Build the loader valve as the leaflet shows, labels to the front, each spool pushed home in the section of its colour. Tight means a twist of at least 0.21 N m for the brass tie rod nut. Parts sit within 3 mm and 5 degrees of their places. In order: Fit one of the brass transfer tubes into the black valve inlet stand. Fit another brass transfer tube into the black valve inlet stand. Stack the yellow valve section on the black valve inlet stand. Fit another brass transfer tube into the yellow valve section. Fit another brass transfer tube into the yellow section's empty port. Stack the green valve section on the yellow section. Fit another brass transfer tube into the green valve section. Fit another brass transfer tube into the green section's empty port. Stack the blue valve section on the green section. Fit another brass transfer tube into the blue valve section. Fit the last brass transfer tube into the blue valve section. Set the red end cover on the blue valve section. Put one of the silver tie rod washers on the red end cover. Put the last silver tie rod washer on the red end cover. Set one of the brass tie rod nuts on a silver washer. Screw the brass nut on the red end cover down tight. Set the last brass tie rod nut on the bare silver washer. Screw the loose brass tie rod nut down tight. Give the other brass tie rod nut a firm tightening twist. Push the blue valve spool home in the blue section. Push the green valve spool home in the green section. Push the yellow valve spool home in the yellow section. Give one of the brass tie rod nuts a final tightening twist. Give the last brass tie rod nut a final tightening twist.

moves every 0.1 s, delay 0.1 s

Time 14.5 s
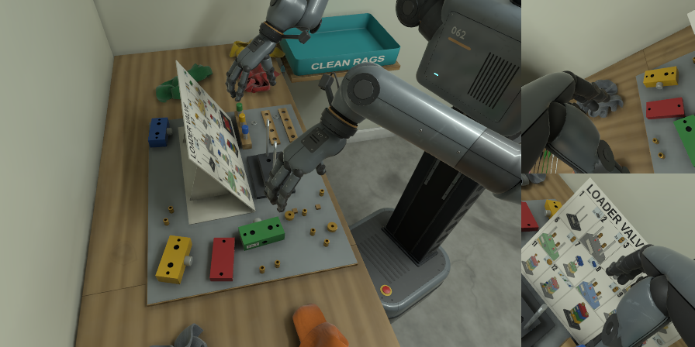C549 R496642453501600500414501449096t517487622i529606624m506607625r482607621e570547522 L517630361500600500586500551096t517513622i529394623m506393625r482393621e611595323

hold
L500500501
L500501504503500501500
L501502509507499501500
L502503514512498502500e502502499
L502503520517496503500e506502496
L503501525521495503500e505505497
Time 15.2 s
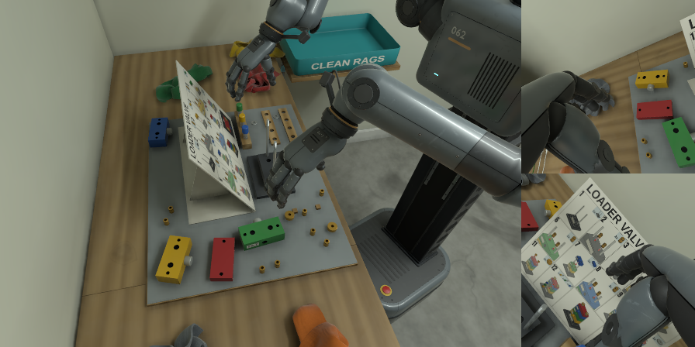C549 R496642453501600500414501449096t517487622i529606624m506607625r482607621e570547522 L517631366497599513585495553096t517513622i529394623m506393625r482393621e613597322

L504499531526494503500e507508496
L505496535532492502500e509510495
L505490536537489501500e511509494
L506484536541486498500e512511494
L507477535546484496500e513511494
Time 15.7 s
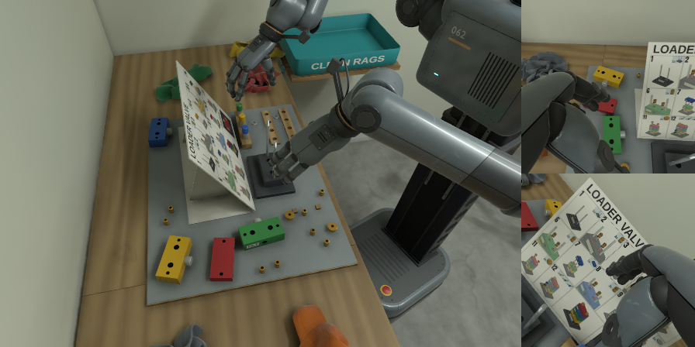C549 R496642453501600500414501449096t517487622i529606624m506607625r482607621e570547522 L519628386488576564576466555096t517513622i529394623m506393625r482393621e617601319

L506470531550482493500e514511494
L504463523554479489500e516514494
L501457513557478485500e517513494
L498455500561477480500e517514495
L495456486563476476500e519515495
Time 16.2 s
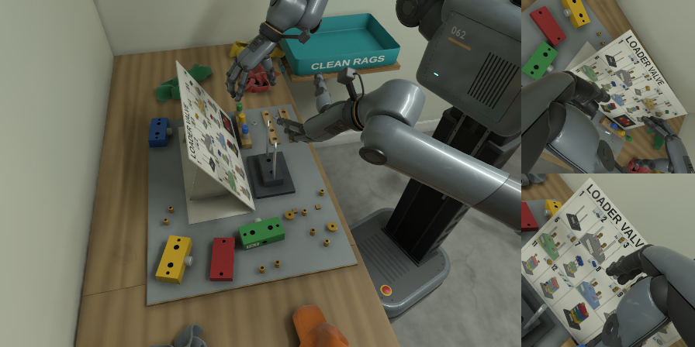C549 R496642453501600500414501449096t517487622i529606624m506607625r482607621e570547521 L520606399463498593547413516096t517513622i529394623m506393625r482393621e626608316

L492460472565476474500e521515495
L491466459566476473500e523513495
L492475447567476473500e527514495
L493488438566476473500e528514496
L495504433566476472500
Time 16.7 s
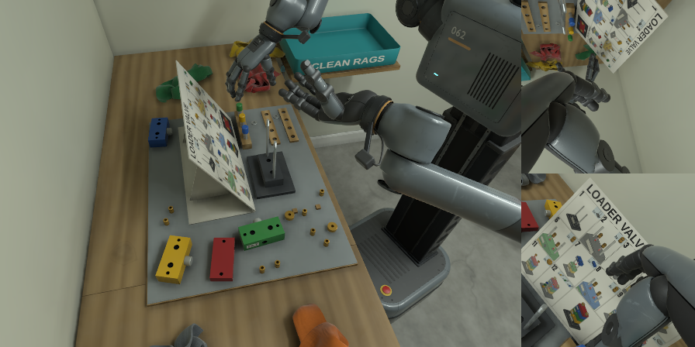C549 R496642453501600500414501449096t517487622i529606624m506607625r482607621e570547521 L514586377416451523516437425096t517513622i529394623m506393625r482393621e638614313

L498520432565476471500
L504537434564476471500
L511549440562475471500e527509500
L519555446560473472500
L527550452555471474500
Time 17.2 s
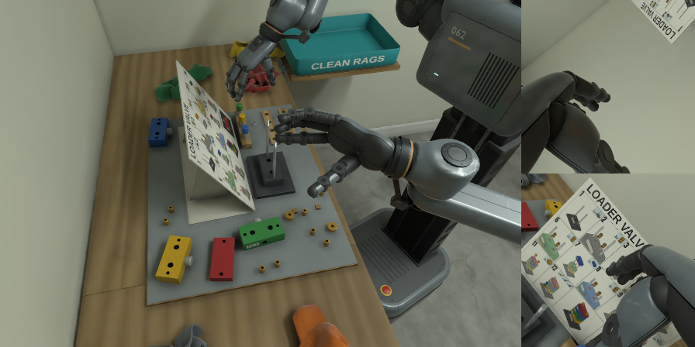C549 R496642453501600500414501449096t517487622i529606624m506607625r482607621e570547522 L516605340412521458547528416096t517513622i529394623m506393625r482393621e653618313

L534540458548470477500
L539533467542470480500
L541530475537471482500
L542528482532472483500e520490499
L541525488527474484500e518488499
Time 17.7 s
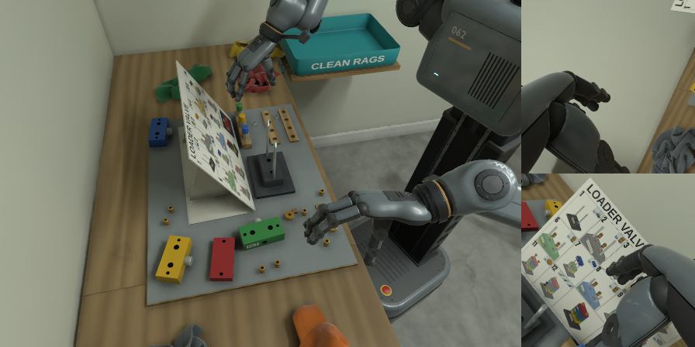C549 R496642453501600500414501449096t517487622i529606624m506607625r482607621e570547521 L536628322456584467590543489096t517513622i529394623m506393625r482393621e666615312

L539523494523476485500
L537520498519478485500
L534516500516481487500
L529512501512484489500
L524510501509487491500
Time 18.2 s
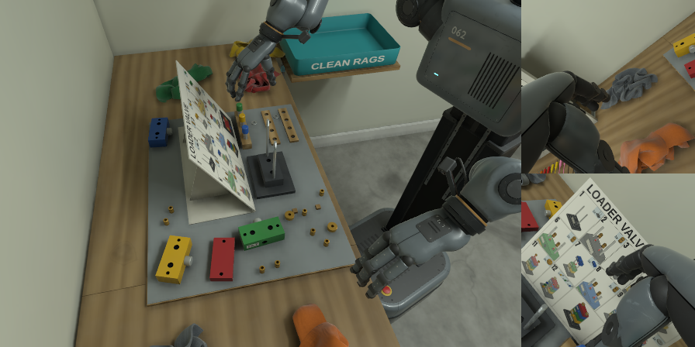C549 R496642453501600500414501449096t517487622i529606624m506607625r482607621e570547521 L557640320489599492591513539096t517513622i529394623m506393625r482393621e673611312

L519507502506490493500
L513505501504494494500
L506501500502497497500
hold
L500500500
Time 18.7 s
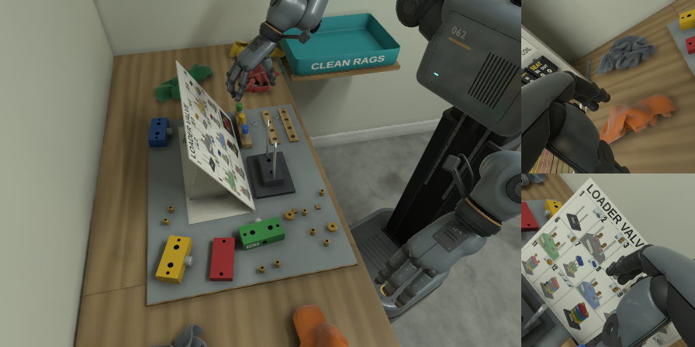C549 R496642453501600500414501449096t517487622i529606624m506607625r482607621e570547521 L565642321499600500586501551096t517513622i529394623m506393625r482393621e674609312

hold
hold
L492493495
L482485490
L474479485
L470476483
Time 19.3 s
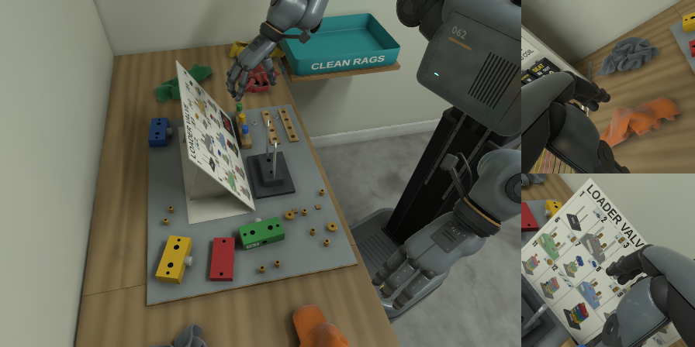C549 R496642453501600500414501449096t517487622i529606624m506607625r482607621e570547521 L560638318499600500586501551096t517513622i529394623m506393625r482393621e667610311

L474478485
L482484489
L491491494
hold
hold
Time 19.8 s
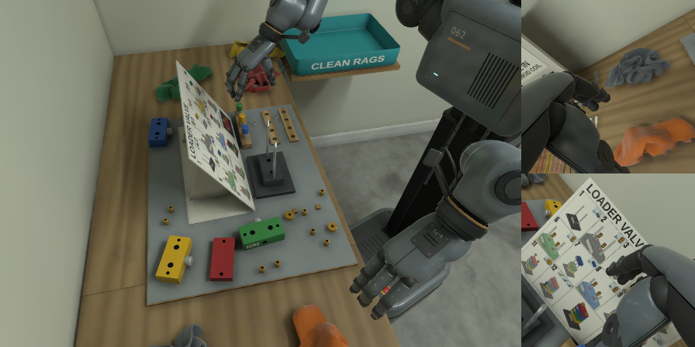C549 R496642453501600500414501449096t517487622i529606624m506607625r482607621e570547522 L549630312499600500586501551096t517513622i529394623m506393625r482393621e657609310

hold
L500500500
B502500494
B506500483
B510500470
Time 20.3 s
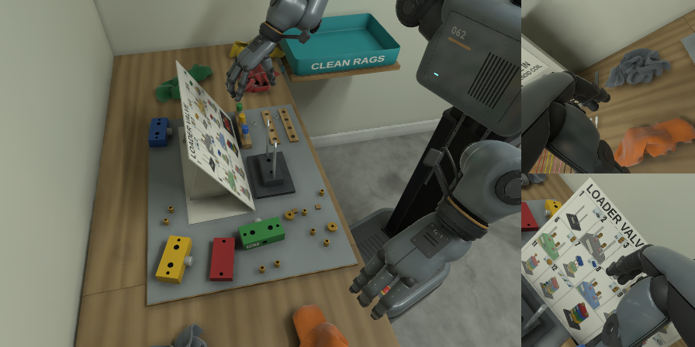C549 R496642453501600500414501449096t517487622i529606624m506607625r482607621e570547522 L549630313499600500586501551096t517513622i529394623m506393625r482393621e657609310

R498501501 L497501501 B513499458
R498501502 B517499448
B520499440
L499499501 B523499434
B525498428
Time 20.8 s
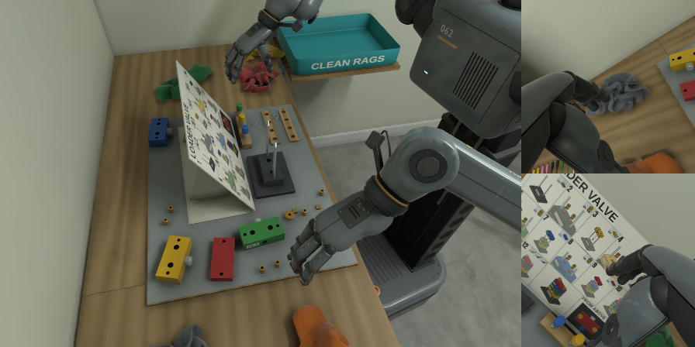C549 R493642474501600500407501464096t517487622i529606623m506607625r482607621e577547529 L523630327499600500593501536096t517513622i529394623m506393625r482393621e629609306

R500500501 L499500501 B526498424
B526498422
B526498422
B526498423
R501500500 B525498428
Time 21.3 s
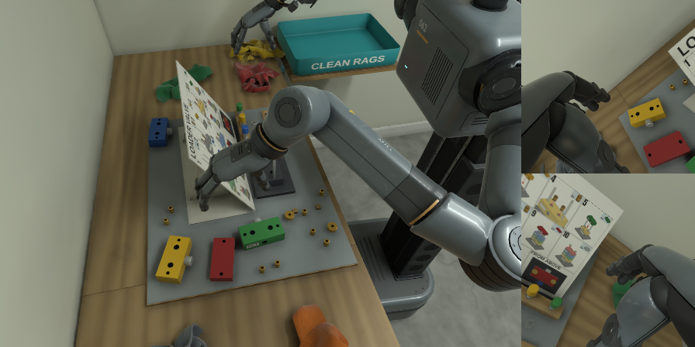C549 R496642511501600500400501492096t517487622i529606623m506607625r482607621e593547539 L483630361499600500600501509096t517513622i529394623m506393625r482393621e579609311

B523498433
B520498441
B518499449
R501499499 L502499499 B514499460
B511499470
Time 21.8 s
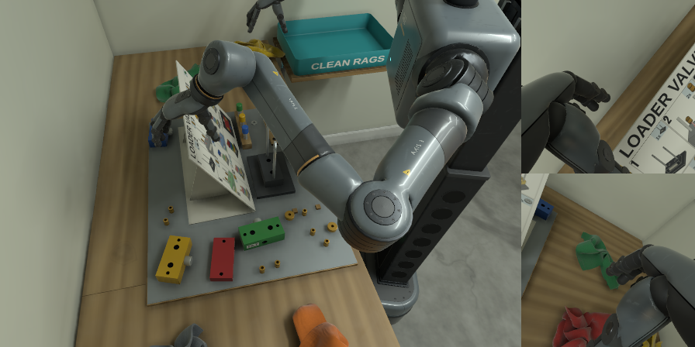C549 R507643540501600499401501516096t517487622i529606623m506607625r482607621e608547544 L458630398499600500599501484096t517513622i529394623m506393625r482393621e539609327

L501500498 B506499480
R500499498 B503499492
L501499497
hold
hold
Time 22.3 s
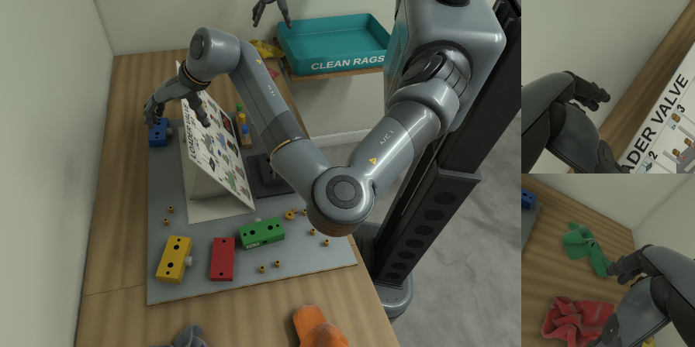C549 R510642547501600499402501522096t517487622i529606623m506607625r482607621e611547545 L453630408499600500598501478096t517513622i529394623m506393625r482393621e529609332

hold
hold
B500500500
Lm500507500r500502500
Lm500533495r502520501
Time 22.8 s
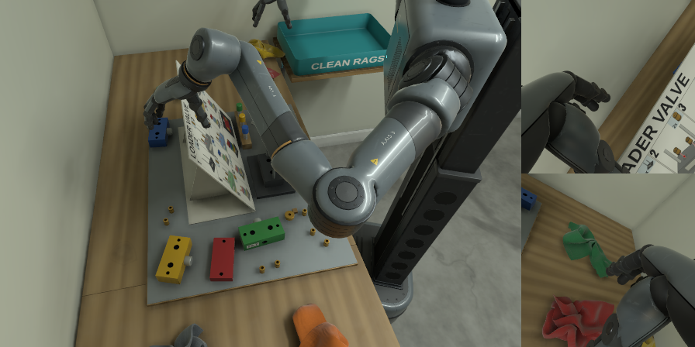C549 R510642547501600499402501522096t517487622i529606623m506607625r482607621e611547545 L453630408499600501598501478096t517513622i529394623m506393625r482393621e530609332

Li500501500m500555474r504551488
Lm500550458r505561459
Lm500527462r503542448
Lr500514461
Lm500503493r500499486
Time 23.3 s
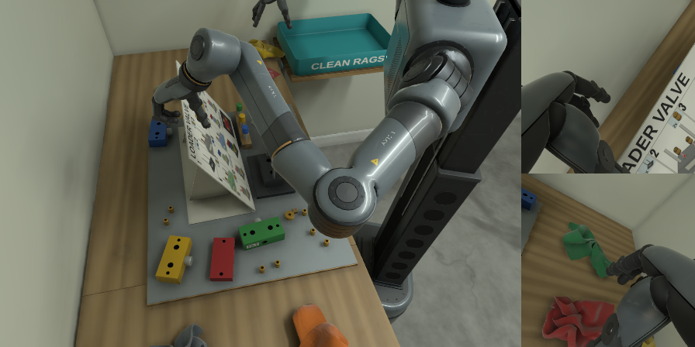C549 R510642546501600499402501522096t517487622i529606623m506607625r482607621e611547545 L453630407499600501598501478071t517513622i529395624m506455582r487460576e530609332

Lm500501494r500500495
L499498499t500497501i499508502
L496487495500503500500t500492502i499513502r500501498
L492477490501506500500t500488502i499515501
L486479481501507499500t500490501i499511500
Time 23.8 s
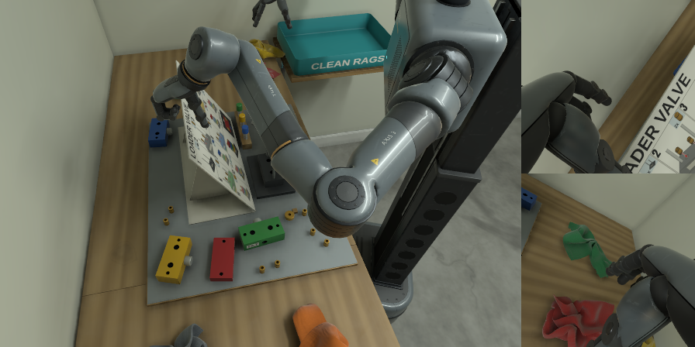C549 R510642547501600499402501522096t517487622i529606623m506607625r482607621e611547545 L452626406499600501597501475060t517508623i528405625m506456575r487460567e529607331

L482490474501507499500t500489500i499510500
L479509470502509500500t500491500i499511500
L479527470502510500500t500490500i499511500
L482540474501510499500t500490500i499511500
L485547479501510499500t499491500
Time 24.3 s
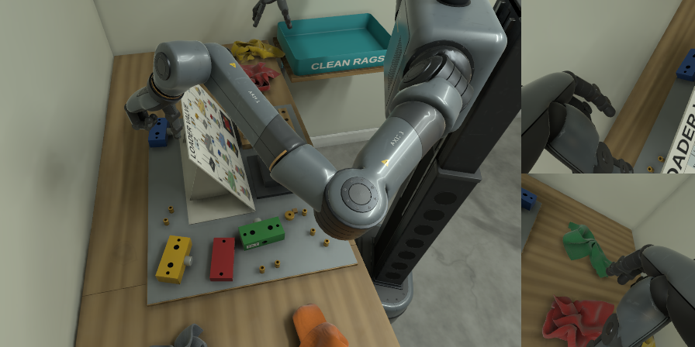C549 R510642546501600499402501522096t517487622i529606623m506607625r482607621e611547545 L441630392501600503592501460035t517491624i526423625m506456575r487460567e533609328

L488550484501510500500t500492500i500506500
L491551487501511500500t500492500i500504500
L494553490501511499500t500491500
L494553492501510499500t500495499i499509498r500500499
L495553494501510500500t500499500i500501500r500499500
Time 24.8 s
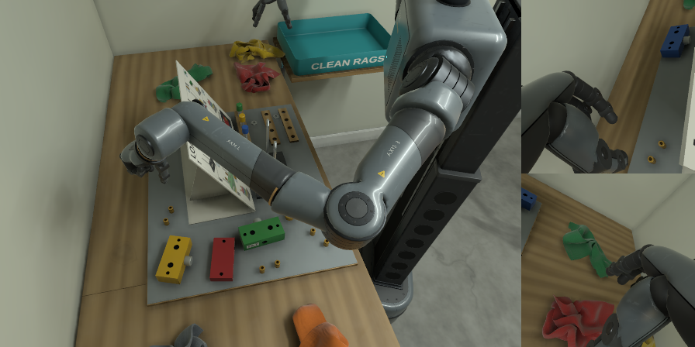C549 R510642546501600499402501522096t517487622i529606623m506607625r482607621e611547545 L436657385504600505582500442018t517478624i525431625m506456575r487460567e534618331

L497553496501510500500t500498500i500499500r500499500
L498553497501511499500r500500501
L498551498501511499500
L499542499501508500500
L500533499501506500500
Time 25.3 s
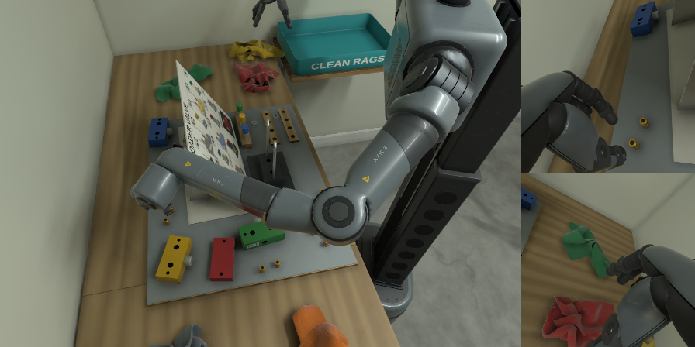C549 R510642546501600499402501522096t517487622i529606623m506607625r482607621e611547545 L434686383506600506569500428015t517476624i525432625m506456575r487460567e531628339

L500517499
L500504500500501500500
L500499500
hold
L499501501
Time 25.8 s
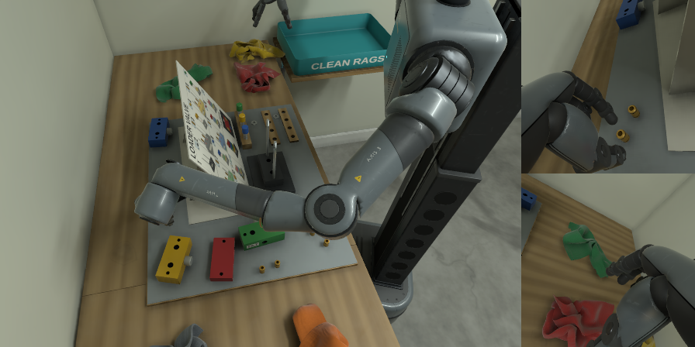C549 R510642546501600499402501522096t517487622i529606623m506607625r482607621e611547545 L434692383507600507566501425015t517476624i525432625m506456575r487460567e531630341

L494509505
L490518509
L492522508499500500500
L497520504
L500512501
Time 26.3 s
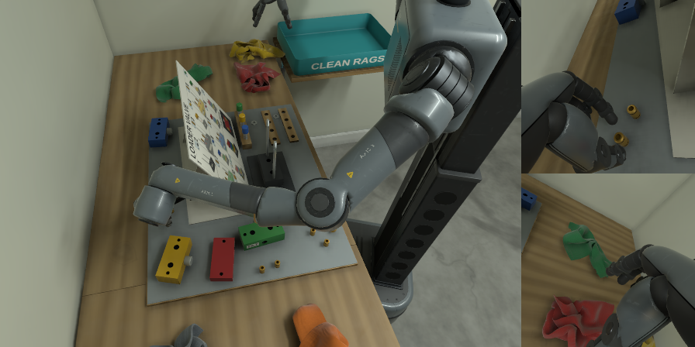C549 R510642547501600499402501522096t517487622i529606623m506607625r482607621e611547545 L431700386507600506566500425015t517476624i525432625m506456575r487460567e527632348

L501504499500500501500
hold
Lt500496500i500503500
Lt500494500i500505500
Lt500494500i500505500
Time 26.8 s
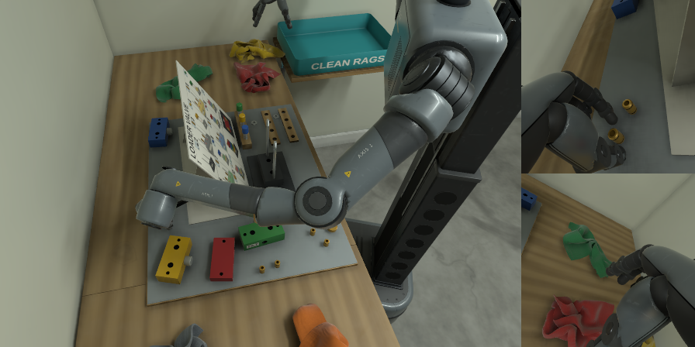C549 R510642546501600499402501522096t517487622i529606623m506607625r482607621e611547545 L431702385506600506566501425012t517474624i525434625m506456575r487460567e527633349

Lt500494500i500505500
Lt500495500i500505500
Lt500495500i500505500
Lt500494500i500506500
Lt501496498i500504498r500500499
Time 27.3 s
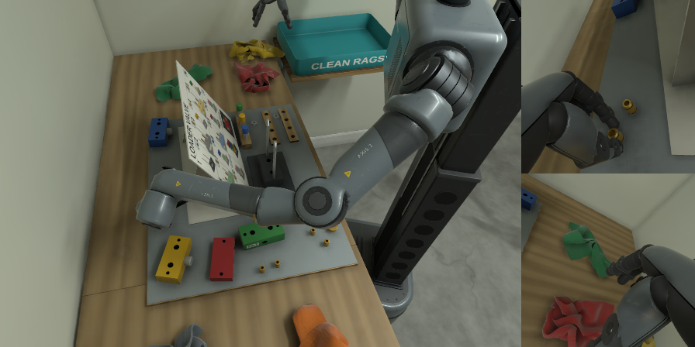C549 R510642546501600499402501522096t517487622i529606623m506607625r482607621e611547545 L431702385506600506566501425002t517467624i525440626m506456575r487460567e527633349

Lt501492497i499507497m500500497r500500497
Li499508497
L500499500t501491497m500500497r500500497
L500496500t502492498m500500497r500500497
L500493500i499509497m500500497r500500497
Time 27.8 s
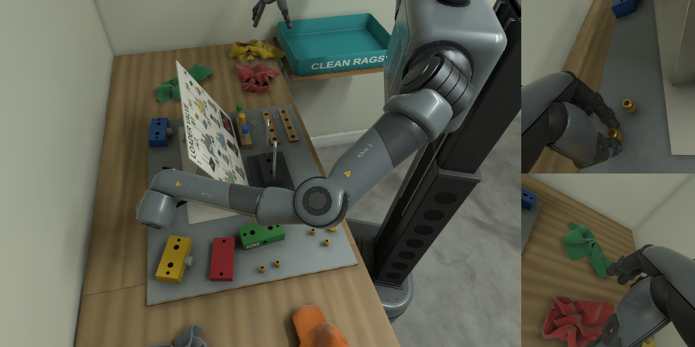C549 R510642546501600499402501522096t517487622i529606623m506607625r482607621e611547545 L431701385506600506566500425000t516465623i525441625m506456571r487460564e527633348

L500488500
L500483500m500500497r500500497e500492492
L500480500e500490490
L500481500m500500497r500499497
L500488500
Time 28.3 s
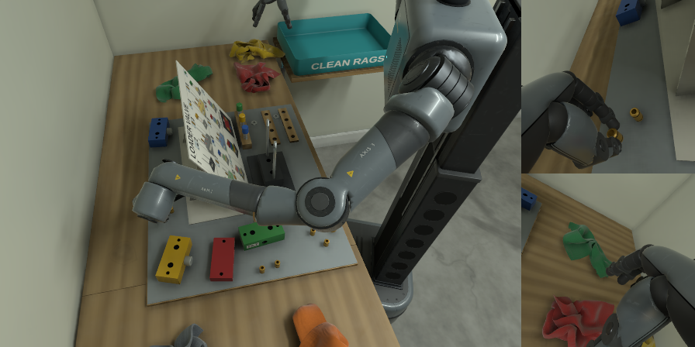C549 R510642546501600499402501522096t517487622i529606623m506607625r482607621e611547545 L431695386506600506566500425000t516465623i525441625m506456567r487460560e527630345

Lm500500497r500499498
hold
hold
L504489499t503492498m500499499r500499499
L509476498
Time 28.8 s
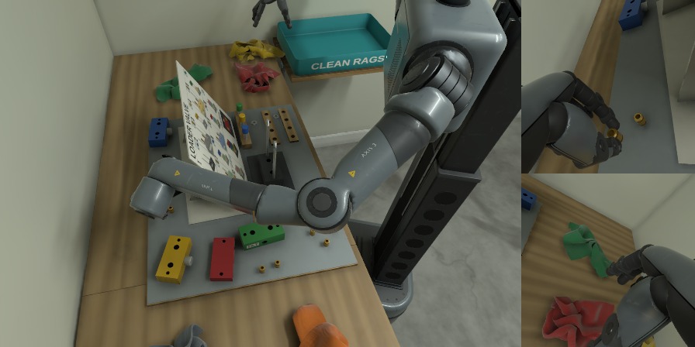C549 R510642546501600499402501522096t517487622i529606623m506607625r482607621e611547545 L431692386506600506566501425000t516465623i525441625m506456564r487458557e528629344

L516467496
L522464495
L527464494
L529467494
L524474495
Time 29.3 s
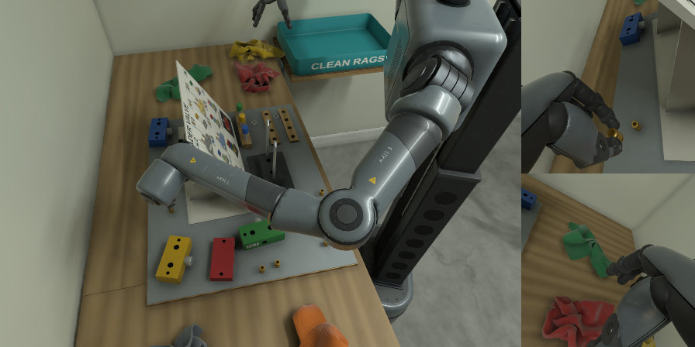C549 R510642546501600499402501522096t517487622i529606623m506607625r482607621e611547545 L442673383506600506566501425001t517466624i525441625m506455563r486457556e538621329

L517481496
L509490498
hold
hold
hold
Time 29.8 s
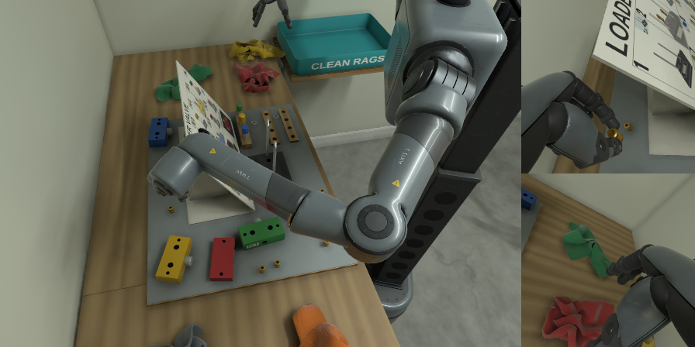C549 R510642546501600499402501522096t517487622i529606623m506607625r482607621e611547545 L448667382506600506566501425001t517466624i525441625m506455563r486457556e542618325

B500500501
B497500509
B491500525
R500499499 B484499544
R501498497 L503499496 B479499558
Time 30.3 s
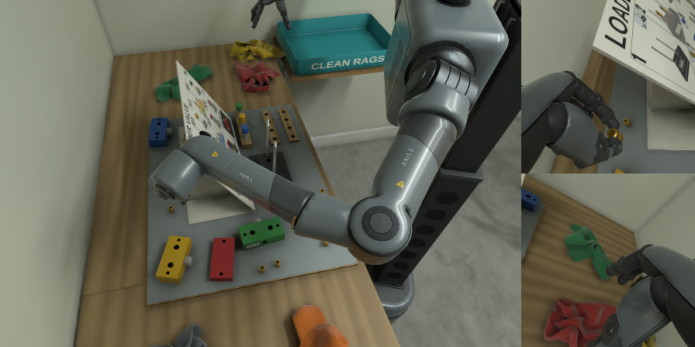C549 R508643544501600499402501519096t517487622i529606624m506607625r482607621e610547545 L451667378506600506568500427001t517466624i525441625m506455563r486457556e546618323

B477499565
R502498498 B476499566
B476499564
B479499555
B484499543
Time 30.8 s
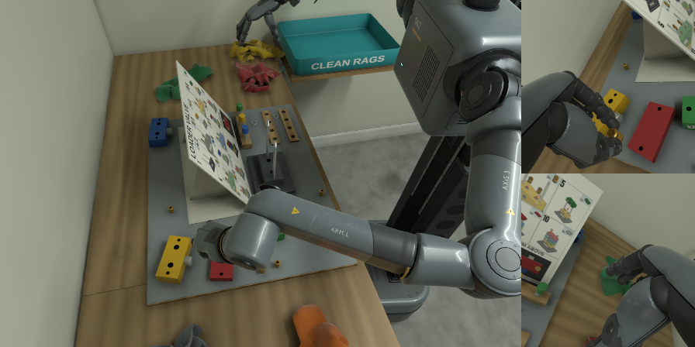C549 R498642515501600500400501496096t517487622i529606623m506607625r482607621e596547541 L481667339504600508583501445001t517466624i525441625m506455563r486457556e586618310

R500501501 B490500527
R499501501 L498501501
R498502502 L497501503
L497500503
hold
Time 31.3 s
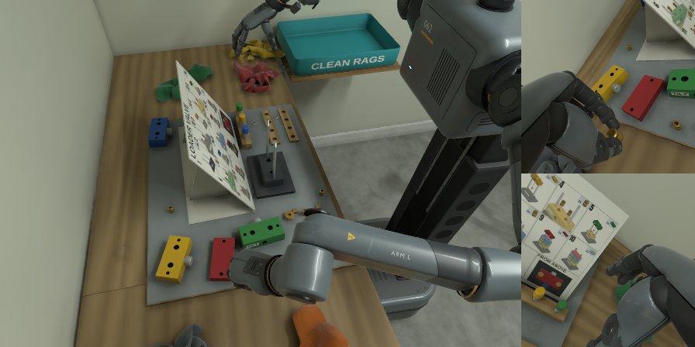C549 R496642504501600500401501487096t517487622i529606623m506607625r482607621e591547538 L495667328503600508588501452001t517466624i525441625m506455563r486457556e602618307

hold
R502498499
hold
hold
hold
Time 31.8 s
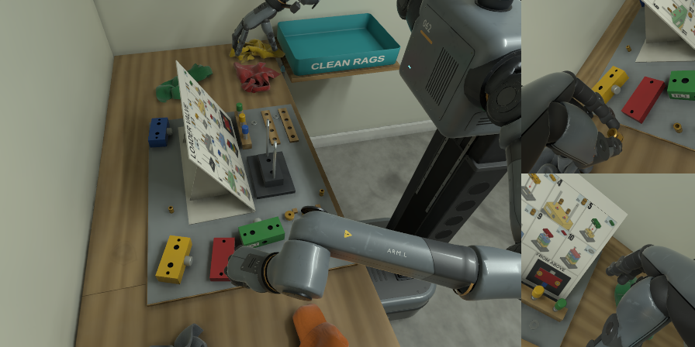C549 R496642504501600500401501487096t517487622i529606623m506607625r482607621e591547538 L494667328504600508588501452001t517466624i525441625m506455563r486457556e602618307

hold
L513502510497498499500
L526505521494496498500
L534507532492494497500
L535507540492493496500
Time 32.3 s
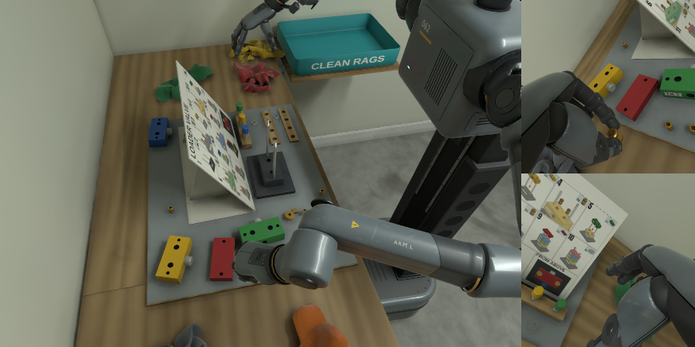C549 R496642504501600500401501487096t517487622i529606623m506607625r482607621e591547538 L501668334506600502590496456001t517466624i525441625m506455563r486457556e609615305

L533507545492493495500
L530508548493492495500
L526508550494492496500
L523507550495492496500
L521506551495491497500
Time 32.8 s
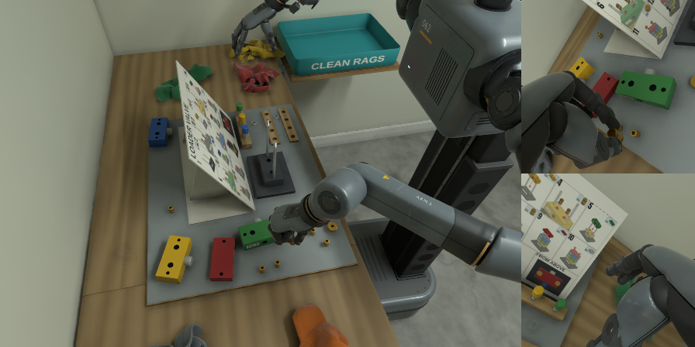C549 R496642504501600500401501487096t517487622i529606623m506607625r482607621e591547538 L519673359514598490594483470001t517466624i525441625m506455563r486457556e610620307

L519506552496490497500
L516506554498490498500
L513507554499490499500
L511507554500490499500
L508507554501490500500
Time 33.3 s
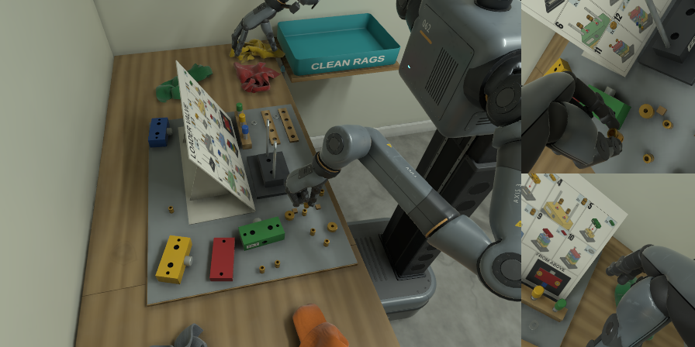C549 R496642504501600500401501487096t517487622i529606623m506607625r482607621e591547538 L527676384519597488597479488001t517466624i525441625m506455563r486457556e599635317

L505507555502490502500
L501507555503489504500
L497507554504488506500e478521542
L493508553505488507500e481517542
L489508552506487509500e484515542
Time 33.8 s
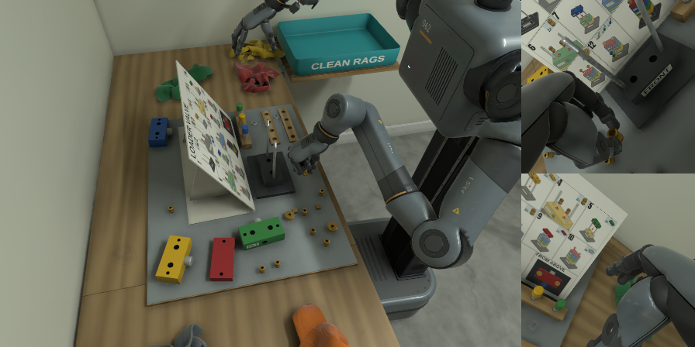C549 R496642504501600500401501487096t517487622i529606623m506607625r482607621e591547538 L529680414516599496598484507001t517466624i525441625m506455563r486457556e585650338

L485508548507487511500e488512540
L482508538506490511500e491507531
L479508527505493510500e493503522
L472509510503496506500e492498511
L466510497e491495503
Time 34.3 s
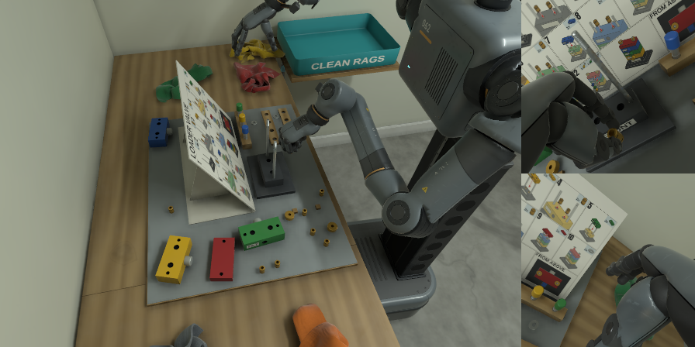C549 R496642505501600500401501487096t517487622i529606623m506607625r482607621e591547538 L519684439497600508596500527001t517466624i525441625m506455563r486457556e577655359

L465510491e491494500
L471509492501500500500e492494500
L483505495
hold
hold
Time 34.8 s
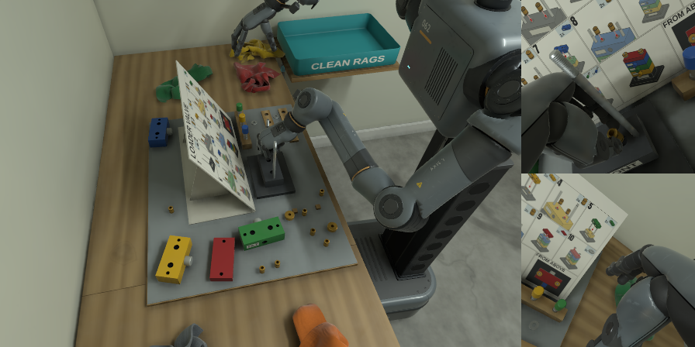C549 R496642504501600500401501487096t517487622i529606623m506607625r482607621e591547538 L505688436497600509596500528001t517466624i525441625m506455563r486457556e574652359

hold
L501501500500499500500
L501502500
L501503500
L500504500
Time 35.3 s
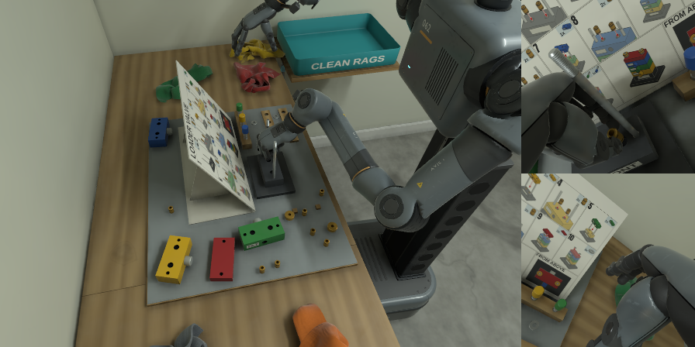C549 R496642504501600500401501487096t517487622i529606623m506607625r482607621e591547538 L505689436497599509596501528001t517466624i525441625m506455563r486457556e574653359

L500505499
L500505500
L500504500
L500504500
L500503500
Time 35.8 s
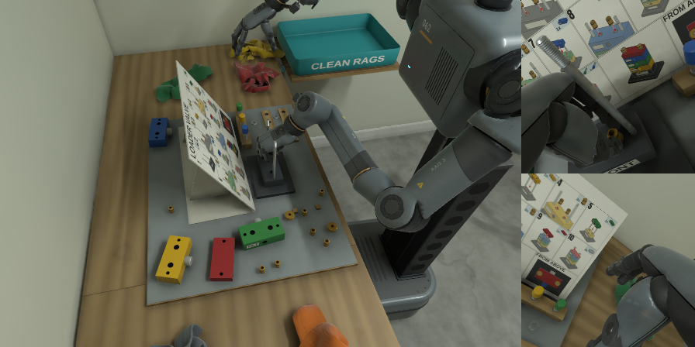C549 R496642504501600500401501487096t517487622i529606623m506607625r482607621e591547538 L505691436497599509596500528001t517466624i525441625m506455563r486457556e575653359

L500503500
hold
hold
hold
Lt502496499i500505498
Lt500499500i500501500
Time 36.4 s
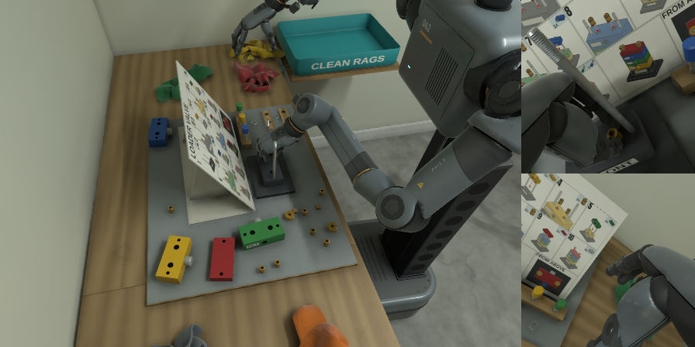C549 R496642504501600500401501487096t517487622i529606623m506607625r482607621e591547538 L505693436497599509596500528001t517466624i525441625m506455563r486457556e575653359

Lt500501500i500499500
Lt500502500i500498500
Lt500502500i500498500
Lt500503500i500497500
Lt500507500i500495500m500501504r500501504
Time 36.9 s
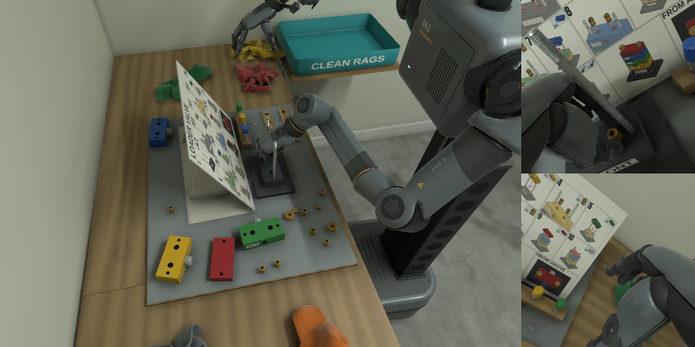C549 R496642504501600500401501487096t517487622i529606623m506607625r482607621e591547538 L505693436497599509596501528005t517468624i525438625m506455563r486457556e575653359

Lt500508500m500500506r500502506
Lt500505500m500499507r500502507
Lt500501500m500500506r500501505
Lt500499500m500501505r500500504
Lm500501504
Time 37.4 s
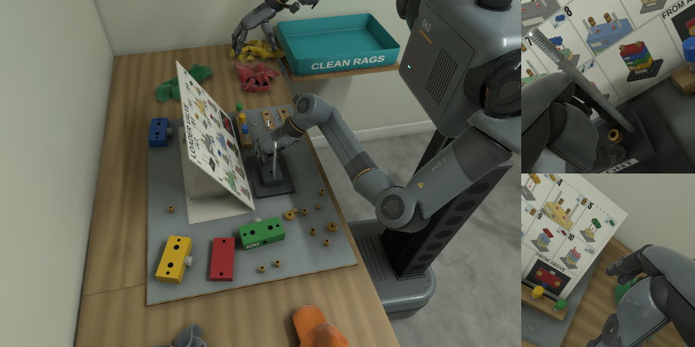C549 R496642504501600500401501487096t517487622i529606623m506607625r482607621e591547538 L505693436497599509596501528013t517475624i525434625m506456572r487460564e575653359

L502494500r500500502
L505484501
L514481503
L527485506e505503499
L536490507e509506498
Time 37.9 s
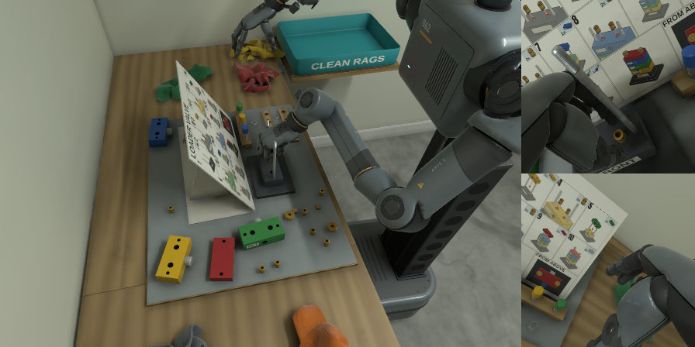C549 R496642504501600500401501487096t517487622i529606623m506607625r482607621e591547538 L508687436497599510596501528012t517474624i525434625m506456575r487460567e576653359

L539492507e511507499
L533492497499503500500
L524491481499509500500
L512490465499514499500
L503491452498516499500e516481444
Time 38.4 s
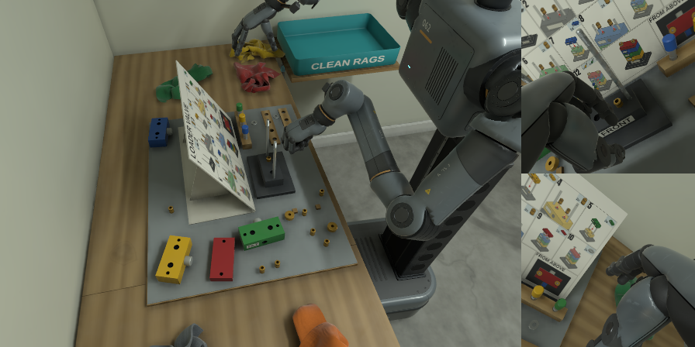C549 R496642505501600499401501487096t517487622i529606623m506607625r482607621e591547538 L526682433497600509598501520012t517474624i525434625m506456575r487460567e583654347

L496493446498518499500e518472440
L492495445498519499500e522465442
L489496446498519500500e524460447
L487497448498518500500e523456454
L485498447498518500500e522452460
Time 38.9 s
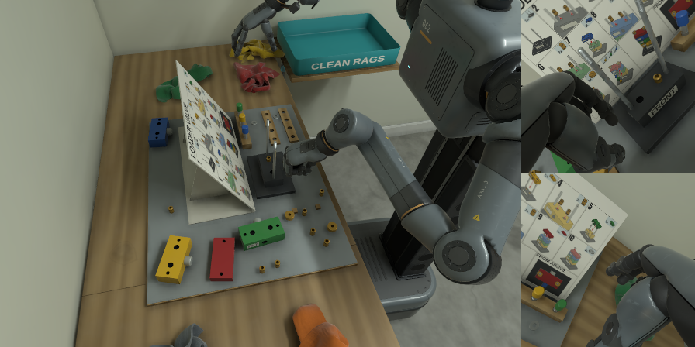C549 R496642504501600500401501487096t517487622i529606623m506607625r482607621e591547538 L523679405500600505599501486012t517474624i525434625m506456575r487460567e595635318

L484498447499518500500
L484499447499519500500
L483500447498519501500
L483501447498518501500
L483502448499518500500
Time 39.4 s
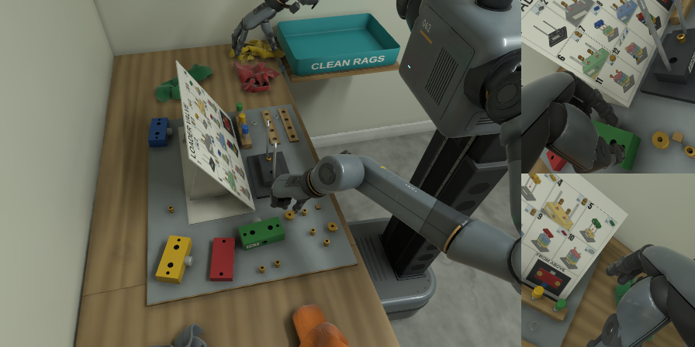C549 R496642504501600500401501487096t517487622i529606623m506607625r482607621e591547538 L514678376500600502588501452012t517474624i525434625m506456575r487460567e602609305

L485502453499517501500
L488502462499513501500
L494502475499509500500
L498501489
hold
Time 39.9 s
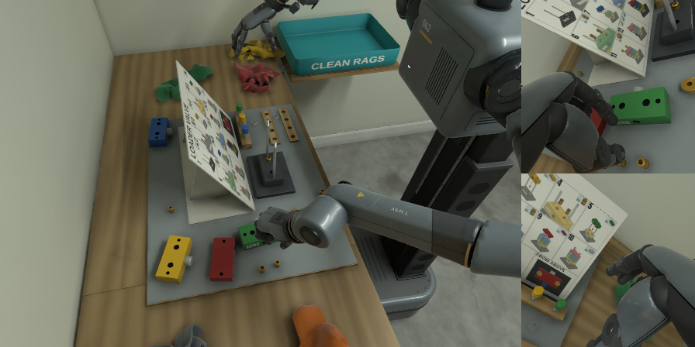C549 R496642504501600500401501487096t517487622i529606623m506607625r482607621e591547538 L507679356499600500574501433012t517474624i525434625m506456575r487460567e601600304

hold
hold
hold
L501501501
hold
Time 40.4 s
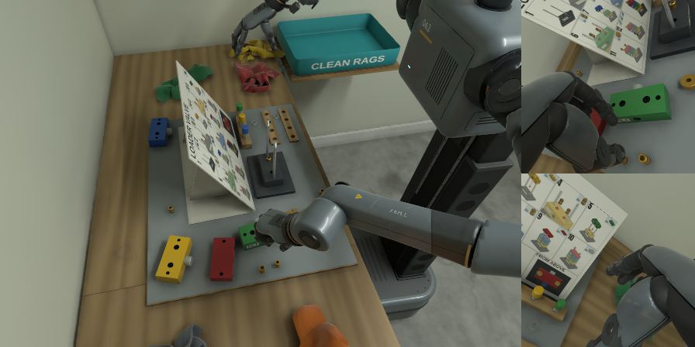C549 R496642504501600500401501487096t517487622i529606623m506607625r482607621e591547538 L508679356499600500574500433012t517474624i525434625m506456575r487460567e601600304

hold
hold
Re502505504
Re504514513
Re505520518
Re505521517
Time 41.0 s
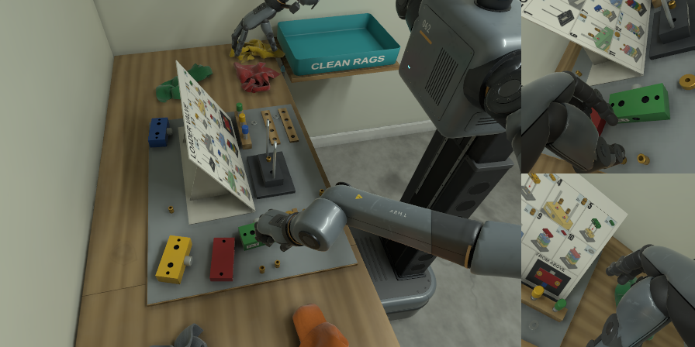C549 R496642504501600500401501487096t517487622i529606623m506607625r482607621e592550541 L508680356499600500574500433012t517474624i525434625m506456575r487460567e601600304

Re504520514
Re503517512
Re502514510
Re501512508 L500500500
hold
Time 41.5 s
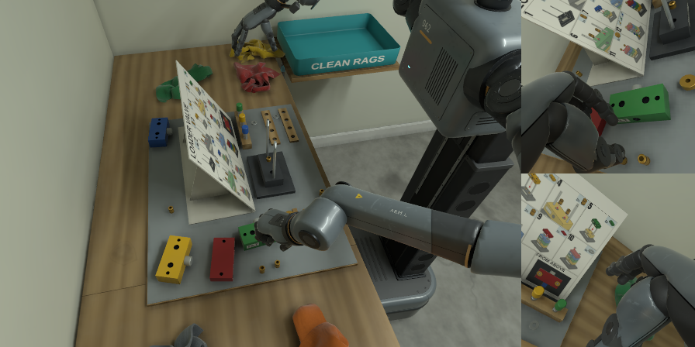C549 R496642504501600500401501487096t517487622i529606623m506607625r482607621e594561549 L508679356499600500574500433012t517474624i525434625m506456575r487460567e601600304

hold
R501501500
hold
R500500500
hold
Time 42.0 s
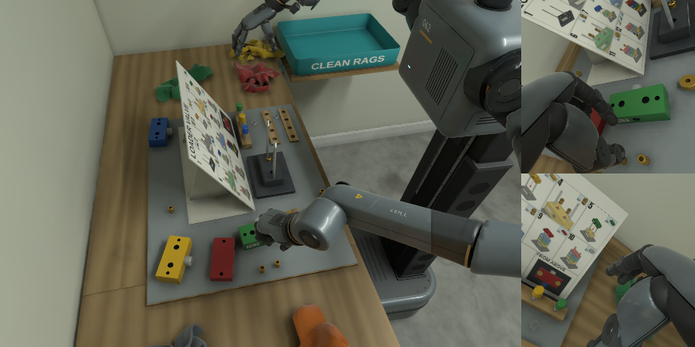C549 R496642504501600500401501487096t517487622i529606623m506607625r482607621e594561549 L508679356499600500574500433012t517474624i525434625m506456575r487460567e601600304

Rm500493500r500499500
Rm500467495r502480501
Rm500445474r504449488
Ri500499500m500450458r505438458
Rm500473462r503459448
Rr500486462
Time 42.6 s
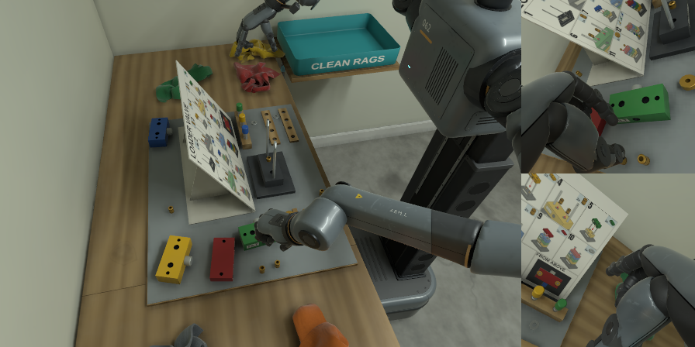C549 R496642504501600500401501487073t517487622i529605624m506548591r487545594e594561549 L508679356499600500574500433012t517474624i525434625m506456575r487460567e601600304

Rm500497493
Rm500499494r500500495
R499498499t500503501i499492502
R490492493501502499500t500508502i499487502
R482487484502503499500t500512502i499485501
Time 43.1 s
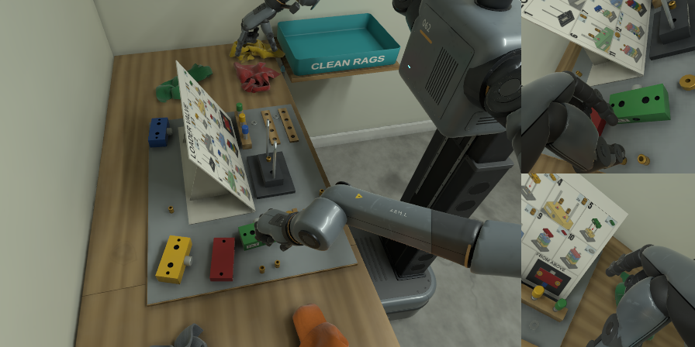C549 R496642504501600500401501487069t517488622i529603624m506544576r487540567e594561549 L508679357499600500574500433012t517474624i525434625m506456575r487460567e601600304

R480487468502504499500t500510501i499489500
R483489455502505500500t500511500i499490500
R489491447503506500500t500509500i499489500e447560495
R494494443503505500500t500510500i499489500
R498497441503504501500t500510500i499489500
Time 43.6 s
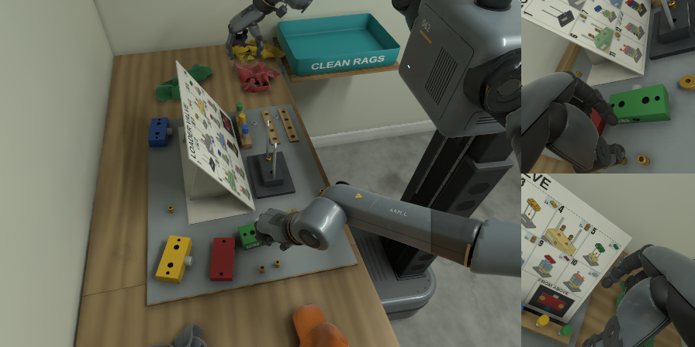C549 R487636483502600504400502497040t517506624i527580625m506544575r487540567e568592550 L508679357499600500574500433012t517474624i525434625m506456575r487460567e601601304

R501501442503504501500t500509500
R504503442503504500500t500508500i500493500
R505505443503503500500t500508500
R507507444502502501500t500509500e463514456
R509508444501501501500t500505499i499492498r500500499e468511454
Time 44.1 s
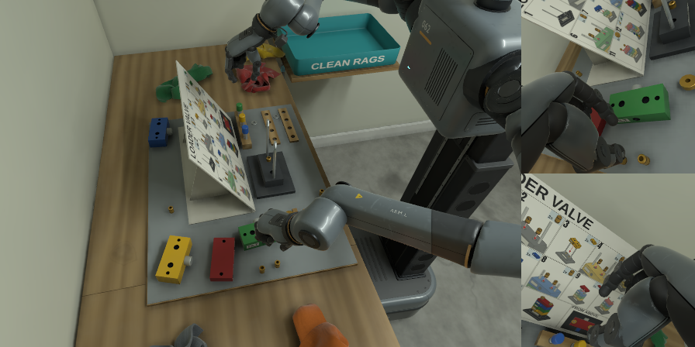C549 R488637452502600509400501504021t517519624i525569625m506544575r487540567e543606529 L508679356499600500574500433012t517474624i525434625m506456575r487460567e601600304

R511510445t500501500i500499500e473510454
R512513446501500500500t500502500e477510453
R514515448501498500500e483511456
R516518450500496501500i500502500r500500501e488510459
R519521451499495501500e492510463
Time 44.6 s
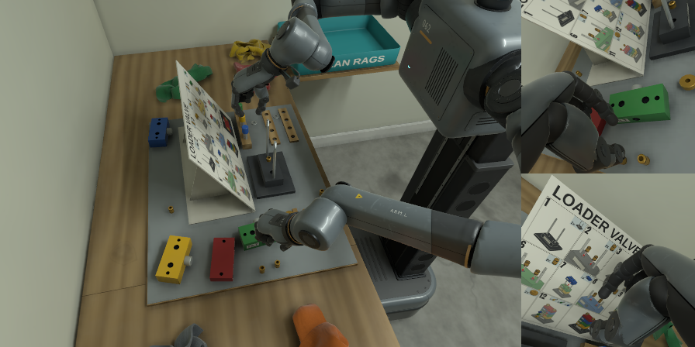C549 R494643423501599511400501503015t517524624i525567625m506544575r487540566e532611505 L508679356499600500574500433012t517474624i525434625m506456575r487460567e601600304

R522524454498494500500e495511466
R524527459498492500500
R526531463497490500500
R529536469496488499500
R532539475496486499500
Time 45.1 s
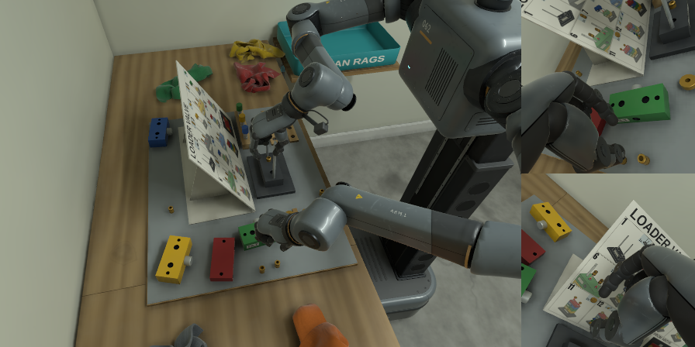C549 R506658400499600508401500488015t517524624i525568625m506544575r487540567e531619490 L508679356499600500574500433012t517474624i525434625m506456575r487460567e601600304

R533540483495484498500e507516503
R532540490495482498500e508514511
R530540497495481498500e509514518
R527537502494481497500e509512522
R524533506494482497500
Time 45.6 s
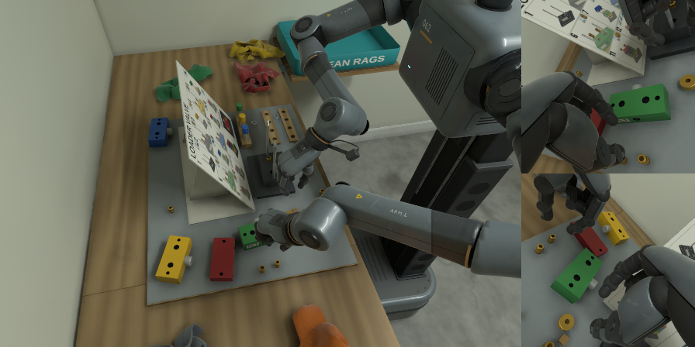C549 R522677393501600501408501461015t517524624i525568625m506544575r487540567e535625493 L508679356499600500574500433012t517474624i525434625m506456575r487460567e601600304

R521529508495482497500
R517523508496485497500
R512517507496488498500
R506509504
R502504501499498499500
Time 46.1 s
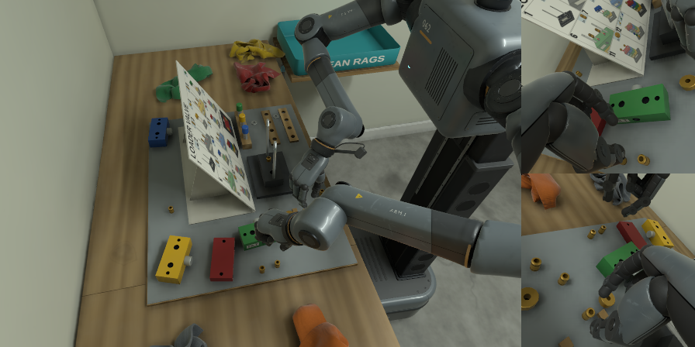C549 R533692396506600492424500435015t517524624i525568625m506544575r487540567e540629505 L508679357499600500574500433012t517474624i525434625m506456575r487460567e601600304

hold
hold
hold
hold
R494509497
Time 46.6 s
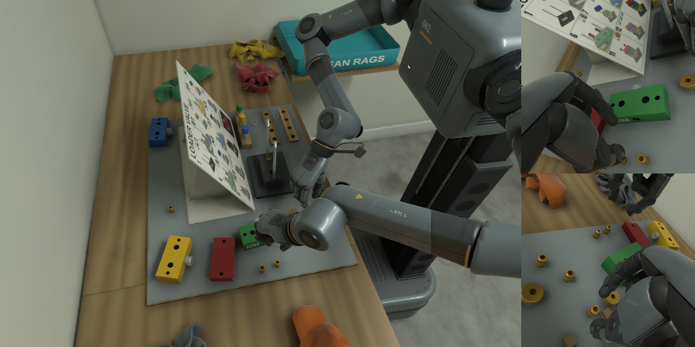C549 R533692396507599492425500434015t517524624i525568625m506544575r487540567e540629505 L508679356499600500574500433012t517474624i525434625m506456575r487460567e601600304

R489519494501501501500
R492523495e502507491
R497520498500500500500
R500512500
hold
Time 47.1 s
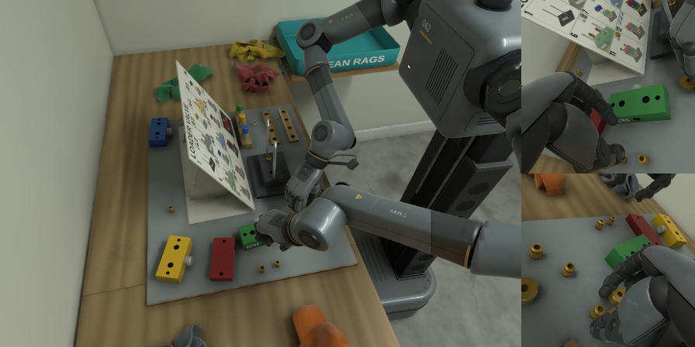C549 R530701394507599493424501435015t517524624i525568625m506544575r487540567e541632502 L508679356499600500574500433012t517474624i525434625m506456575r487460567e601600304

hold
Rt500504500i500497500
Rt500506500i500494500
hold
Rt500505500i500494500
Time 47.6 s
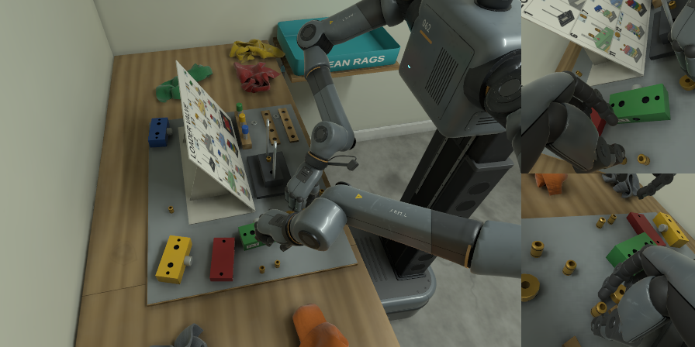C549 R530702394507599493424500435008t517529624i525564625m506544575r487540567e541633502 L508679356499600500574500433012t517474624i525434625m506456575r487460567e601600304

Rt500505500i500494500
Rt500505500i500494500
Rt499506500i499494500
Rt500504498i500496498r500500499
Rt501508497i499492496m500500497r500500497
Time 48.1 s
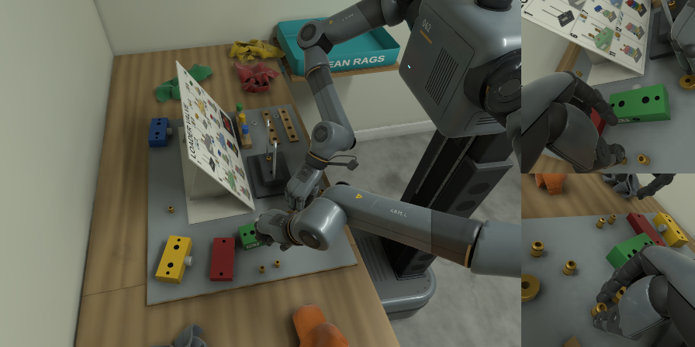C549 R530702394507599492424500435001t516533625i525559626m506544575r487540567e541633502 L508679356499600500574500433012t517474624i525434625m506456575r487460567e601600304

Rt502508497
Rt502509497i499491497m500500497r500500497
R500497500t502509498m500500497r500500497
R500492500m500500497r500500497
R500487500
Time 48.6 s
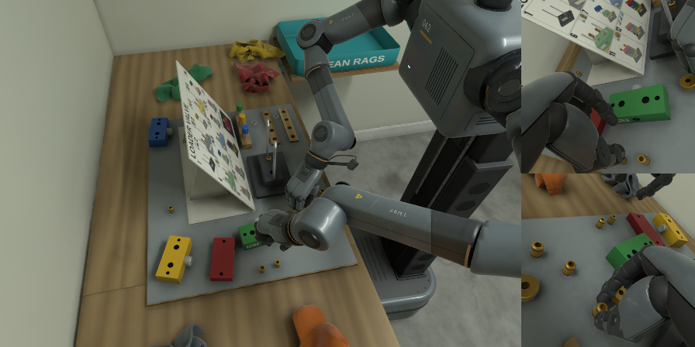C549 R530700394507599492424500434001t516534624i524558625m506544570r487540562e541632503 L508679356499600500574500433012t517474624i525434625m506456575r487460567e601600304

R500484500m500500497r500500497
R500481500
R500481499m500500497r500501497
R500488500
Rm500500497r500501498
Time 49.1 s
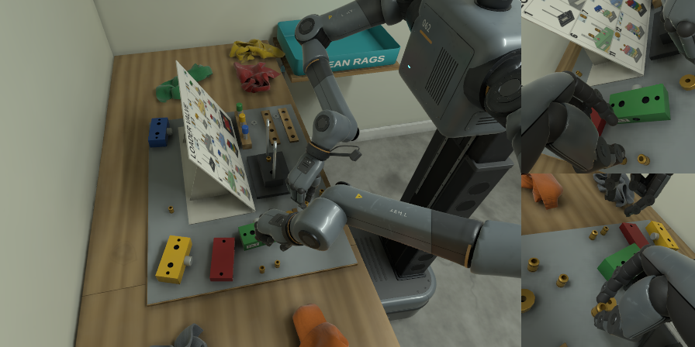C549 R530692394507599492424500435001t516534624i524558625m506544566r487541558e539629503 L508679356499600500574500433012t517474624i525434625m506456575r487460567e601600304

hold
hold
R500491508500505500500t503508498m500501499r500501499e499496505
R500482517500511500500e501495512
R501479527500515500500e505496520
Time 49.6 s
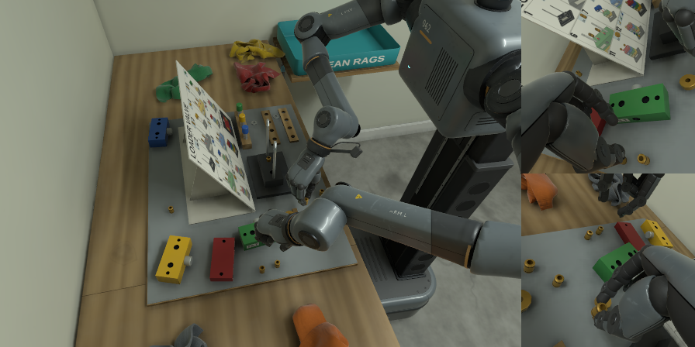C549 R530688397506599492419500441001t517534624i524558625m506545563r486542556e539628506 L508680356499600500574500433012t517474624i525434625m506456575r487460567e601600304

R503481536500518500500e509497525
R503486541500519500500e512498528
R500492542500519500500e514498528
R496498542501519500500
R490502540501518500500
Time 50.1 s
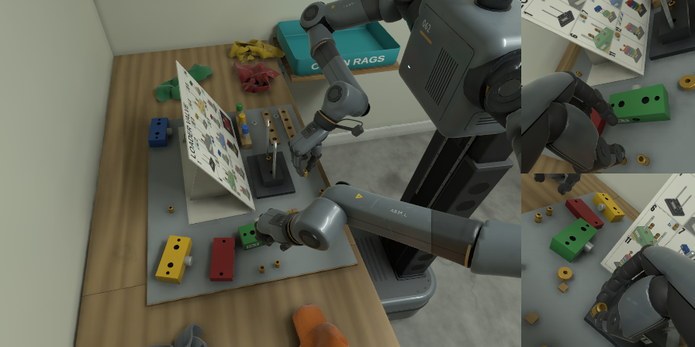C549 R530682416503599490405500468001t517534624i524558625m506545563r486542556e544627518 L508679357499600500574500433012t517474624i525434625m506456575r487460567e601600304

R482505531501516500500
R475507520500513500500
R469509507500507500500e497496499
R465511497
R467510493
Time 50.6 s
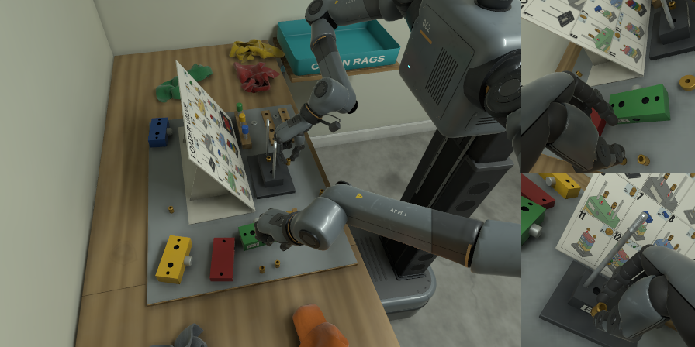C549 R518685427501599490401500490001t517534624i524558625m506545563r486542556e549625526 L508679357499600500574500433012t517474624i525434625m506456575r487460567e601600304

R473507494
R484504497
R495501499
hold
hold
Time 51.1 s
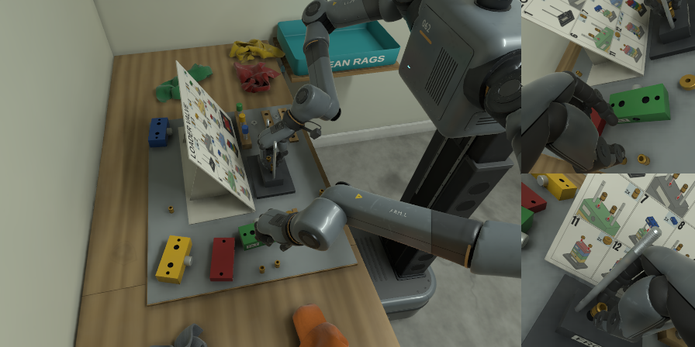C549 R508688425501599490401500489001t517534624i524558625m506545563r486542556e546626522 L508679356499600500574500433012t517474624i525434625m506456575r487460567e601600304

hold
hold
R500501500
R500503500500501500500
R500504500
R500505500
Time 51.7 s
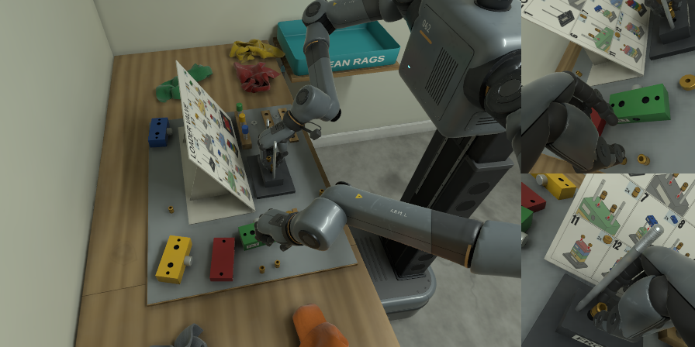C549 R508689425501599490400500490001t517534624i524558625m506545563r486542556e546626522 L508679356499600500574500433012t517474624i525434625m506456575r487460567e601600304

R500505500
R500505500
R500504500
R500504500
R500504500
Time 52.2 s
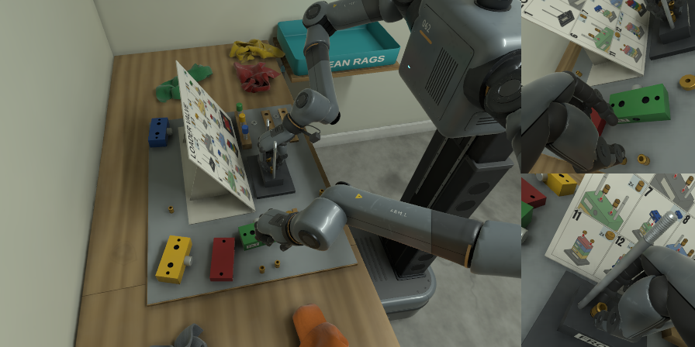C549 R508692425501599490400500490001t517534624i524558625m506545563r486542556e547627521 L508679356499600500574500433012t517474624i525434625m506456575r487460567e601600304

R500503500
hold
hold
hold
Rt501504499i499496499 L496488499
Rt500499500i500499500 L491474499
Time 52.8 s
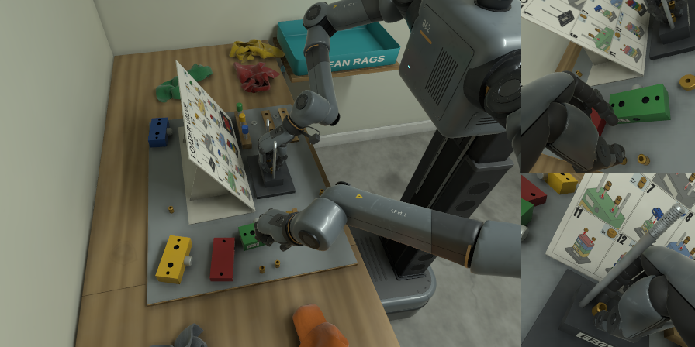C549 R508693425501599490400500490001t517534624i524558625m506545563r486542556e547628521 L508679356499600500574500433012t517474624i525434625m506456575r487460567e601600304

Ri500501500 L487463499
Rt500498500i500501500 L486458498
Rt500498500i500502500 L485455498
R501498500t500497500i500503500 L485455498
R503490500t500495500i500506500m500499504r500499504e497493502 L484455497
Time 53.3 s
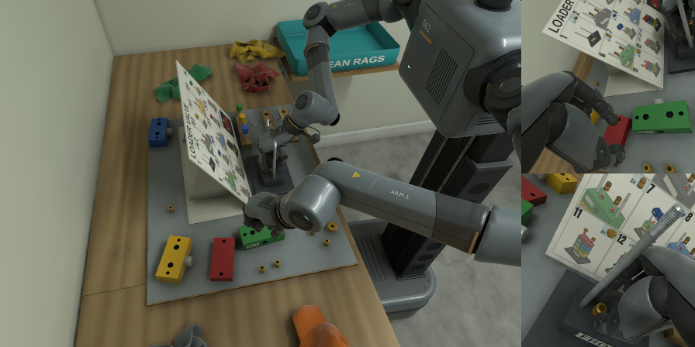C549 R508692425501599490400500490005t517531624i525561625m506545563r486542556e547628521 L500658356499600500574501433012t517474624i525434625m506456575r487460567e598593304

R508481501m500500506r500498506 L484455497
R520482504m500500506r500498507 L485455498e490490503
R532488507m500500506r500499506 L486457499e488488504
R537491508m500500505r500500504 L489465499e491492503
R534490507502500499500m500500504r500500503 L492474499
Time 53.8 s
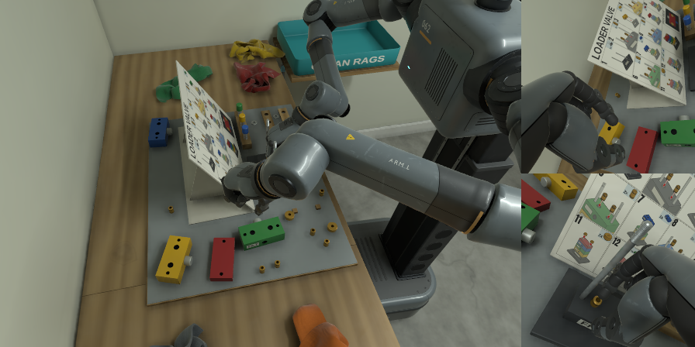C549 R518685427501599490400500490012t516526624i525566625m506544571r487540565e549626526 L492634354499600500574500433012t517474624i525434625m506456575r487460567e593588306

R518481504505503498500 L495486499
R501471502509505497500 L498496499
R489459501512507496500m500500501e477484480
R483452503512508495500e476480479
R480449507510508495500e480477483
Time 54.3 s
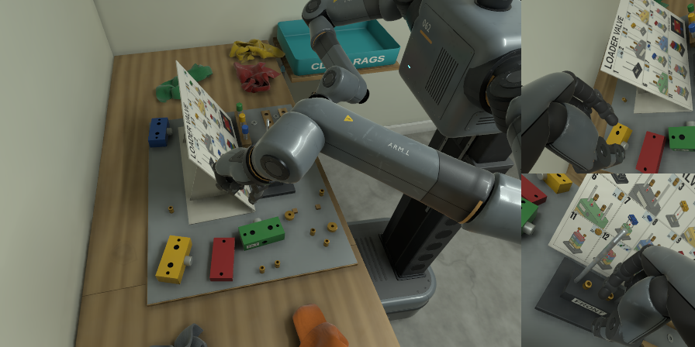C549 R522670430505600503400505499012t516526624i525566625m506544575r487540567e542620519 L491629354499600500574500433012t517474624i525434625m506456575r487460567e591588306

R477450511508508496500
R473454516505507498500e489468498
R470458520503507499500e493455510
R468461524502507500500e499455516
R466466527500506501500e505468516
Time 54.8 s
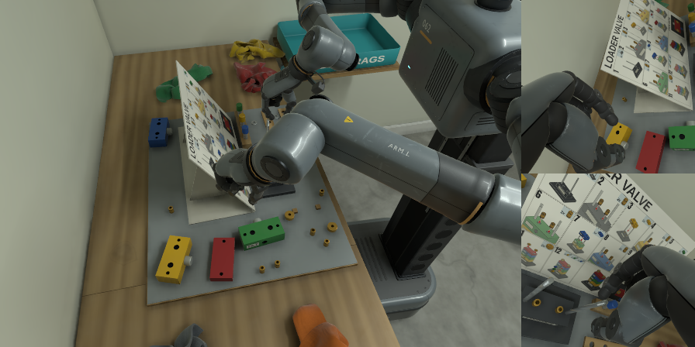C549 R510648437511599512401510512012t516526624i525566625m506544575r487540567e537606519 L491629354499600500574500433012t517474624i525434625m506456575r487460567e592588306

R465472531499506502500e511480521
R464477535498506503500
R464484539497505503500
R466492542496505504500
R473501543496504504500
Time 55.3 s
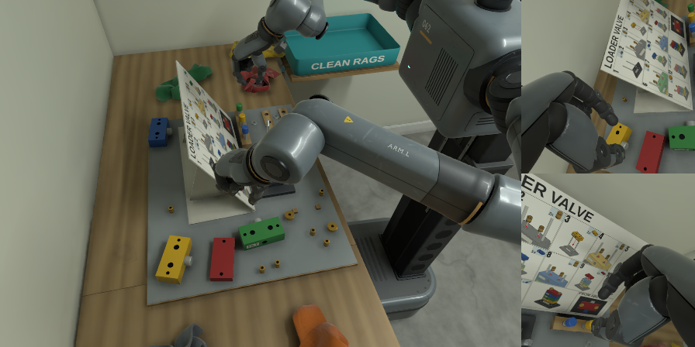C549 R491633454509599509403507523012t516526624i525566625m506544575r487540567e543595530 L491629354499600500574500433012t517474624i525434625m506456575r487460567e592588306

R482508542496504504500
R499515535497504504500
R514519525497503504500
R524518514498502503500
R526514505498502502500
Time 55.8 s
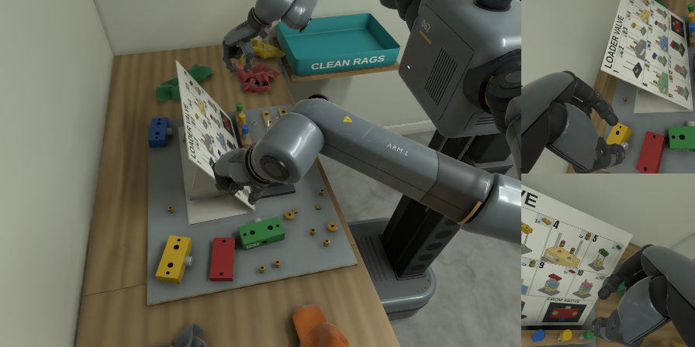C549 R487640475502600501405502530012t516526624i525566625m506544575r487540567e560593545 L491629354499600500574500433012t517474624i525434625m506456575r487460567e591588306

R516507500
R505502499
R500501500500500500500
hold
R500500500
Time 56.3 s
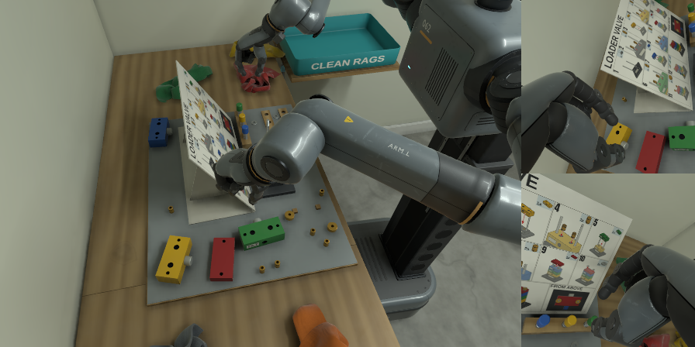C549 R492643475500600499405501531012t516526624i525566625m506544575r487540567e563592547 L491629354499600500574500433012t517474624i525434625m506456575r487460567e592588306

hold
hold
hold
L499499499
hold
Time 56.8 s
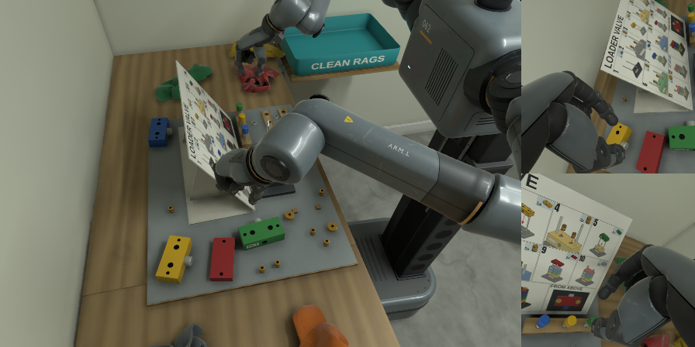C549 R492643475500600499405501531012t516526624i525566625m506544575r487540567e563592547 L491629354499600500574500433012t517474624i525434625m506456575r487460567e591588306

hold
hold
B499500503
B495500513
B490500529
R502499499 L503499499 B485499546
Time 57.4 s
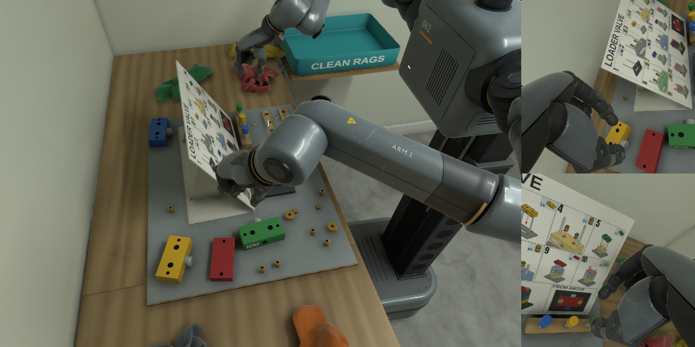C549 R492643471501600499404501528012t516526624i525566625m506544575r487540567e561592545 L494629350500600499576500435012t517474624i525434625m506456575r487460567e597588306

R503498497 B480499560
L504499497 B476498569
B474498575
R501500500500499500500 B473498579
L501500501 B474498578
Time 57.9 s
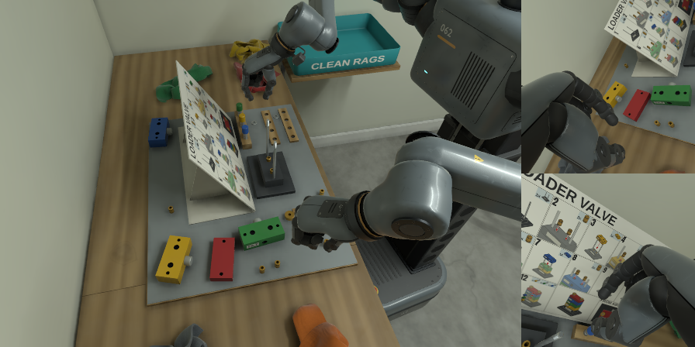C549 R499643443501600499400501507012t516526624i525566625m506544575r487540567e551593533 L527629326499600500588500453012t517474624i525434625m506456575r487460567e631588304

R500500501 B475498575
B476498569
B479498558
R499500501 L499499501 B484498545
R498500502 B489499529
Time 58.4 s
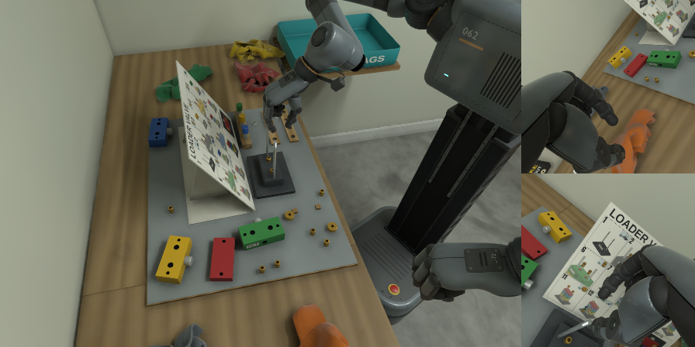C549 R514642413501600500402501480012t516526624i525566625m506544575r487540567e540593510 L572629306499600499597501477012t517474624i525434625m506456575r487460567e682588314

L496500501 B495499512
R497502502500501500500 L495501501 B504499506
B516499515
B529500532
R498501495 L499503495501500500500 B541501549
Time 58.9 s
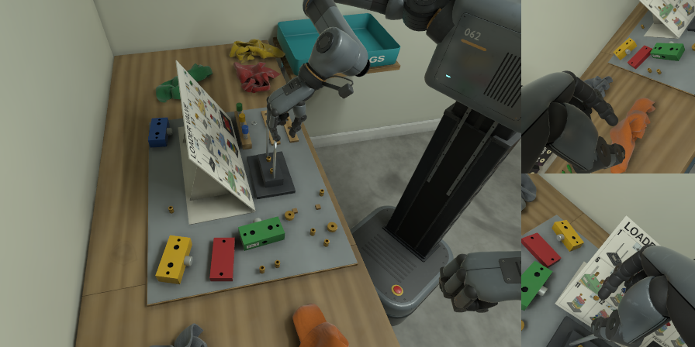C549 R512642403500600499403500475012t516526624i525566625m506544575r487540567e532592500 L576628300499600499599500484012t517474624i525434625m506456575r487460567e686588313

R499501493 B552502560
B558503565
L500501497 B560503568
R500500499500499500500 B558503566
B554503561
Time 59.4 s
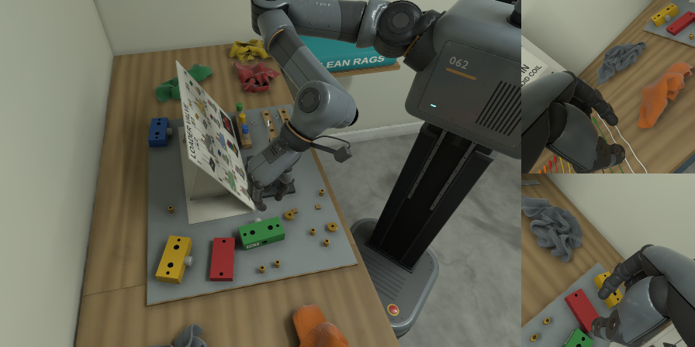C549 R503643348501600500412501453012t516526624i525566625m506544575r487540567e500593449 L589629263499600500600501507012t517474624i525434625m506456575r487460567e694588303

B546502552
L502499502 B536502540
R501499503 B522501524
L500498505
R500498508499501500500 L499496506 B500500495
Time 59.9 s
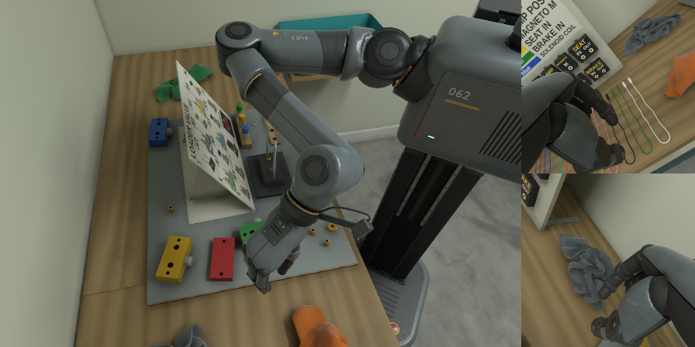C549 R504643317501600501419501441012t516526624i525566625m506544575r487540567e488593418 L601630244499600500598501520012t517474624i525434625m506456575r487460567e699588299

B499500487
B500500480
R499501497 B500500474
L498503497 B500500468
R499500500 B500500463
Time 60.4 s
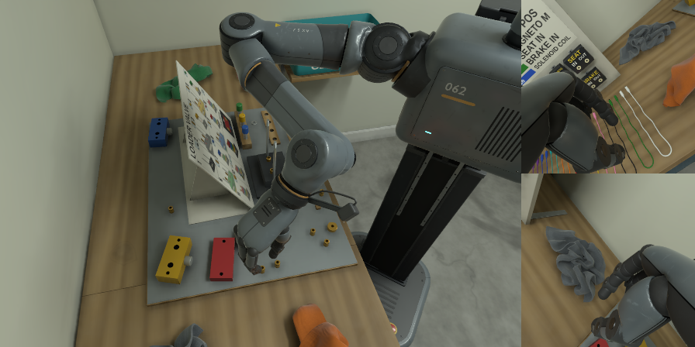C549 R498643328501600500414501448012t516526624i525566625m506544575r487540567e490592429 L589629247499600500599501512012t517474624i525434625m506456575r487460567e691588293

B500500457
B500500451
L499499501 B500500445
B500500440
B500500435
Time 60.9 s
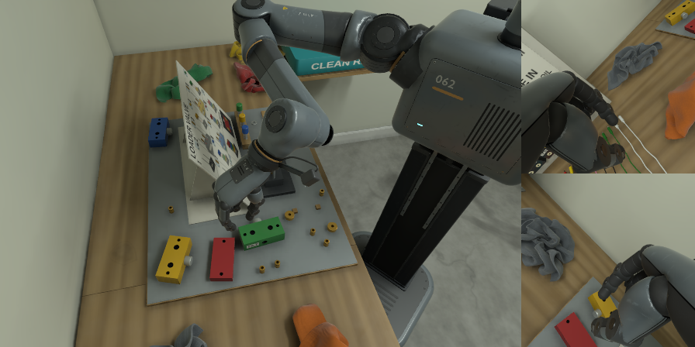C549 R486643353501600500406500465012t516526624i525566625m506544575r487540567e497592453 L560629257499600500600501493012t517474624i525434625m506456575r487460567e668588281

R500500501 B500500431
B500500427
L500499502 B500500423
R500500501 B500500421
B500500417
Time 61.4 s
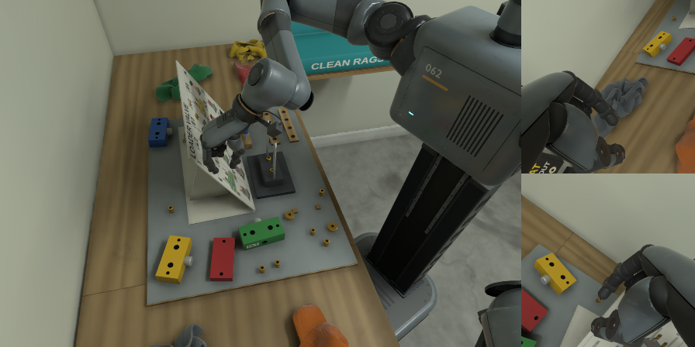C549 R478643391500600499400500492012t516526624i525566625m506544575r487540567e515592485 L522629279499600500594501466012t517474624i525434625m506456575r487460567e633588273

B500500416
R500499501 B500500415
B500500414
B500500413
L500500500 B500500414
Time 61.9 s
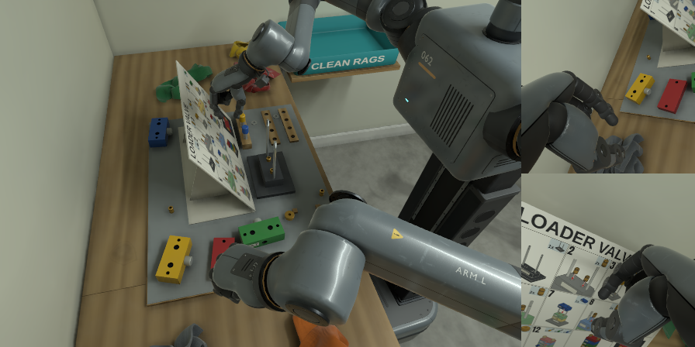C549 R480643432500600499402500521012t516526624i525566625m506544575r487540567e539592508 L490629311499600500581501441012t517474624i525434625m506456575r487460567e600588273

B500500416
B500500418
B500500419
B500500422
B500500425
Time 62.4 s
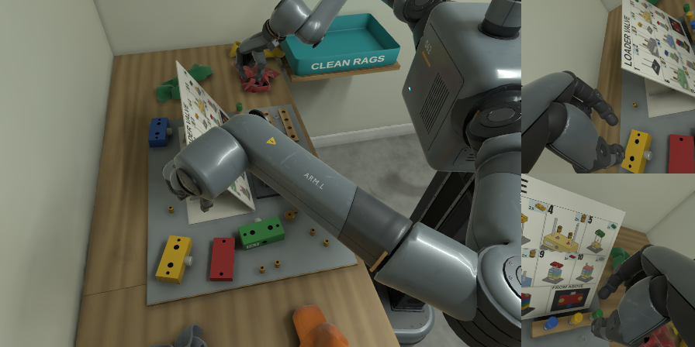C549 R497643477500600499415500552012t516526624i525566625m506544575r487540567e583592530 L467629360499600500557501417012t517474624i525434625m506456575r487460567e553588290

B500500429
R500500499 B499500433
B499500438
B500500444
B501500449
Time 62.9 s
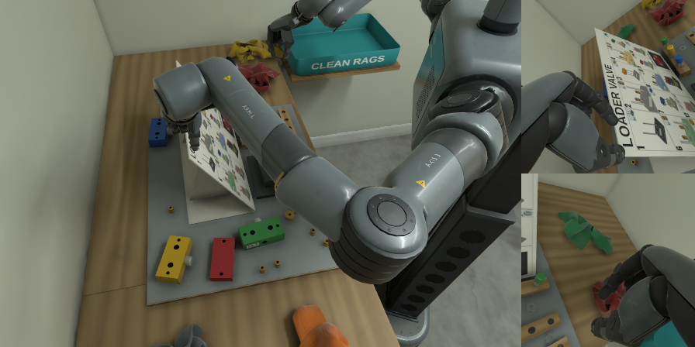C549 R519643504500600499430500571012t516526624i525566625m506544575r487540567e615592535 L461629398499600500535501406012t517474624i525434625m506456575r487460567e528588309

L500500499 B500500455
R499500499 B500500461
B500500467
B500500473
L500500498 B500500480
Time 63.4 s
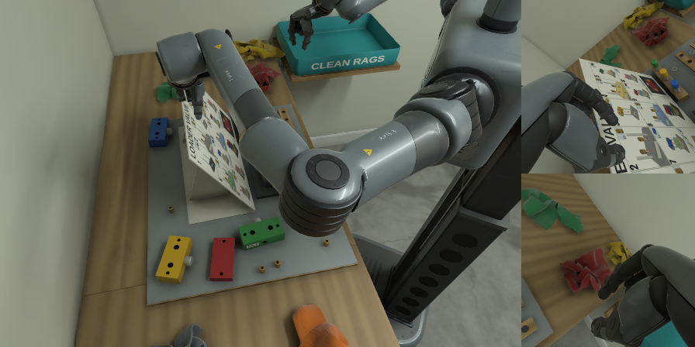C549 R534643517500600499441500581012t516526624i525566625m506544575r487540567e633592535 L462629420499600501521501402012t517474624i525434625m506456575r487460567e516588323

B500500487
R499500499 B500500494
hold
hold
hold
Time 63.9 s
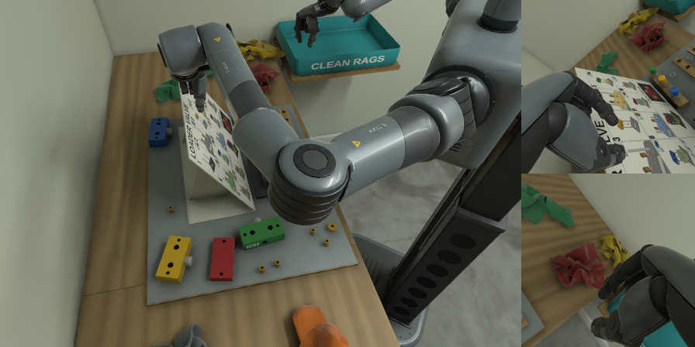C549 R536643519500600499443500582012t516526624i525566625m506544575r487540567e636592534 L462629424499600501519501402012t517474624i525434625m506456575r487460567e514588325

hold
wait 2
R500499500e500502500 L500499500e500503500
Re500504500 Le500506501
Re500507500 Le500508501
R500499500e500509500 Le500510501
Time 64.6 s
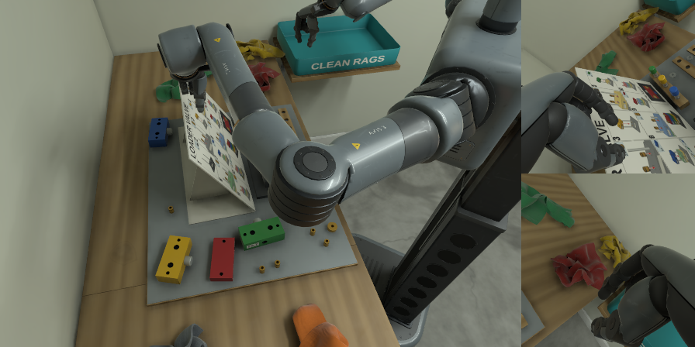C549 R536643519500600499443500582012t516526624i525566625m506544575r487540567e636594534 L462629424499600501519501402012t517474624i525434625m506456575r487460567e514590325

Re500509500 Le499512502
Re500511500 Le499514502
Re500511500 Le499513502
Re500510499 Le499512502
Re500512499 Le499514503
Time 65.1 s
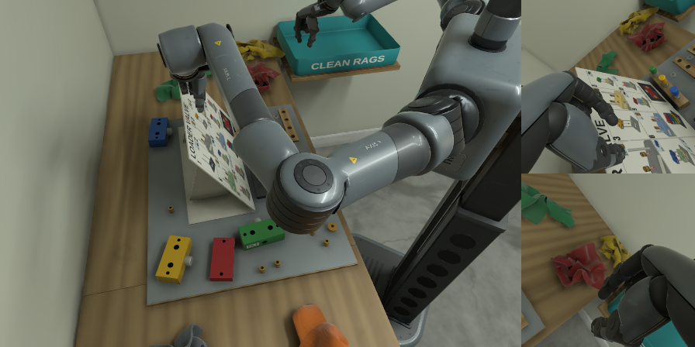C549 R536642519500600499443500582012t516526624i525566625m506544575r487540567e636600534 L462629424499600501519501402012t517474624i525434625m506456575r487460567e513597326

Re499515499 Le498517504
Re499515500 Le498517504
Re499513500 Le498515504
Re499510500 L500500500e498511503
R501500499e499508500 Le499508502
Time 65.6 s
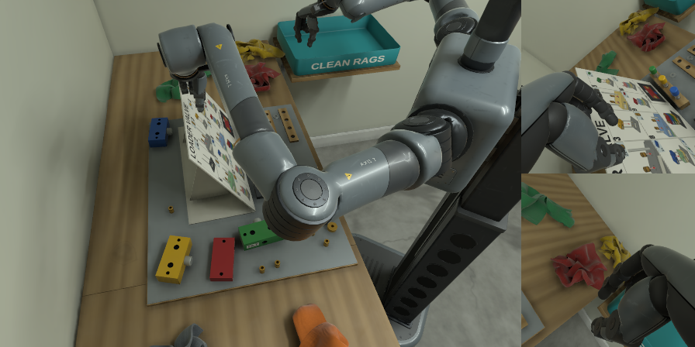C549 R536642519500600499443500582012t516526624i525566625m506544575r487540567e635607534 L462629424499600501519501402012t517474624i525434625m506456575r487460567e512605328

Re499506500 Le499506502
R500501500
hold
hold
hold
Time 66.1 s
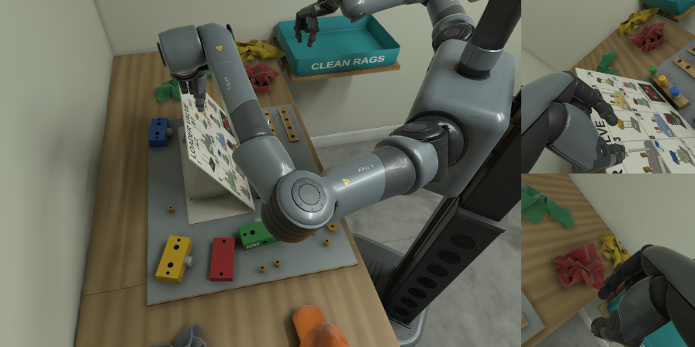C549 R536642519500600499443500582012t516526624i525566625m506544575r487540567e635608534 L462629424499600501519501402012t517474624i525434625m506456575r487460567e512607328

hold
Le503493498
Le505484498
Le506481498
Le505482499
Le505482500
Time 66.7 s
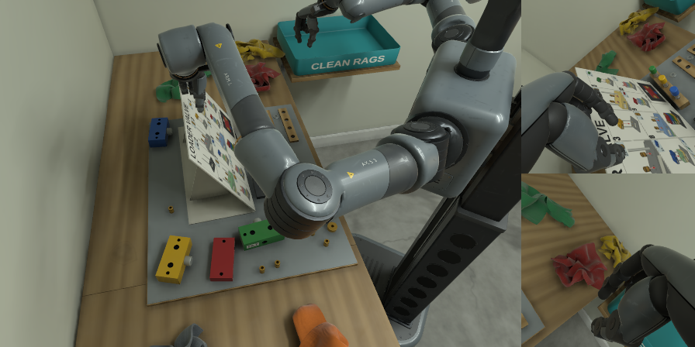C549 R536643519500600499443500582012t516526624i525566625m506544575r487540567e635609534 L462629424499600500519501402012t517474624i525434625m506456575r487460567e514600328

Le505484500
Le505485500
Le505485501
hold
hold
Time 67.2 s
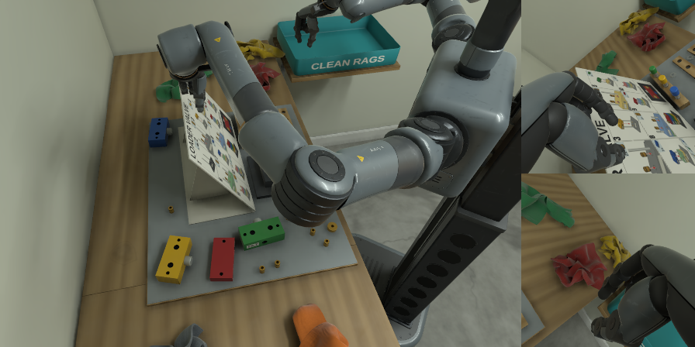C549 R536643519500600499443500582012t516526624i525566625m506544575r487540567e635609534 L462629424500600501519501402012t517474624i525434625m506456575r487460567e517592328

hold
hold
Lt500503501i500495501m500500504
Lt500514502i502483502m500499518r500501511
Lt500528501i503473501m500480539r500490537
Lt501530498i503468497m500450543r498464552
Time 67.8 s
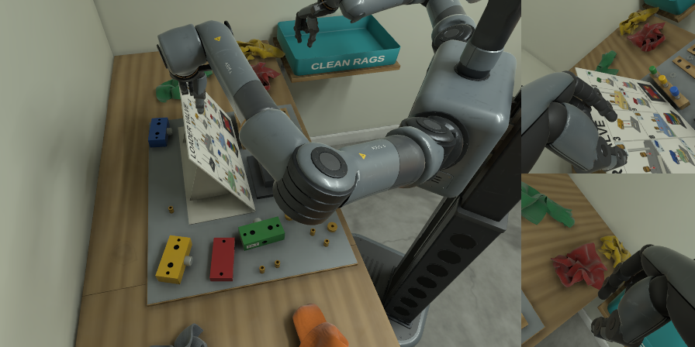C549 R536643519500600499443500582012t516526624i525566625m506544575r487540567e635609534 L462629424499600501519501402026t516482625i526422627m506457588r487461574e517592328

Lt500525496i502478496m500441529r495438540
Li501488497m500457510r495444516
Lt500507498m500481500
Lm500494499r499488498
L501500500t500499500i500504501m500500499r500500499
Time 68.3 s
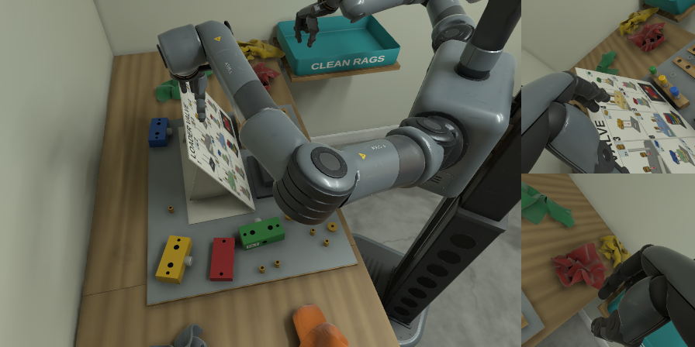C549 R536643519500600499443500582012t516526624i525566625m506544575r487540567e635609534 L462629424500600501519501402096t517512622i529394623m506394625r482396622e517592328

L510502498500505500500t500496501m500504499r500504500
L522505496499510500500t500495502i500504501
L532508495499515500500m500503500r500502500
L537510494499518500500
L536514490499519500500
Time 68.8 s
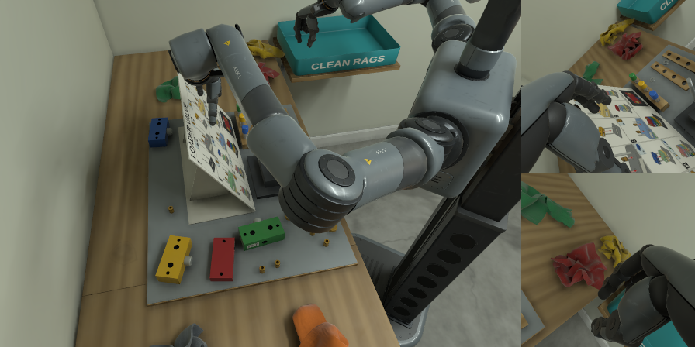C549 R536643519500600499443500582012t516526624i525566625m506544575r487540567e635609534 L474632422499600499498499400092t517508624i529399625m506398624r483399621e520593324

L533517486499519500500
L528520480499519499500
L523522476499519499500
L516525472499519500500
L509526470499519500500
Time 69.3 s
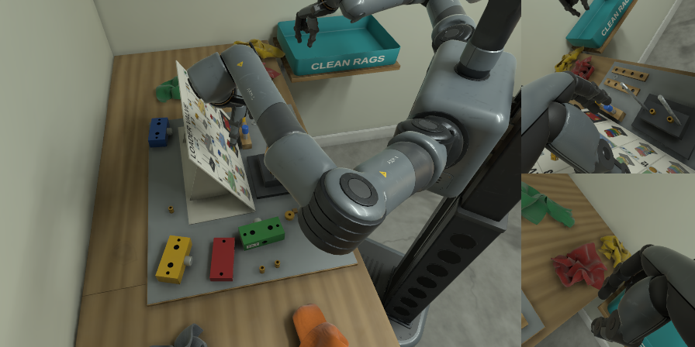C549 R536643519500600499443500582012t516526624i525566625m506544575r487540567e635609534 L488644410497600498463498407092t517507624i529399625m506399624r483399621e526594316

L502526468498519500500
L497525468498519500500
L493525469499519500500
L490525469499518501500
L487525470499519501500e495501504
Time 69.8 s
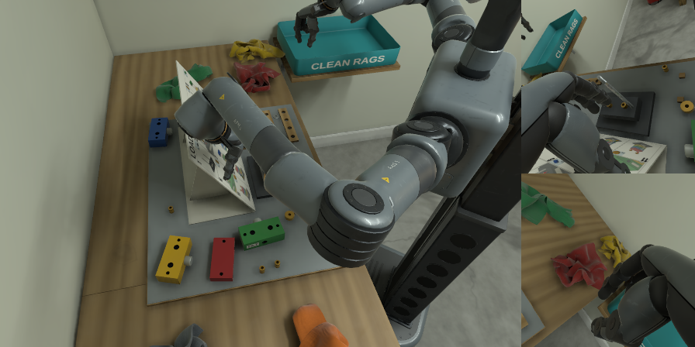C549 R536643519500600499443500582012t516526624i525566625m506544575r487540567e635609534 L487656395496600498436496423092t517507624i529399625m506399624r483399621e527596314

L484523471499519501500e492503506
L481522473499519501500
L480523473499519501500
L478522473499519501500
L476521474499519501500
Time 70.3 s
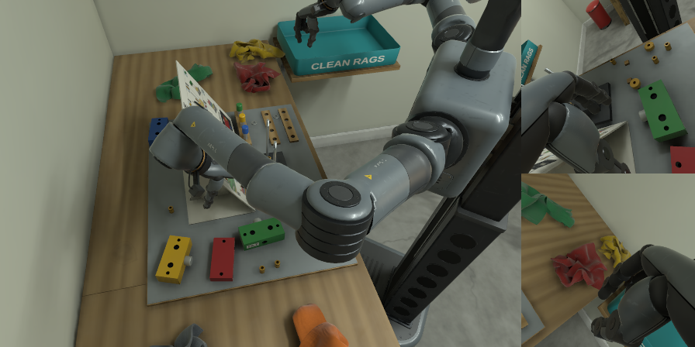C549 R536643519500600499443500582012t516526624i525566625m506544575r487540567e635609534 L476670378494600499412494454092t517507624i529399625m506399624r483399621e522600318

L475521476499519502500
L473520478499518502500
L471519479499518501500
L470519480500519501500
L469519481500519502500e484512521
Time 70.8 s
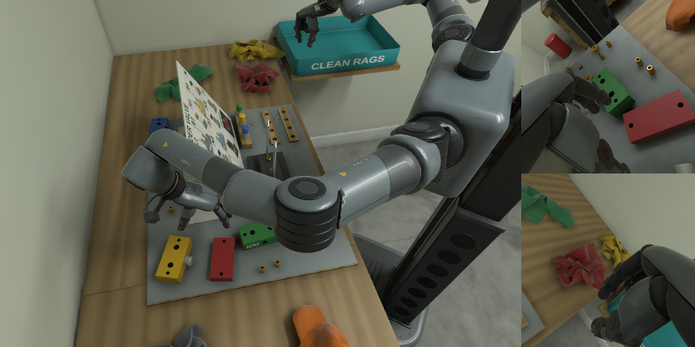C549 R536643519500600500443500582012t516526624i525566625m506544575r487540567e635609534 L461681366492600501401492487092t517507624i529399625m506399624r483399621e513608327

L468517482500519502500
L466516484500519502500
L467516485499519502500
L471513488499516502500
L477510492500512502500
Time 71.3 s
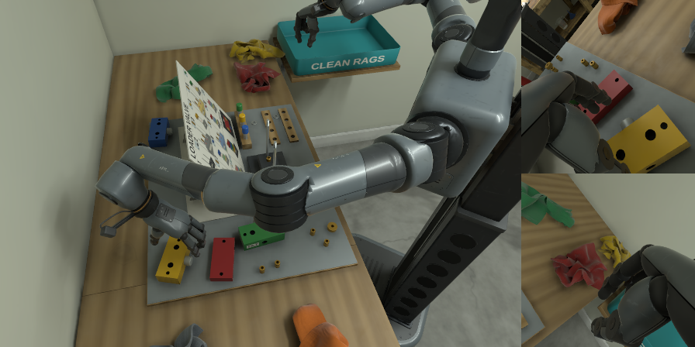C549 R536643519500600500443500582012t516526624i525566625m506544575r487540567e635609534 L445689358491600504402491518092t517507624i529399625m506399624r483399621e506615338

L486505496500507502500
L495501499
hold
hold
L505507499
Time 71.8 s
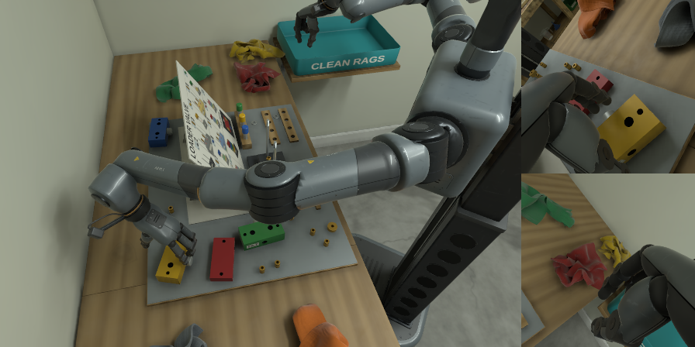C549 R536643519500600499443500582012t516526624i525566625m506544575r487540567e635609534 L440691357490599505404489527092t517507624i529399625m506399624r483399621e504618345

L509515498500499501500
L509519497
L507518498
L504517499
L501514500
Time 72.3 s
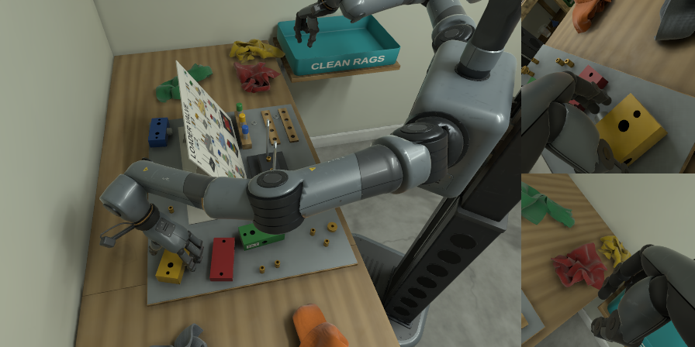C549 R536642519500600499443500582012t516526624i525566625m506544575r487540567e635609534 L444700356489599505404488526092t517507624i529399625m506399624r483399621e505621341

L500508500
hold
hold
Lt500497500i500503500m500503500r500502500
Lt500491500i499508500m500509500r501508500
Lt500488500i499511500m500512500r501511500
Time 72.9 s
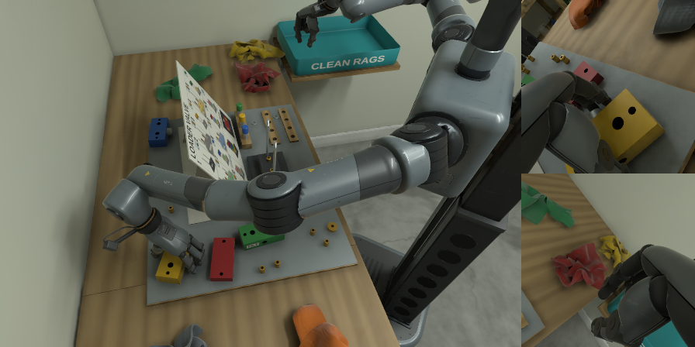C549 R536643519500600499443500582012t516526624i525566625m506544575r487540567e635609534 L444702356489599505404488526087t517505624i528401625m506400624r483400621e505622341

Lt500489500i499511500m500512500r501511500
L500500500t500489500i499511500m500499500r501511500
Lt500489500i499511500m500498500r501511500e499497502
R500500500 Lt500501500i499511500r501511500
Lt500497500i500500499m500503500r500500499
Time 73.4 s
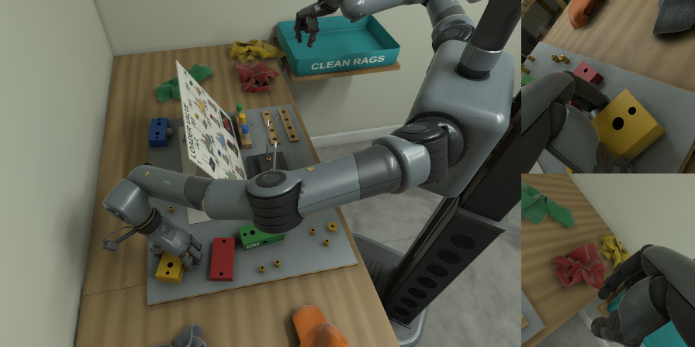C549 R536643519500600499443500582012t516526624i525566625m506544575r487540567e635609534 L444702356489599505404488526062t517491624i527420625m506405624r484420621e505621342

Lt501484499i500504499m500508500r500496500
Lt502471496i499510499m500510500
Lt502469494i499513498m500510499
Lt502468493i499516498m500514499r500501500
L502499500r500503500
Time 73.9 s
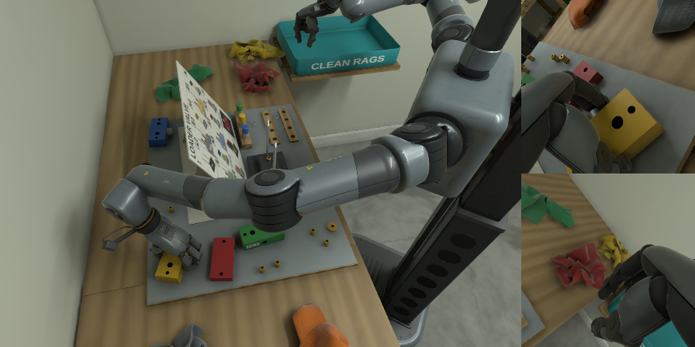C549 R536643519500600499443500582012t516526624i525566625m506544575r487540567e635609534 L443703356489599505404489526058t518488624i527420624m506407624r484417621e505621342

L502496500
L502492500t501469494
L502484500
L501475500
L501470500
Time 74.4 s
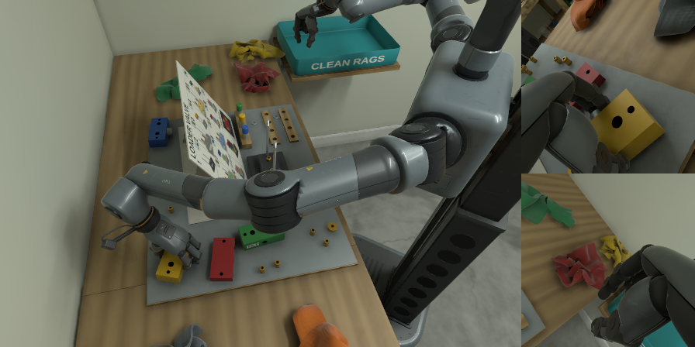C549 R536643519500600500443500582012t516526624i525566625m506544575r487540567e635609534 L444699356490599505404489526057t516486624i527420625m506406625r484419621e505619341

L502467500
L502476501t504472494i499518497m500516498
hold
R502500501
L501495501
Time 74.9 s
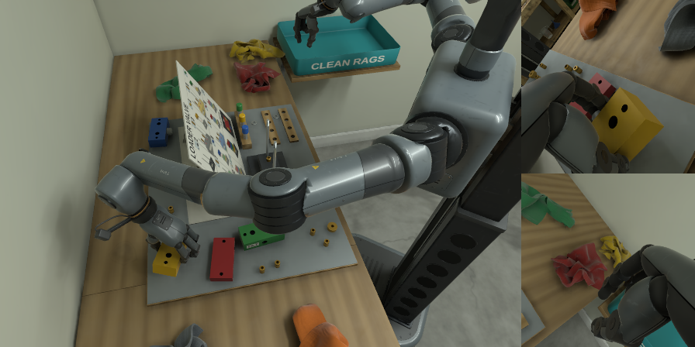C549 R536643519500600500443500582012t516526624i525566625m506544575r487540567e635609534 L444691356489599505404489526056t516486624i527420625m506406625r484419621e506616339

R503501502 L502492501
R507507508 L506482499
R512514517 L510471496
R516521524 L516461492
R518526528 L522457488e517474474
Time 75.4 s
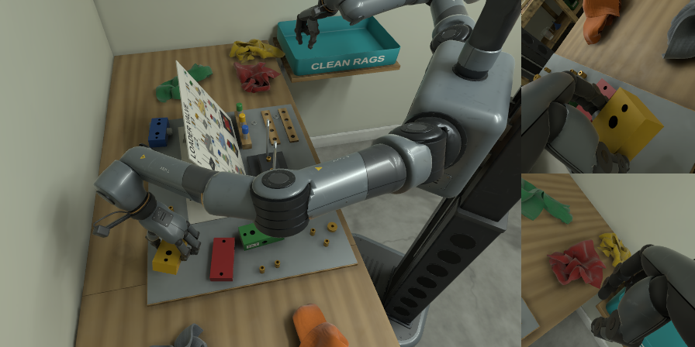C549 R538647524500600499443501582012t516526624i525566625m506544575r487540567e639608533 L446685355489599505404488526056t517486624i527420625m506406625r484419621e508613336

R518528529 L527458486
R517528528 L528463486
R514524522 L523470488
R510518515501499500500 L517476492
R505510508 L509485496
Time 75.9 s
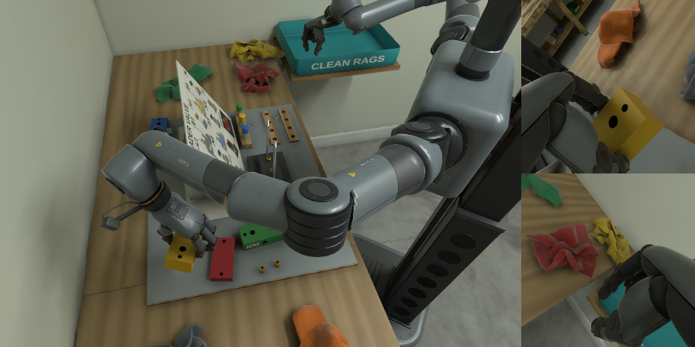C549 R546661537500600499443501582012t516526624i525566625m506544575r487540567e651604529 L458668347489599505404488526056t517486624i527420625m506406625r484419621e518602322

hold
hold
hold
hold
L503494501
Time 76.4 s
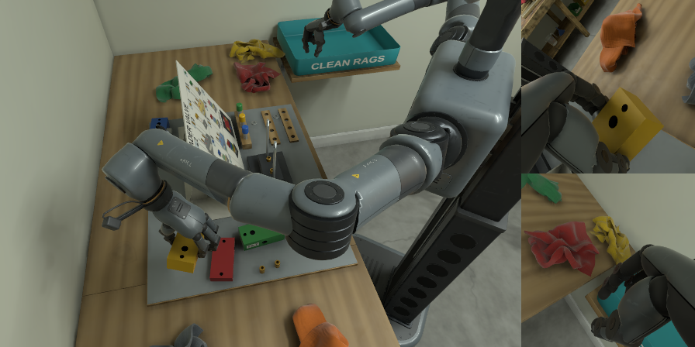C549 R546663538501600500442500581012t516526624i525566625m506544575r487540567e652604529 L459667347489599505404488526056t517486624i527420625m506406625r484419621e520601320

R503500501
R504499502
hold
hold
R502500500
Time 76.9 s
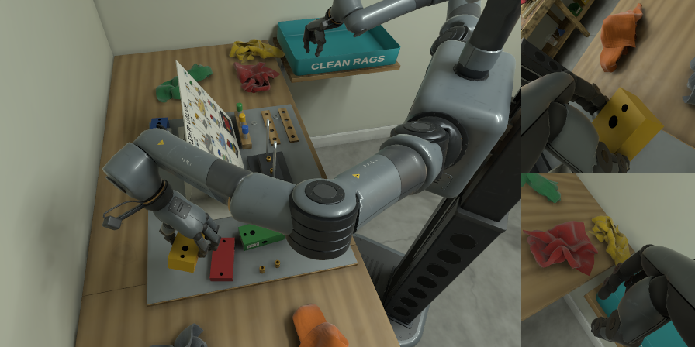C549 R547662539500600500442500581012t516526624i525566625m506544575r487540567e653603528 L459667347489599505404488526056t517486624i527420625m506406625r484419621e520601320

B500500506
B500500520
R501500500 L502494499 B500500540
B500500557
R500498497 L502496496501499500500 B500500565
L503496497 B500500565
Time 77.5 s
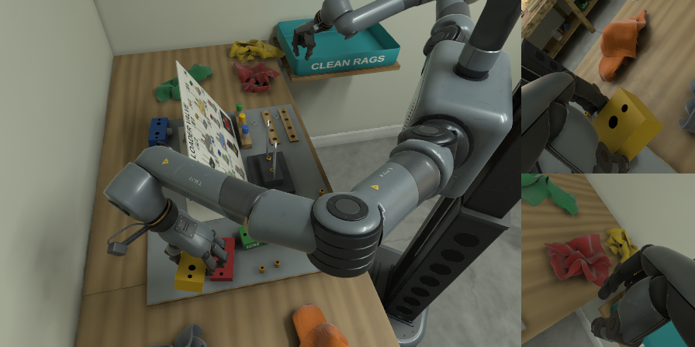C549 R531663529500600500432500574012t516526624i525566625m506544575r487540567e634603532 L467667328489599503402489514056t517486624i527420625m506406625r484419621e534601306

B500500559
B500500547
B500500531
R502501504 L501493504 B500500512
R503501504 L499493504
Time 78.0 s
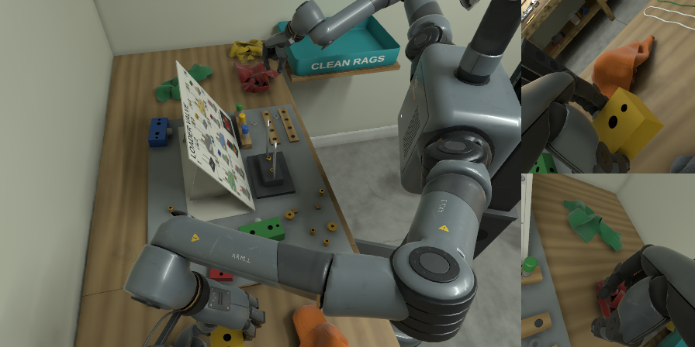C549 R510662510500600500420500560012t516526624i525566625m506544575r487540567e613603533 L484667301488599502401489495056t517486624i527420625m506406625r484419621e550601294

hold
R502500502
hold
L503495500
hold
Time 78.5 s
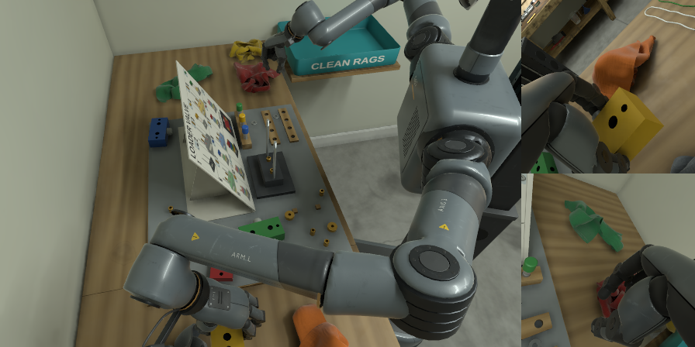C549 R511663512500600500421500561012t516526624i525566625m506544575r487540567e615603533 L482667303488599502401489496056t517486624i527420625m506406625r484419621e549601295

hold
hold
L501483505502495501500
L499471508505490503500
L498463509507486504500
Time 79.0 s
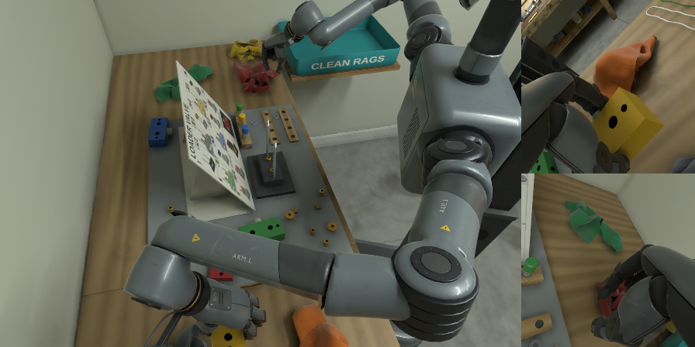C549 R511663511500600500421500561012t516526624i525566625m506544575r487540567e615603533 L482664304488599503401488491056t517486624i527420625m506406625r484419621e550600294

L499461511507484504500
L499460513507483505500
L498461514507483505500
L498462516506482505500
L498462518505482505500
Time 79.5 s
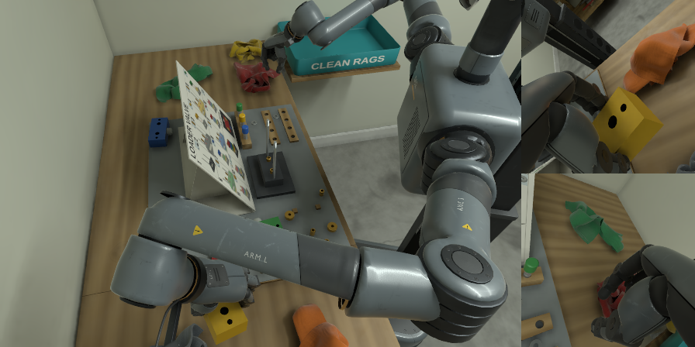C549 R511663511500600500421500561012t516526624i525566625m506544575r487540567e615603533 L480646310478597510410484460056t517486624i527420625m506406625r484419621e555596293

L498462519505482505500
R502500502 L499463520504482505500
L500464522503482505500
L500464524503482505500
R502499501 L500466526503482504500
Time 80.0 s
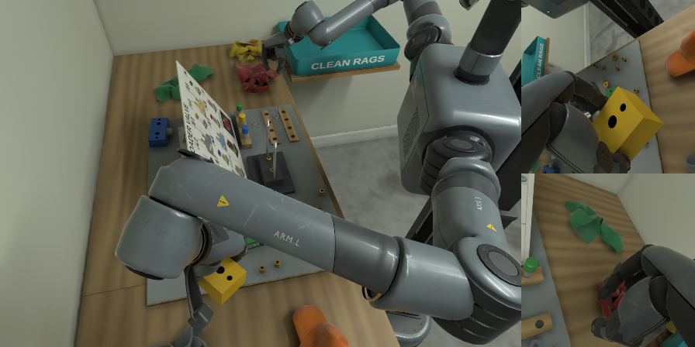C549 R511663511500600500421500561012t516526624i525566625m506544575r487540567e615603533 L478628320466594507431480430056t518486624i527420625m506406625r484419621e560593291

L500468527503481504500
L501470529502482504500
L501471530501482504500
L502472532501481504500
L503475534502481503500
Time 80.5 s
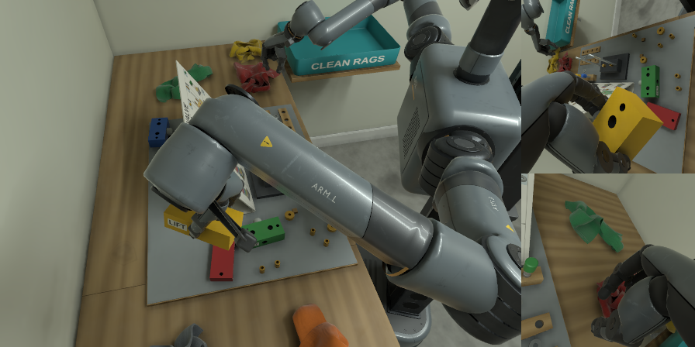C549 R511663512500600500421500561012t516526624i525566625m506544575r487540567e615603533 L477616333460592498457480412056t518486624i527420625m506406625r484419621e563592291

L503478536502481502500
L503481537501481502500
L504483538501481502500
L505486539501481502500
L506489539501481502500e491494506
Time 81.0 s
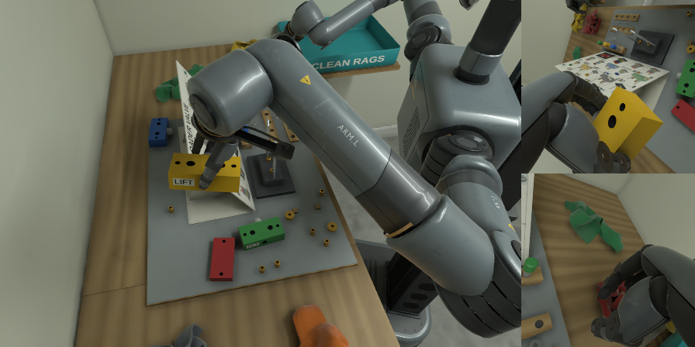C549 R511663512500600500421500561012t516526624i525566625m506544575r487540567e615603533 L478607352460591486492481402056t518486624i527420625m506406625r484419621e561590292

L506491539502481502500t500472494m500515498e490493507
L507494539502481501500
L507498540502481501500
L507500539502481501500
L508502538502481501500
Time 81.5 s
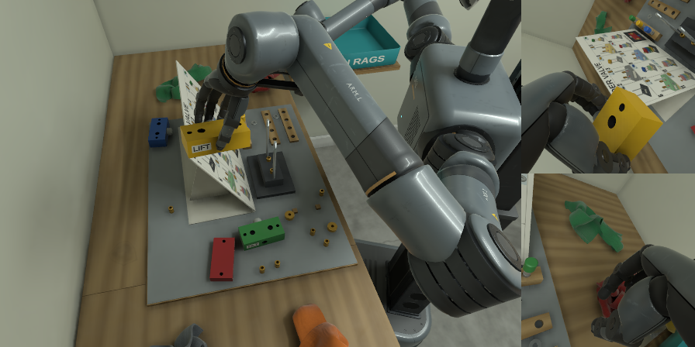C549 R511663512500600500421500561012t516526624i525566625m506544575r487540567e615603533 L480606374467591474530484406056t518486624i527420625m506406625r484419621e551587298

L510504537502481501500
L510506536502481501500
L510508536503481501500e479494520
L510510535503481501500e480493522
L511512533503481501500e479494524
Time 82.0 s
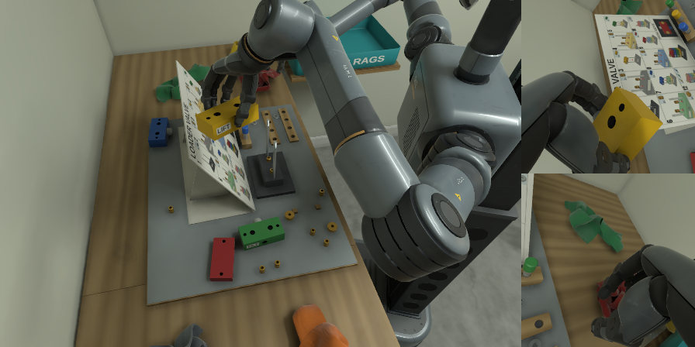C549 R511663512500600500421500561012t516526624i525566625m506544575r487540567e615603533 L485612393477592468561488422056t518486624i527420625m506406625r484419621e540585309

L512513533503481501500e478495527
L512515532504481501500e479496529
L513516531504481502500e480497530
L513517530503481502500e481498531
L514519529504481501500e483498533
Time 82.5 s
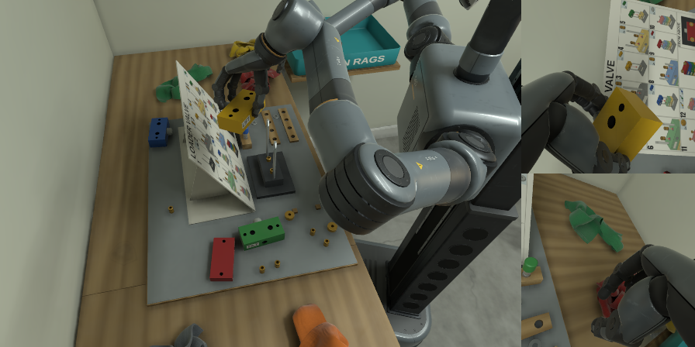C549 R511663512500600500421500561012t516526624i525566625m506544575r487540567e615603533 L490621409487594467583492445056t517486624i527420625m506406625r484419621e530584321

L515520527504482502500e485499533
L515521525504482502500e486501534
L516522524504482502500e488502535
L517524522504481502500e489504535
L518525521504481503500e491505535
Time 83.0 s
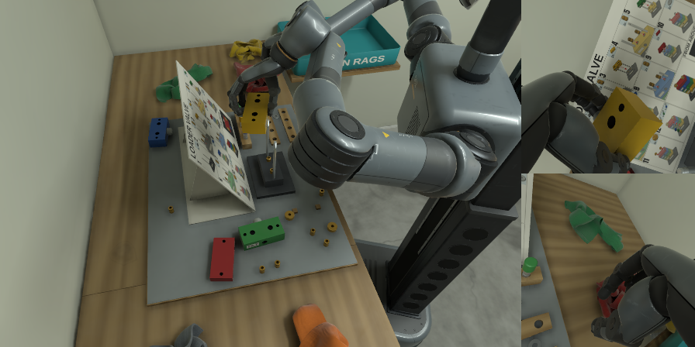C549 R511663512500600500421500561012t516526624i525566625m506544575r487540567e615603533 L499637424497596472598498480056t517486624i527420625m506406625r484419621e521585343

L517525519504482503500e493506534
L516521515503485503500e497501529
L512514510502489502500e502493523
L507505505502494501500e503492513
Le502495504
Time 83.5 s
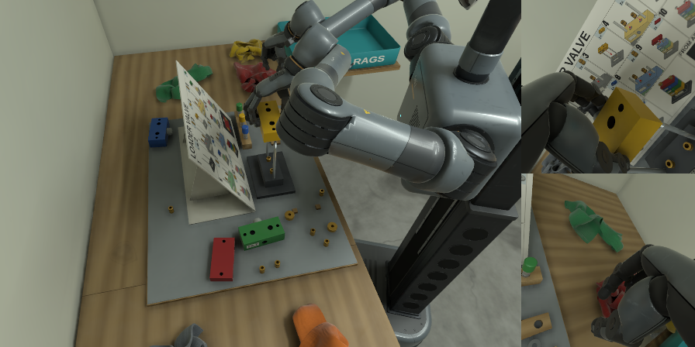C549 R511663512500600500421500561012t516526624i525566625m506544575r487540567e615603533 L505650432500597476600502506056t517486624i527420625m506406625r484419621e519586355

hold
L501495498
L501495499499500500500
L502495500497500500500
L502495501495501500500
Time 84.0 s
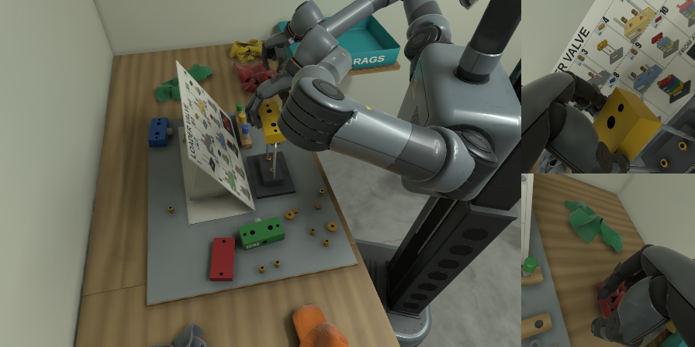C549 R511663512500600500421500561012t516526624i525566625m506544575r487540567e615603533 L506651432500597477600502508056t517486624i527420625m506406625r484419621e520585357

L502496500495501500500e503494509
L502496500495501500500e505490509
L502495500495501500500e506489509
L502495500495501500500e506490509
L502495500e504493506
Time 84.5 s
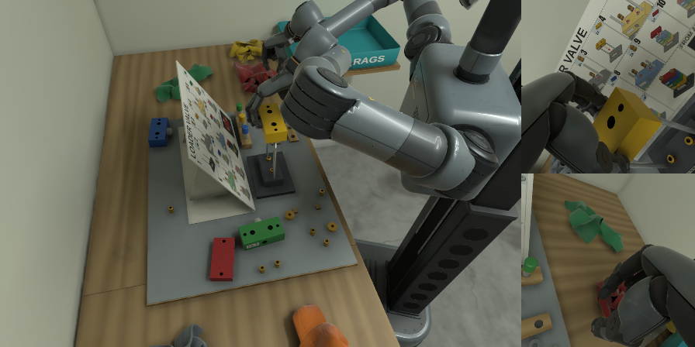C549 R511663512500600500421500561012t516526624i525566625m506544575r487540567e615603533 L506651432500595468600502506056t517486624i527420625m506406625r484419621e521582360

Le502496502
hold
hold
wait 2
L502494499t500472494i499517497
hold
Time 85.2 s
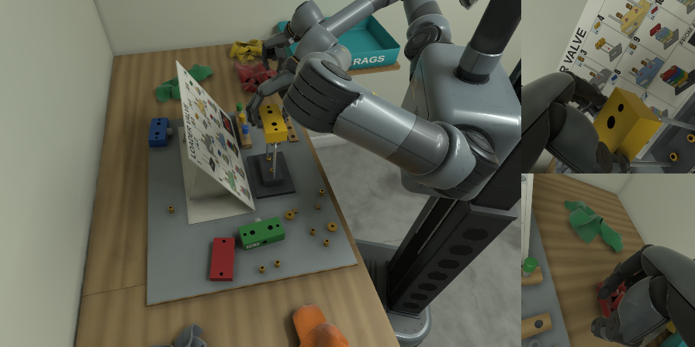C549 R511663512500600500421500561012t516526624i525566625m506544575r487540567e615603533 L506651432500594466600502506056t517486624i527420625m506406625r484419621e522581362

hold
hold
hold
L501497502
L501498503499499501500
L501499502
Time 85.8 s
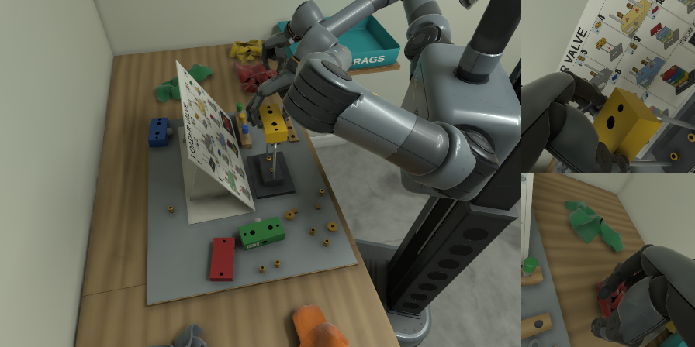C549 R511663512500600500421500561012t516526624i525566625m506544575r487540567e615603533 L506651432500594466600503506056t516486624i527420625m506406625r484419621e522581362

L501498501
L502499500
L502499500
L502499500
L501499500
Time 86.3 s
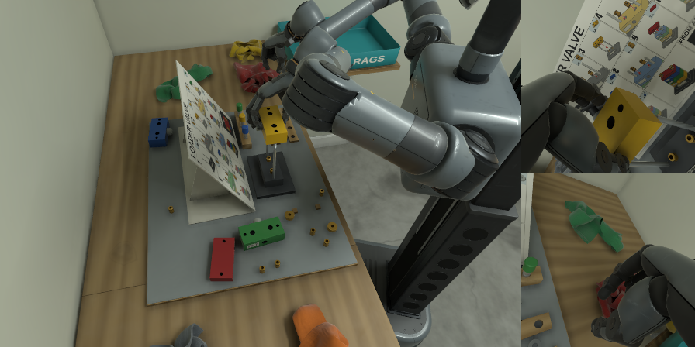C549 R511663512500600500421500561012t516526624i525566625m506544575r487540567e615603533 L506653432499594466600503506056t516486624i527420625m506406625r484419621e521582363

L501499500
L501499500
L502498500
L502498500
hold
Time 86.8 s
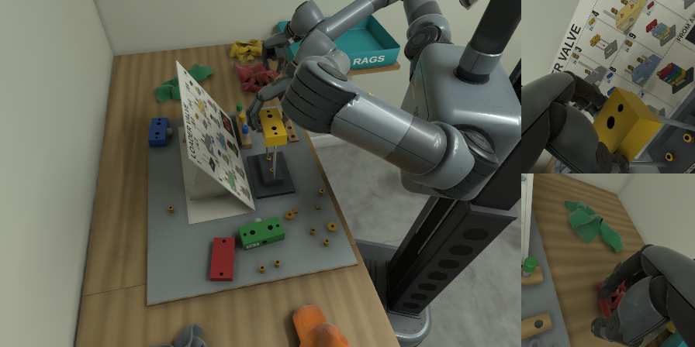C549 R511663512500600500421500561012t516526624i525566625m506544575r487540567e615603533 L506655432499594466600503507056t516486624i527420625m506406625r484419621e521582363

hold
hold
L501506500
L501515500
L502514499502500500500t502473494i499517497
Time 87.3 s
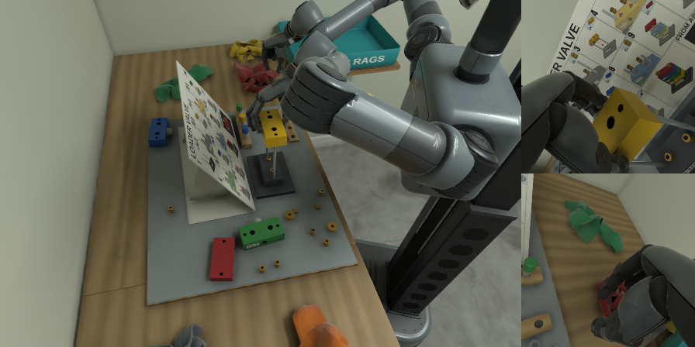C549 R511663512500600500421500561012t516526624i525566625m506544575r487540567e615603533 L506658432499594466600503506056t516486624i527420625m506406625r484419621e520585364

L502506499505500501500
L502502499506500501500e499500492
L502500498506500502500
L502501498506500502500
L502502498506500501500
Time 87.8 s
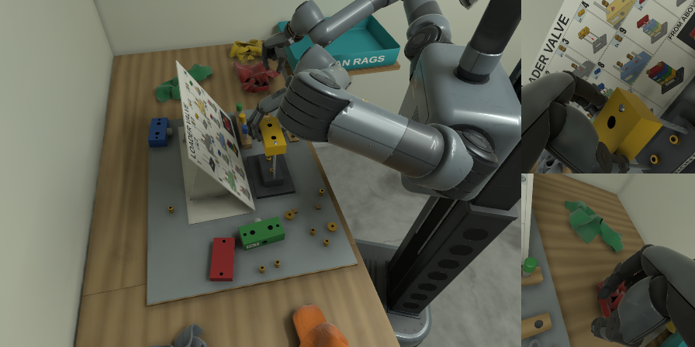C549 R511663512500600500421500561012t516526624i525566625m506544575r487540567e615603533 L506663432498596473600504507056t517486624i527420625m506406625r484419621e519586361

L502502498506500501500
L502502497506500501500
R501499499 L502502497506500501500
L502505497506500501500
L502506497506500502500
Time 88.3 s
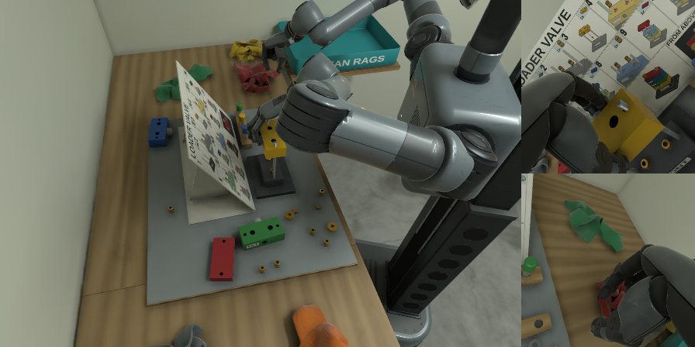C549 R511663512500600500421500561012t516526624i525566625m506544575r487540567e615603533 L506666432495599485600506507056t517485623i527420625m506406624r484419621e518588355

L502508497506500501500e499504493
L502516497504500501500e498508498
L502527498e495515504
L502534498e494519508
L501534498e495518509
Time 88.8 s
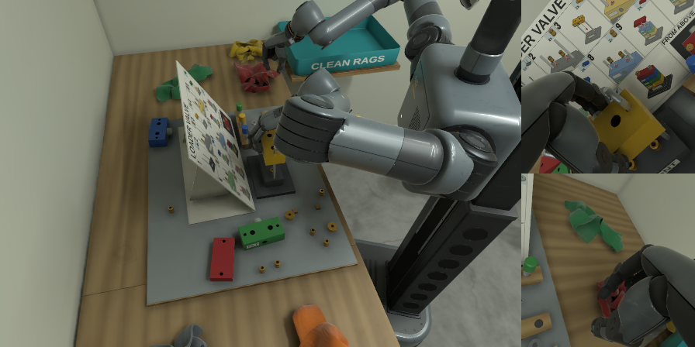C549 R511663512500600500421500561012t516526624i525566625m506544575r487540567e615603533 L507674432493599492599507507055t517485623i527420625m506406624r484419621e517593355

L502528498e496516507
L502520498e498510506
L502514498e499507505
L502510498e499506502
L502505498e499504500
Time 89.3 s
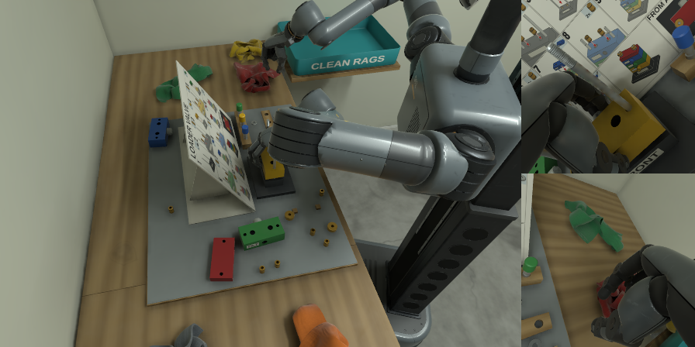C549 R511663512500600500421500561012t516526624i525566625m506544575r487540567e615603533 L506688432493599492599507507055t517485623i527420625m506406624r484419621e515600359

Le500501500
hold
hold
R501487500 L501500499t501480497i499513498m500512499
R501475500 Lt500493500i500504500m500504500
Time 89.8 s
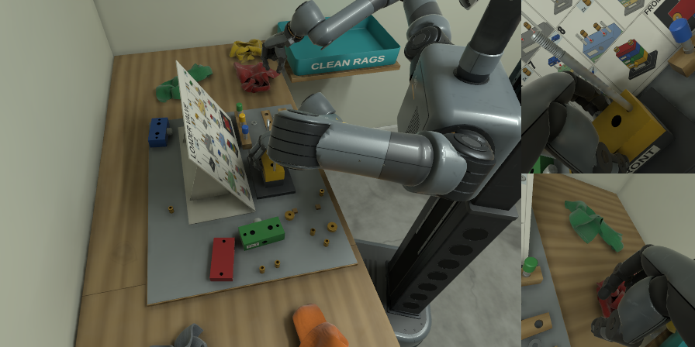C549 R511663512501600500421500561012t516526624i525566625m506544575r487540567e615602533 L507691432493599492599507508056t517485623i527420625m506406624r484419621e515601359

R500464500 L501499499501500499500t501500500i500499500m500499500r500499500
R499461500500500500500 Lt500501500i500498500m500499500r500498500
R499466500 L501500499t500501500i500498500m500498500r500497500
R500475500499500500500 Lt500501500i500498500m500498500r500497500
R500486500 Lt500506500i501493500m500495500r499493500
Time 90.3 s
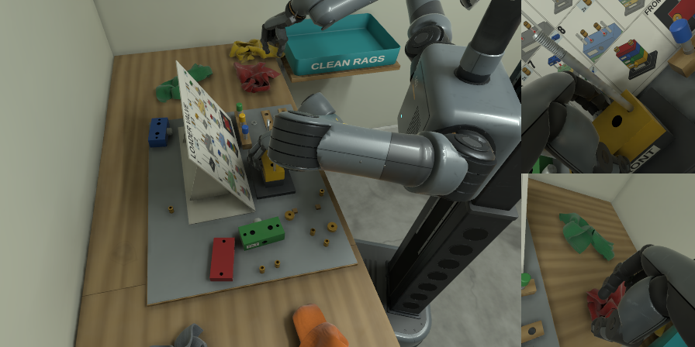C549 R510646512500600500420500561012t516526624i525566625m506544575r487540567e616599532 L507690432494600493599507508061t517488623i527418625m506404624r484418621e515601359

Lt500515499i501486499m500490500r499488500
Lt500517500i502484499r499486500
Lt500511500i501490500
R500500500 Li500497500
Lm500501500
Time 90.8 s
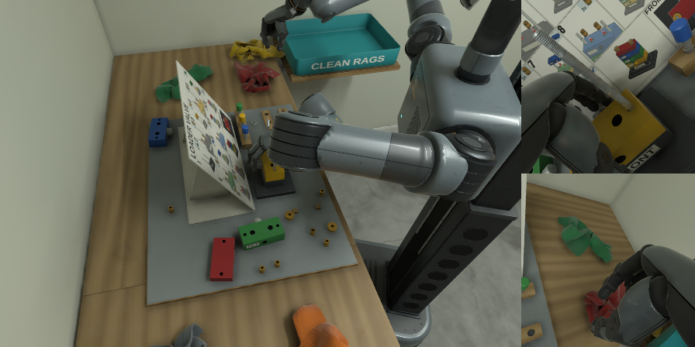C549 R510643512500600499421501561012t516526624i525566625m506544575r487540567e616598531 L507691431494600493600506508092t517505623i528400624m506393624r483402621e515601359

Lm500502500
L500498500m500503500
L500488500m500504500
L501476500m500504500e503486495
L506473501m500504500e504483497
L513478502e504486501
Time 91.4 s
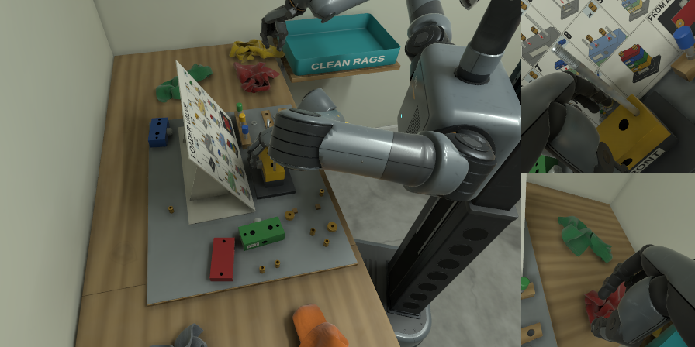C549 R510643512500600499421501561012t516526624i525566625m506544575r487540567e616598531 L507684432494600493599506508089t517505624i528401624m506399624r483401621e516597357

L526487505
L537494508
L543497510
L543497510e503501528
L539494509e505498527
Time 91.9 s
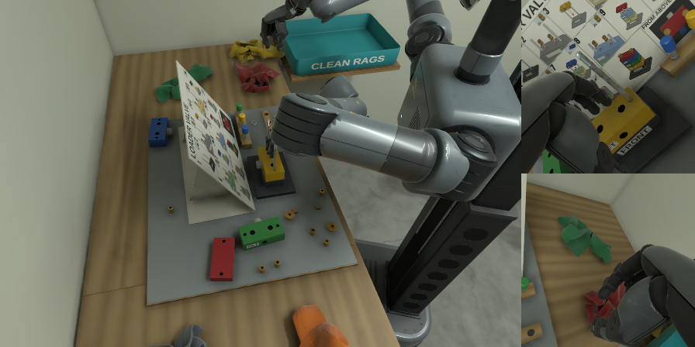C549 R510643512500600499421501561012t516526624i525566625m506544575r487540567e616598531 L522679434494600493599507508088t517505624i528401624m506400624r483401621e516596364

L531489508
L515475507
L499461507
R499499499 L485455505e505477484
L475454503e510466480
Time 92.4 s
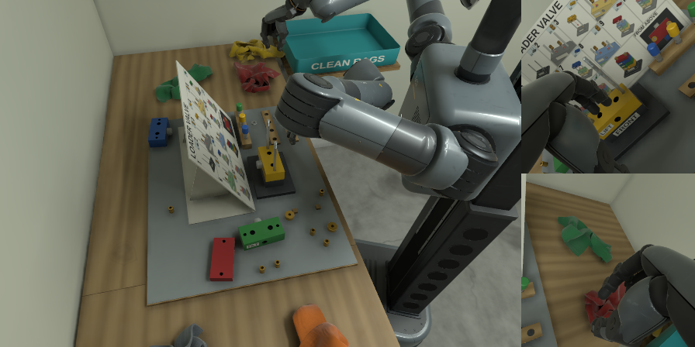C549 R510643512500600499421501561012t516526624i525566625m506544575r487540567e616598532 L533666439494600493599507507088t517505623i528401624m506400624r483401621e519589368

L469453502e511468478
L469456502e508479479
R501501500 L474463502
L480472502
L490484501
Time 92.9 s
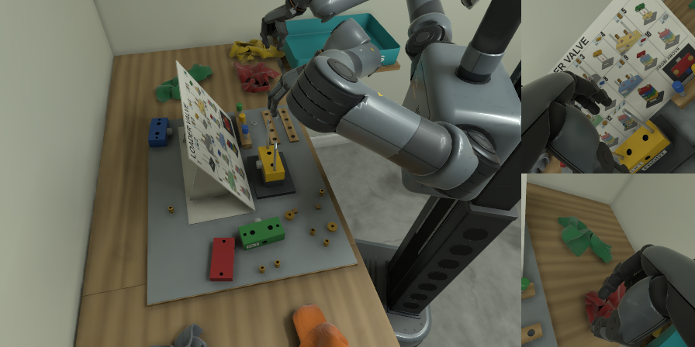C549 R510643512500600499421501561012t516526624i525566625m506544575r487540567e616598531 L519643440494600493600506507088t517505623i528401624m506400624r483401621e523578359

hold
hold
R500499500
hold
hold
R499500499 L499501500
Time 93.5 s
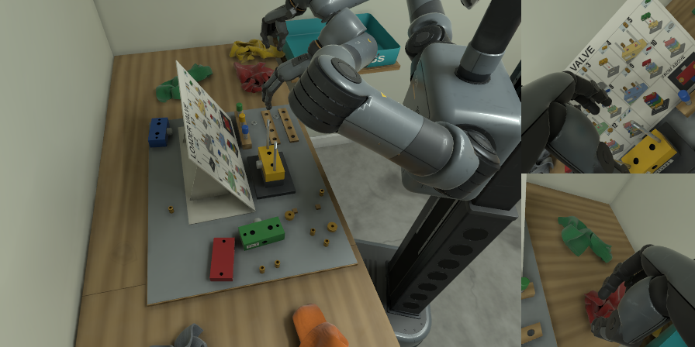C549 R510643512500600499421501561012t516526624i525566625m506544575r487540567e616598532 L517641441494600493600507507088t517505623i528401624m506400624r483401621e523578358

R498500499
R498500499 L499501501
hold
hold
L500500499
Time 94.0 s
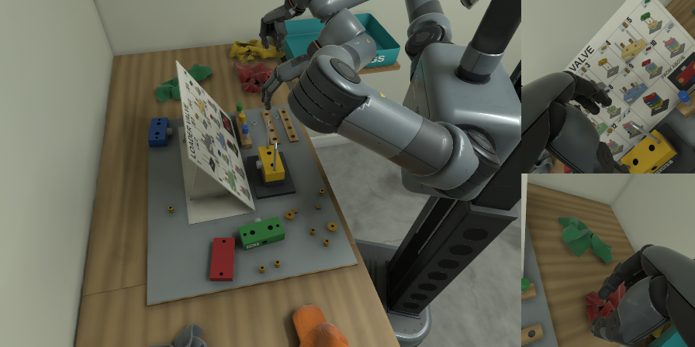C549 R510643512500600499421501561012t516526624i525566625m506544575r487540567e615599532 L517641441494600493600507507088t517505623i528401624m506400624r483401621e523578359

R500500499
B504500509
B510500524
R497500499 L498501499500499500500 B516501543
R495501498 B521501558
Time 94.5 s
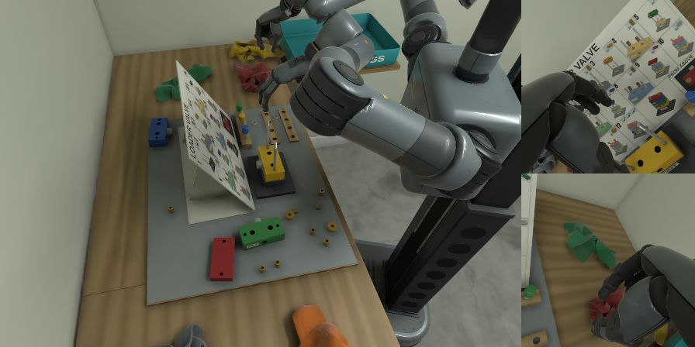C549 R500642506500600499417500556012t516526624i525566625m506544575r487540567e603599532 L512641435494600492599507514088t517505623i528401624m506400624r483401621e522578353

L496501497 B525502566
R498500498 B526502567
B525502564
B522501554
B517501541
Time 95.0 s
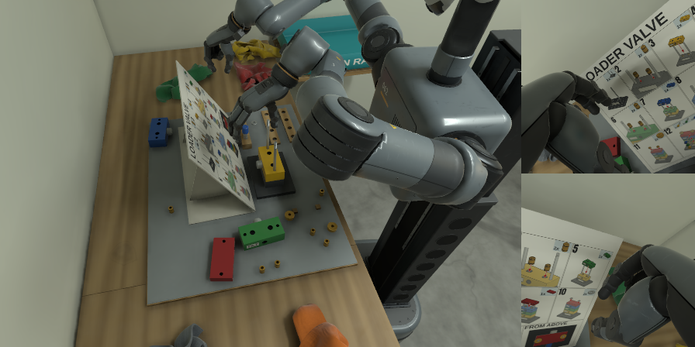C549 R465643474501600499406501534012t516526624i525566625m506544575r487540567e559599526 L493641409497600491592507538088t517505623i528401624m506400624r483401621e524578333

B511500527
R503499502
L503499502
hold
L501499502
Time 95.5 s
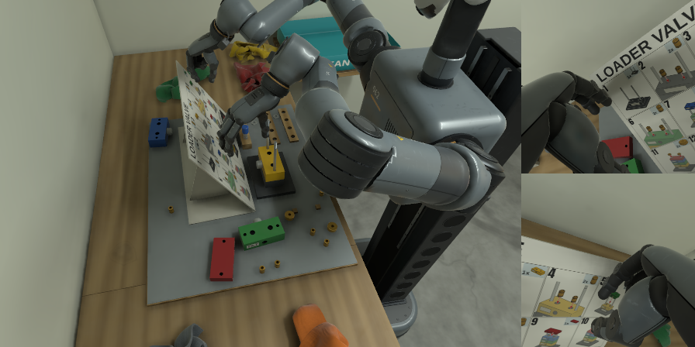C549 R460643468500600499405501530012t516526624i525566625m506544575r487540567e551599523 L491641404497600491591507542088t517505623i528401624m506400624r483401621e525578329

hold
hold
R500500500
hold
hold
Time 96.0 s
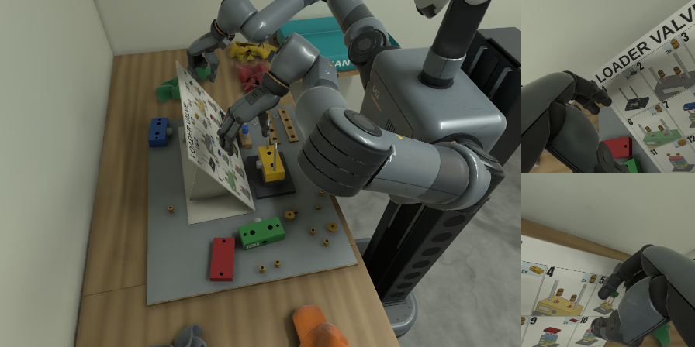C549 R460643468500600499405501530012t516526624i525566625m506544575r487540567e551599523 L491641404497600491591507542088t517505623i528401624m506400624r483401621e525578329

hold
hold
Le507487504
Le514475507
Le517472510
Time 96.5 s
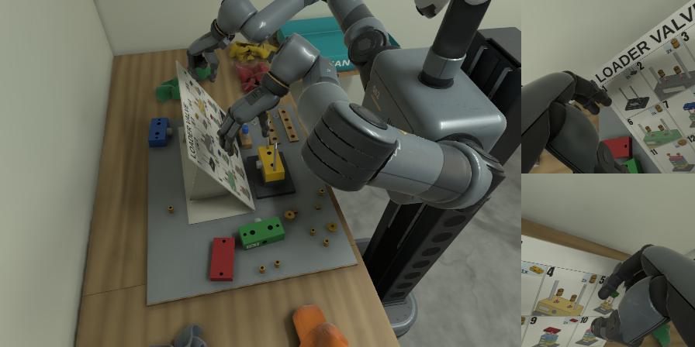C549 R459643468500600499405501530012t516526624i525566625m506544575r487540567e551599523 L490641404497600491591507542088t517505623i528401624m506400624r483401621e528573331

Le518473511
Le518475511
Le513483508
hold
hold
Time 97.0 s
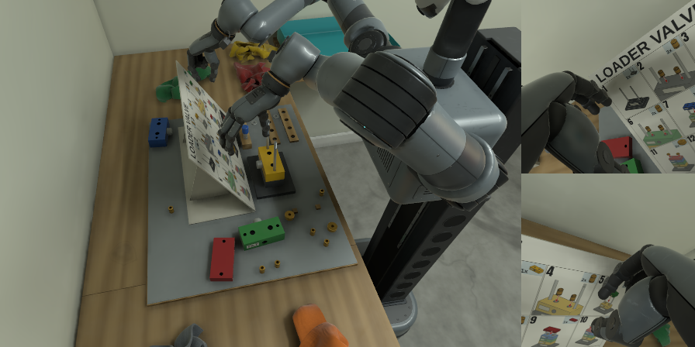C549 R460643468500600499405501530012t516526624i525566625m506544575r487540567e551599523 L491641404497600491591507542088t517505623i528401624m506400624r483401621e534563335

hold
Lt500501500m500503500
Lt500502500i500498500m500520497r501509500
Lt500505499i500495500m500545479r503540489
Lt500506498i500494499m500547461r504555465
Lm500531458r503543451
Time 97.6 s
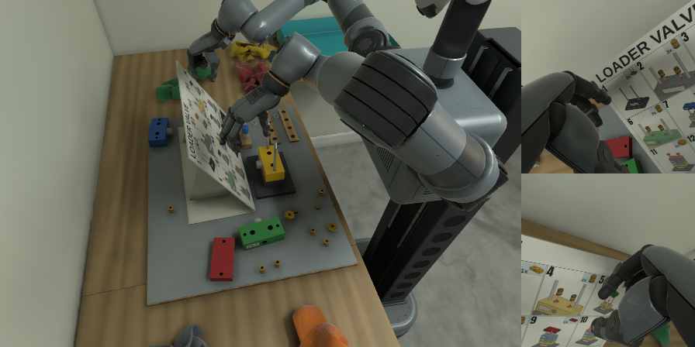C549 R460643468500600499405501530012t516526624i525566625m506544575r487540567e551599523 L491641404497600491591507542076t517509623i529397624m506436612r485430616e535563335

Lt500503499m500511477r501518462
hold
Lm500501495r500501493
Lr500500495
hold
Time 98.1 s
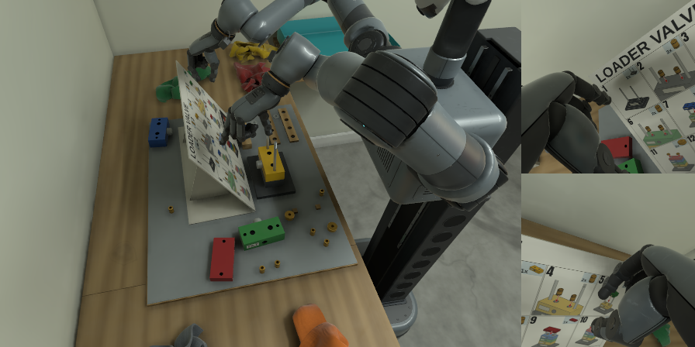C549 R460643468500600499405501530012t516526624i525566625m506544575r487540567e551599523 L491641404497600491591507542069t517513622i529398625m506456576r487460568e535563335

hold
hold
L494494497502505500500t500490502i500501500
L487488493505510500500t500484502i499507500
L480483488507513500500t500483502i499510500
L476480485508515499500t500487500i499508499
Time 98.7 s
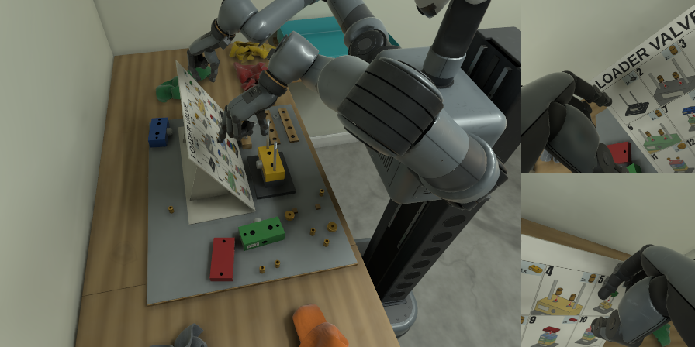C549 R460643469500600499405501530012t516526624i525566625m506544575r487540567e551599523 L487638403496600496594505533054t517501624i528404626m506456575r487460567e536564326

L474480484508516499500t500488500i499508499
L473480485508516499500t500487500i499510500e512511467
L472481485507517499500t500487500i499512500e511511472
L471481484507517499500t500490500i499512500e508512476
L469483483507517498500t500493500i499512500
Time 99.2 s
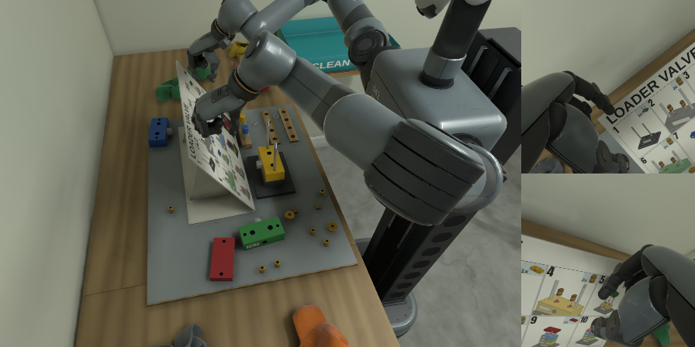C549 R460643468500600499405501530012t516526624i525566625m506544575r487540567e551599523 L472627395500599511600500503026t517481624i527420625m506456575r487460567e542571309

L467485483507517498500t500502500i500503500
L465490484506517498500t501491497i499513497m500500498r500500498
L463493485505517498500t500498500i500504500m500500499r500500501
L462501486505517498500t500493499i499508499r500499500
L461509487504518497500t501485497i499514496m500500497r500499498
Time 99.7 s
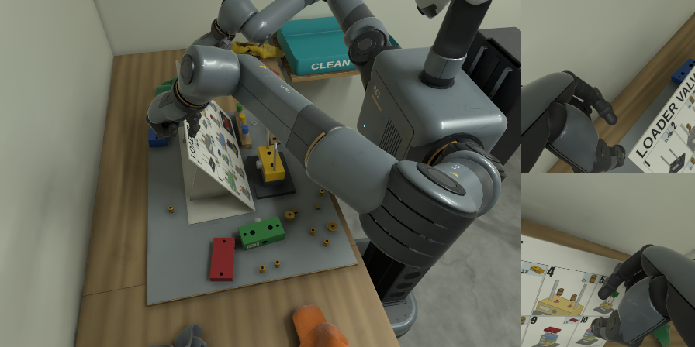C549 R460643468500600499405500530012t516526624i525566625m506544575r487540567e551599523 L454621387509597521596497472013t517474623i525434624m506456574r487460566e536580306

L464521490503518497500t500501501i500498501m500500501r500500501e474525514
L468531493503518498500r500501501e474528517
L474540498502518499500t499509502e475532518
L481546501501518499500e476534520
L487550504500518500500i500499500e479532521
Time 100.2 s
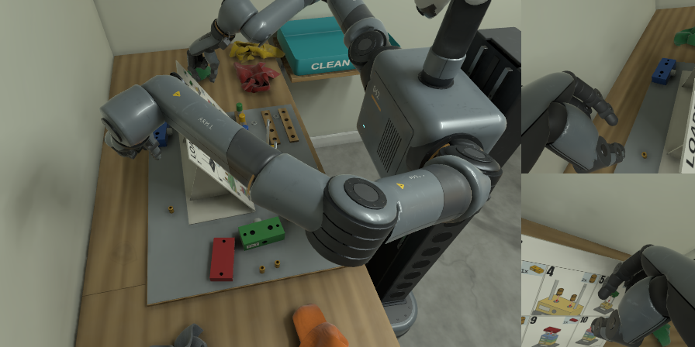C549 R460643468500600499405500530012t516526624i525566625m506544575r487540567e551599523 L438634383520596521583495444013t517474624i525433625m506456575r487460567e525593313

L491551506500517501500
L495551509499516502500
L498552510498515503500
L500551511497514505500
L502551511497512506500e495523512
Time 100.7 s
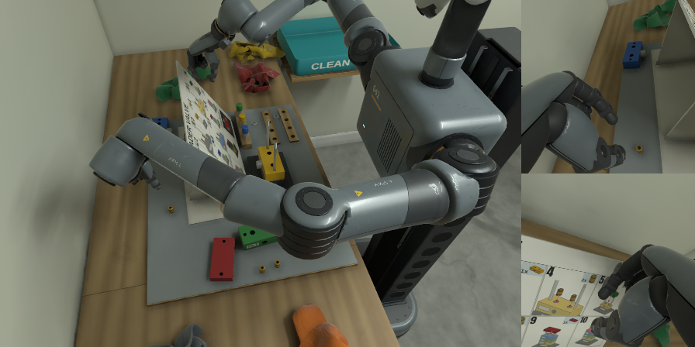C549 R460643468500600499405500530012t516526624i525566625m506544575r487540567e551599523 L433664387524596512559495420014t517475624i525432625m506456575r487460567e515613326

L503550511497511508500e498519508
L505549510498510510500
L505542509499507509500
L504531507499504507500
L503516504499502505500
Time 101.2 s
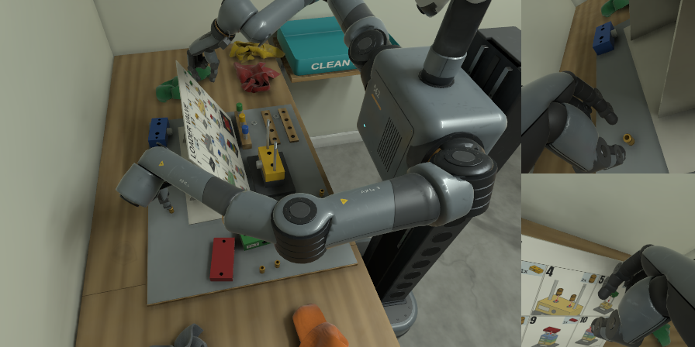C549 R460643468500600499405501530012t516526624i525566625m506544575r487540567e551599523 L435688392512599505546499411014t517475624i525432625m506456575r487460567e515622328

L501505502500501502500
L500499500
hold
hold
hold
hold
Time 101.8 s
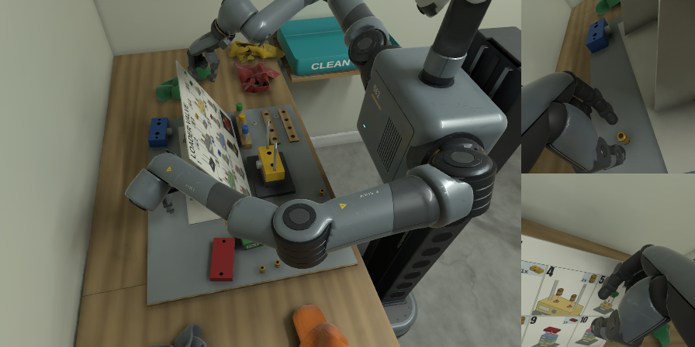C549 R460643468500600499405501530012t516526624i525566625m506544575r487540567e551599523 L435692393509600505544500410014t517475624i525432625m506456575r487460567e515624327

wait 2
L497509505
L494519509500499501500
L495523508
L497520504
L499511501
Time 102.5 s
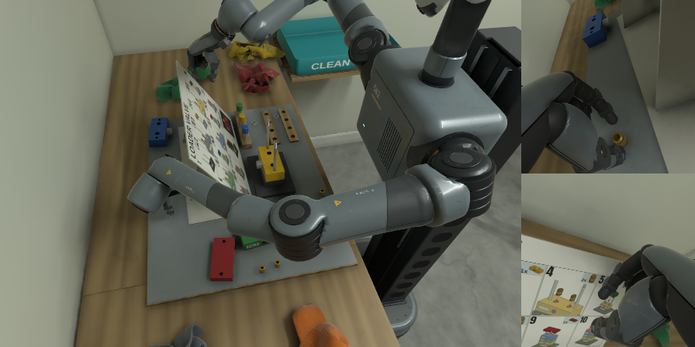C549 R459643468500600499405501530012t516526624i525566625m506544575r487540567e551599523 L433700396508600505545501410014t517475624i525432625m506456575r487460567e515630334

hold
L500500499
Lt500496500i500504500
Lt500494500i499506500
Li499506500
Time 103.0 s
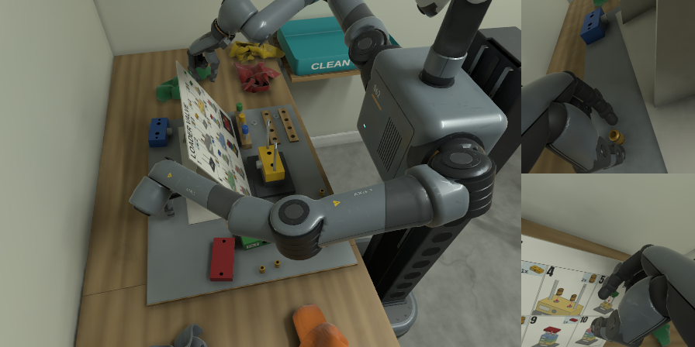C549 R460643468500600499405501530012t516526624i525566625m506544575r487540567e551599523 L433701396508600505545501411010t517472624i525435625m506456575r487460567e515630334

Lt500495500i499507500
Lt500495500i499507500
Lt500495500i499507500
Lt501498499i500504498
Lt501494498i499507497m500500498r500500499
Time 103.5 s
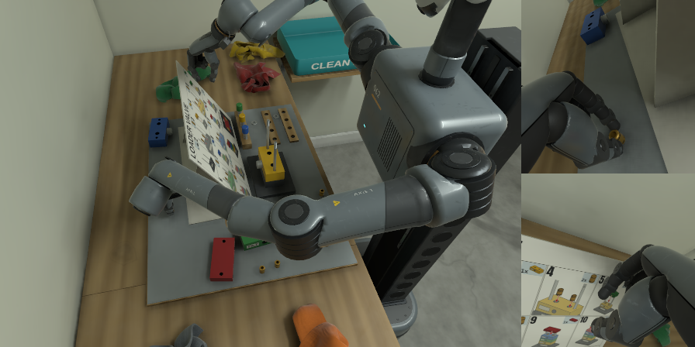C549 R460643468500600499405500530012t516526624i525566625m506544575r487540567e551599523 L433701396508600505545501411002t516468624i524442626m506456575r487460567e515630334

Lt501491497i499509496m500500497r500500497
L500497500i499508497m500500497
L501492500t502491498m500500497r500500497
L500486500m500500497r500500497e498489496
L500483499t503492498i499508497m500500497r500500497
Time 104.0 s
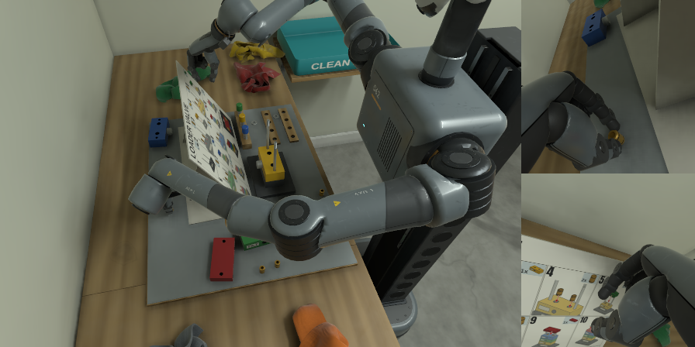C549 R460643468500600499405501530012t516526624i525566625m506544575r487540567e551599523 L433699396508600505545501411001t515467623i524443625m506456571r487460563e515630333

L500481500
L501482500m500500497r500500497
L501488500
hold
L500500500m500500497r500499498
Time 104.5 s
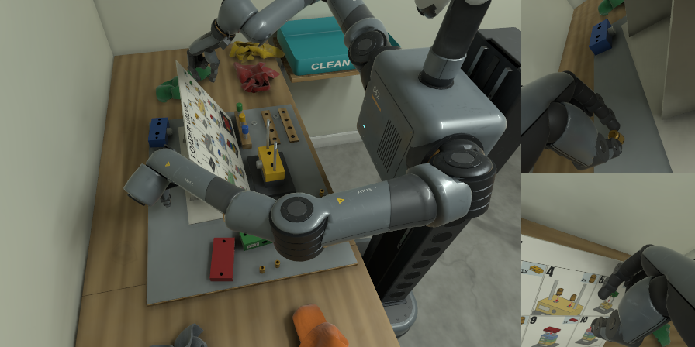C549 R460643468500600499405500530012t516526624i525566625m506544575r487540567e551599523 L433691396507600505545501411001t516467624i524443625m506456567r487460559e515624331

hold
L500500500
R500495500e500494500 L500495500m500499499r500498499e500494501
R500487500e500486500 L500487500e500486501
R501479500e500480500 L500479500e500479500
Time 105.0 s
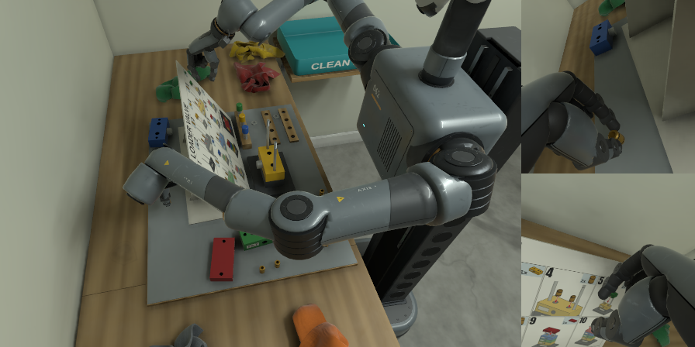C549 R459641468500600499405501530012t516526624i525566625m506544575r487540567e551598523 L433690396508600505545501411001t516467624i524443625m506455564r487458557e514623331

R501474500e500478500 L501474500e500477499
R501474500e500478500 L501473499e500476499
R500475499e500478500 L500475499e500476500
R500480500e500479500 L500480500e500479501
R500486500e500479500 L500486501e500483502
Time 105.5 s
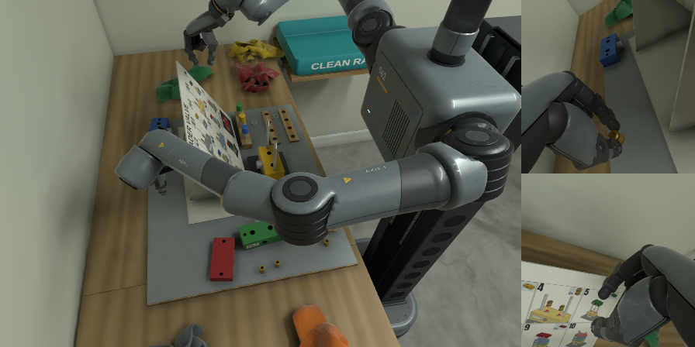C549 R460628468500600499405500530012t516526624i525566625m506544575r487540567e551587523 L433676396508600505545501411001t516467624i524443625m506455564r486457556e514611330

R500494500
hold
hold
hold
hold
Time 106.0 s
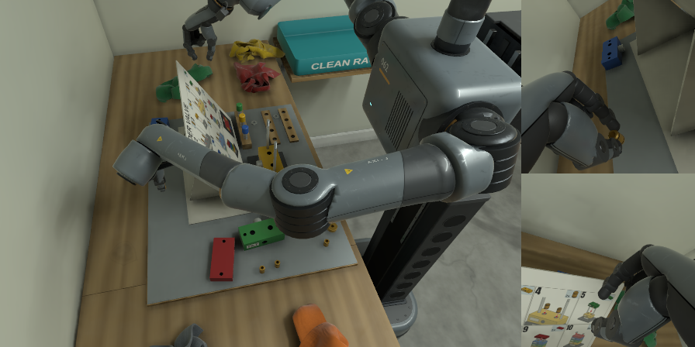C549 R459625468500600499405501530012t516526624i525566625m506544575r487540567e551582523 L433674396508600505545501411001t516467624i524443625m506455564r486457556e514607331

B499500501
B492500510
B480500526
R503499498 L503498498t504492498 B468499544
L505496496 B459498556
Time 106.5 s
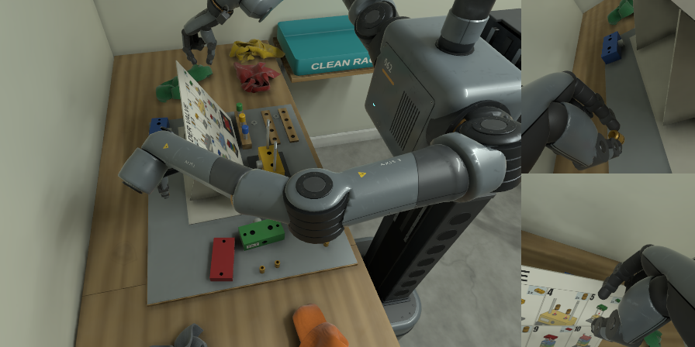C549 R461626459501600499403501523012t516526624i525566625m506544575r487540567e550582521 L441675385508600505551500414001t516467624i524443625m506455564r486457556e528607326

R506496497 B453498562
B451498562
B454498560
B462498552
B472499538
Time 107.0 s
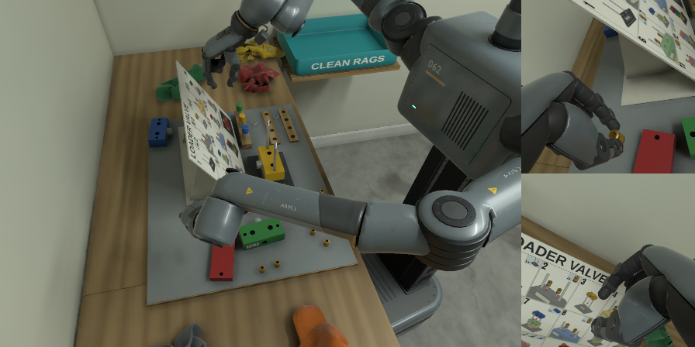C549 R477625434500600499400500502012t516526624i525566625m506544575r487540567e548582513 L472673357506600507568501427002t517467624i524443625m506455564r486457556e564607318

B484500520
R497502500 L497502501
R496502502 L496502503
hold
hold
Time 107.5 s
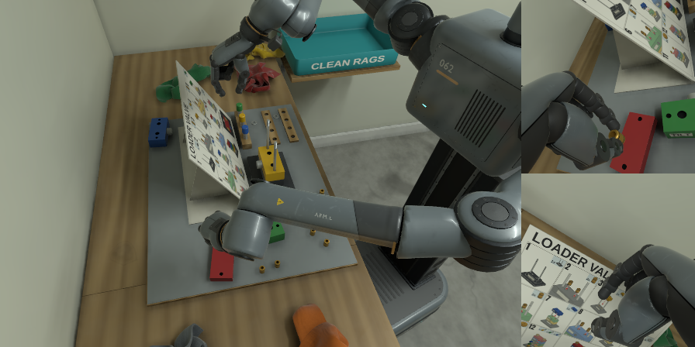C549 R480626429501600499400501497012t516526624i525566625m506544575r487540567e549582511 L479674353506600507572501430002t517467624i524443625m506455564r486457556e578607318

hold
hold
hold
hold
Lt501491497
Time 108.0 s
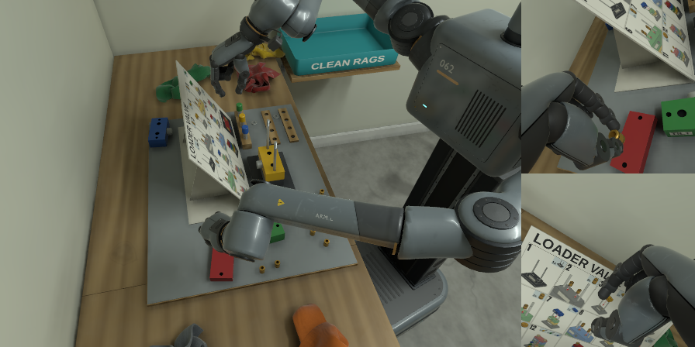C549 R481625428500600499400500496012t516526624i525566625m506544575r487540567e549582511 L480674352506600507572501431002t517467624i524443625m506455564r486457556e578607317

hold
L502492501500498500500
L506478504500494500500
L510465511500491500500
L514458521500488500500e512461483
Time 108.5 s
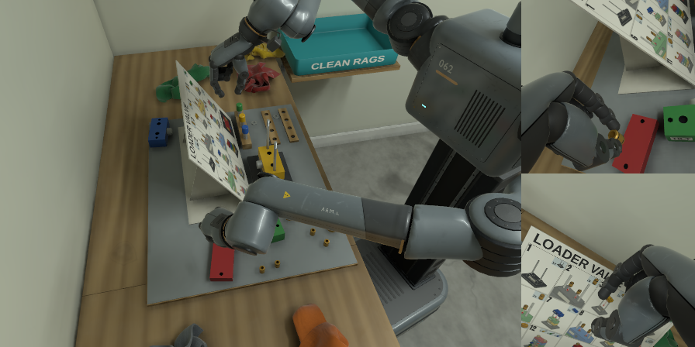C549 R480625428501600499400501496012t516526624i525566625m506544575r487540567e548582511 L482666354505600507577501437001t516467623i524443625m506455564r486457556e581600312

L518459531500487500500e513456488
L522465537500487500500e510457495
L525471542501486500500
L526477545501486500500
L527483547501486499500
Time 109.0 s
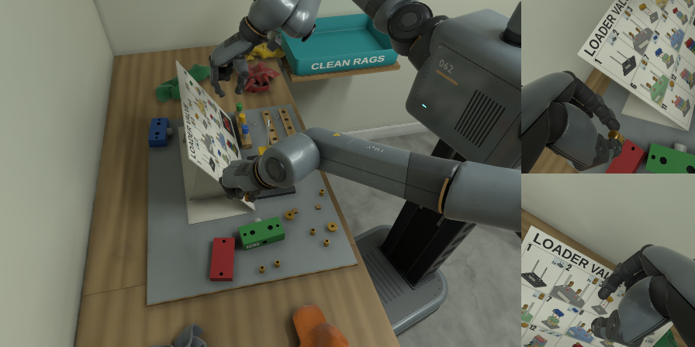C549 R481625428501600499400501496012t516526624i525566625m506544575r487540567e548582511 L492649371503600508589501455001t516467623i524443625m506455564r486457556e586582309

L527488549501486499500
L526492550501486500500
L526496550501487500500e489492518
L526499550501487500500e485495523
L525504550500486500500e482499528
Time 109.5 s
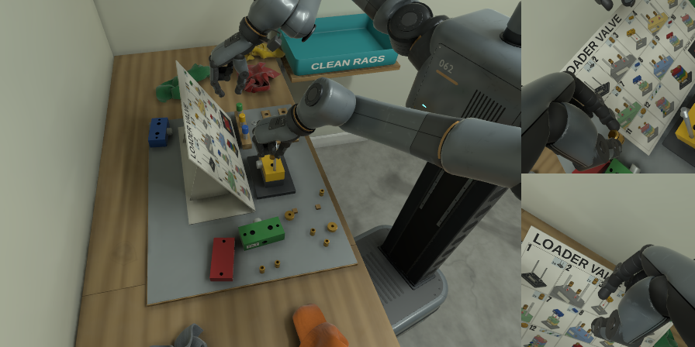C549 R481625428501600499400500496012t516526624i525566625m506544575r487540567e548582511 L507644398501600509598501478001t516467623i524443625m506455564r486457556e584572316

L524508550500486500500e479502534
L523513549501486500500e479504539
L521518548501487500500t503492498
L518526546500487500500
L513532542500486500500
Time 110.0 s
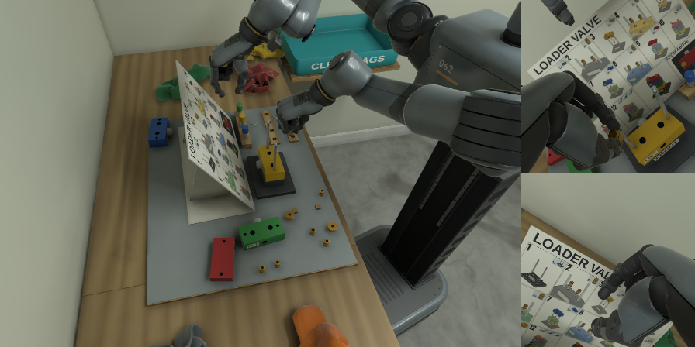C549 R481625428501600500400500496012t516526624i525566625m506544575r487540567e548582511 L520653426499600510600501506001t516467623i524443625m506455564r486457556e572576340

L508540536501486500500e485526549
L501543526501488500500e490528541
L494541515500490500500
L484533504500493500500e496534514
L472521496500496501500e497537500
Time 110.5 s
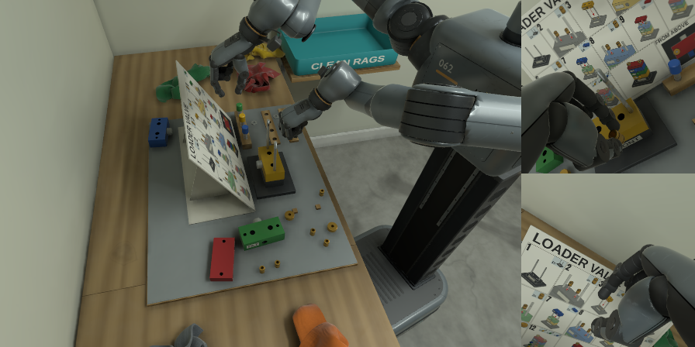C549 R481625428501600499400501496012t516526624i525566625m506544575r487540567e548582511 L520673439497600509597500526001t516467623i524443625m506455564r486457556e567587358

L466513492e500533497
L468509492e500520500
L476507495e501509502
L489503498
hold
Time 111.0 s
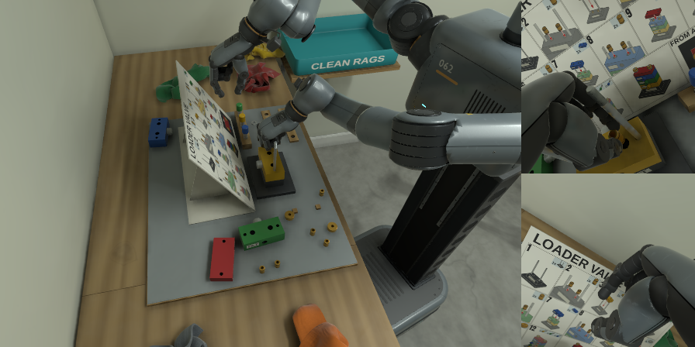C549 R480625428501600499400500496012t516526624i525566625m506544575r487540567e548581511 L505679436497600509596501528001t516467623i524443625m506455564r486457556e566601359

hold
hold
hold
L500503499501500500500
L501506499501501499500
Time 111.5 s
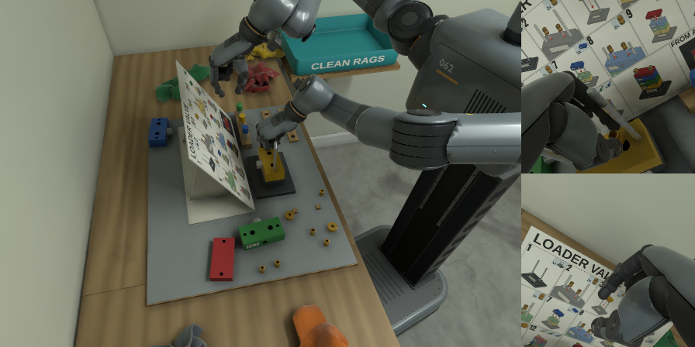C549 R481625428501600499400501496012t516526624i525566625m506544575r487540567e548581511 L505679436496599510596501528001t516467623i524443625m506455564r486457556e566601359

L501506499
L501505500e500509500
L501505501e501512498
L501505500e501512497
L500504499
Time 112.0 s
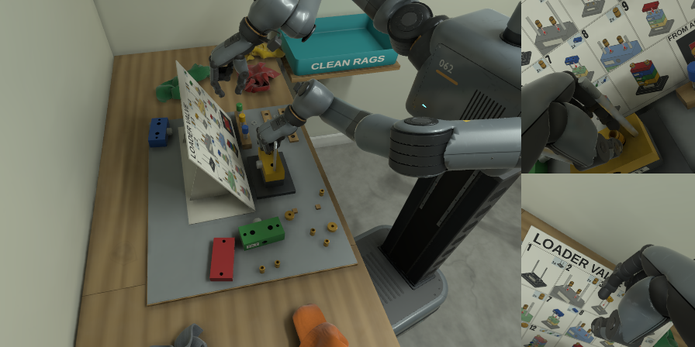C549 R481625428501600499400501496012t516526624i525566625m506544575r487540567e548582511 L506682436497599510596500527001t516467623i524443625m506455564r486457556e567606358

L500504499
L500504500
L500503500
hold
hold
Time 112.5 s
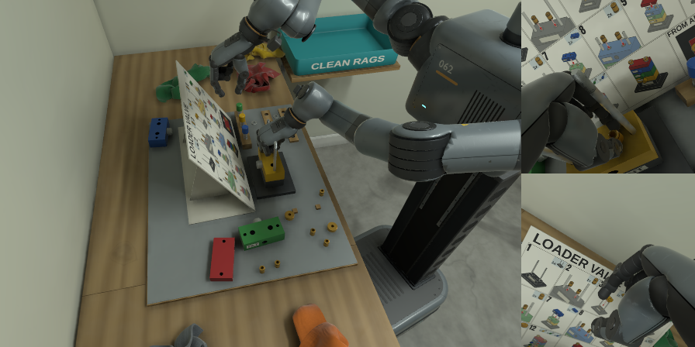C549 R481625428501600499400500496012t516526624i525566625m506544575r487540567e548582511 L505684436497599510596500527001t516467623i524443625m506455564r486457556e567607358

Lt502494498i499506498
Lt501498499i500502499
Lt500501500i500499500
L500500500t500501500i500499500
Lt500502500i500498500
L500500500t500502500i500498500
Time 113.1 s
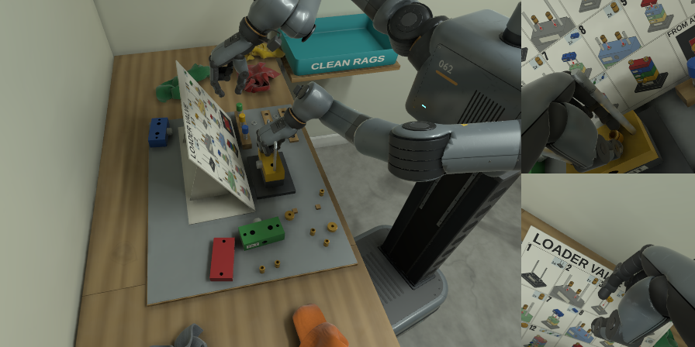C549 R481625428501600499400501496012t516526624i525566625m506544575r487540567e548582511 L505684436497599510596500527004t516469623i525441625m506455564r486457556e567607358

Lt500505500i500493500m500500502r500501502
Lm500501505r500501505
Lm500502507r500502506
Lm500501507r500502506
L501498500t501500500m500500506r500501505
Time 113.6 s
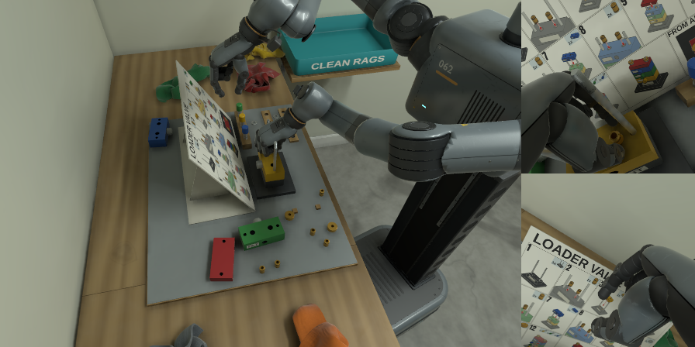C549 R481625428501600499400501496012t516526624i525566625m506544575r487540567e548582511 L505684436497599510596500527012t516474623i525434625m506457570r487459562e567607358

L503489500
L507481501r500500502
L519482504m500500501
L532488506r500500501e499491495
L538491506e499492496
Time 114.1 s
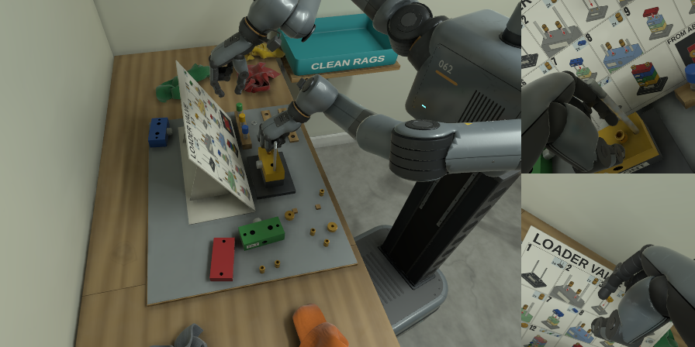C549 R480625428501600499400501496012t516526624i525566625m506544575r487540567e548582511 L509678436497599510596500527012t517474623i525434625m506456574r487460566e566605356

L536492504e500493494
L527491490
L519489474500499500500
L513488459
R499501497t500499500i500501500 L510488451501500499500e510486451
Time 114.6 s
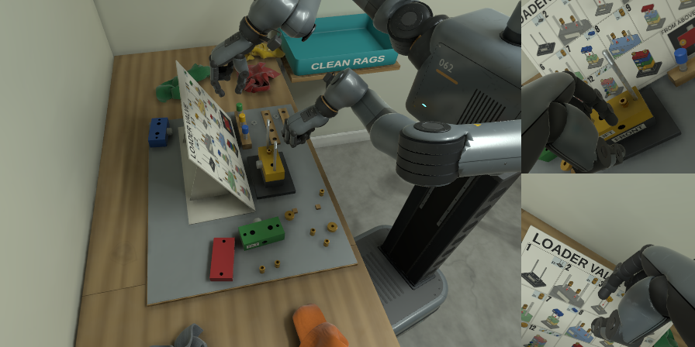C549 R481625429501600499400501496012t516526624i525566625m506544575r487540567e549581511 L526673433496599510596501528012t517474623i525434625m506456575r487460567e567600348

R491505490500499500500t500498500i500502500 L508489446500501499500e515483447
R483510481500497500500 L507489446e520486448
R486516471499495500500 L505490446499502499500e525486450
R495521463499495500500 L504492447499503499500e529486452
R509523459499495500500 L504491446499503499500e533485455
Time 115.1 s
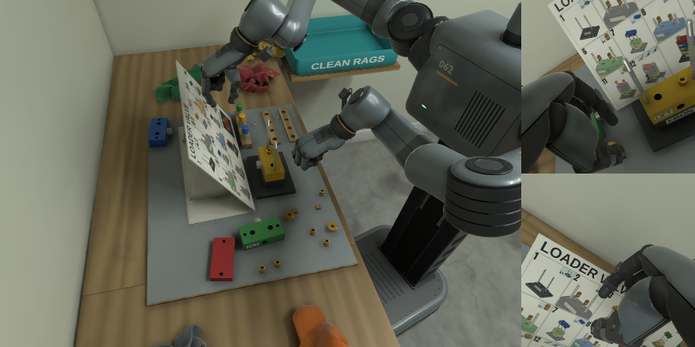C549 R475631419501600498400501491015t516524624i525568625m506544575r487540567e537593504 L530666402497599511597500526012t517474623i525434625m506456575r487460567e579591316

R521524460499495501500 L505492446499503499500e537486458
R529525464499495501500 L505492446498503499500e540487462
R533526468499494500500 L504493447498503499500e542488467
R534527470498494500500 L503494446498503499500e545488470
R535528473498495500500 L503494446498504500500e547489474
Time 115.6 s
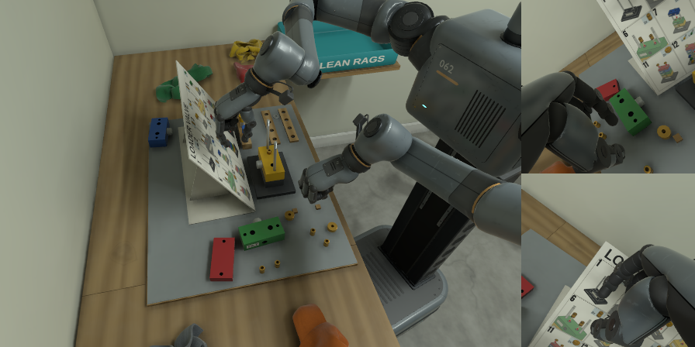C549 R486643400501600497402500482015t516524624i525568625m506544575r487540567e530602496 L532662376498600509598500520012t517474623i525434625m506456575r487460567e596586299

R536529475499495499500 L503494446498504500500e546490480
R537529477499494499500 L503495447498504499500e545490484
R537531480499494500500 L504496447498503499500e543492488
R538533483499494500500 L504496446498503500500e542493491
R538534485499495500500 L505497446498504500500
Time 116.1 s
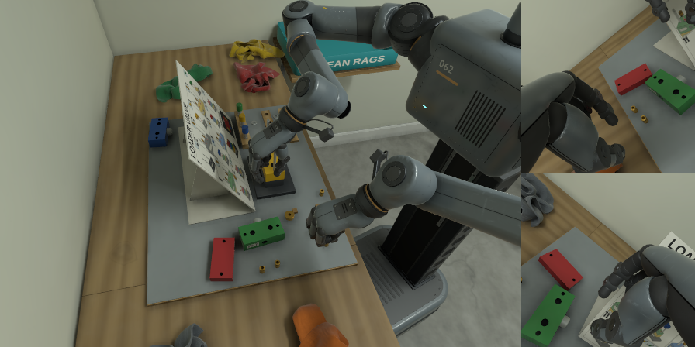C549 R506658387502600495404500472015t516524624i525568625m506544575r487540567e527614488 L533659347499600505599500513012t517474623i525434625m506456575r487460567e621581288

R537535487499495499500 L506498446498504499500
R536536489499494499500 L508500446498503499500
R535537491499494499500 L509501448499503500500
R535539494498495500500e507524493 L514504450499502500500
R533539496498495500500 L518506454498502500500
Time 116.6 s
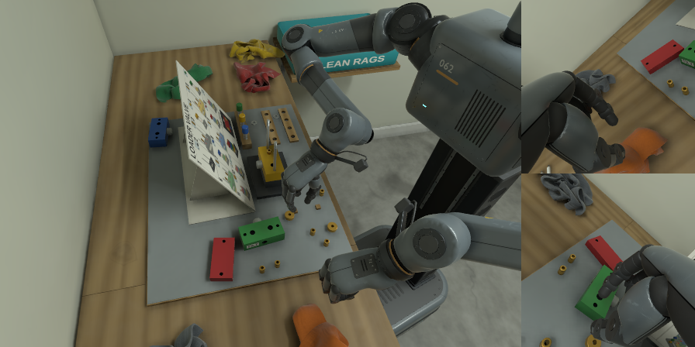C549 R528679380503600493408500461015t516524624i525568625m506544575r487540567e529631482 L537659315500600503600500506012t517474623i525434625m506456575r487460567e644579287

R527532498499495499500 L520509468498502500500
R520524500500496499500 L520511483
R510514501 L513507493
hold
hold
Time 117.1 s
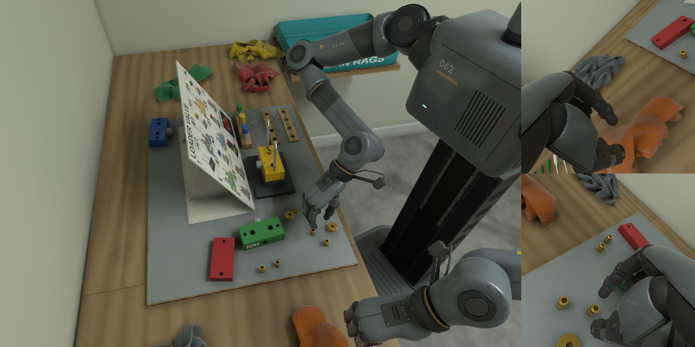C549 R538692379504600492410500456015t516524624i525568625m506544575r487540567e532637481 L546663302499600501600501504012t517474623i525434625m506456575r487460567e652580288

R500500500
R499501500 L500500500
R493509498499500500500
R487518497499501500500
R490521498e502504499
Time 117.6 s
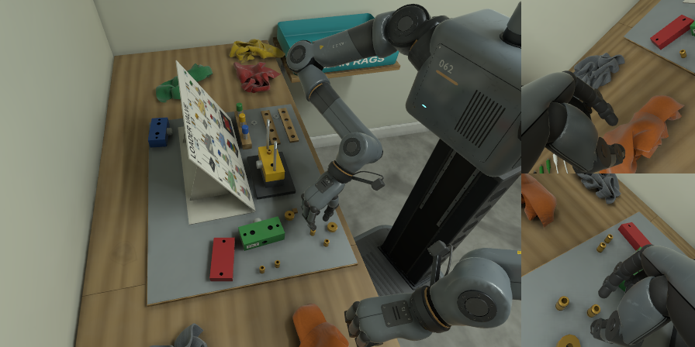C549 R536695378504600491410500456015t516524624i525568625m506544575r487540567e533638481 L546663302500600501600500504012t517474623i525434625m506456575r487460567e652580288

R495520499e501503499
R499512500
hold
hold
R500500500t500505500i499495500
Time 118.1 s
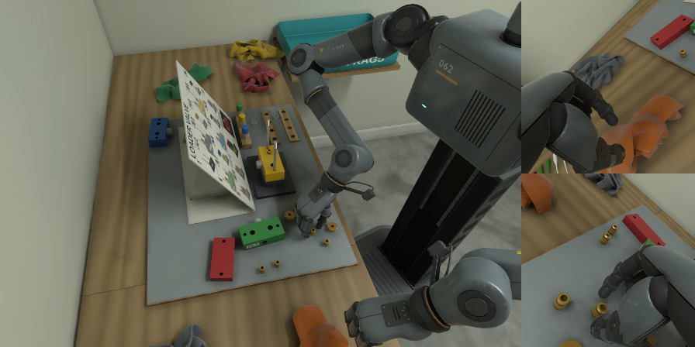C549 R534702378504599491410500457015t516524624i525568625m506544575r487540567e533639480 L546663302500600501600500504012t517474623i525434625m506456575r487460567e652580288

Rt500507500i499493500
Ri499493499
Rt500506499i499492499
Rt500506500i499493500
hold
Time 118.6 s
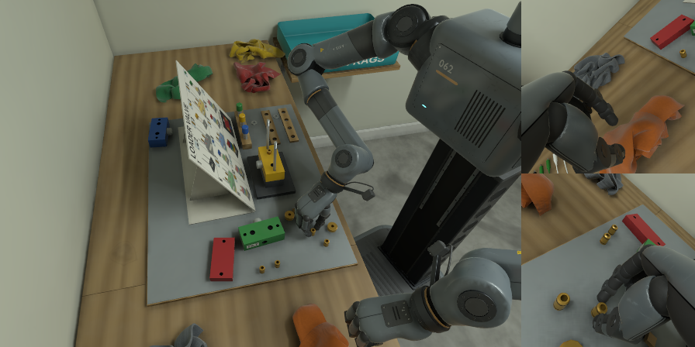C549 R534702378504599491410500457004t516531624i525560625m506544575r487540567e533639480 L546663302500600501600500504012t517474623i525434625m506456575r487460567e652580288

Rt501502499i500497498
Rt502506497i500494496m500500497r500500498
R500500500t502508497i500493496r500500497
R500497500i499493498m500500497r500500497
R500493500m500500497r500500497
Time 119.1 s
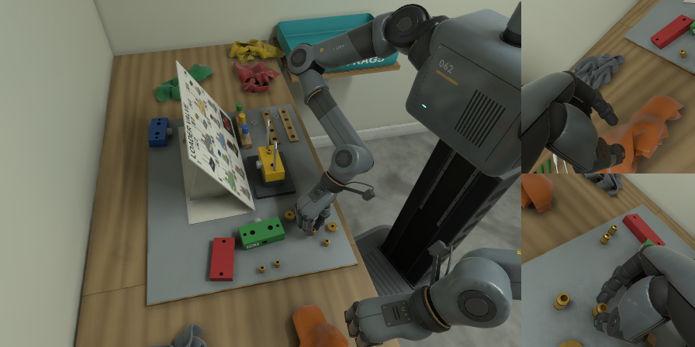C549 R534702378504599491410500457001t516533623i524558624m506544573r487540565e533639480 L546663302500600501600500504012t517474623i525434625m506456575r487460567e652580288

R500487500i499492498m500500497r500500497
R500483500m500500497r500500497
R500481500
R500481500m500500497r500500497
R500488500
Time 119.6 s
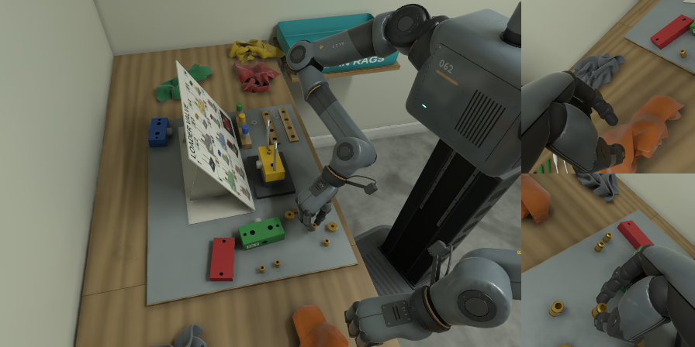C549 R534695378504599491410500457001t516533623i524557625m506544568r487540561e532637481 L546663302500600501600500504012t517474623i525434625m506456575r487460567e652580288

hold
Rm500500497r500501498
hold
hold
Rm500501499r500502499
hold
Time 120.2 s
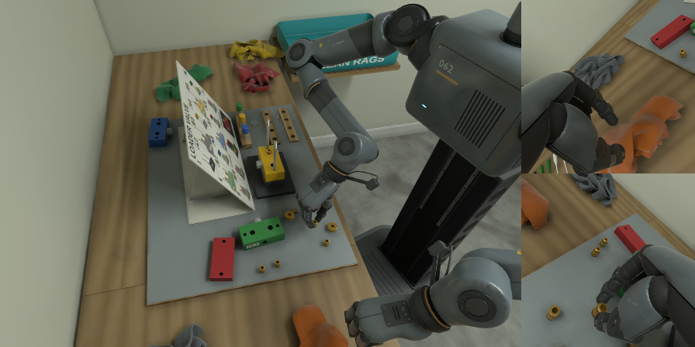C549 R534692378504599491410500457002t516533623i524557625m506545563r486543556e532636481 L546663302500600501600500504012t517474623i525434625m506456575r487460567e652580288

R501500501
hold
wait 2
B499500497
B498500489
B496500476
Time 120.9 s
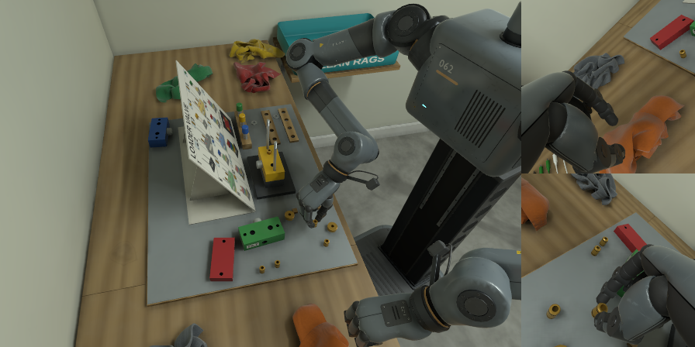C549 R535692379504600491410500457002t516533623i524557625m506545563r486543556e532636481 L546663303500600501600500504012t517474623i525434625m506456575r487460567e652580288

L500499502500501500500 B494500462
L499499502 B492500451
R500500502 L499499502 B490501443
B489501436
L500500501 B488501431
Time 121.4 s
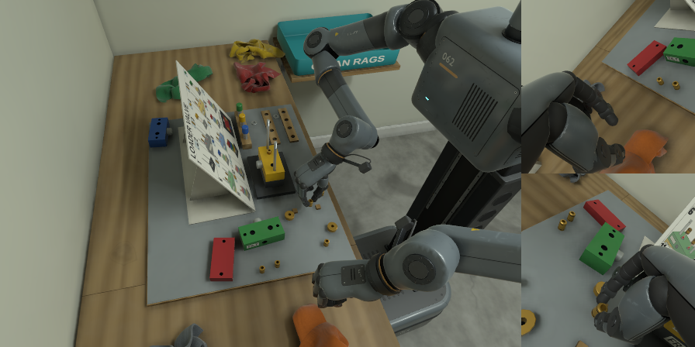C549 R534692401502600490403500476002t516533623i524557625m506545563r486543556e552636503 L529663325500600501599500483012t517474623i525434625m506456575r487460567e630580288

R500499500 B487501427
B487501425
R500500501 B487501424
B487501427
B488501431
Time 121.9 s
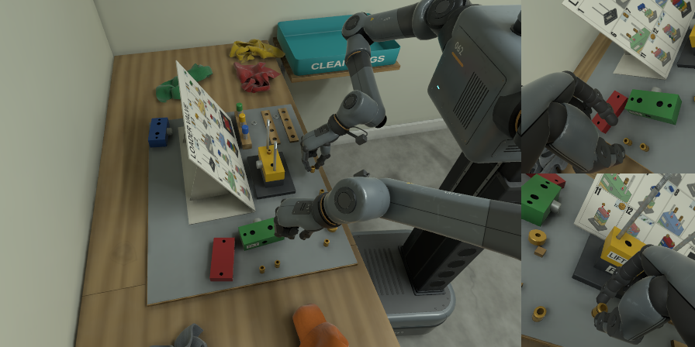C549 R539692430500599490400500501002t516533623i524557625m506545563r486543556e579636521 L516663357500600501591500459012t517474623i525434625m506456575r487460567e607580295

B489501437
R500499499 B491501444
L500500499 B493501454
B494501465
L500500499 B496500477
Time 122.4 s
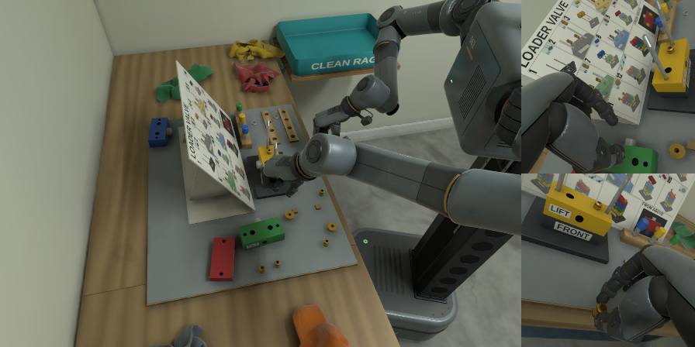C549 R550692451498599490402500522002t516533623i524557625m506545563r486543556e610636533 L511663385500600501580500440012t517474623i525434625m506456575r487460567e586580306

R500500499 B499500489
R500500498 L500500498
L499501498
hold
hold
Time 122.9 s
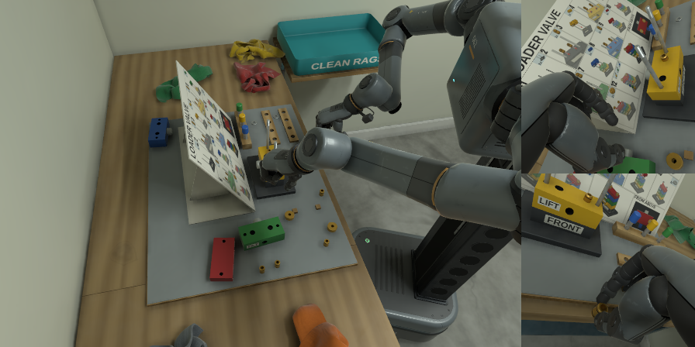C549 R551692453497600490403500525002t516533623i524557625m506545563r486543556e616636534 L511663388500600501579500438012t517474623i525434625m506456575r487460567e583580308

hold
hold
hold
R491492489500496500500
R481483477500492500500
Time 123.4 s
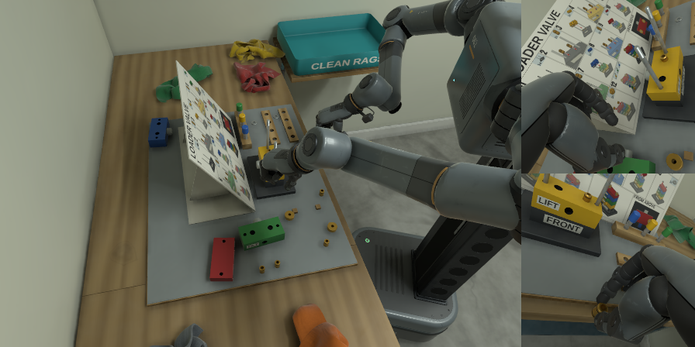C549 R550691452498599490403500523002t516533623i524557625m506545563r486543556e614636533 L511663389500600501578500438012t517474623i525434625m506456575r487460567e582580309

R475475469500489500500
R471470466500487500500e465490482
R467471465500487500500e463486480
R463475467500487500500
R459484471499487500500
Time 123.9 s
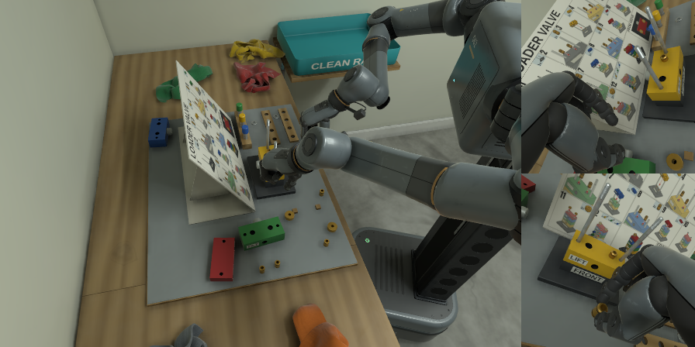C549 R534677434500600491400500500002t516533623i524557625m506545563r486543556e596631523 L511663388500600501578500438012t517474623i525434625m506456575r487460567e582580309

R456492475499489500500
R457502483499494500500
R460508490e484497479
R466510494500500501500e487498482
R472509496e490500484
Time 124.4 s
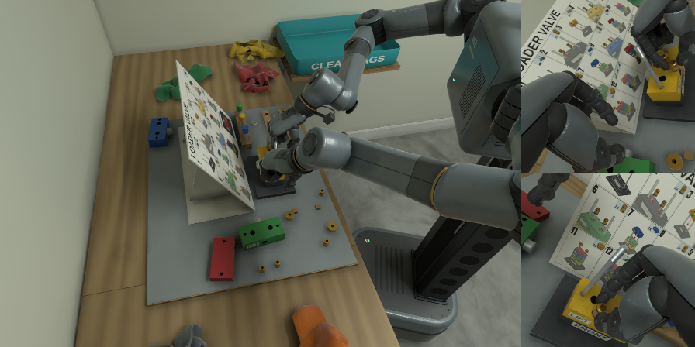C549 R512678426502599490401501490002t516533623i524557625m506545563r486543556e585628510 L511663388500600501578500438012t517474623i525434625m506456575r487460567e582580309

R483506498e495501490
hold
hold
hold
hold
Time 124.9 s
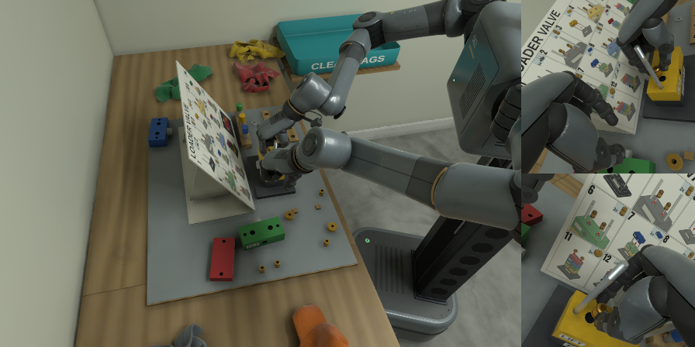C549 R507680425502599490401500490002t516533623i524557625m506545563r486543556e583628508 L511663388500600501578500438012t517474623i525434625m506456575r487460567e582580309

R501502500
R502504499499500501500
R502504499
R501503500500500500500t503507499i499491497
R501503500
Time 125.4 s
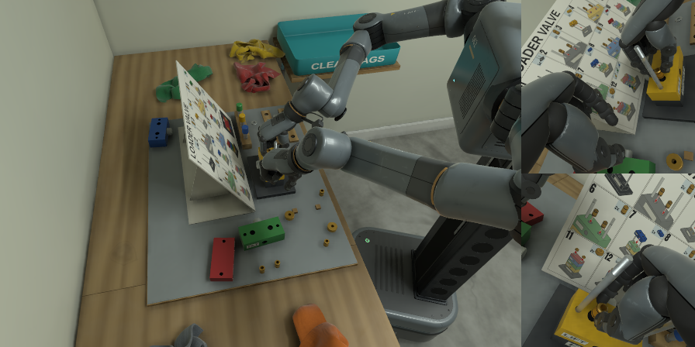C549 R508681425501599489401500490002t516533623i524557625m506545563r486543556e584630508 L511663388500600501578500438012t517474623i525434625m506456575r487460567e582580309

R500503500
R500504500
R500504500
R500504500
R500504500
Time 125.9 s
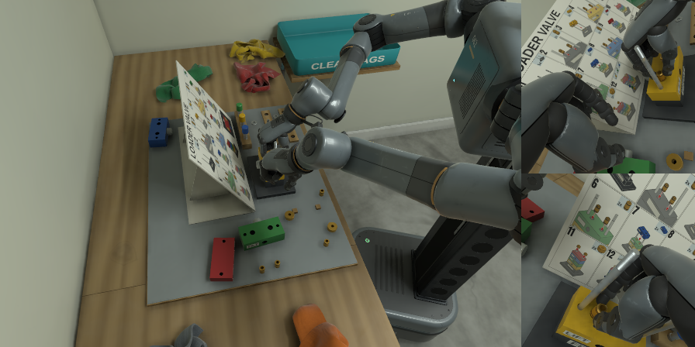C549 R508683425501599489401500490002t517532624i524557625m506545563r486543556e584631507 L511663388500600501578500438012t517474623i525434625m506456575r487460567e582580309

R501503500
R501502500
R500501500
hold
hold
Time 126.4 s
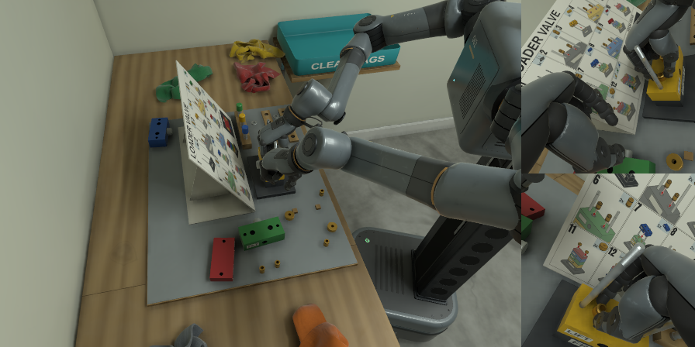C549 R508684425501599489401500490002t517532624i524557625m506545563r486543556e584631507 L511663388500600501578500438012t517474623i525434625m506456575r487460567e582580309

Rt501506498i499494498
Rt501502499i500498499
Rt500499500i500501500
Rt500499500i500501500
Rt500498500i500502500
Rt500498500i500502500
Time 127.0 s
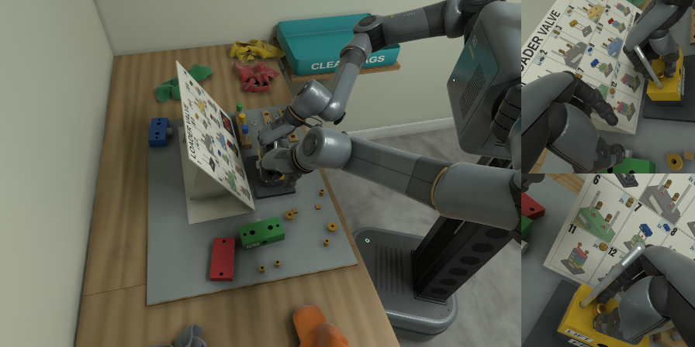C549 R508684425501599489401500490005t516530624i525559625m506545563r486543556e584631507 L511663388500600501578500438012t517474623i525434625m506456575r487460567e582580309

Rt501495500i501506500m500499502r500499502
Ri501507500m500499505r500499505
Rt500498500m500500506r500499505
Rm500500506r500499505
R501498500m500500506r500499505
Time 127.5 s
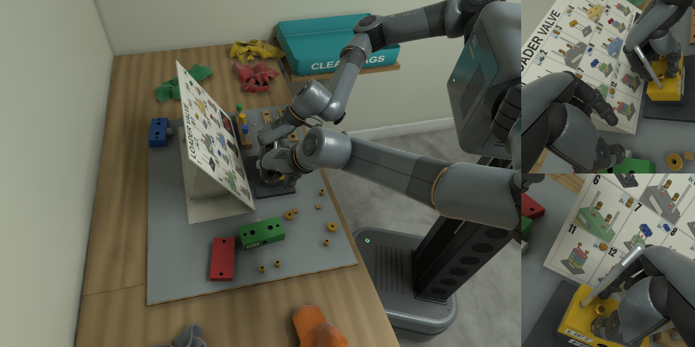C549 R508684425501599489401500490013t517526624i525566625m506545569r487541562e584631507 L511663388500600501578500438012t517474623i525434625m506456575r487460567e582580309

R503490501m500499505r500499505
R508481502
R521482504
R533488507e511497520
R539492510e514499522
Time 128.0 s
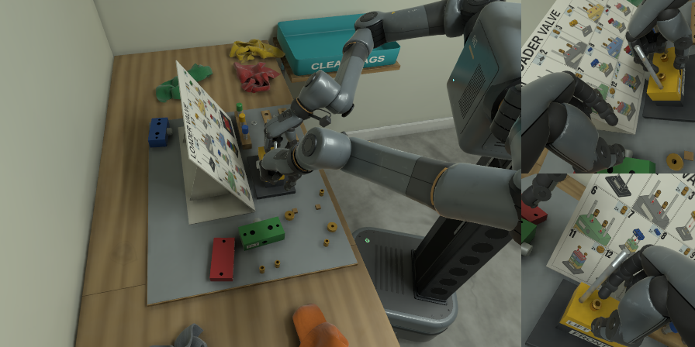C549 R516677426500599489401499490012t517526624i525566625m506544574r487540566e587629513 L511663388500600501578500438012t517474623i525434625m506456575r487460567e582580308

R540494513501501500500e517500523
R536496524501503499500e522499527
R530499537501505499500e528496532
R523501548502506499500e533493534
R517502553502507499500e535489533
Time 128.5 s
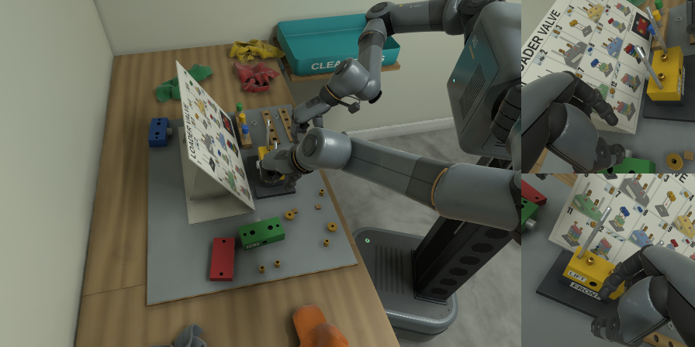C549 R534675442500600491400500496012t517526624i525566625m506544574r487540566e600628529 L511663388500600501578500438012t517474623i525434625m506456575r487460567e582580308

R513503555502507500500e537486531
R509504555502507500500e537484528
R505505555503507499500e535481524
R503505555503507499500e533479520
R502505555502507499500
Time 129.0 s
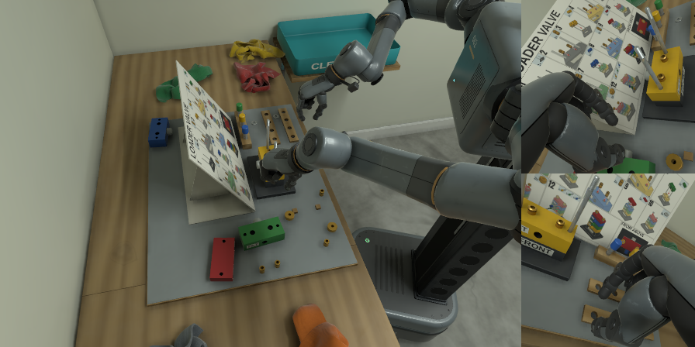C549 R538677472499600495400500509012t517526624i525566625m506544574r487540566e620619543 L511663388500600501578500438012t517474623i525434625m506456575r487460567e582580309

R501505556502507500500
R500505556502507500500
R500505554502506499500
R501504545502505499500
R502502534501504500500
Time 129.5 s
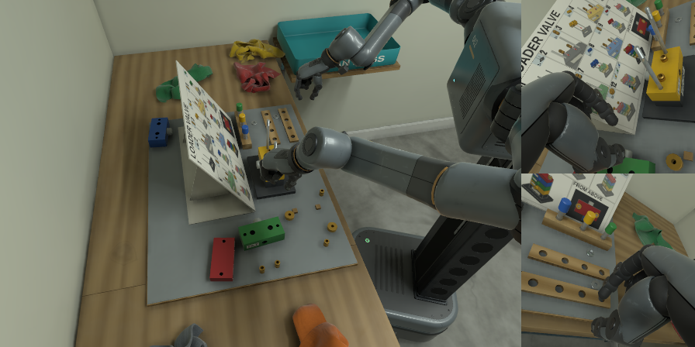C549 R539680498500600498402500520012t517526624i525566625m506544574r487540566e632610547 L511663389500600501578500438012t517474623i525434625m506456575r487460567e582580308

R501501519501503500500
R500500506
hold
hold
hold
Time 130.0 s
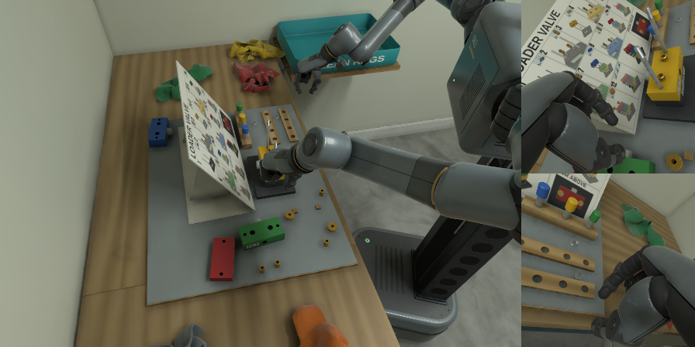C549 R539680505500600499403500523012t517526624i525566625m506544574r487540566e636607548 L511663388500600501578500438012t517474623i525434625m506456575r487460567e583580308

hold
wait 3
Le501506498
Le502510496
Le502511496
Le502510496
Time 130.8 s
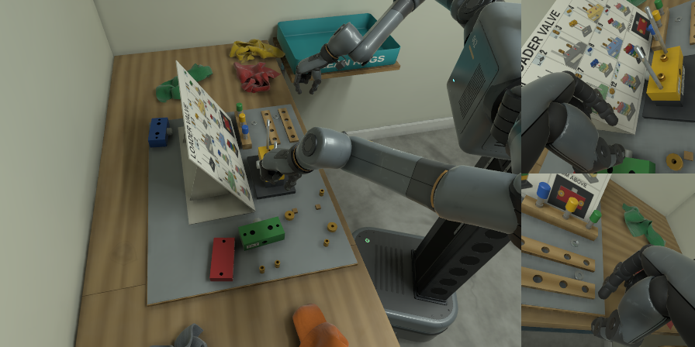C549 R539681505500600499403500523012t517526624i525566625m506544574r487540566e636607548 L511663388500600501578500438012t517474623i525434625m506456575r487460567e583582308

Le502511496
hold
Le501508498
Le501512498
Le502512497
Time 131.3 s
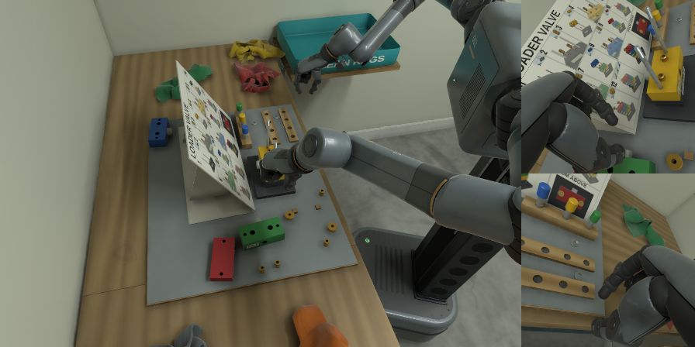C549 R539681505500600499403500523012t517526624i525566625m506544574r487540566e636607548 L511663389500600501578500438012t517474623i525434625m506456575r487460567e584588306

Le502512497
L500500500e501513498
Le502511497
hold
hold
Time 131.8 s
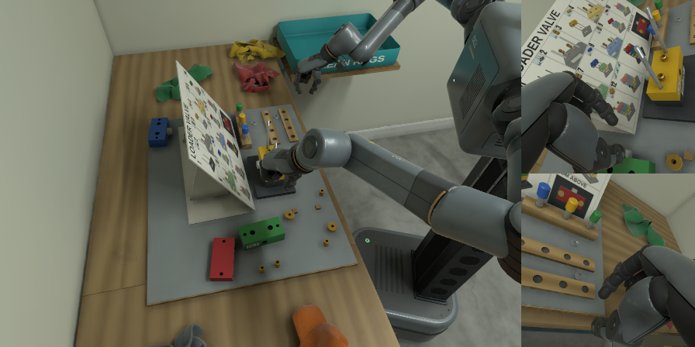C549 R539680505500600499403500523012t517526624i525566625m506544574r487540566e636607548 L511663388500600501578500438012t517474623i525434625m506456575r487460567e585593304

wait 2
Lt500501500i500497500m500500501
Lt499510502i501487502m500498513r500501506
Lt499524502i502475502m500485534r500499526
Lt500532499i503467498m500455545r499474549
Lt501527497m500447534r495437546
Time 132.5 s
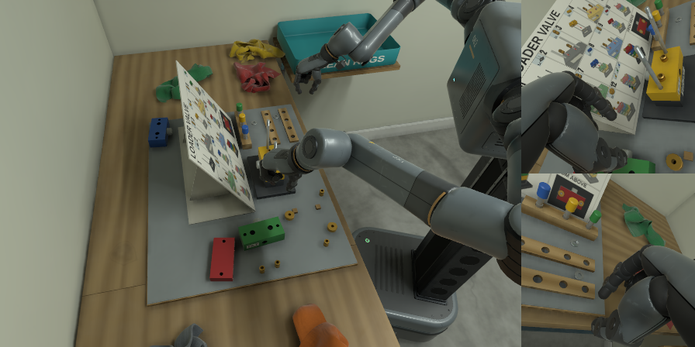C549 R539680505500600499403500523012t517526624i525566625m506544574r487540566e636607548 L511663388500600501578500438031t516484625i527420627m506454591r487462577e585593304

Lt501518496i501486496m500455514r495437525
Lm500476501r496459503
Lm500489499
Lt500501500
Li500499500
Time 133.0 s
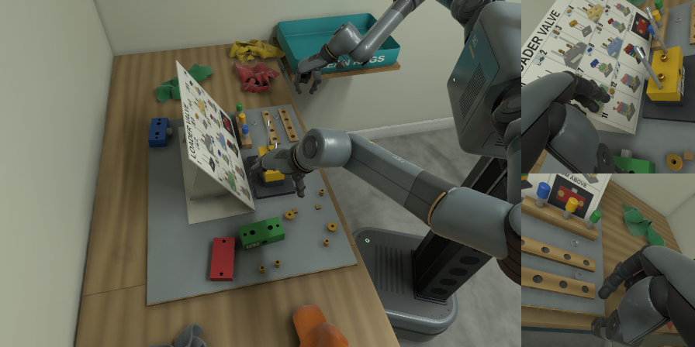C549 R539680505500600499403500523012t517526624i525566625m506544574r487540566e636607548 L511663388500600501578500438096t517513621i529394623m506394624r482394621e585593304

Lr500499500
hold
L500499499t500492502i499505502m500502501r500502500
L497495494500504500500i499508502m500506500r500505500
L493490488500509500500m500505500
L488496482500514500500m500504500r500505500
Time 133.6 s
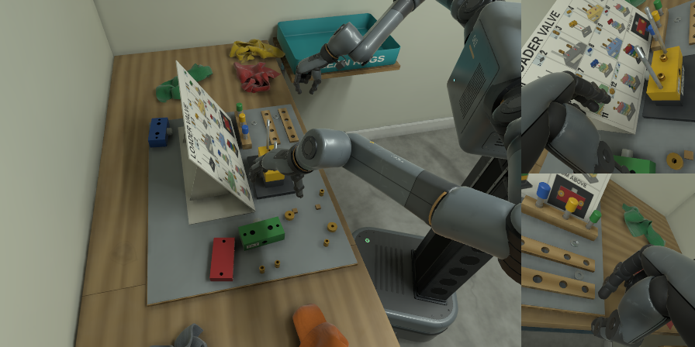C549 R539680505500600499403500523012t517526624i525566625m506544574r487540566e636607548 L511662387500600501577500436094t517507623i529398625m506396625r482396621e585592304

L484507477500517500500t500497500m500500501r500504500
L485520477500518501500t500493501i500502500m500501500
L488528482500519501500t500501500i500499500m500499500
L491533487499519501500i500499500m500503500
L493535490499519501500m500502500
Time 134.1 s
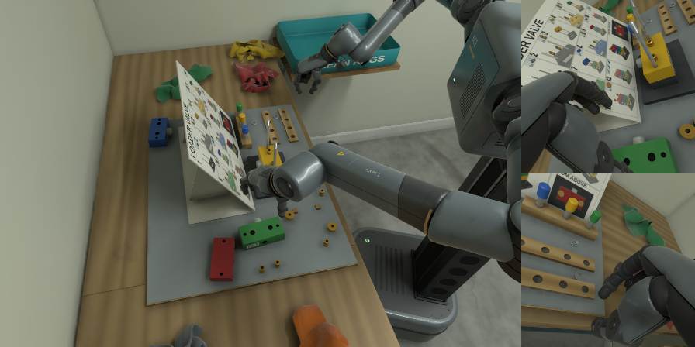C549 R539680505500600499403500523012t517526624i525566625m506544574r487540566e636607548 L503668377499600501554501416084t517502624i528402625m506399625r483401621e584593305

L496537493499519501500t500501500i500501500
L497537495500519501500
L498531496500516501500
L499524498500512500500
L500514499499507500500
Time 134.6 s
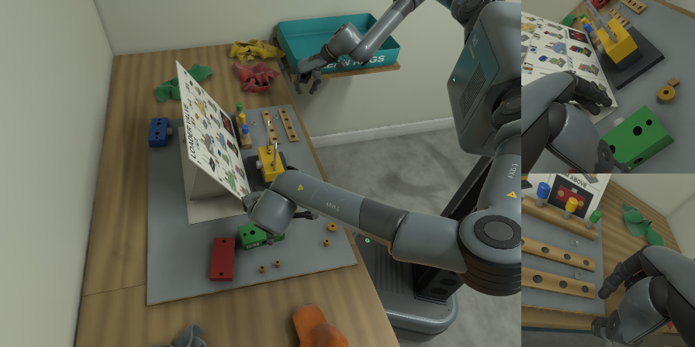C549 R539680505500600499403500523012t517526624i525566625m506544574r487540566e636607548 L501687373498600501524501403087t517505624i528402625m506401625r483401621e576607309

hold
L500500500500501501500
hold
L500500500500500500500
hold
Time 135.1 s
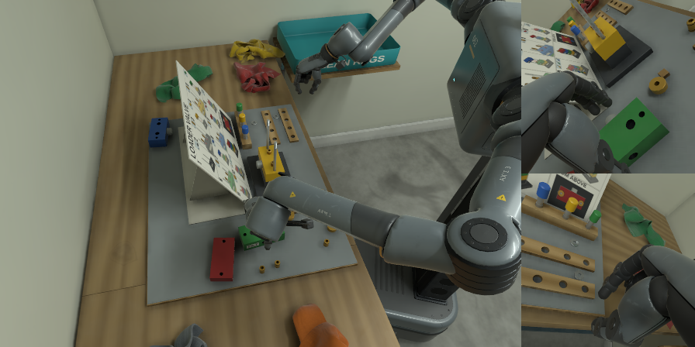C549 R539680505500600499403500523012t517526624i525566625m506544574r487540566e636607548 L500691373498600501517501401087t517505624i528402625m506401625r483401621e575610310

L499506504
L498513508499499500500
L499517509
L499518507
L499517503
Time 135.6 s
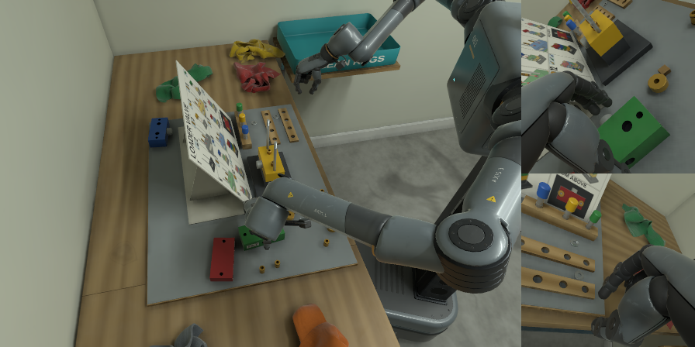C549 R539680505500600499403500523012t517526624i525566625m506544574r487540566e636607548 L500697376498600500518500402087t517505624i528402625m506401625r483401621e573614313

L500515501e496505504
L500509500
hold
L500500500
Lt500499500m500501500r500501500
Lt500494500i499506500m500507500r501507500
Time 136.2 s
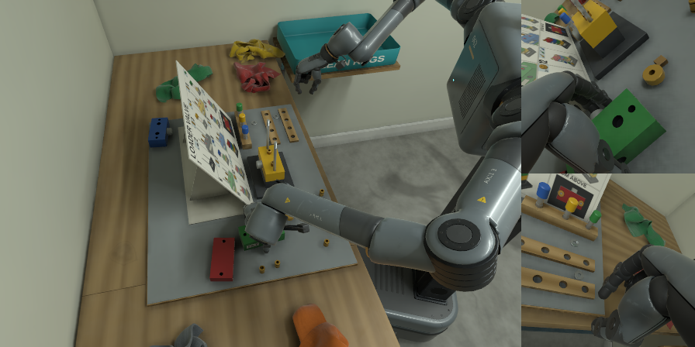C549 R539680505500600499403500523012t517526624i525566625m506544574r487540566e636607548 L500702377498600500518500402087t517505624i528402625m506401625r483401621e572615314

Lt500489500i499511500m500511500r501512500
Li499510500m500511500r501512500
Lt500491500i499510500m500499500r501512500
Lt500491500i499510500r501512500
Lt500491500i499510500r501510500
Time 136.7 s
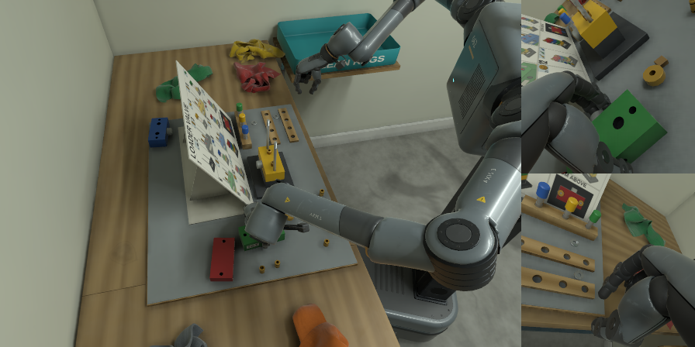C549 R539681505500600499403500523012t517526624i525566625m506544574r487540566e636607548 L500702377498600500518500402064t517492624i527416625m506407625r484418621e572615314

Lt500501500i500499500m500501500r500497500
Lt500490499i500504499m500506499
R500500500 Lt501477497i499511498m500510499
Lt502471495i499515498m500510500
Lt502473495m500510500
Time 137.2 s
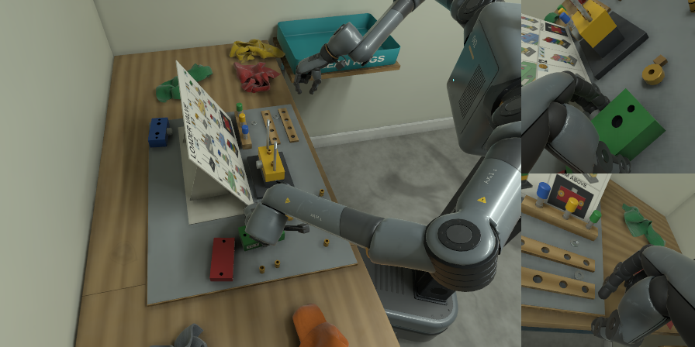C549 R539680505500600499403500523012t517526624i525566625m506544574r487540566e636607548 L500702377498600500518500402057t517488624i527421625m506407624r484417621e572615314

Lt502470493i499518497m500515499r500505500
L500497501m500516498
L500493502
L500485502
L499476502
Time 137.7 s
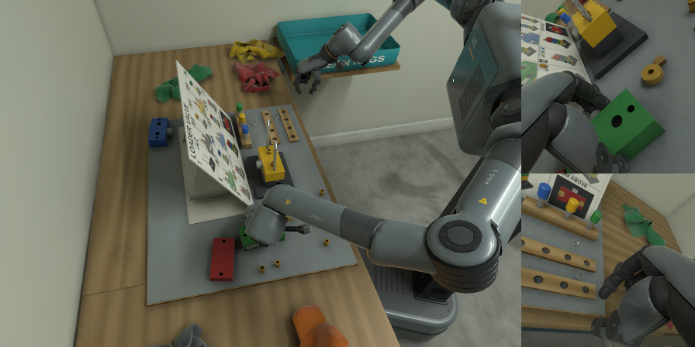C549 R539681504500600499403501523012t517526624i525566625m506544574r487540566e636607548 L500702376498600500518500402056t517486623i526421625m506407625r485422621e572615314

L499470501
L501466501
L502474501
L500486500
hold
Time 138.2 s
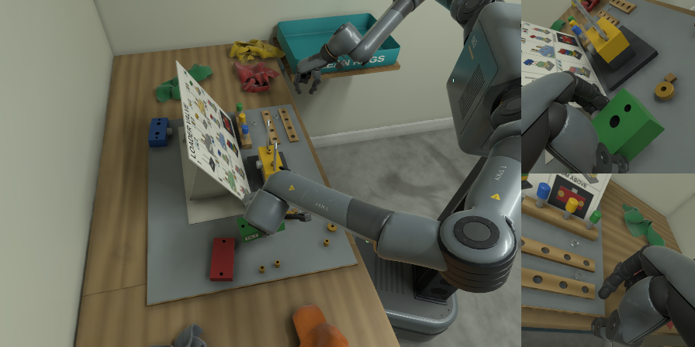C549 R539680505500600499403500523012t517526624i525566625m506544574r487540566e636607548 L500690377498600500518500402055t516486623i526421625m506407625r485422621e574610312

hold
hold
hold
L502493501
L503493501
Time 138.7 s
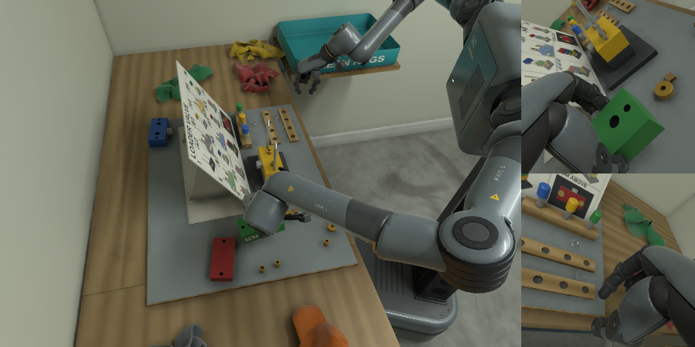C549 R539681505500600499403501523012t517526624i525566625m506544574r487540566e636607548 L500691377498600500518500402055t516486623i526421625m506407625r485422621e574610312

Lt504471494
hold
hold
L501483501500494501500
L502470502500488501500
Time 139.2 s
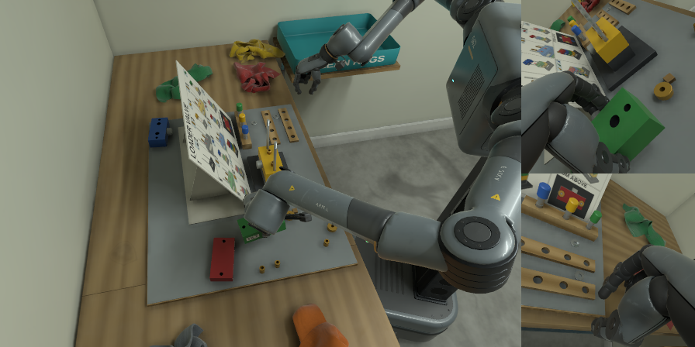C549 R539681505500600499403501523012t517526624i525566625m506544574r487540566e636607548 L500689377498600500521500402056t517486623i526421625m506407625r485422621e575608311

L502459505500485502500
L504456507500483502500
L503454510500481503500
L503456513500480502500
L503457516500481502500
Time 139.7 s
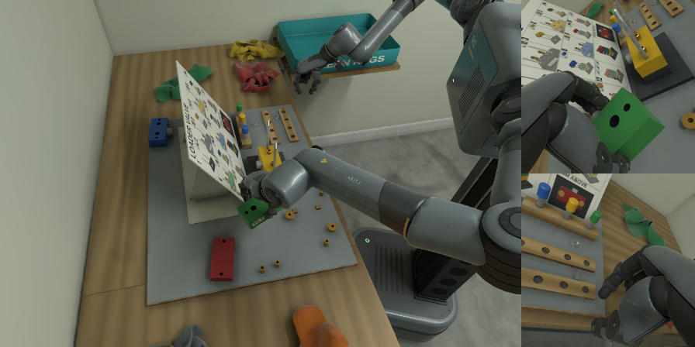C549 R539681505500600499403501523012t517526624i525566625m506544574r487540566e636607548 L501669381495600499551501414056t517486623i526421625m506407625r485422621e581596306

L503458518500481502500
L503460522500481502500e499490502
L504462525499481502500
L504465529499481501500
L504468531499481501500
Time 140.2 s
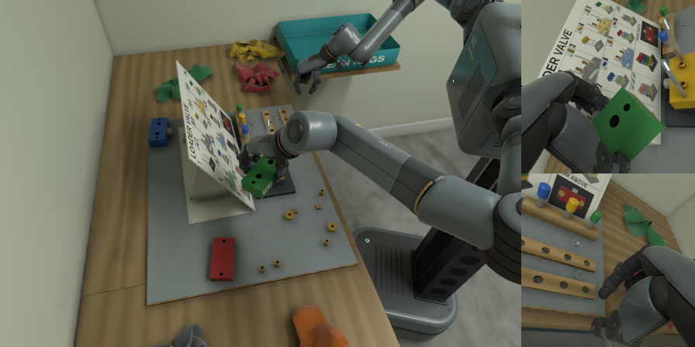C549 R539681505500600499403501523012t517526624i525566625m506544574r487540566e636607548 L502651392494600496578502437056t517486623i526421625m506407625r485422621e579593308

L504472535499481502500
L505476536499481502500
L506481539499481502500
L505485541499481502500
L505491541499481501500
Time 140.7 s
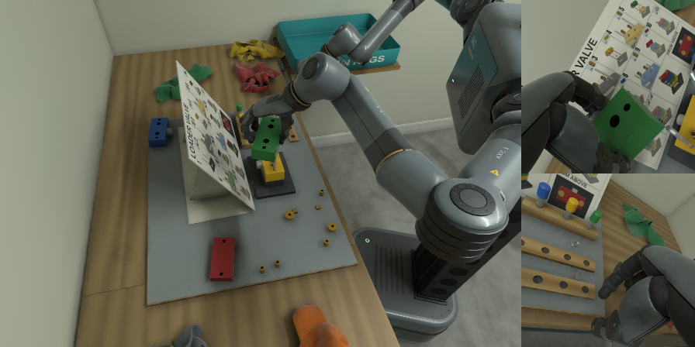C549 R539681505500600499403501523012t517526624i525566625m506544574r487540566e636607548 L504642412494599492595504469056t518486623i526421625m506407625r485422621e562601322

L505497541499481501500e467510547
L505506538498481501500e472510548
L505513534498482501500e478510546
L504516524498485501500e486511536
L503513515499489501500e492508525
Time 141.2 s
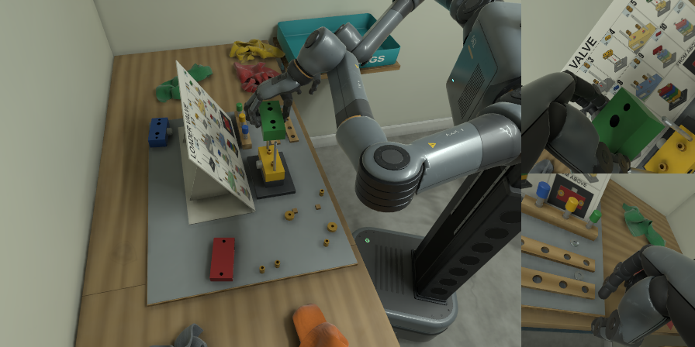C549 R539681505500600499403501523012t517526624i525566625m506544574r487540566e636607548 L506648431496599488600504502056t518486623i526421625m506407625r485422621e549607346

L502505506500494501500e497506512
L503498501500498500500e499501504
Le500498499
L502494499t501471494
hold
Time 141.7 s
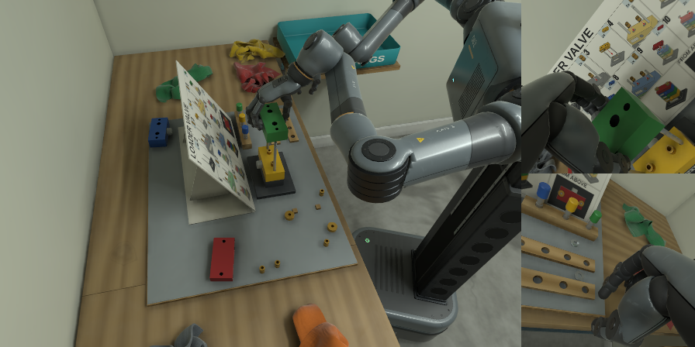C549 R539681505500600499403501523012t517526624i525566625m506544574r487540566e636607548 L506651432497599487600504507056t518486623i526421625m506407625r485422621e548609349

hold
L501496500499501500500
L502496499499502499500
L502496499498502499500
L502497500498502499500
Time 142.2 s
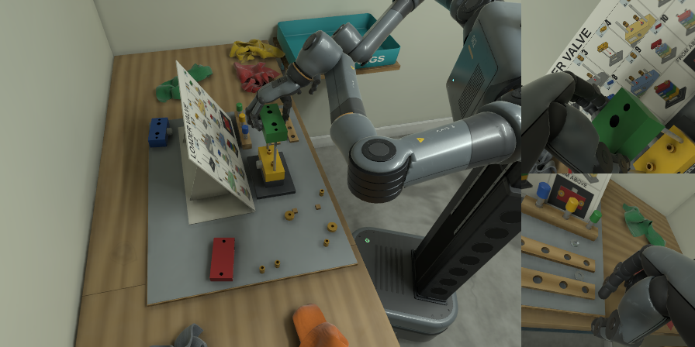C549 R539681505500600499403501523012t517526624i525566625m506544574r487540566e636607548 L506651431497599486600503505056t517486623i526421625m506407625r485422621e548609349

L502499501
L502500500
L502500500
L502500500
L502499500
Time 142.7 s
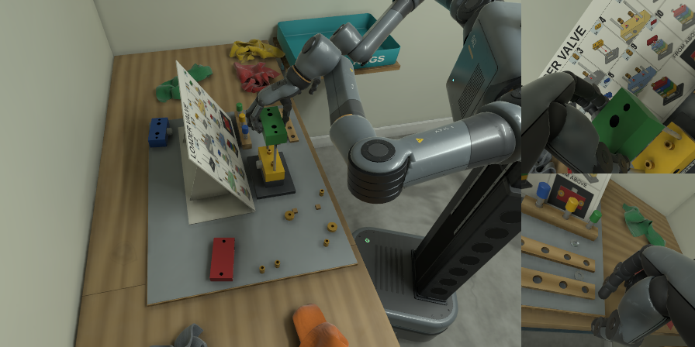C549 R539681505500600499403501523012t517526624i525566625m506544574r487540566e636607548 L506654432498599485600503504056t517486623i526421625m506407625r485422621e548610349

L502498500
L502498500
L501498500
hold
hold
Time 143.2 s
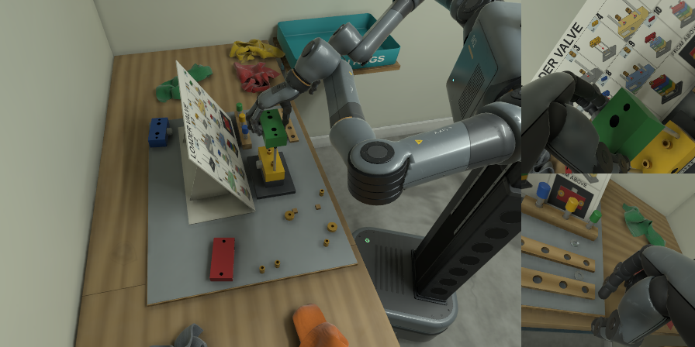C549 R539681505500600499403501523012t517526624i525566625m506544574r487540566e636607548 L506656432498599485600503504056t517486623i526421625m506407625r485422621e548611349

hold
L502504500
L502513500e501505499
L501516500502500501500e502506497
L501512500504500501500e503506494
L502512499505500501500e504507492
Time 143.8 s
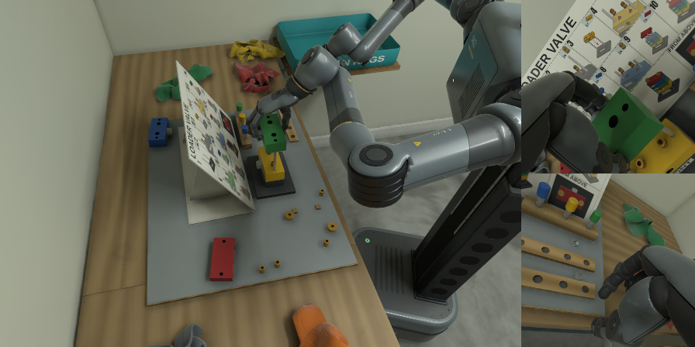C549 R539681505500600499403500523012t517526624i525566625m506544574r487540566e636607548 L506662432497599487600503504055t517486623i526421625m506407625r485422621e549614348

L501510499505501501500e504507492
L501511499505501501500e504507493
L502514499504500501500e504508494
L501520499e504510497
L501524500e503511500
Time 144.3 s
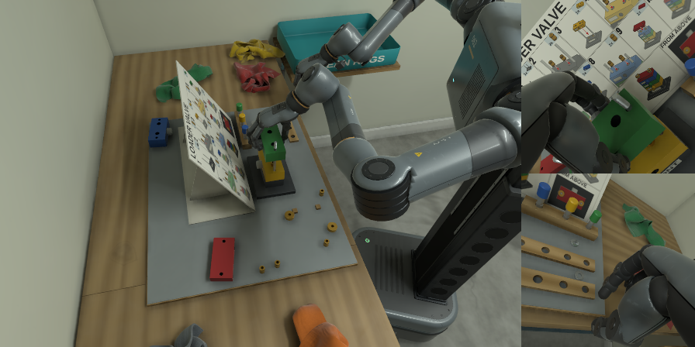C549 R539681505500600499403500523012t517526624i525566625m506544574r487540566e636607548 L506670432496600494600504504055t517486623i526421625m506407625r485422621e551618345

L501520500e502508501
L502513499t500471494e502506500
L501508500e501503500
L501505500e501503499
Le500500499
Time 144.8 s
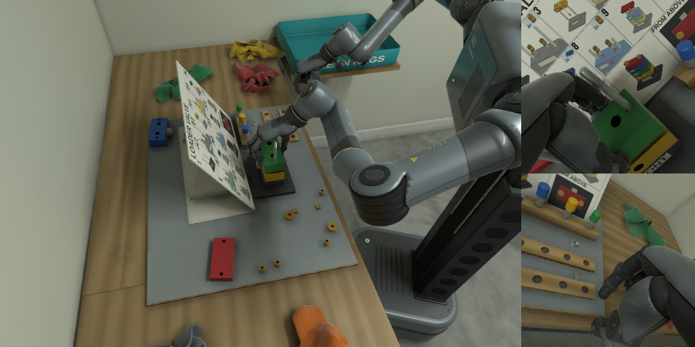C549 R539681505500600499403501523012t517526624i525566625m506544574r487540566e636607548 L506682432496600495600504505055t517486623i526421625m506408624r485422621e552623346

L501497500
hold
hold
L501501499501501500500t500485498i499509499m500508500
Lt500501500i500501500m500501500
Li500499500m500499500r500499500
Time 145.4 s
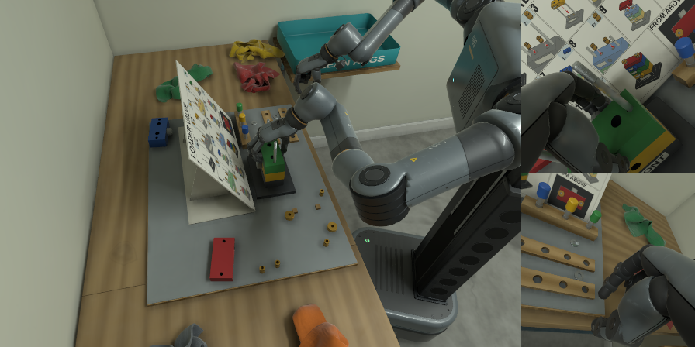C549 R539680505500600499403500523012t517526624i525566625m506544574r487540566e636607548 L506682432495600495600505504056t517487623i526421625m506407625r485422621e552623346

Lt500501500i500499500m500499500r500498500
Lt500501500i500498500m500498500r500497500
Lt500502500i500497500m500498500r500496500
Lt500512500i501488500m500492500r499488500
Lt500518499i502483499m500488500r499484500
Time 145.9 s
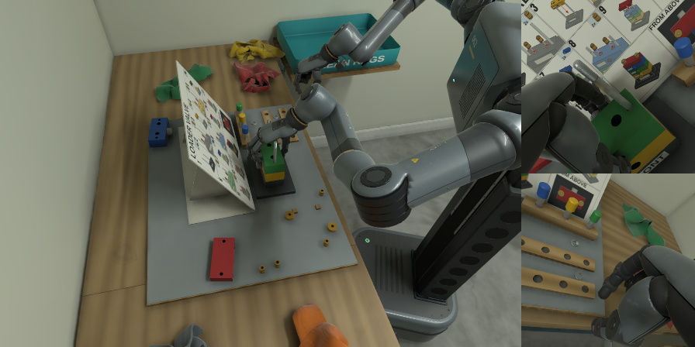C549 R539681505500600499403500523012t517526624i525566625m506544574r487540566e636607548 L506682432495600496600505504067t517492624i527414625m506402625r484416621e552623346

Lt500514500i502483499m500491500r499486500
Li501493500
Lt500501500m500501500r500497500
Lt500499500i500503500m500502500
Lm500503500
Lm500504500
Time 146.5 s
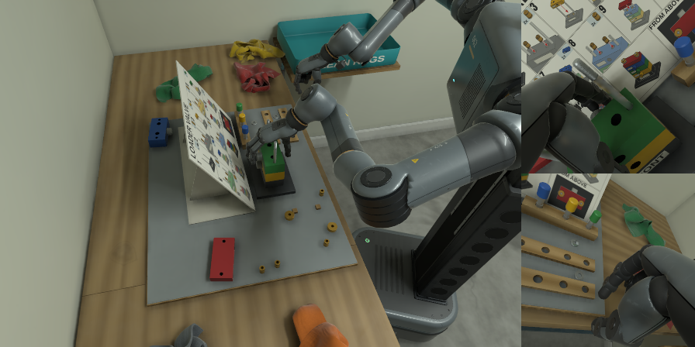C549 R539680505500600499403500523012t517526624i525566625m506544574r487540566e636607548 L506683431495600496600505504091t517506623i528401625m506395625r483402621e552623346

L500493500m500505500
L500481500m500504500
L503474501
L508475502e497488499
L518481503e498492500
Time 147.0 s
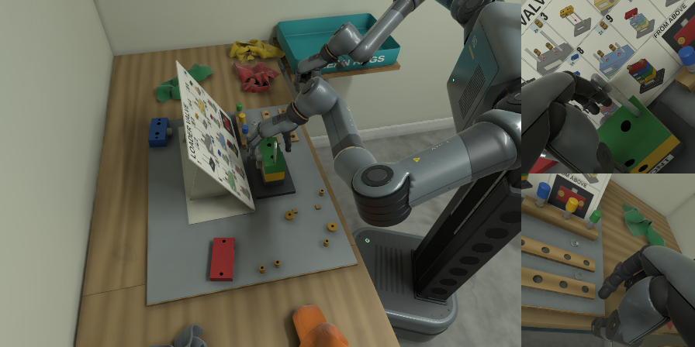C549 R539680505500600499403500523012t517526624i525566625m506544574r487540566e636607548 L507675432495600496600505504088t517505623i528402624m506400625r483401621e551619345

L531490506e499499502
L540496508e500506505
L543498509e499506509
L539496508
L531493507500501500500
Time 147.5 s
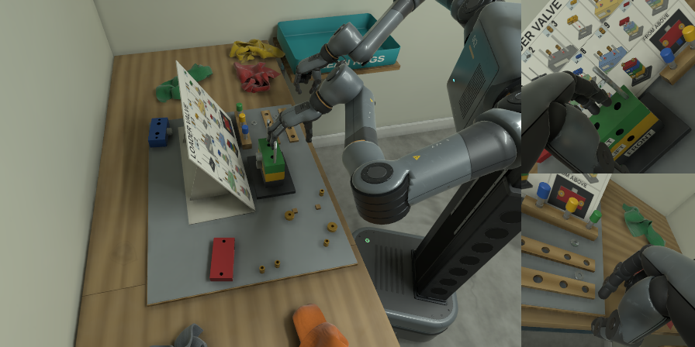C549 R539680505500600499403500523012t517526624i525566625m506544574r487540566e636607548 L525670435495600496600505504088t517505623i528402624m506400625r483401621e551621347

R500500491500498500500t500498500i500502500 L516484504500504500500
R501501476500495500500e492505499 L500471501500509499500
R502501461499492501500e487511497 L488459497500513499500
R502501450499490500500e481517495 L482452493500515500500
R503501445499489500500e476520492 L479451489500515500500
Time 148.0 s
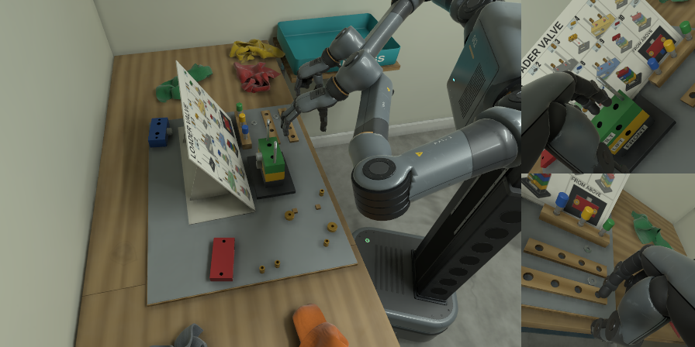C549 R540681493500600498401500515015t516525624i525568625m506544574r487540566e631612547 L528656436495600496599505489088t517505623i528402624m506401625r483401621e551612342

R502500445499489500500 L478452485501515499500
R502499445499489500500 L477457478501516499500
R503499444499489500500 L476464469500516500500
R503499444499489500500 L476477461500516500500
R503499444499489500500e469519479 L478492454501516499500e537482458
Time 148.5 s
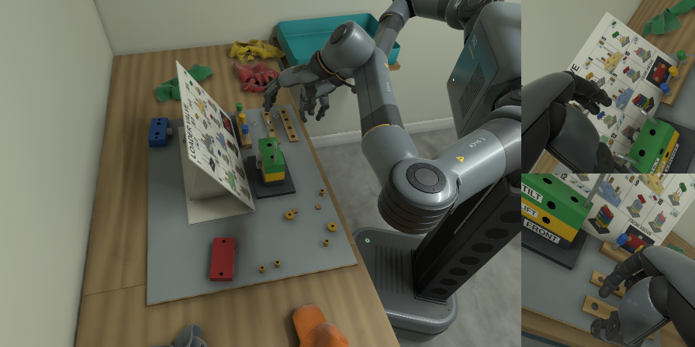C549 R541681466500600497400500496015t516524624i525568625m506544574r487540566e619622542 L517635426494600498593505463088t517505623i528402624m506401625r483401621e557602328

R503499444498489500500e468515477 L481507450501515499500e541483460
R502500444498489500500e468514474 L485518451501515500500
R502501445499489500500e469514471 L489526454500515500500
R503501446499489500500e471512469 L492531457500515499500
R503502446498489500500e473511467 L495535459500515499500
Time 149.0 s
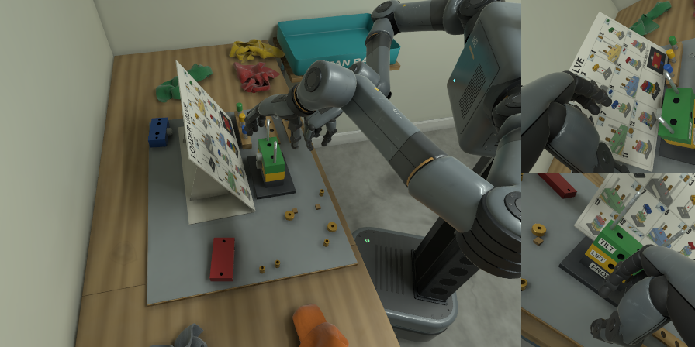C549 R542681432501600495404500474015t516524624i525568625m506544574r487540566e598632524 L507641399495600501577504436088t517505623i528402624m506401625r483401621e581592307

R502502445498489500500e474510464 L496538461500514499500
R503504445499489500500e475508462 L498541463500513499500
R503505445499488500500e478506460 L498542464499513499500
R502506445498488500500e481505459 L500543466499513498500
R502507445498489499500e483504458 L501544469499512498500
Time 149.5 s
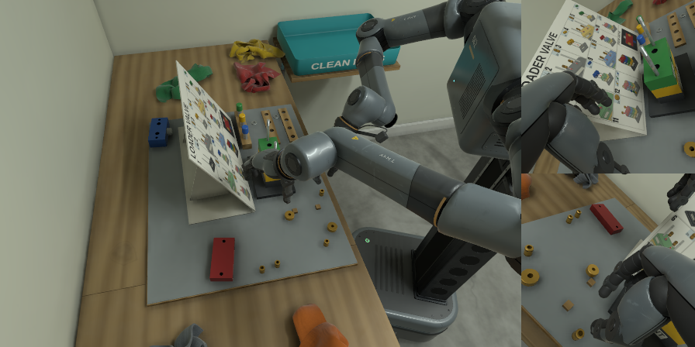C549 R543683405503600494410500456015t516524624i525568625m506544574r487540566e587635508 L505660380497600502560503420088t517505623i528402624m506401625r483401621e587591304

R503511446498489499500e486504457 L501541472499510499500
R502514448499489500500e490503457 L502532478499508499500
R502515454499490500500e494503461 L502521486499506500500
R502515464498492500500e497503469 L501509495
R501510478498495500500
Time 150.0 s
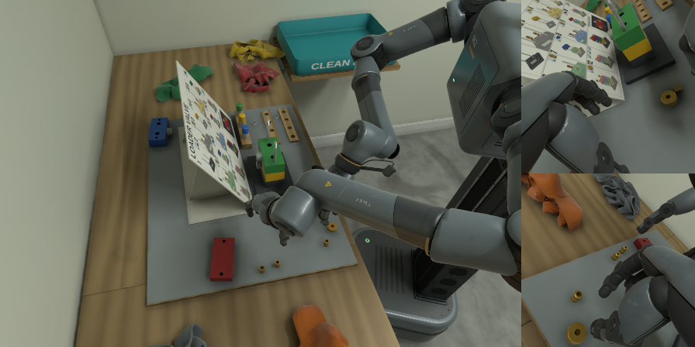C549 R545689377506600493421500438015t516524624i525568625m506544574r487540566e580637485 L506679367500600501546501411088t517505623i528402624m506401625r483401621e586596303

R500504491
hold
hold
hold
hold
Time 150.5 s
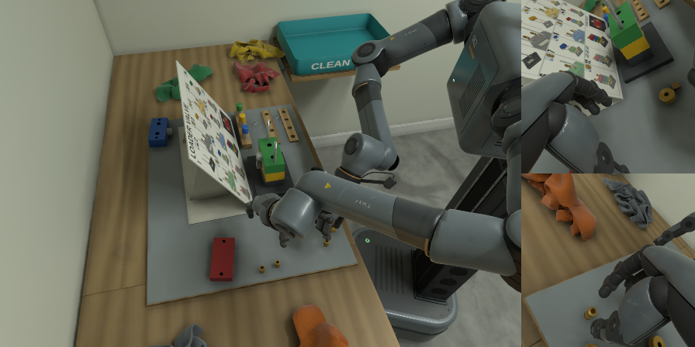C549 R545692370506599492424499435015t516524624i525568625m506544574r487540566e580637479 L506679367499600500545501411088t517505623i528402624m506401625r483401621e586596304

R500500501 L500500499
R500500502 L499501499
hold
hold
hold
R496511496
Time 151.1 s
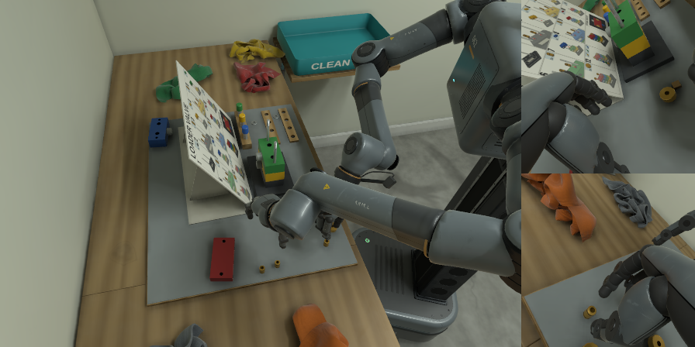C549 R545692371506599492424499435015t516524624i525568625m506544574r487540566e580637480 L505680367499600500545501411088t517505623i528402624m506401625r483401621e586597304

R493522493501500500500
R494525495
R497521498
R500512500
L500499501
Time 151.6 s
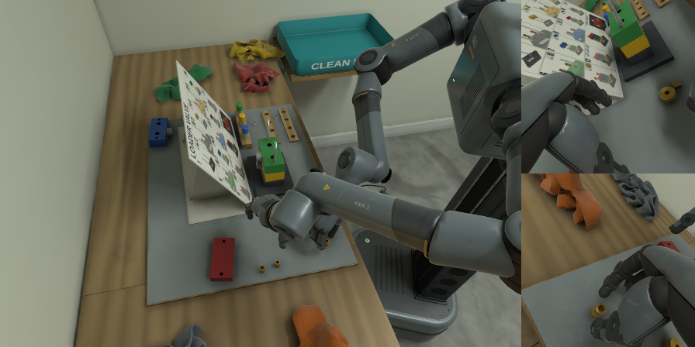C549 R543702369507600493424500435015t516524624i525568625m506544574r487540567e581640476 L505680367499600500545501411088t517505623i528402624m506401625r483401621e586597304

hold
R500500500t501504500i500497500
Rt500507500i499495500
Ri499495500
Rt500506500i500494500
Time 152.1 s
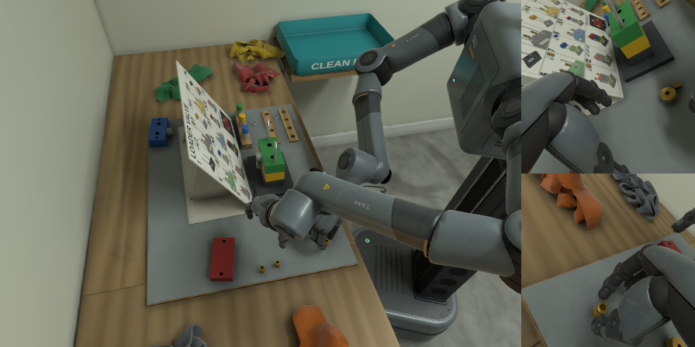C549 R543702369506600492424500435007t517530624i525564625m506544574r487540567e582641475 L505680367499600500545501411088t517505623i528402624m506401625r483401621e586597304

Rt500505500i499494500
Rt500505500i499494500
hold
Rt501505498i500495498
Rt501508497i499492497m500500497r500500497
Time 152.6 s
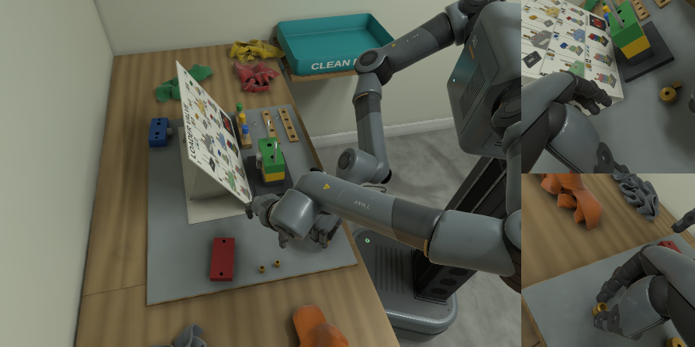C549 R543702369506600492424500435001t516534624i525559626m506544574r487540567e582641475 L505680367499600500545501411088t517505623i528402624m506401625r483401621e586597304

Rt501509497i499492497
Ri499491497m500500497r500500497
R500497500t502509498m500500497r500500497
R500493500m500500497r500500497
R500487500
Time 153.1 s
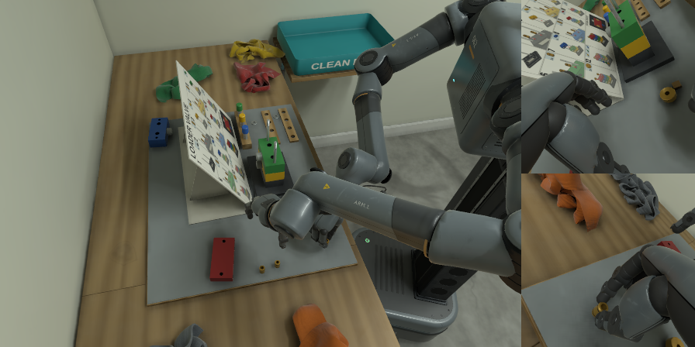C549 R543701369506600492424500435000t515535624i525559625m506544569r487541562e582641476 L505680367499600500545501411088t517505623i528402624m506401625r483401621e586597304

R500483500m500500497r500500497
R500481500
R501481500t503509498m500500497r500501497
R501488500
Rm500501498
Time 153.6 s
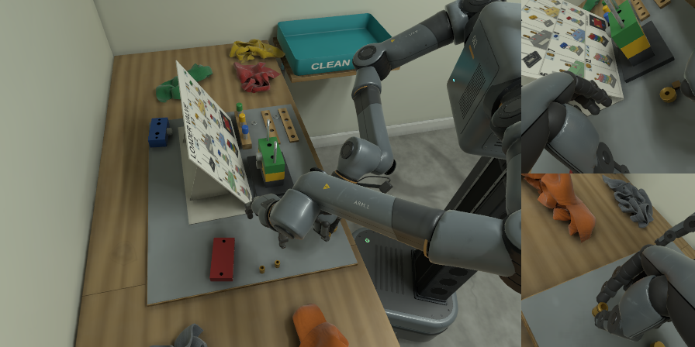C549 R543692369506600492424500435000t516535624i525559625m506544565r487541558e580638477 L505680367499600500545501411088t517505623i528402624m506401625r483401621e586597304

Rm500501498r500501499
hold
R499498501e498496502
R498488509500504500500e497494508
R497477519500510500500e498495517
R496471530500514500500e500496525
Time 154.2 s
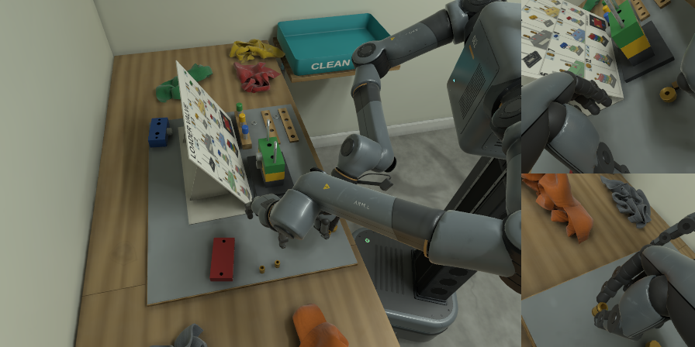C549 R542689371506600492421500438001t516535624i525559625m506545564r486542557e579636481 L505680367499600501545501411088t517505623i528402624m506401625r483401621e586597304

R496469539500516499500e501495530
R496471544500516499500
R495475547501516500500
R494480549501517500500
R493483550500517499500
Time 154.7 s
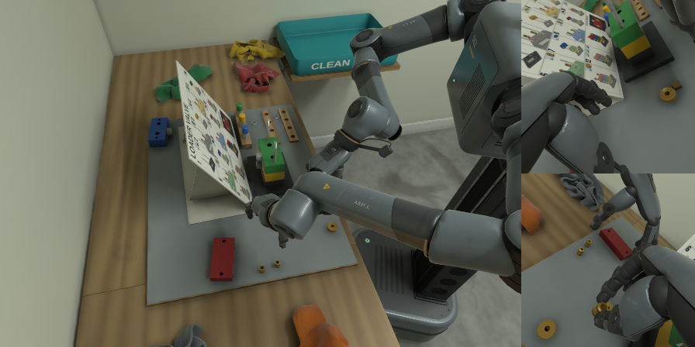C549 R539674394503599490407500464001t516535624i525559625m506545564r486542557e582634498 L505680367499600501545501411088t517505623i528402624m506401625r483401621e586597304

R490486550500517499500e511496531
R487488550501517500500e511494529
R481491548501517500500e511495524
R476494544501516499500e509495519
R471498533501513499500e503496509
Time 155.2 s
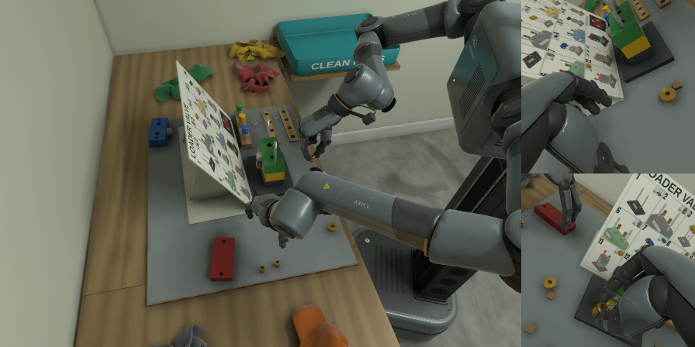C549 R532667420501599489400500495001t516535624i525559625m506545564r486542557e588632512 L505679367499600500545501411088t517505623i528402624m506401625r483401621e585597304

R468502520500510500500e497497499
R466506506e492497490
R465509497e489497484
R469509493
R474508494
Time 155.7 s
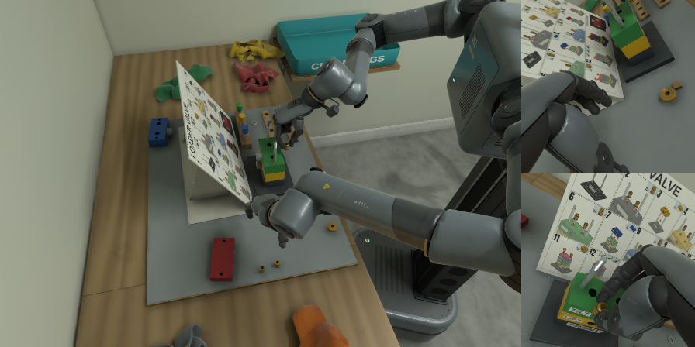C549 R514670426501599490400501507001t516535624i525559625m506545564r486542557e584631508 L505679367499600500545501411088t517505623i528402624m506401625r483401621e586597304

R485505497
R495501499500501501500
hold
hold
hold
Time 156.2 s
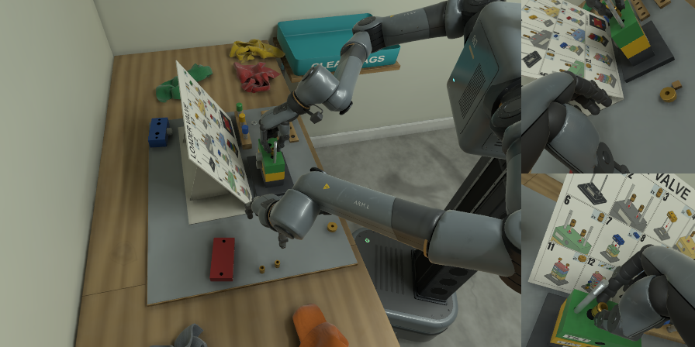C549 R508671425500599490400500507001t516535624i525559625m506545564r486542557e583631505 L505679367499600500545501411088t517505623i528402624m506401625r483401621e586597304

hold
R500502499t503509497r500501500
R499503498
R500503498
R500502499
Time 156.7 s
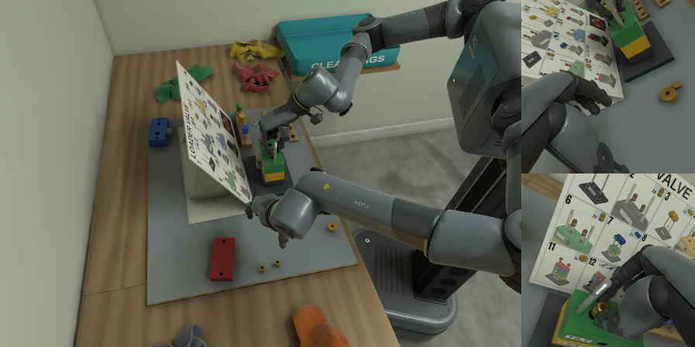C549 R508672424500599490400500507001t516535624i525559625m506545564r486543557e583631504 L505680367499600500545501411088t517505623i528402624m506401625r483401621e586597304

R500503500
R500503501
R500504501
R500504501
R500504500
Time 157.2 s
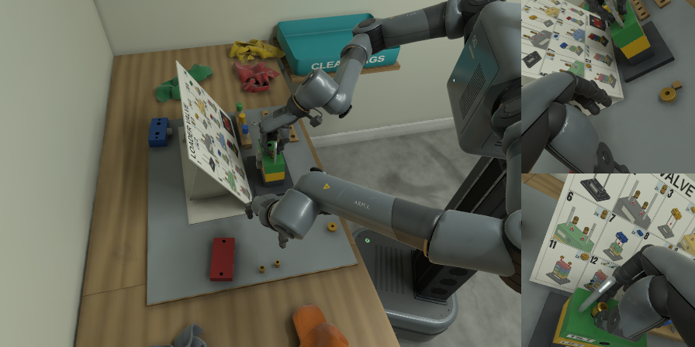C549 R508674425500599490400500507001t517535624i525559625m506545564r486543557e583632504 L505680367499600500545501411088t517505623i528402624m506401625r483401621e586597304

R500504500
R501504500
R500504500
R500502500
hold
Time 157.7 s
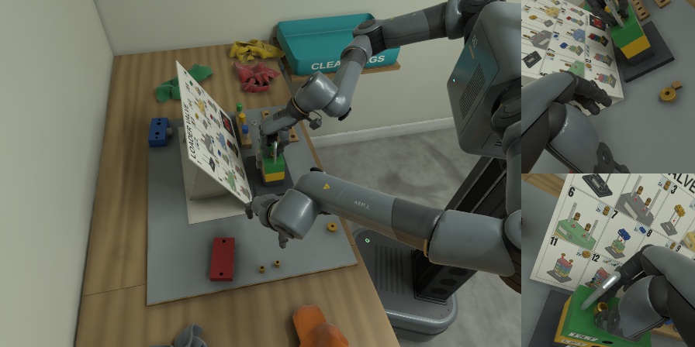C549 R508676425500599490400500507001t516535624i525559625m506545564r486543557e584633504 L505680367499600500545501411088t517505623i528402624m506401625r483401621e586597304

hold
hold
Li500499500m500501500
Lt500502500i500498500m500514498r501507500
Lt500504499i500496500m500541484r503531493
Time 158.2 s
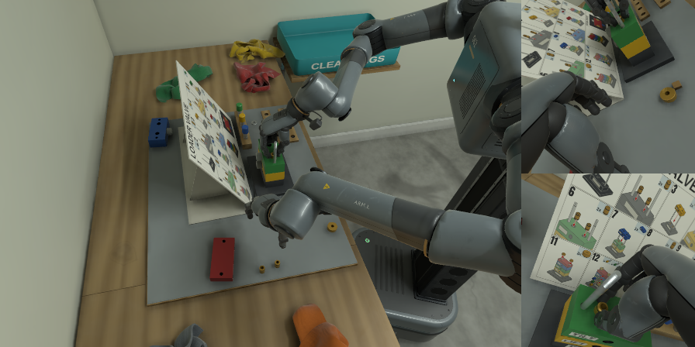C549 R508676425500599490400500507001t516535624i525559625m506545564r486543557e584633504 L505680367499600500545501411088t517506623i528401624m506402625r483402621e586597304

Lt500506499i500495500m500550462r504551472
Lt500506498i500496499m500536457r503547451
Lt500504499m500514473r501525458
hold
Lm500501494r500502492
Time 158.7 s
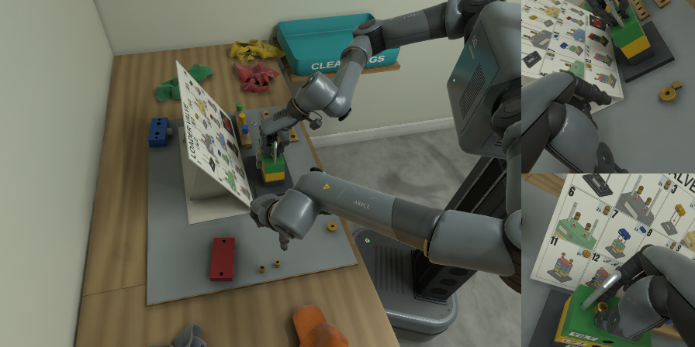C549 R508676425500599490400500507001t516535624i525559625m506545564r486543557e584633504 L505680367499600500545501411069t517513622i529399625m506455580r487460573e586597304

Lr500500495
hold
Rt502504499i500495499 L499502493501498499500t500494502i500503500r500499498
Rt499500500i500499500 L496507480501494497500t500489502i499509500
Rt500499500i500501500 L493513467502490496500t500489501i499509499
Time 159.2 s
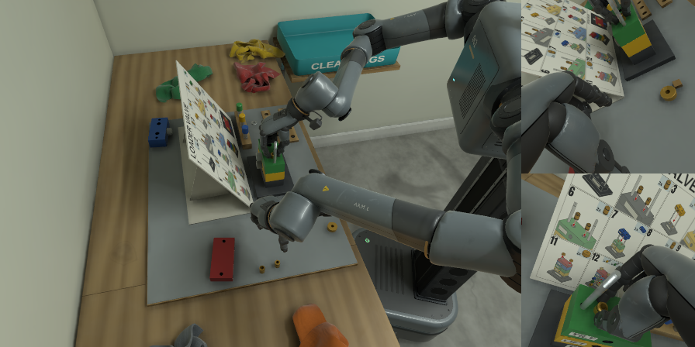C549 R508676425500599490400500507002t517534624i525560626m506545564r486543557e584633504 L505681363501600501549501413061t517508623i528404627m506456575r487460567e586597303

Rt500498500i500501500 L491519458503487496500t500489500
Rt500498500i500502500 L491522461503487496500t500489500i499506499
Rt500497500i500503500 L494523472502489497500t500488500i499511500
R501494501t500494500i500506500m500499504r500498504 L497517485501493498500t500487500i499513500
R504484502m500499507r500498506 L499509495t500489500i499512500
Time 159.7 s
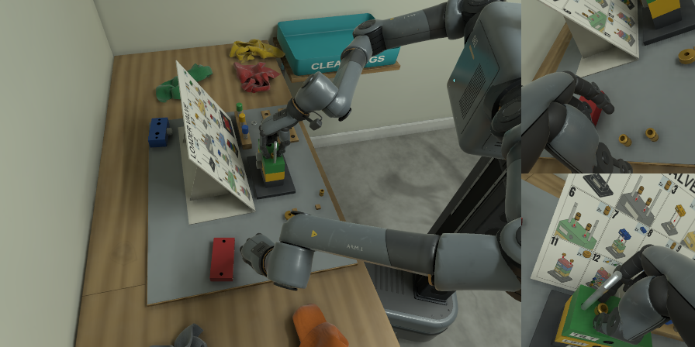C549 R508675424500599490400500507008t516530624i525564626m506544564r486543558e584633504 L501692347507599507565501424035t517489624i527420625m506456575r487460567e586601303

R514480503i500503499m500499507r500498507 Lt500490500i499512500
R529485505m500500506r500499505e507497516 L501499501t500492500i500505500
R538490508t501500500m500500504r500499504e512500521 Lt500493500i500505500
R541492511m500500503e514502521 Lt500500499i499505499m500500499
R537496519501500500500 Lt501491498i499515497m500500497r500500498
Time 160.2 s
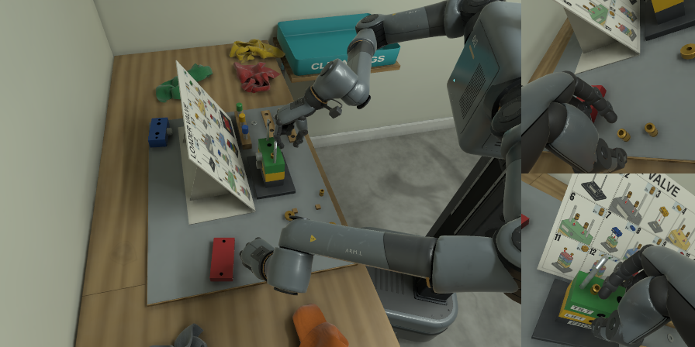C549 R521668427499599490400500507012t517526624i525566625m506543573r487540566e587632511 L501692346507600507565501424018t517478624i526431625m506456575r487460567e586602303

R531500532502501499500 Lt500498500i500501500m500501500r500500501
R525504543502503499500 Lt500493499i500504499m500500499r500500499
R520507550502504499500e535494537 Lt500502501i501493502m500500502r500500501
R515509554502503499500e538489536 Lt500502501
R510509555502503499500e539486533 Lm500500501
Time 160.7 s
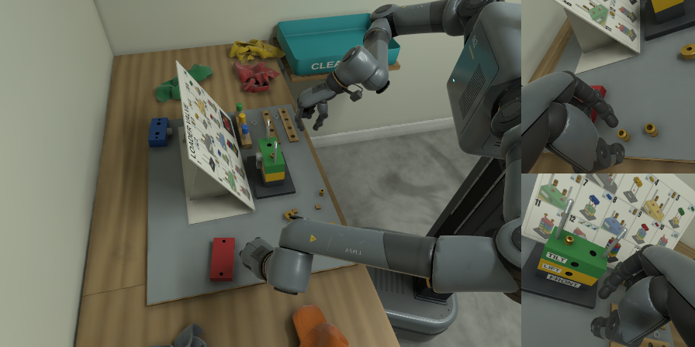C549 R536669448499600492401500511012t517526624i525566625m506543574r487540566e601632527 L501692347507600507565501424011t517474623i525435625m506456574r487460566e586602303

R506510555502503499500e539484529 Li500498500
R503510555502503499500e537482524
R501510555502504500500e536480521
R501511555502504500500
R500511555502503500500
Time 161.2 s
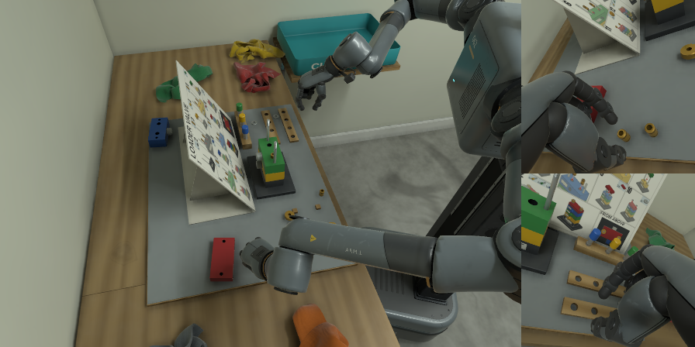C549 R538675481500600496402500518012t517526624i525566625m506543574r487540566e626620544 L501692347507600507565501424015t517476624i525432625m506456575r487460567e586602303

R499511555502503500500
R500510550502503499500
R501508540502503499500
R501504526
R501502511
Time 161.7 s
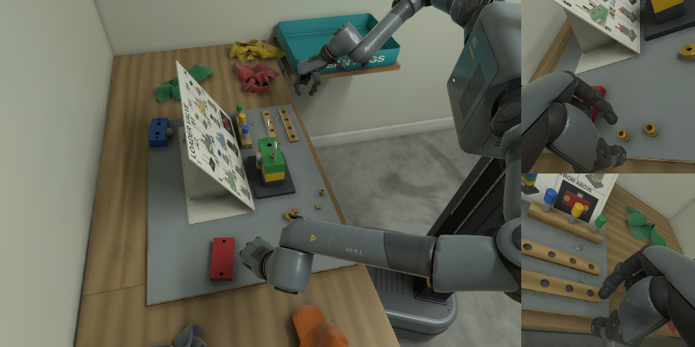C549 R539680504501600499403501523012t517526624i525566625m506543574r487540566e637612548 L501692347507600507565500424015t517476624i525432625m506456575r487460567e586602303

R501500502
hold
hold
hold
L495509505500499500500
L491519510
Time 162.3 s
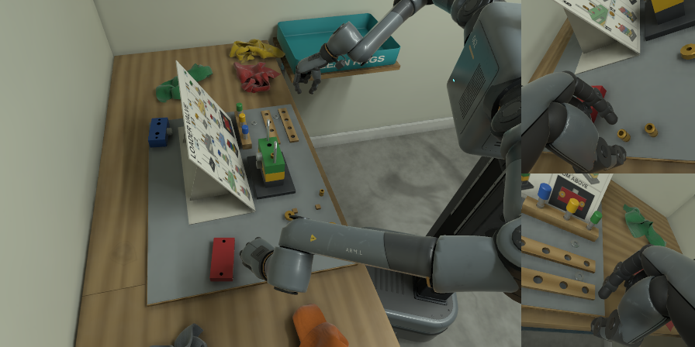C549 R539680505501600499403501523012t517526624i525566625m506543574r487540566e638612548 L501692347507600507566500425015t517476624i525432625m506456575r487460567e586602303

L493523509
L497520504
L500512501
L501504500500500501500
hold
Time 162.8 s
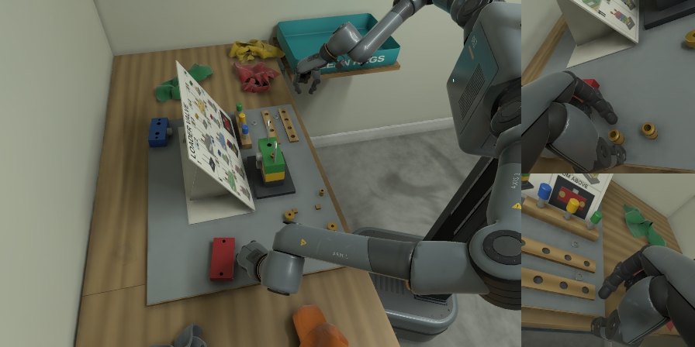C549 R539680505501600499403501523012t517526624i525566625m506543574r487540566e637612548 L498702350507600507566501425015t517476624i525432625m506456575r487460567e583609305

Lt500496500i500503500
Lt500494500i500505500
Lt500494500i500505500
Lt500495500i500506500
Lt500495500i500506500
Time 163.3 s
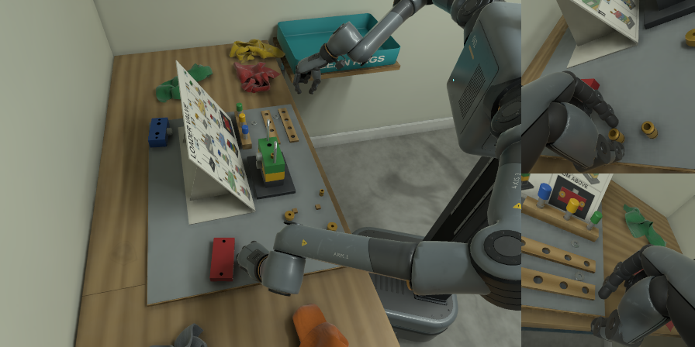C549 R539680505501600499403501523012t517526624i525566625m506543574r487540566e637612548 L498702350507600507566501425006t517469624i525437625m506456575r487460567e583609305

Lt500495500i500506500
Lt500495500i500506500
Lt500497499i500504499
Lt501493498i500507497m500500498r500500498
Lt501491497i499508496m500500497r500500497
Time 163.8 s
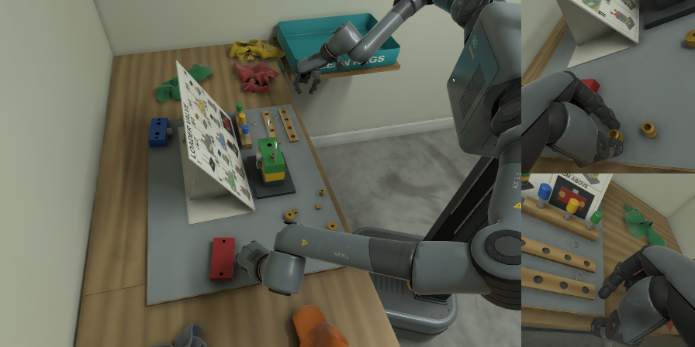C549 R539680505501600499403501523012t517526624i525566625m506543574r487540566e637612548 L498701350506600507566501425001t517467624i524442625m506456574r487460566e583609305

L500499500t501490497i499509497m500500497r500500497
L500496500m500500497r500500497
L500493500t502491498i499510497m500500497r500500497
L500488500m500500497r500500497
L500483500
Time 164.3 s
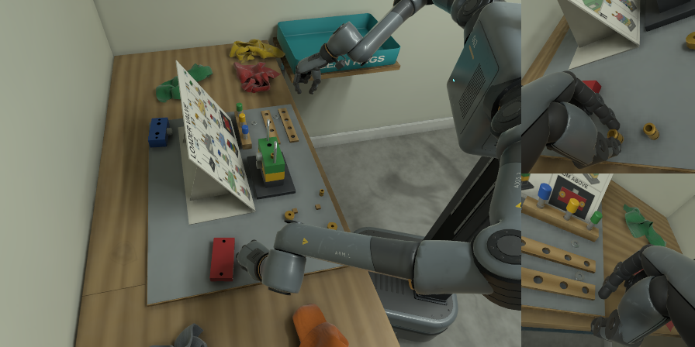C549 R539680505501600499403501523012t517526624i525566625m506543574r487540566e637612548 L498699349506600507566501425000t515466624i524442625m506456569r487460561e583607305

R500500500 L500480500t503491498m500500497r500500497
L500481500
L500489500t503492497i499508497m500500497r500499498
Lt503494498i499506498m500499498r500498499
L500500500i499505498m500499500r500499501
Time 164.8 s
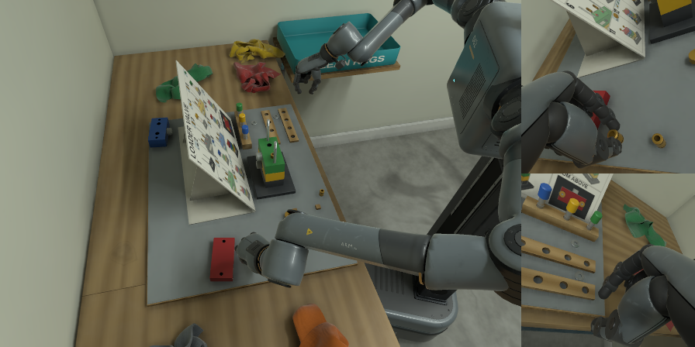C549 R539680505501600499403501523012t517526624i525566625m506543574r487540566e637612548 L498691349506600507566501425001t516466624i524442625m506456565r487459558e585603304

Lt503494499m500500502r500500502
L500497500r500500502
Re500500500 L498484502499502500500e499490500
L495468504497504501500
L493455508496503501500
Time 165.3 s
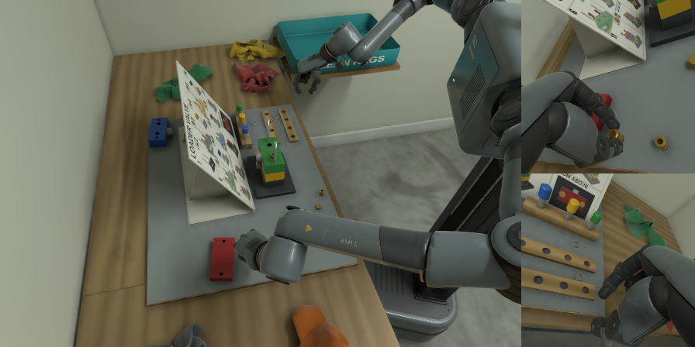C549 R539680504501600499403501523012t517526624i525566625m506543574r487540566e637612548 L497685350506600505564500423001t517466624i525441625m506456567r487458560e585600304

L493449512495501501500
L495446516496497500500
L497447520497493500500
L499450524498489500500t501493498i499507498
L500452528499486500500t501492498i499508498
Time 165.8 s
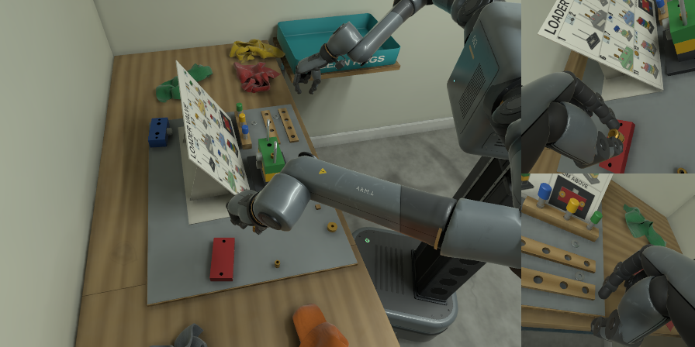C549 R539680505501600499403501523012t517526624i525566625m506543574r487540566e637612548 L495660358505600499569496427001t517466624i525441625m506456567r487458560e586591304

L502454531500484499500i499509497m500500499r500500499
L505458533500482499500t502491498i499510497m500500498r500500498
L506463535500481500500t503490497r500499498
L507467536501480500500m500499498r500499498
L509472536502480500500m500499498
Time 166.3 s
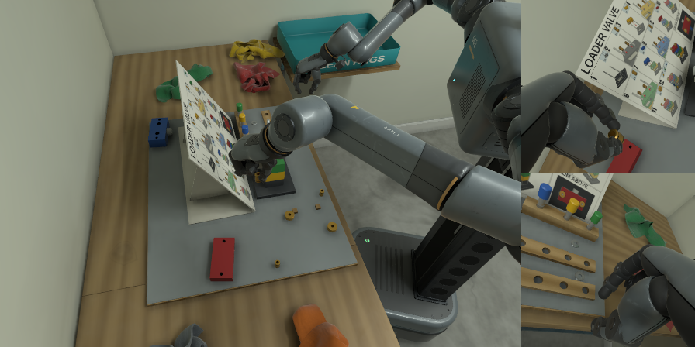C549 R539680505501600499403501523012t517526624i525566625m506543574r487540566e637612548 L498635377506600500590495456001t517466624i524442626m506456565r487458558e584587306

L509475537501481501500e481503510
L510478539501481501500e476503514
L511481540501480500500
L513486541501480500500
L514490542501481501500
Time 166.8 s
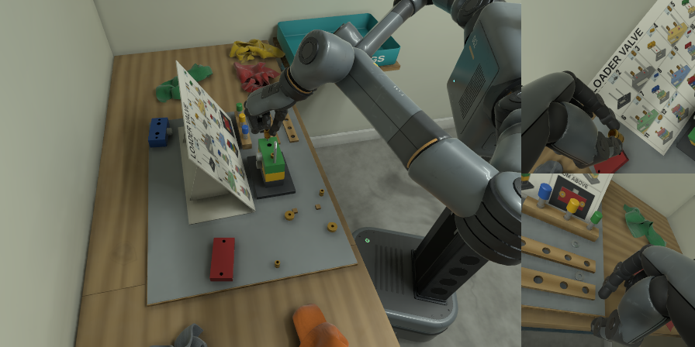C549 R539680505501600499403501523012t517526624i525566625m506543574r487540566e637612548 L503625396504600504599496487001t517466624i524442626m506455564r486457557e574589311

L515496543502481501500
L516501545502481501500
L516509545501481501500
L517517545501481501500e470507548
L517527542501481502500e476499547
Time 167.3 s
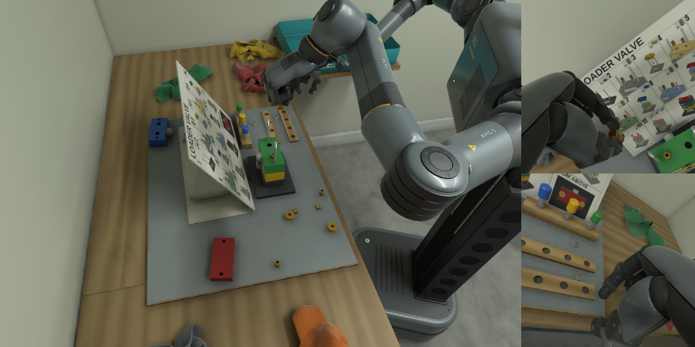C549 R539680505501600499403501523012t517526624i525566625m506543574r487540566e637612548 L511625420501600508597498523001t517466624i524442626m506455564r486457557e556594331

L516535537501482502500e483489542
Re499499501 L514543530501484501500e487488538
L512547523501486501500e490504534
L509550517501488501500e492517529
L507553511501490501500
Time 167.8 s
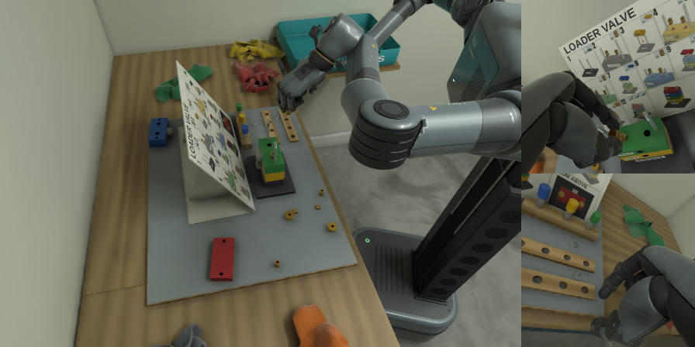C549 R539680505500600499403501523012t517526624i525566625m506543574r487540566e637611548 L519647437496600508586500551001t517466624i524442626m506455564r486457557e546593353

L502546505501493501500
L496536501501495501500
L482524497
L470516494
L467511492e501501496
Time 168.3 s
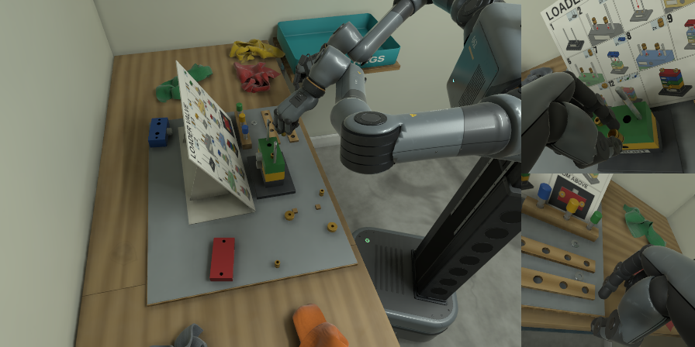C549 R539680505500600499403501523012t517526624i525566625m506543574r487540566e637611548 L515667438494599508580500560001t517466624i524442626m506455564r486457557e545604360

L472508493e500498499
L484504496500500500500
L495501499
hold
hold
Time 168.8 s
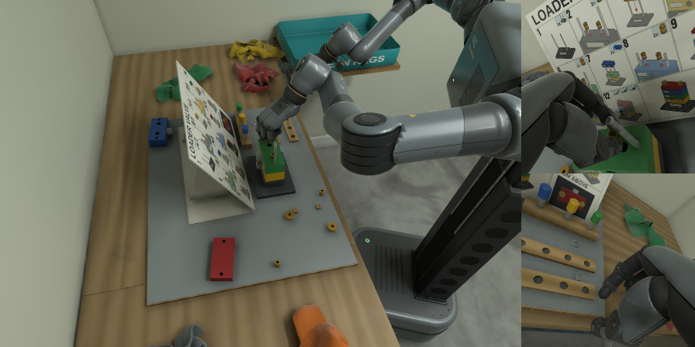C549 R539680505501600499403501523012t517526624i525566625m506543574r487540566e637611548 L505670436494599508580500560001t517466624i524442626m506455564r486457557e545604360

L503502500501500500500
L505504500502500500500
L503503500502501500500
hold
hold
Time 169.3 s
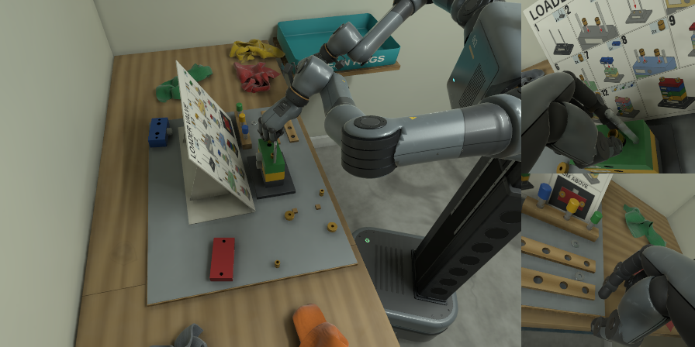C549 R539680505501600499403501523012t517526624i525566625m506543574r487540566e637611548 L506671437494599511581499559001t517466624i524442626m506455564r486457557e545605358

hold
L500501499499499499500
L500502498498499499500
L500502499498500500500
L500502499
L500502500t503492498i499511496r500500499
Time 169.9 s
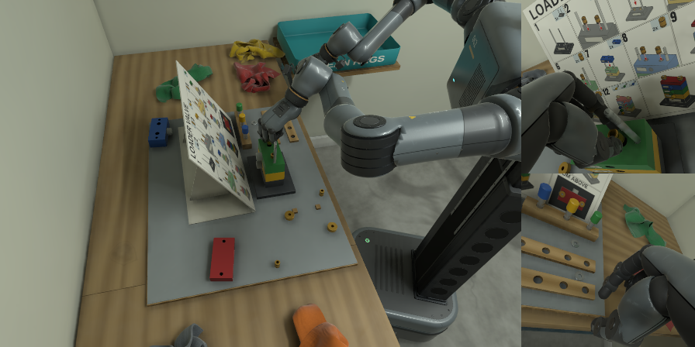C549 R539680505501600499403501523012t517526624i525566625m506543574r487540566e637611548 L506672436495600508581499559001t517466624i524442626m506455564r486457557e545605359

L500503500
L500504500
L500504500
L501504500
L501504500
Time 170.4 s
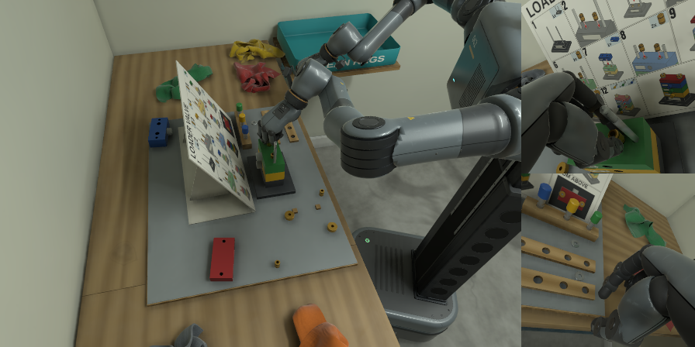C549 R539680505501600499403501523012t517526624i525566625m506543574r487540566e637611548 L506674436495600508581499559001t517466624i524442625m506455564r486457556e545606359

L500504500
L500503500
L500502499
hold
hold
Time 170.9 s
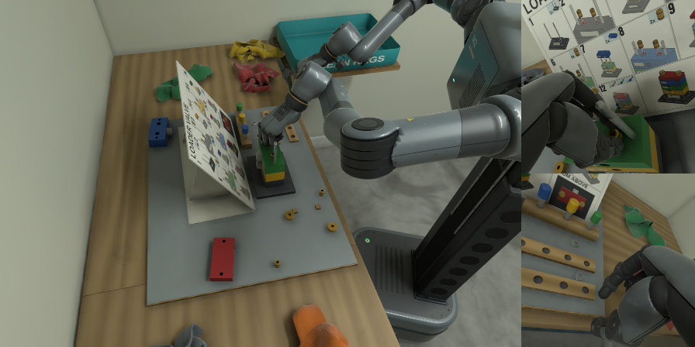C549 R539680505501600499403501523012t517526624i525566625m506543574r487540566e637611548 L506676436495600508581499559001t517466624i524442625m506455564r486457556e545607360

hold
R502493508 Lt501495499i499505498
R504486518 Lt499500500i500501500
R506479526 Lt500501500i500499500
R508475531 Lt500501500i500498500
R508473533 Lt501502500i500498500
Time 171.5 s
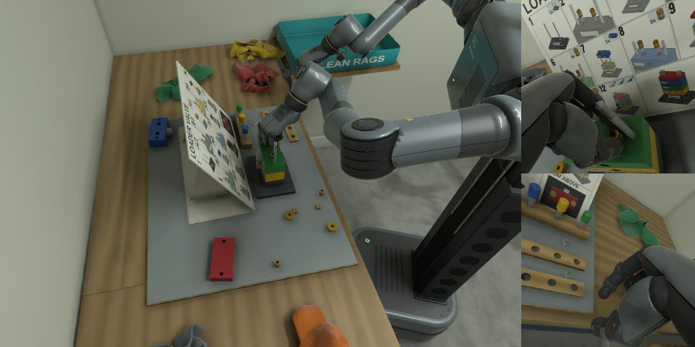C549 R540675511501600499403501523012t517526624i525566625m506543574r487540566e642604549 L506676436495600508581499559003t516468624i525441626m506455564r486457556e545607360

R508475531 L500498500t500503500i500497500
R506480525 L501491500t500506499i500493499m500501504r500501504
R504485518 L504484501m500500506r500502506
R502492510 L513484503t500503500i500496500m500500506r500502507
L522487505i500499500m500500506r500501506
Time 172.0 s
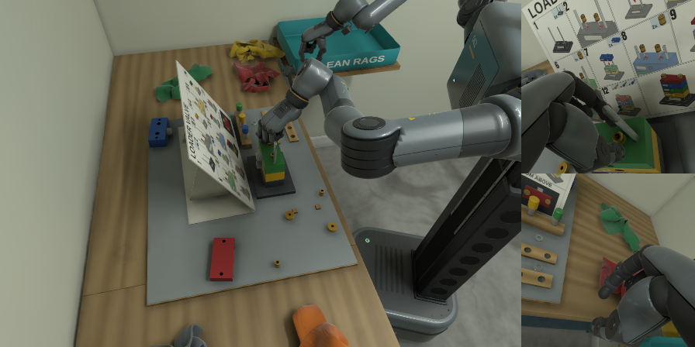C549 R544663526501600499403501522012t517526624i525566625m506543574r487540566e651587547 L507671436495599508581499559012t517474623i525434625m506455568r487459561e545605359

L529491506m500501505e499495504
L532493507t500499500r500500503
L529495506m500500502
L523496505
L512498503
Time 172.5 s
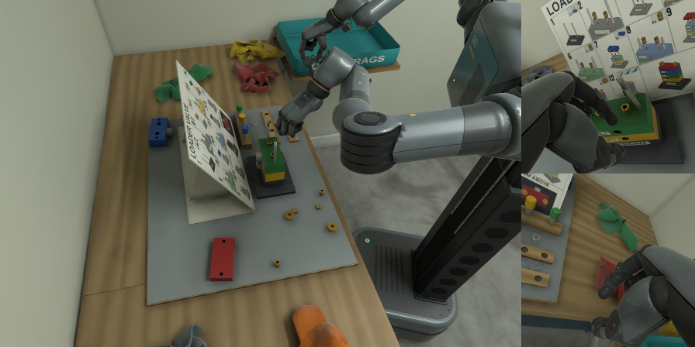C549 R544663527501600499403501522012t517526624i525566625m506543574r487540566e651587547 L522667439494599508581500559012t517474624i525434625m506456574r487460567e545604361

hold
hold
L500500499
hold
B502500493
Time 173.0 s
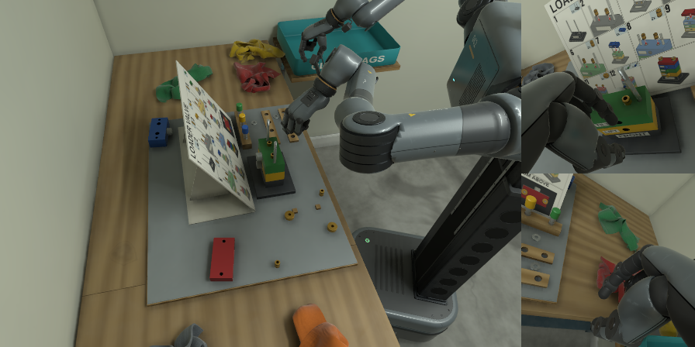C549 R544663527501600499403501522012t517526624i525566625m506543574r487540566e651587547 L524667440495600508581499559012t517474624i525434625m506456575r487460567e545604361

B504500482
R500500501500501501500 L499500501 B507500466
B510500453
R501501502500500500500 L501500503 B513499442
B515499435
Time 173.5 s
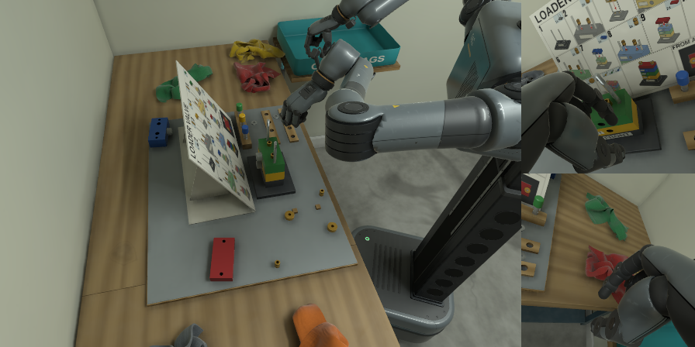C549 R553663538500600500406500534012t517526624i525566625m506543574r487540566e664587547 L524666454496599509586499550012t517474624i525434625m506456575r487460567e534605377

R501500501 B516499430
L500500500 B517499426
B517499424
B517499425
B516499427
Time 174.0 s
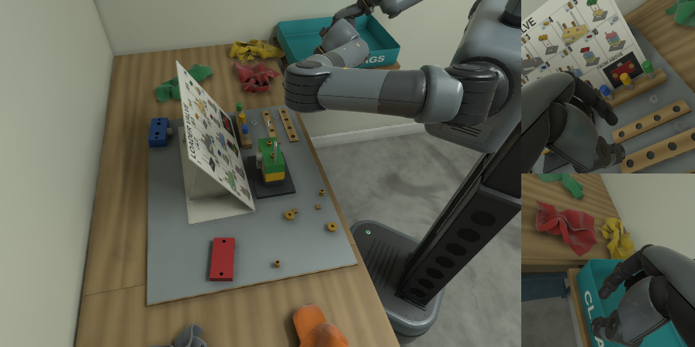C549 R581663564500600500418500557012t517526624i525566625m506543574r487540566e690586542 L530667490498600510597499525012t517474624i525434625m506456575r487460567e519605413

B515499434
B513499442
B511499454
R499499499 B508499466
B505500479
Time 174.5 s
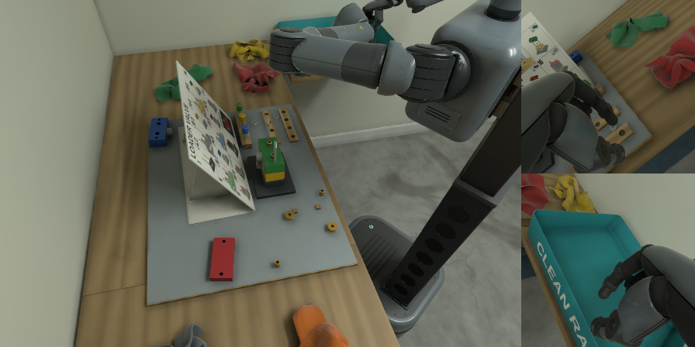C549 R608663578500600499432500574012t517526624i525566625m506543574r487540566e708586533 L542667517500600510600499504012t517474624i525434625m506456575r487460567e515605442

R498499499 L499500498 B503500491
R498499498 B509500499
B522500502
L497501502 B537500501
B548500501
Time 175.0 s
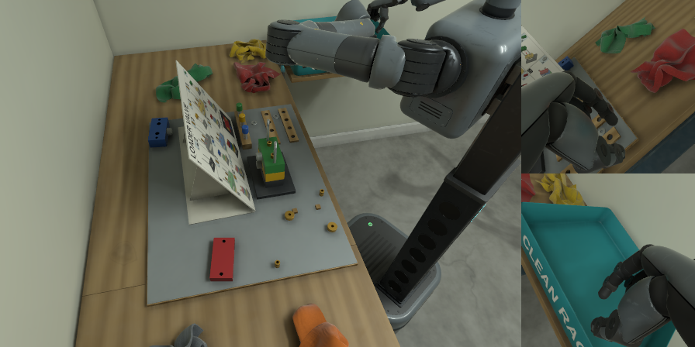C549 R609662581499600500434500576012t517526624i525566625m506543574r487540566e706587536 L542666522500599510600500501012t517474624i525434625m506456575r487460567e512605447

B554500501
B556500501
L501499498 B551500501
B541500500
B528500500
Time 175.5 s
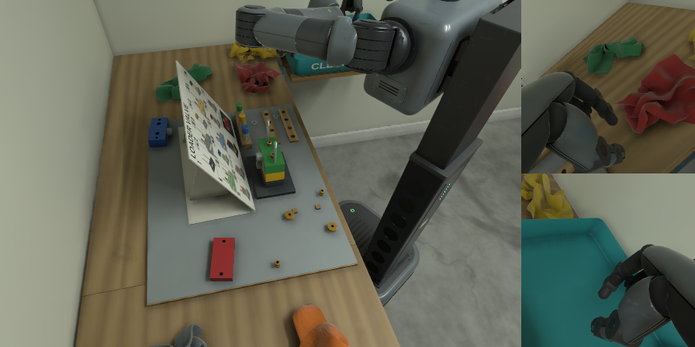C549 R587663605500600499434501575012t517526624i525566625m506543574r487540566e685587560 L521667546501600510600499501012t517474624i525434625m506456575r487460567e491605471

B513500500
hold
hold
hold
hold
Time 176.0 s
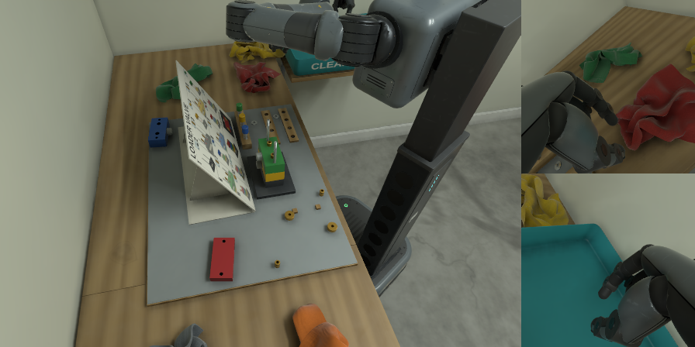C549 R585662608500600500434500575012t517526624i525566625m506543574r487540566e683587563 L518666549500600510600500501012t517474624i525434625m506456575r487460567e489605473

hold
hold
hold
R501499499
hold
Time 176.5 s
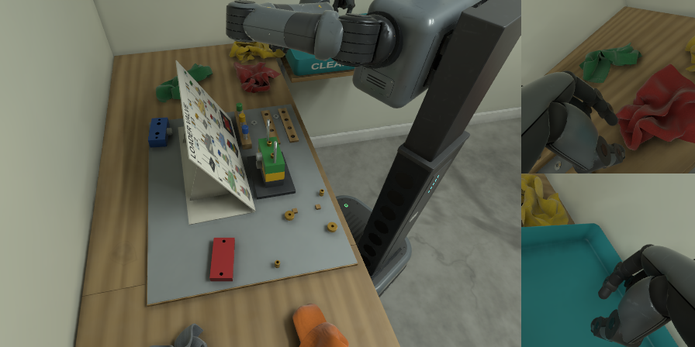C549 R584663609500600499434500575012t517526624i525566625m506543574r487540566e683587563 L518667549501600510600499501012t517474624i525434625m506456575r487460567e489605473

L498500500t500497500i500502500
L486498497500502499500t500495500i499504500
L471495491499503499500i500504500
L459492485499504498500t500496499
L452491481499505498500t501491498i500507498m500500498r500500498e484485458
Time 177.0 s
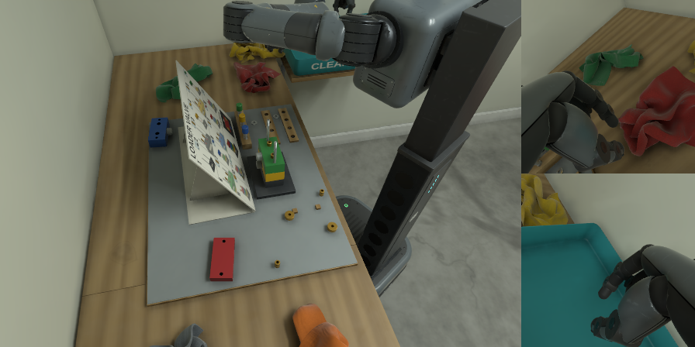C549 R585663609500600499434500575012t517526624i525566625m506543574r487540566e683587563 L512666548501600509600499499007t517470624i525437625m506456575r487460567e486603468

L448491479499506498500t500499500i500501500m500501500r500500499e487484454
L449492479498507497500t500497499i500503499m500500499e489486452
L450492478498507497500t499504501i500498501m500500501r500500501e494487455
L451493476498508497500e498486458
L451494474498508497500
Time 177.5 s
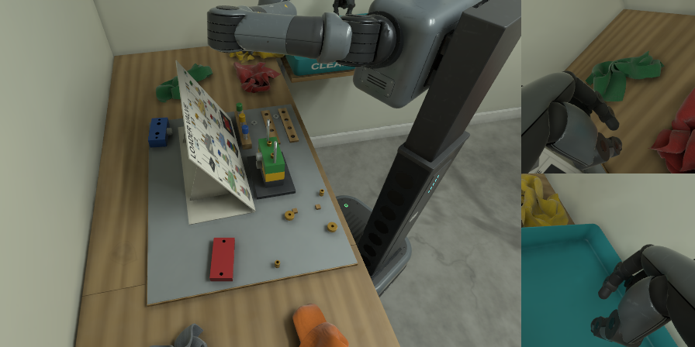C549 R584663609500600500434500575012t517526624i525566625m506543574r487540566e683587563 L485661537507600506599494488000t517465623i525441624m506456574r487460566e480596444

L451494474499508496500
L452495473498509496500
L453496472498511497500
L453497471498512497500
L454499469497512496500
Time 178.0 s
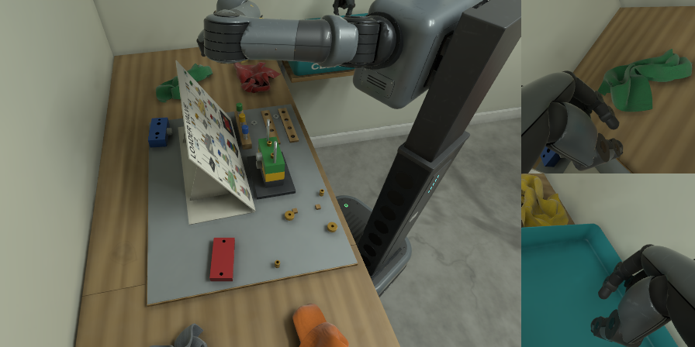C549 R584663609500600499434500575012t517526624i525566625m506543574r487540566e683587563 L456658521515599500594486469004t516468624i525439625m506456575r487460566e482590422

L455499469497512496500e505492485
L455500468497513496500e504494489
L456502467496515496500e502498494
L457504466496516496500e500501499
L459506466496517496500e499503502
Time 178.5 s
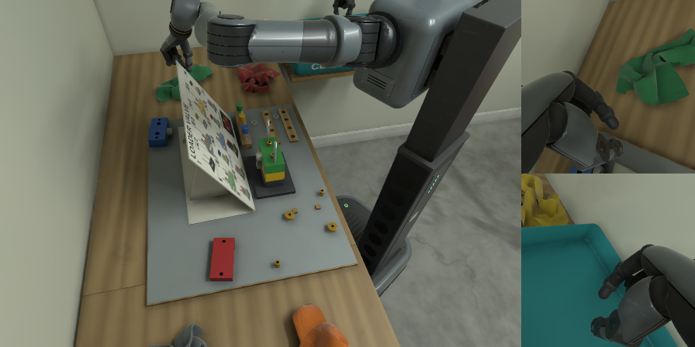C549 R584663609500600500434500575012t517526624i525566625m506543574r487540566e683587563 L434658505521597490584477450004t516468624i525439625m506456575r487460566e484588416

L461508465495518496500e497507507
L465511465495518496500e495508512
L469514467495518496500
L473518468494519497500
L478521469494519497500
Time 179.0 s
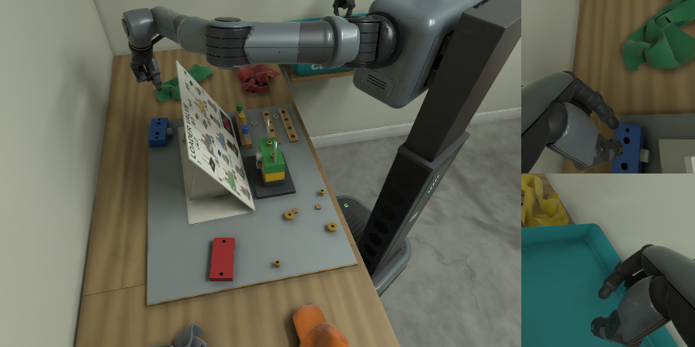C549 R584663609500600500434500575012t517526624i525566625m506543574r487540566e683587563 L413664485523594474559465427004t516468624i525439625m506456575r487460566e481593423

L485525471495518497500
L492529475495518498500
L500531480494519498500
L506531485494518498500
L508527490495515499500
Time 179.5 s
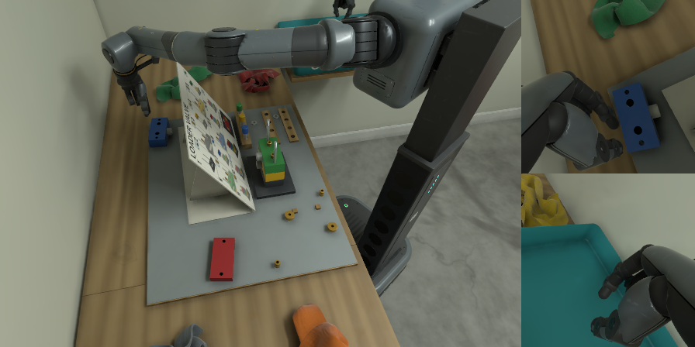C549 R584663609500600500434500575012t517526624i525566625m506543574r487540566e683587563 L408679471516589458529455416004t516468624i525439625m506456575r487460566e480603430

L508520494496512500500
L506511498498507500500
hold
hold
hold
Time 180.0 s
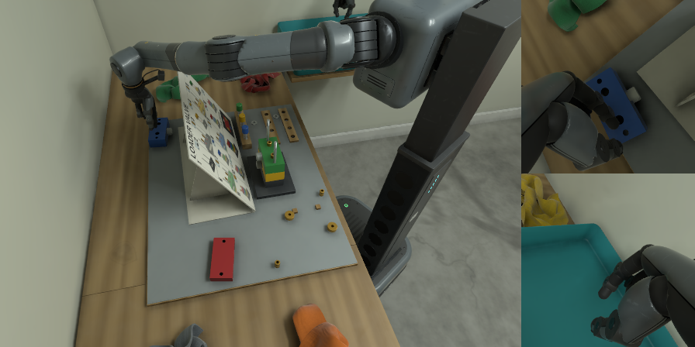C549 R584663609500600500434500575012t517526624i525566625m506543574r487540566e683587563 L410687469510587452517451415004t516468624i525439625m506456575r487460566e480605430

hold
L500508501
L499516501
L499518501
L499514501
L500511501
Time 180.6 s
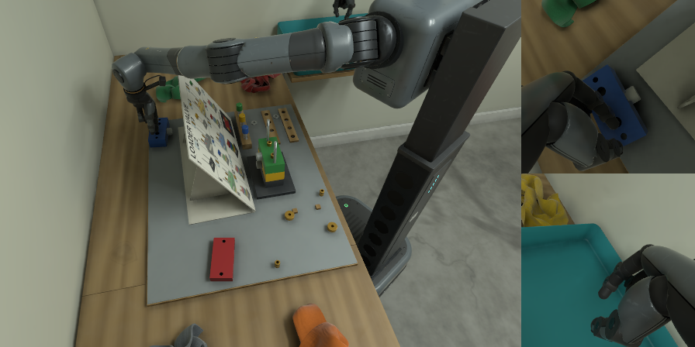C549 R584663609500600499434500575012t517526624i525566625m506543574r487540566e683587563 L410693469510587452517451415004t516468624i525439625m506456575r487460566e480609433

L500508500
hold
L500502499
L501501497i500498501
L501501495e500495496
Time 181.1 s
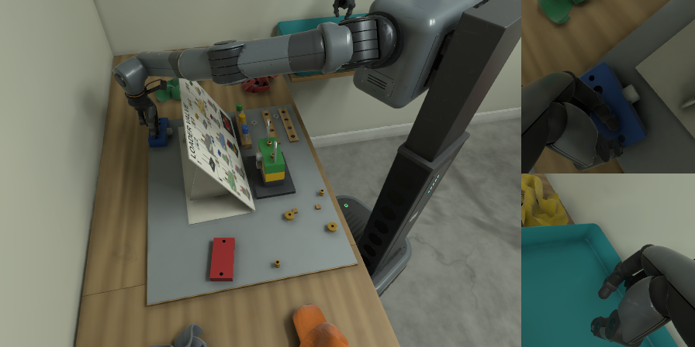C549 R584663609500600500434500575012t517526624i525566625m506543574r487540566e683587563 L410695469510587452517451415003t516468624i525441624m506456575r487460566e480611434

L502501491i500497501
L503501487i500498500
L504502484
R499499498 L504504481i500502499
L504505480i499505499
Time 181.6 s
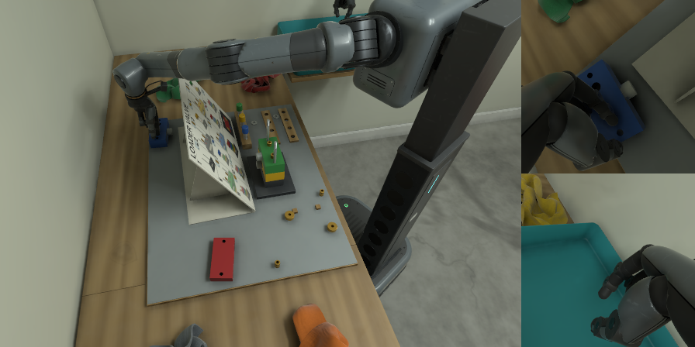C549 R585663609500600499434500576012t517526624i525566625m506543574r487540566e683587563 L410694466509588453517452414007t516468624i525432626m506456575r487460566e480608430

L504505479i499508499
R499498498 L503506481i499511498
R498498498 L503507484497500499500i499514497
Li499517497
Li498518496
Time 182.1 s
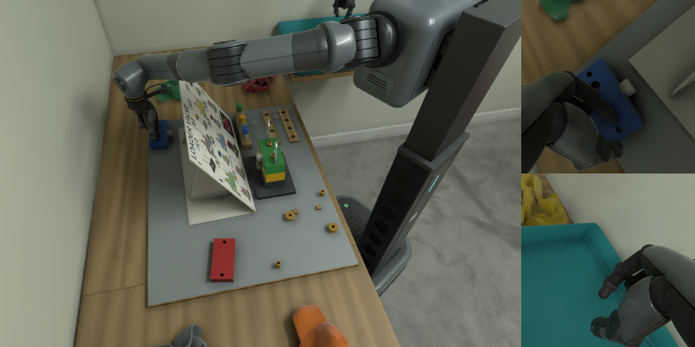C549 R584663609500600499434501576012t517526624i525566625m506543574r487540566e683587563 L411694463509588454518453414009t516469624i526430626m506456575r487460566e481606426

Li498518496
Li498518495
R501499498 L501505489i498518495
L501504490i499517495
R501499498 L501503491i499516494
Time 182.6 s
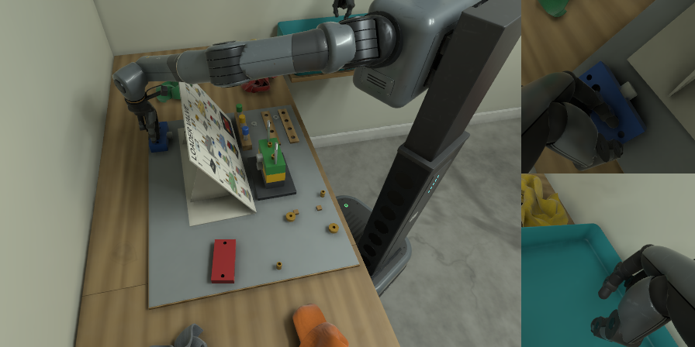C549 R584663609500600499434500575012t517526624i525566625m506543574r487540566e683587563 L411695462509588453518452414005t516469624i525437626m506456575r487460566e481607425

R502498498 L501502493
hold
hold
R500500499
Li499510496
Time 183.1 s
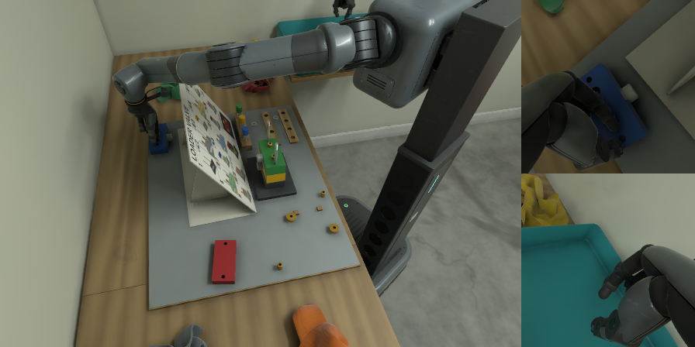C549 R584663609500600499434500575012t517526624i525566625m506543574r487540566e683587563 L411696461510587452518451414003t516468624i524442624m506456575r487460566e481607425

R501500499 L501500497499501500500i499508497
L502499491i499506498
L504498482i500505498
L505499474i500504499
R500499499 L506501468i499506498
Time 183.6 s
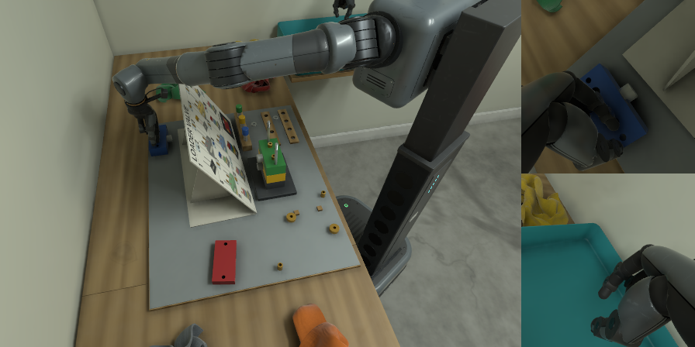C549 R584663609500600499434501575012t517526624i525566625m506543574r487540566e683587563 L412695458509588452517452414004t516468624i525440625m506456575r487460566e481606423

L507503465
R499498497 L508506461
R498497496 L508508458497500498500i499516495
R497497496 L509509455i498521494
L509511453495500498500i498527493
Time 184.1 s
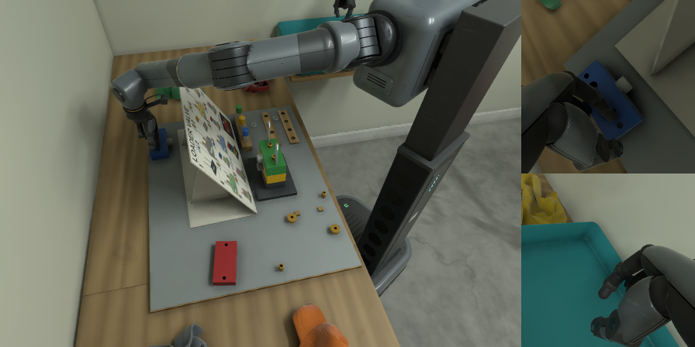C549 R585663610500600499435501576012t517526624i525566625m506543574r487540566e683587563 L414692449508589456518455412013t516468624i526422627m506456575r487460567e484601413

L510513451i497533492
R498497495501499500500 L510514449i497538490
R497496494 L510516447i496543488
R497496494 L511517445492500497500i496548486
R497496494 L511517443i496551483
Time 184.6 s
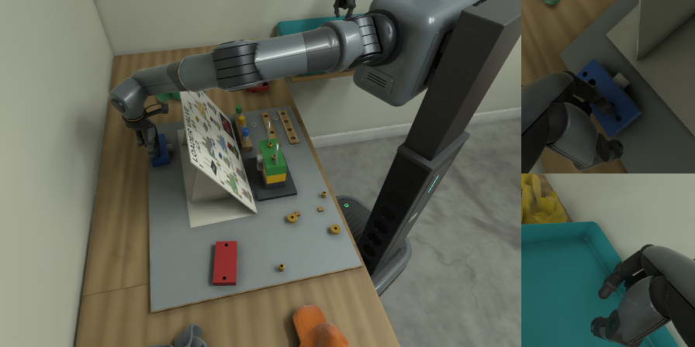C549 R585664610500600499434500575012t517526624i525566625m506543574r487540566e684588562 L416691440507591458518458411015t516468624i527417627m506456575r487460567e486598408

R497496494 L510516445i496550482e503496493
L505507460
R501499499 Li501489506
R507502505499501500500 L501498505498502500500t501497499i501479510
R509503505 L500498512i502479509
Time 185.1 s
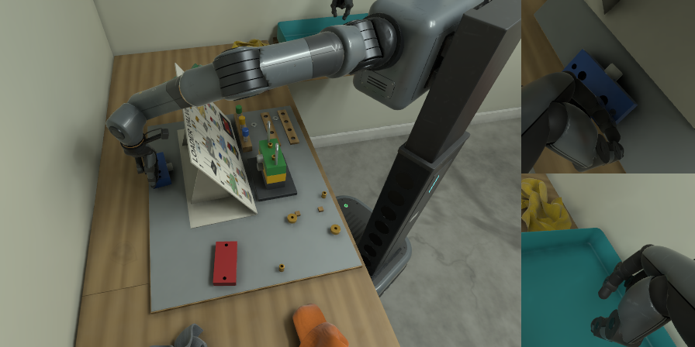C549 R582662607500600500433500574012t517526624i525566625m506543574r487540566e682588564 L420696418510587453519451415000t516470624i523456618m506456575r487460567e489595401

R505501502500501500500 L500500507i501488504
Li500494502
R498498497 L500502496i500494502
R497500499 L500502496i500493502
L500502496i501492502
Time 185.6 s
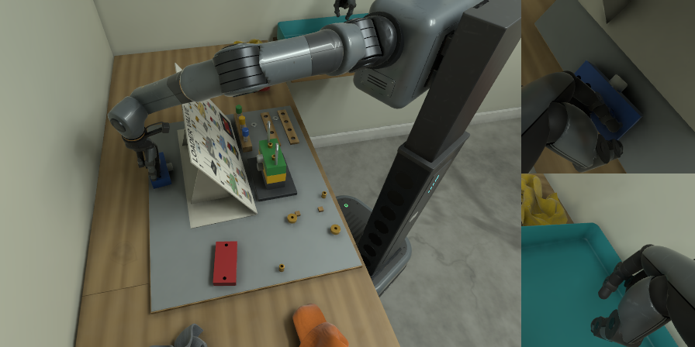C549 R585663608500600500435500576012t517526624i525566625m506543574r487540566e683587562 L419695422509587452517451415002t516468623i524443624m506456575r487460567e488596403

Li501492502
R499499499 Li501491503
L500496498
L500487498i501491503
L500480499
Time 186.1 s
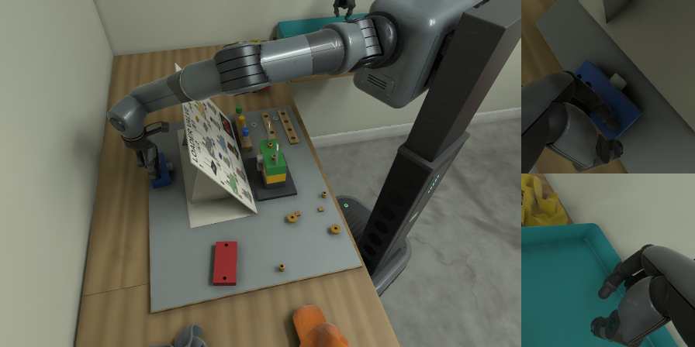C549 R584663608500600500435500576012t517526624i525566625m506543574r487540566e683587563 L419693421509587452517451415006t516469623i525436626m506456575r487460567e489595402

L500477500i500502499
L500483500i499505498
L500493500
hold
Li500501500
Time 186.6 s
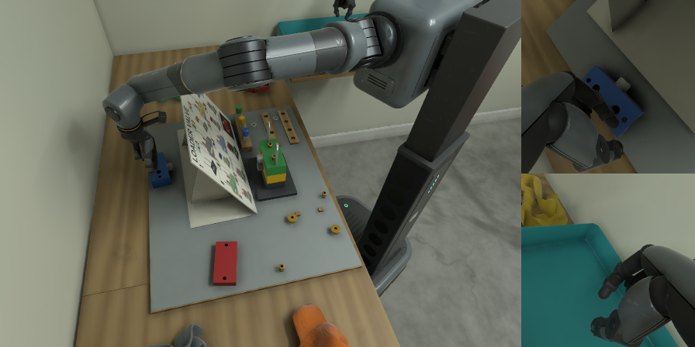C549 R584663608500600500435500576012t517526624i525566625m506543574r487540566e683587563 L419685421509587451517451415005t516469623i525438625m506456575r487460567e491591400

hold
hold
hold
L501500500
hold
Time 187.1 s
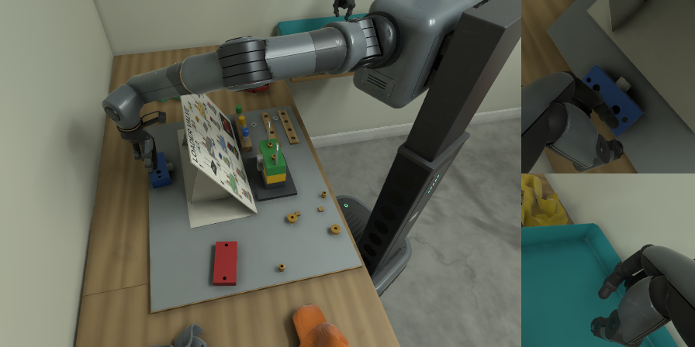C549 R584663608500600500435500576012t517526624i525566625m506543574r487540566e683587563 L419686421509587451517451415005t516469623i525438625m506456575r487460567e491591400

L500500500
hold
hold
L500496502500499499500
L500494503500498499500
L500496502
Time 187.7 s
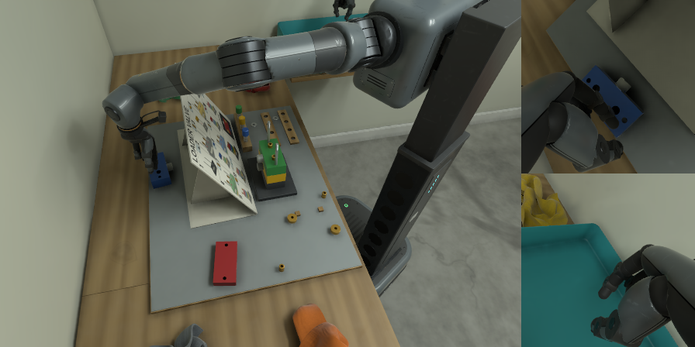C549 R584663608500600500435500576012t517526624i525566625m506543574r487540566e683587563 L419685421510587452517450415005t516469623i525438625m506456575r487460567e491590400

L500498501
hold
hold
hold
Lt500504501i501494501m500500504r500500501
Lt500518503i502479503m500497521r500502513
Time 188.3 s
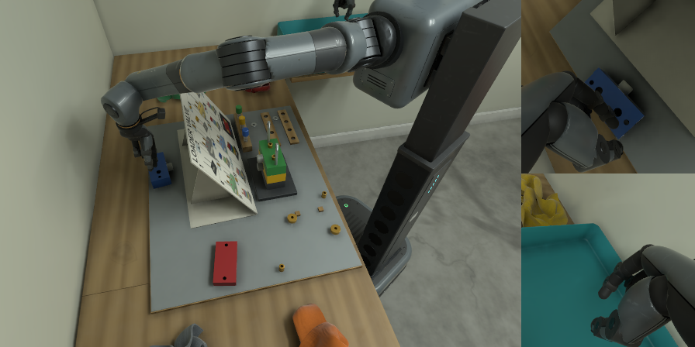C549 R584663608500600500435500576012t517526624i525566625m506543574r487540566e683587563 L419684422511587452518450415005t516469623i525438625m506456575r487460567e491590400

Lt500533501i503466501m500476541r500489539
Lt501537498i503467498m500445543r497453552
Lt501527496i502477496m500448527r495436538
Li501488497m500463508r496453515
Lm500483499r498478500
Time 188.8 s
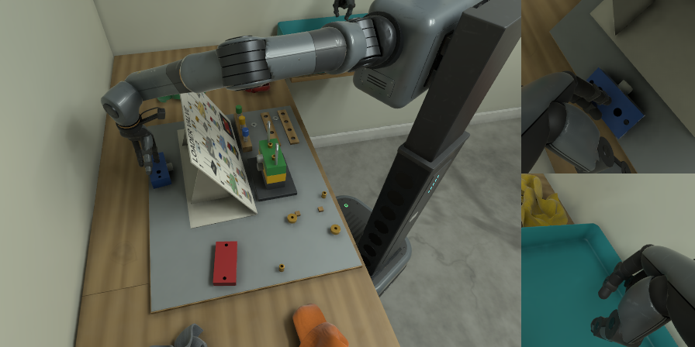C549 R584663608500600500435500576012t517526624i525566625m506543574r487540566e683587563 L419684422511587452518450415096t517511623i529396624m506401626r483404623e491590400

Lr499489498
L500499502t500497501i499506501m500501499r500497498
L498492512499497498500t500491502i499509502m500509500r501506499
L496486524498494495500t500490501i499508501m500505500r501509499
L494490537498491494500i500505500m500505500r500504500
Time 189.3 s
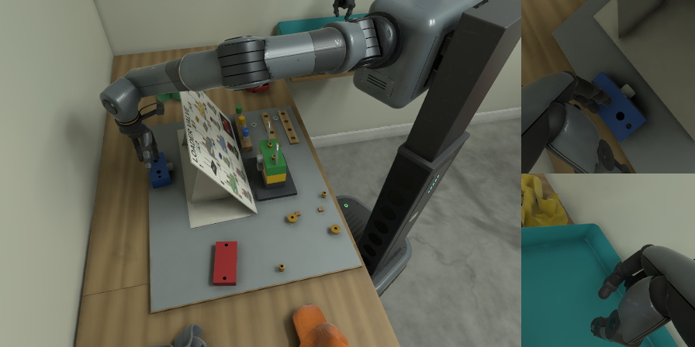C549 R584663608500600500435500576012t517526624i525566625m506543574r487540566e683587563 L419681427516586451520449416086t517505624i528402625m506401624r483403621e489592402

L493500544498490494500t499498500i500501500m500501500r500502500
L494509539498491494500t500490501i500505500m500506500
L496514526499493495500t500498500i500501500m500501500
L498511512t500493500i500503500m500502500
L500504503t500504499i500498500
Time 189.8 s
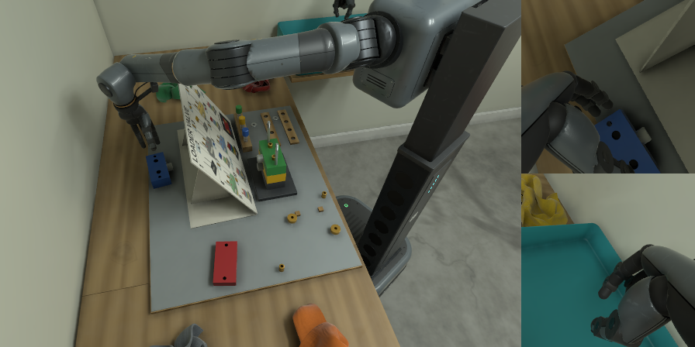C549 R584663609500600500435500576012t517526624i525566625m506543574r487540566e683587563 L417684443531582452526444421075t517498624i528407625m506404624r483404621e483600414

hold
Lt500505500
hold
hold
L499500500
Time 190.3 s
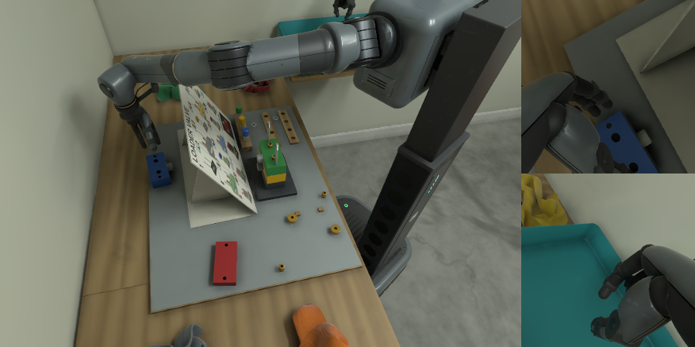C549 R584663609500600500435500576012t517526624i525566625m506543574r487540566e683587563 L417684443530583452526445421080t517502624i528405625m506405624r483404621e483601415

L498500499
hold
hold
hold
L501511500
L501521500e498508507
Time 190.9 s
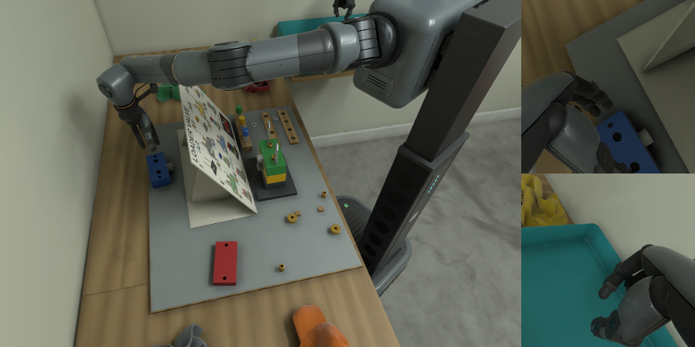C549 R584663608500600500435500576012t517526624i525566625m506543574r487540566e683587563 L416684443530583452526445421080t517502624i528405625m506405624r483404621e483601416

L502525499e498510507
L503521496e499507503
L506513490500502500500
L507504483500503500500
L509500477500503500500
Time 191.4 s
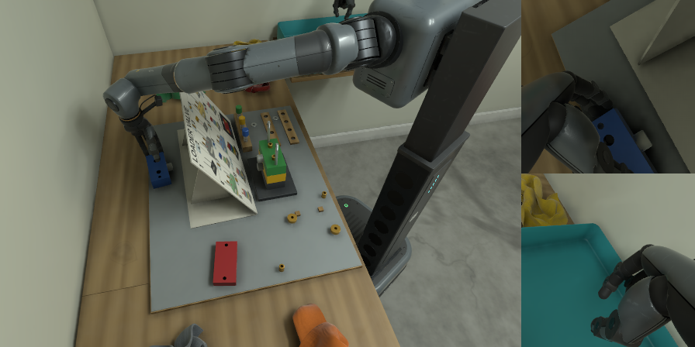C549 R584663609500600500435500576012t517526624i525566625m506543574r487540566e683587563 L418695441530582452525445421080t517502624i528405625m506405624r483405621e483604417

L511500470499504500500i500503500
R500499498500499500500 L513502463i499506501m500506501r500504501
R499498497 L513502458498501499500i499509501m500509501r501507501
L511501460498501499500i499509501m500510501r501507501
R499498498 L509501467i499509501m500510501r501507501
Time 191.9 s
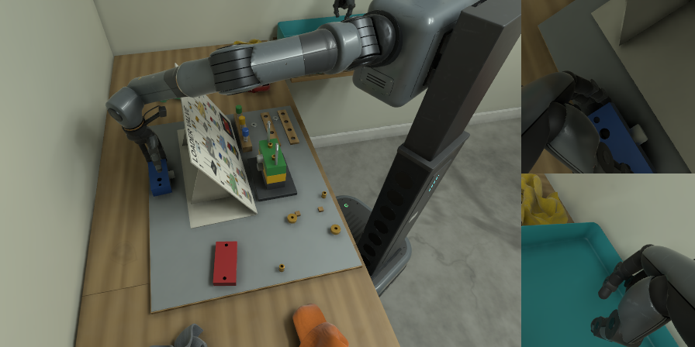C549 R584663609500600499434501575012t517526624i525566625m506543574r487540566e683587563 L423695428526584452521446418083t517502624i528402624m506401624r483402621e487599406

L505501480r501506501
R502500500 L503500492498500499500m500508501r501506500
R503500500 L502500496
Li500504501m500507500
L501499496
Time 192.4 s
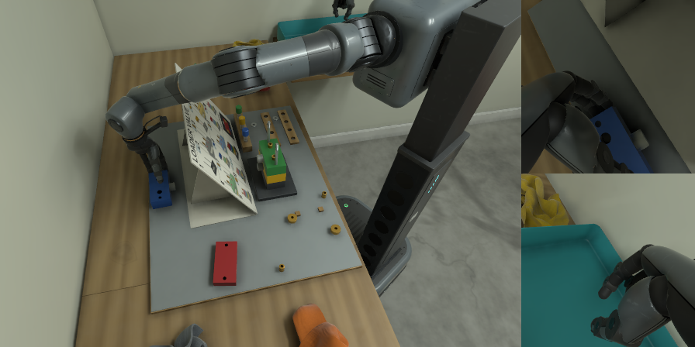C549 R584663609500600499434501575012t517526624i525566625m506543574r487540566e683587563 L424695422526583451520445419078t517502624i528407625m506406625r483406621e488598404

Li500502501m500505500r500503501
R502500500 L500499498i500501501r500502501
Lm500504500
Li500499500r500501500
R500499499 Lm500502500
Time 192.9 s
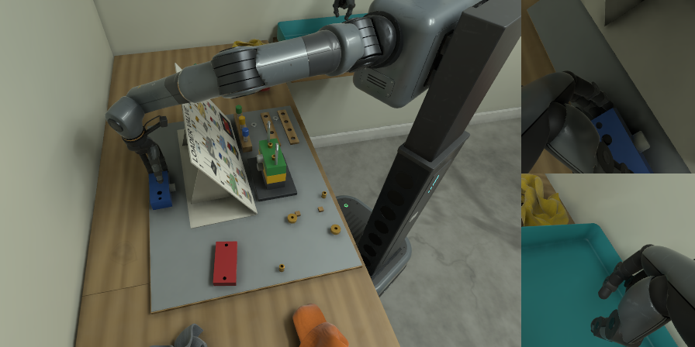C549 R584663609500600499434501575012t517526624i525566625m506543574r487540566e683587563 L424695422526583450520445419077t517502624i528408626m506407625r483407621e487598404

Li500499499r500499500
R499499500 L501500497i500498499m500501499
L504500489500501500500
R500500499 L507500478r500499500
L509500469m500502500
L510501462m500505501
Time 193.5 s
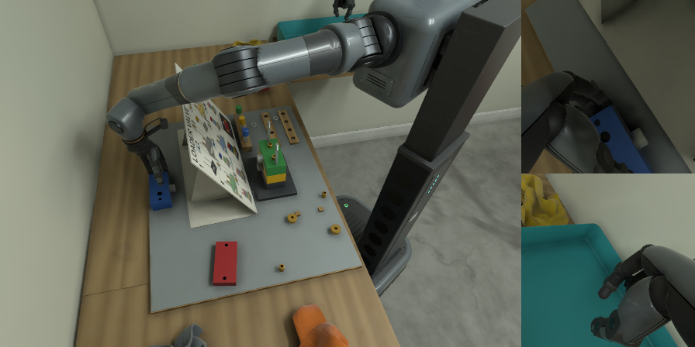C549 R584663609500600499434501575012t517526624i525566625m506543574r487540566e683587563 L425695419525583451519446418082t517502624i528403624m506403624r483403621e488597403

R500498497 L512502456498500499500m500508501r501506501
R498498497 L512502455i499506501m500509501r501507501
L511502459498500499500m500509501
L510501461497500499500i499506501m500510501r501507501
R501499499 L510501462r501507500
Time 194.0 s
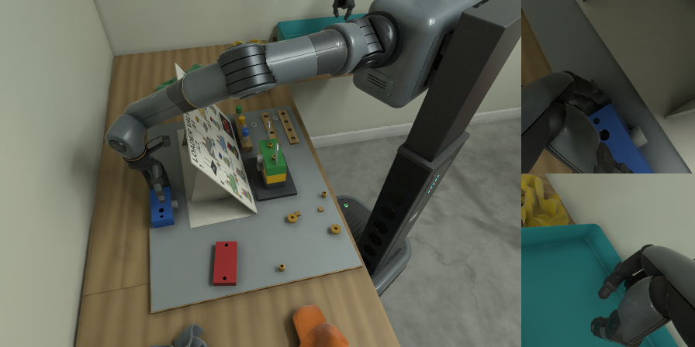C549 R584663609500600499434501575012t517526624i525566625m506543574r487540566e683587563 L430695401525584451518447417082t517502624i528403624m506402624r483402621e493592396

R502498498 L509501463498500499500i499506501m500509501
R503498498 L508501464498499499500m500508501r500505500
L508501465498496499500
L506500468498493500500i500503501r500503501
L505500472498490500500
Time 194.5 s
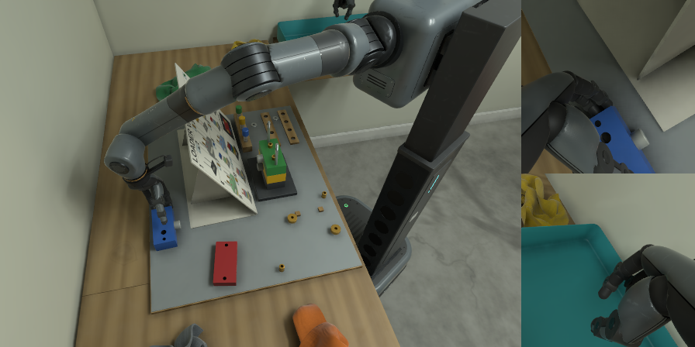C549 R584663609500600499434500575012t517526624i525566625m506543574r487540566e683587563 L433695387526583451520446418079t517502624i528406625m506405625r483406620e494592394

R500499498 L504501474498489499500i500503501
L505501475498488499500
L505501476498488499500m500509500
R500498498 L507501474497488499500
L507501476497488499500
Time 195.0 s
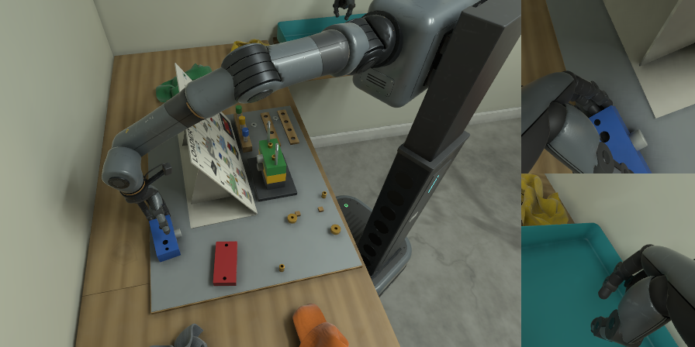C549 R584663609500600499434501575012t517526624i525566625m506543574r487540566e683587563 L435695377535584458536446423080t517502624i528406625m506405625r483405621e495593394

L507501479498488499500i500502500
L507501482498488499500i500502499
L508500484498489499500i500501499
R501500499 L509500480498489499500i500500499m500507500
L511501478498488499500i500499500
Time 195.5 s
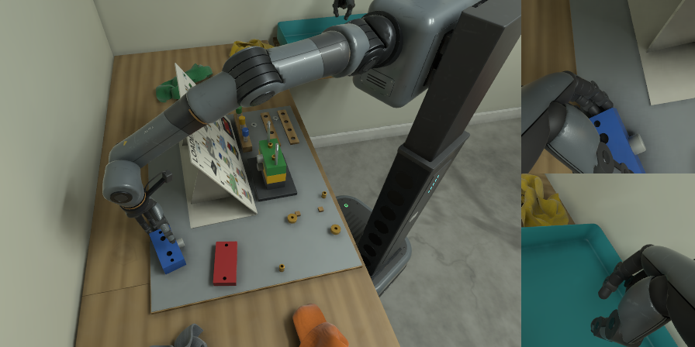C549 R584663609500600499434501575012t517526624i525566625m506543574r487540566e683587563 L437695371543584465550446432079t517502624i528408625m506405625r483403621e495593393

L512501478498487499500r501507501
L513501478498487498500i500499500r501508502
L514501478498488498500r501509502
R500498498 L513499483498489498500i500499500r501508501
R501499499 L508491489498492498500
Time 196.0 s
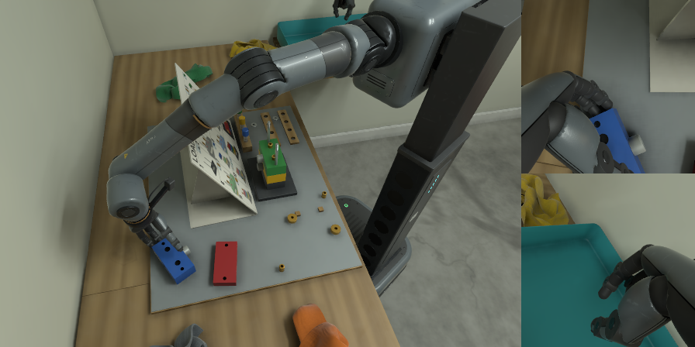C549 R584663609500600499434501575012t517526624i525566625m506543574r487540566e683587563 L441695365548584475562447442079t517502624i528406625m506405625r483403621e496593391

L504482494r501510501
L500475499
L501473499m500504500
R502500501 L501482501m500499500r500499500
R501500501500501500500 L499493502m500494500r499494499
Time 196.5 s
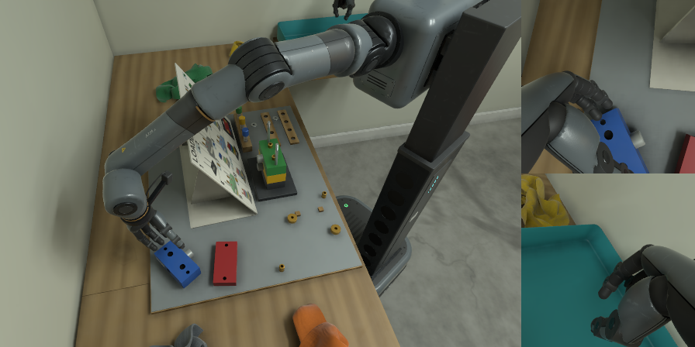C549 R584663608500600500434500575012t517526624i525566625m506543574r487540566e683587563 L443686362551583477565445447076t517502624i528405625m506412625r484412622e499587390

R500500500 Lm500494500
Lr500496499
L500499500
L501488500
R500500500 L501475499
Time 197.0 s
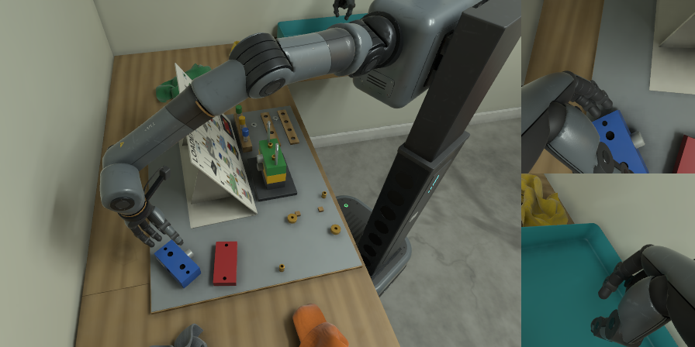C549 R584663608500600500435500576012t517526624i525566625m506543574r487540566e683586563 L442684362552582477565445447079t517502624i528405625m506406625r483405621e499585390

L502462497
R499500500 L504455496
L504451495500499500500e517475497
L505451495
L508452492
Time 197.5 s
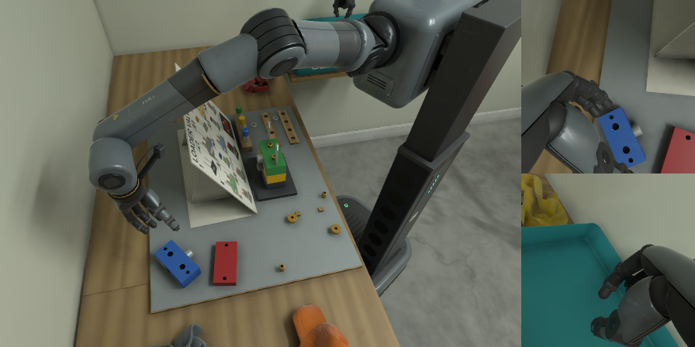C549 R584663608500600499435500576012t517526624i525566625m506543574r487540566e683587563 L443661361551583477565445448080t517502624i528405625m506405625r483405621e507571389

L510453489
L513455486e518485496
L517459481e521489491
L518470480e518493491
L517481482
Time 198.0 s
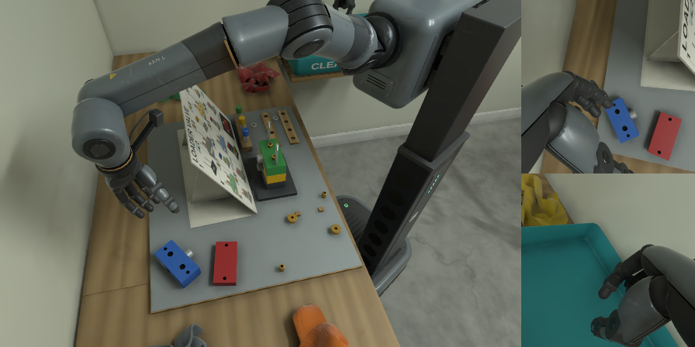C549 R584663609500600500435500576012t517526624i525566625m506543574r487540566e683587563 L450638353551583477565445448080t517502624i528405625m506405625r483405621e517563386

L510491489
L503497496
hold
hold
hold
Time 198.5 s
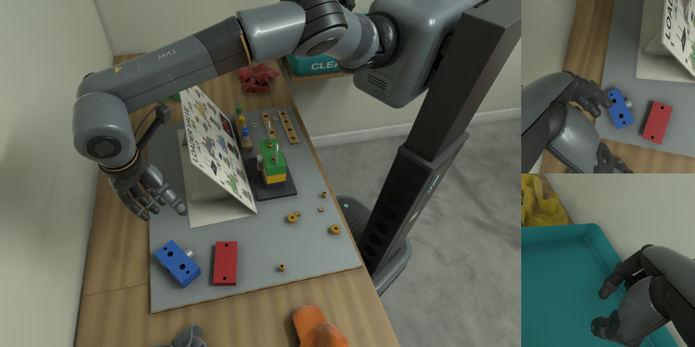C549 R584663608500600500435500576012t517526624i525566625m506543574r487540566e683587563 L454634349552582477565445448080t517502624i528405625m506405625r483405621e518563385

B494500500
B482500500
B467500500
B455500500
B446500500
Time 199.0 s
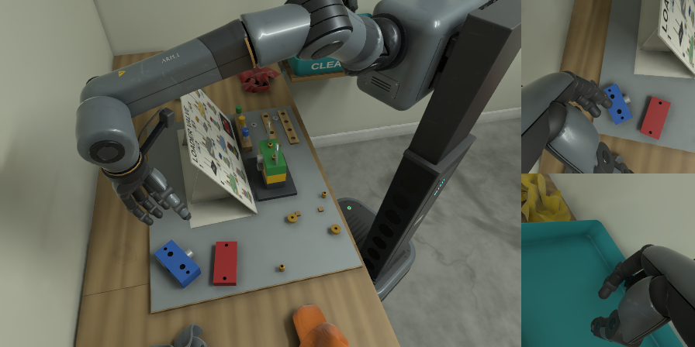C549 R588664604501600499435501576012t517526624i525566625m506543574r487540566e688587557 L457634345552582476565444448080t517502624i528405625m506405625r483405621e523563380

B442500500
B441500501
B446500500
B454500500
B466500500
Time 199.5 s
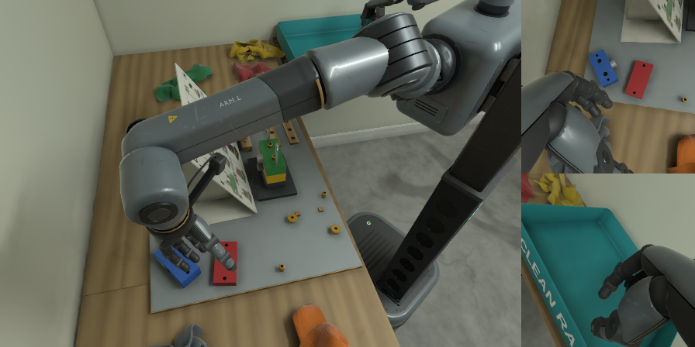C549 R609662580500600500435500576012t517526624i525566625m506543574r487540566e707587535 L479634320551583477565445448080t517502624i528405625m506405625r483405621e543563357

B480500500
B493500502
B500500510
B501500523
R499500500500499500500 L500500499 B500500538
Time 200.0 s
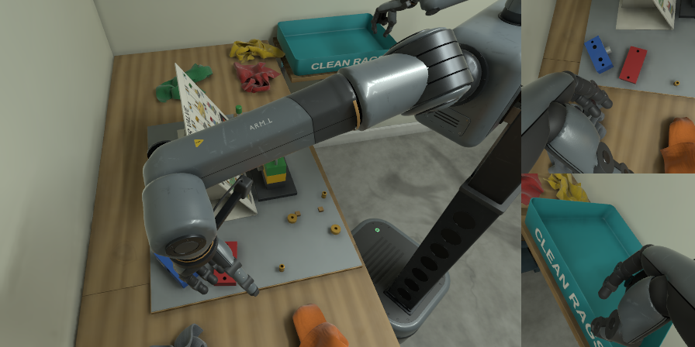C549 R613663573500600499433500575012t517526624i525566625m506543574r487540566e711587529 L487634312552582477566445449080t517502624i528405625m506405625r483405621e551563348

R500498497 L503500495 B500500551
L503501495 B500500561
R499499499 L501501498 B500500567
B500500572
R499501501 B500500575
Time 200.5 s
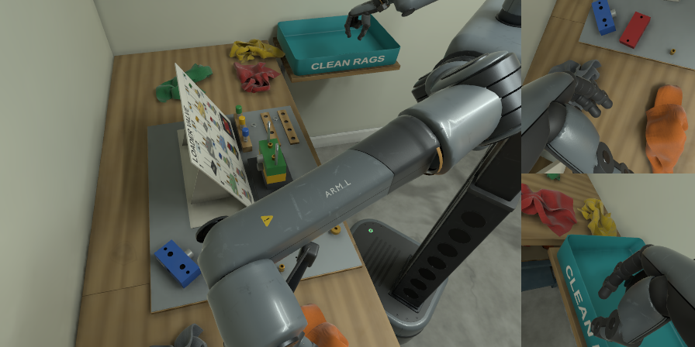C549 R586663565500600500420500561012t517526624i525566625m506543574r487540566e692587540 L510634284555582487574445462080t517502624i528405625m506405625r483405621e566563334

L501499500 B500500577
B500500575
B500500569
B500500562
B500500552
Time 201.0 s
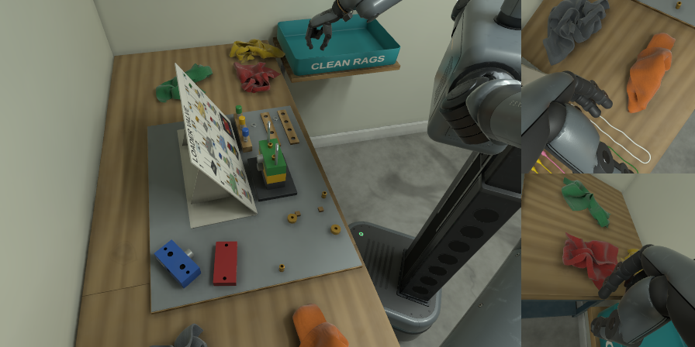C549 R545663543500600500406500534012t517526624i525566625m506543574r487540566e651587551 L557634252556582505582445485080t517502624i528405625m506405625r483405621e597563315

L499499502 B500500541
R501500501 L499500501 B500500528
L499500500 B500500515
R501500502 L498500501 B503500499
B512500481
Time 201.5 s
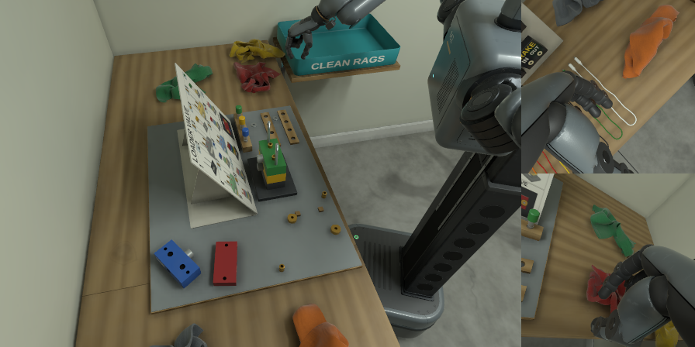C549 R532663531500600500403500523012t517526624i525566625m506543574r487540566e639587551 L577634244555583511583445495080t517502624i528405625m506405625r483405621e608563311

B525499462
R497503502 L494499503 B536498446
R496504503 B541498439
B541498440
R501500501 L501499501 B537498448
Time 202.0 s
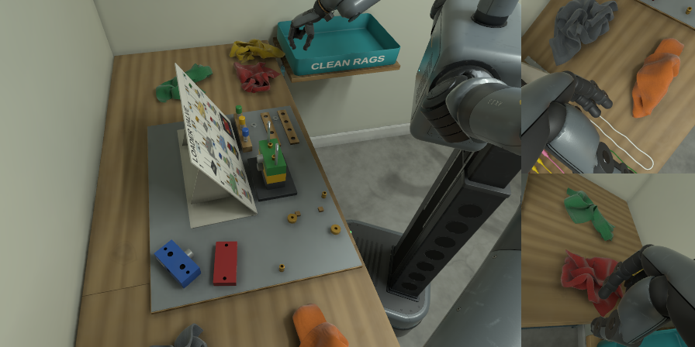C549 R536663550500600500407500537012t517526624i525566625m506543574r487540566e645586554 L537634259556583503582445483080t517502624i528405625m506405625r483405621e579563321

B528499460
L505499498 B514499480
R502497497 L505500496
L506501494
L504501496
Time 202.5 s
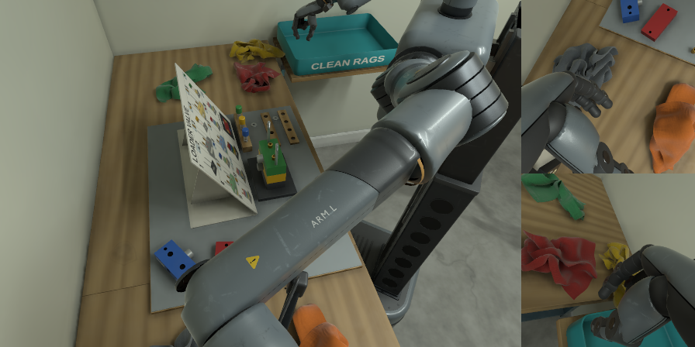C549 R541663565500600499412500548012t517526624i525566625m506543574r487540566e649587556 L507634277557582495579444474080t517502624i528405625m506405625r483405621e555563333

R499500500
hold
hold
hold
hold
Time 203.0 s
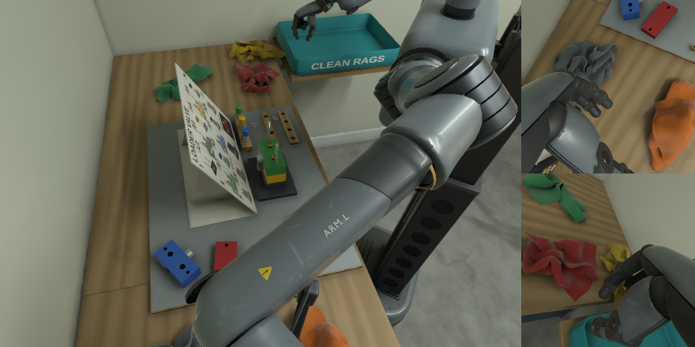C549 R540663565500600499412500548012t517526624i525566625m506543574r487540566e649587556 L508634277557582496579445474080t517502624i528405625m506405625r483405621e556563333

hold
hold
L499499501
R500500501e501501499 Le501503500
R500499500e502503498 Le501507501
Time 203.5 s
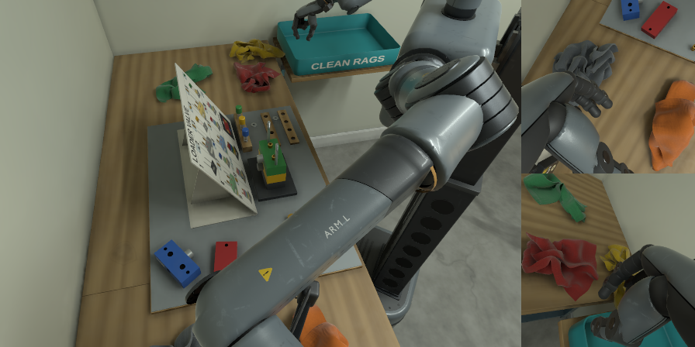C549 R540663565500600500412500548012t517526624i525566625m506543574r487540566e649587556 L508634276556582496579445474080t517502624i528405625m506405625r483405621e556563333

Re502506497 Le502511502
Re503507497 Le502513502
Re503508496 Le502515501
Re503509496 Le502516501
R500499500e503510496 Le501517501
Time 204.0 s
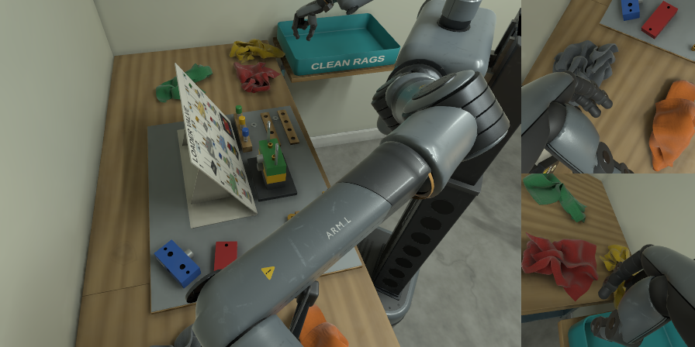C549 R540663565500600500412500548012t517526624i525566625m506543574r487540566e650591554 L508634276556582496579445473080t517502624i528405625m506405625r483405621e557570333

Re503510496 Le501517502
Re503510496 Le500516501
R500500500e502509497 L500500500e500513501
R500501500e502507498 Le499509501
Re501504499
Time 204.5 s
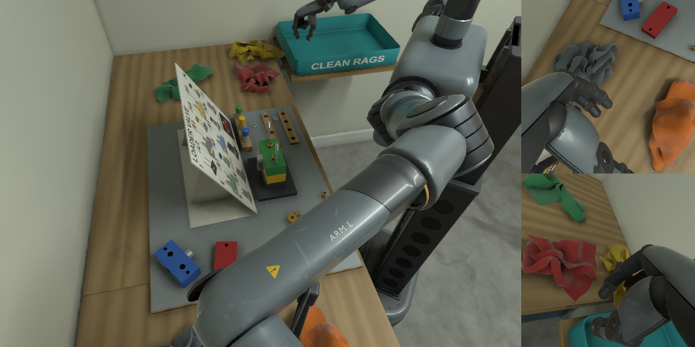C549 R540663565500600500412500548012t517526624i525566625m506543574r487540566e651595552 L508634276556582496579445474080t517502624i528405625m506405625r483405621e557577334

hold
hold
L500501500
hold
hold
L499505504500505501500t500504500i500496500m500495500r500496500
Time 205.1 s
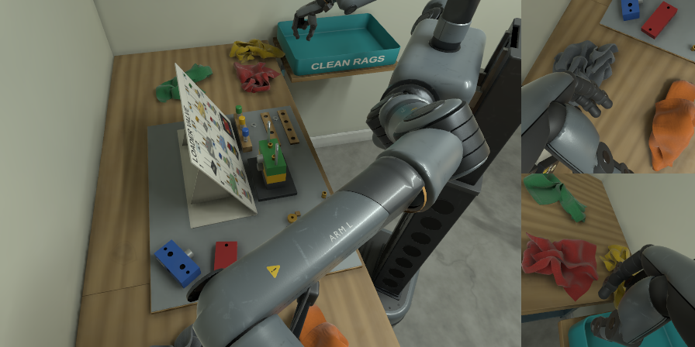C549 R540663565500600500412500548012t517526624i525566625m506543574r487540566e651596552 L508634276556582496579445474080t517502624i528405625m506405625r483405621e557578334

L497510508500510503500t500506500i501494500m500493500r499494500
L492513514501514504500
L486513520501517504500
L481514524501518504500
L480513524501518504500
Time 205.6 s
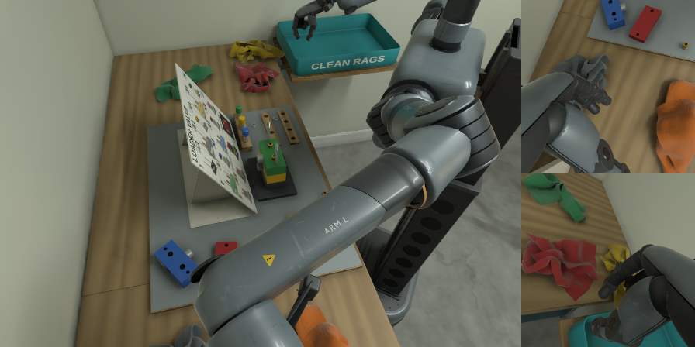C549 R540663565500600500412500548012t517526624i525566625m506543574r487540566e651596552 L504639282551585486575449458092t517508624i529399625m506399625r483399621e560577334

L480513524501518504500
L481513524502518504500
L480513524502518504500
L481513524502518504500
L481513524503518504500
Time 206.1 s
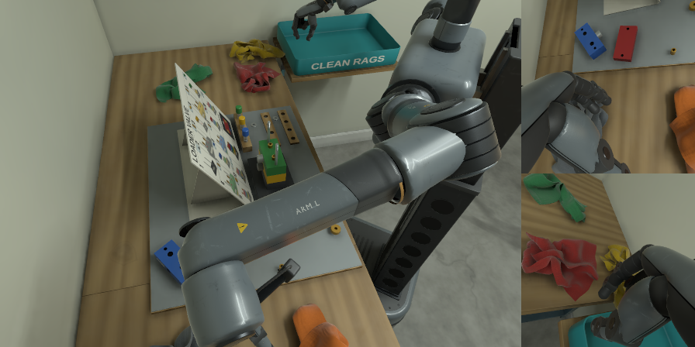C549 R540663565500600500412500548012t517526624i525566625m506543574r487540566e651596552 L492647296536589472557455431092t517508624i529399625m506399625r483399621e560578334

L480513524503518504500
L480513523503518503500
L481513523503518503500
L481513523503517503500
L481514523504518503500
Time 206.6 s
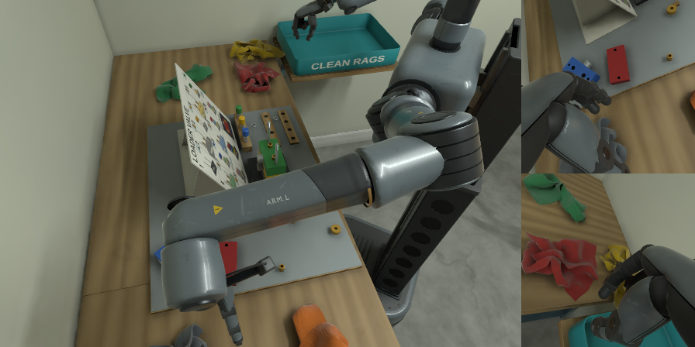C549 R540663565500600500412500548012t517526624i525566625m506543574r487540566e651596552 L482653307521592467536462415092t517508624i529399625m506399625r483399621e557581332

L481514523504518502500
L481514522504518502500
L481515522504518502500
L481515522504517502500
L482515522504517501500
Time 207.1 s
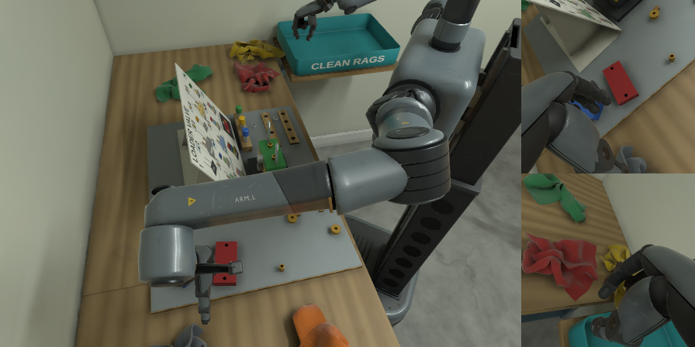C549 R540663565500600500412500548012t517526624i525566625m506543574r487540566e651596552 L470662321505595470504470405092t517508624i529399625m506399625r483399621e546589331

L481515522504518501500
L481516521504518501500
L481517521504518501500
L482517521504518500500
L482517520504518500500
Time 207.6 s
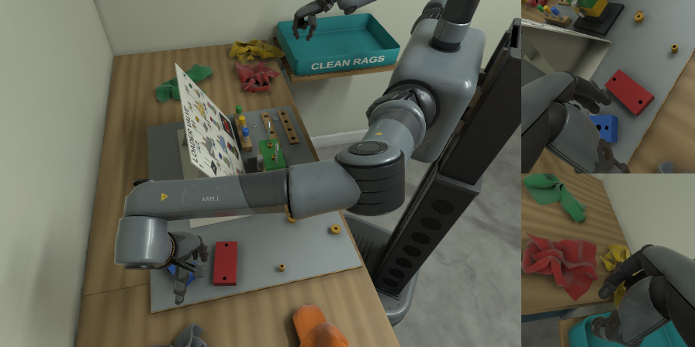C549 R540663565500600500412500548012t517526624i525566625m506543574r487540566e651596552 L459671333495597478472477407092t517508624i529399625m506399625r483399621e534598334

L482518520504517500500
L482519520503517500500
L482520520503518499500
L483520519504518499500
L484522518504518499500
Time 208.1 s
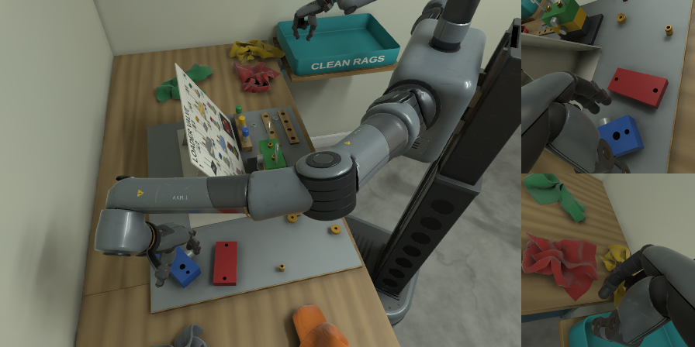C549 R540663565500600500412500548012t517526624i525566625m506543574r487540566e651596552 L450681344490599487442484420092t517508624i529399625m506399625r483399621e520610341

L485522516503517499500
L487519514502514498500
L491514510502511499500
L496508505501506500500
L499502501
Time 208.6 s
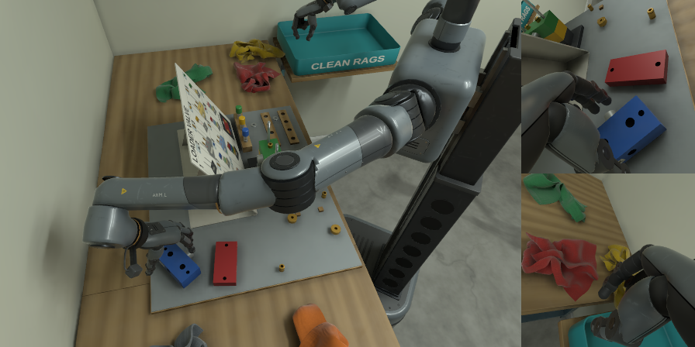C549 R540663565500600500412500548012t517526624i525566625m506543574r487540566e652596552 L443691352490599495423489436092t517508624i529399625m506399625r483399621e510619351

hold
hold
L504508503
L509515505
L509519505
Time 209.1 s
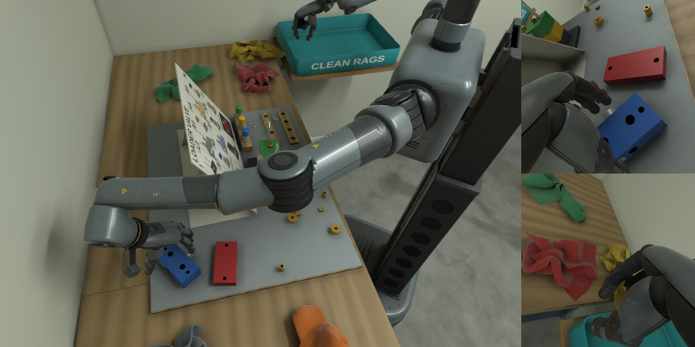C549 R540663565500600500412500548012t517526624i525566625m506543574r487540566e651596552 L444692352490599495423489438092t517508624i529399625m506399625r483399621e510619351

L507518503
L504518502
L501515501
L500508500
hold
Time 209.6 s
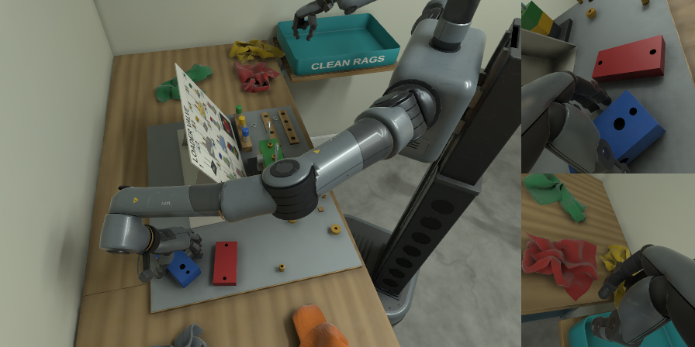C549 R540663565500600500412500548012t517526624i525566625m506543574r487540566e651596552 L447702354490599495423489437092t517508624i529399625m506399625r483399621e512622349

hold
L500500500t500497500i500504500m500502500r500503500
Lt500491500i499509500m500508500r501509500
Lt500488500i499512500m500512500r501512500
L500500500t500489500i499512500m500512500r501512500
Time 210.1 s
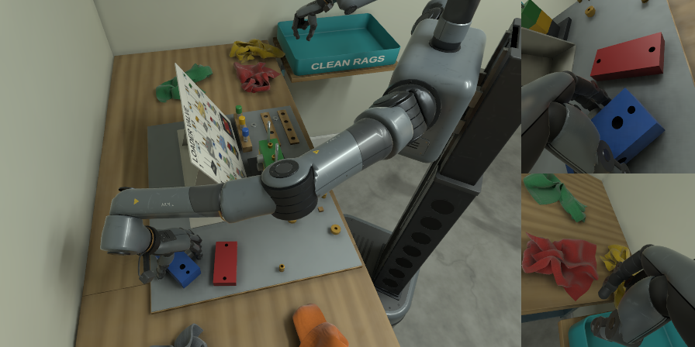C549 R540663565500600500412500548012t517526624i525566625m506543574r487540566e652596552 L447702354490599495423489437084t517503624i528404625m506401625r483403621e511623349

Lt500489500i499512500m500499500r501512500
Lt500488500i499512500r501512500
Lt500489500i499510500r501511500
Lt500493500i500503500m500506500r500498500
Lt501481498i499510499m500509500
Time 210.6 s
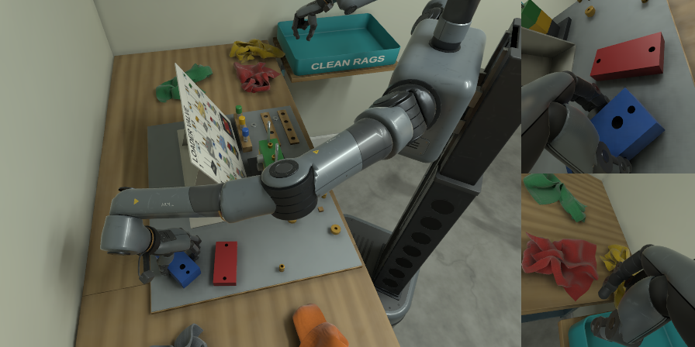C549 R540663565500600500412500548012t517526624i525566625m506543574r487540566e652596552 L447702354490599495423489437061t517489624i527419625m506404625r485424621e511623349

Lt502470494i499516497m500511499
hold
Lt502469493i499518497m500513499r500502500
Lm500514499r500503500
L501496501i499519497
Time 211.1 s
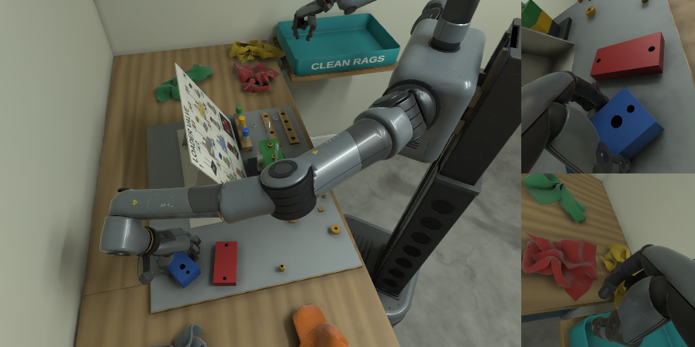C549 R540663565500600500412500548012t517526624i525566625m506543574r487540566e651596552 L446703354490599496423490437057t517487624i527420625m506406624r484418621e511623350

L501491501
L501484500
L501475500
L501470500
L502467501t504472495
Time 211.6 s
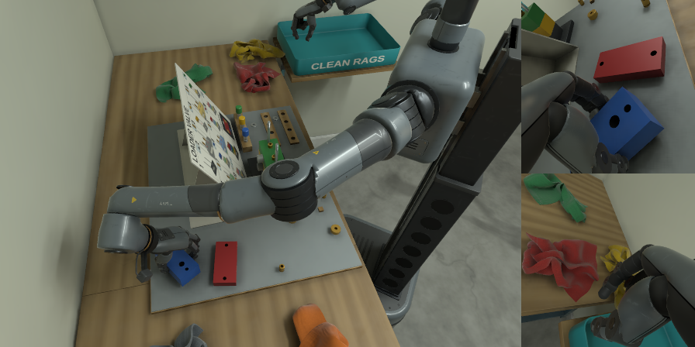C549 R540663565500600500412500548012t517526624i525566625m506543574r487540566e652596552 L446699354490599495423490437057t516486623i527420625m506405625r484420621e512620348

L501476501
L501487501
hold
hold
L505483499
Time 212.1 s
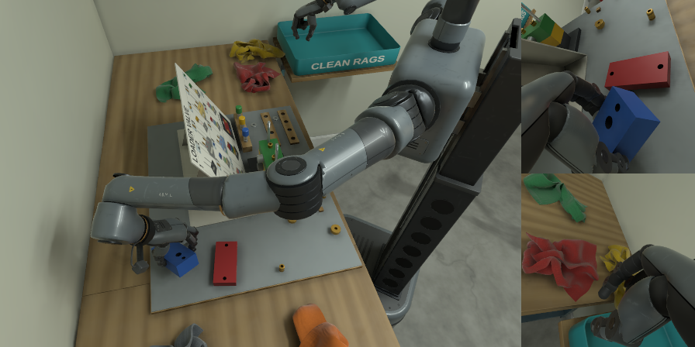C549 R540663565500600500412500548012t517526624i525566625m506543574r487540566e652596552 L446691354490599495423489438056t516485624i527420625m506406625r484420621e514617347

L510470497
L517460493t503472494i499518497
L522457490
L526458487
L528462487
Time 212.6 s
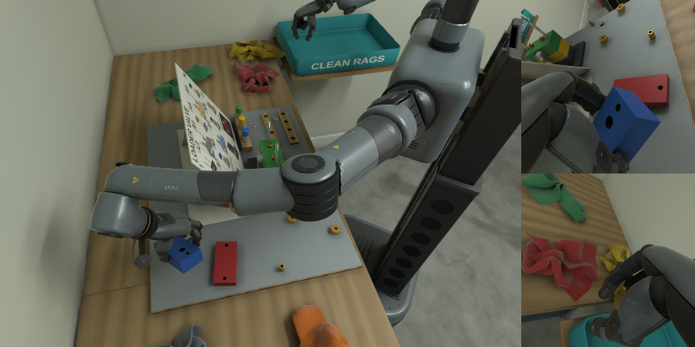C549 R540663565500600500412500548012t517526624i525566625m506543574r487540566e652596552 L453677350490599495423489438056t516485624i527420625m506406625r484420621e523606338

L524469490
L517476493
L510485497
hold
L501495501
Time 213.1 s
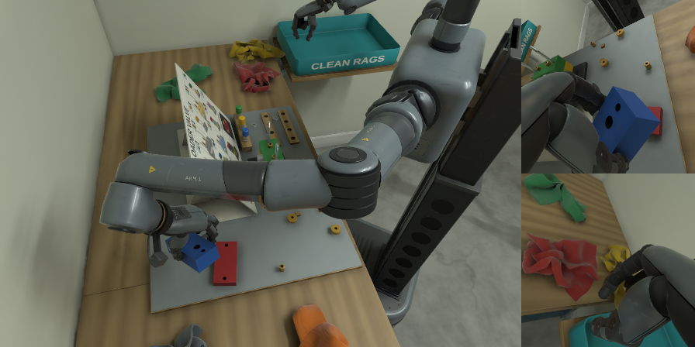C549 R540663565500600500412500548012t517526624i525566625m506543574r487540566e651596552 L462667345490599495423489438056t516485624i527420625m506406625r484420621e531599335

hold
hold
hold
L503493501
L504492502
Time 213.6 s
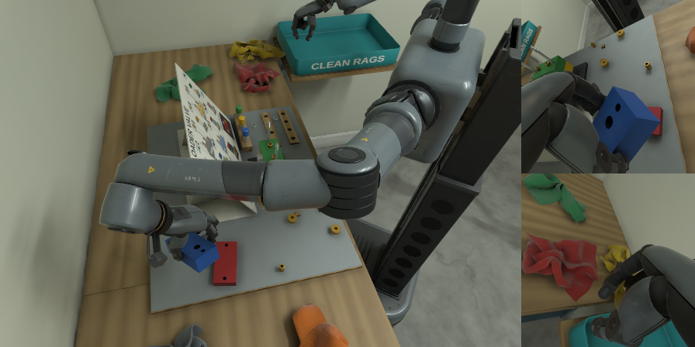C549 R540663565500600500412500548012t517526624i525566625m506543574r487540566e652596552 L462667345490599495423489438056t516485624i527420625m506406625r484420621e531599335

hold
hold
L502494501
hold
hold
B499500505
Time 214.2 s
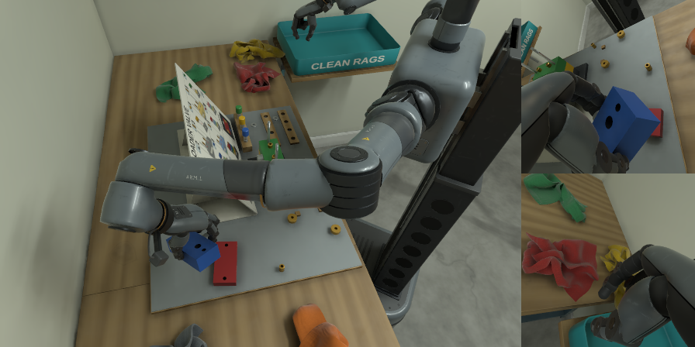C549 R540663565500600500412500548012t517526624i525566625m506543574r487540566e652596552 L462666345490599495423489438056t516485624i527420625m506406625r484420621e531599335

B498500516
B496500530
R502499499 L503494498 B494500542
L504495497 B492500552
B491499560
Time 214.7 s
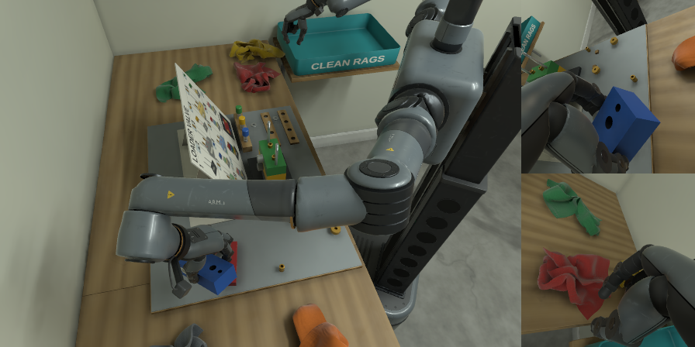C549 R528663555500600500408500538012t517526624i525566625m506543574r487540566e643596554 L474666329491599494429489430056t516485624i527420625m506406625r484420621e541599327

R501499500 B490499565
L502493502500499500500 B489499570
L502493502 B489499572
B490499572
L502494502500500501500 B490499571
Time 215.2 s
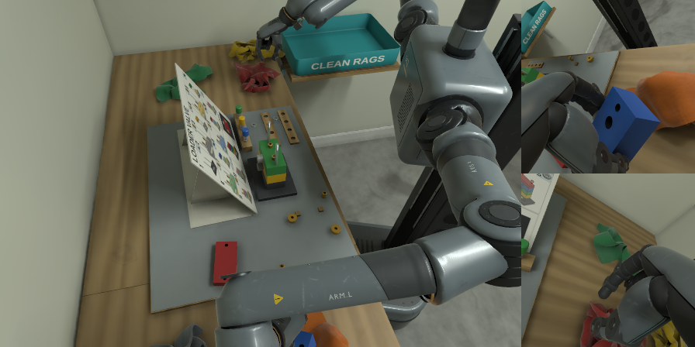C549 R502663522500600500400500510012t517526624i525566625m506543574r487540566e610597554 L517666290493599492454490412056t516485624i527420625m506406625r484420621e584599307

B491499568
B492499562
B493499554
B494499544
R501500503 B496499532
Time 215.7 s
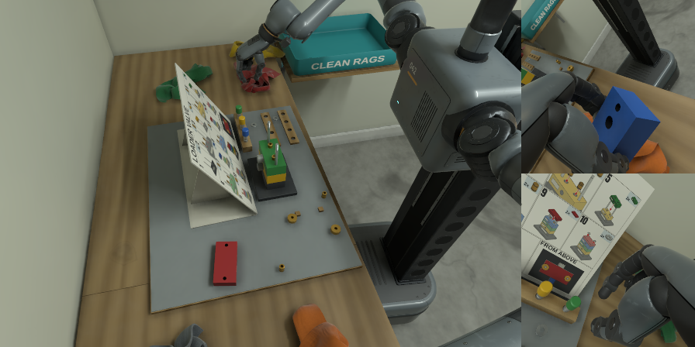C549 R490663493500600500401500488012t517526624i525566625m506543574r487540566e587597549 L554666270495599491474490404056t516485624i527420625m506406625r484420621e616598301

L499494503 B498499520
R500501504 L498494503
R500501504 L497494504500501500500
hold
L501494502
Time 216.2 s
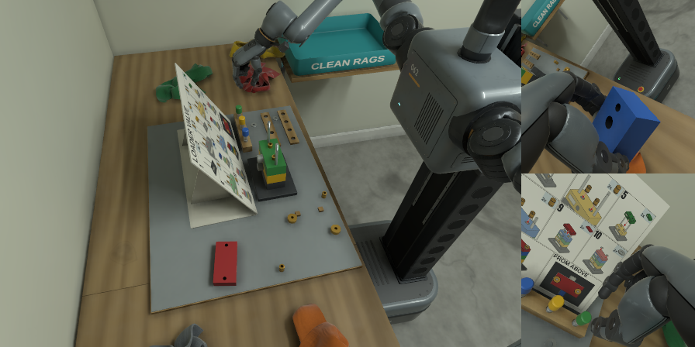C549 R488663490500600500401500485012t517526624i525566625m506543574r487540566e585596547 L559666268495599491476490403056t516485624i527420625m506406625r484420621e620599301

hold
hold
R501500502
hold
hold
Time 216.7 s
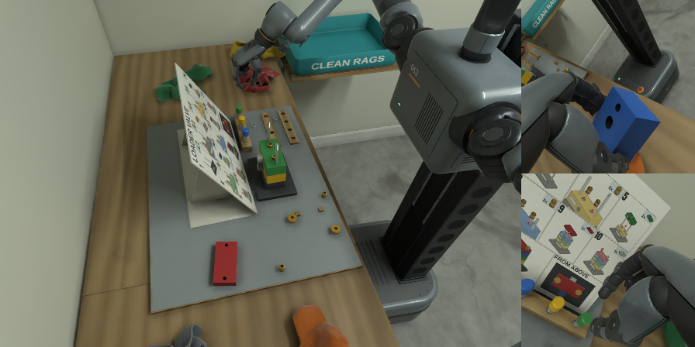C549 R488663489500600500401500485012t517526624i525566625m506543574r487540566e584596547 L560666268495599491476490403056t516485624i527420625m506406625r484420621e621599301

hold
L488487508500496500500 B500500500
L474480516499491500500
L463475526499487501500
L461474534500485501500
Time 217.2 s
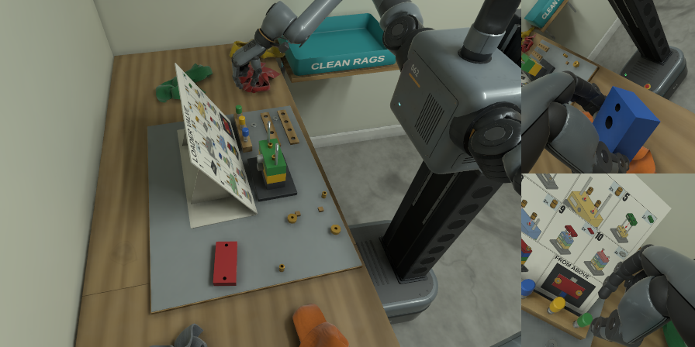C549 R488663489500600500401500484012t517526624i525566625m506543574r487540566e584596547 L551661273497599490488489401056t517485624i527420625m506406625r484420621e619600301

L463475540500484501500
L467477543500483501500
L470479545500483501500
L471481547500483501500
L472483549500484501500
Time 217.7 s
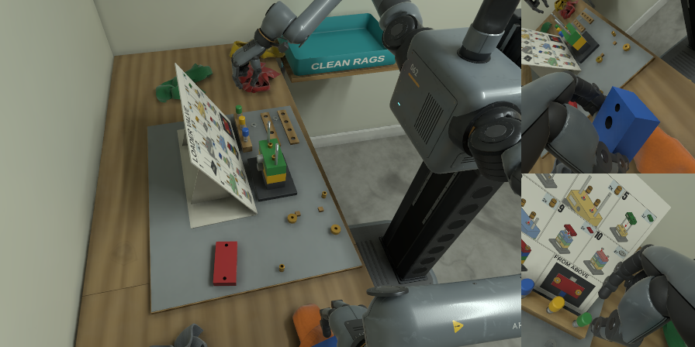C549 R488663489500600500401500485012t517526624i525566625m506543574r487540566e584596547 L532653296500599489519489402056t516485624i527420625m506406625r484420621e617598301

L474484551500484501500
L476485552500484501500
L477486552500483501500
L478487552500483501500
L479488553500484502500
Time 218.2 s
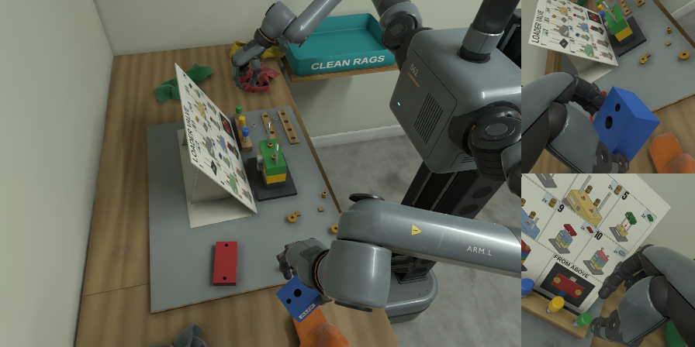C549 R488663489500600500401500485012t517526624i525566625m506543574r487540566e584596547 L520648320503599489545489411056t516485624i527420625m506406625r484420621e615599301

L480488554500484502500
L481489555501483501500e482503500
L482489555501483501500e478503501
L483491555500484501500e474505502
L484492555500484501500e469507504
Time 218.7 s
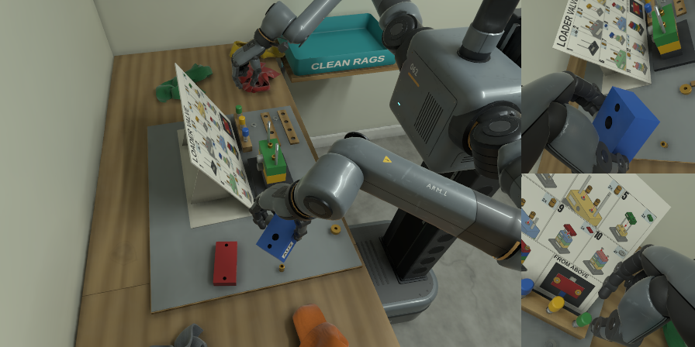C549 R488663489500600500401500485012t517526624i525566625m506543574r487540566e584596547 L510645349506599491570490429056t516485624i527420625m506406625r484420621e607601301

L485492556500483501500e465508506
L487493556500483502500e461507510
L489494556500483502500e458508514
L490494556500484501500e456506518
L491495556500484501500e454503524
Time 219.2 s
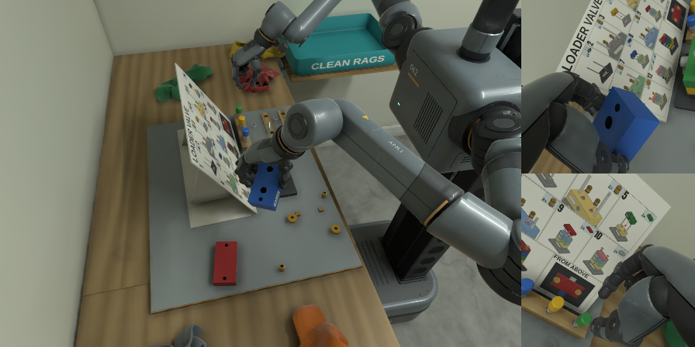C549 R488663489500600500401500485012t517526624i525566625m506543574r487540566e584596547 L502644381508599494589490456056t516485624i527420625m506406625r484420621e582606307

L493496557500483501500e453502530
L496498557500483501500e456501533
L500499557500483501500e458499538
L503501556500483501500e462498540
L508503555500484501500e465498545
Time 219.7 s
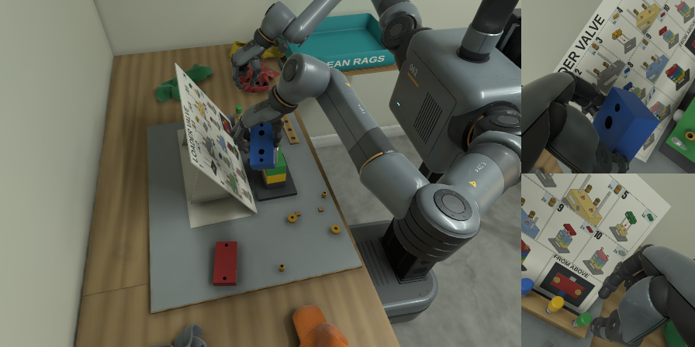C549 R488663490500600500401500485012t517526624i525566625m506543574r487540566e584596547 L500646408509599496598490483056t516485624i527420625m506406625r484420621e563607322

L513506551500484501500e471498544
L516506540500486501500e479500537
L516505528500490500500e486500528
L511501514501495500500e494498514
Le499498503
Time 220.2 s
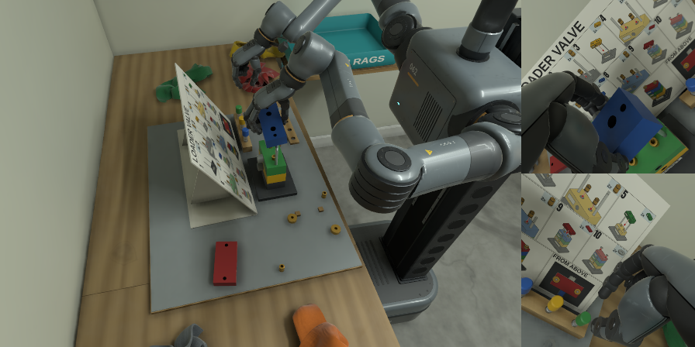C549 R488663490500600500401500485012t517526624i525566625m506543574r487540566e584596547 L507651431509600498599491508056t516485624i527420625m506406625r484420621e548607343

hold
hold
L501495500498500502500
L502495500496500503500
L502495500496500504500
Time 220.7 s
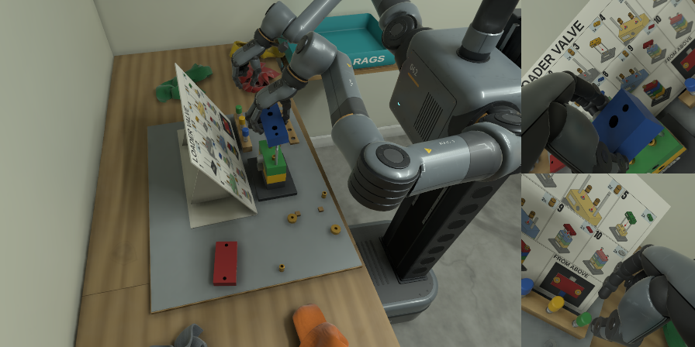C549 R488663490500600500401500485012t517526624i525566625m506543574r487540566e584596547 L507651430507600496599493508056t516485624i527420625m506406625r484420621e548606344

L502495500496500504500
L502495500496499504500
L502495500496499504500
L502494500496500504500
L502494500495500504500
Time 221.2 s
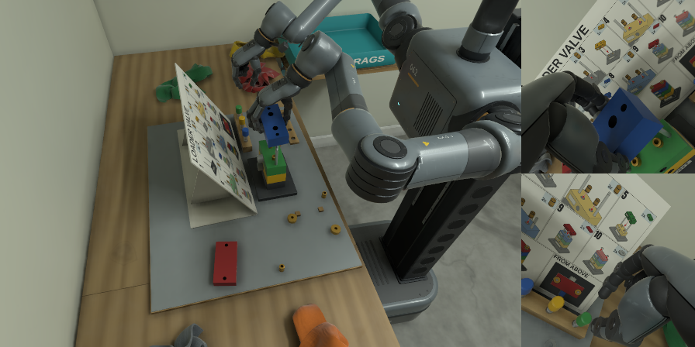C549 R488663490500600500401500485012t517526624i525566625m506543574r487540566e584596547 L507651430501599489600500509056t517485624i527420625m506406625r484420621e548605346

L502495500495500504500
L502495500496500504500
hold
hold
hold
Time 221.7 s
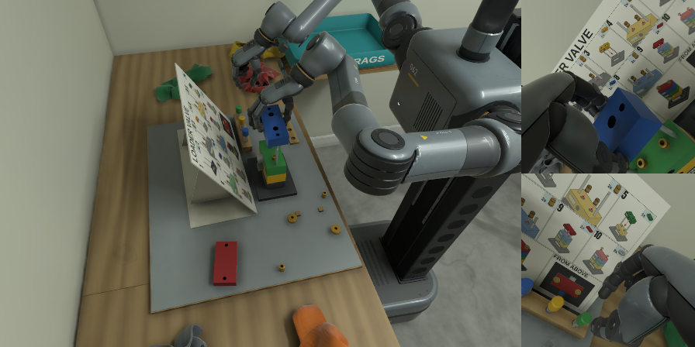C549 R488663490500600500401500485012t517526624i525566625m506543574r487540566e584596547 L507651430495598483599506509056t517485624i527420625m506406625r484420621e547604349

hold
hold
L502495499
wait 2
L501495500
hold
L501495500499500500500t501472494
L502496501497500500500
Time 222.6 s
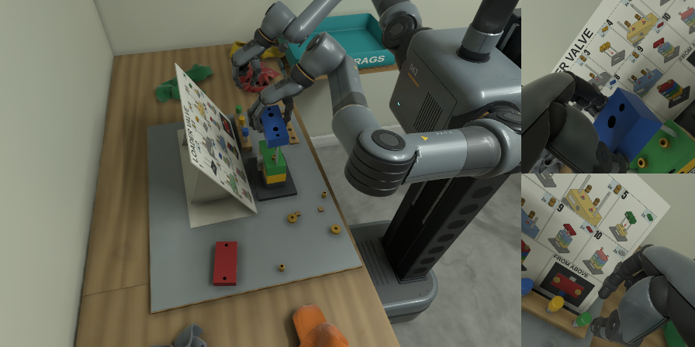C549 R488663490500600500401500485012t517526624i525566625m506543574r487540566e584596547 L507651429496598483599506509056t517485624i527420625m506406625r484420621e547604349

L502496502496500500500
L502497504496501499500
L502497503496501499500
L502498502497500500500
L502498501498500500500
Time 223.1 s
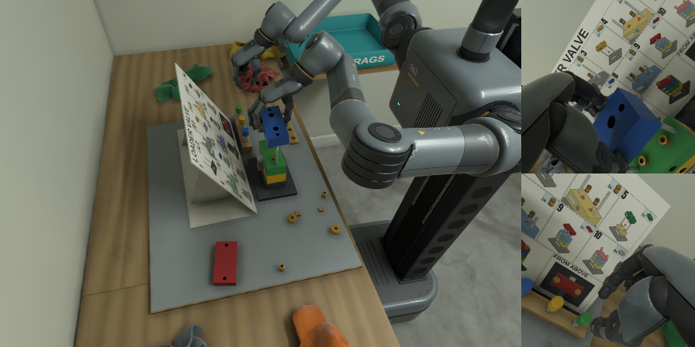C549 R488663490500600500401500485012t517526624i525566625m506543574r487540566e584596547 L507652430496597477600506507056t516485624i527420625m506406625r484420621e546603352

L501498500
L501498500
L502500500
L502500500
L502499501
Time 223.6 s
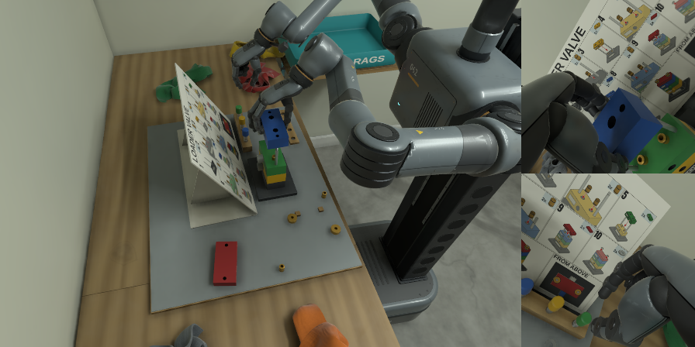C549 R488663490500600500401500485012t517526624i525566625m506543574r487540566e584596547 L507654430497597475600505507056t515485624i527420625m506406625r484420621e546603353

L501499501
L501500501
L501501501
hold
hold
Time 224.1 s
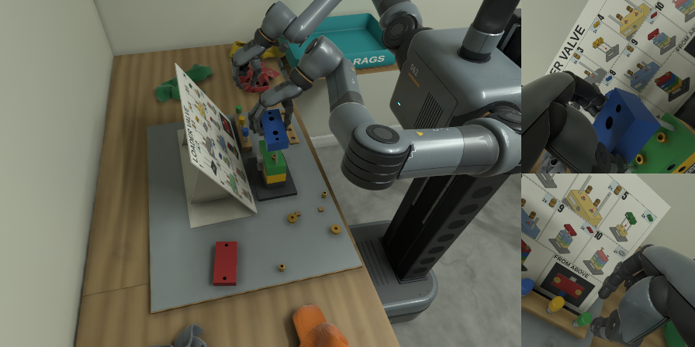C549 R488663489500600500401500484012t517526624i525566625m506543574r487540566e584596547 L507655430496597476600506508055t515485623i527420625m506406625r484420621e546604352

L501495502t505472494
L502490502
L501486502500500500500e501492501
L502484502e501492502
L502486502e501493501
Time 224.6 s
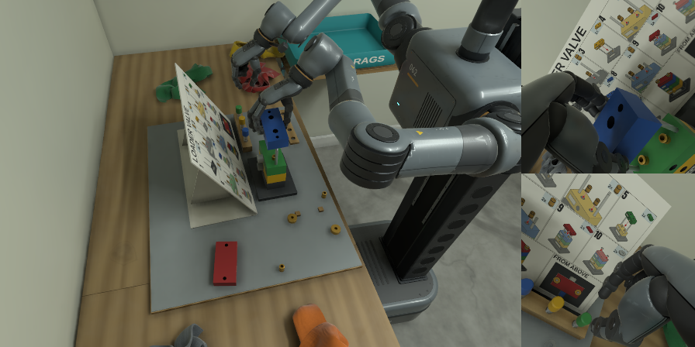C549 R488663489500600500401500485012t517526624i525566625m506543574r487540566e584596547 L507652430497597476600505508056t516485624i527420625m506406625r484420621e546603352

Le500497502
hold
hold
hold
hold
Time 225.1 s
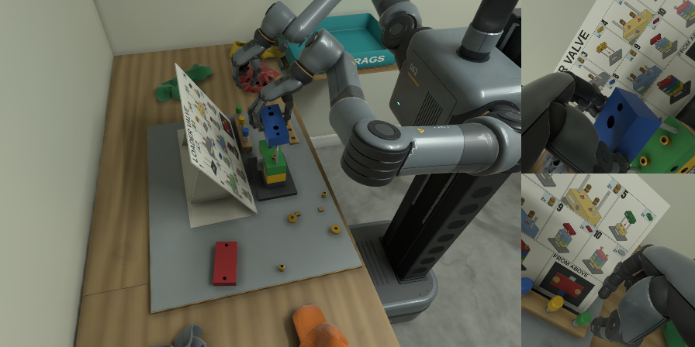C549 R488663490500600500401500485012t517526624i525566625m506543574r487540566e584596547 L507651431496597476600505507056t517485624i527420625m506406625r484420621e546602352

L502495499
hold
hold
Lt501472494
hold
hold
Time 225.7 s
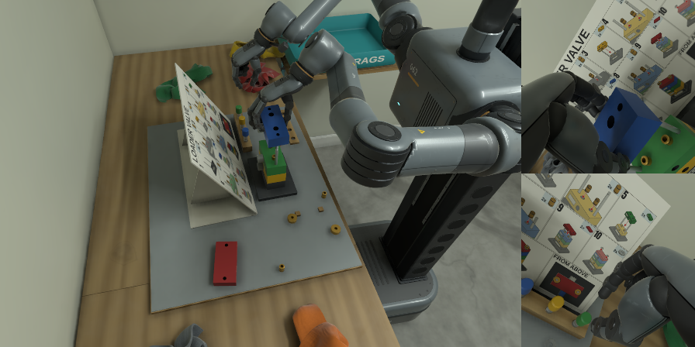C549 R488663490500600500401500485012t517526624i525566625m506543574r487540566e584596547 L507651430496597476600505507056t517485624i527420625m506406625r484420621e546602352

L502494501497500500500
L502494501494500501500e499492508
L501494502493501501500e500488510
L501494502494501501500e501486510
L502493502494501501500e501485510
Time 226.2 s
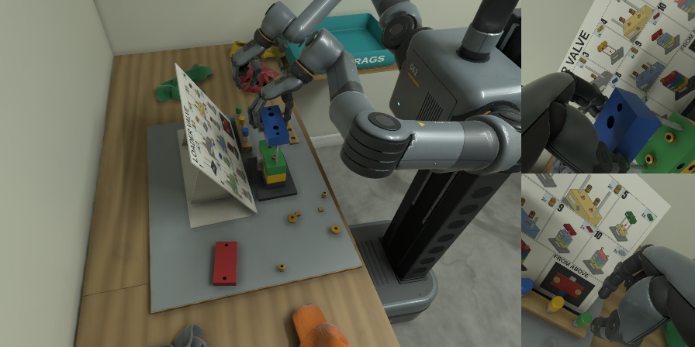C549 R488663490500600500401500485012t517526624i525566625m506543574r487540566e584596547 L507651430495595469600507506056t517485624i527420625m506406625r484420621e546600355

L502494501494501501500e501486510
L501494500e502489506
L501495500499500500500
hold
hold
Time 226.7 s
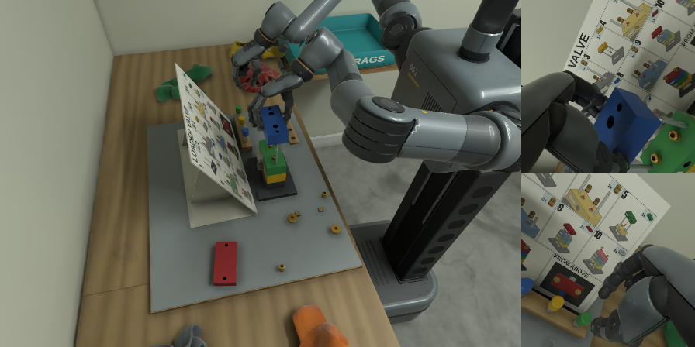C549 R488663490500600500401500485012t517526624i525566625m506543574r487540566e584596547 L507651430495593463600508505056t517485624i527420625m506406625r484420621e546595358

hold
hold
L502495502t500472494
hold
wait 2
L502496501498500500500e501494502
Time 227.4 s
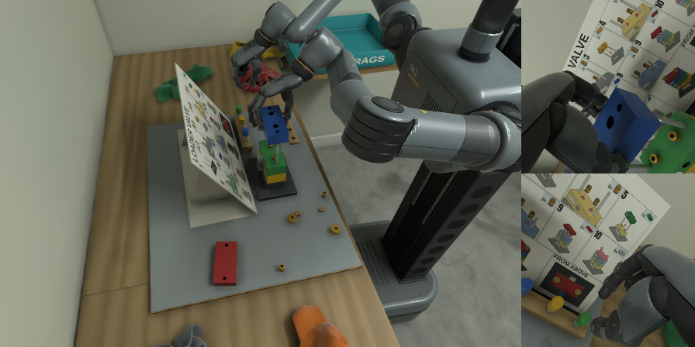C549 R488663490500600500401500485012t517526624i525566625m506543574r487540566e584596547 L507651430495593463600508505056t516485624i527420625m506406625r484420621e546595359

L502498501e501492506
L501500501498499501500e502490505
L501501501e502492504
L501501501500500500500e501496502
L502500500e500499500
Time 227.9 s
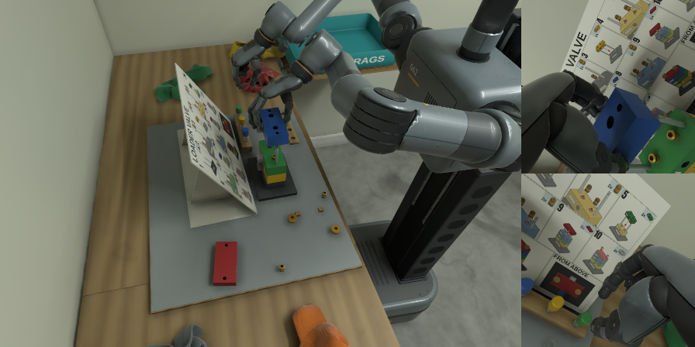C549 R488663490500600500401500485012t517526624i525566625m506543574r487540566e584596547 L507653431494592461600508505056t516485624i527420625m506406625r484420621e547592361

L502499500
L502499500
L502499501
L501499501
hold
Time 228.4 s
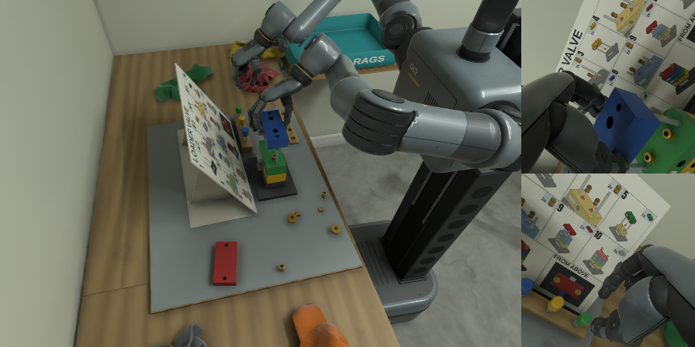C549 R488663490500600500401500485012t517526624i525566625m506543574r487540566e584596547 L507655431495592461600508505056t516485624i527420625m506406625r484420621e546593361

hold
hold
hold
L502506501
L502515500
L501514500502500501500e499505498
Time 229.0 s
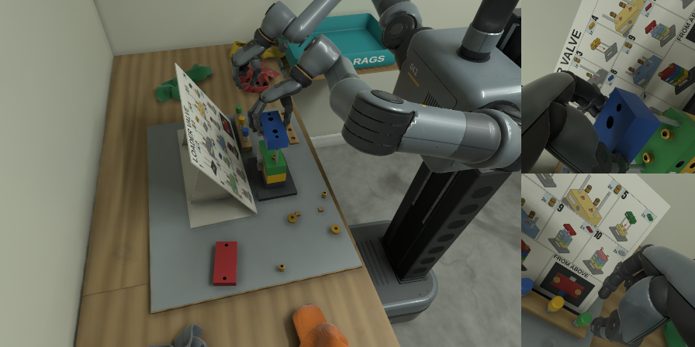C549 R488663490500600500401500485012t517526624i525566625m506543574r487540566e584596547 L507657431494592461600508505056t516485624i527420625m506406625r484420621e546594361

L502506500505500501500e500504494
L502504499506500501500e501503489
L502503498506501501500e501504489
L502503498506500500500
L502503499507500500500
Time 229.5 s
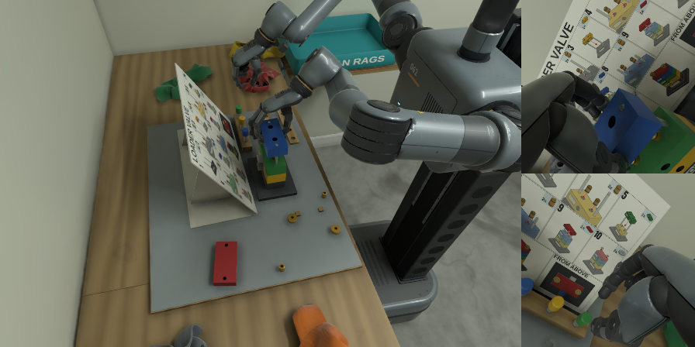C549 R488663490500600500401500485012t517526624i525566625m506543574r487540566e584596547 L507663430492595469599511506055t516485624i527420625m506407624r484420621e546598357

L502503498507500500500
L502503498506501501500
L502503498506500501500e502504490
L502504498507500500500
L502504498507501500500
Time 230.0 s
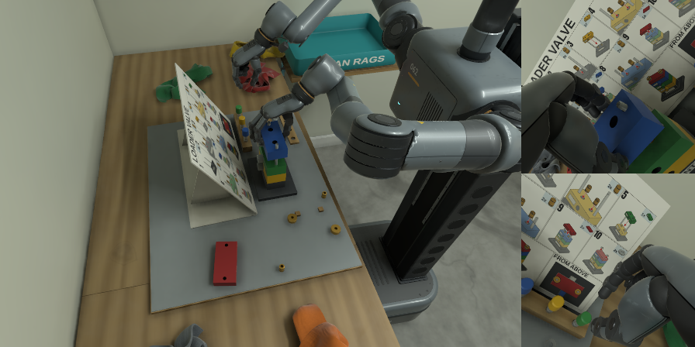C549 R488663490500600500401500485012t517526624i525566625m506543574r487540566e584596547 L507665430490597479599512507055t516485624i527420625m506407624r484420621e546600353

L502504497506501500500e503504489
L502504497506500500500e503503489
L502504498506500500500e503504489
L501506498505500500500e501507494
L501509498e500507497
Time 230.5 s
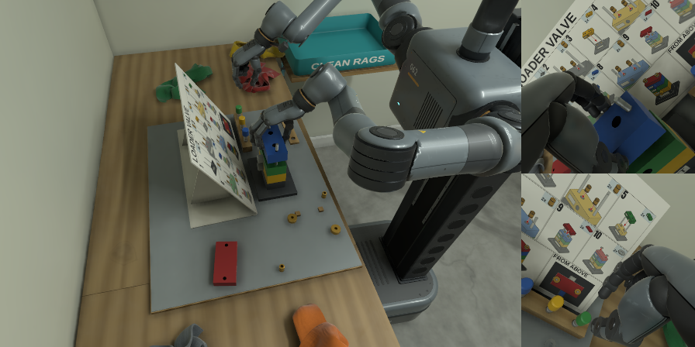C549 R488663490500600500401500485012t517526624i525566625m506543574r487540566e584596547 L507668430487599490599514509055t516485624i527420625m506406624r484420621e547603347

L501512499e499507500
L501512499e499507501
L501507499e500503499
Le501500499
L501500499
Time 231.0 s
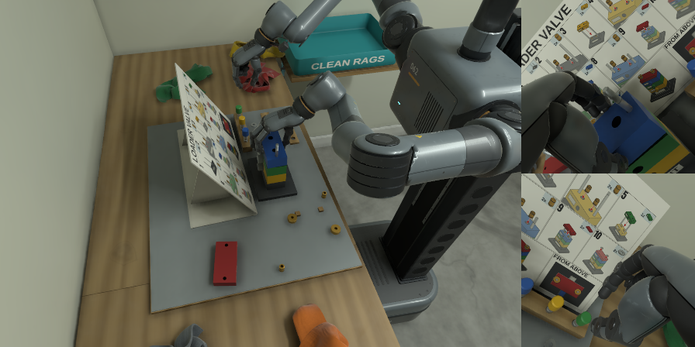C549 R488663490500600500401500485012t517526624i525566625m506543574r487540566e584596547 L507672430487599491599514509055t516485624i527420625m506406624r484420621e547605348

hold
Lt503472494i499518497m500513500
L501501499
L501503499
hold
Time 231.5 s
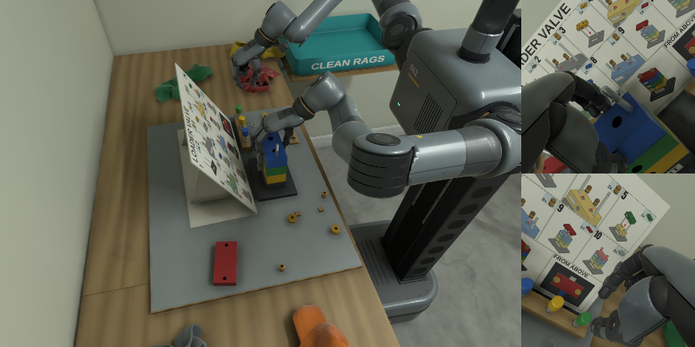C549 R488663490500600500401500485012t517526624i525566625m506543574r487540566e584597547 L507673430487599491599514509055t516485624i527420625m506406624r484420621e547605348

hold
hold
L500507499t501486498i499509499m500507500
Lt500499500i500499500m500501500
L500505499t500501500m500499500r500499500
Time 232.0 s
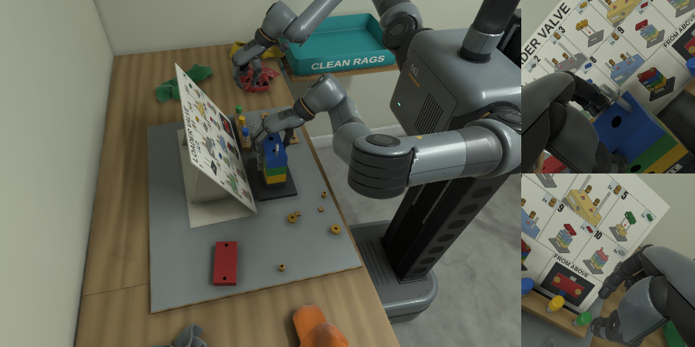C549 R489663490500600500401500485012t517526624i525566625m506543574r487540566e584597547 L508673430487599491599514509057t515485623i527419625m506405624r484420621e547606348

Lt500502500i500499500m500499500r500498500
Lt500502500i500498500m500499500r500497500
Lt501503500i500498500m500498500r500496500
Lt501512500i501489500m500492500r499489500
Lt502519499i502482499m500489500r499486500
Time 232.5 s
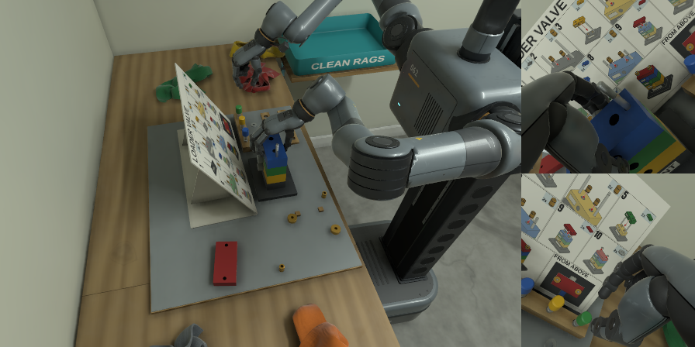C549 R488663490500600500401500485012t517526624i525566625m506543574r487540566e584597547 L508674430488599492599512509065t515490623i527416625m506402624r484416621e547606348

Lt501517500i502482499m500492501r499488500
Lt501507500i501493499r499493500
Li500501500m500501500
Li500504501m500503500
Lt500499500m500504500r500499500
Li500501500m500504500
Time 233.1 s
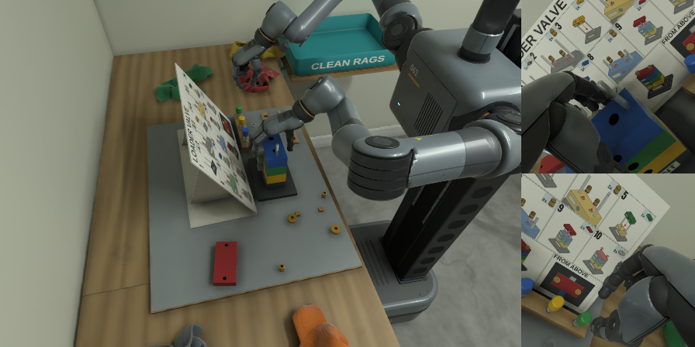C549 R488663490500600500401500485012t517526624i525566625m506543574r487540566e584597547 L508675430488599492599513509091t517506623i528401625m506395625r483401621e547606348

L500492500m500504500
L500479500m500505500
R496496494500499500500t500498500i500502500 L500468500e504482496
R487490484500498500500 L501463500m500502500e505479497
R480486472499496500500 L500461500e506480496
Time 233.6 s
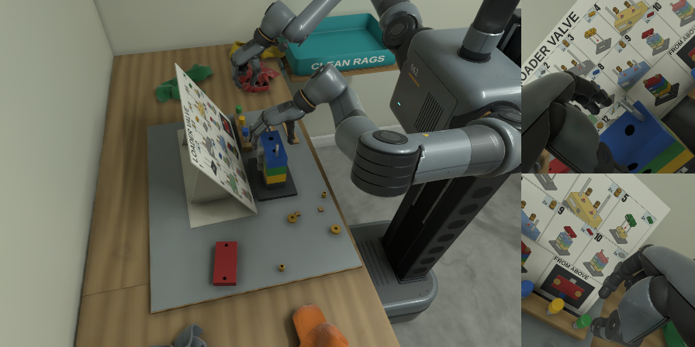C549 R486661487500600500401500483014t517525624i525568625m506543574r487540566e581599547 L508662430488599492599513509088t517505623i528401625m506401625r483401621e549600346

R479485461499495500500 L499463498e507482495
R481485453499495500500 L499463490500504499500
R486487449499494500500 L501465477501509498500
R492490447499494500500 L503468464501512498500
R496492446500495500500 L503472456501513498500
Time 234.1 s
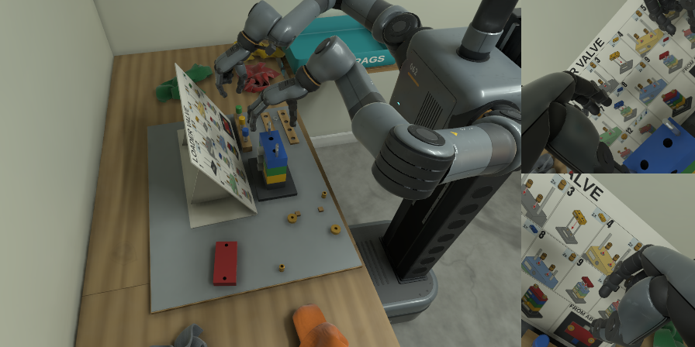C549 R477654465501600498403501474015t517525624i525568625m506543574r487540566e563613542 L508645423489599493599511500088t517505623i528401625m506401625r483401621e554593338

R498494446500495500500e465513473 L502475452501514498500e546495450
R500496447499494500500 L502479450501514497500e551496454
R502498447499494500500 L502482450501514497500e553498461
R505500447499495500500 L502484449501514497500
R507502447499495500500 L502486448501514497500
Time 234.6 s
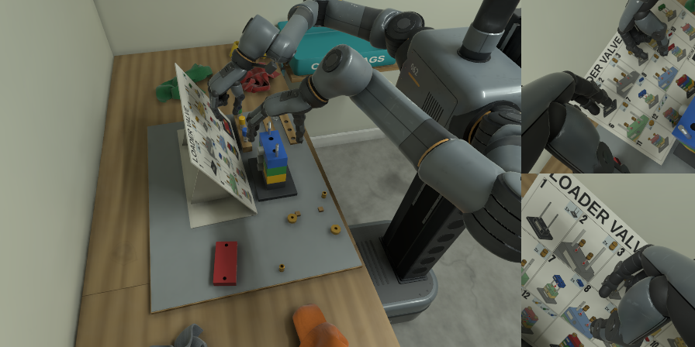C549 R477652433502600497407501464015t517525624i525568625m506543574r487540566e541621523 L509632395492600498596507472088t517505623i528401625m506401625r483401621e584591310

R508503447498494500500 L502487447500515497500
R509505449499494500500 L502488447500515497500
R511507449499495500500 L501488448500514497500
R512508449499495500500e486504466 L502489448500514497500
R514510450498494500500e488502466 L502490448499515497500
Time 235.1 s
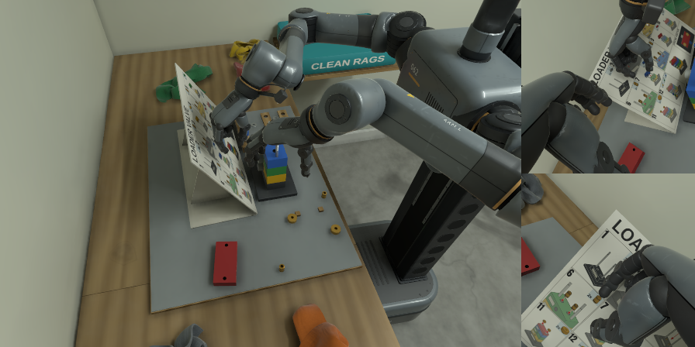C549 R482655408503600496411501455015t517525624i525568625m506543574r487540566e532625508 L510626369497600500586503450088t517505623i528401625m506401625r483401621e603592304

R516512451498494500500e490506464 L502490453499513498500
R517515452499495500500e493509465 L502491464500510498500
R518517454499495500500e495508465 L501493477500507498500
R520519455499494500500
R521521458499494500500 L500500499499501500500
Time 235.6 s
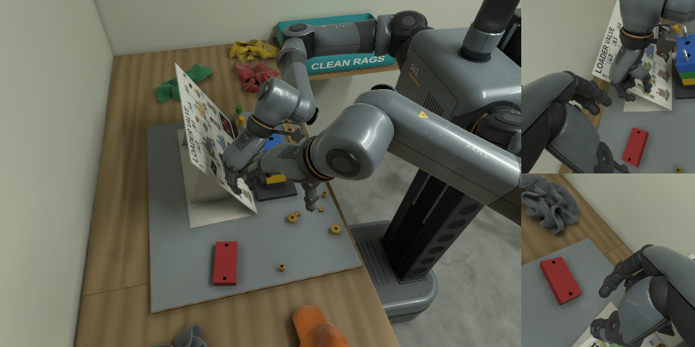C549 R492663379504600494416501445015t517525624i525568625m506543574r487540566e527629485 L510622349500600501575501434088t517505623i528401625m506401625r483401621e609592303

R523524460499495500500
R525528463498495500500
R527531467498495500500
R528534471499494499500e506515480
R529537477499494499500e506514483
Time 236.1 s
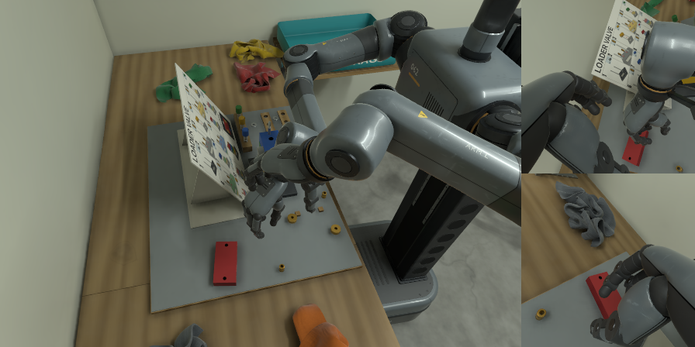C549 R504677361506600493422500438015t517525624i525568625m506543574r487540566e528635472 L510622349500600500575500434088t517505623i528401625m506401625r483401621e609592303

R526535483499495500500e507517488
R521529490499496500500e506515493
R513520495e505512497
R506508498e502505499
hold
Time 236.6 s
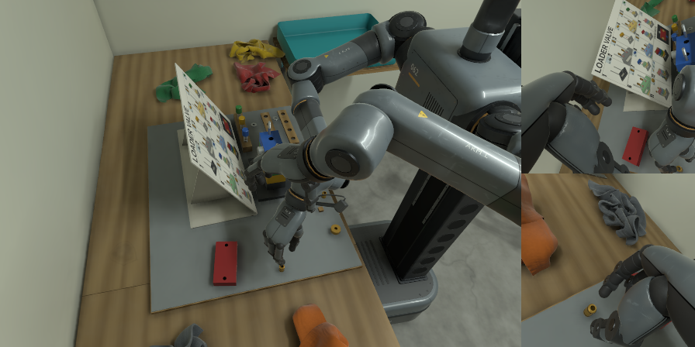C549 R515692354507600493426500432015t517525624i525568625m506543574r487540566e531643466 L510622349500600500575500434088t517505623i528401625m506401625r483401621e609592303

R500499501
R500500501
hold
hold
L499501500
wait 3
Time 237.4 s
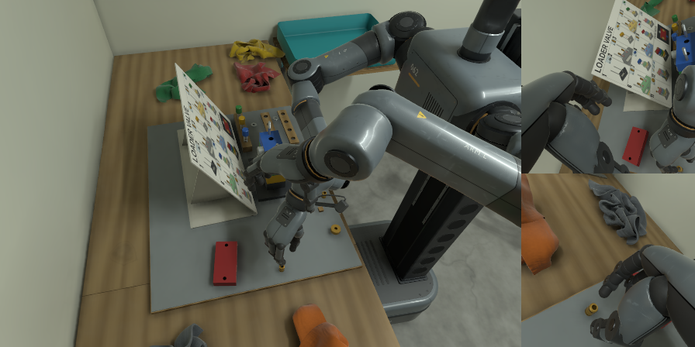C549 R515692354507600493426500432015t517525624i525568625m506543574r487540566e531643466 L510622349500600500575500434088t517505623i528401625m506401625r483401621e609592303

R495510495
R490520491
R492524492
R496522497
R499513500
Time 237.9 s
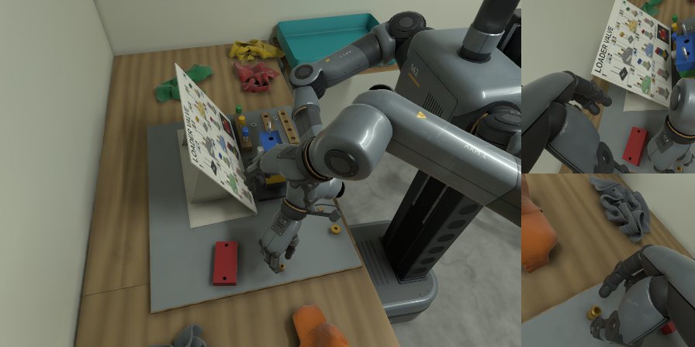C549 R512700351507600493426500432015t517525624i525568625m506543574r487540566e533646462 L510622349500600500575500434088t517505623i528401625m506401625r483401621e609592303

R500504501
hold
Rt500504500i500498500
Rt500506500i500496500
Rt500506500
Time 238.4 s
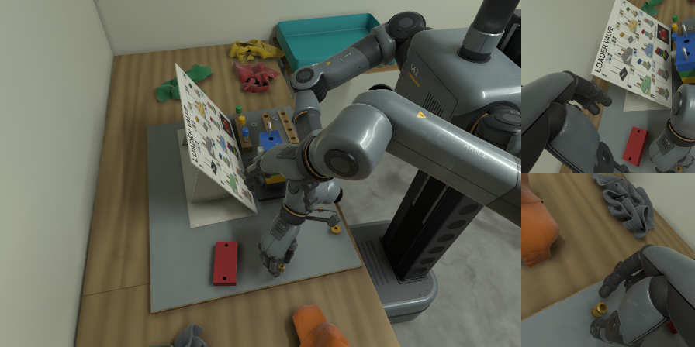C549 R512702351507599493426500432012t517526624i525567625m506543574r487540566e534647462 L510622349500600500575500434088t517505623i528401625m506401625r483401621e609592303

Rt500505500i500496500
Rt500505500i500496500
Rt500505500i500496500
Rt500505500i500496500
Rt500506500i500495500
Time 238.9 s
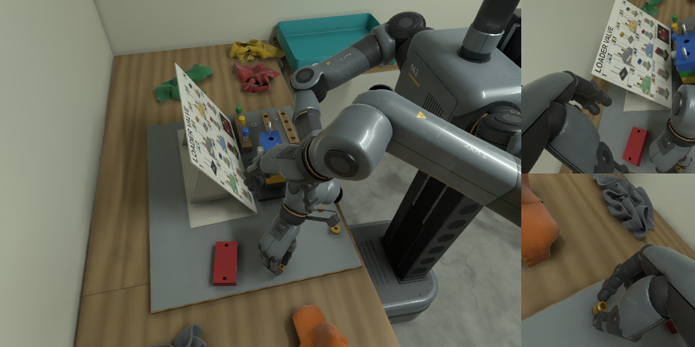C549 R512702351507599493426500432002t517534624i525562625m506543574r487540566e534647462 L510622349500600500575500434088t517505623i528401625m506401625r483401621e609592303

Rt500504499i500497499
Rt501507497i500493497m500500498r500500498
R500500500t501508497i499493497m500500497r500500497
R500497500t501509497i499491497m500500497
R500493500t502509498m500500497r500500497
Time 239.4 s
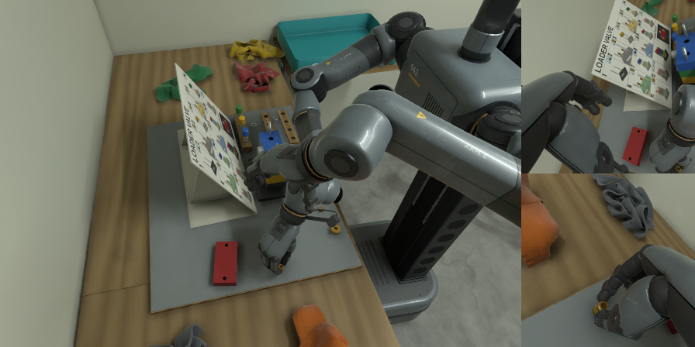C549 R512702351507600493426500432000t516536624i525560625m506543573r487540565e534647462 L510622349500600500575500434088t517505623i528401625m506401625r483401621e609592303

R500487500m500500497r500500497
R500483500m500500497r500500497
R500480500
R500481500m500500497r500500497e496489501
R501488500
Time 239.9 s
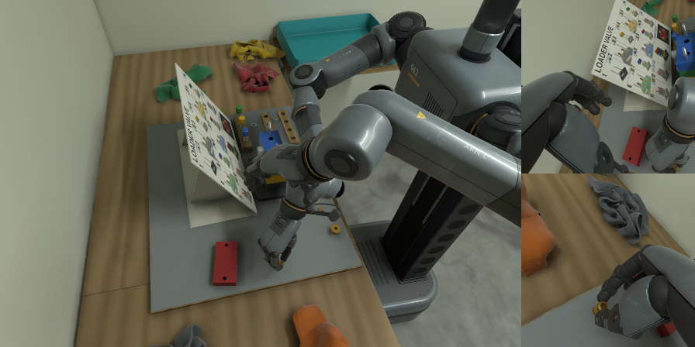C549 R512695351507600493426500433000t516536624i525560625m506543568r487540560e533644463 L510622349500600500575500434088t517505623i528401625m506401625r483401621e609592303

Rm500500497r500501498
L500500500
hold
R500499500t503509497m500501499r500501499
R500497500 L500497500
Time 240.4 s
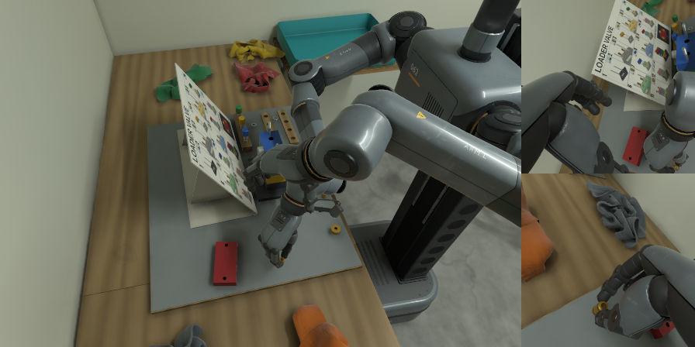C549 R512692351507600493426500432000t516536624i525560625m506544564r487541557e532642463 L510622349500600500575500434088t517505623i528401625m506401625r483401621e609592303

R500492500e500492500 L500492500e500491500
R500487500e500485500 L500486501e500484500
R500482500e500481500 L501481501e500480500
R501478501e500479500 L501478500e500479500
R500473500e499476500 L500474500e499477500
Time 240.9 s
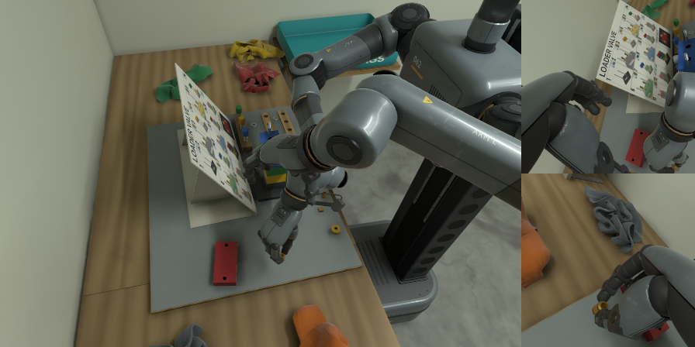C549 R512686351507600493426500432000t516536624i525560625m506544564r487542557e532637463 L510615349500600500575500434088t517505623i528401625m506401625r483401621e609586303

R500472500e499476500 L500473500e499477500
R500476500e500478500 L500477500e499478500
R500477501e500478500 L500477500e500478500
R500478500e500478500 L500477501e500478500
R500480500e500478500 L500479501e500478500
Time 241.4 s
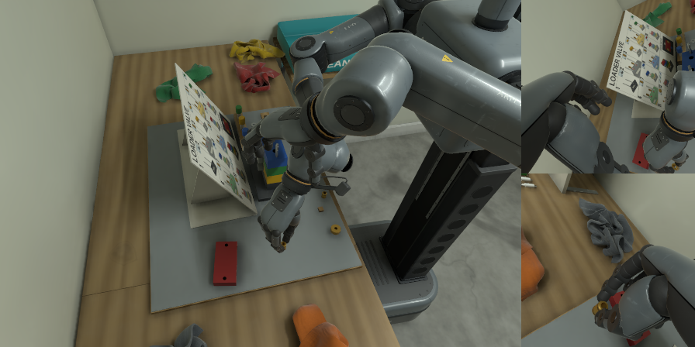C549 R512671351507600493426500432000t516536624i525560625m506544564r487542557e532622463 L510601349500600500575501434088t517505623i528401625m506401625r483401621e609572303

R501478500e500478500 L501479500e500478500
R500479500e500478500 L500479500e500478500
R500479500e500479500 L500479500e500478500
R500479501e500479500 L500479500e500479500
R500477501e500478500 L500477500e500479500
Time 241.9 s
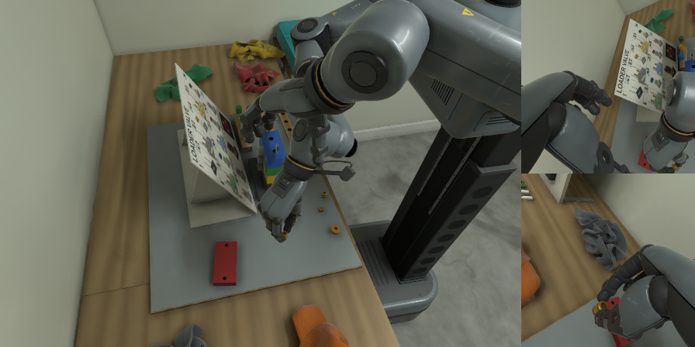C549 R512659351507600493426500432000t516536624i525560625m506544564r487542557e532610463 L510589349500600500575500434088t517505623i528401625m506401625r483401621e609560303

R500478500e500478500 L500478501e500478500
R500478500e500479500 L501479501e500478500
R501479500e500479500 L501479500e500479500
R501479500e500479500 L500479500e500479500
R500480500e500479500 L500479500e500479500
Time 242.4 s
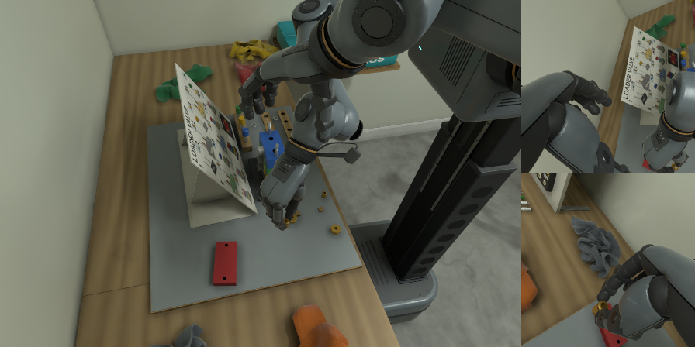C549 R512647351507600493426500432000t516536624i525560625m506544564r487542557e532598463 L510577349500600500575500434088t517505623i528401625m506401625r483401621e609548303

R500480500e500479500 L500480500e500479500
R500483500e501481500 L500484500e501480500
R500488500e501485500 L500489500e501483500
R500495501 L500494500
hold
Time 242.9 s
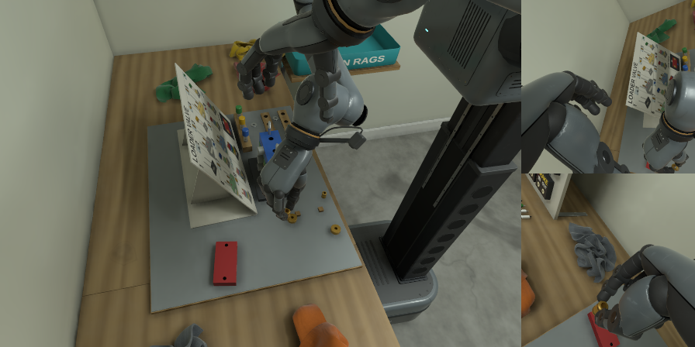C549 R512640351507600493426500432000t516536624i525560625m506544564r487542557e532590463 L510570349500600500575501434088t517505623i528401625m506401625r483401621e609539303

hold
hold
hold
R501499502500501500500
R505501514500505500500t503508498m500501499r500501499
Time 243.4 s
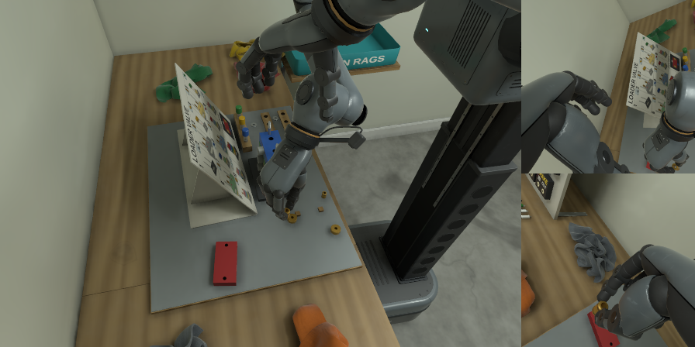C549 R512640351507600493426500433000t516536624i525560625m506544564r487542557e532590463 L510570349500600500575500434088t517505623i528401625m506401625r483401621e609540303

R509504528500510500500
R513507540500514499500
R515508547500517499500e502513535
R517509550500518500500e504512536
R517509549501518500500
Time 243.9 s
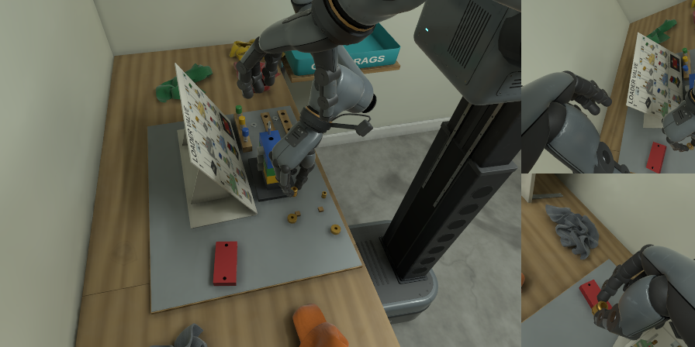C549 R519643372505599490411500454001t517536624i525560625m506545563r486543556e533597480 L510570350500600500575500434088t517505623i528401625m506401625r483401621e609539303

R517509549501519500500
R516510549501519499500
R515510550501518499500e512511532
R514511550501518500500e512508531
R512512551501519500500e515509531
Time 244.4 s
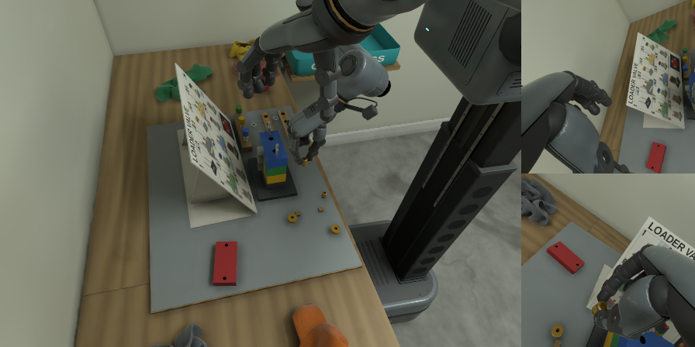C549 R527648399502599489401500487001t517536624i525560625m506545563r486543556e539603498 L510570349500600500575501434088t517505623i528401625m506401625r483401621e609539303

R509513550501519499500e517508532
R504515549501518499500e518505532
R498518546501517500500e518503530
R490517535501514500500e514501522
R483515522501510500500e507499512
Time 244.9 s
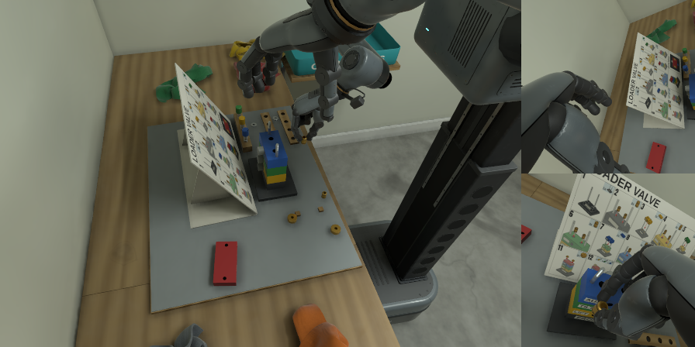C549 R527656423499599490402501519001t517536624i525560625m506545563r486543556e548606514 L510570350500600500575501434088t517505623i528401625m506401625r483401621e609539303

R474513507501505500500e499498501
R467511496e494498494
R467509492500500500500e493498492
R473507494e494498493
R485504497e497498496
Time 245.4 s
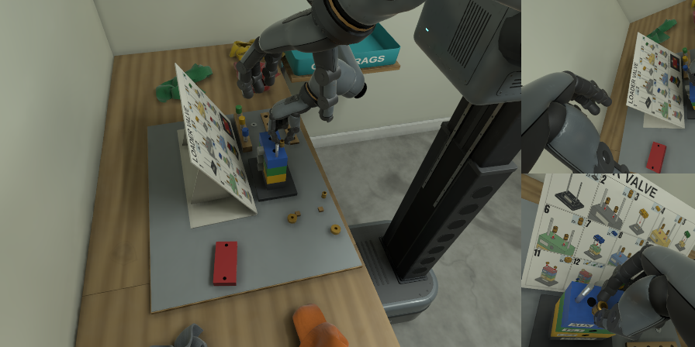C549 R512663423499600491403501523001t517536624i525560625m506545563r486543556e546605512 L510570349500600500575500434088t517505623i528401625m506401625r483401621e609539303

hold
hold
hold
hold
hold
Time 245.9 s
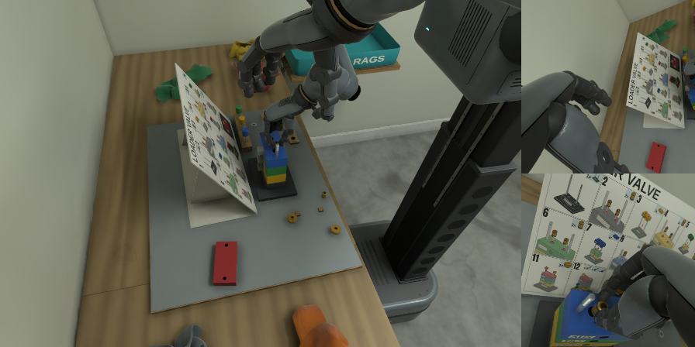C549 R511663423499600490403501523001t517536624i525560625m506545563r486543556e546604512 L510570349500600500575500434088t517505623i528401625m506401625r483401621e609539303

R498501500500501500500 L500500500
R497502500500501501500
R498503500
R500503500
R500503500
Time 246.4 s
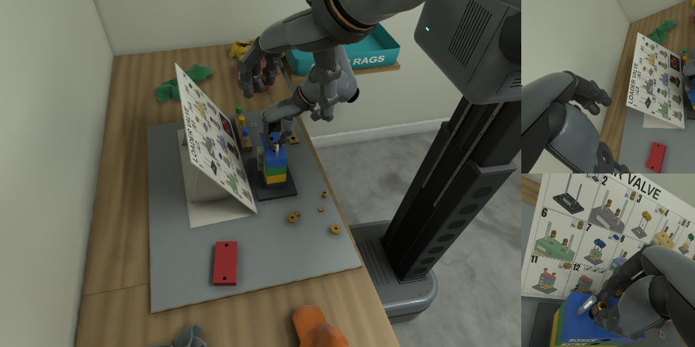C549 R510664423498600490403500524001t517536624i525560625m506545563r486543556e546605511 L510570349500600500575500434088t517505623i528401625m506401625r483401621e609539303

R500503500
R500503500
R500504500
R500504500
R501504500
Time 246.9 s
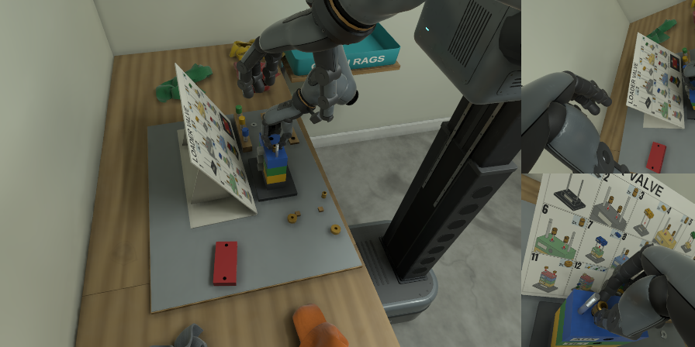C549 R510666423498600490403500524001t517536624i525560625m506545563r486543556e546606511 L510570349500600500575500434088t517505623i528401625m506401625r483401621e609539303

R500504501
R500504500
R500502500
hold
hold
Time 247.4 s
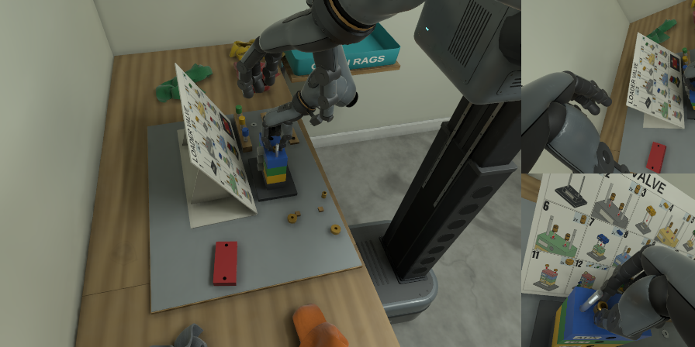C549 R510667423498600490403500524001t517536624i525560625m506545563r486543556e547606511 L510570349500600500575500434088t517505623i528401625m506401625r483401621e609539303

hold
Lm500501500
Lt500502500i500498500m500514498r501507500
Lt500504499i501496500m500540484r503534493
R500500500 Lt500506499i501495500m500550462r504554470
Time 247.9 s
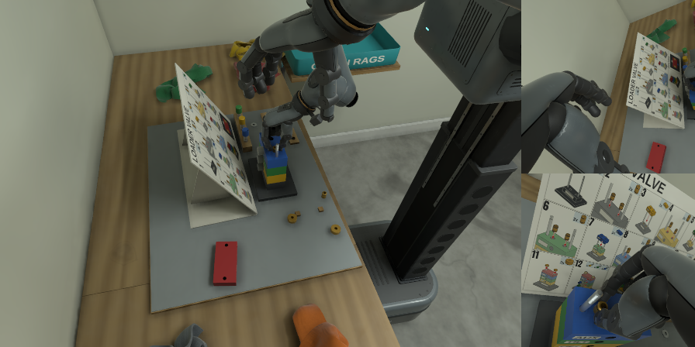C549 R510667423498600490403500524001t517536624i525560625m506545563r486543556e547606511 L510570349500600500575500434085t517507623i528400625m506411623r483406621e609539303

Lt500506498i500496499m500536457r503547454
Lt500504499m500515473r501522456
hold
Lm500501494
Lr500500497
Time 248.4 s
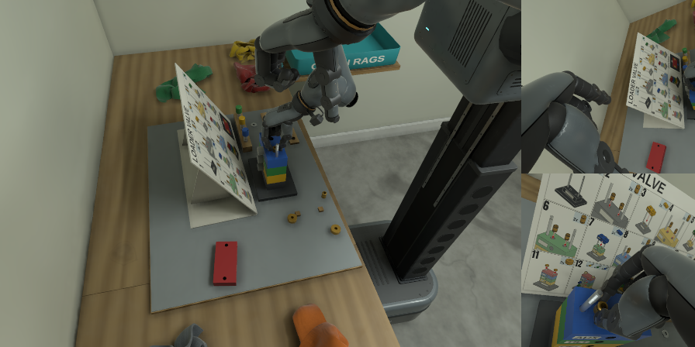C549 R510667423498600490403500524001t517536624i525560625m506545563r486543556e547606511 L510570349500600500575500434070t517513622i529397625m506456580r487460569e609539303

Rt501505499i500496499 L494506502500499500500t500495502i499504501
Rt500501500i500499500 L483516504500498500500t500489502i499510500
Rt500499500i500501500 L477529510500497499500t500489502i499510500
Rt500498500i500501500 L479541516501496499500t500490501i499507499
Rt500498500i500502500 L488547522501496500500t500489500i499508499
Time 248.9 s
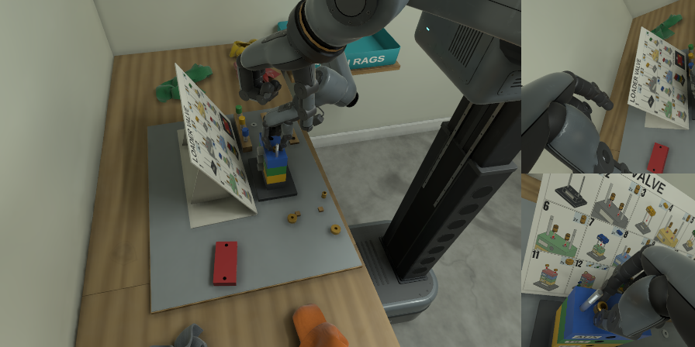C549 R510667423498600490403500524003t517534624i525562625m506545563r486543556e547606511 L502581354501600501578500437052t517501624i528409625m506456575r487460567e602542303

Rt500497500i500503500 L498549526501495500500t500491500i499510500
R503494501t500492499i500505500m500499504r500499504 L505548528501495500500t500491500i499511500
R505485501t500493499i500503500m500500506r500499505 L510549528501495500500t500490500i499512500
R511481502t500496500m500500506r500499505 L513548527500496500500t500491500i499512500
R523485505t500499500m500500506r500499506e502498508 L514548527501496500500t500493500i500506500
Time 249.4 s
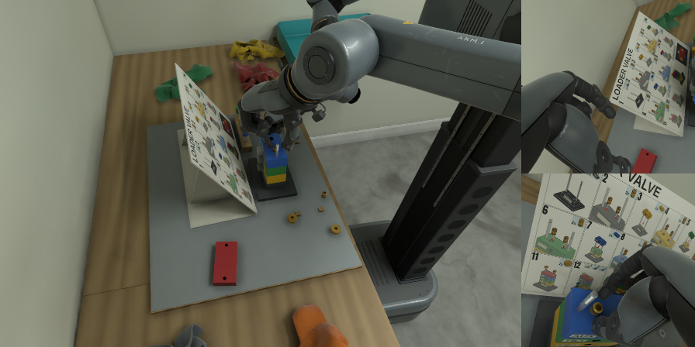C549 R511663423498600490403500524012t517527623i525566625m506545568r487542560e547606511 L504605366502600502583500444031t517488624i526425625m506456575r487460567e598547303

R533491507m500499505r500499505e505501509 L516547527501496500500t500493500i500505500e492515499
R538493508m500499504r500499504e508504508 L519546527501495500500t500492500e491517499
R532495513m500499503e510502511 L521545527501495501500t500499499i499506499
R520500520r500500501e511496518 L521545526501496501500t501490498i499513497m500500497r500500497
R505506530501501499500m500500501e513488526 L521545525501496500500t500498500i500501500m500499500r500500499
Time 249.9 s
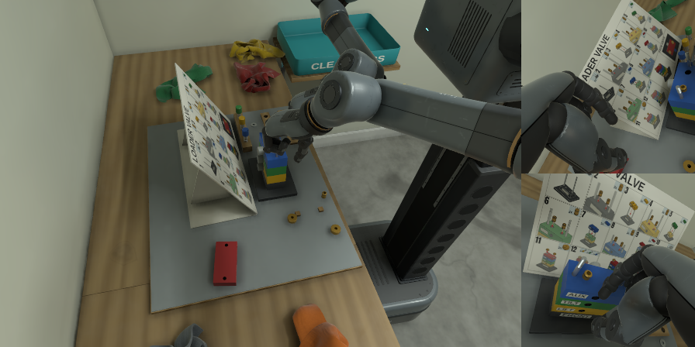C549 R528659430497599490403500524012t517526624i525566625m506543575r487540566e551605519 L515633382502600504587500451015t517478623i525436624m506456574r487460566e592560302

R492511540e516480533 L522546524501495500500t500492499i500503499m500500499r500500499
R482513545502501499500e516476534 L523545523501495500500t499501500i500493501m500500501r500500502
R477514545502501499500e515475529 L524545523501496500500m500500501
R473514542502501500500e513475524 L525545522501496500500t500503501r500500501
R471514540502501500500 L526545520501496500500
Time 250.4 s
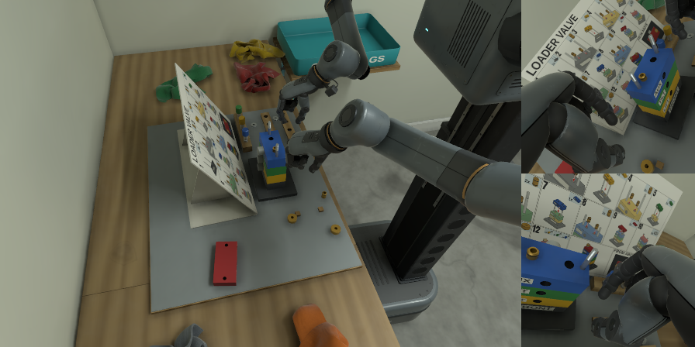C549 R519666452498600493403500526012t517526624i525566625m506544575r487540566e559593535 L527658395503600506591500459014t517475623i525433625m506456575r487460567e588582305

R470514539502501499500 L527545519501496500500
R469514539 L528545519501496500500
R468514538501501500500 L528544518501496500500
R468515538502501500500e502489504 L530544517501495500500e515538515
R468514537502501500500e499491502 L528540513501496500500e515531514
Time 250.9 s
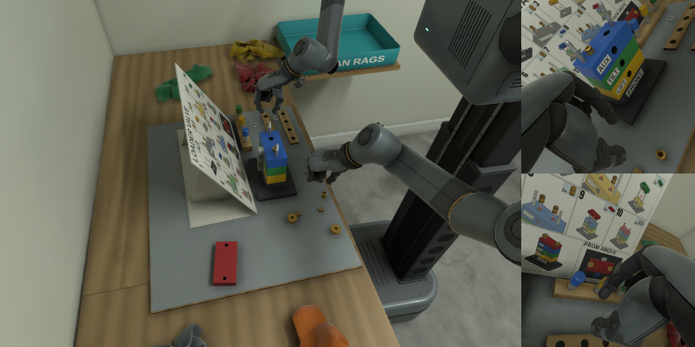C549 R502674473500600497404501527012t517526624i525566625m506544575r487540566e563585540 L543682405503600508594500467015t517476624i525432625m506456575r487460567e594605312

R467513537502501500500 L522533510501497500500e514524512
R472512533502501500500 L514522506
R478510527 L506509503
R487507518
R495502508
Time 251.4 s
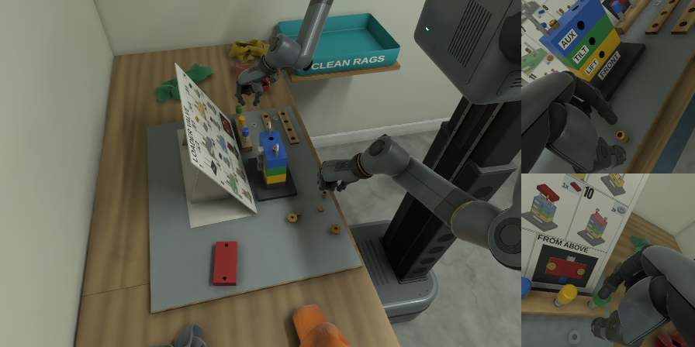C549 R489680489500600499404501528012t517526624i525566625m506544575r487540566e563583541 L549692408503600509595500470015t517476624i525432625m506456575r487460567e599612316

hold
hold
R500500499
L497505500
L490515500500499501500
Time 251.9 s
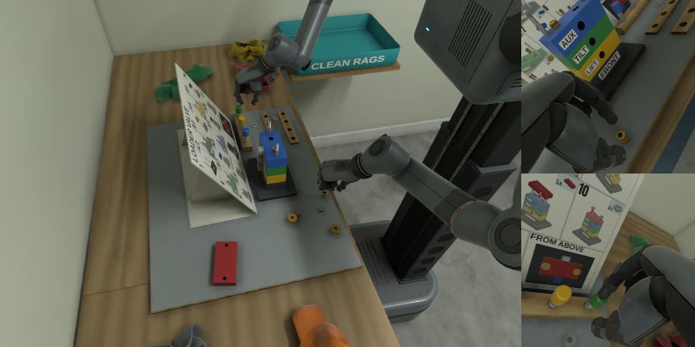C549 R489680489500600499404500529012t517526624i525566625m506544575r487540566e563583541 L549692408503600509595500470015t517476624i525432625m506456575r487460567e598612316

L488521501
L493522500
L498516500
L500508500
hold
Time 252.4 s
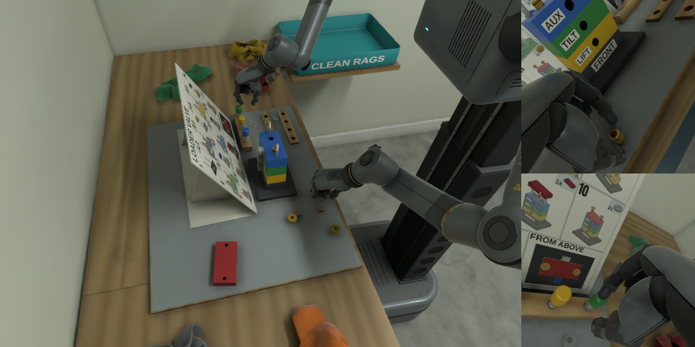C549 R489680489500600499404500529012t517526624i525566625m506544575r487540566e563583541 L545702408502600509596501471015t517476624i525432625m506456575r487460567e598617320

hold
L500499500t500493500i500504501
hold
Lt500493500i500505500
Lt500495500i499507500
Lt500495500i500507500
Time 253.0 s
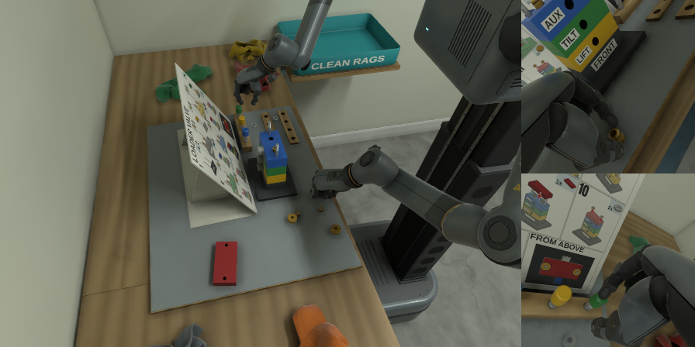C549 R489680489500600499404500529012t517526624i525566625m506544575r487540566e563584541 L545702408502600509596501471007t517469624i525436625m506456575r487460567e599617320

Lt500495500i500507500
Lt500498499i500504499
Lt501494498i500507497m500500498r500500499
Lt501491497i499509496m500500497r500500497
Lm500500497
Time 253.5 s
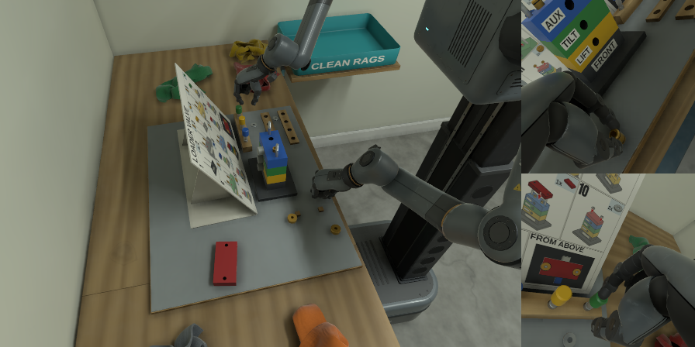C549 R489680489500600499404500529012t517526624i525566625m506544575r487540566e563584541 L545702408502600509596501471001t516467624i524442625m506456574r487460566e599617320

L500498500t502490497i499509497m500500497r500500497
L500495500m500500497r500500497
L500490500t503491498m500500497r500500497e495494496
L500486500
L500482500m500500497r500500497
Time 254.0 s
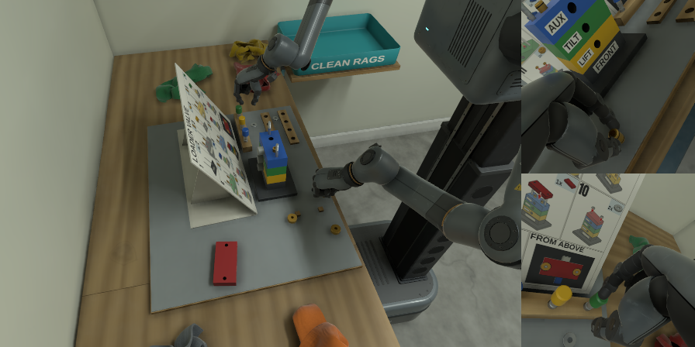C549 R489680489500600499404500529012t517526624i525566625m506544575r487540566e563584541 L545699408502600509596501471000t515466624i524442625m506456569r487460561e597614319

L500481500
L500485500
L501492500m500500497r500499498
hold
L500500500
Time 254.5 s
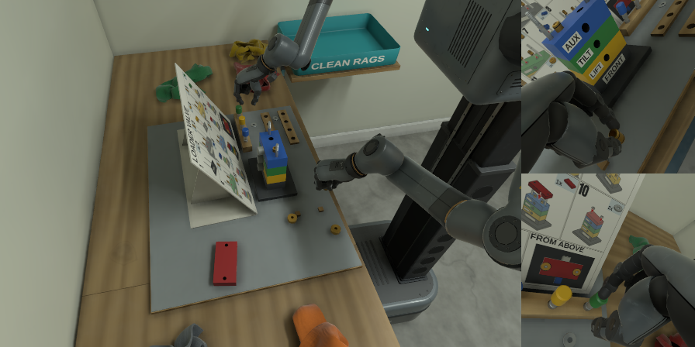C549 R489680489500600499404500529012t517526624i525566625m506544575r487540566e563584541 L545692408502600509596501471000t516466624i524442625m506456565r487459558e597612317

Lt503491497m500499499r500499499
L498493502500498500500
L496481506500494500500
L493470513500490500500e491503506
L492463519500486499500e486508513
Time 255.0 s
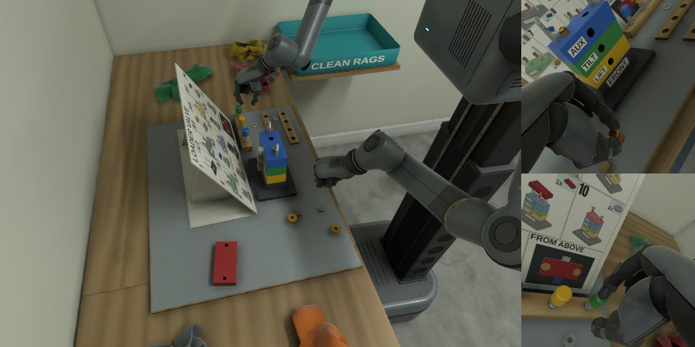C549 R489680489500600499404500529012t517526624i525566625m506544575r487540566e563584541 L544686410501600510597501476001t516466623i524442625m506455564r487458557e595613318

L490460525500485499500e482514521
L488461529500485500500e480518529
L485464532500485500500e477519537
L482467534500484500500e474519544
L476474532500484500500e474515548
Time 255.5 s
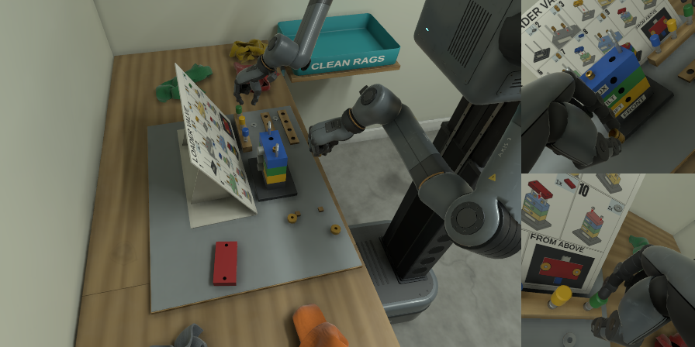C549 R489680489500600499404500529012t517526624i525566625m506544575r487540566e563584541 L538666424499599511600500504001t516465623i524442625m506455564r487458557e584622335

L468479529500485500500
L463486522500487500500t504491498r500499500
L462494512500490500500
L464502502500494500500
L465507495500497501500e488493504
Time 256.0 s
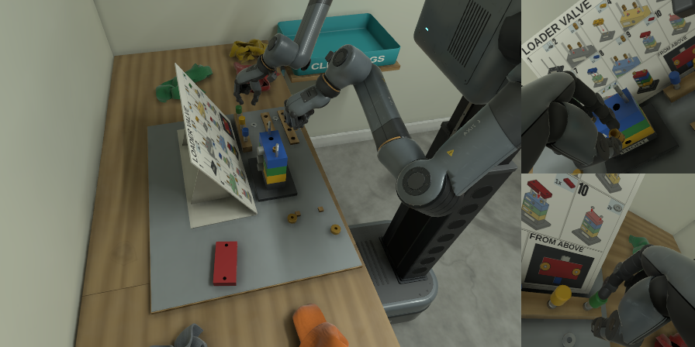C549 R489680490500600499404500529012t517526624i525566625m506544575r487540566e563584541 L522658436498599510596499527001t517466624i524442625m506455564r486457557e575624352

L468508492e490492500
L472508492e493494500
L481506496e495496500
L492503499e498498500
hold
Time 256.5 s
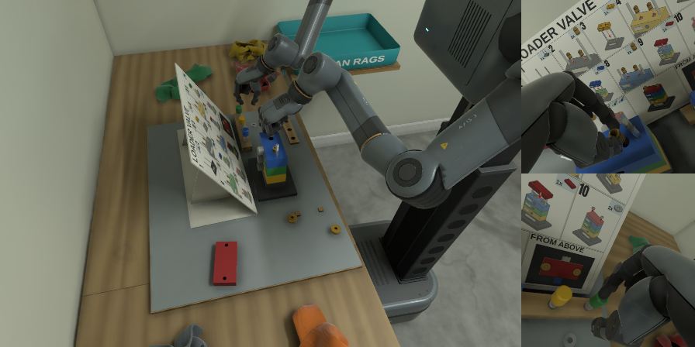C549 R489680489500600499404500529012t517526624i525566625m506544575r487540566e563584541 L506662433497599510596500529001t517466624i525442625m506455564r486457557e570621353

hold
R501500500
hold
hold
L502501500
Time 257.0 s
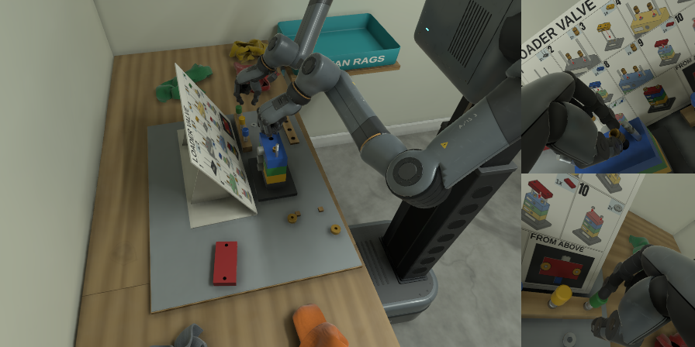C549 R489680489500600499404500529012t517526624i525566625m506544575r487540566e563584541 L506662433497599510596500529001t517466624i525442625m506455564r486457557e570621353

L503502499499501500500
L503503499
L501502500500500500500
L500503500
L500503500
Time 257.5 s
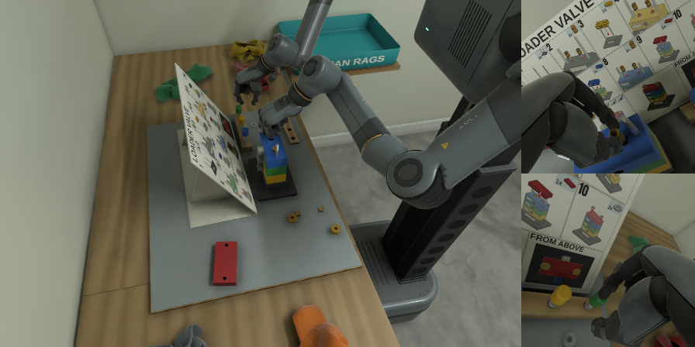C549 R489680490500600499404500529012t517526624i525566625m506544575r487540566e563583541 L506664433497599510596500529001t517466624i525442625m506455564r486457557e571621353

L500503500
L500504500
L501504500
L501504500
L500503500
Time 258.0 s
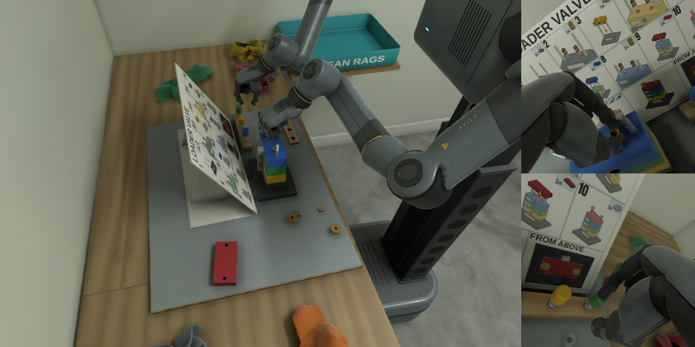C549 R489680490500600499404500529012t517526624i525566625m506544575r487540566e563583541 L507666433497599510596500529001t517466624i525442625m506455564r486457557e571621353

L500503500
hold
hold
hold
Lt501495499i499505499
Lt500499500i500501500
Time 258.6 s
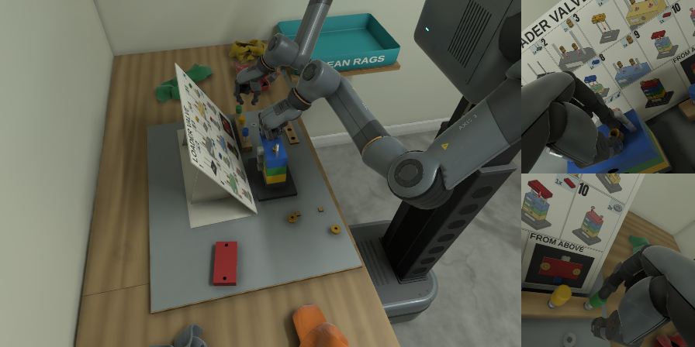C549 R489680490500600499404500529012t517526624i525566625m506544575r487540566e563583541 L507667433497600510596500529001t517466624i525442625m506455564r486457557e572622353

Lt500501500i500499500
Lt500502500i500499500
Lt500502500i500498500
Lt500503500i500497500
Lt501506499i501494499m500501504r500502504
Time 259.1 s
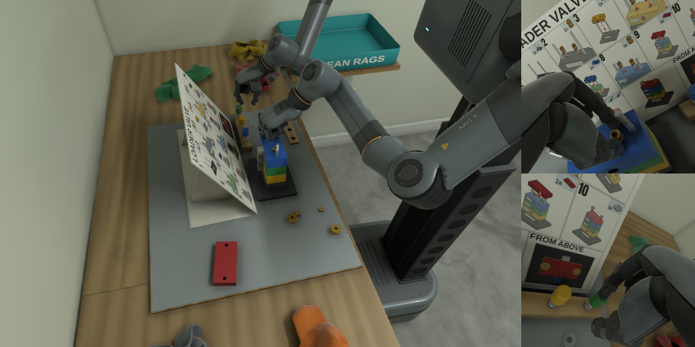C549 R489680490500600499404500529012t517526624i525566625m506544575r487540566e563583541 L506667433497600510596500529006t517469624i525438626m506455564r486457557e572622353

Lm500500506r500502506
Lt500503500m500500506r500502507
Li500499500m500500506r500501505
L501494500m500501505r500501504
L504484500m500501504
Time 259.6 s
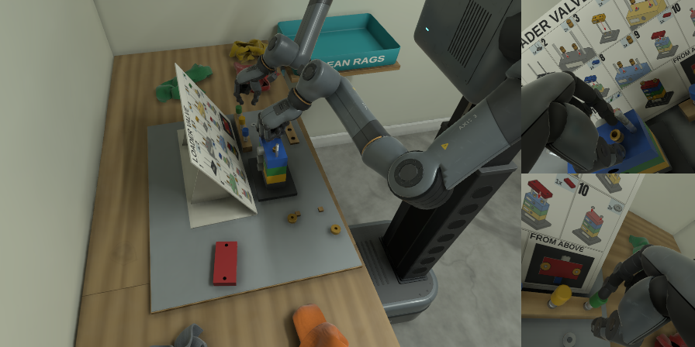C549 R489680490500600499404500529012t517526624i525566625m506544575r487540566e563584541 L507666433497599510596500529012t517474624i525434625m506456573r487460565e572622353

L514480503
L528485506
L538489508e508506498
L539490507e507505499
L531485501499501500500
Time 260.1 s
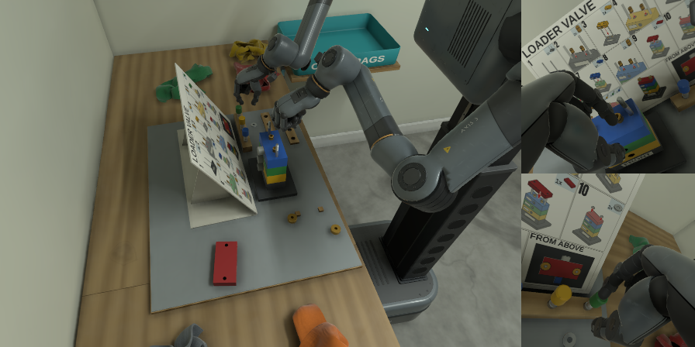C549 R489680490500600499404500529012t517526624i525566625m506544575r487540566e563584541 L519658436497599510596500529012t517474624i525434625m506456575r487460566e574623353

L518476491499503499500
L503471476499504499500
L490473462499505499500
L482480454499505499500e505483460
L477487451499506499500
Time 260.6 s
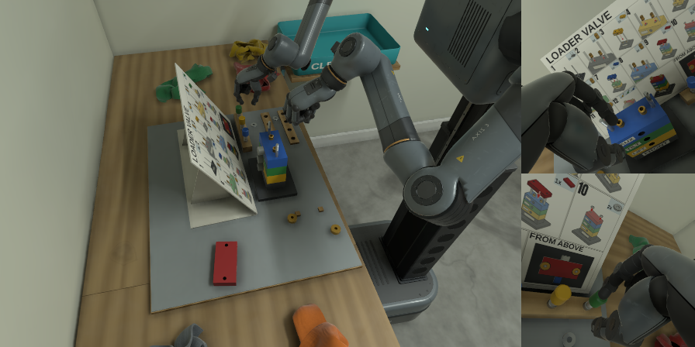C549 R489680490500600499404500529012t517526624i525566625m506544575r487540566e563584541 L522645421498600508598500521012t517474624i525434625m506456575r487460566e577619339

L474494451499506500500
L472500452498505500500
L471504452498505500500
L471508453499506500500e514481472
L471513453499506500500e513481476
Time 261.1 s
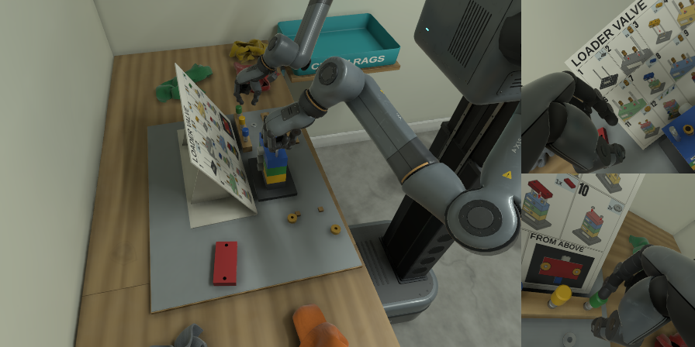C549 R489680490500600499404500529012t517526624i525566625m506544575r487540566e563583541 L508645398499600506599500511012t517474624i525434625m506456575r487460566e583612324

L471517454499505500500e511485482
L472521456499505500500e508488487
L473525459499505500500
L474528461499505501500
L475533463499505501500
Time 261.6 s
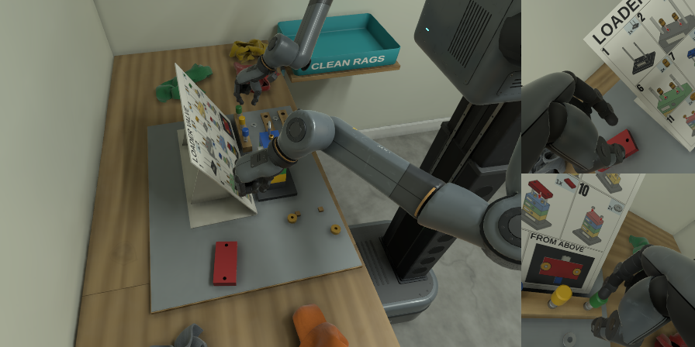C549 R489680490500600499404500529012t517526624i525566625m506544575r487540566e563584541 L491657372500600504600500500012t517474624i525434625m506456575r487460566e588604315

L478539467499505500500
L481543472498506500500
L485548477498506501500
L488551482499505501500
L492549488499505500500
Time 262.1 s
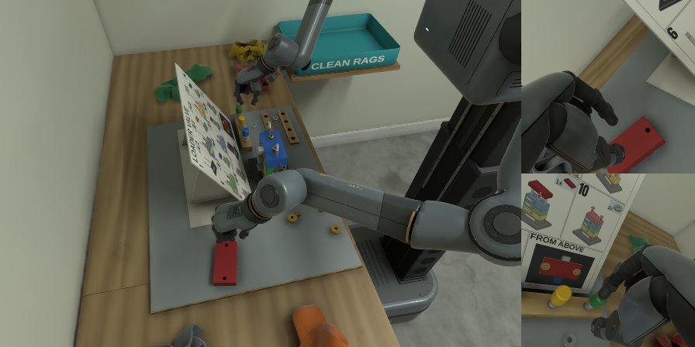C549 R489680489500600499404500529012t517526624i525566625m506544575r487540566e563584541 L481681357500600501599500490012t517474624i525434625m506456575r487460566e585608319

L495540494499504501500e491510514
L499527498499503501500e495507510
hold
L501502501500500500500
L500500501
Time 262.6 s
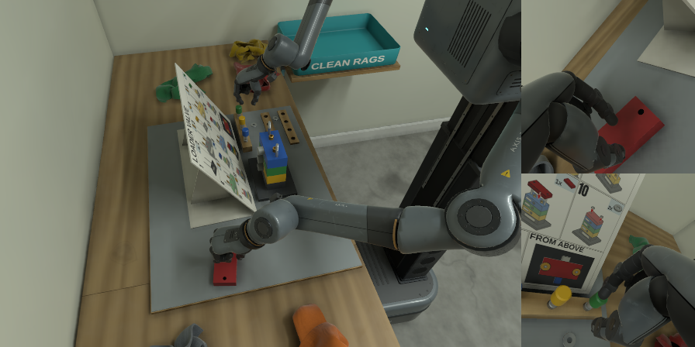C549 R489680490500600499404500529012t517526624i525566625m506544575r487540566e563583541 L480693355500600500599500485012t517474624i525434625m506456575r487460566e582611324

hold
hold
Lt500501500i500498501m500500501
Lt500509501i501488502m500499511r500501505
Lt500523502i502474502m500489532r500497526
Lt500531499i503470499m500460545r498471550
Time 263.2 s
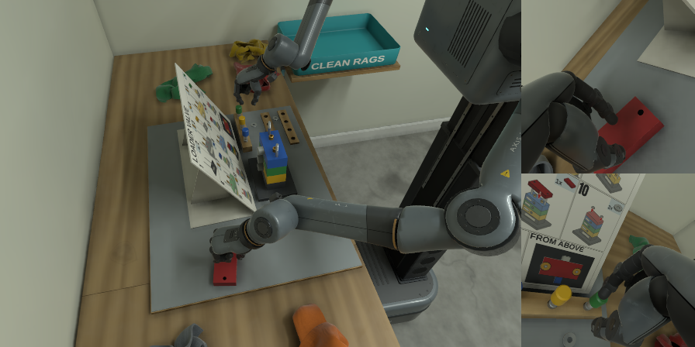C549 R489680490500600499404500529012t517526624i525566625m506544575r487540566e563583541 L480693355500600500599500485016t517476624i526430626m506457578r487461568e582611324

Lt500529496i503474496m500441535r496444547
Lm500449516r496444526
Lm500477502r497465505
Lm500491499r498482498
Lr499490498
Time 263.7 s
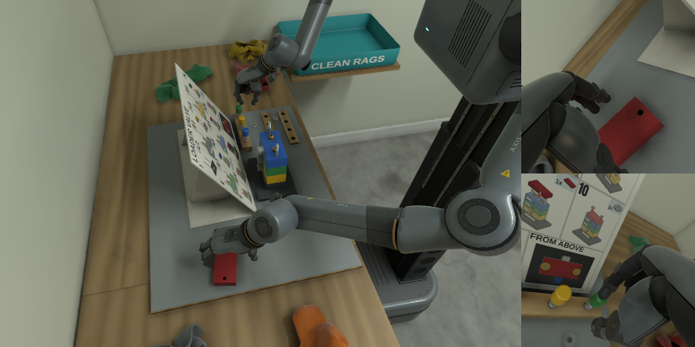C549 R489680490500600499404500529012t517526624i525566625m506544575r487540566e563583541 L480693355500600500599500485096t517512622i529394624m506397625r483401622e582611324

Lm500497500
hold
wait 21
Lt500489502i500503501m500504500r500505500
Lt500488502i499509501m500510500r501510500
Lt500489502i499511501m500512500r501513500
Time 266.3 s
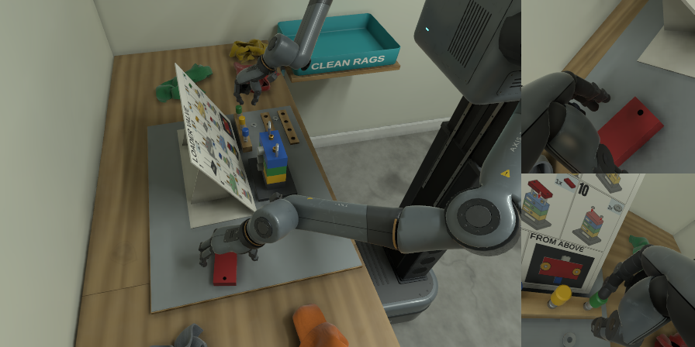C549 R489680490500600499404500529012t517526624i525566625m506544575r487540566e563583541 L480693355500600500599500485096t517510622i529395624m506394625r482395621e582611324

Lt500493500i499511500m500511500r501506500
Lt500492500i500501500m500500501r500504500
Lt500500499i500499500m500501500
L498503500t500501500i500502500m500503500r500503500
L492511502500500501500
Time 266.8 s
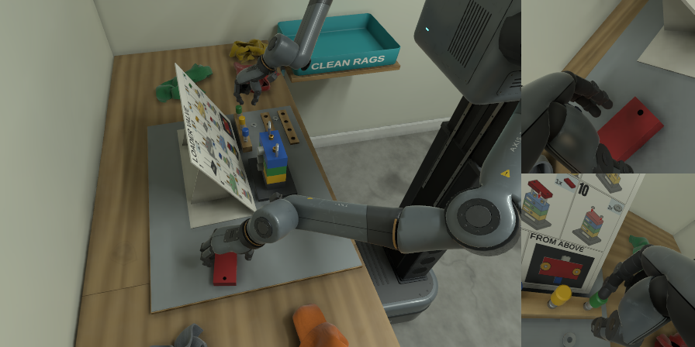C549 R489680490500600499404500529012t517526624i525566625m506544575r487540566e563583541 L480693355500600500599500485075t517497623i528406625m506405625r483407621e582611324

L488519503
L491522502t500499500
L496519501
L500510500
hold
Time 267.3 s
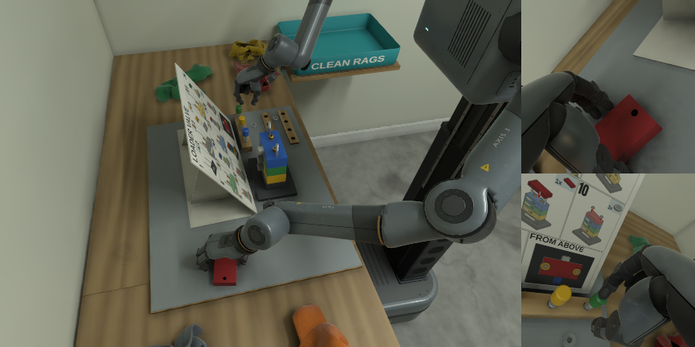C549 R489680490500600499404500529012t517526624i525566625m506544575r487540566e563583541 L476703356499600500599501485072t517497623i528409625m506409625r483408621e578615332

hold
L500500500t500495500i500503500m500504500r500504500
Lt500490500i499509500m500509500r501510500
Lt500487500i499511500m500512500r501512500
Lt500488500i499511500m500512500r501512500
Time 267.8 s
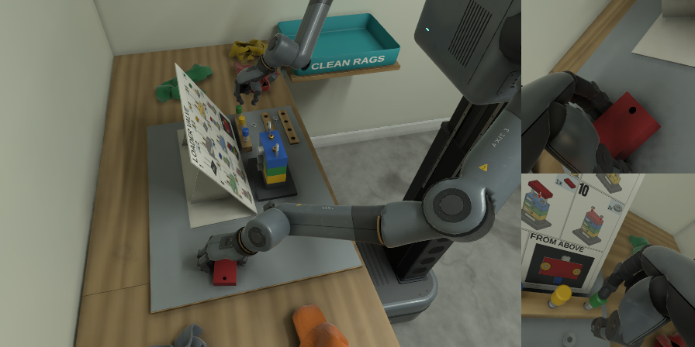C549 R489680490500600499404500529012t517526624i525566625m506544575r487540566e563583541 L476703356499600500599501485063t517493623i527413625m506413625r484413621e578615332

Lt500502500i500499500m500512500r501512500
Lt501493499i500504499m500501499r500502500
Lt502480497i499510499m500502498r500501500
Lt502467494i499516498m500505498r500497500
Lt502468493i499516498m500507498r500502500
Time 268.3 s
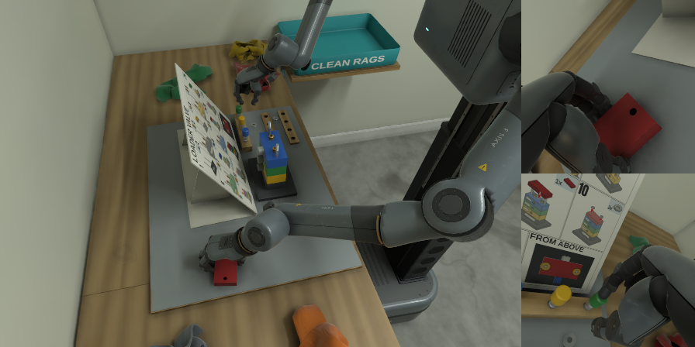C549 R489680490500600499404500529012t517526624i525566625m506544575r487540566e563583541 L476703356499600500599501485052t517488623i527418625m506420625r485423621e578615332

Lt502467493i498519497m500511498r500505499
L500498500
L500495500
L500491500
L500484500
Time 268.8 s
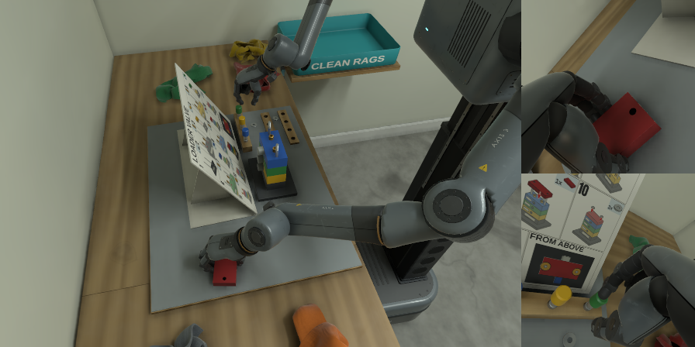C549 R489681489500600499404500529012t517526624i525566625m506544575r487540566e563584541 L476703356500600500599500486051t516487624i527418625m506421625r485423621e578615331

L500478500
L500473500
L500476501
L500485501
hold
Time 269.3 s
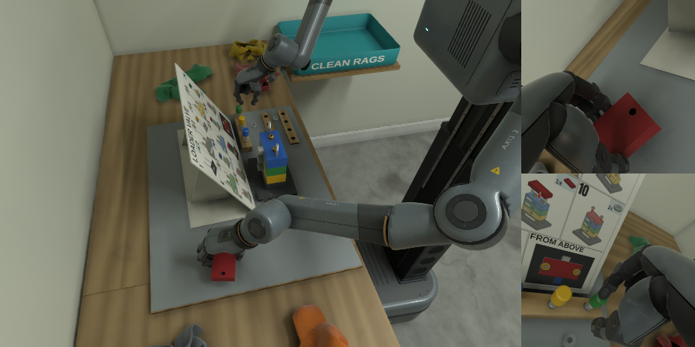C549 R489680489500600499404500529012t517526624i525566625m506544575r487540566e563583541 L476694356499600500599501485051t516487624i527418625m506421625r485423621e580612327

hold
L501481502500499500500t504467492
L503463505500498500500
L504450510500497501500e505484482
L507447514500497500500e504483483
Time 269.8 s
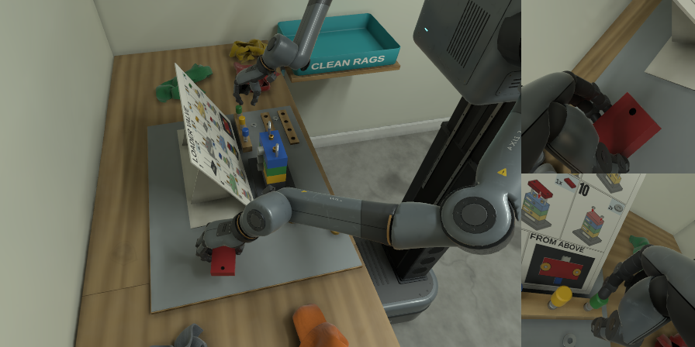C549 R489680489500600499404500529012t517526624i525566625m506544575r487540566e563583541 L476684357499600501599501488051t516487624i527418625m506421625r485423621e582608321

L509444520500497500500e502484486
L511447526499497500500e500486490
L512452532499497500500e498491495
L514456536500497500500e495494500
L517461540500497500500e492497504
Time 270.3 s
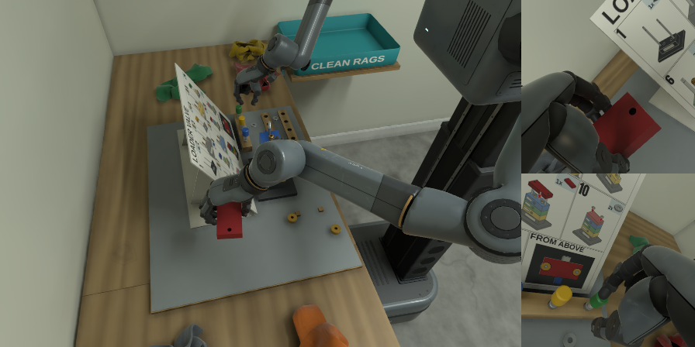C549 R489680489500600499404500529012t517526624i525566625m506544575r487540566e563584541 L481660368499600500600501493050t516487624i527418625m506421625r485423621e582602317

L518465543500497500500e489500508
L520471548500497500500e485504513
L520476549500497500500e483506517
L520482551500498500500e481508522
L521487552500498500500e481510526
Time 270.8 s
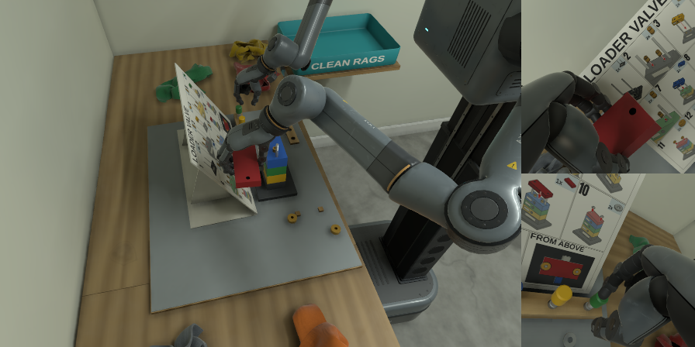C549 R489680489500600499404500529012t517526624i525566625m506544575r487540566e563584541 L491644391498600500600502499050t517487624i527418625m506421625r485423621e576604322

L522493553500497500500e481511530
L522499552500497500500e482512534
L521507551499497500500e485513536
L519514546499497500500e489513535
L515519536500498500500e495511527
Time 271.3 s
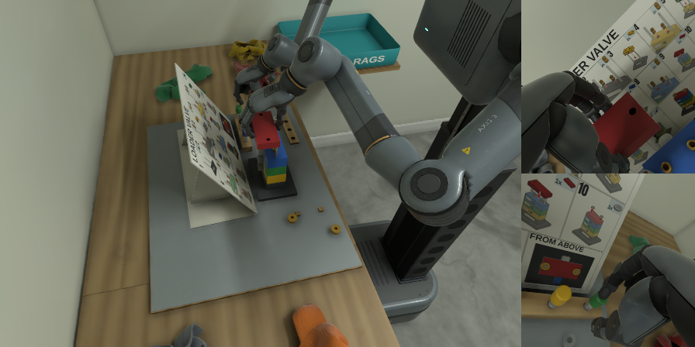C549 R489680490500600499404500529012t517526624i525566625m506544575r487540566e563584541 L502644419498600500600502505050t517487624i527418625m506421625r485423621e567610339

L510519522e499509517
L505511510e500505509
L502502502e500502503
L501497499500499500500e500499500
Le500499500
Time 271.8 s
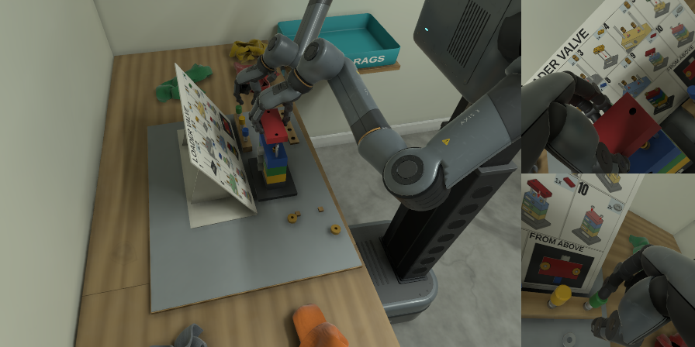C549 R489680490500600499404500529012t517526624i525566625m506544575r487540566e563584541 L506652430499600500600501506051t517487624i527418625m506421625r485423621e566614348

L501497500500500500500
hold
L502498500500501499500
L504500499499501498500
L504501499499501499500
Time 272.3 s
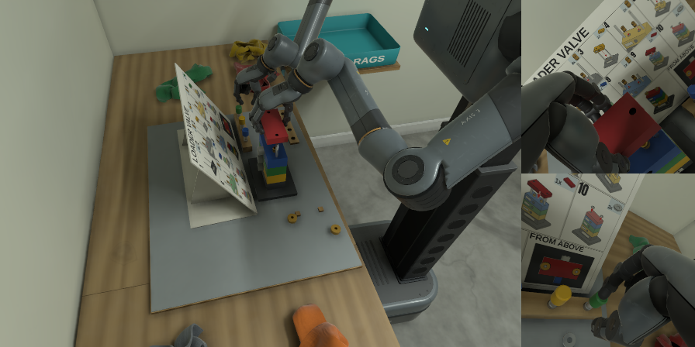C549 R489680490500600499404500529012t517526624i525566625m506544575r487540566e563583541 L507652430500600500600500506051t517487624i527418625m506421625r485423621e566614348

L502501500
L501500500
L501500500
L501501500
L501501500
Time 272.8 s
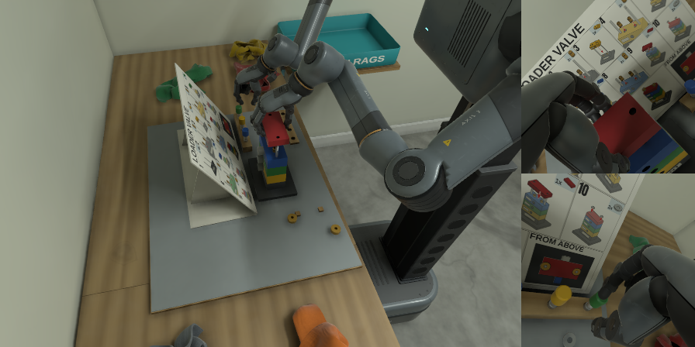C549 R489680490500600499404500529012t517526624i525566625m506544575r487540566e563583541 L507654430500600499600500506051t517487624i527418625m506421625r485423621e567615348

L501501500
L501500500
L501501500
L501500500
L501499500
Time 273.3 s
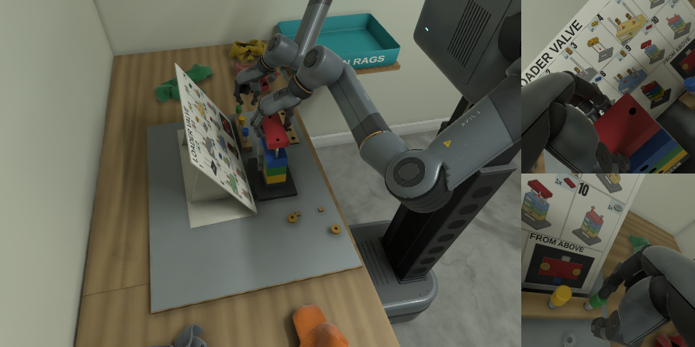C549 R489680490500600499404500529012t517526624i525566625m506544575r487540566e563583541 L507656430500600499600500506050t517487624i527418625m506421625r485423621e567615348

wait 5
L502496500
hold
hold
L502507501
L502517501
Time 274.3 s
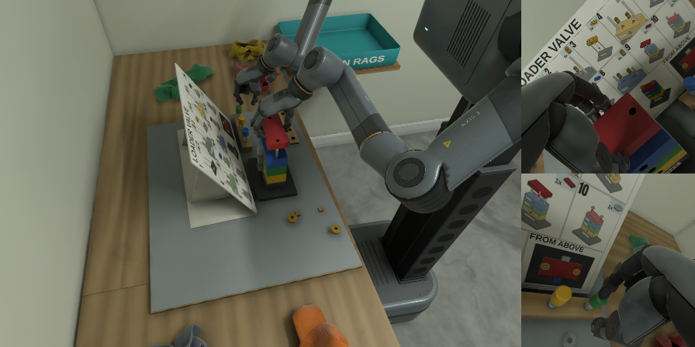C549 R489681490500600499404500529012t517526624i525566625m506544575r487540566e563583541 L507657430500600499600500506050t517487624i527418625m506421625r485423621e568615348

L502518501e502503501
L502513501e501502500
L502511501e501502501
L502508501e501502501
hold
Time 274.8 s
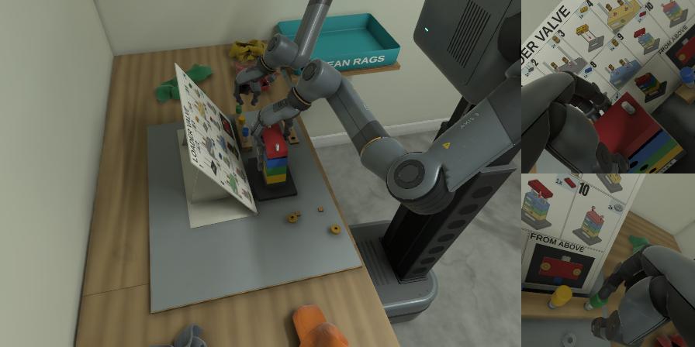C549 R489681489500600499404500529012t517526624i525566625m506544575r487540566e563584541 L507665430500600499600500506050t517486624i527418625m506421625r485423621e569617348

hold
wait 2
Rt500496501i501506501
Rt500484502i502519502
Rt500471501i503529501
Rt500467497i503528498
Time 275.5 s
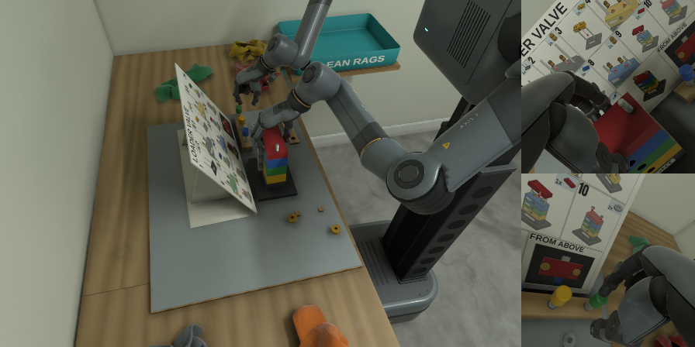C549 R489680490500600499404500529021t517521625i526574626m506544575r487540566e563584541 L507667430500600499600500506050t517486624i527418625m506421625r485423621e569617348

Rt500476496i502520496
hold
hold
hold
hold
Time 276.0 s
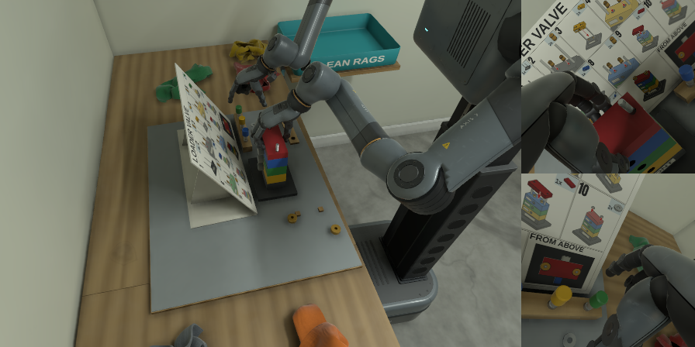C549 R489680490500600499404500529070t516487622i529605623m506544575r487540566e563584541 L507667430500600499600500506050t517486624i527418625m506421625r485423621e569617348

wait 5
R501498500500501500500i500499501 Lt504469493m500510497
R503490500500505500500t500505502i499489502 L502501500t502485498i499509499m500505499r500502500
R505481501500510500500t500511502i498483500 Lt500501500i500499500m500500501r500499500
R510474503500514500500 L502500500m500499500
R515472503500516500500t500510500i499490492 Lt500501500i500499500m500498500r500498500
R520475505501517500500t500510495i499490485 Lt500502500i500499500m500498499r500498500
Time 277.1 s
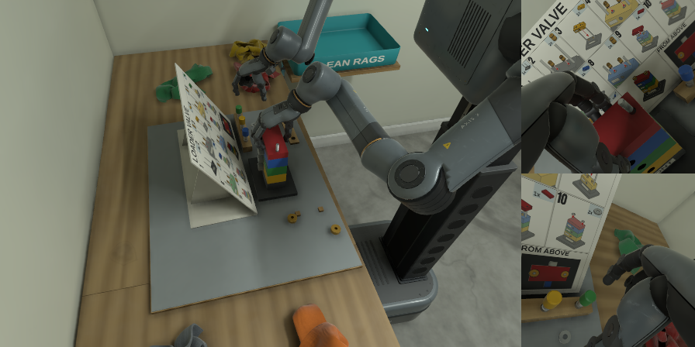C549 R492672490500600499410500544052t517498624i527588624m506544575r487540566e564581542 L508667430500600499600500506055t517489624i527416625m506419625r485422621e569618348

R526483506501517499500t500510491i499490487e504488504 Lt500503500i500497500m500497500r500497500
R529496506500518499500t500512485i499490492 Lt500508500i501492500m500493500r499491500
R529508507500518500500t501511488i500496498 Lt500506500i501492500m500495500
R527519506500517499500t501510493i500496500 Lt500503500i500497500
R522525505500517499500t500501500i500498499 L499498500i500502500
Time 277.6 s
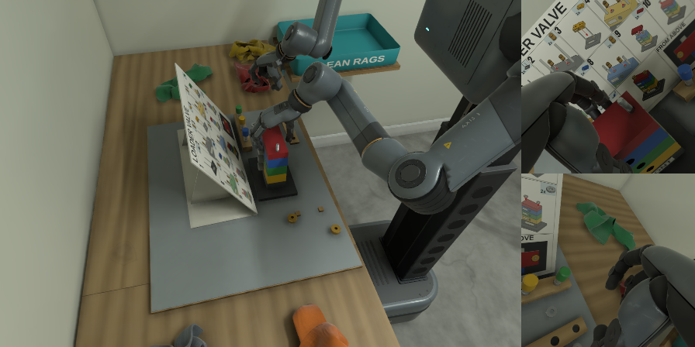C549 R506669493500600499429500570026t517516609i526574609m506544575r487540566e567578544 L508667430500600499600500506069t516495624i528408625m506412625r484413621e569617348

R517530504500518500500t500505498i499490497m500500498r500500498 L499487500i500504500
R514532502501518500500t500504499i500498500m500501500r500500501 L500474499i500503500
R511532502501517500500t500505498i500497500m500500499r500499500 L501468498i500502500
R509533501500517499500t501509498i500494498m500500497r500500498e495525488 L500468494
R507533501500517500500t500499500i500502500m500500501r500500501e494524486 L500474482e499491484
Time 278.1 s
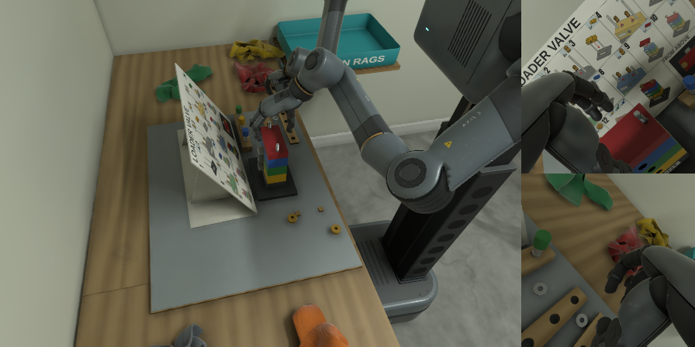C549 R514685495500600499456501590016t518523607i526568608m506544574r487540566e566591540 L508656430500600499600500506067t516495624i527412625m506412625r484412621e568616347

R505532501500516500500t499498501r500500501 L501481468500499500500e507491473
R503526500500513500500i500505502m500500502 L501489455500498500500e516492465
R502518499500510500500i500502501 L502496449500498499500e522493462
R501510499500506500500 L502501448500498499500e525491461
L502505449501498500500e528490463
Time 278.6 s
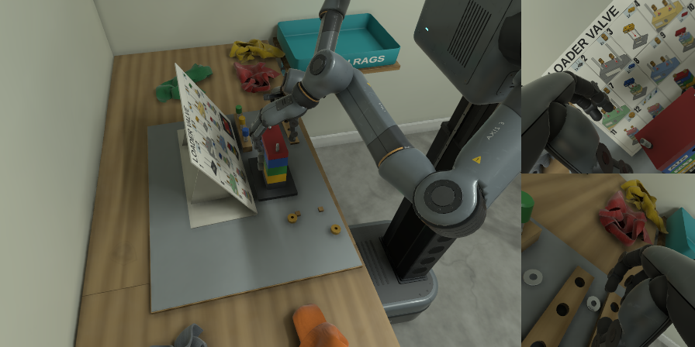C549 R516699495500600499479501598018t517522608i526570609m506544575r487540567e564602533 L508649409500600499600500508067t516495624i527412625m506412625r484412621e573612333

L502508450e531489466
L502511450500498500500e531487470
L501512449e530485472
L501513449500498500500e530484475
L502513450500498500500e529483478
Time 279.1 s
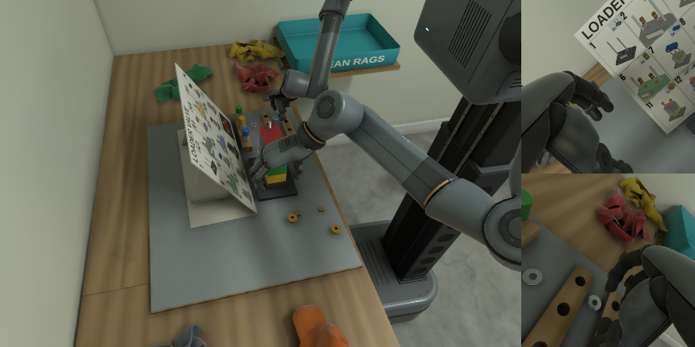C549 R516699495500600499480501598018t517522608i526570609m506544575r487540567e564602533 L509655379500600500599500512067t516495624i527412625m506412625r484412621e593603312

L501513450500498500500e528482481
L501514450500498500500e526483484
L502513452500498501500e523482486
L502510460500498501500
L501506470
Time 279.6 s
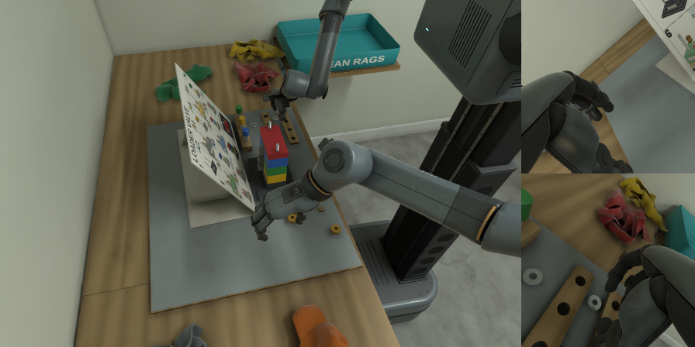C549 R516699495500600499479501598018t517522608i526570609m506544575r487540567e564602533 L509661355499600500599501515067t516495624i527412625m506412625r484412621e604595305

L500503483
hold
hold
hold
hold
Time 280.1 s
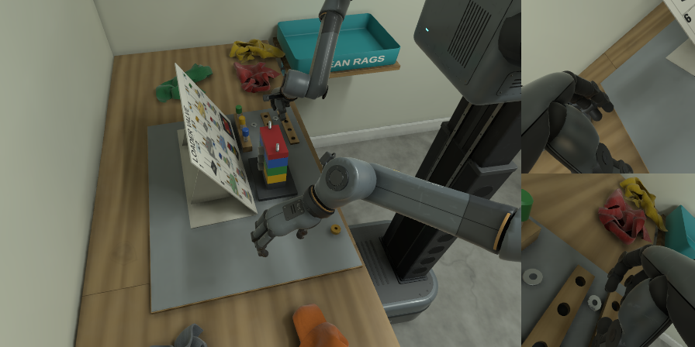C549 R516699496500600499479501598018t517522608i526570609m506544575r487540567e564602533 L509662349499600500599501515067t516495624i527412625m506412625r484412621e607592303

hold
hold
L499501501
hold
L500500500
hold
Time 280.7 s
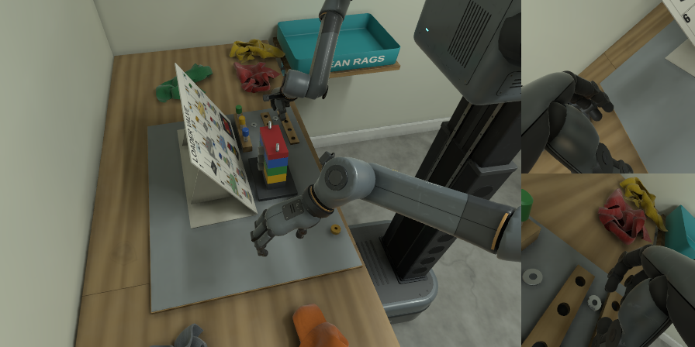C549 R516699496500600499479501598018t517522608i526570609m506544575r487540567e564602533 L509662349499600500599501515067t516495624i527412625m506412625r484412621e607593303

hold
R499507507
R497514513
R497517512
R498516507
R500513503501499501500
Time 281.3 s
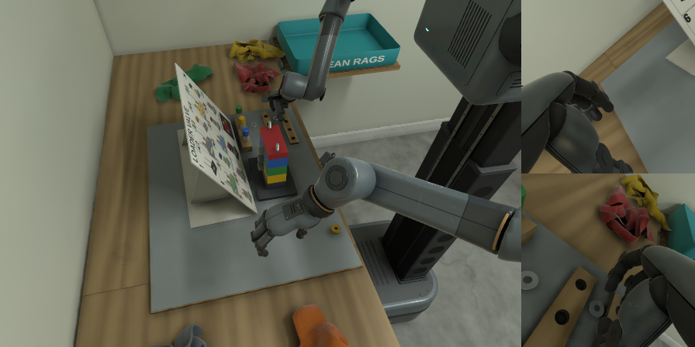C549 R515704499500600499479501598018t517522608i526570609m506544575r487540567e565604533 L509662349499600500599501515067t516495624i527412625m506412625r484412621e607592303

R500510500
R500506499500500500500
hold
hold
Rt501503500i500497500
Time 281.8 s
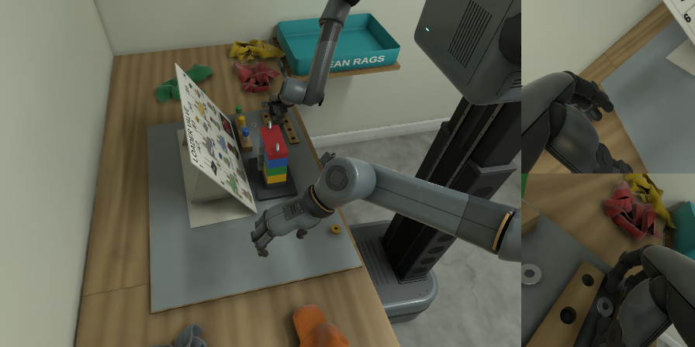C549 R515709500500600500479500598018t517523608i526570609m506544575r487540567e565606531 L509662349499600500599501515067t516495624i527412625m506412625r484412621e607592303

Rt501505500i500495500
hold
Ri500495500
Rt500502500i500495500
Rt500502500
Rt500503500i500495500
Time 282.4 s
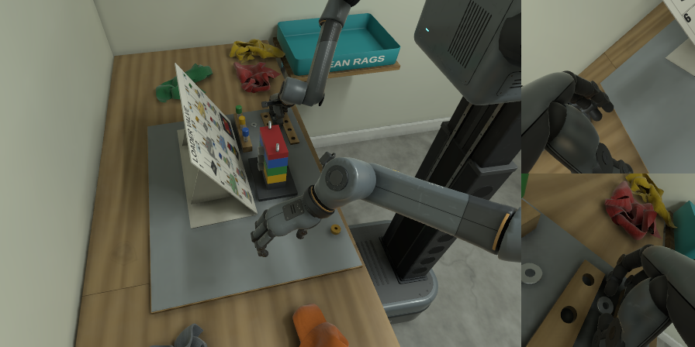C549 R515709500500600500479500598010t518527607i525563609m506544575r487540567e565606531 L509662349499600500599501515067t516495624i527412625m506412625r484412621e607593303

Rt500504500i500496500
Ri500496500
Rt500501499i500499499
Rt500503498i500497498m500500497r500500498
Rr500500497
Rt500504499i500496499m500500497r500500497
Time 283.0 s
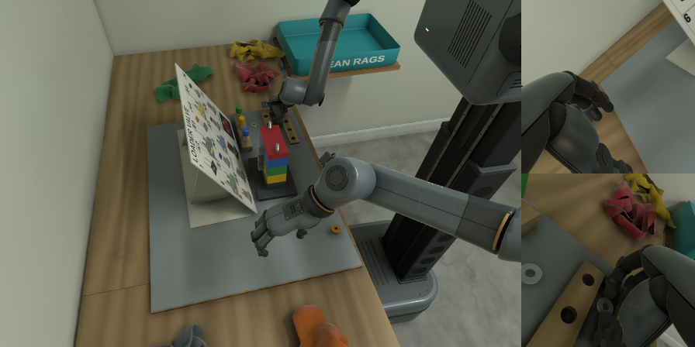C549 R515709500500600500479500598007t518529607i525561609m506544573r487540565e565606531 L509662349499600500599501515067t516495624i527412625m506412625r484412621e607593303

R500498501m500500497r500500497
R500494501
R500488501i500496498m500500497r500500497
R500483500
R500480500m500500497r500501497
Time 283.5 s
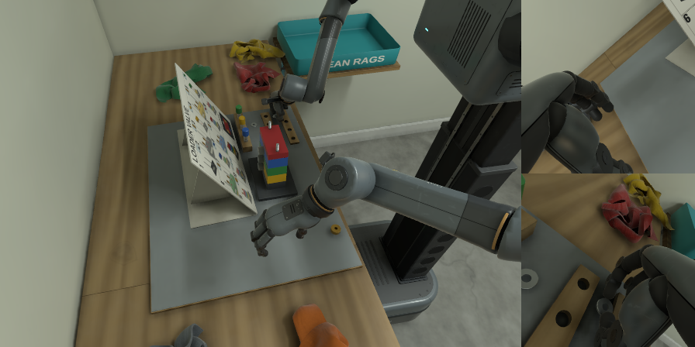C549 R515704500500600500479500598007t517529608i525560609m506544568r487540561e565604533 L509662349499600500599501515067t516495624i527412625m506412625r484412621e607592303

R500481500e498487507
R500489500
R500496500m500500498r500501499
hold
hold
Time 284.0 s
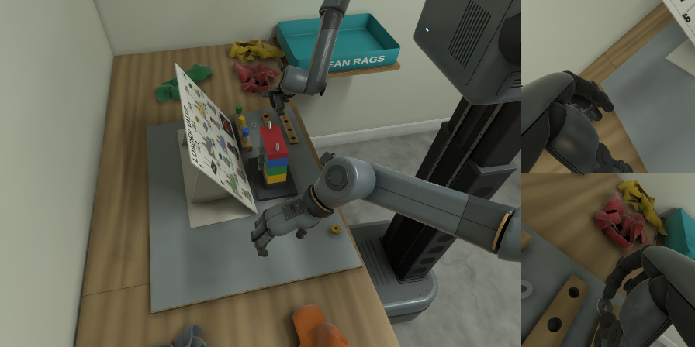C549 R515699500500600500479500598007t517529608i525560609m506544566r487542558e565600535 L509662349499600500599501515067t516495624i527412625m506412625r484412621e607593303

R499488494500495500500
R498475486500489500500
R497466478500485500500
R496464471500482500500
R495464467500481500500
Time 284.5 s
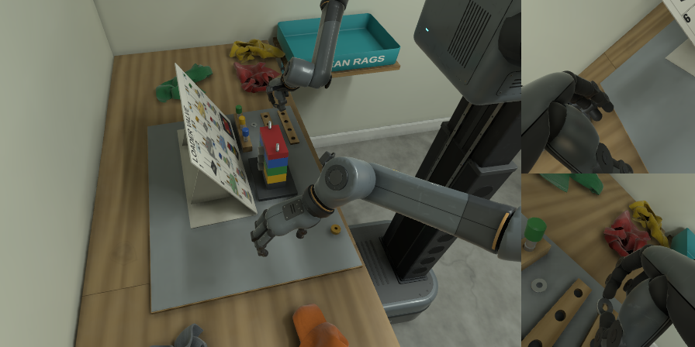C549 R513686491500600500459500591007t517529608i525560609m506544565r487542558e564595537 L509662349499600500599501515067t516495624i527412625m506412625r484412621e607593303

R495465465500481500500e489488498
R495467464500481500500e487490495
R494470463500481500500e487493493
R494472460500481500500
R494473459500481500500
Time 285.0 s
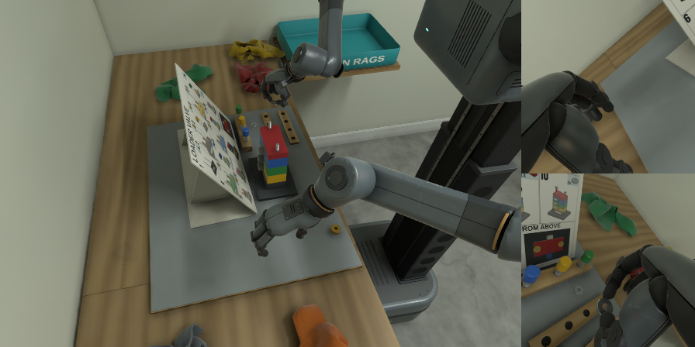C549 R510668471500600500429500571007t517529608i525560609m506544565r487542558e557591534 L509662349499600500599501515067t516495624i527412625m506412625r484412621e607592303

R494475459500482500500
R494477457500482500500e481499483
R493482455500481500500e480500480
R493488455500482500500e481502479
R494496462500485500500e485504480
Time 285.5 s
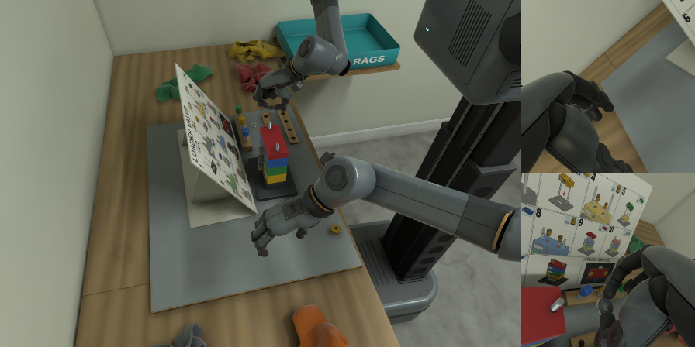C549 R507658450500600500411500545007t517529608i525560609m506544565r487542558e549591527 L509662349499600500599501515067t516495624i527412625m506412625r484412621e607592303

R496503472500488500500e490504485
R498504485499493500500t502504498
hold
R500500501
hold
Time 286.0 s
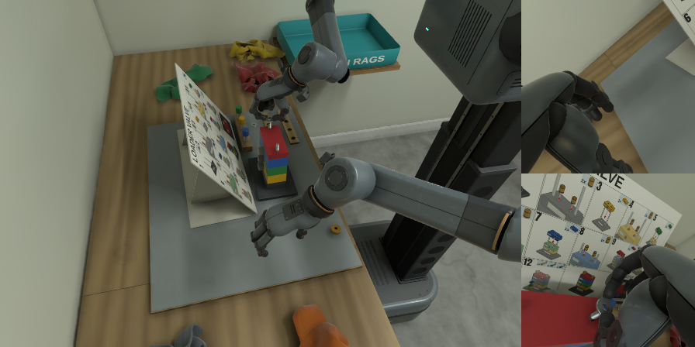C549 R506658440500600500405500532007t518529608i525560609m506544565r487542558e545592520 L509662349499600500599501515067t516495624i527412625m506412625r484412621e607592303

hold
hold
R501501500
R502502500501501500500
R502502500
R501502501
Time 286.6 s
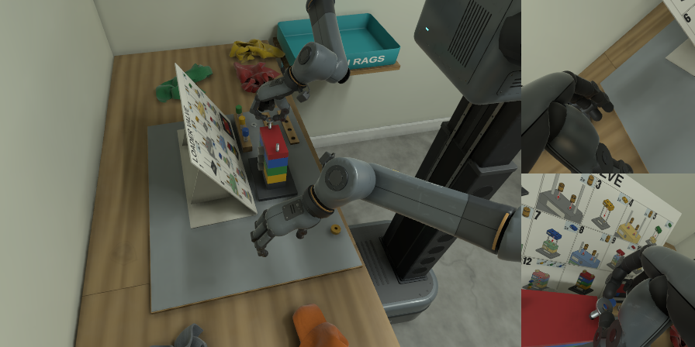C549 R506659440500600501406500533007t518529608i525560609m506544565r487542558e545593520 L509662349499600500599501515067t516495624i527412625m506412625r484412621e607592303

R500502501
R500502500
R500502500
R500502500
R500502500
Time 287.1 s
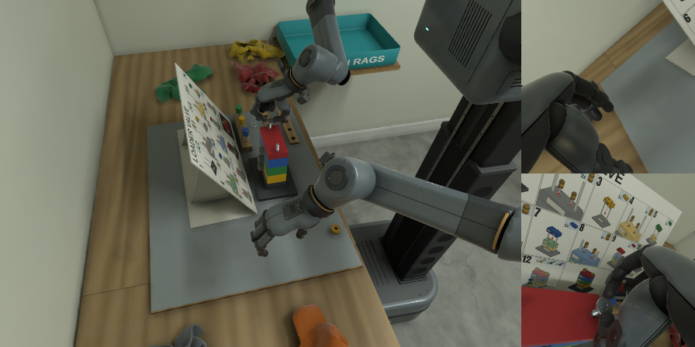C549 R506660440500600501406499533007t518529608i525560609m506544565r487542558e545594520 L509662349499600500599501515067t516495624i527412625m506412625r484412621e607592303

hold
R501501500
hold
R501502500
R500503500
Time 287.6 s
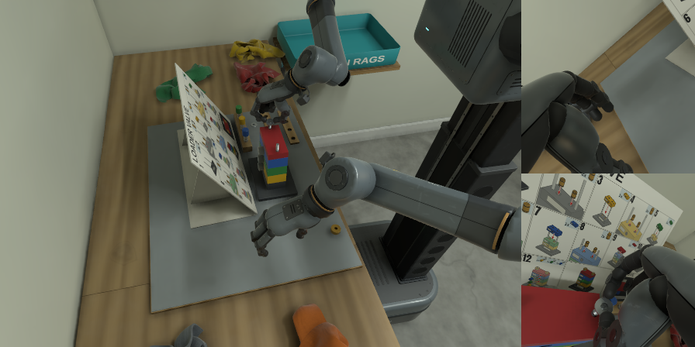C549 R506661440500600501406499533007t518529608i525560609m506544565r487542558e545594520 L509662349499600500599501515067t516495624i527412625m506412625r484412621e607592303

R500504500
R501503500
R501502500
hold
hold
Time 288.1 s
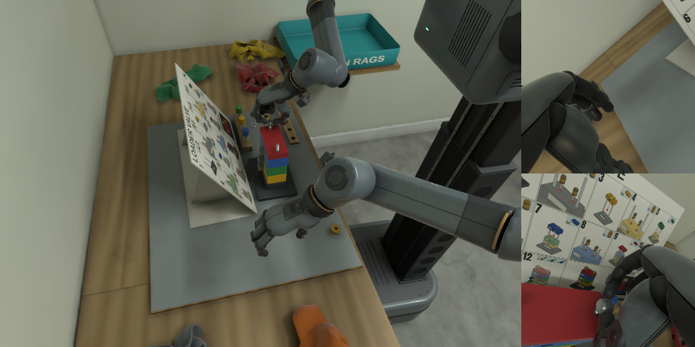C549 R506662440500600501406500533007t518529607i525561609m506544565r487542558e545594520 L509662349499600500599501515067t516495624i527412625m506412625r484412621e607592303

hold
R500504500
R500509500
R500511500
R500510500
hold
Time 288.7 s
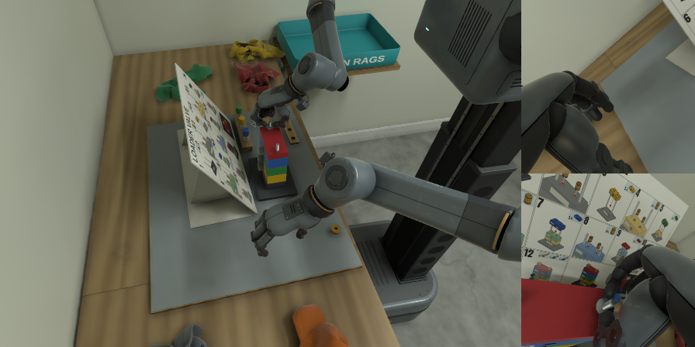C549 R506666440500600501406500533007t518529607i525561609m506544565r487542558e546596519 L509662349499600500599501515067t516495624i527412625m506412625r484412621e607592303

hold
R500500500
hold
hold
Rt501502499i500496498
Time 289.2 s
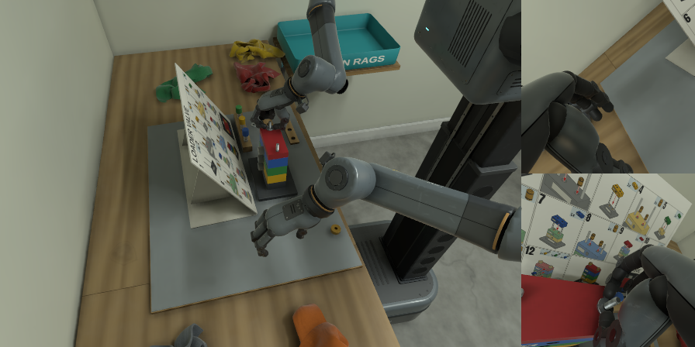C549 R506667440500600501406500533007t518529607i525561609m506544565r487542558e546597519 L509662349499600500599501515067t516495624i527412625m506412625r484412621e607592303

Rt500501500i500499500
Rt500499500i500501500
Rt500498500i500502500
Rt500498500i500503500
Rt500494500i501508500m500500504r500499504
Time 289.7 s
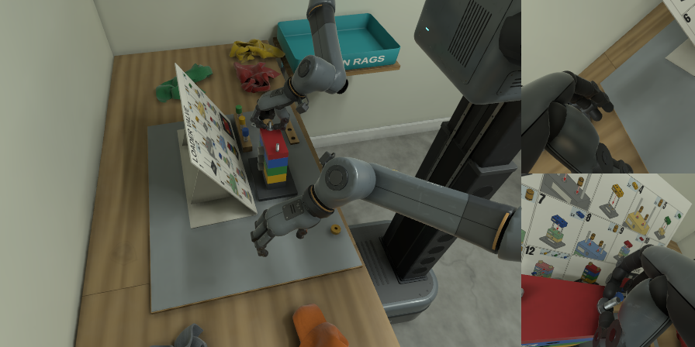C549 R506667440500600501406500533009t518528608i525562609m506544565r487542558e546597519 L509662349499600500599501515067t516495624i527412625m506412625r484412621e607592303

Rt500496500m500500506r500499505
Rm500500506r500499506
R500497500t499500500m500500506r500499505
R500487500
R500476502t499499500i500501500r500500502e497488504
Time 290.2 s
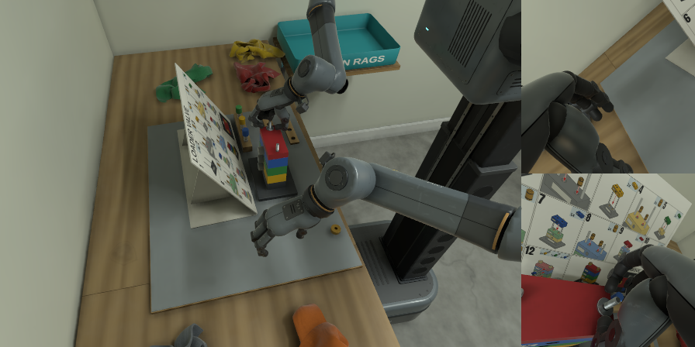C549 R506666440500600501406500533017t517523608i526569609m506544573r487540565e546596519 L509662349499600500599501515067t516495624i527412625m506412625r484412621e607592303

R498476510500503500500t500499500m500500501e499486508
R496484519500507500500e504489512
R494499532500512500500e510493516
R492513542500515500500e514496518
R491523545500516500500e515500517
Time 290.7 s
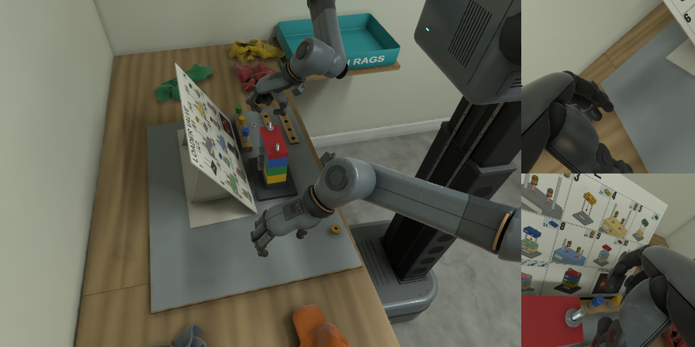C549 R505658448500600500409499542018t517522608i526570609m506544575r487540567e547591524 L509662349499600500599501515067t516495624i527412625m506412625r484412621e607592303

R492528543500517500500e513503512
R492533541500517500500e511506508
R492535537500517500500e509508505
R493537535500517500500
R494539533500517500500
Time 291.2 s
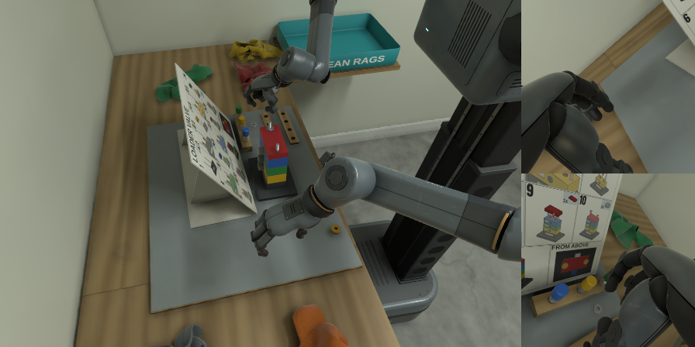C549 R500674471500600500427500568018t517522608i526570609m506544575r487540567e554593531 L509662349499600500599501515067t516495624i527412625m506412625r484412621e607593303

R494541531500517500500
R495541527500516500500
R496535520500513501500e501515490
R498527513500510501500
R499514506
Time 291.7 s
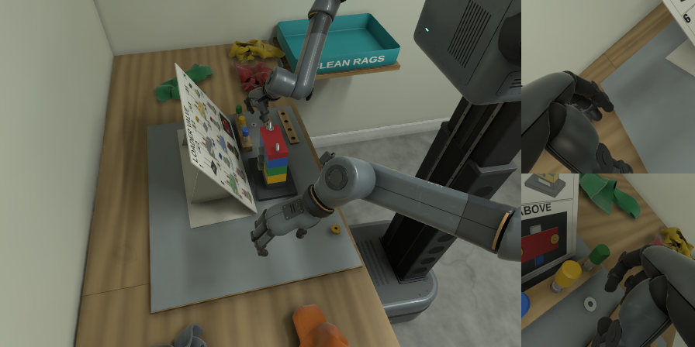C549 R497697487500600500452500588018t517522608i526570609m506544575r487540567e556603526 L509662349499600500599501515067t516495624i527412625m506412625r484412621e607592303

R500505502500502500500
hold
hold
R497507505
R493515510
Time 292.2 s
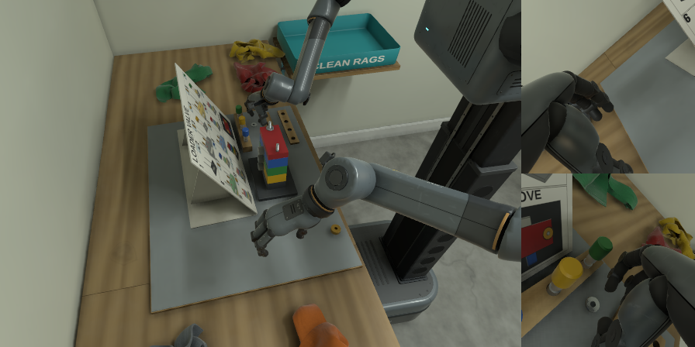C549 R497699488500600500455500589018t517522608i526570609m506544575r487540567e557604525 L509662349499600500599501515067t516495624i527412625m506412625r484412621e607592303

R494518509500499500500
R497516504
R499513501
R500510500
R500506500
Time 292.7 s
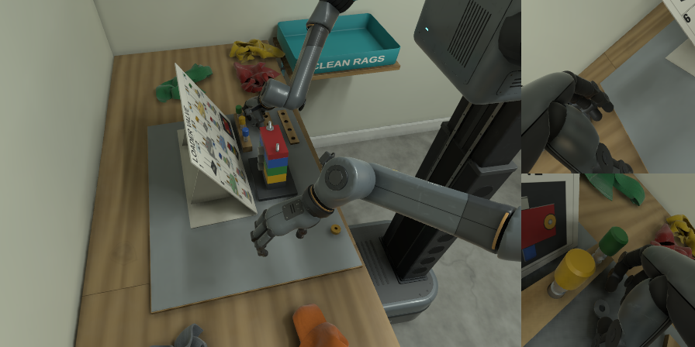C549 R495707491500600500454500589018t517522608i526570609m506544575r487540567e557607523 L509662349499600500599501515067t516495624i527412625m506412625r484412621e607592303

hold
hold
Rt500503500i500497500
Rt500505500i499495500
hold
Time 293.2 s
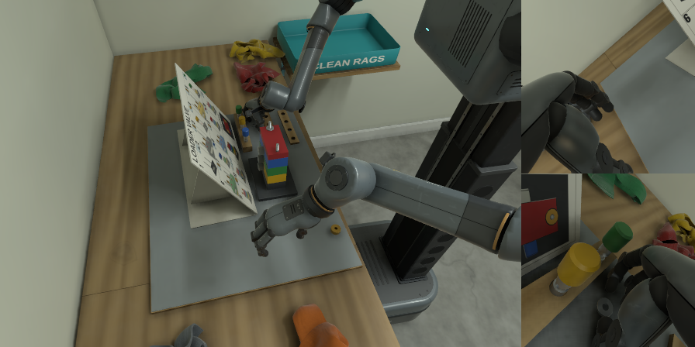C549 R494709491500600500454500589014t517525607i526567609m506544575r487540567e557608522 L509662349499600500599501515067t516495624i527412625m506412625r484412621e607592303

Ri499495500
Rt500502500i499495500
Rt500502500i500495500
Rt500503500i500495500
R500500500t500503500i500495500
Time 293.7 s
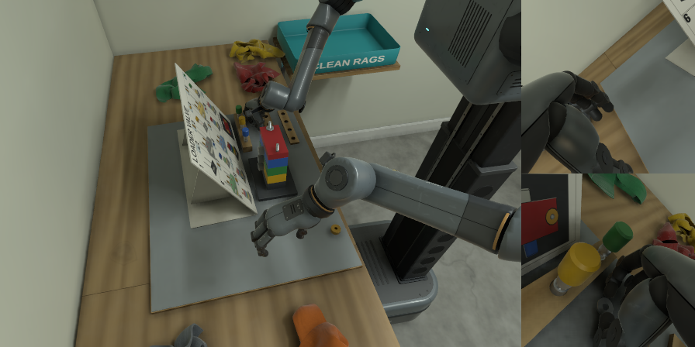C549 R495709491500600500454500589008t517528607i525561609m506544575r487540567e557608522 L509662349499600500599501515067t516495624i527412625m506412625r484412621e607592303

Rt500499500i500499500
Rt501502498i500498498m500500498r500500498
Rt501503498i500497498m500500497r500500497
R500497500t501505499m500500497
R500493500i500496499m500500497r500500497
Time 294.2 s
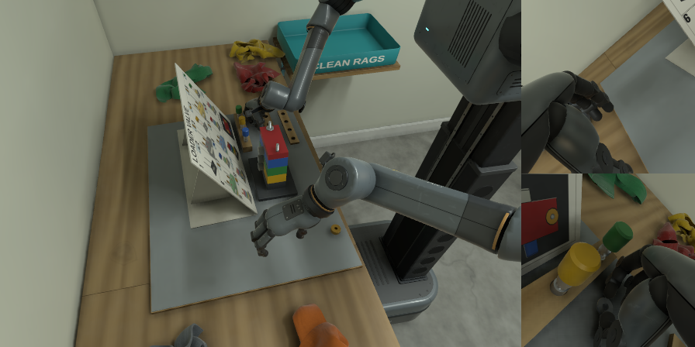C549 R495708491500600500454500589007t517529607i525560609m506544572r487540564e557608523 L509662349499600500599501515067t516495624i527412625m506412625r484412621e607592303

R500488500m500500497r500500497e498491506
R500484500i500495498m500500497r500500497
R500481500
R500481500m500500497r500501498
R500488500
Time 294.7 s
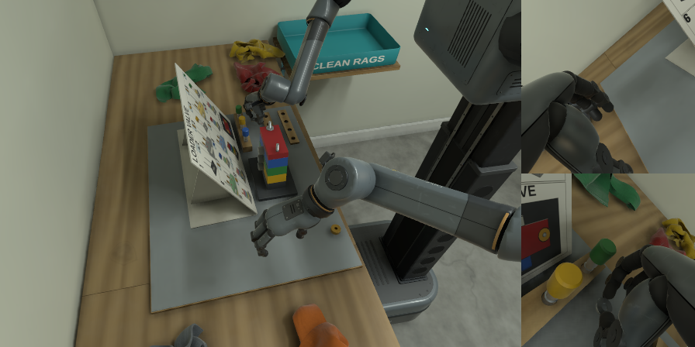C549 R495700491500600500454500589007t517529608i525560609m506544568r487541560e557603526 L509662349499600500599501515067t516495624i527412625m506412625r484412621e607592303

hold
Rm500501498r500501498
hold
R502498500
R512491497500496500500
R523484494500491500500
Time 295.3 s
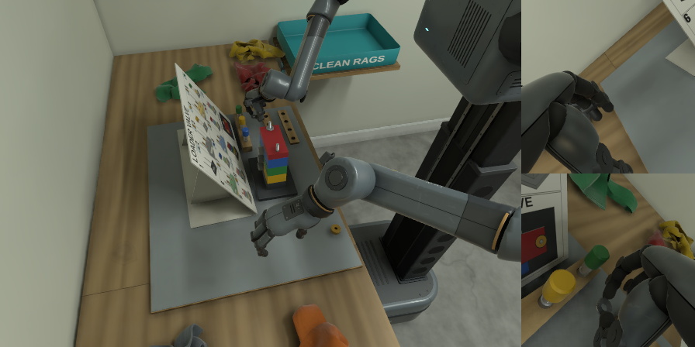C549 R496697491500600500452500588007t517529608i525560609m506545565r487542558e558602528 L509662349499600500599501515067t516495624i527412625m506412625r484412621e607592303

R532477488500487500500
R536472482500485500500e510481519
R535470476500484500500e507482515
R531469471500484500500e504486510
R527470467500484500500
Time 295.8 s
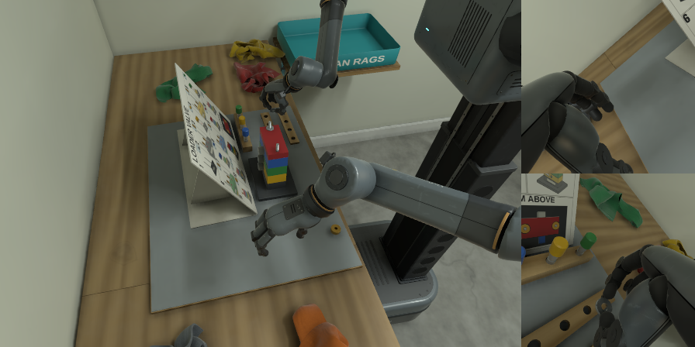C549 R514682480499600499430500572007t517529608i525560609m506545565r487542558e562593537 L509662349499600500599501515067t516495624i527412625m506412625r484412621e607592303

R524471464500484500500
R519472461500484499500
R516473458500484499500e487502490
R512475456500484500500
R508476454500484500500
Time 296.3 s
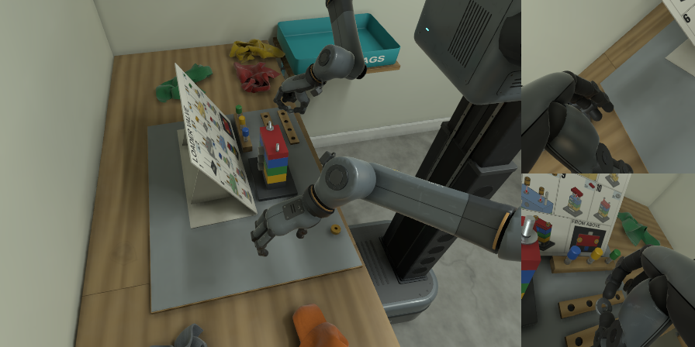C549 R524667459499600499412500548007t517529608i525560609m506545565r487542558e558594533 L509662349499600500599501515067t516495624i527412625m506412625r484412621e607592303

R503478452500484500500
R498480451500483500500e476505473
R491484452500484500500e474501471
R485488453500484499500
R478493455500484499500
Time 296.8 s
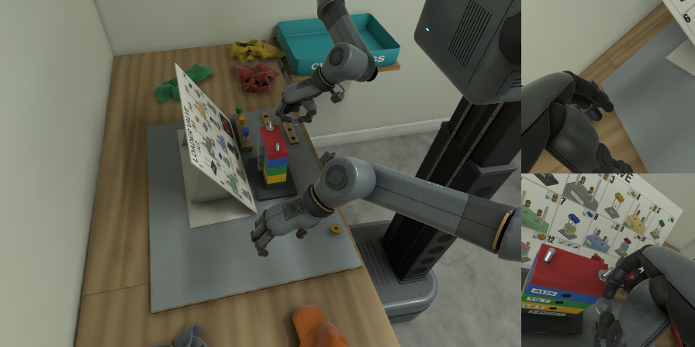C549 R521657433500600500402500519007t517529608i525560609m506545565r487542558e545597518 L509662349499600500599501515067t516495624i527412625m506412625r484412621e607593303

R473498458499485500500
R474502468499487500500
R478503479499490500500e491494488
R487502491499495501500
R495501499
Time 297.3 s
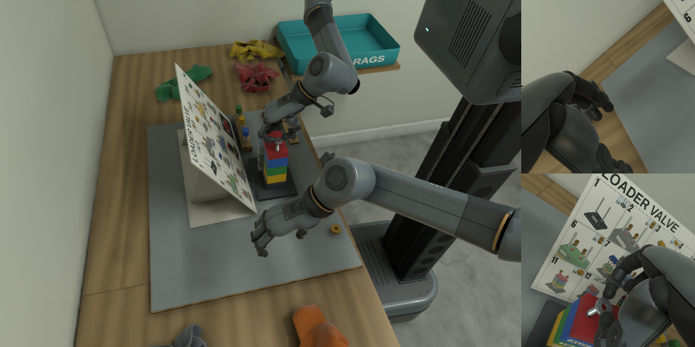C549 R509658418500600500400500498007t517529608i525560609m506545565r487542558e539595509 L509662349499600500599501515067t516495624i527412625m506412625r484412621e607592303

hold
hold
hold
hold
R502502500500500499500
R503504500
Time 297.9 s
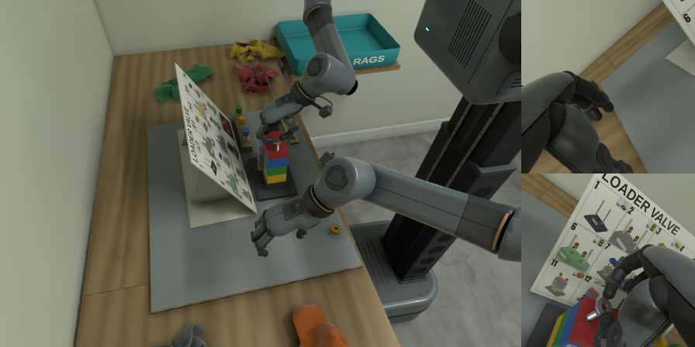C549 R509658418499600499400499498007t517529608i525560609m506545565r487542558e539596509 L509662349499600500599501515067t516495624i527412625m506412625r484412621e607592303

R502504500500499499500
R501503500
R500502501500500500500
R500502500
R500502500
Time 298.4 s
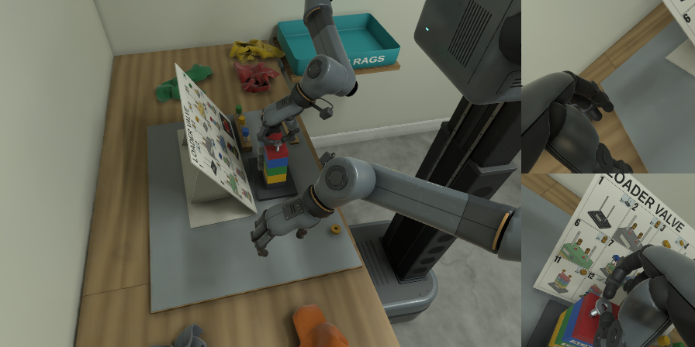C549 R510660418501600499400501498007t517529608i525560609m506545565r487542558e540596509 L509662349499600500599501515067t516495624i527412625m506412625r484412621e607592303

R501502501
R500502500
hold
R501501499
hold
R501501500
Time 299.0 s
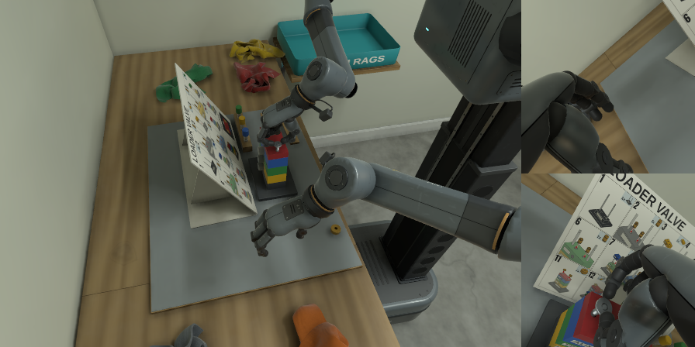C549 R510661418501600499400501498007t517529608i525560609m506545565r487542558e540597509 L509662349499600500599501515067t516495624i527412625m506412625r484412621e607592303

R500502500
R500503500
R500503500
R500502500
hold
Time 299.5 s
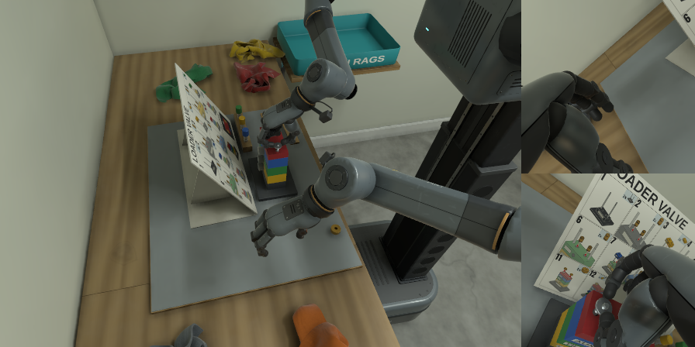C549 R510662418501600499400501498007t517529608i525560609m506545565r487542558e540597509 L509662349499600500599501515067t516495624i527412625m506412625r484412621e607592303

hold
R500504500
R500509500
R501511500
R501510500
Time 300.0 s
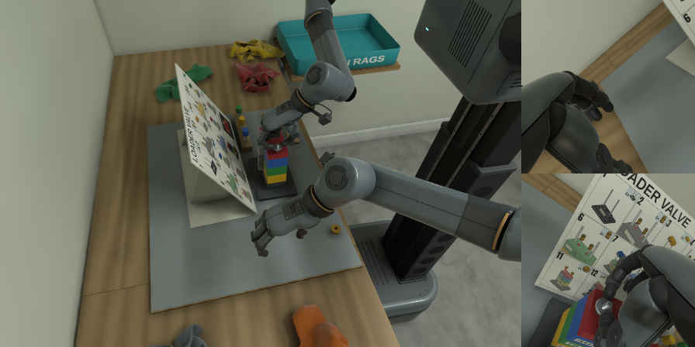C549 R510664418501600499400501498007t517529608i525560609m506545565r487542558e540598508 L509662349499600500599501515067t516495624i527412625m506412625r484412621e607592303

R500506500
hold
hold
Li500499500
Lt500504500i500495501m500497500r501507499
Lt500510500i501490501m500491500r502524491
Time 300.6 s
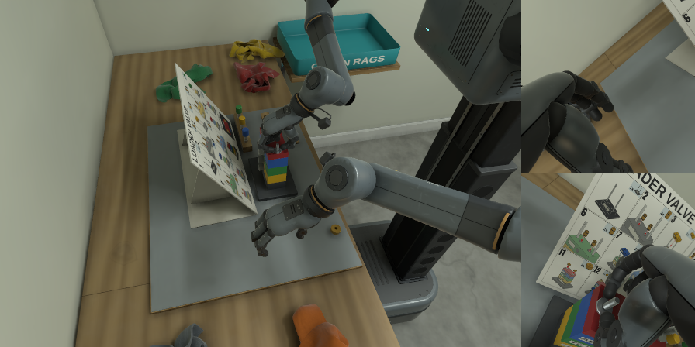C549 R510667418501600499400501498007t517529608i525560609m506545565r487542558e541600508 L509662349499600500599501515067t516495624i527411625m506412625r484412621e607592303

Lt500515499i501485499m500485500r503542470
Lt501513498i501491499m500485500r503538456
Li501493498m500490499r501520458
hold
hold
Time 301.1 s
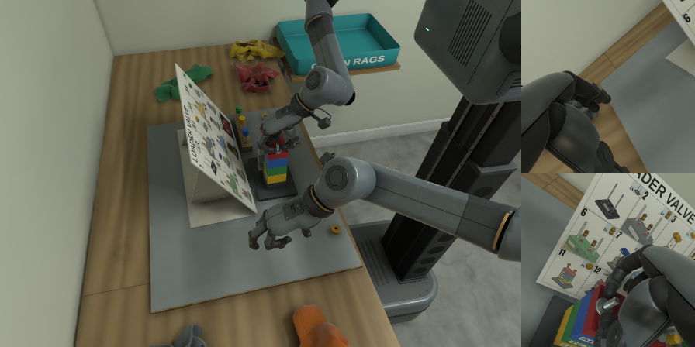C549 R510667418501600499400501498007t517529608i525560609m506545565r487542558e541600508 L509662349499600500599501515096t517512622i529395624m506394625r487460572e607592303

Lt500501500
hold
hold
hold
Rt500502499i500498499 L504506511500503500500t500495502i499506501m500506500
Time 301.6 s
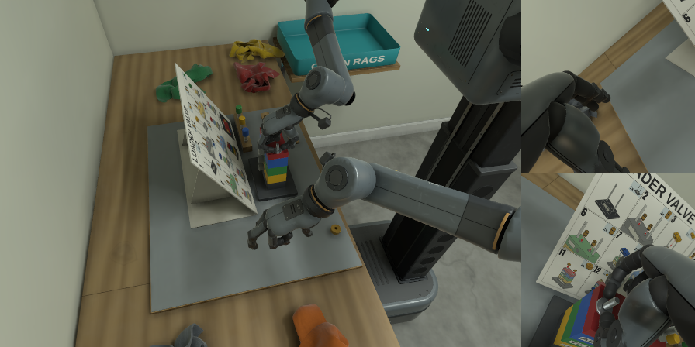C549 R510667418501600499400501498007t517529608i525560609m506545565r487542558e541600508 L509662349499600500599501515096t517513622i529395624m506393624r487460567e607592303

Rt500501500i500499500 L509513522500506500500t500489502i499511501m500512500
Rt500499500i500501500 L513517532500509500500t500489501i499511500m500513500
Rt500498500i500502500 L515518538500511500500t500490500i499508499m500513500
Rt500497500i500503500 L516520541500512500500t500489500i499508499m500512500
R500498500t500496500i500504500 L516522540500512500500t499487500i499511500m500512500
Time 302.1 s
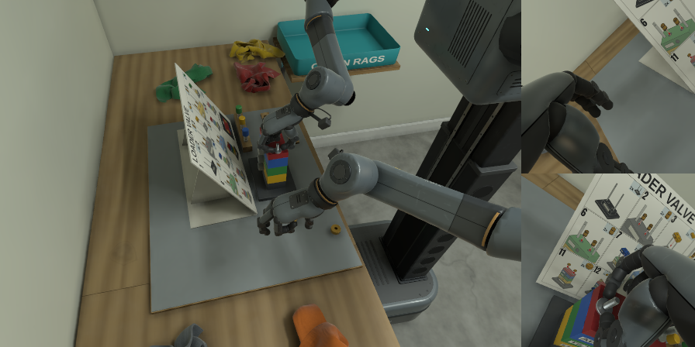C549 R510667418501600499400501498009t517527608i525561609m506545565r487542558e541600508 L515670364499600500600501501073t517499623i528409625m506410624r487460567e607601307

R500487500t500493501i501509500m500499504r500499503e496492501 L515525538500512500500t499487500i499512500m500512500e496518511
R499475501t501496500m500499507r500499505e495487505 L514528535501512500500t500489500i499506500m500505500
R497470508500497500500t500499500i500504500m500499507r500498506e498482514 L513532532501512500500t500497500i500505500m500505500
R494472517500492500500t500502499m500500505r500499505e503477525 L512534528500512500500t500498500i500503500
R488480531500489500500m500500503r500500504e511473537 L508530520500509500500i500501500m500501500
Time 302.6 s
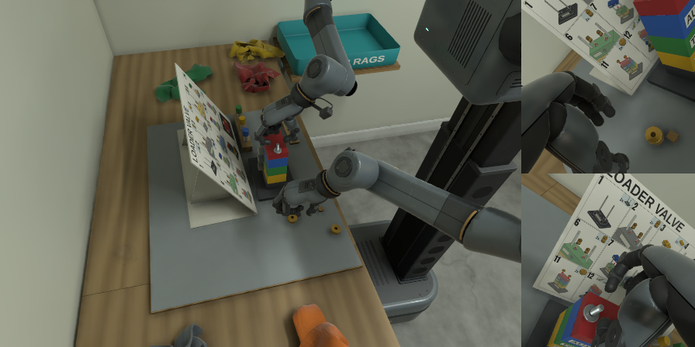C549 R509657420501600499400500494018t517522608i526570609m506543572r487540563e540592514 L523685383500600501598500478046t517485624i526422625m506423624r487460567e605611314

R484489543500487500500t500501500m500500502e520471545 L505523513500507500500t501492499i500504499m500504499r500500498
R483497548500485500500e526470545 L503513507t500499500i500501500m500501500r500500499
R482503548500485500500m500500501r500500501e528470540 Lt500494500i500504500m500503500r500500499
R482508548500486500500e527472532 Lt500502500i500499500m500498500r500500501
R483511547500486500500 Lt500502500i500499500m500498500
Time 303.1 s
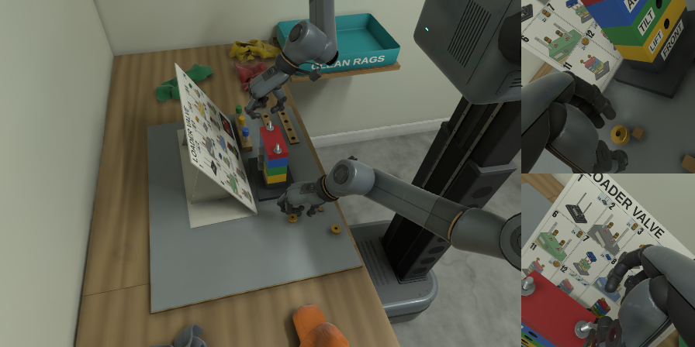C549 R502653441500600499404500471017t517523608i526569609m506543574r487541566e550579532 L525694388500600500595500470039t517481623i526425625m506425624r487460566e604615316

R483514545499485500500
R483516543499486500500
R486516536500489500500
R491514526500492500500
R495508512500495500500
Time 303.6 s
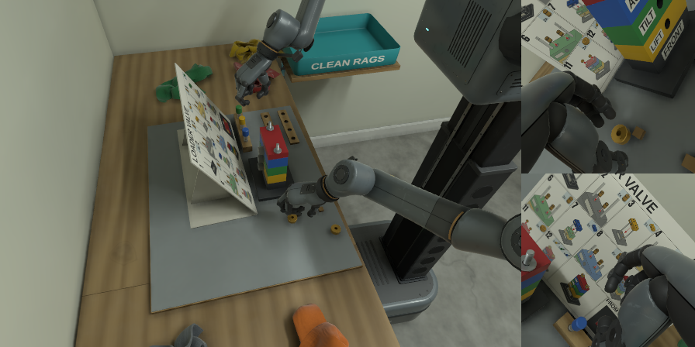C549 R493661464500600499414500448016t517523608i526569609m506544575r487540567e561570541 L525694388500600500595500470042t517482623i526424625m506424624r487460567e604615316

hold
hold
hold
hold
hold
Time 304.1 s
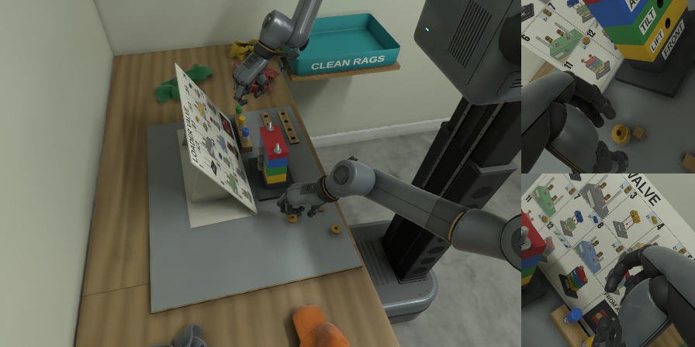C549 R492663467500600500417500444016t517523608i526569609m506544575r487540567e561570542 L525694388500600500595500470042t517482623i526424625m506424624r487460567e604615316

L493509502
L486519503
R500500500 L489522502
L495520501
L499512500
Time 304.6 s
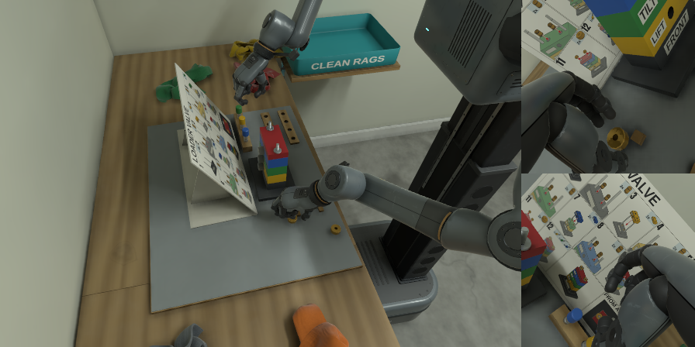C549 R492663467500600500417500445016t517523608i526569609m506544575r487540567e561570542 L521701389500600500595500470042t517482623i526424625m506424624r487460567e602619321

hold
hold
Lt500497500i500502500m500502500
L500500500t500492500i499508500m500508500
Lt500488500i499512500m500511500
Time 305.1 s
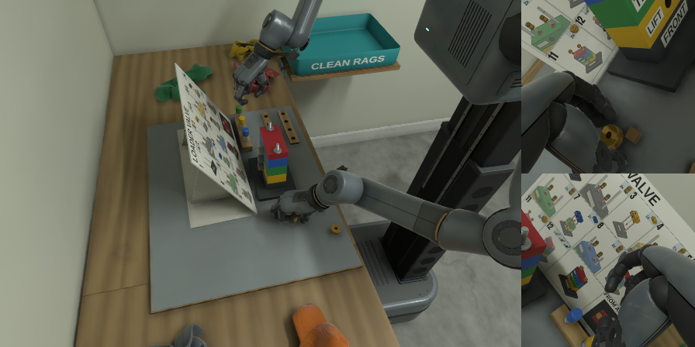C549 R492663467500600500417500445016t517523608i526569609m506544575r487540567e561570542 L521703389500600500595500470039t517481623i526425625m506425624r487460567e602620322

Lt500489500i499512500m500511500
Lt500499500i500501500m500501500
Lt501496498i500500499m500499499r500500498
Lt501489496i500503498m500502498r500500497
Lt501487496i500506498m500505498
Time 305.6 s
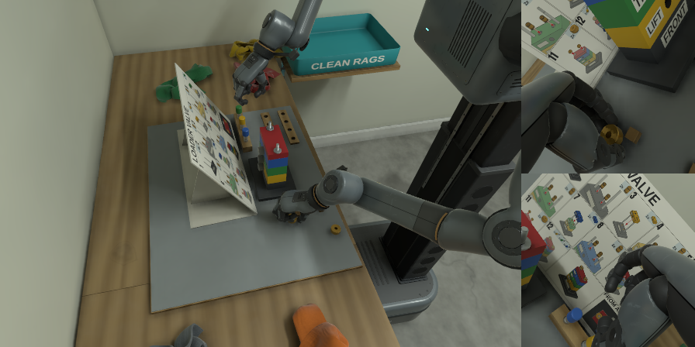C549 R492663467500600500417500445016t517523608i526569609m506544575r487540567e561570542 L521703389500600500595500470023t517472623i525433624m506433624r487460566e602620322

Lt501490497r500500497
L500496500t501489498i499509498m500507498r500500497
L500492500r500500497
L500487499t501491498i499507499m500505499r500500497
L500484499t501492498i500504499m500503499r500500497
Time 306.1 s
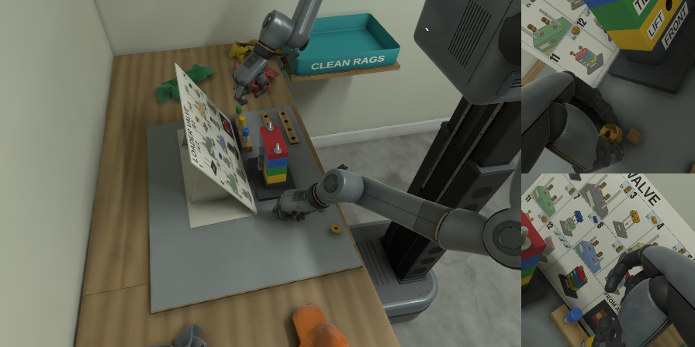C549 R492663467500600499417500445016t517523608i526569609m506544575r487540567e561570542 L521701389500600500595500470020t517472623i525435624m506434623r487459561e602618320

L500481500t501491498i500505499
L500482500t501490497m500504498r500499498
L501488501t501488497i499507498m500505498r500499498
hold
Lt502487497i499509498m500507499r500499499
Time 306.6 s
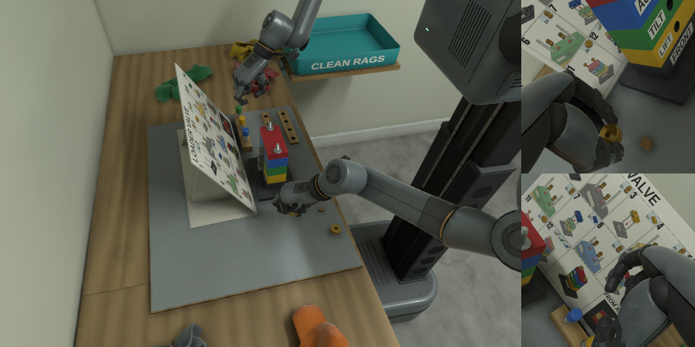C549 R492663467500600499417500445016t517523608i526569609m506544575r487540567e561570542 L521693389500600500595501470020t517471623i525434624m506434623r487459557e602616318

Li499508498
hold
Le508507504
Le519517511
Le525522516
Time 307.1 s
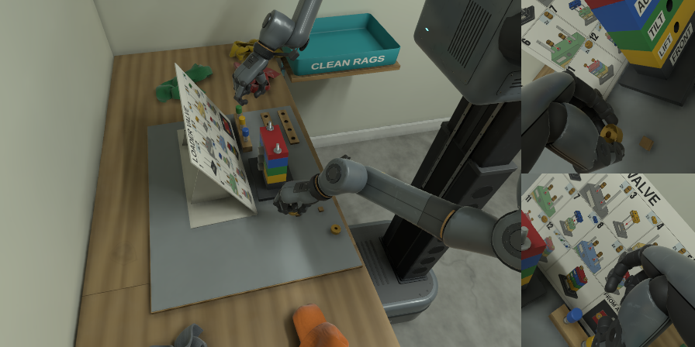C549 R492663467500600500417500445016t517523608i526569609m506544575r487540567e561570542 L521693389500600500595500470020t517472623i525435625m506435625r486458557e605619320

Le526523520
L500499501500501501500e525522523
Le524521525
L500500500500500500500
Le506505507
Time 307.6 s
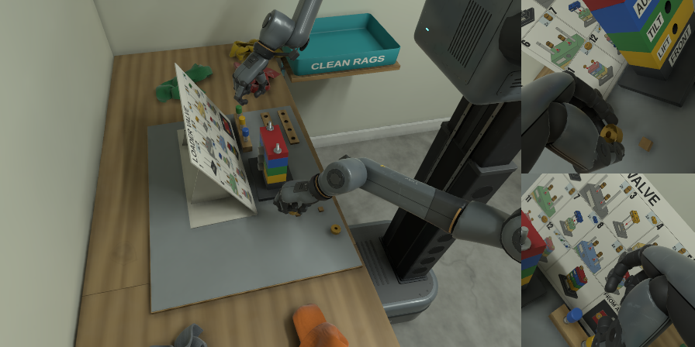C549 R492663467500600500417500445016t517523608i526569609m506544575r487540567e561570542 L521693389499600501595501469020t517472623i525435625m506435625r486458557e616628329

hold
hold
hold
L499488504500495500500
L497475508500490500500
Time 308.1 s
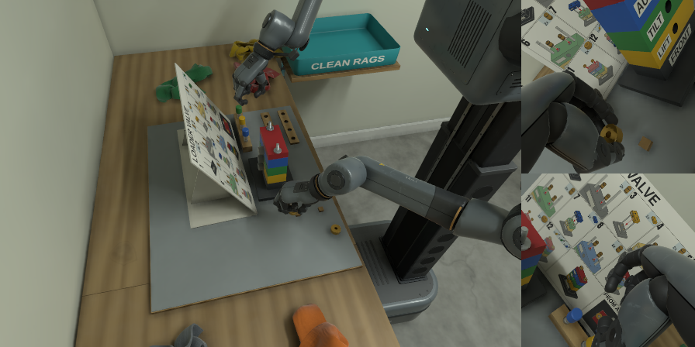C549 R492663467500600500417500445016t517523608i526569609m506544575r487540567e561570542 L521693389499600501596501470020t517472623i525435625m506435625r486458557e618630332

L495464514499487500500
L493458519499486500500
L491455523500485500500
L490456524500484500500
L490457526500484500500e474509531
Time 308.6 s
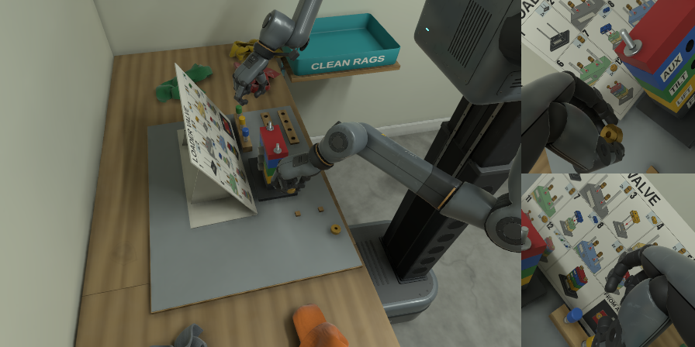C549 R492663467500600500417500445016t517523608i526569609m506544575r487540567e561570542 L518675396499600500600501493020t517472623i525435625m506435625r486458557e615635341

L489459528500484500500e469506533
L489464530500485500500
L489470531500486500500t500486496m500506497r500499500e465499532
L490483527499489500500e466494519
L492495521499492500500e473492510
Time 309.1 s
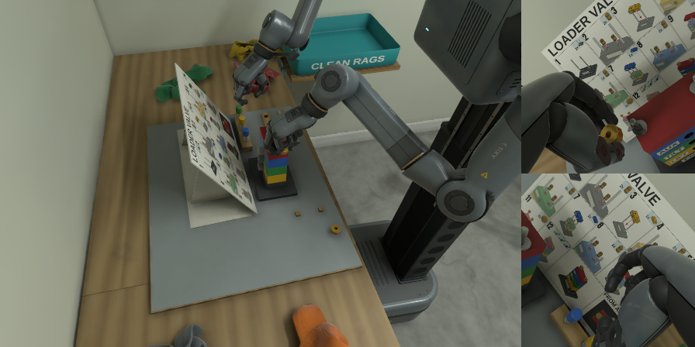C549 R492663467500600500417500445016t517523608i526569609m506544575r487540567e561570542 L512654412499600501598501522020t517472623i525435625m506435624r486457557e599637358

L495501511500495500500e485495504
hold
hold
Lt502491498i500505499m500505498
hold
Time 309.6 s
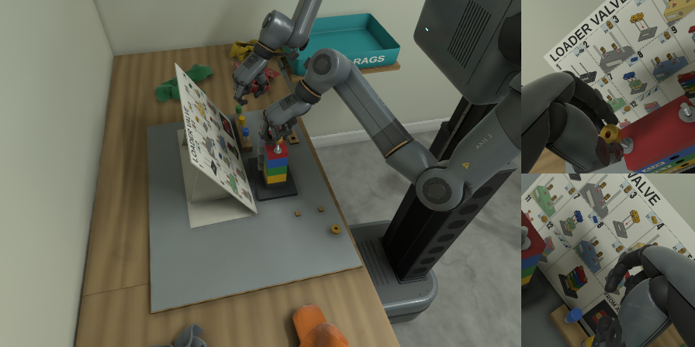C549 R492663467500600500417500445016t517523608i526569609m506544575r487540567e561570542 L510653417499600500595501530020t516471623i525435625m506435624r486457557e592635361

hold
L500501500500501500500
L500502500e496497493
L500503500e494496491
L500503500501500499500e495497492
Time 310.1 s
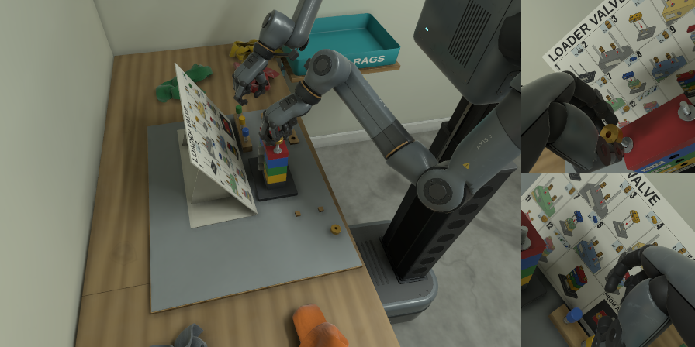C549 R492663467500600499417500445016t517523608i526569609m506544575r487540567e561570542 L510654418499600500596501529020t517472623i525435625m506435624r486457557e590634359

L500504500e498498495
L500504500500500500500
L500504500
L501503500
L500503500
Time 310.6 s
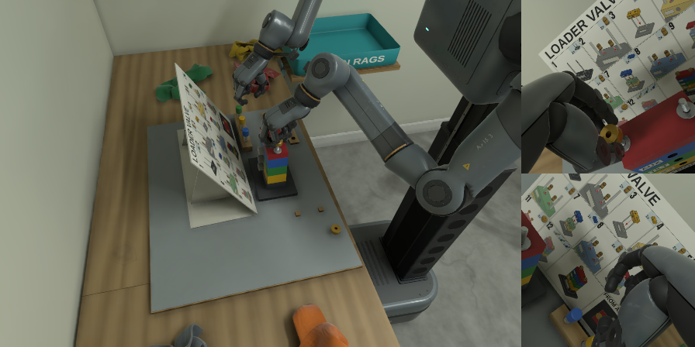C549 R492663467500600499417500445016t517523608i526569609m506544575r487540567e561570542 L510656417500600501596500529020t517472623i525435625m506435624r486457557e590634358

L500503500
L500502500
hold
hold
L500503500
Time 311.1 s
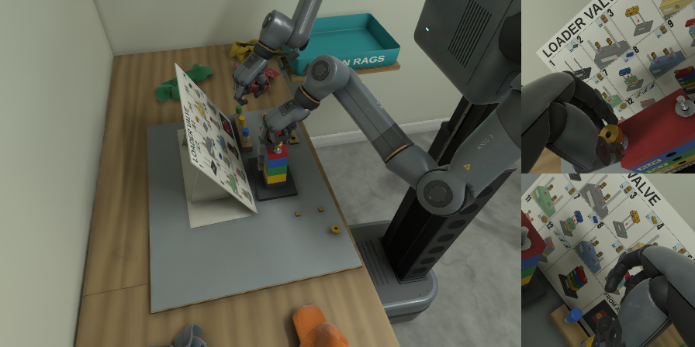C549 R492663467500600499417500445016t517523608i526569609m506544575r487540567e561570542 L510657417500600501596500529021t517472623i525435625m506435624r486457557e590634357

L500506500
L500507500
L500506500
hold
Lt501490497
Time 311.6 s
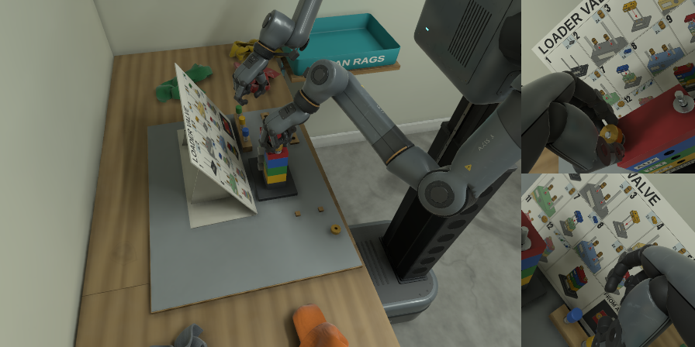C549 R492663467500600500417500445016t517523608i526569609m506544575r487540567e561570542 L510660417499600501596500529020t517472623i525435625m506435624r486457557e591634357

Lt501488497i500506498m500505498
Lt501487496i500507498m500506498
L500501500500501500500t501486496
L500501500500508500500
L500501500500517500500
L500501500500529500500
L500502499500541500500e498486460
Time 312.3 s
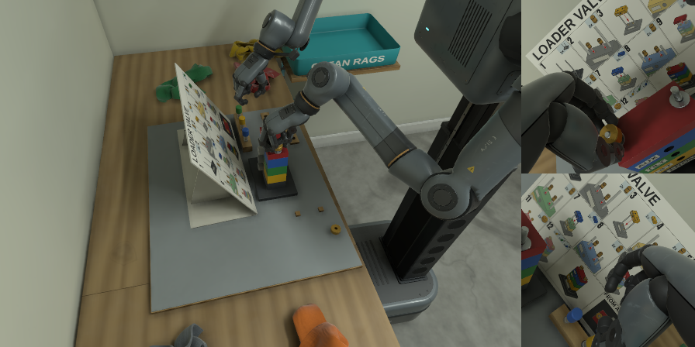C549 R492663467500600499417500445016t517523608i526569609m506544575r487540567e561570542 L510660417499600500599501511020t517472623i525435624m506435624r486457557e592633350

L500502499501549500500
L499502499501554499500
L499502499500557499500
L499502499500557500500
L499502498501557500500
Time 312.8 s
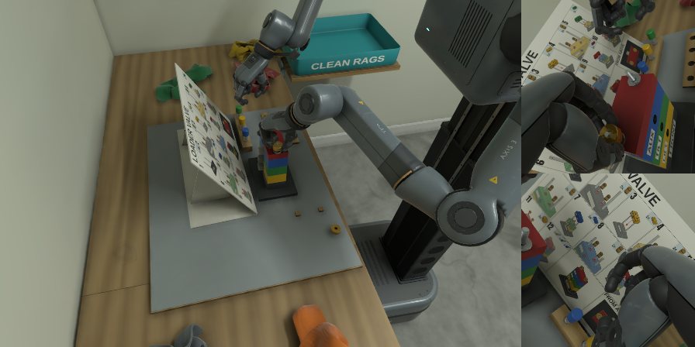C549 R492663467500600500417500445016t517523608i526569609m506544575r487540567e561570542 L510660417500600500567500426020t517472623i525435624m506435623r486457557e582616330

L498502498500556499500
L498502498500556499500
L498501499501557499500
L498501499501557499500
L498501499500556500500
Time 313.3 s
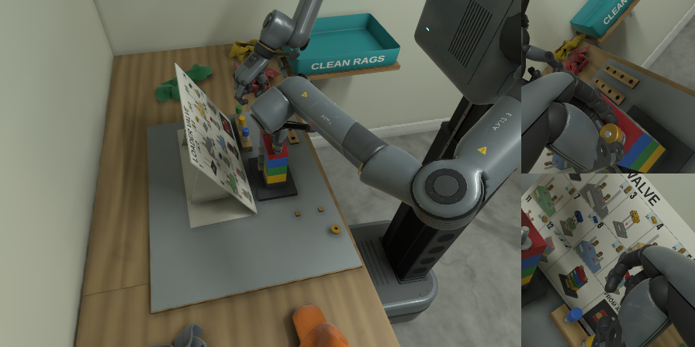C549 R492663467500600500417500445016t517523608i526569609m506544575r487540567e561570542 L510660417499600500470500405020t517471623i525435625m506435623r486457557e562602337

L498500500500552500500
L498500500500546500500t500490498i500506499m500504499
L498500500500535500500t500497499i500502499m500502499
L498500500499525500500t500501500i500499500m500499500
L499500500499513500500t500501500i500499500
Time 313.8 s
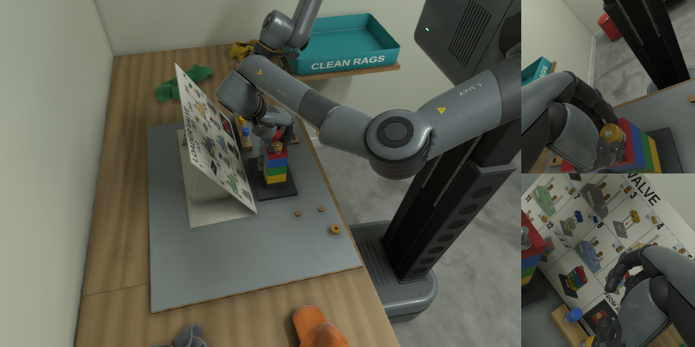C549 R492663467500600500417500445016t517523608i526569609m506544575r487540567e561570542 L510660417500600501412500453021t518472623i525434625m506435624r486457557e553597353

L499500499499503500500t500502500i500499500m500498500
L500500499500492500500t500502500i500498500m500498500
L500501499500482500500t500504500i500497500m500496500
L500501499500469500500i500497500
L501500500500458500500m500498500r500501501
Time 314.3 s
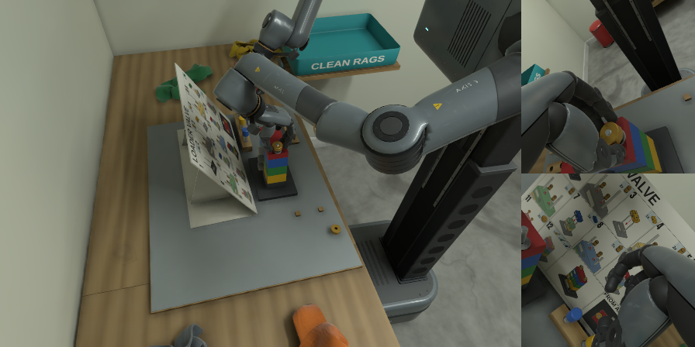C549 R492663467500600499417500445016t517523608i526569609m506544575r487540567e561570542 L509660417500600500416500446029t518475623i526430625m506431624r486457557e554599350

L501500500500449500500t499502500r500501505e527512456
L501500499500443501500m500499501r500501505
L502500500501443501500r500501505
L502500501501445500500r500501505
L502500501501445500500r500501504
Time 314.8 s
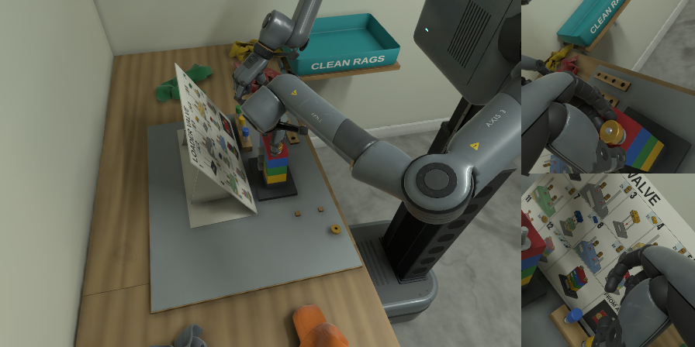C549 R492663467500600500417500445016t517523608i526569609m506544575r487540567e561570542 L509660417500600500498500400033t517478623i526428625m506428625r487459563e570605329

L501500502501445501500r500501503e536528493
L501500503500444501500
L501500502500442501500i500502500m500501500
L501499502500444501500t500495501i499506500m500507500
L500499502500448501500t500490501m500506500
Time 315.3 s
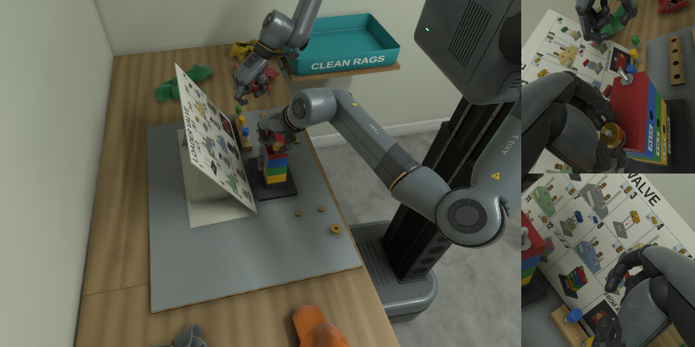C549 R492663467500600500417500445016t517523608i526569609m506544575r487540567e561570542 L510660417501600501579500438033t517478623i526429625m506429625r487460566e584619331

L500499501499458501500i499506500m500506500
L500500501499470501500t500499500
L499501501499487500500t502495498i500503499m500503499
L500501500499506500500t503488496i500506498m500505497r500500497
L500500499499524500500t503483495i499507498m500507497
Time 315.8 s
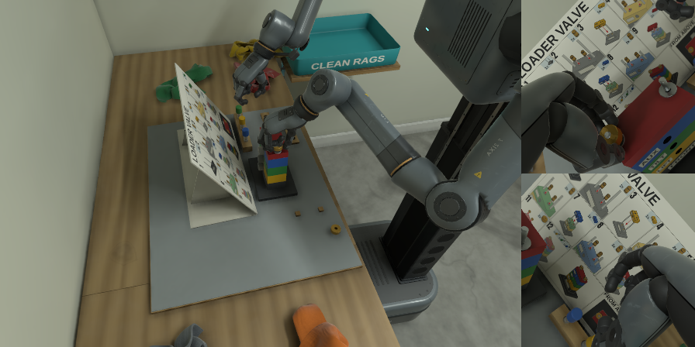C549 R492663467500600499417500445016t517523608i526569609m506544575r487540567e561570542 L510660417500600501600500499022t516474624i525435625m506435625r487460566e590630346

L500500499500538500500r500500497
L500500500500549500500t501483495i499508498m500507498r500500497e486470461
L500501499500556500500r500500497
L499501499500557500500r500500497
L499500499500556499500
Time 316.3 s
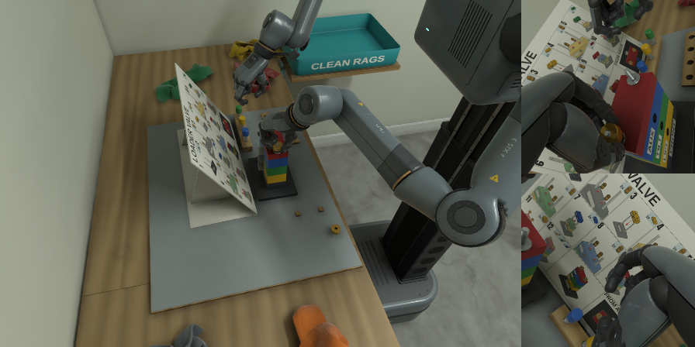C549 R492663467500600500417500445016t517523608i526569609m506544575r487540567e561570542 L510660417499600500574500432020t517472623i525435625m506436624r487460561e584618330

L499500498500555499500t500484496r500499497e464465501
L498500499501554499500
L498500499501556499500
L498500499500558500500i499509497r500499499
L498500499500558500500
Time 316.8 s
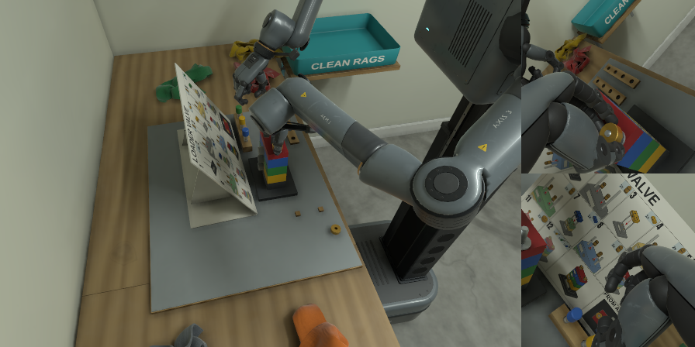C549 R492663467500600500417500445016t517523608i526569609m506544575r487540567e561570542 L510660417499600501470500405019t517471624i525435625m506436625r487459558e561600337

L498500500500554500500
L499499500499547500500t500491497i500507498m500505498
L499499500499535500500t500498500i500502500m500501500
L499499500499523499500t500501500i500499500m500499500
L499499499499512500500t500501500i500499500m500499500
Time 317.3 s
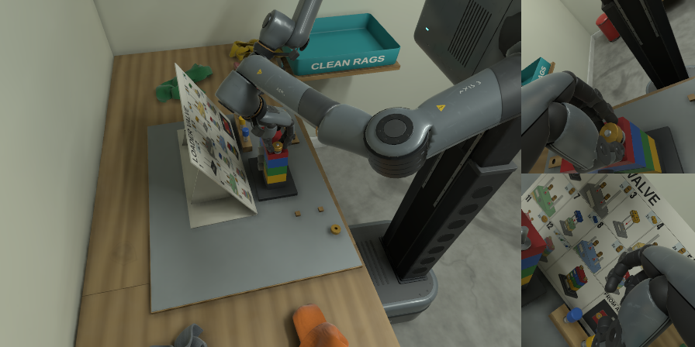C549 R492663467500600499417500445016t517523608i526569609m506544575r487540567e561570542 L510660417499600502410500457021t517472624i525433625m506435625r487458557e551596355

L500500499499502500500t500502500i500499500m500498500
L500500499499491500500t500503500i500499500m500498500
L500500499500479500500t500506500i500495500m500494500r500501503
L501501499500466500500i501495499m500495499r500501505e513507469
L501501499500455500500i500497499r500501505
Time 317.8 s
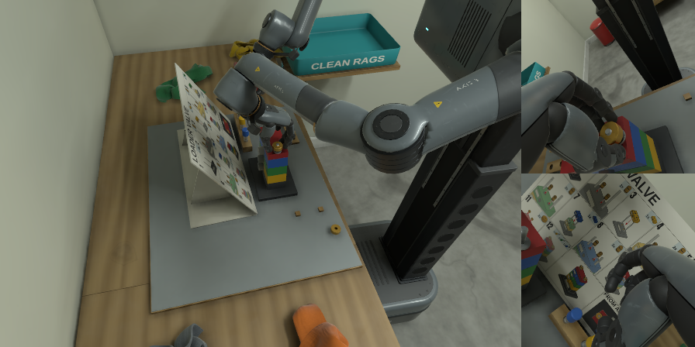C549 R492663467500600499417500445016t517523608i526569609m506544575r487540567e561570542 L509660417499600500417500444031t517477624i526429625m506429625r487459559e554597349

L501500499500447500500i500500499m500499500r500501505
L501500500501444500500i500501500r500501505
L502500500501445500500
L502500501501447501500
L501500502501448501500
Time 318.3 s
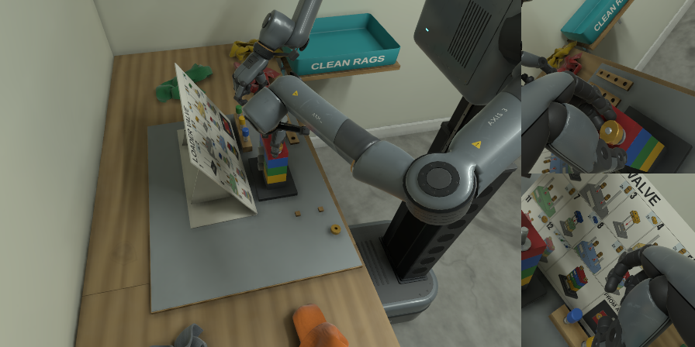C549 R492663467500600499417500445016t517523608i526569609m506544575r487540567e561570542 L509661416500600500491500400035t517479624i526428624m506427625r487460566e567602331

L501500502501448500500
L502500502500446500500
L501500502500443501500t500499500m500501500e532546522
L500499503500444502500t500494500i499505500m500507500
L500499502500447501500t500489500i499511500m500511500
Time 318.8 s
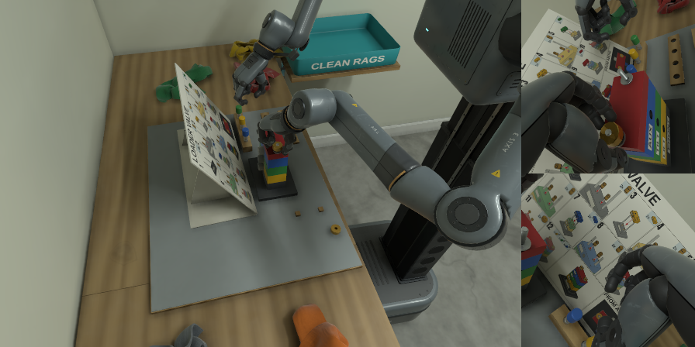C549 R492663467500600500417500445016t517523608i526569609m506544575r487540567e561570542 L510661417501600501579500438034t517479624i526428624m506428625r487460566e583617330

L500499501499457501500t500497499i500501500m500502499
L500500501499470501500t501492498i500502499m500502498r500499498
L500500501499483500500t502487496i500503498m500504497r500500497
L500500500499493500500t502485496i500506498m500506498r500500497
L499500500r500500497
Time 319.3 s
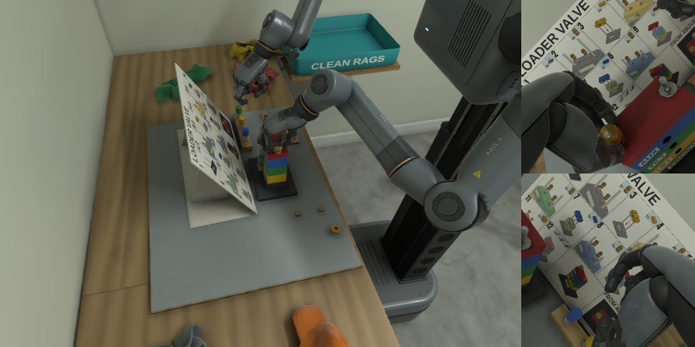C549 R492663467500600499417500445016t517523608i526569609m506544575r487540567e561570542 L510660417500600501600500502021t517472623i525434624m506434623r487460564e588630346

Lr500500497
Lt501486496r500500497
Lr500500497e504503505
Le514512516
Lr500499497e522518526
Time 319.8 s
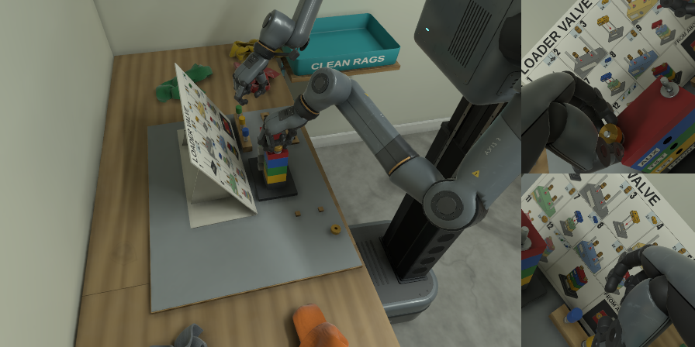C549 R492663467500600500417500445016t517523608i526569609m506544575r487540567e561570542 L510660417499600501600500503020t516472623i525434623m506435624r487460560e591632349

L499499501e525518532
L499499501500500500500e525515534
L499500500m500506498r500499499e519510528
Le509504514
hold
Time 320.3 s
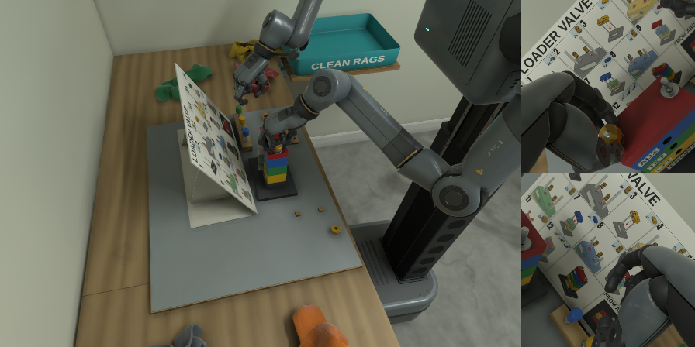C549 R492663467500600499417500445016t517523608i526569609m506544575r487540567e561570542 L510660417500600501600500503020t516471623i525434623m506435624r487458557e601638362

hold
L499500500500501500500
L499500500500508500500e495497487
L499500500500517500500
L499500500500529500500
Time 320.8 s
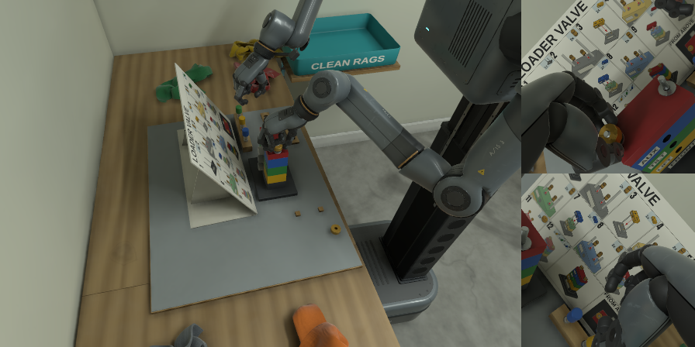C549 R492663467500600499417500445016t517523608i526569609m506544575r487540567e561570542 L510660417500600500600500495020t516472623i525434623m506435624r487458557e601638360

L499500500500539500500
L499500500500548500500
L499501499501553500500
L499501499501555499500
L499500499500556499500
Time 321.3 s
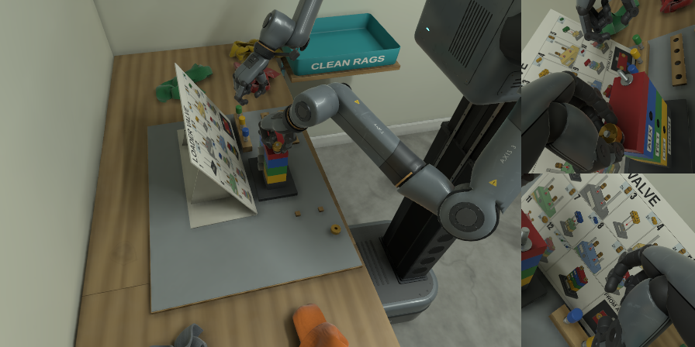C549 R492663467500600500417500445016t517523608i526569609m506544575r487540567e561570542 L510661417499600500566501424020t517471623i525434623m506435624r487458557e593630342

L498501499501556499500
L498500500501555499500e458473505
L499500500501556500500
L499500500501556500500
L499500501500556499500
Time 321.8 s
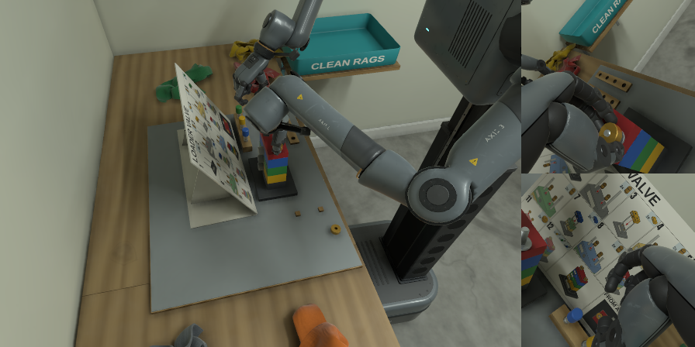C549 R492663467500600500417500445016t517523608i526569609m506544575r487540567e561570542 L510661417499600501459500409020t518471623i525434624m506435624r487458557e567612342

L499500501500555499500e462471536
L499499500500551500500
L499499500500545500500t500490498i500504500m500504499r500499500
L500499500499535500500t500497500i500502500m500502500r500499500
L500499500499524500500t500501500i500500499m500500499r500501500e489486518
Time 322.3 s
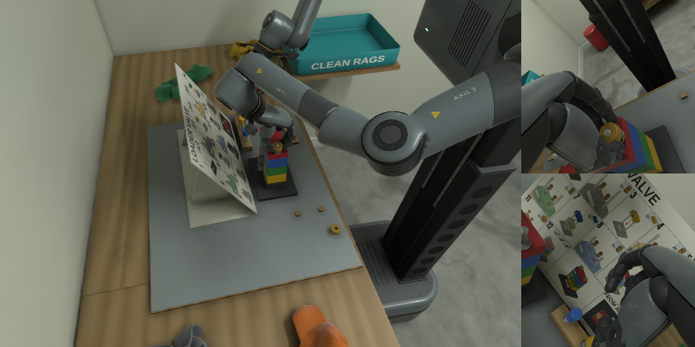C549 R492663467500600500417500445016t517523608i526569609m506544575r487540567e561570542 L509661417499600501404500471021t518471623i525433624m506434624r486457557e553601359

L500500500500512500500t500502500i500499500m500499500r500501500
L500500500500503500500i500498500m500498500
L500500499500493500500t500502500i500498500m500498500e499497494
L500500499500482500500t500502500i500498500m500498500
L501500499500469500500t500503500i500499500m500498500
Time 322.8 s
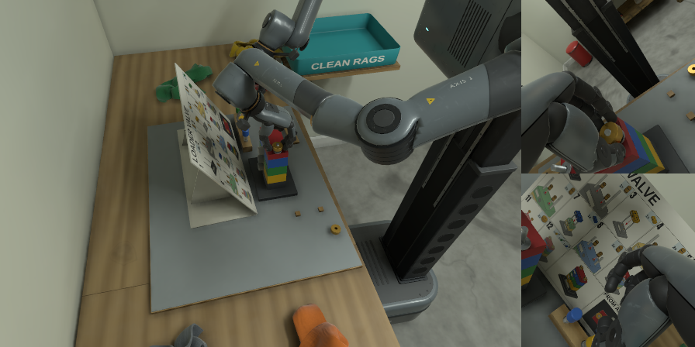C549 R492663467500600499417500445016t517523608i526569609m506544575r487540567e561570542 L509661417499600501405499469026t518474623i526430624m506431624r487458557e552598358

L501500500500457500500i500501500m500498500r500501502
L501500499500448500500t499503500i500499500m500498500r500501505
L501500499501443500500m500498500r500501507
L501501499501441500500t499502500
L501500500501440500500i500499501r500500505e542522466
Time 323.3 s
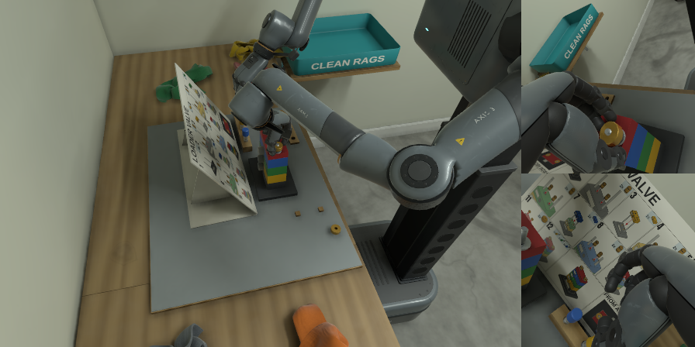C549 R492663467500600499417500445016t517523608i526569609m506544575r487540567e561570542 L509661417499600500460500408032t517477623i526429624m506429624r487459562e562606342

L502500501501440500500
L502500502500440500500e543528488
L501500502500440501500
L501499502500440501500
L501499502500441501500
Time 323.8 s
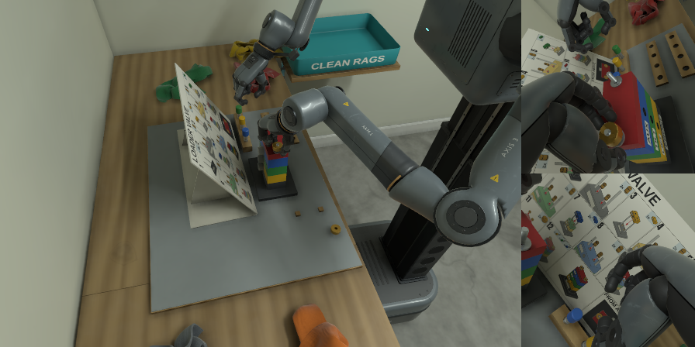C549 R492663467500600499417500445016t517523608i526569609m506544575r487540567e561570542 L510661417501600500565500424033t517478623i526428625m506428624r487459566e584620332

L500500502500441501500t500498501i500504500m500502501
L499500502499445501500t500493501i499506500m500507501
L500499501499451501500t500490500i499506499m500510500
L500499501499463501500t500494500i499506500m500506500
L500500501499476500500t501497499i500502500m500501499e495503522
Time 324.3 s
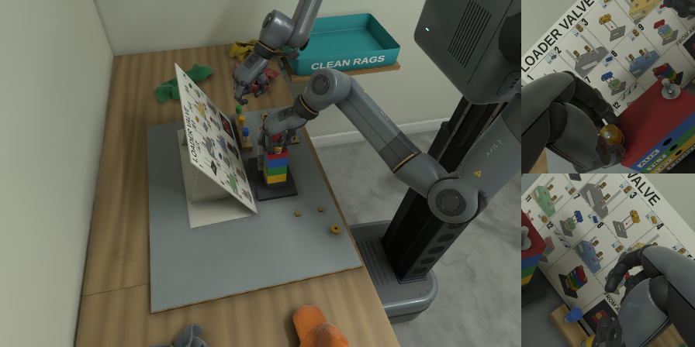C549 R492663467500600499417500445016t517523608i526569609m506544575r487540567e561570542 L510660417500600502599500517022t516473624i525435625m506434626r487459566e595636357

L500500500499495500500t502491498i500503499m500504498r500500499
L501500499499513500500t502486496i500505498m500507497r500500497
L501500499499530500500t501488497i500504499e499492469
L500500498500543500500i500505499r500500497
L500501498500552500500t500487496i500506498m500508497r500500497
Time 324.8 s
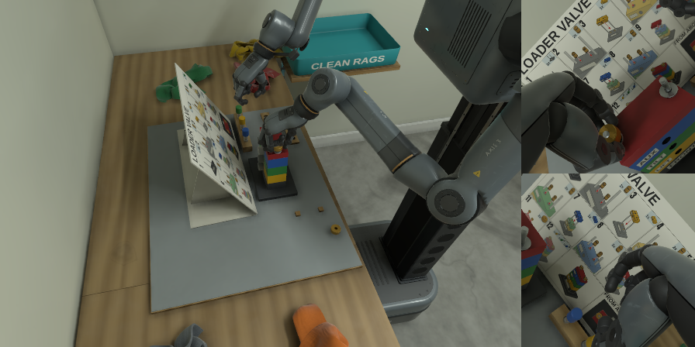C549 R492663467500600499417500445016t517523608i526569609m506544575r487540567e561570542 L510661418500600500599500485020t517471624i525435625m506434625r487459563e593632347

L499501498500557500500t500486496i499507498m500509497
L499501498500560500500t500484496r500500497
L498501498501560500500
L498501498501559499500r500499497
L498501498500558499500t500484495
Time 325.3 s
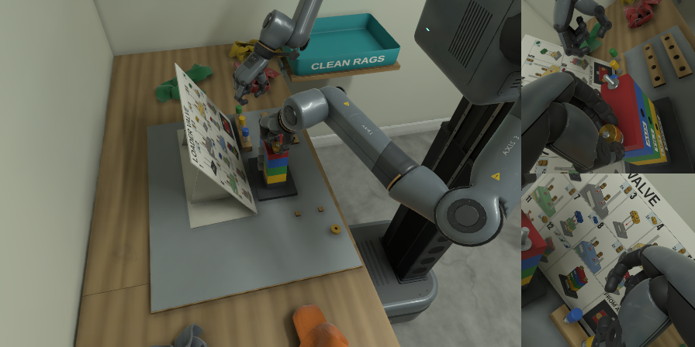C549 R492663467500600500417500445016t517523608i526569609m506544575r487540567e561570542 L510661417499600500533500406019t517471624i525436624m506435625r487459559e578613330

L497500498500558500500e460475518
L497500499501559500500r500499498
L497500500501560499500
L497500500500561499500
L497500501500557500500e466478547
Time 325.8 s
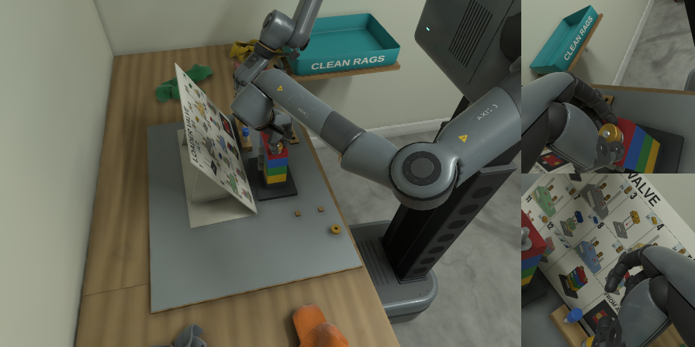C549 R492663467500600500417500445016t517523608i526569609m506544575r487540567e561570541 L510661417499600501432500427019t518471623i525435624m506435625r486457556e558602346

L498499501500550500500t499488497i500506498m500508497
L498499501500539500500t500496499i500503499m500503499
L498499501499527500500t500501500i500499500m500499500
L499499501499514500500t500501500
Lt499502500i500499500m500499500
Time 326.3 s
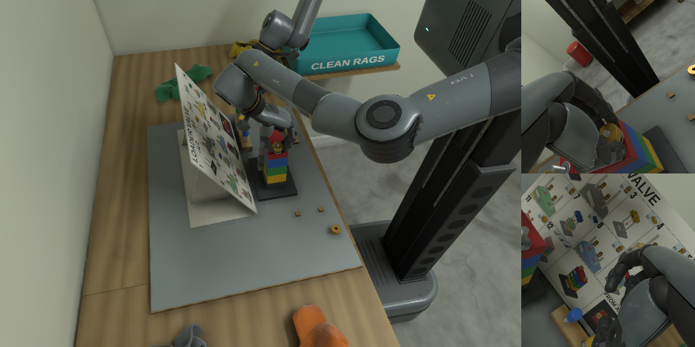C549 R492663467500600500417500445016t517523608i526569609m506544575r487540567e561570542 L509661417500600501402500479022t518472624i525433625m506433625r486457556e550596359

L500500500500494500500t500502500i500499500m500498500
L500500500500483500500t500505500i500496500m500495500r500500501
L500500499500470500500t500505500i501495500r500501505e509506475
L501501499500459500500t499504500i500495500m500497499
L501501499500450500500i500498500r500501505
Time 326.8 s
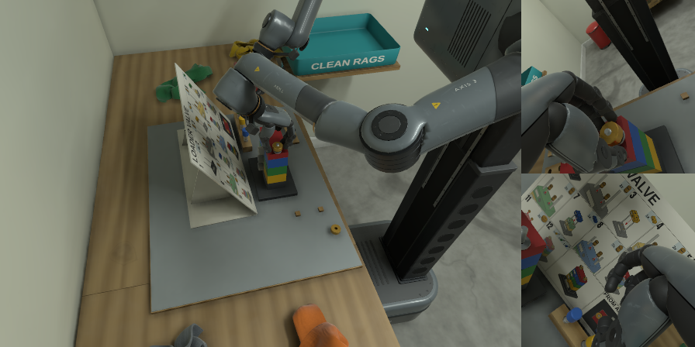C549 R492663467500600499417500445016t517523608i526569609m506544575r487540567e561570542 L509661417499600500413500450032t518477624i526428625m506428625r487458559e552597355

L501500499500443500500r500501505
L501500499501440500500i500501500r500501505e535514452
L502500500501440501500
L502500501501442501500r500500502
L502500502501444500500e537521482
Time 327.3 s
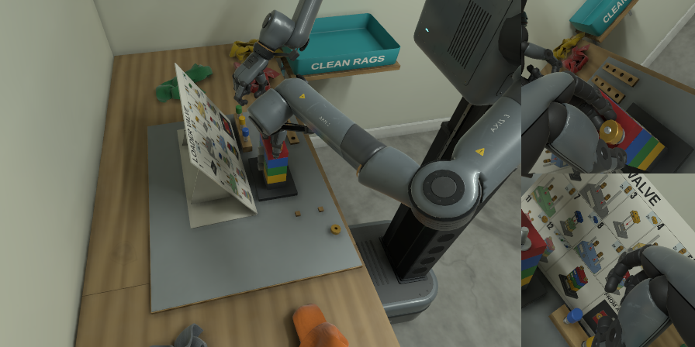C549 R492663467500600499417500445016t517523608i526569609m506544575r487540567e561570542 L509661416500600500512500401034t517478624i526428625m506428624r487460566e571606329

L502500502501445500500
L501499503500445501500
L501500503500443501500
L500500502500440501500t500499500i500501500
L500499501499443501500t500494500i499507500m500506500
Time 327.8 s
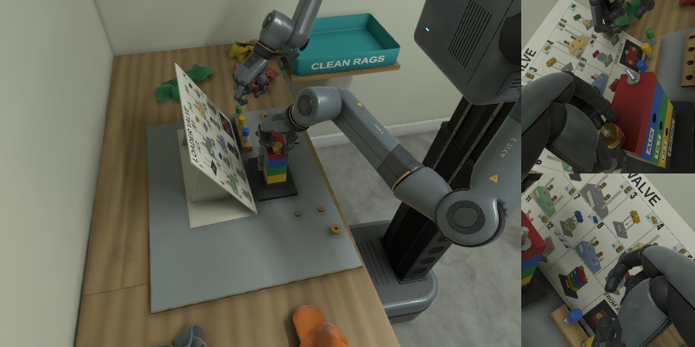C549 R492663467500600500417500445016t517523608i526569609m506544575r487540567e561570542 L510661417501600501592500461034t517478624i526428625m506428624r487459567e588625337

L500499501499448501500t500489500i499511500m500511500
L500500502499458501500t500496500i500502500m500501500
L500500501499470501500t501492498i500502499m500501499r500500498
L500500500499482500500t502487496i500504498m500503498r500500497
Lt502485496i500506498m500506498
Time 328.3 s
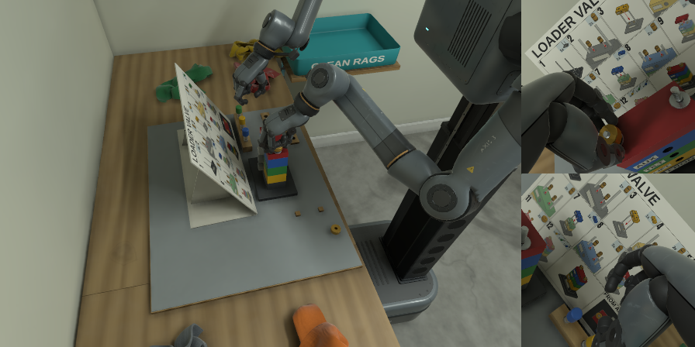C549 R492663467500600499417500445016t517523608i526569609m506544575r487540567e561570542 L510661418500600502596500527021t516472623i525435624m506433624r487459565e590633355

Lt502485496i499507498m500507498r500500497
Lr500500497
Lr500500497
L500500500499505500500r500500497
L500500500499513500500
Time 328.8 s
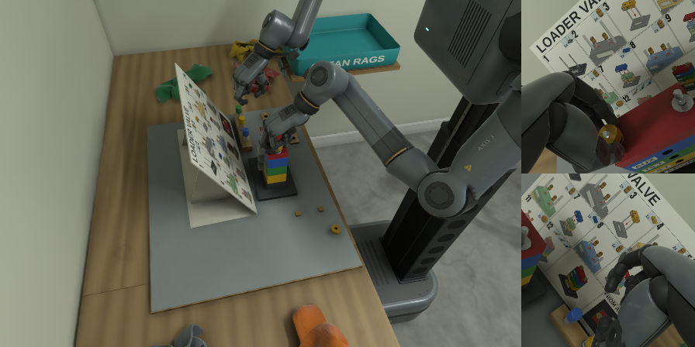C549 R492663467500600499417500445016t517523608i526569609m506544575r487540567e561570542 L510661418500600501596500528020t516472623i525435624m506434624r487459561e590634356

L500500499500524500500r500499497
L500500499500536500500e499487464
L500500499500546500500
L499501499500552500500t501485496r500499499
L499501499501555500500
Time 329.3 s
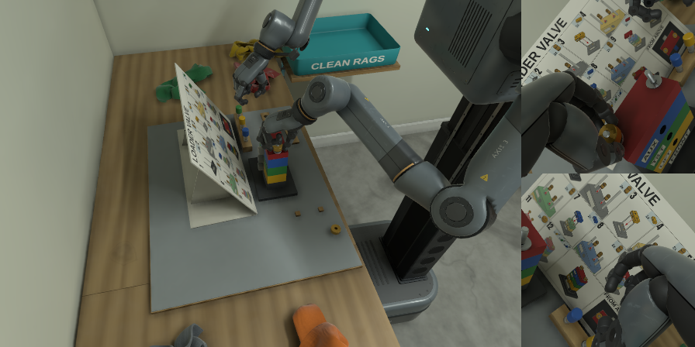C549 R492663467500600499417500445016t517523608i526569609m506544575r487540567e561570542 L510661417500600500594500467020t517472623i525435624m506435624r487458557e589628341

L499501498501557499500
L498501498500556499500
L498501498500554500500
L497501498500555500500
L497501499501556499500
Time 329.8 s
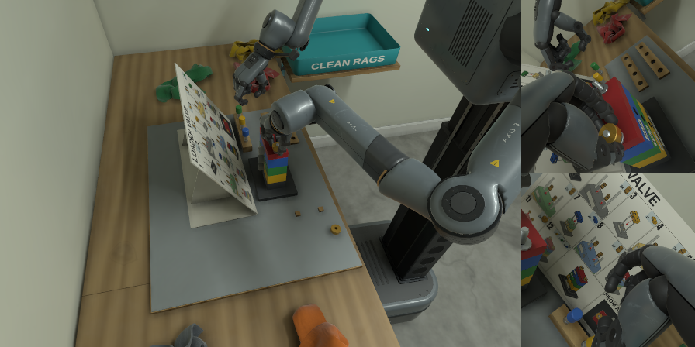C549 R492663467500600500417500445016t517523608i526569609m506544575r487540567e561570542 L510661417499600500511500401020t517471623i525435624m506435624r486458557e571604328

L498500500501557499500
L498500500500557499500
L498500501500555500500
L498500501500550500500t499486496
L499500501500541500500t499493498i500504499m500503499
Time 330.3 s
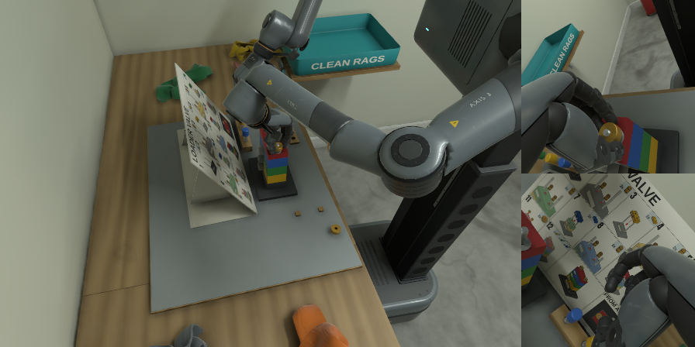C549 R492663467500600500417500445016t517523608i526569609m506544575r487540567e561570541 L510661417499600501422500437020t517471623i525434624m506434624r486458557e554598348

L499499501499530499500t500501500i500501500m500501500
L499499501499518499500i500499500m500499500
L499500500499508500500t500501500i500499500m500499500
L500500499500498500500t500502500i500498500m500498500
L501500499500488500500t500503500i500498500m500497500
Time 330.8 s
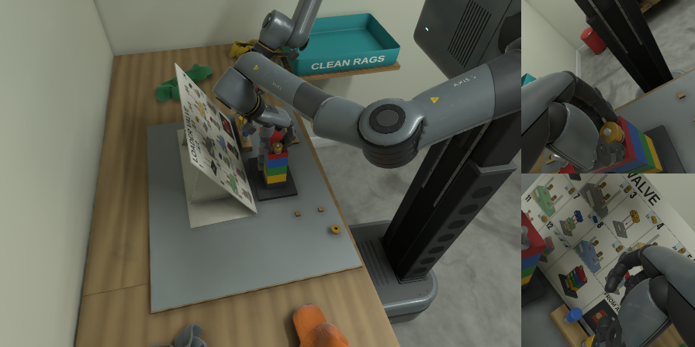C549 R492663467500600499417500445016t517523608i526569609m506544575r487540567e561570542 L509661417500600501408500461024t517473623i525431625m506432624r486458557e551596356

L501501499500475500500t500504500i500497500m500496500
L501500500500463500500t500504500m500498500r500500501
L500500499500453500500t500503500m500499500r500501505e522510459
L501500499500445500500m500499500r500501505
L502501500500442500500r500501505
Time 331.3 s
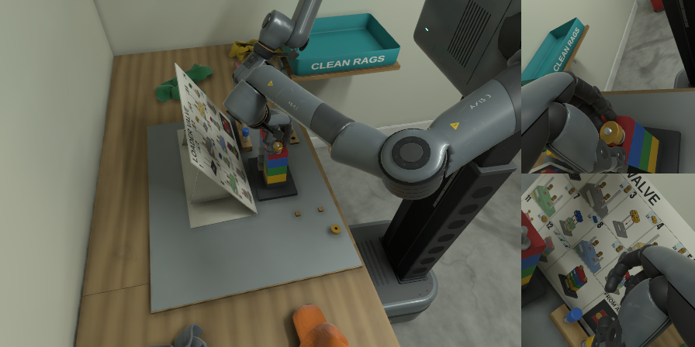C549 R492663467501600499417500445016t517523608i526569609m506544575r487540567e561570542 L509661417499600500447500415032t517477623i526428625m506429624r487458560e557600343

L502500500501443500500t500501500r500501505
L501500501501446501500r500501504
L501500502501447501500
L501500503501448500500r500500501
L502500502500445500500r500500501e533541514
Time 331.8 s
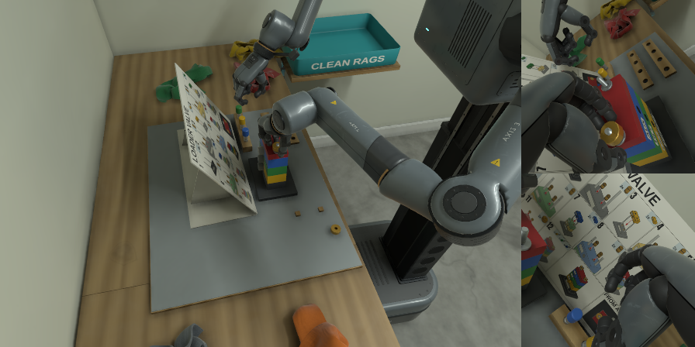C549 R492663467500600499417500445016t517523608i526569609m506544575r487540567e561570542 L510661417501600501554500416033t517478623i526428625m506428624r487460566e578610326

L501500502500442501500t500498500i500503500m500502500
L500499502500445501500t500492500i499509500m500508500
L500499502499451501500t500499500i500501500m500501500
L499500501499463501500t500494499i500503499m500503499r500500499
L500500500499476501500t500501500i500501500m500504500r500500501
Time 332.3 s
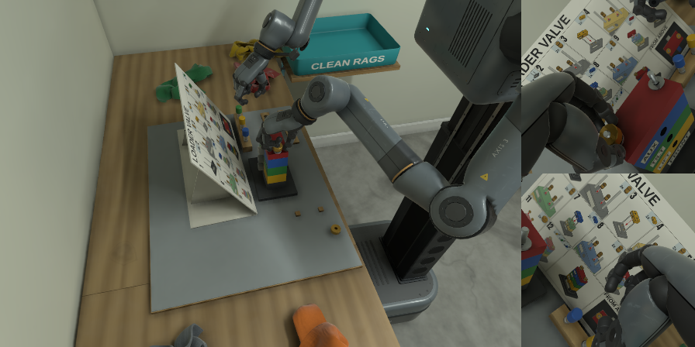C549 R492663467500600500417500445016t517523608i526569609m506544575r487540567e561570542 L510661418500600502599500486026t517475623i525433625m506432624r487460567e588627340

L500501499499495500500t500501500i500499500m500504500r500500501
L500501499499514500500m500504500e496493487
L500501499499531500500t500495499i500502499m500501499r500500499
L500500499500543500500t501491498i500505499m500502499r500500497
L501500499500552500500t500492499
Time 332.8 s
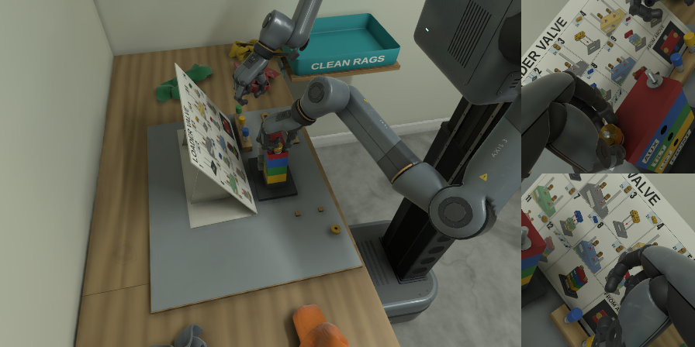C549 R492663467500600500417500445016t517523608i526569609m506544575r487540567e561570542 L510661417500600500592500460022t517473623i525434624m506435624r487460566e587624335

L500500499500557500500t500492499m500503499r500500497
L499500499501556499500t500492498i500505499m500504498r500500497
L499500499501554499500t500490498i500506499m500505498r500500497
L499500499500553500500t500489497i499507498m500506498r500500497
L498499499500553500500t500488497r500500497
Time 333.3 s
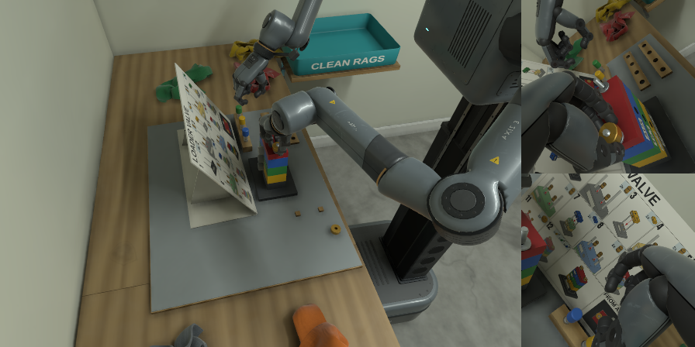C549 R492663467500600500417500445016t517523608i526569609m506544575r487540567e561570542 L510661417499600500524500403020t518472623i525434624m506435624r487460562e574605326

L498499499501556499500
L498499499501559499500i499508498r500499497
L499499500500558499500
L499499500500553500500
L499498500500543500500t500495499i500504499m500503499
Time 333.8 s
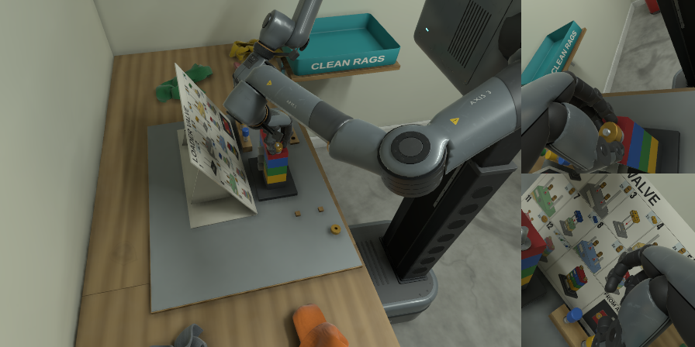C549 R492663467500600500417500445016t517523608i526569609m506544575r487540567e561570542 L510661417499600501424500436020t518471623i525434624m506435624r487459557e554597347

L499498500499532500500t500501500i500501500m500501500r500501501
L499499500499519500500i500499500m500499500
L500499499499509500500t500502500i500499500m500499500
L500499499500498500500t500502500i500499500m500498500
L500500499500488500500t500503500i500498500m500497500
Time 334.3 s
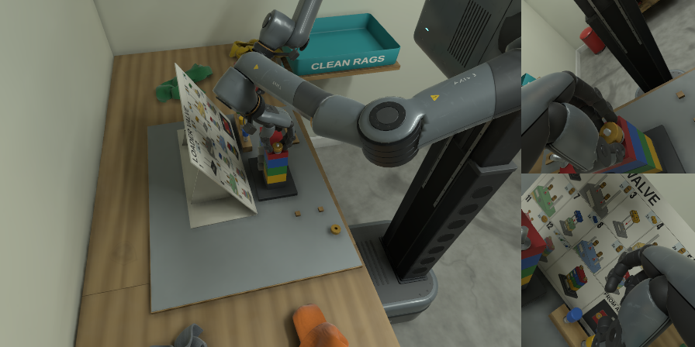C549 R492663467500600499417500445016t517523608i526569609m506544575r487540567e561570542 L509661417499600501407500463024t518473623i525431625m506433625r487460558e550595356

L500501499500475500500t500503500i500497499m500496499
L501501500500463500500e515506467
L501500500500453500500t500502500i500499500m500498500r500500504
L501500499500445500500t500502500r500500505
L502500499501443500500i500500501r500500506
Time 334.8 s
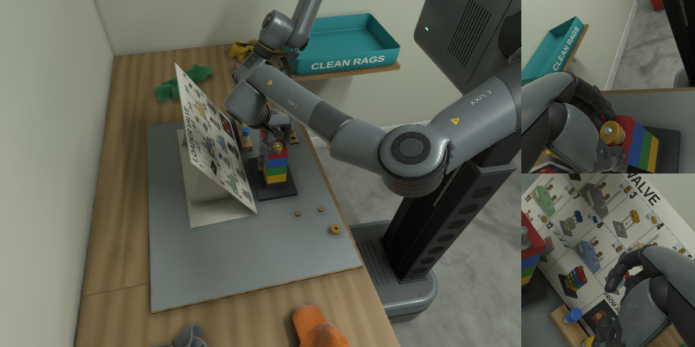C549 R492663467500600499417500445016t517523608i526569609m506544575r487540567e561570541 L509661417499600499458499409032t517477623i526429624m506428624r487460562e560599338

L502500500501444500500t499502500r500500504e535514464
L502500501501445500500r500500503e538523475
L502500502501447501500
L501500503501447501500r500500501
L501500503500445501500e534542514
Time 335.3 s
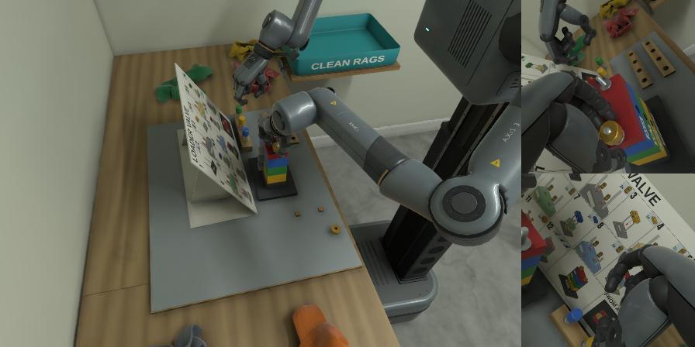C549 R492663467500600499417500445016t517523608i526569609m506544575r487540567e561570542 L510661417500600500554500416033t517478623i526428625m506428624r487460566e578610326

L501499502500443501500t500498500i500504499m500502500
L500499502500445501500t500492500i499506499m500508500
L500499502500451501500t500489500m500510500
L500500501499463501500i500504500m500505500
L500500500499474501500t501503500i500503501m500499500
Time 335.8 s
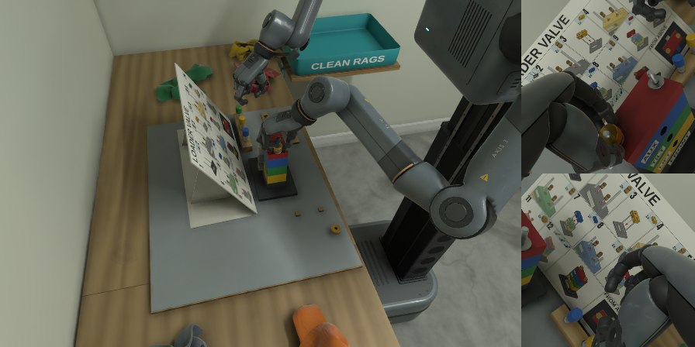C549 R492663467500600500417500445016t517523608i526569609m506544575r487540567e561570542 L510661417500600502599500486022t516473624i525434624m506435625r487460566e588627340

L500500500499486500500t502497499i500499500m500502499
Lt502490498i500502499m500506498r500500499
Lt501487497i500503499m500507498r500500497
L500500500i500504499
L500500500500502500500r500500497
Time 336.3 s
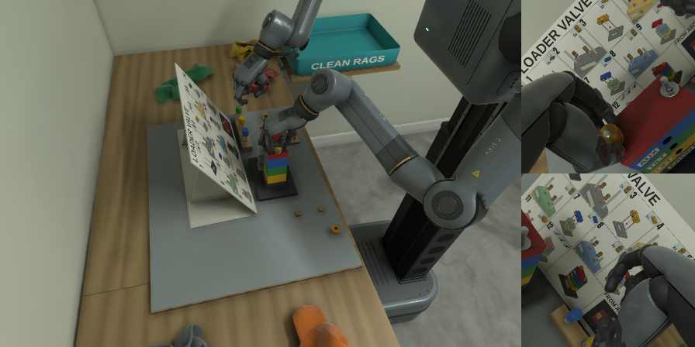C549 R492663467500600499417500445016t517523608i526569609m506544575r487540567e561570542 L510661417500600501600500503021t517472623i525434624m506435625r487460564e589630347

L499500500500509500500t500489497r500500497
L499501499500518500500r500500497e497490481
L499501499500531500500t500488497m500507498r500500497
L499501499500542500500t500486497i500504499r500500497
L499501499500552500500t500485496i500505499m500508497
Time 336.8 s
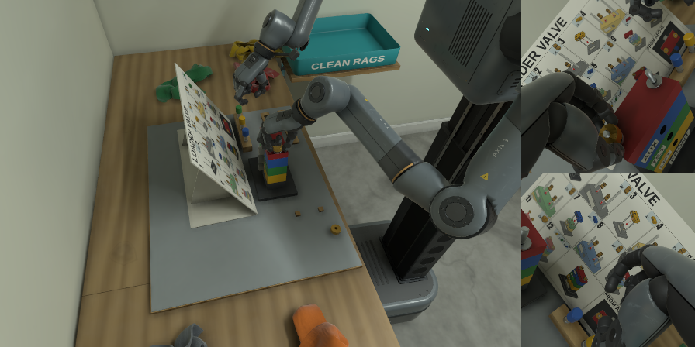C549 R492663467500600499417500445016t517523608i526569609m506544575r487540567e561570542 L510661417500600500592500460020t517472623i525435624m506436625r487460559e587624336

L499501498500557500500t500484496r500499498
L498501498501556499500
L498501498501553499500r500499499
L498501498500553500500
L498501498500554500500i500506498r500499499
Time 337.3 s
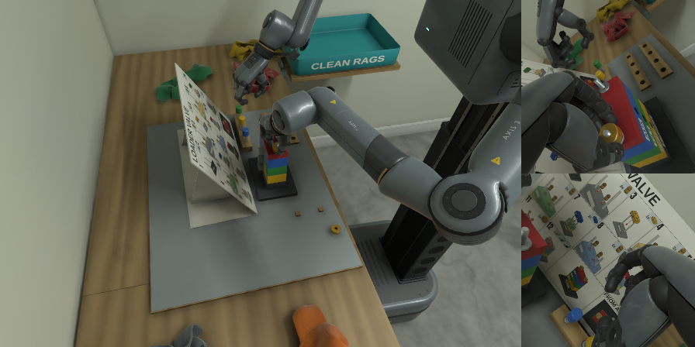C549 R492663467500600500417500445016t517523608i526569609m506544575r487540567e561570542 L510661417499600500525500403020t516471623i525434624m506436625r487459557e574606326

L498501499500556499500
L498500499500559499500
L498500500500557499500
L498500500500552499500
L499500500500543500500t500493498i500504499m500504498
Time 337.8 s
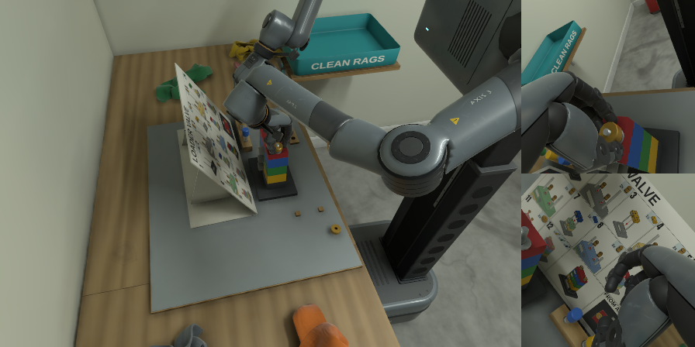C549 R492663467500600500417500445016t517523608i526569609m506544575r487540567e561570542 L509661417499600501423500436019t517470623i525433624m506435625r487458557e554596348

L499500500500531500500t500501500i500501500m500501500
L499499499499520500500i500499500m500499500
L499500499499509500500t500502500i500499500m500499500
L500500499499498500500t500502500i500498500m500498500
L500500499500488500500t500503500i500498500m500497500
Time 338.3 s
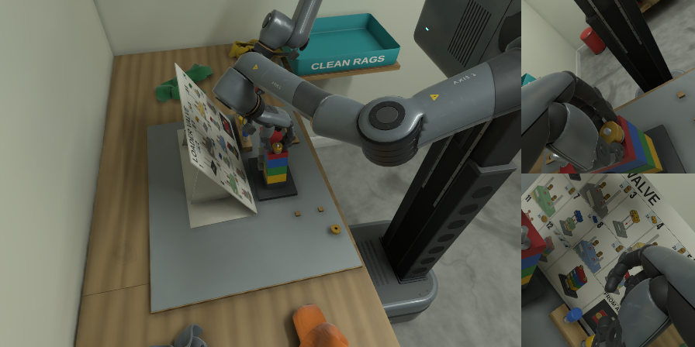C549 R492663467500600499417500445016t517523608i526569609m506544575r487540567e561570542 L509661417500600501408500461024t516473623i526431625m506433625r487458557e551595356

L501500498500475500500t500505500i500495500m500494500r500501504
L501501499500463500500r500501505
L501501499500453500500t500503500i500498500m500498500r500501505e522509458
L501500500501445500500i500501500r500501506
L501500500501443500500r500501505
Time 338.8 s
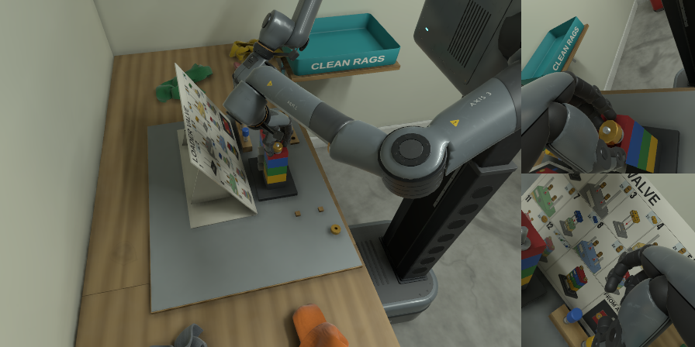C549 R492663467501600499417500445016t517523608i526569609m506544575r487540567e561570542 L509661417499600499448499415034t516478623i526426625m506428625r487459562e557598343

L502500500501445500500
L502500501500448500500
L502500502501449501500r500500501
L501500503501450501500
L501500502500447501500
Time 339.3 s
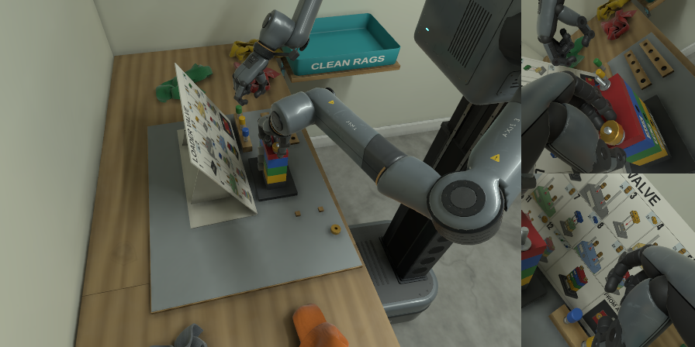C549 R492663467500600499417500445016t517523608i526569609m506544575r487540567e561570542 L510662417500600500543500410033t516478623i526428625m506428625r487460566e573604326

L501499502500443501500t500499500i500502500m500503500
L501499502500445501500t500493500i499507500m500508500
L500499502500450501500t500490500i499511500m500506500
L500500502500460501500t500496500i500505500m500506499
L500500501499472501500t501500500i500501500m500502500
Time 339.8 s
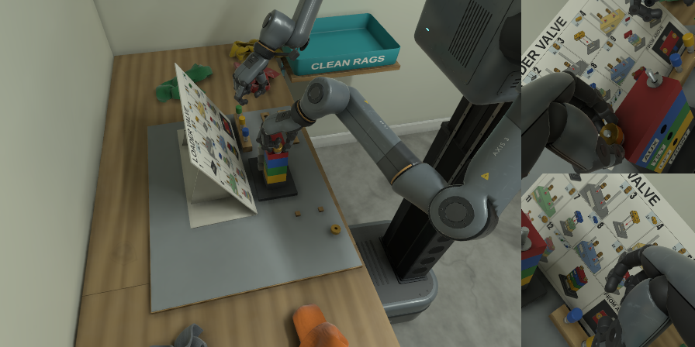C549 R492663467500600500417500445016t517523608i526569609m506544575r487540567e561570542 L510661417500600502599500483022t515473624i525434625m506434625r487460567e586624337

L499500500499491500500t502493498i500503499m500504499r500500499
L500500499499510500500t502487496i500505498m500506497r500500497
L500500499500528500500t502483495i499507498m500507497
L500500499500541500500r500500497
L500500499500550500500i499507498m500507498r500500497
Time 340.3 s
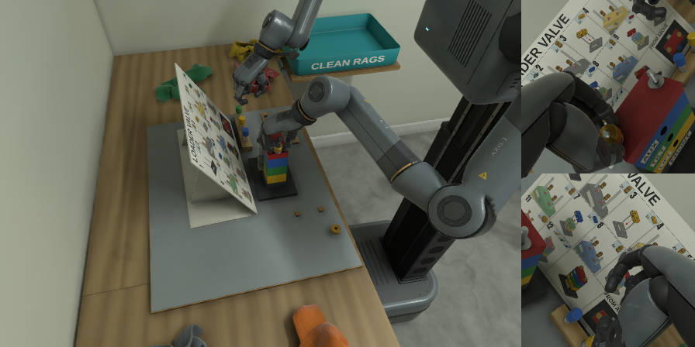C549 R492663467500600499417500445016t517523608i526569609m506544575r487540567e561570542 L510661417500600500593500464020t517472623i525435625m506436624r487460564e586622335

L499501498500556500500r500500497
L499500498500557500500t500485496r500500497
L498500498501553500500
L498501498500550499500r500499497
L498500498500550499500
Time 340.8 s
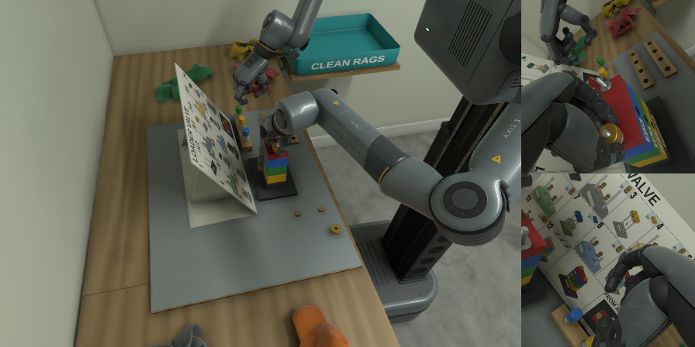C549 R492663467500600500417500445016t517523608i526569609m506544575r487540567e561570542 L510661417499600500530500405020t518472623i525435624m506436625r487460560e574604325

L498500498500551499500
L497500499501555500500i499508498m500508497r500499499
L497500499500558500500
L498499499500555500500
L498499500500549499500t499490497i500507498m500506497r500499499
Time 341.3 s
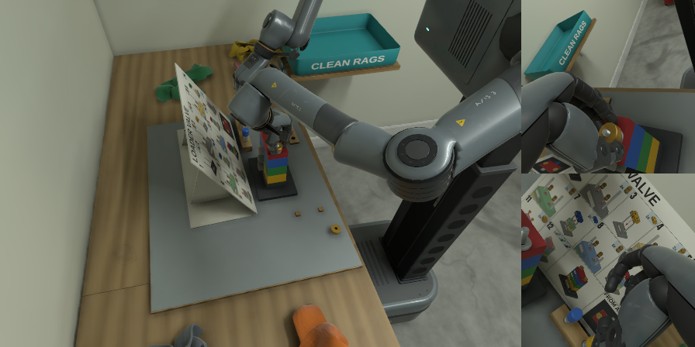C549 R492663467500600500417500445016t517523608i526569609m506544575r487540567e561570542 L510661417499600501430500429020t518471623i525434625m506435625r487458557e555596345

L498499500499537499500t500497499i500502499m500502499r500500499
L498499500499525500500t500501500i500499500m500499500r500501500
L499499499500514500500t500501500i500499500r500501501
L499499499500504500500t500502500i500499500m500499500
L500500499499492500500t500503500i500499500m500498500
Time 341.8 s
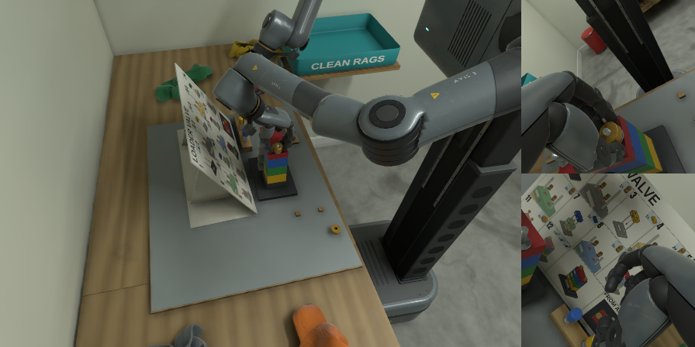C549 R492663467500600499417500445016t517523608i526569609m506544575r487540567e561570542 L509661417500600501407500463023t518472623i525432625m506433625r487459557e550594356

L500500499500482500500t500505500i500496499m500494499r500500502
L500500499500469500500m500494499r500501505e511504471
L501501499500458500500i500497500m500496500r500501505
L502501499500449500500t499502500i500499500m500499500r500501506
L502500500500444500500m500501500
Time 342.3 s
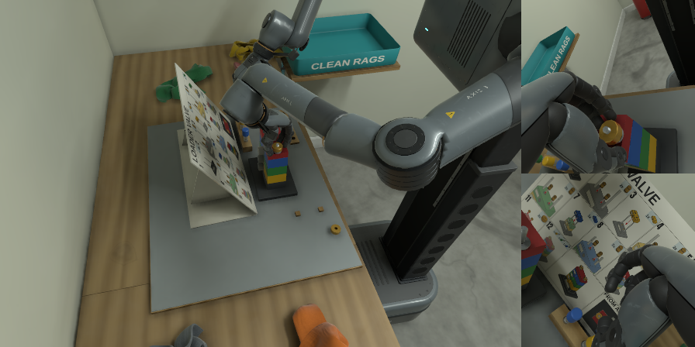C549 R492663467501600499417500445016t517523608i526569609m506544575r487540567e561570542 L509662417500600500439500421034t518477623i526427624m506427625r487460562e555596345

L501500500501443500500i500501500r500500503
L502500501501446501500e534514468
L502500502501449501500e534522480
L501500502501450501500
L501500502501448500500
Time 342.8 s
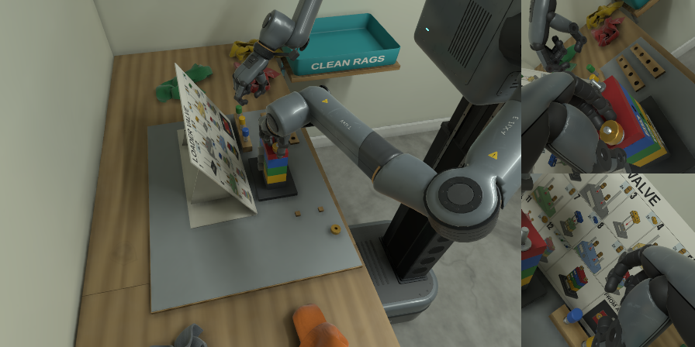C549 R492663467500600499417500445016t517523608i526569609m506544575r487540567e561570542 L510662417500600500543500410034t517478623i526428624m506428624r487460566e575606325

L501500502500445500500
L501500502500444501500t500497500i500504500m500504500
L500499502500447502500t500491500i499509500m500510500
L500499502499454501500t500499500i500499500m500501500
L500500501499466500500t501494499i500502499m500502499r500500499
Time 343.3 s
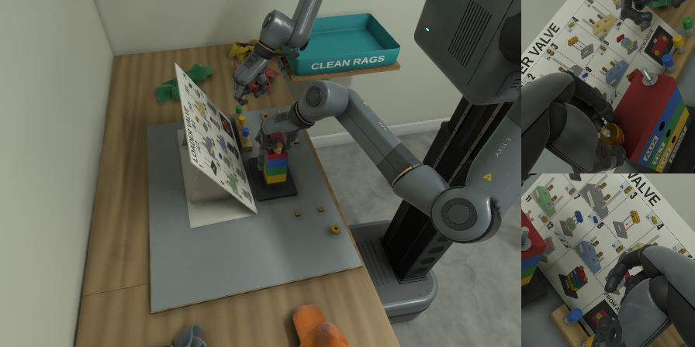C549 R492663467500600500417500445016t517523608i526569609m506544575r487540567e561570542 L510661417500600502597500476024t517474623i525434625m506434625r487460566e586623335

L500500501499478501500t501490498i500503499m500503498r500500497
L500500500499490501500t501485497i499508499m500507498
Lr500500497
Lt502486497i500506499m500506499r500500497
Lt502485496m500506498
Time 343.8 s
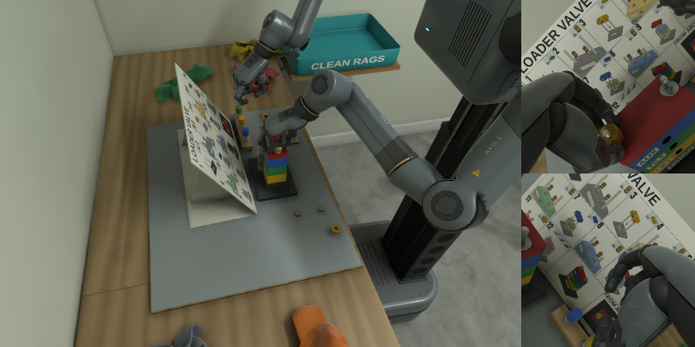C549 R492663467500600500417500445016t517523608i526569609m506544575r487540567e561570542 L510661417499600501600501503020t516472623i525435624m506435624r487460562e587628344

Lr500500497e503504505
L499500500e513512515
Lr500499497e522518525
Le525519530
Le525517533
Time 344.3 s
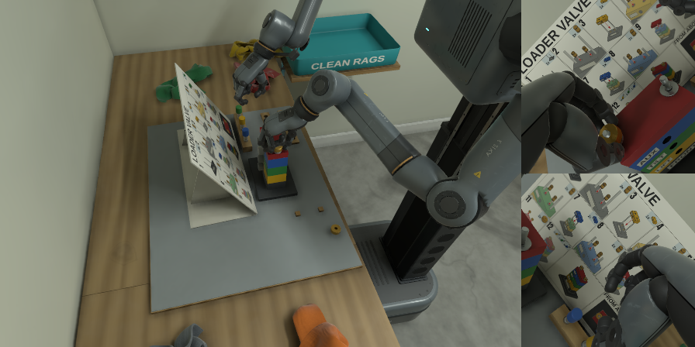C549 R492663467500600500417500445016t517523608i526569609m506544575r487540567e561570542 L510661417499600501600501503020t516472623i525435624m506435624r487459558e592633350

Lr500499499e521512530
hold
L499500500500500500500
hold
hold
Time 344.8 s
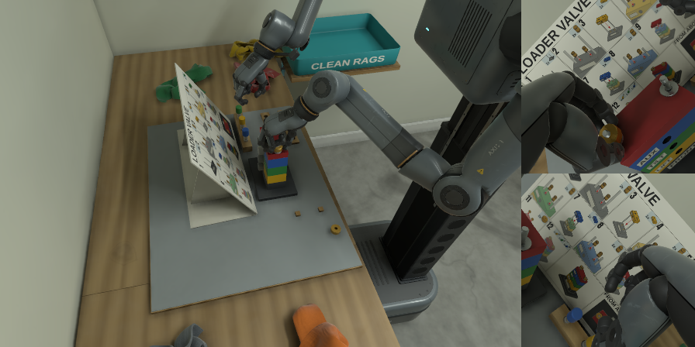C549 R492663467500600500417500445016t517523608i526569609m506544575r487540567e561570542 L510661417499600501600500503020t516472623i525435624m506435624r487458557e601638361

hold
L499500500500507500500e497498489
L499500500500517500500
L499501499500529500500
L499501499500540500500
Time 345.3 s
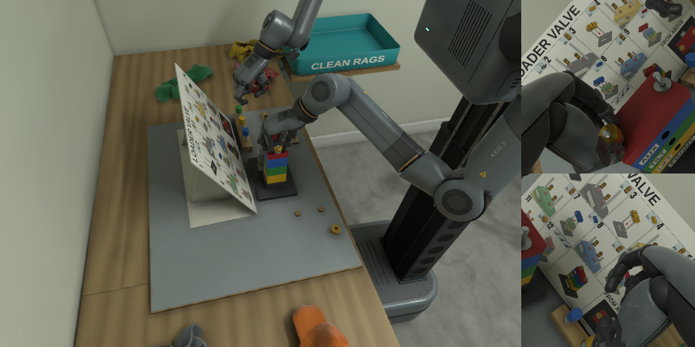C549 R492663467500600499417500445016t517523608i526569609m506544575r487540567e561570542 L510661417499600500598501479020t517472623i525435624m506436624r487458557e599636354

L499501499500548500500
L499501499501553499500
L499501499501555499500
L498501499501556499500
L498501499500555500500
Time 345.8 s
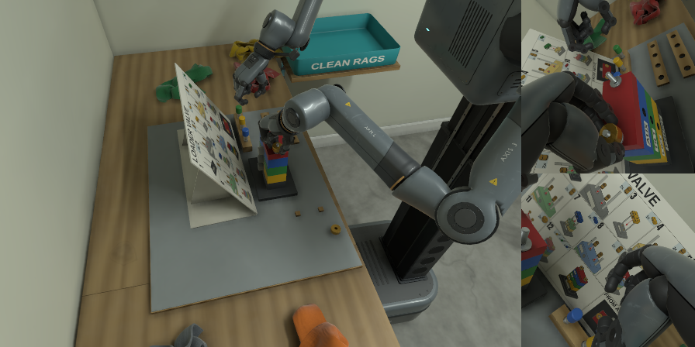C549 R492663467500600500417500445016t517523608i526569609m506544575r487540567e561570542 L510661417499600500548500412020t518472623i525435624m506436624r487458557e588626338

L498501499500555500500
L498500499500556499500e458475518
L498500499500556499500t499486496i499507498m500505499r500499499
L499500500501555499500
L499500500500554499500e463472537
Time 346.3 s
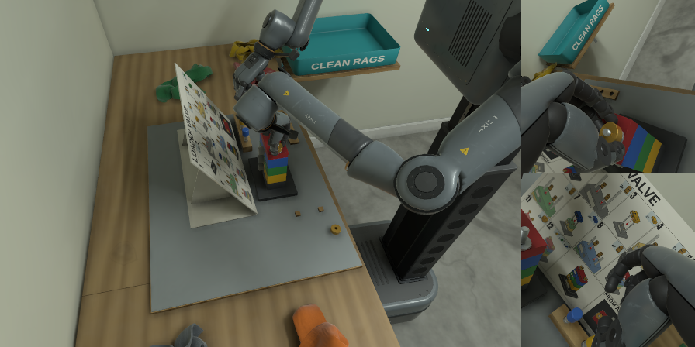C549 R492663467500600500417500445016t517523608i526569609m506544575r487540567e561570542 L510661417499600501442500419020t518471623i525434624m506435624r486457556e562609345

L499500500500551500500
L499499500499545500500t500490497i500506498m500505498
L499499500499535500500t500497499i500502499m500502499
L499499500499524500500t500501500i500499500m500499500e489486518
L499499499499512500500t500501500i500499500
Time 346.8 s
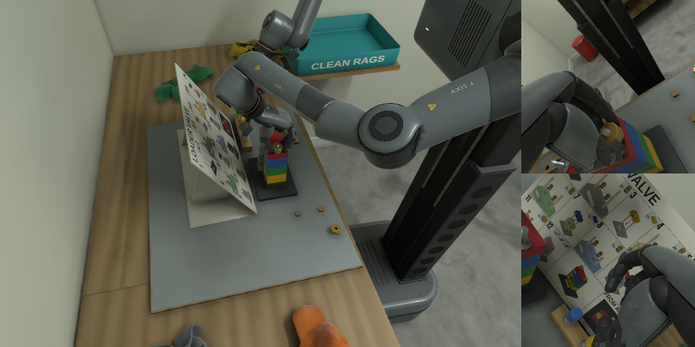C549 R492663467500600499417500445016t517523608i526569609m506544575r487540567e561570542 L509661417499600501403500475021t517472623i525433624m506434624r486457556e553600360

L499499498500503500500t500502500i500499500m500498500
L500500498500492500500t500503500i500499500m500498500e499496492
L500500499500482500500t500504500i500497500m500496500
L501500499500469500500i500496500m500496500
L501501500500457500500t500502500i500498500
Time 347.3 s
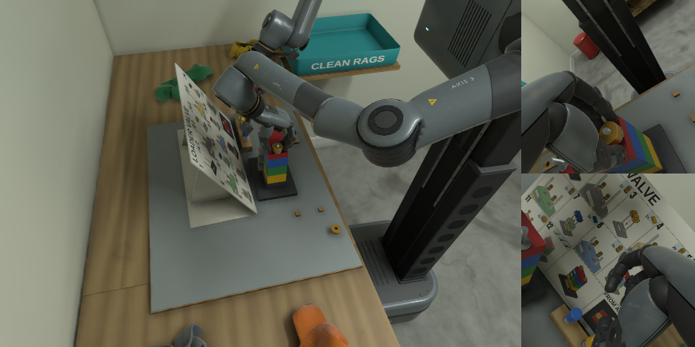C549 R492663467500600499417500445016t517523608i526569609m506544575r487540567e561570542 L509661417499600501407499464029t517475623i526429625m506430624r486457556e551597358

L501501499500448500500t500502500m500499500r500501503
L501500499501443500500r500501505
L502500499501440500500r500501505e540523458
L502500500501440500500r500501505
L502500501501441500500r500501505
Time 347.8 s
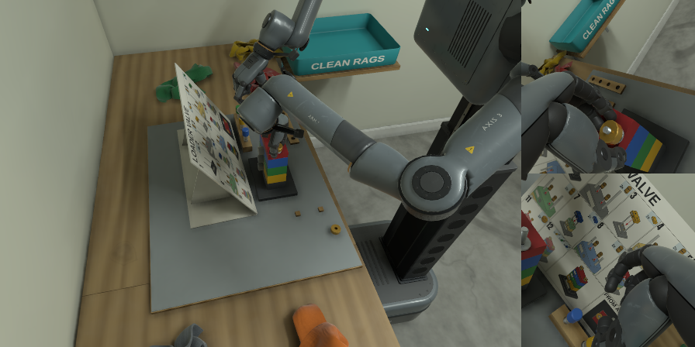C549 R492663467500600499417500445016t517523608i526569609m506544575r487540567e561570541 L509662416500600500492500400033t517478623i526428625m506428624r487459562e570609334

L501500502501442500500r500501504e540525486
L501500502500442501500r500501503
L501499502500441501500e539540519
L501499503500440501500
L500499502500439501500t500499500i500502500m500502500
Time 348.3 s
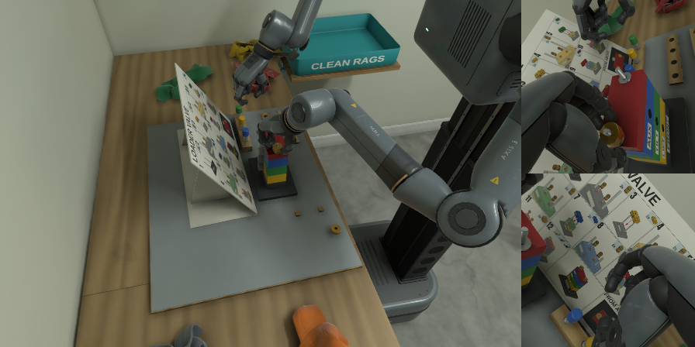C549 R492663467500600500417500445016t517523608i526569609m506544575r487540567e561570542 L510662417501600501578500438033t517478623i526428625m506428624r487460566e587622333

L500499502499444501500t500494500i499507500m500507500
L500500501499450501500t500495500i499506500m500505500
L500500501499462501500i500502500m500502500r500500499
L500500501499474500500t500492498i500502499m500502499r500500497e494502521
L500500500499492500500t501486496i500505498m500505497
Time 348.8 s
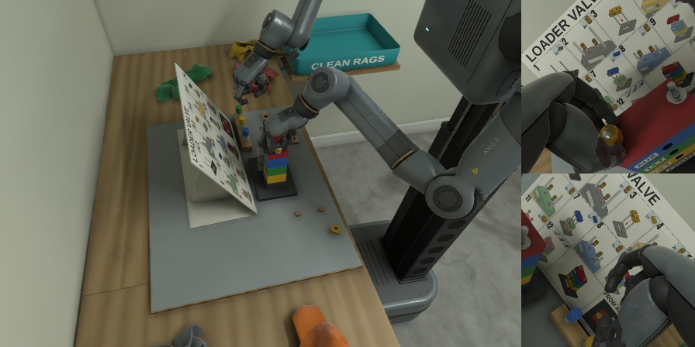C549 R492663467500600499417500445016t517523608i526569609m506544575r487540567e561570542 L510661418500600502597500524023t517473623i525434624m506433624r487460565e594635358

L500500499499509500500t501487497r500500497
L500500499499525500500t502487497i500505499m500507498r500500497e498493473
L499500499500537500500t501487497r500500497
L499500498500546500500r500500497
L499500498500551500500m500505498r500500497
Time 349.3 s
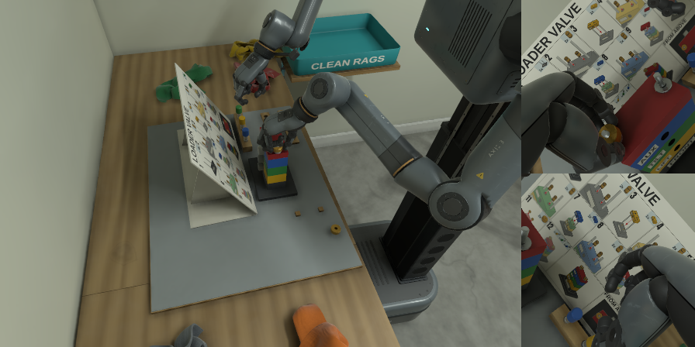C549 R492663467500600499417500445016t517523608i526569609m506544575r487540567e561570542 L510661417500600501599500485020t518472623i525435624m506435624r487460561e593632348

L499500498500553500500
L499500498501552500500
L498500498501553500500r500499498
L498500498500553500500
L498500498500552500500
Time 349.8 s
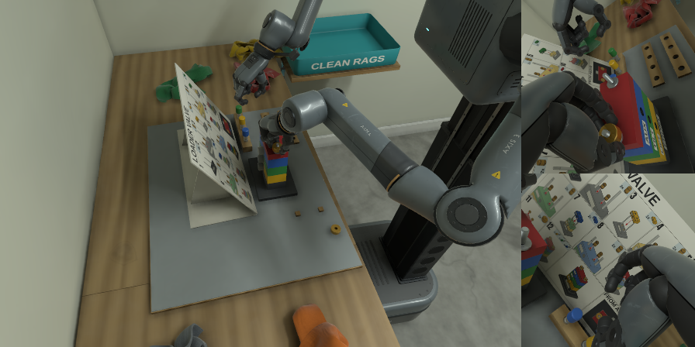C549 R492663467500600500417500445016t517523608i526569609m506544575r487540567e561570542 L510661417500600500544500410020t518471623i525434624m506435624r487459558e582616330

L498500499501552500500t498488496i500507498r500498499
L498500500501549500500
L498499500501545500500t498491498i500506499m500504499r500499500
L499499500501534500500t499497500i500502500m500501500r500501500
L499499500500524500500t500501500i500500499m500499500
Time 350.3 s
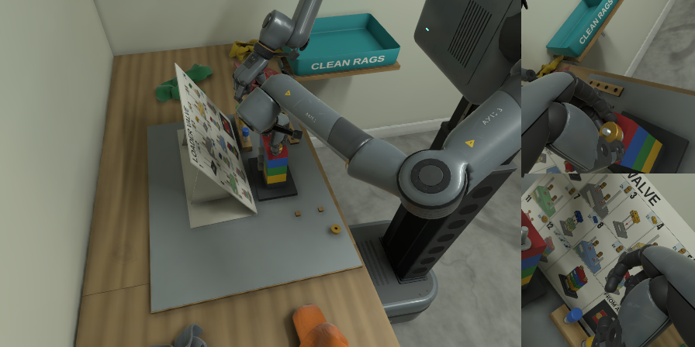C549 R492663467500600500417500445016t517523608i526569609m506544575r487540567e561570542 L509661417499600501460500408020t518470623i525432625m506435624r486457556e564604336

L501499500500513499500t501501500i500500499m500498500r500501500
L501499500500504500500t501502500i500499500m500498500
L501500499500494500500t500502500i500498500m500497500
L501500499500485500500t500503500i500497500m500497500
L501500500500474500500t500503500i500498500m500497500r500500501
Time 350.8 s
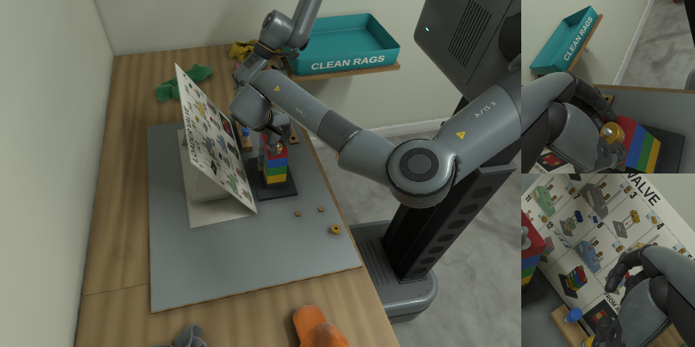C549 R492663467500600499417500445016t517523608i526569609m506544575r487540567e561570542 L509661417500600501452501412026t519474623i526430624m506432624r487459556e561602341

L500500500500464500500t499503500r500501505
L501501500500456500500t499503500m500498500r500501507
L501500500500451500500r500501507
L502500501500448500500t499502500r500500505e534522487
L501500502500448501500r500500503
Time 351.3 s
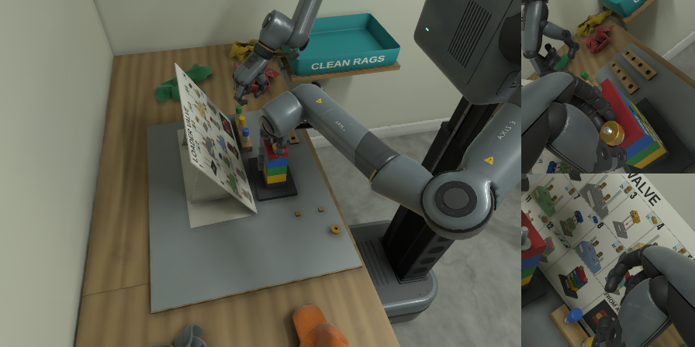C549 R492663467500600499417500445016t517523608i526569609m506544575r487540567e561570542 L509661417500600500525500403032t518478623i526429624m506428624r487460564e573607329

L501500502500448501500
L500500502500448501500r500500501
L500500502500448501500i500499500
L500499501499448501500m500500501
L500499500499452501500
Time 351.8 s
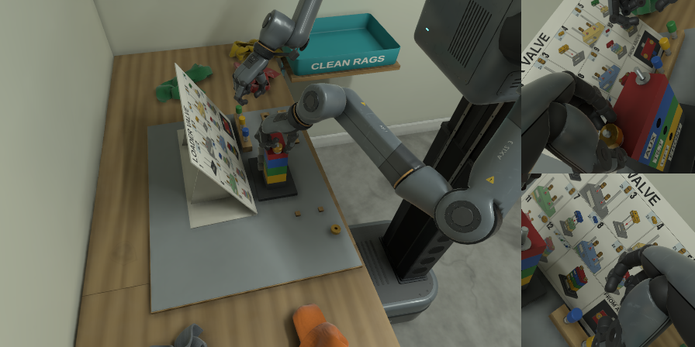C549 R492663467500600500417500445016t517523608i526569609m506544575r487540567e561570542 L510661417500600501597500475034t517478623i526428624m506428624r487460566e590628341

L500500501499457500500
L500501501499467500500
L500500500499477500500
L500500500499488500500
hold
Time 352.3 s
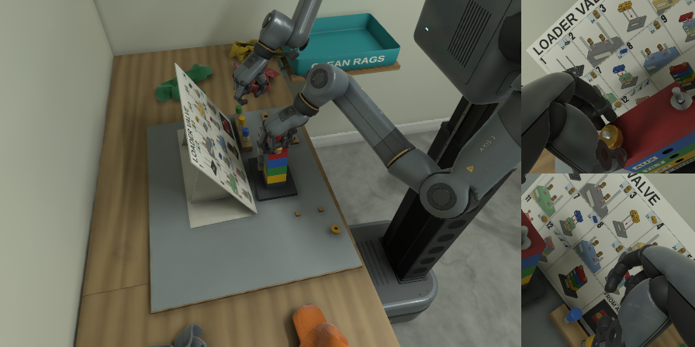C549 R492663467500600499417500445016t517523608i526569609m506544575r487540567e561570542 L510661417499600501596500528034t517478623i526428624m506428625r487460567e591634357

hold
hold
L501500499
L502500498t500498501i500502501m500503500
Lt500493500i499507500m500509499
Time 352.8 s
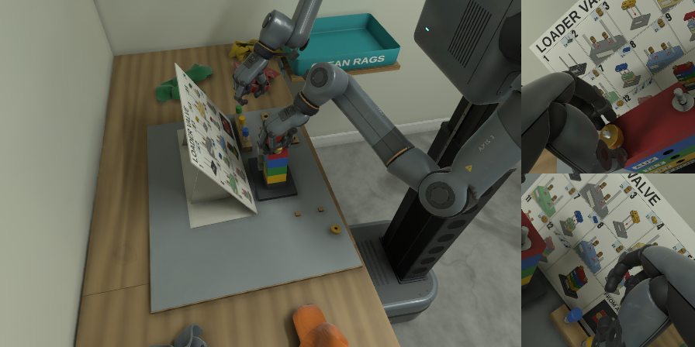C549 R492663467500600499417500445016t517523608i526569609m506544575r487540567e561570542 L510661417499600501596500528033t517478623i526428625m506429625r487460567e591634356

Lt500489500i499512500m500511500
Lt500497499i500503499m500501499
Lt501489497i500505498m500504498r500500498
Lt502478492i499510496m500509495r500500497
Lt503472489i499514495m500513494
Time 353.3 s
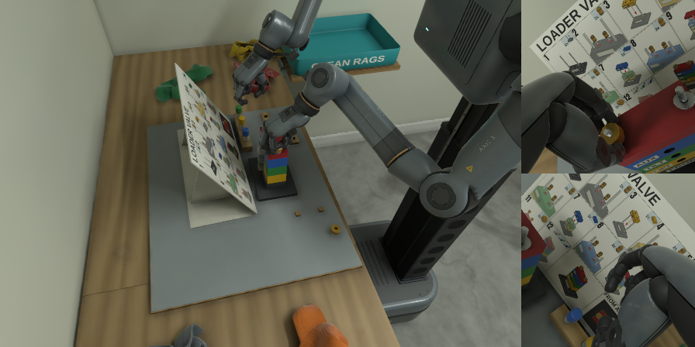C549 R492663467500600499417500445016t517523608i526569609m506544575r487540567e561570542 L510661417500600501596500528020t517471623i525434624m506436624r487460565e592634356

L500500500500505500500t503473490i499514496m500512495r500500497
L500499500500513500500t503473490i499516495m500513495r500500497
L500499500500522500500m500512495r500500497
L500500500500529500500r500500497
L500500500500532500500e497487467
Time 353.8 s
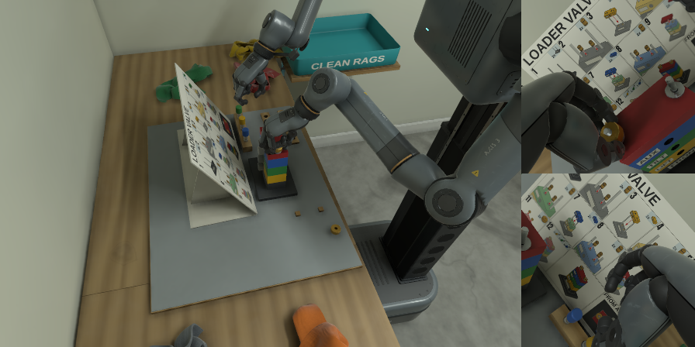C549 R492663467500600500417500445016t517523608i526569609m506544575r487540567e561570541 L510661417500600500600500499019t519471623i525434624m506437623r487460560e592632348

L500500500500531500500r500499497
L500500500501525500500
L500500500501518500500
Lt499473490m500510496r500499499
L501500501500503500500
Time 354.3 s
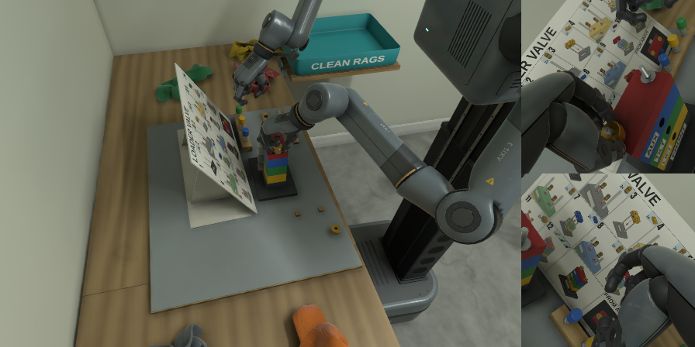C549 R492663467500600500417500445016t517523608i526569609m506544575r487540567e561570541 L510661416499600501592501461018t519470623i525433624m506439623r487459557e590627338

hold
hold
L501500502500504500500
L501500501500508500500
L501500501500513500500
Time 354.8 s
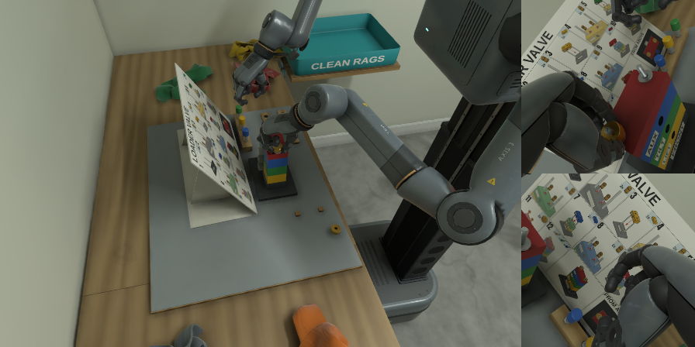C549 R492663467500600500417500445016t517523608i526569609m506544575r487540567e561570542 L510661416499600501590501455018t518470623i525433624m506439623r487458557e590626336

L501500501500517499500
L501500501500515499500
L501500501500511500500
L501499501500506500500
hold
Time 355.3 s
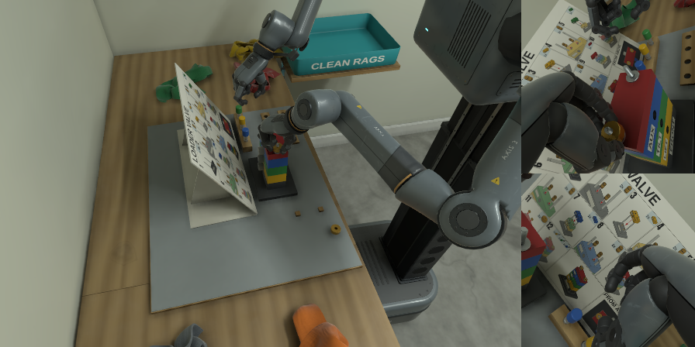C549 R492663467500600500417500445016t517523608i526569609m506544575r487540567e561570542 L510661416499600501578501437018t518470623i525433624m506439623r487458557e587621332

hold
L502500501500505500500
L502500501500511500500
L501500501500518500500
L501500501500522500500
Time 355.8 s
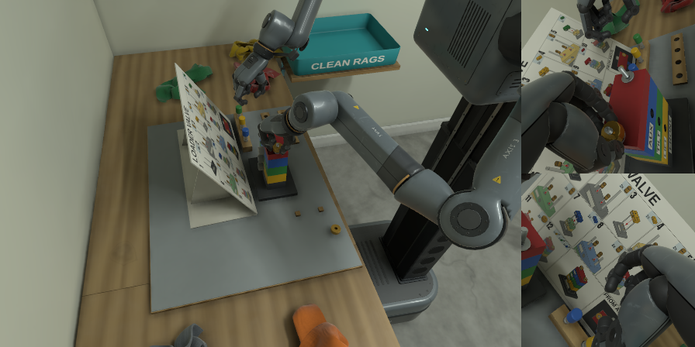C549 R492663467500600500417500445016t517523608i526569609m506544575r487540567e561570542 L510661416499600501570501429017t518470623i525433625m506439623r487458557e586620331

L502500501500520500500
L502500501500515500500
hold
L503500501499503499500
L503499501i499518494m500507497r500499500
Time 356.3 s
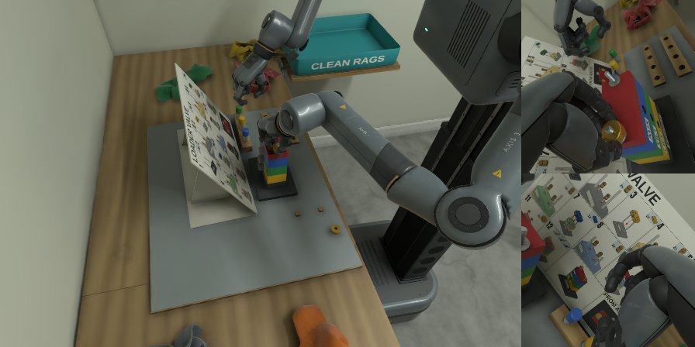C549 R492663467501600500417500445016t517523608i526569609m506544575r487540567e561570542 L509661416499600501550502414016t515469622i525433625m506440623r487458557e581613327

hold
L503500501500500500500t502481493i499514496m500505498
Lt501493498i500505499m500502499
Lt500501500i500499500m500499500r500501500
Lt500501500i500499500m500499500
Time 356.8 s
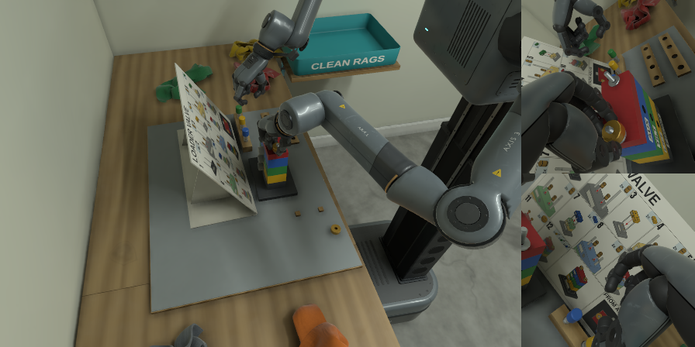C549 R492663467501600500417500445016t517523608i526569609m506544575r487540567e561570542 L509661416499600501550501413018t515470623i526431625m506439623r486457557e580613328

Lt500502500i500499500m500498500
Lt500502500i500498500m500498500
Lt501506500i501495500m500493500r500500501
Lt501507501m500491501r500501505
Lt501505501i500499500m500492501r500502506
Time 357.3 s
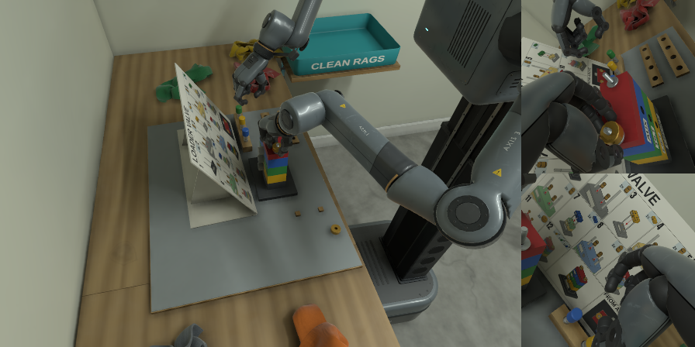C549 R492663467500600500417500445016t517523608i526569609m506544575r487540567e561570542 L510661417499600501549501413028t515475623i526427625m506432624r487458557e580613328

Li500502500m500497501r500502506
Lt501501500r500501505
Lt501500500m500501500
L500499500500499500500
L501499500500497500500
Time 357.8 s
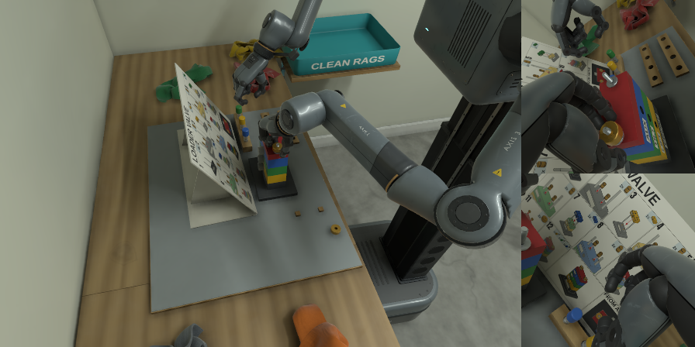C549 R492663467500600500417500445016t517523608i526569609m506544575r487540567e561570542 L510661417500600501550501413034t517478624i526428625m506428625r487460566e580613328

L501500500500497500500r500500501
L500500500500497500500
hold
hold
hold
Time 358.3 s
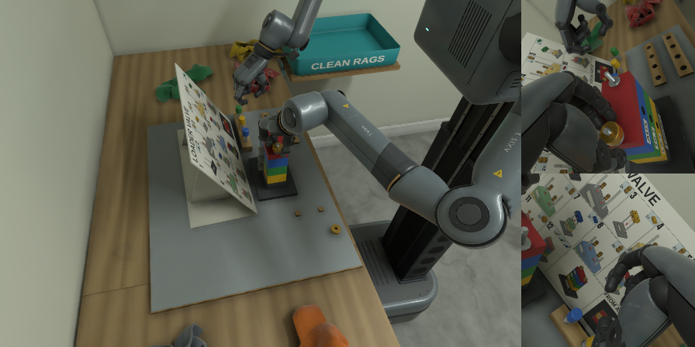C549 R492663467500600499417500445016t517523608i526569609m506544575r487540567e561570542 L510661417500600501554501416034t517478624i526428625m506428625r487460567e581614328

L500500501
L500500502t500497500i500503500m500503500
Lt500492500i499509500m500509500
Lt500488500i499512500m500512500
Lt501493499i500504499m500504499r500499499
Lt502483495i499508497m500505497r500500497
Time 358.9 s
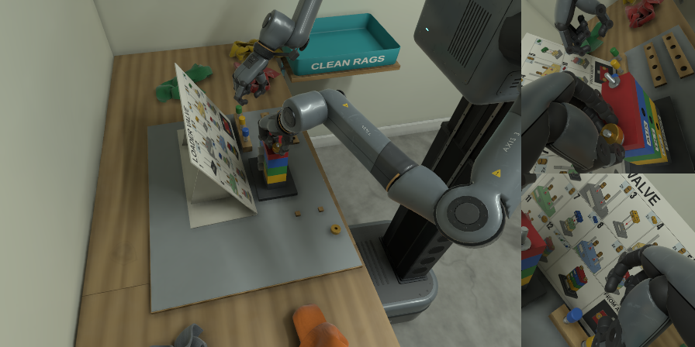C549 R492663467500600499417500445016t517523608i526569609m506544575r487540567e561570542 L510661417500600501554501416021t517473624i525435626m506436625r487460566e581614328

Lt503472489i499513495m500510494
Lt503472489i499514495m500511494r500500497
L500499500500504500500t503471488i499517494m500514494r500500497
L500499500500510500500t503471489r500500497
L499499500500518500500r500500497
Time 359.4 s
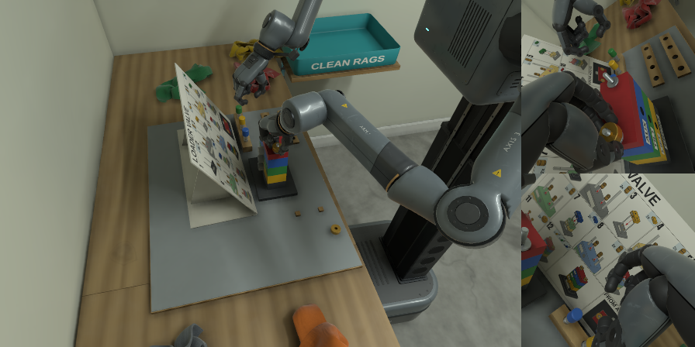C549 R492663467500600500417500445016t517523608i526569609m506544575r487540567e561570542 L510662417500600501550501413019t517470623i525434625m506436624r487460562e580614328

L499499500500523500500r500500497
L500499500500520500500
L501499501500514500500m500512495r500499498
L502499501500507500500
Lt500471488i499518494m500510496r500499499
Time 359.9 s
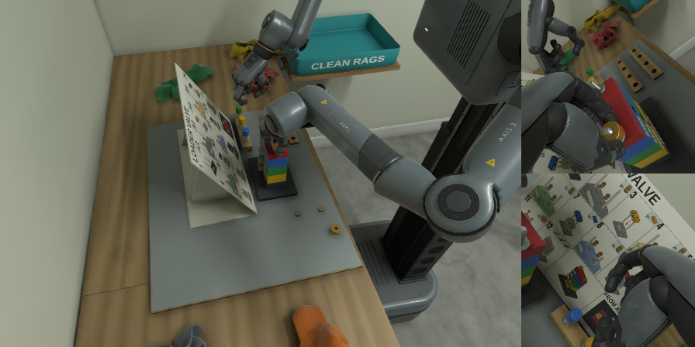C549 R492663467501600500417500445016t517523608i526569609m506544575r487540567e561570542 L509662417500600500521501402018t519470623i525434625m506438623r487459558e574608328

hold
Lt500472489m500509496r500499499
hold
Rt500498503i500504505m500500504
Rt500489512i501515514m500502521 L502499501500501500500
Rt500476515i502528514m500523541
Rt500471510i503530507m500556543
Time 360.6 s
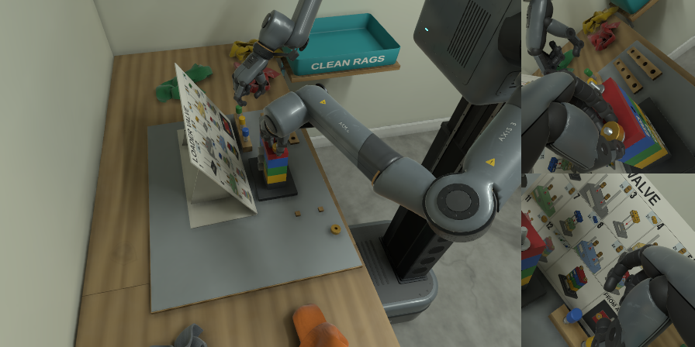C549 R492663467501600500417500445023t517520613i526576617m506543582r487540567e561570542 L509661417500600501520501402018t519470623i525434625m506438624r487458557e574608328

Rt500476502m500553526
Rm500539507
Rt500494499m500517500 Lt499472489r500499499
hold
Rt500499500
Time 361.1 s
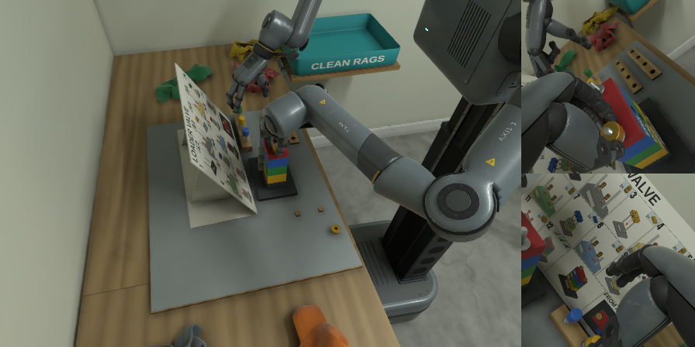C549 R492663467501600500417500445096t517488622i529606624m506605625r487540567e561570542 L509661417499600501520501402018t518470623i525434625m506438624r486457556e574608328

hold
Lt499479493i499514496m500507497
Lt500493498i500505499m500502499
Lt500501500i500499500m500499500
Lt500501500i500499500m500499500
Lt500501500i500498500m500498500
Lt500501500i500498500m500498500
Lt500505500i501495500m500494500r500501502
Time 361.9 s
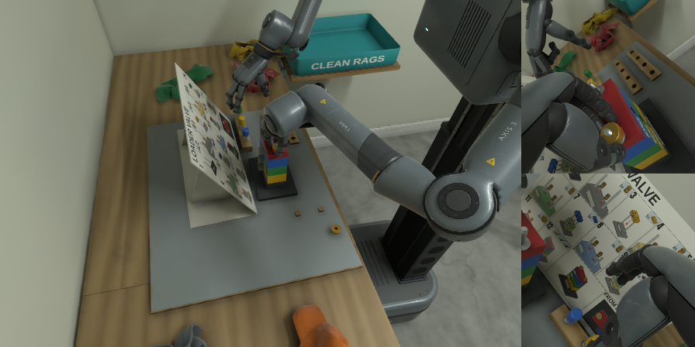C549 R492663467500600500417500445096t517487622i529606624m506606625r487540567e561570542 L510661417499600501520501402023t518473624i525432625m506435624r486457556e573607328

Lt500508500i500495500m500491500r500501505
Lt499506500i500497500m500493500r500501505
Lt499502500m500497500r500501505
R501498499500499500500t500502501i500498501m500498500 L500498499r500501505
R503489496500495500500t500508501i499492501m500492499 L500486499r500501505
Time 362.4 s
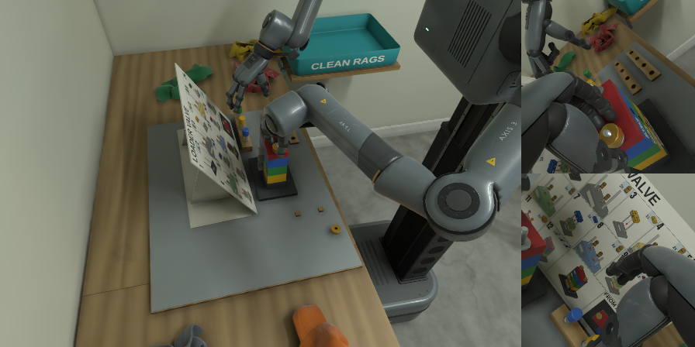C549 R492663467500600499417500445096t517487622i529606624m506606625r487540567e561570542 L510661417500600501520501402037t517480624i526427625m506427624r487458561e573608328

R506479490500490500500t500511501i499489501m500489499 L500474496
R512473482500485500500t500511501i499488500m500489500 L503470484
R517472475500483500500t500512500i499489500m500488500 L505473469
R520476469500482500500t500513500i499489500m500488500 L508479456
R521481466500481500500t500513500i499488500m500488500 L509486448
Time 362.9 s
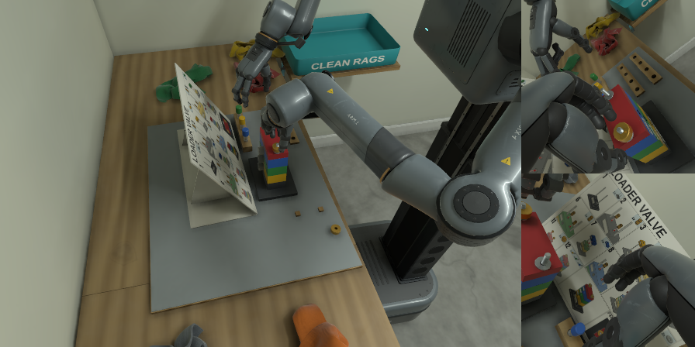C549 R497653460500600499430500429073t517501624i528590625m506592625r487540567e561562541 L511650411499600500520501402036t517480624i526427625m506427624r487459566e576602322

R522486465500481500500t500512500i499489500m500488500e486489490 L509493446e529480471
R523490464500482499500i500498500m500497500r500500499 L508497446
R523494464500482499500t500499500i500499500m500499500r500499500 L508500445
R524496464500482500500t500501500i500498500m500498500r500499500 L509503445500500499500
R524498463500482500500t501508499i499493499m500494499r500500499 L509505445
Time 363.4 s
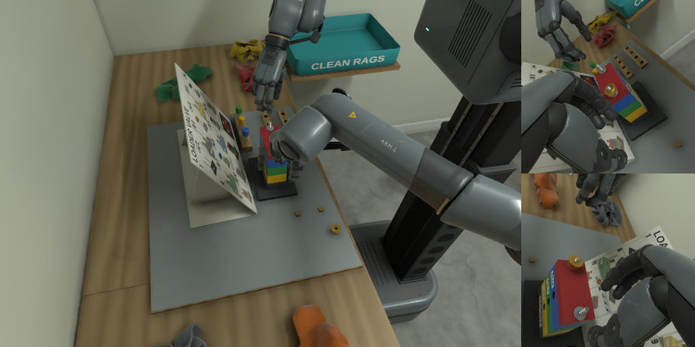C549 R510645439501600500462500408047t517515624i526579625m506579625r487540567e551557534 L516646379499600501520501402036t517480624i526427625m506427624r487459566e594591305

R524501463500481500500t500501500i500498500m500498500r500501500 L510506445
R523504463500481500500t500505500i500497500m500497500e475500473 L509506445
R523506463499482500500t499498500i500502500m500501500r500500501 L508506447
R523508464499482500500 L507504455
R523511465500482500500m500501500 L506502466
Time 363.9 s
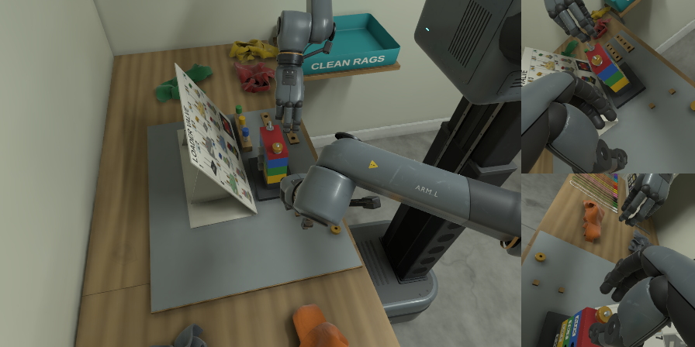C549 R523647419500600499496499400039t517520623i526575625m506575624r487540567e539559520 L521649349499600501520501402036t517480624i526427625m506427624r487459566e606584300

R522514466500482500500 L503501482
R522516466500481500500
R521518468500482500500
R520521469499482500500e485512459
R520524470499482500500
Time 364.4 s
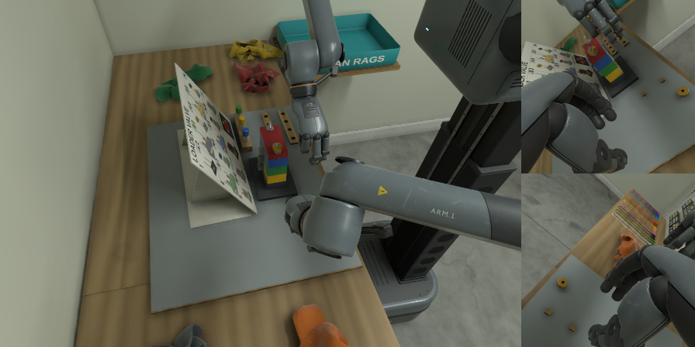C549 R533654403501600500527500404041t517518623i526576624m506576624r487540567e530563504 L522649343499600501520501402036t517480624i526427625m506427624r487459566e608583300

R519526472500482500500
R517530474500481500500
R515533476500481501500
R514536480499481501500
R511537483499482500500
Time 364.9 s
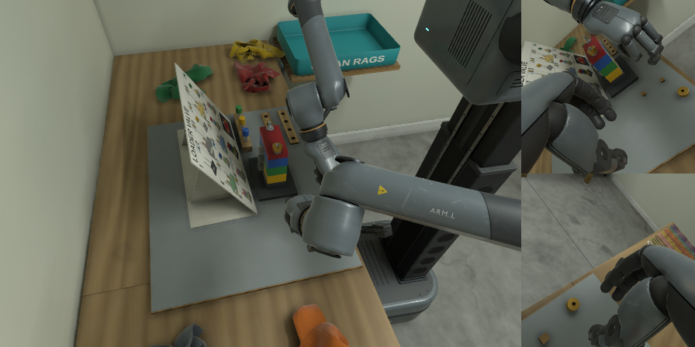C549 R543670388501600500558499419041t517518623i526576624m506576624r487540567e527577483 L522649343500600500520500402036t517480624i526427625m506427624r487459566e608583300

R509539487500482500500e512535470
R507539489500482501500e514531470
R505533493499485501500e514527477
R503525496500489501500e512520483
R501514499500494501500e507510490
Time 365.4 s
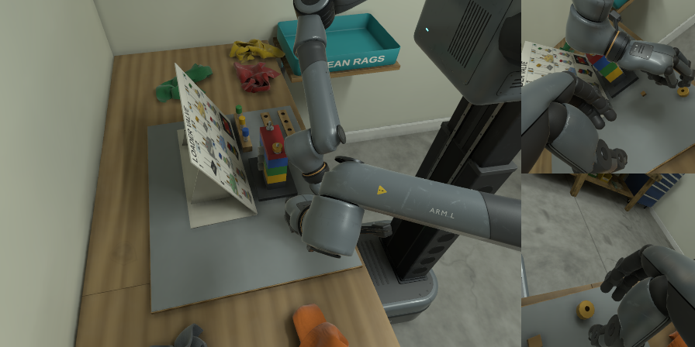C549 R548690381501600499581499441041t517518623i526576624m506576624r487540567e533595468 L522649343500600500520500402036t517480624i526427625m506427624r487459566e608583300

Re502503496
hold
hold
R506510498500500500500
R512520495
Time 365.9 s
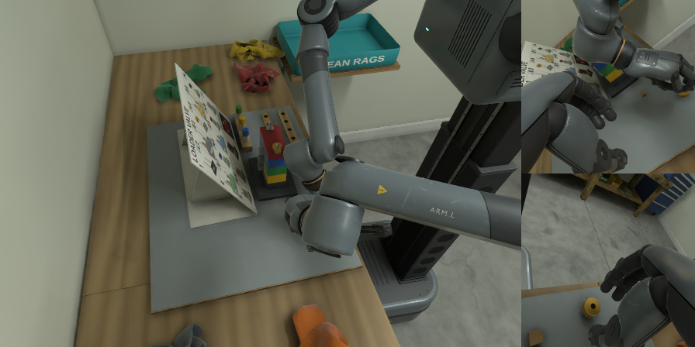C549 R548694380500600499584499446041t517518623i526576624m506576624r487540567e536599464 L522649343500600500520500402036t517480624i526427625m506427624r487459566e608583300

R510524496
R504521499
R501512500
hold
R500500500
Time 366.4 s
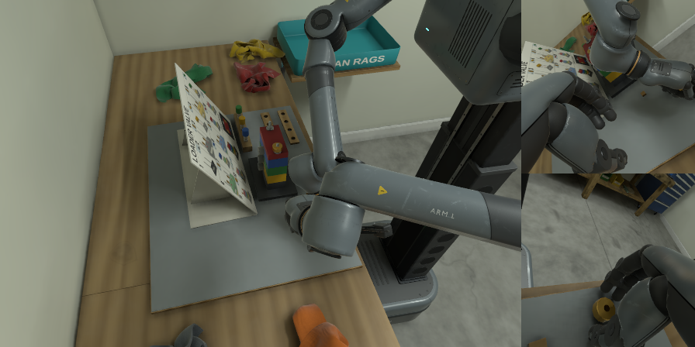C549 R552704379501600500584499446041t517518623i526576624m506576624r487540567e540605461 L522649343500600500520501402036t517480624i526427625m506427624r487459566e608583300

Rt500502500i500498500m500498500
Rt500508500i499492500m500492500
Rt500511500i499489500m500489500
Rt500510500i499489500m500488500
Rt500499500i500499500m500499500
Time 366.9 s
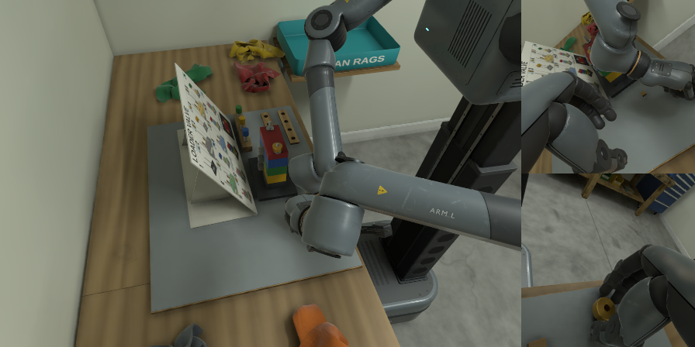C549 R552704379501600499584499446024t516526623i525567625m506567624r487540567e540605461 L522649343500600500520501402036t517480624i526427625m506427624r487459566e608583300

Rt501503499i500499499m500500499r500500499
R500500501501500500500t502511497i500497498m500498498r500500497
Rt502514497i500494499m500495498
Ri500494499m500495498r500500497
R500497500t501511497i499491498m500493498r500500497
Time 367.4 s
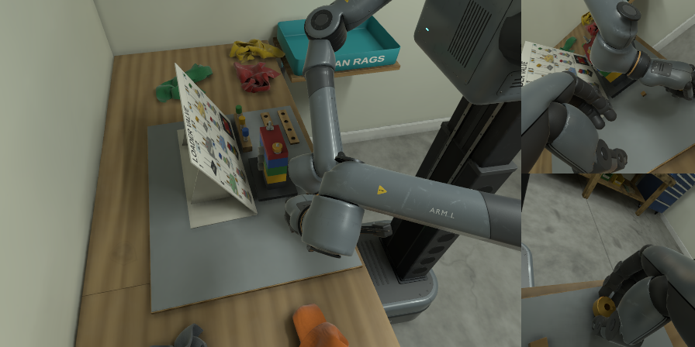C549 R552704379501600500584500446021t517529623i525567624m506566624r487540564e540605461 L521649343500600500520501402036t517480624i526427625m506427624r487459566e608583300

R500493500t501512497r500500497
R500487500i499491498m500493498r500500497e493490503
R500483500r500500497e491487504
R500481500e491487505
R500481500r500501498e492488505
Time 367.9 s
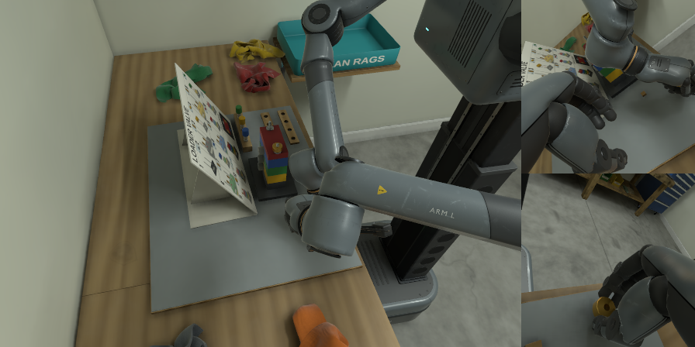C549 R552698379501600500584500446020t517529623i525566625m506564624r487540559e536600463 L522649343500600500520501402036t517480624i526427625m506427624r487459566e608583300

R500488500
hold
Rr500501499
hold
hold
Re505513508
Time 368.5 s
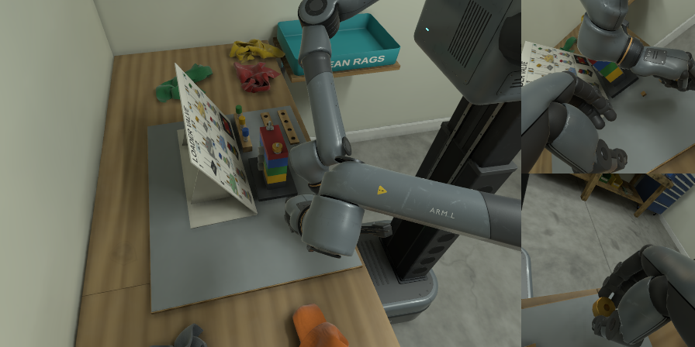C549 R552694379501600500584500446020t517528623i525566625m506564624r487542557e535598463 L522649343500600500520501402036t517480624i526427625m506427624r487459566e608583300

Re512527515
R501500501e517532516
Re520532513
Re523532509
Re526531506
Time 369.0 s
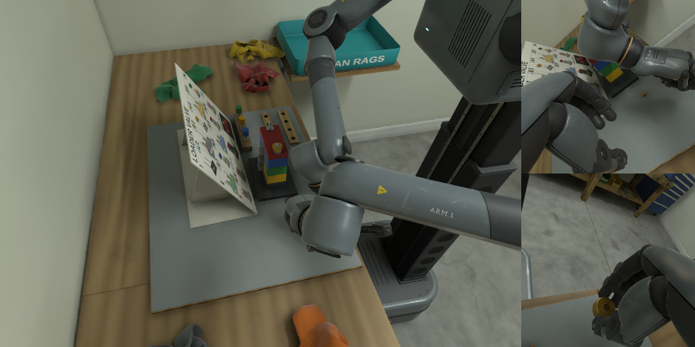C549 R552694379501600500584499446020t517528623i525566625m506564624r487542557e544614470 L522649343500600500520500402036t517480624i526427625m506427624r487459566e608583300

Re529530502
R501500500e531527499
R501500500500499500500e530523496
R501500500e519514496
R501500500500500500500
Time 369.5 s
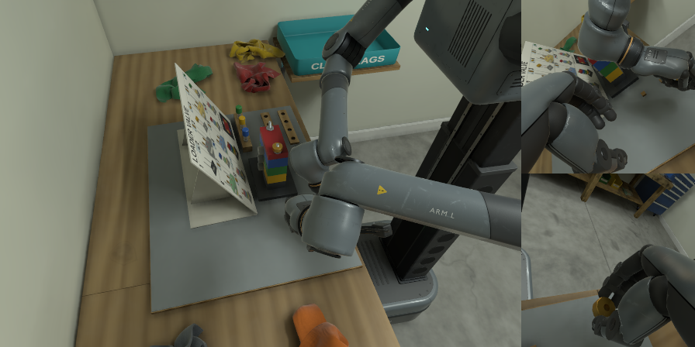C549 R551694379501600500584499446020t517528623i525566625m506564624r487542557e557625470 L522649343500600500520501402036t517480624i526427625m506427624r487459566e608583300

L500499500
hold
hold
R509494510500499501500t500513497r500501499
R517487521500497501500
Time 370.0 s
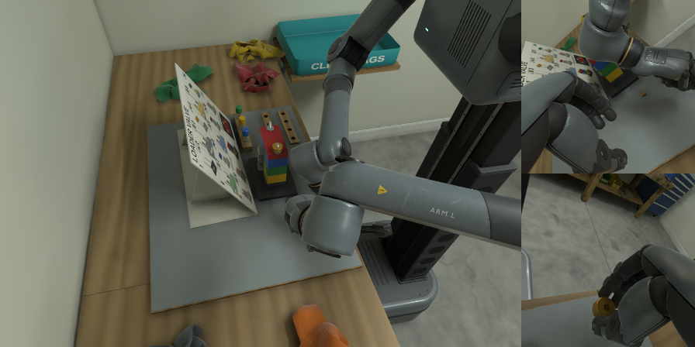C549 R552693380501600500584499446020t517528623i525566625m506564624r487542557e559627472 L522649343500600500520501402036t517480624i526427625m506427624r487459566e608583300

R518481532500496500500
R513474538500495500500
R504471541500495499500
R495470541500495499500
R488469539501495499500
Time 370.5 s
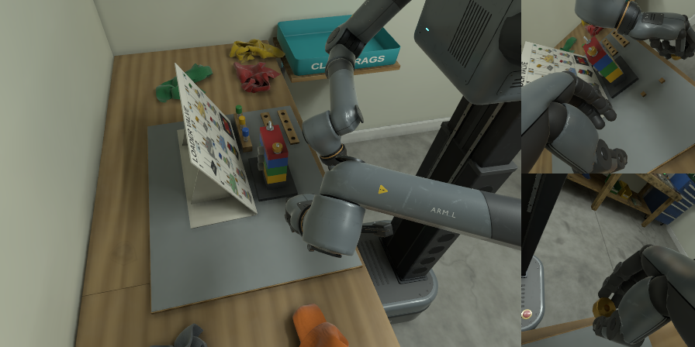C549 R558681398500600499588500453020t515528623i525565624m506564624r486543556e560627493 L522649343500600500520501402036t517480624i526427625m506427624r487459566e608583300

R483469537501495499500
R478470536501495499500
R474471535500495500500
R471473533500495500500t503514496m500495498
R467475532501495499500 L500500500
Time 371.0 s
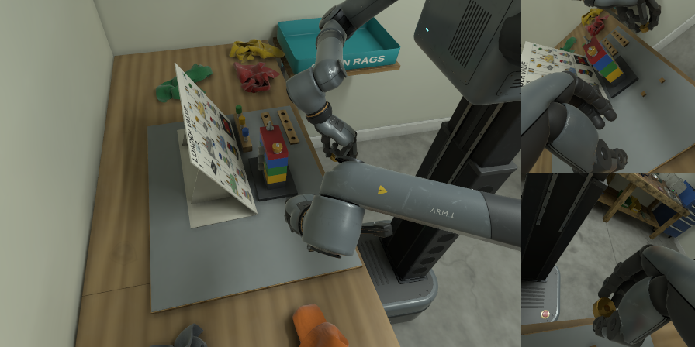C549 R549666416500600499592500460020t515528623i525565624m506564624r486543556e557621505 L522649343500600501520501402036t517480624i526427625m506427624r487459566e608583300

R464477530501495499500
R461480528500495500500
R458483525500495500500e482475507
R456487522500495500500e478471503
R453492519501496500500e477470498
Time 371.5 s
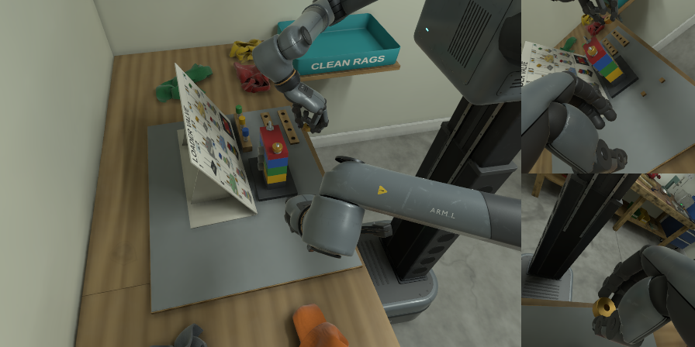C549 R527654433500600499595500470020t516528623i525565625m506564624r486543556e547607511 L522649343500600500520501402036t517480624i526427625m506427624r487459566e608583300

R453497516501496500500e479476491
R460501510500496500500e482481488
R471502505500497500500e485484488
R485501502e492490493
R495500501
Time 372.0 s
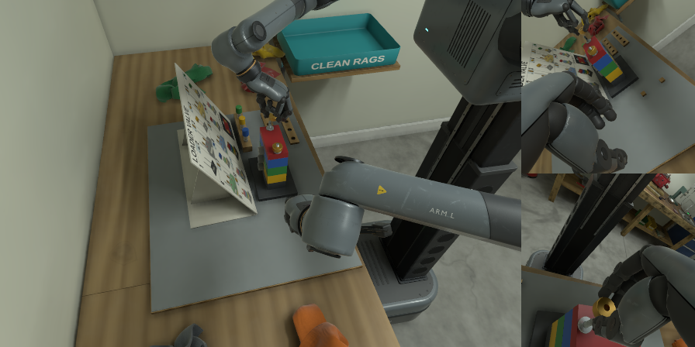C549 R506654440501600500597499477020t516528623i525565625m506564624r486543556e539597506 L521649343500600500520500402036t517480624i526427625m506427624r487459566e608583300

hold
R501500500500500501500
hold
hold
R500501501
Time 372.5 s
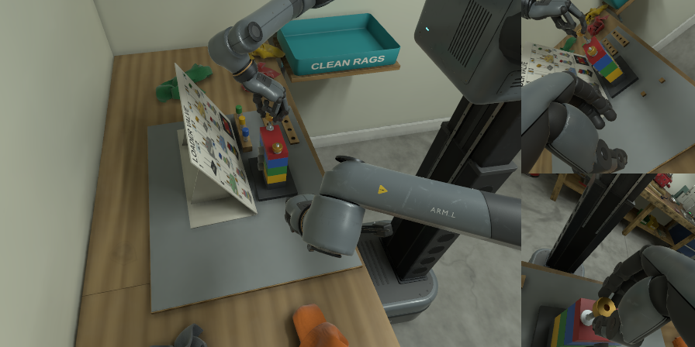C549 R506654440500600500597500477020t516528623i525565625m506564624r486543556e539597506 L522649343500600500520500402036t517480624i526427625m506427624r487459566e608583300

R500502501501500500500
R500503501
R501503500
R501504500
R500504500
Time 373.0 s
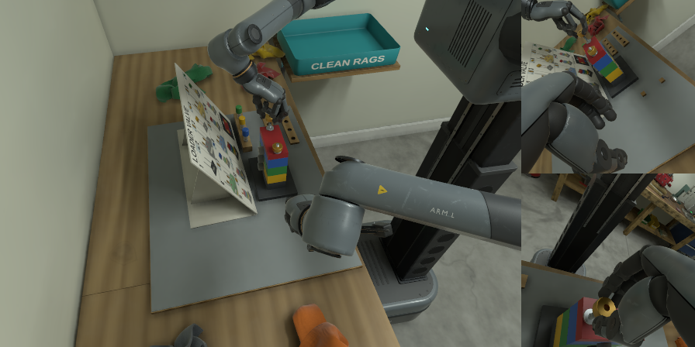C549 R506655440500600501597500477020t516528623i525565625m506564624r486543556e539597506 L522649343500600500520501402036t517480624i526427625m506427624r487459566e608583300

R500504500
R500504500
R500503500
R500503500
hold
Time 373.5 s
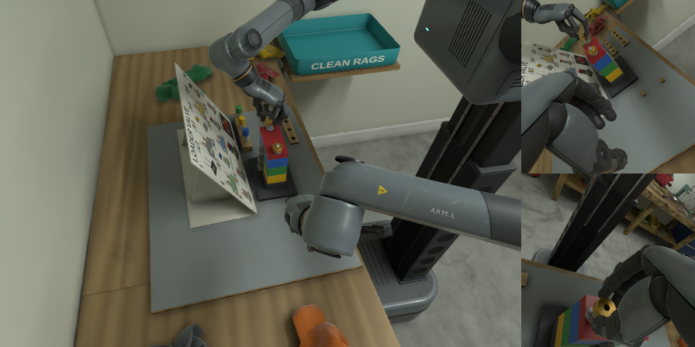C549 R506657440500600501597500477020t516529623i525565625m506564624r486543556e539598506 L522649343500600500520501402036t517480624i526427625m506427624r487459566e608583300

hold
hold
R500502500
R500505500
R500507500
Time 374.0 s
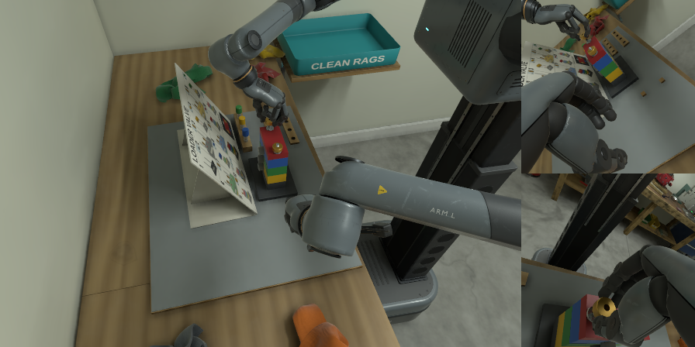C549 R506659440500600501597500477020t516529623i525565625m506564624r486543556e539599505 L522649343500600500520501402036t517480624i526427625m506427624r487459566e608583300

R500507501
hold
R500501501
hold
hold
R500501501500508500500
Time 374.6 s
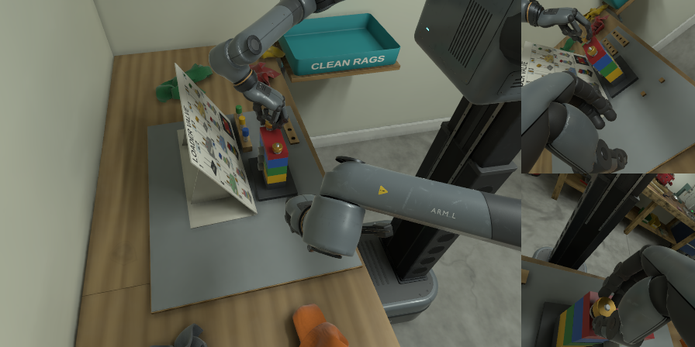C549 R506660440500600501597500477020t516529623i525565625m506565624r486543556e539599505 L522649343500600500520501402036t517480624i526427625m506427624r487459566e608583300

R500501501500517500500
R500502501500529500500
R500502501500541500500
R500502501500549500500e526504538
R500502502499555500500 Le500496499
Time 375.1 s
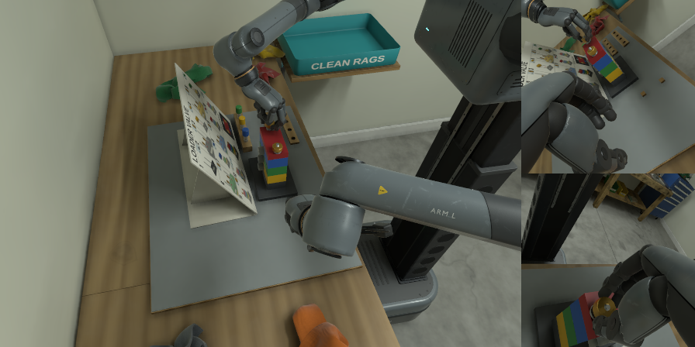C549 R506660440500600501574500433020t516529623i525565625m506564624r486543556e547601517 L522649343500600501520501402036t517480624i526427625m506427624r487459566e608583300

R500502502499557500500
R500503502500557500500
R500503502500556500500
R501503501500554501500e537514518
R501502500500553501500
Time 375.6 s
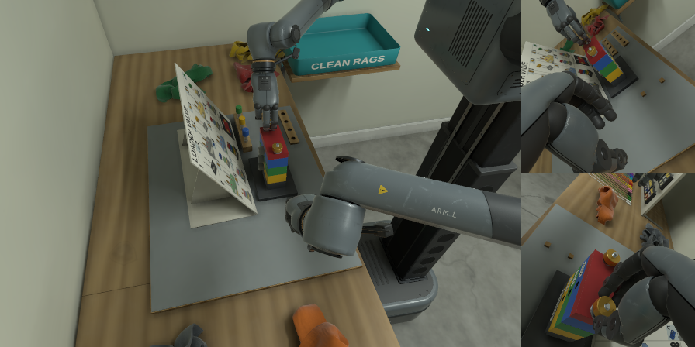C549 R506660440501600501481501402020t516529623i525566625m506565624r486543556e565604533 L522649343499600501520501402036t517480624i526427625m506427624r487459566e607582300

R501502500499554500500
R501502500499556501500e536547478
R501502499500556501500
R501502499500553500500
R500502499500548500500t502510497m500496499
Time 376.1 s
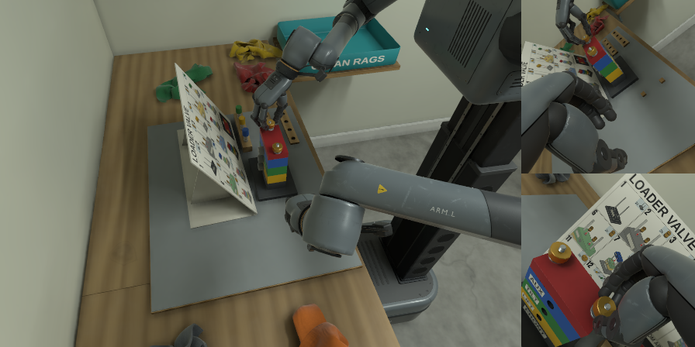C549 R506660440500600499411500455020t516529623i525566625m506565624r486543556e579622525 L522649343500600500520500402036t517480624i526427625m506427624r487459566e607582300

R500502499501538500500t501504499i500497499m500498500
R501502500501526500500t501500500i500501500m500501500
R501502500501515500500t500499500i500502500m500501500
Rt500499500i500502500m500502500
R500501500500494500500t500498500i500502500m500502500
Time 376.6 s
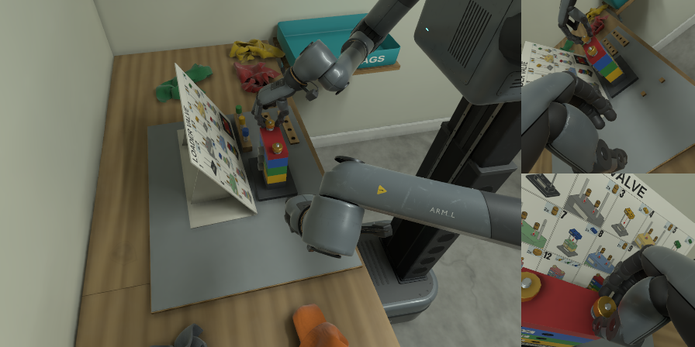C549 R506661440500600499401500514023t516528623i525568625m506566624r486543556e583633508 L522649343500600500520500402036t517480624i526427625m506427624r487459566e607582300

R500500500500484500500t500496500i500504500m500504500
R500500501500472500500m500504500e497483531
R500500502500460500500r500499503
R500499502499450500500t501498500r500498506
R499499502499443500500r500497507
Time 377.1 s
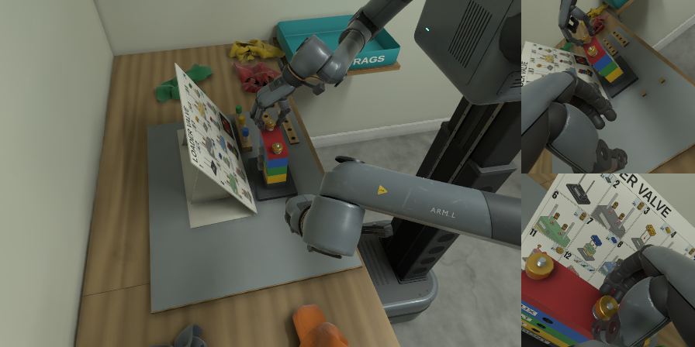C549 R507661440500600500406500466032t516523623i526572625m506571624r487542558e580623524 L522649343500600500520501402036t517480624i526427625m506427624r487459566e607582300

R499498501499442500500r500499506
R498498501499445499500r500500504
R498498501499447499500t500499501r500500503
R497498500499448500500e465475493
R498498499499447500500
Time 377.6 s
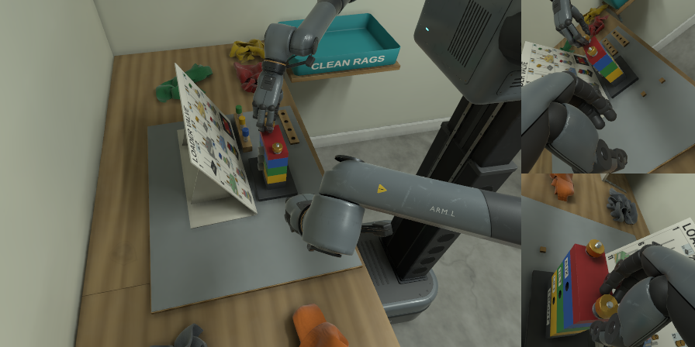C549 R506661440500600501481501402033t517522623i526572625m506572624r487540566e562601532 L522649343500600500520500402036t517480624i526427625m506427624r487459566e607582300

R500498499500443499500
R500497499500442499500t500505500i500495500m500496500
R500498498500446499500t500506500i499490500m500491501
R500499498500454499500t500506500i499492500m500490501
R500499499501466499500t500505500i500500499m500501500
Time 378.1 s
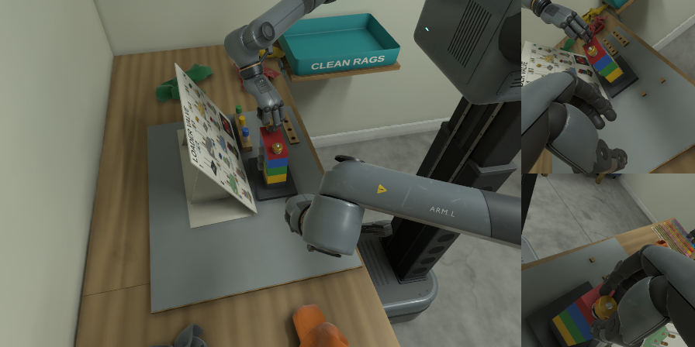C549 R506661440500600500566500425026t517525624i525568625m506568625r487540567e547599519 L522649343500600500520500402036t517480624i526427625m506427624r487459566e607582300

R500499501501482499500t500501499i500497499m500498499
R500500501500502500500t500507498i499493499m500495498r500500499
R500500501500519500500t501512496i499490498m500491497r500500497
R500500502500534500500t501516496i499489498m500492497
R500500502500546500500t502515496i499490497m500492497r500500497
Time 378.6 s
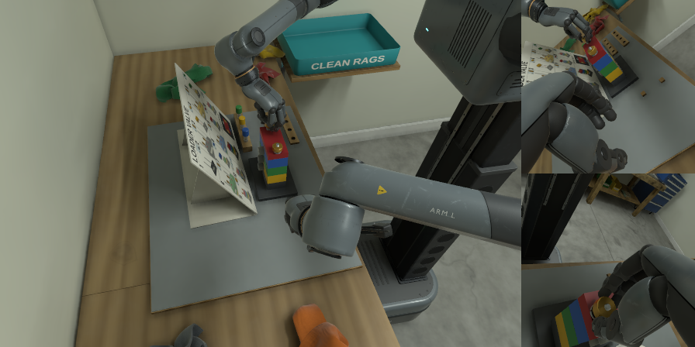C549 R506661440501600501579500439021t516528623i525566625m506564625r487540565e544599514 L522649343500600500520501402036t517480624i526427625m506427624r487459566e607582300

R500500502500554500500t503515496r500500497
R500501502500558501500r500500497
R500501502500557501500r500500497e538506529
R501501502499556500500e540519518
R501501501499555500500r500501497
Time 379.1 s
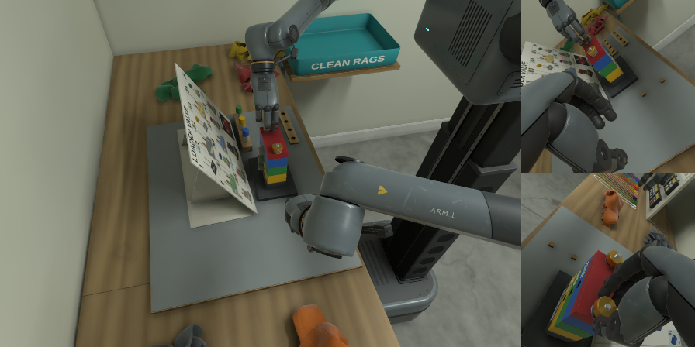C549 R506661440501600501485501401020t516529623i525566625m506564625r487540560e565604532 L522649343500600501520501402036t517480624i526427625m506427624r487459566e607582300

R501501500500554501500e539539493
R501501500500556501500
R501501500500559501500r500501499
R501501500500556501500
R501501499500550500500t502512497i499492498m500494498
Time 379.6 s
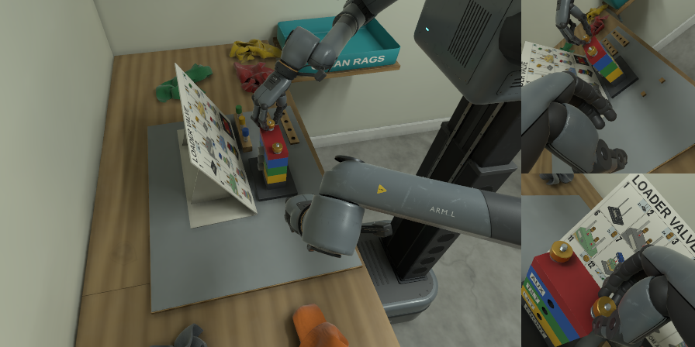C549 R506661440500600499407500463020t516528623i525565625m506564625r487542557e582626520 L522649343500600500520500402036t517480624i526427625m506427624r487459566e607582300

R501501499500539500500t501504499i500497499m500498499
R501501500501527500500t500499500i500501500m500501500r500499500
R501501500501515500500i500501500m500501500
R501501500500505500500t500499500i500502500m500502500
R501500500500493500500t500498500i500502500m500502500e498496509
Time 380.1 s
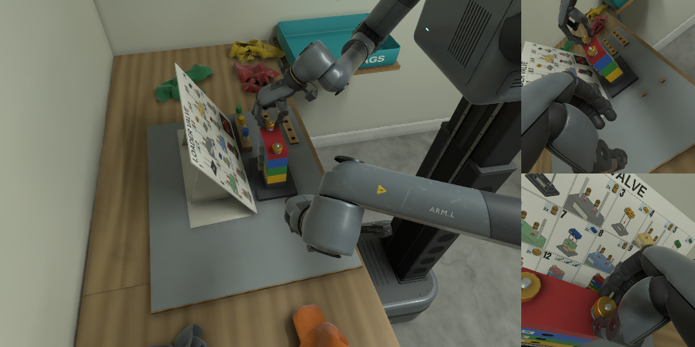C549 R506661440500600499401500515023t516527623i525567625m506566625r487541557e583634507 L521649343500600500520500402036t517480624i526427625m506427624r487459566e607582300

R501500501500483500500t500495500i500505500m500506500r500500501
R500500501500470500500t501495500i500505500m500506500r500499505
R500500501500459500500i500503500m500504500r500499505
R499499501500449500500r500499506e485463544
R499499501499443500500r500500505
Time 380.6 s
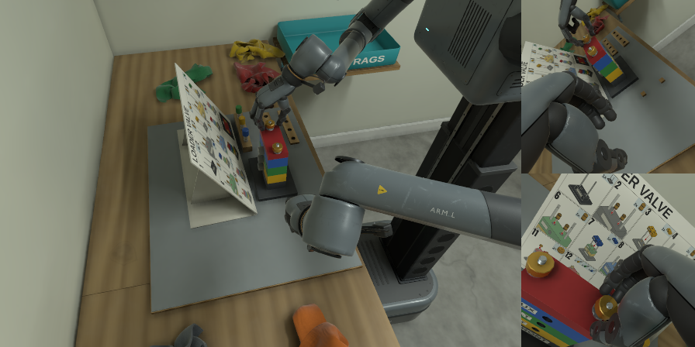C549 R507661440500600500404500473034t517522623i526573625m506572625r487540561e582627519 L522649343500600500520501402036t517480624i526427625m506427624r487459566e607582300

R499498502499444500500
R498498502499446499500
R497498501499446499500r500500501e461462505
R497498500499446499500
R499498499499444499500
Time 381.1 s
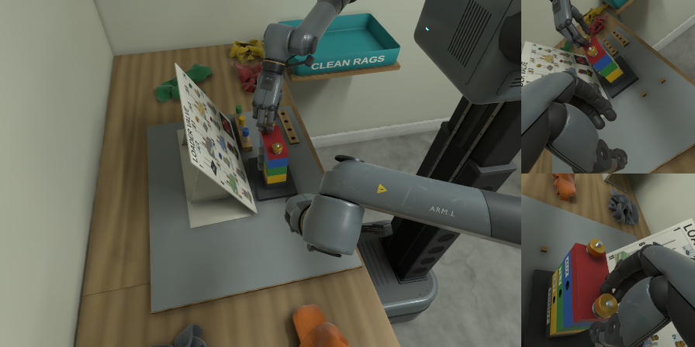C549 R506662440500600501483501401035t517521623i526573625m506572625r487540566e561601532 L522649343500600500520500402036t517480624i526427625m506427624r487459566e607582300

R500497498499441499500
R500498498499443499500t500505501i499493500m500494500
R500499498500447499500t500510501i499489500m500489500
R500499498500456500500t500503499i500497499m500498499
R500498499501468500500t500507498i500497498m500497498r500500498
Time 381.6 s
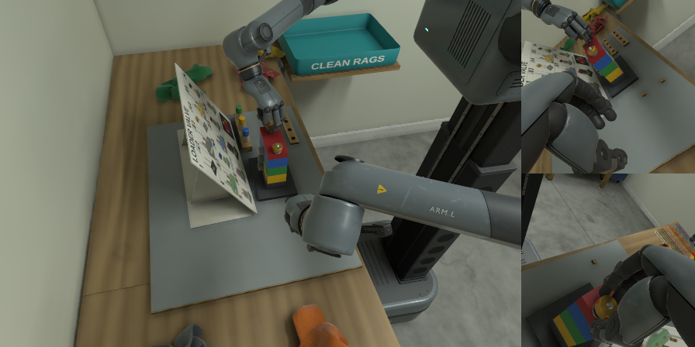C549 R506661440500600500574500433023t517527624i525567625m506566625r487540567e544600514 L522649343500600500520500402036t517480624i526427625m506427624r487459566e607582300

R500499501501481500500t501511496i500494497m500496497r500500497
Rt501513496i499493498m500494498r500500497
R501499501500498500500t501512497i499492499r500500497
R501499500m500494498r500500497
Rr500500497
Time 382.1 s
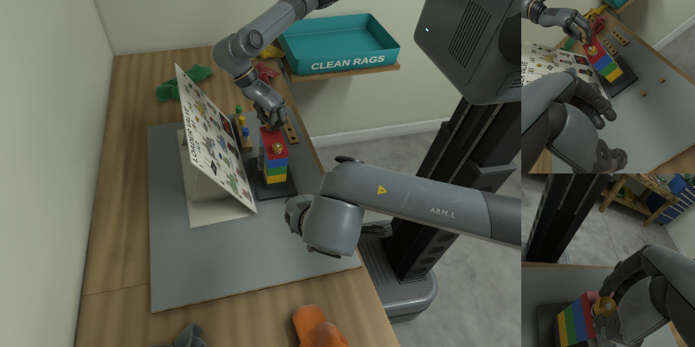C549 R506661440500600500588500453020t517529623i525567624m506566624r487540563e542599511 L522649343500600500520500402036t517480624i526427625m506427624r487459566e607582300

R500500501500505500500t501509498i500494499m500495499r500500497
R500500501500513500500t501507498i500495498m500497499
R500500501500525500500r500501497
R500500501500537500500i500496499
R500500501500547500500t502509498i500495499m500496499
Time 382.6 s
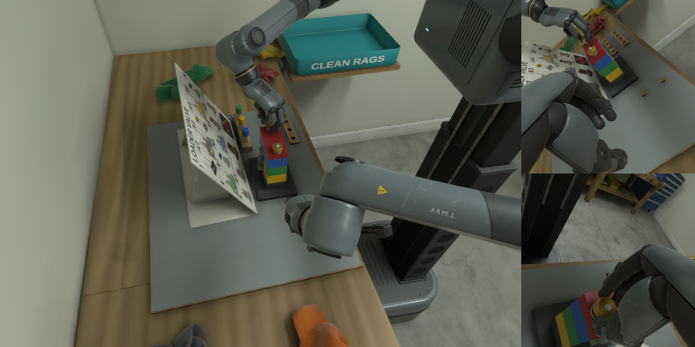C549 R506661440500600501572500431021t516528623i525566624m506565624r487541558e547601518 L522649343500600501520501402036t517480624i526427625m506427624r487459566e607582300

R500500502500555500500t502510498i500494499r500501499
R500501502500558501500t502511497i499493498m500494498
R501501501499556501500t501511497i499492498r500502499e539509526
R501501501499554501500e541522514
R500501500500554500500
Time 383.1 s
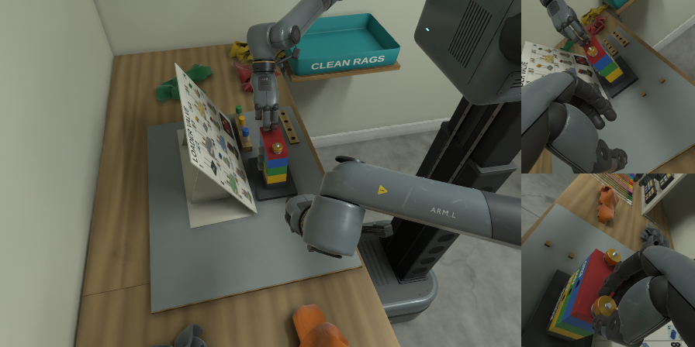C549 R506661440501600501491501400020t517529623i525567624m506565624r486542556e562602531 L522649343500600501520501402036t517480624i526427625m506427624r487459566e607582300

R501501500500555500500t502511497e538541489
R501502500500557501500
R500502499501558501500
R500501499501554501500
R500501499501548501500t501508498i500495499m500496498
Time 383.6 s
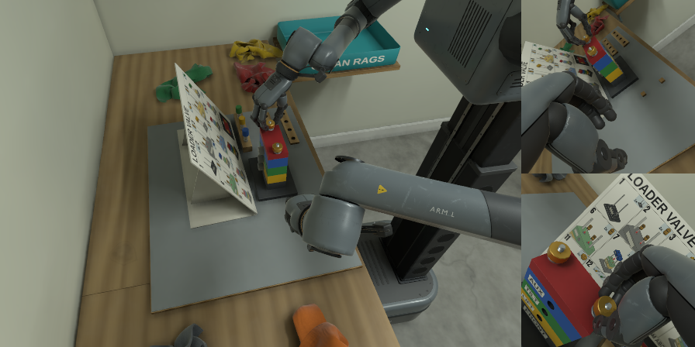C549 R506661440501600499410500457020t517529623i525566624m506565624r486543556e581624523 L522649343500600500520501402036t517480624i526427625m506427624r487459566e607582300

R500501500501536501500t500503500i500499500m500499500
R500501500501524500500t500499500i500501500m500501500
R500501500501512500500i500502500m500502500
R500501500501502500500t501499500i500502500m500502500
R500500501500491500500t501498500i500503500m500503500
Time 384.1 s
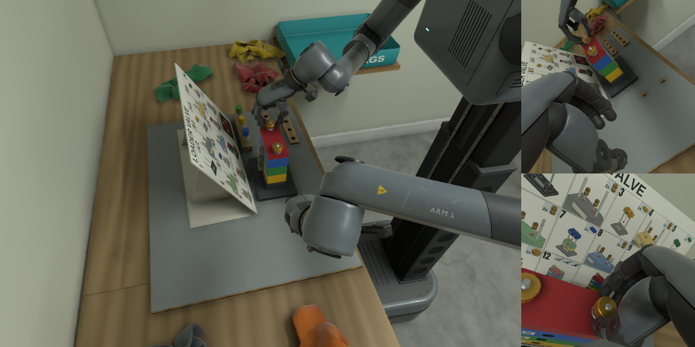C549 R506661440500600499401500514024t516527623i525568624m506567624r486543556e584634507 L522649343500600500520501402036t517480624i526427625m506427624r487459566e607582300

R500500501500481500500t500497500i500503500m500503500e498489522
R500500501500468500500
R500500501500456500500t500498500m500502500r500498504
R500500502500447499500t500498500i500501500r500497506
R500499501499443499500m500502500r500498507
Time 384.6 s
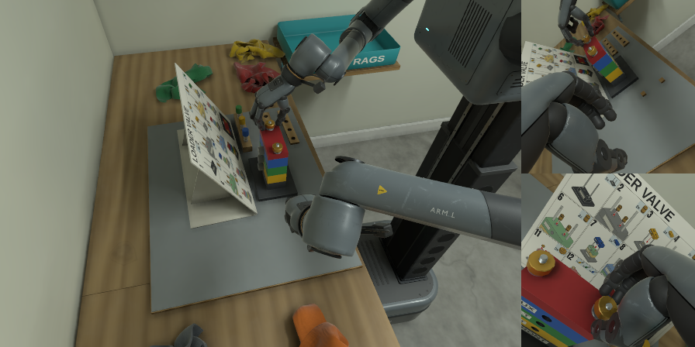C549 R506662440500600500408500460030t516524623i526571625m506570624r487542558e580622524 L522649343500600500520501402036t517480624i526427625m506427624r487459566e607582300

R499498501499443500500t500498500r500499506
R498499501499445500500m500501501r500500504
R498499500499446499500r500500503
R498498500499447499500e463479489
R499497499499444499500
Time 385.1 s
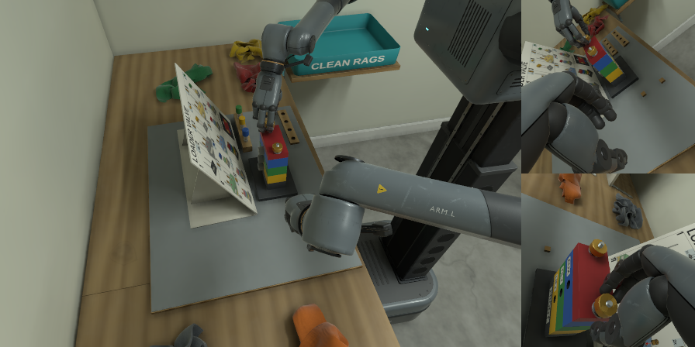C549 R506662440500600501488501401034t516522623i526572625m506572625r487540566e561602531 L522649343500600500520500402036t517480624i526427625m506427624r487459566e607582300

R500498498500441499500i500499500m500498500
R500498498500444499500t500506501i499494500m500493500
R500499498500448499500t500511501i499489500m500489500
R501499499500459499500t501503500i500499500m500499499
R501499500501472499500t501504498i500499499m500500498r500500498
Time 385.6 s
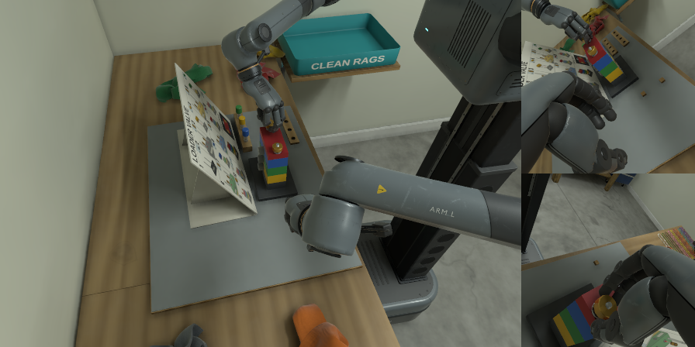C549 R506661440500600500576500435022t516528624i525567625m506565625r487540567e544600514 L522649343500600500520500402036t517480624i526427625m506427624r487459566e608582300

R500500501501489500500t501509496i500496498m500498497r500500497
R500500501500508500500t501511496m500496498
R501500501500526500500t501512497i499492498m500493499r500500497
R501500501500539500500r500500497
R501500501500550500500r500500497
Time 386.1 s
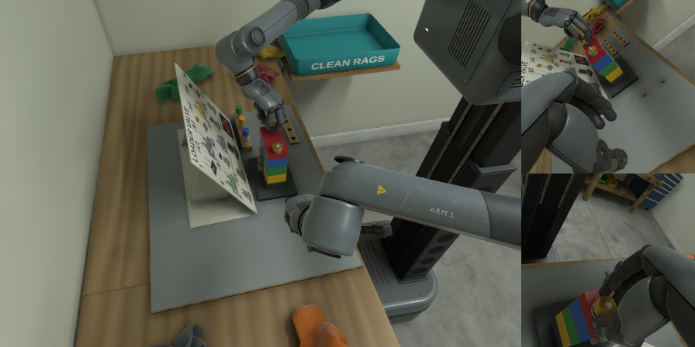C549 R506661440500600501576500435021t517530622i525568624m506566623r487540563e545601515 L521649343500600500520501402036t517480624i526427625m506427624r487459566e607582300

R501501501500556500500m500494498r500500497e534499539
R500501502500556501500
R500501502499555501500r500501497
R501501501499553500500e535514516
R501501500499552500500
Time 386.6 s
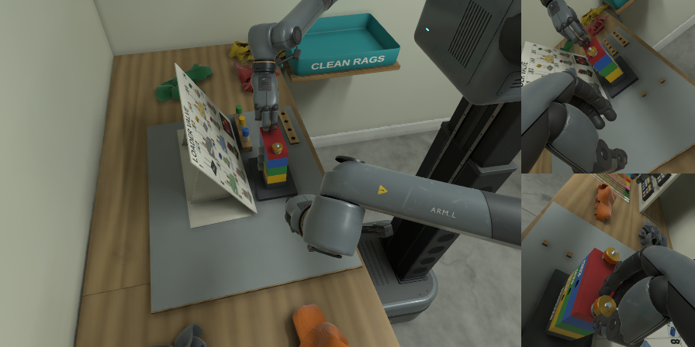C549 R506661440501600501488501401020t517530623i525567624m506565624r487541559e562601532 L522649343500600501520501402036t517480624i526427625m506427624r487459566e607582300

R501501500500552501500r500501499
R501501499500556501500
R500502499500558501500
R500501499500555501500
R500501499501548500500t501508498i500495499m500496498
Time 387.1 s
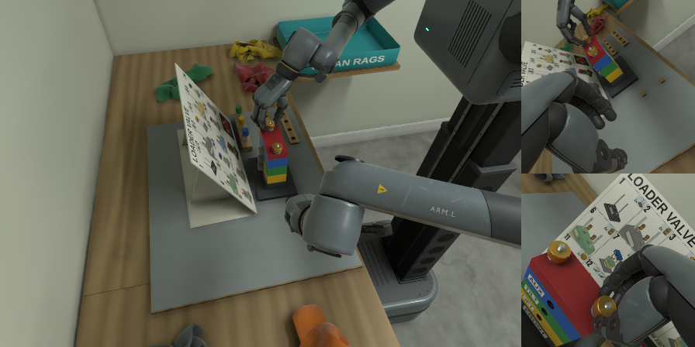C549 R506661440501600499410500457020t517529623i525567624m506565624r487542557e579621525 L522649343500600500520500402036t517480624i526427625m506427624r487459566e607582300

R500501499501536500500t500502500i500499500m500499500
R500501500501524500500t500499500i500501500m500501500
R500501500501512500500i500502500m500502500
R500500500500502500500t501499500i500502500m500502500
R500500500500492500500t501498500i500503500m500503500
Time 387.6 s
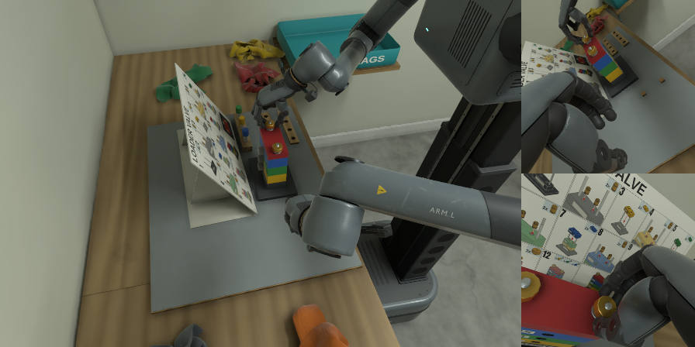C549 R506661440500600499401500514024t516527623i525568624m506567624r487542557e582632509 L522649343500600500520500402036t517480624i526427625m506427624r487459566e607582300

R500500501500481500500t500497500
R500500501500468500500t500498500i500501500m500502500
R500500501500456500500t500497500i500501500m500502500r500499504e493471541
R500500502500448500500m500502500r500498506
R499499502499443500500r500498507
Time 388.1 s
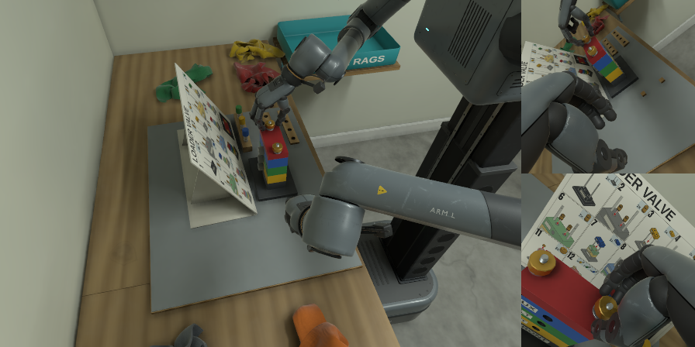C549 R506661440500600500405500469029t516524623i526571624m506570624r487542558e580625521 L522649343500600501520501402036t517480624i526427625m506427624r487459566e607582300

R499499501499444500500t500498500r500499505
R498499501499447499500r500500504
R498499501499449499500t500499501m500501501
R498498500499449499500e465478490
R499498499500447499500
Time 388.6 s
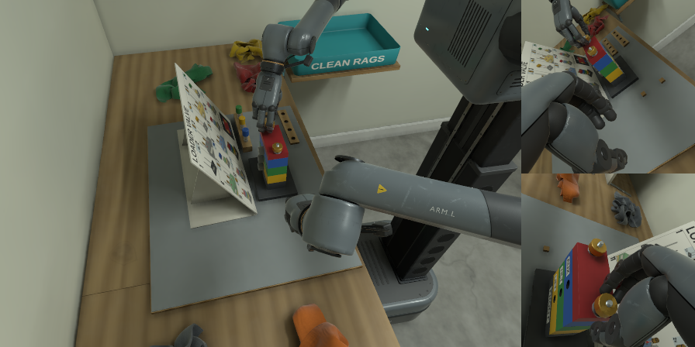C549 R506662441500600501485501401034t516521623i526572624m506572624r487540566e560599532 L522649343500600500520500402036t517480624i526427625m506427624r487459566e607582300

R500498498500442499500
R500498498499443499500t500506500i500495501m500494500
R501498498499447499500i499490501m500489500
R501499499500457499500t500506500i500495500m500494500
R500500500501469499500t500505499i500500499m500500499
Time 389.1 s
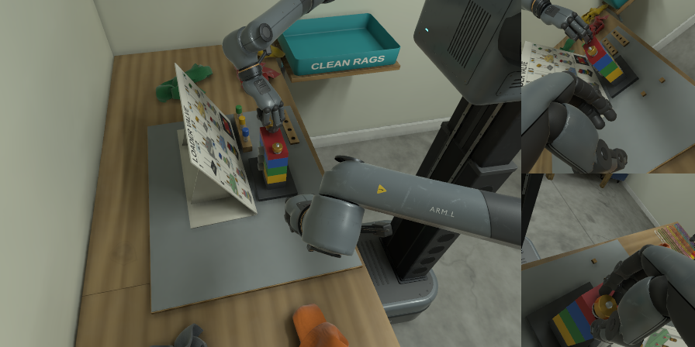C549 R506661440500600500569500427026t516526624i525568626m506567625r487540567e546599518 L521649343500600500520500402036t517480624i526427625m506427624r487459566e607582300

R500499501501481500500t500501499i500494498m500498499
R500499501501492500500t501506498i499490498m500494498r500500499
R500500501500498500500t501512497i499488498m500491498r500500497
Rt502516496i499488497m500491497
Rr500500497
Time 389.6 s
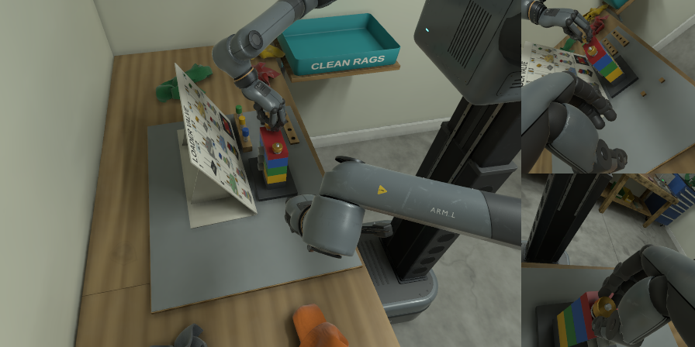C549 R506661440501600500588500453020t516528623i525565625m506564625r487540565e541599511 L522649343500600500520501402036t517480624i526427625m506427624r487459566e607582300

R499500502501505500500r500500497
R500500501501513500500r500500497
R500500501500525500500r500500497
R500500502500537500500
R500501502500548501500r500501497e527499536
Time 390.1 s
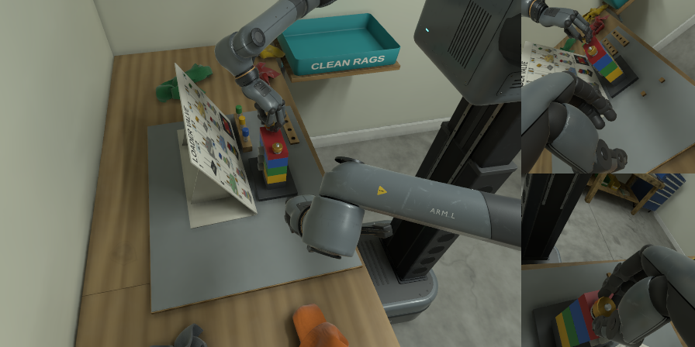C549 R506661440501600501573500431019t516528623i525565625m506564625r487540560e546600518 L522649343500600501520501402036t517480624i526427625m506427624r487459566e607582300

R500501502500556501500
R500501502499558500500
R500501502499555500500r500501499e539512526
R500501502500553500500e540523516
R501501501500553500500
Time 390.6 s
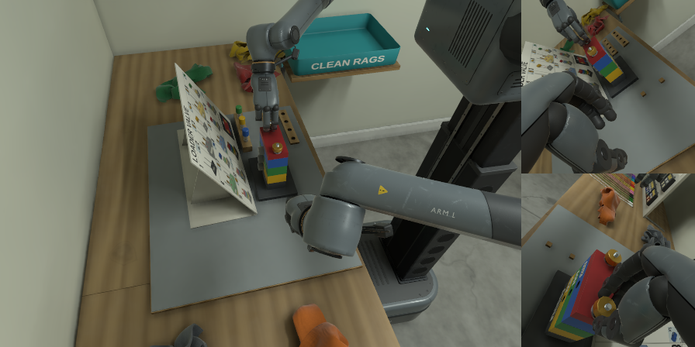C549 R506661440501600501483501402019t516528623i525565625m506564625r487542557e565604533 L522649343500600501520501402036t517480624i526427625m506427624r487459566e607582300

R501502501499553501500e538537494
R501502500500555501500
R501502500500558501500
R501502500500556501500
R501501500500551501500t502512497i499492498m500494498r500501499
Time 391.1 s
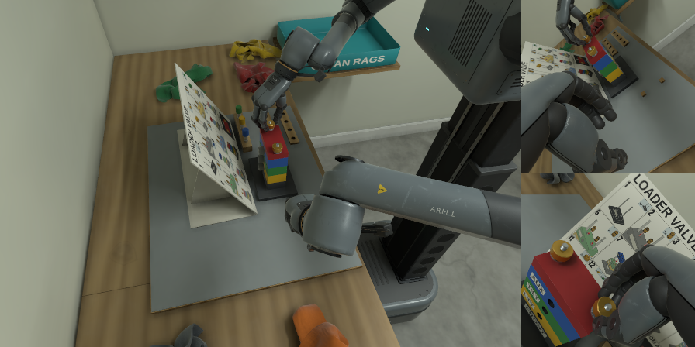C549 R506661440501600499412500453019t516528623i525565625m506564625r487542557e579621525 L522649343500600500520500402036t517480624i526427625m506427624r487459566e607582300

R501501500500539500500t501505499i500497499m500498499r500501500
R501501500500527500500t500499500i500501500m500501500r500499500
R501501500501515500500t500499500i500501500m500501500r500499501
R501501500501504500500t500498500i500502500m500502500
R501501500500493500500t500498500i500502500m500502500
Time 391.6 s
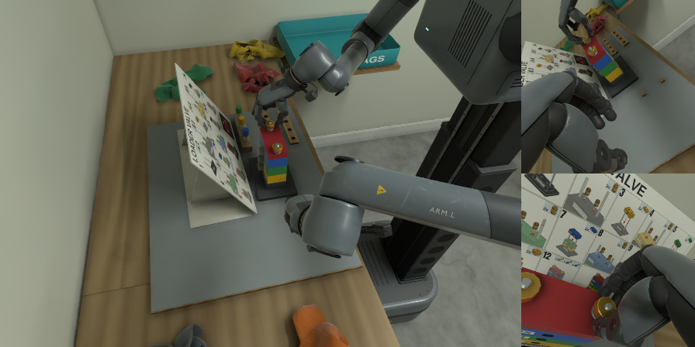C549 R506661440500600499401500514023t516527624i525567625m506565625r487542557e583633508 L522649343500600500520501402036t517480624i526427625m506427624r487459566e607582300

R501501500500484500500t500495500i501505500m500506500r500500501e498491519
R500500501500471500500t501496500i501505500m500507500r500499504
R499499501500458500500m500505500r500498506
R500499502499449499500i500501500m500501500r500499506
R499499502499443499500r500500505
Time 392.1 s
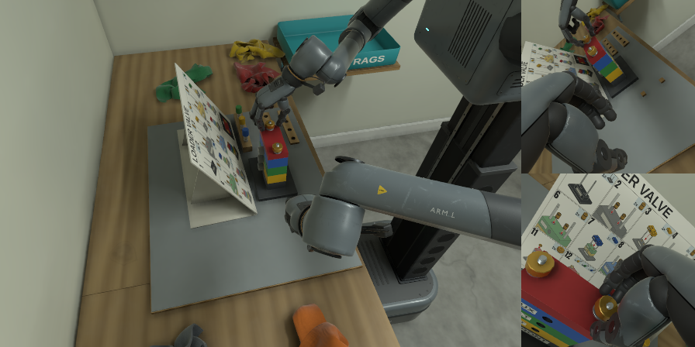C549 R507662440500600500407500464034t517522623i526573625m506573625r487540562e580622524 L522649343500600500520501402036t517480624i526427625m506427624r487459566e607582300

R499498501499444500500r500500503
R498498501499447500500r500500502
R498498500499448499500i500499499
R497498500499448499500
R498498499499447499500
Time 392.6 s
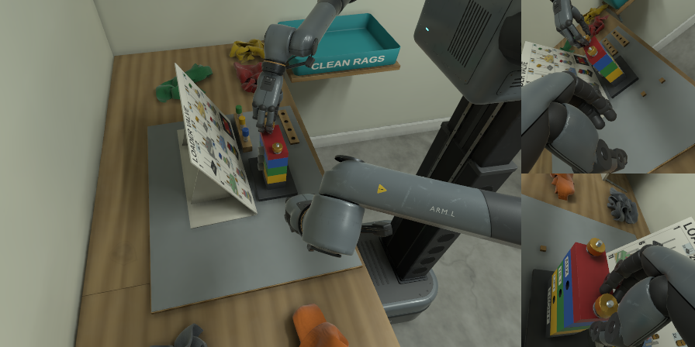C549 R506662440501600501472501404034t517522623i526572625m506572625r487540566e565603533 L522649343500600500520500402036t517480624i526427625m506427624r487459566e607582300

R500498499499444499500
R500497498499443499500t500504500i500497500m500495500
R500498498500446499500t500510500i499491500m500490500
R500499498500454499500t500502499i500500501m500499499
R500499499500466500500t501505499i500499500m500499499r500500499
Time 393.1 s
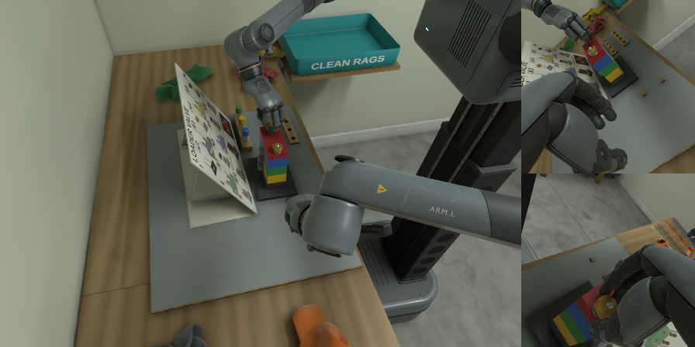C549 R506662440500600500572500431023t517527624i525568625m506567625r487540567e544599515 L522649343500600500520500402036t517480624i526427625m506427624r487459566e607582300

R500499500500482500500t501509498i500497499m500497498r500500497
R501499501501501500500t501515497i499492498m500492498
R501500501500519500500r500500497
R501500501500534500500t501513496i499492498m500493498r500500497
R501500501500546500500t502513496r500500497
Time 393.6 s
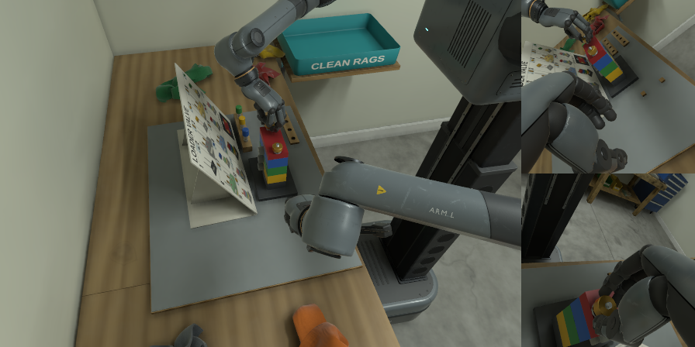C549 R506662440500600501575500434020t516530623i525568625m506566624r487540563e546599517 L521649343500600500520501402036t517480624i526427625m506427624r487459566e607582300

R501501501500554500500m500493498r500500497
R501501501500557500500r500500497
R501501500499556500500e538509528
R501501500499554501500i499492498r500501498e540520518
R501501500500553501500
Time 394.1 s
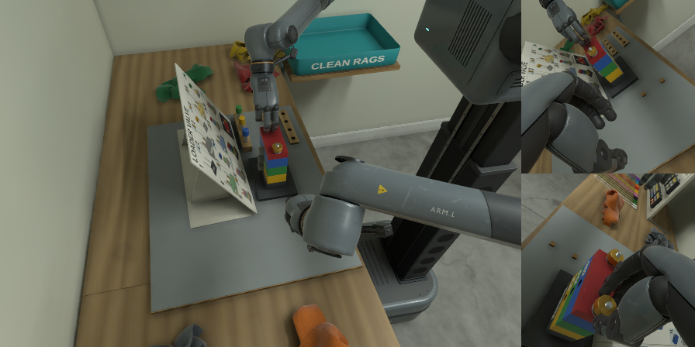C549 R506662440501600501486501401020t517530623i525567624m506565624r487540559e565604533 L522649343500600501520501402036t517480624i526427625m506427624r487459566e607582300

R501501499500554501500e538538494
R501501499499556501500r500501499
R501501499499558501500
R500501499500556501500
R500501499501551500500t502512497i499493498m500494498r500501499
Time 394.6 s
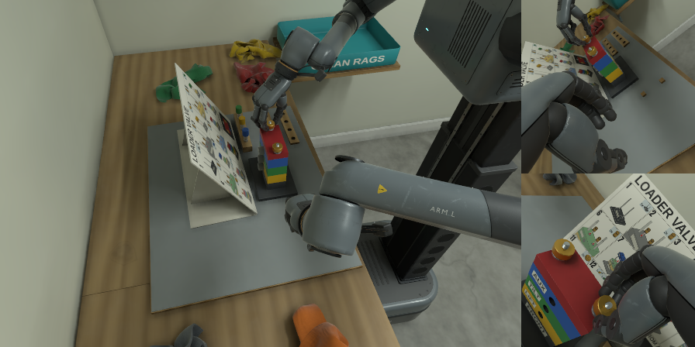C549 R506661440501600499413500452020t517530623i525567624m506565624r487542557e579621525 L522649343500600500520500402036t517480624i526427625m506427624r487459566e607582300

R500501499501540500500t501505499i500497499m500498499r500501500
R500501499501528501500t500499500i500501500m500501500r500499500
R500501500500516501500m500501500r500499501
R500501500500506500500t500499500i500502500m500502500
R500501500500494500500t500499500i500503500m500502500
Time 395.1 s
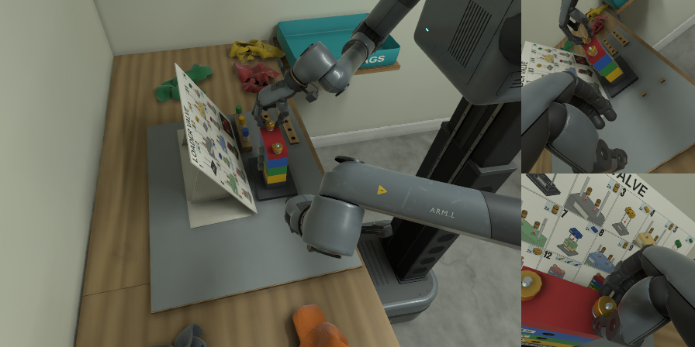C549 R506661440499600499401499514023t516528623i525568624m506566624r487542557e583633508 L522649343500600500520500402036t517480624i526427625m506427624r487459566e607582300

R500500500500484500500t500497500i500504500m500504500
R500500501500472500500t500496500i500502500e496483530
R499500501500460500500m500503500r500499502
R499499502500449500500r500499505
R500499502500444499500t501498500r500498506
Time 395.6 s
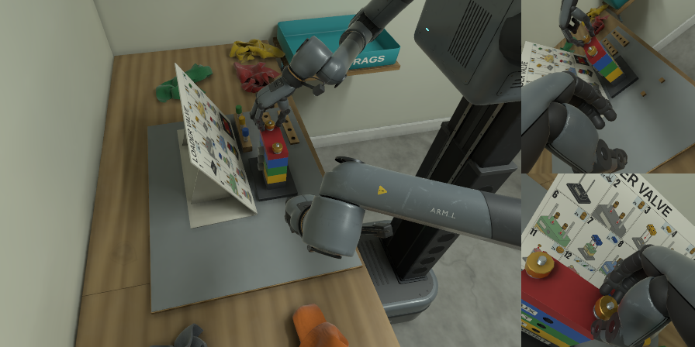C549 R506662439500600500403500475031t516524623i526572624m506571624r487542558e582627519 L522649343500600500520501402036t517480624i526427625m506427624r487459566e607582300

R499498501499443499500m500501500r500499506
R498498501499444500500r500500504
R498498501499446500500
R498498500499448499500r500500502e464474493
R498498499499447499500r500500501
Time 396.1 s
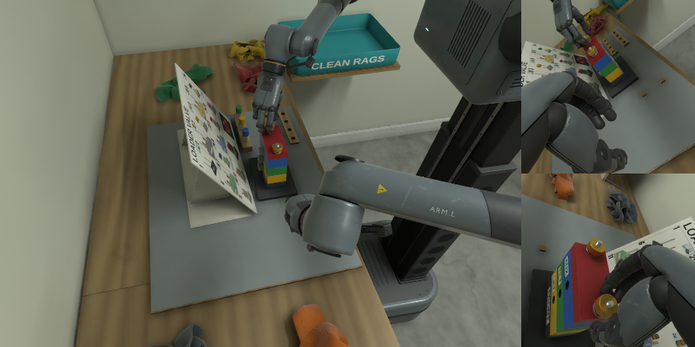C549 R506662440500600501472501404033t517522623i526572624m506572624r487540566e565603533 L522649343500600500520500402036t517480624i526427625m506427624r487459566e607582300

R499498499499443499500
R500498499500442499500t500503500i500496500m500496500
R500499498500446499500t500509500i499491500m500491500
R500499498500454499500t500501500i500499500m500499500
R500499499500466499500t500504499i500499499m500500499r500500499
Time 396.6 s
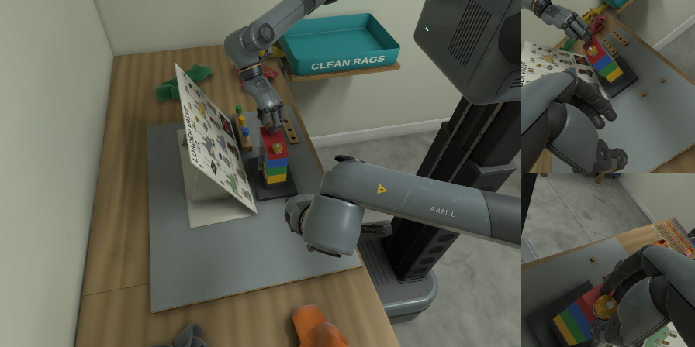C549 R506662440500600500572500431024t517527623i525568625m506567625r487540567e545600515 L521649343500600500520500402036t517480624i526427625m506427624r487459566e607582300

R500499501501478500500t501507498i500497499m500499499r500500497
R501499501t501512497i500495498m500495498
Rt500508498i500495499m500497499r500500497
R501500500500500500500t500506499i500495499m500497499r500500497
Rr500500497
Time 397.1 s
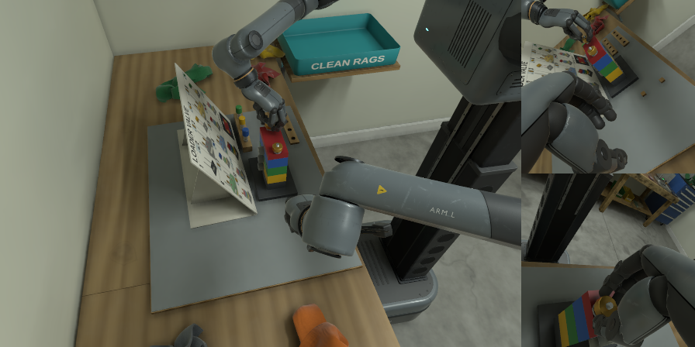C549 R506662440500600501588500452021t517529622i525567624m506567623r487540563e542599510 L522649343500600500520500402036t517480624i526427625m506427624r487459566e607582300

Rt501507498i500495499m500496499r500500497
Rt501508498r500500497
Rt501509498i500495499
R500500500500507500500m500496499r500501498
R500500501500516500500t501510498i500494499
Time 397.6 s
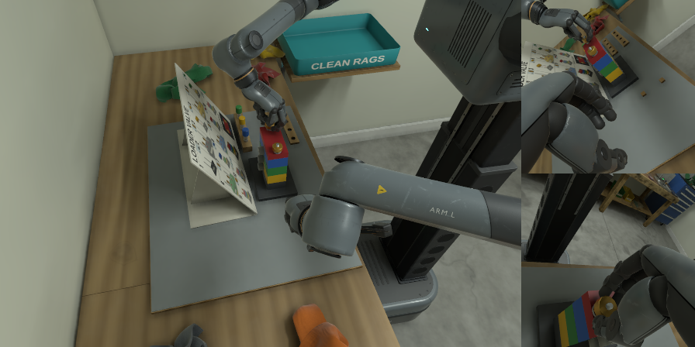C549 R506662440500600501588500452021t517529623i525567624m506566623r487540559e542599510 L522649343500600500520501402036t517480624i526427625m506427624r487459566e607582300

R500500501500528500500m500495499r500501499
R500500501500540500500t502511498r500501499
R500500501500550500500t502512497i499493498m500494498r500501499e528500536
R500501501500556500500r500501499
R500501501499557501500i499492498
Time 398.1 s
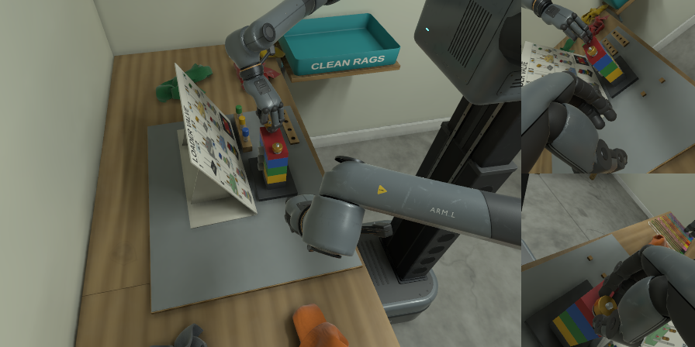C549 R506662440501600501536501407020t517530623i525567624m506566624r487542557e555600527 L522649343500600500520501402036t517480624i526427625m506427624r487459566e607582300

R500501501499555501500e541516522
R500502500500554501500
R500502500500555501500e540537498
R500502500500556501500
R499502500500557500500
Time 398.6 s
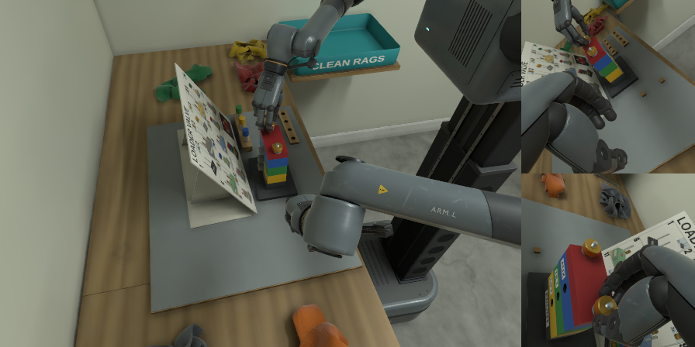C549 R507661440501600500447501415020t517530623i525567624m506566624r486543556e571610532 L522649343500600500520501402036t517480624i526427625m506427624r487459566e607582300

R499502500500557501500
R499502500501554501500
R499502500501544500500t501507498i500496499m500497499
R499501500501532500500t500501500i500499500m500499500
R499501500502520500500t500499500i500501500m500501500
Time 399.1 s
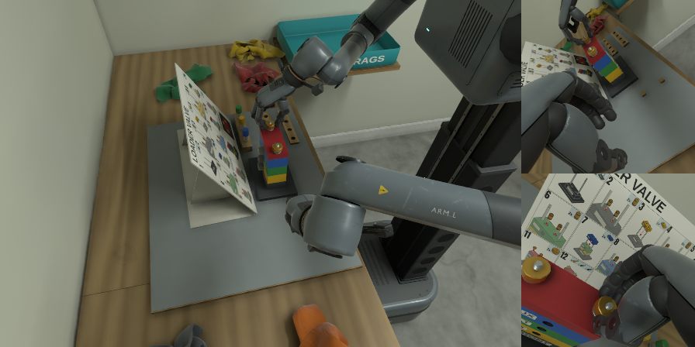C549 R506661439500600498400500502021t517529623i525567624m506566624r486543556e584633510 L522649343500600500520501402036t517480624i526427625m506427624r487459566e607582300

R500501501501509500500t500499500i500502500m500502500
R500501501501499500500t500499500i500503500m500503500
R500501501500489500500t500498500i500503500m500503500
R500500501500477500500t500497500i500503500
R500500501500464500500i500501500e495479536
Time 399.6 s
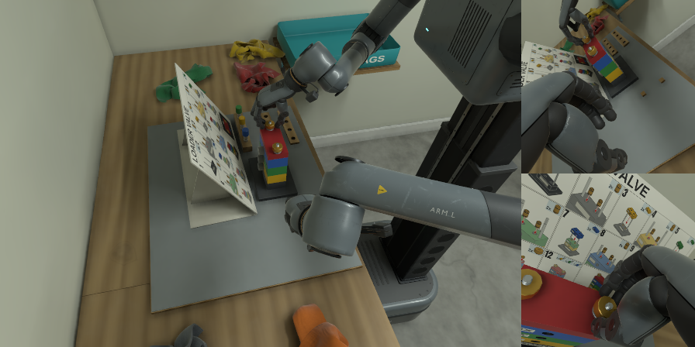C549 R506662440500600499400500507027t517526623i526570624m506569624r486543556e584633509 L522649343500600500520501402036t517480624i526427625m506427624r487459566e607582300

R500500501500453500500t500497500m500502500r500499504
R499500501500446500500i500501500r500498506
R499499501499443499500r500498507
R499498501499443499500t500499500r500499505
R498498501499445500500r500500504
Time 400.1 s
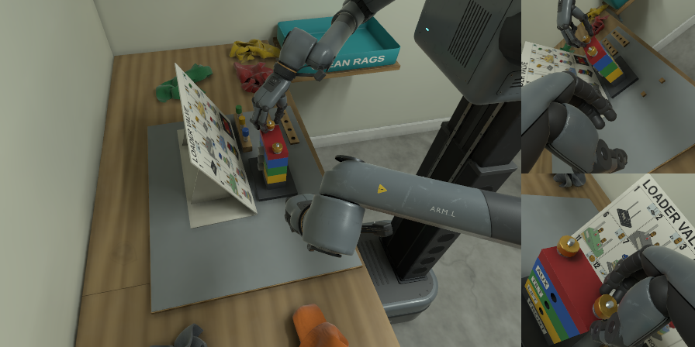C549 R506662440501600501438501422032t517522623i526572624m506571624r487540563e571610532 L522649343500600500520500402036t517480624i526427625m506427624r487459566e607582300

R498498501499446500500m500501500e462467498
R499498500499445499500r500500502
R500499498500443499500
R500498498500442499500t500502500i500498500m500498500
R500498498500445499500t500508500i499493500m500493500
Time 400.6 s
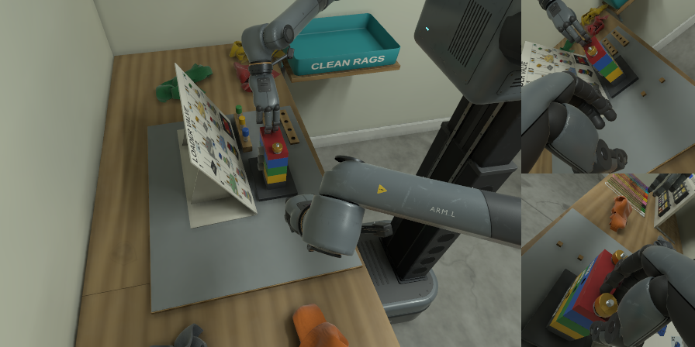C549 R506662441500600501525501403033t517522623i526572624m506572624r487540567e556600527 L522649343500600500520500402036t517480624i526427625m506427624r487459566e607582300

R500499499500451499500t500510500i499489500m500489500
R501499499500463499500t500502500i500499500m500501500
R500499500501476499500t501504498i500499499m500501499r500500498
R500500501501495499500t501510496i500497498m500499498r500500497
R500500501500513500500t501509498m500498499
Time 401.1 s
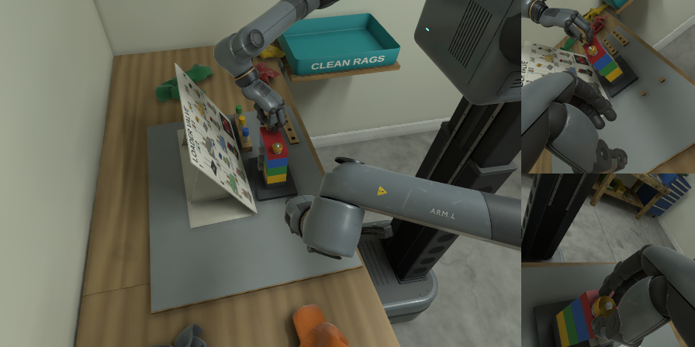C549 R506662440500600501586500449023t517529623i525568625m506568624r487540566e543600511 L522649342500600500520501402036t517480624i526427625m506427624r487459566e607582300

R501500501500530500500t500504499i500496499m500497500r500500497
R501500501500543500500t501505499i500495499r500500497
R501500501500551500500t501507499i500494499m500496499r500500497
R501500501500556501500t502509498i499494499m500496499r500500497
R501501501500557501500t502510497i499493498m500495498
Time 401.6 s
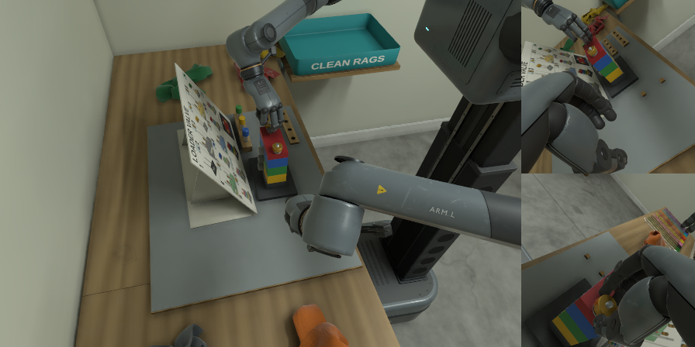C549 R506662440501600501532501405021t516530623i525568624m506567624r487540561e556601527 L522649343500600500520501402036t517480624i526427625m506427624r487459566e607582300

R501501500499556500500t502511497i499492498r500501497e540517521
R500501500499554500500e542531508
R500501499500554501500r500501498
R500501499500556501500r500501499
R500501499500558501500r500501499
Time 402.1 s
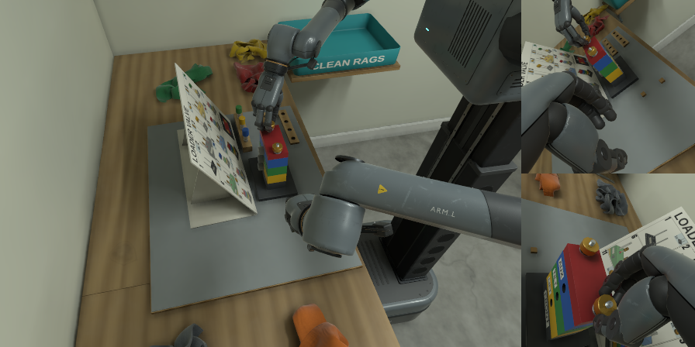C549 R506662440501600500444501417020t517530623i525568624m506566623r487541558e572611531 L522649343500600500520501402036t517480624i526427625m506427624r487459566e607582300

R500501499501557501500
R499501499501553501500t501510497i499494499
R499501499501542501500t501505499i500497500m500498500
R499501500501530501500t500501500i500501500m500501500
R499501500501518500500t501500500
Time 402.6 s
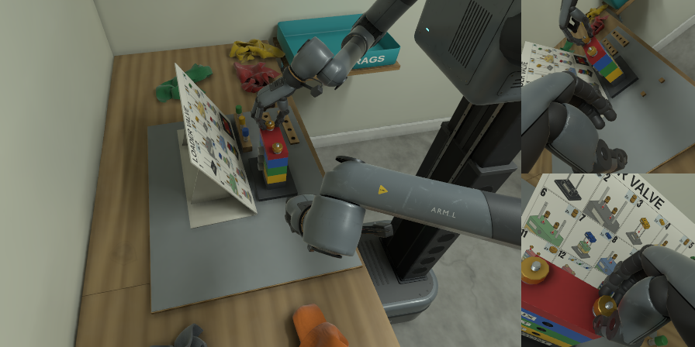C549 R506662440500600499400500499020t516529623i525567624m506566623r486542557e584632512 L522649343500600500520501402036t517480624i526427625m506427624r487459566e607582300

Rt501499500i500502500m500502500
R499500500500496500500t501499500i500503500m500503500
R500500500500486500500t500498500i500503500
R500500501500474500500i500501500
R500500502500462500500
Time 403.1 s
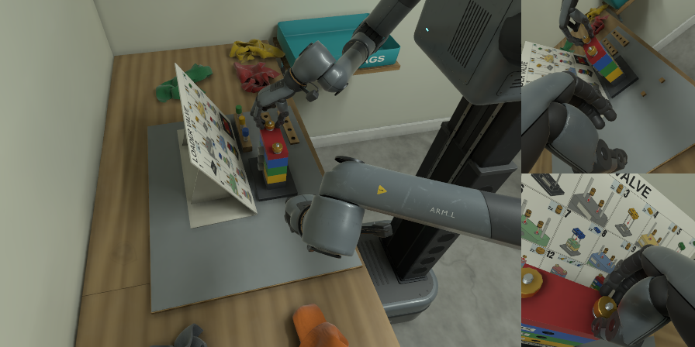C549 R506662440500600499400500505027t517526623i526571624m506569623r486542557e584633509 L522649343500600500520501402036t517480624i526427625m506427624r487459566e607582300

R500500502500452500500t500498500r500499502e488468544
R500500501500445500500m500501500r500499504
R499499501499443500500t500497500i500501500m500501501r500499505
R498499501499444499500m500502501r500499506
R498499501499446499500r500499505
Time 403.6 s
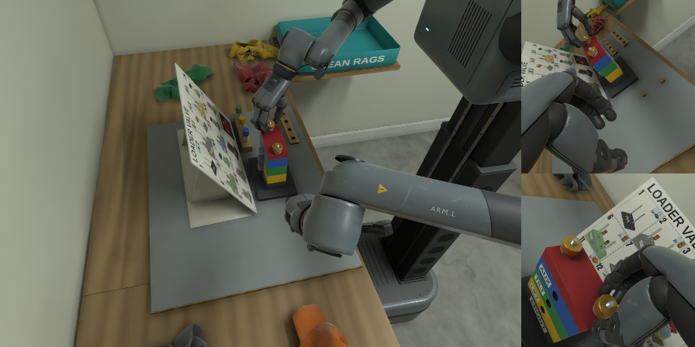C549 R506662440500600501441501419031t516523623i526571624m506571624r487541561e571610532 L522649343500600500520500402036t517480624i526427625m506427624r487459566e607582300

R498498501499446500500t500499500r500499504e462471496
R499498500499445499500
R500498499500443499500
R500498498500442499500t500503500i500497500m500496500r500500501
R500499498500445499500t500509500i500501500m500491500
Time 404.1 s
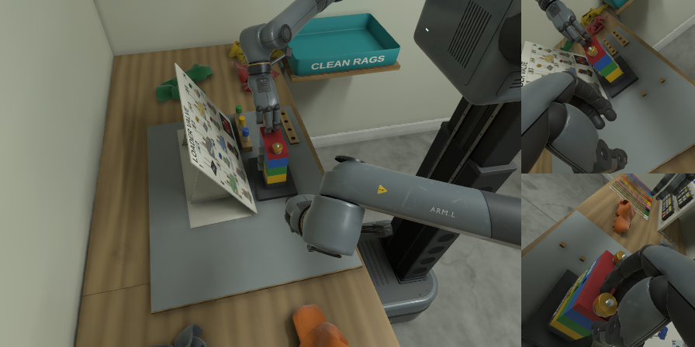C549 R506662441500600501529501404033t516522623i526572624m506572624r487540566e555601526 L522649343500600500520500402036t517480624i526427625m506427624r487459566e607582300

R501499498500452499500t501501500i500499500m500499500
R501499499500465499500t501504499i500497500m500499499r500501499
R501499501501478499500t501508498i500494499m500498498r500500497
R501500501501489500500t501514497i499491499m500493498
Rr500500497
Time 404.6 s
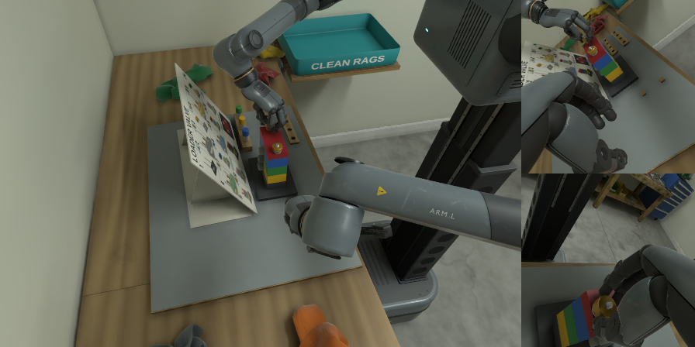C549 R506662440501600500587500450023t517529622i526569624m506567624r487540565e542600511 L522649342500600500520501402036t517480624i526427625m506427624r487459566e607582300

R500500501500500500500t501512497m500494498r500500497
Ri499493498m500493498r500500497
R500500501500503500500t501512497r500500497
R500500501500510500500r500500497
R500500501500520500500
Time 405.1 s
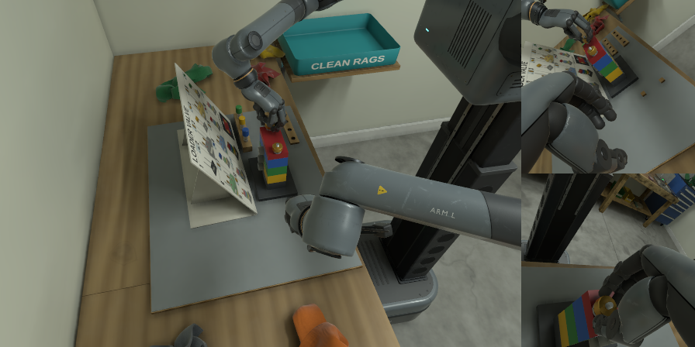C549 R506662440500600501586500450020t517530623i525567624m506566624r487540560e543600511 L522649343500600501520501402036t517480624i526427625m506427624r487459566e607582300

R500500501500534500500r500501498
R500501501500545500500
R500501502500553501500
R499501502500556501500t502512497r500501499
R499501501499556500500
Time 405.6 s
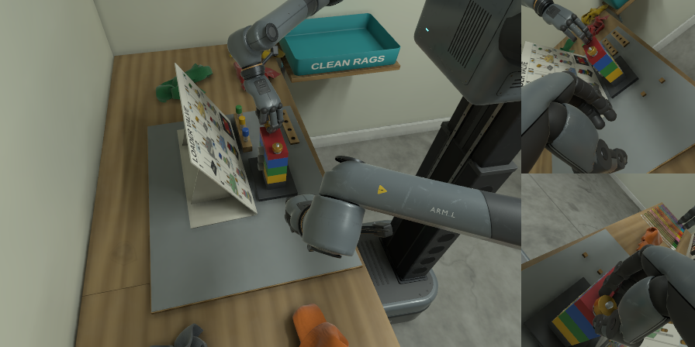C549 R506662440501600501538501408020t517530623i525567624m506566624r487541558e553602524 L522649343500600501520501402036t517480624i526427625m506427624r487459566e607582300

R499501501499554500500
R500502500500552501500
R500502500500552501500
R500502500500554501500e537545483
R499502499500557501500
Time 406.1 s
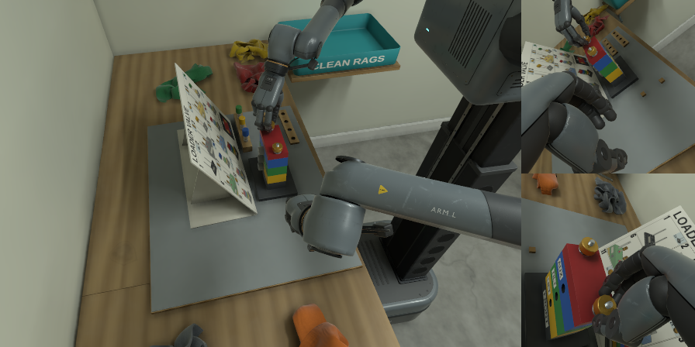C549 R506662440501600500435501424020t518530623i525568624m506565624r487542557e575614530 L522649343500600500520501402036t517480624i526427625m506427624r487459566e607582300

R499502499500557501500
R499502500501552501500m500495498r500501499
R498501500501542501500t500506498i500497499m500498499
R498501500501530500500t500501500i500501500m500501500r500499500
R499501500501518500500t501500500r500499501e498508482
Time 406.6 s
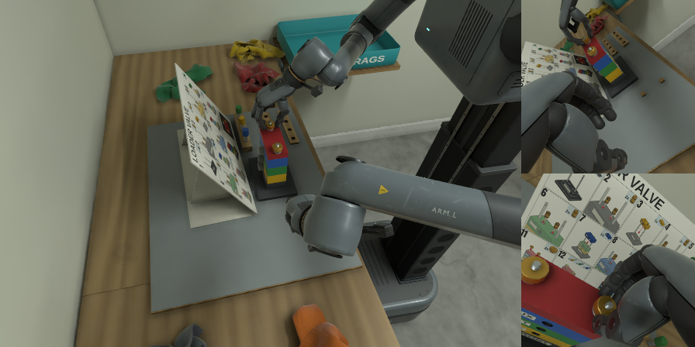C549 R506662440500600499400500504021t517528623i525567624m506565624r486543556e583632510 L522649343499600500520501402036t517480624i526427625m506427624r487459566e607582300

Rt501500500i500503500m500502500
R499501501501497500500t501499500i500503500m500502500
R499500501500487500500t500498500i500504500m500504500
R499500501500474500500t500497499i500502500
R500501501500462500500i500499500
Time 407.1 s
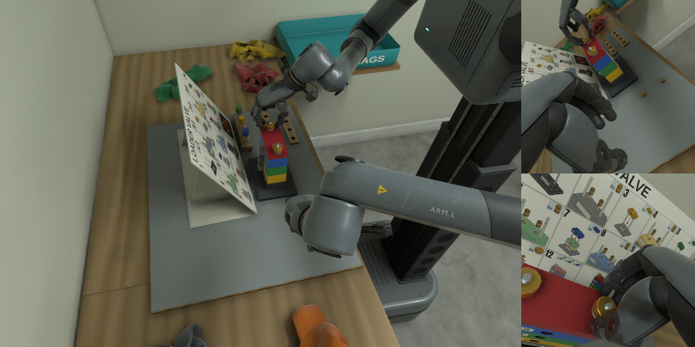C549 R506662440500600499400500506028t518525624i526571624m506568624r487542557e582631511 L522649343500600500520501402036t517480624i526427625m506427624r487459566e607582300

R500500501500452500500t500499500i500499500e488466543
R500499502499445499500t500498500m500501500r500499504
R499499502499443499500t499498501i500501501r500499505
R499499501499445500500i500501500m500501500r500499505
R499498500499447500500r500499505
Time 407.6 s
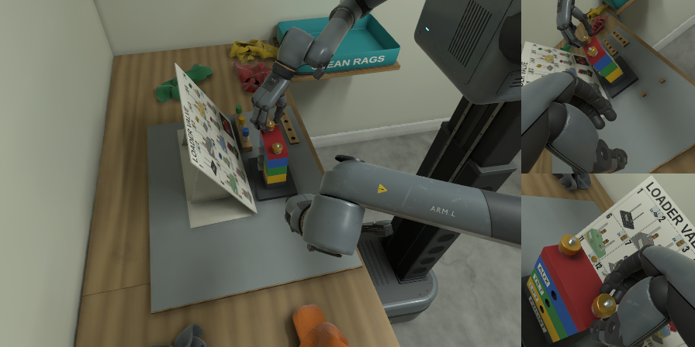C549 R506662440500600501441501419033t517522623i526571625m506571624r487541561e570607533 L522649343500600500520500402036t517480624i526427625m506427624r487459566e607582300

R498498500500449499500m500501501r500500504e464472495
R498498500500448499500r500500503
R500499499499444499500
R500498499499442499500t500504500i500501500m500497500r500500501
R500498498500445499500t500506500m500491500
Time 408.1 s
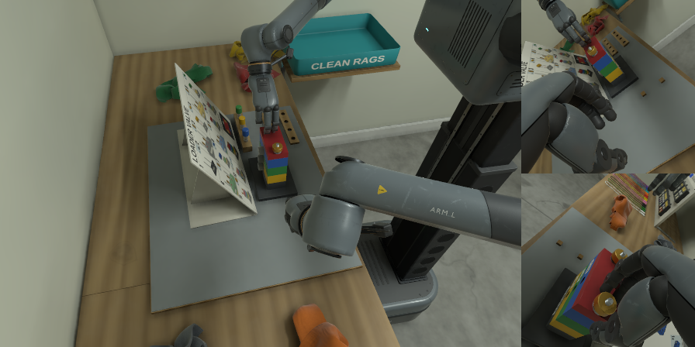C549 R506662441500600501525501403034t517522624i526572624m506572625r487540566e555599528 L522649343500600500520500402036t517480624i526427625m506427624r487459566e607582300

R501499498500451499500t500506500m500494500
R501499499500463499500t500505500m500500499
R501499500501477499500t500504500
R501500501501496500500t500504500
R501500501500513500500t500503499i500499500m500496500
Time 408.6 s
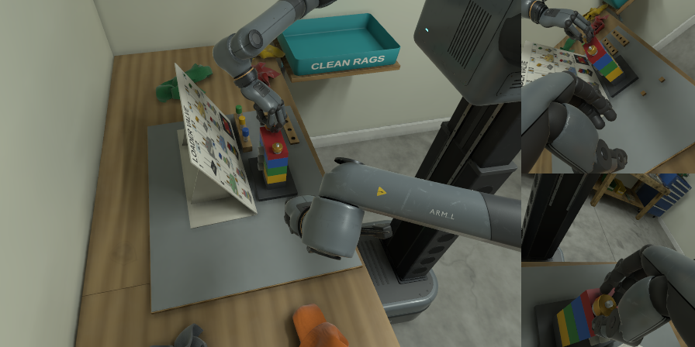C549 R505662440500600501586500449026t517529624i526573624m506569624r487540567e542599512 L522649342500600500520501402036t517480624i526427625m506427624r487459566e607582300

R501500501500530500500t501508498i500496500m500493499r500500497
R501500501500543500500t502513496i500494499m500491498
R501500501500552500500t502514495i500494499m500491497r500500497e530498539
R501500502500557500500t502514496i500494499m500491497r500500497
R502500501499556500500r500500497e538506531
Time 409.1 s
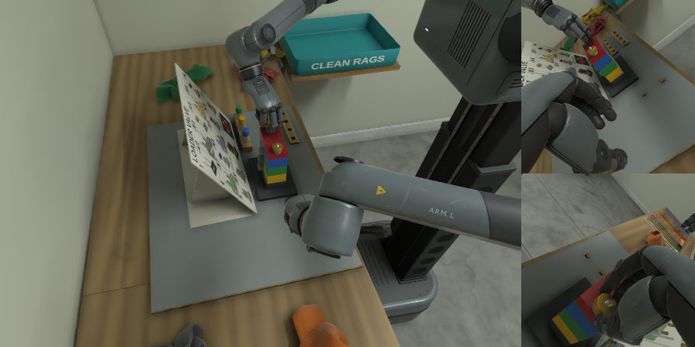C549 R505662440501600501532501405019t517532623i526570624m506566624r487540563e555599528 L521649343500600501520501402036t517480624i526427625m506427624r487459566e607582300

R502500500499553501500m500491497r500500497e540518521
R501500499500553501500r500500497
R501500499500553501500e538533499
R501501498499554501500r500501498
R500501498499556501500
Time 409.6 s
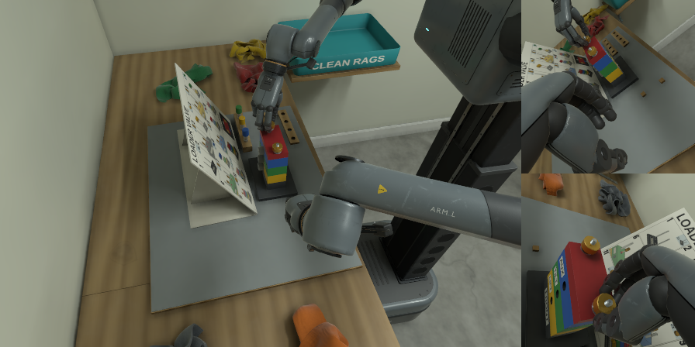C549 R506662440501600500438501421019t517532623i526570624m506565624r487541559e575614531 L522649343500600500520500402036t517480624i526427625m506427624r487459566e607582300

R499500498500557501500
R499500498501553501500r500501499
R499500497500545501500t501508498i500497500m500497499
R498500497500533501500t502501500i500499500m500502501r500499500
R498500497501520501500t503499500i500501500m500503501r500499501
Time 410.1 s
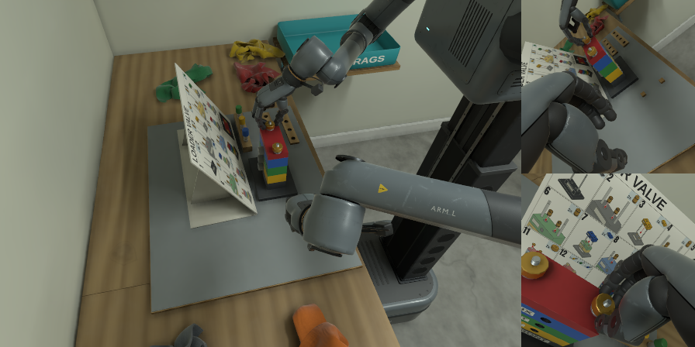C549 R506662441500600499400500496018t514531623i526569624m506563624r487542557e583630514 L522649343500600500520500402036t517480624i526427625m506427624r487459566e607582300

R499500497501509501500t503499500i500503500m500504500
R499500499500499500500t502500500i500504500m500504500
R499500500500489500500t501500500i500504500m500504500
R499500501500477500500t502494499i500504500m500505500r500500503e496487525
R499500501500464500500t502494499i500502500r500499505
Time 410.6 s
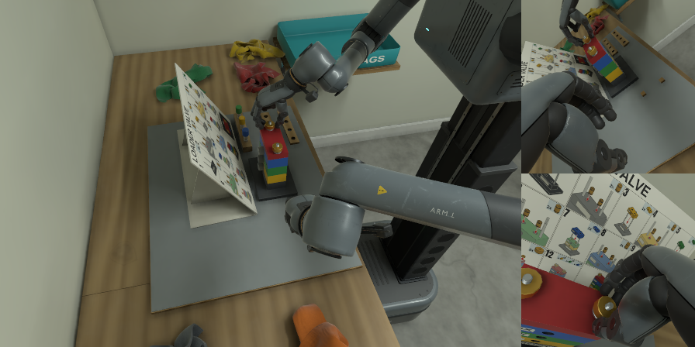C549 R506662440500600499400500507027t516527624i526573624m506568624r487541558e583632510 L522649343500600500520501402036t517480624i526427625m506427624r487459566e607582300

R499500502500453500500t501494499i500499500r500499506
R500499502500446499500t500498500i500497500r500499505
R500499501499444499500
R499498501499445500500r500500502
R498498501499447500500
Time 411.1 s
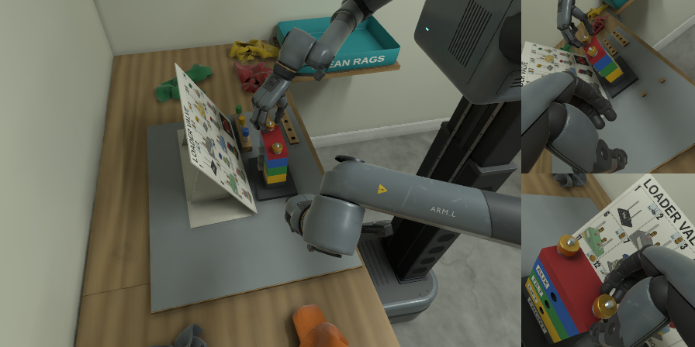C549 R506662440501600501430501429035t517521623i526572624m506572624r487540565e575615530 L522649343500600500520500402036t517480624i526427625m506427624r487459566e607582300

R498499501499448499500
R498498500499448499500
R499498499499446499500e466494475
R500498499500442499500
R500498499500444499500
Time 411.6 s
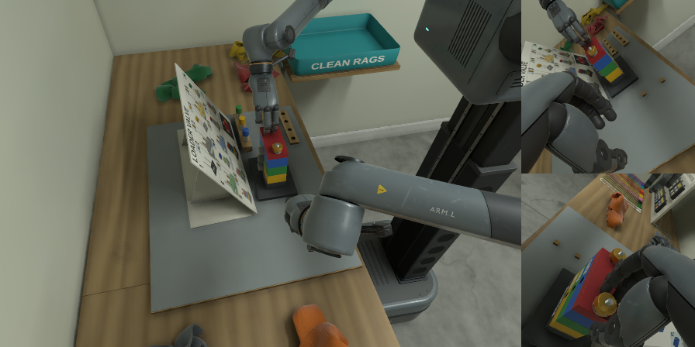C549 R506662441500600501531500405035t517521623i526572624m506572624r487540566e552600524 L522649343500600500520500402036t517480624i526427625m506427624r487459566e607582300

R500498498500449499500
R500499498500460499500
R500499499500472500500
R501500500501484500500
R501500501
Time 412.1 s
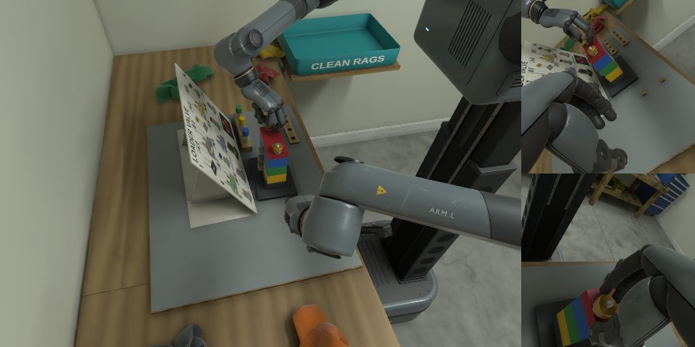C549 R505662440500600500587500451035t517521623i526572624m506572624r487540566e542599510 L521649343500600500520501402036t517480624i526427625m506427624r487459566e607582300

hold
hold
R501500500
R502500499t500502500i500498500m500498500
R502500499t500508500i499492500m500492500
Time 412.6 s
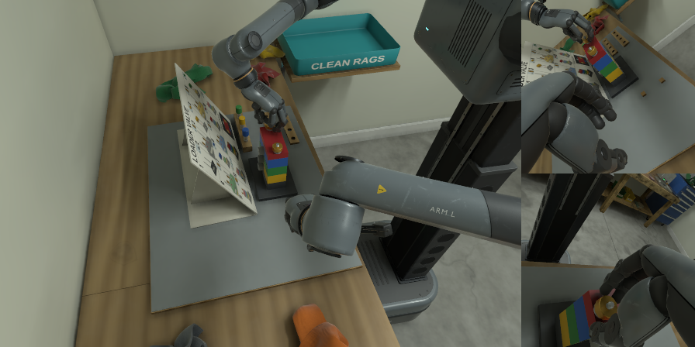C549 R506662440500600501588500453034t517521623i526572624m506572624r487540566e542599510 L522649343500600500520500402036t517480624i526427625m506427624r487459566e607582300

Rt500511500i499489500m500489500
Rt500510500i499490500m500490500
Rt500504499i500499499m500499499
Rt502516494i500494497m500495496r500500498
R499501500500501500500t503527489i499489495m500490494r500500497
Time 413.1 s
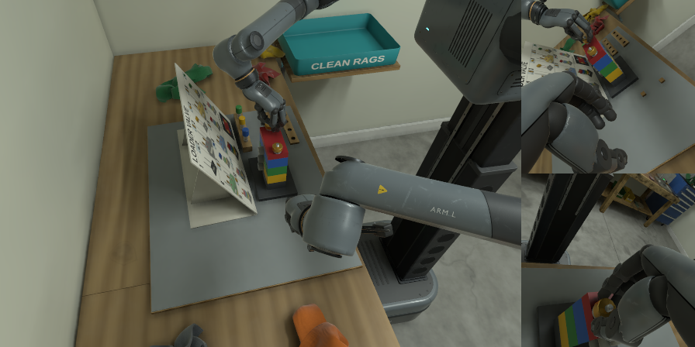C549 R506662440500600501588500452021t517527624i525565625m506565625r487540566e542599510 L522649343500600500520501402036t517480624i526427625m506427624r487459566e607582300

R500500500499506500500i499487496m500488495r500500497
R501499500499512500500t503527490i499485495m500485494r500500497
R501499500500521500500r500500497
R500499500500529500500r500500497
R500499500500533500500r500500497e517499525
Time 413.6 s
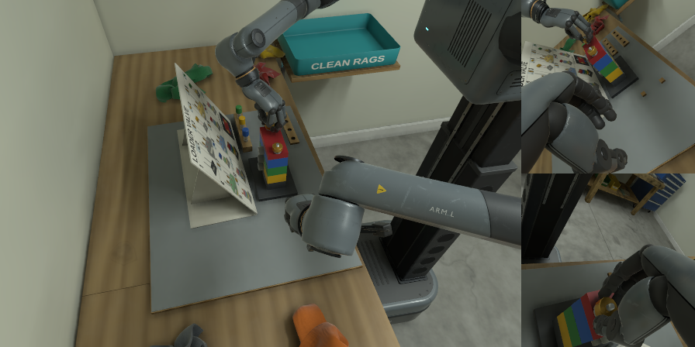C549 R506662440501600501574500433019t516530623i525564624m506565624r487540561e546600517 L522649343500600500520501402036t517480624i526427625m506427624r487459566e607582300

R499499500500532500500
R499499500500525500500t506527490r500501498
R499499500499517501500
R499500500499509501500
R498499500500503500500i499486496r500501499
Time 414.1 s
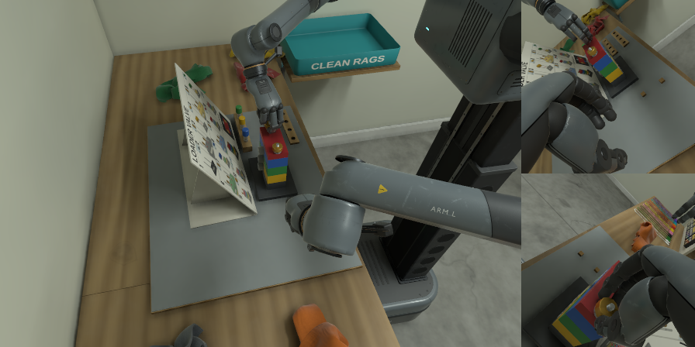C549 R507662440501600500538500407019t514529623i525564624m506565624r487541558e553600525 L522649343500600500520501402036t517480624i526427625m506427624r487459566e607582300

R498499500
hold
Rt508527490r500501499
R498500500500504500500
R498500500500508500500
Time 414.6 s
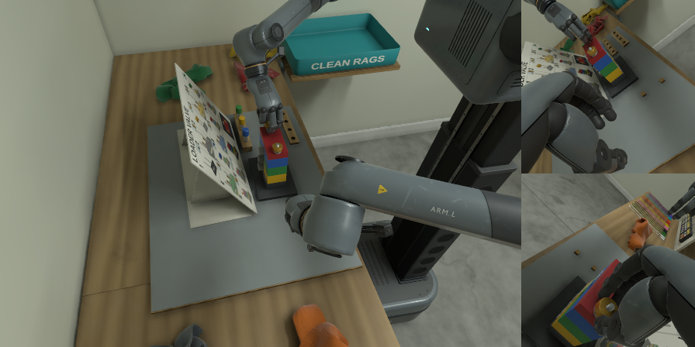C549 R507662440501600500536500407019t515529623i525564624m506565624r486542557e553600525 L522649343500600500520501402036t517480624i526427625m506427624r487459566e607582300

R499500500500513501500
R499500500500517501500
R499500501500515500500
R499500501500511500500
hold
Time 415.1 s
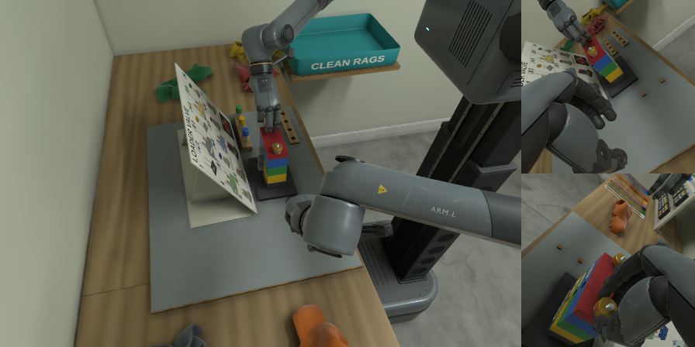C549 R507662440501600500513500401019t516529623i525564625m506565624r486543557e557600529 L522649343500600500520501402036t517480624i526427625m506427624r487459566e607582300

hold
R499500501500501500500
hold
hold
R499500501500504501500t508528489
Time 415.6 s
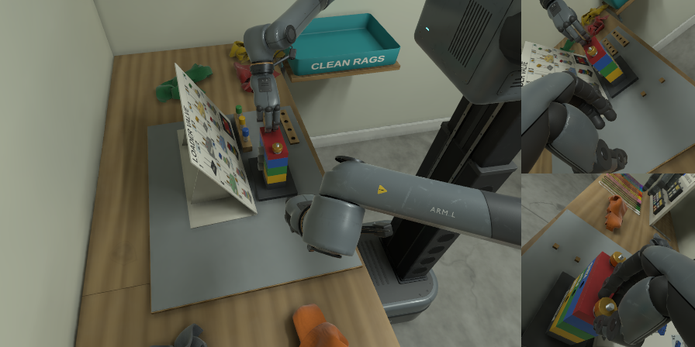C549 R507662440501600499510499401019t516529623i525564625m506565624r486543557e558600530 L522649343500600500520501402036t517480624i526427625m506427624r487459566e607582300

R499500501500508500500
R499500501501513500500
R499500501501517500500
R499500501500516500500
R499500501500511501500
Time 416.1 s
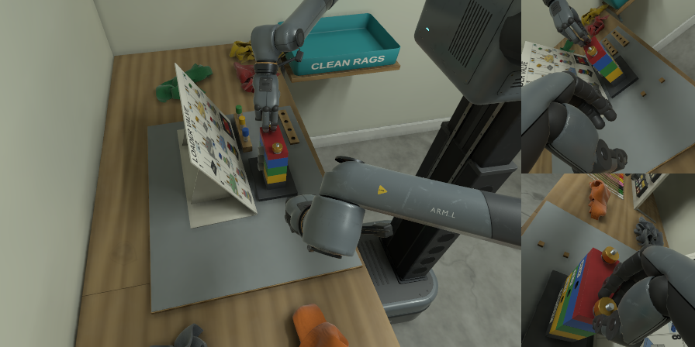C549 R507662440501600500490500401019t517529623i525565625m506565624r486543557e561600532 L522649343500600500520501402036t517480624i526427625m506427624r487459566e607582300

R499500501500506501500
hold
hold
R499500501501504500500
R499500501501508500500
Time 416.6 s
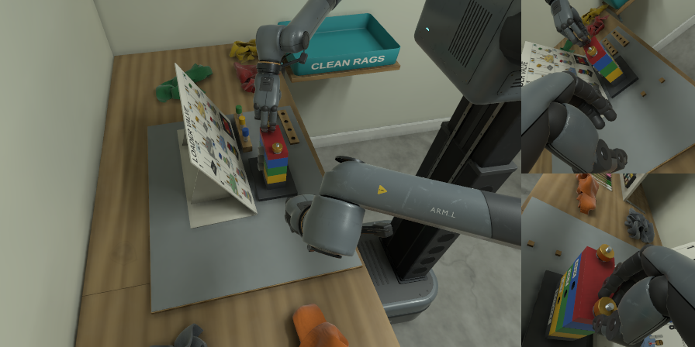C549 R507662440501600500480500402019t517529623i525565625m506565624r486543557e563601533 L522649343500600500520501402036t517480624i526427625m506427624r487459566e607582300

R500500501500514500500
R500500501500518500500
R500500501500516500500
R500500501500511500500
R500500501500506500500
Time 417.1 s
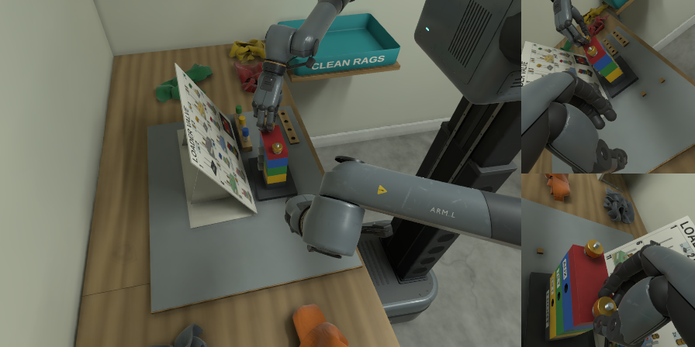C549 R507662440501600499457500410019t516529623i525565625m506564624r486543557e568605534 L522649343500600500520501402036t517480624i526427625m506427624r487459566e607582300

hold
hold
R500500501500504500500
R500500501500508500500
R500500501501514500500
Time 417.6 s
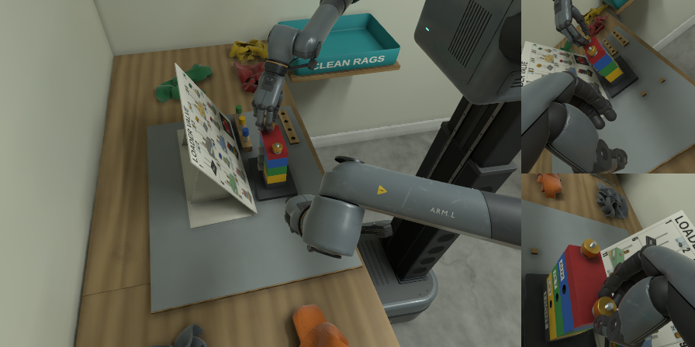C549 R507662440501600499451499413019t515529623i525565625m506564624r486543557e569606534 L522649343500600500520501402036t517480624i526427625m506427624r487459566e607582300

R500501501501518500500t510528489i499484494m500487494
R500501501500516500500
R500500501500511500500
R500500502500506500500
Rt504527489i499486495
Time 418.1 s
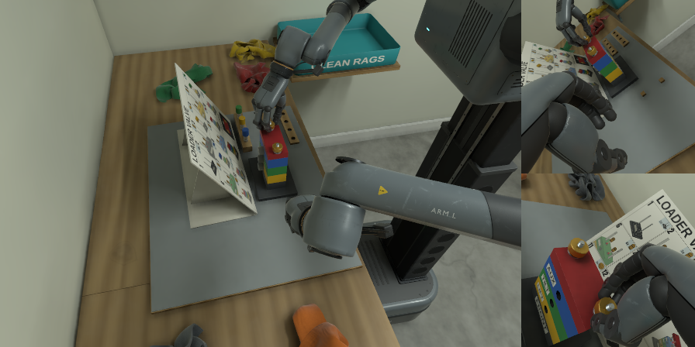C549 R507662439501600499433500426018t519530623i525564624m506565624r486543557e574612532 L522649342500600501520501402036t517480624i526427625m506427624r487459566e607582300

hold
R499500502
R499500502501501500500
R499500502501504500500
R499500502500508500500
R499500502500514500500
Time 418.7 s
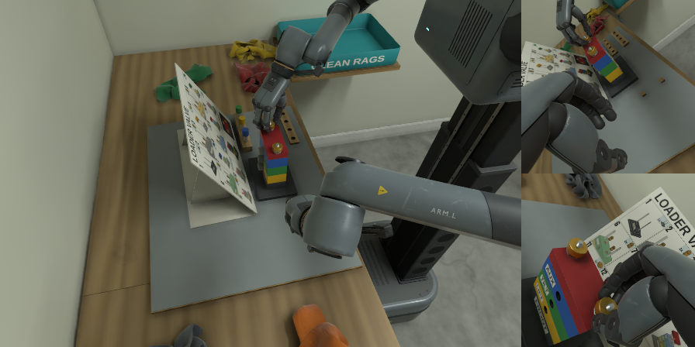C549 R507662439501600500431500427018t518530623i525564624m506565624r486543557e574612531 L522649343500600501520501402036t517480624i526427625m506427624r487459566e607582300

R499501502500518500500
R499501503501516500500
R498500504501511500500t502525491m500483494e503507496
R498500505501506500500e500502499
R498500505t498522492m500482493
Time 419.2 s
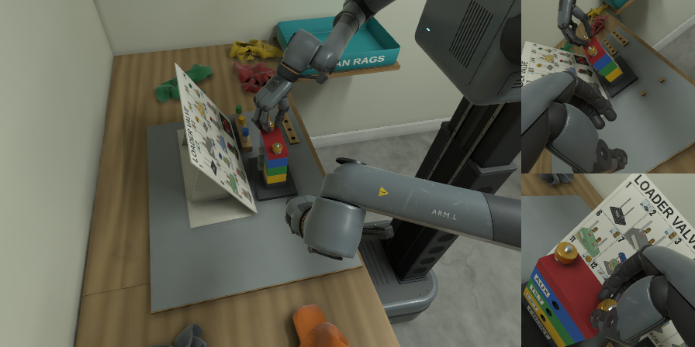C549 R507662438500600499415500447014t523533622i525561623m506567624r486543557e578619528 L522649342500600501520501402036t517480624i526427625m506427624r487459566e608582300

hold
hold
Rt498517494i499492498m500486495
Rt499506498i500497499m500495498
Rt500499500i500501500m500501500
Rt500499500i500501500m500501500
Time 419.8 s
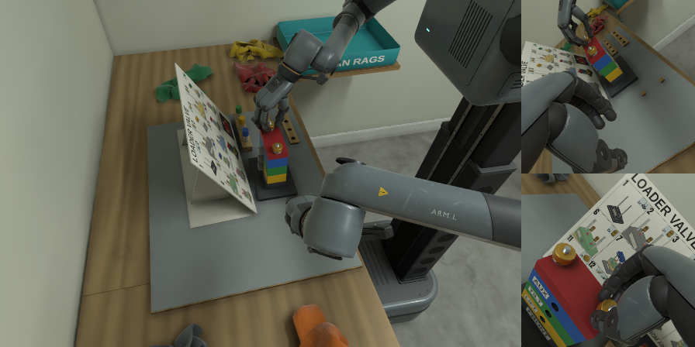C549 R507662439500600499415500447017t522532623i525563624m506568625r486543557e578619527 L522649342500600501520501402036t517480624i526427625m506427624r487459566e607582300

R498501505t500498500i500501500m500501500
R498501504500500500500t499498500i500500499m500502500
R499501503t498494500i500503499m500505500r500499502
Rt496492501i500505500m500504500r500499505
Rt495493500i501505500m500501499r500499505
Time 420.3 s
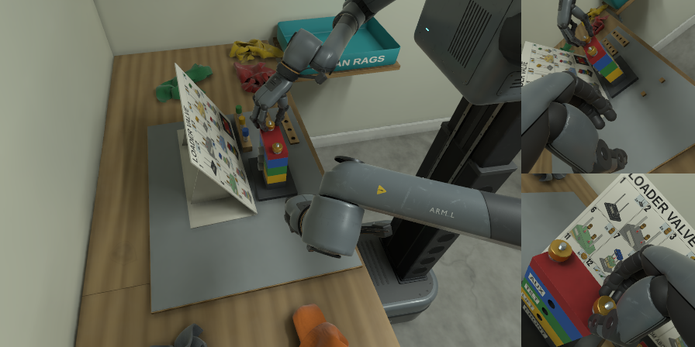C549 R506662440500600499415500448027t522527623i526569624m506572625r487542558e578619528 L521649343500600500520501402036t517480624i526427625m506427624r487459566e607582300

Rt496496500i500505500r500499506
R500500499500499500500t498499500i500501500m500499500r500499505
R500500498500494500500r500499504 L501500499
R500500499500487500500
R500500501500478500500 L500500500
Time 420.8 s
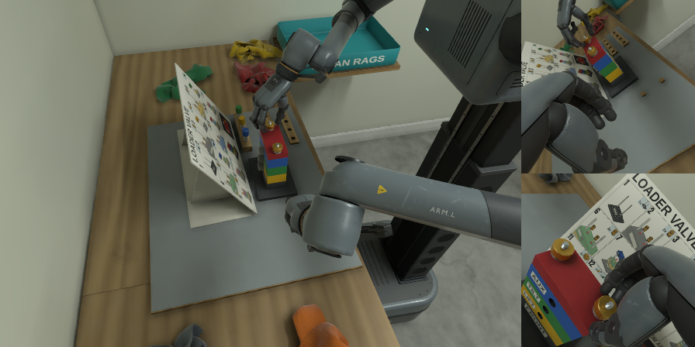C549 R507662440500600499418500443034t517521623i526573624m506572625r487540566e577618528 L522649343500600500520501402036t517480624i526427625m506427624r487459566e607582300

R500500502500472500500 L499500501
R499499501500469500500
R499499501500469500500
R499499500499475500500
R500499500499483499500
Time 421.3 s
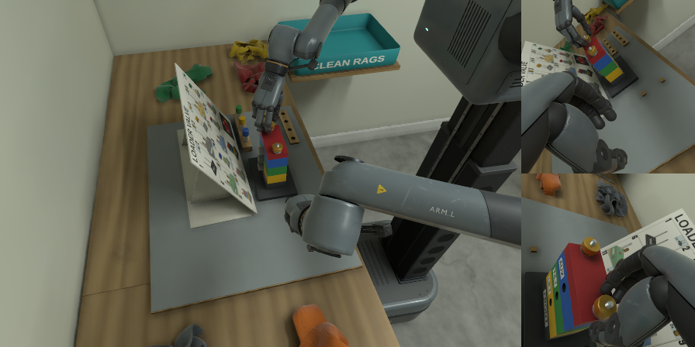C549 R506662440500600500461500408034t517521623i526572624m506572625r487540566e566603534 L521649343500600500520500402036t517480624i526427625m506427624r487459566e607582300

R501499500500491499500
R500499500500497500500
R500500500
hold
hold
R501500499
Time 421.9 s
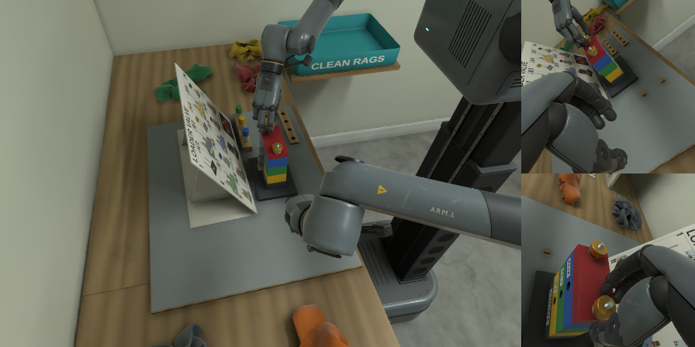C549 R506662440500600499469500405034t517521623i526572624m506572625r487540566e565601534 L522649343500600500520500402036t517480624i526427625m506427624r487459566e607582300

R501500498t499502500i500499500m500497500
Rt499508500i499493500m500492500
Rt500511500i499489500m500488500
Rt500510500i499489500m500495500
Rt500499500i500501500
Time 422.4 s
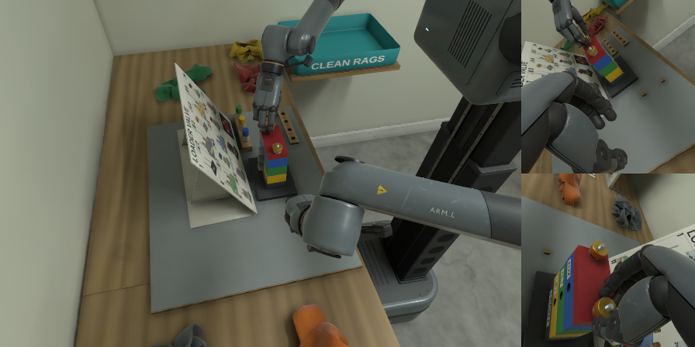C549 R507662439500600499468499405021t516527624i525565625m506565626r487540566e565601534 L522649343500600500520501402036t517480624i526427625m506427624r487459566e607582300

Rt501511497i500497499m500494497r500500499
Rt503522492i499491497m500489495r500500497
Rt504530488i499486495m500485493
Ri499486495m500485493r500500497
R500500500500504500500t503529489i499485495m500483493r500500497
R500500500500510500500r500500497
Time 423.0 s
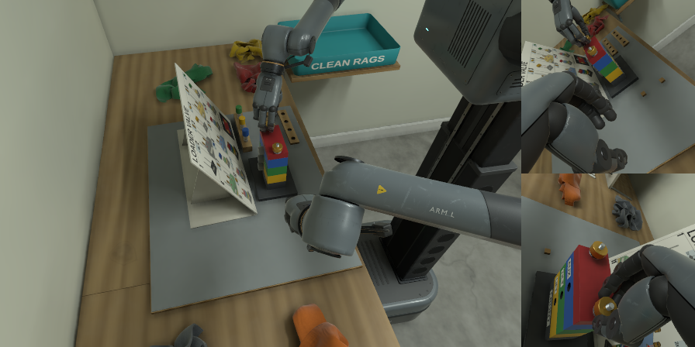C549 R507662440500600499468500405019t517529623i525565624m506564625r487540563e565601534 L522649343500600500520500402036t517480624i526427625m506427624r487459566e607582300

R500500500500518500500r500500497
R500500500500523500500
R500500500500520500500t506529489i499487496r500501497
R500500500500514500500t508528490m500483493
R499500500500507500500
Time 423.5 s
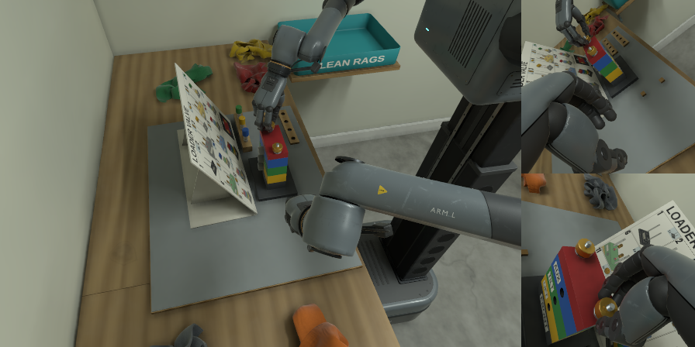C549 R507662439500600499440499420018t512529623i525564624m506565625r487541558e571609533 L522649343500600500520501402036t517480624i526427625m506427624r487459566e607582300

Rt510526490i499488496m500484493r500501499
R500500501501501500500t511526491i499489497
Rr500501499
Rt511525491
Rm500485494r500501500
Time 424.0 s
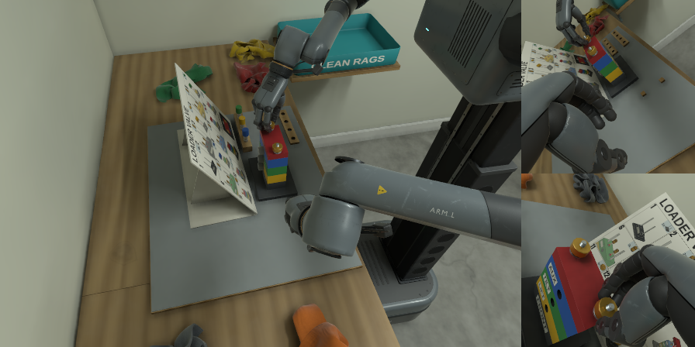C549 R507662439500600500437500422018t512529623i525564624m506564625r487542557e572609533 L522649343500600500520501402036t517480624i526427625m506427624r487459566e607582300

hold
hold
Rt511524492i499489496m500486494
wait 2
Rt501512497i499495499m500493498
Rt495500500i500500501m500499500
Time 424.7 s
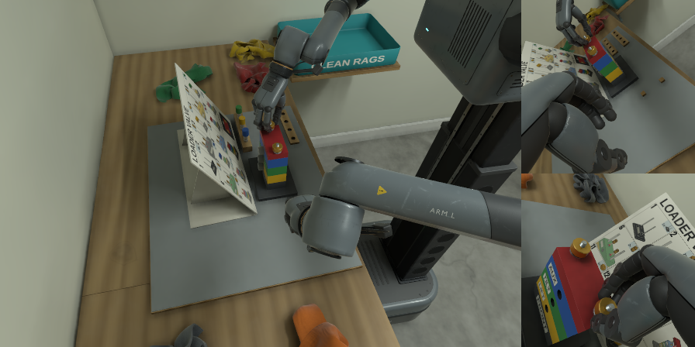C549 R507662439500600500437500422019t519529624i525564624m506565625r486543557e572609533 L522649343500600500520501402036t517480624i526427625m506427624r487459566e607582300

Rt495499500i500501500m500501500
Rt496499500i500502500m500501500
R500501501t498498499i500502499m500501499
Rt499497499i500502499m500502499
Rt501494500i501507500m500507499r500499504
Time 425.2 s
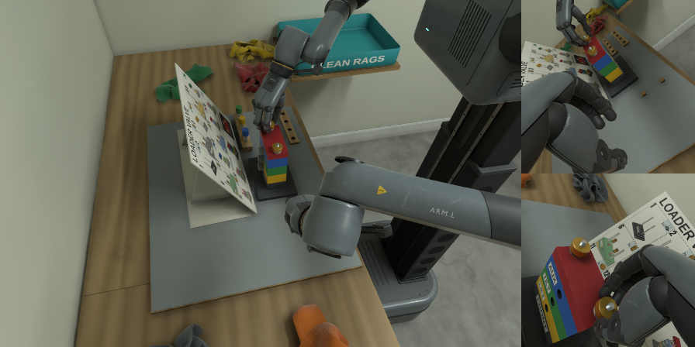C549 R507662439500600500437500423025t514526623i525567624m506567625r486543557e572609533 L522649343500600500520501402036t517480624i526427625m506427624r487459566e607582300

Rt502495500i501508500r500499505
Ri500504501m500503500r500499505
Rt502499500i500499500r500499505
R500500500500497500500m500499500r500499504
R500499500500491500500r500499504
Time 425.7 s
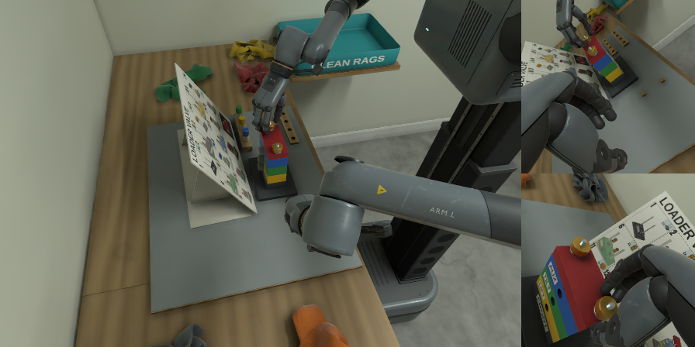C549 R507662440500600500438500422035t516521623i526572625m506573625r487541564e571609533 L522649343500600500520501402036t517480624i526427625m506427624r487459566e607582300

R500499501500483500500
R500500501500475500500t500501500
R499500500499470500500
R498499500499467499500
R499499500500471499500
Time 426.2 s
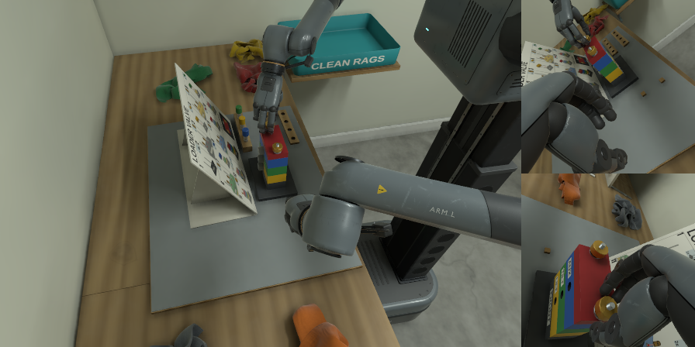C549 R507662440501600500480500402034t517522623i526572624m506573625r487540567e562599534 L522649343500600500520500402036t517480624i526427625m506427624r487459566e607582300

R500499500500479500500
R501500500500487500500
hold
hold
hold
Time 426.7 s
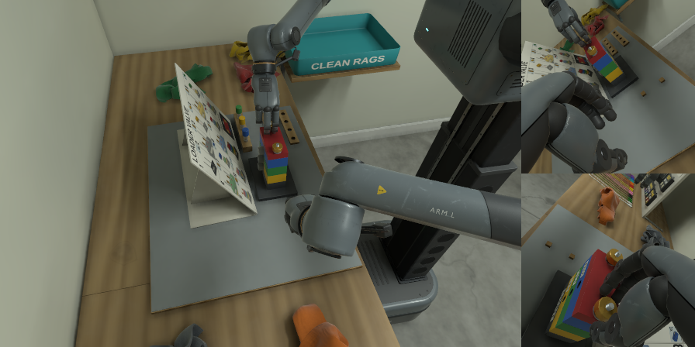C549 R507662440501600500502500400034t517522623i526572624m506573625r487540567e558597532 L522649343500600500520500402036t517480624i526427625m506427624r487459566e607582300

hold
hold
hold
R500500499
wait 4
Rt500502500i500498500m500497500
Rt500507500i499492500m500491500
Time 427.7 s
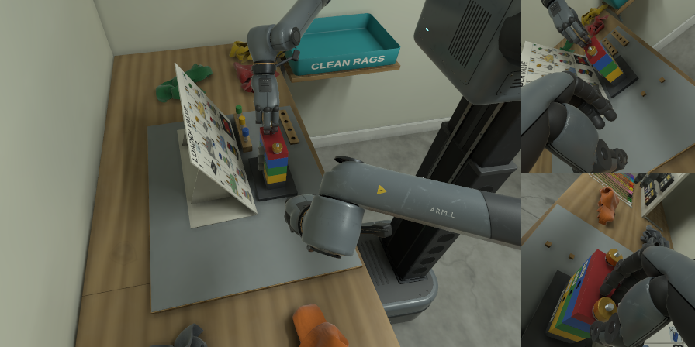C549 R507662439501600500501500400034t517522623i526572624m506572625r487540567e558597531 L522649343500600500520501402036t517480624i526427625m506427624r487459566e607582300

Rt500511500i499489500m500488500
Rt500505500i500495500m500498500
Rt501507498i500498499m500498498r500500499
Rt502519494i500493497m500493496r500500497
Rt503529489i499487495m500487494
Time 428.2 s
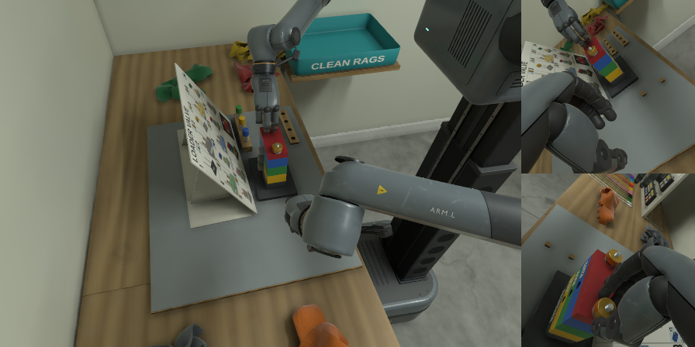C549 R507662439501600500501500400022t517527624i525566625m506566625r487540567e558597531 L522649343500600500520501402036t517480624i526427625m506427624r487459566e607582300

Rr500500497
R500499500500501500500t503528489i499485495m500486494r500500497
R500499500500505500500r500500497
R500499500500510500500r500500497
R500499500500517500500t504528489r500500497
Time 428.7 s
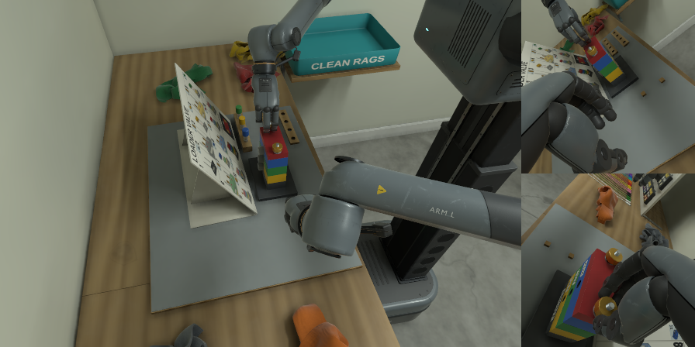C549 R507662440501600500496500400019t516529623i525565624m506565624r487541561e559597532 L522649343500600500520501402036t517480624i526427625m506427624r487459566e607582300

R499500500500522500500
R499499500500519500500t507528489r500501498
R499499500500514501500
R499500500500508501500
Rt510528489m500485494r500501499
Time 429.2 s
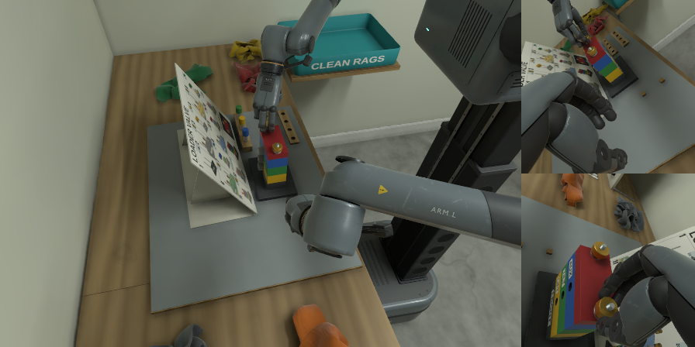C549 R507662439501600500467500406018t512530623i525564624m506565624r487541558e564600535 L522649343500600500520501402036t517480624i526427625m506427624r487459566e607582300

hold
hold
Rt506515496i499493498m500492497
Rt500501500i500500501m500499500
Rt500499500i500501500m500501500
Rt500499500i500501500m500502500
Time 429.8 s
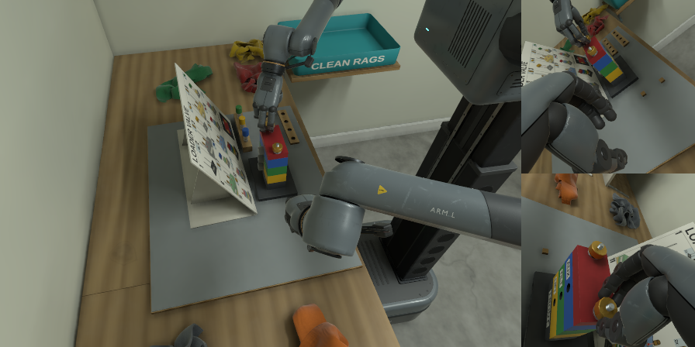C549 R507662439500600499466500406022t511527623i525566625m506566624r487542557e564600535 L522649343500600500520501402036t517480624i526427625m506427624r487459566e607582300

Rt500499499i500501499m500502499
Rt500498500i500502500m500503500
Rt503493500i501507500m500506500r500499504
Rt504494501i501508500r500498506
Rt504496500i500505500r500498507
Rt503499500i500500501r500499505
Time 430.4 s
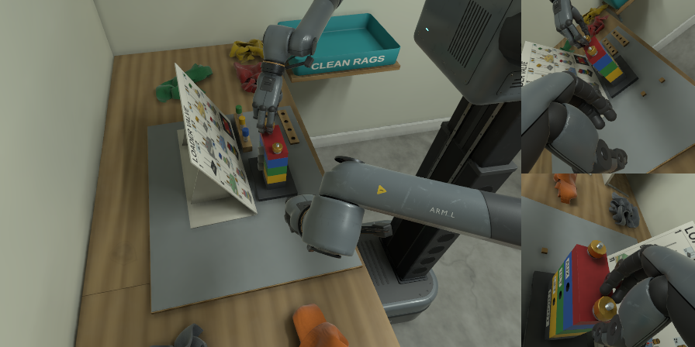C549 R507662440500600500465500406035t514521623i526574624m506572624r487541562e564600535 L522649343500600500520500402036t517480624i526427625m506427624r487459566e607582300

R500492500i500499500r500500503
R500479500t501500501i500499500r500500502
R501472493500498500500t500499501i500501500m500501501
R504474482500494500500i500501500
R506482469500490500500m500501500
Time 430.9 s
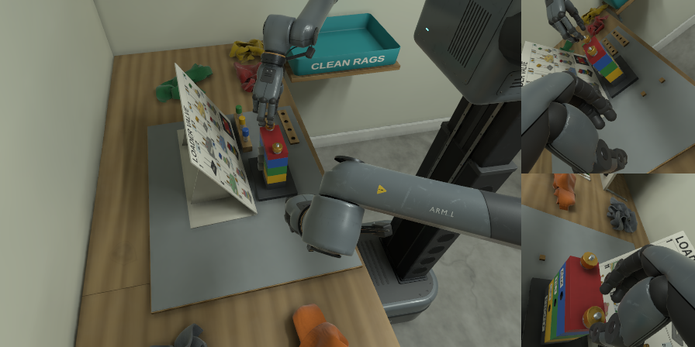C549 R507652436500600500469500405037t516520624i526574625m506574625r487540566e561597534 L522649343500600500520500402036t517480624i526427625m506427624r487459566e607582300

R508493457500487500500
R508504456501487500500
R507512466501490500500
R505512481500494500500
R503506493499497500500 L501499501
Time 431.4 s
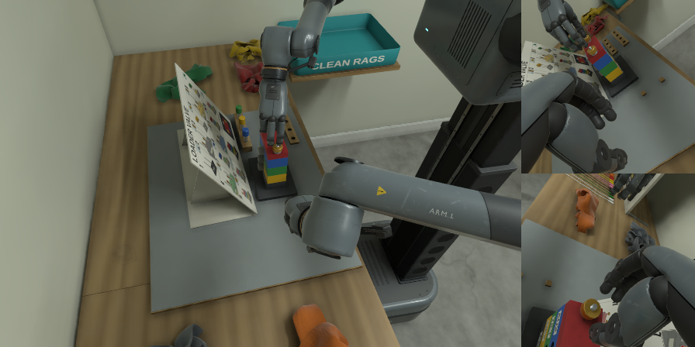C549 R511654418500600501488501401038t516520624i526574625m506574624r487540566e551603521 L521649342500600500520501402036t517480624i526427625m506427624r487459566e607582300

R501501500
hold
hold
hold
R500507499t501501500i500499500m500499500
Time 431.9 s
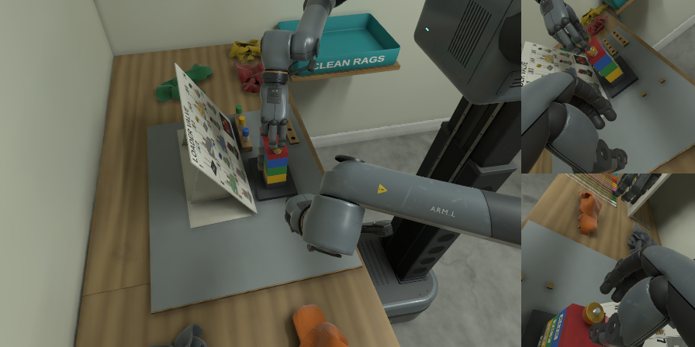C549 R511654418500600500489500401038t516520624i526574625m506574624r487540566e552603521 L522649343500600500520500402036t517480624i526427625m506427624r487459566e607582300

R500514499
R501517499
R501515499
R501509499
hold
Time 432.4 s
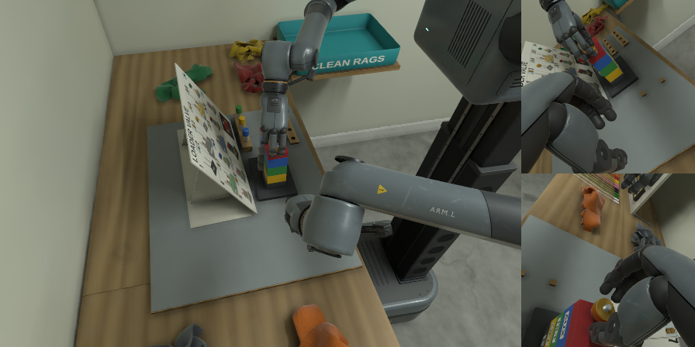C549 R511661417500600500489500401036t517520624i526573625m506573624r487540566e552606520 L522649343500600500520500402036t517480624i526427625m506427624r487459566e607582300

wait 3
Rt500501499
Rt500501500i500499500m500499500
Rt500503500i500497500m500498500
Rt500508500i499492500m500492500
Rt500512500i499488500m500489500
Rt500505500i499495500m500495500
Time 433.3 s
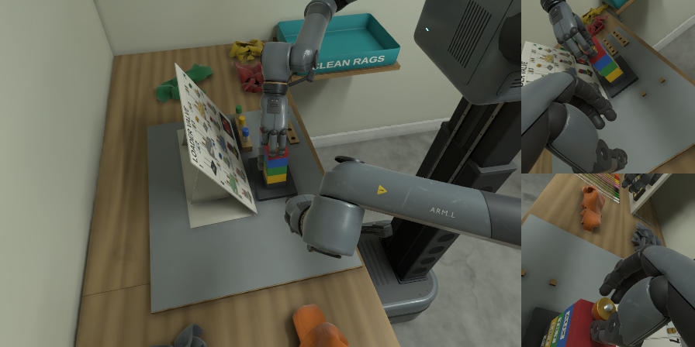C549 R511661417500600500489500401029t517524624i526570625m506570624r487540566e553606520 L522649343500600500520501402036t517480624i526427625m506427624r487459566e607582300

Rt500507498i500498499m500499499r500500499
Rt502519493i500493496m500495496r500500497
Rt503529488i499487495m500489494
Rr500500497
R500499499500501500500t503528490i499485496m500488496r500500497
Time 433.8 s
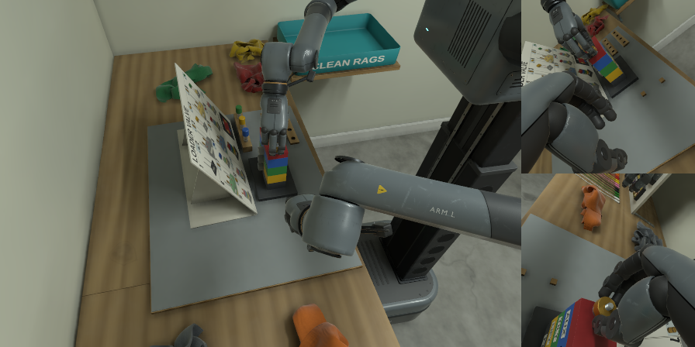C549 R511662417500600500489500401019t517530623i525566624m506565623r487540564e553606520 L522649343500600500520500402036t517480624i526427625m506427624r487459566e607582300

R500499499500505500500r500500497
R500499499500510500500t503527489r500500497
R500500499500517500500t504528489m500488495r500500497
R500500499500522501500
R500500500500520501500
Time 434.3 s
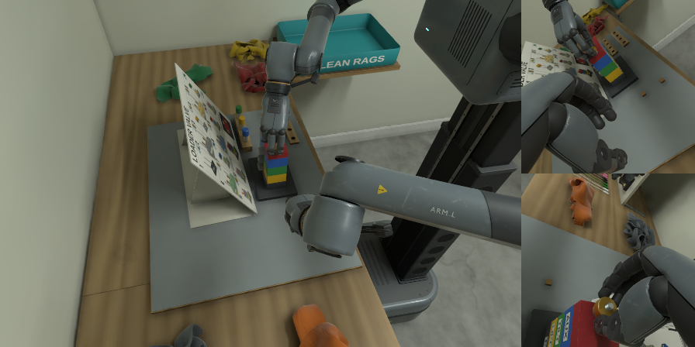C549 R511662417501600500470500405019t514530623i525565624m506565624r487540559e557610520 L522649343500600500520500402036t517480624i526427625m506427624r487459566e607582300

R499500500500514500500t509528489m500487495r500501499
R498500500500508500500
hold
Rt511528489r500501499
hold
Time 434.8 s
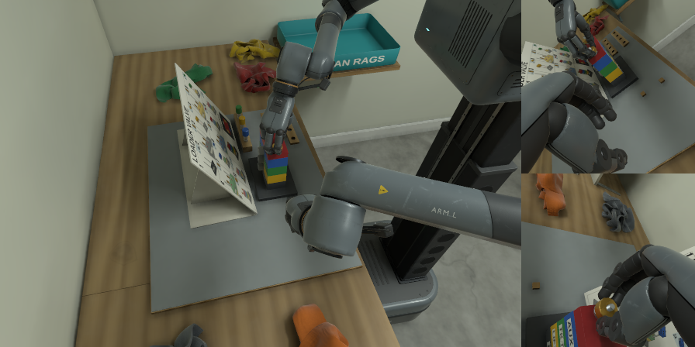C549 R512661417500600500454500411018t514530623i525564624m506566624r487541558e560613520 L522649343499600500520501402036t517480624i526427625m506427624r487459566e607582300

Rt506522493i499491497m500489496
Rt501508498i500497499m500496499
Rt499499500i500501500m500501500r500499501
Rt499499500i500501500m500501500
Rt499499500i500502500m500502500
Rt500499500i500502500m500503500
Rt500494500i500505500m500506500r500500501
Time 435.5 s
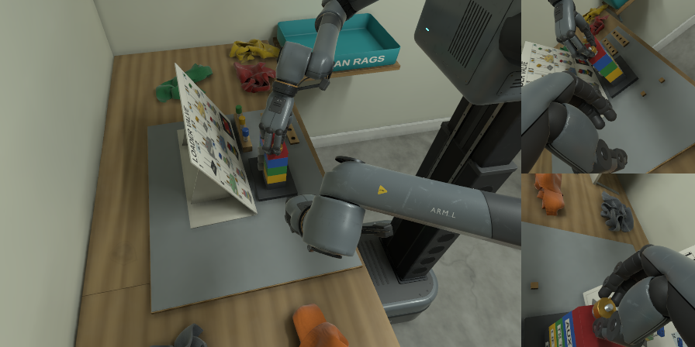C549 R511661417500600500454500411024t515526623i525567624m506568624r487541558e560613520 L522649343500600500520501402036t517480624i526427625m506427624r487459566e607582300

Rt501492500i501507500r500499505
Rt502494500i500505500m500502500r500499506
Rt502498500i500502500r500499506
R501497500r500500504
R501485500t500501500
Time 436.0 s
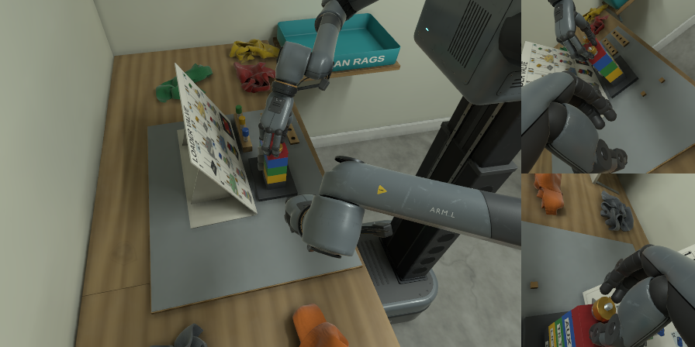C549 R511661417500600500454500411037t517520623i526573624m506573624r487540564e560613520 L522649343500600500520501402036t517480624i526427625m506427624r487459566e607582300

R499471502500501500500m500501500
R495462512500505500500r500500501
R490461524500509500500
R486471536500512500500
R482483546500513500500
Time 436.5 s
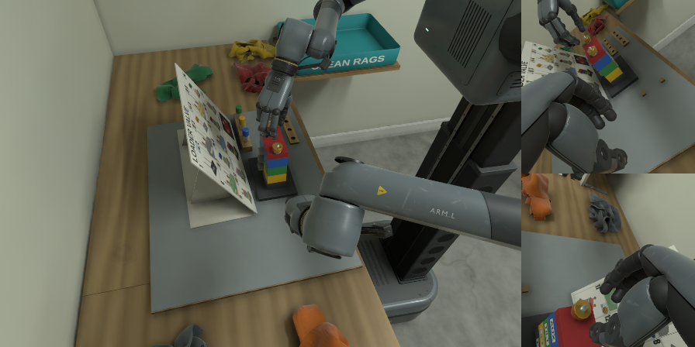C549 R508645424499600500446499416036t517520623i526573624m506573624r487540566e560606527 L522649343500600501520501402036t517480624i526427625m506427624r487459566e607582300

R479496551500512499500
R479506551500512499500
R480518548500513500500
R482528544500513500500
R484537539501512500500
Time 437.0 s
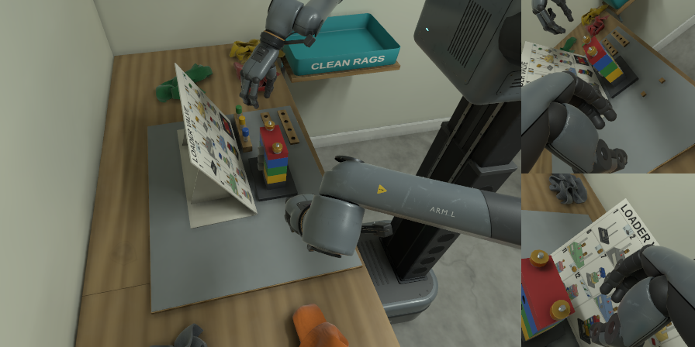C549 R498648450501600499427500431036t517520623i526573624m506573624r487540567e572600539 L522649343500600500520501402036t517480624i526427625m506427624r487459566e607582300

R486543533501512501500
R490549525500513501500
R493550518500512500500
R496544510501510500500
R499534504501508500500
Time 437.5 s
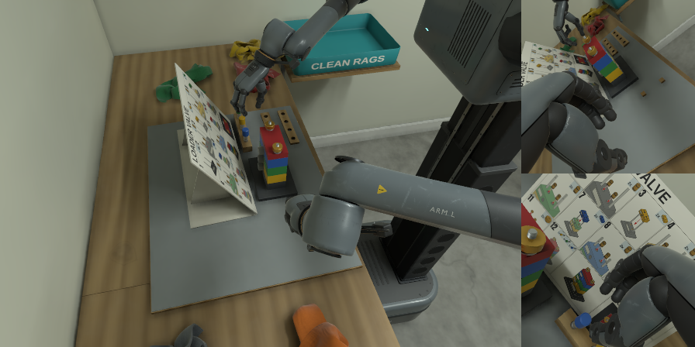C549 R491672465501600499414500449036t517520623i526573624m506573624r487540567e579610536 L522649343500600500520500402036t517480624i526427625m506427624r487459566e607582300

R500519501
R500507500500501501500
hold
hold
hold
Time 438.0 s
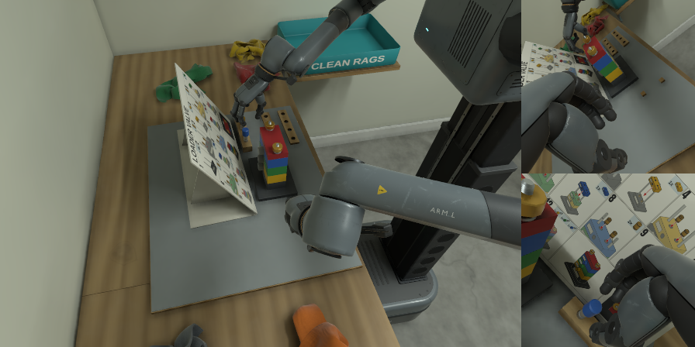C549 R491679466500600500411500454036t517520623i526573624m506573624r487540567e580613534 L522649343500600500520500402036t517480624i526427625m506427624r487459566e607582300

hold
R495506497
R491513495
R491518495500501500500
R493518497
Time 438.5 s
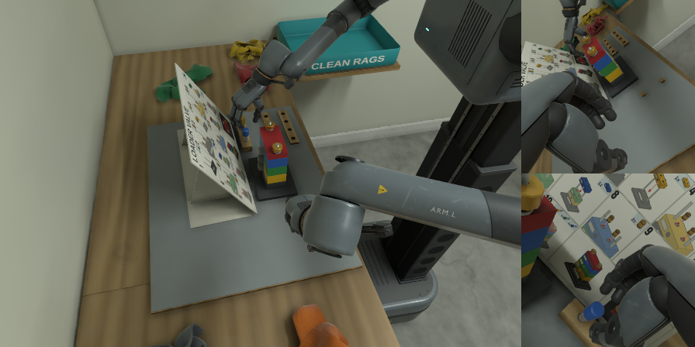C549 R489683464500600500411500454036t517520623i526573624m506573624r487540567e579615531 L522649343500600500520500402036t517480624i526427625m506427624r487459566e607582300

R496517499
R499514499
R500508500
hold
hold
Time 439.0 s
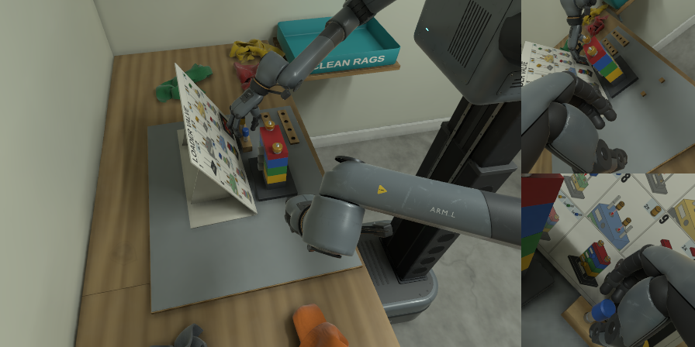C549 R487690464500600500411500455036t517520623i526573624m506573624r487540567e578619527 L522649343500600500520500402036t517480624i526427625m506427624r487459566e607582300

Rt500503500i500498500m500498500
Rt500508500i499492500m500492500
Rt500512500i499489500m500489500
Rt500511500i499489500m500488500
Rt500501500i500499500m500499500
Rt501507498i500497499m500498499r500501498
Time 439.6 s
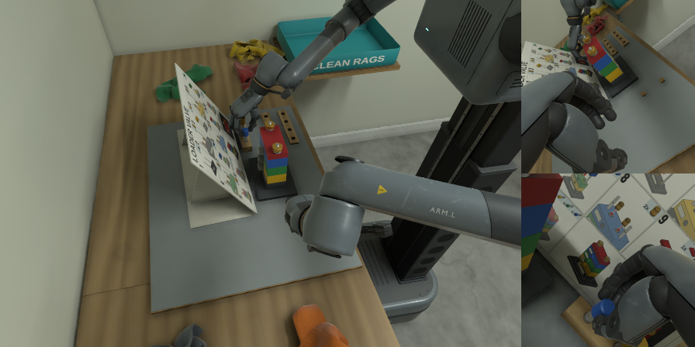C549 R487690464500600500411500455015t516530624i525563625m506562625r487540567e578619527 L522649343500600500520500402036t517480624i526427625m506427624r487459566e607582300

Rt502515495i500494498m500495497r500500497
Rt502518494i499491497m500492497r500500497
Rt502516495r500500497
R501496500t502516495i499489497m500491497r500500497
R501492500r500500497
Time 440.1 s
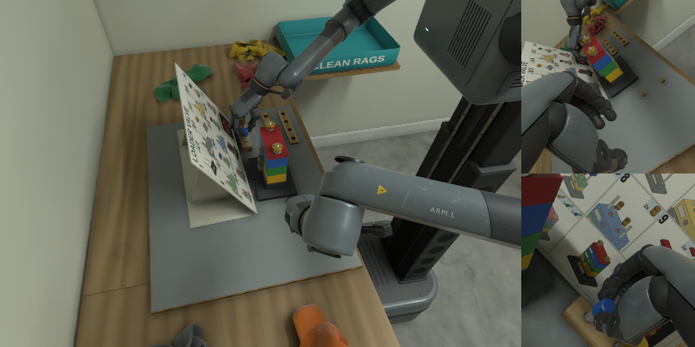C549 R487690464500600500411500455013t517533623i525563624m506562624r487540563e578619527 L522649343500600500520500402036t517480624i526427625m506427624r487459566e607582300

R500486500r500500497
R500480500
R500478500r500501497
R500479500
R500487500e497492506
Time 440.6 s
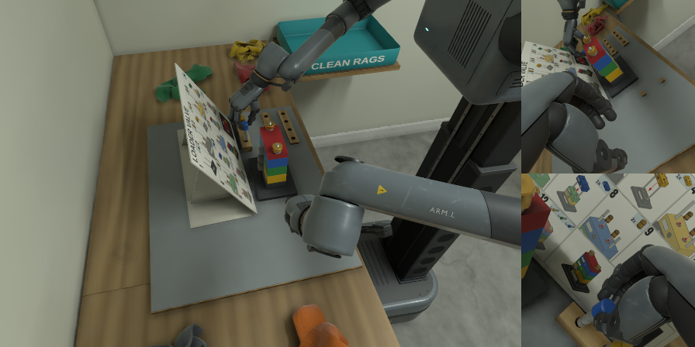C549 R488681464500600500411500455013t517533623i525562625m506562624r487541558e578615531 L522649343500600500520500402036t517480624i526427625m506427624r487459566e607582300

Rr500501499
R500500500
hold
R501499500500499500500
R508497500503496502500
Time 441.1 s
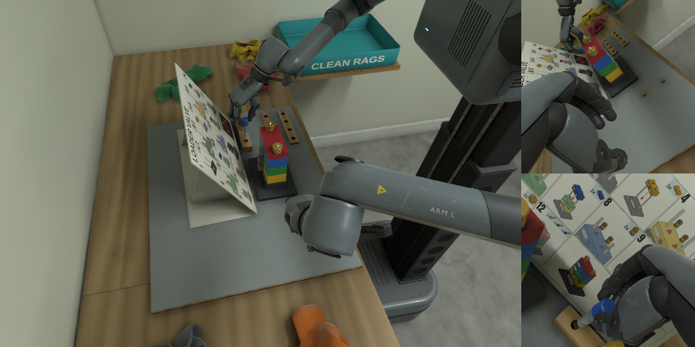C549 R487678464500600500411500454013t517533623i525562625m506562624r487542557e577614532 L522649343500600500520501402036t517480624i526427625m506427624r487459566e607582300

R516494500507493504500
R523492499510491506500
R527492498511489507500
R529493498511488508500
R529494498511488509500
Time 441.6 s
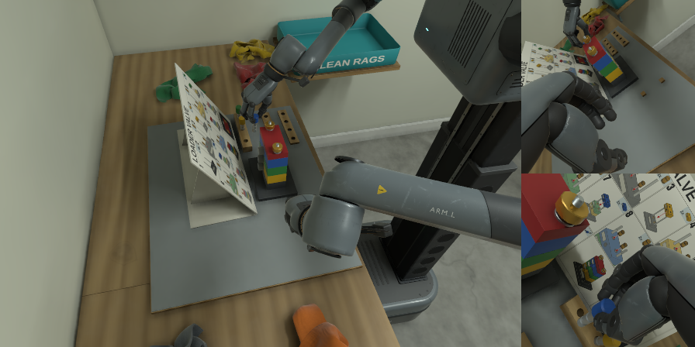C549 R499674464487598516420499440013t517533623i525562625m506562624r487542557e583611536 L522649343500600500520501402036t517480624i526427625m506427624r487459566e607582300

R530495497511488509500
R530496496511488509500
R529496496510488510500
R529497496509488511500
R530498496509488511500
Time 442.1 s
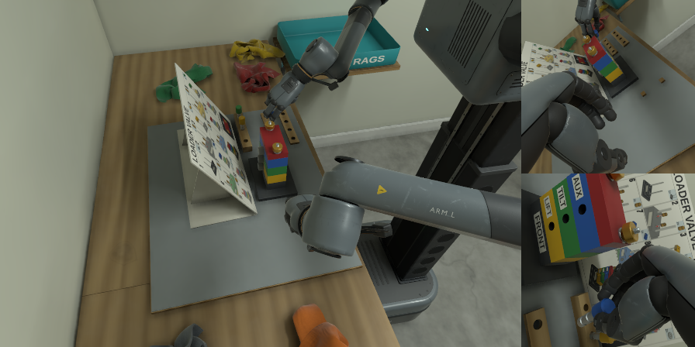C549 R514672462464589529436499423013t517533623i525562625m506562624r487542557e594610540 L522649343500600500520501402036t517480624i526427625m506427624r487459566e607582300

R530499495509488511500
R530500494508489512500e520497504
R530501494507488512500e521496503
R529501494507488512500e523496503
R529501494507488513500e522497501
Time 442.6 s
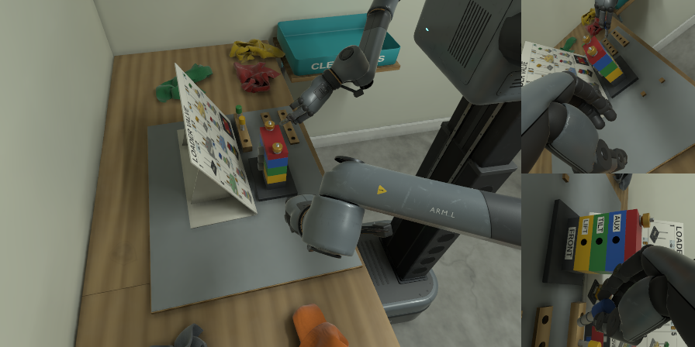C549 R529671459439573530455499411013t517533623i525562625m506562624r487542557e606608542 L522649343500600500520501402036t517480624i526427625m506427624r487459566e607582300

R529502493506488514500e521496501
R528503492505488513500e517496501
R528504491504488513500e513496501
R527504490504488514500e507497501
R526505488503488514500
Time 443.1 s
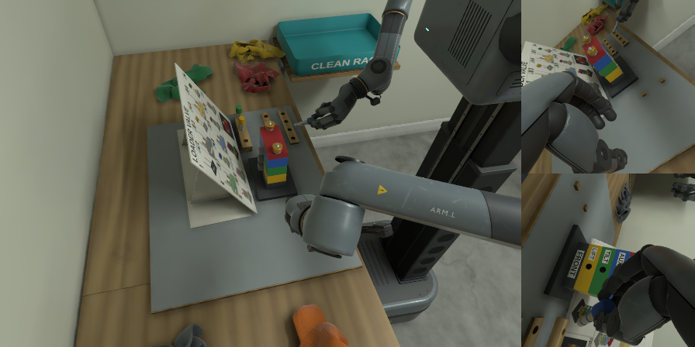C549 R544672454417553521475499403013t517533623i525562625m506562624r487542557e614606543 L522649343500600500520501402036t517480624i526427625m506427624r487459566e607582300

R524506486503488514500
R520506483502488514500
R515507481501488514500
R504507479501488515500
R494506478500487515500
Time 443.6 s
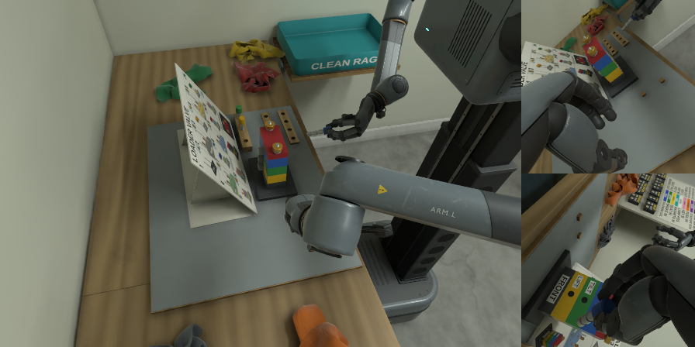C549 R553674445405530504495499400013t517533623i525562625m506562624r487542557e612609541 L522649343500600500520500402036t517480624i526427625m506427624r487459566e607582300

R484505481499488514500
R478504485499488513500
R475503488499489513500
R474502491498490511500
R474500493499493507500
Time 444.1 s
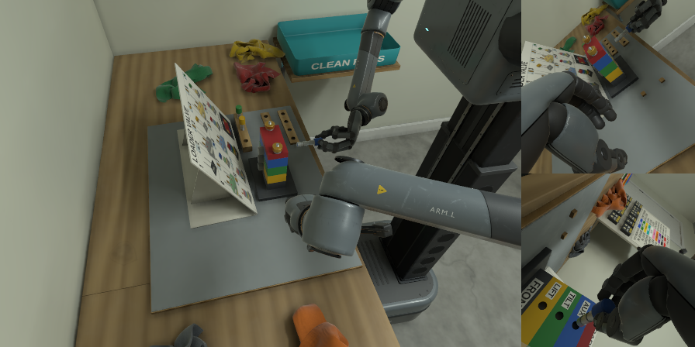C549 R541676435402503481519499402013t517533623i525562625m506562624r487542557e594616535 L522649343500600500520500402036t517480624i526427625m506427624r487459566e607582300

R475499494t501516495r500501500
R485499496
R495500499
hold
hold
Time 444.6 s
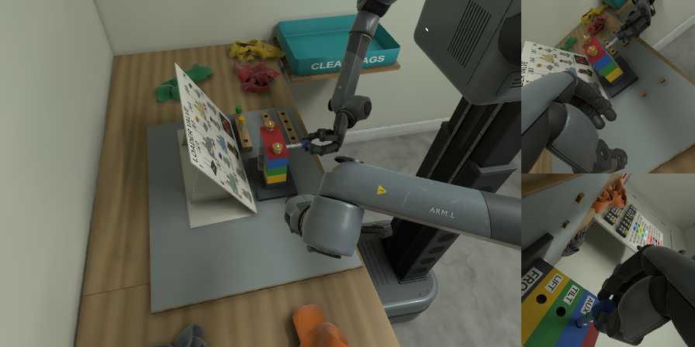C549 R534676433402500479521499402013t516532623i525562625m506562624r486543557e589617534 L522649343500600500520500402036t517480624i526427625m506427624r487459566e607582300

hold
hold
R500500500499500501500
R500500500498499502500
R498500499
R496500499
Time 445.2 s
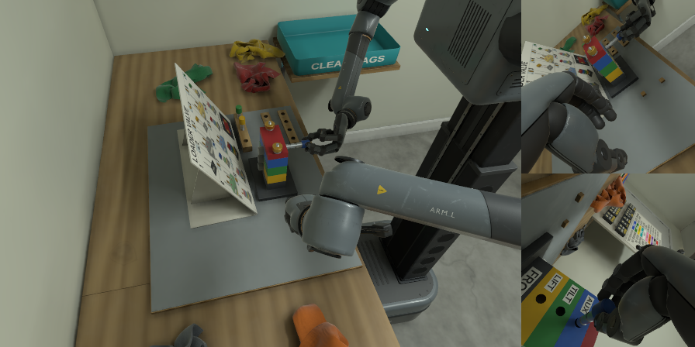C549 R535676433402499478522498402013t516532623i525562625m506562624r486543557e589617534 L522649343500600500520501402036t517480624i526427625m506427624r487459566e607582300

R495500499
R495500499
R495500499
R496499499
R497499500
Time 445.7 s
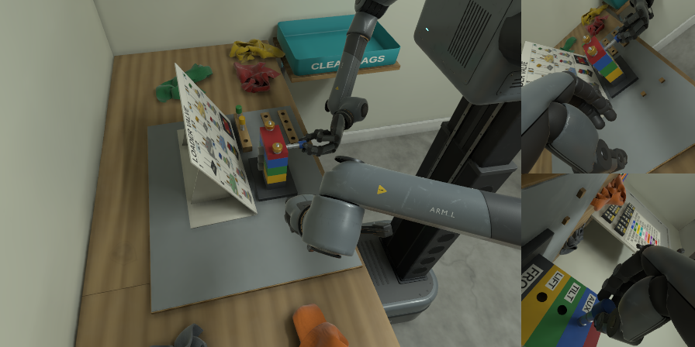C549 R532676433402498478522498402013t516532623i525562625m506562624r486543557e587617533 L522649343500600500520500402036t517480624i526427625m506427624r487459566e607582300

R499500500
hold
hold
R495499499
R489499498
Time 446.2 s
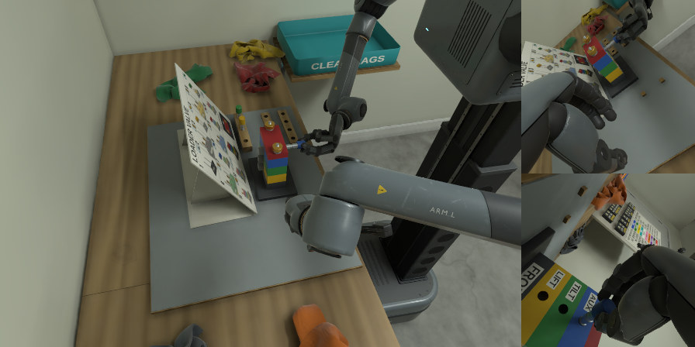C549 R531676433402499478522498403013t516532623i525562625m506562624r486543557e587617533 L522649343500600500520500402036t517480624i526427625m506427624r487459566e607582300

R485499497
R485500497
R486500497
R486499497
R487499497
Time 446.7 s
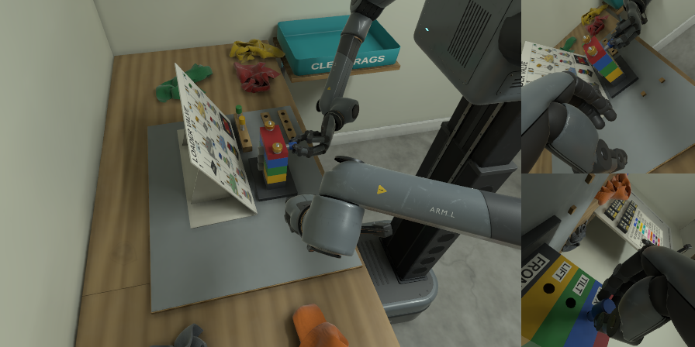C549 R524676431402499478522498403013t516532623i525562625m506562624r486543557e583618531 L522649343500600500520500402036t517480624i526427625m506427624r487459566e607582300

R488499497
R492499498
hold
hold
hold
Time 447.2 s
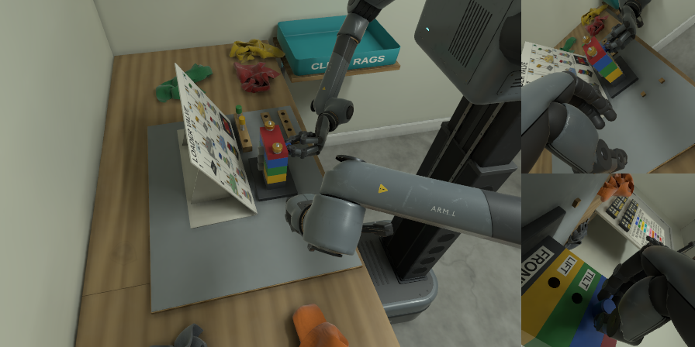C549 R521676431403499478522498403013t516532623i525562624m506561624r486543557e581618530 L522649343499600500520500402036t517480624i526427625m506427624r487459566e607582300

Rt501513496i500493497m500495497
Rt500504499i500498499m500498499
Rt500499500i500501500m500501500
Rt500499500i500501500
Rt500499500i500502500m500502500
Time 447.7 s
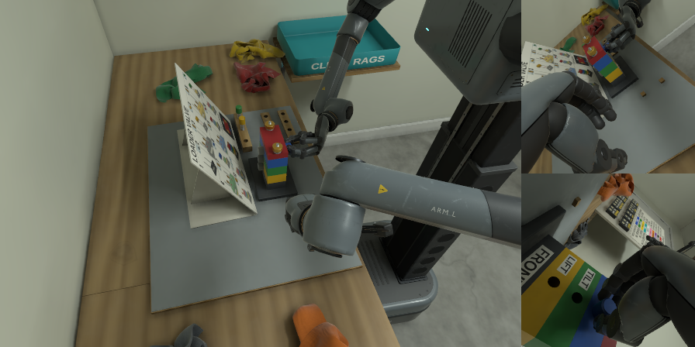C549 R520676430403499478522498403016t516530623i525563624m506562624r486543557e581618530 L522649343500600500520500402036t517480624i526427625m506427624r487459566e607582300

Rt500498500i500502500m500503500
Rt500495500i501506500m500506500r500499501
Rt501492500i501507500m500507501r500499505
Rt501494500r500497506
Rt501497500i500502500r500498507
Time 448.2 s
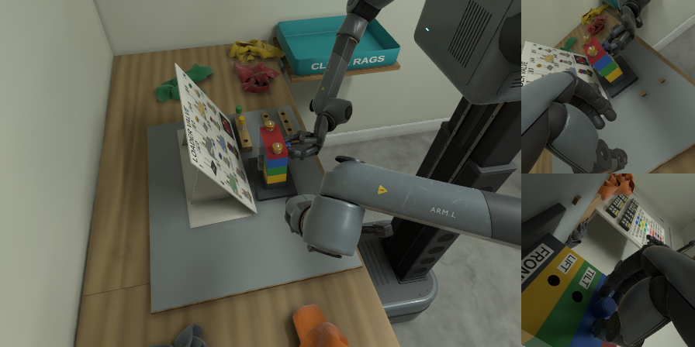C549 R520675430403498478522498403029t516524623i526570624m506569624r487542560e581618530 L522649343500600500520500402036t517480624i526427625m506427624r487459566e607582300

R502500500r500499505
R514500503m500501500
R526500506t500498500i500502500m500503500r500500502
R530498507501501499500
R527494508501503496500
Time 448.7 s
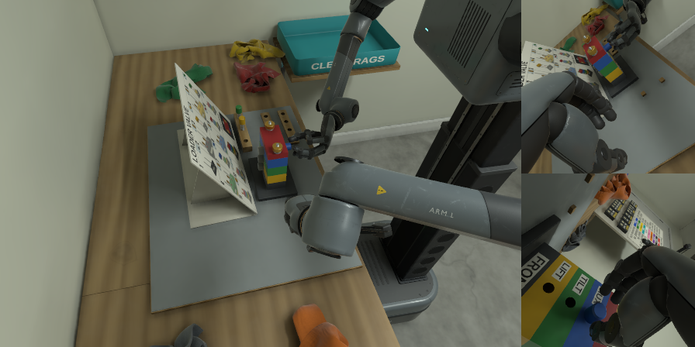C549 R528675432402499478522498402035t517521623i526573624m506573625r487540566e586617532 L522649343500600500520501402036t517480624i526427625m506427624r487459566e607582300

R517488512501507492500
R506483515502510489500
R498482518502511487500e527487515
R494483520501511486500
R491485520500512486500
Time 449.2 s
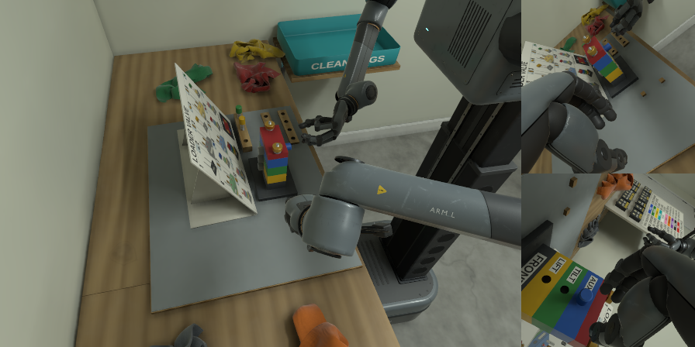C549 R531668441402521495504498400036t517520623i526573624m506573625r487540567e599611540 L522649343500600500520501402036t517480624i526427625m506427624r487459566e607582300

R488488520499512486500
R485490521499512486500
R483491521499512486500
R482493520498512486500
R482495521497512487500
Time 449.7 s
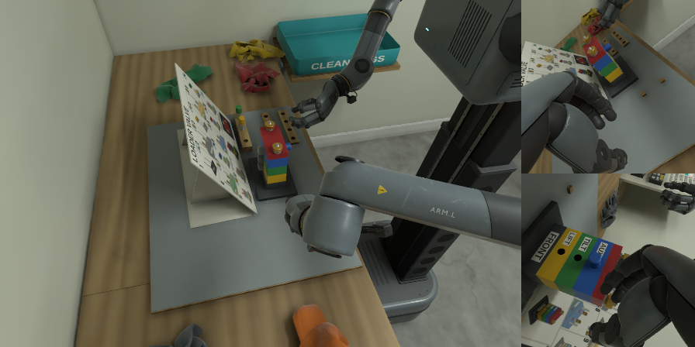C549 R523663453413546515482498402036t517520623i526573624m506573625r487540567e606607543 L522649343500600500520501402036t517480624i526427625m506427624r487459566e607582300

R481496521496512487500
R480497520496512486500
R480498520496512486500
R480499520495512486500
R480499520494512487500
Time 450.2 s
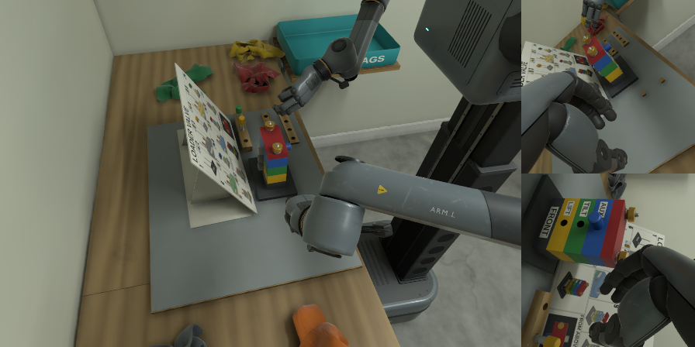C549 R514663465432568527461498408036t517520623i526573624m506573625r487540567e598601546 L522649343500600500520500402036t517480624i526427625m506427624r487459566e607582300

R480500520494512487500
R479501520494512487500
R479502520493512488500
R479503520492512488500
R479504520492512488500
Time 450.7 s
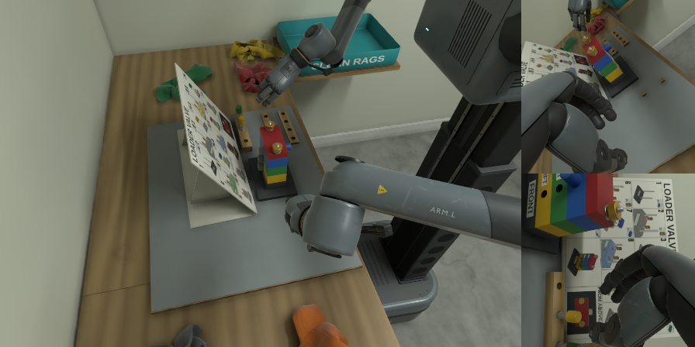C549 R503665476457585529441498419036t517520623i526573624m506573625r487540567e589594548 L522649343500600500520500402036t517480624i526427625m506427624r487459566e607582300

R479505520491512489500
R479506520490512489500
R480507520490511490500
R480508519490511491500
R480511519489512491500
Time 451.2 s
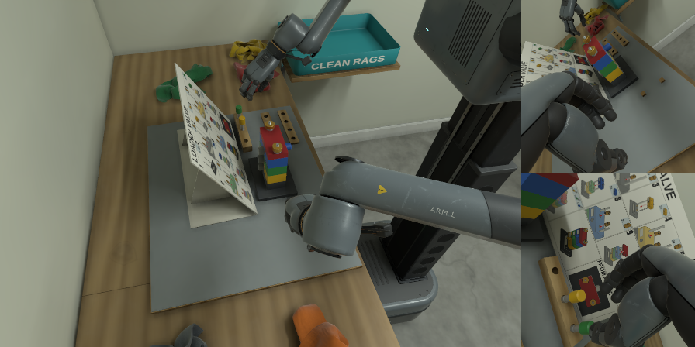C549 R494668485478595521427498432036t517520623i526573624m506573625r487540567e584590548 L522649343500600500520500402036t517480624i526427625m506427624r487459566e607582300

R482513518489512491500
R484516517489512491500
R485517515489511492500
R489517511490509494500
R494513507493507496500
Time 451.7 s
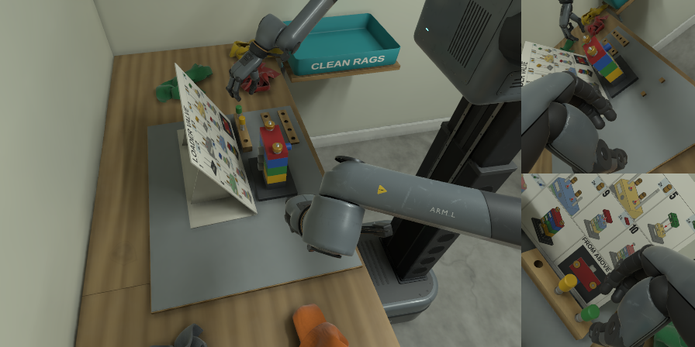C549 R485678494498600501413499451036t517520623i526573624m506573625r487540567e577591545 L522649343500600500520500402036t517480624i526427625m506427624r487459566e607582300

R497507504496504498500
hold
R501500500
hold
hold
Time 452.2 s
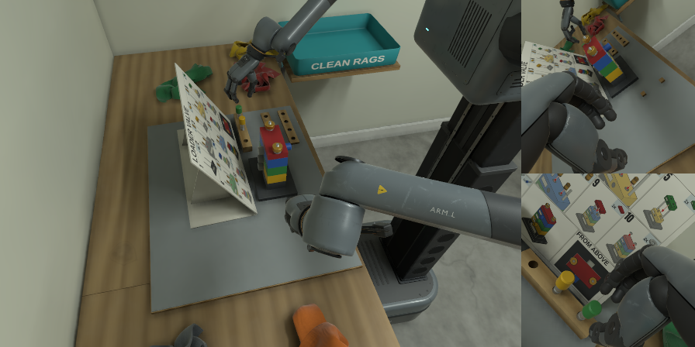C549 R485679495500600498411499454036t517520623i526573624m506573625r487540567e577592545 L522649343500600500520500402036t517480624i526427625m506427624r487459566e607582300

hold
R496507497501500500500e494505496
R492514495
R491518495501501500500
R493518497
R497516498
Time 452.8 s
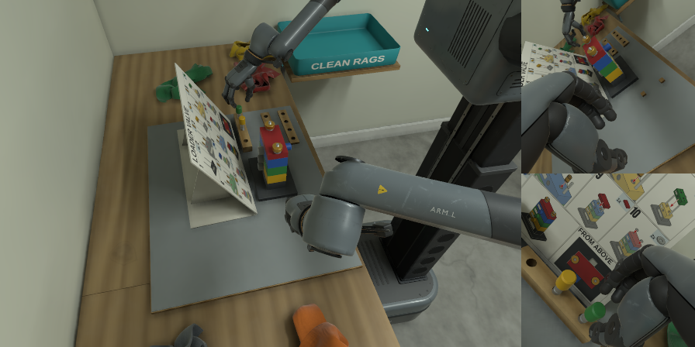C549 R482684493500600499411500454036t517520623i526573624m506573625r487540567e574596542 L522649343500600500520500402036t517480624i526427625m506427624r487459566e607582300

R500513499
R501508500
hold
hold
R500500500t500503500i500498500m500497500
Rt500508500i499493500m500491500
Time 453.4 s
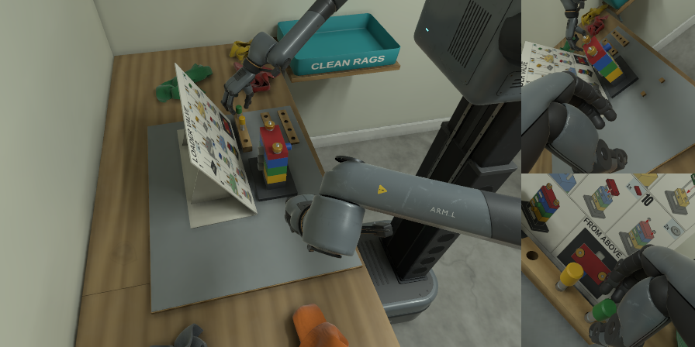C549 R481690493500600499411500455036t517520623i526573624m506573625r487540567e573600539 L522649343500600500520500402036t517480624i526427625m506427624r487459566e607582300

Rt500512500i499489500m500488500
Rt500511500i499489500m500488500
Rt500508500i500495500m500494500
Rt500499500i500499500m500498499
Rt501507498i500497499m500496498r500500499
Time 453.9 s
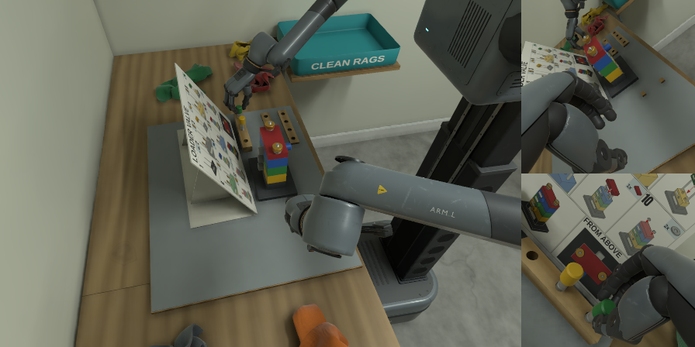C549 R481690493500600499411500455015t517530624i525563625m506562626r487540567e573600540 L522649343500600500520500402036t517480624i526427625m506427624r487459566e607582300

Rt501514495i499494498m500492496r500500497
Rt502520493i499491497m500490496
R500496500r500500497
R500491500i499490497m500489496r500500497
R500485500m500489495r500500497
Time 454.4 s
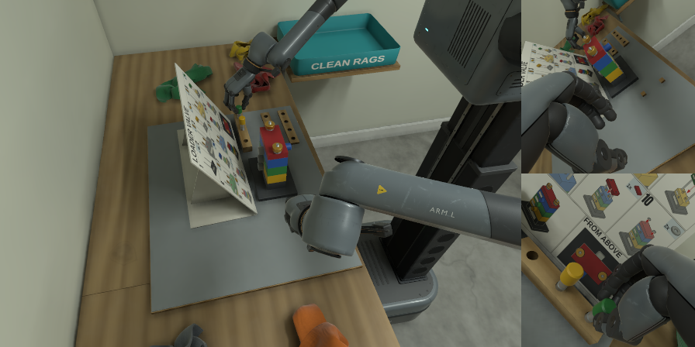C549 R481689493500600499411500455013t517532623i525562624m506561625r487540563e573599540 L522649343500600500520500402036t517480624i526427625m506427624r487459566e607582300

R500481500r500500497
R500478500
R500479500r500501497
R500487500
R500495500
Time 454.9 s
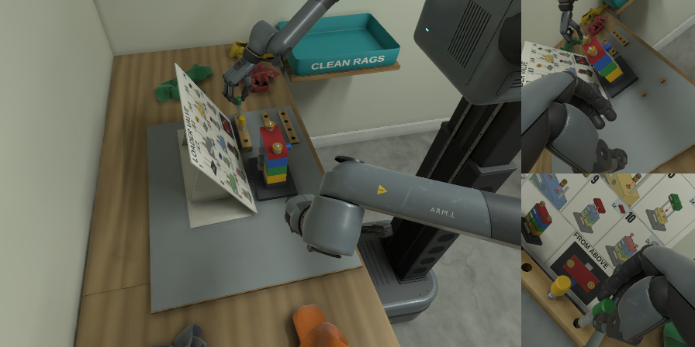C549 R481679493500600499411500455013t517532623i525562624m506561625r487541559e574593543 L522649343500600500520500402036t517480624i526427625m506427624r487459566e607582300

Rr500501499
hold
R501499499501499500500
R505496495504496501500t501518494r500501499
R510492491507492502500
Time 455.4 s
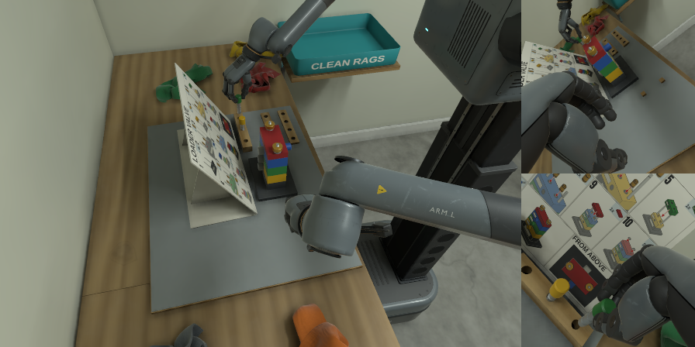C549 R482678492499600502412500452013t517532623i525562624m506561625r487542557e574593543 L522649343500600500520500402036t517480624i526427625m506427624r487459566e607582300

R515491487510489503500
R518492484512488504500
R520493482512487505500
R522495482512487505500
R522497483512487506500
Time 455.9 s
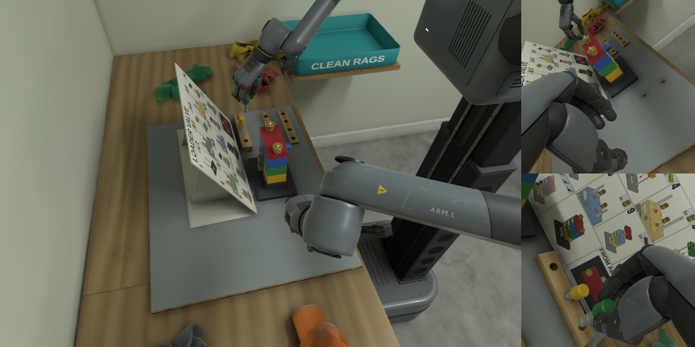C549 R490674485490598520423505436013t517532623i525561624m506561625r486543556e576592545 L522649343500600500520500402036t517480624i526427625m506427624r487459566e607582300

R522499483512486506500
R523500483511486507500
R522501483510487508500
R523502483510487508500
R523502483510486508500
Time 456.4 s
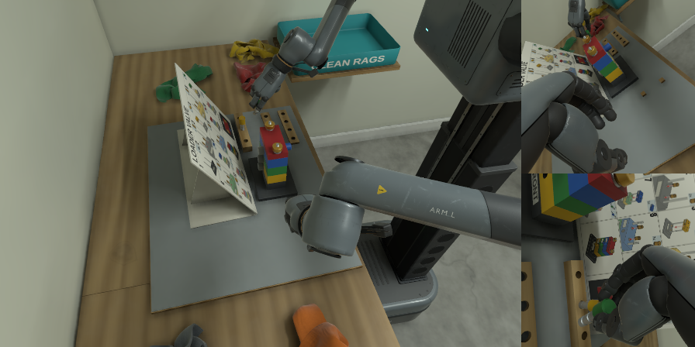C549 R501674476471589535440511421013t517532623i525561624m506561625r486543556e580594545 L522649343500600500520501402036t517480624i526427625m506427624r487459566e607582300

R522503484510486509500
R522504484509487510500
R523505484509487510500
R523505484508486511500e510510497
R522505484507486511500
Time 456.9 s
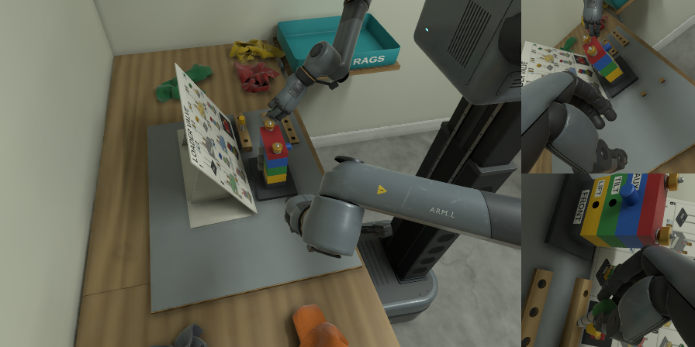C549 R513675467443573538461518410013t517532623i525561624m506561625r486543556e586601544 L522649343500600500520500402036t517480624i526427625m506427624r487459566e607582300

R522506484507487511500
R522507485506487512500
R521507485505486512500
R521507485505486512500
R520507484504487513500
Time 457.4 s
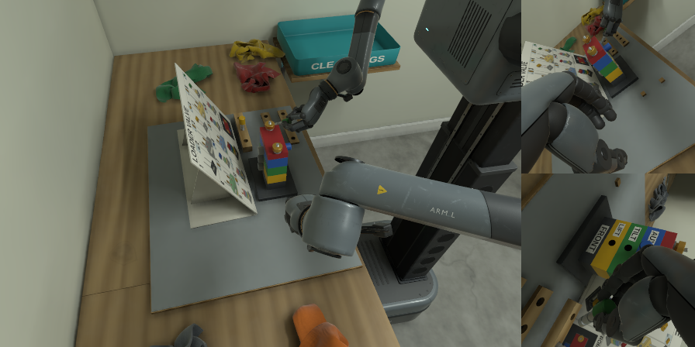C549 R523678459423556530478521405013t517532623i525561624m506561625r486543556e592606542 L522649343500600500520501402036t517480624i526427625m506427624r487459566e607582300

R519507484504487513500
R519507484503486513500e503506496
R519507484502486513500e499504497
R518507484502486513500
R517507483501486513500
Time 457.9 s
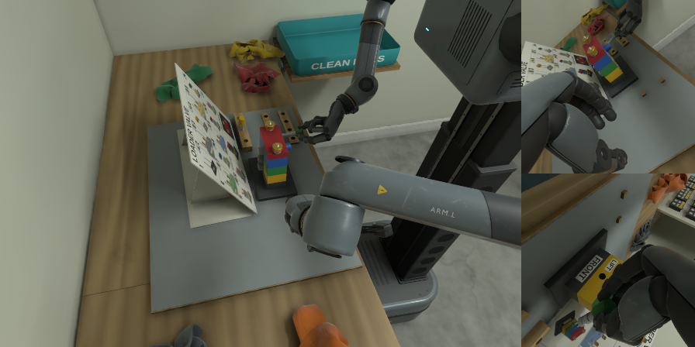C549 R534681448405531509499524403013t517532623i525561624m506561625r486543556e596611539 L522649343500600500520500402036t517480624i526427625m506427624r487459566e607582300

R516508482500486513500
R514508481500487514500
R511507481500487514500
R506505481499488512500
R499504483498490509500
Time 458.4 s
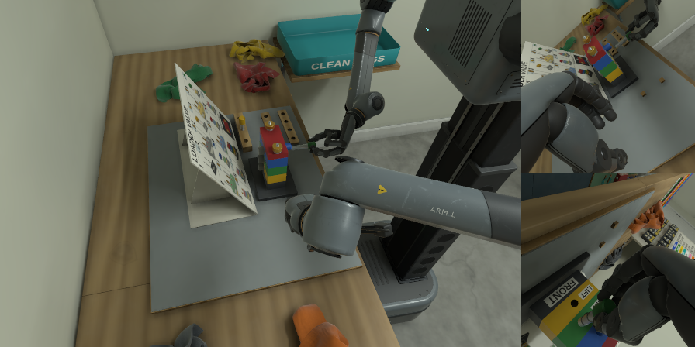C549 R541684437401507486516526405013t517532623i525561624m506561625r486543556e590616534 L522649343500600500520500402036t517480624i526427625m506427624r487459566e607582300

R488502487499493506500
R480501491
R485500496
hold
hold
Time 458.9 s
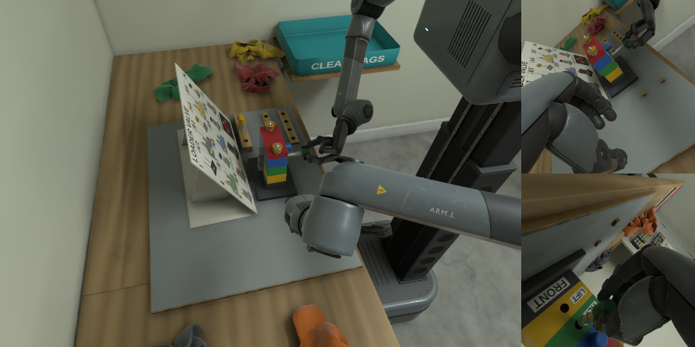C549 R535684433402501479520526405013t517532623i525561624m506561625r486543556e584618531 L521649343500600500520500402036t517480624i526427625m506427624r487459566e607582300

hold
hold
R499500501499500500500
R498500501498500501500
R497500500
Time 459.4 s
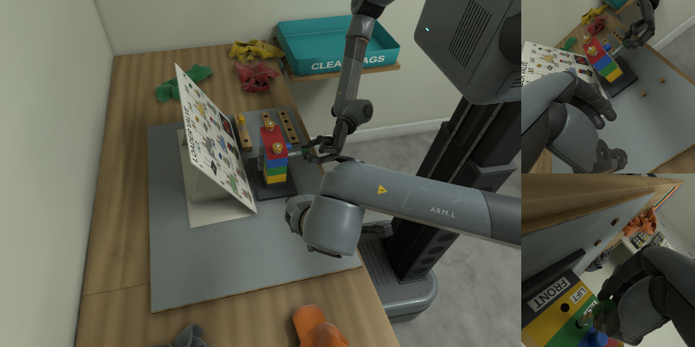C549 R535684433402501480520525405013t517532623i525561624m506561625r486543556e584617531 L522649343500600500520500402036t517480624i526427625m506427624r487459566e607582300

R496500499
R495500499
R495499499
R495499499
R495500499
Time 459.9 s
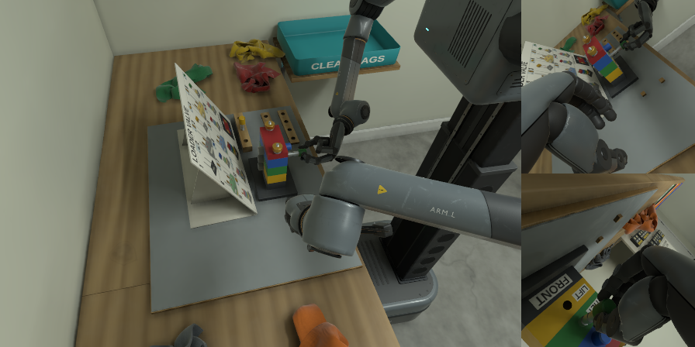C549 R532684433402500480520524405013t517532623i525561624m506561625r486543556e583618531 L522649343500600500520501402036t517480624i526427625m506427624r487459566e607582300

R497500499
hold
hold
R495500499
R489500498
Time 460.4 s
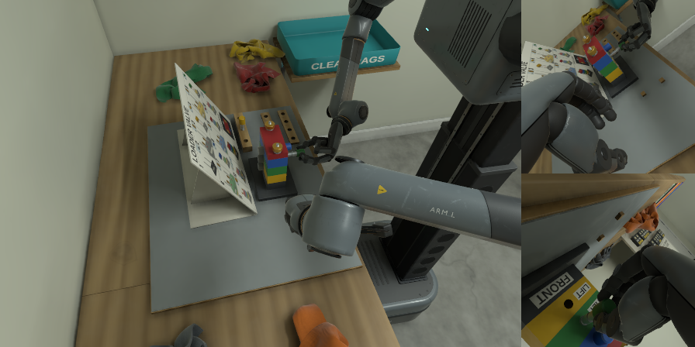C549 R531684433402500479520524405013t517532623i525561624m506561625r486543556e582618530 L522649343500600500520500402036t517480624i526427625m506427624r487459566e607582300

R485499497
R485499497
R486500497
R487500498
R487499498
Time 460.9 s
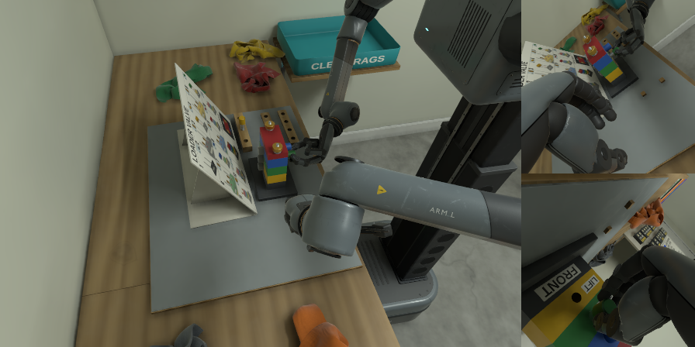C549 R523684431402500479520524405013t517532623i525561624m506561625r486543556e578618528 L522649343500600500520500402036t517480624i526427625m506427624r487459566e607582300

R488500497
R492500498
hold
hold
hold
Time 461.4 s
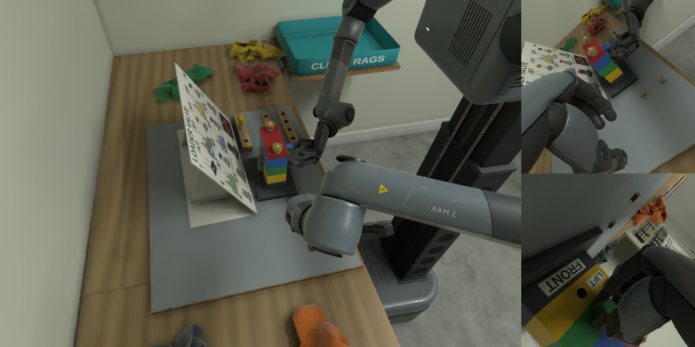C549 R520684430402500479520524405013t517531623i525561624m506560624r486543556e577618527 L522649343499600500520500402036t517480624i526427625m506427624r487459566e607582300

Rt501514496i500493498m500493497
Rt500505499i500498499m500498499
Rt500499500i500501500m500501500
Rt500499500i500501500m500501500
Rt500498500i500502500m500502500
Rt500498500i500502500m500502500
Rt500495500i501506500m500507500r500499502
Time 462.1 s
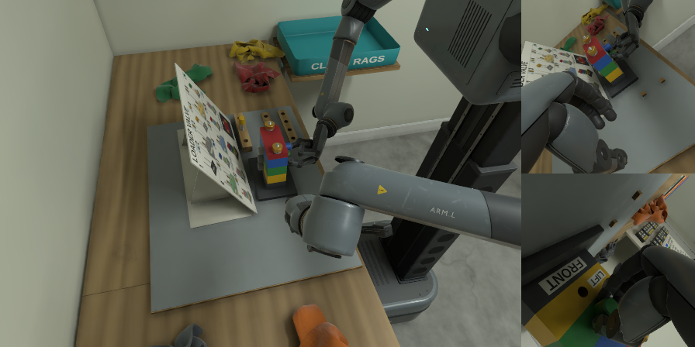C549 R519684430402500479520524405018t516529623i525564624m506563625r486543556e576618527 L522649343500600500520501402036t517480624i526427625m506427624r487459566e607582300

Rt500491500i501507500m500508500r500499505
Rt500491500r500499505
Rt501493500r500499506
R503500501r500499505
R515500503r500499504
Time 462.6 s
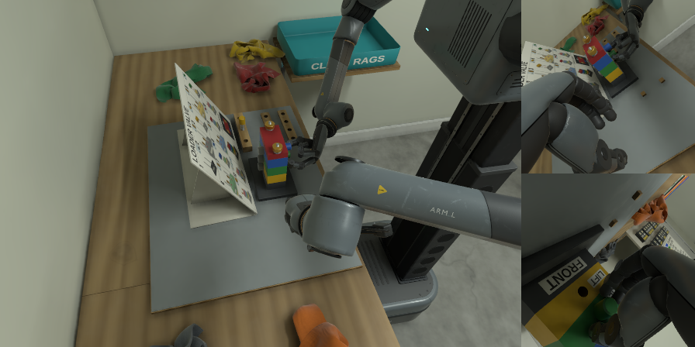C549 R520684430402500479520524405035t517519623i526571624m506571625r487541564e576618527 L522649343500600500520501402036t517480624i526427625m506427624r487459566e607582300

R527500506t499500500i500502500m500502500
R530495507500501498500t499502500r500500501
R526490508501503495500r500500501
R516482509502506490500
R507477511502509486500
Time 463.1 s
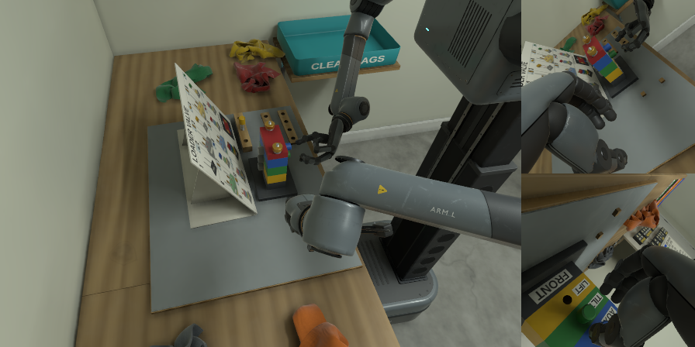C549 R532680434402509484517524405036t516520623i526573625m506573625r487540567e586615534 L522649343500600500520501402036t517480624i526427625m506427624r487459566e607582300

R499474513501510485500
R494475516501511485500
R489478518501511484500e508484513
R486481519500511484500
R483484519499511484500
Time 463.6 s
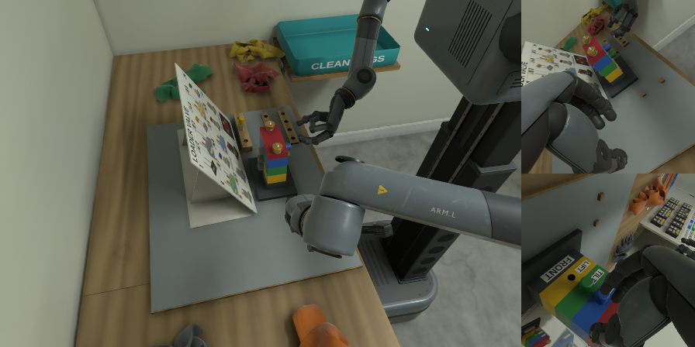C549 R529669444407538503506522403036t516520623i526573625m506573625r487540567e592606542 L522649343500600500520501402036t517480624i526427625m506427624r487459566e607582300

R481487519498511484500
R479489520498511484500
R478491520498511484500
R477493520497511484500
R477495520496511484500
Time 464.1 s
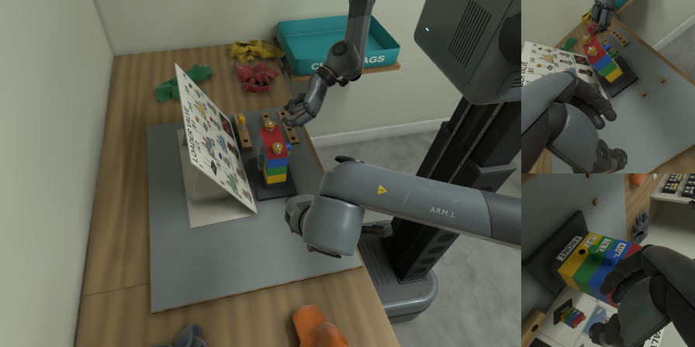C549 R518664455425564517493518402036t516520623i526573625m506573625r487540567e584594546 L522649343500600500520500402036t517480624i526427625m506427624r487459566e607582300

R476496520495511484500
R475498519495511484500
R475500519494511485500
R476502519493511485500
R476503519493511485500
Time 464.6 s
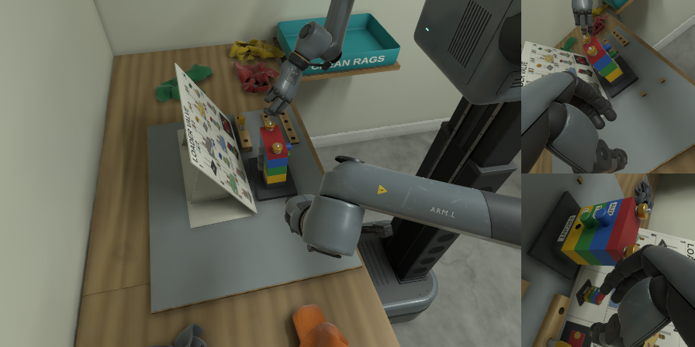C549 R507664465448582522480513403036t516520623i526573625m506573625r487540567e577584547 L522649343500600500520500402036t517480624i526427625m506427624r487459566e607582300

R475505520493511485500
R475507519492511486500
R476508518491511486500
R477511518490510486500
R478514518490510487500
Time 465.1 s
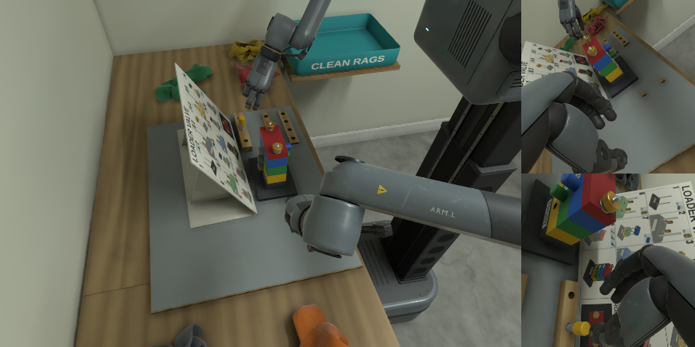C549 R494669475479597514462505408036t516520623i526573625m506573625r487540567e567576544 L522649343500600500520500402036t517480624i526427625m506427624r487459566e607582300

R480517516490511488500
R483519514490511488500
R488518511491509490500
R493514506493507493500
R498509503496504496500e495505496
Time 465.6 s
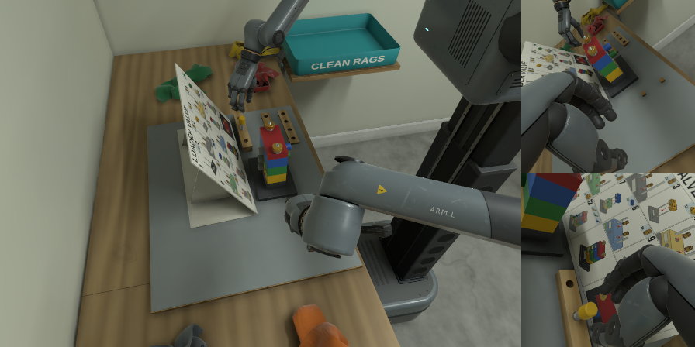C549 R486679481499600500447499415036t516520623i526573625m506573625r487540567e560578540 L521649343500600500520500402036t517480624i526427625m506427624r487459566e607582300

hold
hold
hold
hold
hold
R498507495
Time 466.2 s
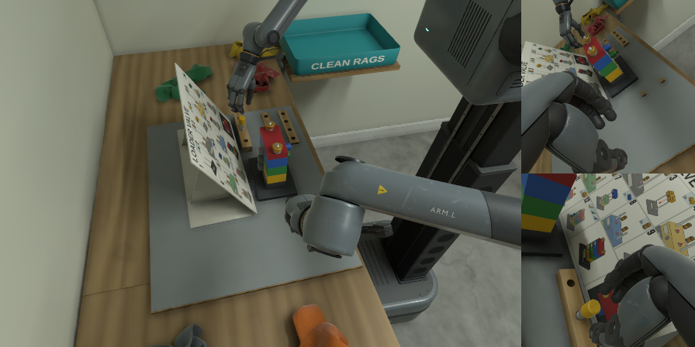C549 R486680482500600499446499416036t516520623i526573625m506573625r487540567e559578539 L522649343500600500520501402036t517480624i526427625m506427624r487459566e607582300

R496514491501500499500
R496517491
R496517494
R499517497
R500514499
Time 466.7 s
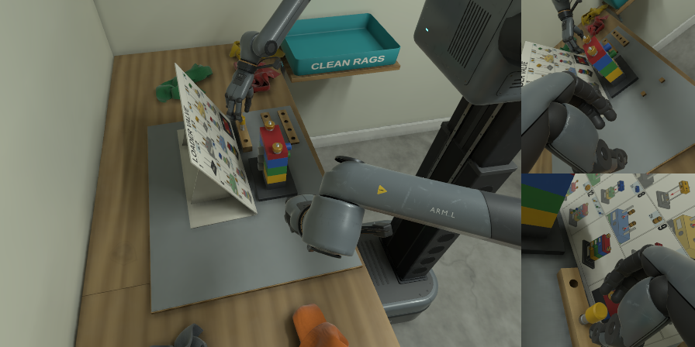C549 R485687478501600499446500416036t516520623i526573625m506573625r487540567e555585535 L521649343500600500520501402036t517480624i526427625m506427624r487459566e607582300

R501508500
hold
R500500500
Rt500503500i500498500m500497500
Rt500508500i499492500m500491500
Rt500512500i499489500m500488500
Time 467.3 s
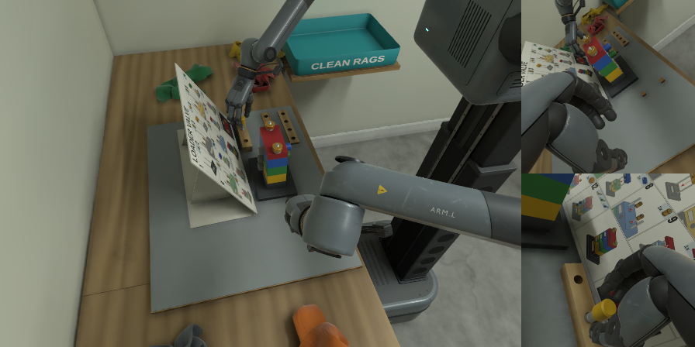C549 R485690478501600499446500416035t516521623i526572625m506572625r487540567e555586534 L522649343500600500520500402036t517480624i526427625m506427624r487459566e607582300

Rt500511500i499488500m500489500
Rt500508500i500495500m500494500
Rt501500499i500499499m500499499
Rt501507497i500497498m500496497r500500499
R500500500500501500500t502515495i499493498m500493496r500500497
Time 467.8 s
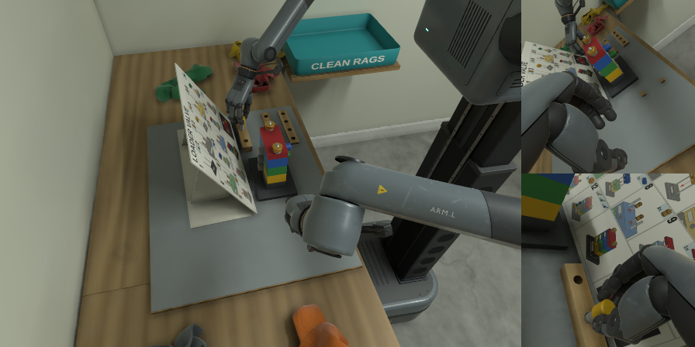C549 R485690478501600499446500416015t516530624i525562625m506562625r487540567e555586534 L522649343500600500520500402036t517480624i526427625m506427624r487459566e607582300

Rt502519494i499491497m500491496
R500496500r500500497
R500492501i499491497m500491496r500500497
R500485501r500500497
R500480500r500500497
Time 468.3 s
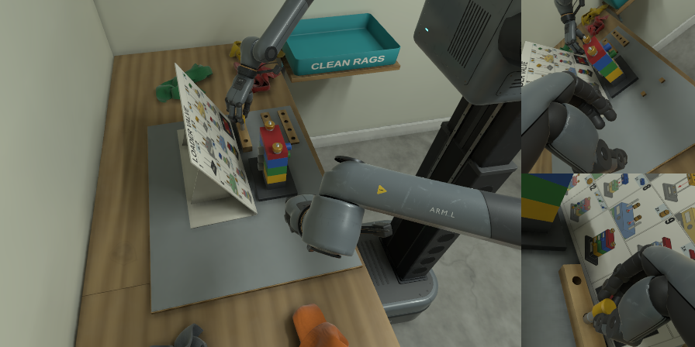C549 R485688478501600499446500416013t517531623i525561624m506560624r487540562e556584536 L522649343500600500520500402036t517480624i526427625m506427624r487459566e607582300

R500478500r500500497
R500479499
R500487499r500501498
hold
R501500500
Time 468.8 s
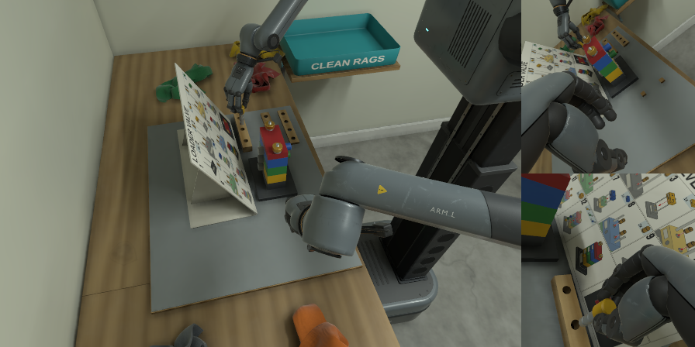C549 R485679478501600500446500416013t517531623i525561624m506560624r487541558e557579538 L522649343500600500520501402036t517480624i526427625m506427624r487459566e607582300

Rt501518494r500501499
R500499500e498496499 L500499500
R500495500e498492499 L500495500e500495500
R500486500e499486499 L500487500e500488500
R500479500e500480500 L501479500e501480500
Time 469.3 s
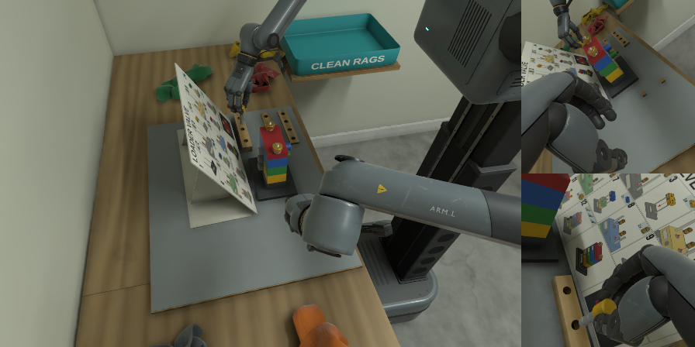C549 R484678478501600499446500416013t516532623i525561624m506561624r487542557e557577538 L521648343500600500520501402036t517480624i526427625m506427624r487459566e607581300

R500475500e500477500 L501475500e501477500
R501475500e500476501 L501474500e500476500
R501477500e500478501 L500478500e500478500
R500483500e499482499 L500484500e499482500
Re499490499 L500492500e500490501
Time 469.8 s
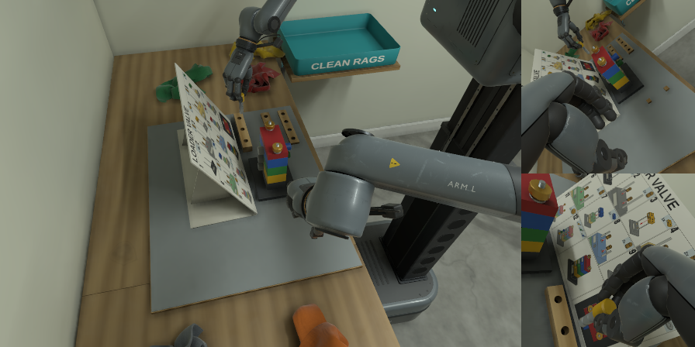C549 R485665478501600499446500416013t516532623i525561624m506561624r487542557e557564538 L522635343500600500520500402036t517480624i526427625m506427624r487459566e608567300

Le501496500
hold
hold
R500498500
R501498500500499500500
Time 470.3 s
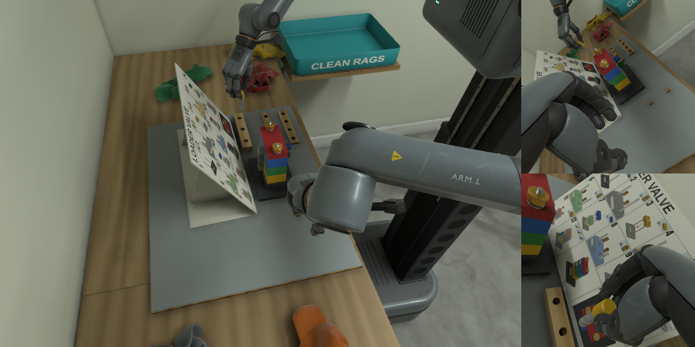C549 R485664478501600499446500416013t516532623i525561624m506561624r487542557e557563538 L522634343500600500520501402036t517480624i526427625m506427624r487459566e608567300

R507495497503496501500
R514491493505492503500
R522492490507488505500
R528496488509486506500
R531500488510485507500
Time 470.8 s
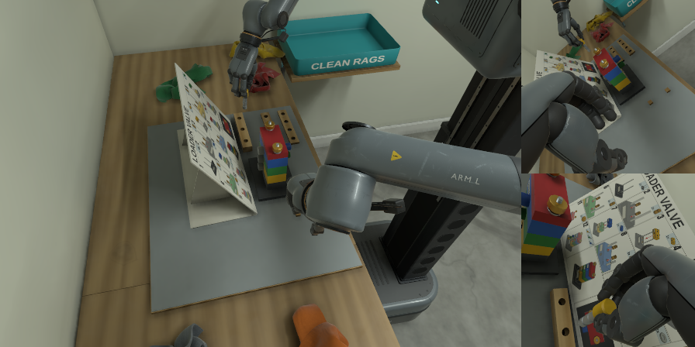C549 R491661475495600508458505409013t516532623i525561624m506561624r487542557e559560540 L522634343500600500520500402036t517480624i526427625m506427624r487459566e608567300

R530503488509485507500
R529506488509486508500
R528508489509486509500
R527508489508485509500
R527509489508485510500 L500500500
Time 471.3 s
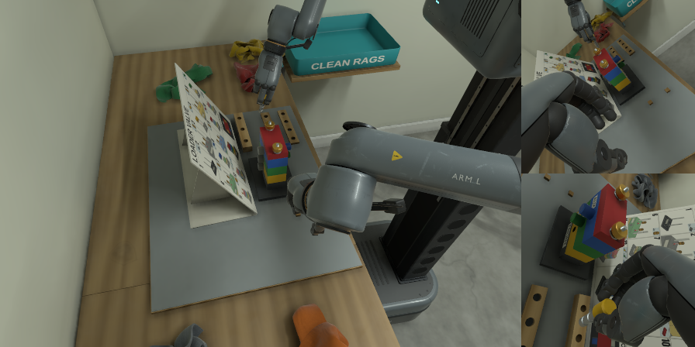C549 R506663469477595521481517403013t516532623i525561624m506561624r487542557e565564543 L522634343500600500520501402036t517480624i526427625m506427624r487459566e607567300

R527510489507486511500
R527511489507487511500
R525511489506486512500
R525512490506486512500
R525513490505487513500
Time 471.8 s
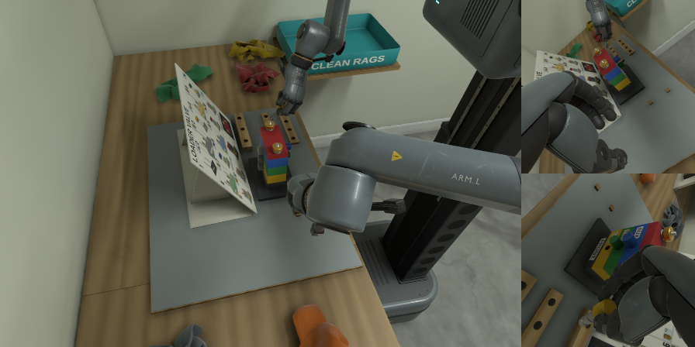C549 R518668464454586524500527404013t516532623i525561624m506561624r487542557e570572543 L522634343500600500520501402036t517480624i526427625m506427624r487459566e607567300

R524513489505487513500
R524514489505487514500
R523514489504488514500
R522514488503488514500
R521514488502488515500
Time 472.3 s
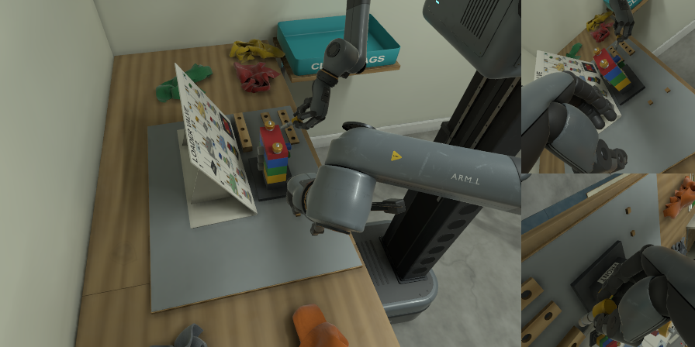C549 R531675457428568516515538409013t516532623i525561624m506561624r487542557e583587542 L522634343500600500520501402036t517480624i526427625m506427624r487459566e607567300

R520515488501488516500e523522492
R519516487501489516500
R518516486501489516500
R517516484500490516500
R513516483499490516500
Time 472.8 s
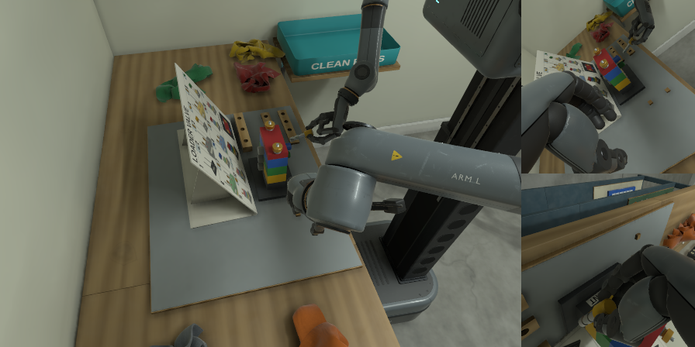C549 R540682451411546503521545413013t516532623i525561624m506561624r487542557e593597538 L522634343500600500520500402036t517480624i526427625m506427624r487459566e607567300

R510517482499490516500
R505517481498491517500
R501515480497492517500
R495512480497492516500
R490510482498493514500
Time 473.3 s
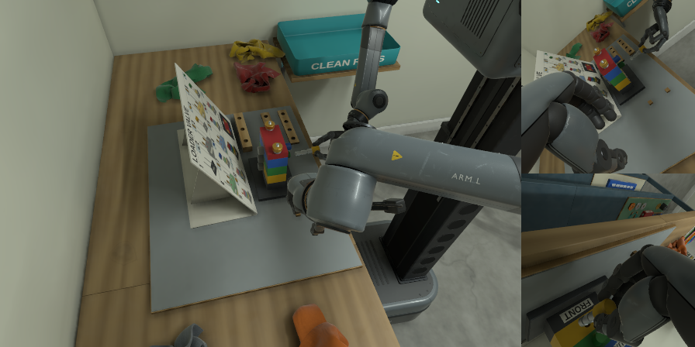C549 R544691439402513485519549415013t516532623i525561624m506561624r487542557e591609526 L522634343500600500520500402036t517480624i526427625m506427624r487459566e607567300

R482505487498496509500
R478502491
R483500496500500501500
hold
hold
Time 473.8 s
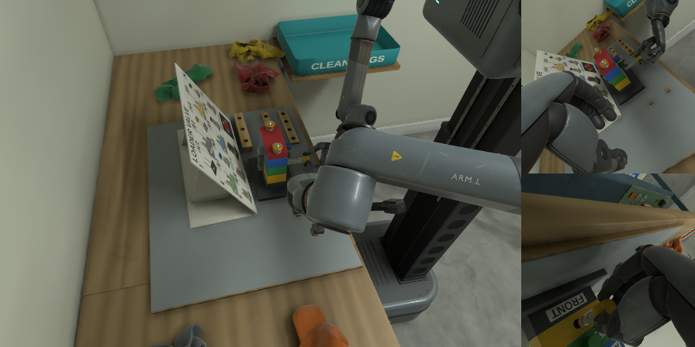C549 R536693433402501480517549415013t516532623i525561624m506561624r487542557e585612520 L521634343500600500520500402036t517480624i526427625m506427624r487459566e607567300

hold
hold
R498501499
R495502499499500500500
R495501499
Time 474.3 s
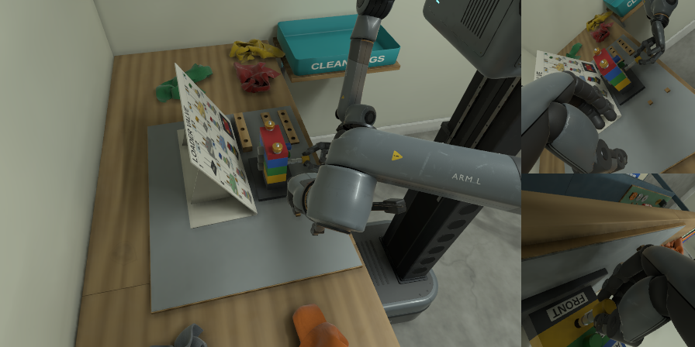C549 R535693433402501480518549415013t516532623i525561624m506561624r487542557e585612520 L522634343500600500520501402036t517480624i526427625m506427624r487459566e607567300

R497500500
R498500500
R498500500
R497500500
R496500499
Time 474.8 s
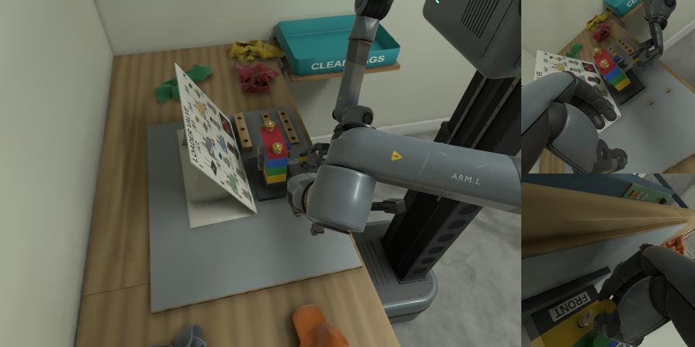C549 R534693433402501480518549414013t516532623i525561624m506561624r487542557e584612519 L522634343500600500520500402036t517480624i526427625m506427624r487459566e607567300

R495500499
R495499499t503518494i499491497m500492497r500501499
R497499499
hold
R500500500
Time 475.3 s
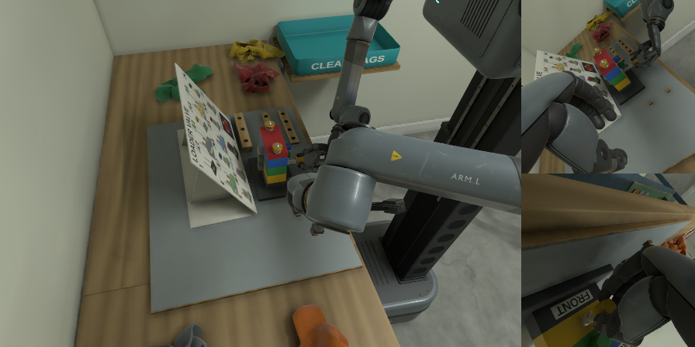C549 R531693433402501480518549414013t517532623i525561624m506561624r486543556e583612519 L522634343500600500520500402036t517480624i526427625m506427624r487459566e607567300

hold
R499500500
R494500499
R489500498
R486500497
R486500497
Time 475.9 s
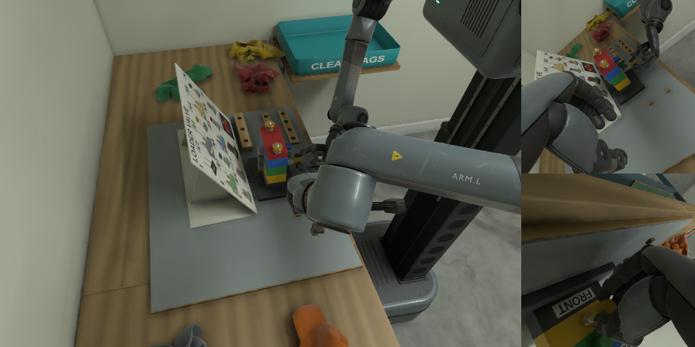C549 R528693432402501480517549414013t517532623i525561624m506561624r486543556e581612517 L522634343500600500520500402036t517480624i526427625m506427624r487459566e607567300

R486500497
R486499497
R487500497
R488500498
R492500499
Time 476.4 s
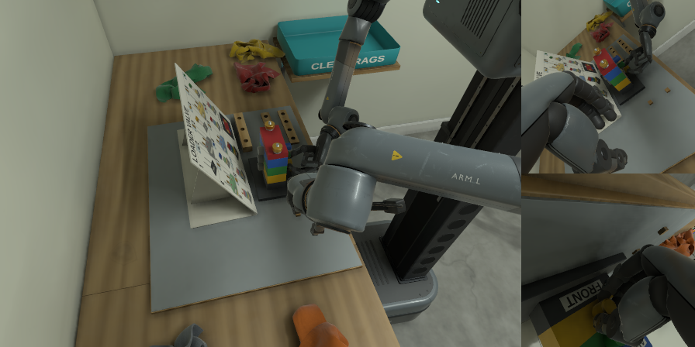C549 R521693431402501480517549414013t517532623i525561624m506561624r486543556e577612515 L522634343500600500520500402036t517480624i526427625m506427624r487459566e607567300

hold
hold
hold
Rt501513496i500493498m500494498
Rt500505499i500498499m500498499
Rt500499500i500501500m500501500
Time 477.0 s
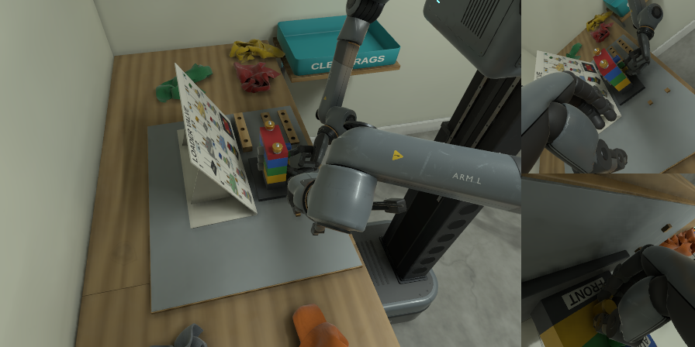C549 R520693430402501480518549414013t516531623i525561624m506561624r486543556e577612515 L522634343499600500520500402036t517480624i526427625m506427624r487459566e607567300

Rt500499500i500501500m500501500
Rt500499500i500502500m500502500
Rt500498500i500502500m500502500
R500500500t500494500i501506500m500507500r500499502
Rt501492500i501507500m500508500r500499505
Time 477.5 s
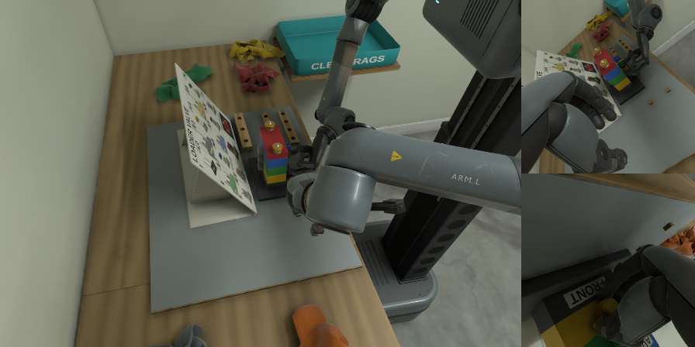C549 R519693430402501480518549414019t516528623i525564624m506564624r486543556e576612515 L521634343500600500520501402036t517480624i526427625m506427624r487459566e607567300

Rr500499505
Rt500498500r500499505
R503500500r500499505
R514500503r500499505
R526500506t500498500i500503500m500503500
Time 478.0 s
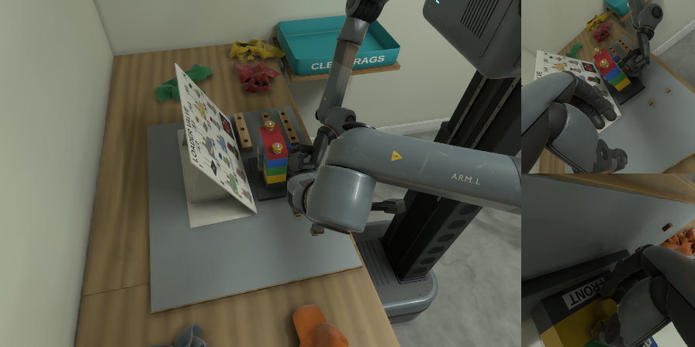C549 R520693430402501480518549414032t517522623i526571624m506571624r487541564e577612515 L522634343500600500520501402036t517480624i526427625m506427624r487459566e607567300

R530497506500500499500
R526493506501502496500
R517487504502504491500
R508480502502505486500
R503476501502506483500e520490520
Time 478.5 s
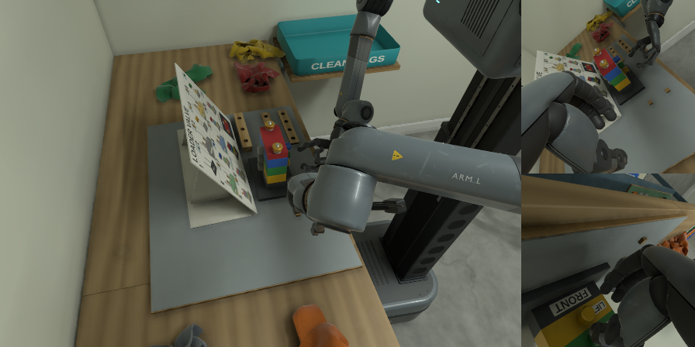C549 R533689433402511484519549415037t517520623i526573624m506574624r487540567e585611522 L522634343500600500520501402036t517480624i526427625m506427624r487459566e607567300

R503474501502506483500e521492516
R501473501501506483500e514491513
R499474501501506483500e497488512
R497475502501506483500
R495476503501507482500
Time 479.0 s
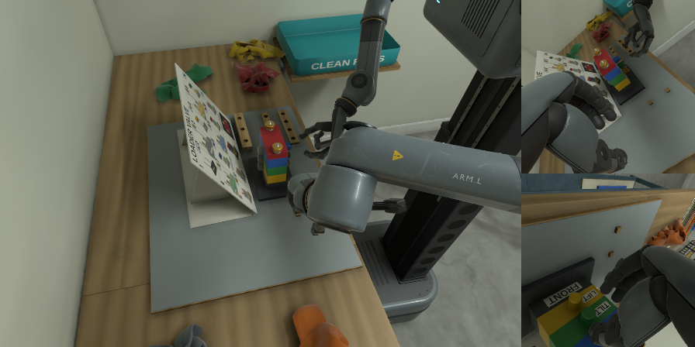C549 R533676434410542495525543414037t517520623i526574624m506574624r487540567e592605531 L522634343499600500520501402036t517480624i526427625m506427624r487459566e607566300

R493477503501507482500
R492477503500507482500
R490477503499507482500
R489477503499507482500
R487479502499507482500
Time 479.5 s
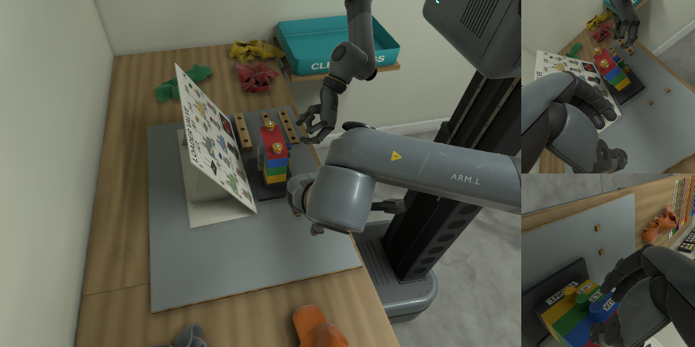C549 R530664436428570504528534410037t517520623i526574624m506574624r487540567e576593535 L522634343500600500520500402036t517480624i526427625m506427624r487459566e607567300

R484480502498506481500
R481481503497506481500
R480483503497507482500
R479485503497507482500
R478486503496507482500
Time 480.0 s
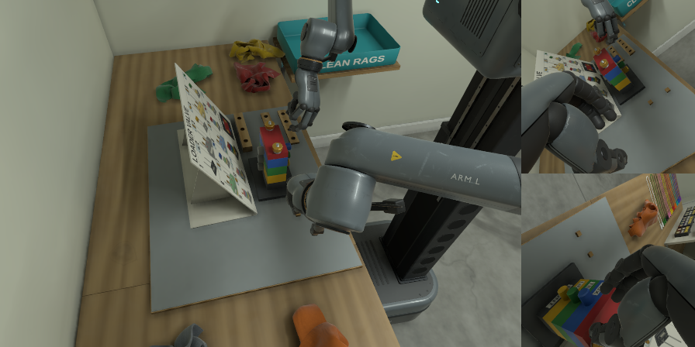C549 R520654438459591507526520406037t517520623i526574624m506574624r487540567e559575535 L522634343500600500520500402036t517480624i526427625m506427624r487459566e607567300

R477489503496507482500
R476493503496507482500
R476497503495506482500
R477502503494506483500
R483506502495506486500
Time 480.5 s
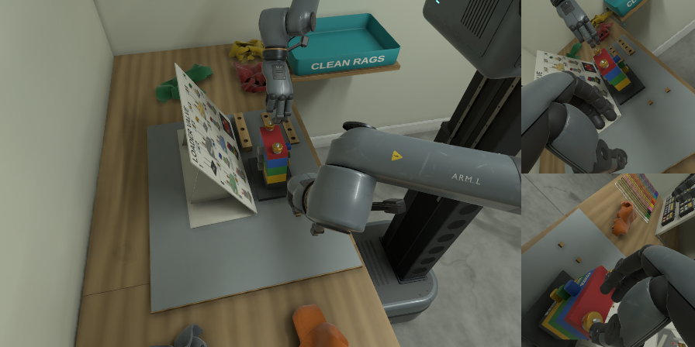C549 R509652439490600502519504402037t517520623i526574624m506574624r487540567e550568531 L522634343500600500520500402036t517480624i526427625m506427624r487459566e607567300

R490508502496504489500
R496506501498502494500
hold
hold
hold
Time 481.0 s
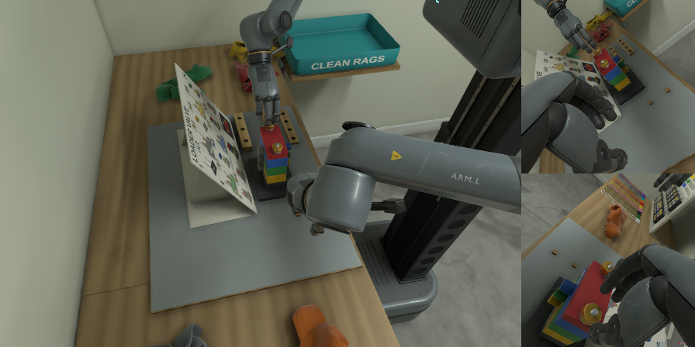C549 R506654440501600499515498401037t517520623i526574624m506574624r487540567e548571528 L522634343500600500520500402036t517480624i526427625m506427624r487459566e607567300

hold
R501508500m500499500
R502515500501501500500
R502517499
R502515499
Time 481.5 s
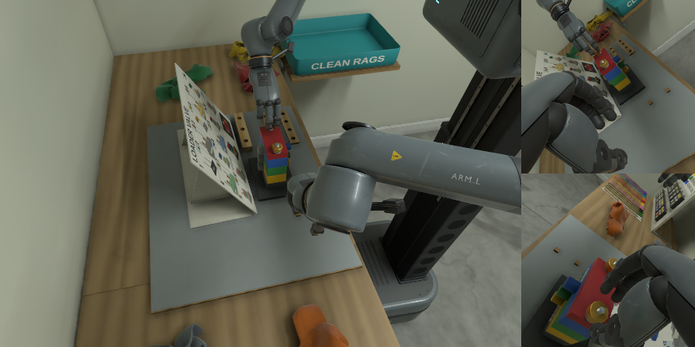C549 R507658440501600499515499401037t517520623i526574624m506573624r487540567e548572528 L522634343500600500520500402036t517480624i526427625m506427624r487459566e607567300

R501510500
hold
R500500500
hold
Rt500501500i500499500m500499500
Rt500503500
Rt500501500
Rt500503500m500498500
Rt501508499i500497500m500496499r500500498
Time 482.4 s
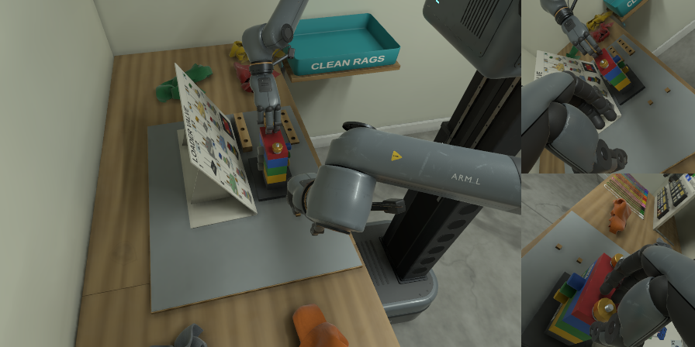C549 R507662439501600499515499401034t517522623i526573624m506572624r487540567e548575526 L522634343500600500520501402036t517480624i526427625m506427624r487459566e607567300

Rt500503500m500496500r500499500
Rt500507500i499492500m500491500r500500501
Rt500497501i499490501m500491501r500500501
R500500500i499491500m500495500
Rt501510498i500499499m500497498r500500499
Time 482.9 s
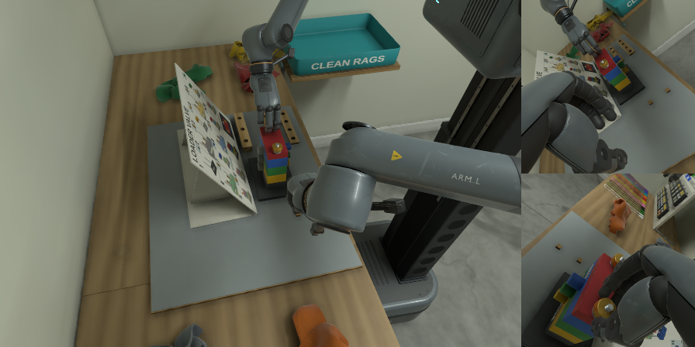C549 R507662439500600499515499401022t517526624i525566625m506565625r487540567e548575526 L522634343500600500520500402036t517480624i526427625m506427624r487459566e607567300

Rt502523493i500495496m500492495r500500497
Rt503531488i499490495m500488493
R500500501500501500500t502521493i499491497m500490495r500500497
R500499499500505500500t501516495i499492498m500490496r500500497
R500499499500510500500r500500497
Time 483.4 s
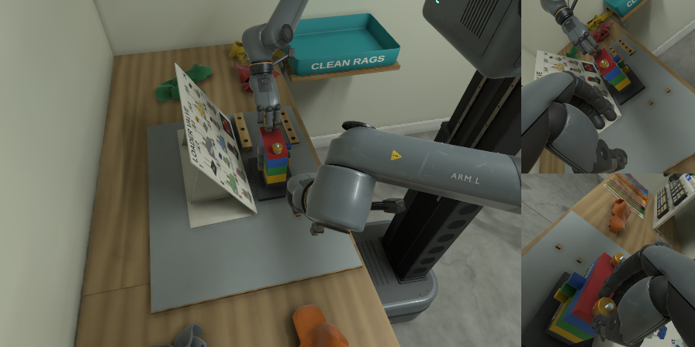C549 R507662440501600500513499401019t517529623i525565624m506565624r487540563e549574527 L522634343500600500520500402036t517480624i526427625m506427624r487459566e607567300

R500500500501517500500t502518495m500489496r500500497
R499500501501522500500t503522493i499491497m500488495r500500497
R499500501500520500500t505525491i499489496m500486494
R500500501499514500500t506526490r500501498
R500499500499507500500r500501498e504500504
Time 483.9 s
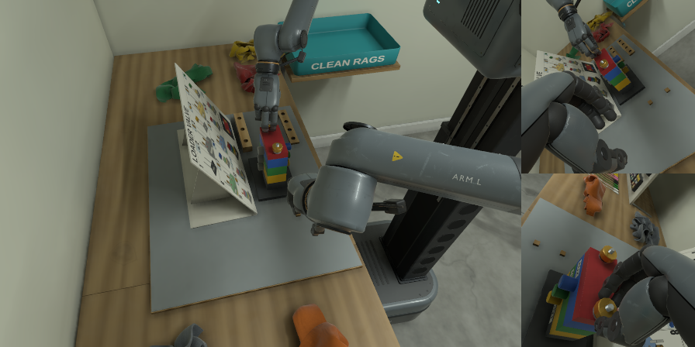C549 R507662439501600500482500402019t513529623i525564623m506565624r487540559e553575531 L522634343500600500520501402036t517480624i526427625m506427624r487459566e607567300

Rt508526491
hold
Rt509526491r500501499
hold
R500500500500501500500
Rt505514496i499494498m500493497
Rt499500500i500499500m500500501r500499500
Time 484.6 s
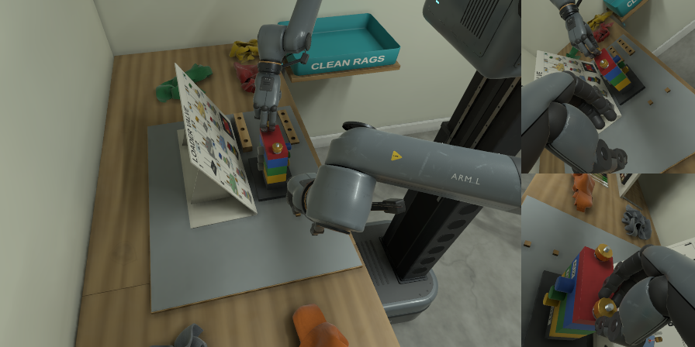C549 R507662439501600499479500402019t513529623i525564623m506565624r486542556e553574531 L522634343500600500520500402036t517480624i526427625m506427624r487459566e607567300

Rt500499500i500501500m500501500
Rt500499500i500502500m500502500
R500500501t501499500i500502500
Rt501498500i500502500m500503500
Rt502493500i501507500m500506500r500499504
Rt502494500i501508501m500505500r500500506
Rt503496500i500505501r500499507
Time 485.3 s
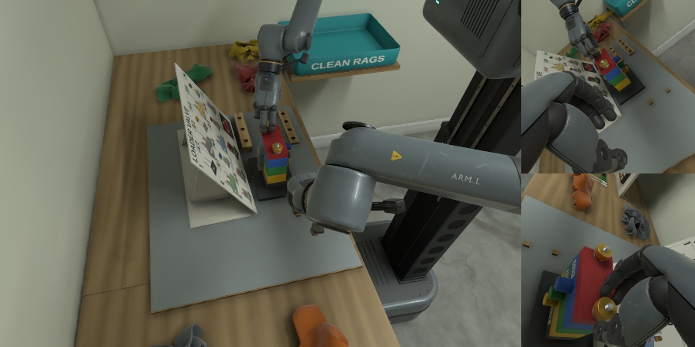C549 R507662439501600499478500402032t514523623i526571624m506571624r487541559e553575531 L522634343500600500520500402036t517480624i526427625m506427624r487459566e607567300

Ri500500501r500500506
R500493500
R500480500i500499500r500500502
R501471493500499500500t500499501i500501500m500501500r500500501
R504473482500498500500r500500501
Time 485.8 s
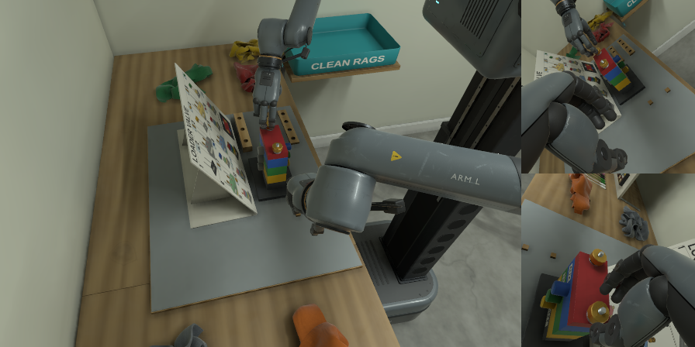C549 R507656439501600500478500402036t516520623i526573625m506573624r487540566e553573532 L522634343500600500520500402036t517480624i526427625m506427624r487459566e607567300

R507482468500496500500
R509493456500494500500
R508504455500494500500
R507513465500496500500
R505513480500497500500
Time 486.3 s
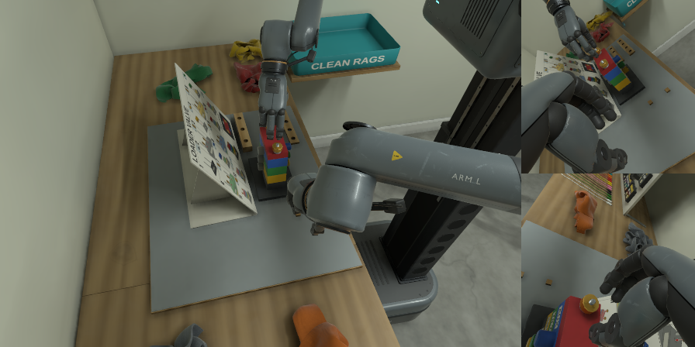C549 R511652419501600500487500401038t516519624i526574625m506574624r487540567e546578521 L521634343500600500520501402036t517480624i526427625m506427624r487459566e607567300

R503506493
hold
hold
R500500500
R499504499t500501500i500499500m500499500
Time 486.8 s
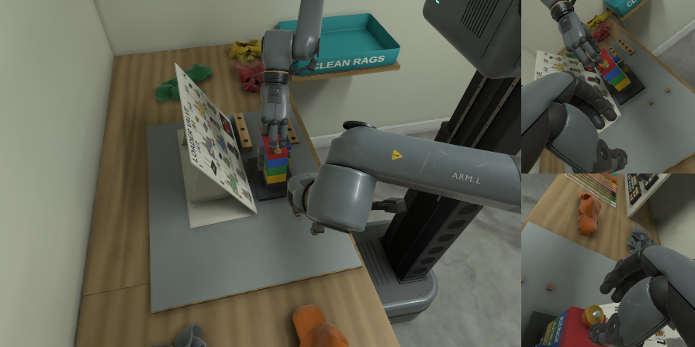C549 R512654417501600500489500401038t516519624i526574625m506574624r487540567e545579520 L522634343500600500520500402036t517480624i526427625m506427624r487459566e607567300

R499511500
R500517501e500505496
R501518501
R500513501
hold
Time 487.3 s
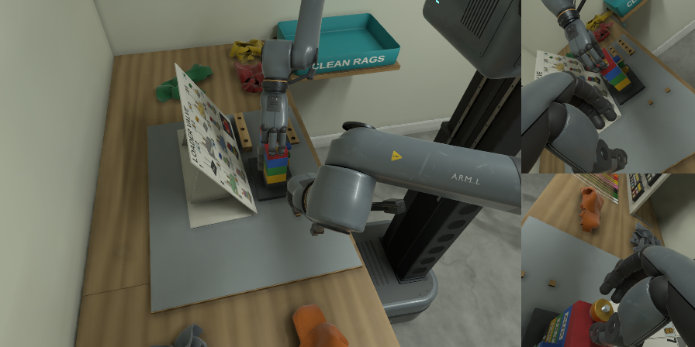C549 R511661417501600500489500401036t516520624i526573625m506573624r487540567e545581518 L522634343500600500520500402036t517480624i526427625m506427624r487459566e607567300

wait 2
Rt500501500i500499500m500499500
hold
R500500500t500506500i499494500m500495500
Rt500512500i499489500m500490500
Rt500510500i499491500
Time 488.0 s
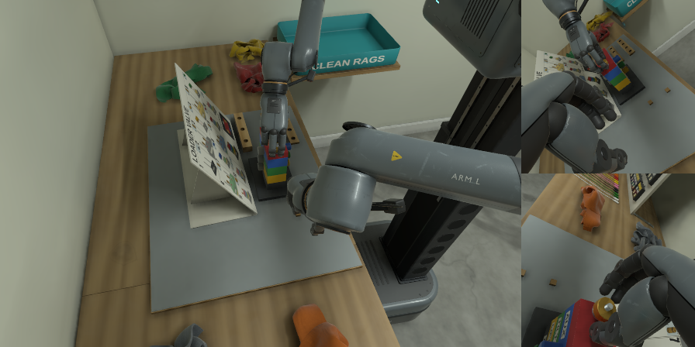C549 R511662417501600500489500401032t516522624i526571625m506571624r487540567e545582518 L522634343500600500520501402036t517480624i526427625m506427624r487459566e607567300

Rt501508498i500496499m500497499r500500499
Rt502518494i499492497m500494497r500500497
Rt504528489i499487495m500489495
R501500500500503501500t503528489i499486495m500488495r500500497
R501500500500507501500r500500497
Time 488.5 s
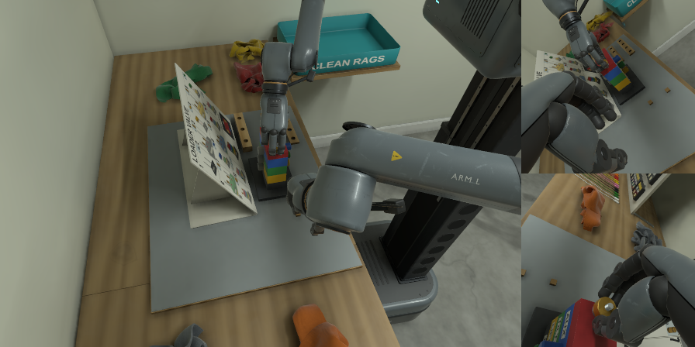C549 R511662417501600500488500401019t517530623i525566625m506565624r487540564e546583518 L522634343500600500520500402036t517480624i526427625m506427624r487459566e607567300

R501500499500513500500t504527489i499485495m500488494r500500497
R501500499500520500500t504520493i499489496m500491496r500500497
R501500499500522500500i499490497r500500497
R500499500500518500500t507523492i499489497m500490496
R500499500500511500500t509526490i499488496m500488495r500501498
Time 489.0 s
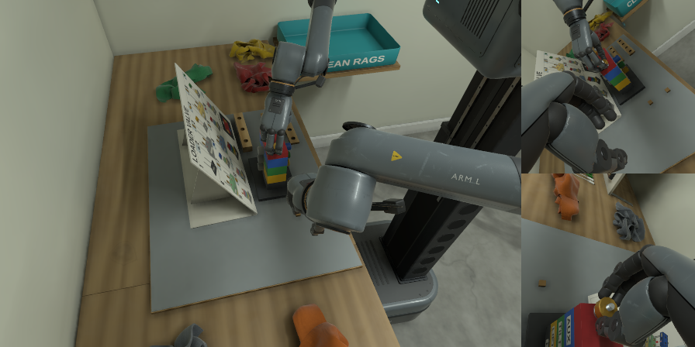C549 R512662417500600500459500409019t512530623i525564624m506566624r487541559e554592520 L522634343500600500520501402036t517480624i526427625m506427624r487459566e607567300

Rt510528489i499487495m500486494r500501498
Rt508527489
Ri499488496r500501499
hold
R498500500500503500500
R499500500500506500500
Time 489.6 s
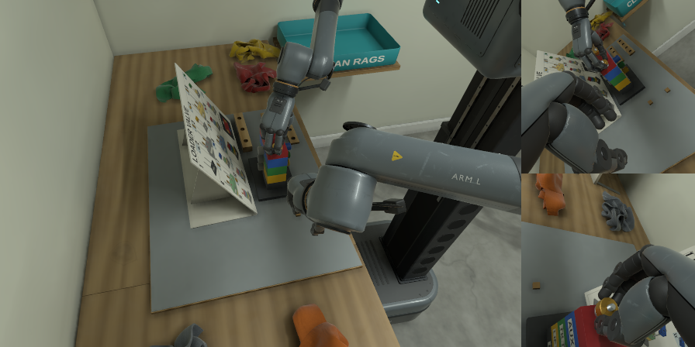C549 R512662417501600500454500411018t515530623i525564624m506566624r487542557e555594520 L522634343500600500520501402036t517480624i526427625m506427624r487459566e607567300

R499500500500511500500
R498500500500516500500
R498500501500517500500
R497500502501514501500
R497500502501509501500
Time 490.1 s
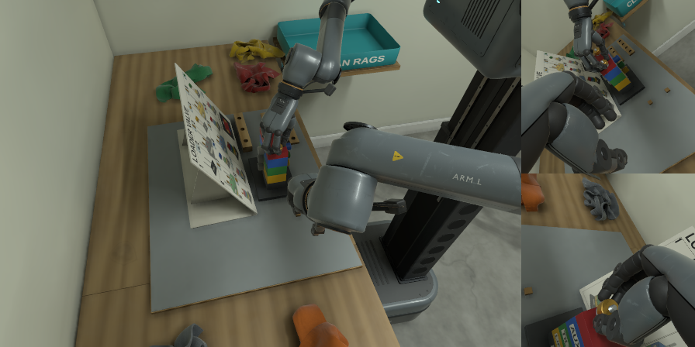C549 R512662416501600499435500424017t517531622i525562623m506567624r486542557e561601518 L522634343499600501520501402036t517480624i526427625m506427624r487459566e608567300

hold
Rt506526490i499492497m500484493r500501500
hold
hold
Rt503514496i500496499m500491497
Rt499500500i500500501m500500501r500499500
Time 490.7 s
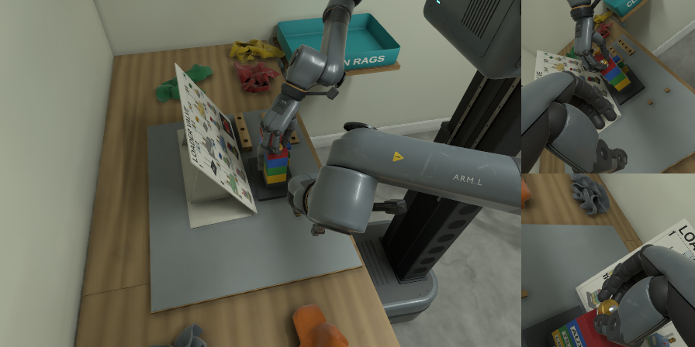C549 R512662416500600500431500427017t516531622i525561623m506567624r486543557e562602517 L522634343499600501520501402036t517480624i526427625m506427624r487459566e607567300

Rt500499500i500501500m500501500
Rt500499500i500501500m500501500
Rt500499499i500501499m500502499
Rt499499500i500502500m500503500
Rt500493500i501507500m500505500r500499504
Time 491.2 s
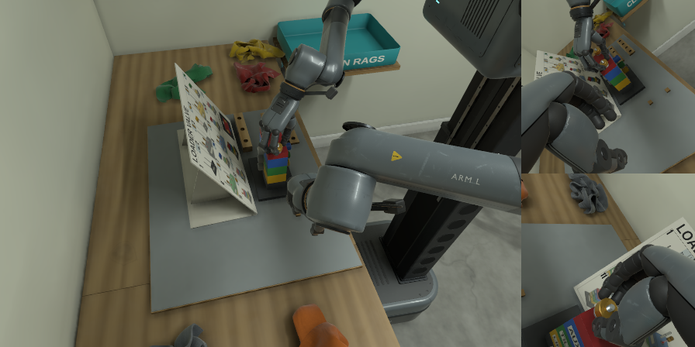C549 R511662417500600500431500428025t516527623i525566624m506570624r487542557e562602517 L522634343500600500520501402036t517480624i526427625m506427624r487459566e607567300

Rt500492500i501508500m500503500r500498506
R500500501t501495500i501507500m500501500r500498506
Ri500503500r500499506
R501493500t500500501r500500504
R501481500
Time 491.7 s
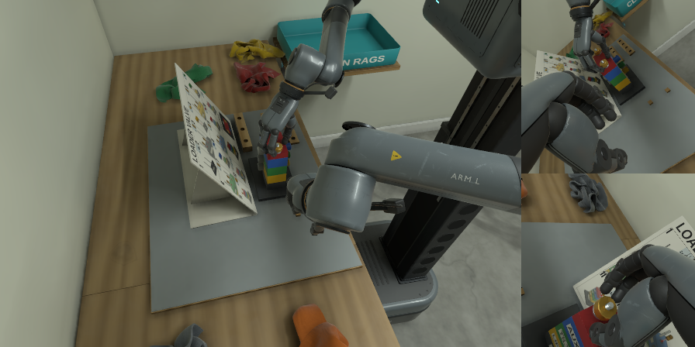C549 R511661417500600500431500428037t517520623i526574624m506573624r487540565e562602517 L522634343500600500520500402036t517480624i526427625m506427624r487459566e607567300

R498472505500503500500t500494500i501506500m500507500
R495469514500508500500t500488500i501511500m500512500r500500501e498487513
R490471526500512500500t500484500i501515500m500516500
R486475536500514500500
R485483543500516499500t500494500
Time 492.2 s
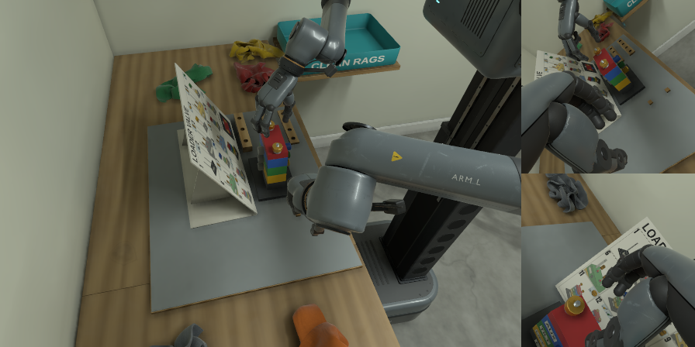C549 R507646427500600500420500440067t517505624i527588624m506589624r487540567e563595525 L522634343500600500520501402036t517480624i526427625m506427624r487459566e607566300

R484489546500517499500
R482494546500517500500
R482498546500516500500
R482500546501516500500
R482501546501516500500e512487515
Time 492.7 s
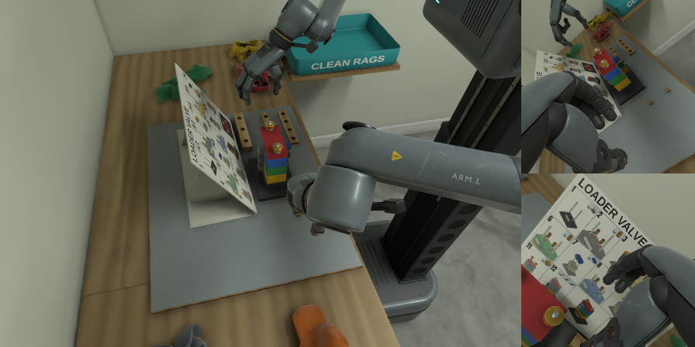C549 R498643452501600499406500467070t516503624i528590624m506590624r487540567e571589536 L522634343500600501520501402036t517480624i526427625m506427624r487459566e607567300

R484501542500515500500e510488512
R488500533500512500500e508491509
R493499521501508500500
R497499509
hold
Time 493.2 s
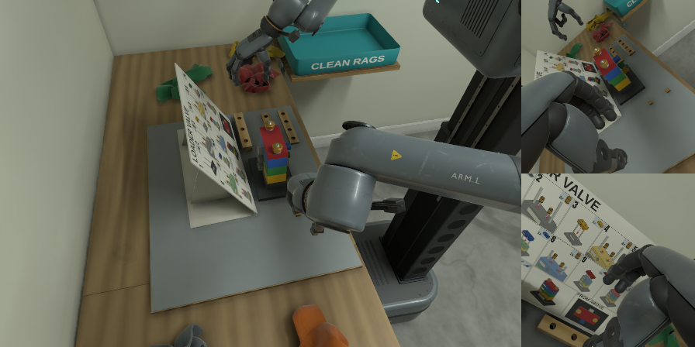C549 R493643467501600500401501485070t516503624i528590624m506590624r487540567e575584540 L522634343500600500520500402036t517480624i526427625m506427624r487459566e607567300

hold
hold
hold
hold
hold
hold
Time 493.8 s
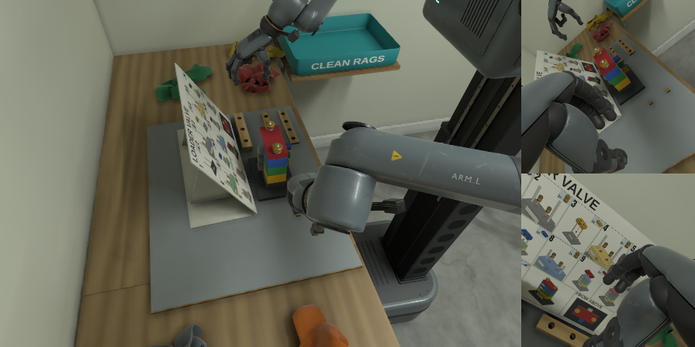C549 R493643467501600500401501485070t516503624i528590624m506590624r487540567e575584540 L522634343500600500520500402036t517480624i526427625m506427624r487459566e607566300

hold
hold
hold
hold
hold
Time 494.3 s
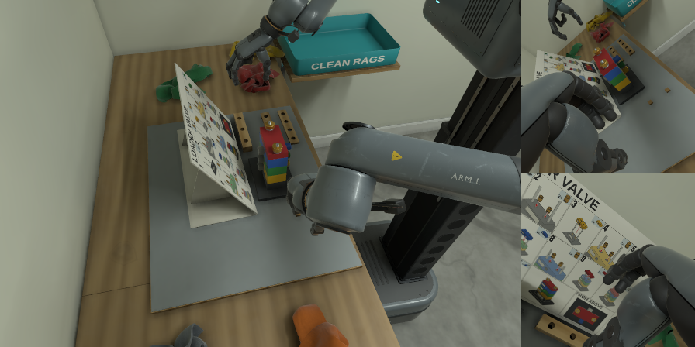C549 R493643467501600500401501485070t516503624i528590624m506590624r487540567e575584540 L522634343500600500520500402036t517480624i526427625m506427624r487459566e607566300

hold
hold
hold
hold
hold
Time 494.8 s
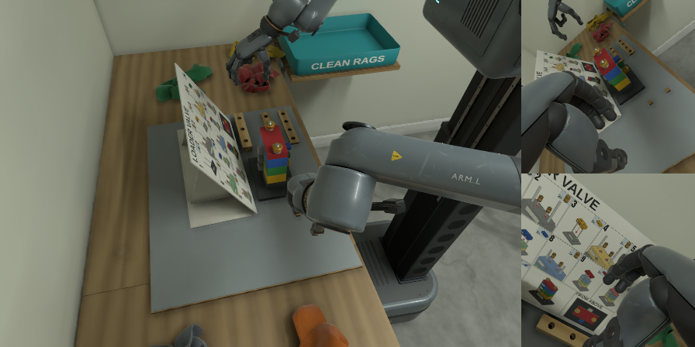C549 R493643467501600500401501485070t516503624i528590624m506590624r487540567e575584540 L522634343500600500520500402036t517480624i526427625m506427624r487459566e607566300

done
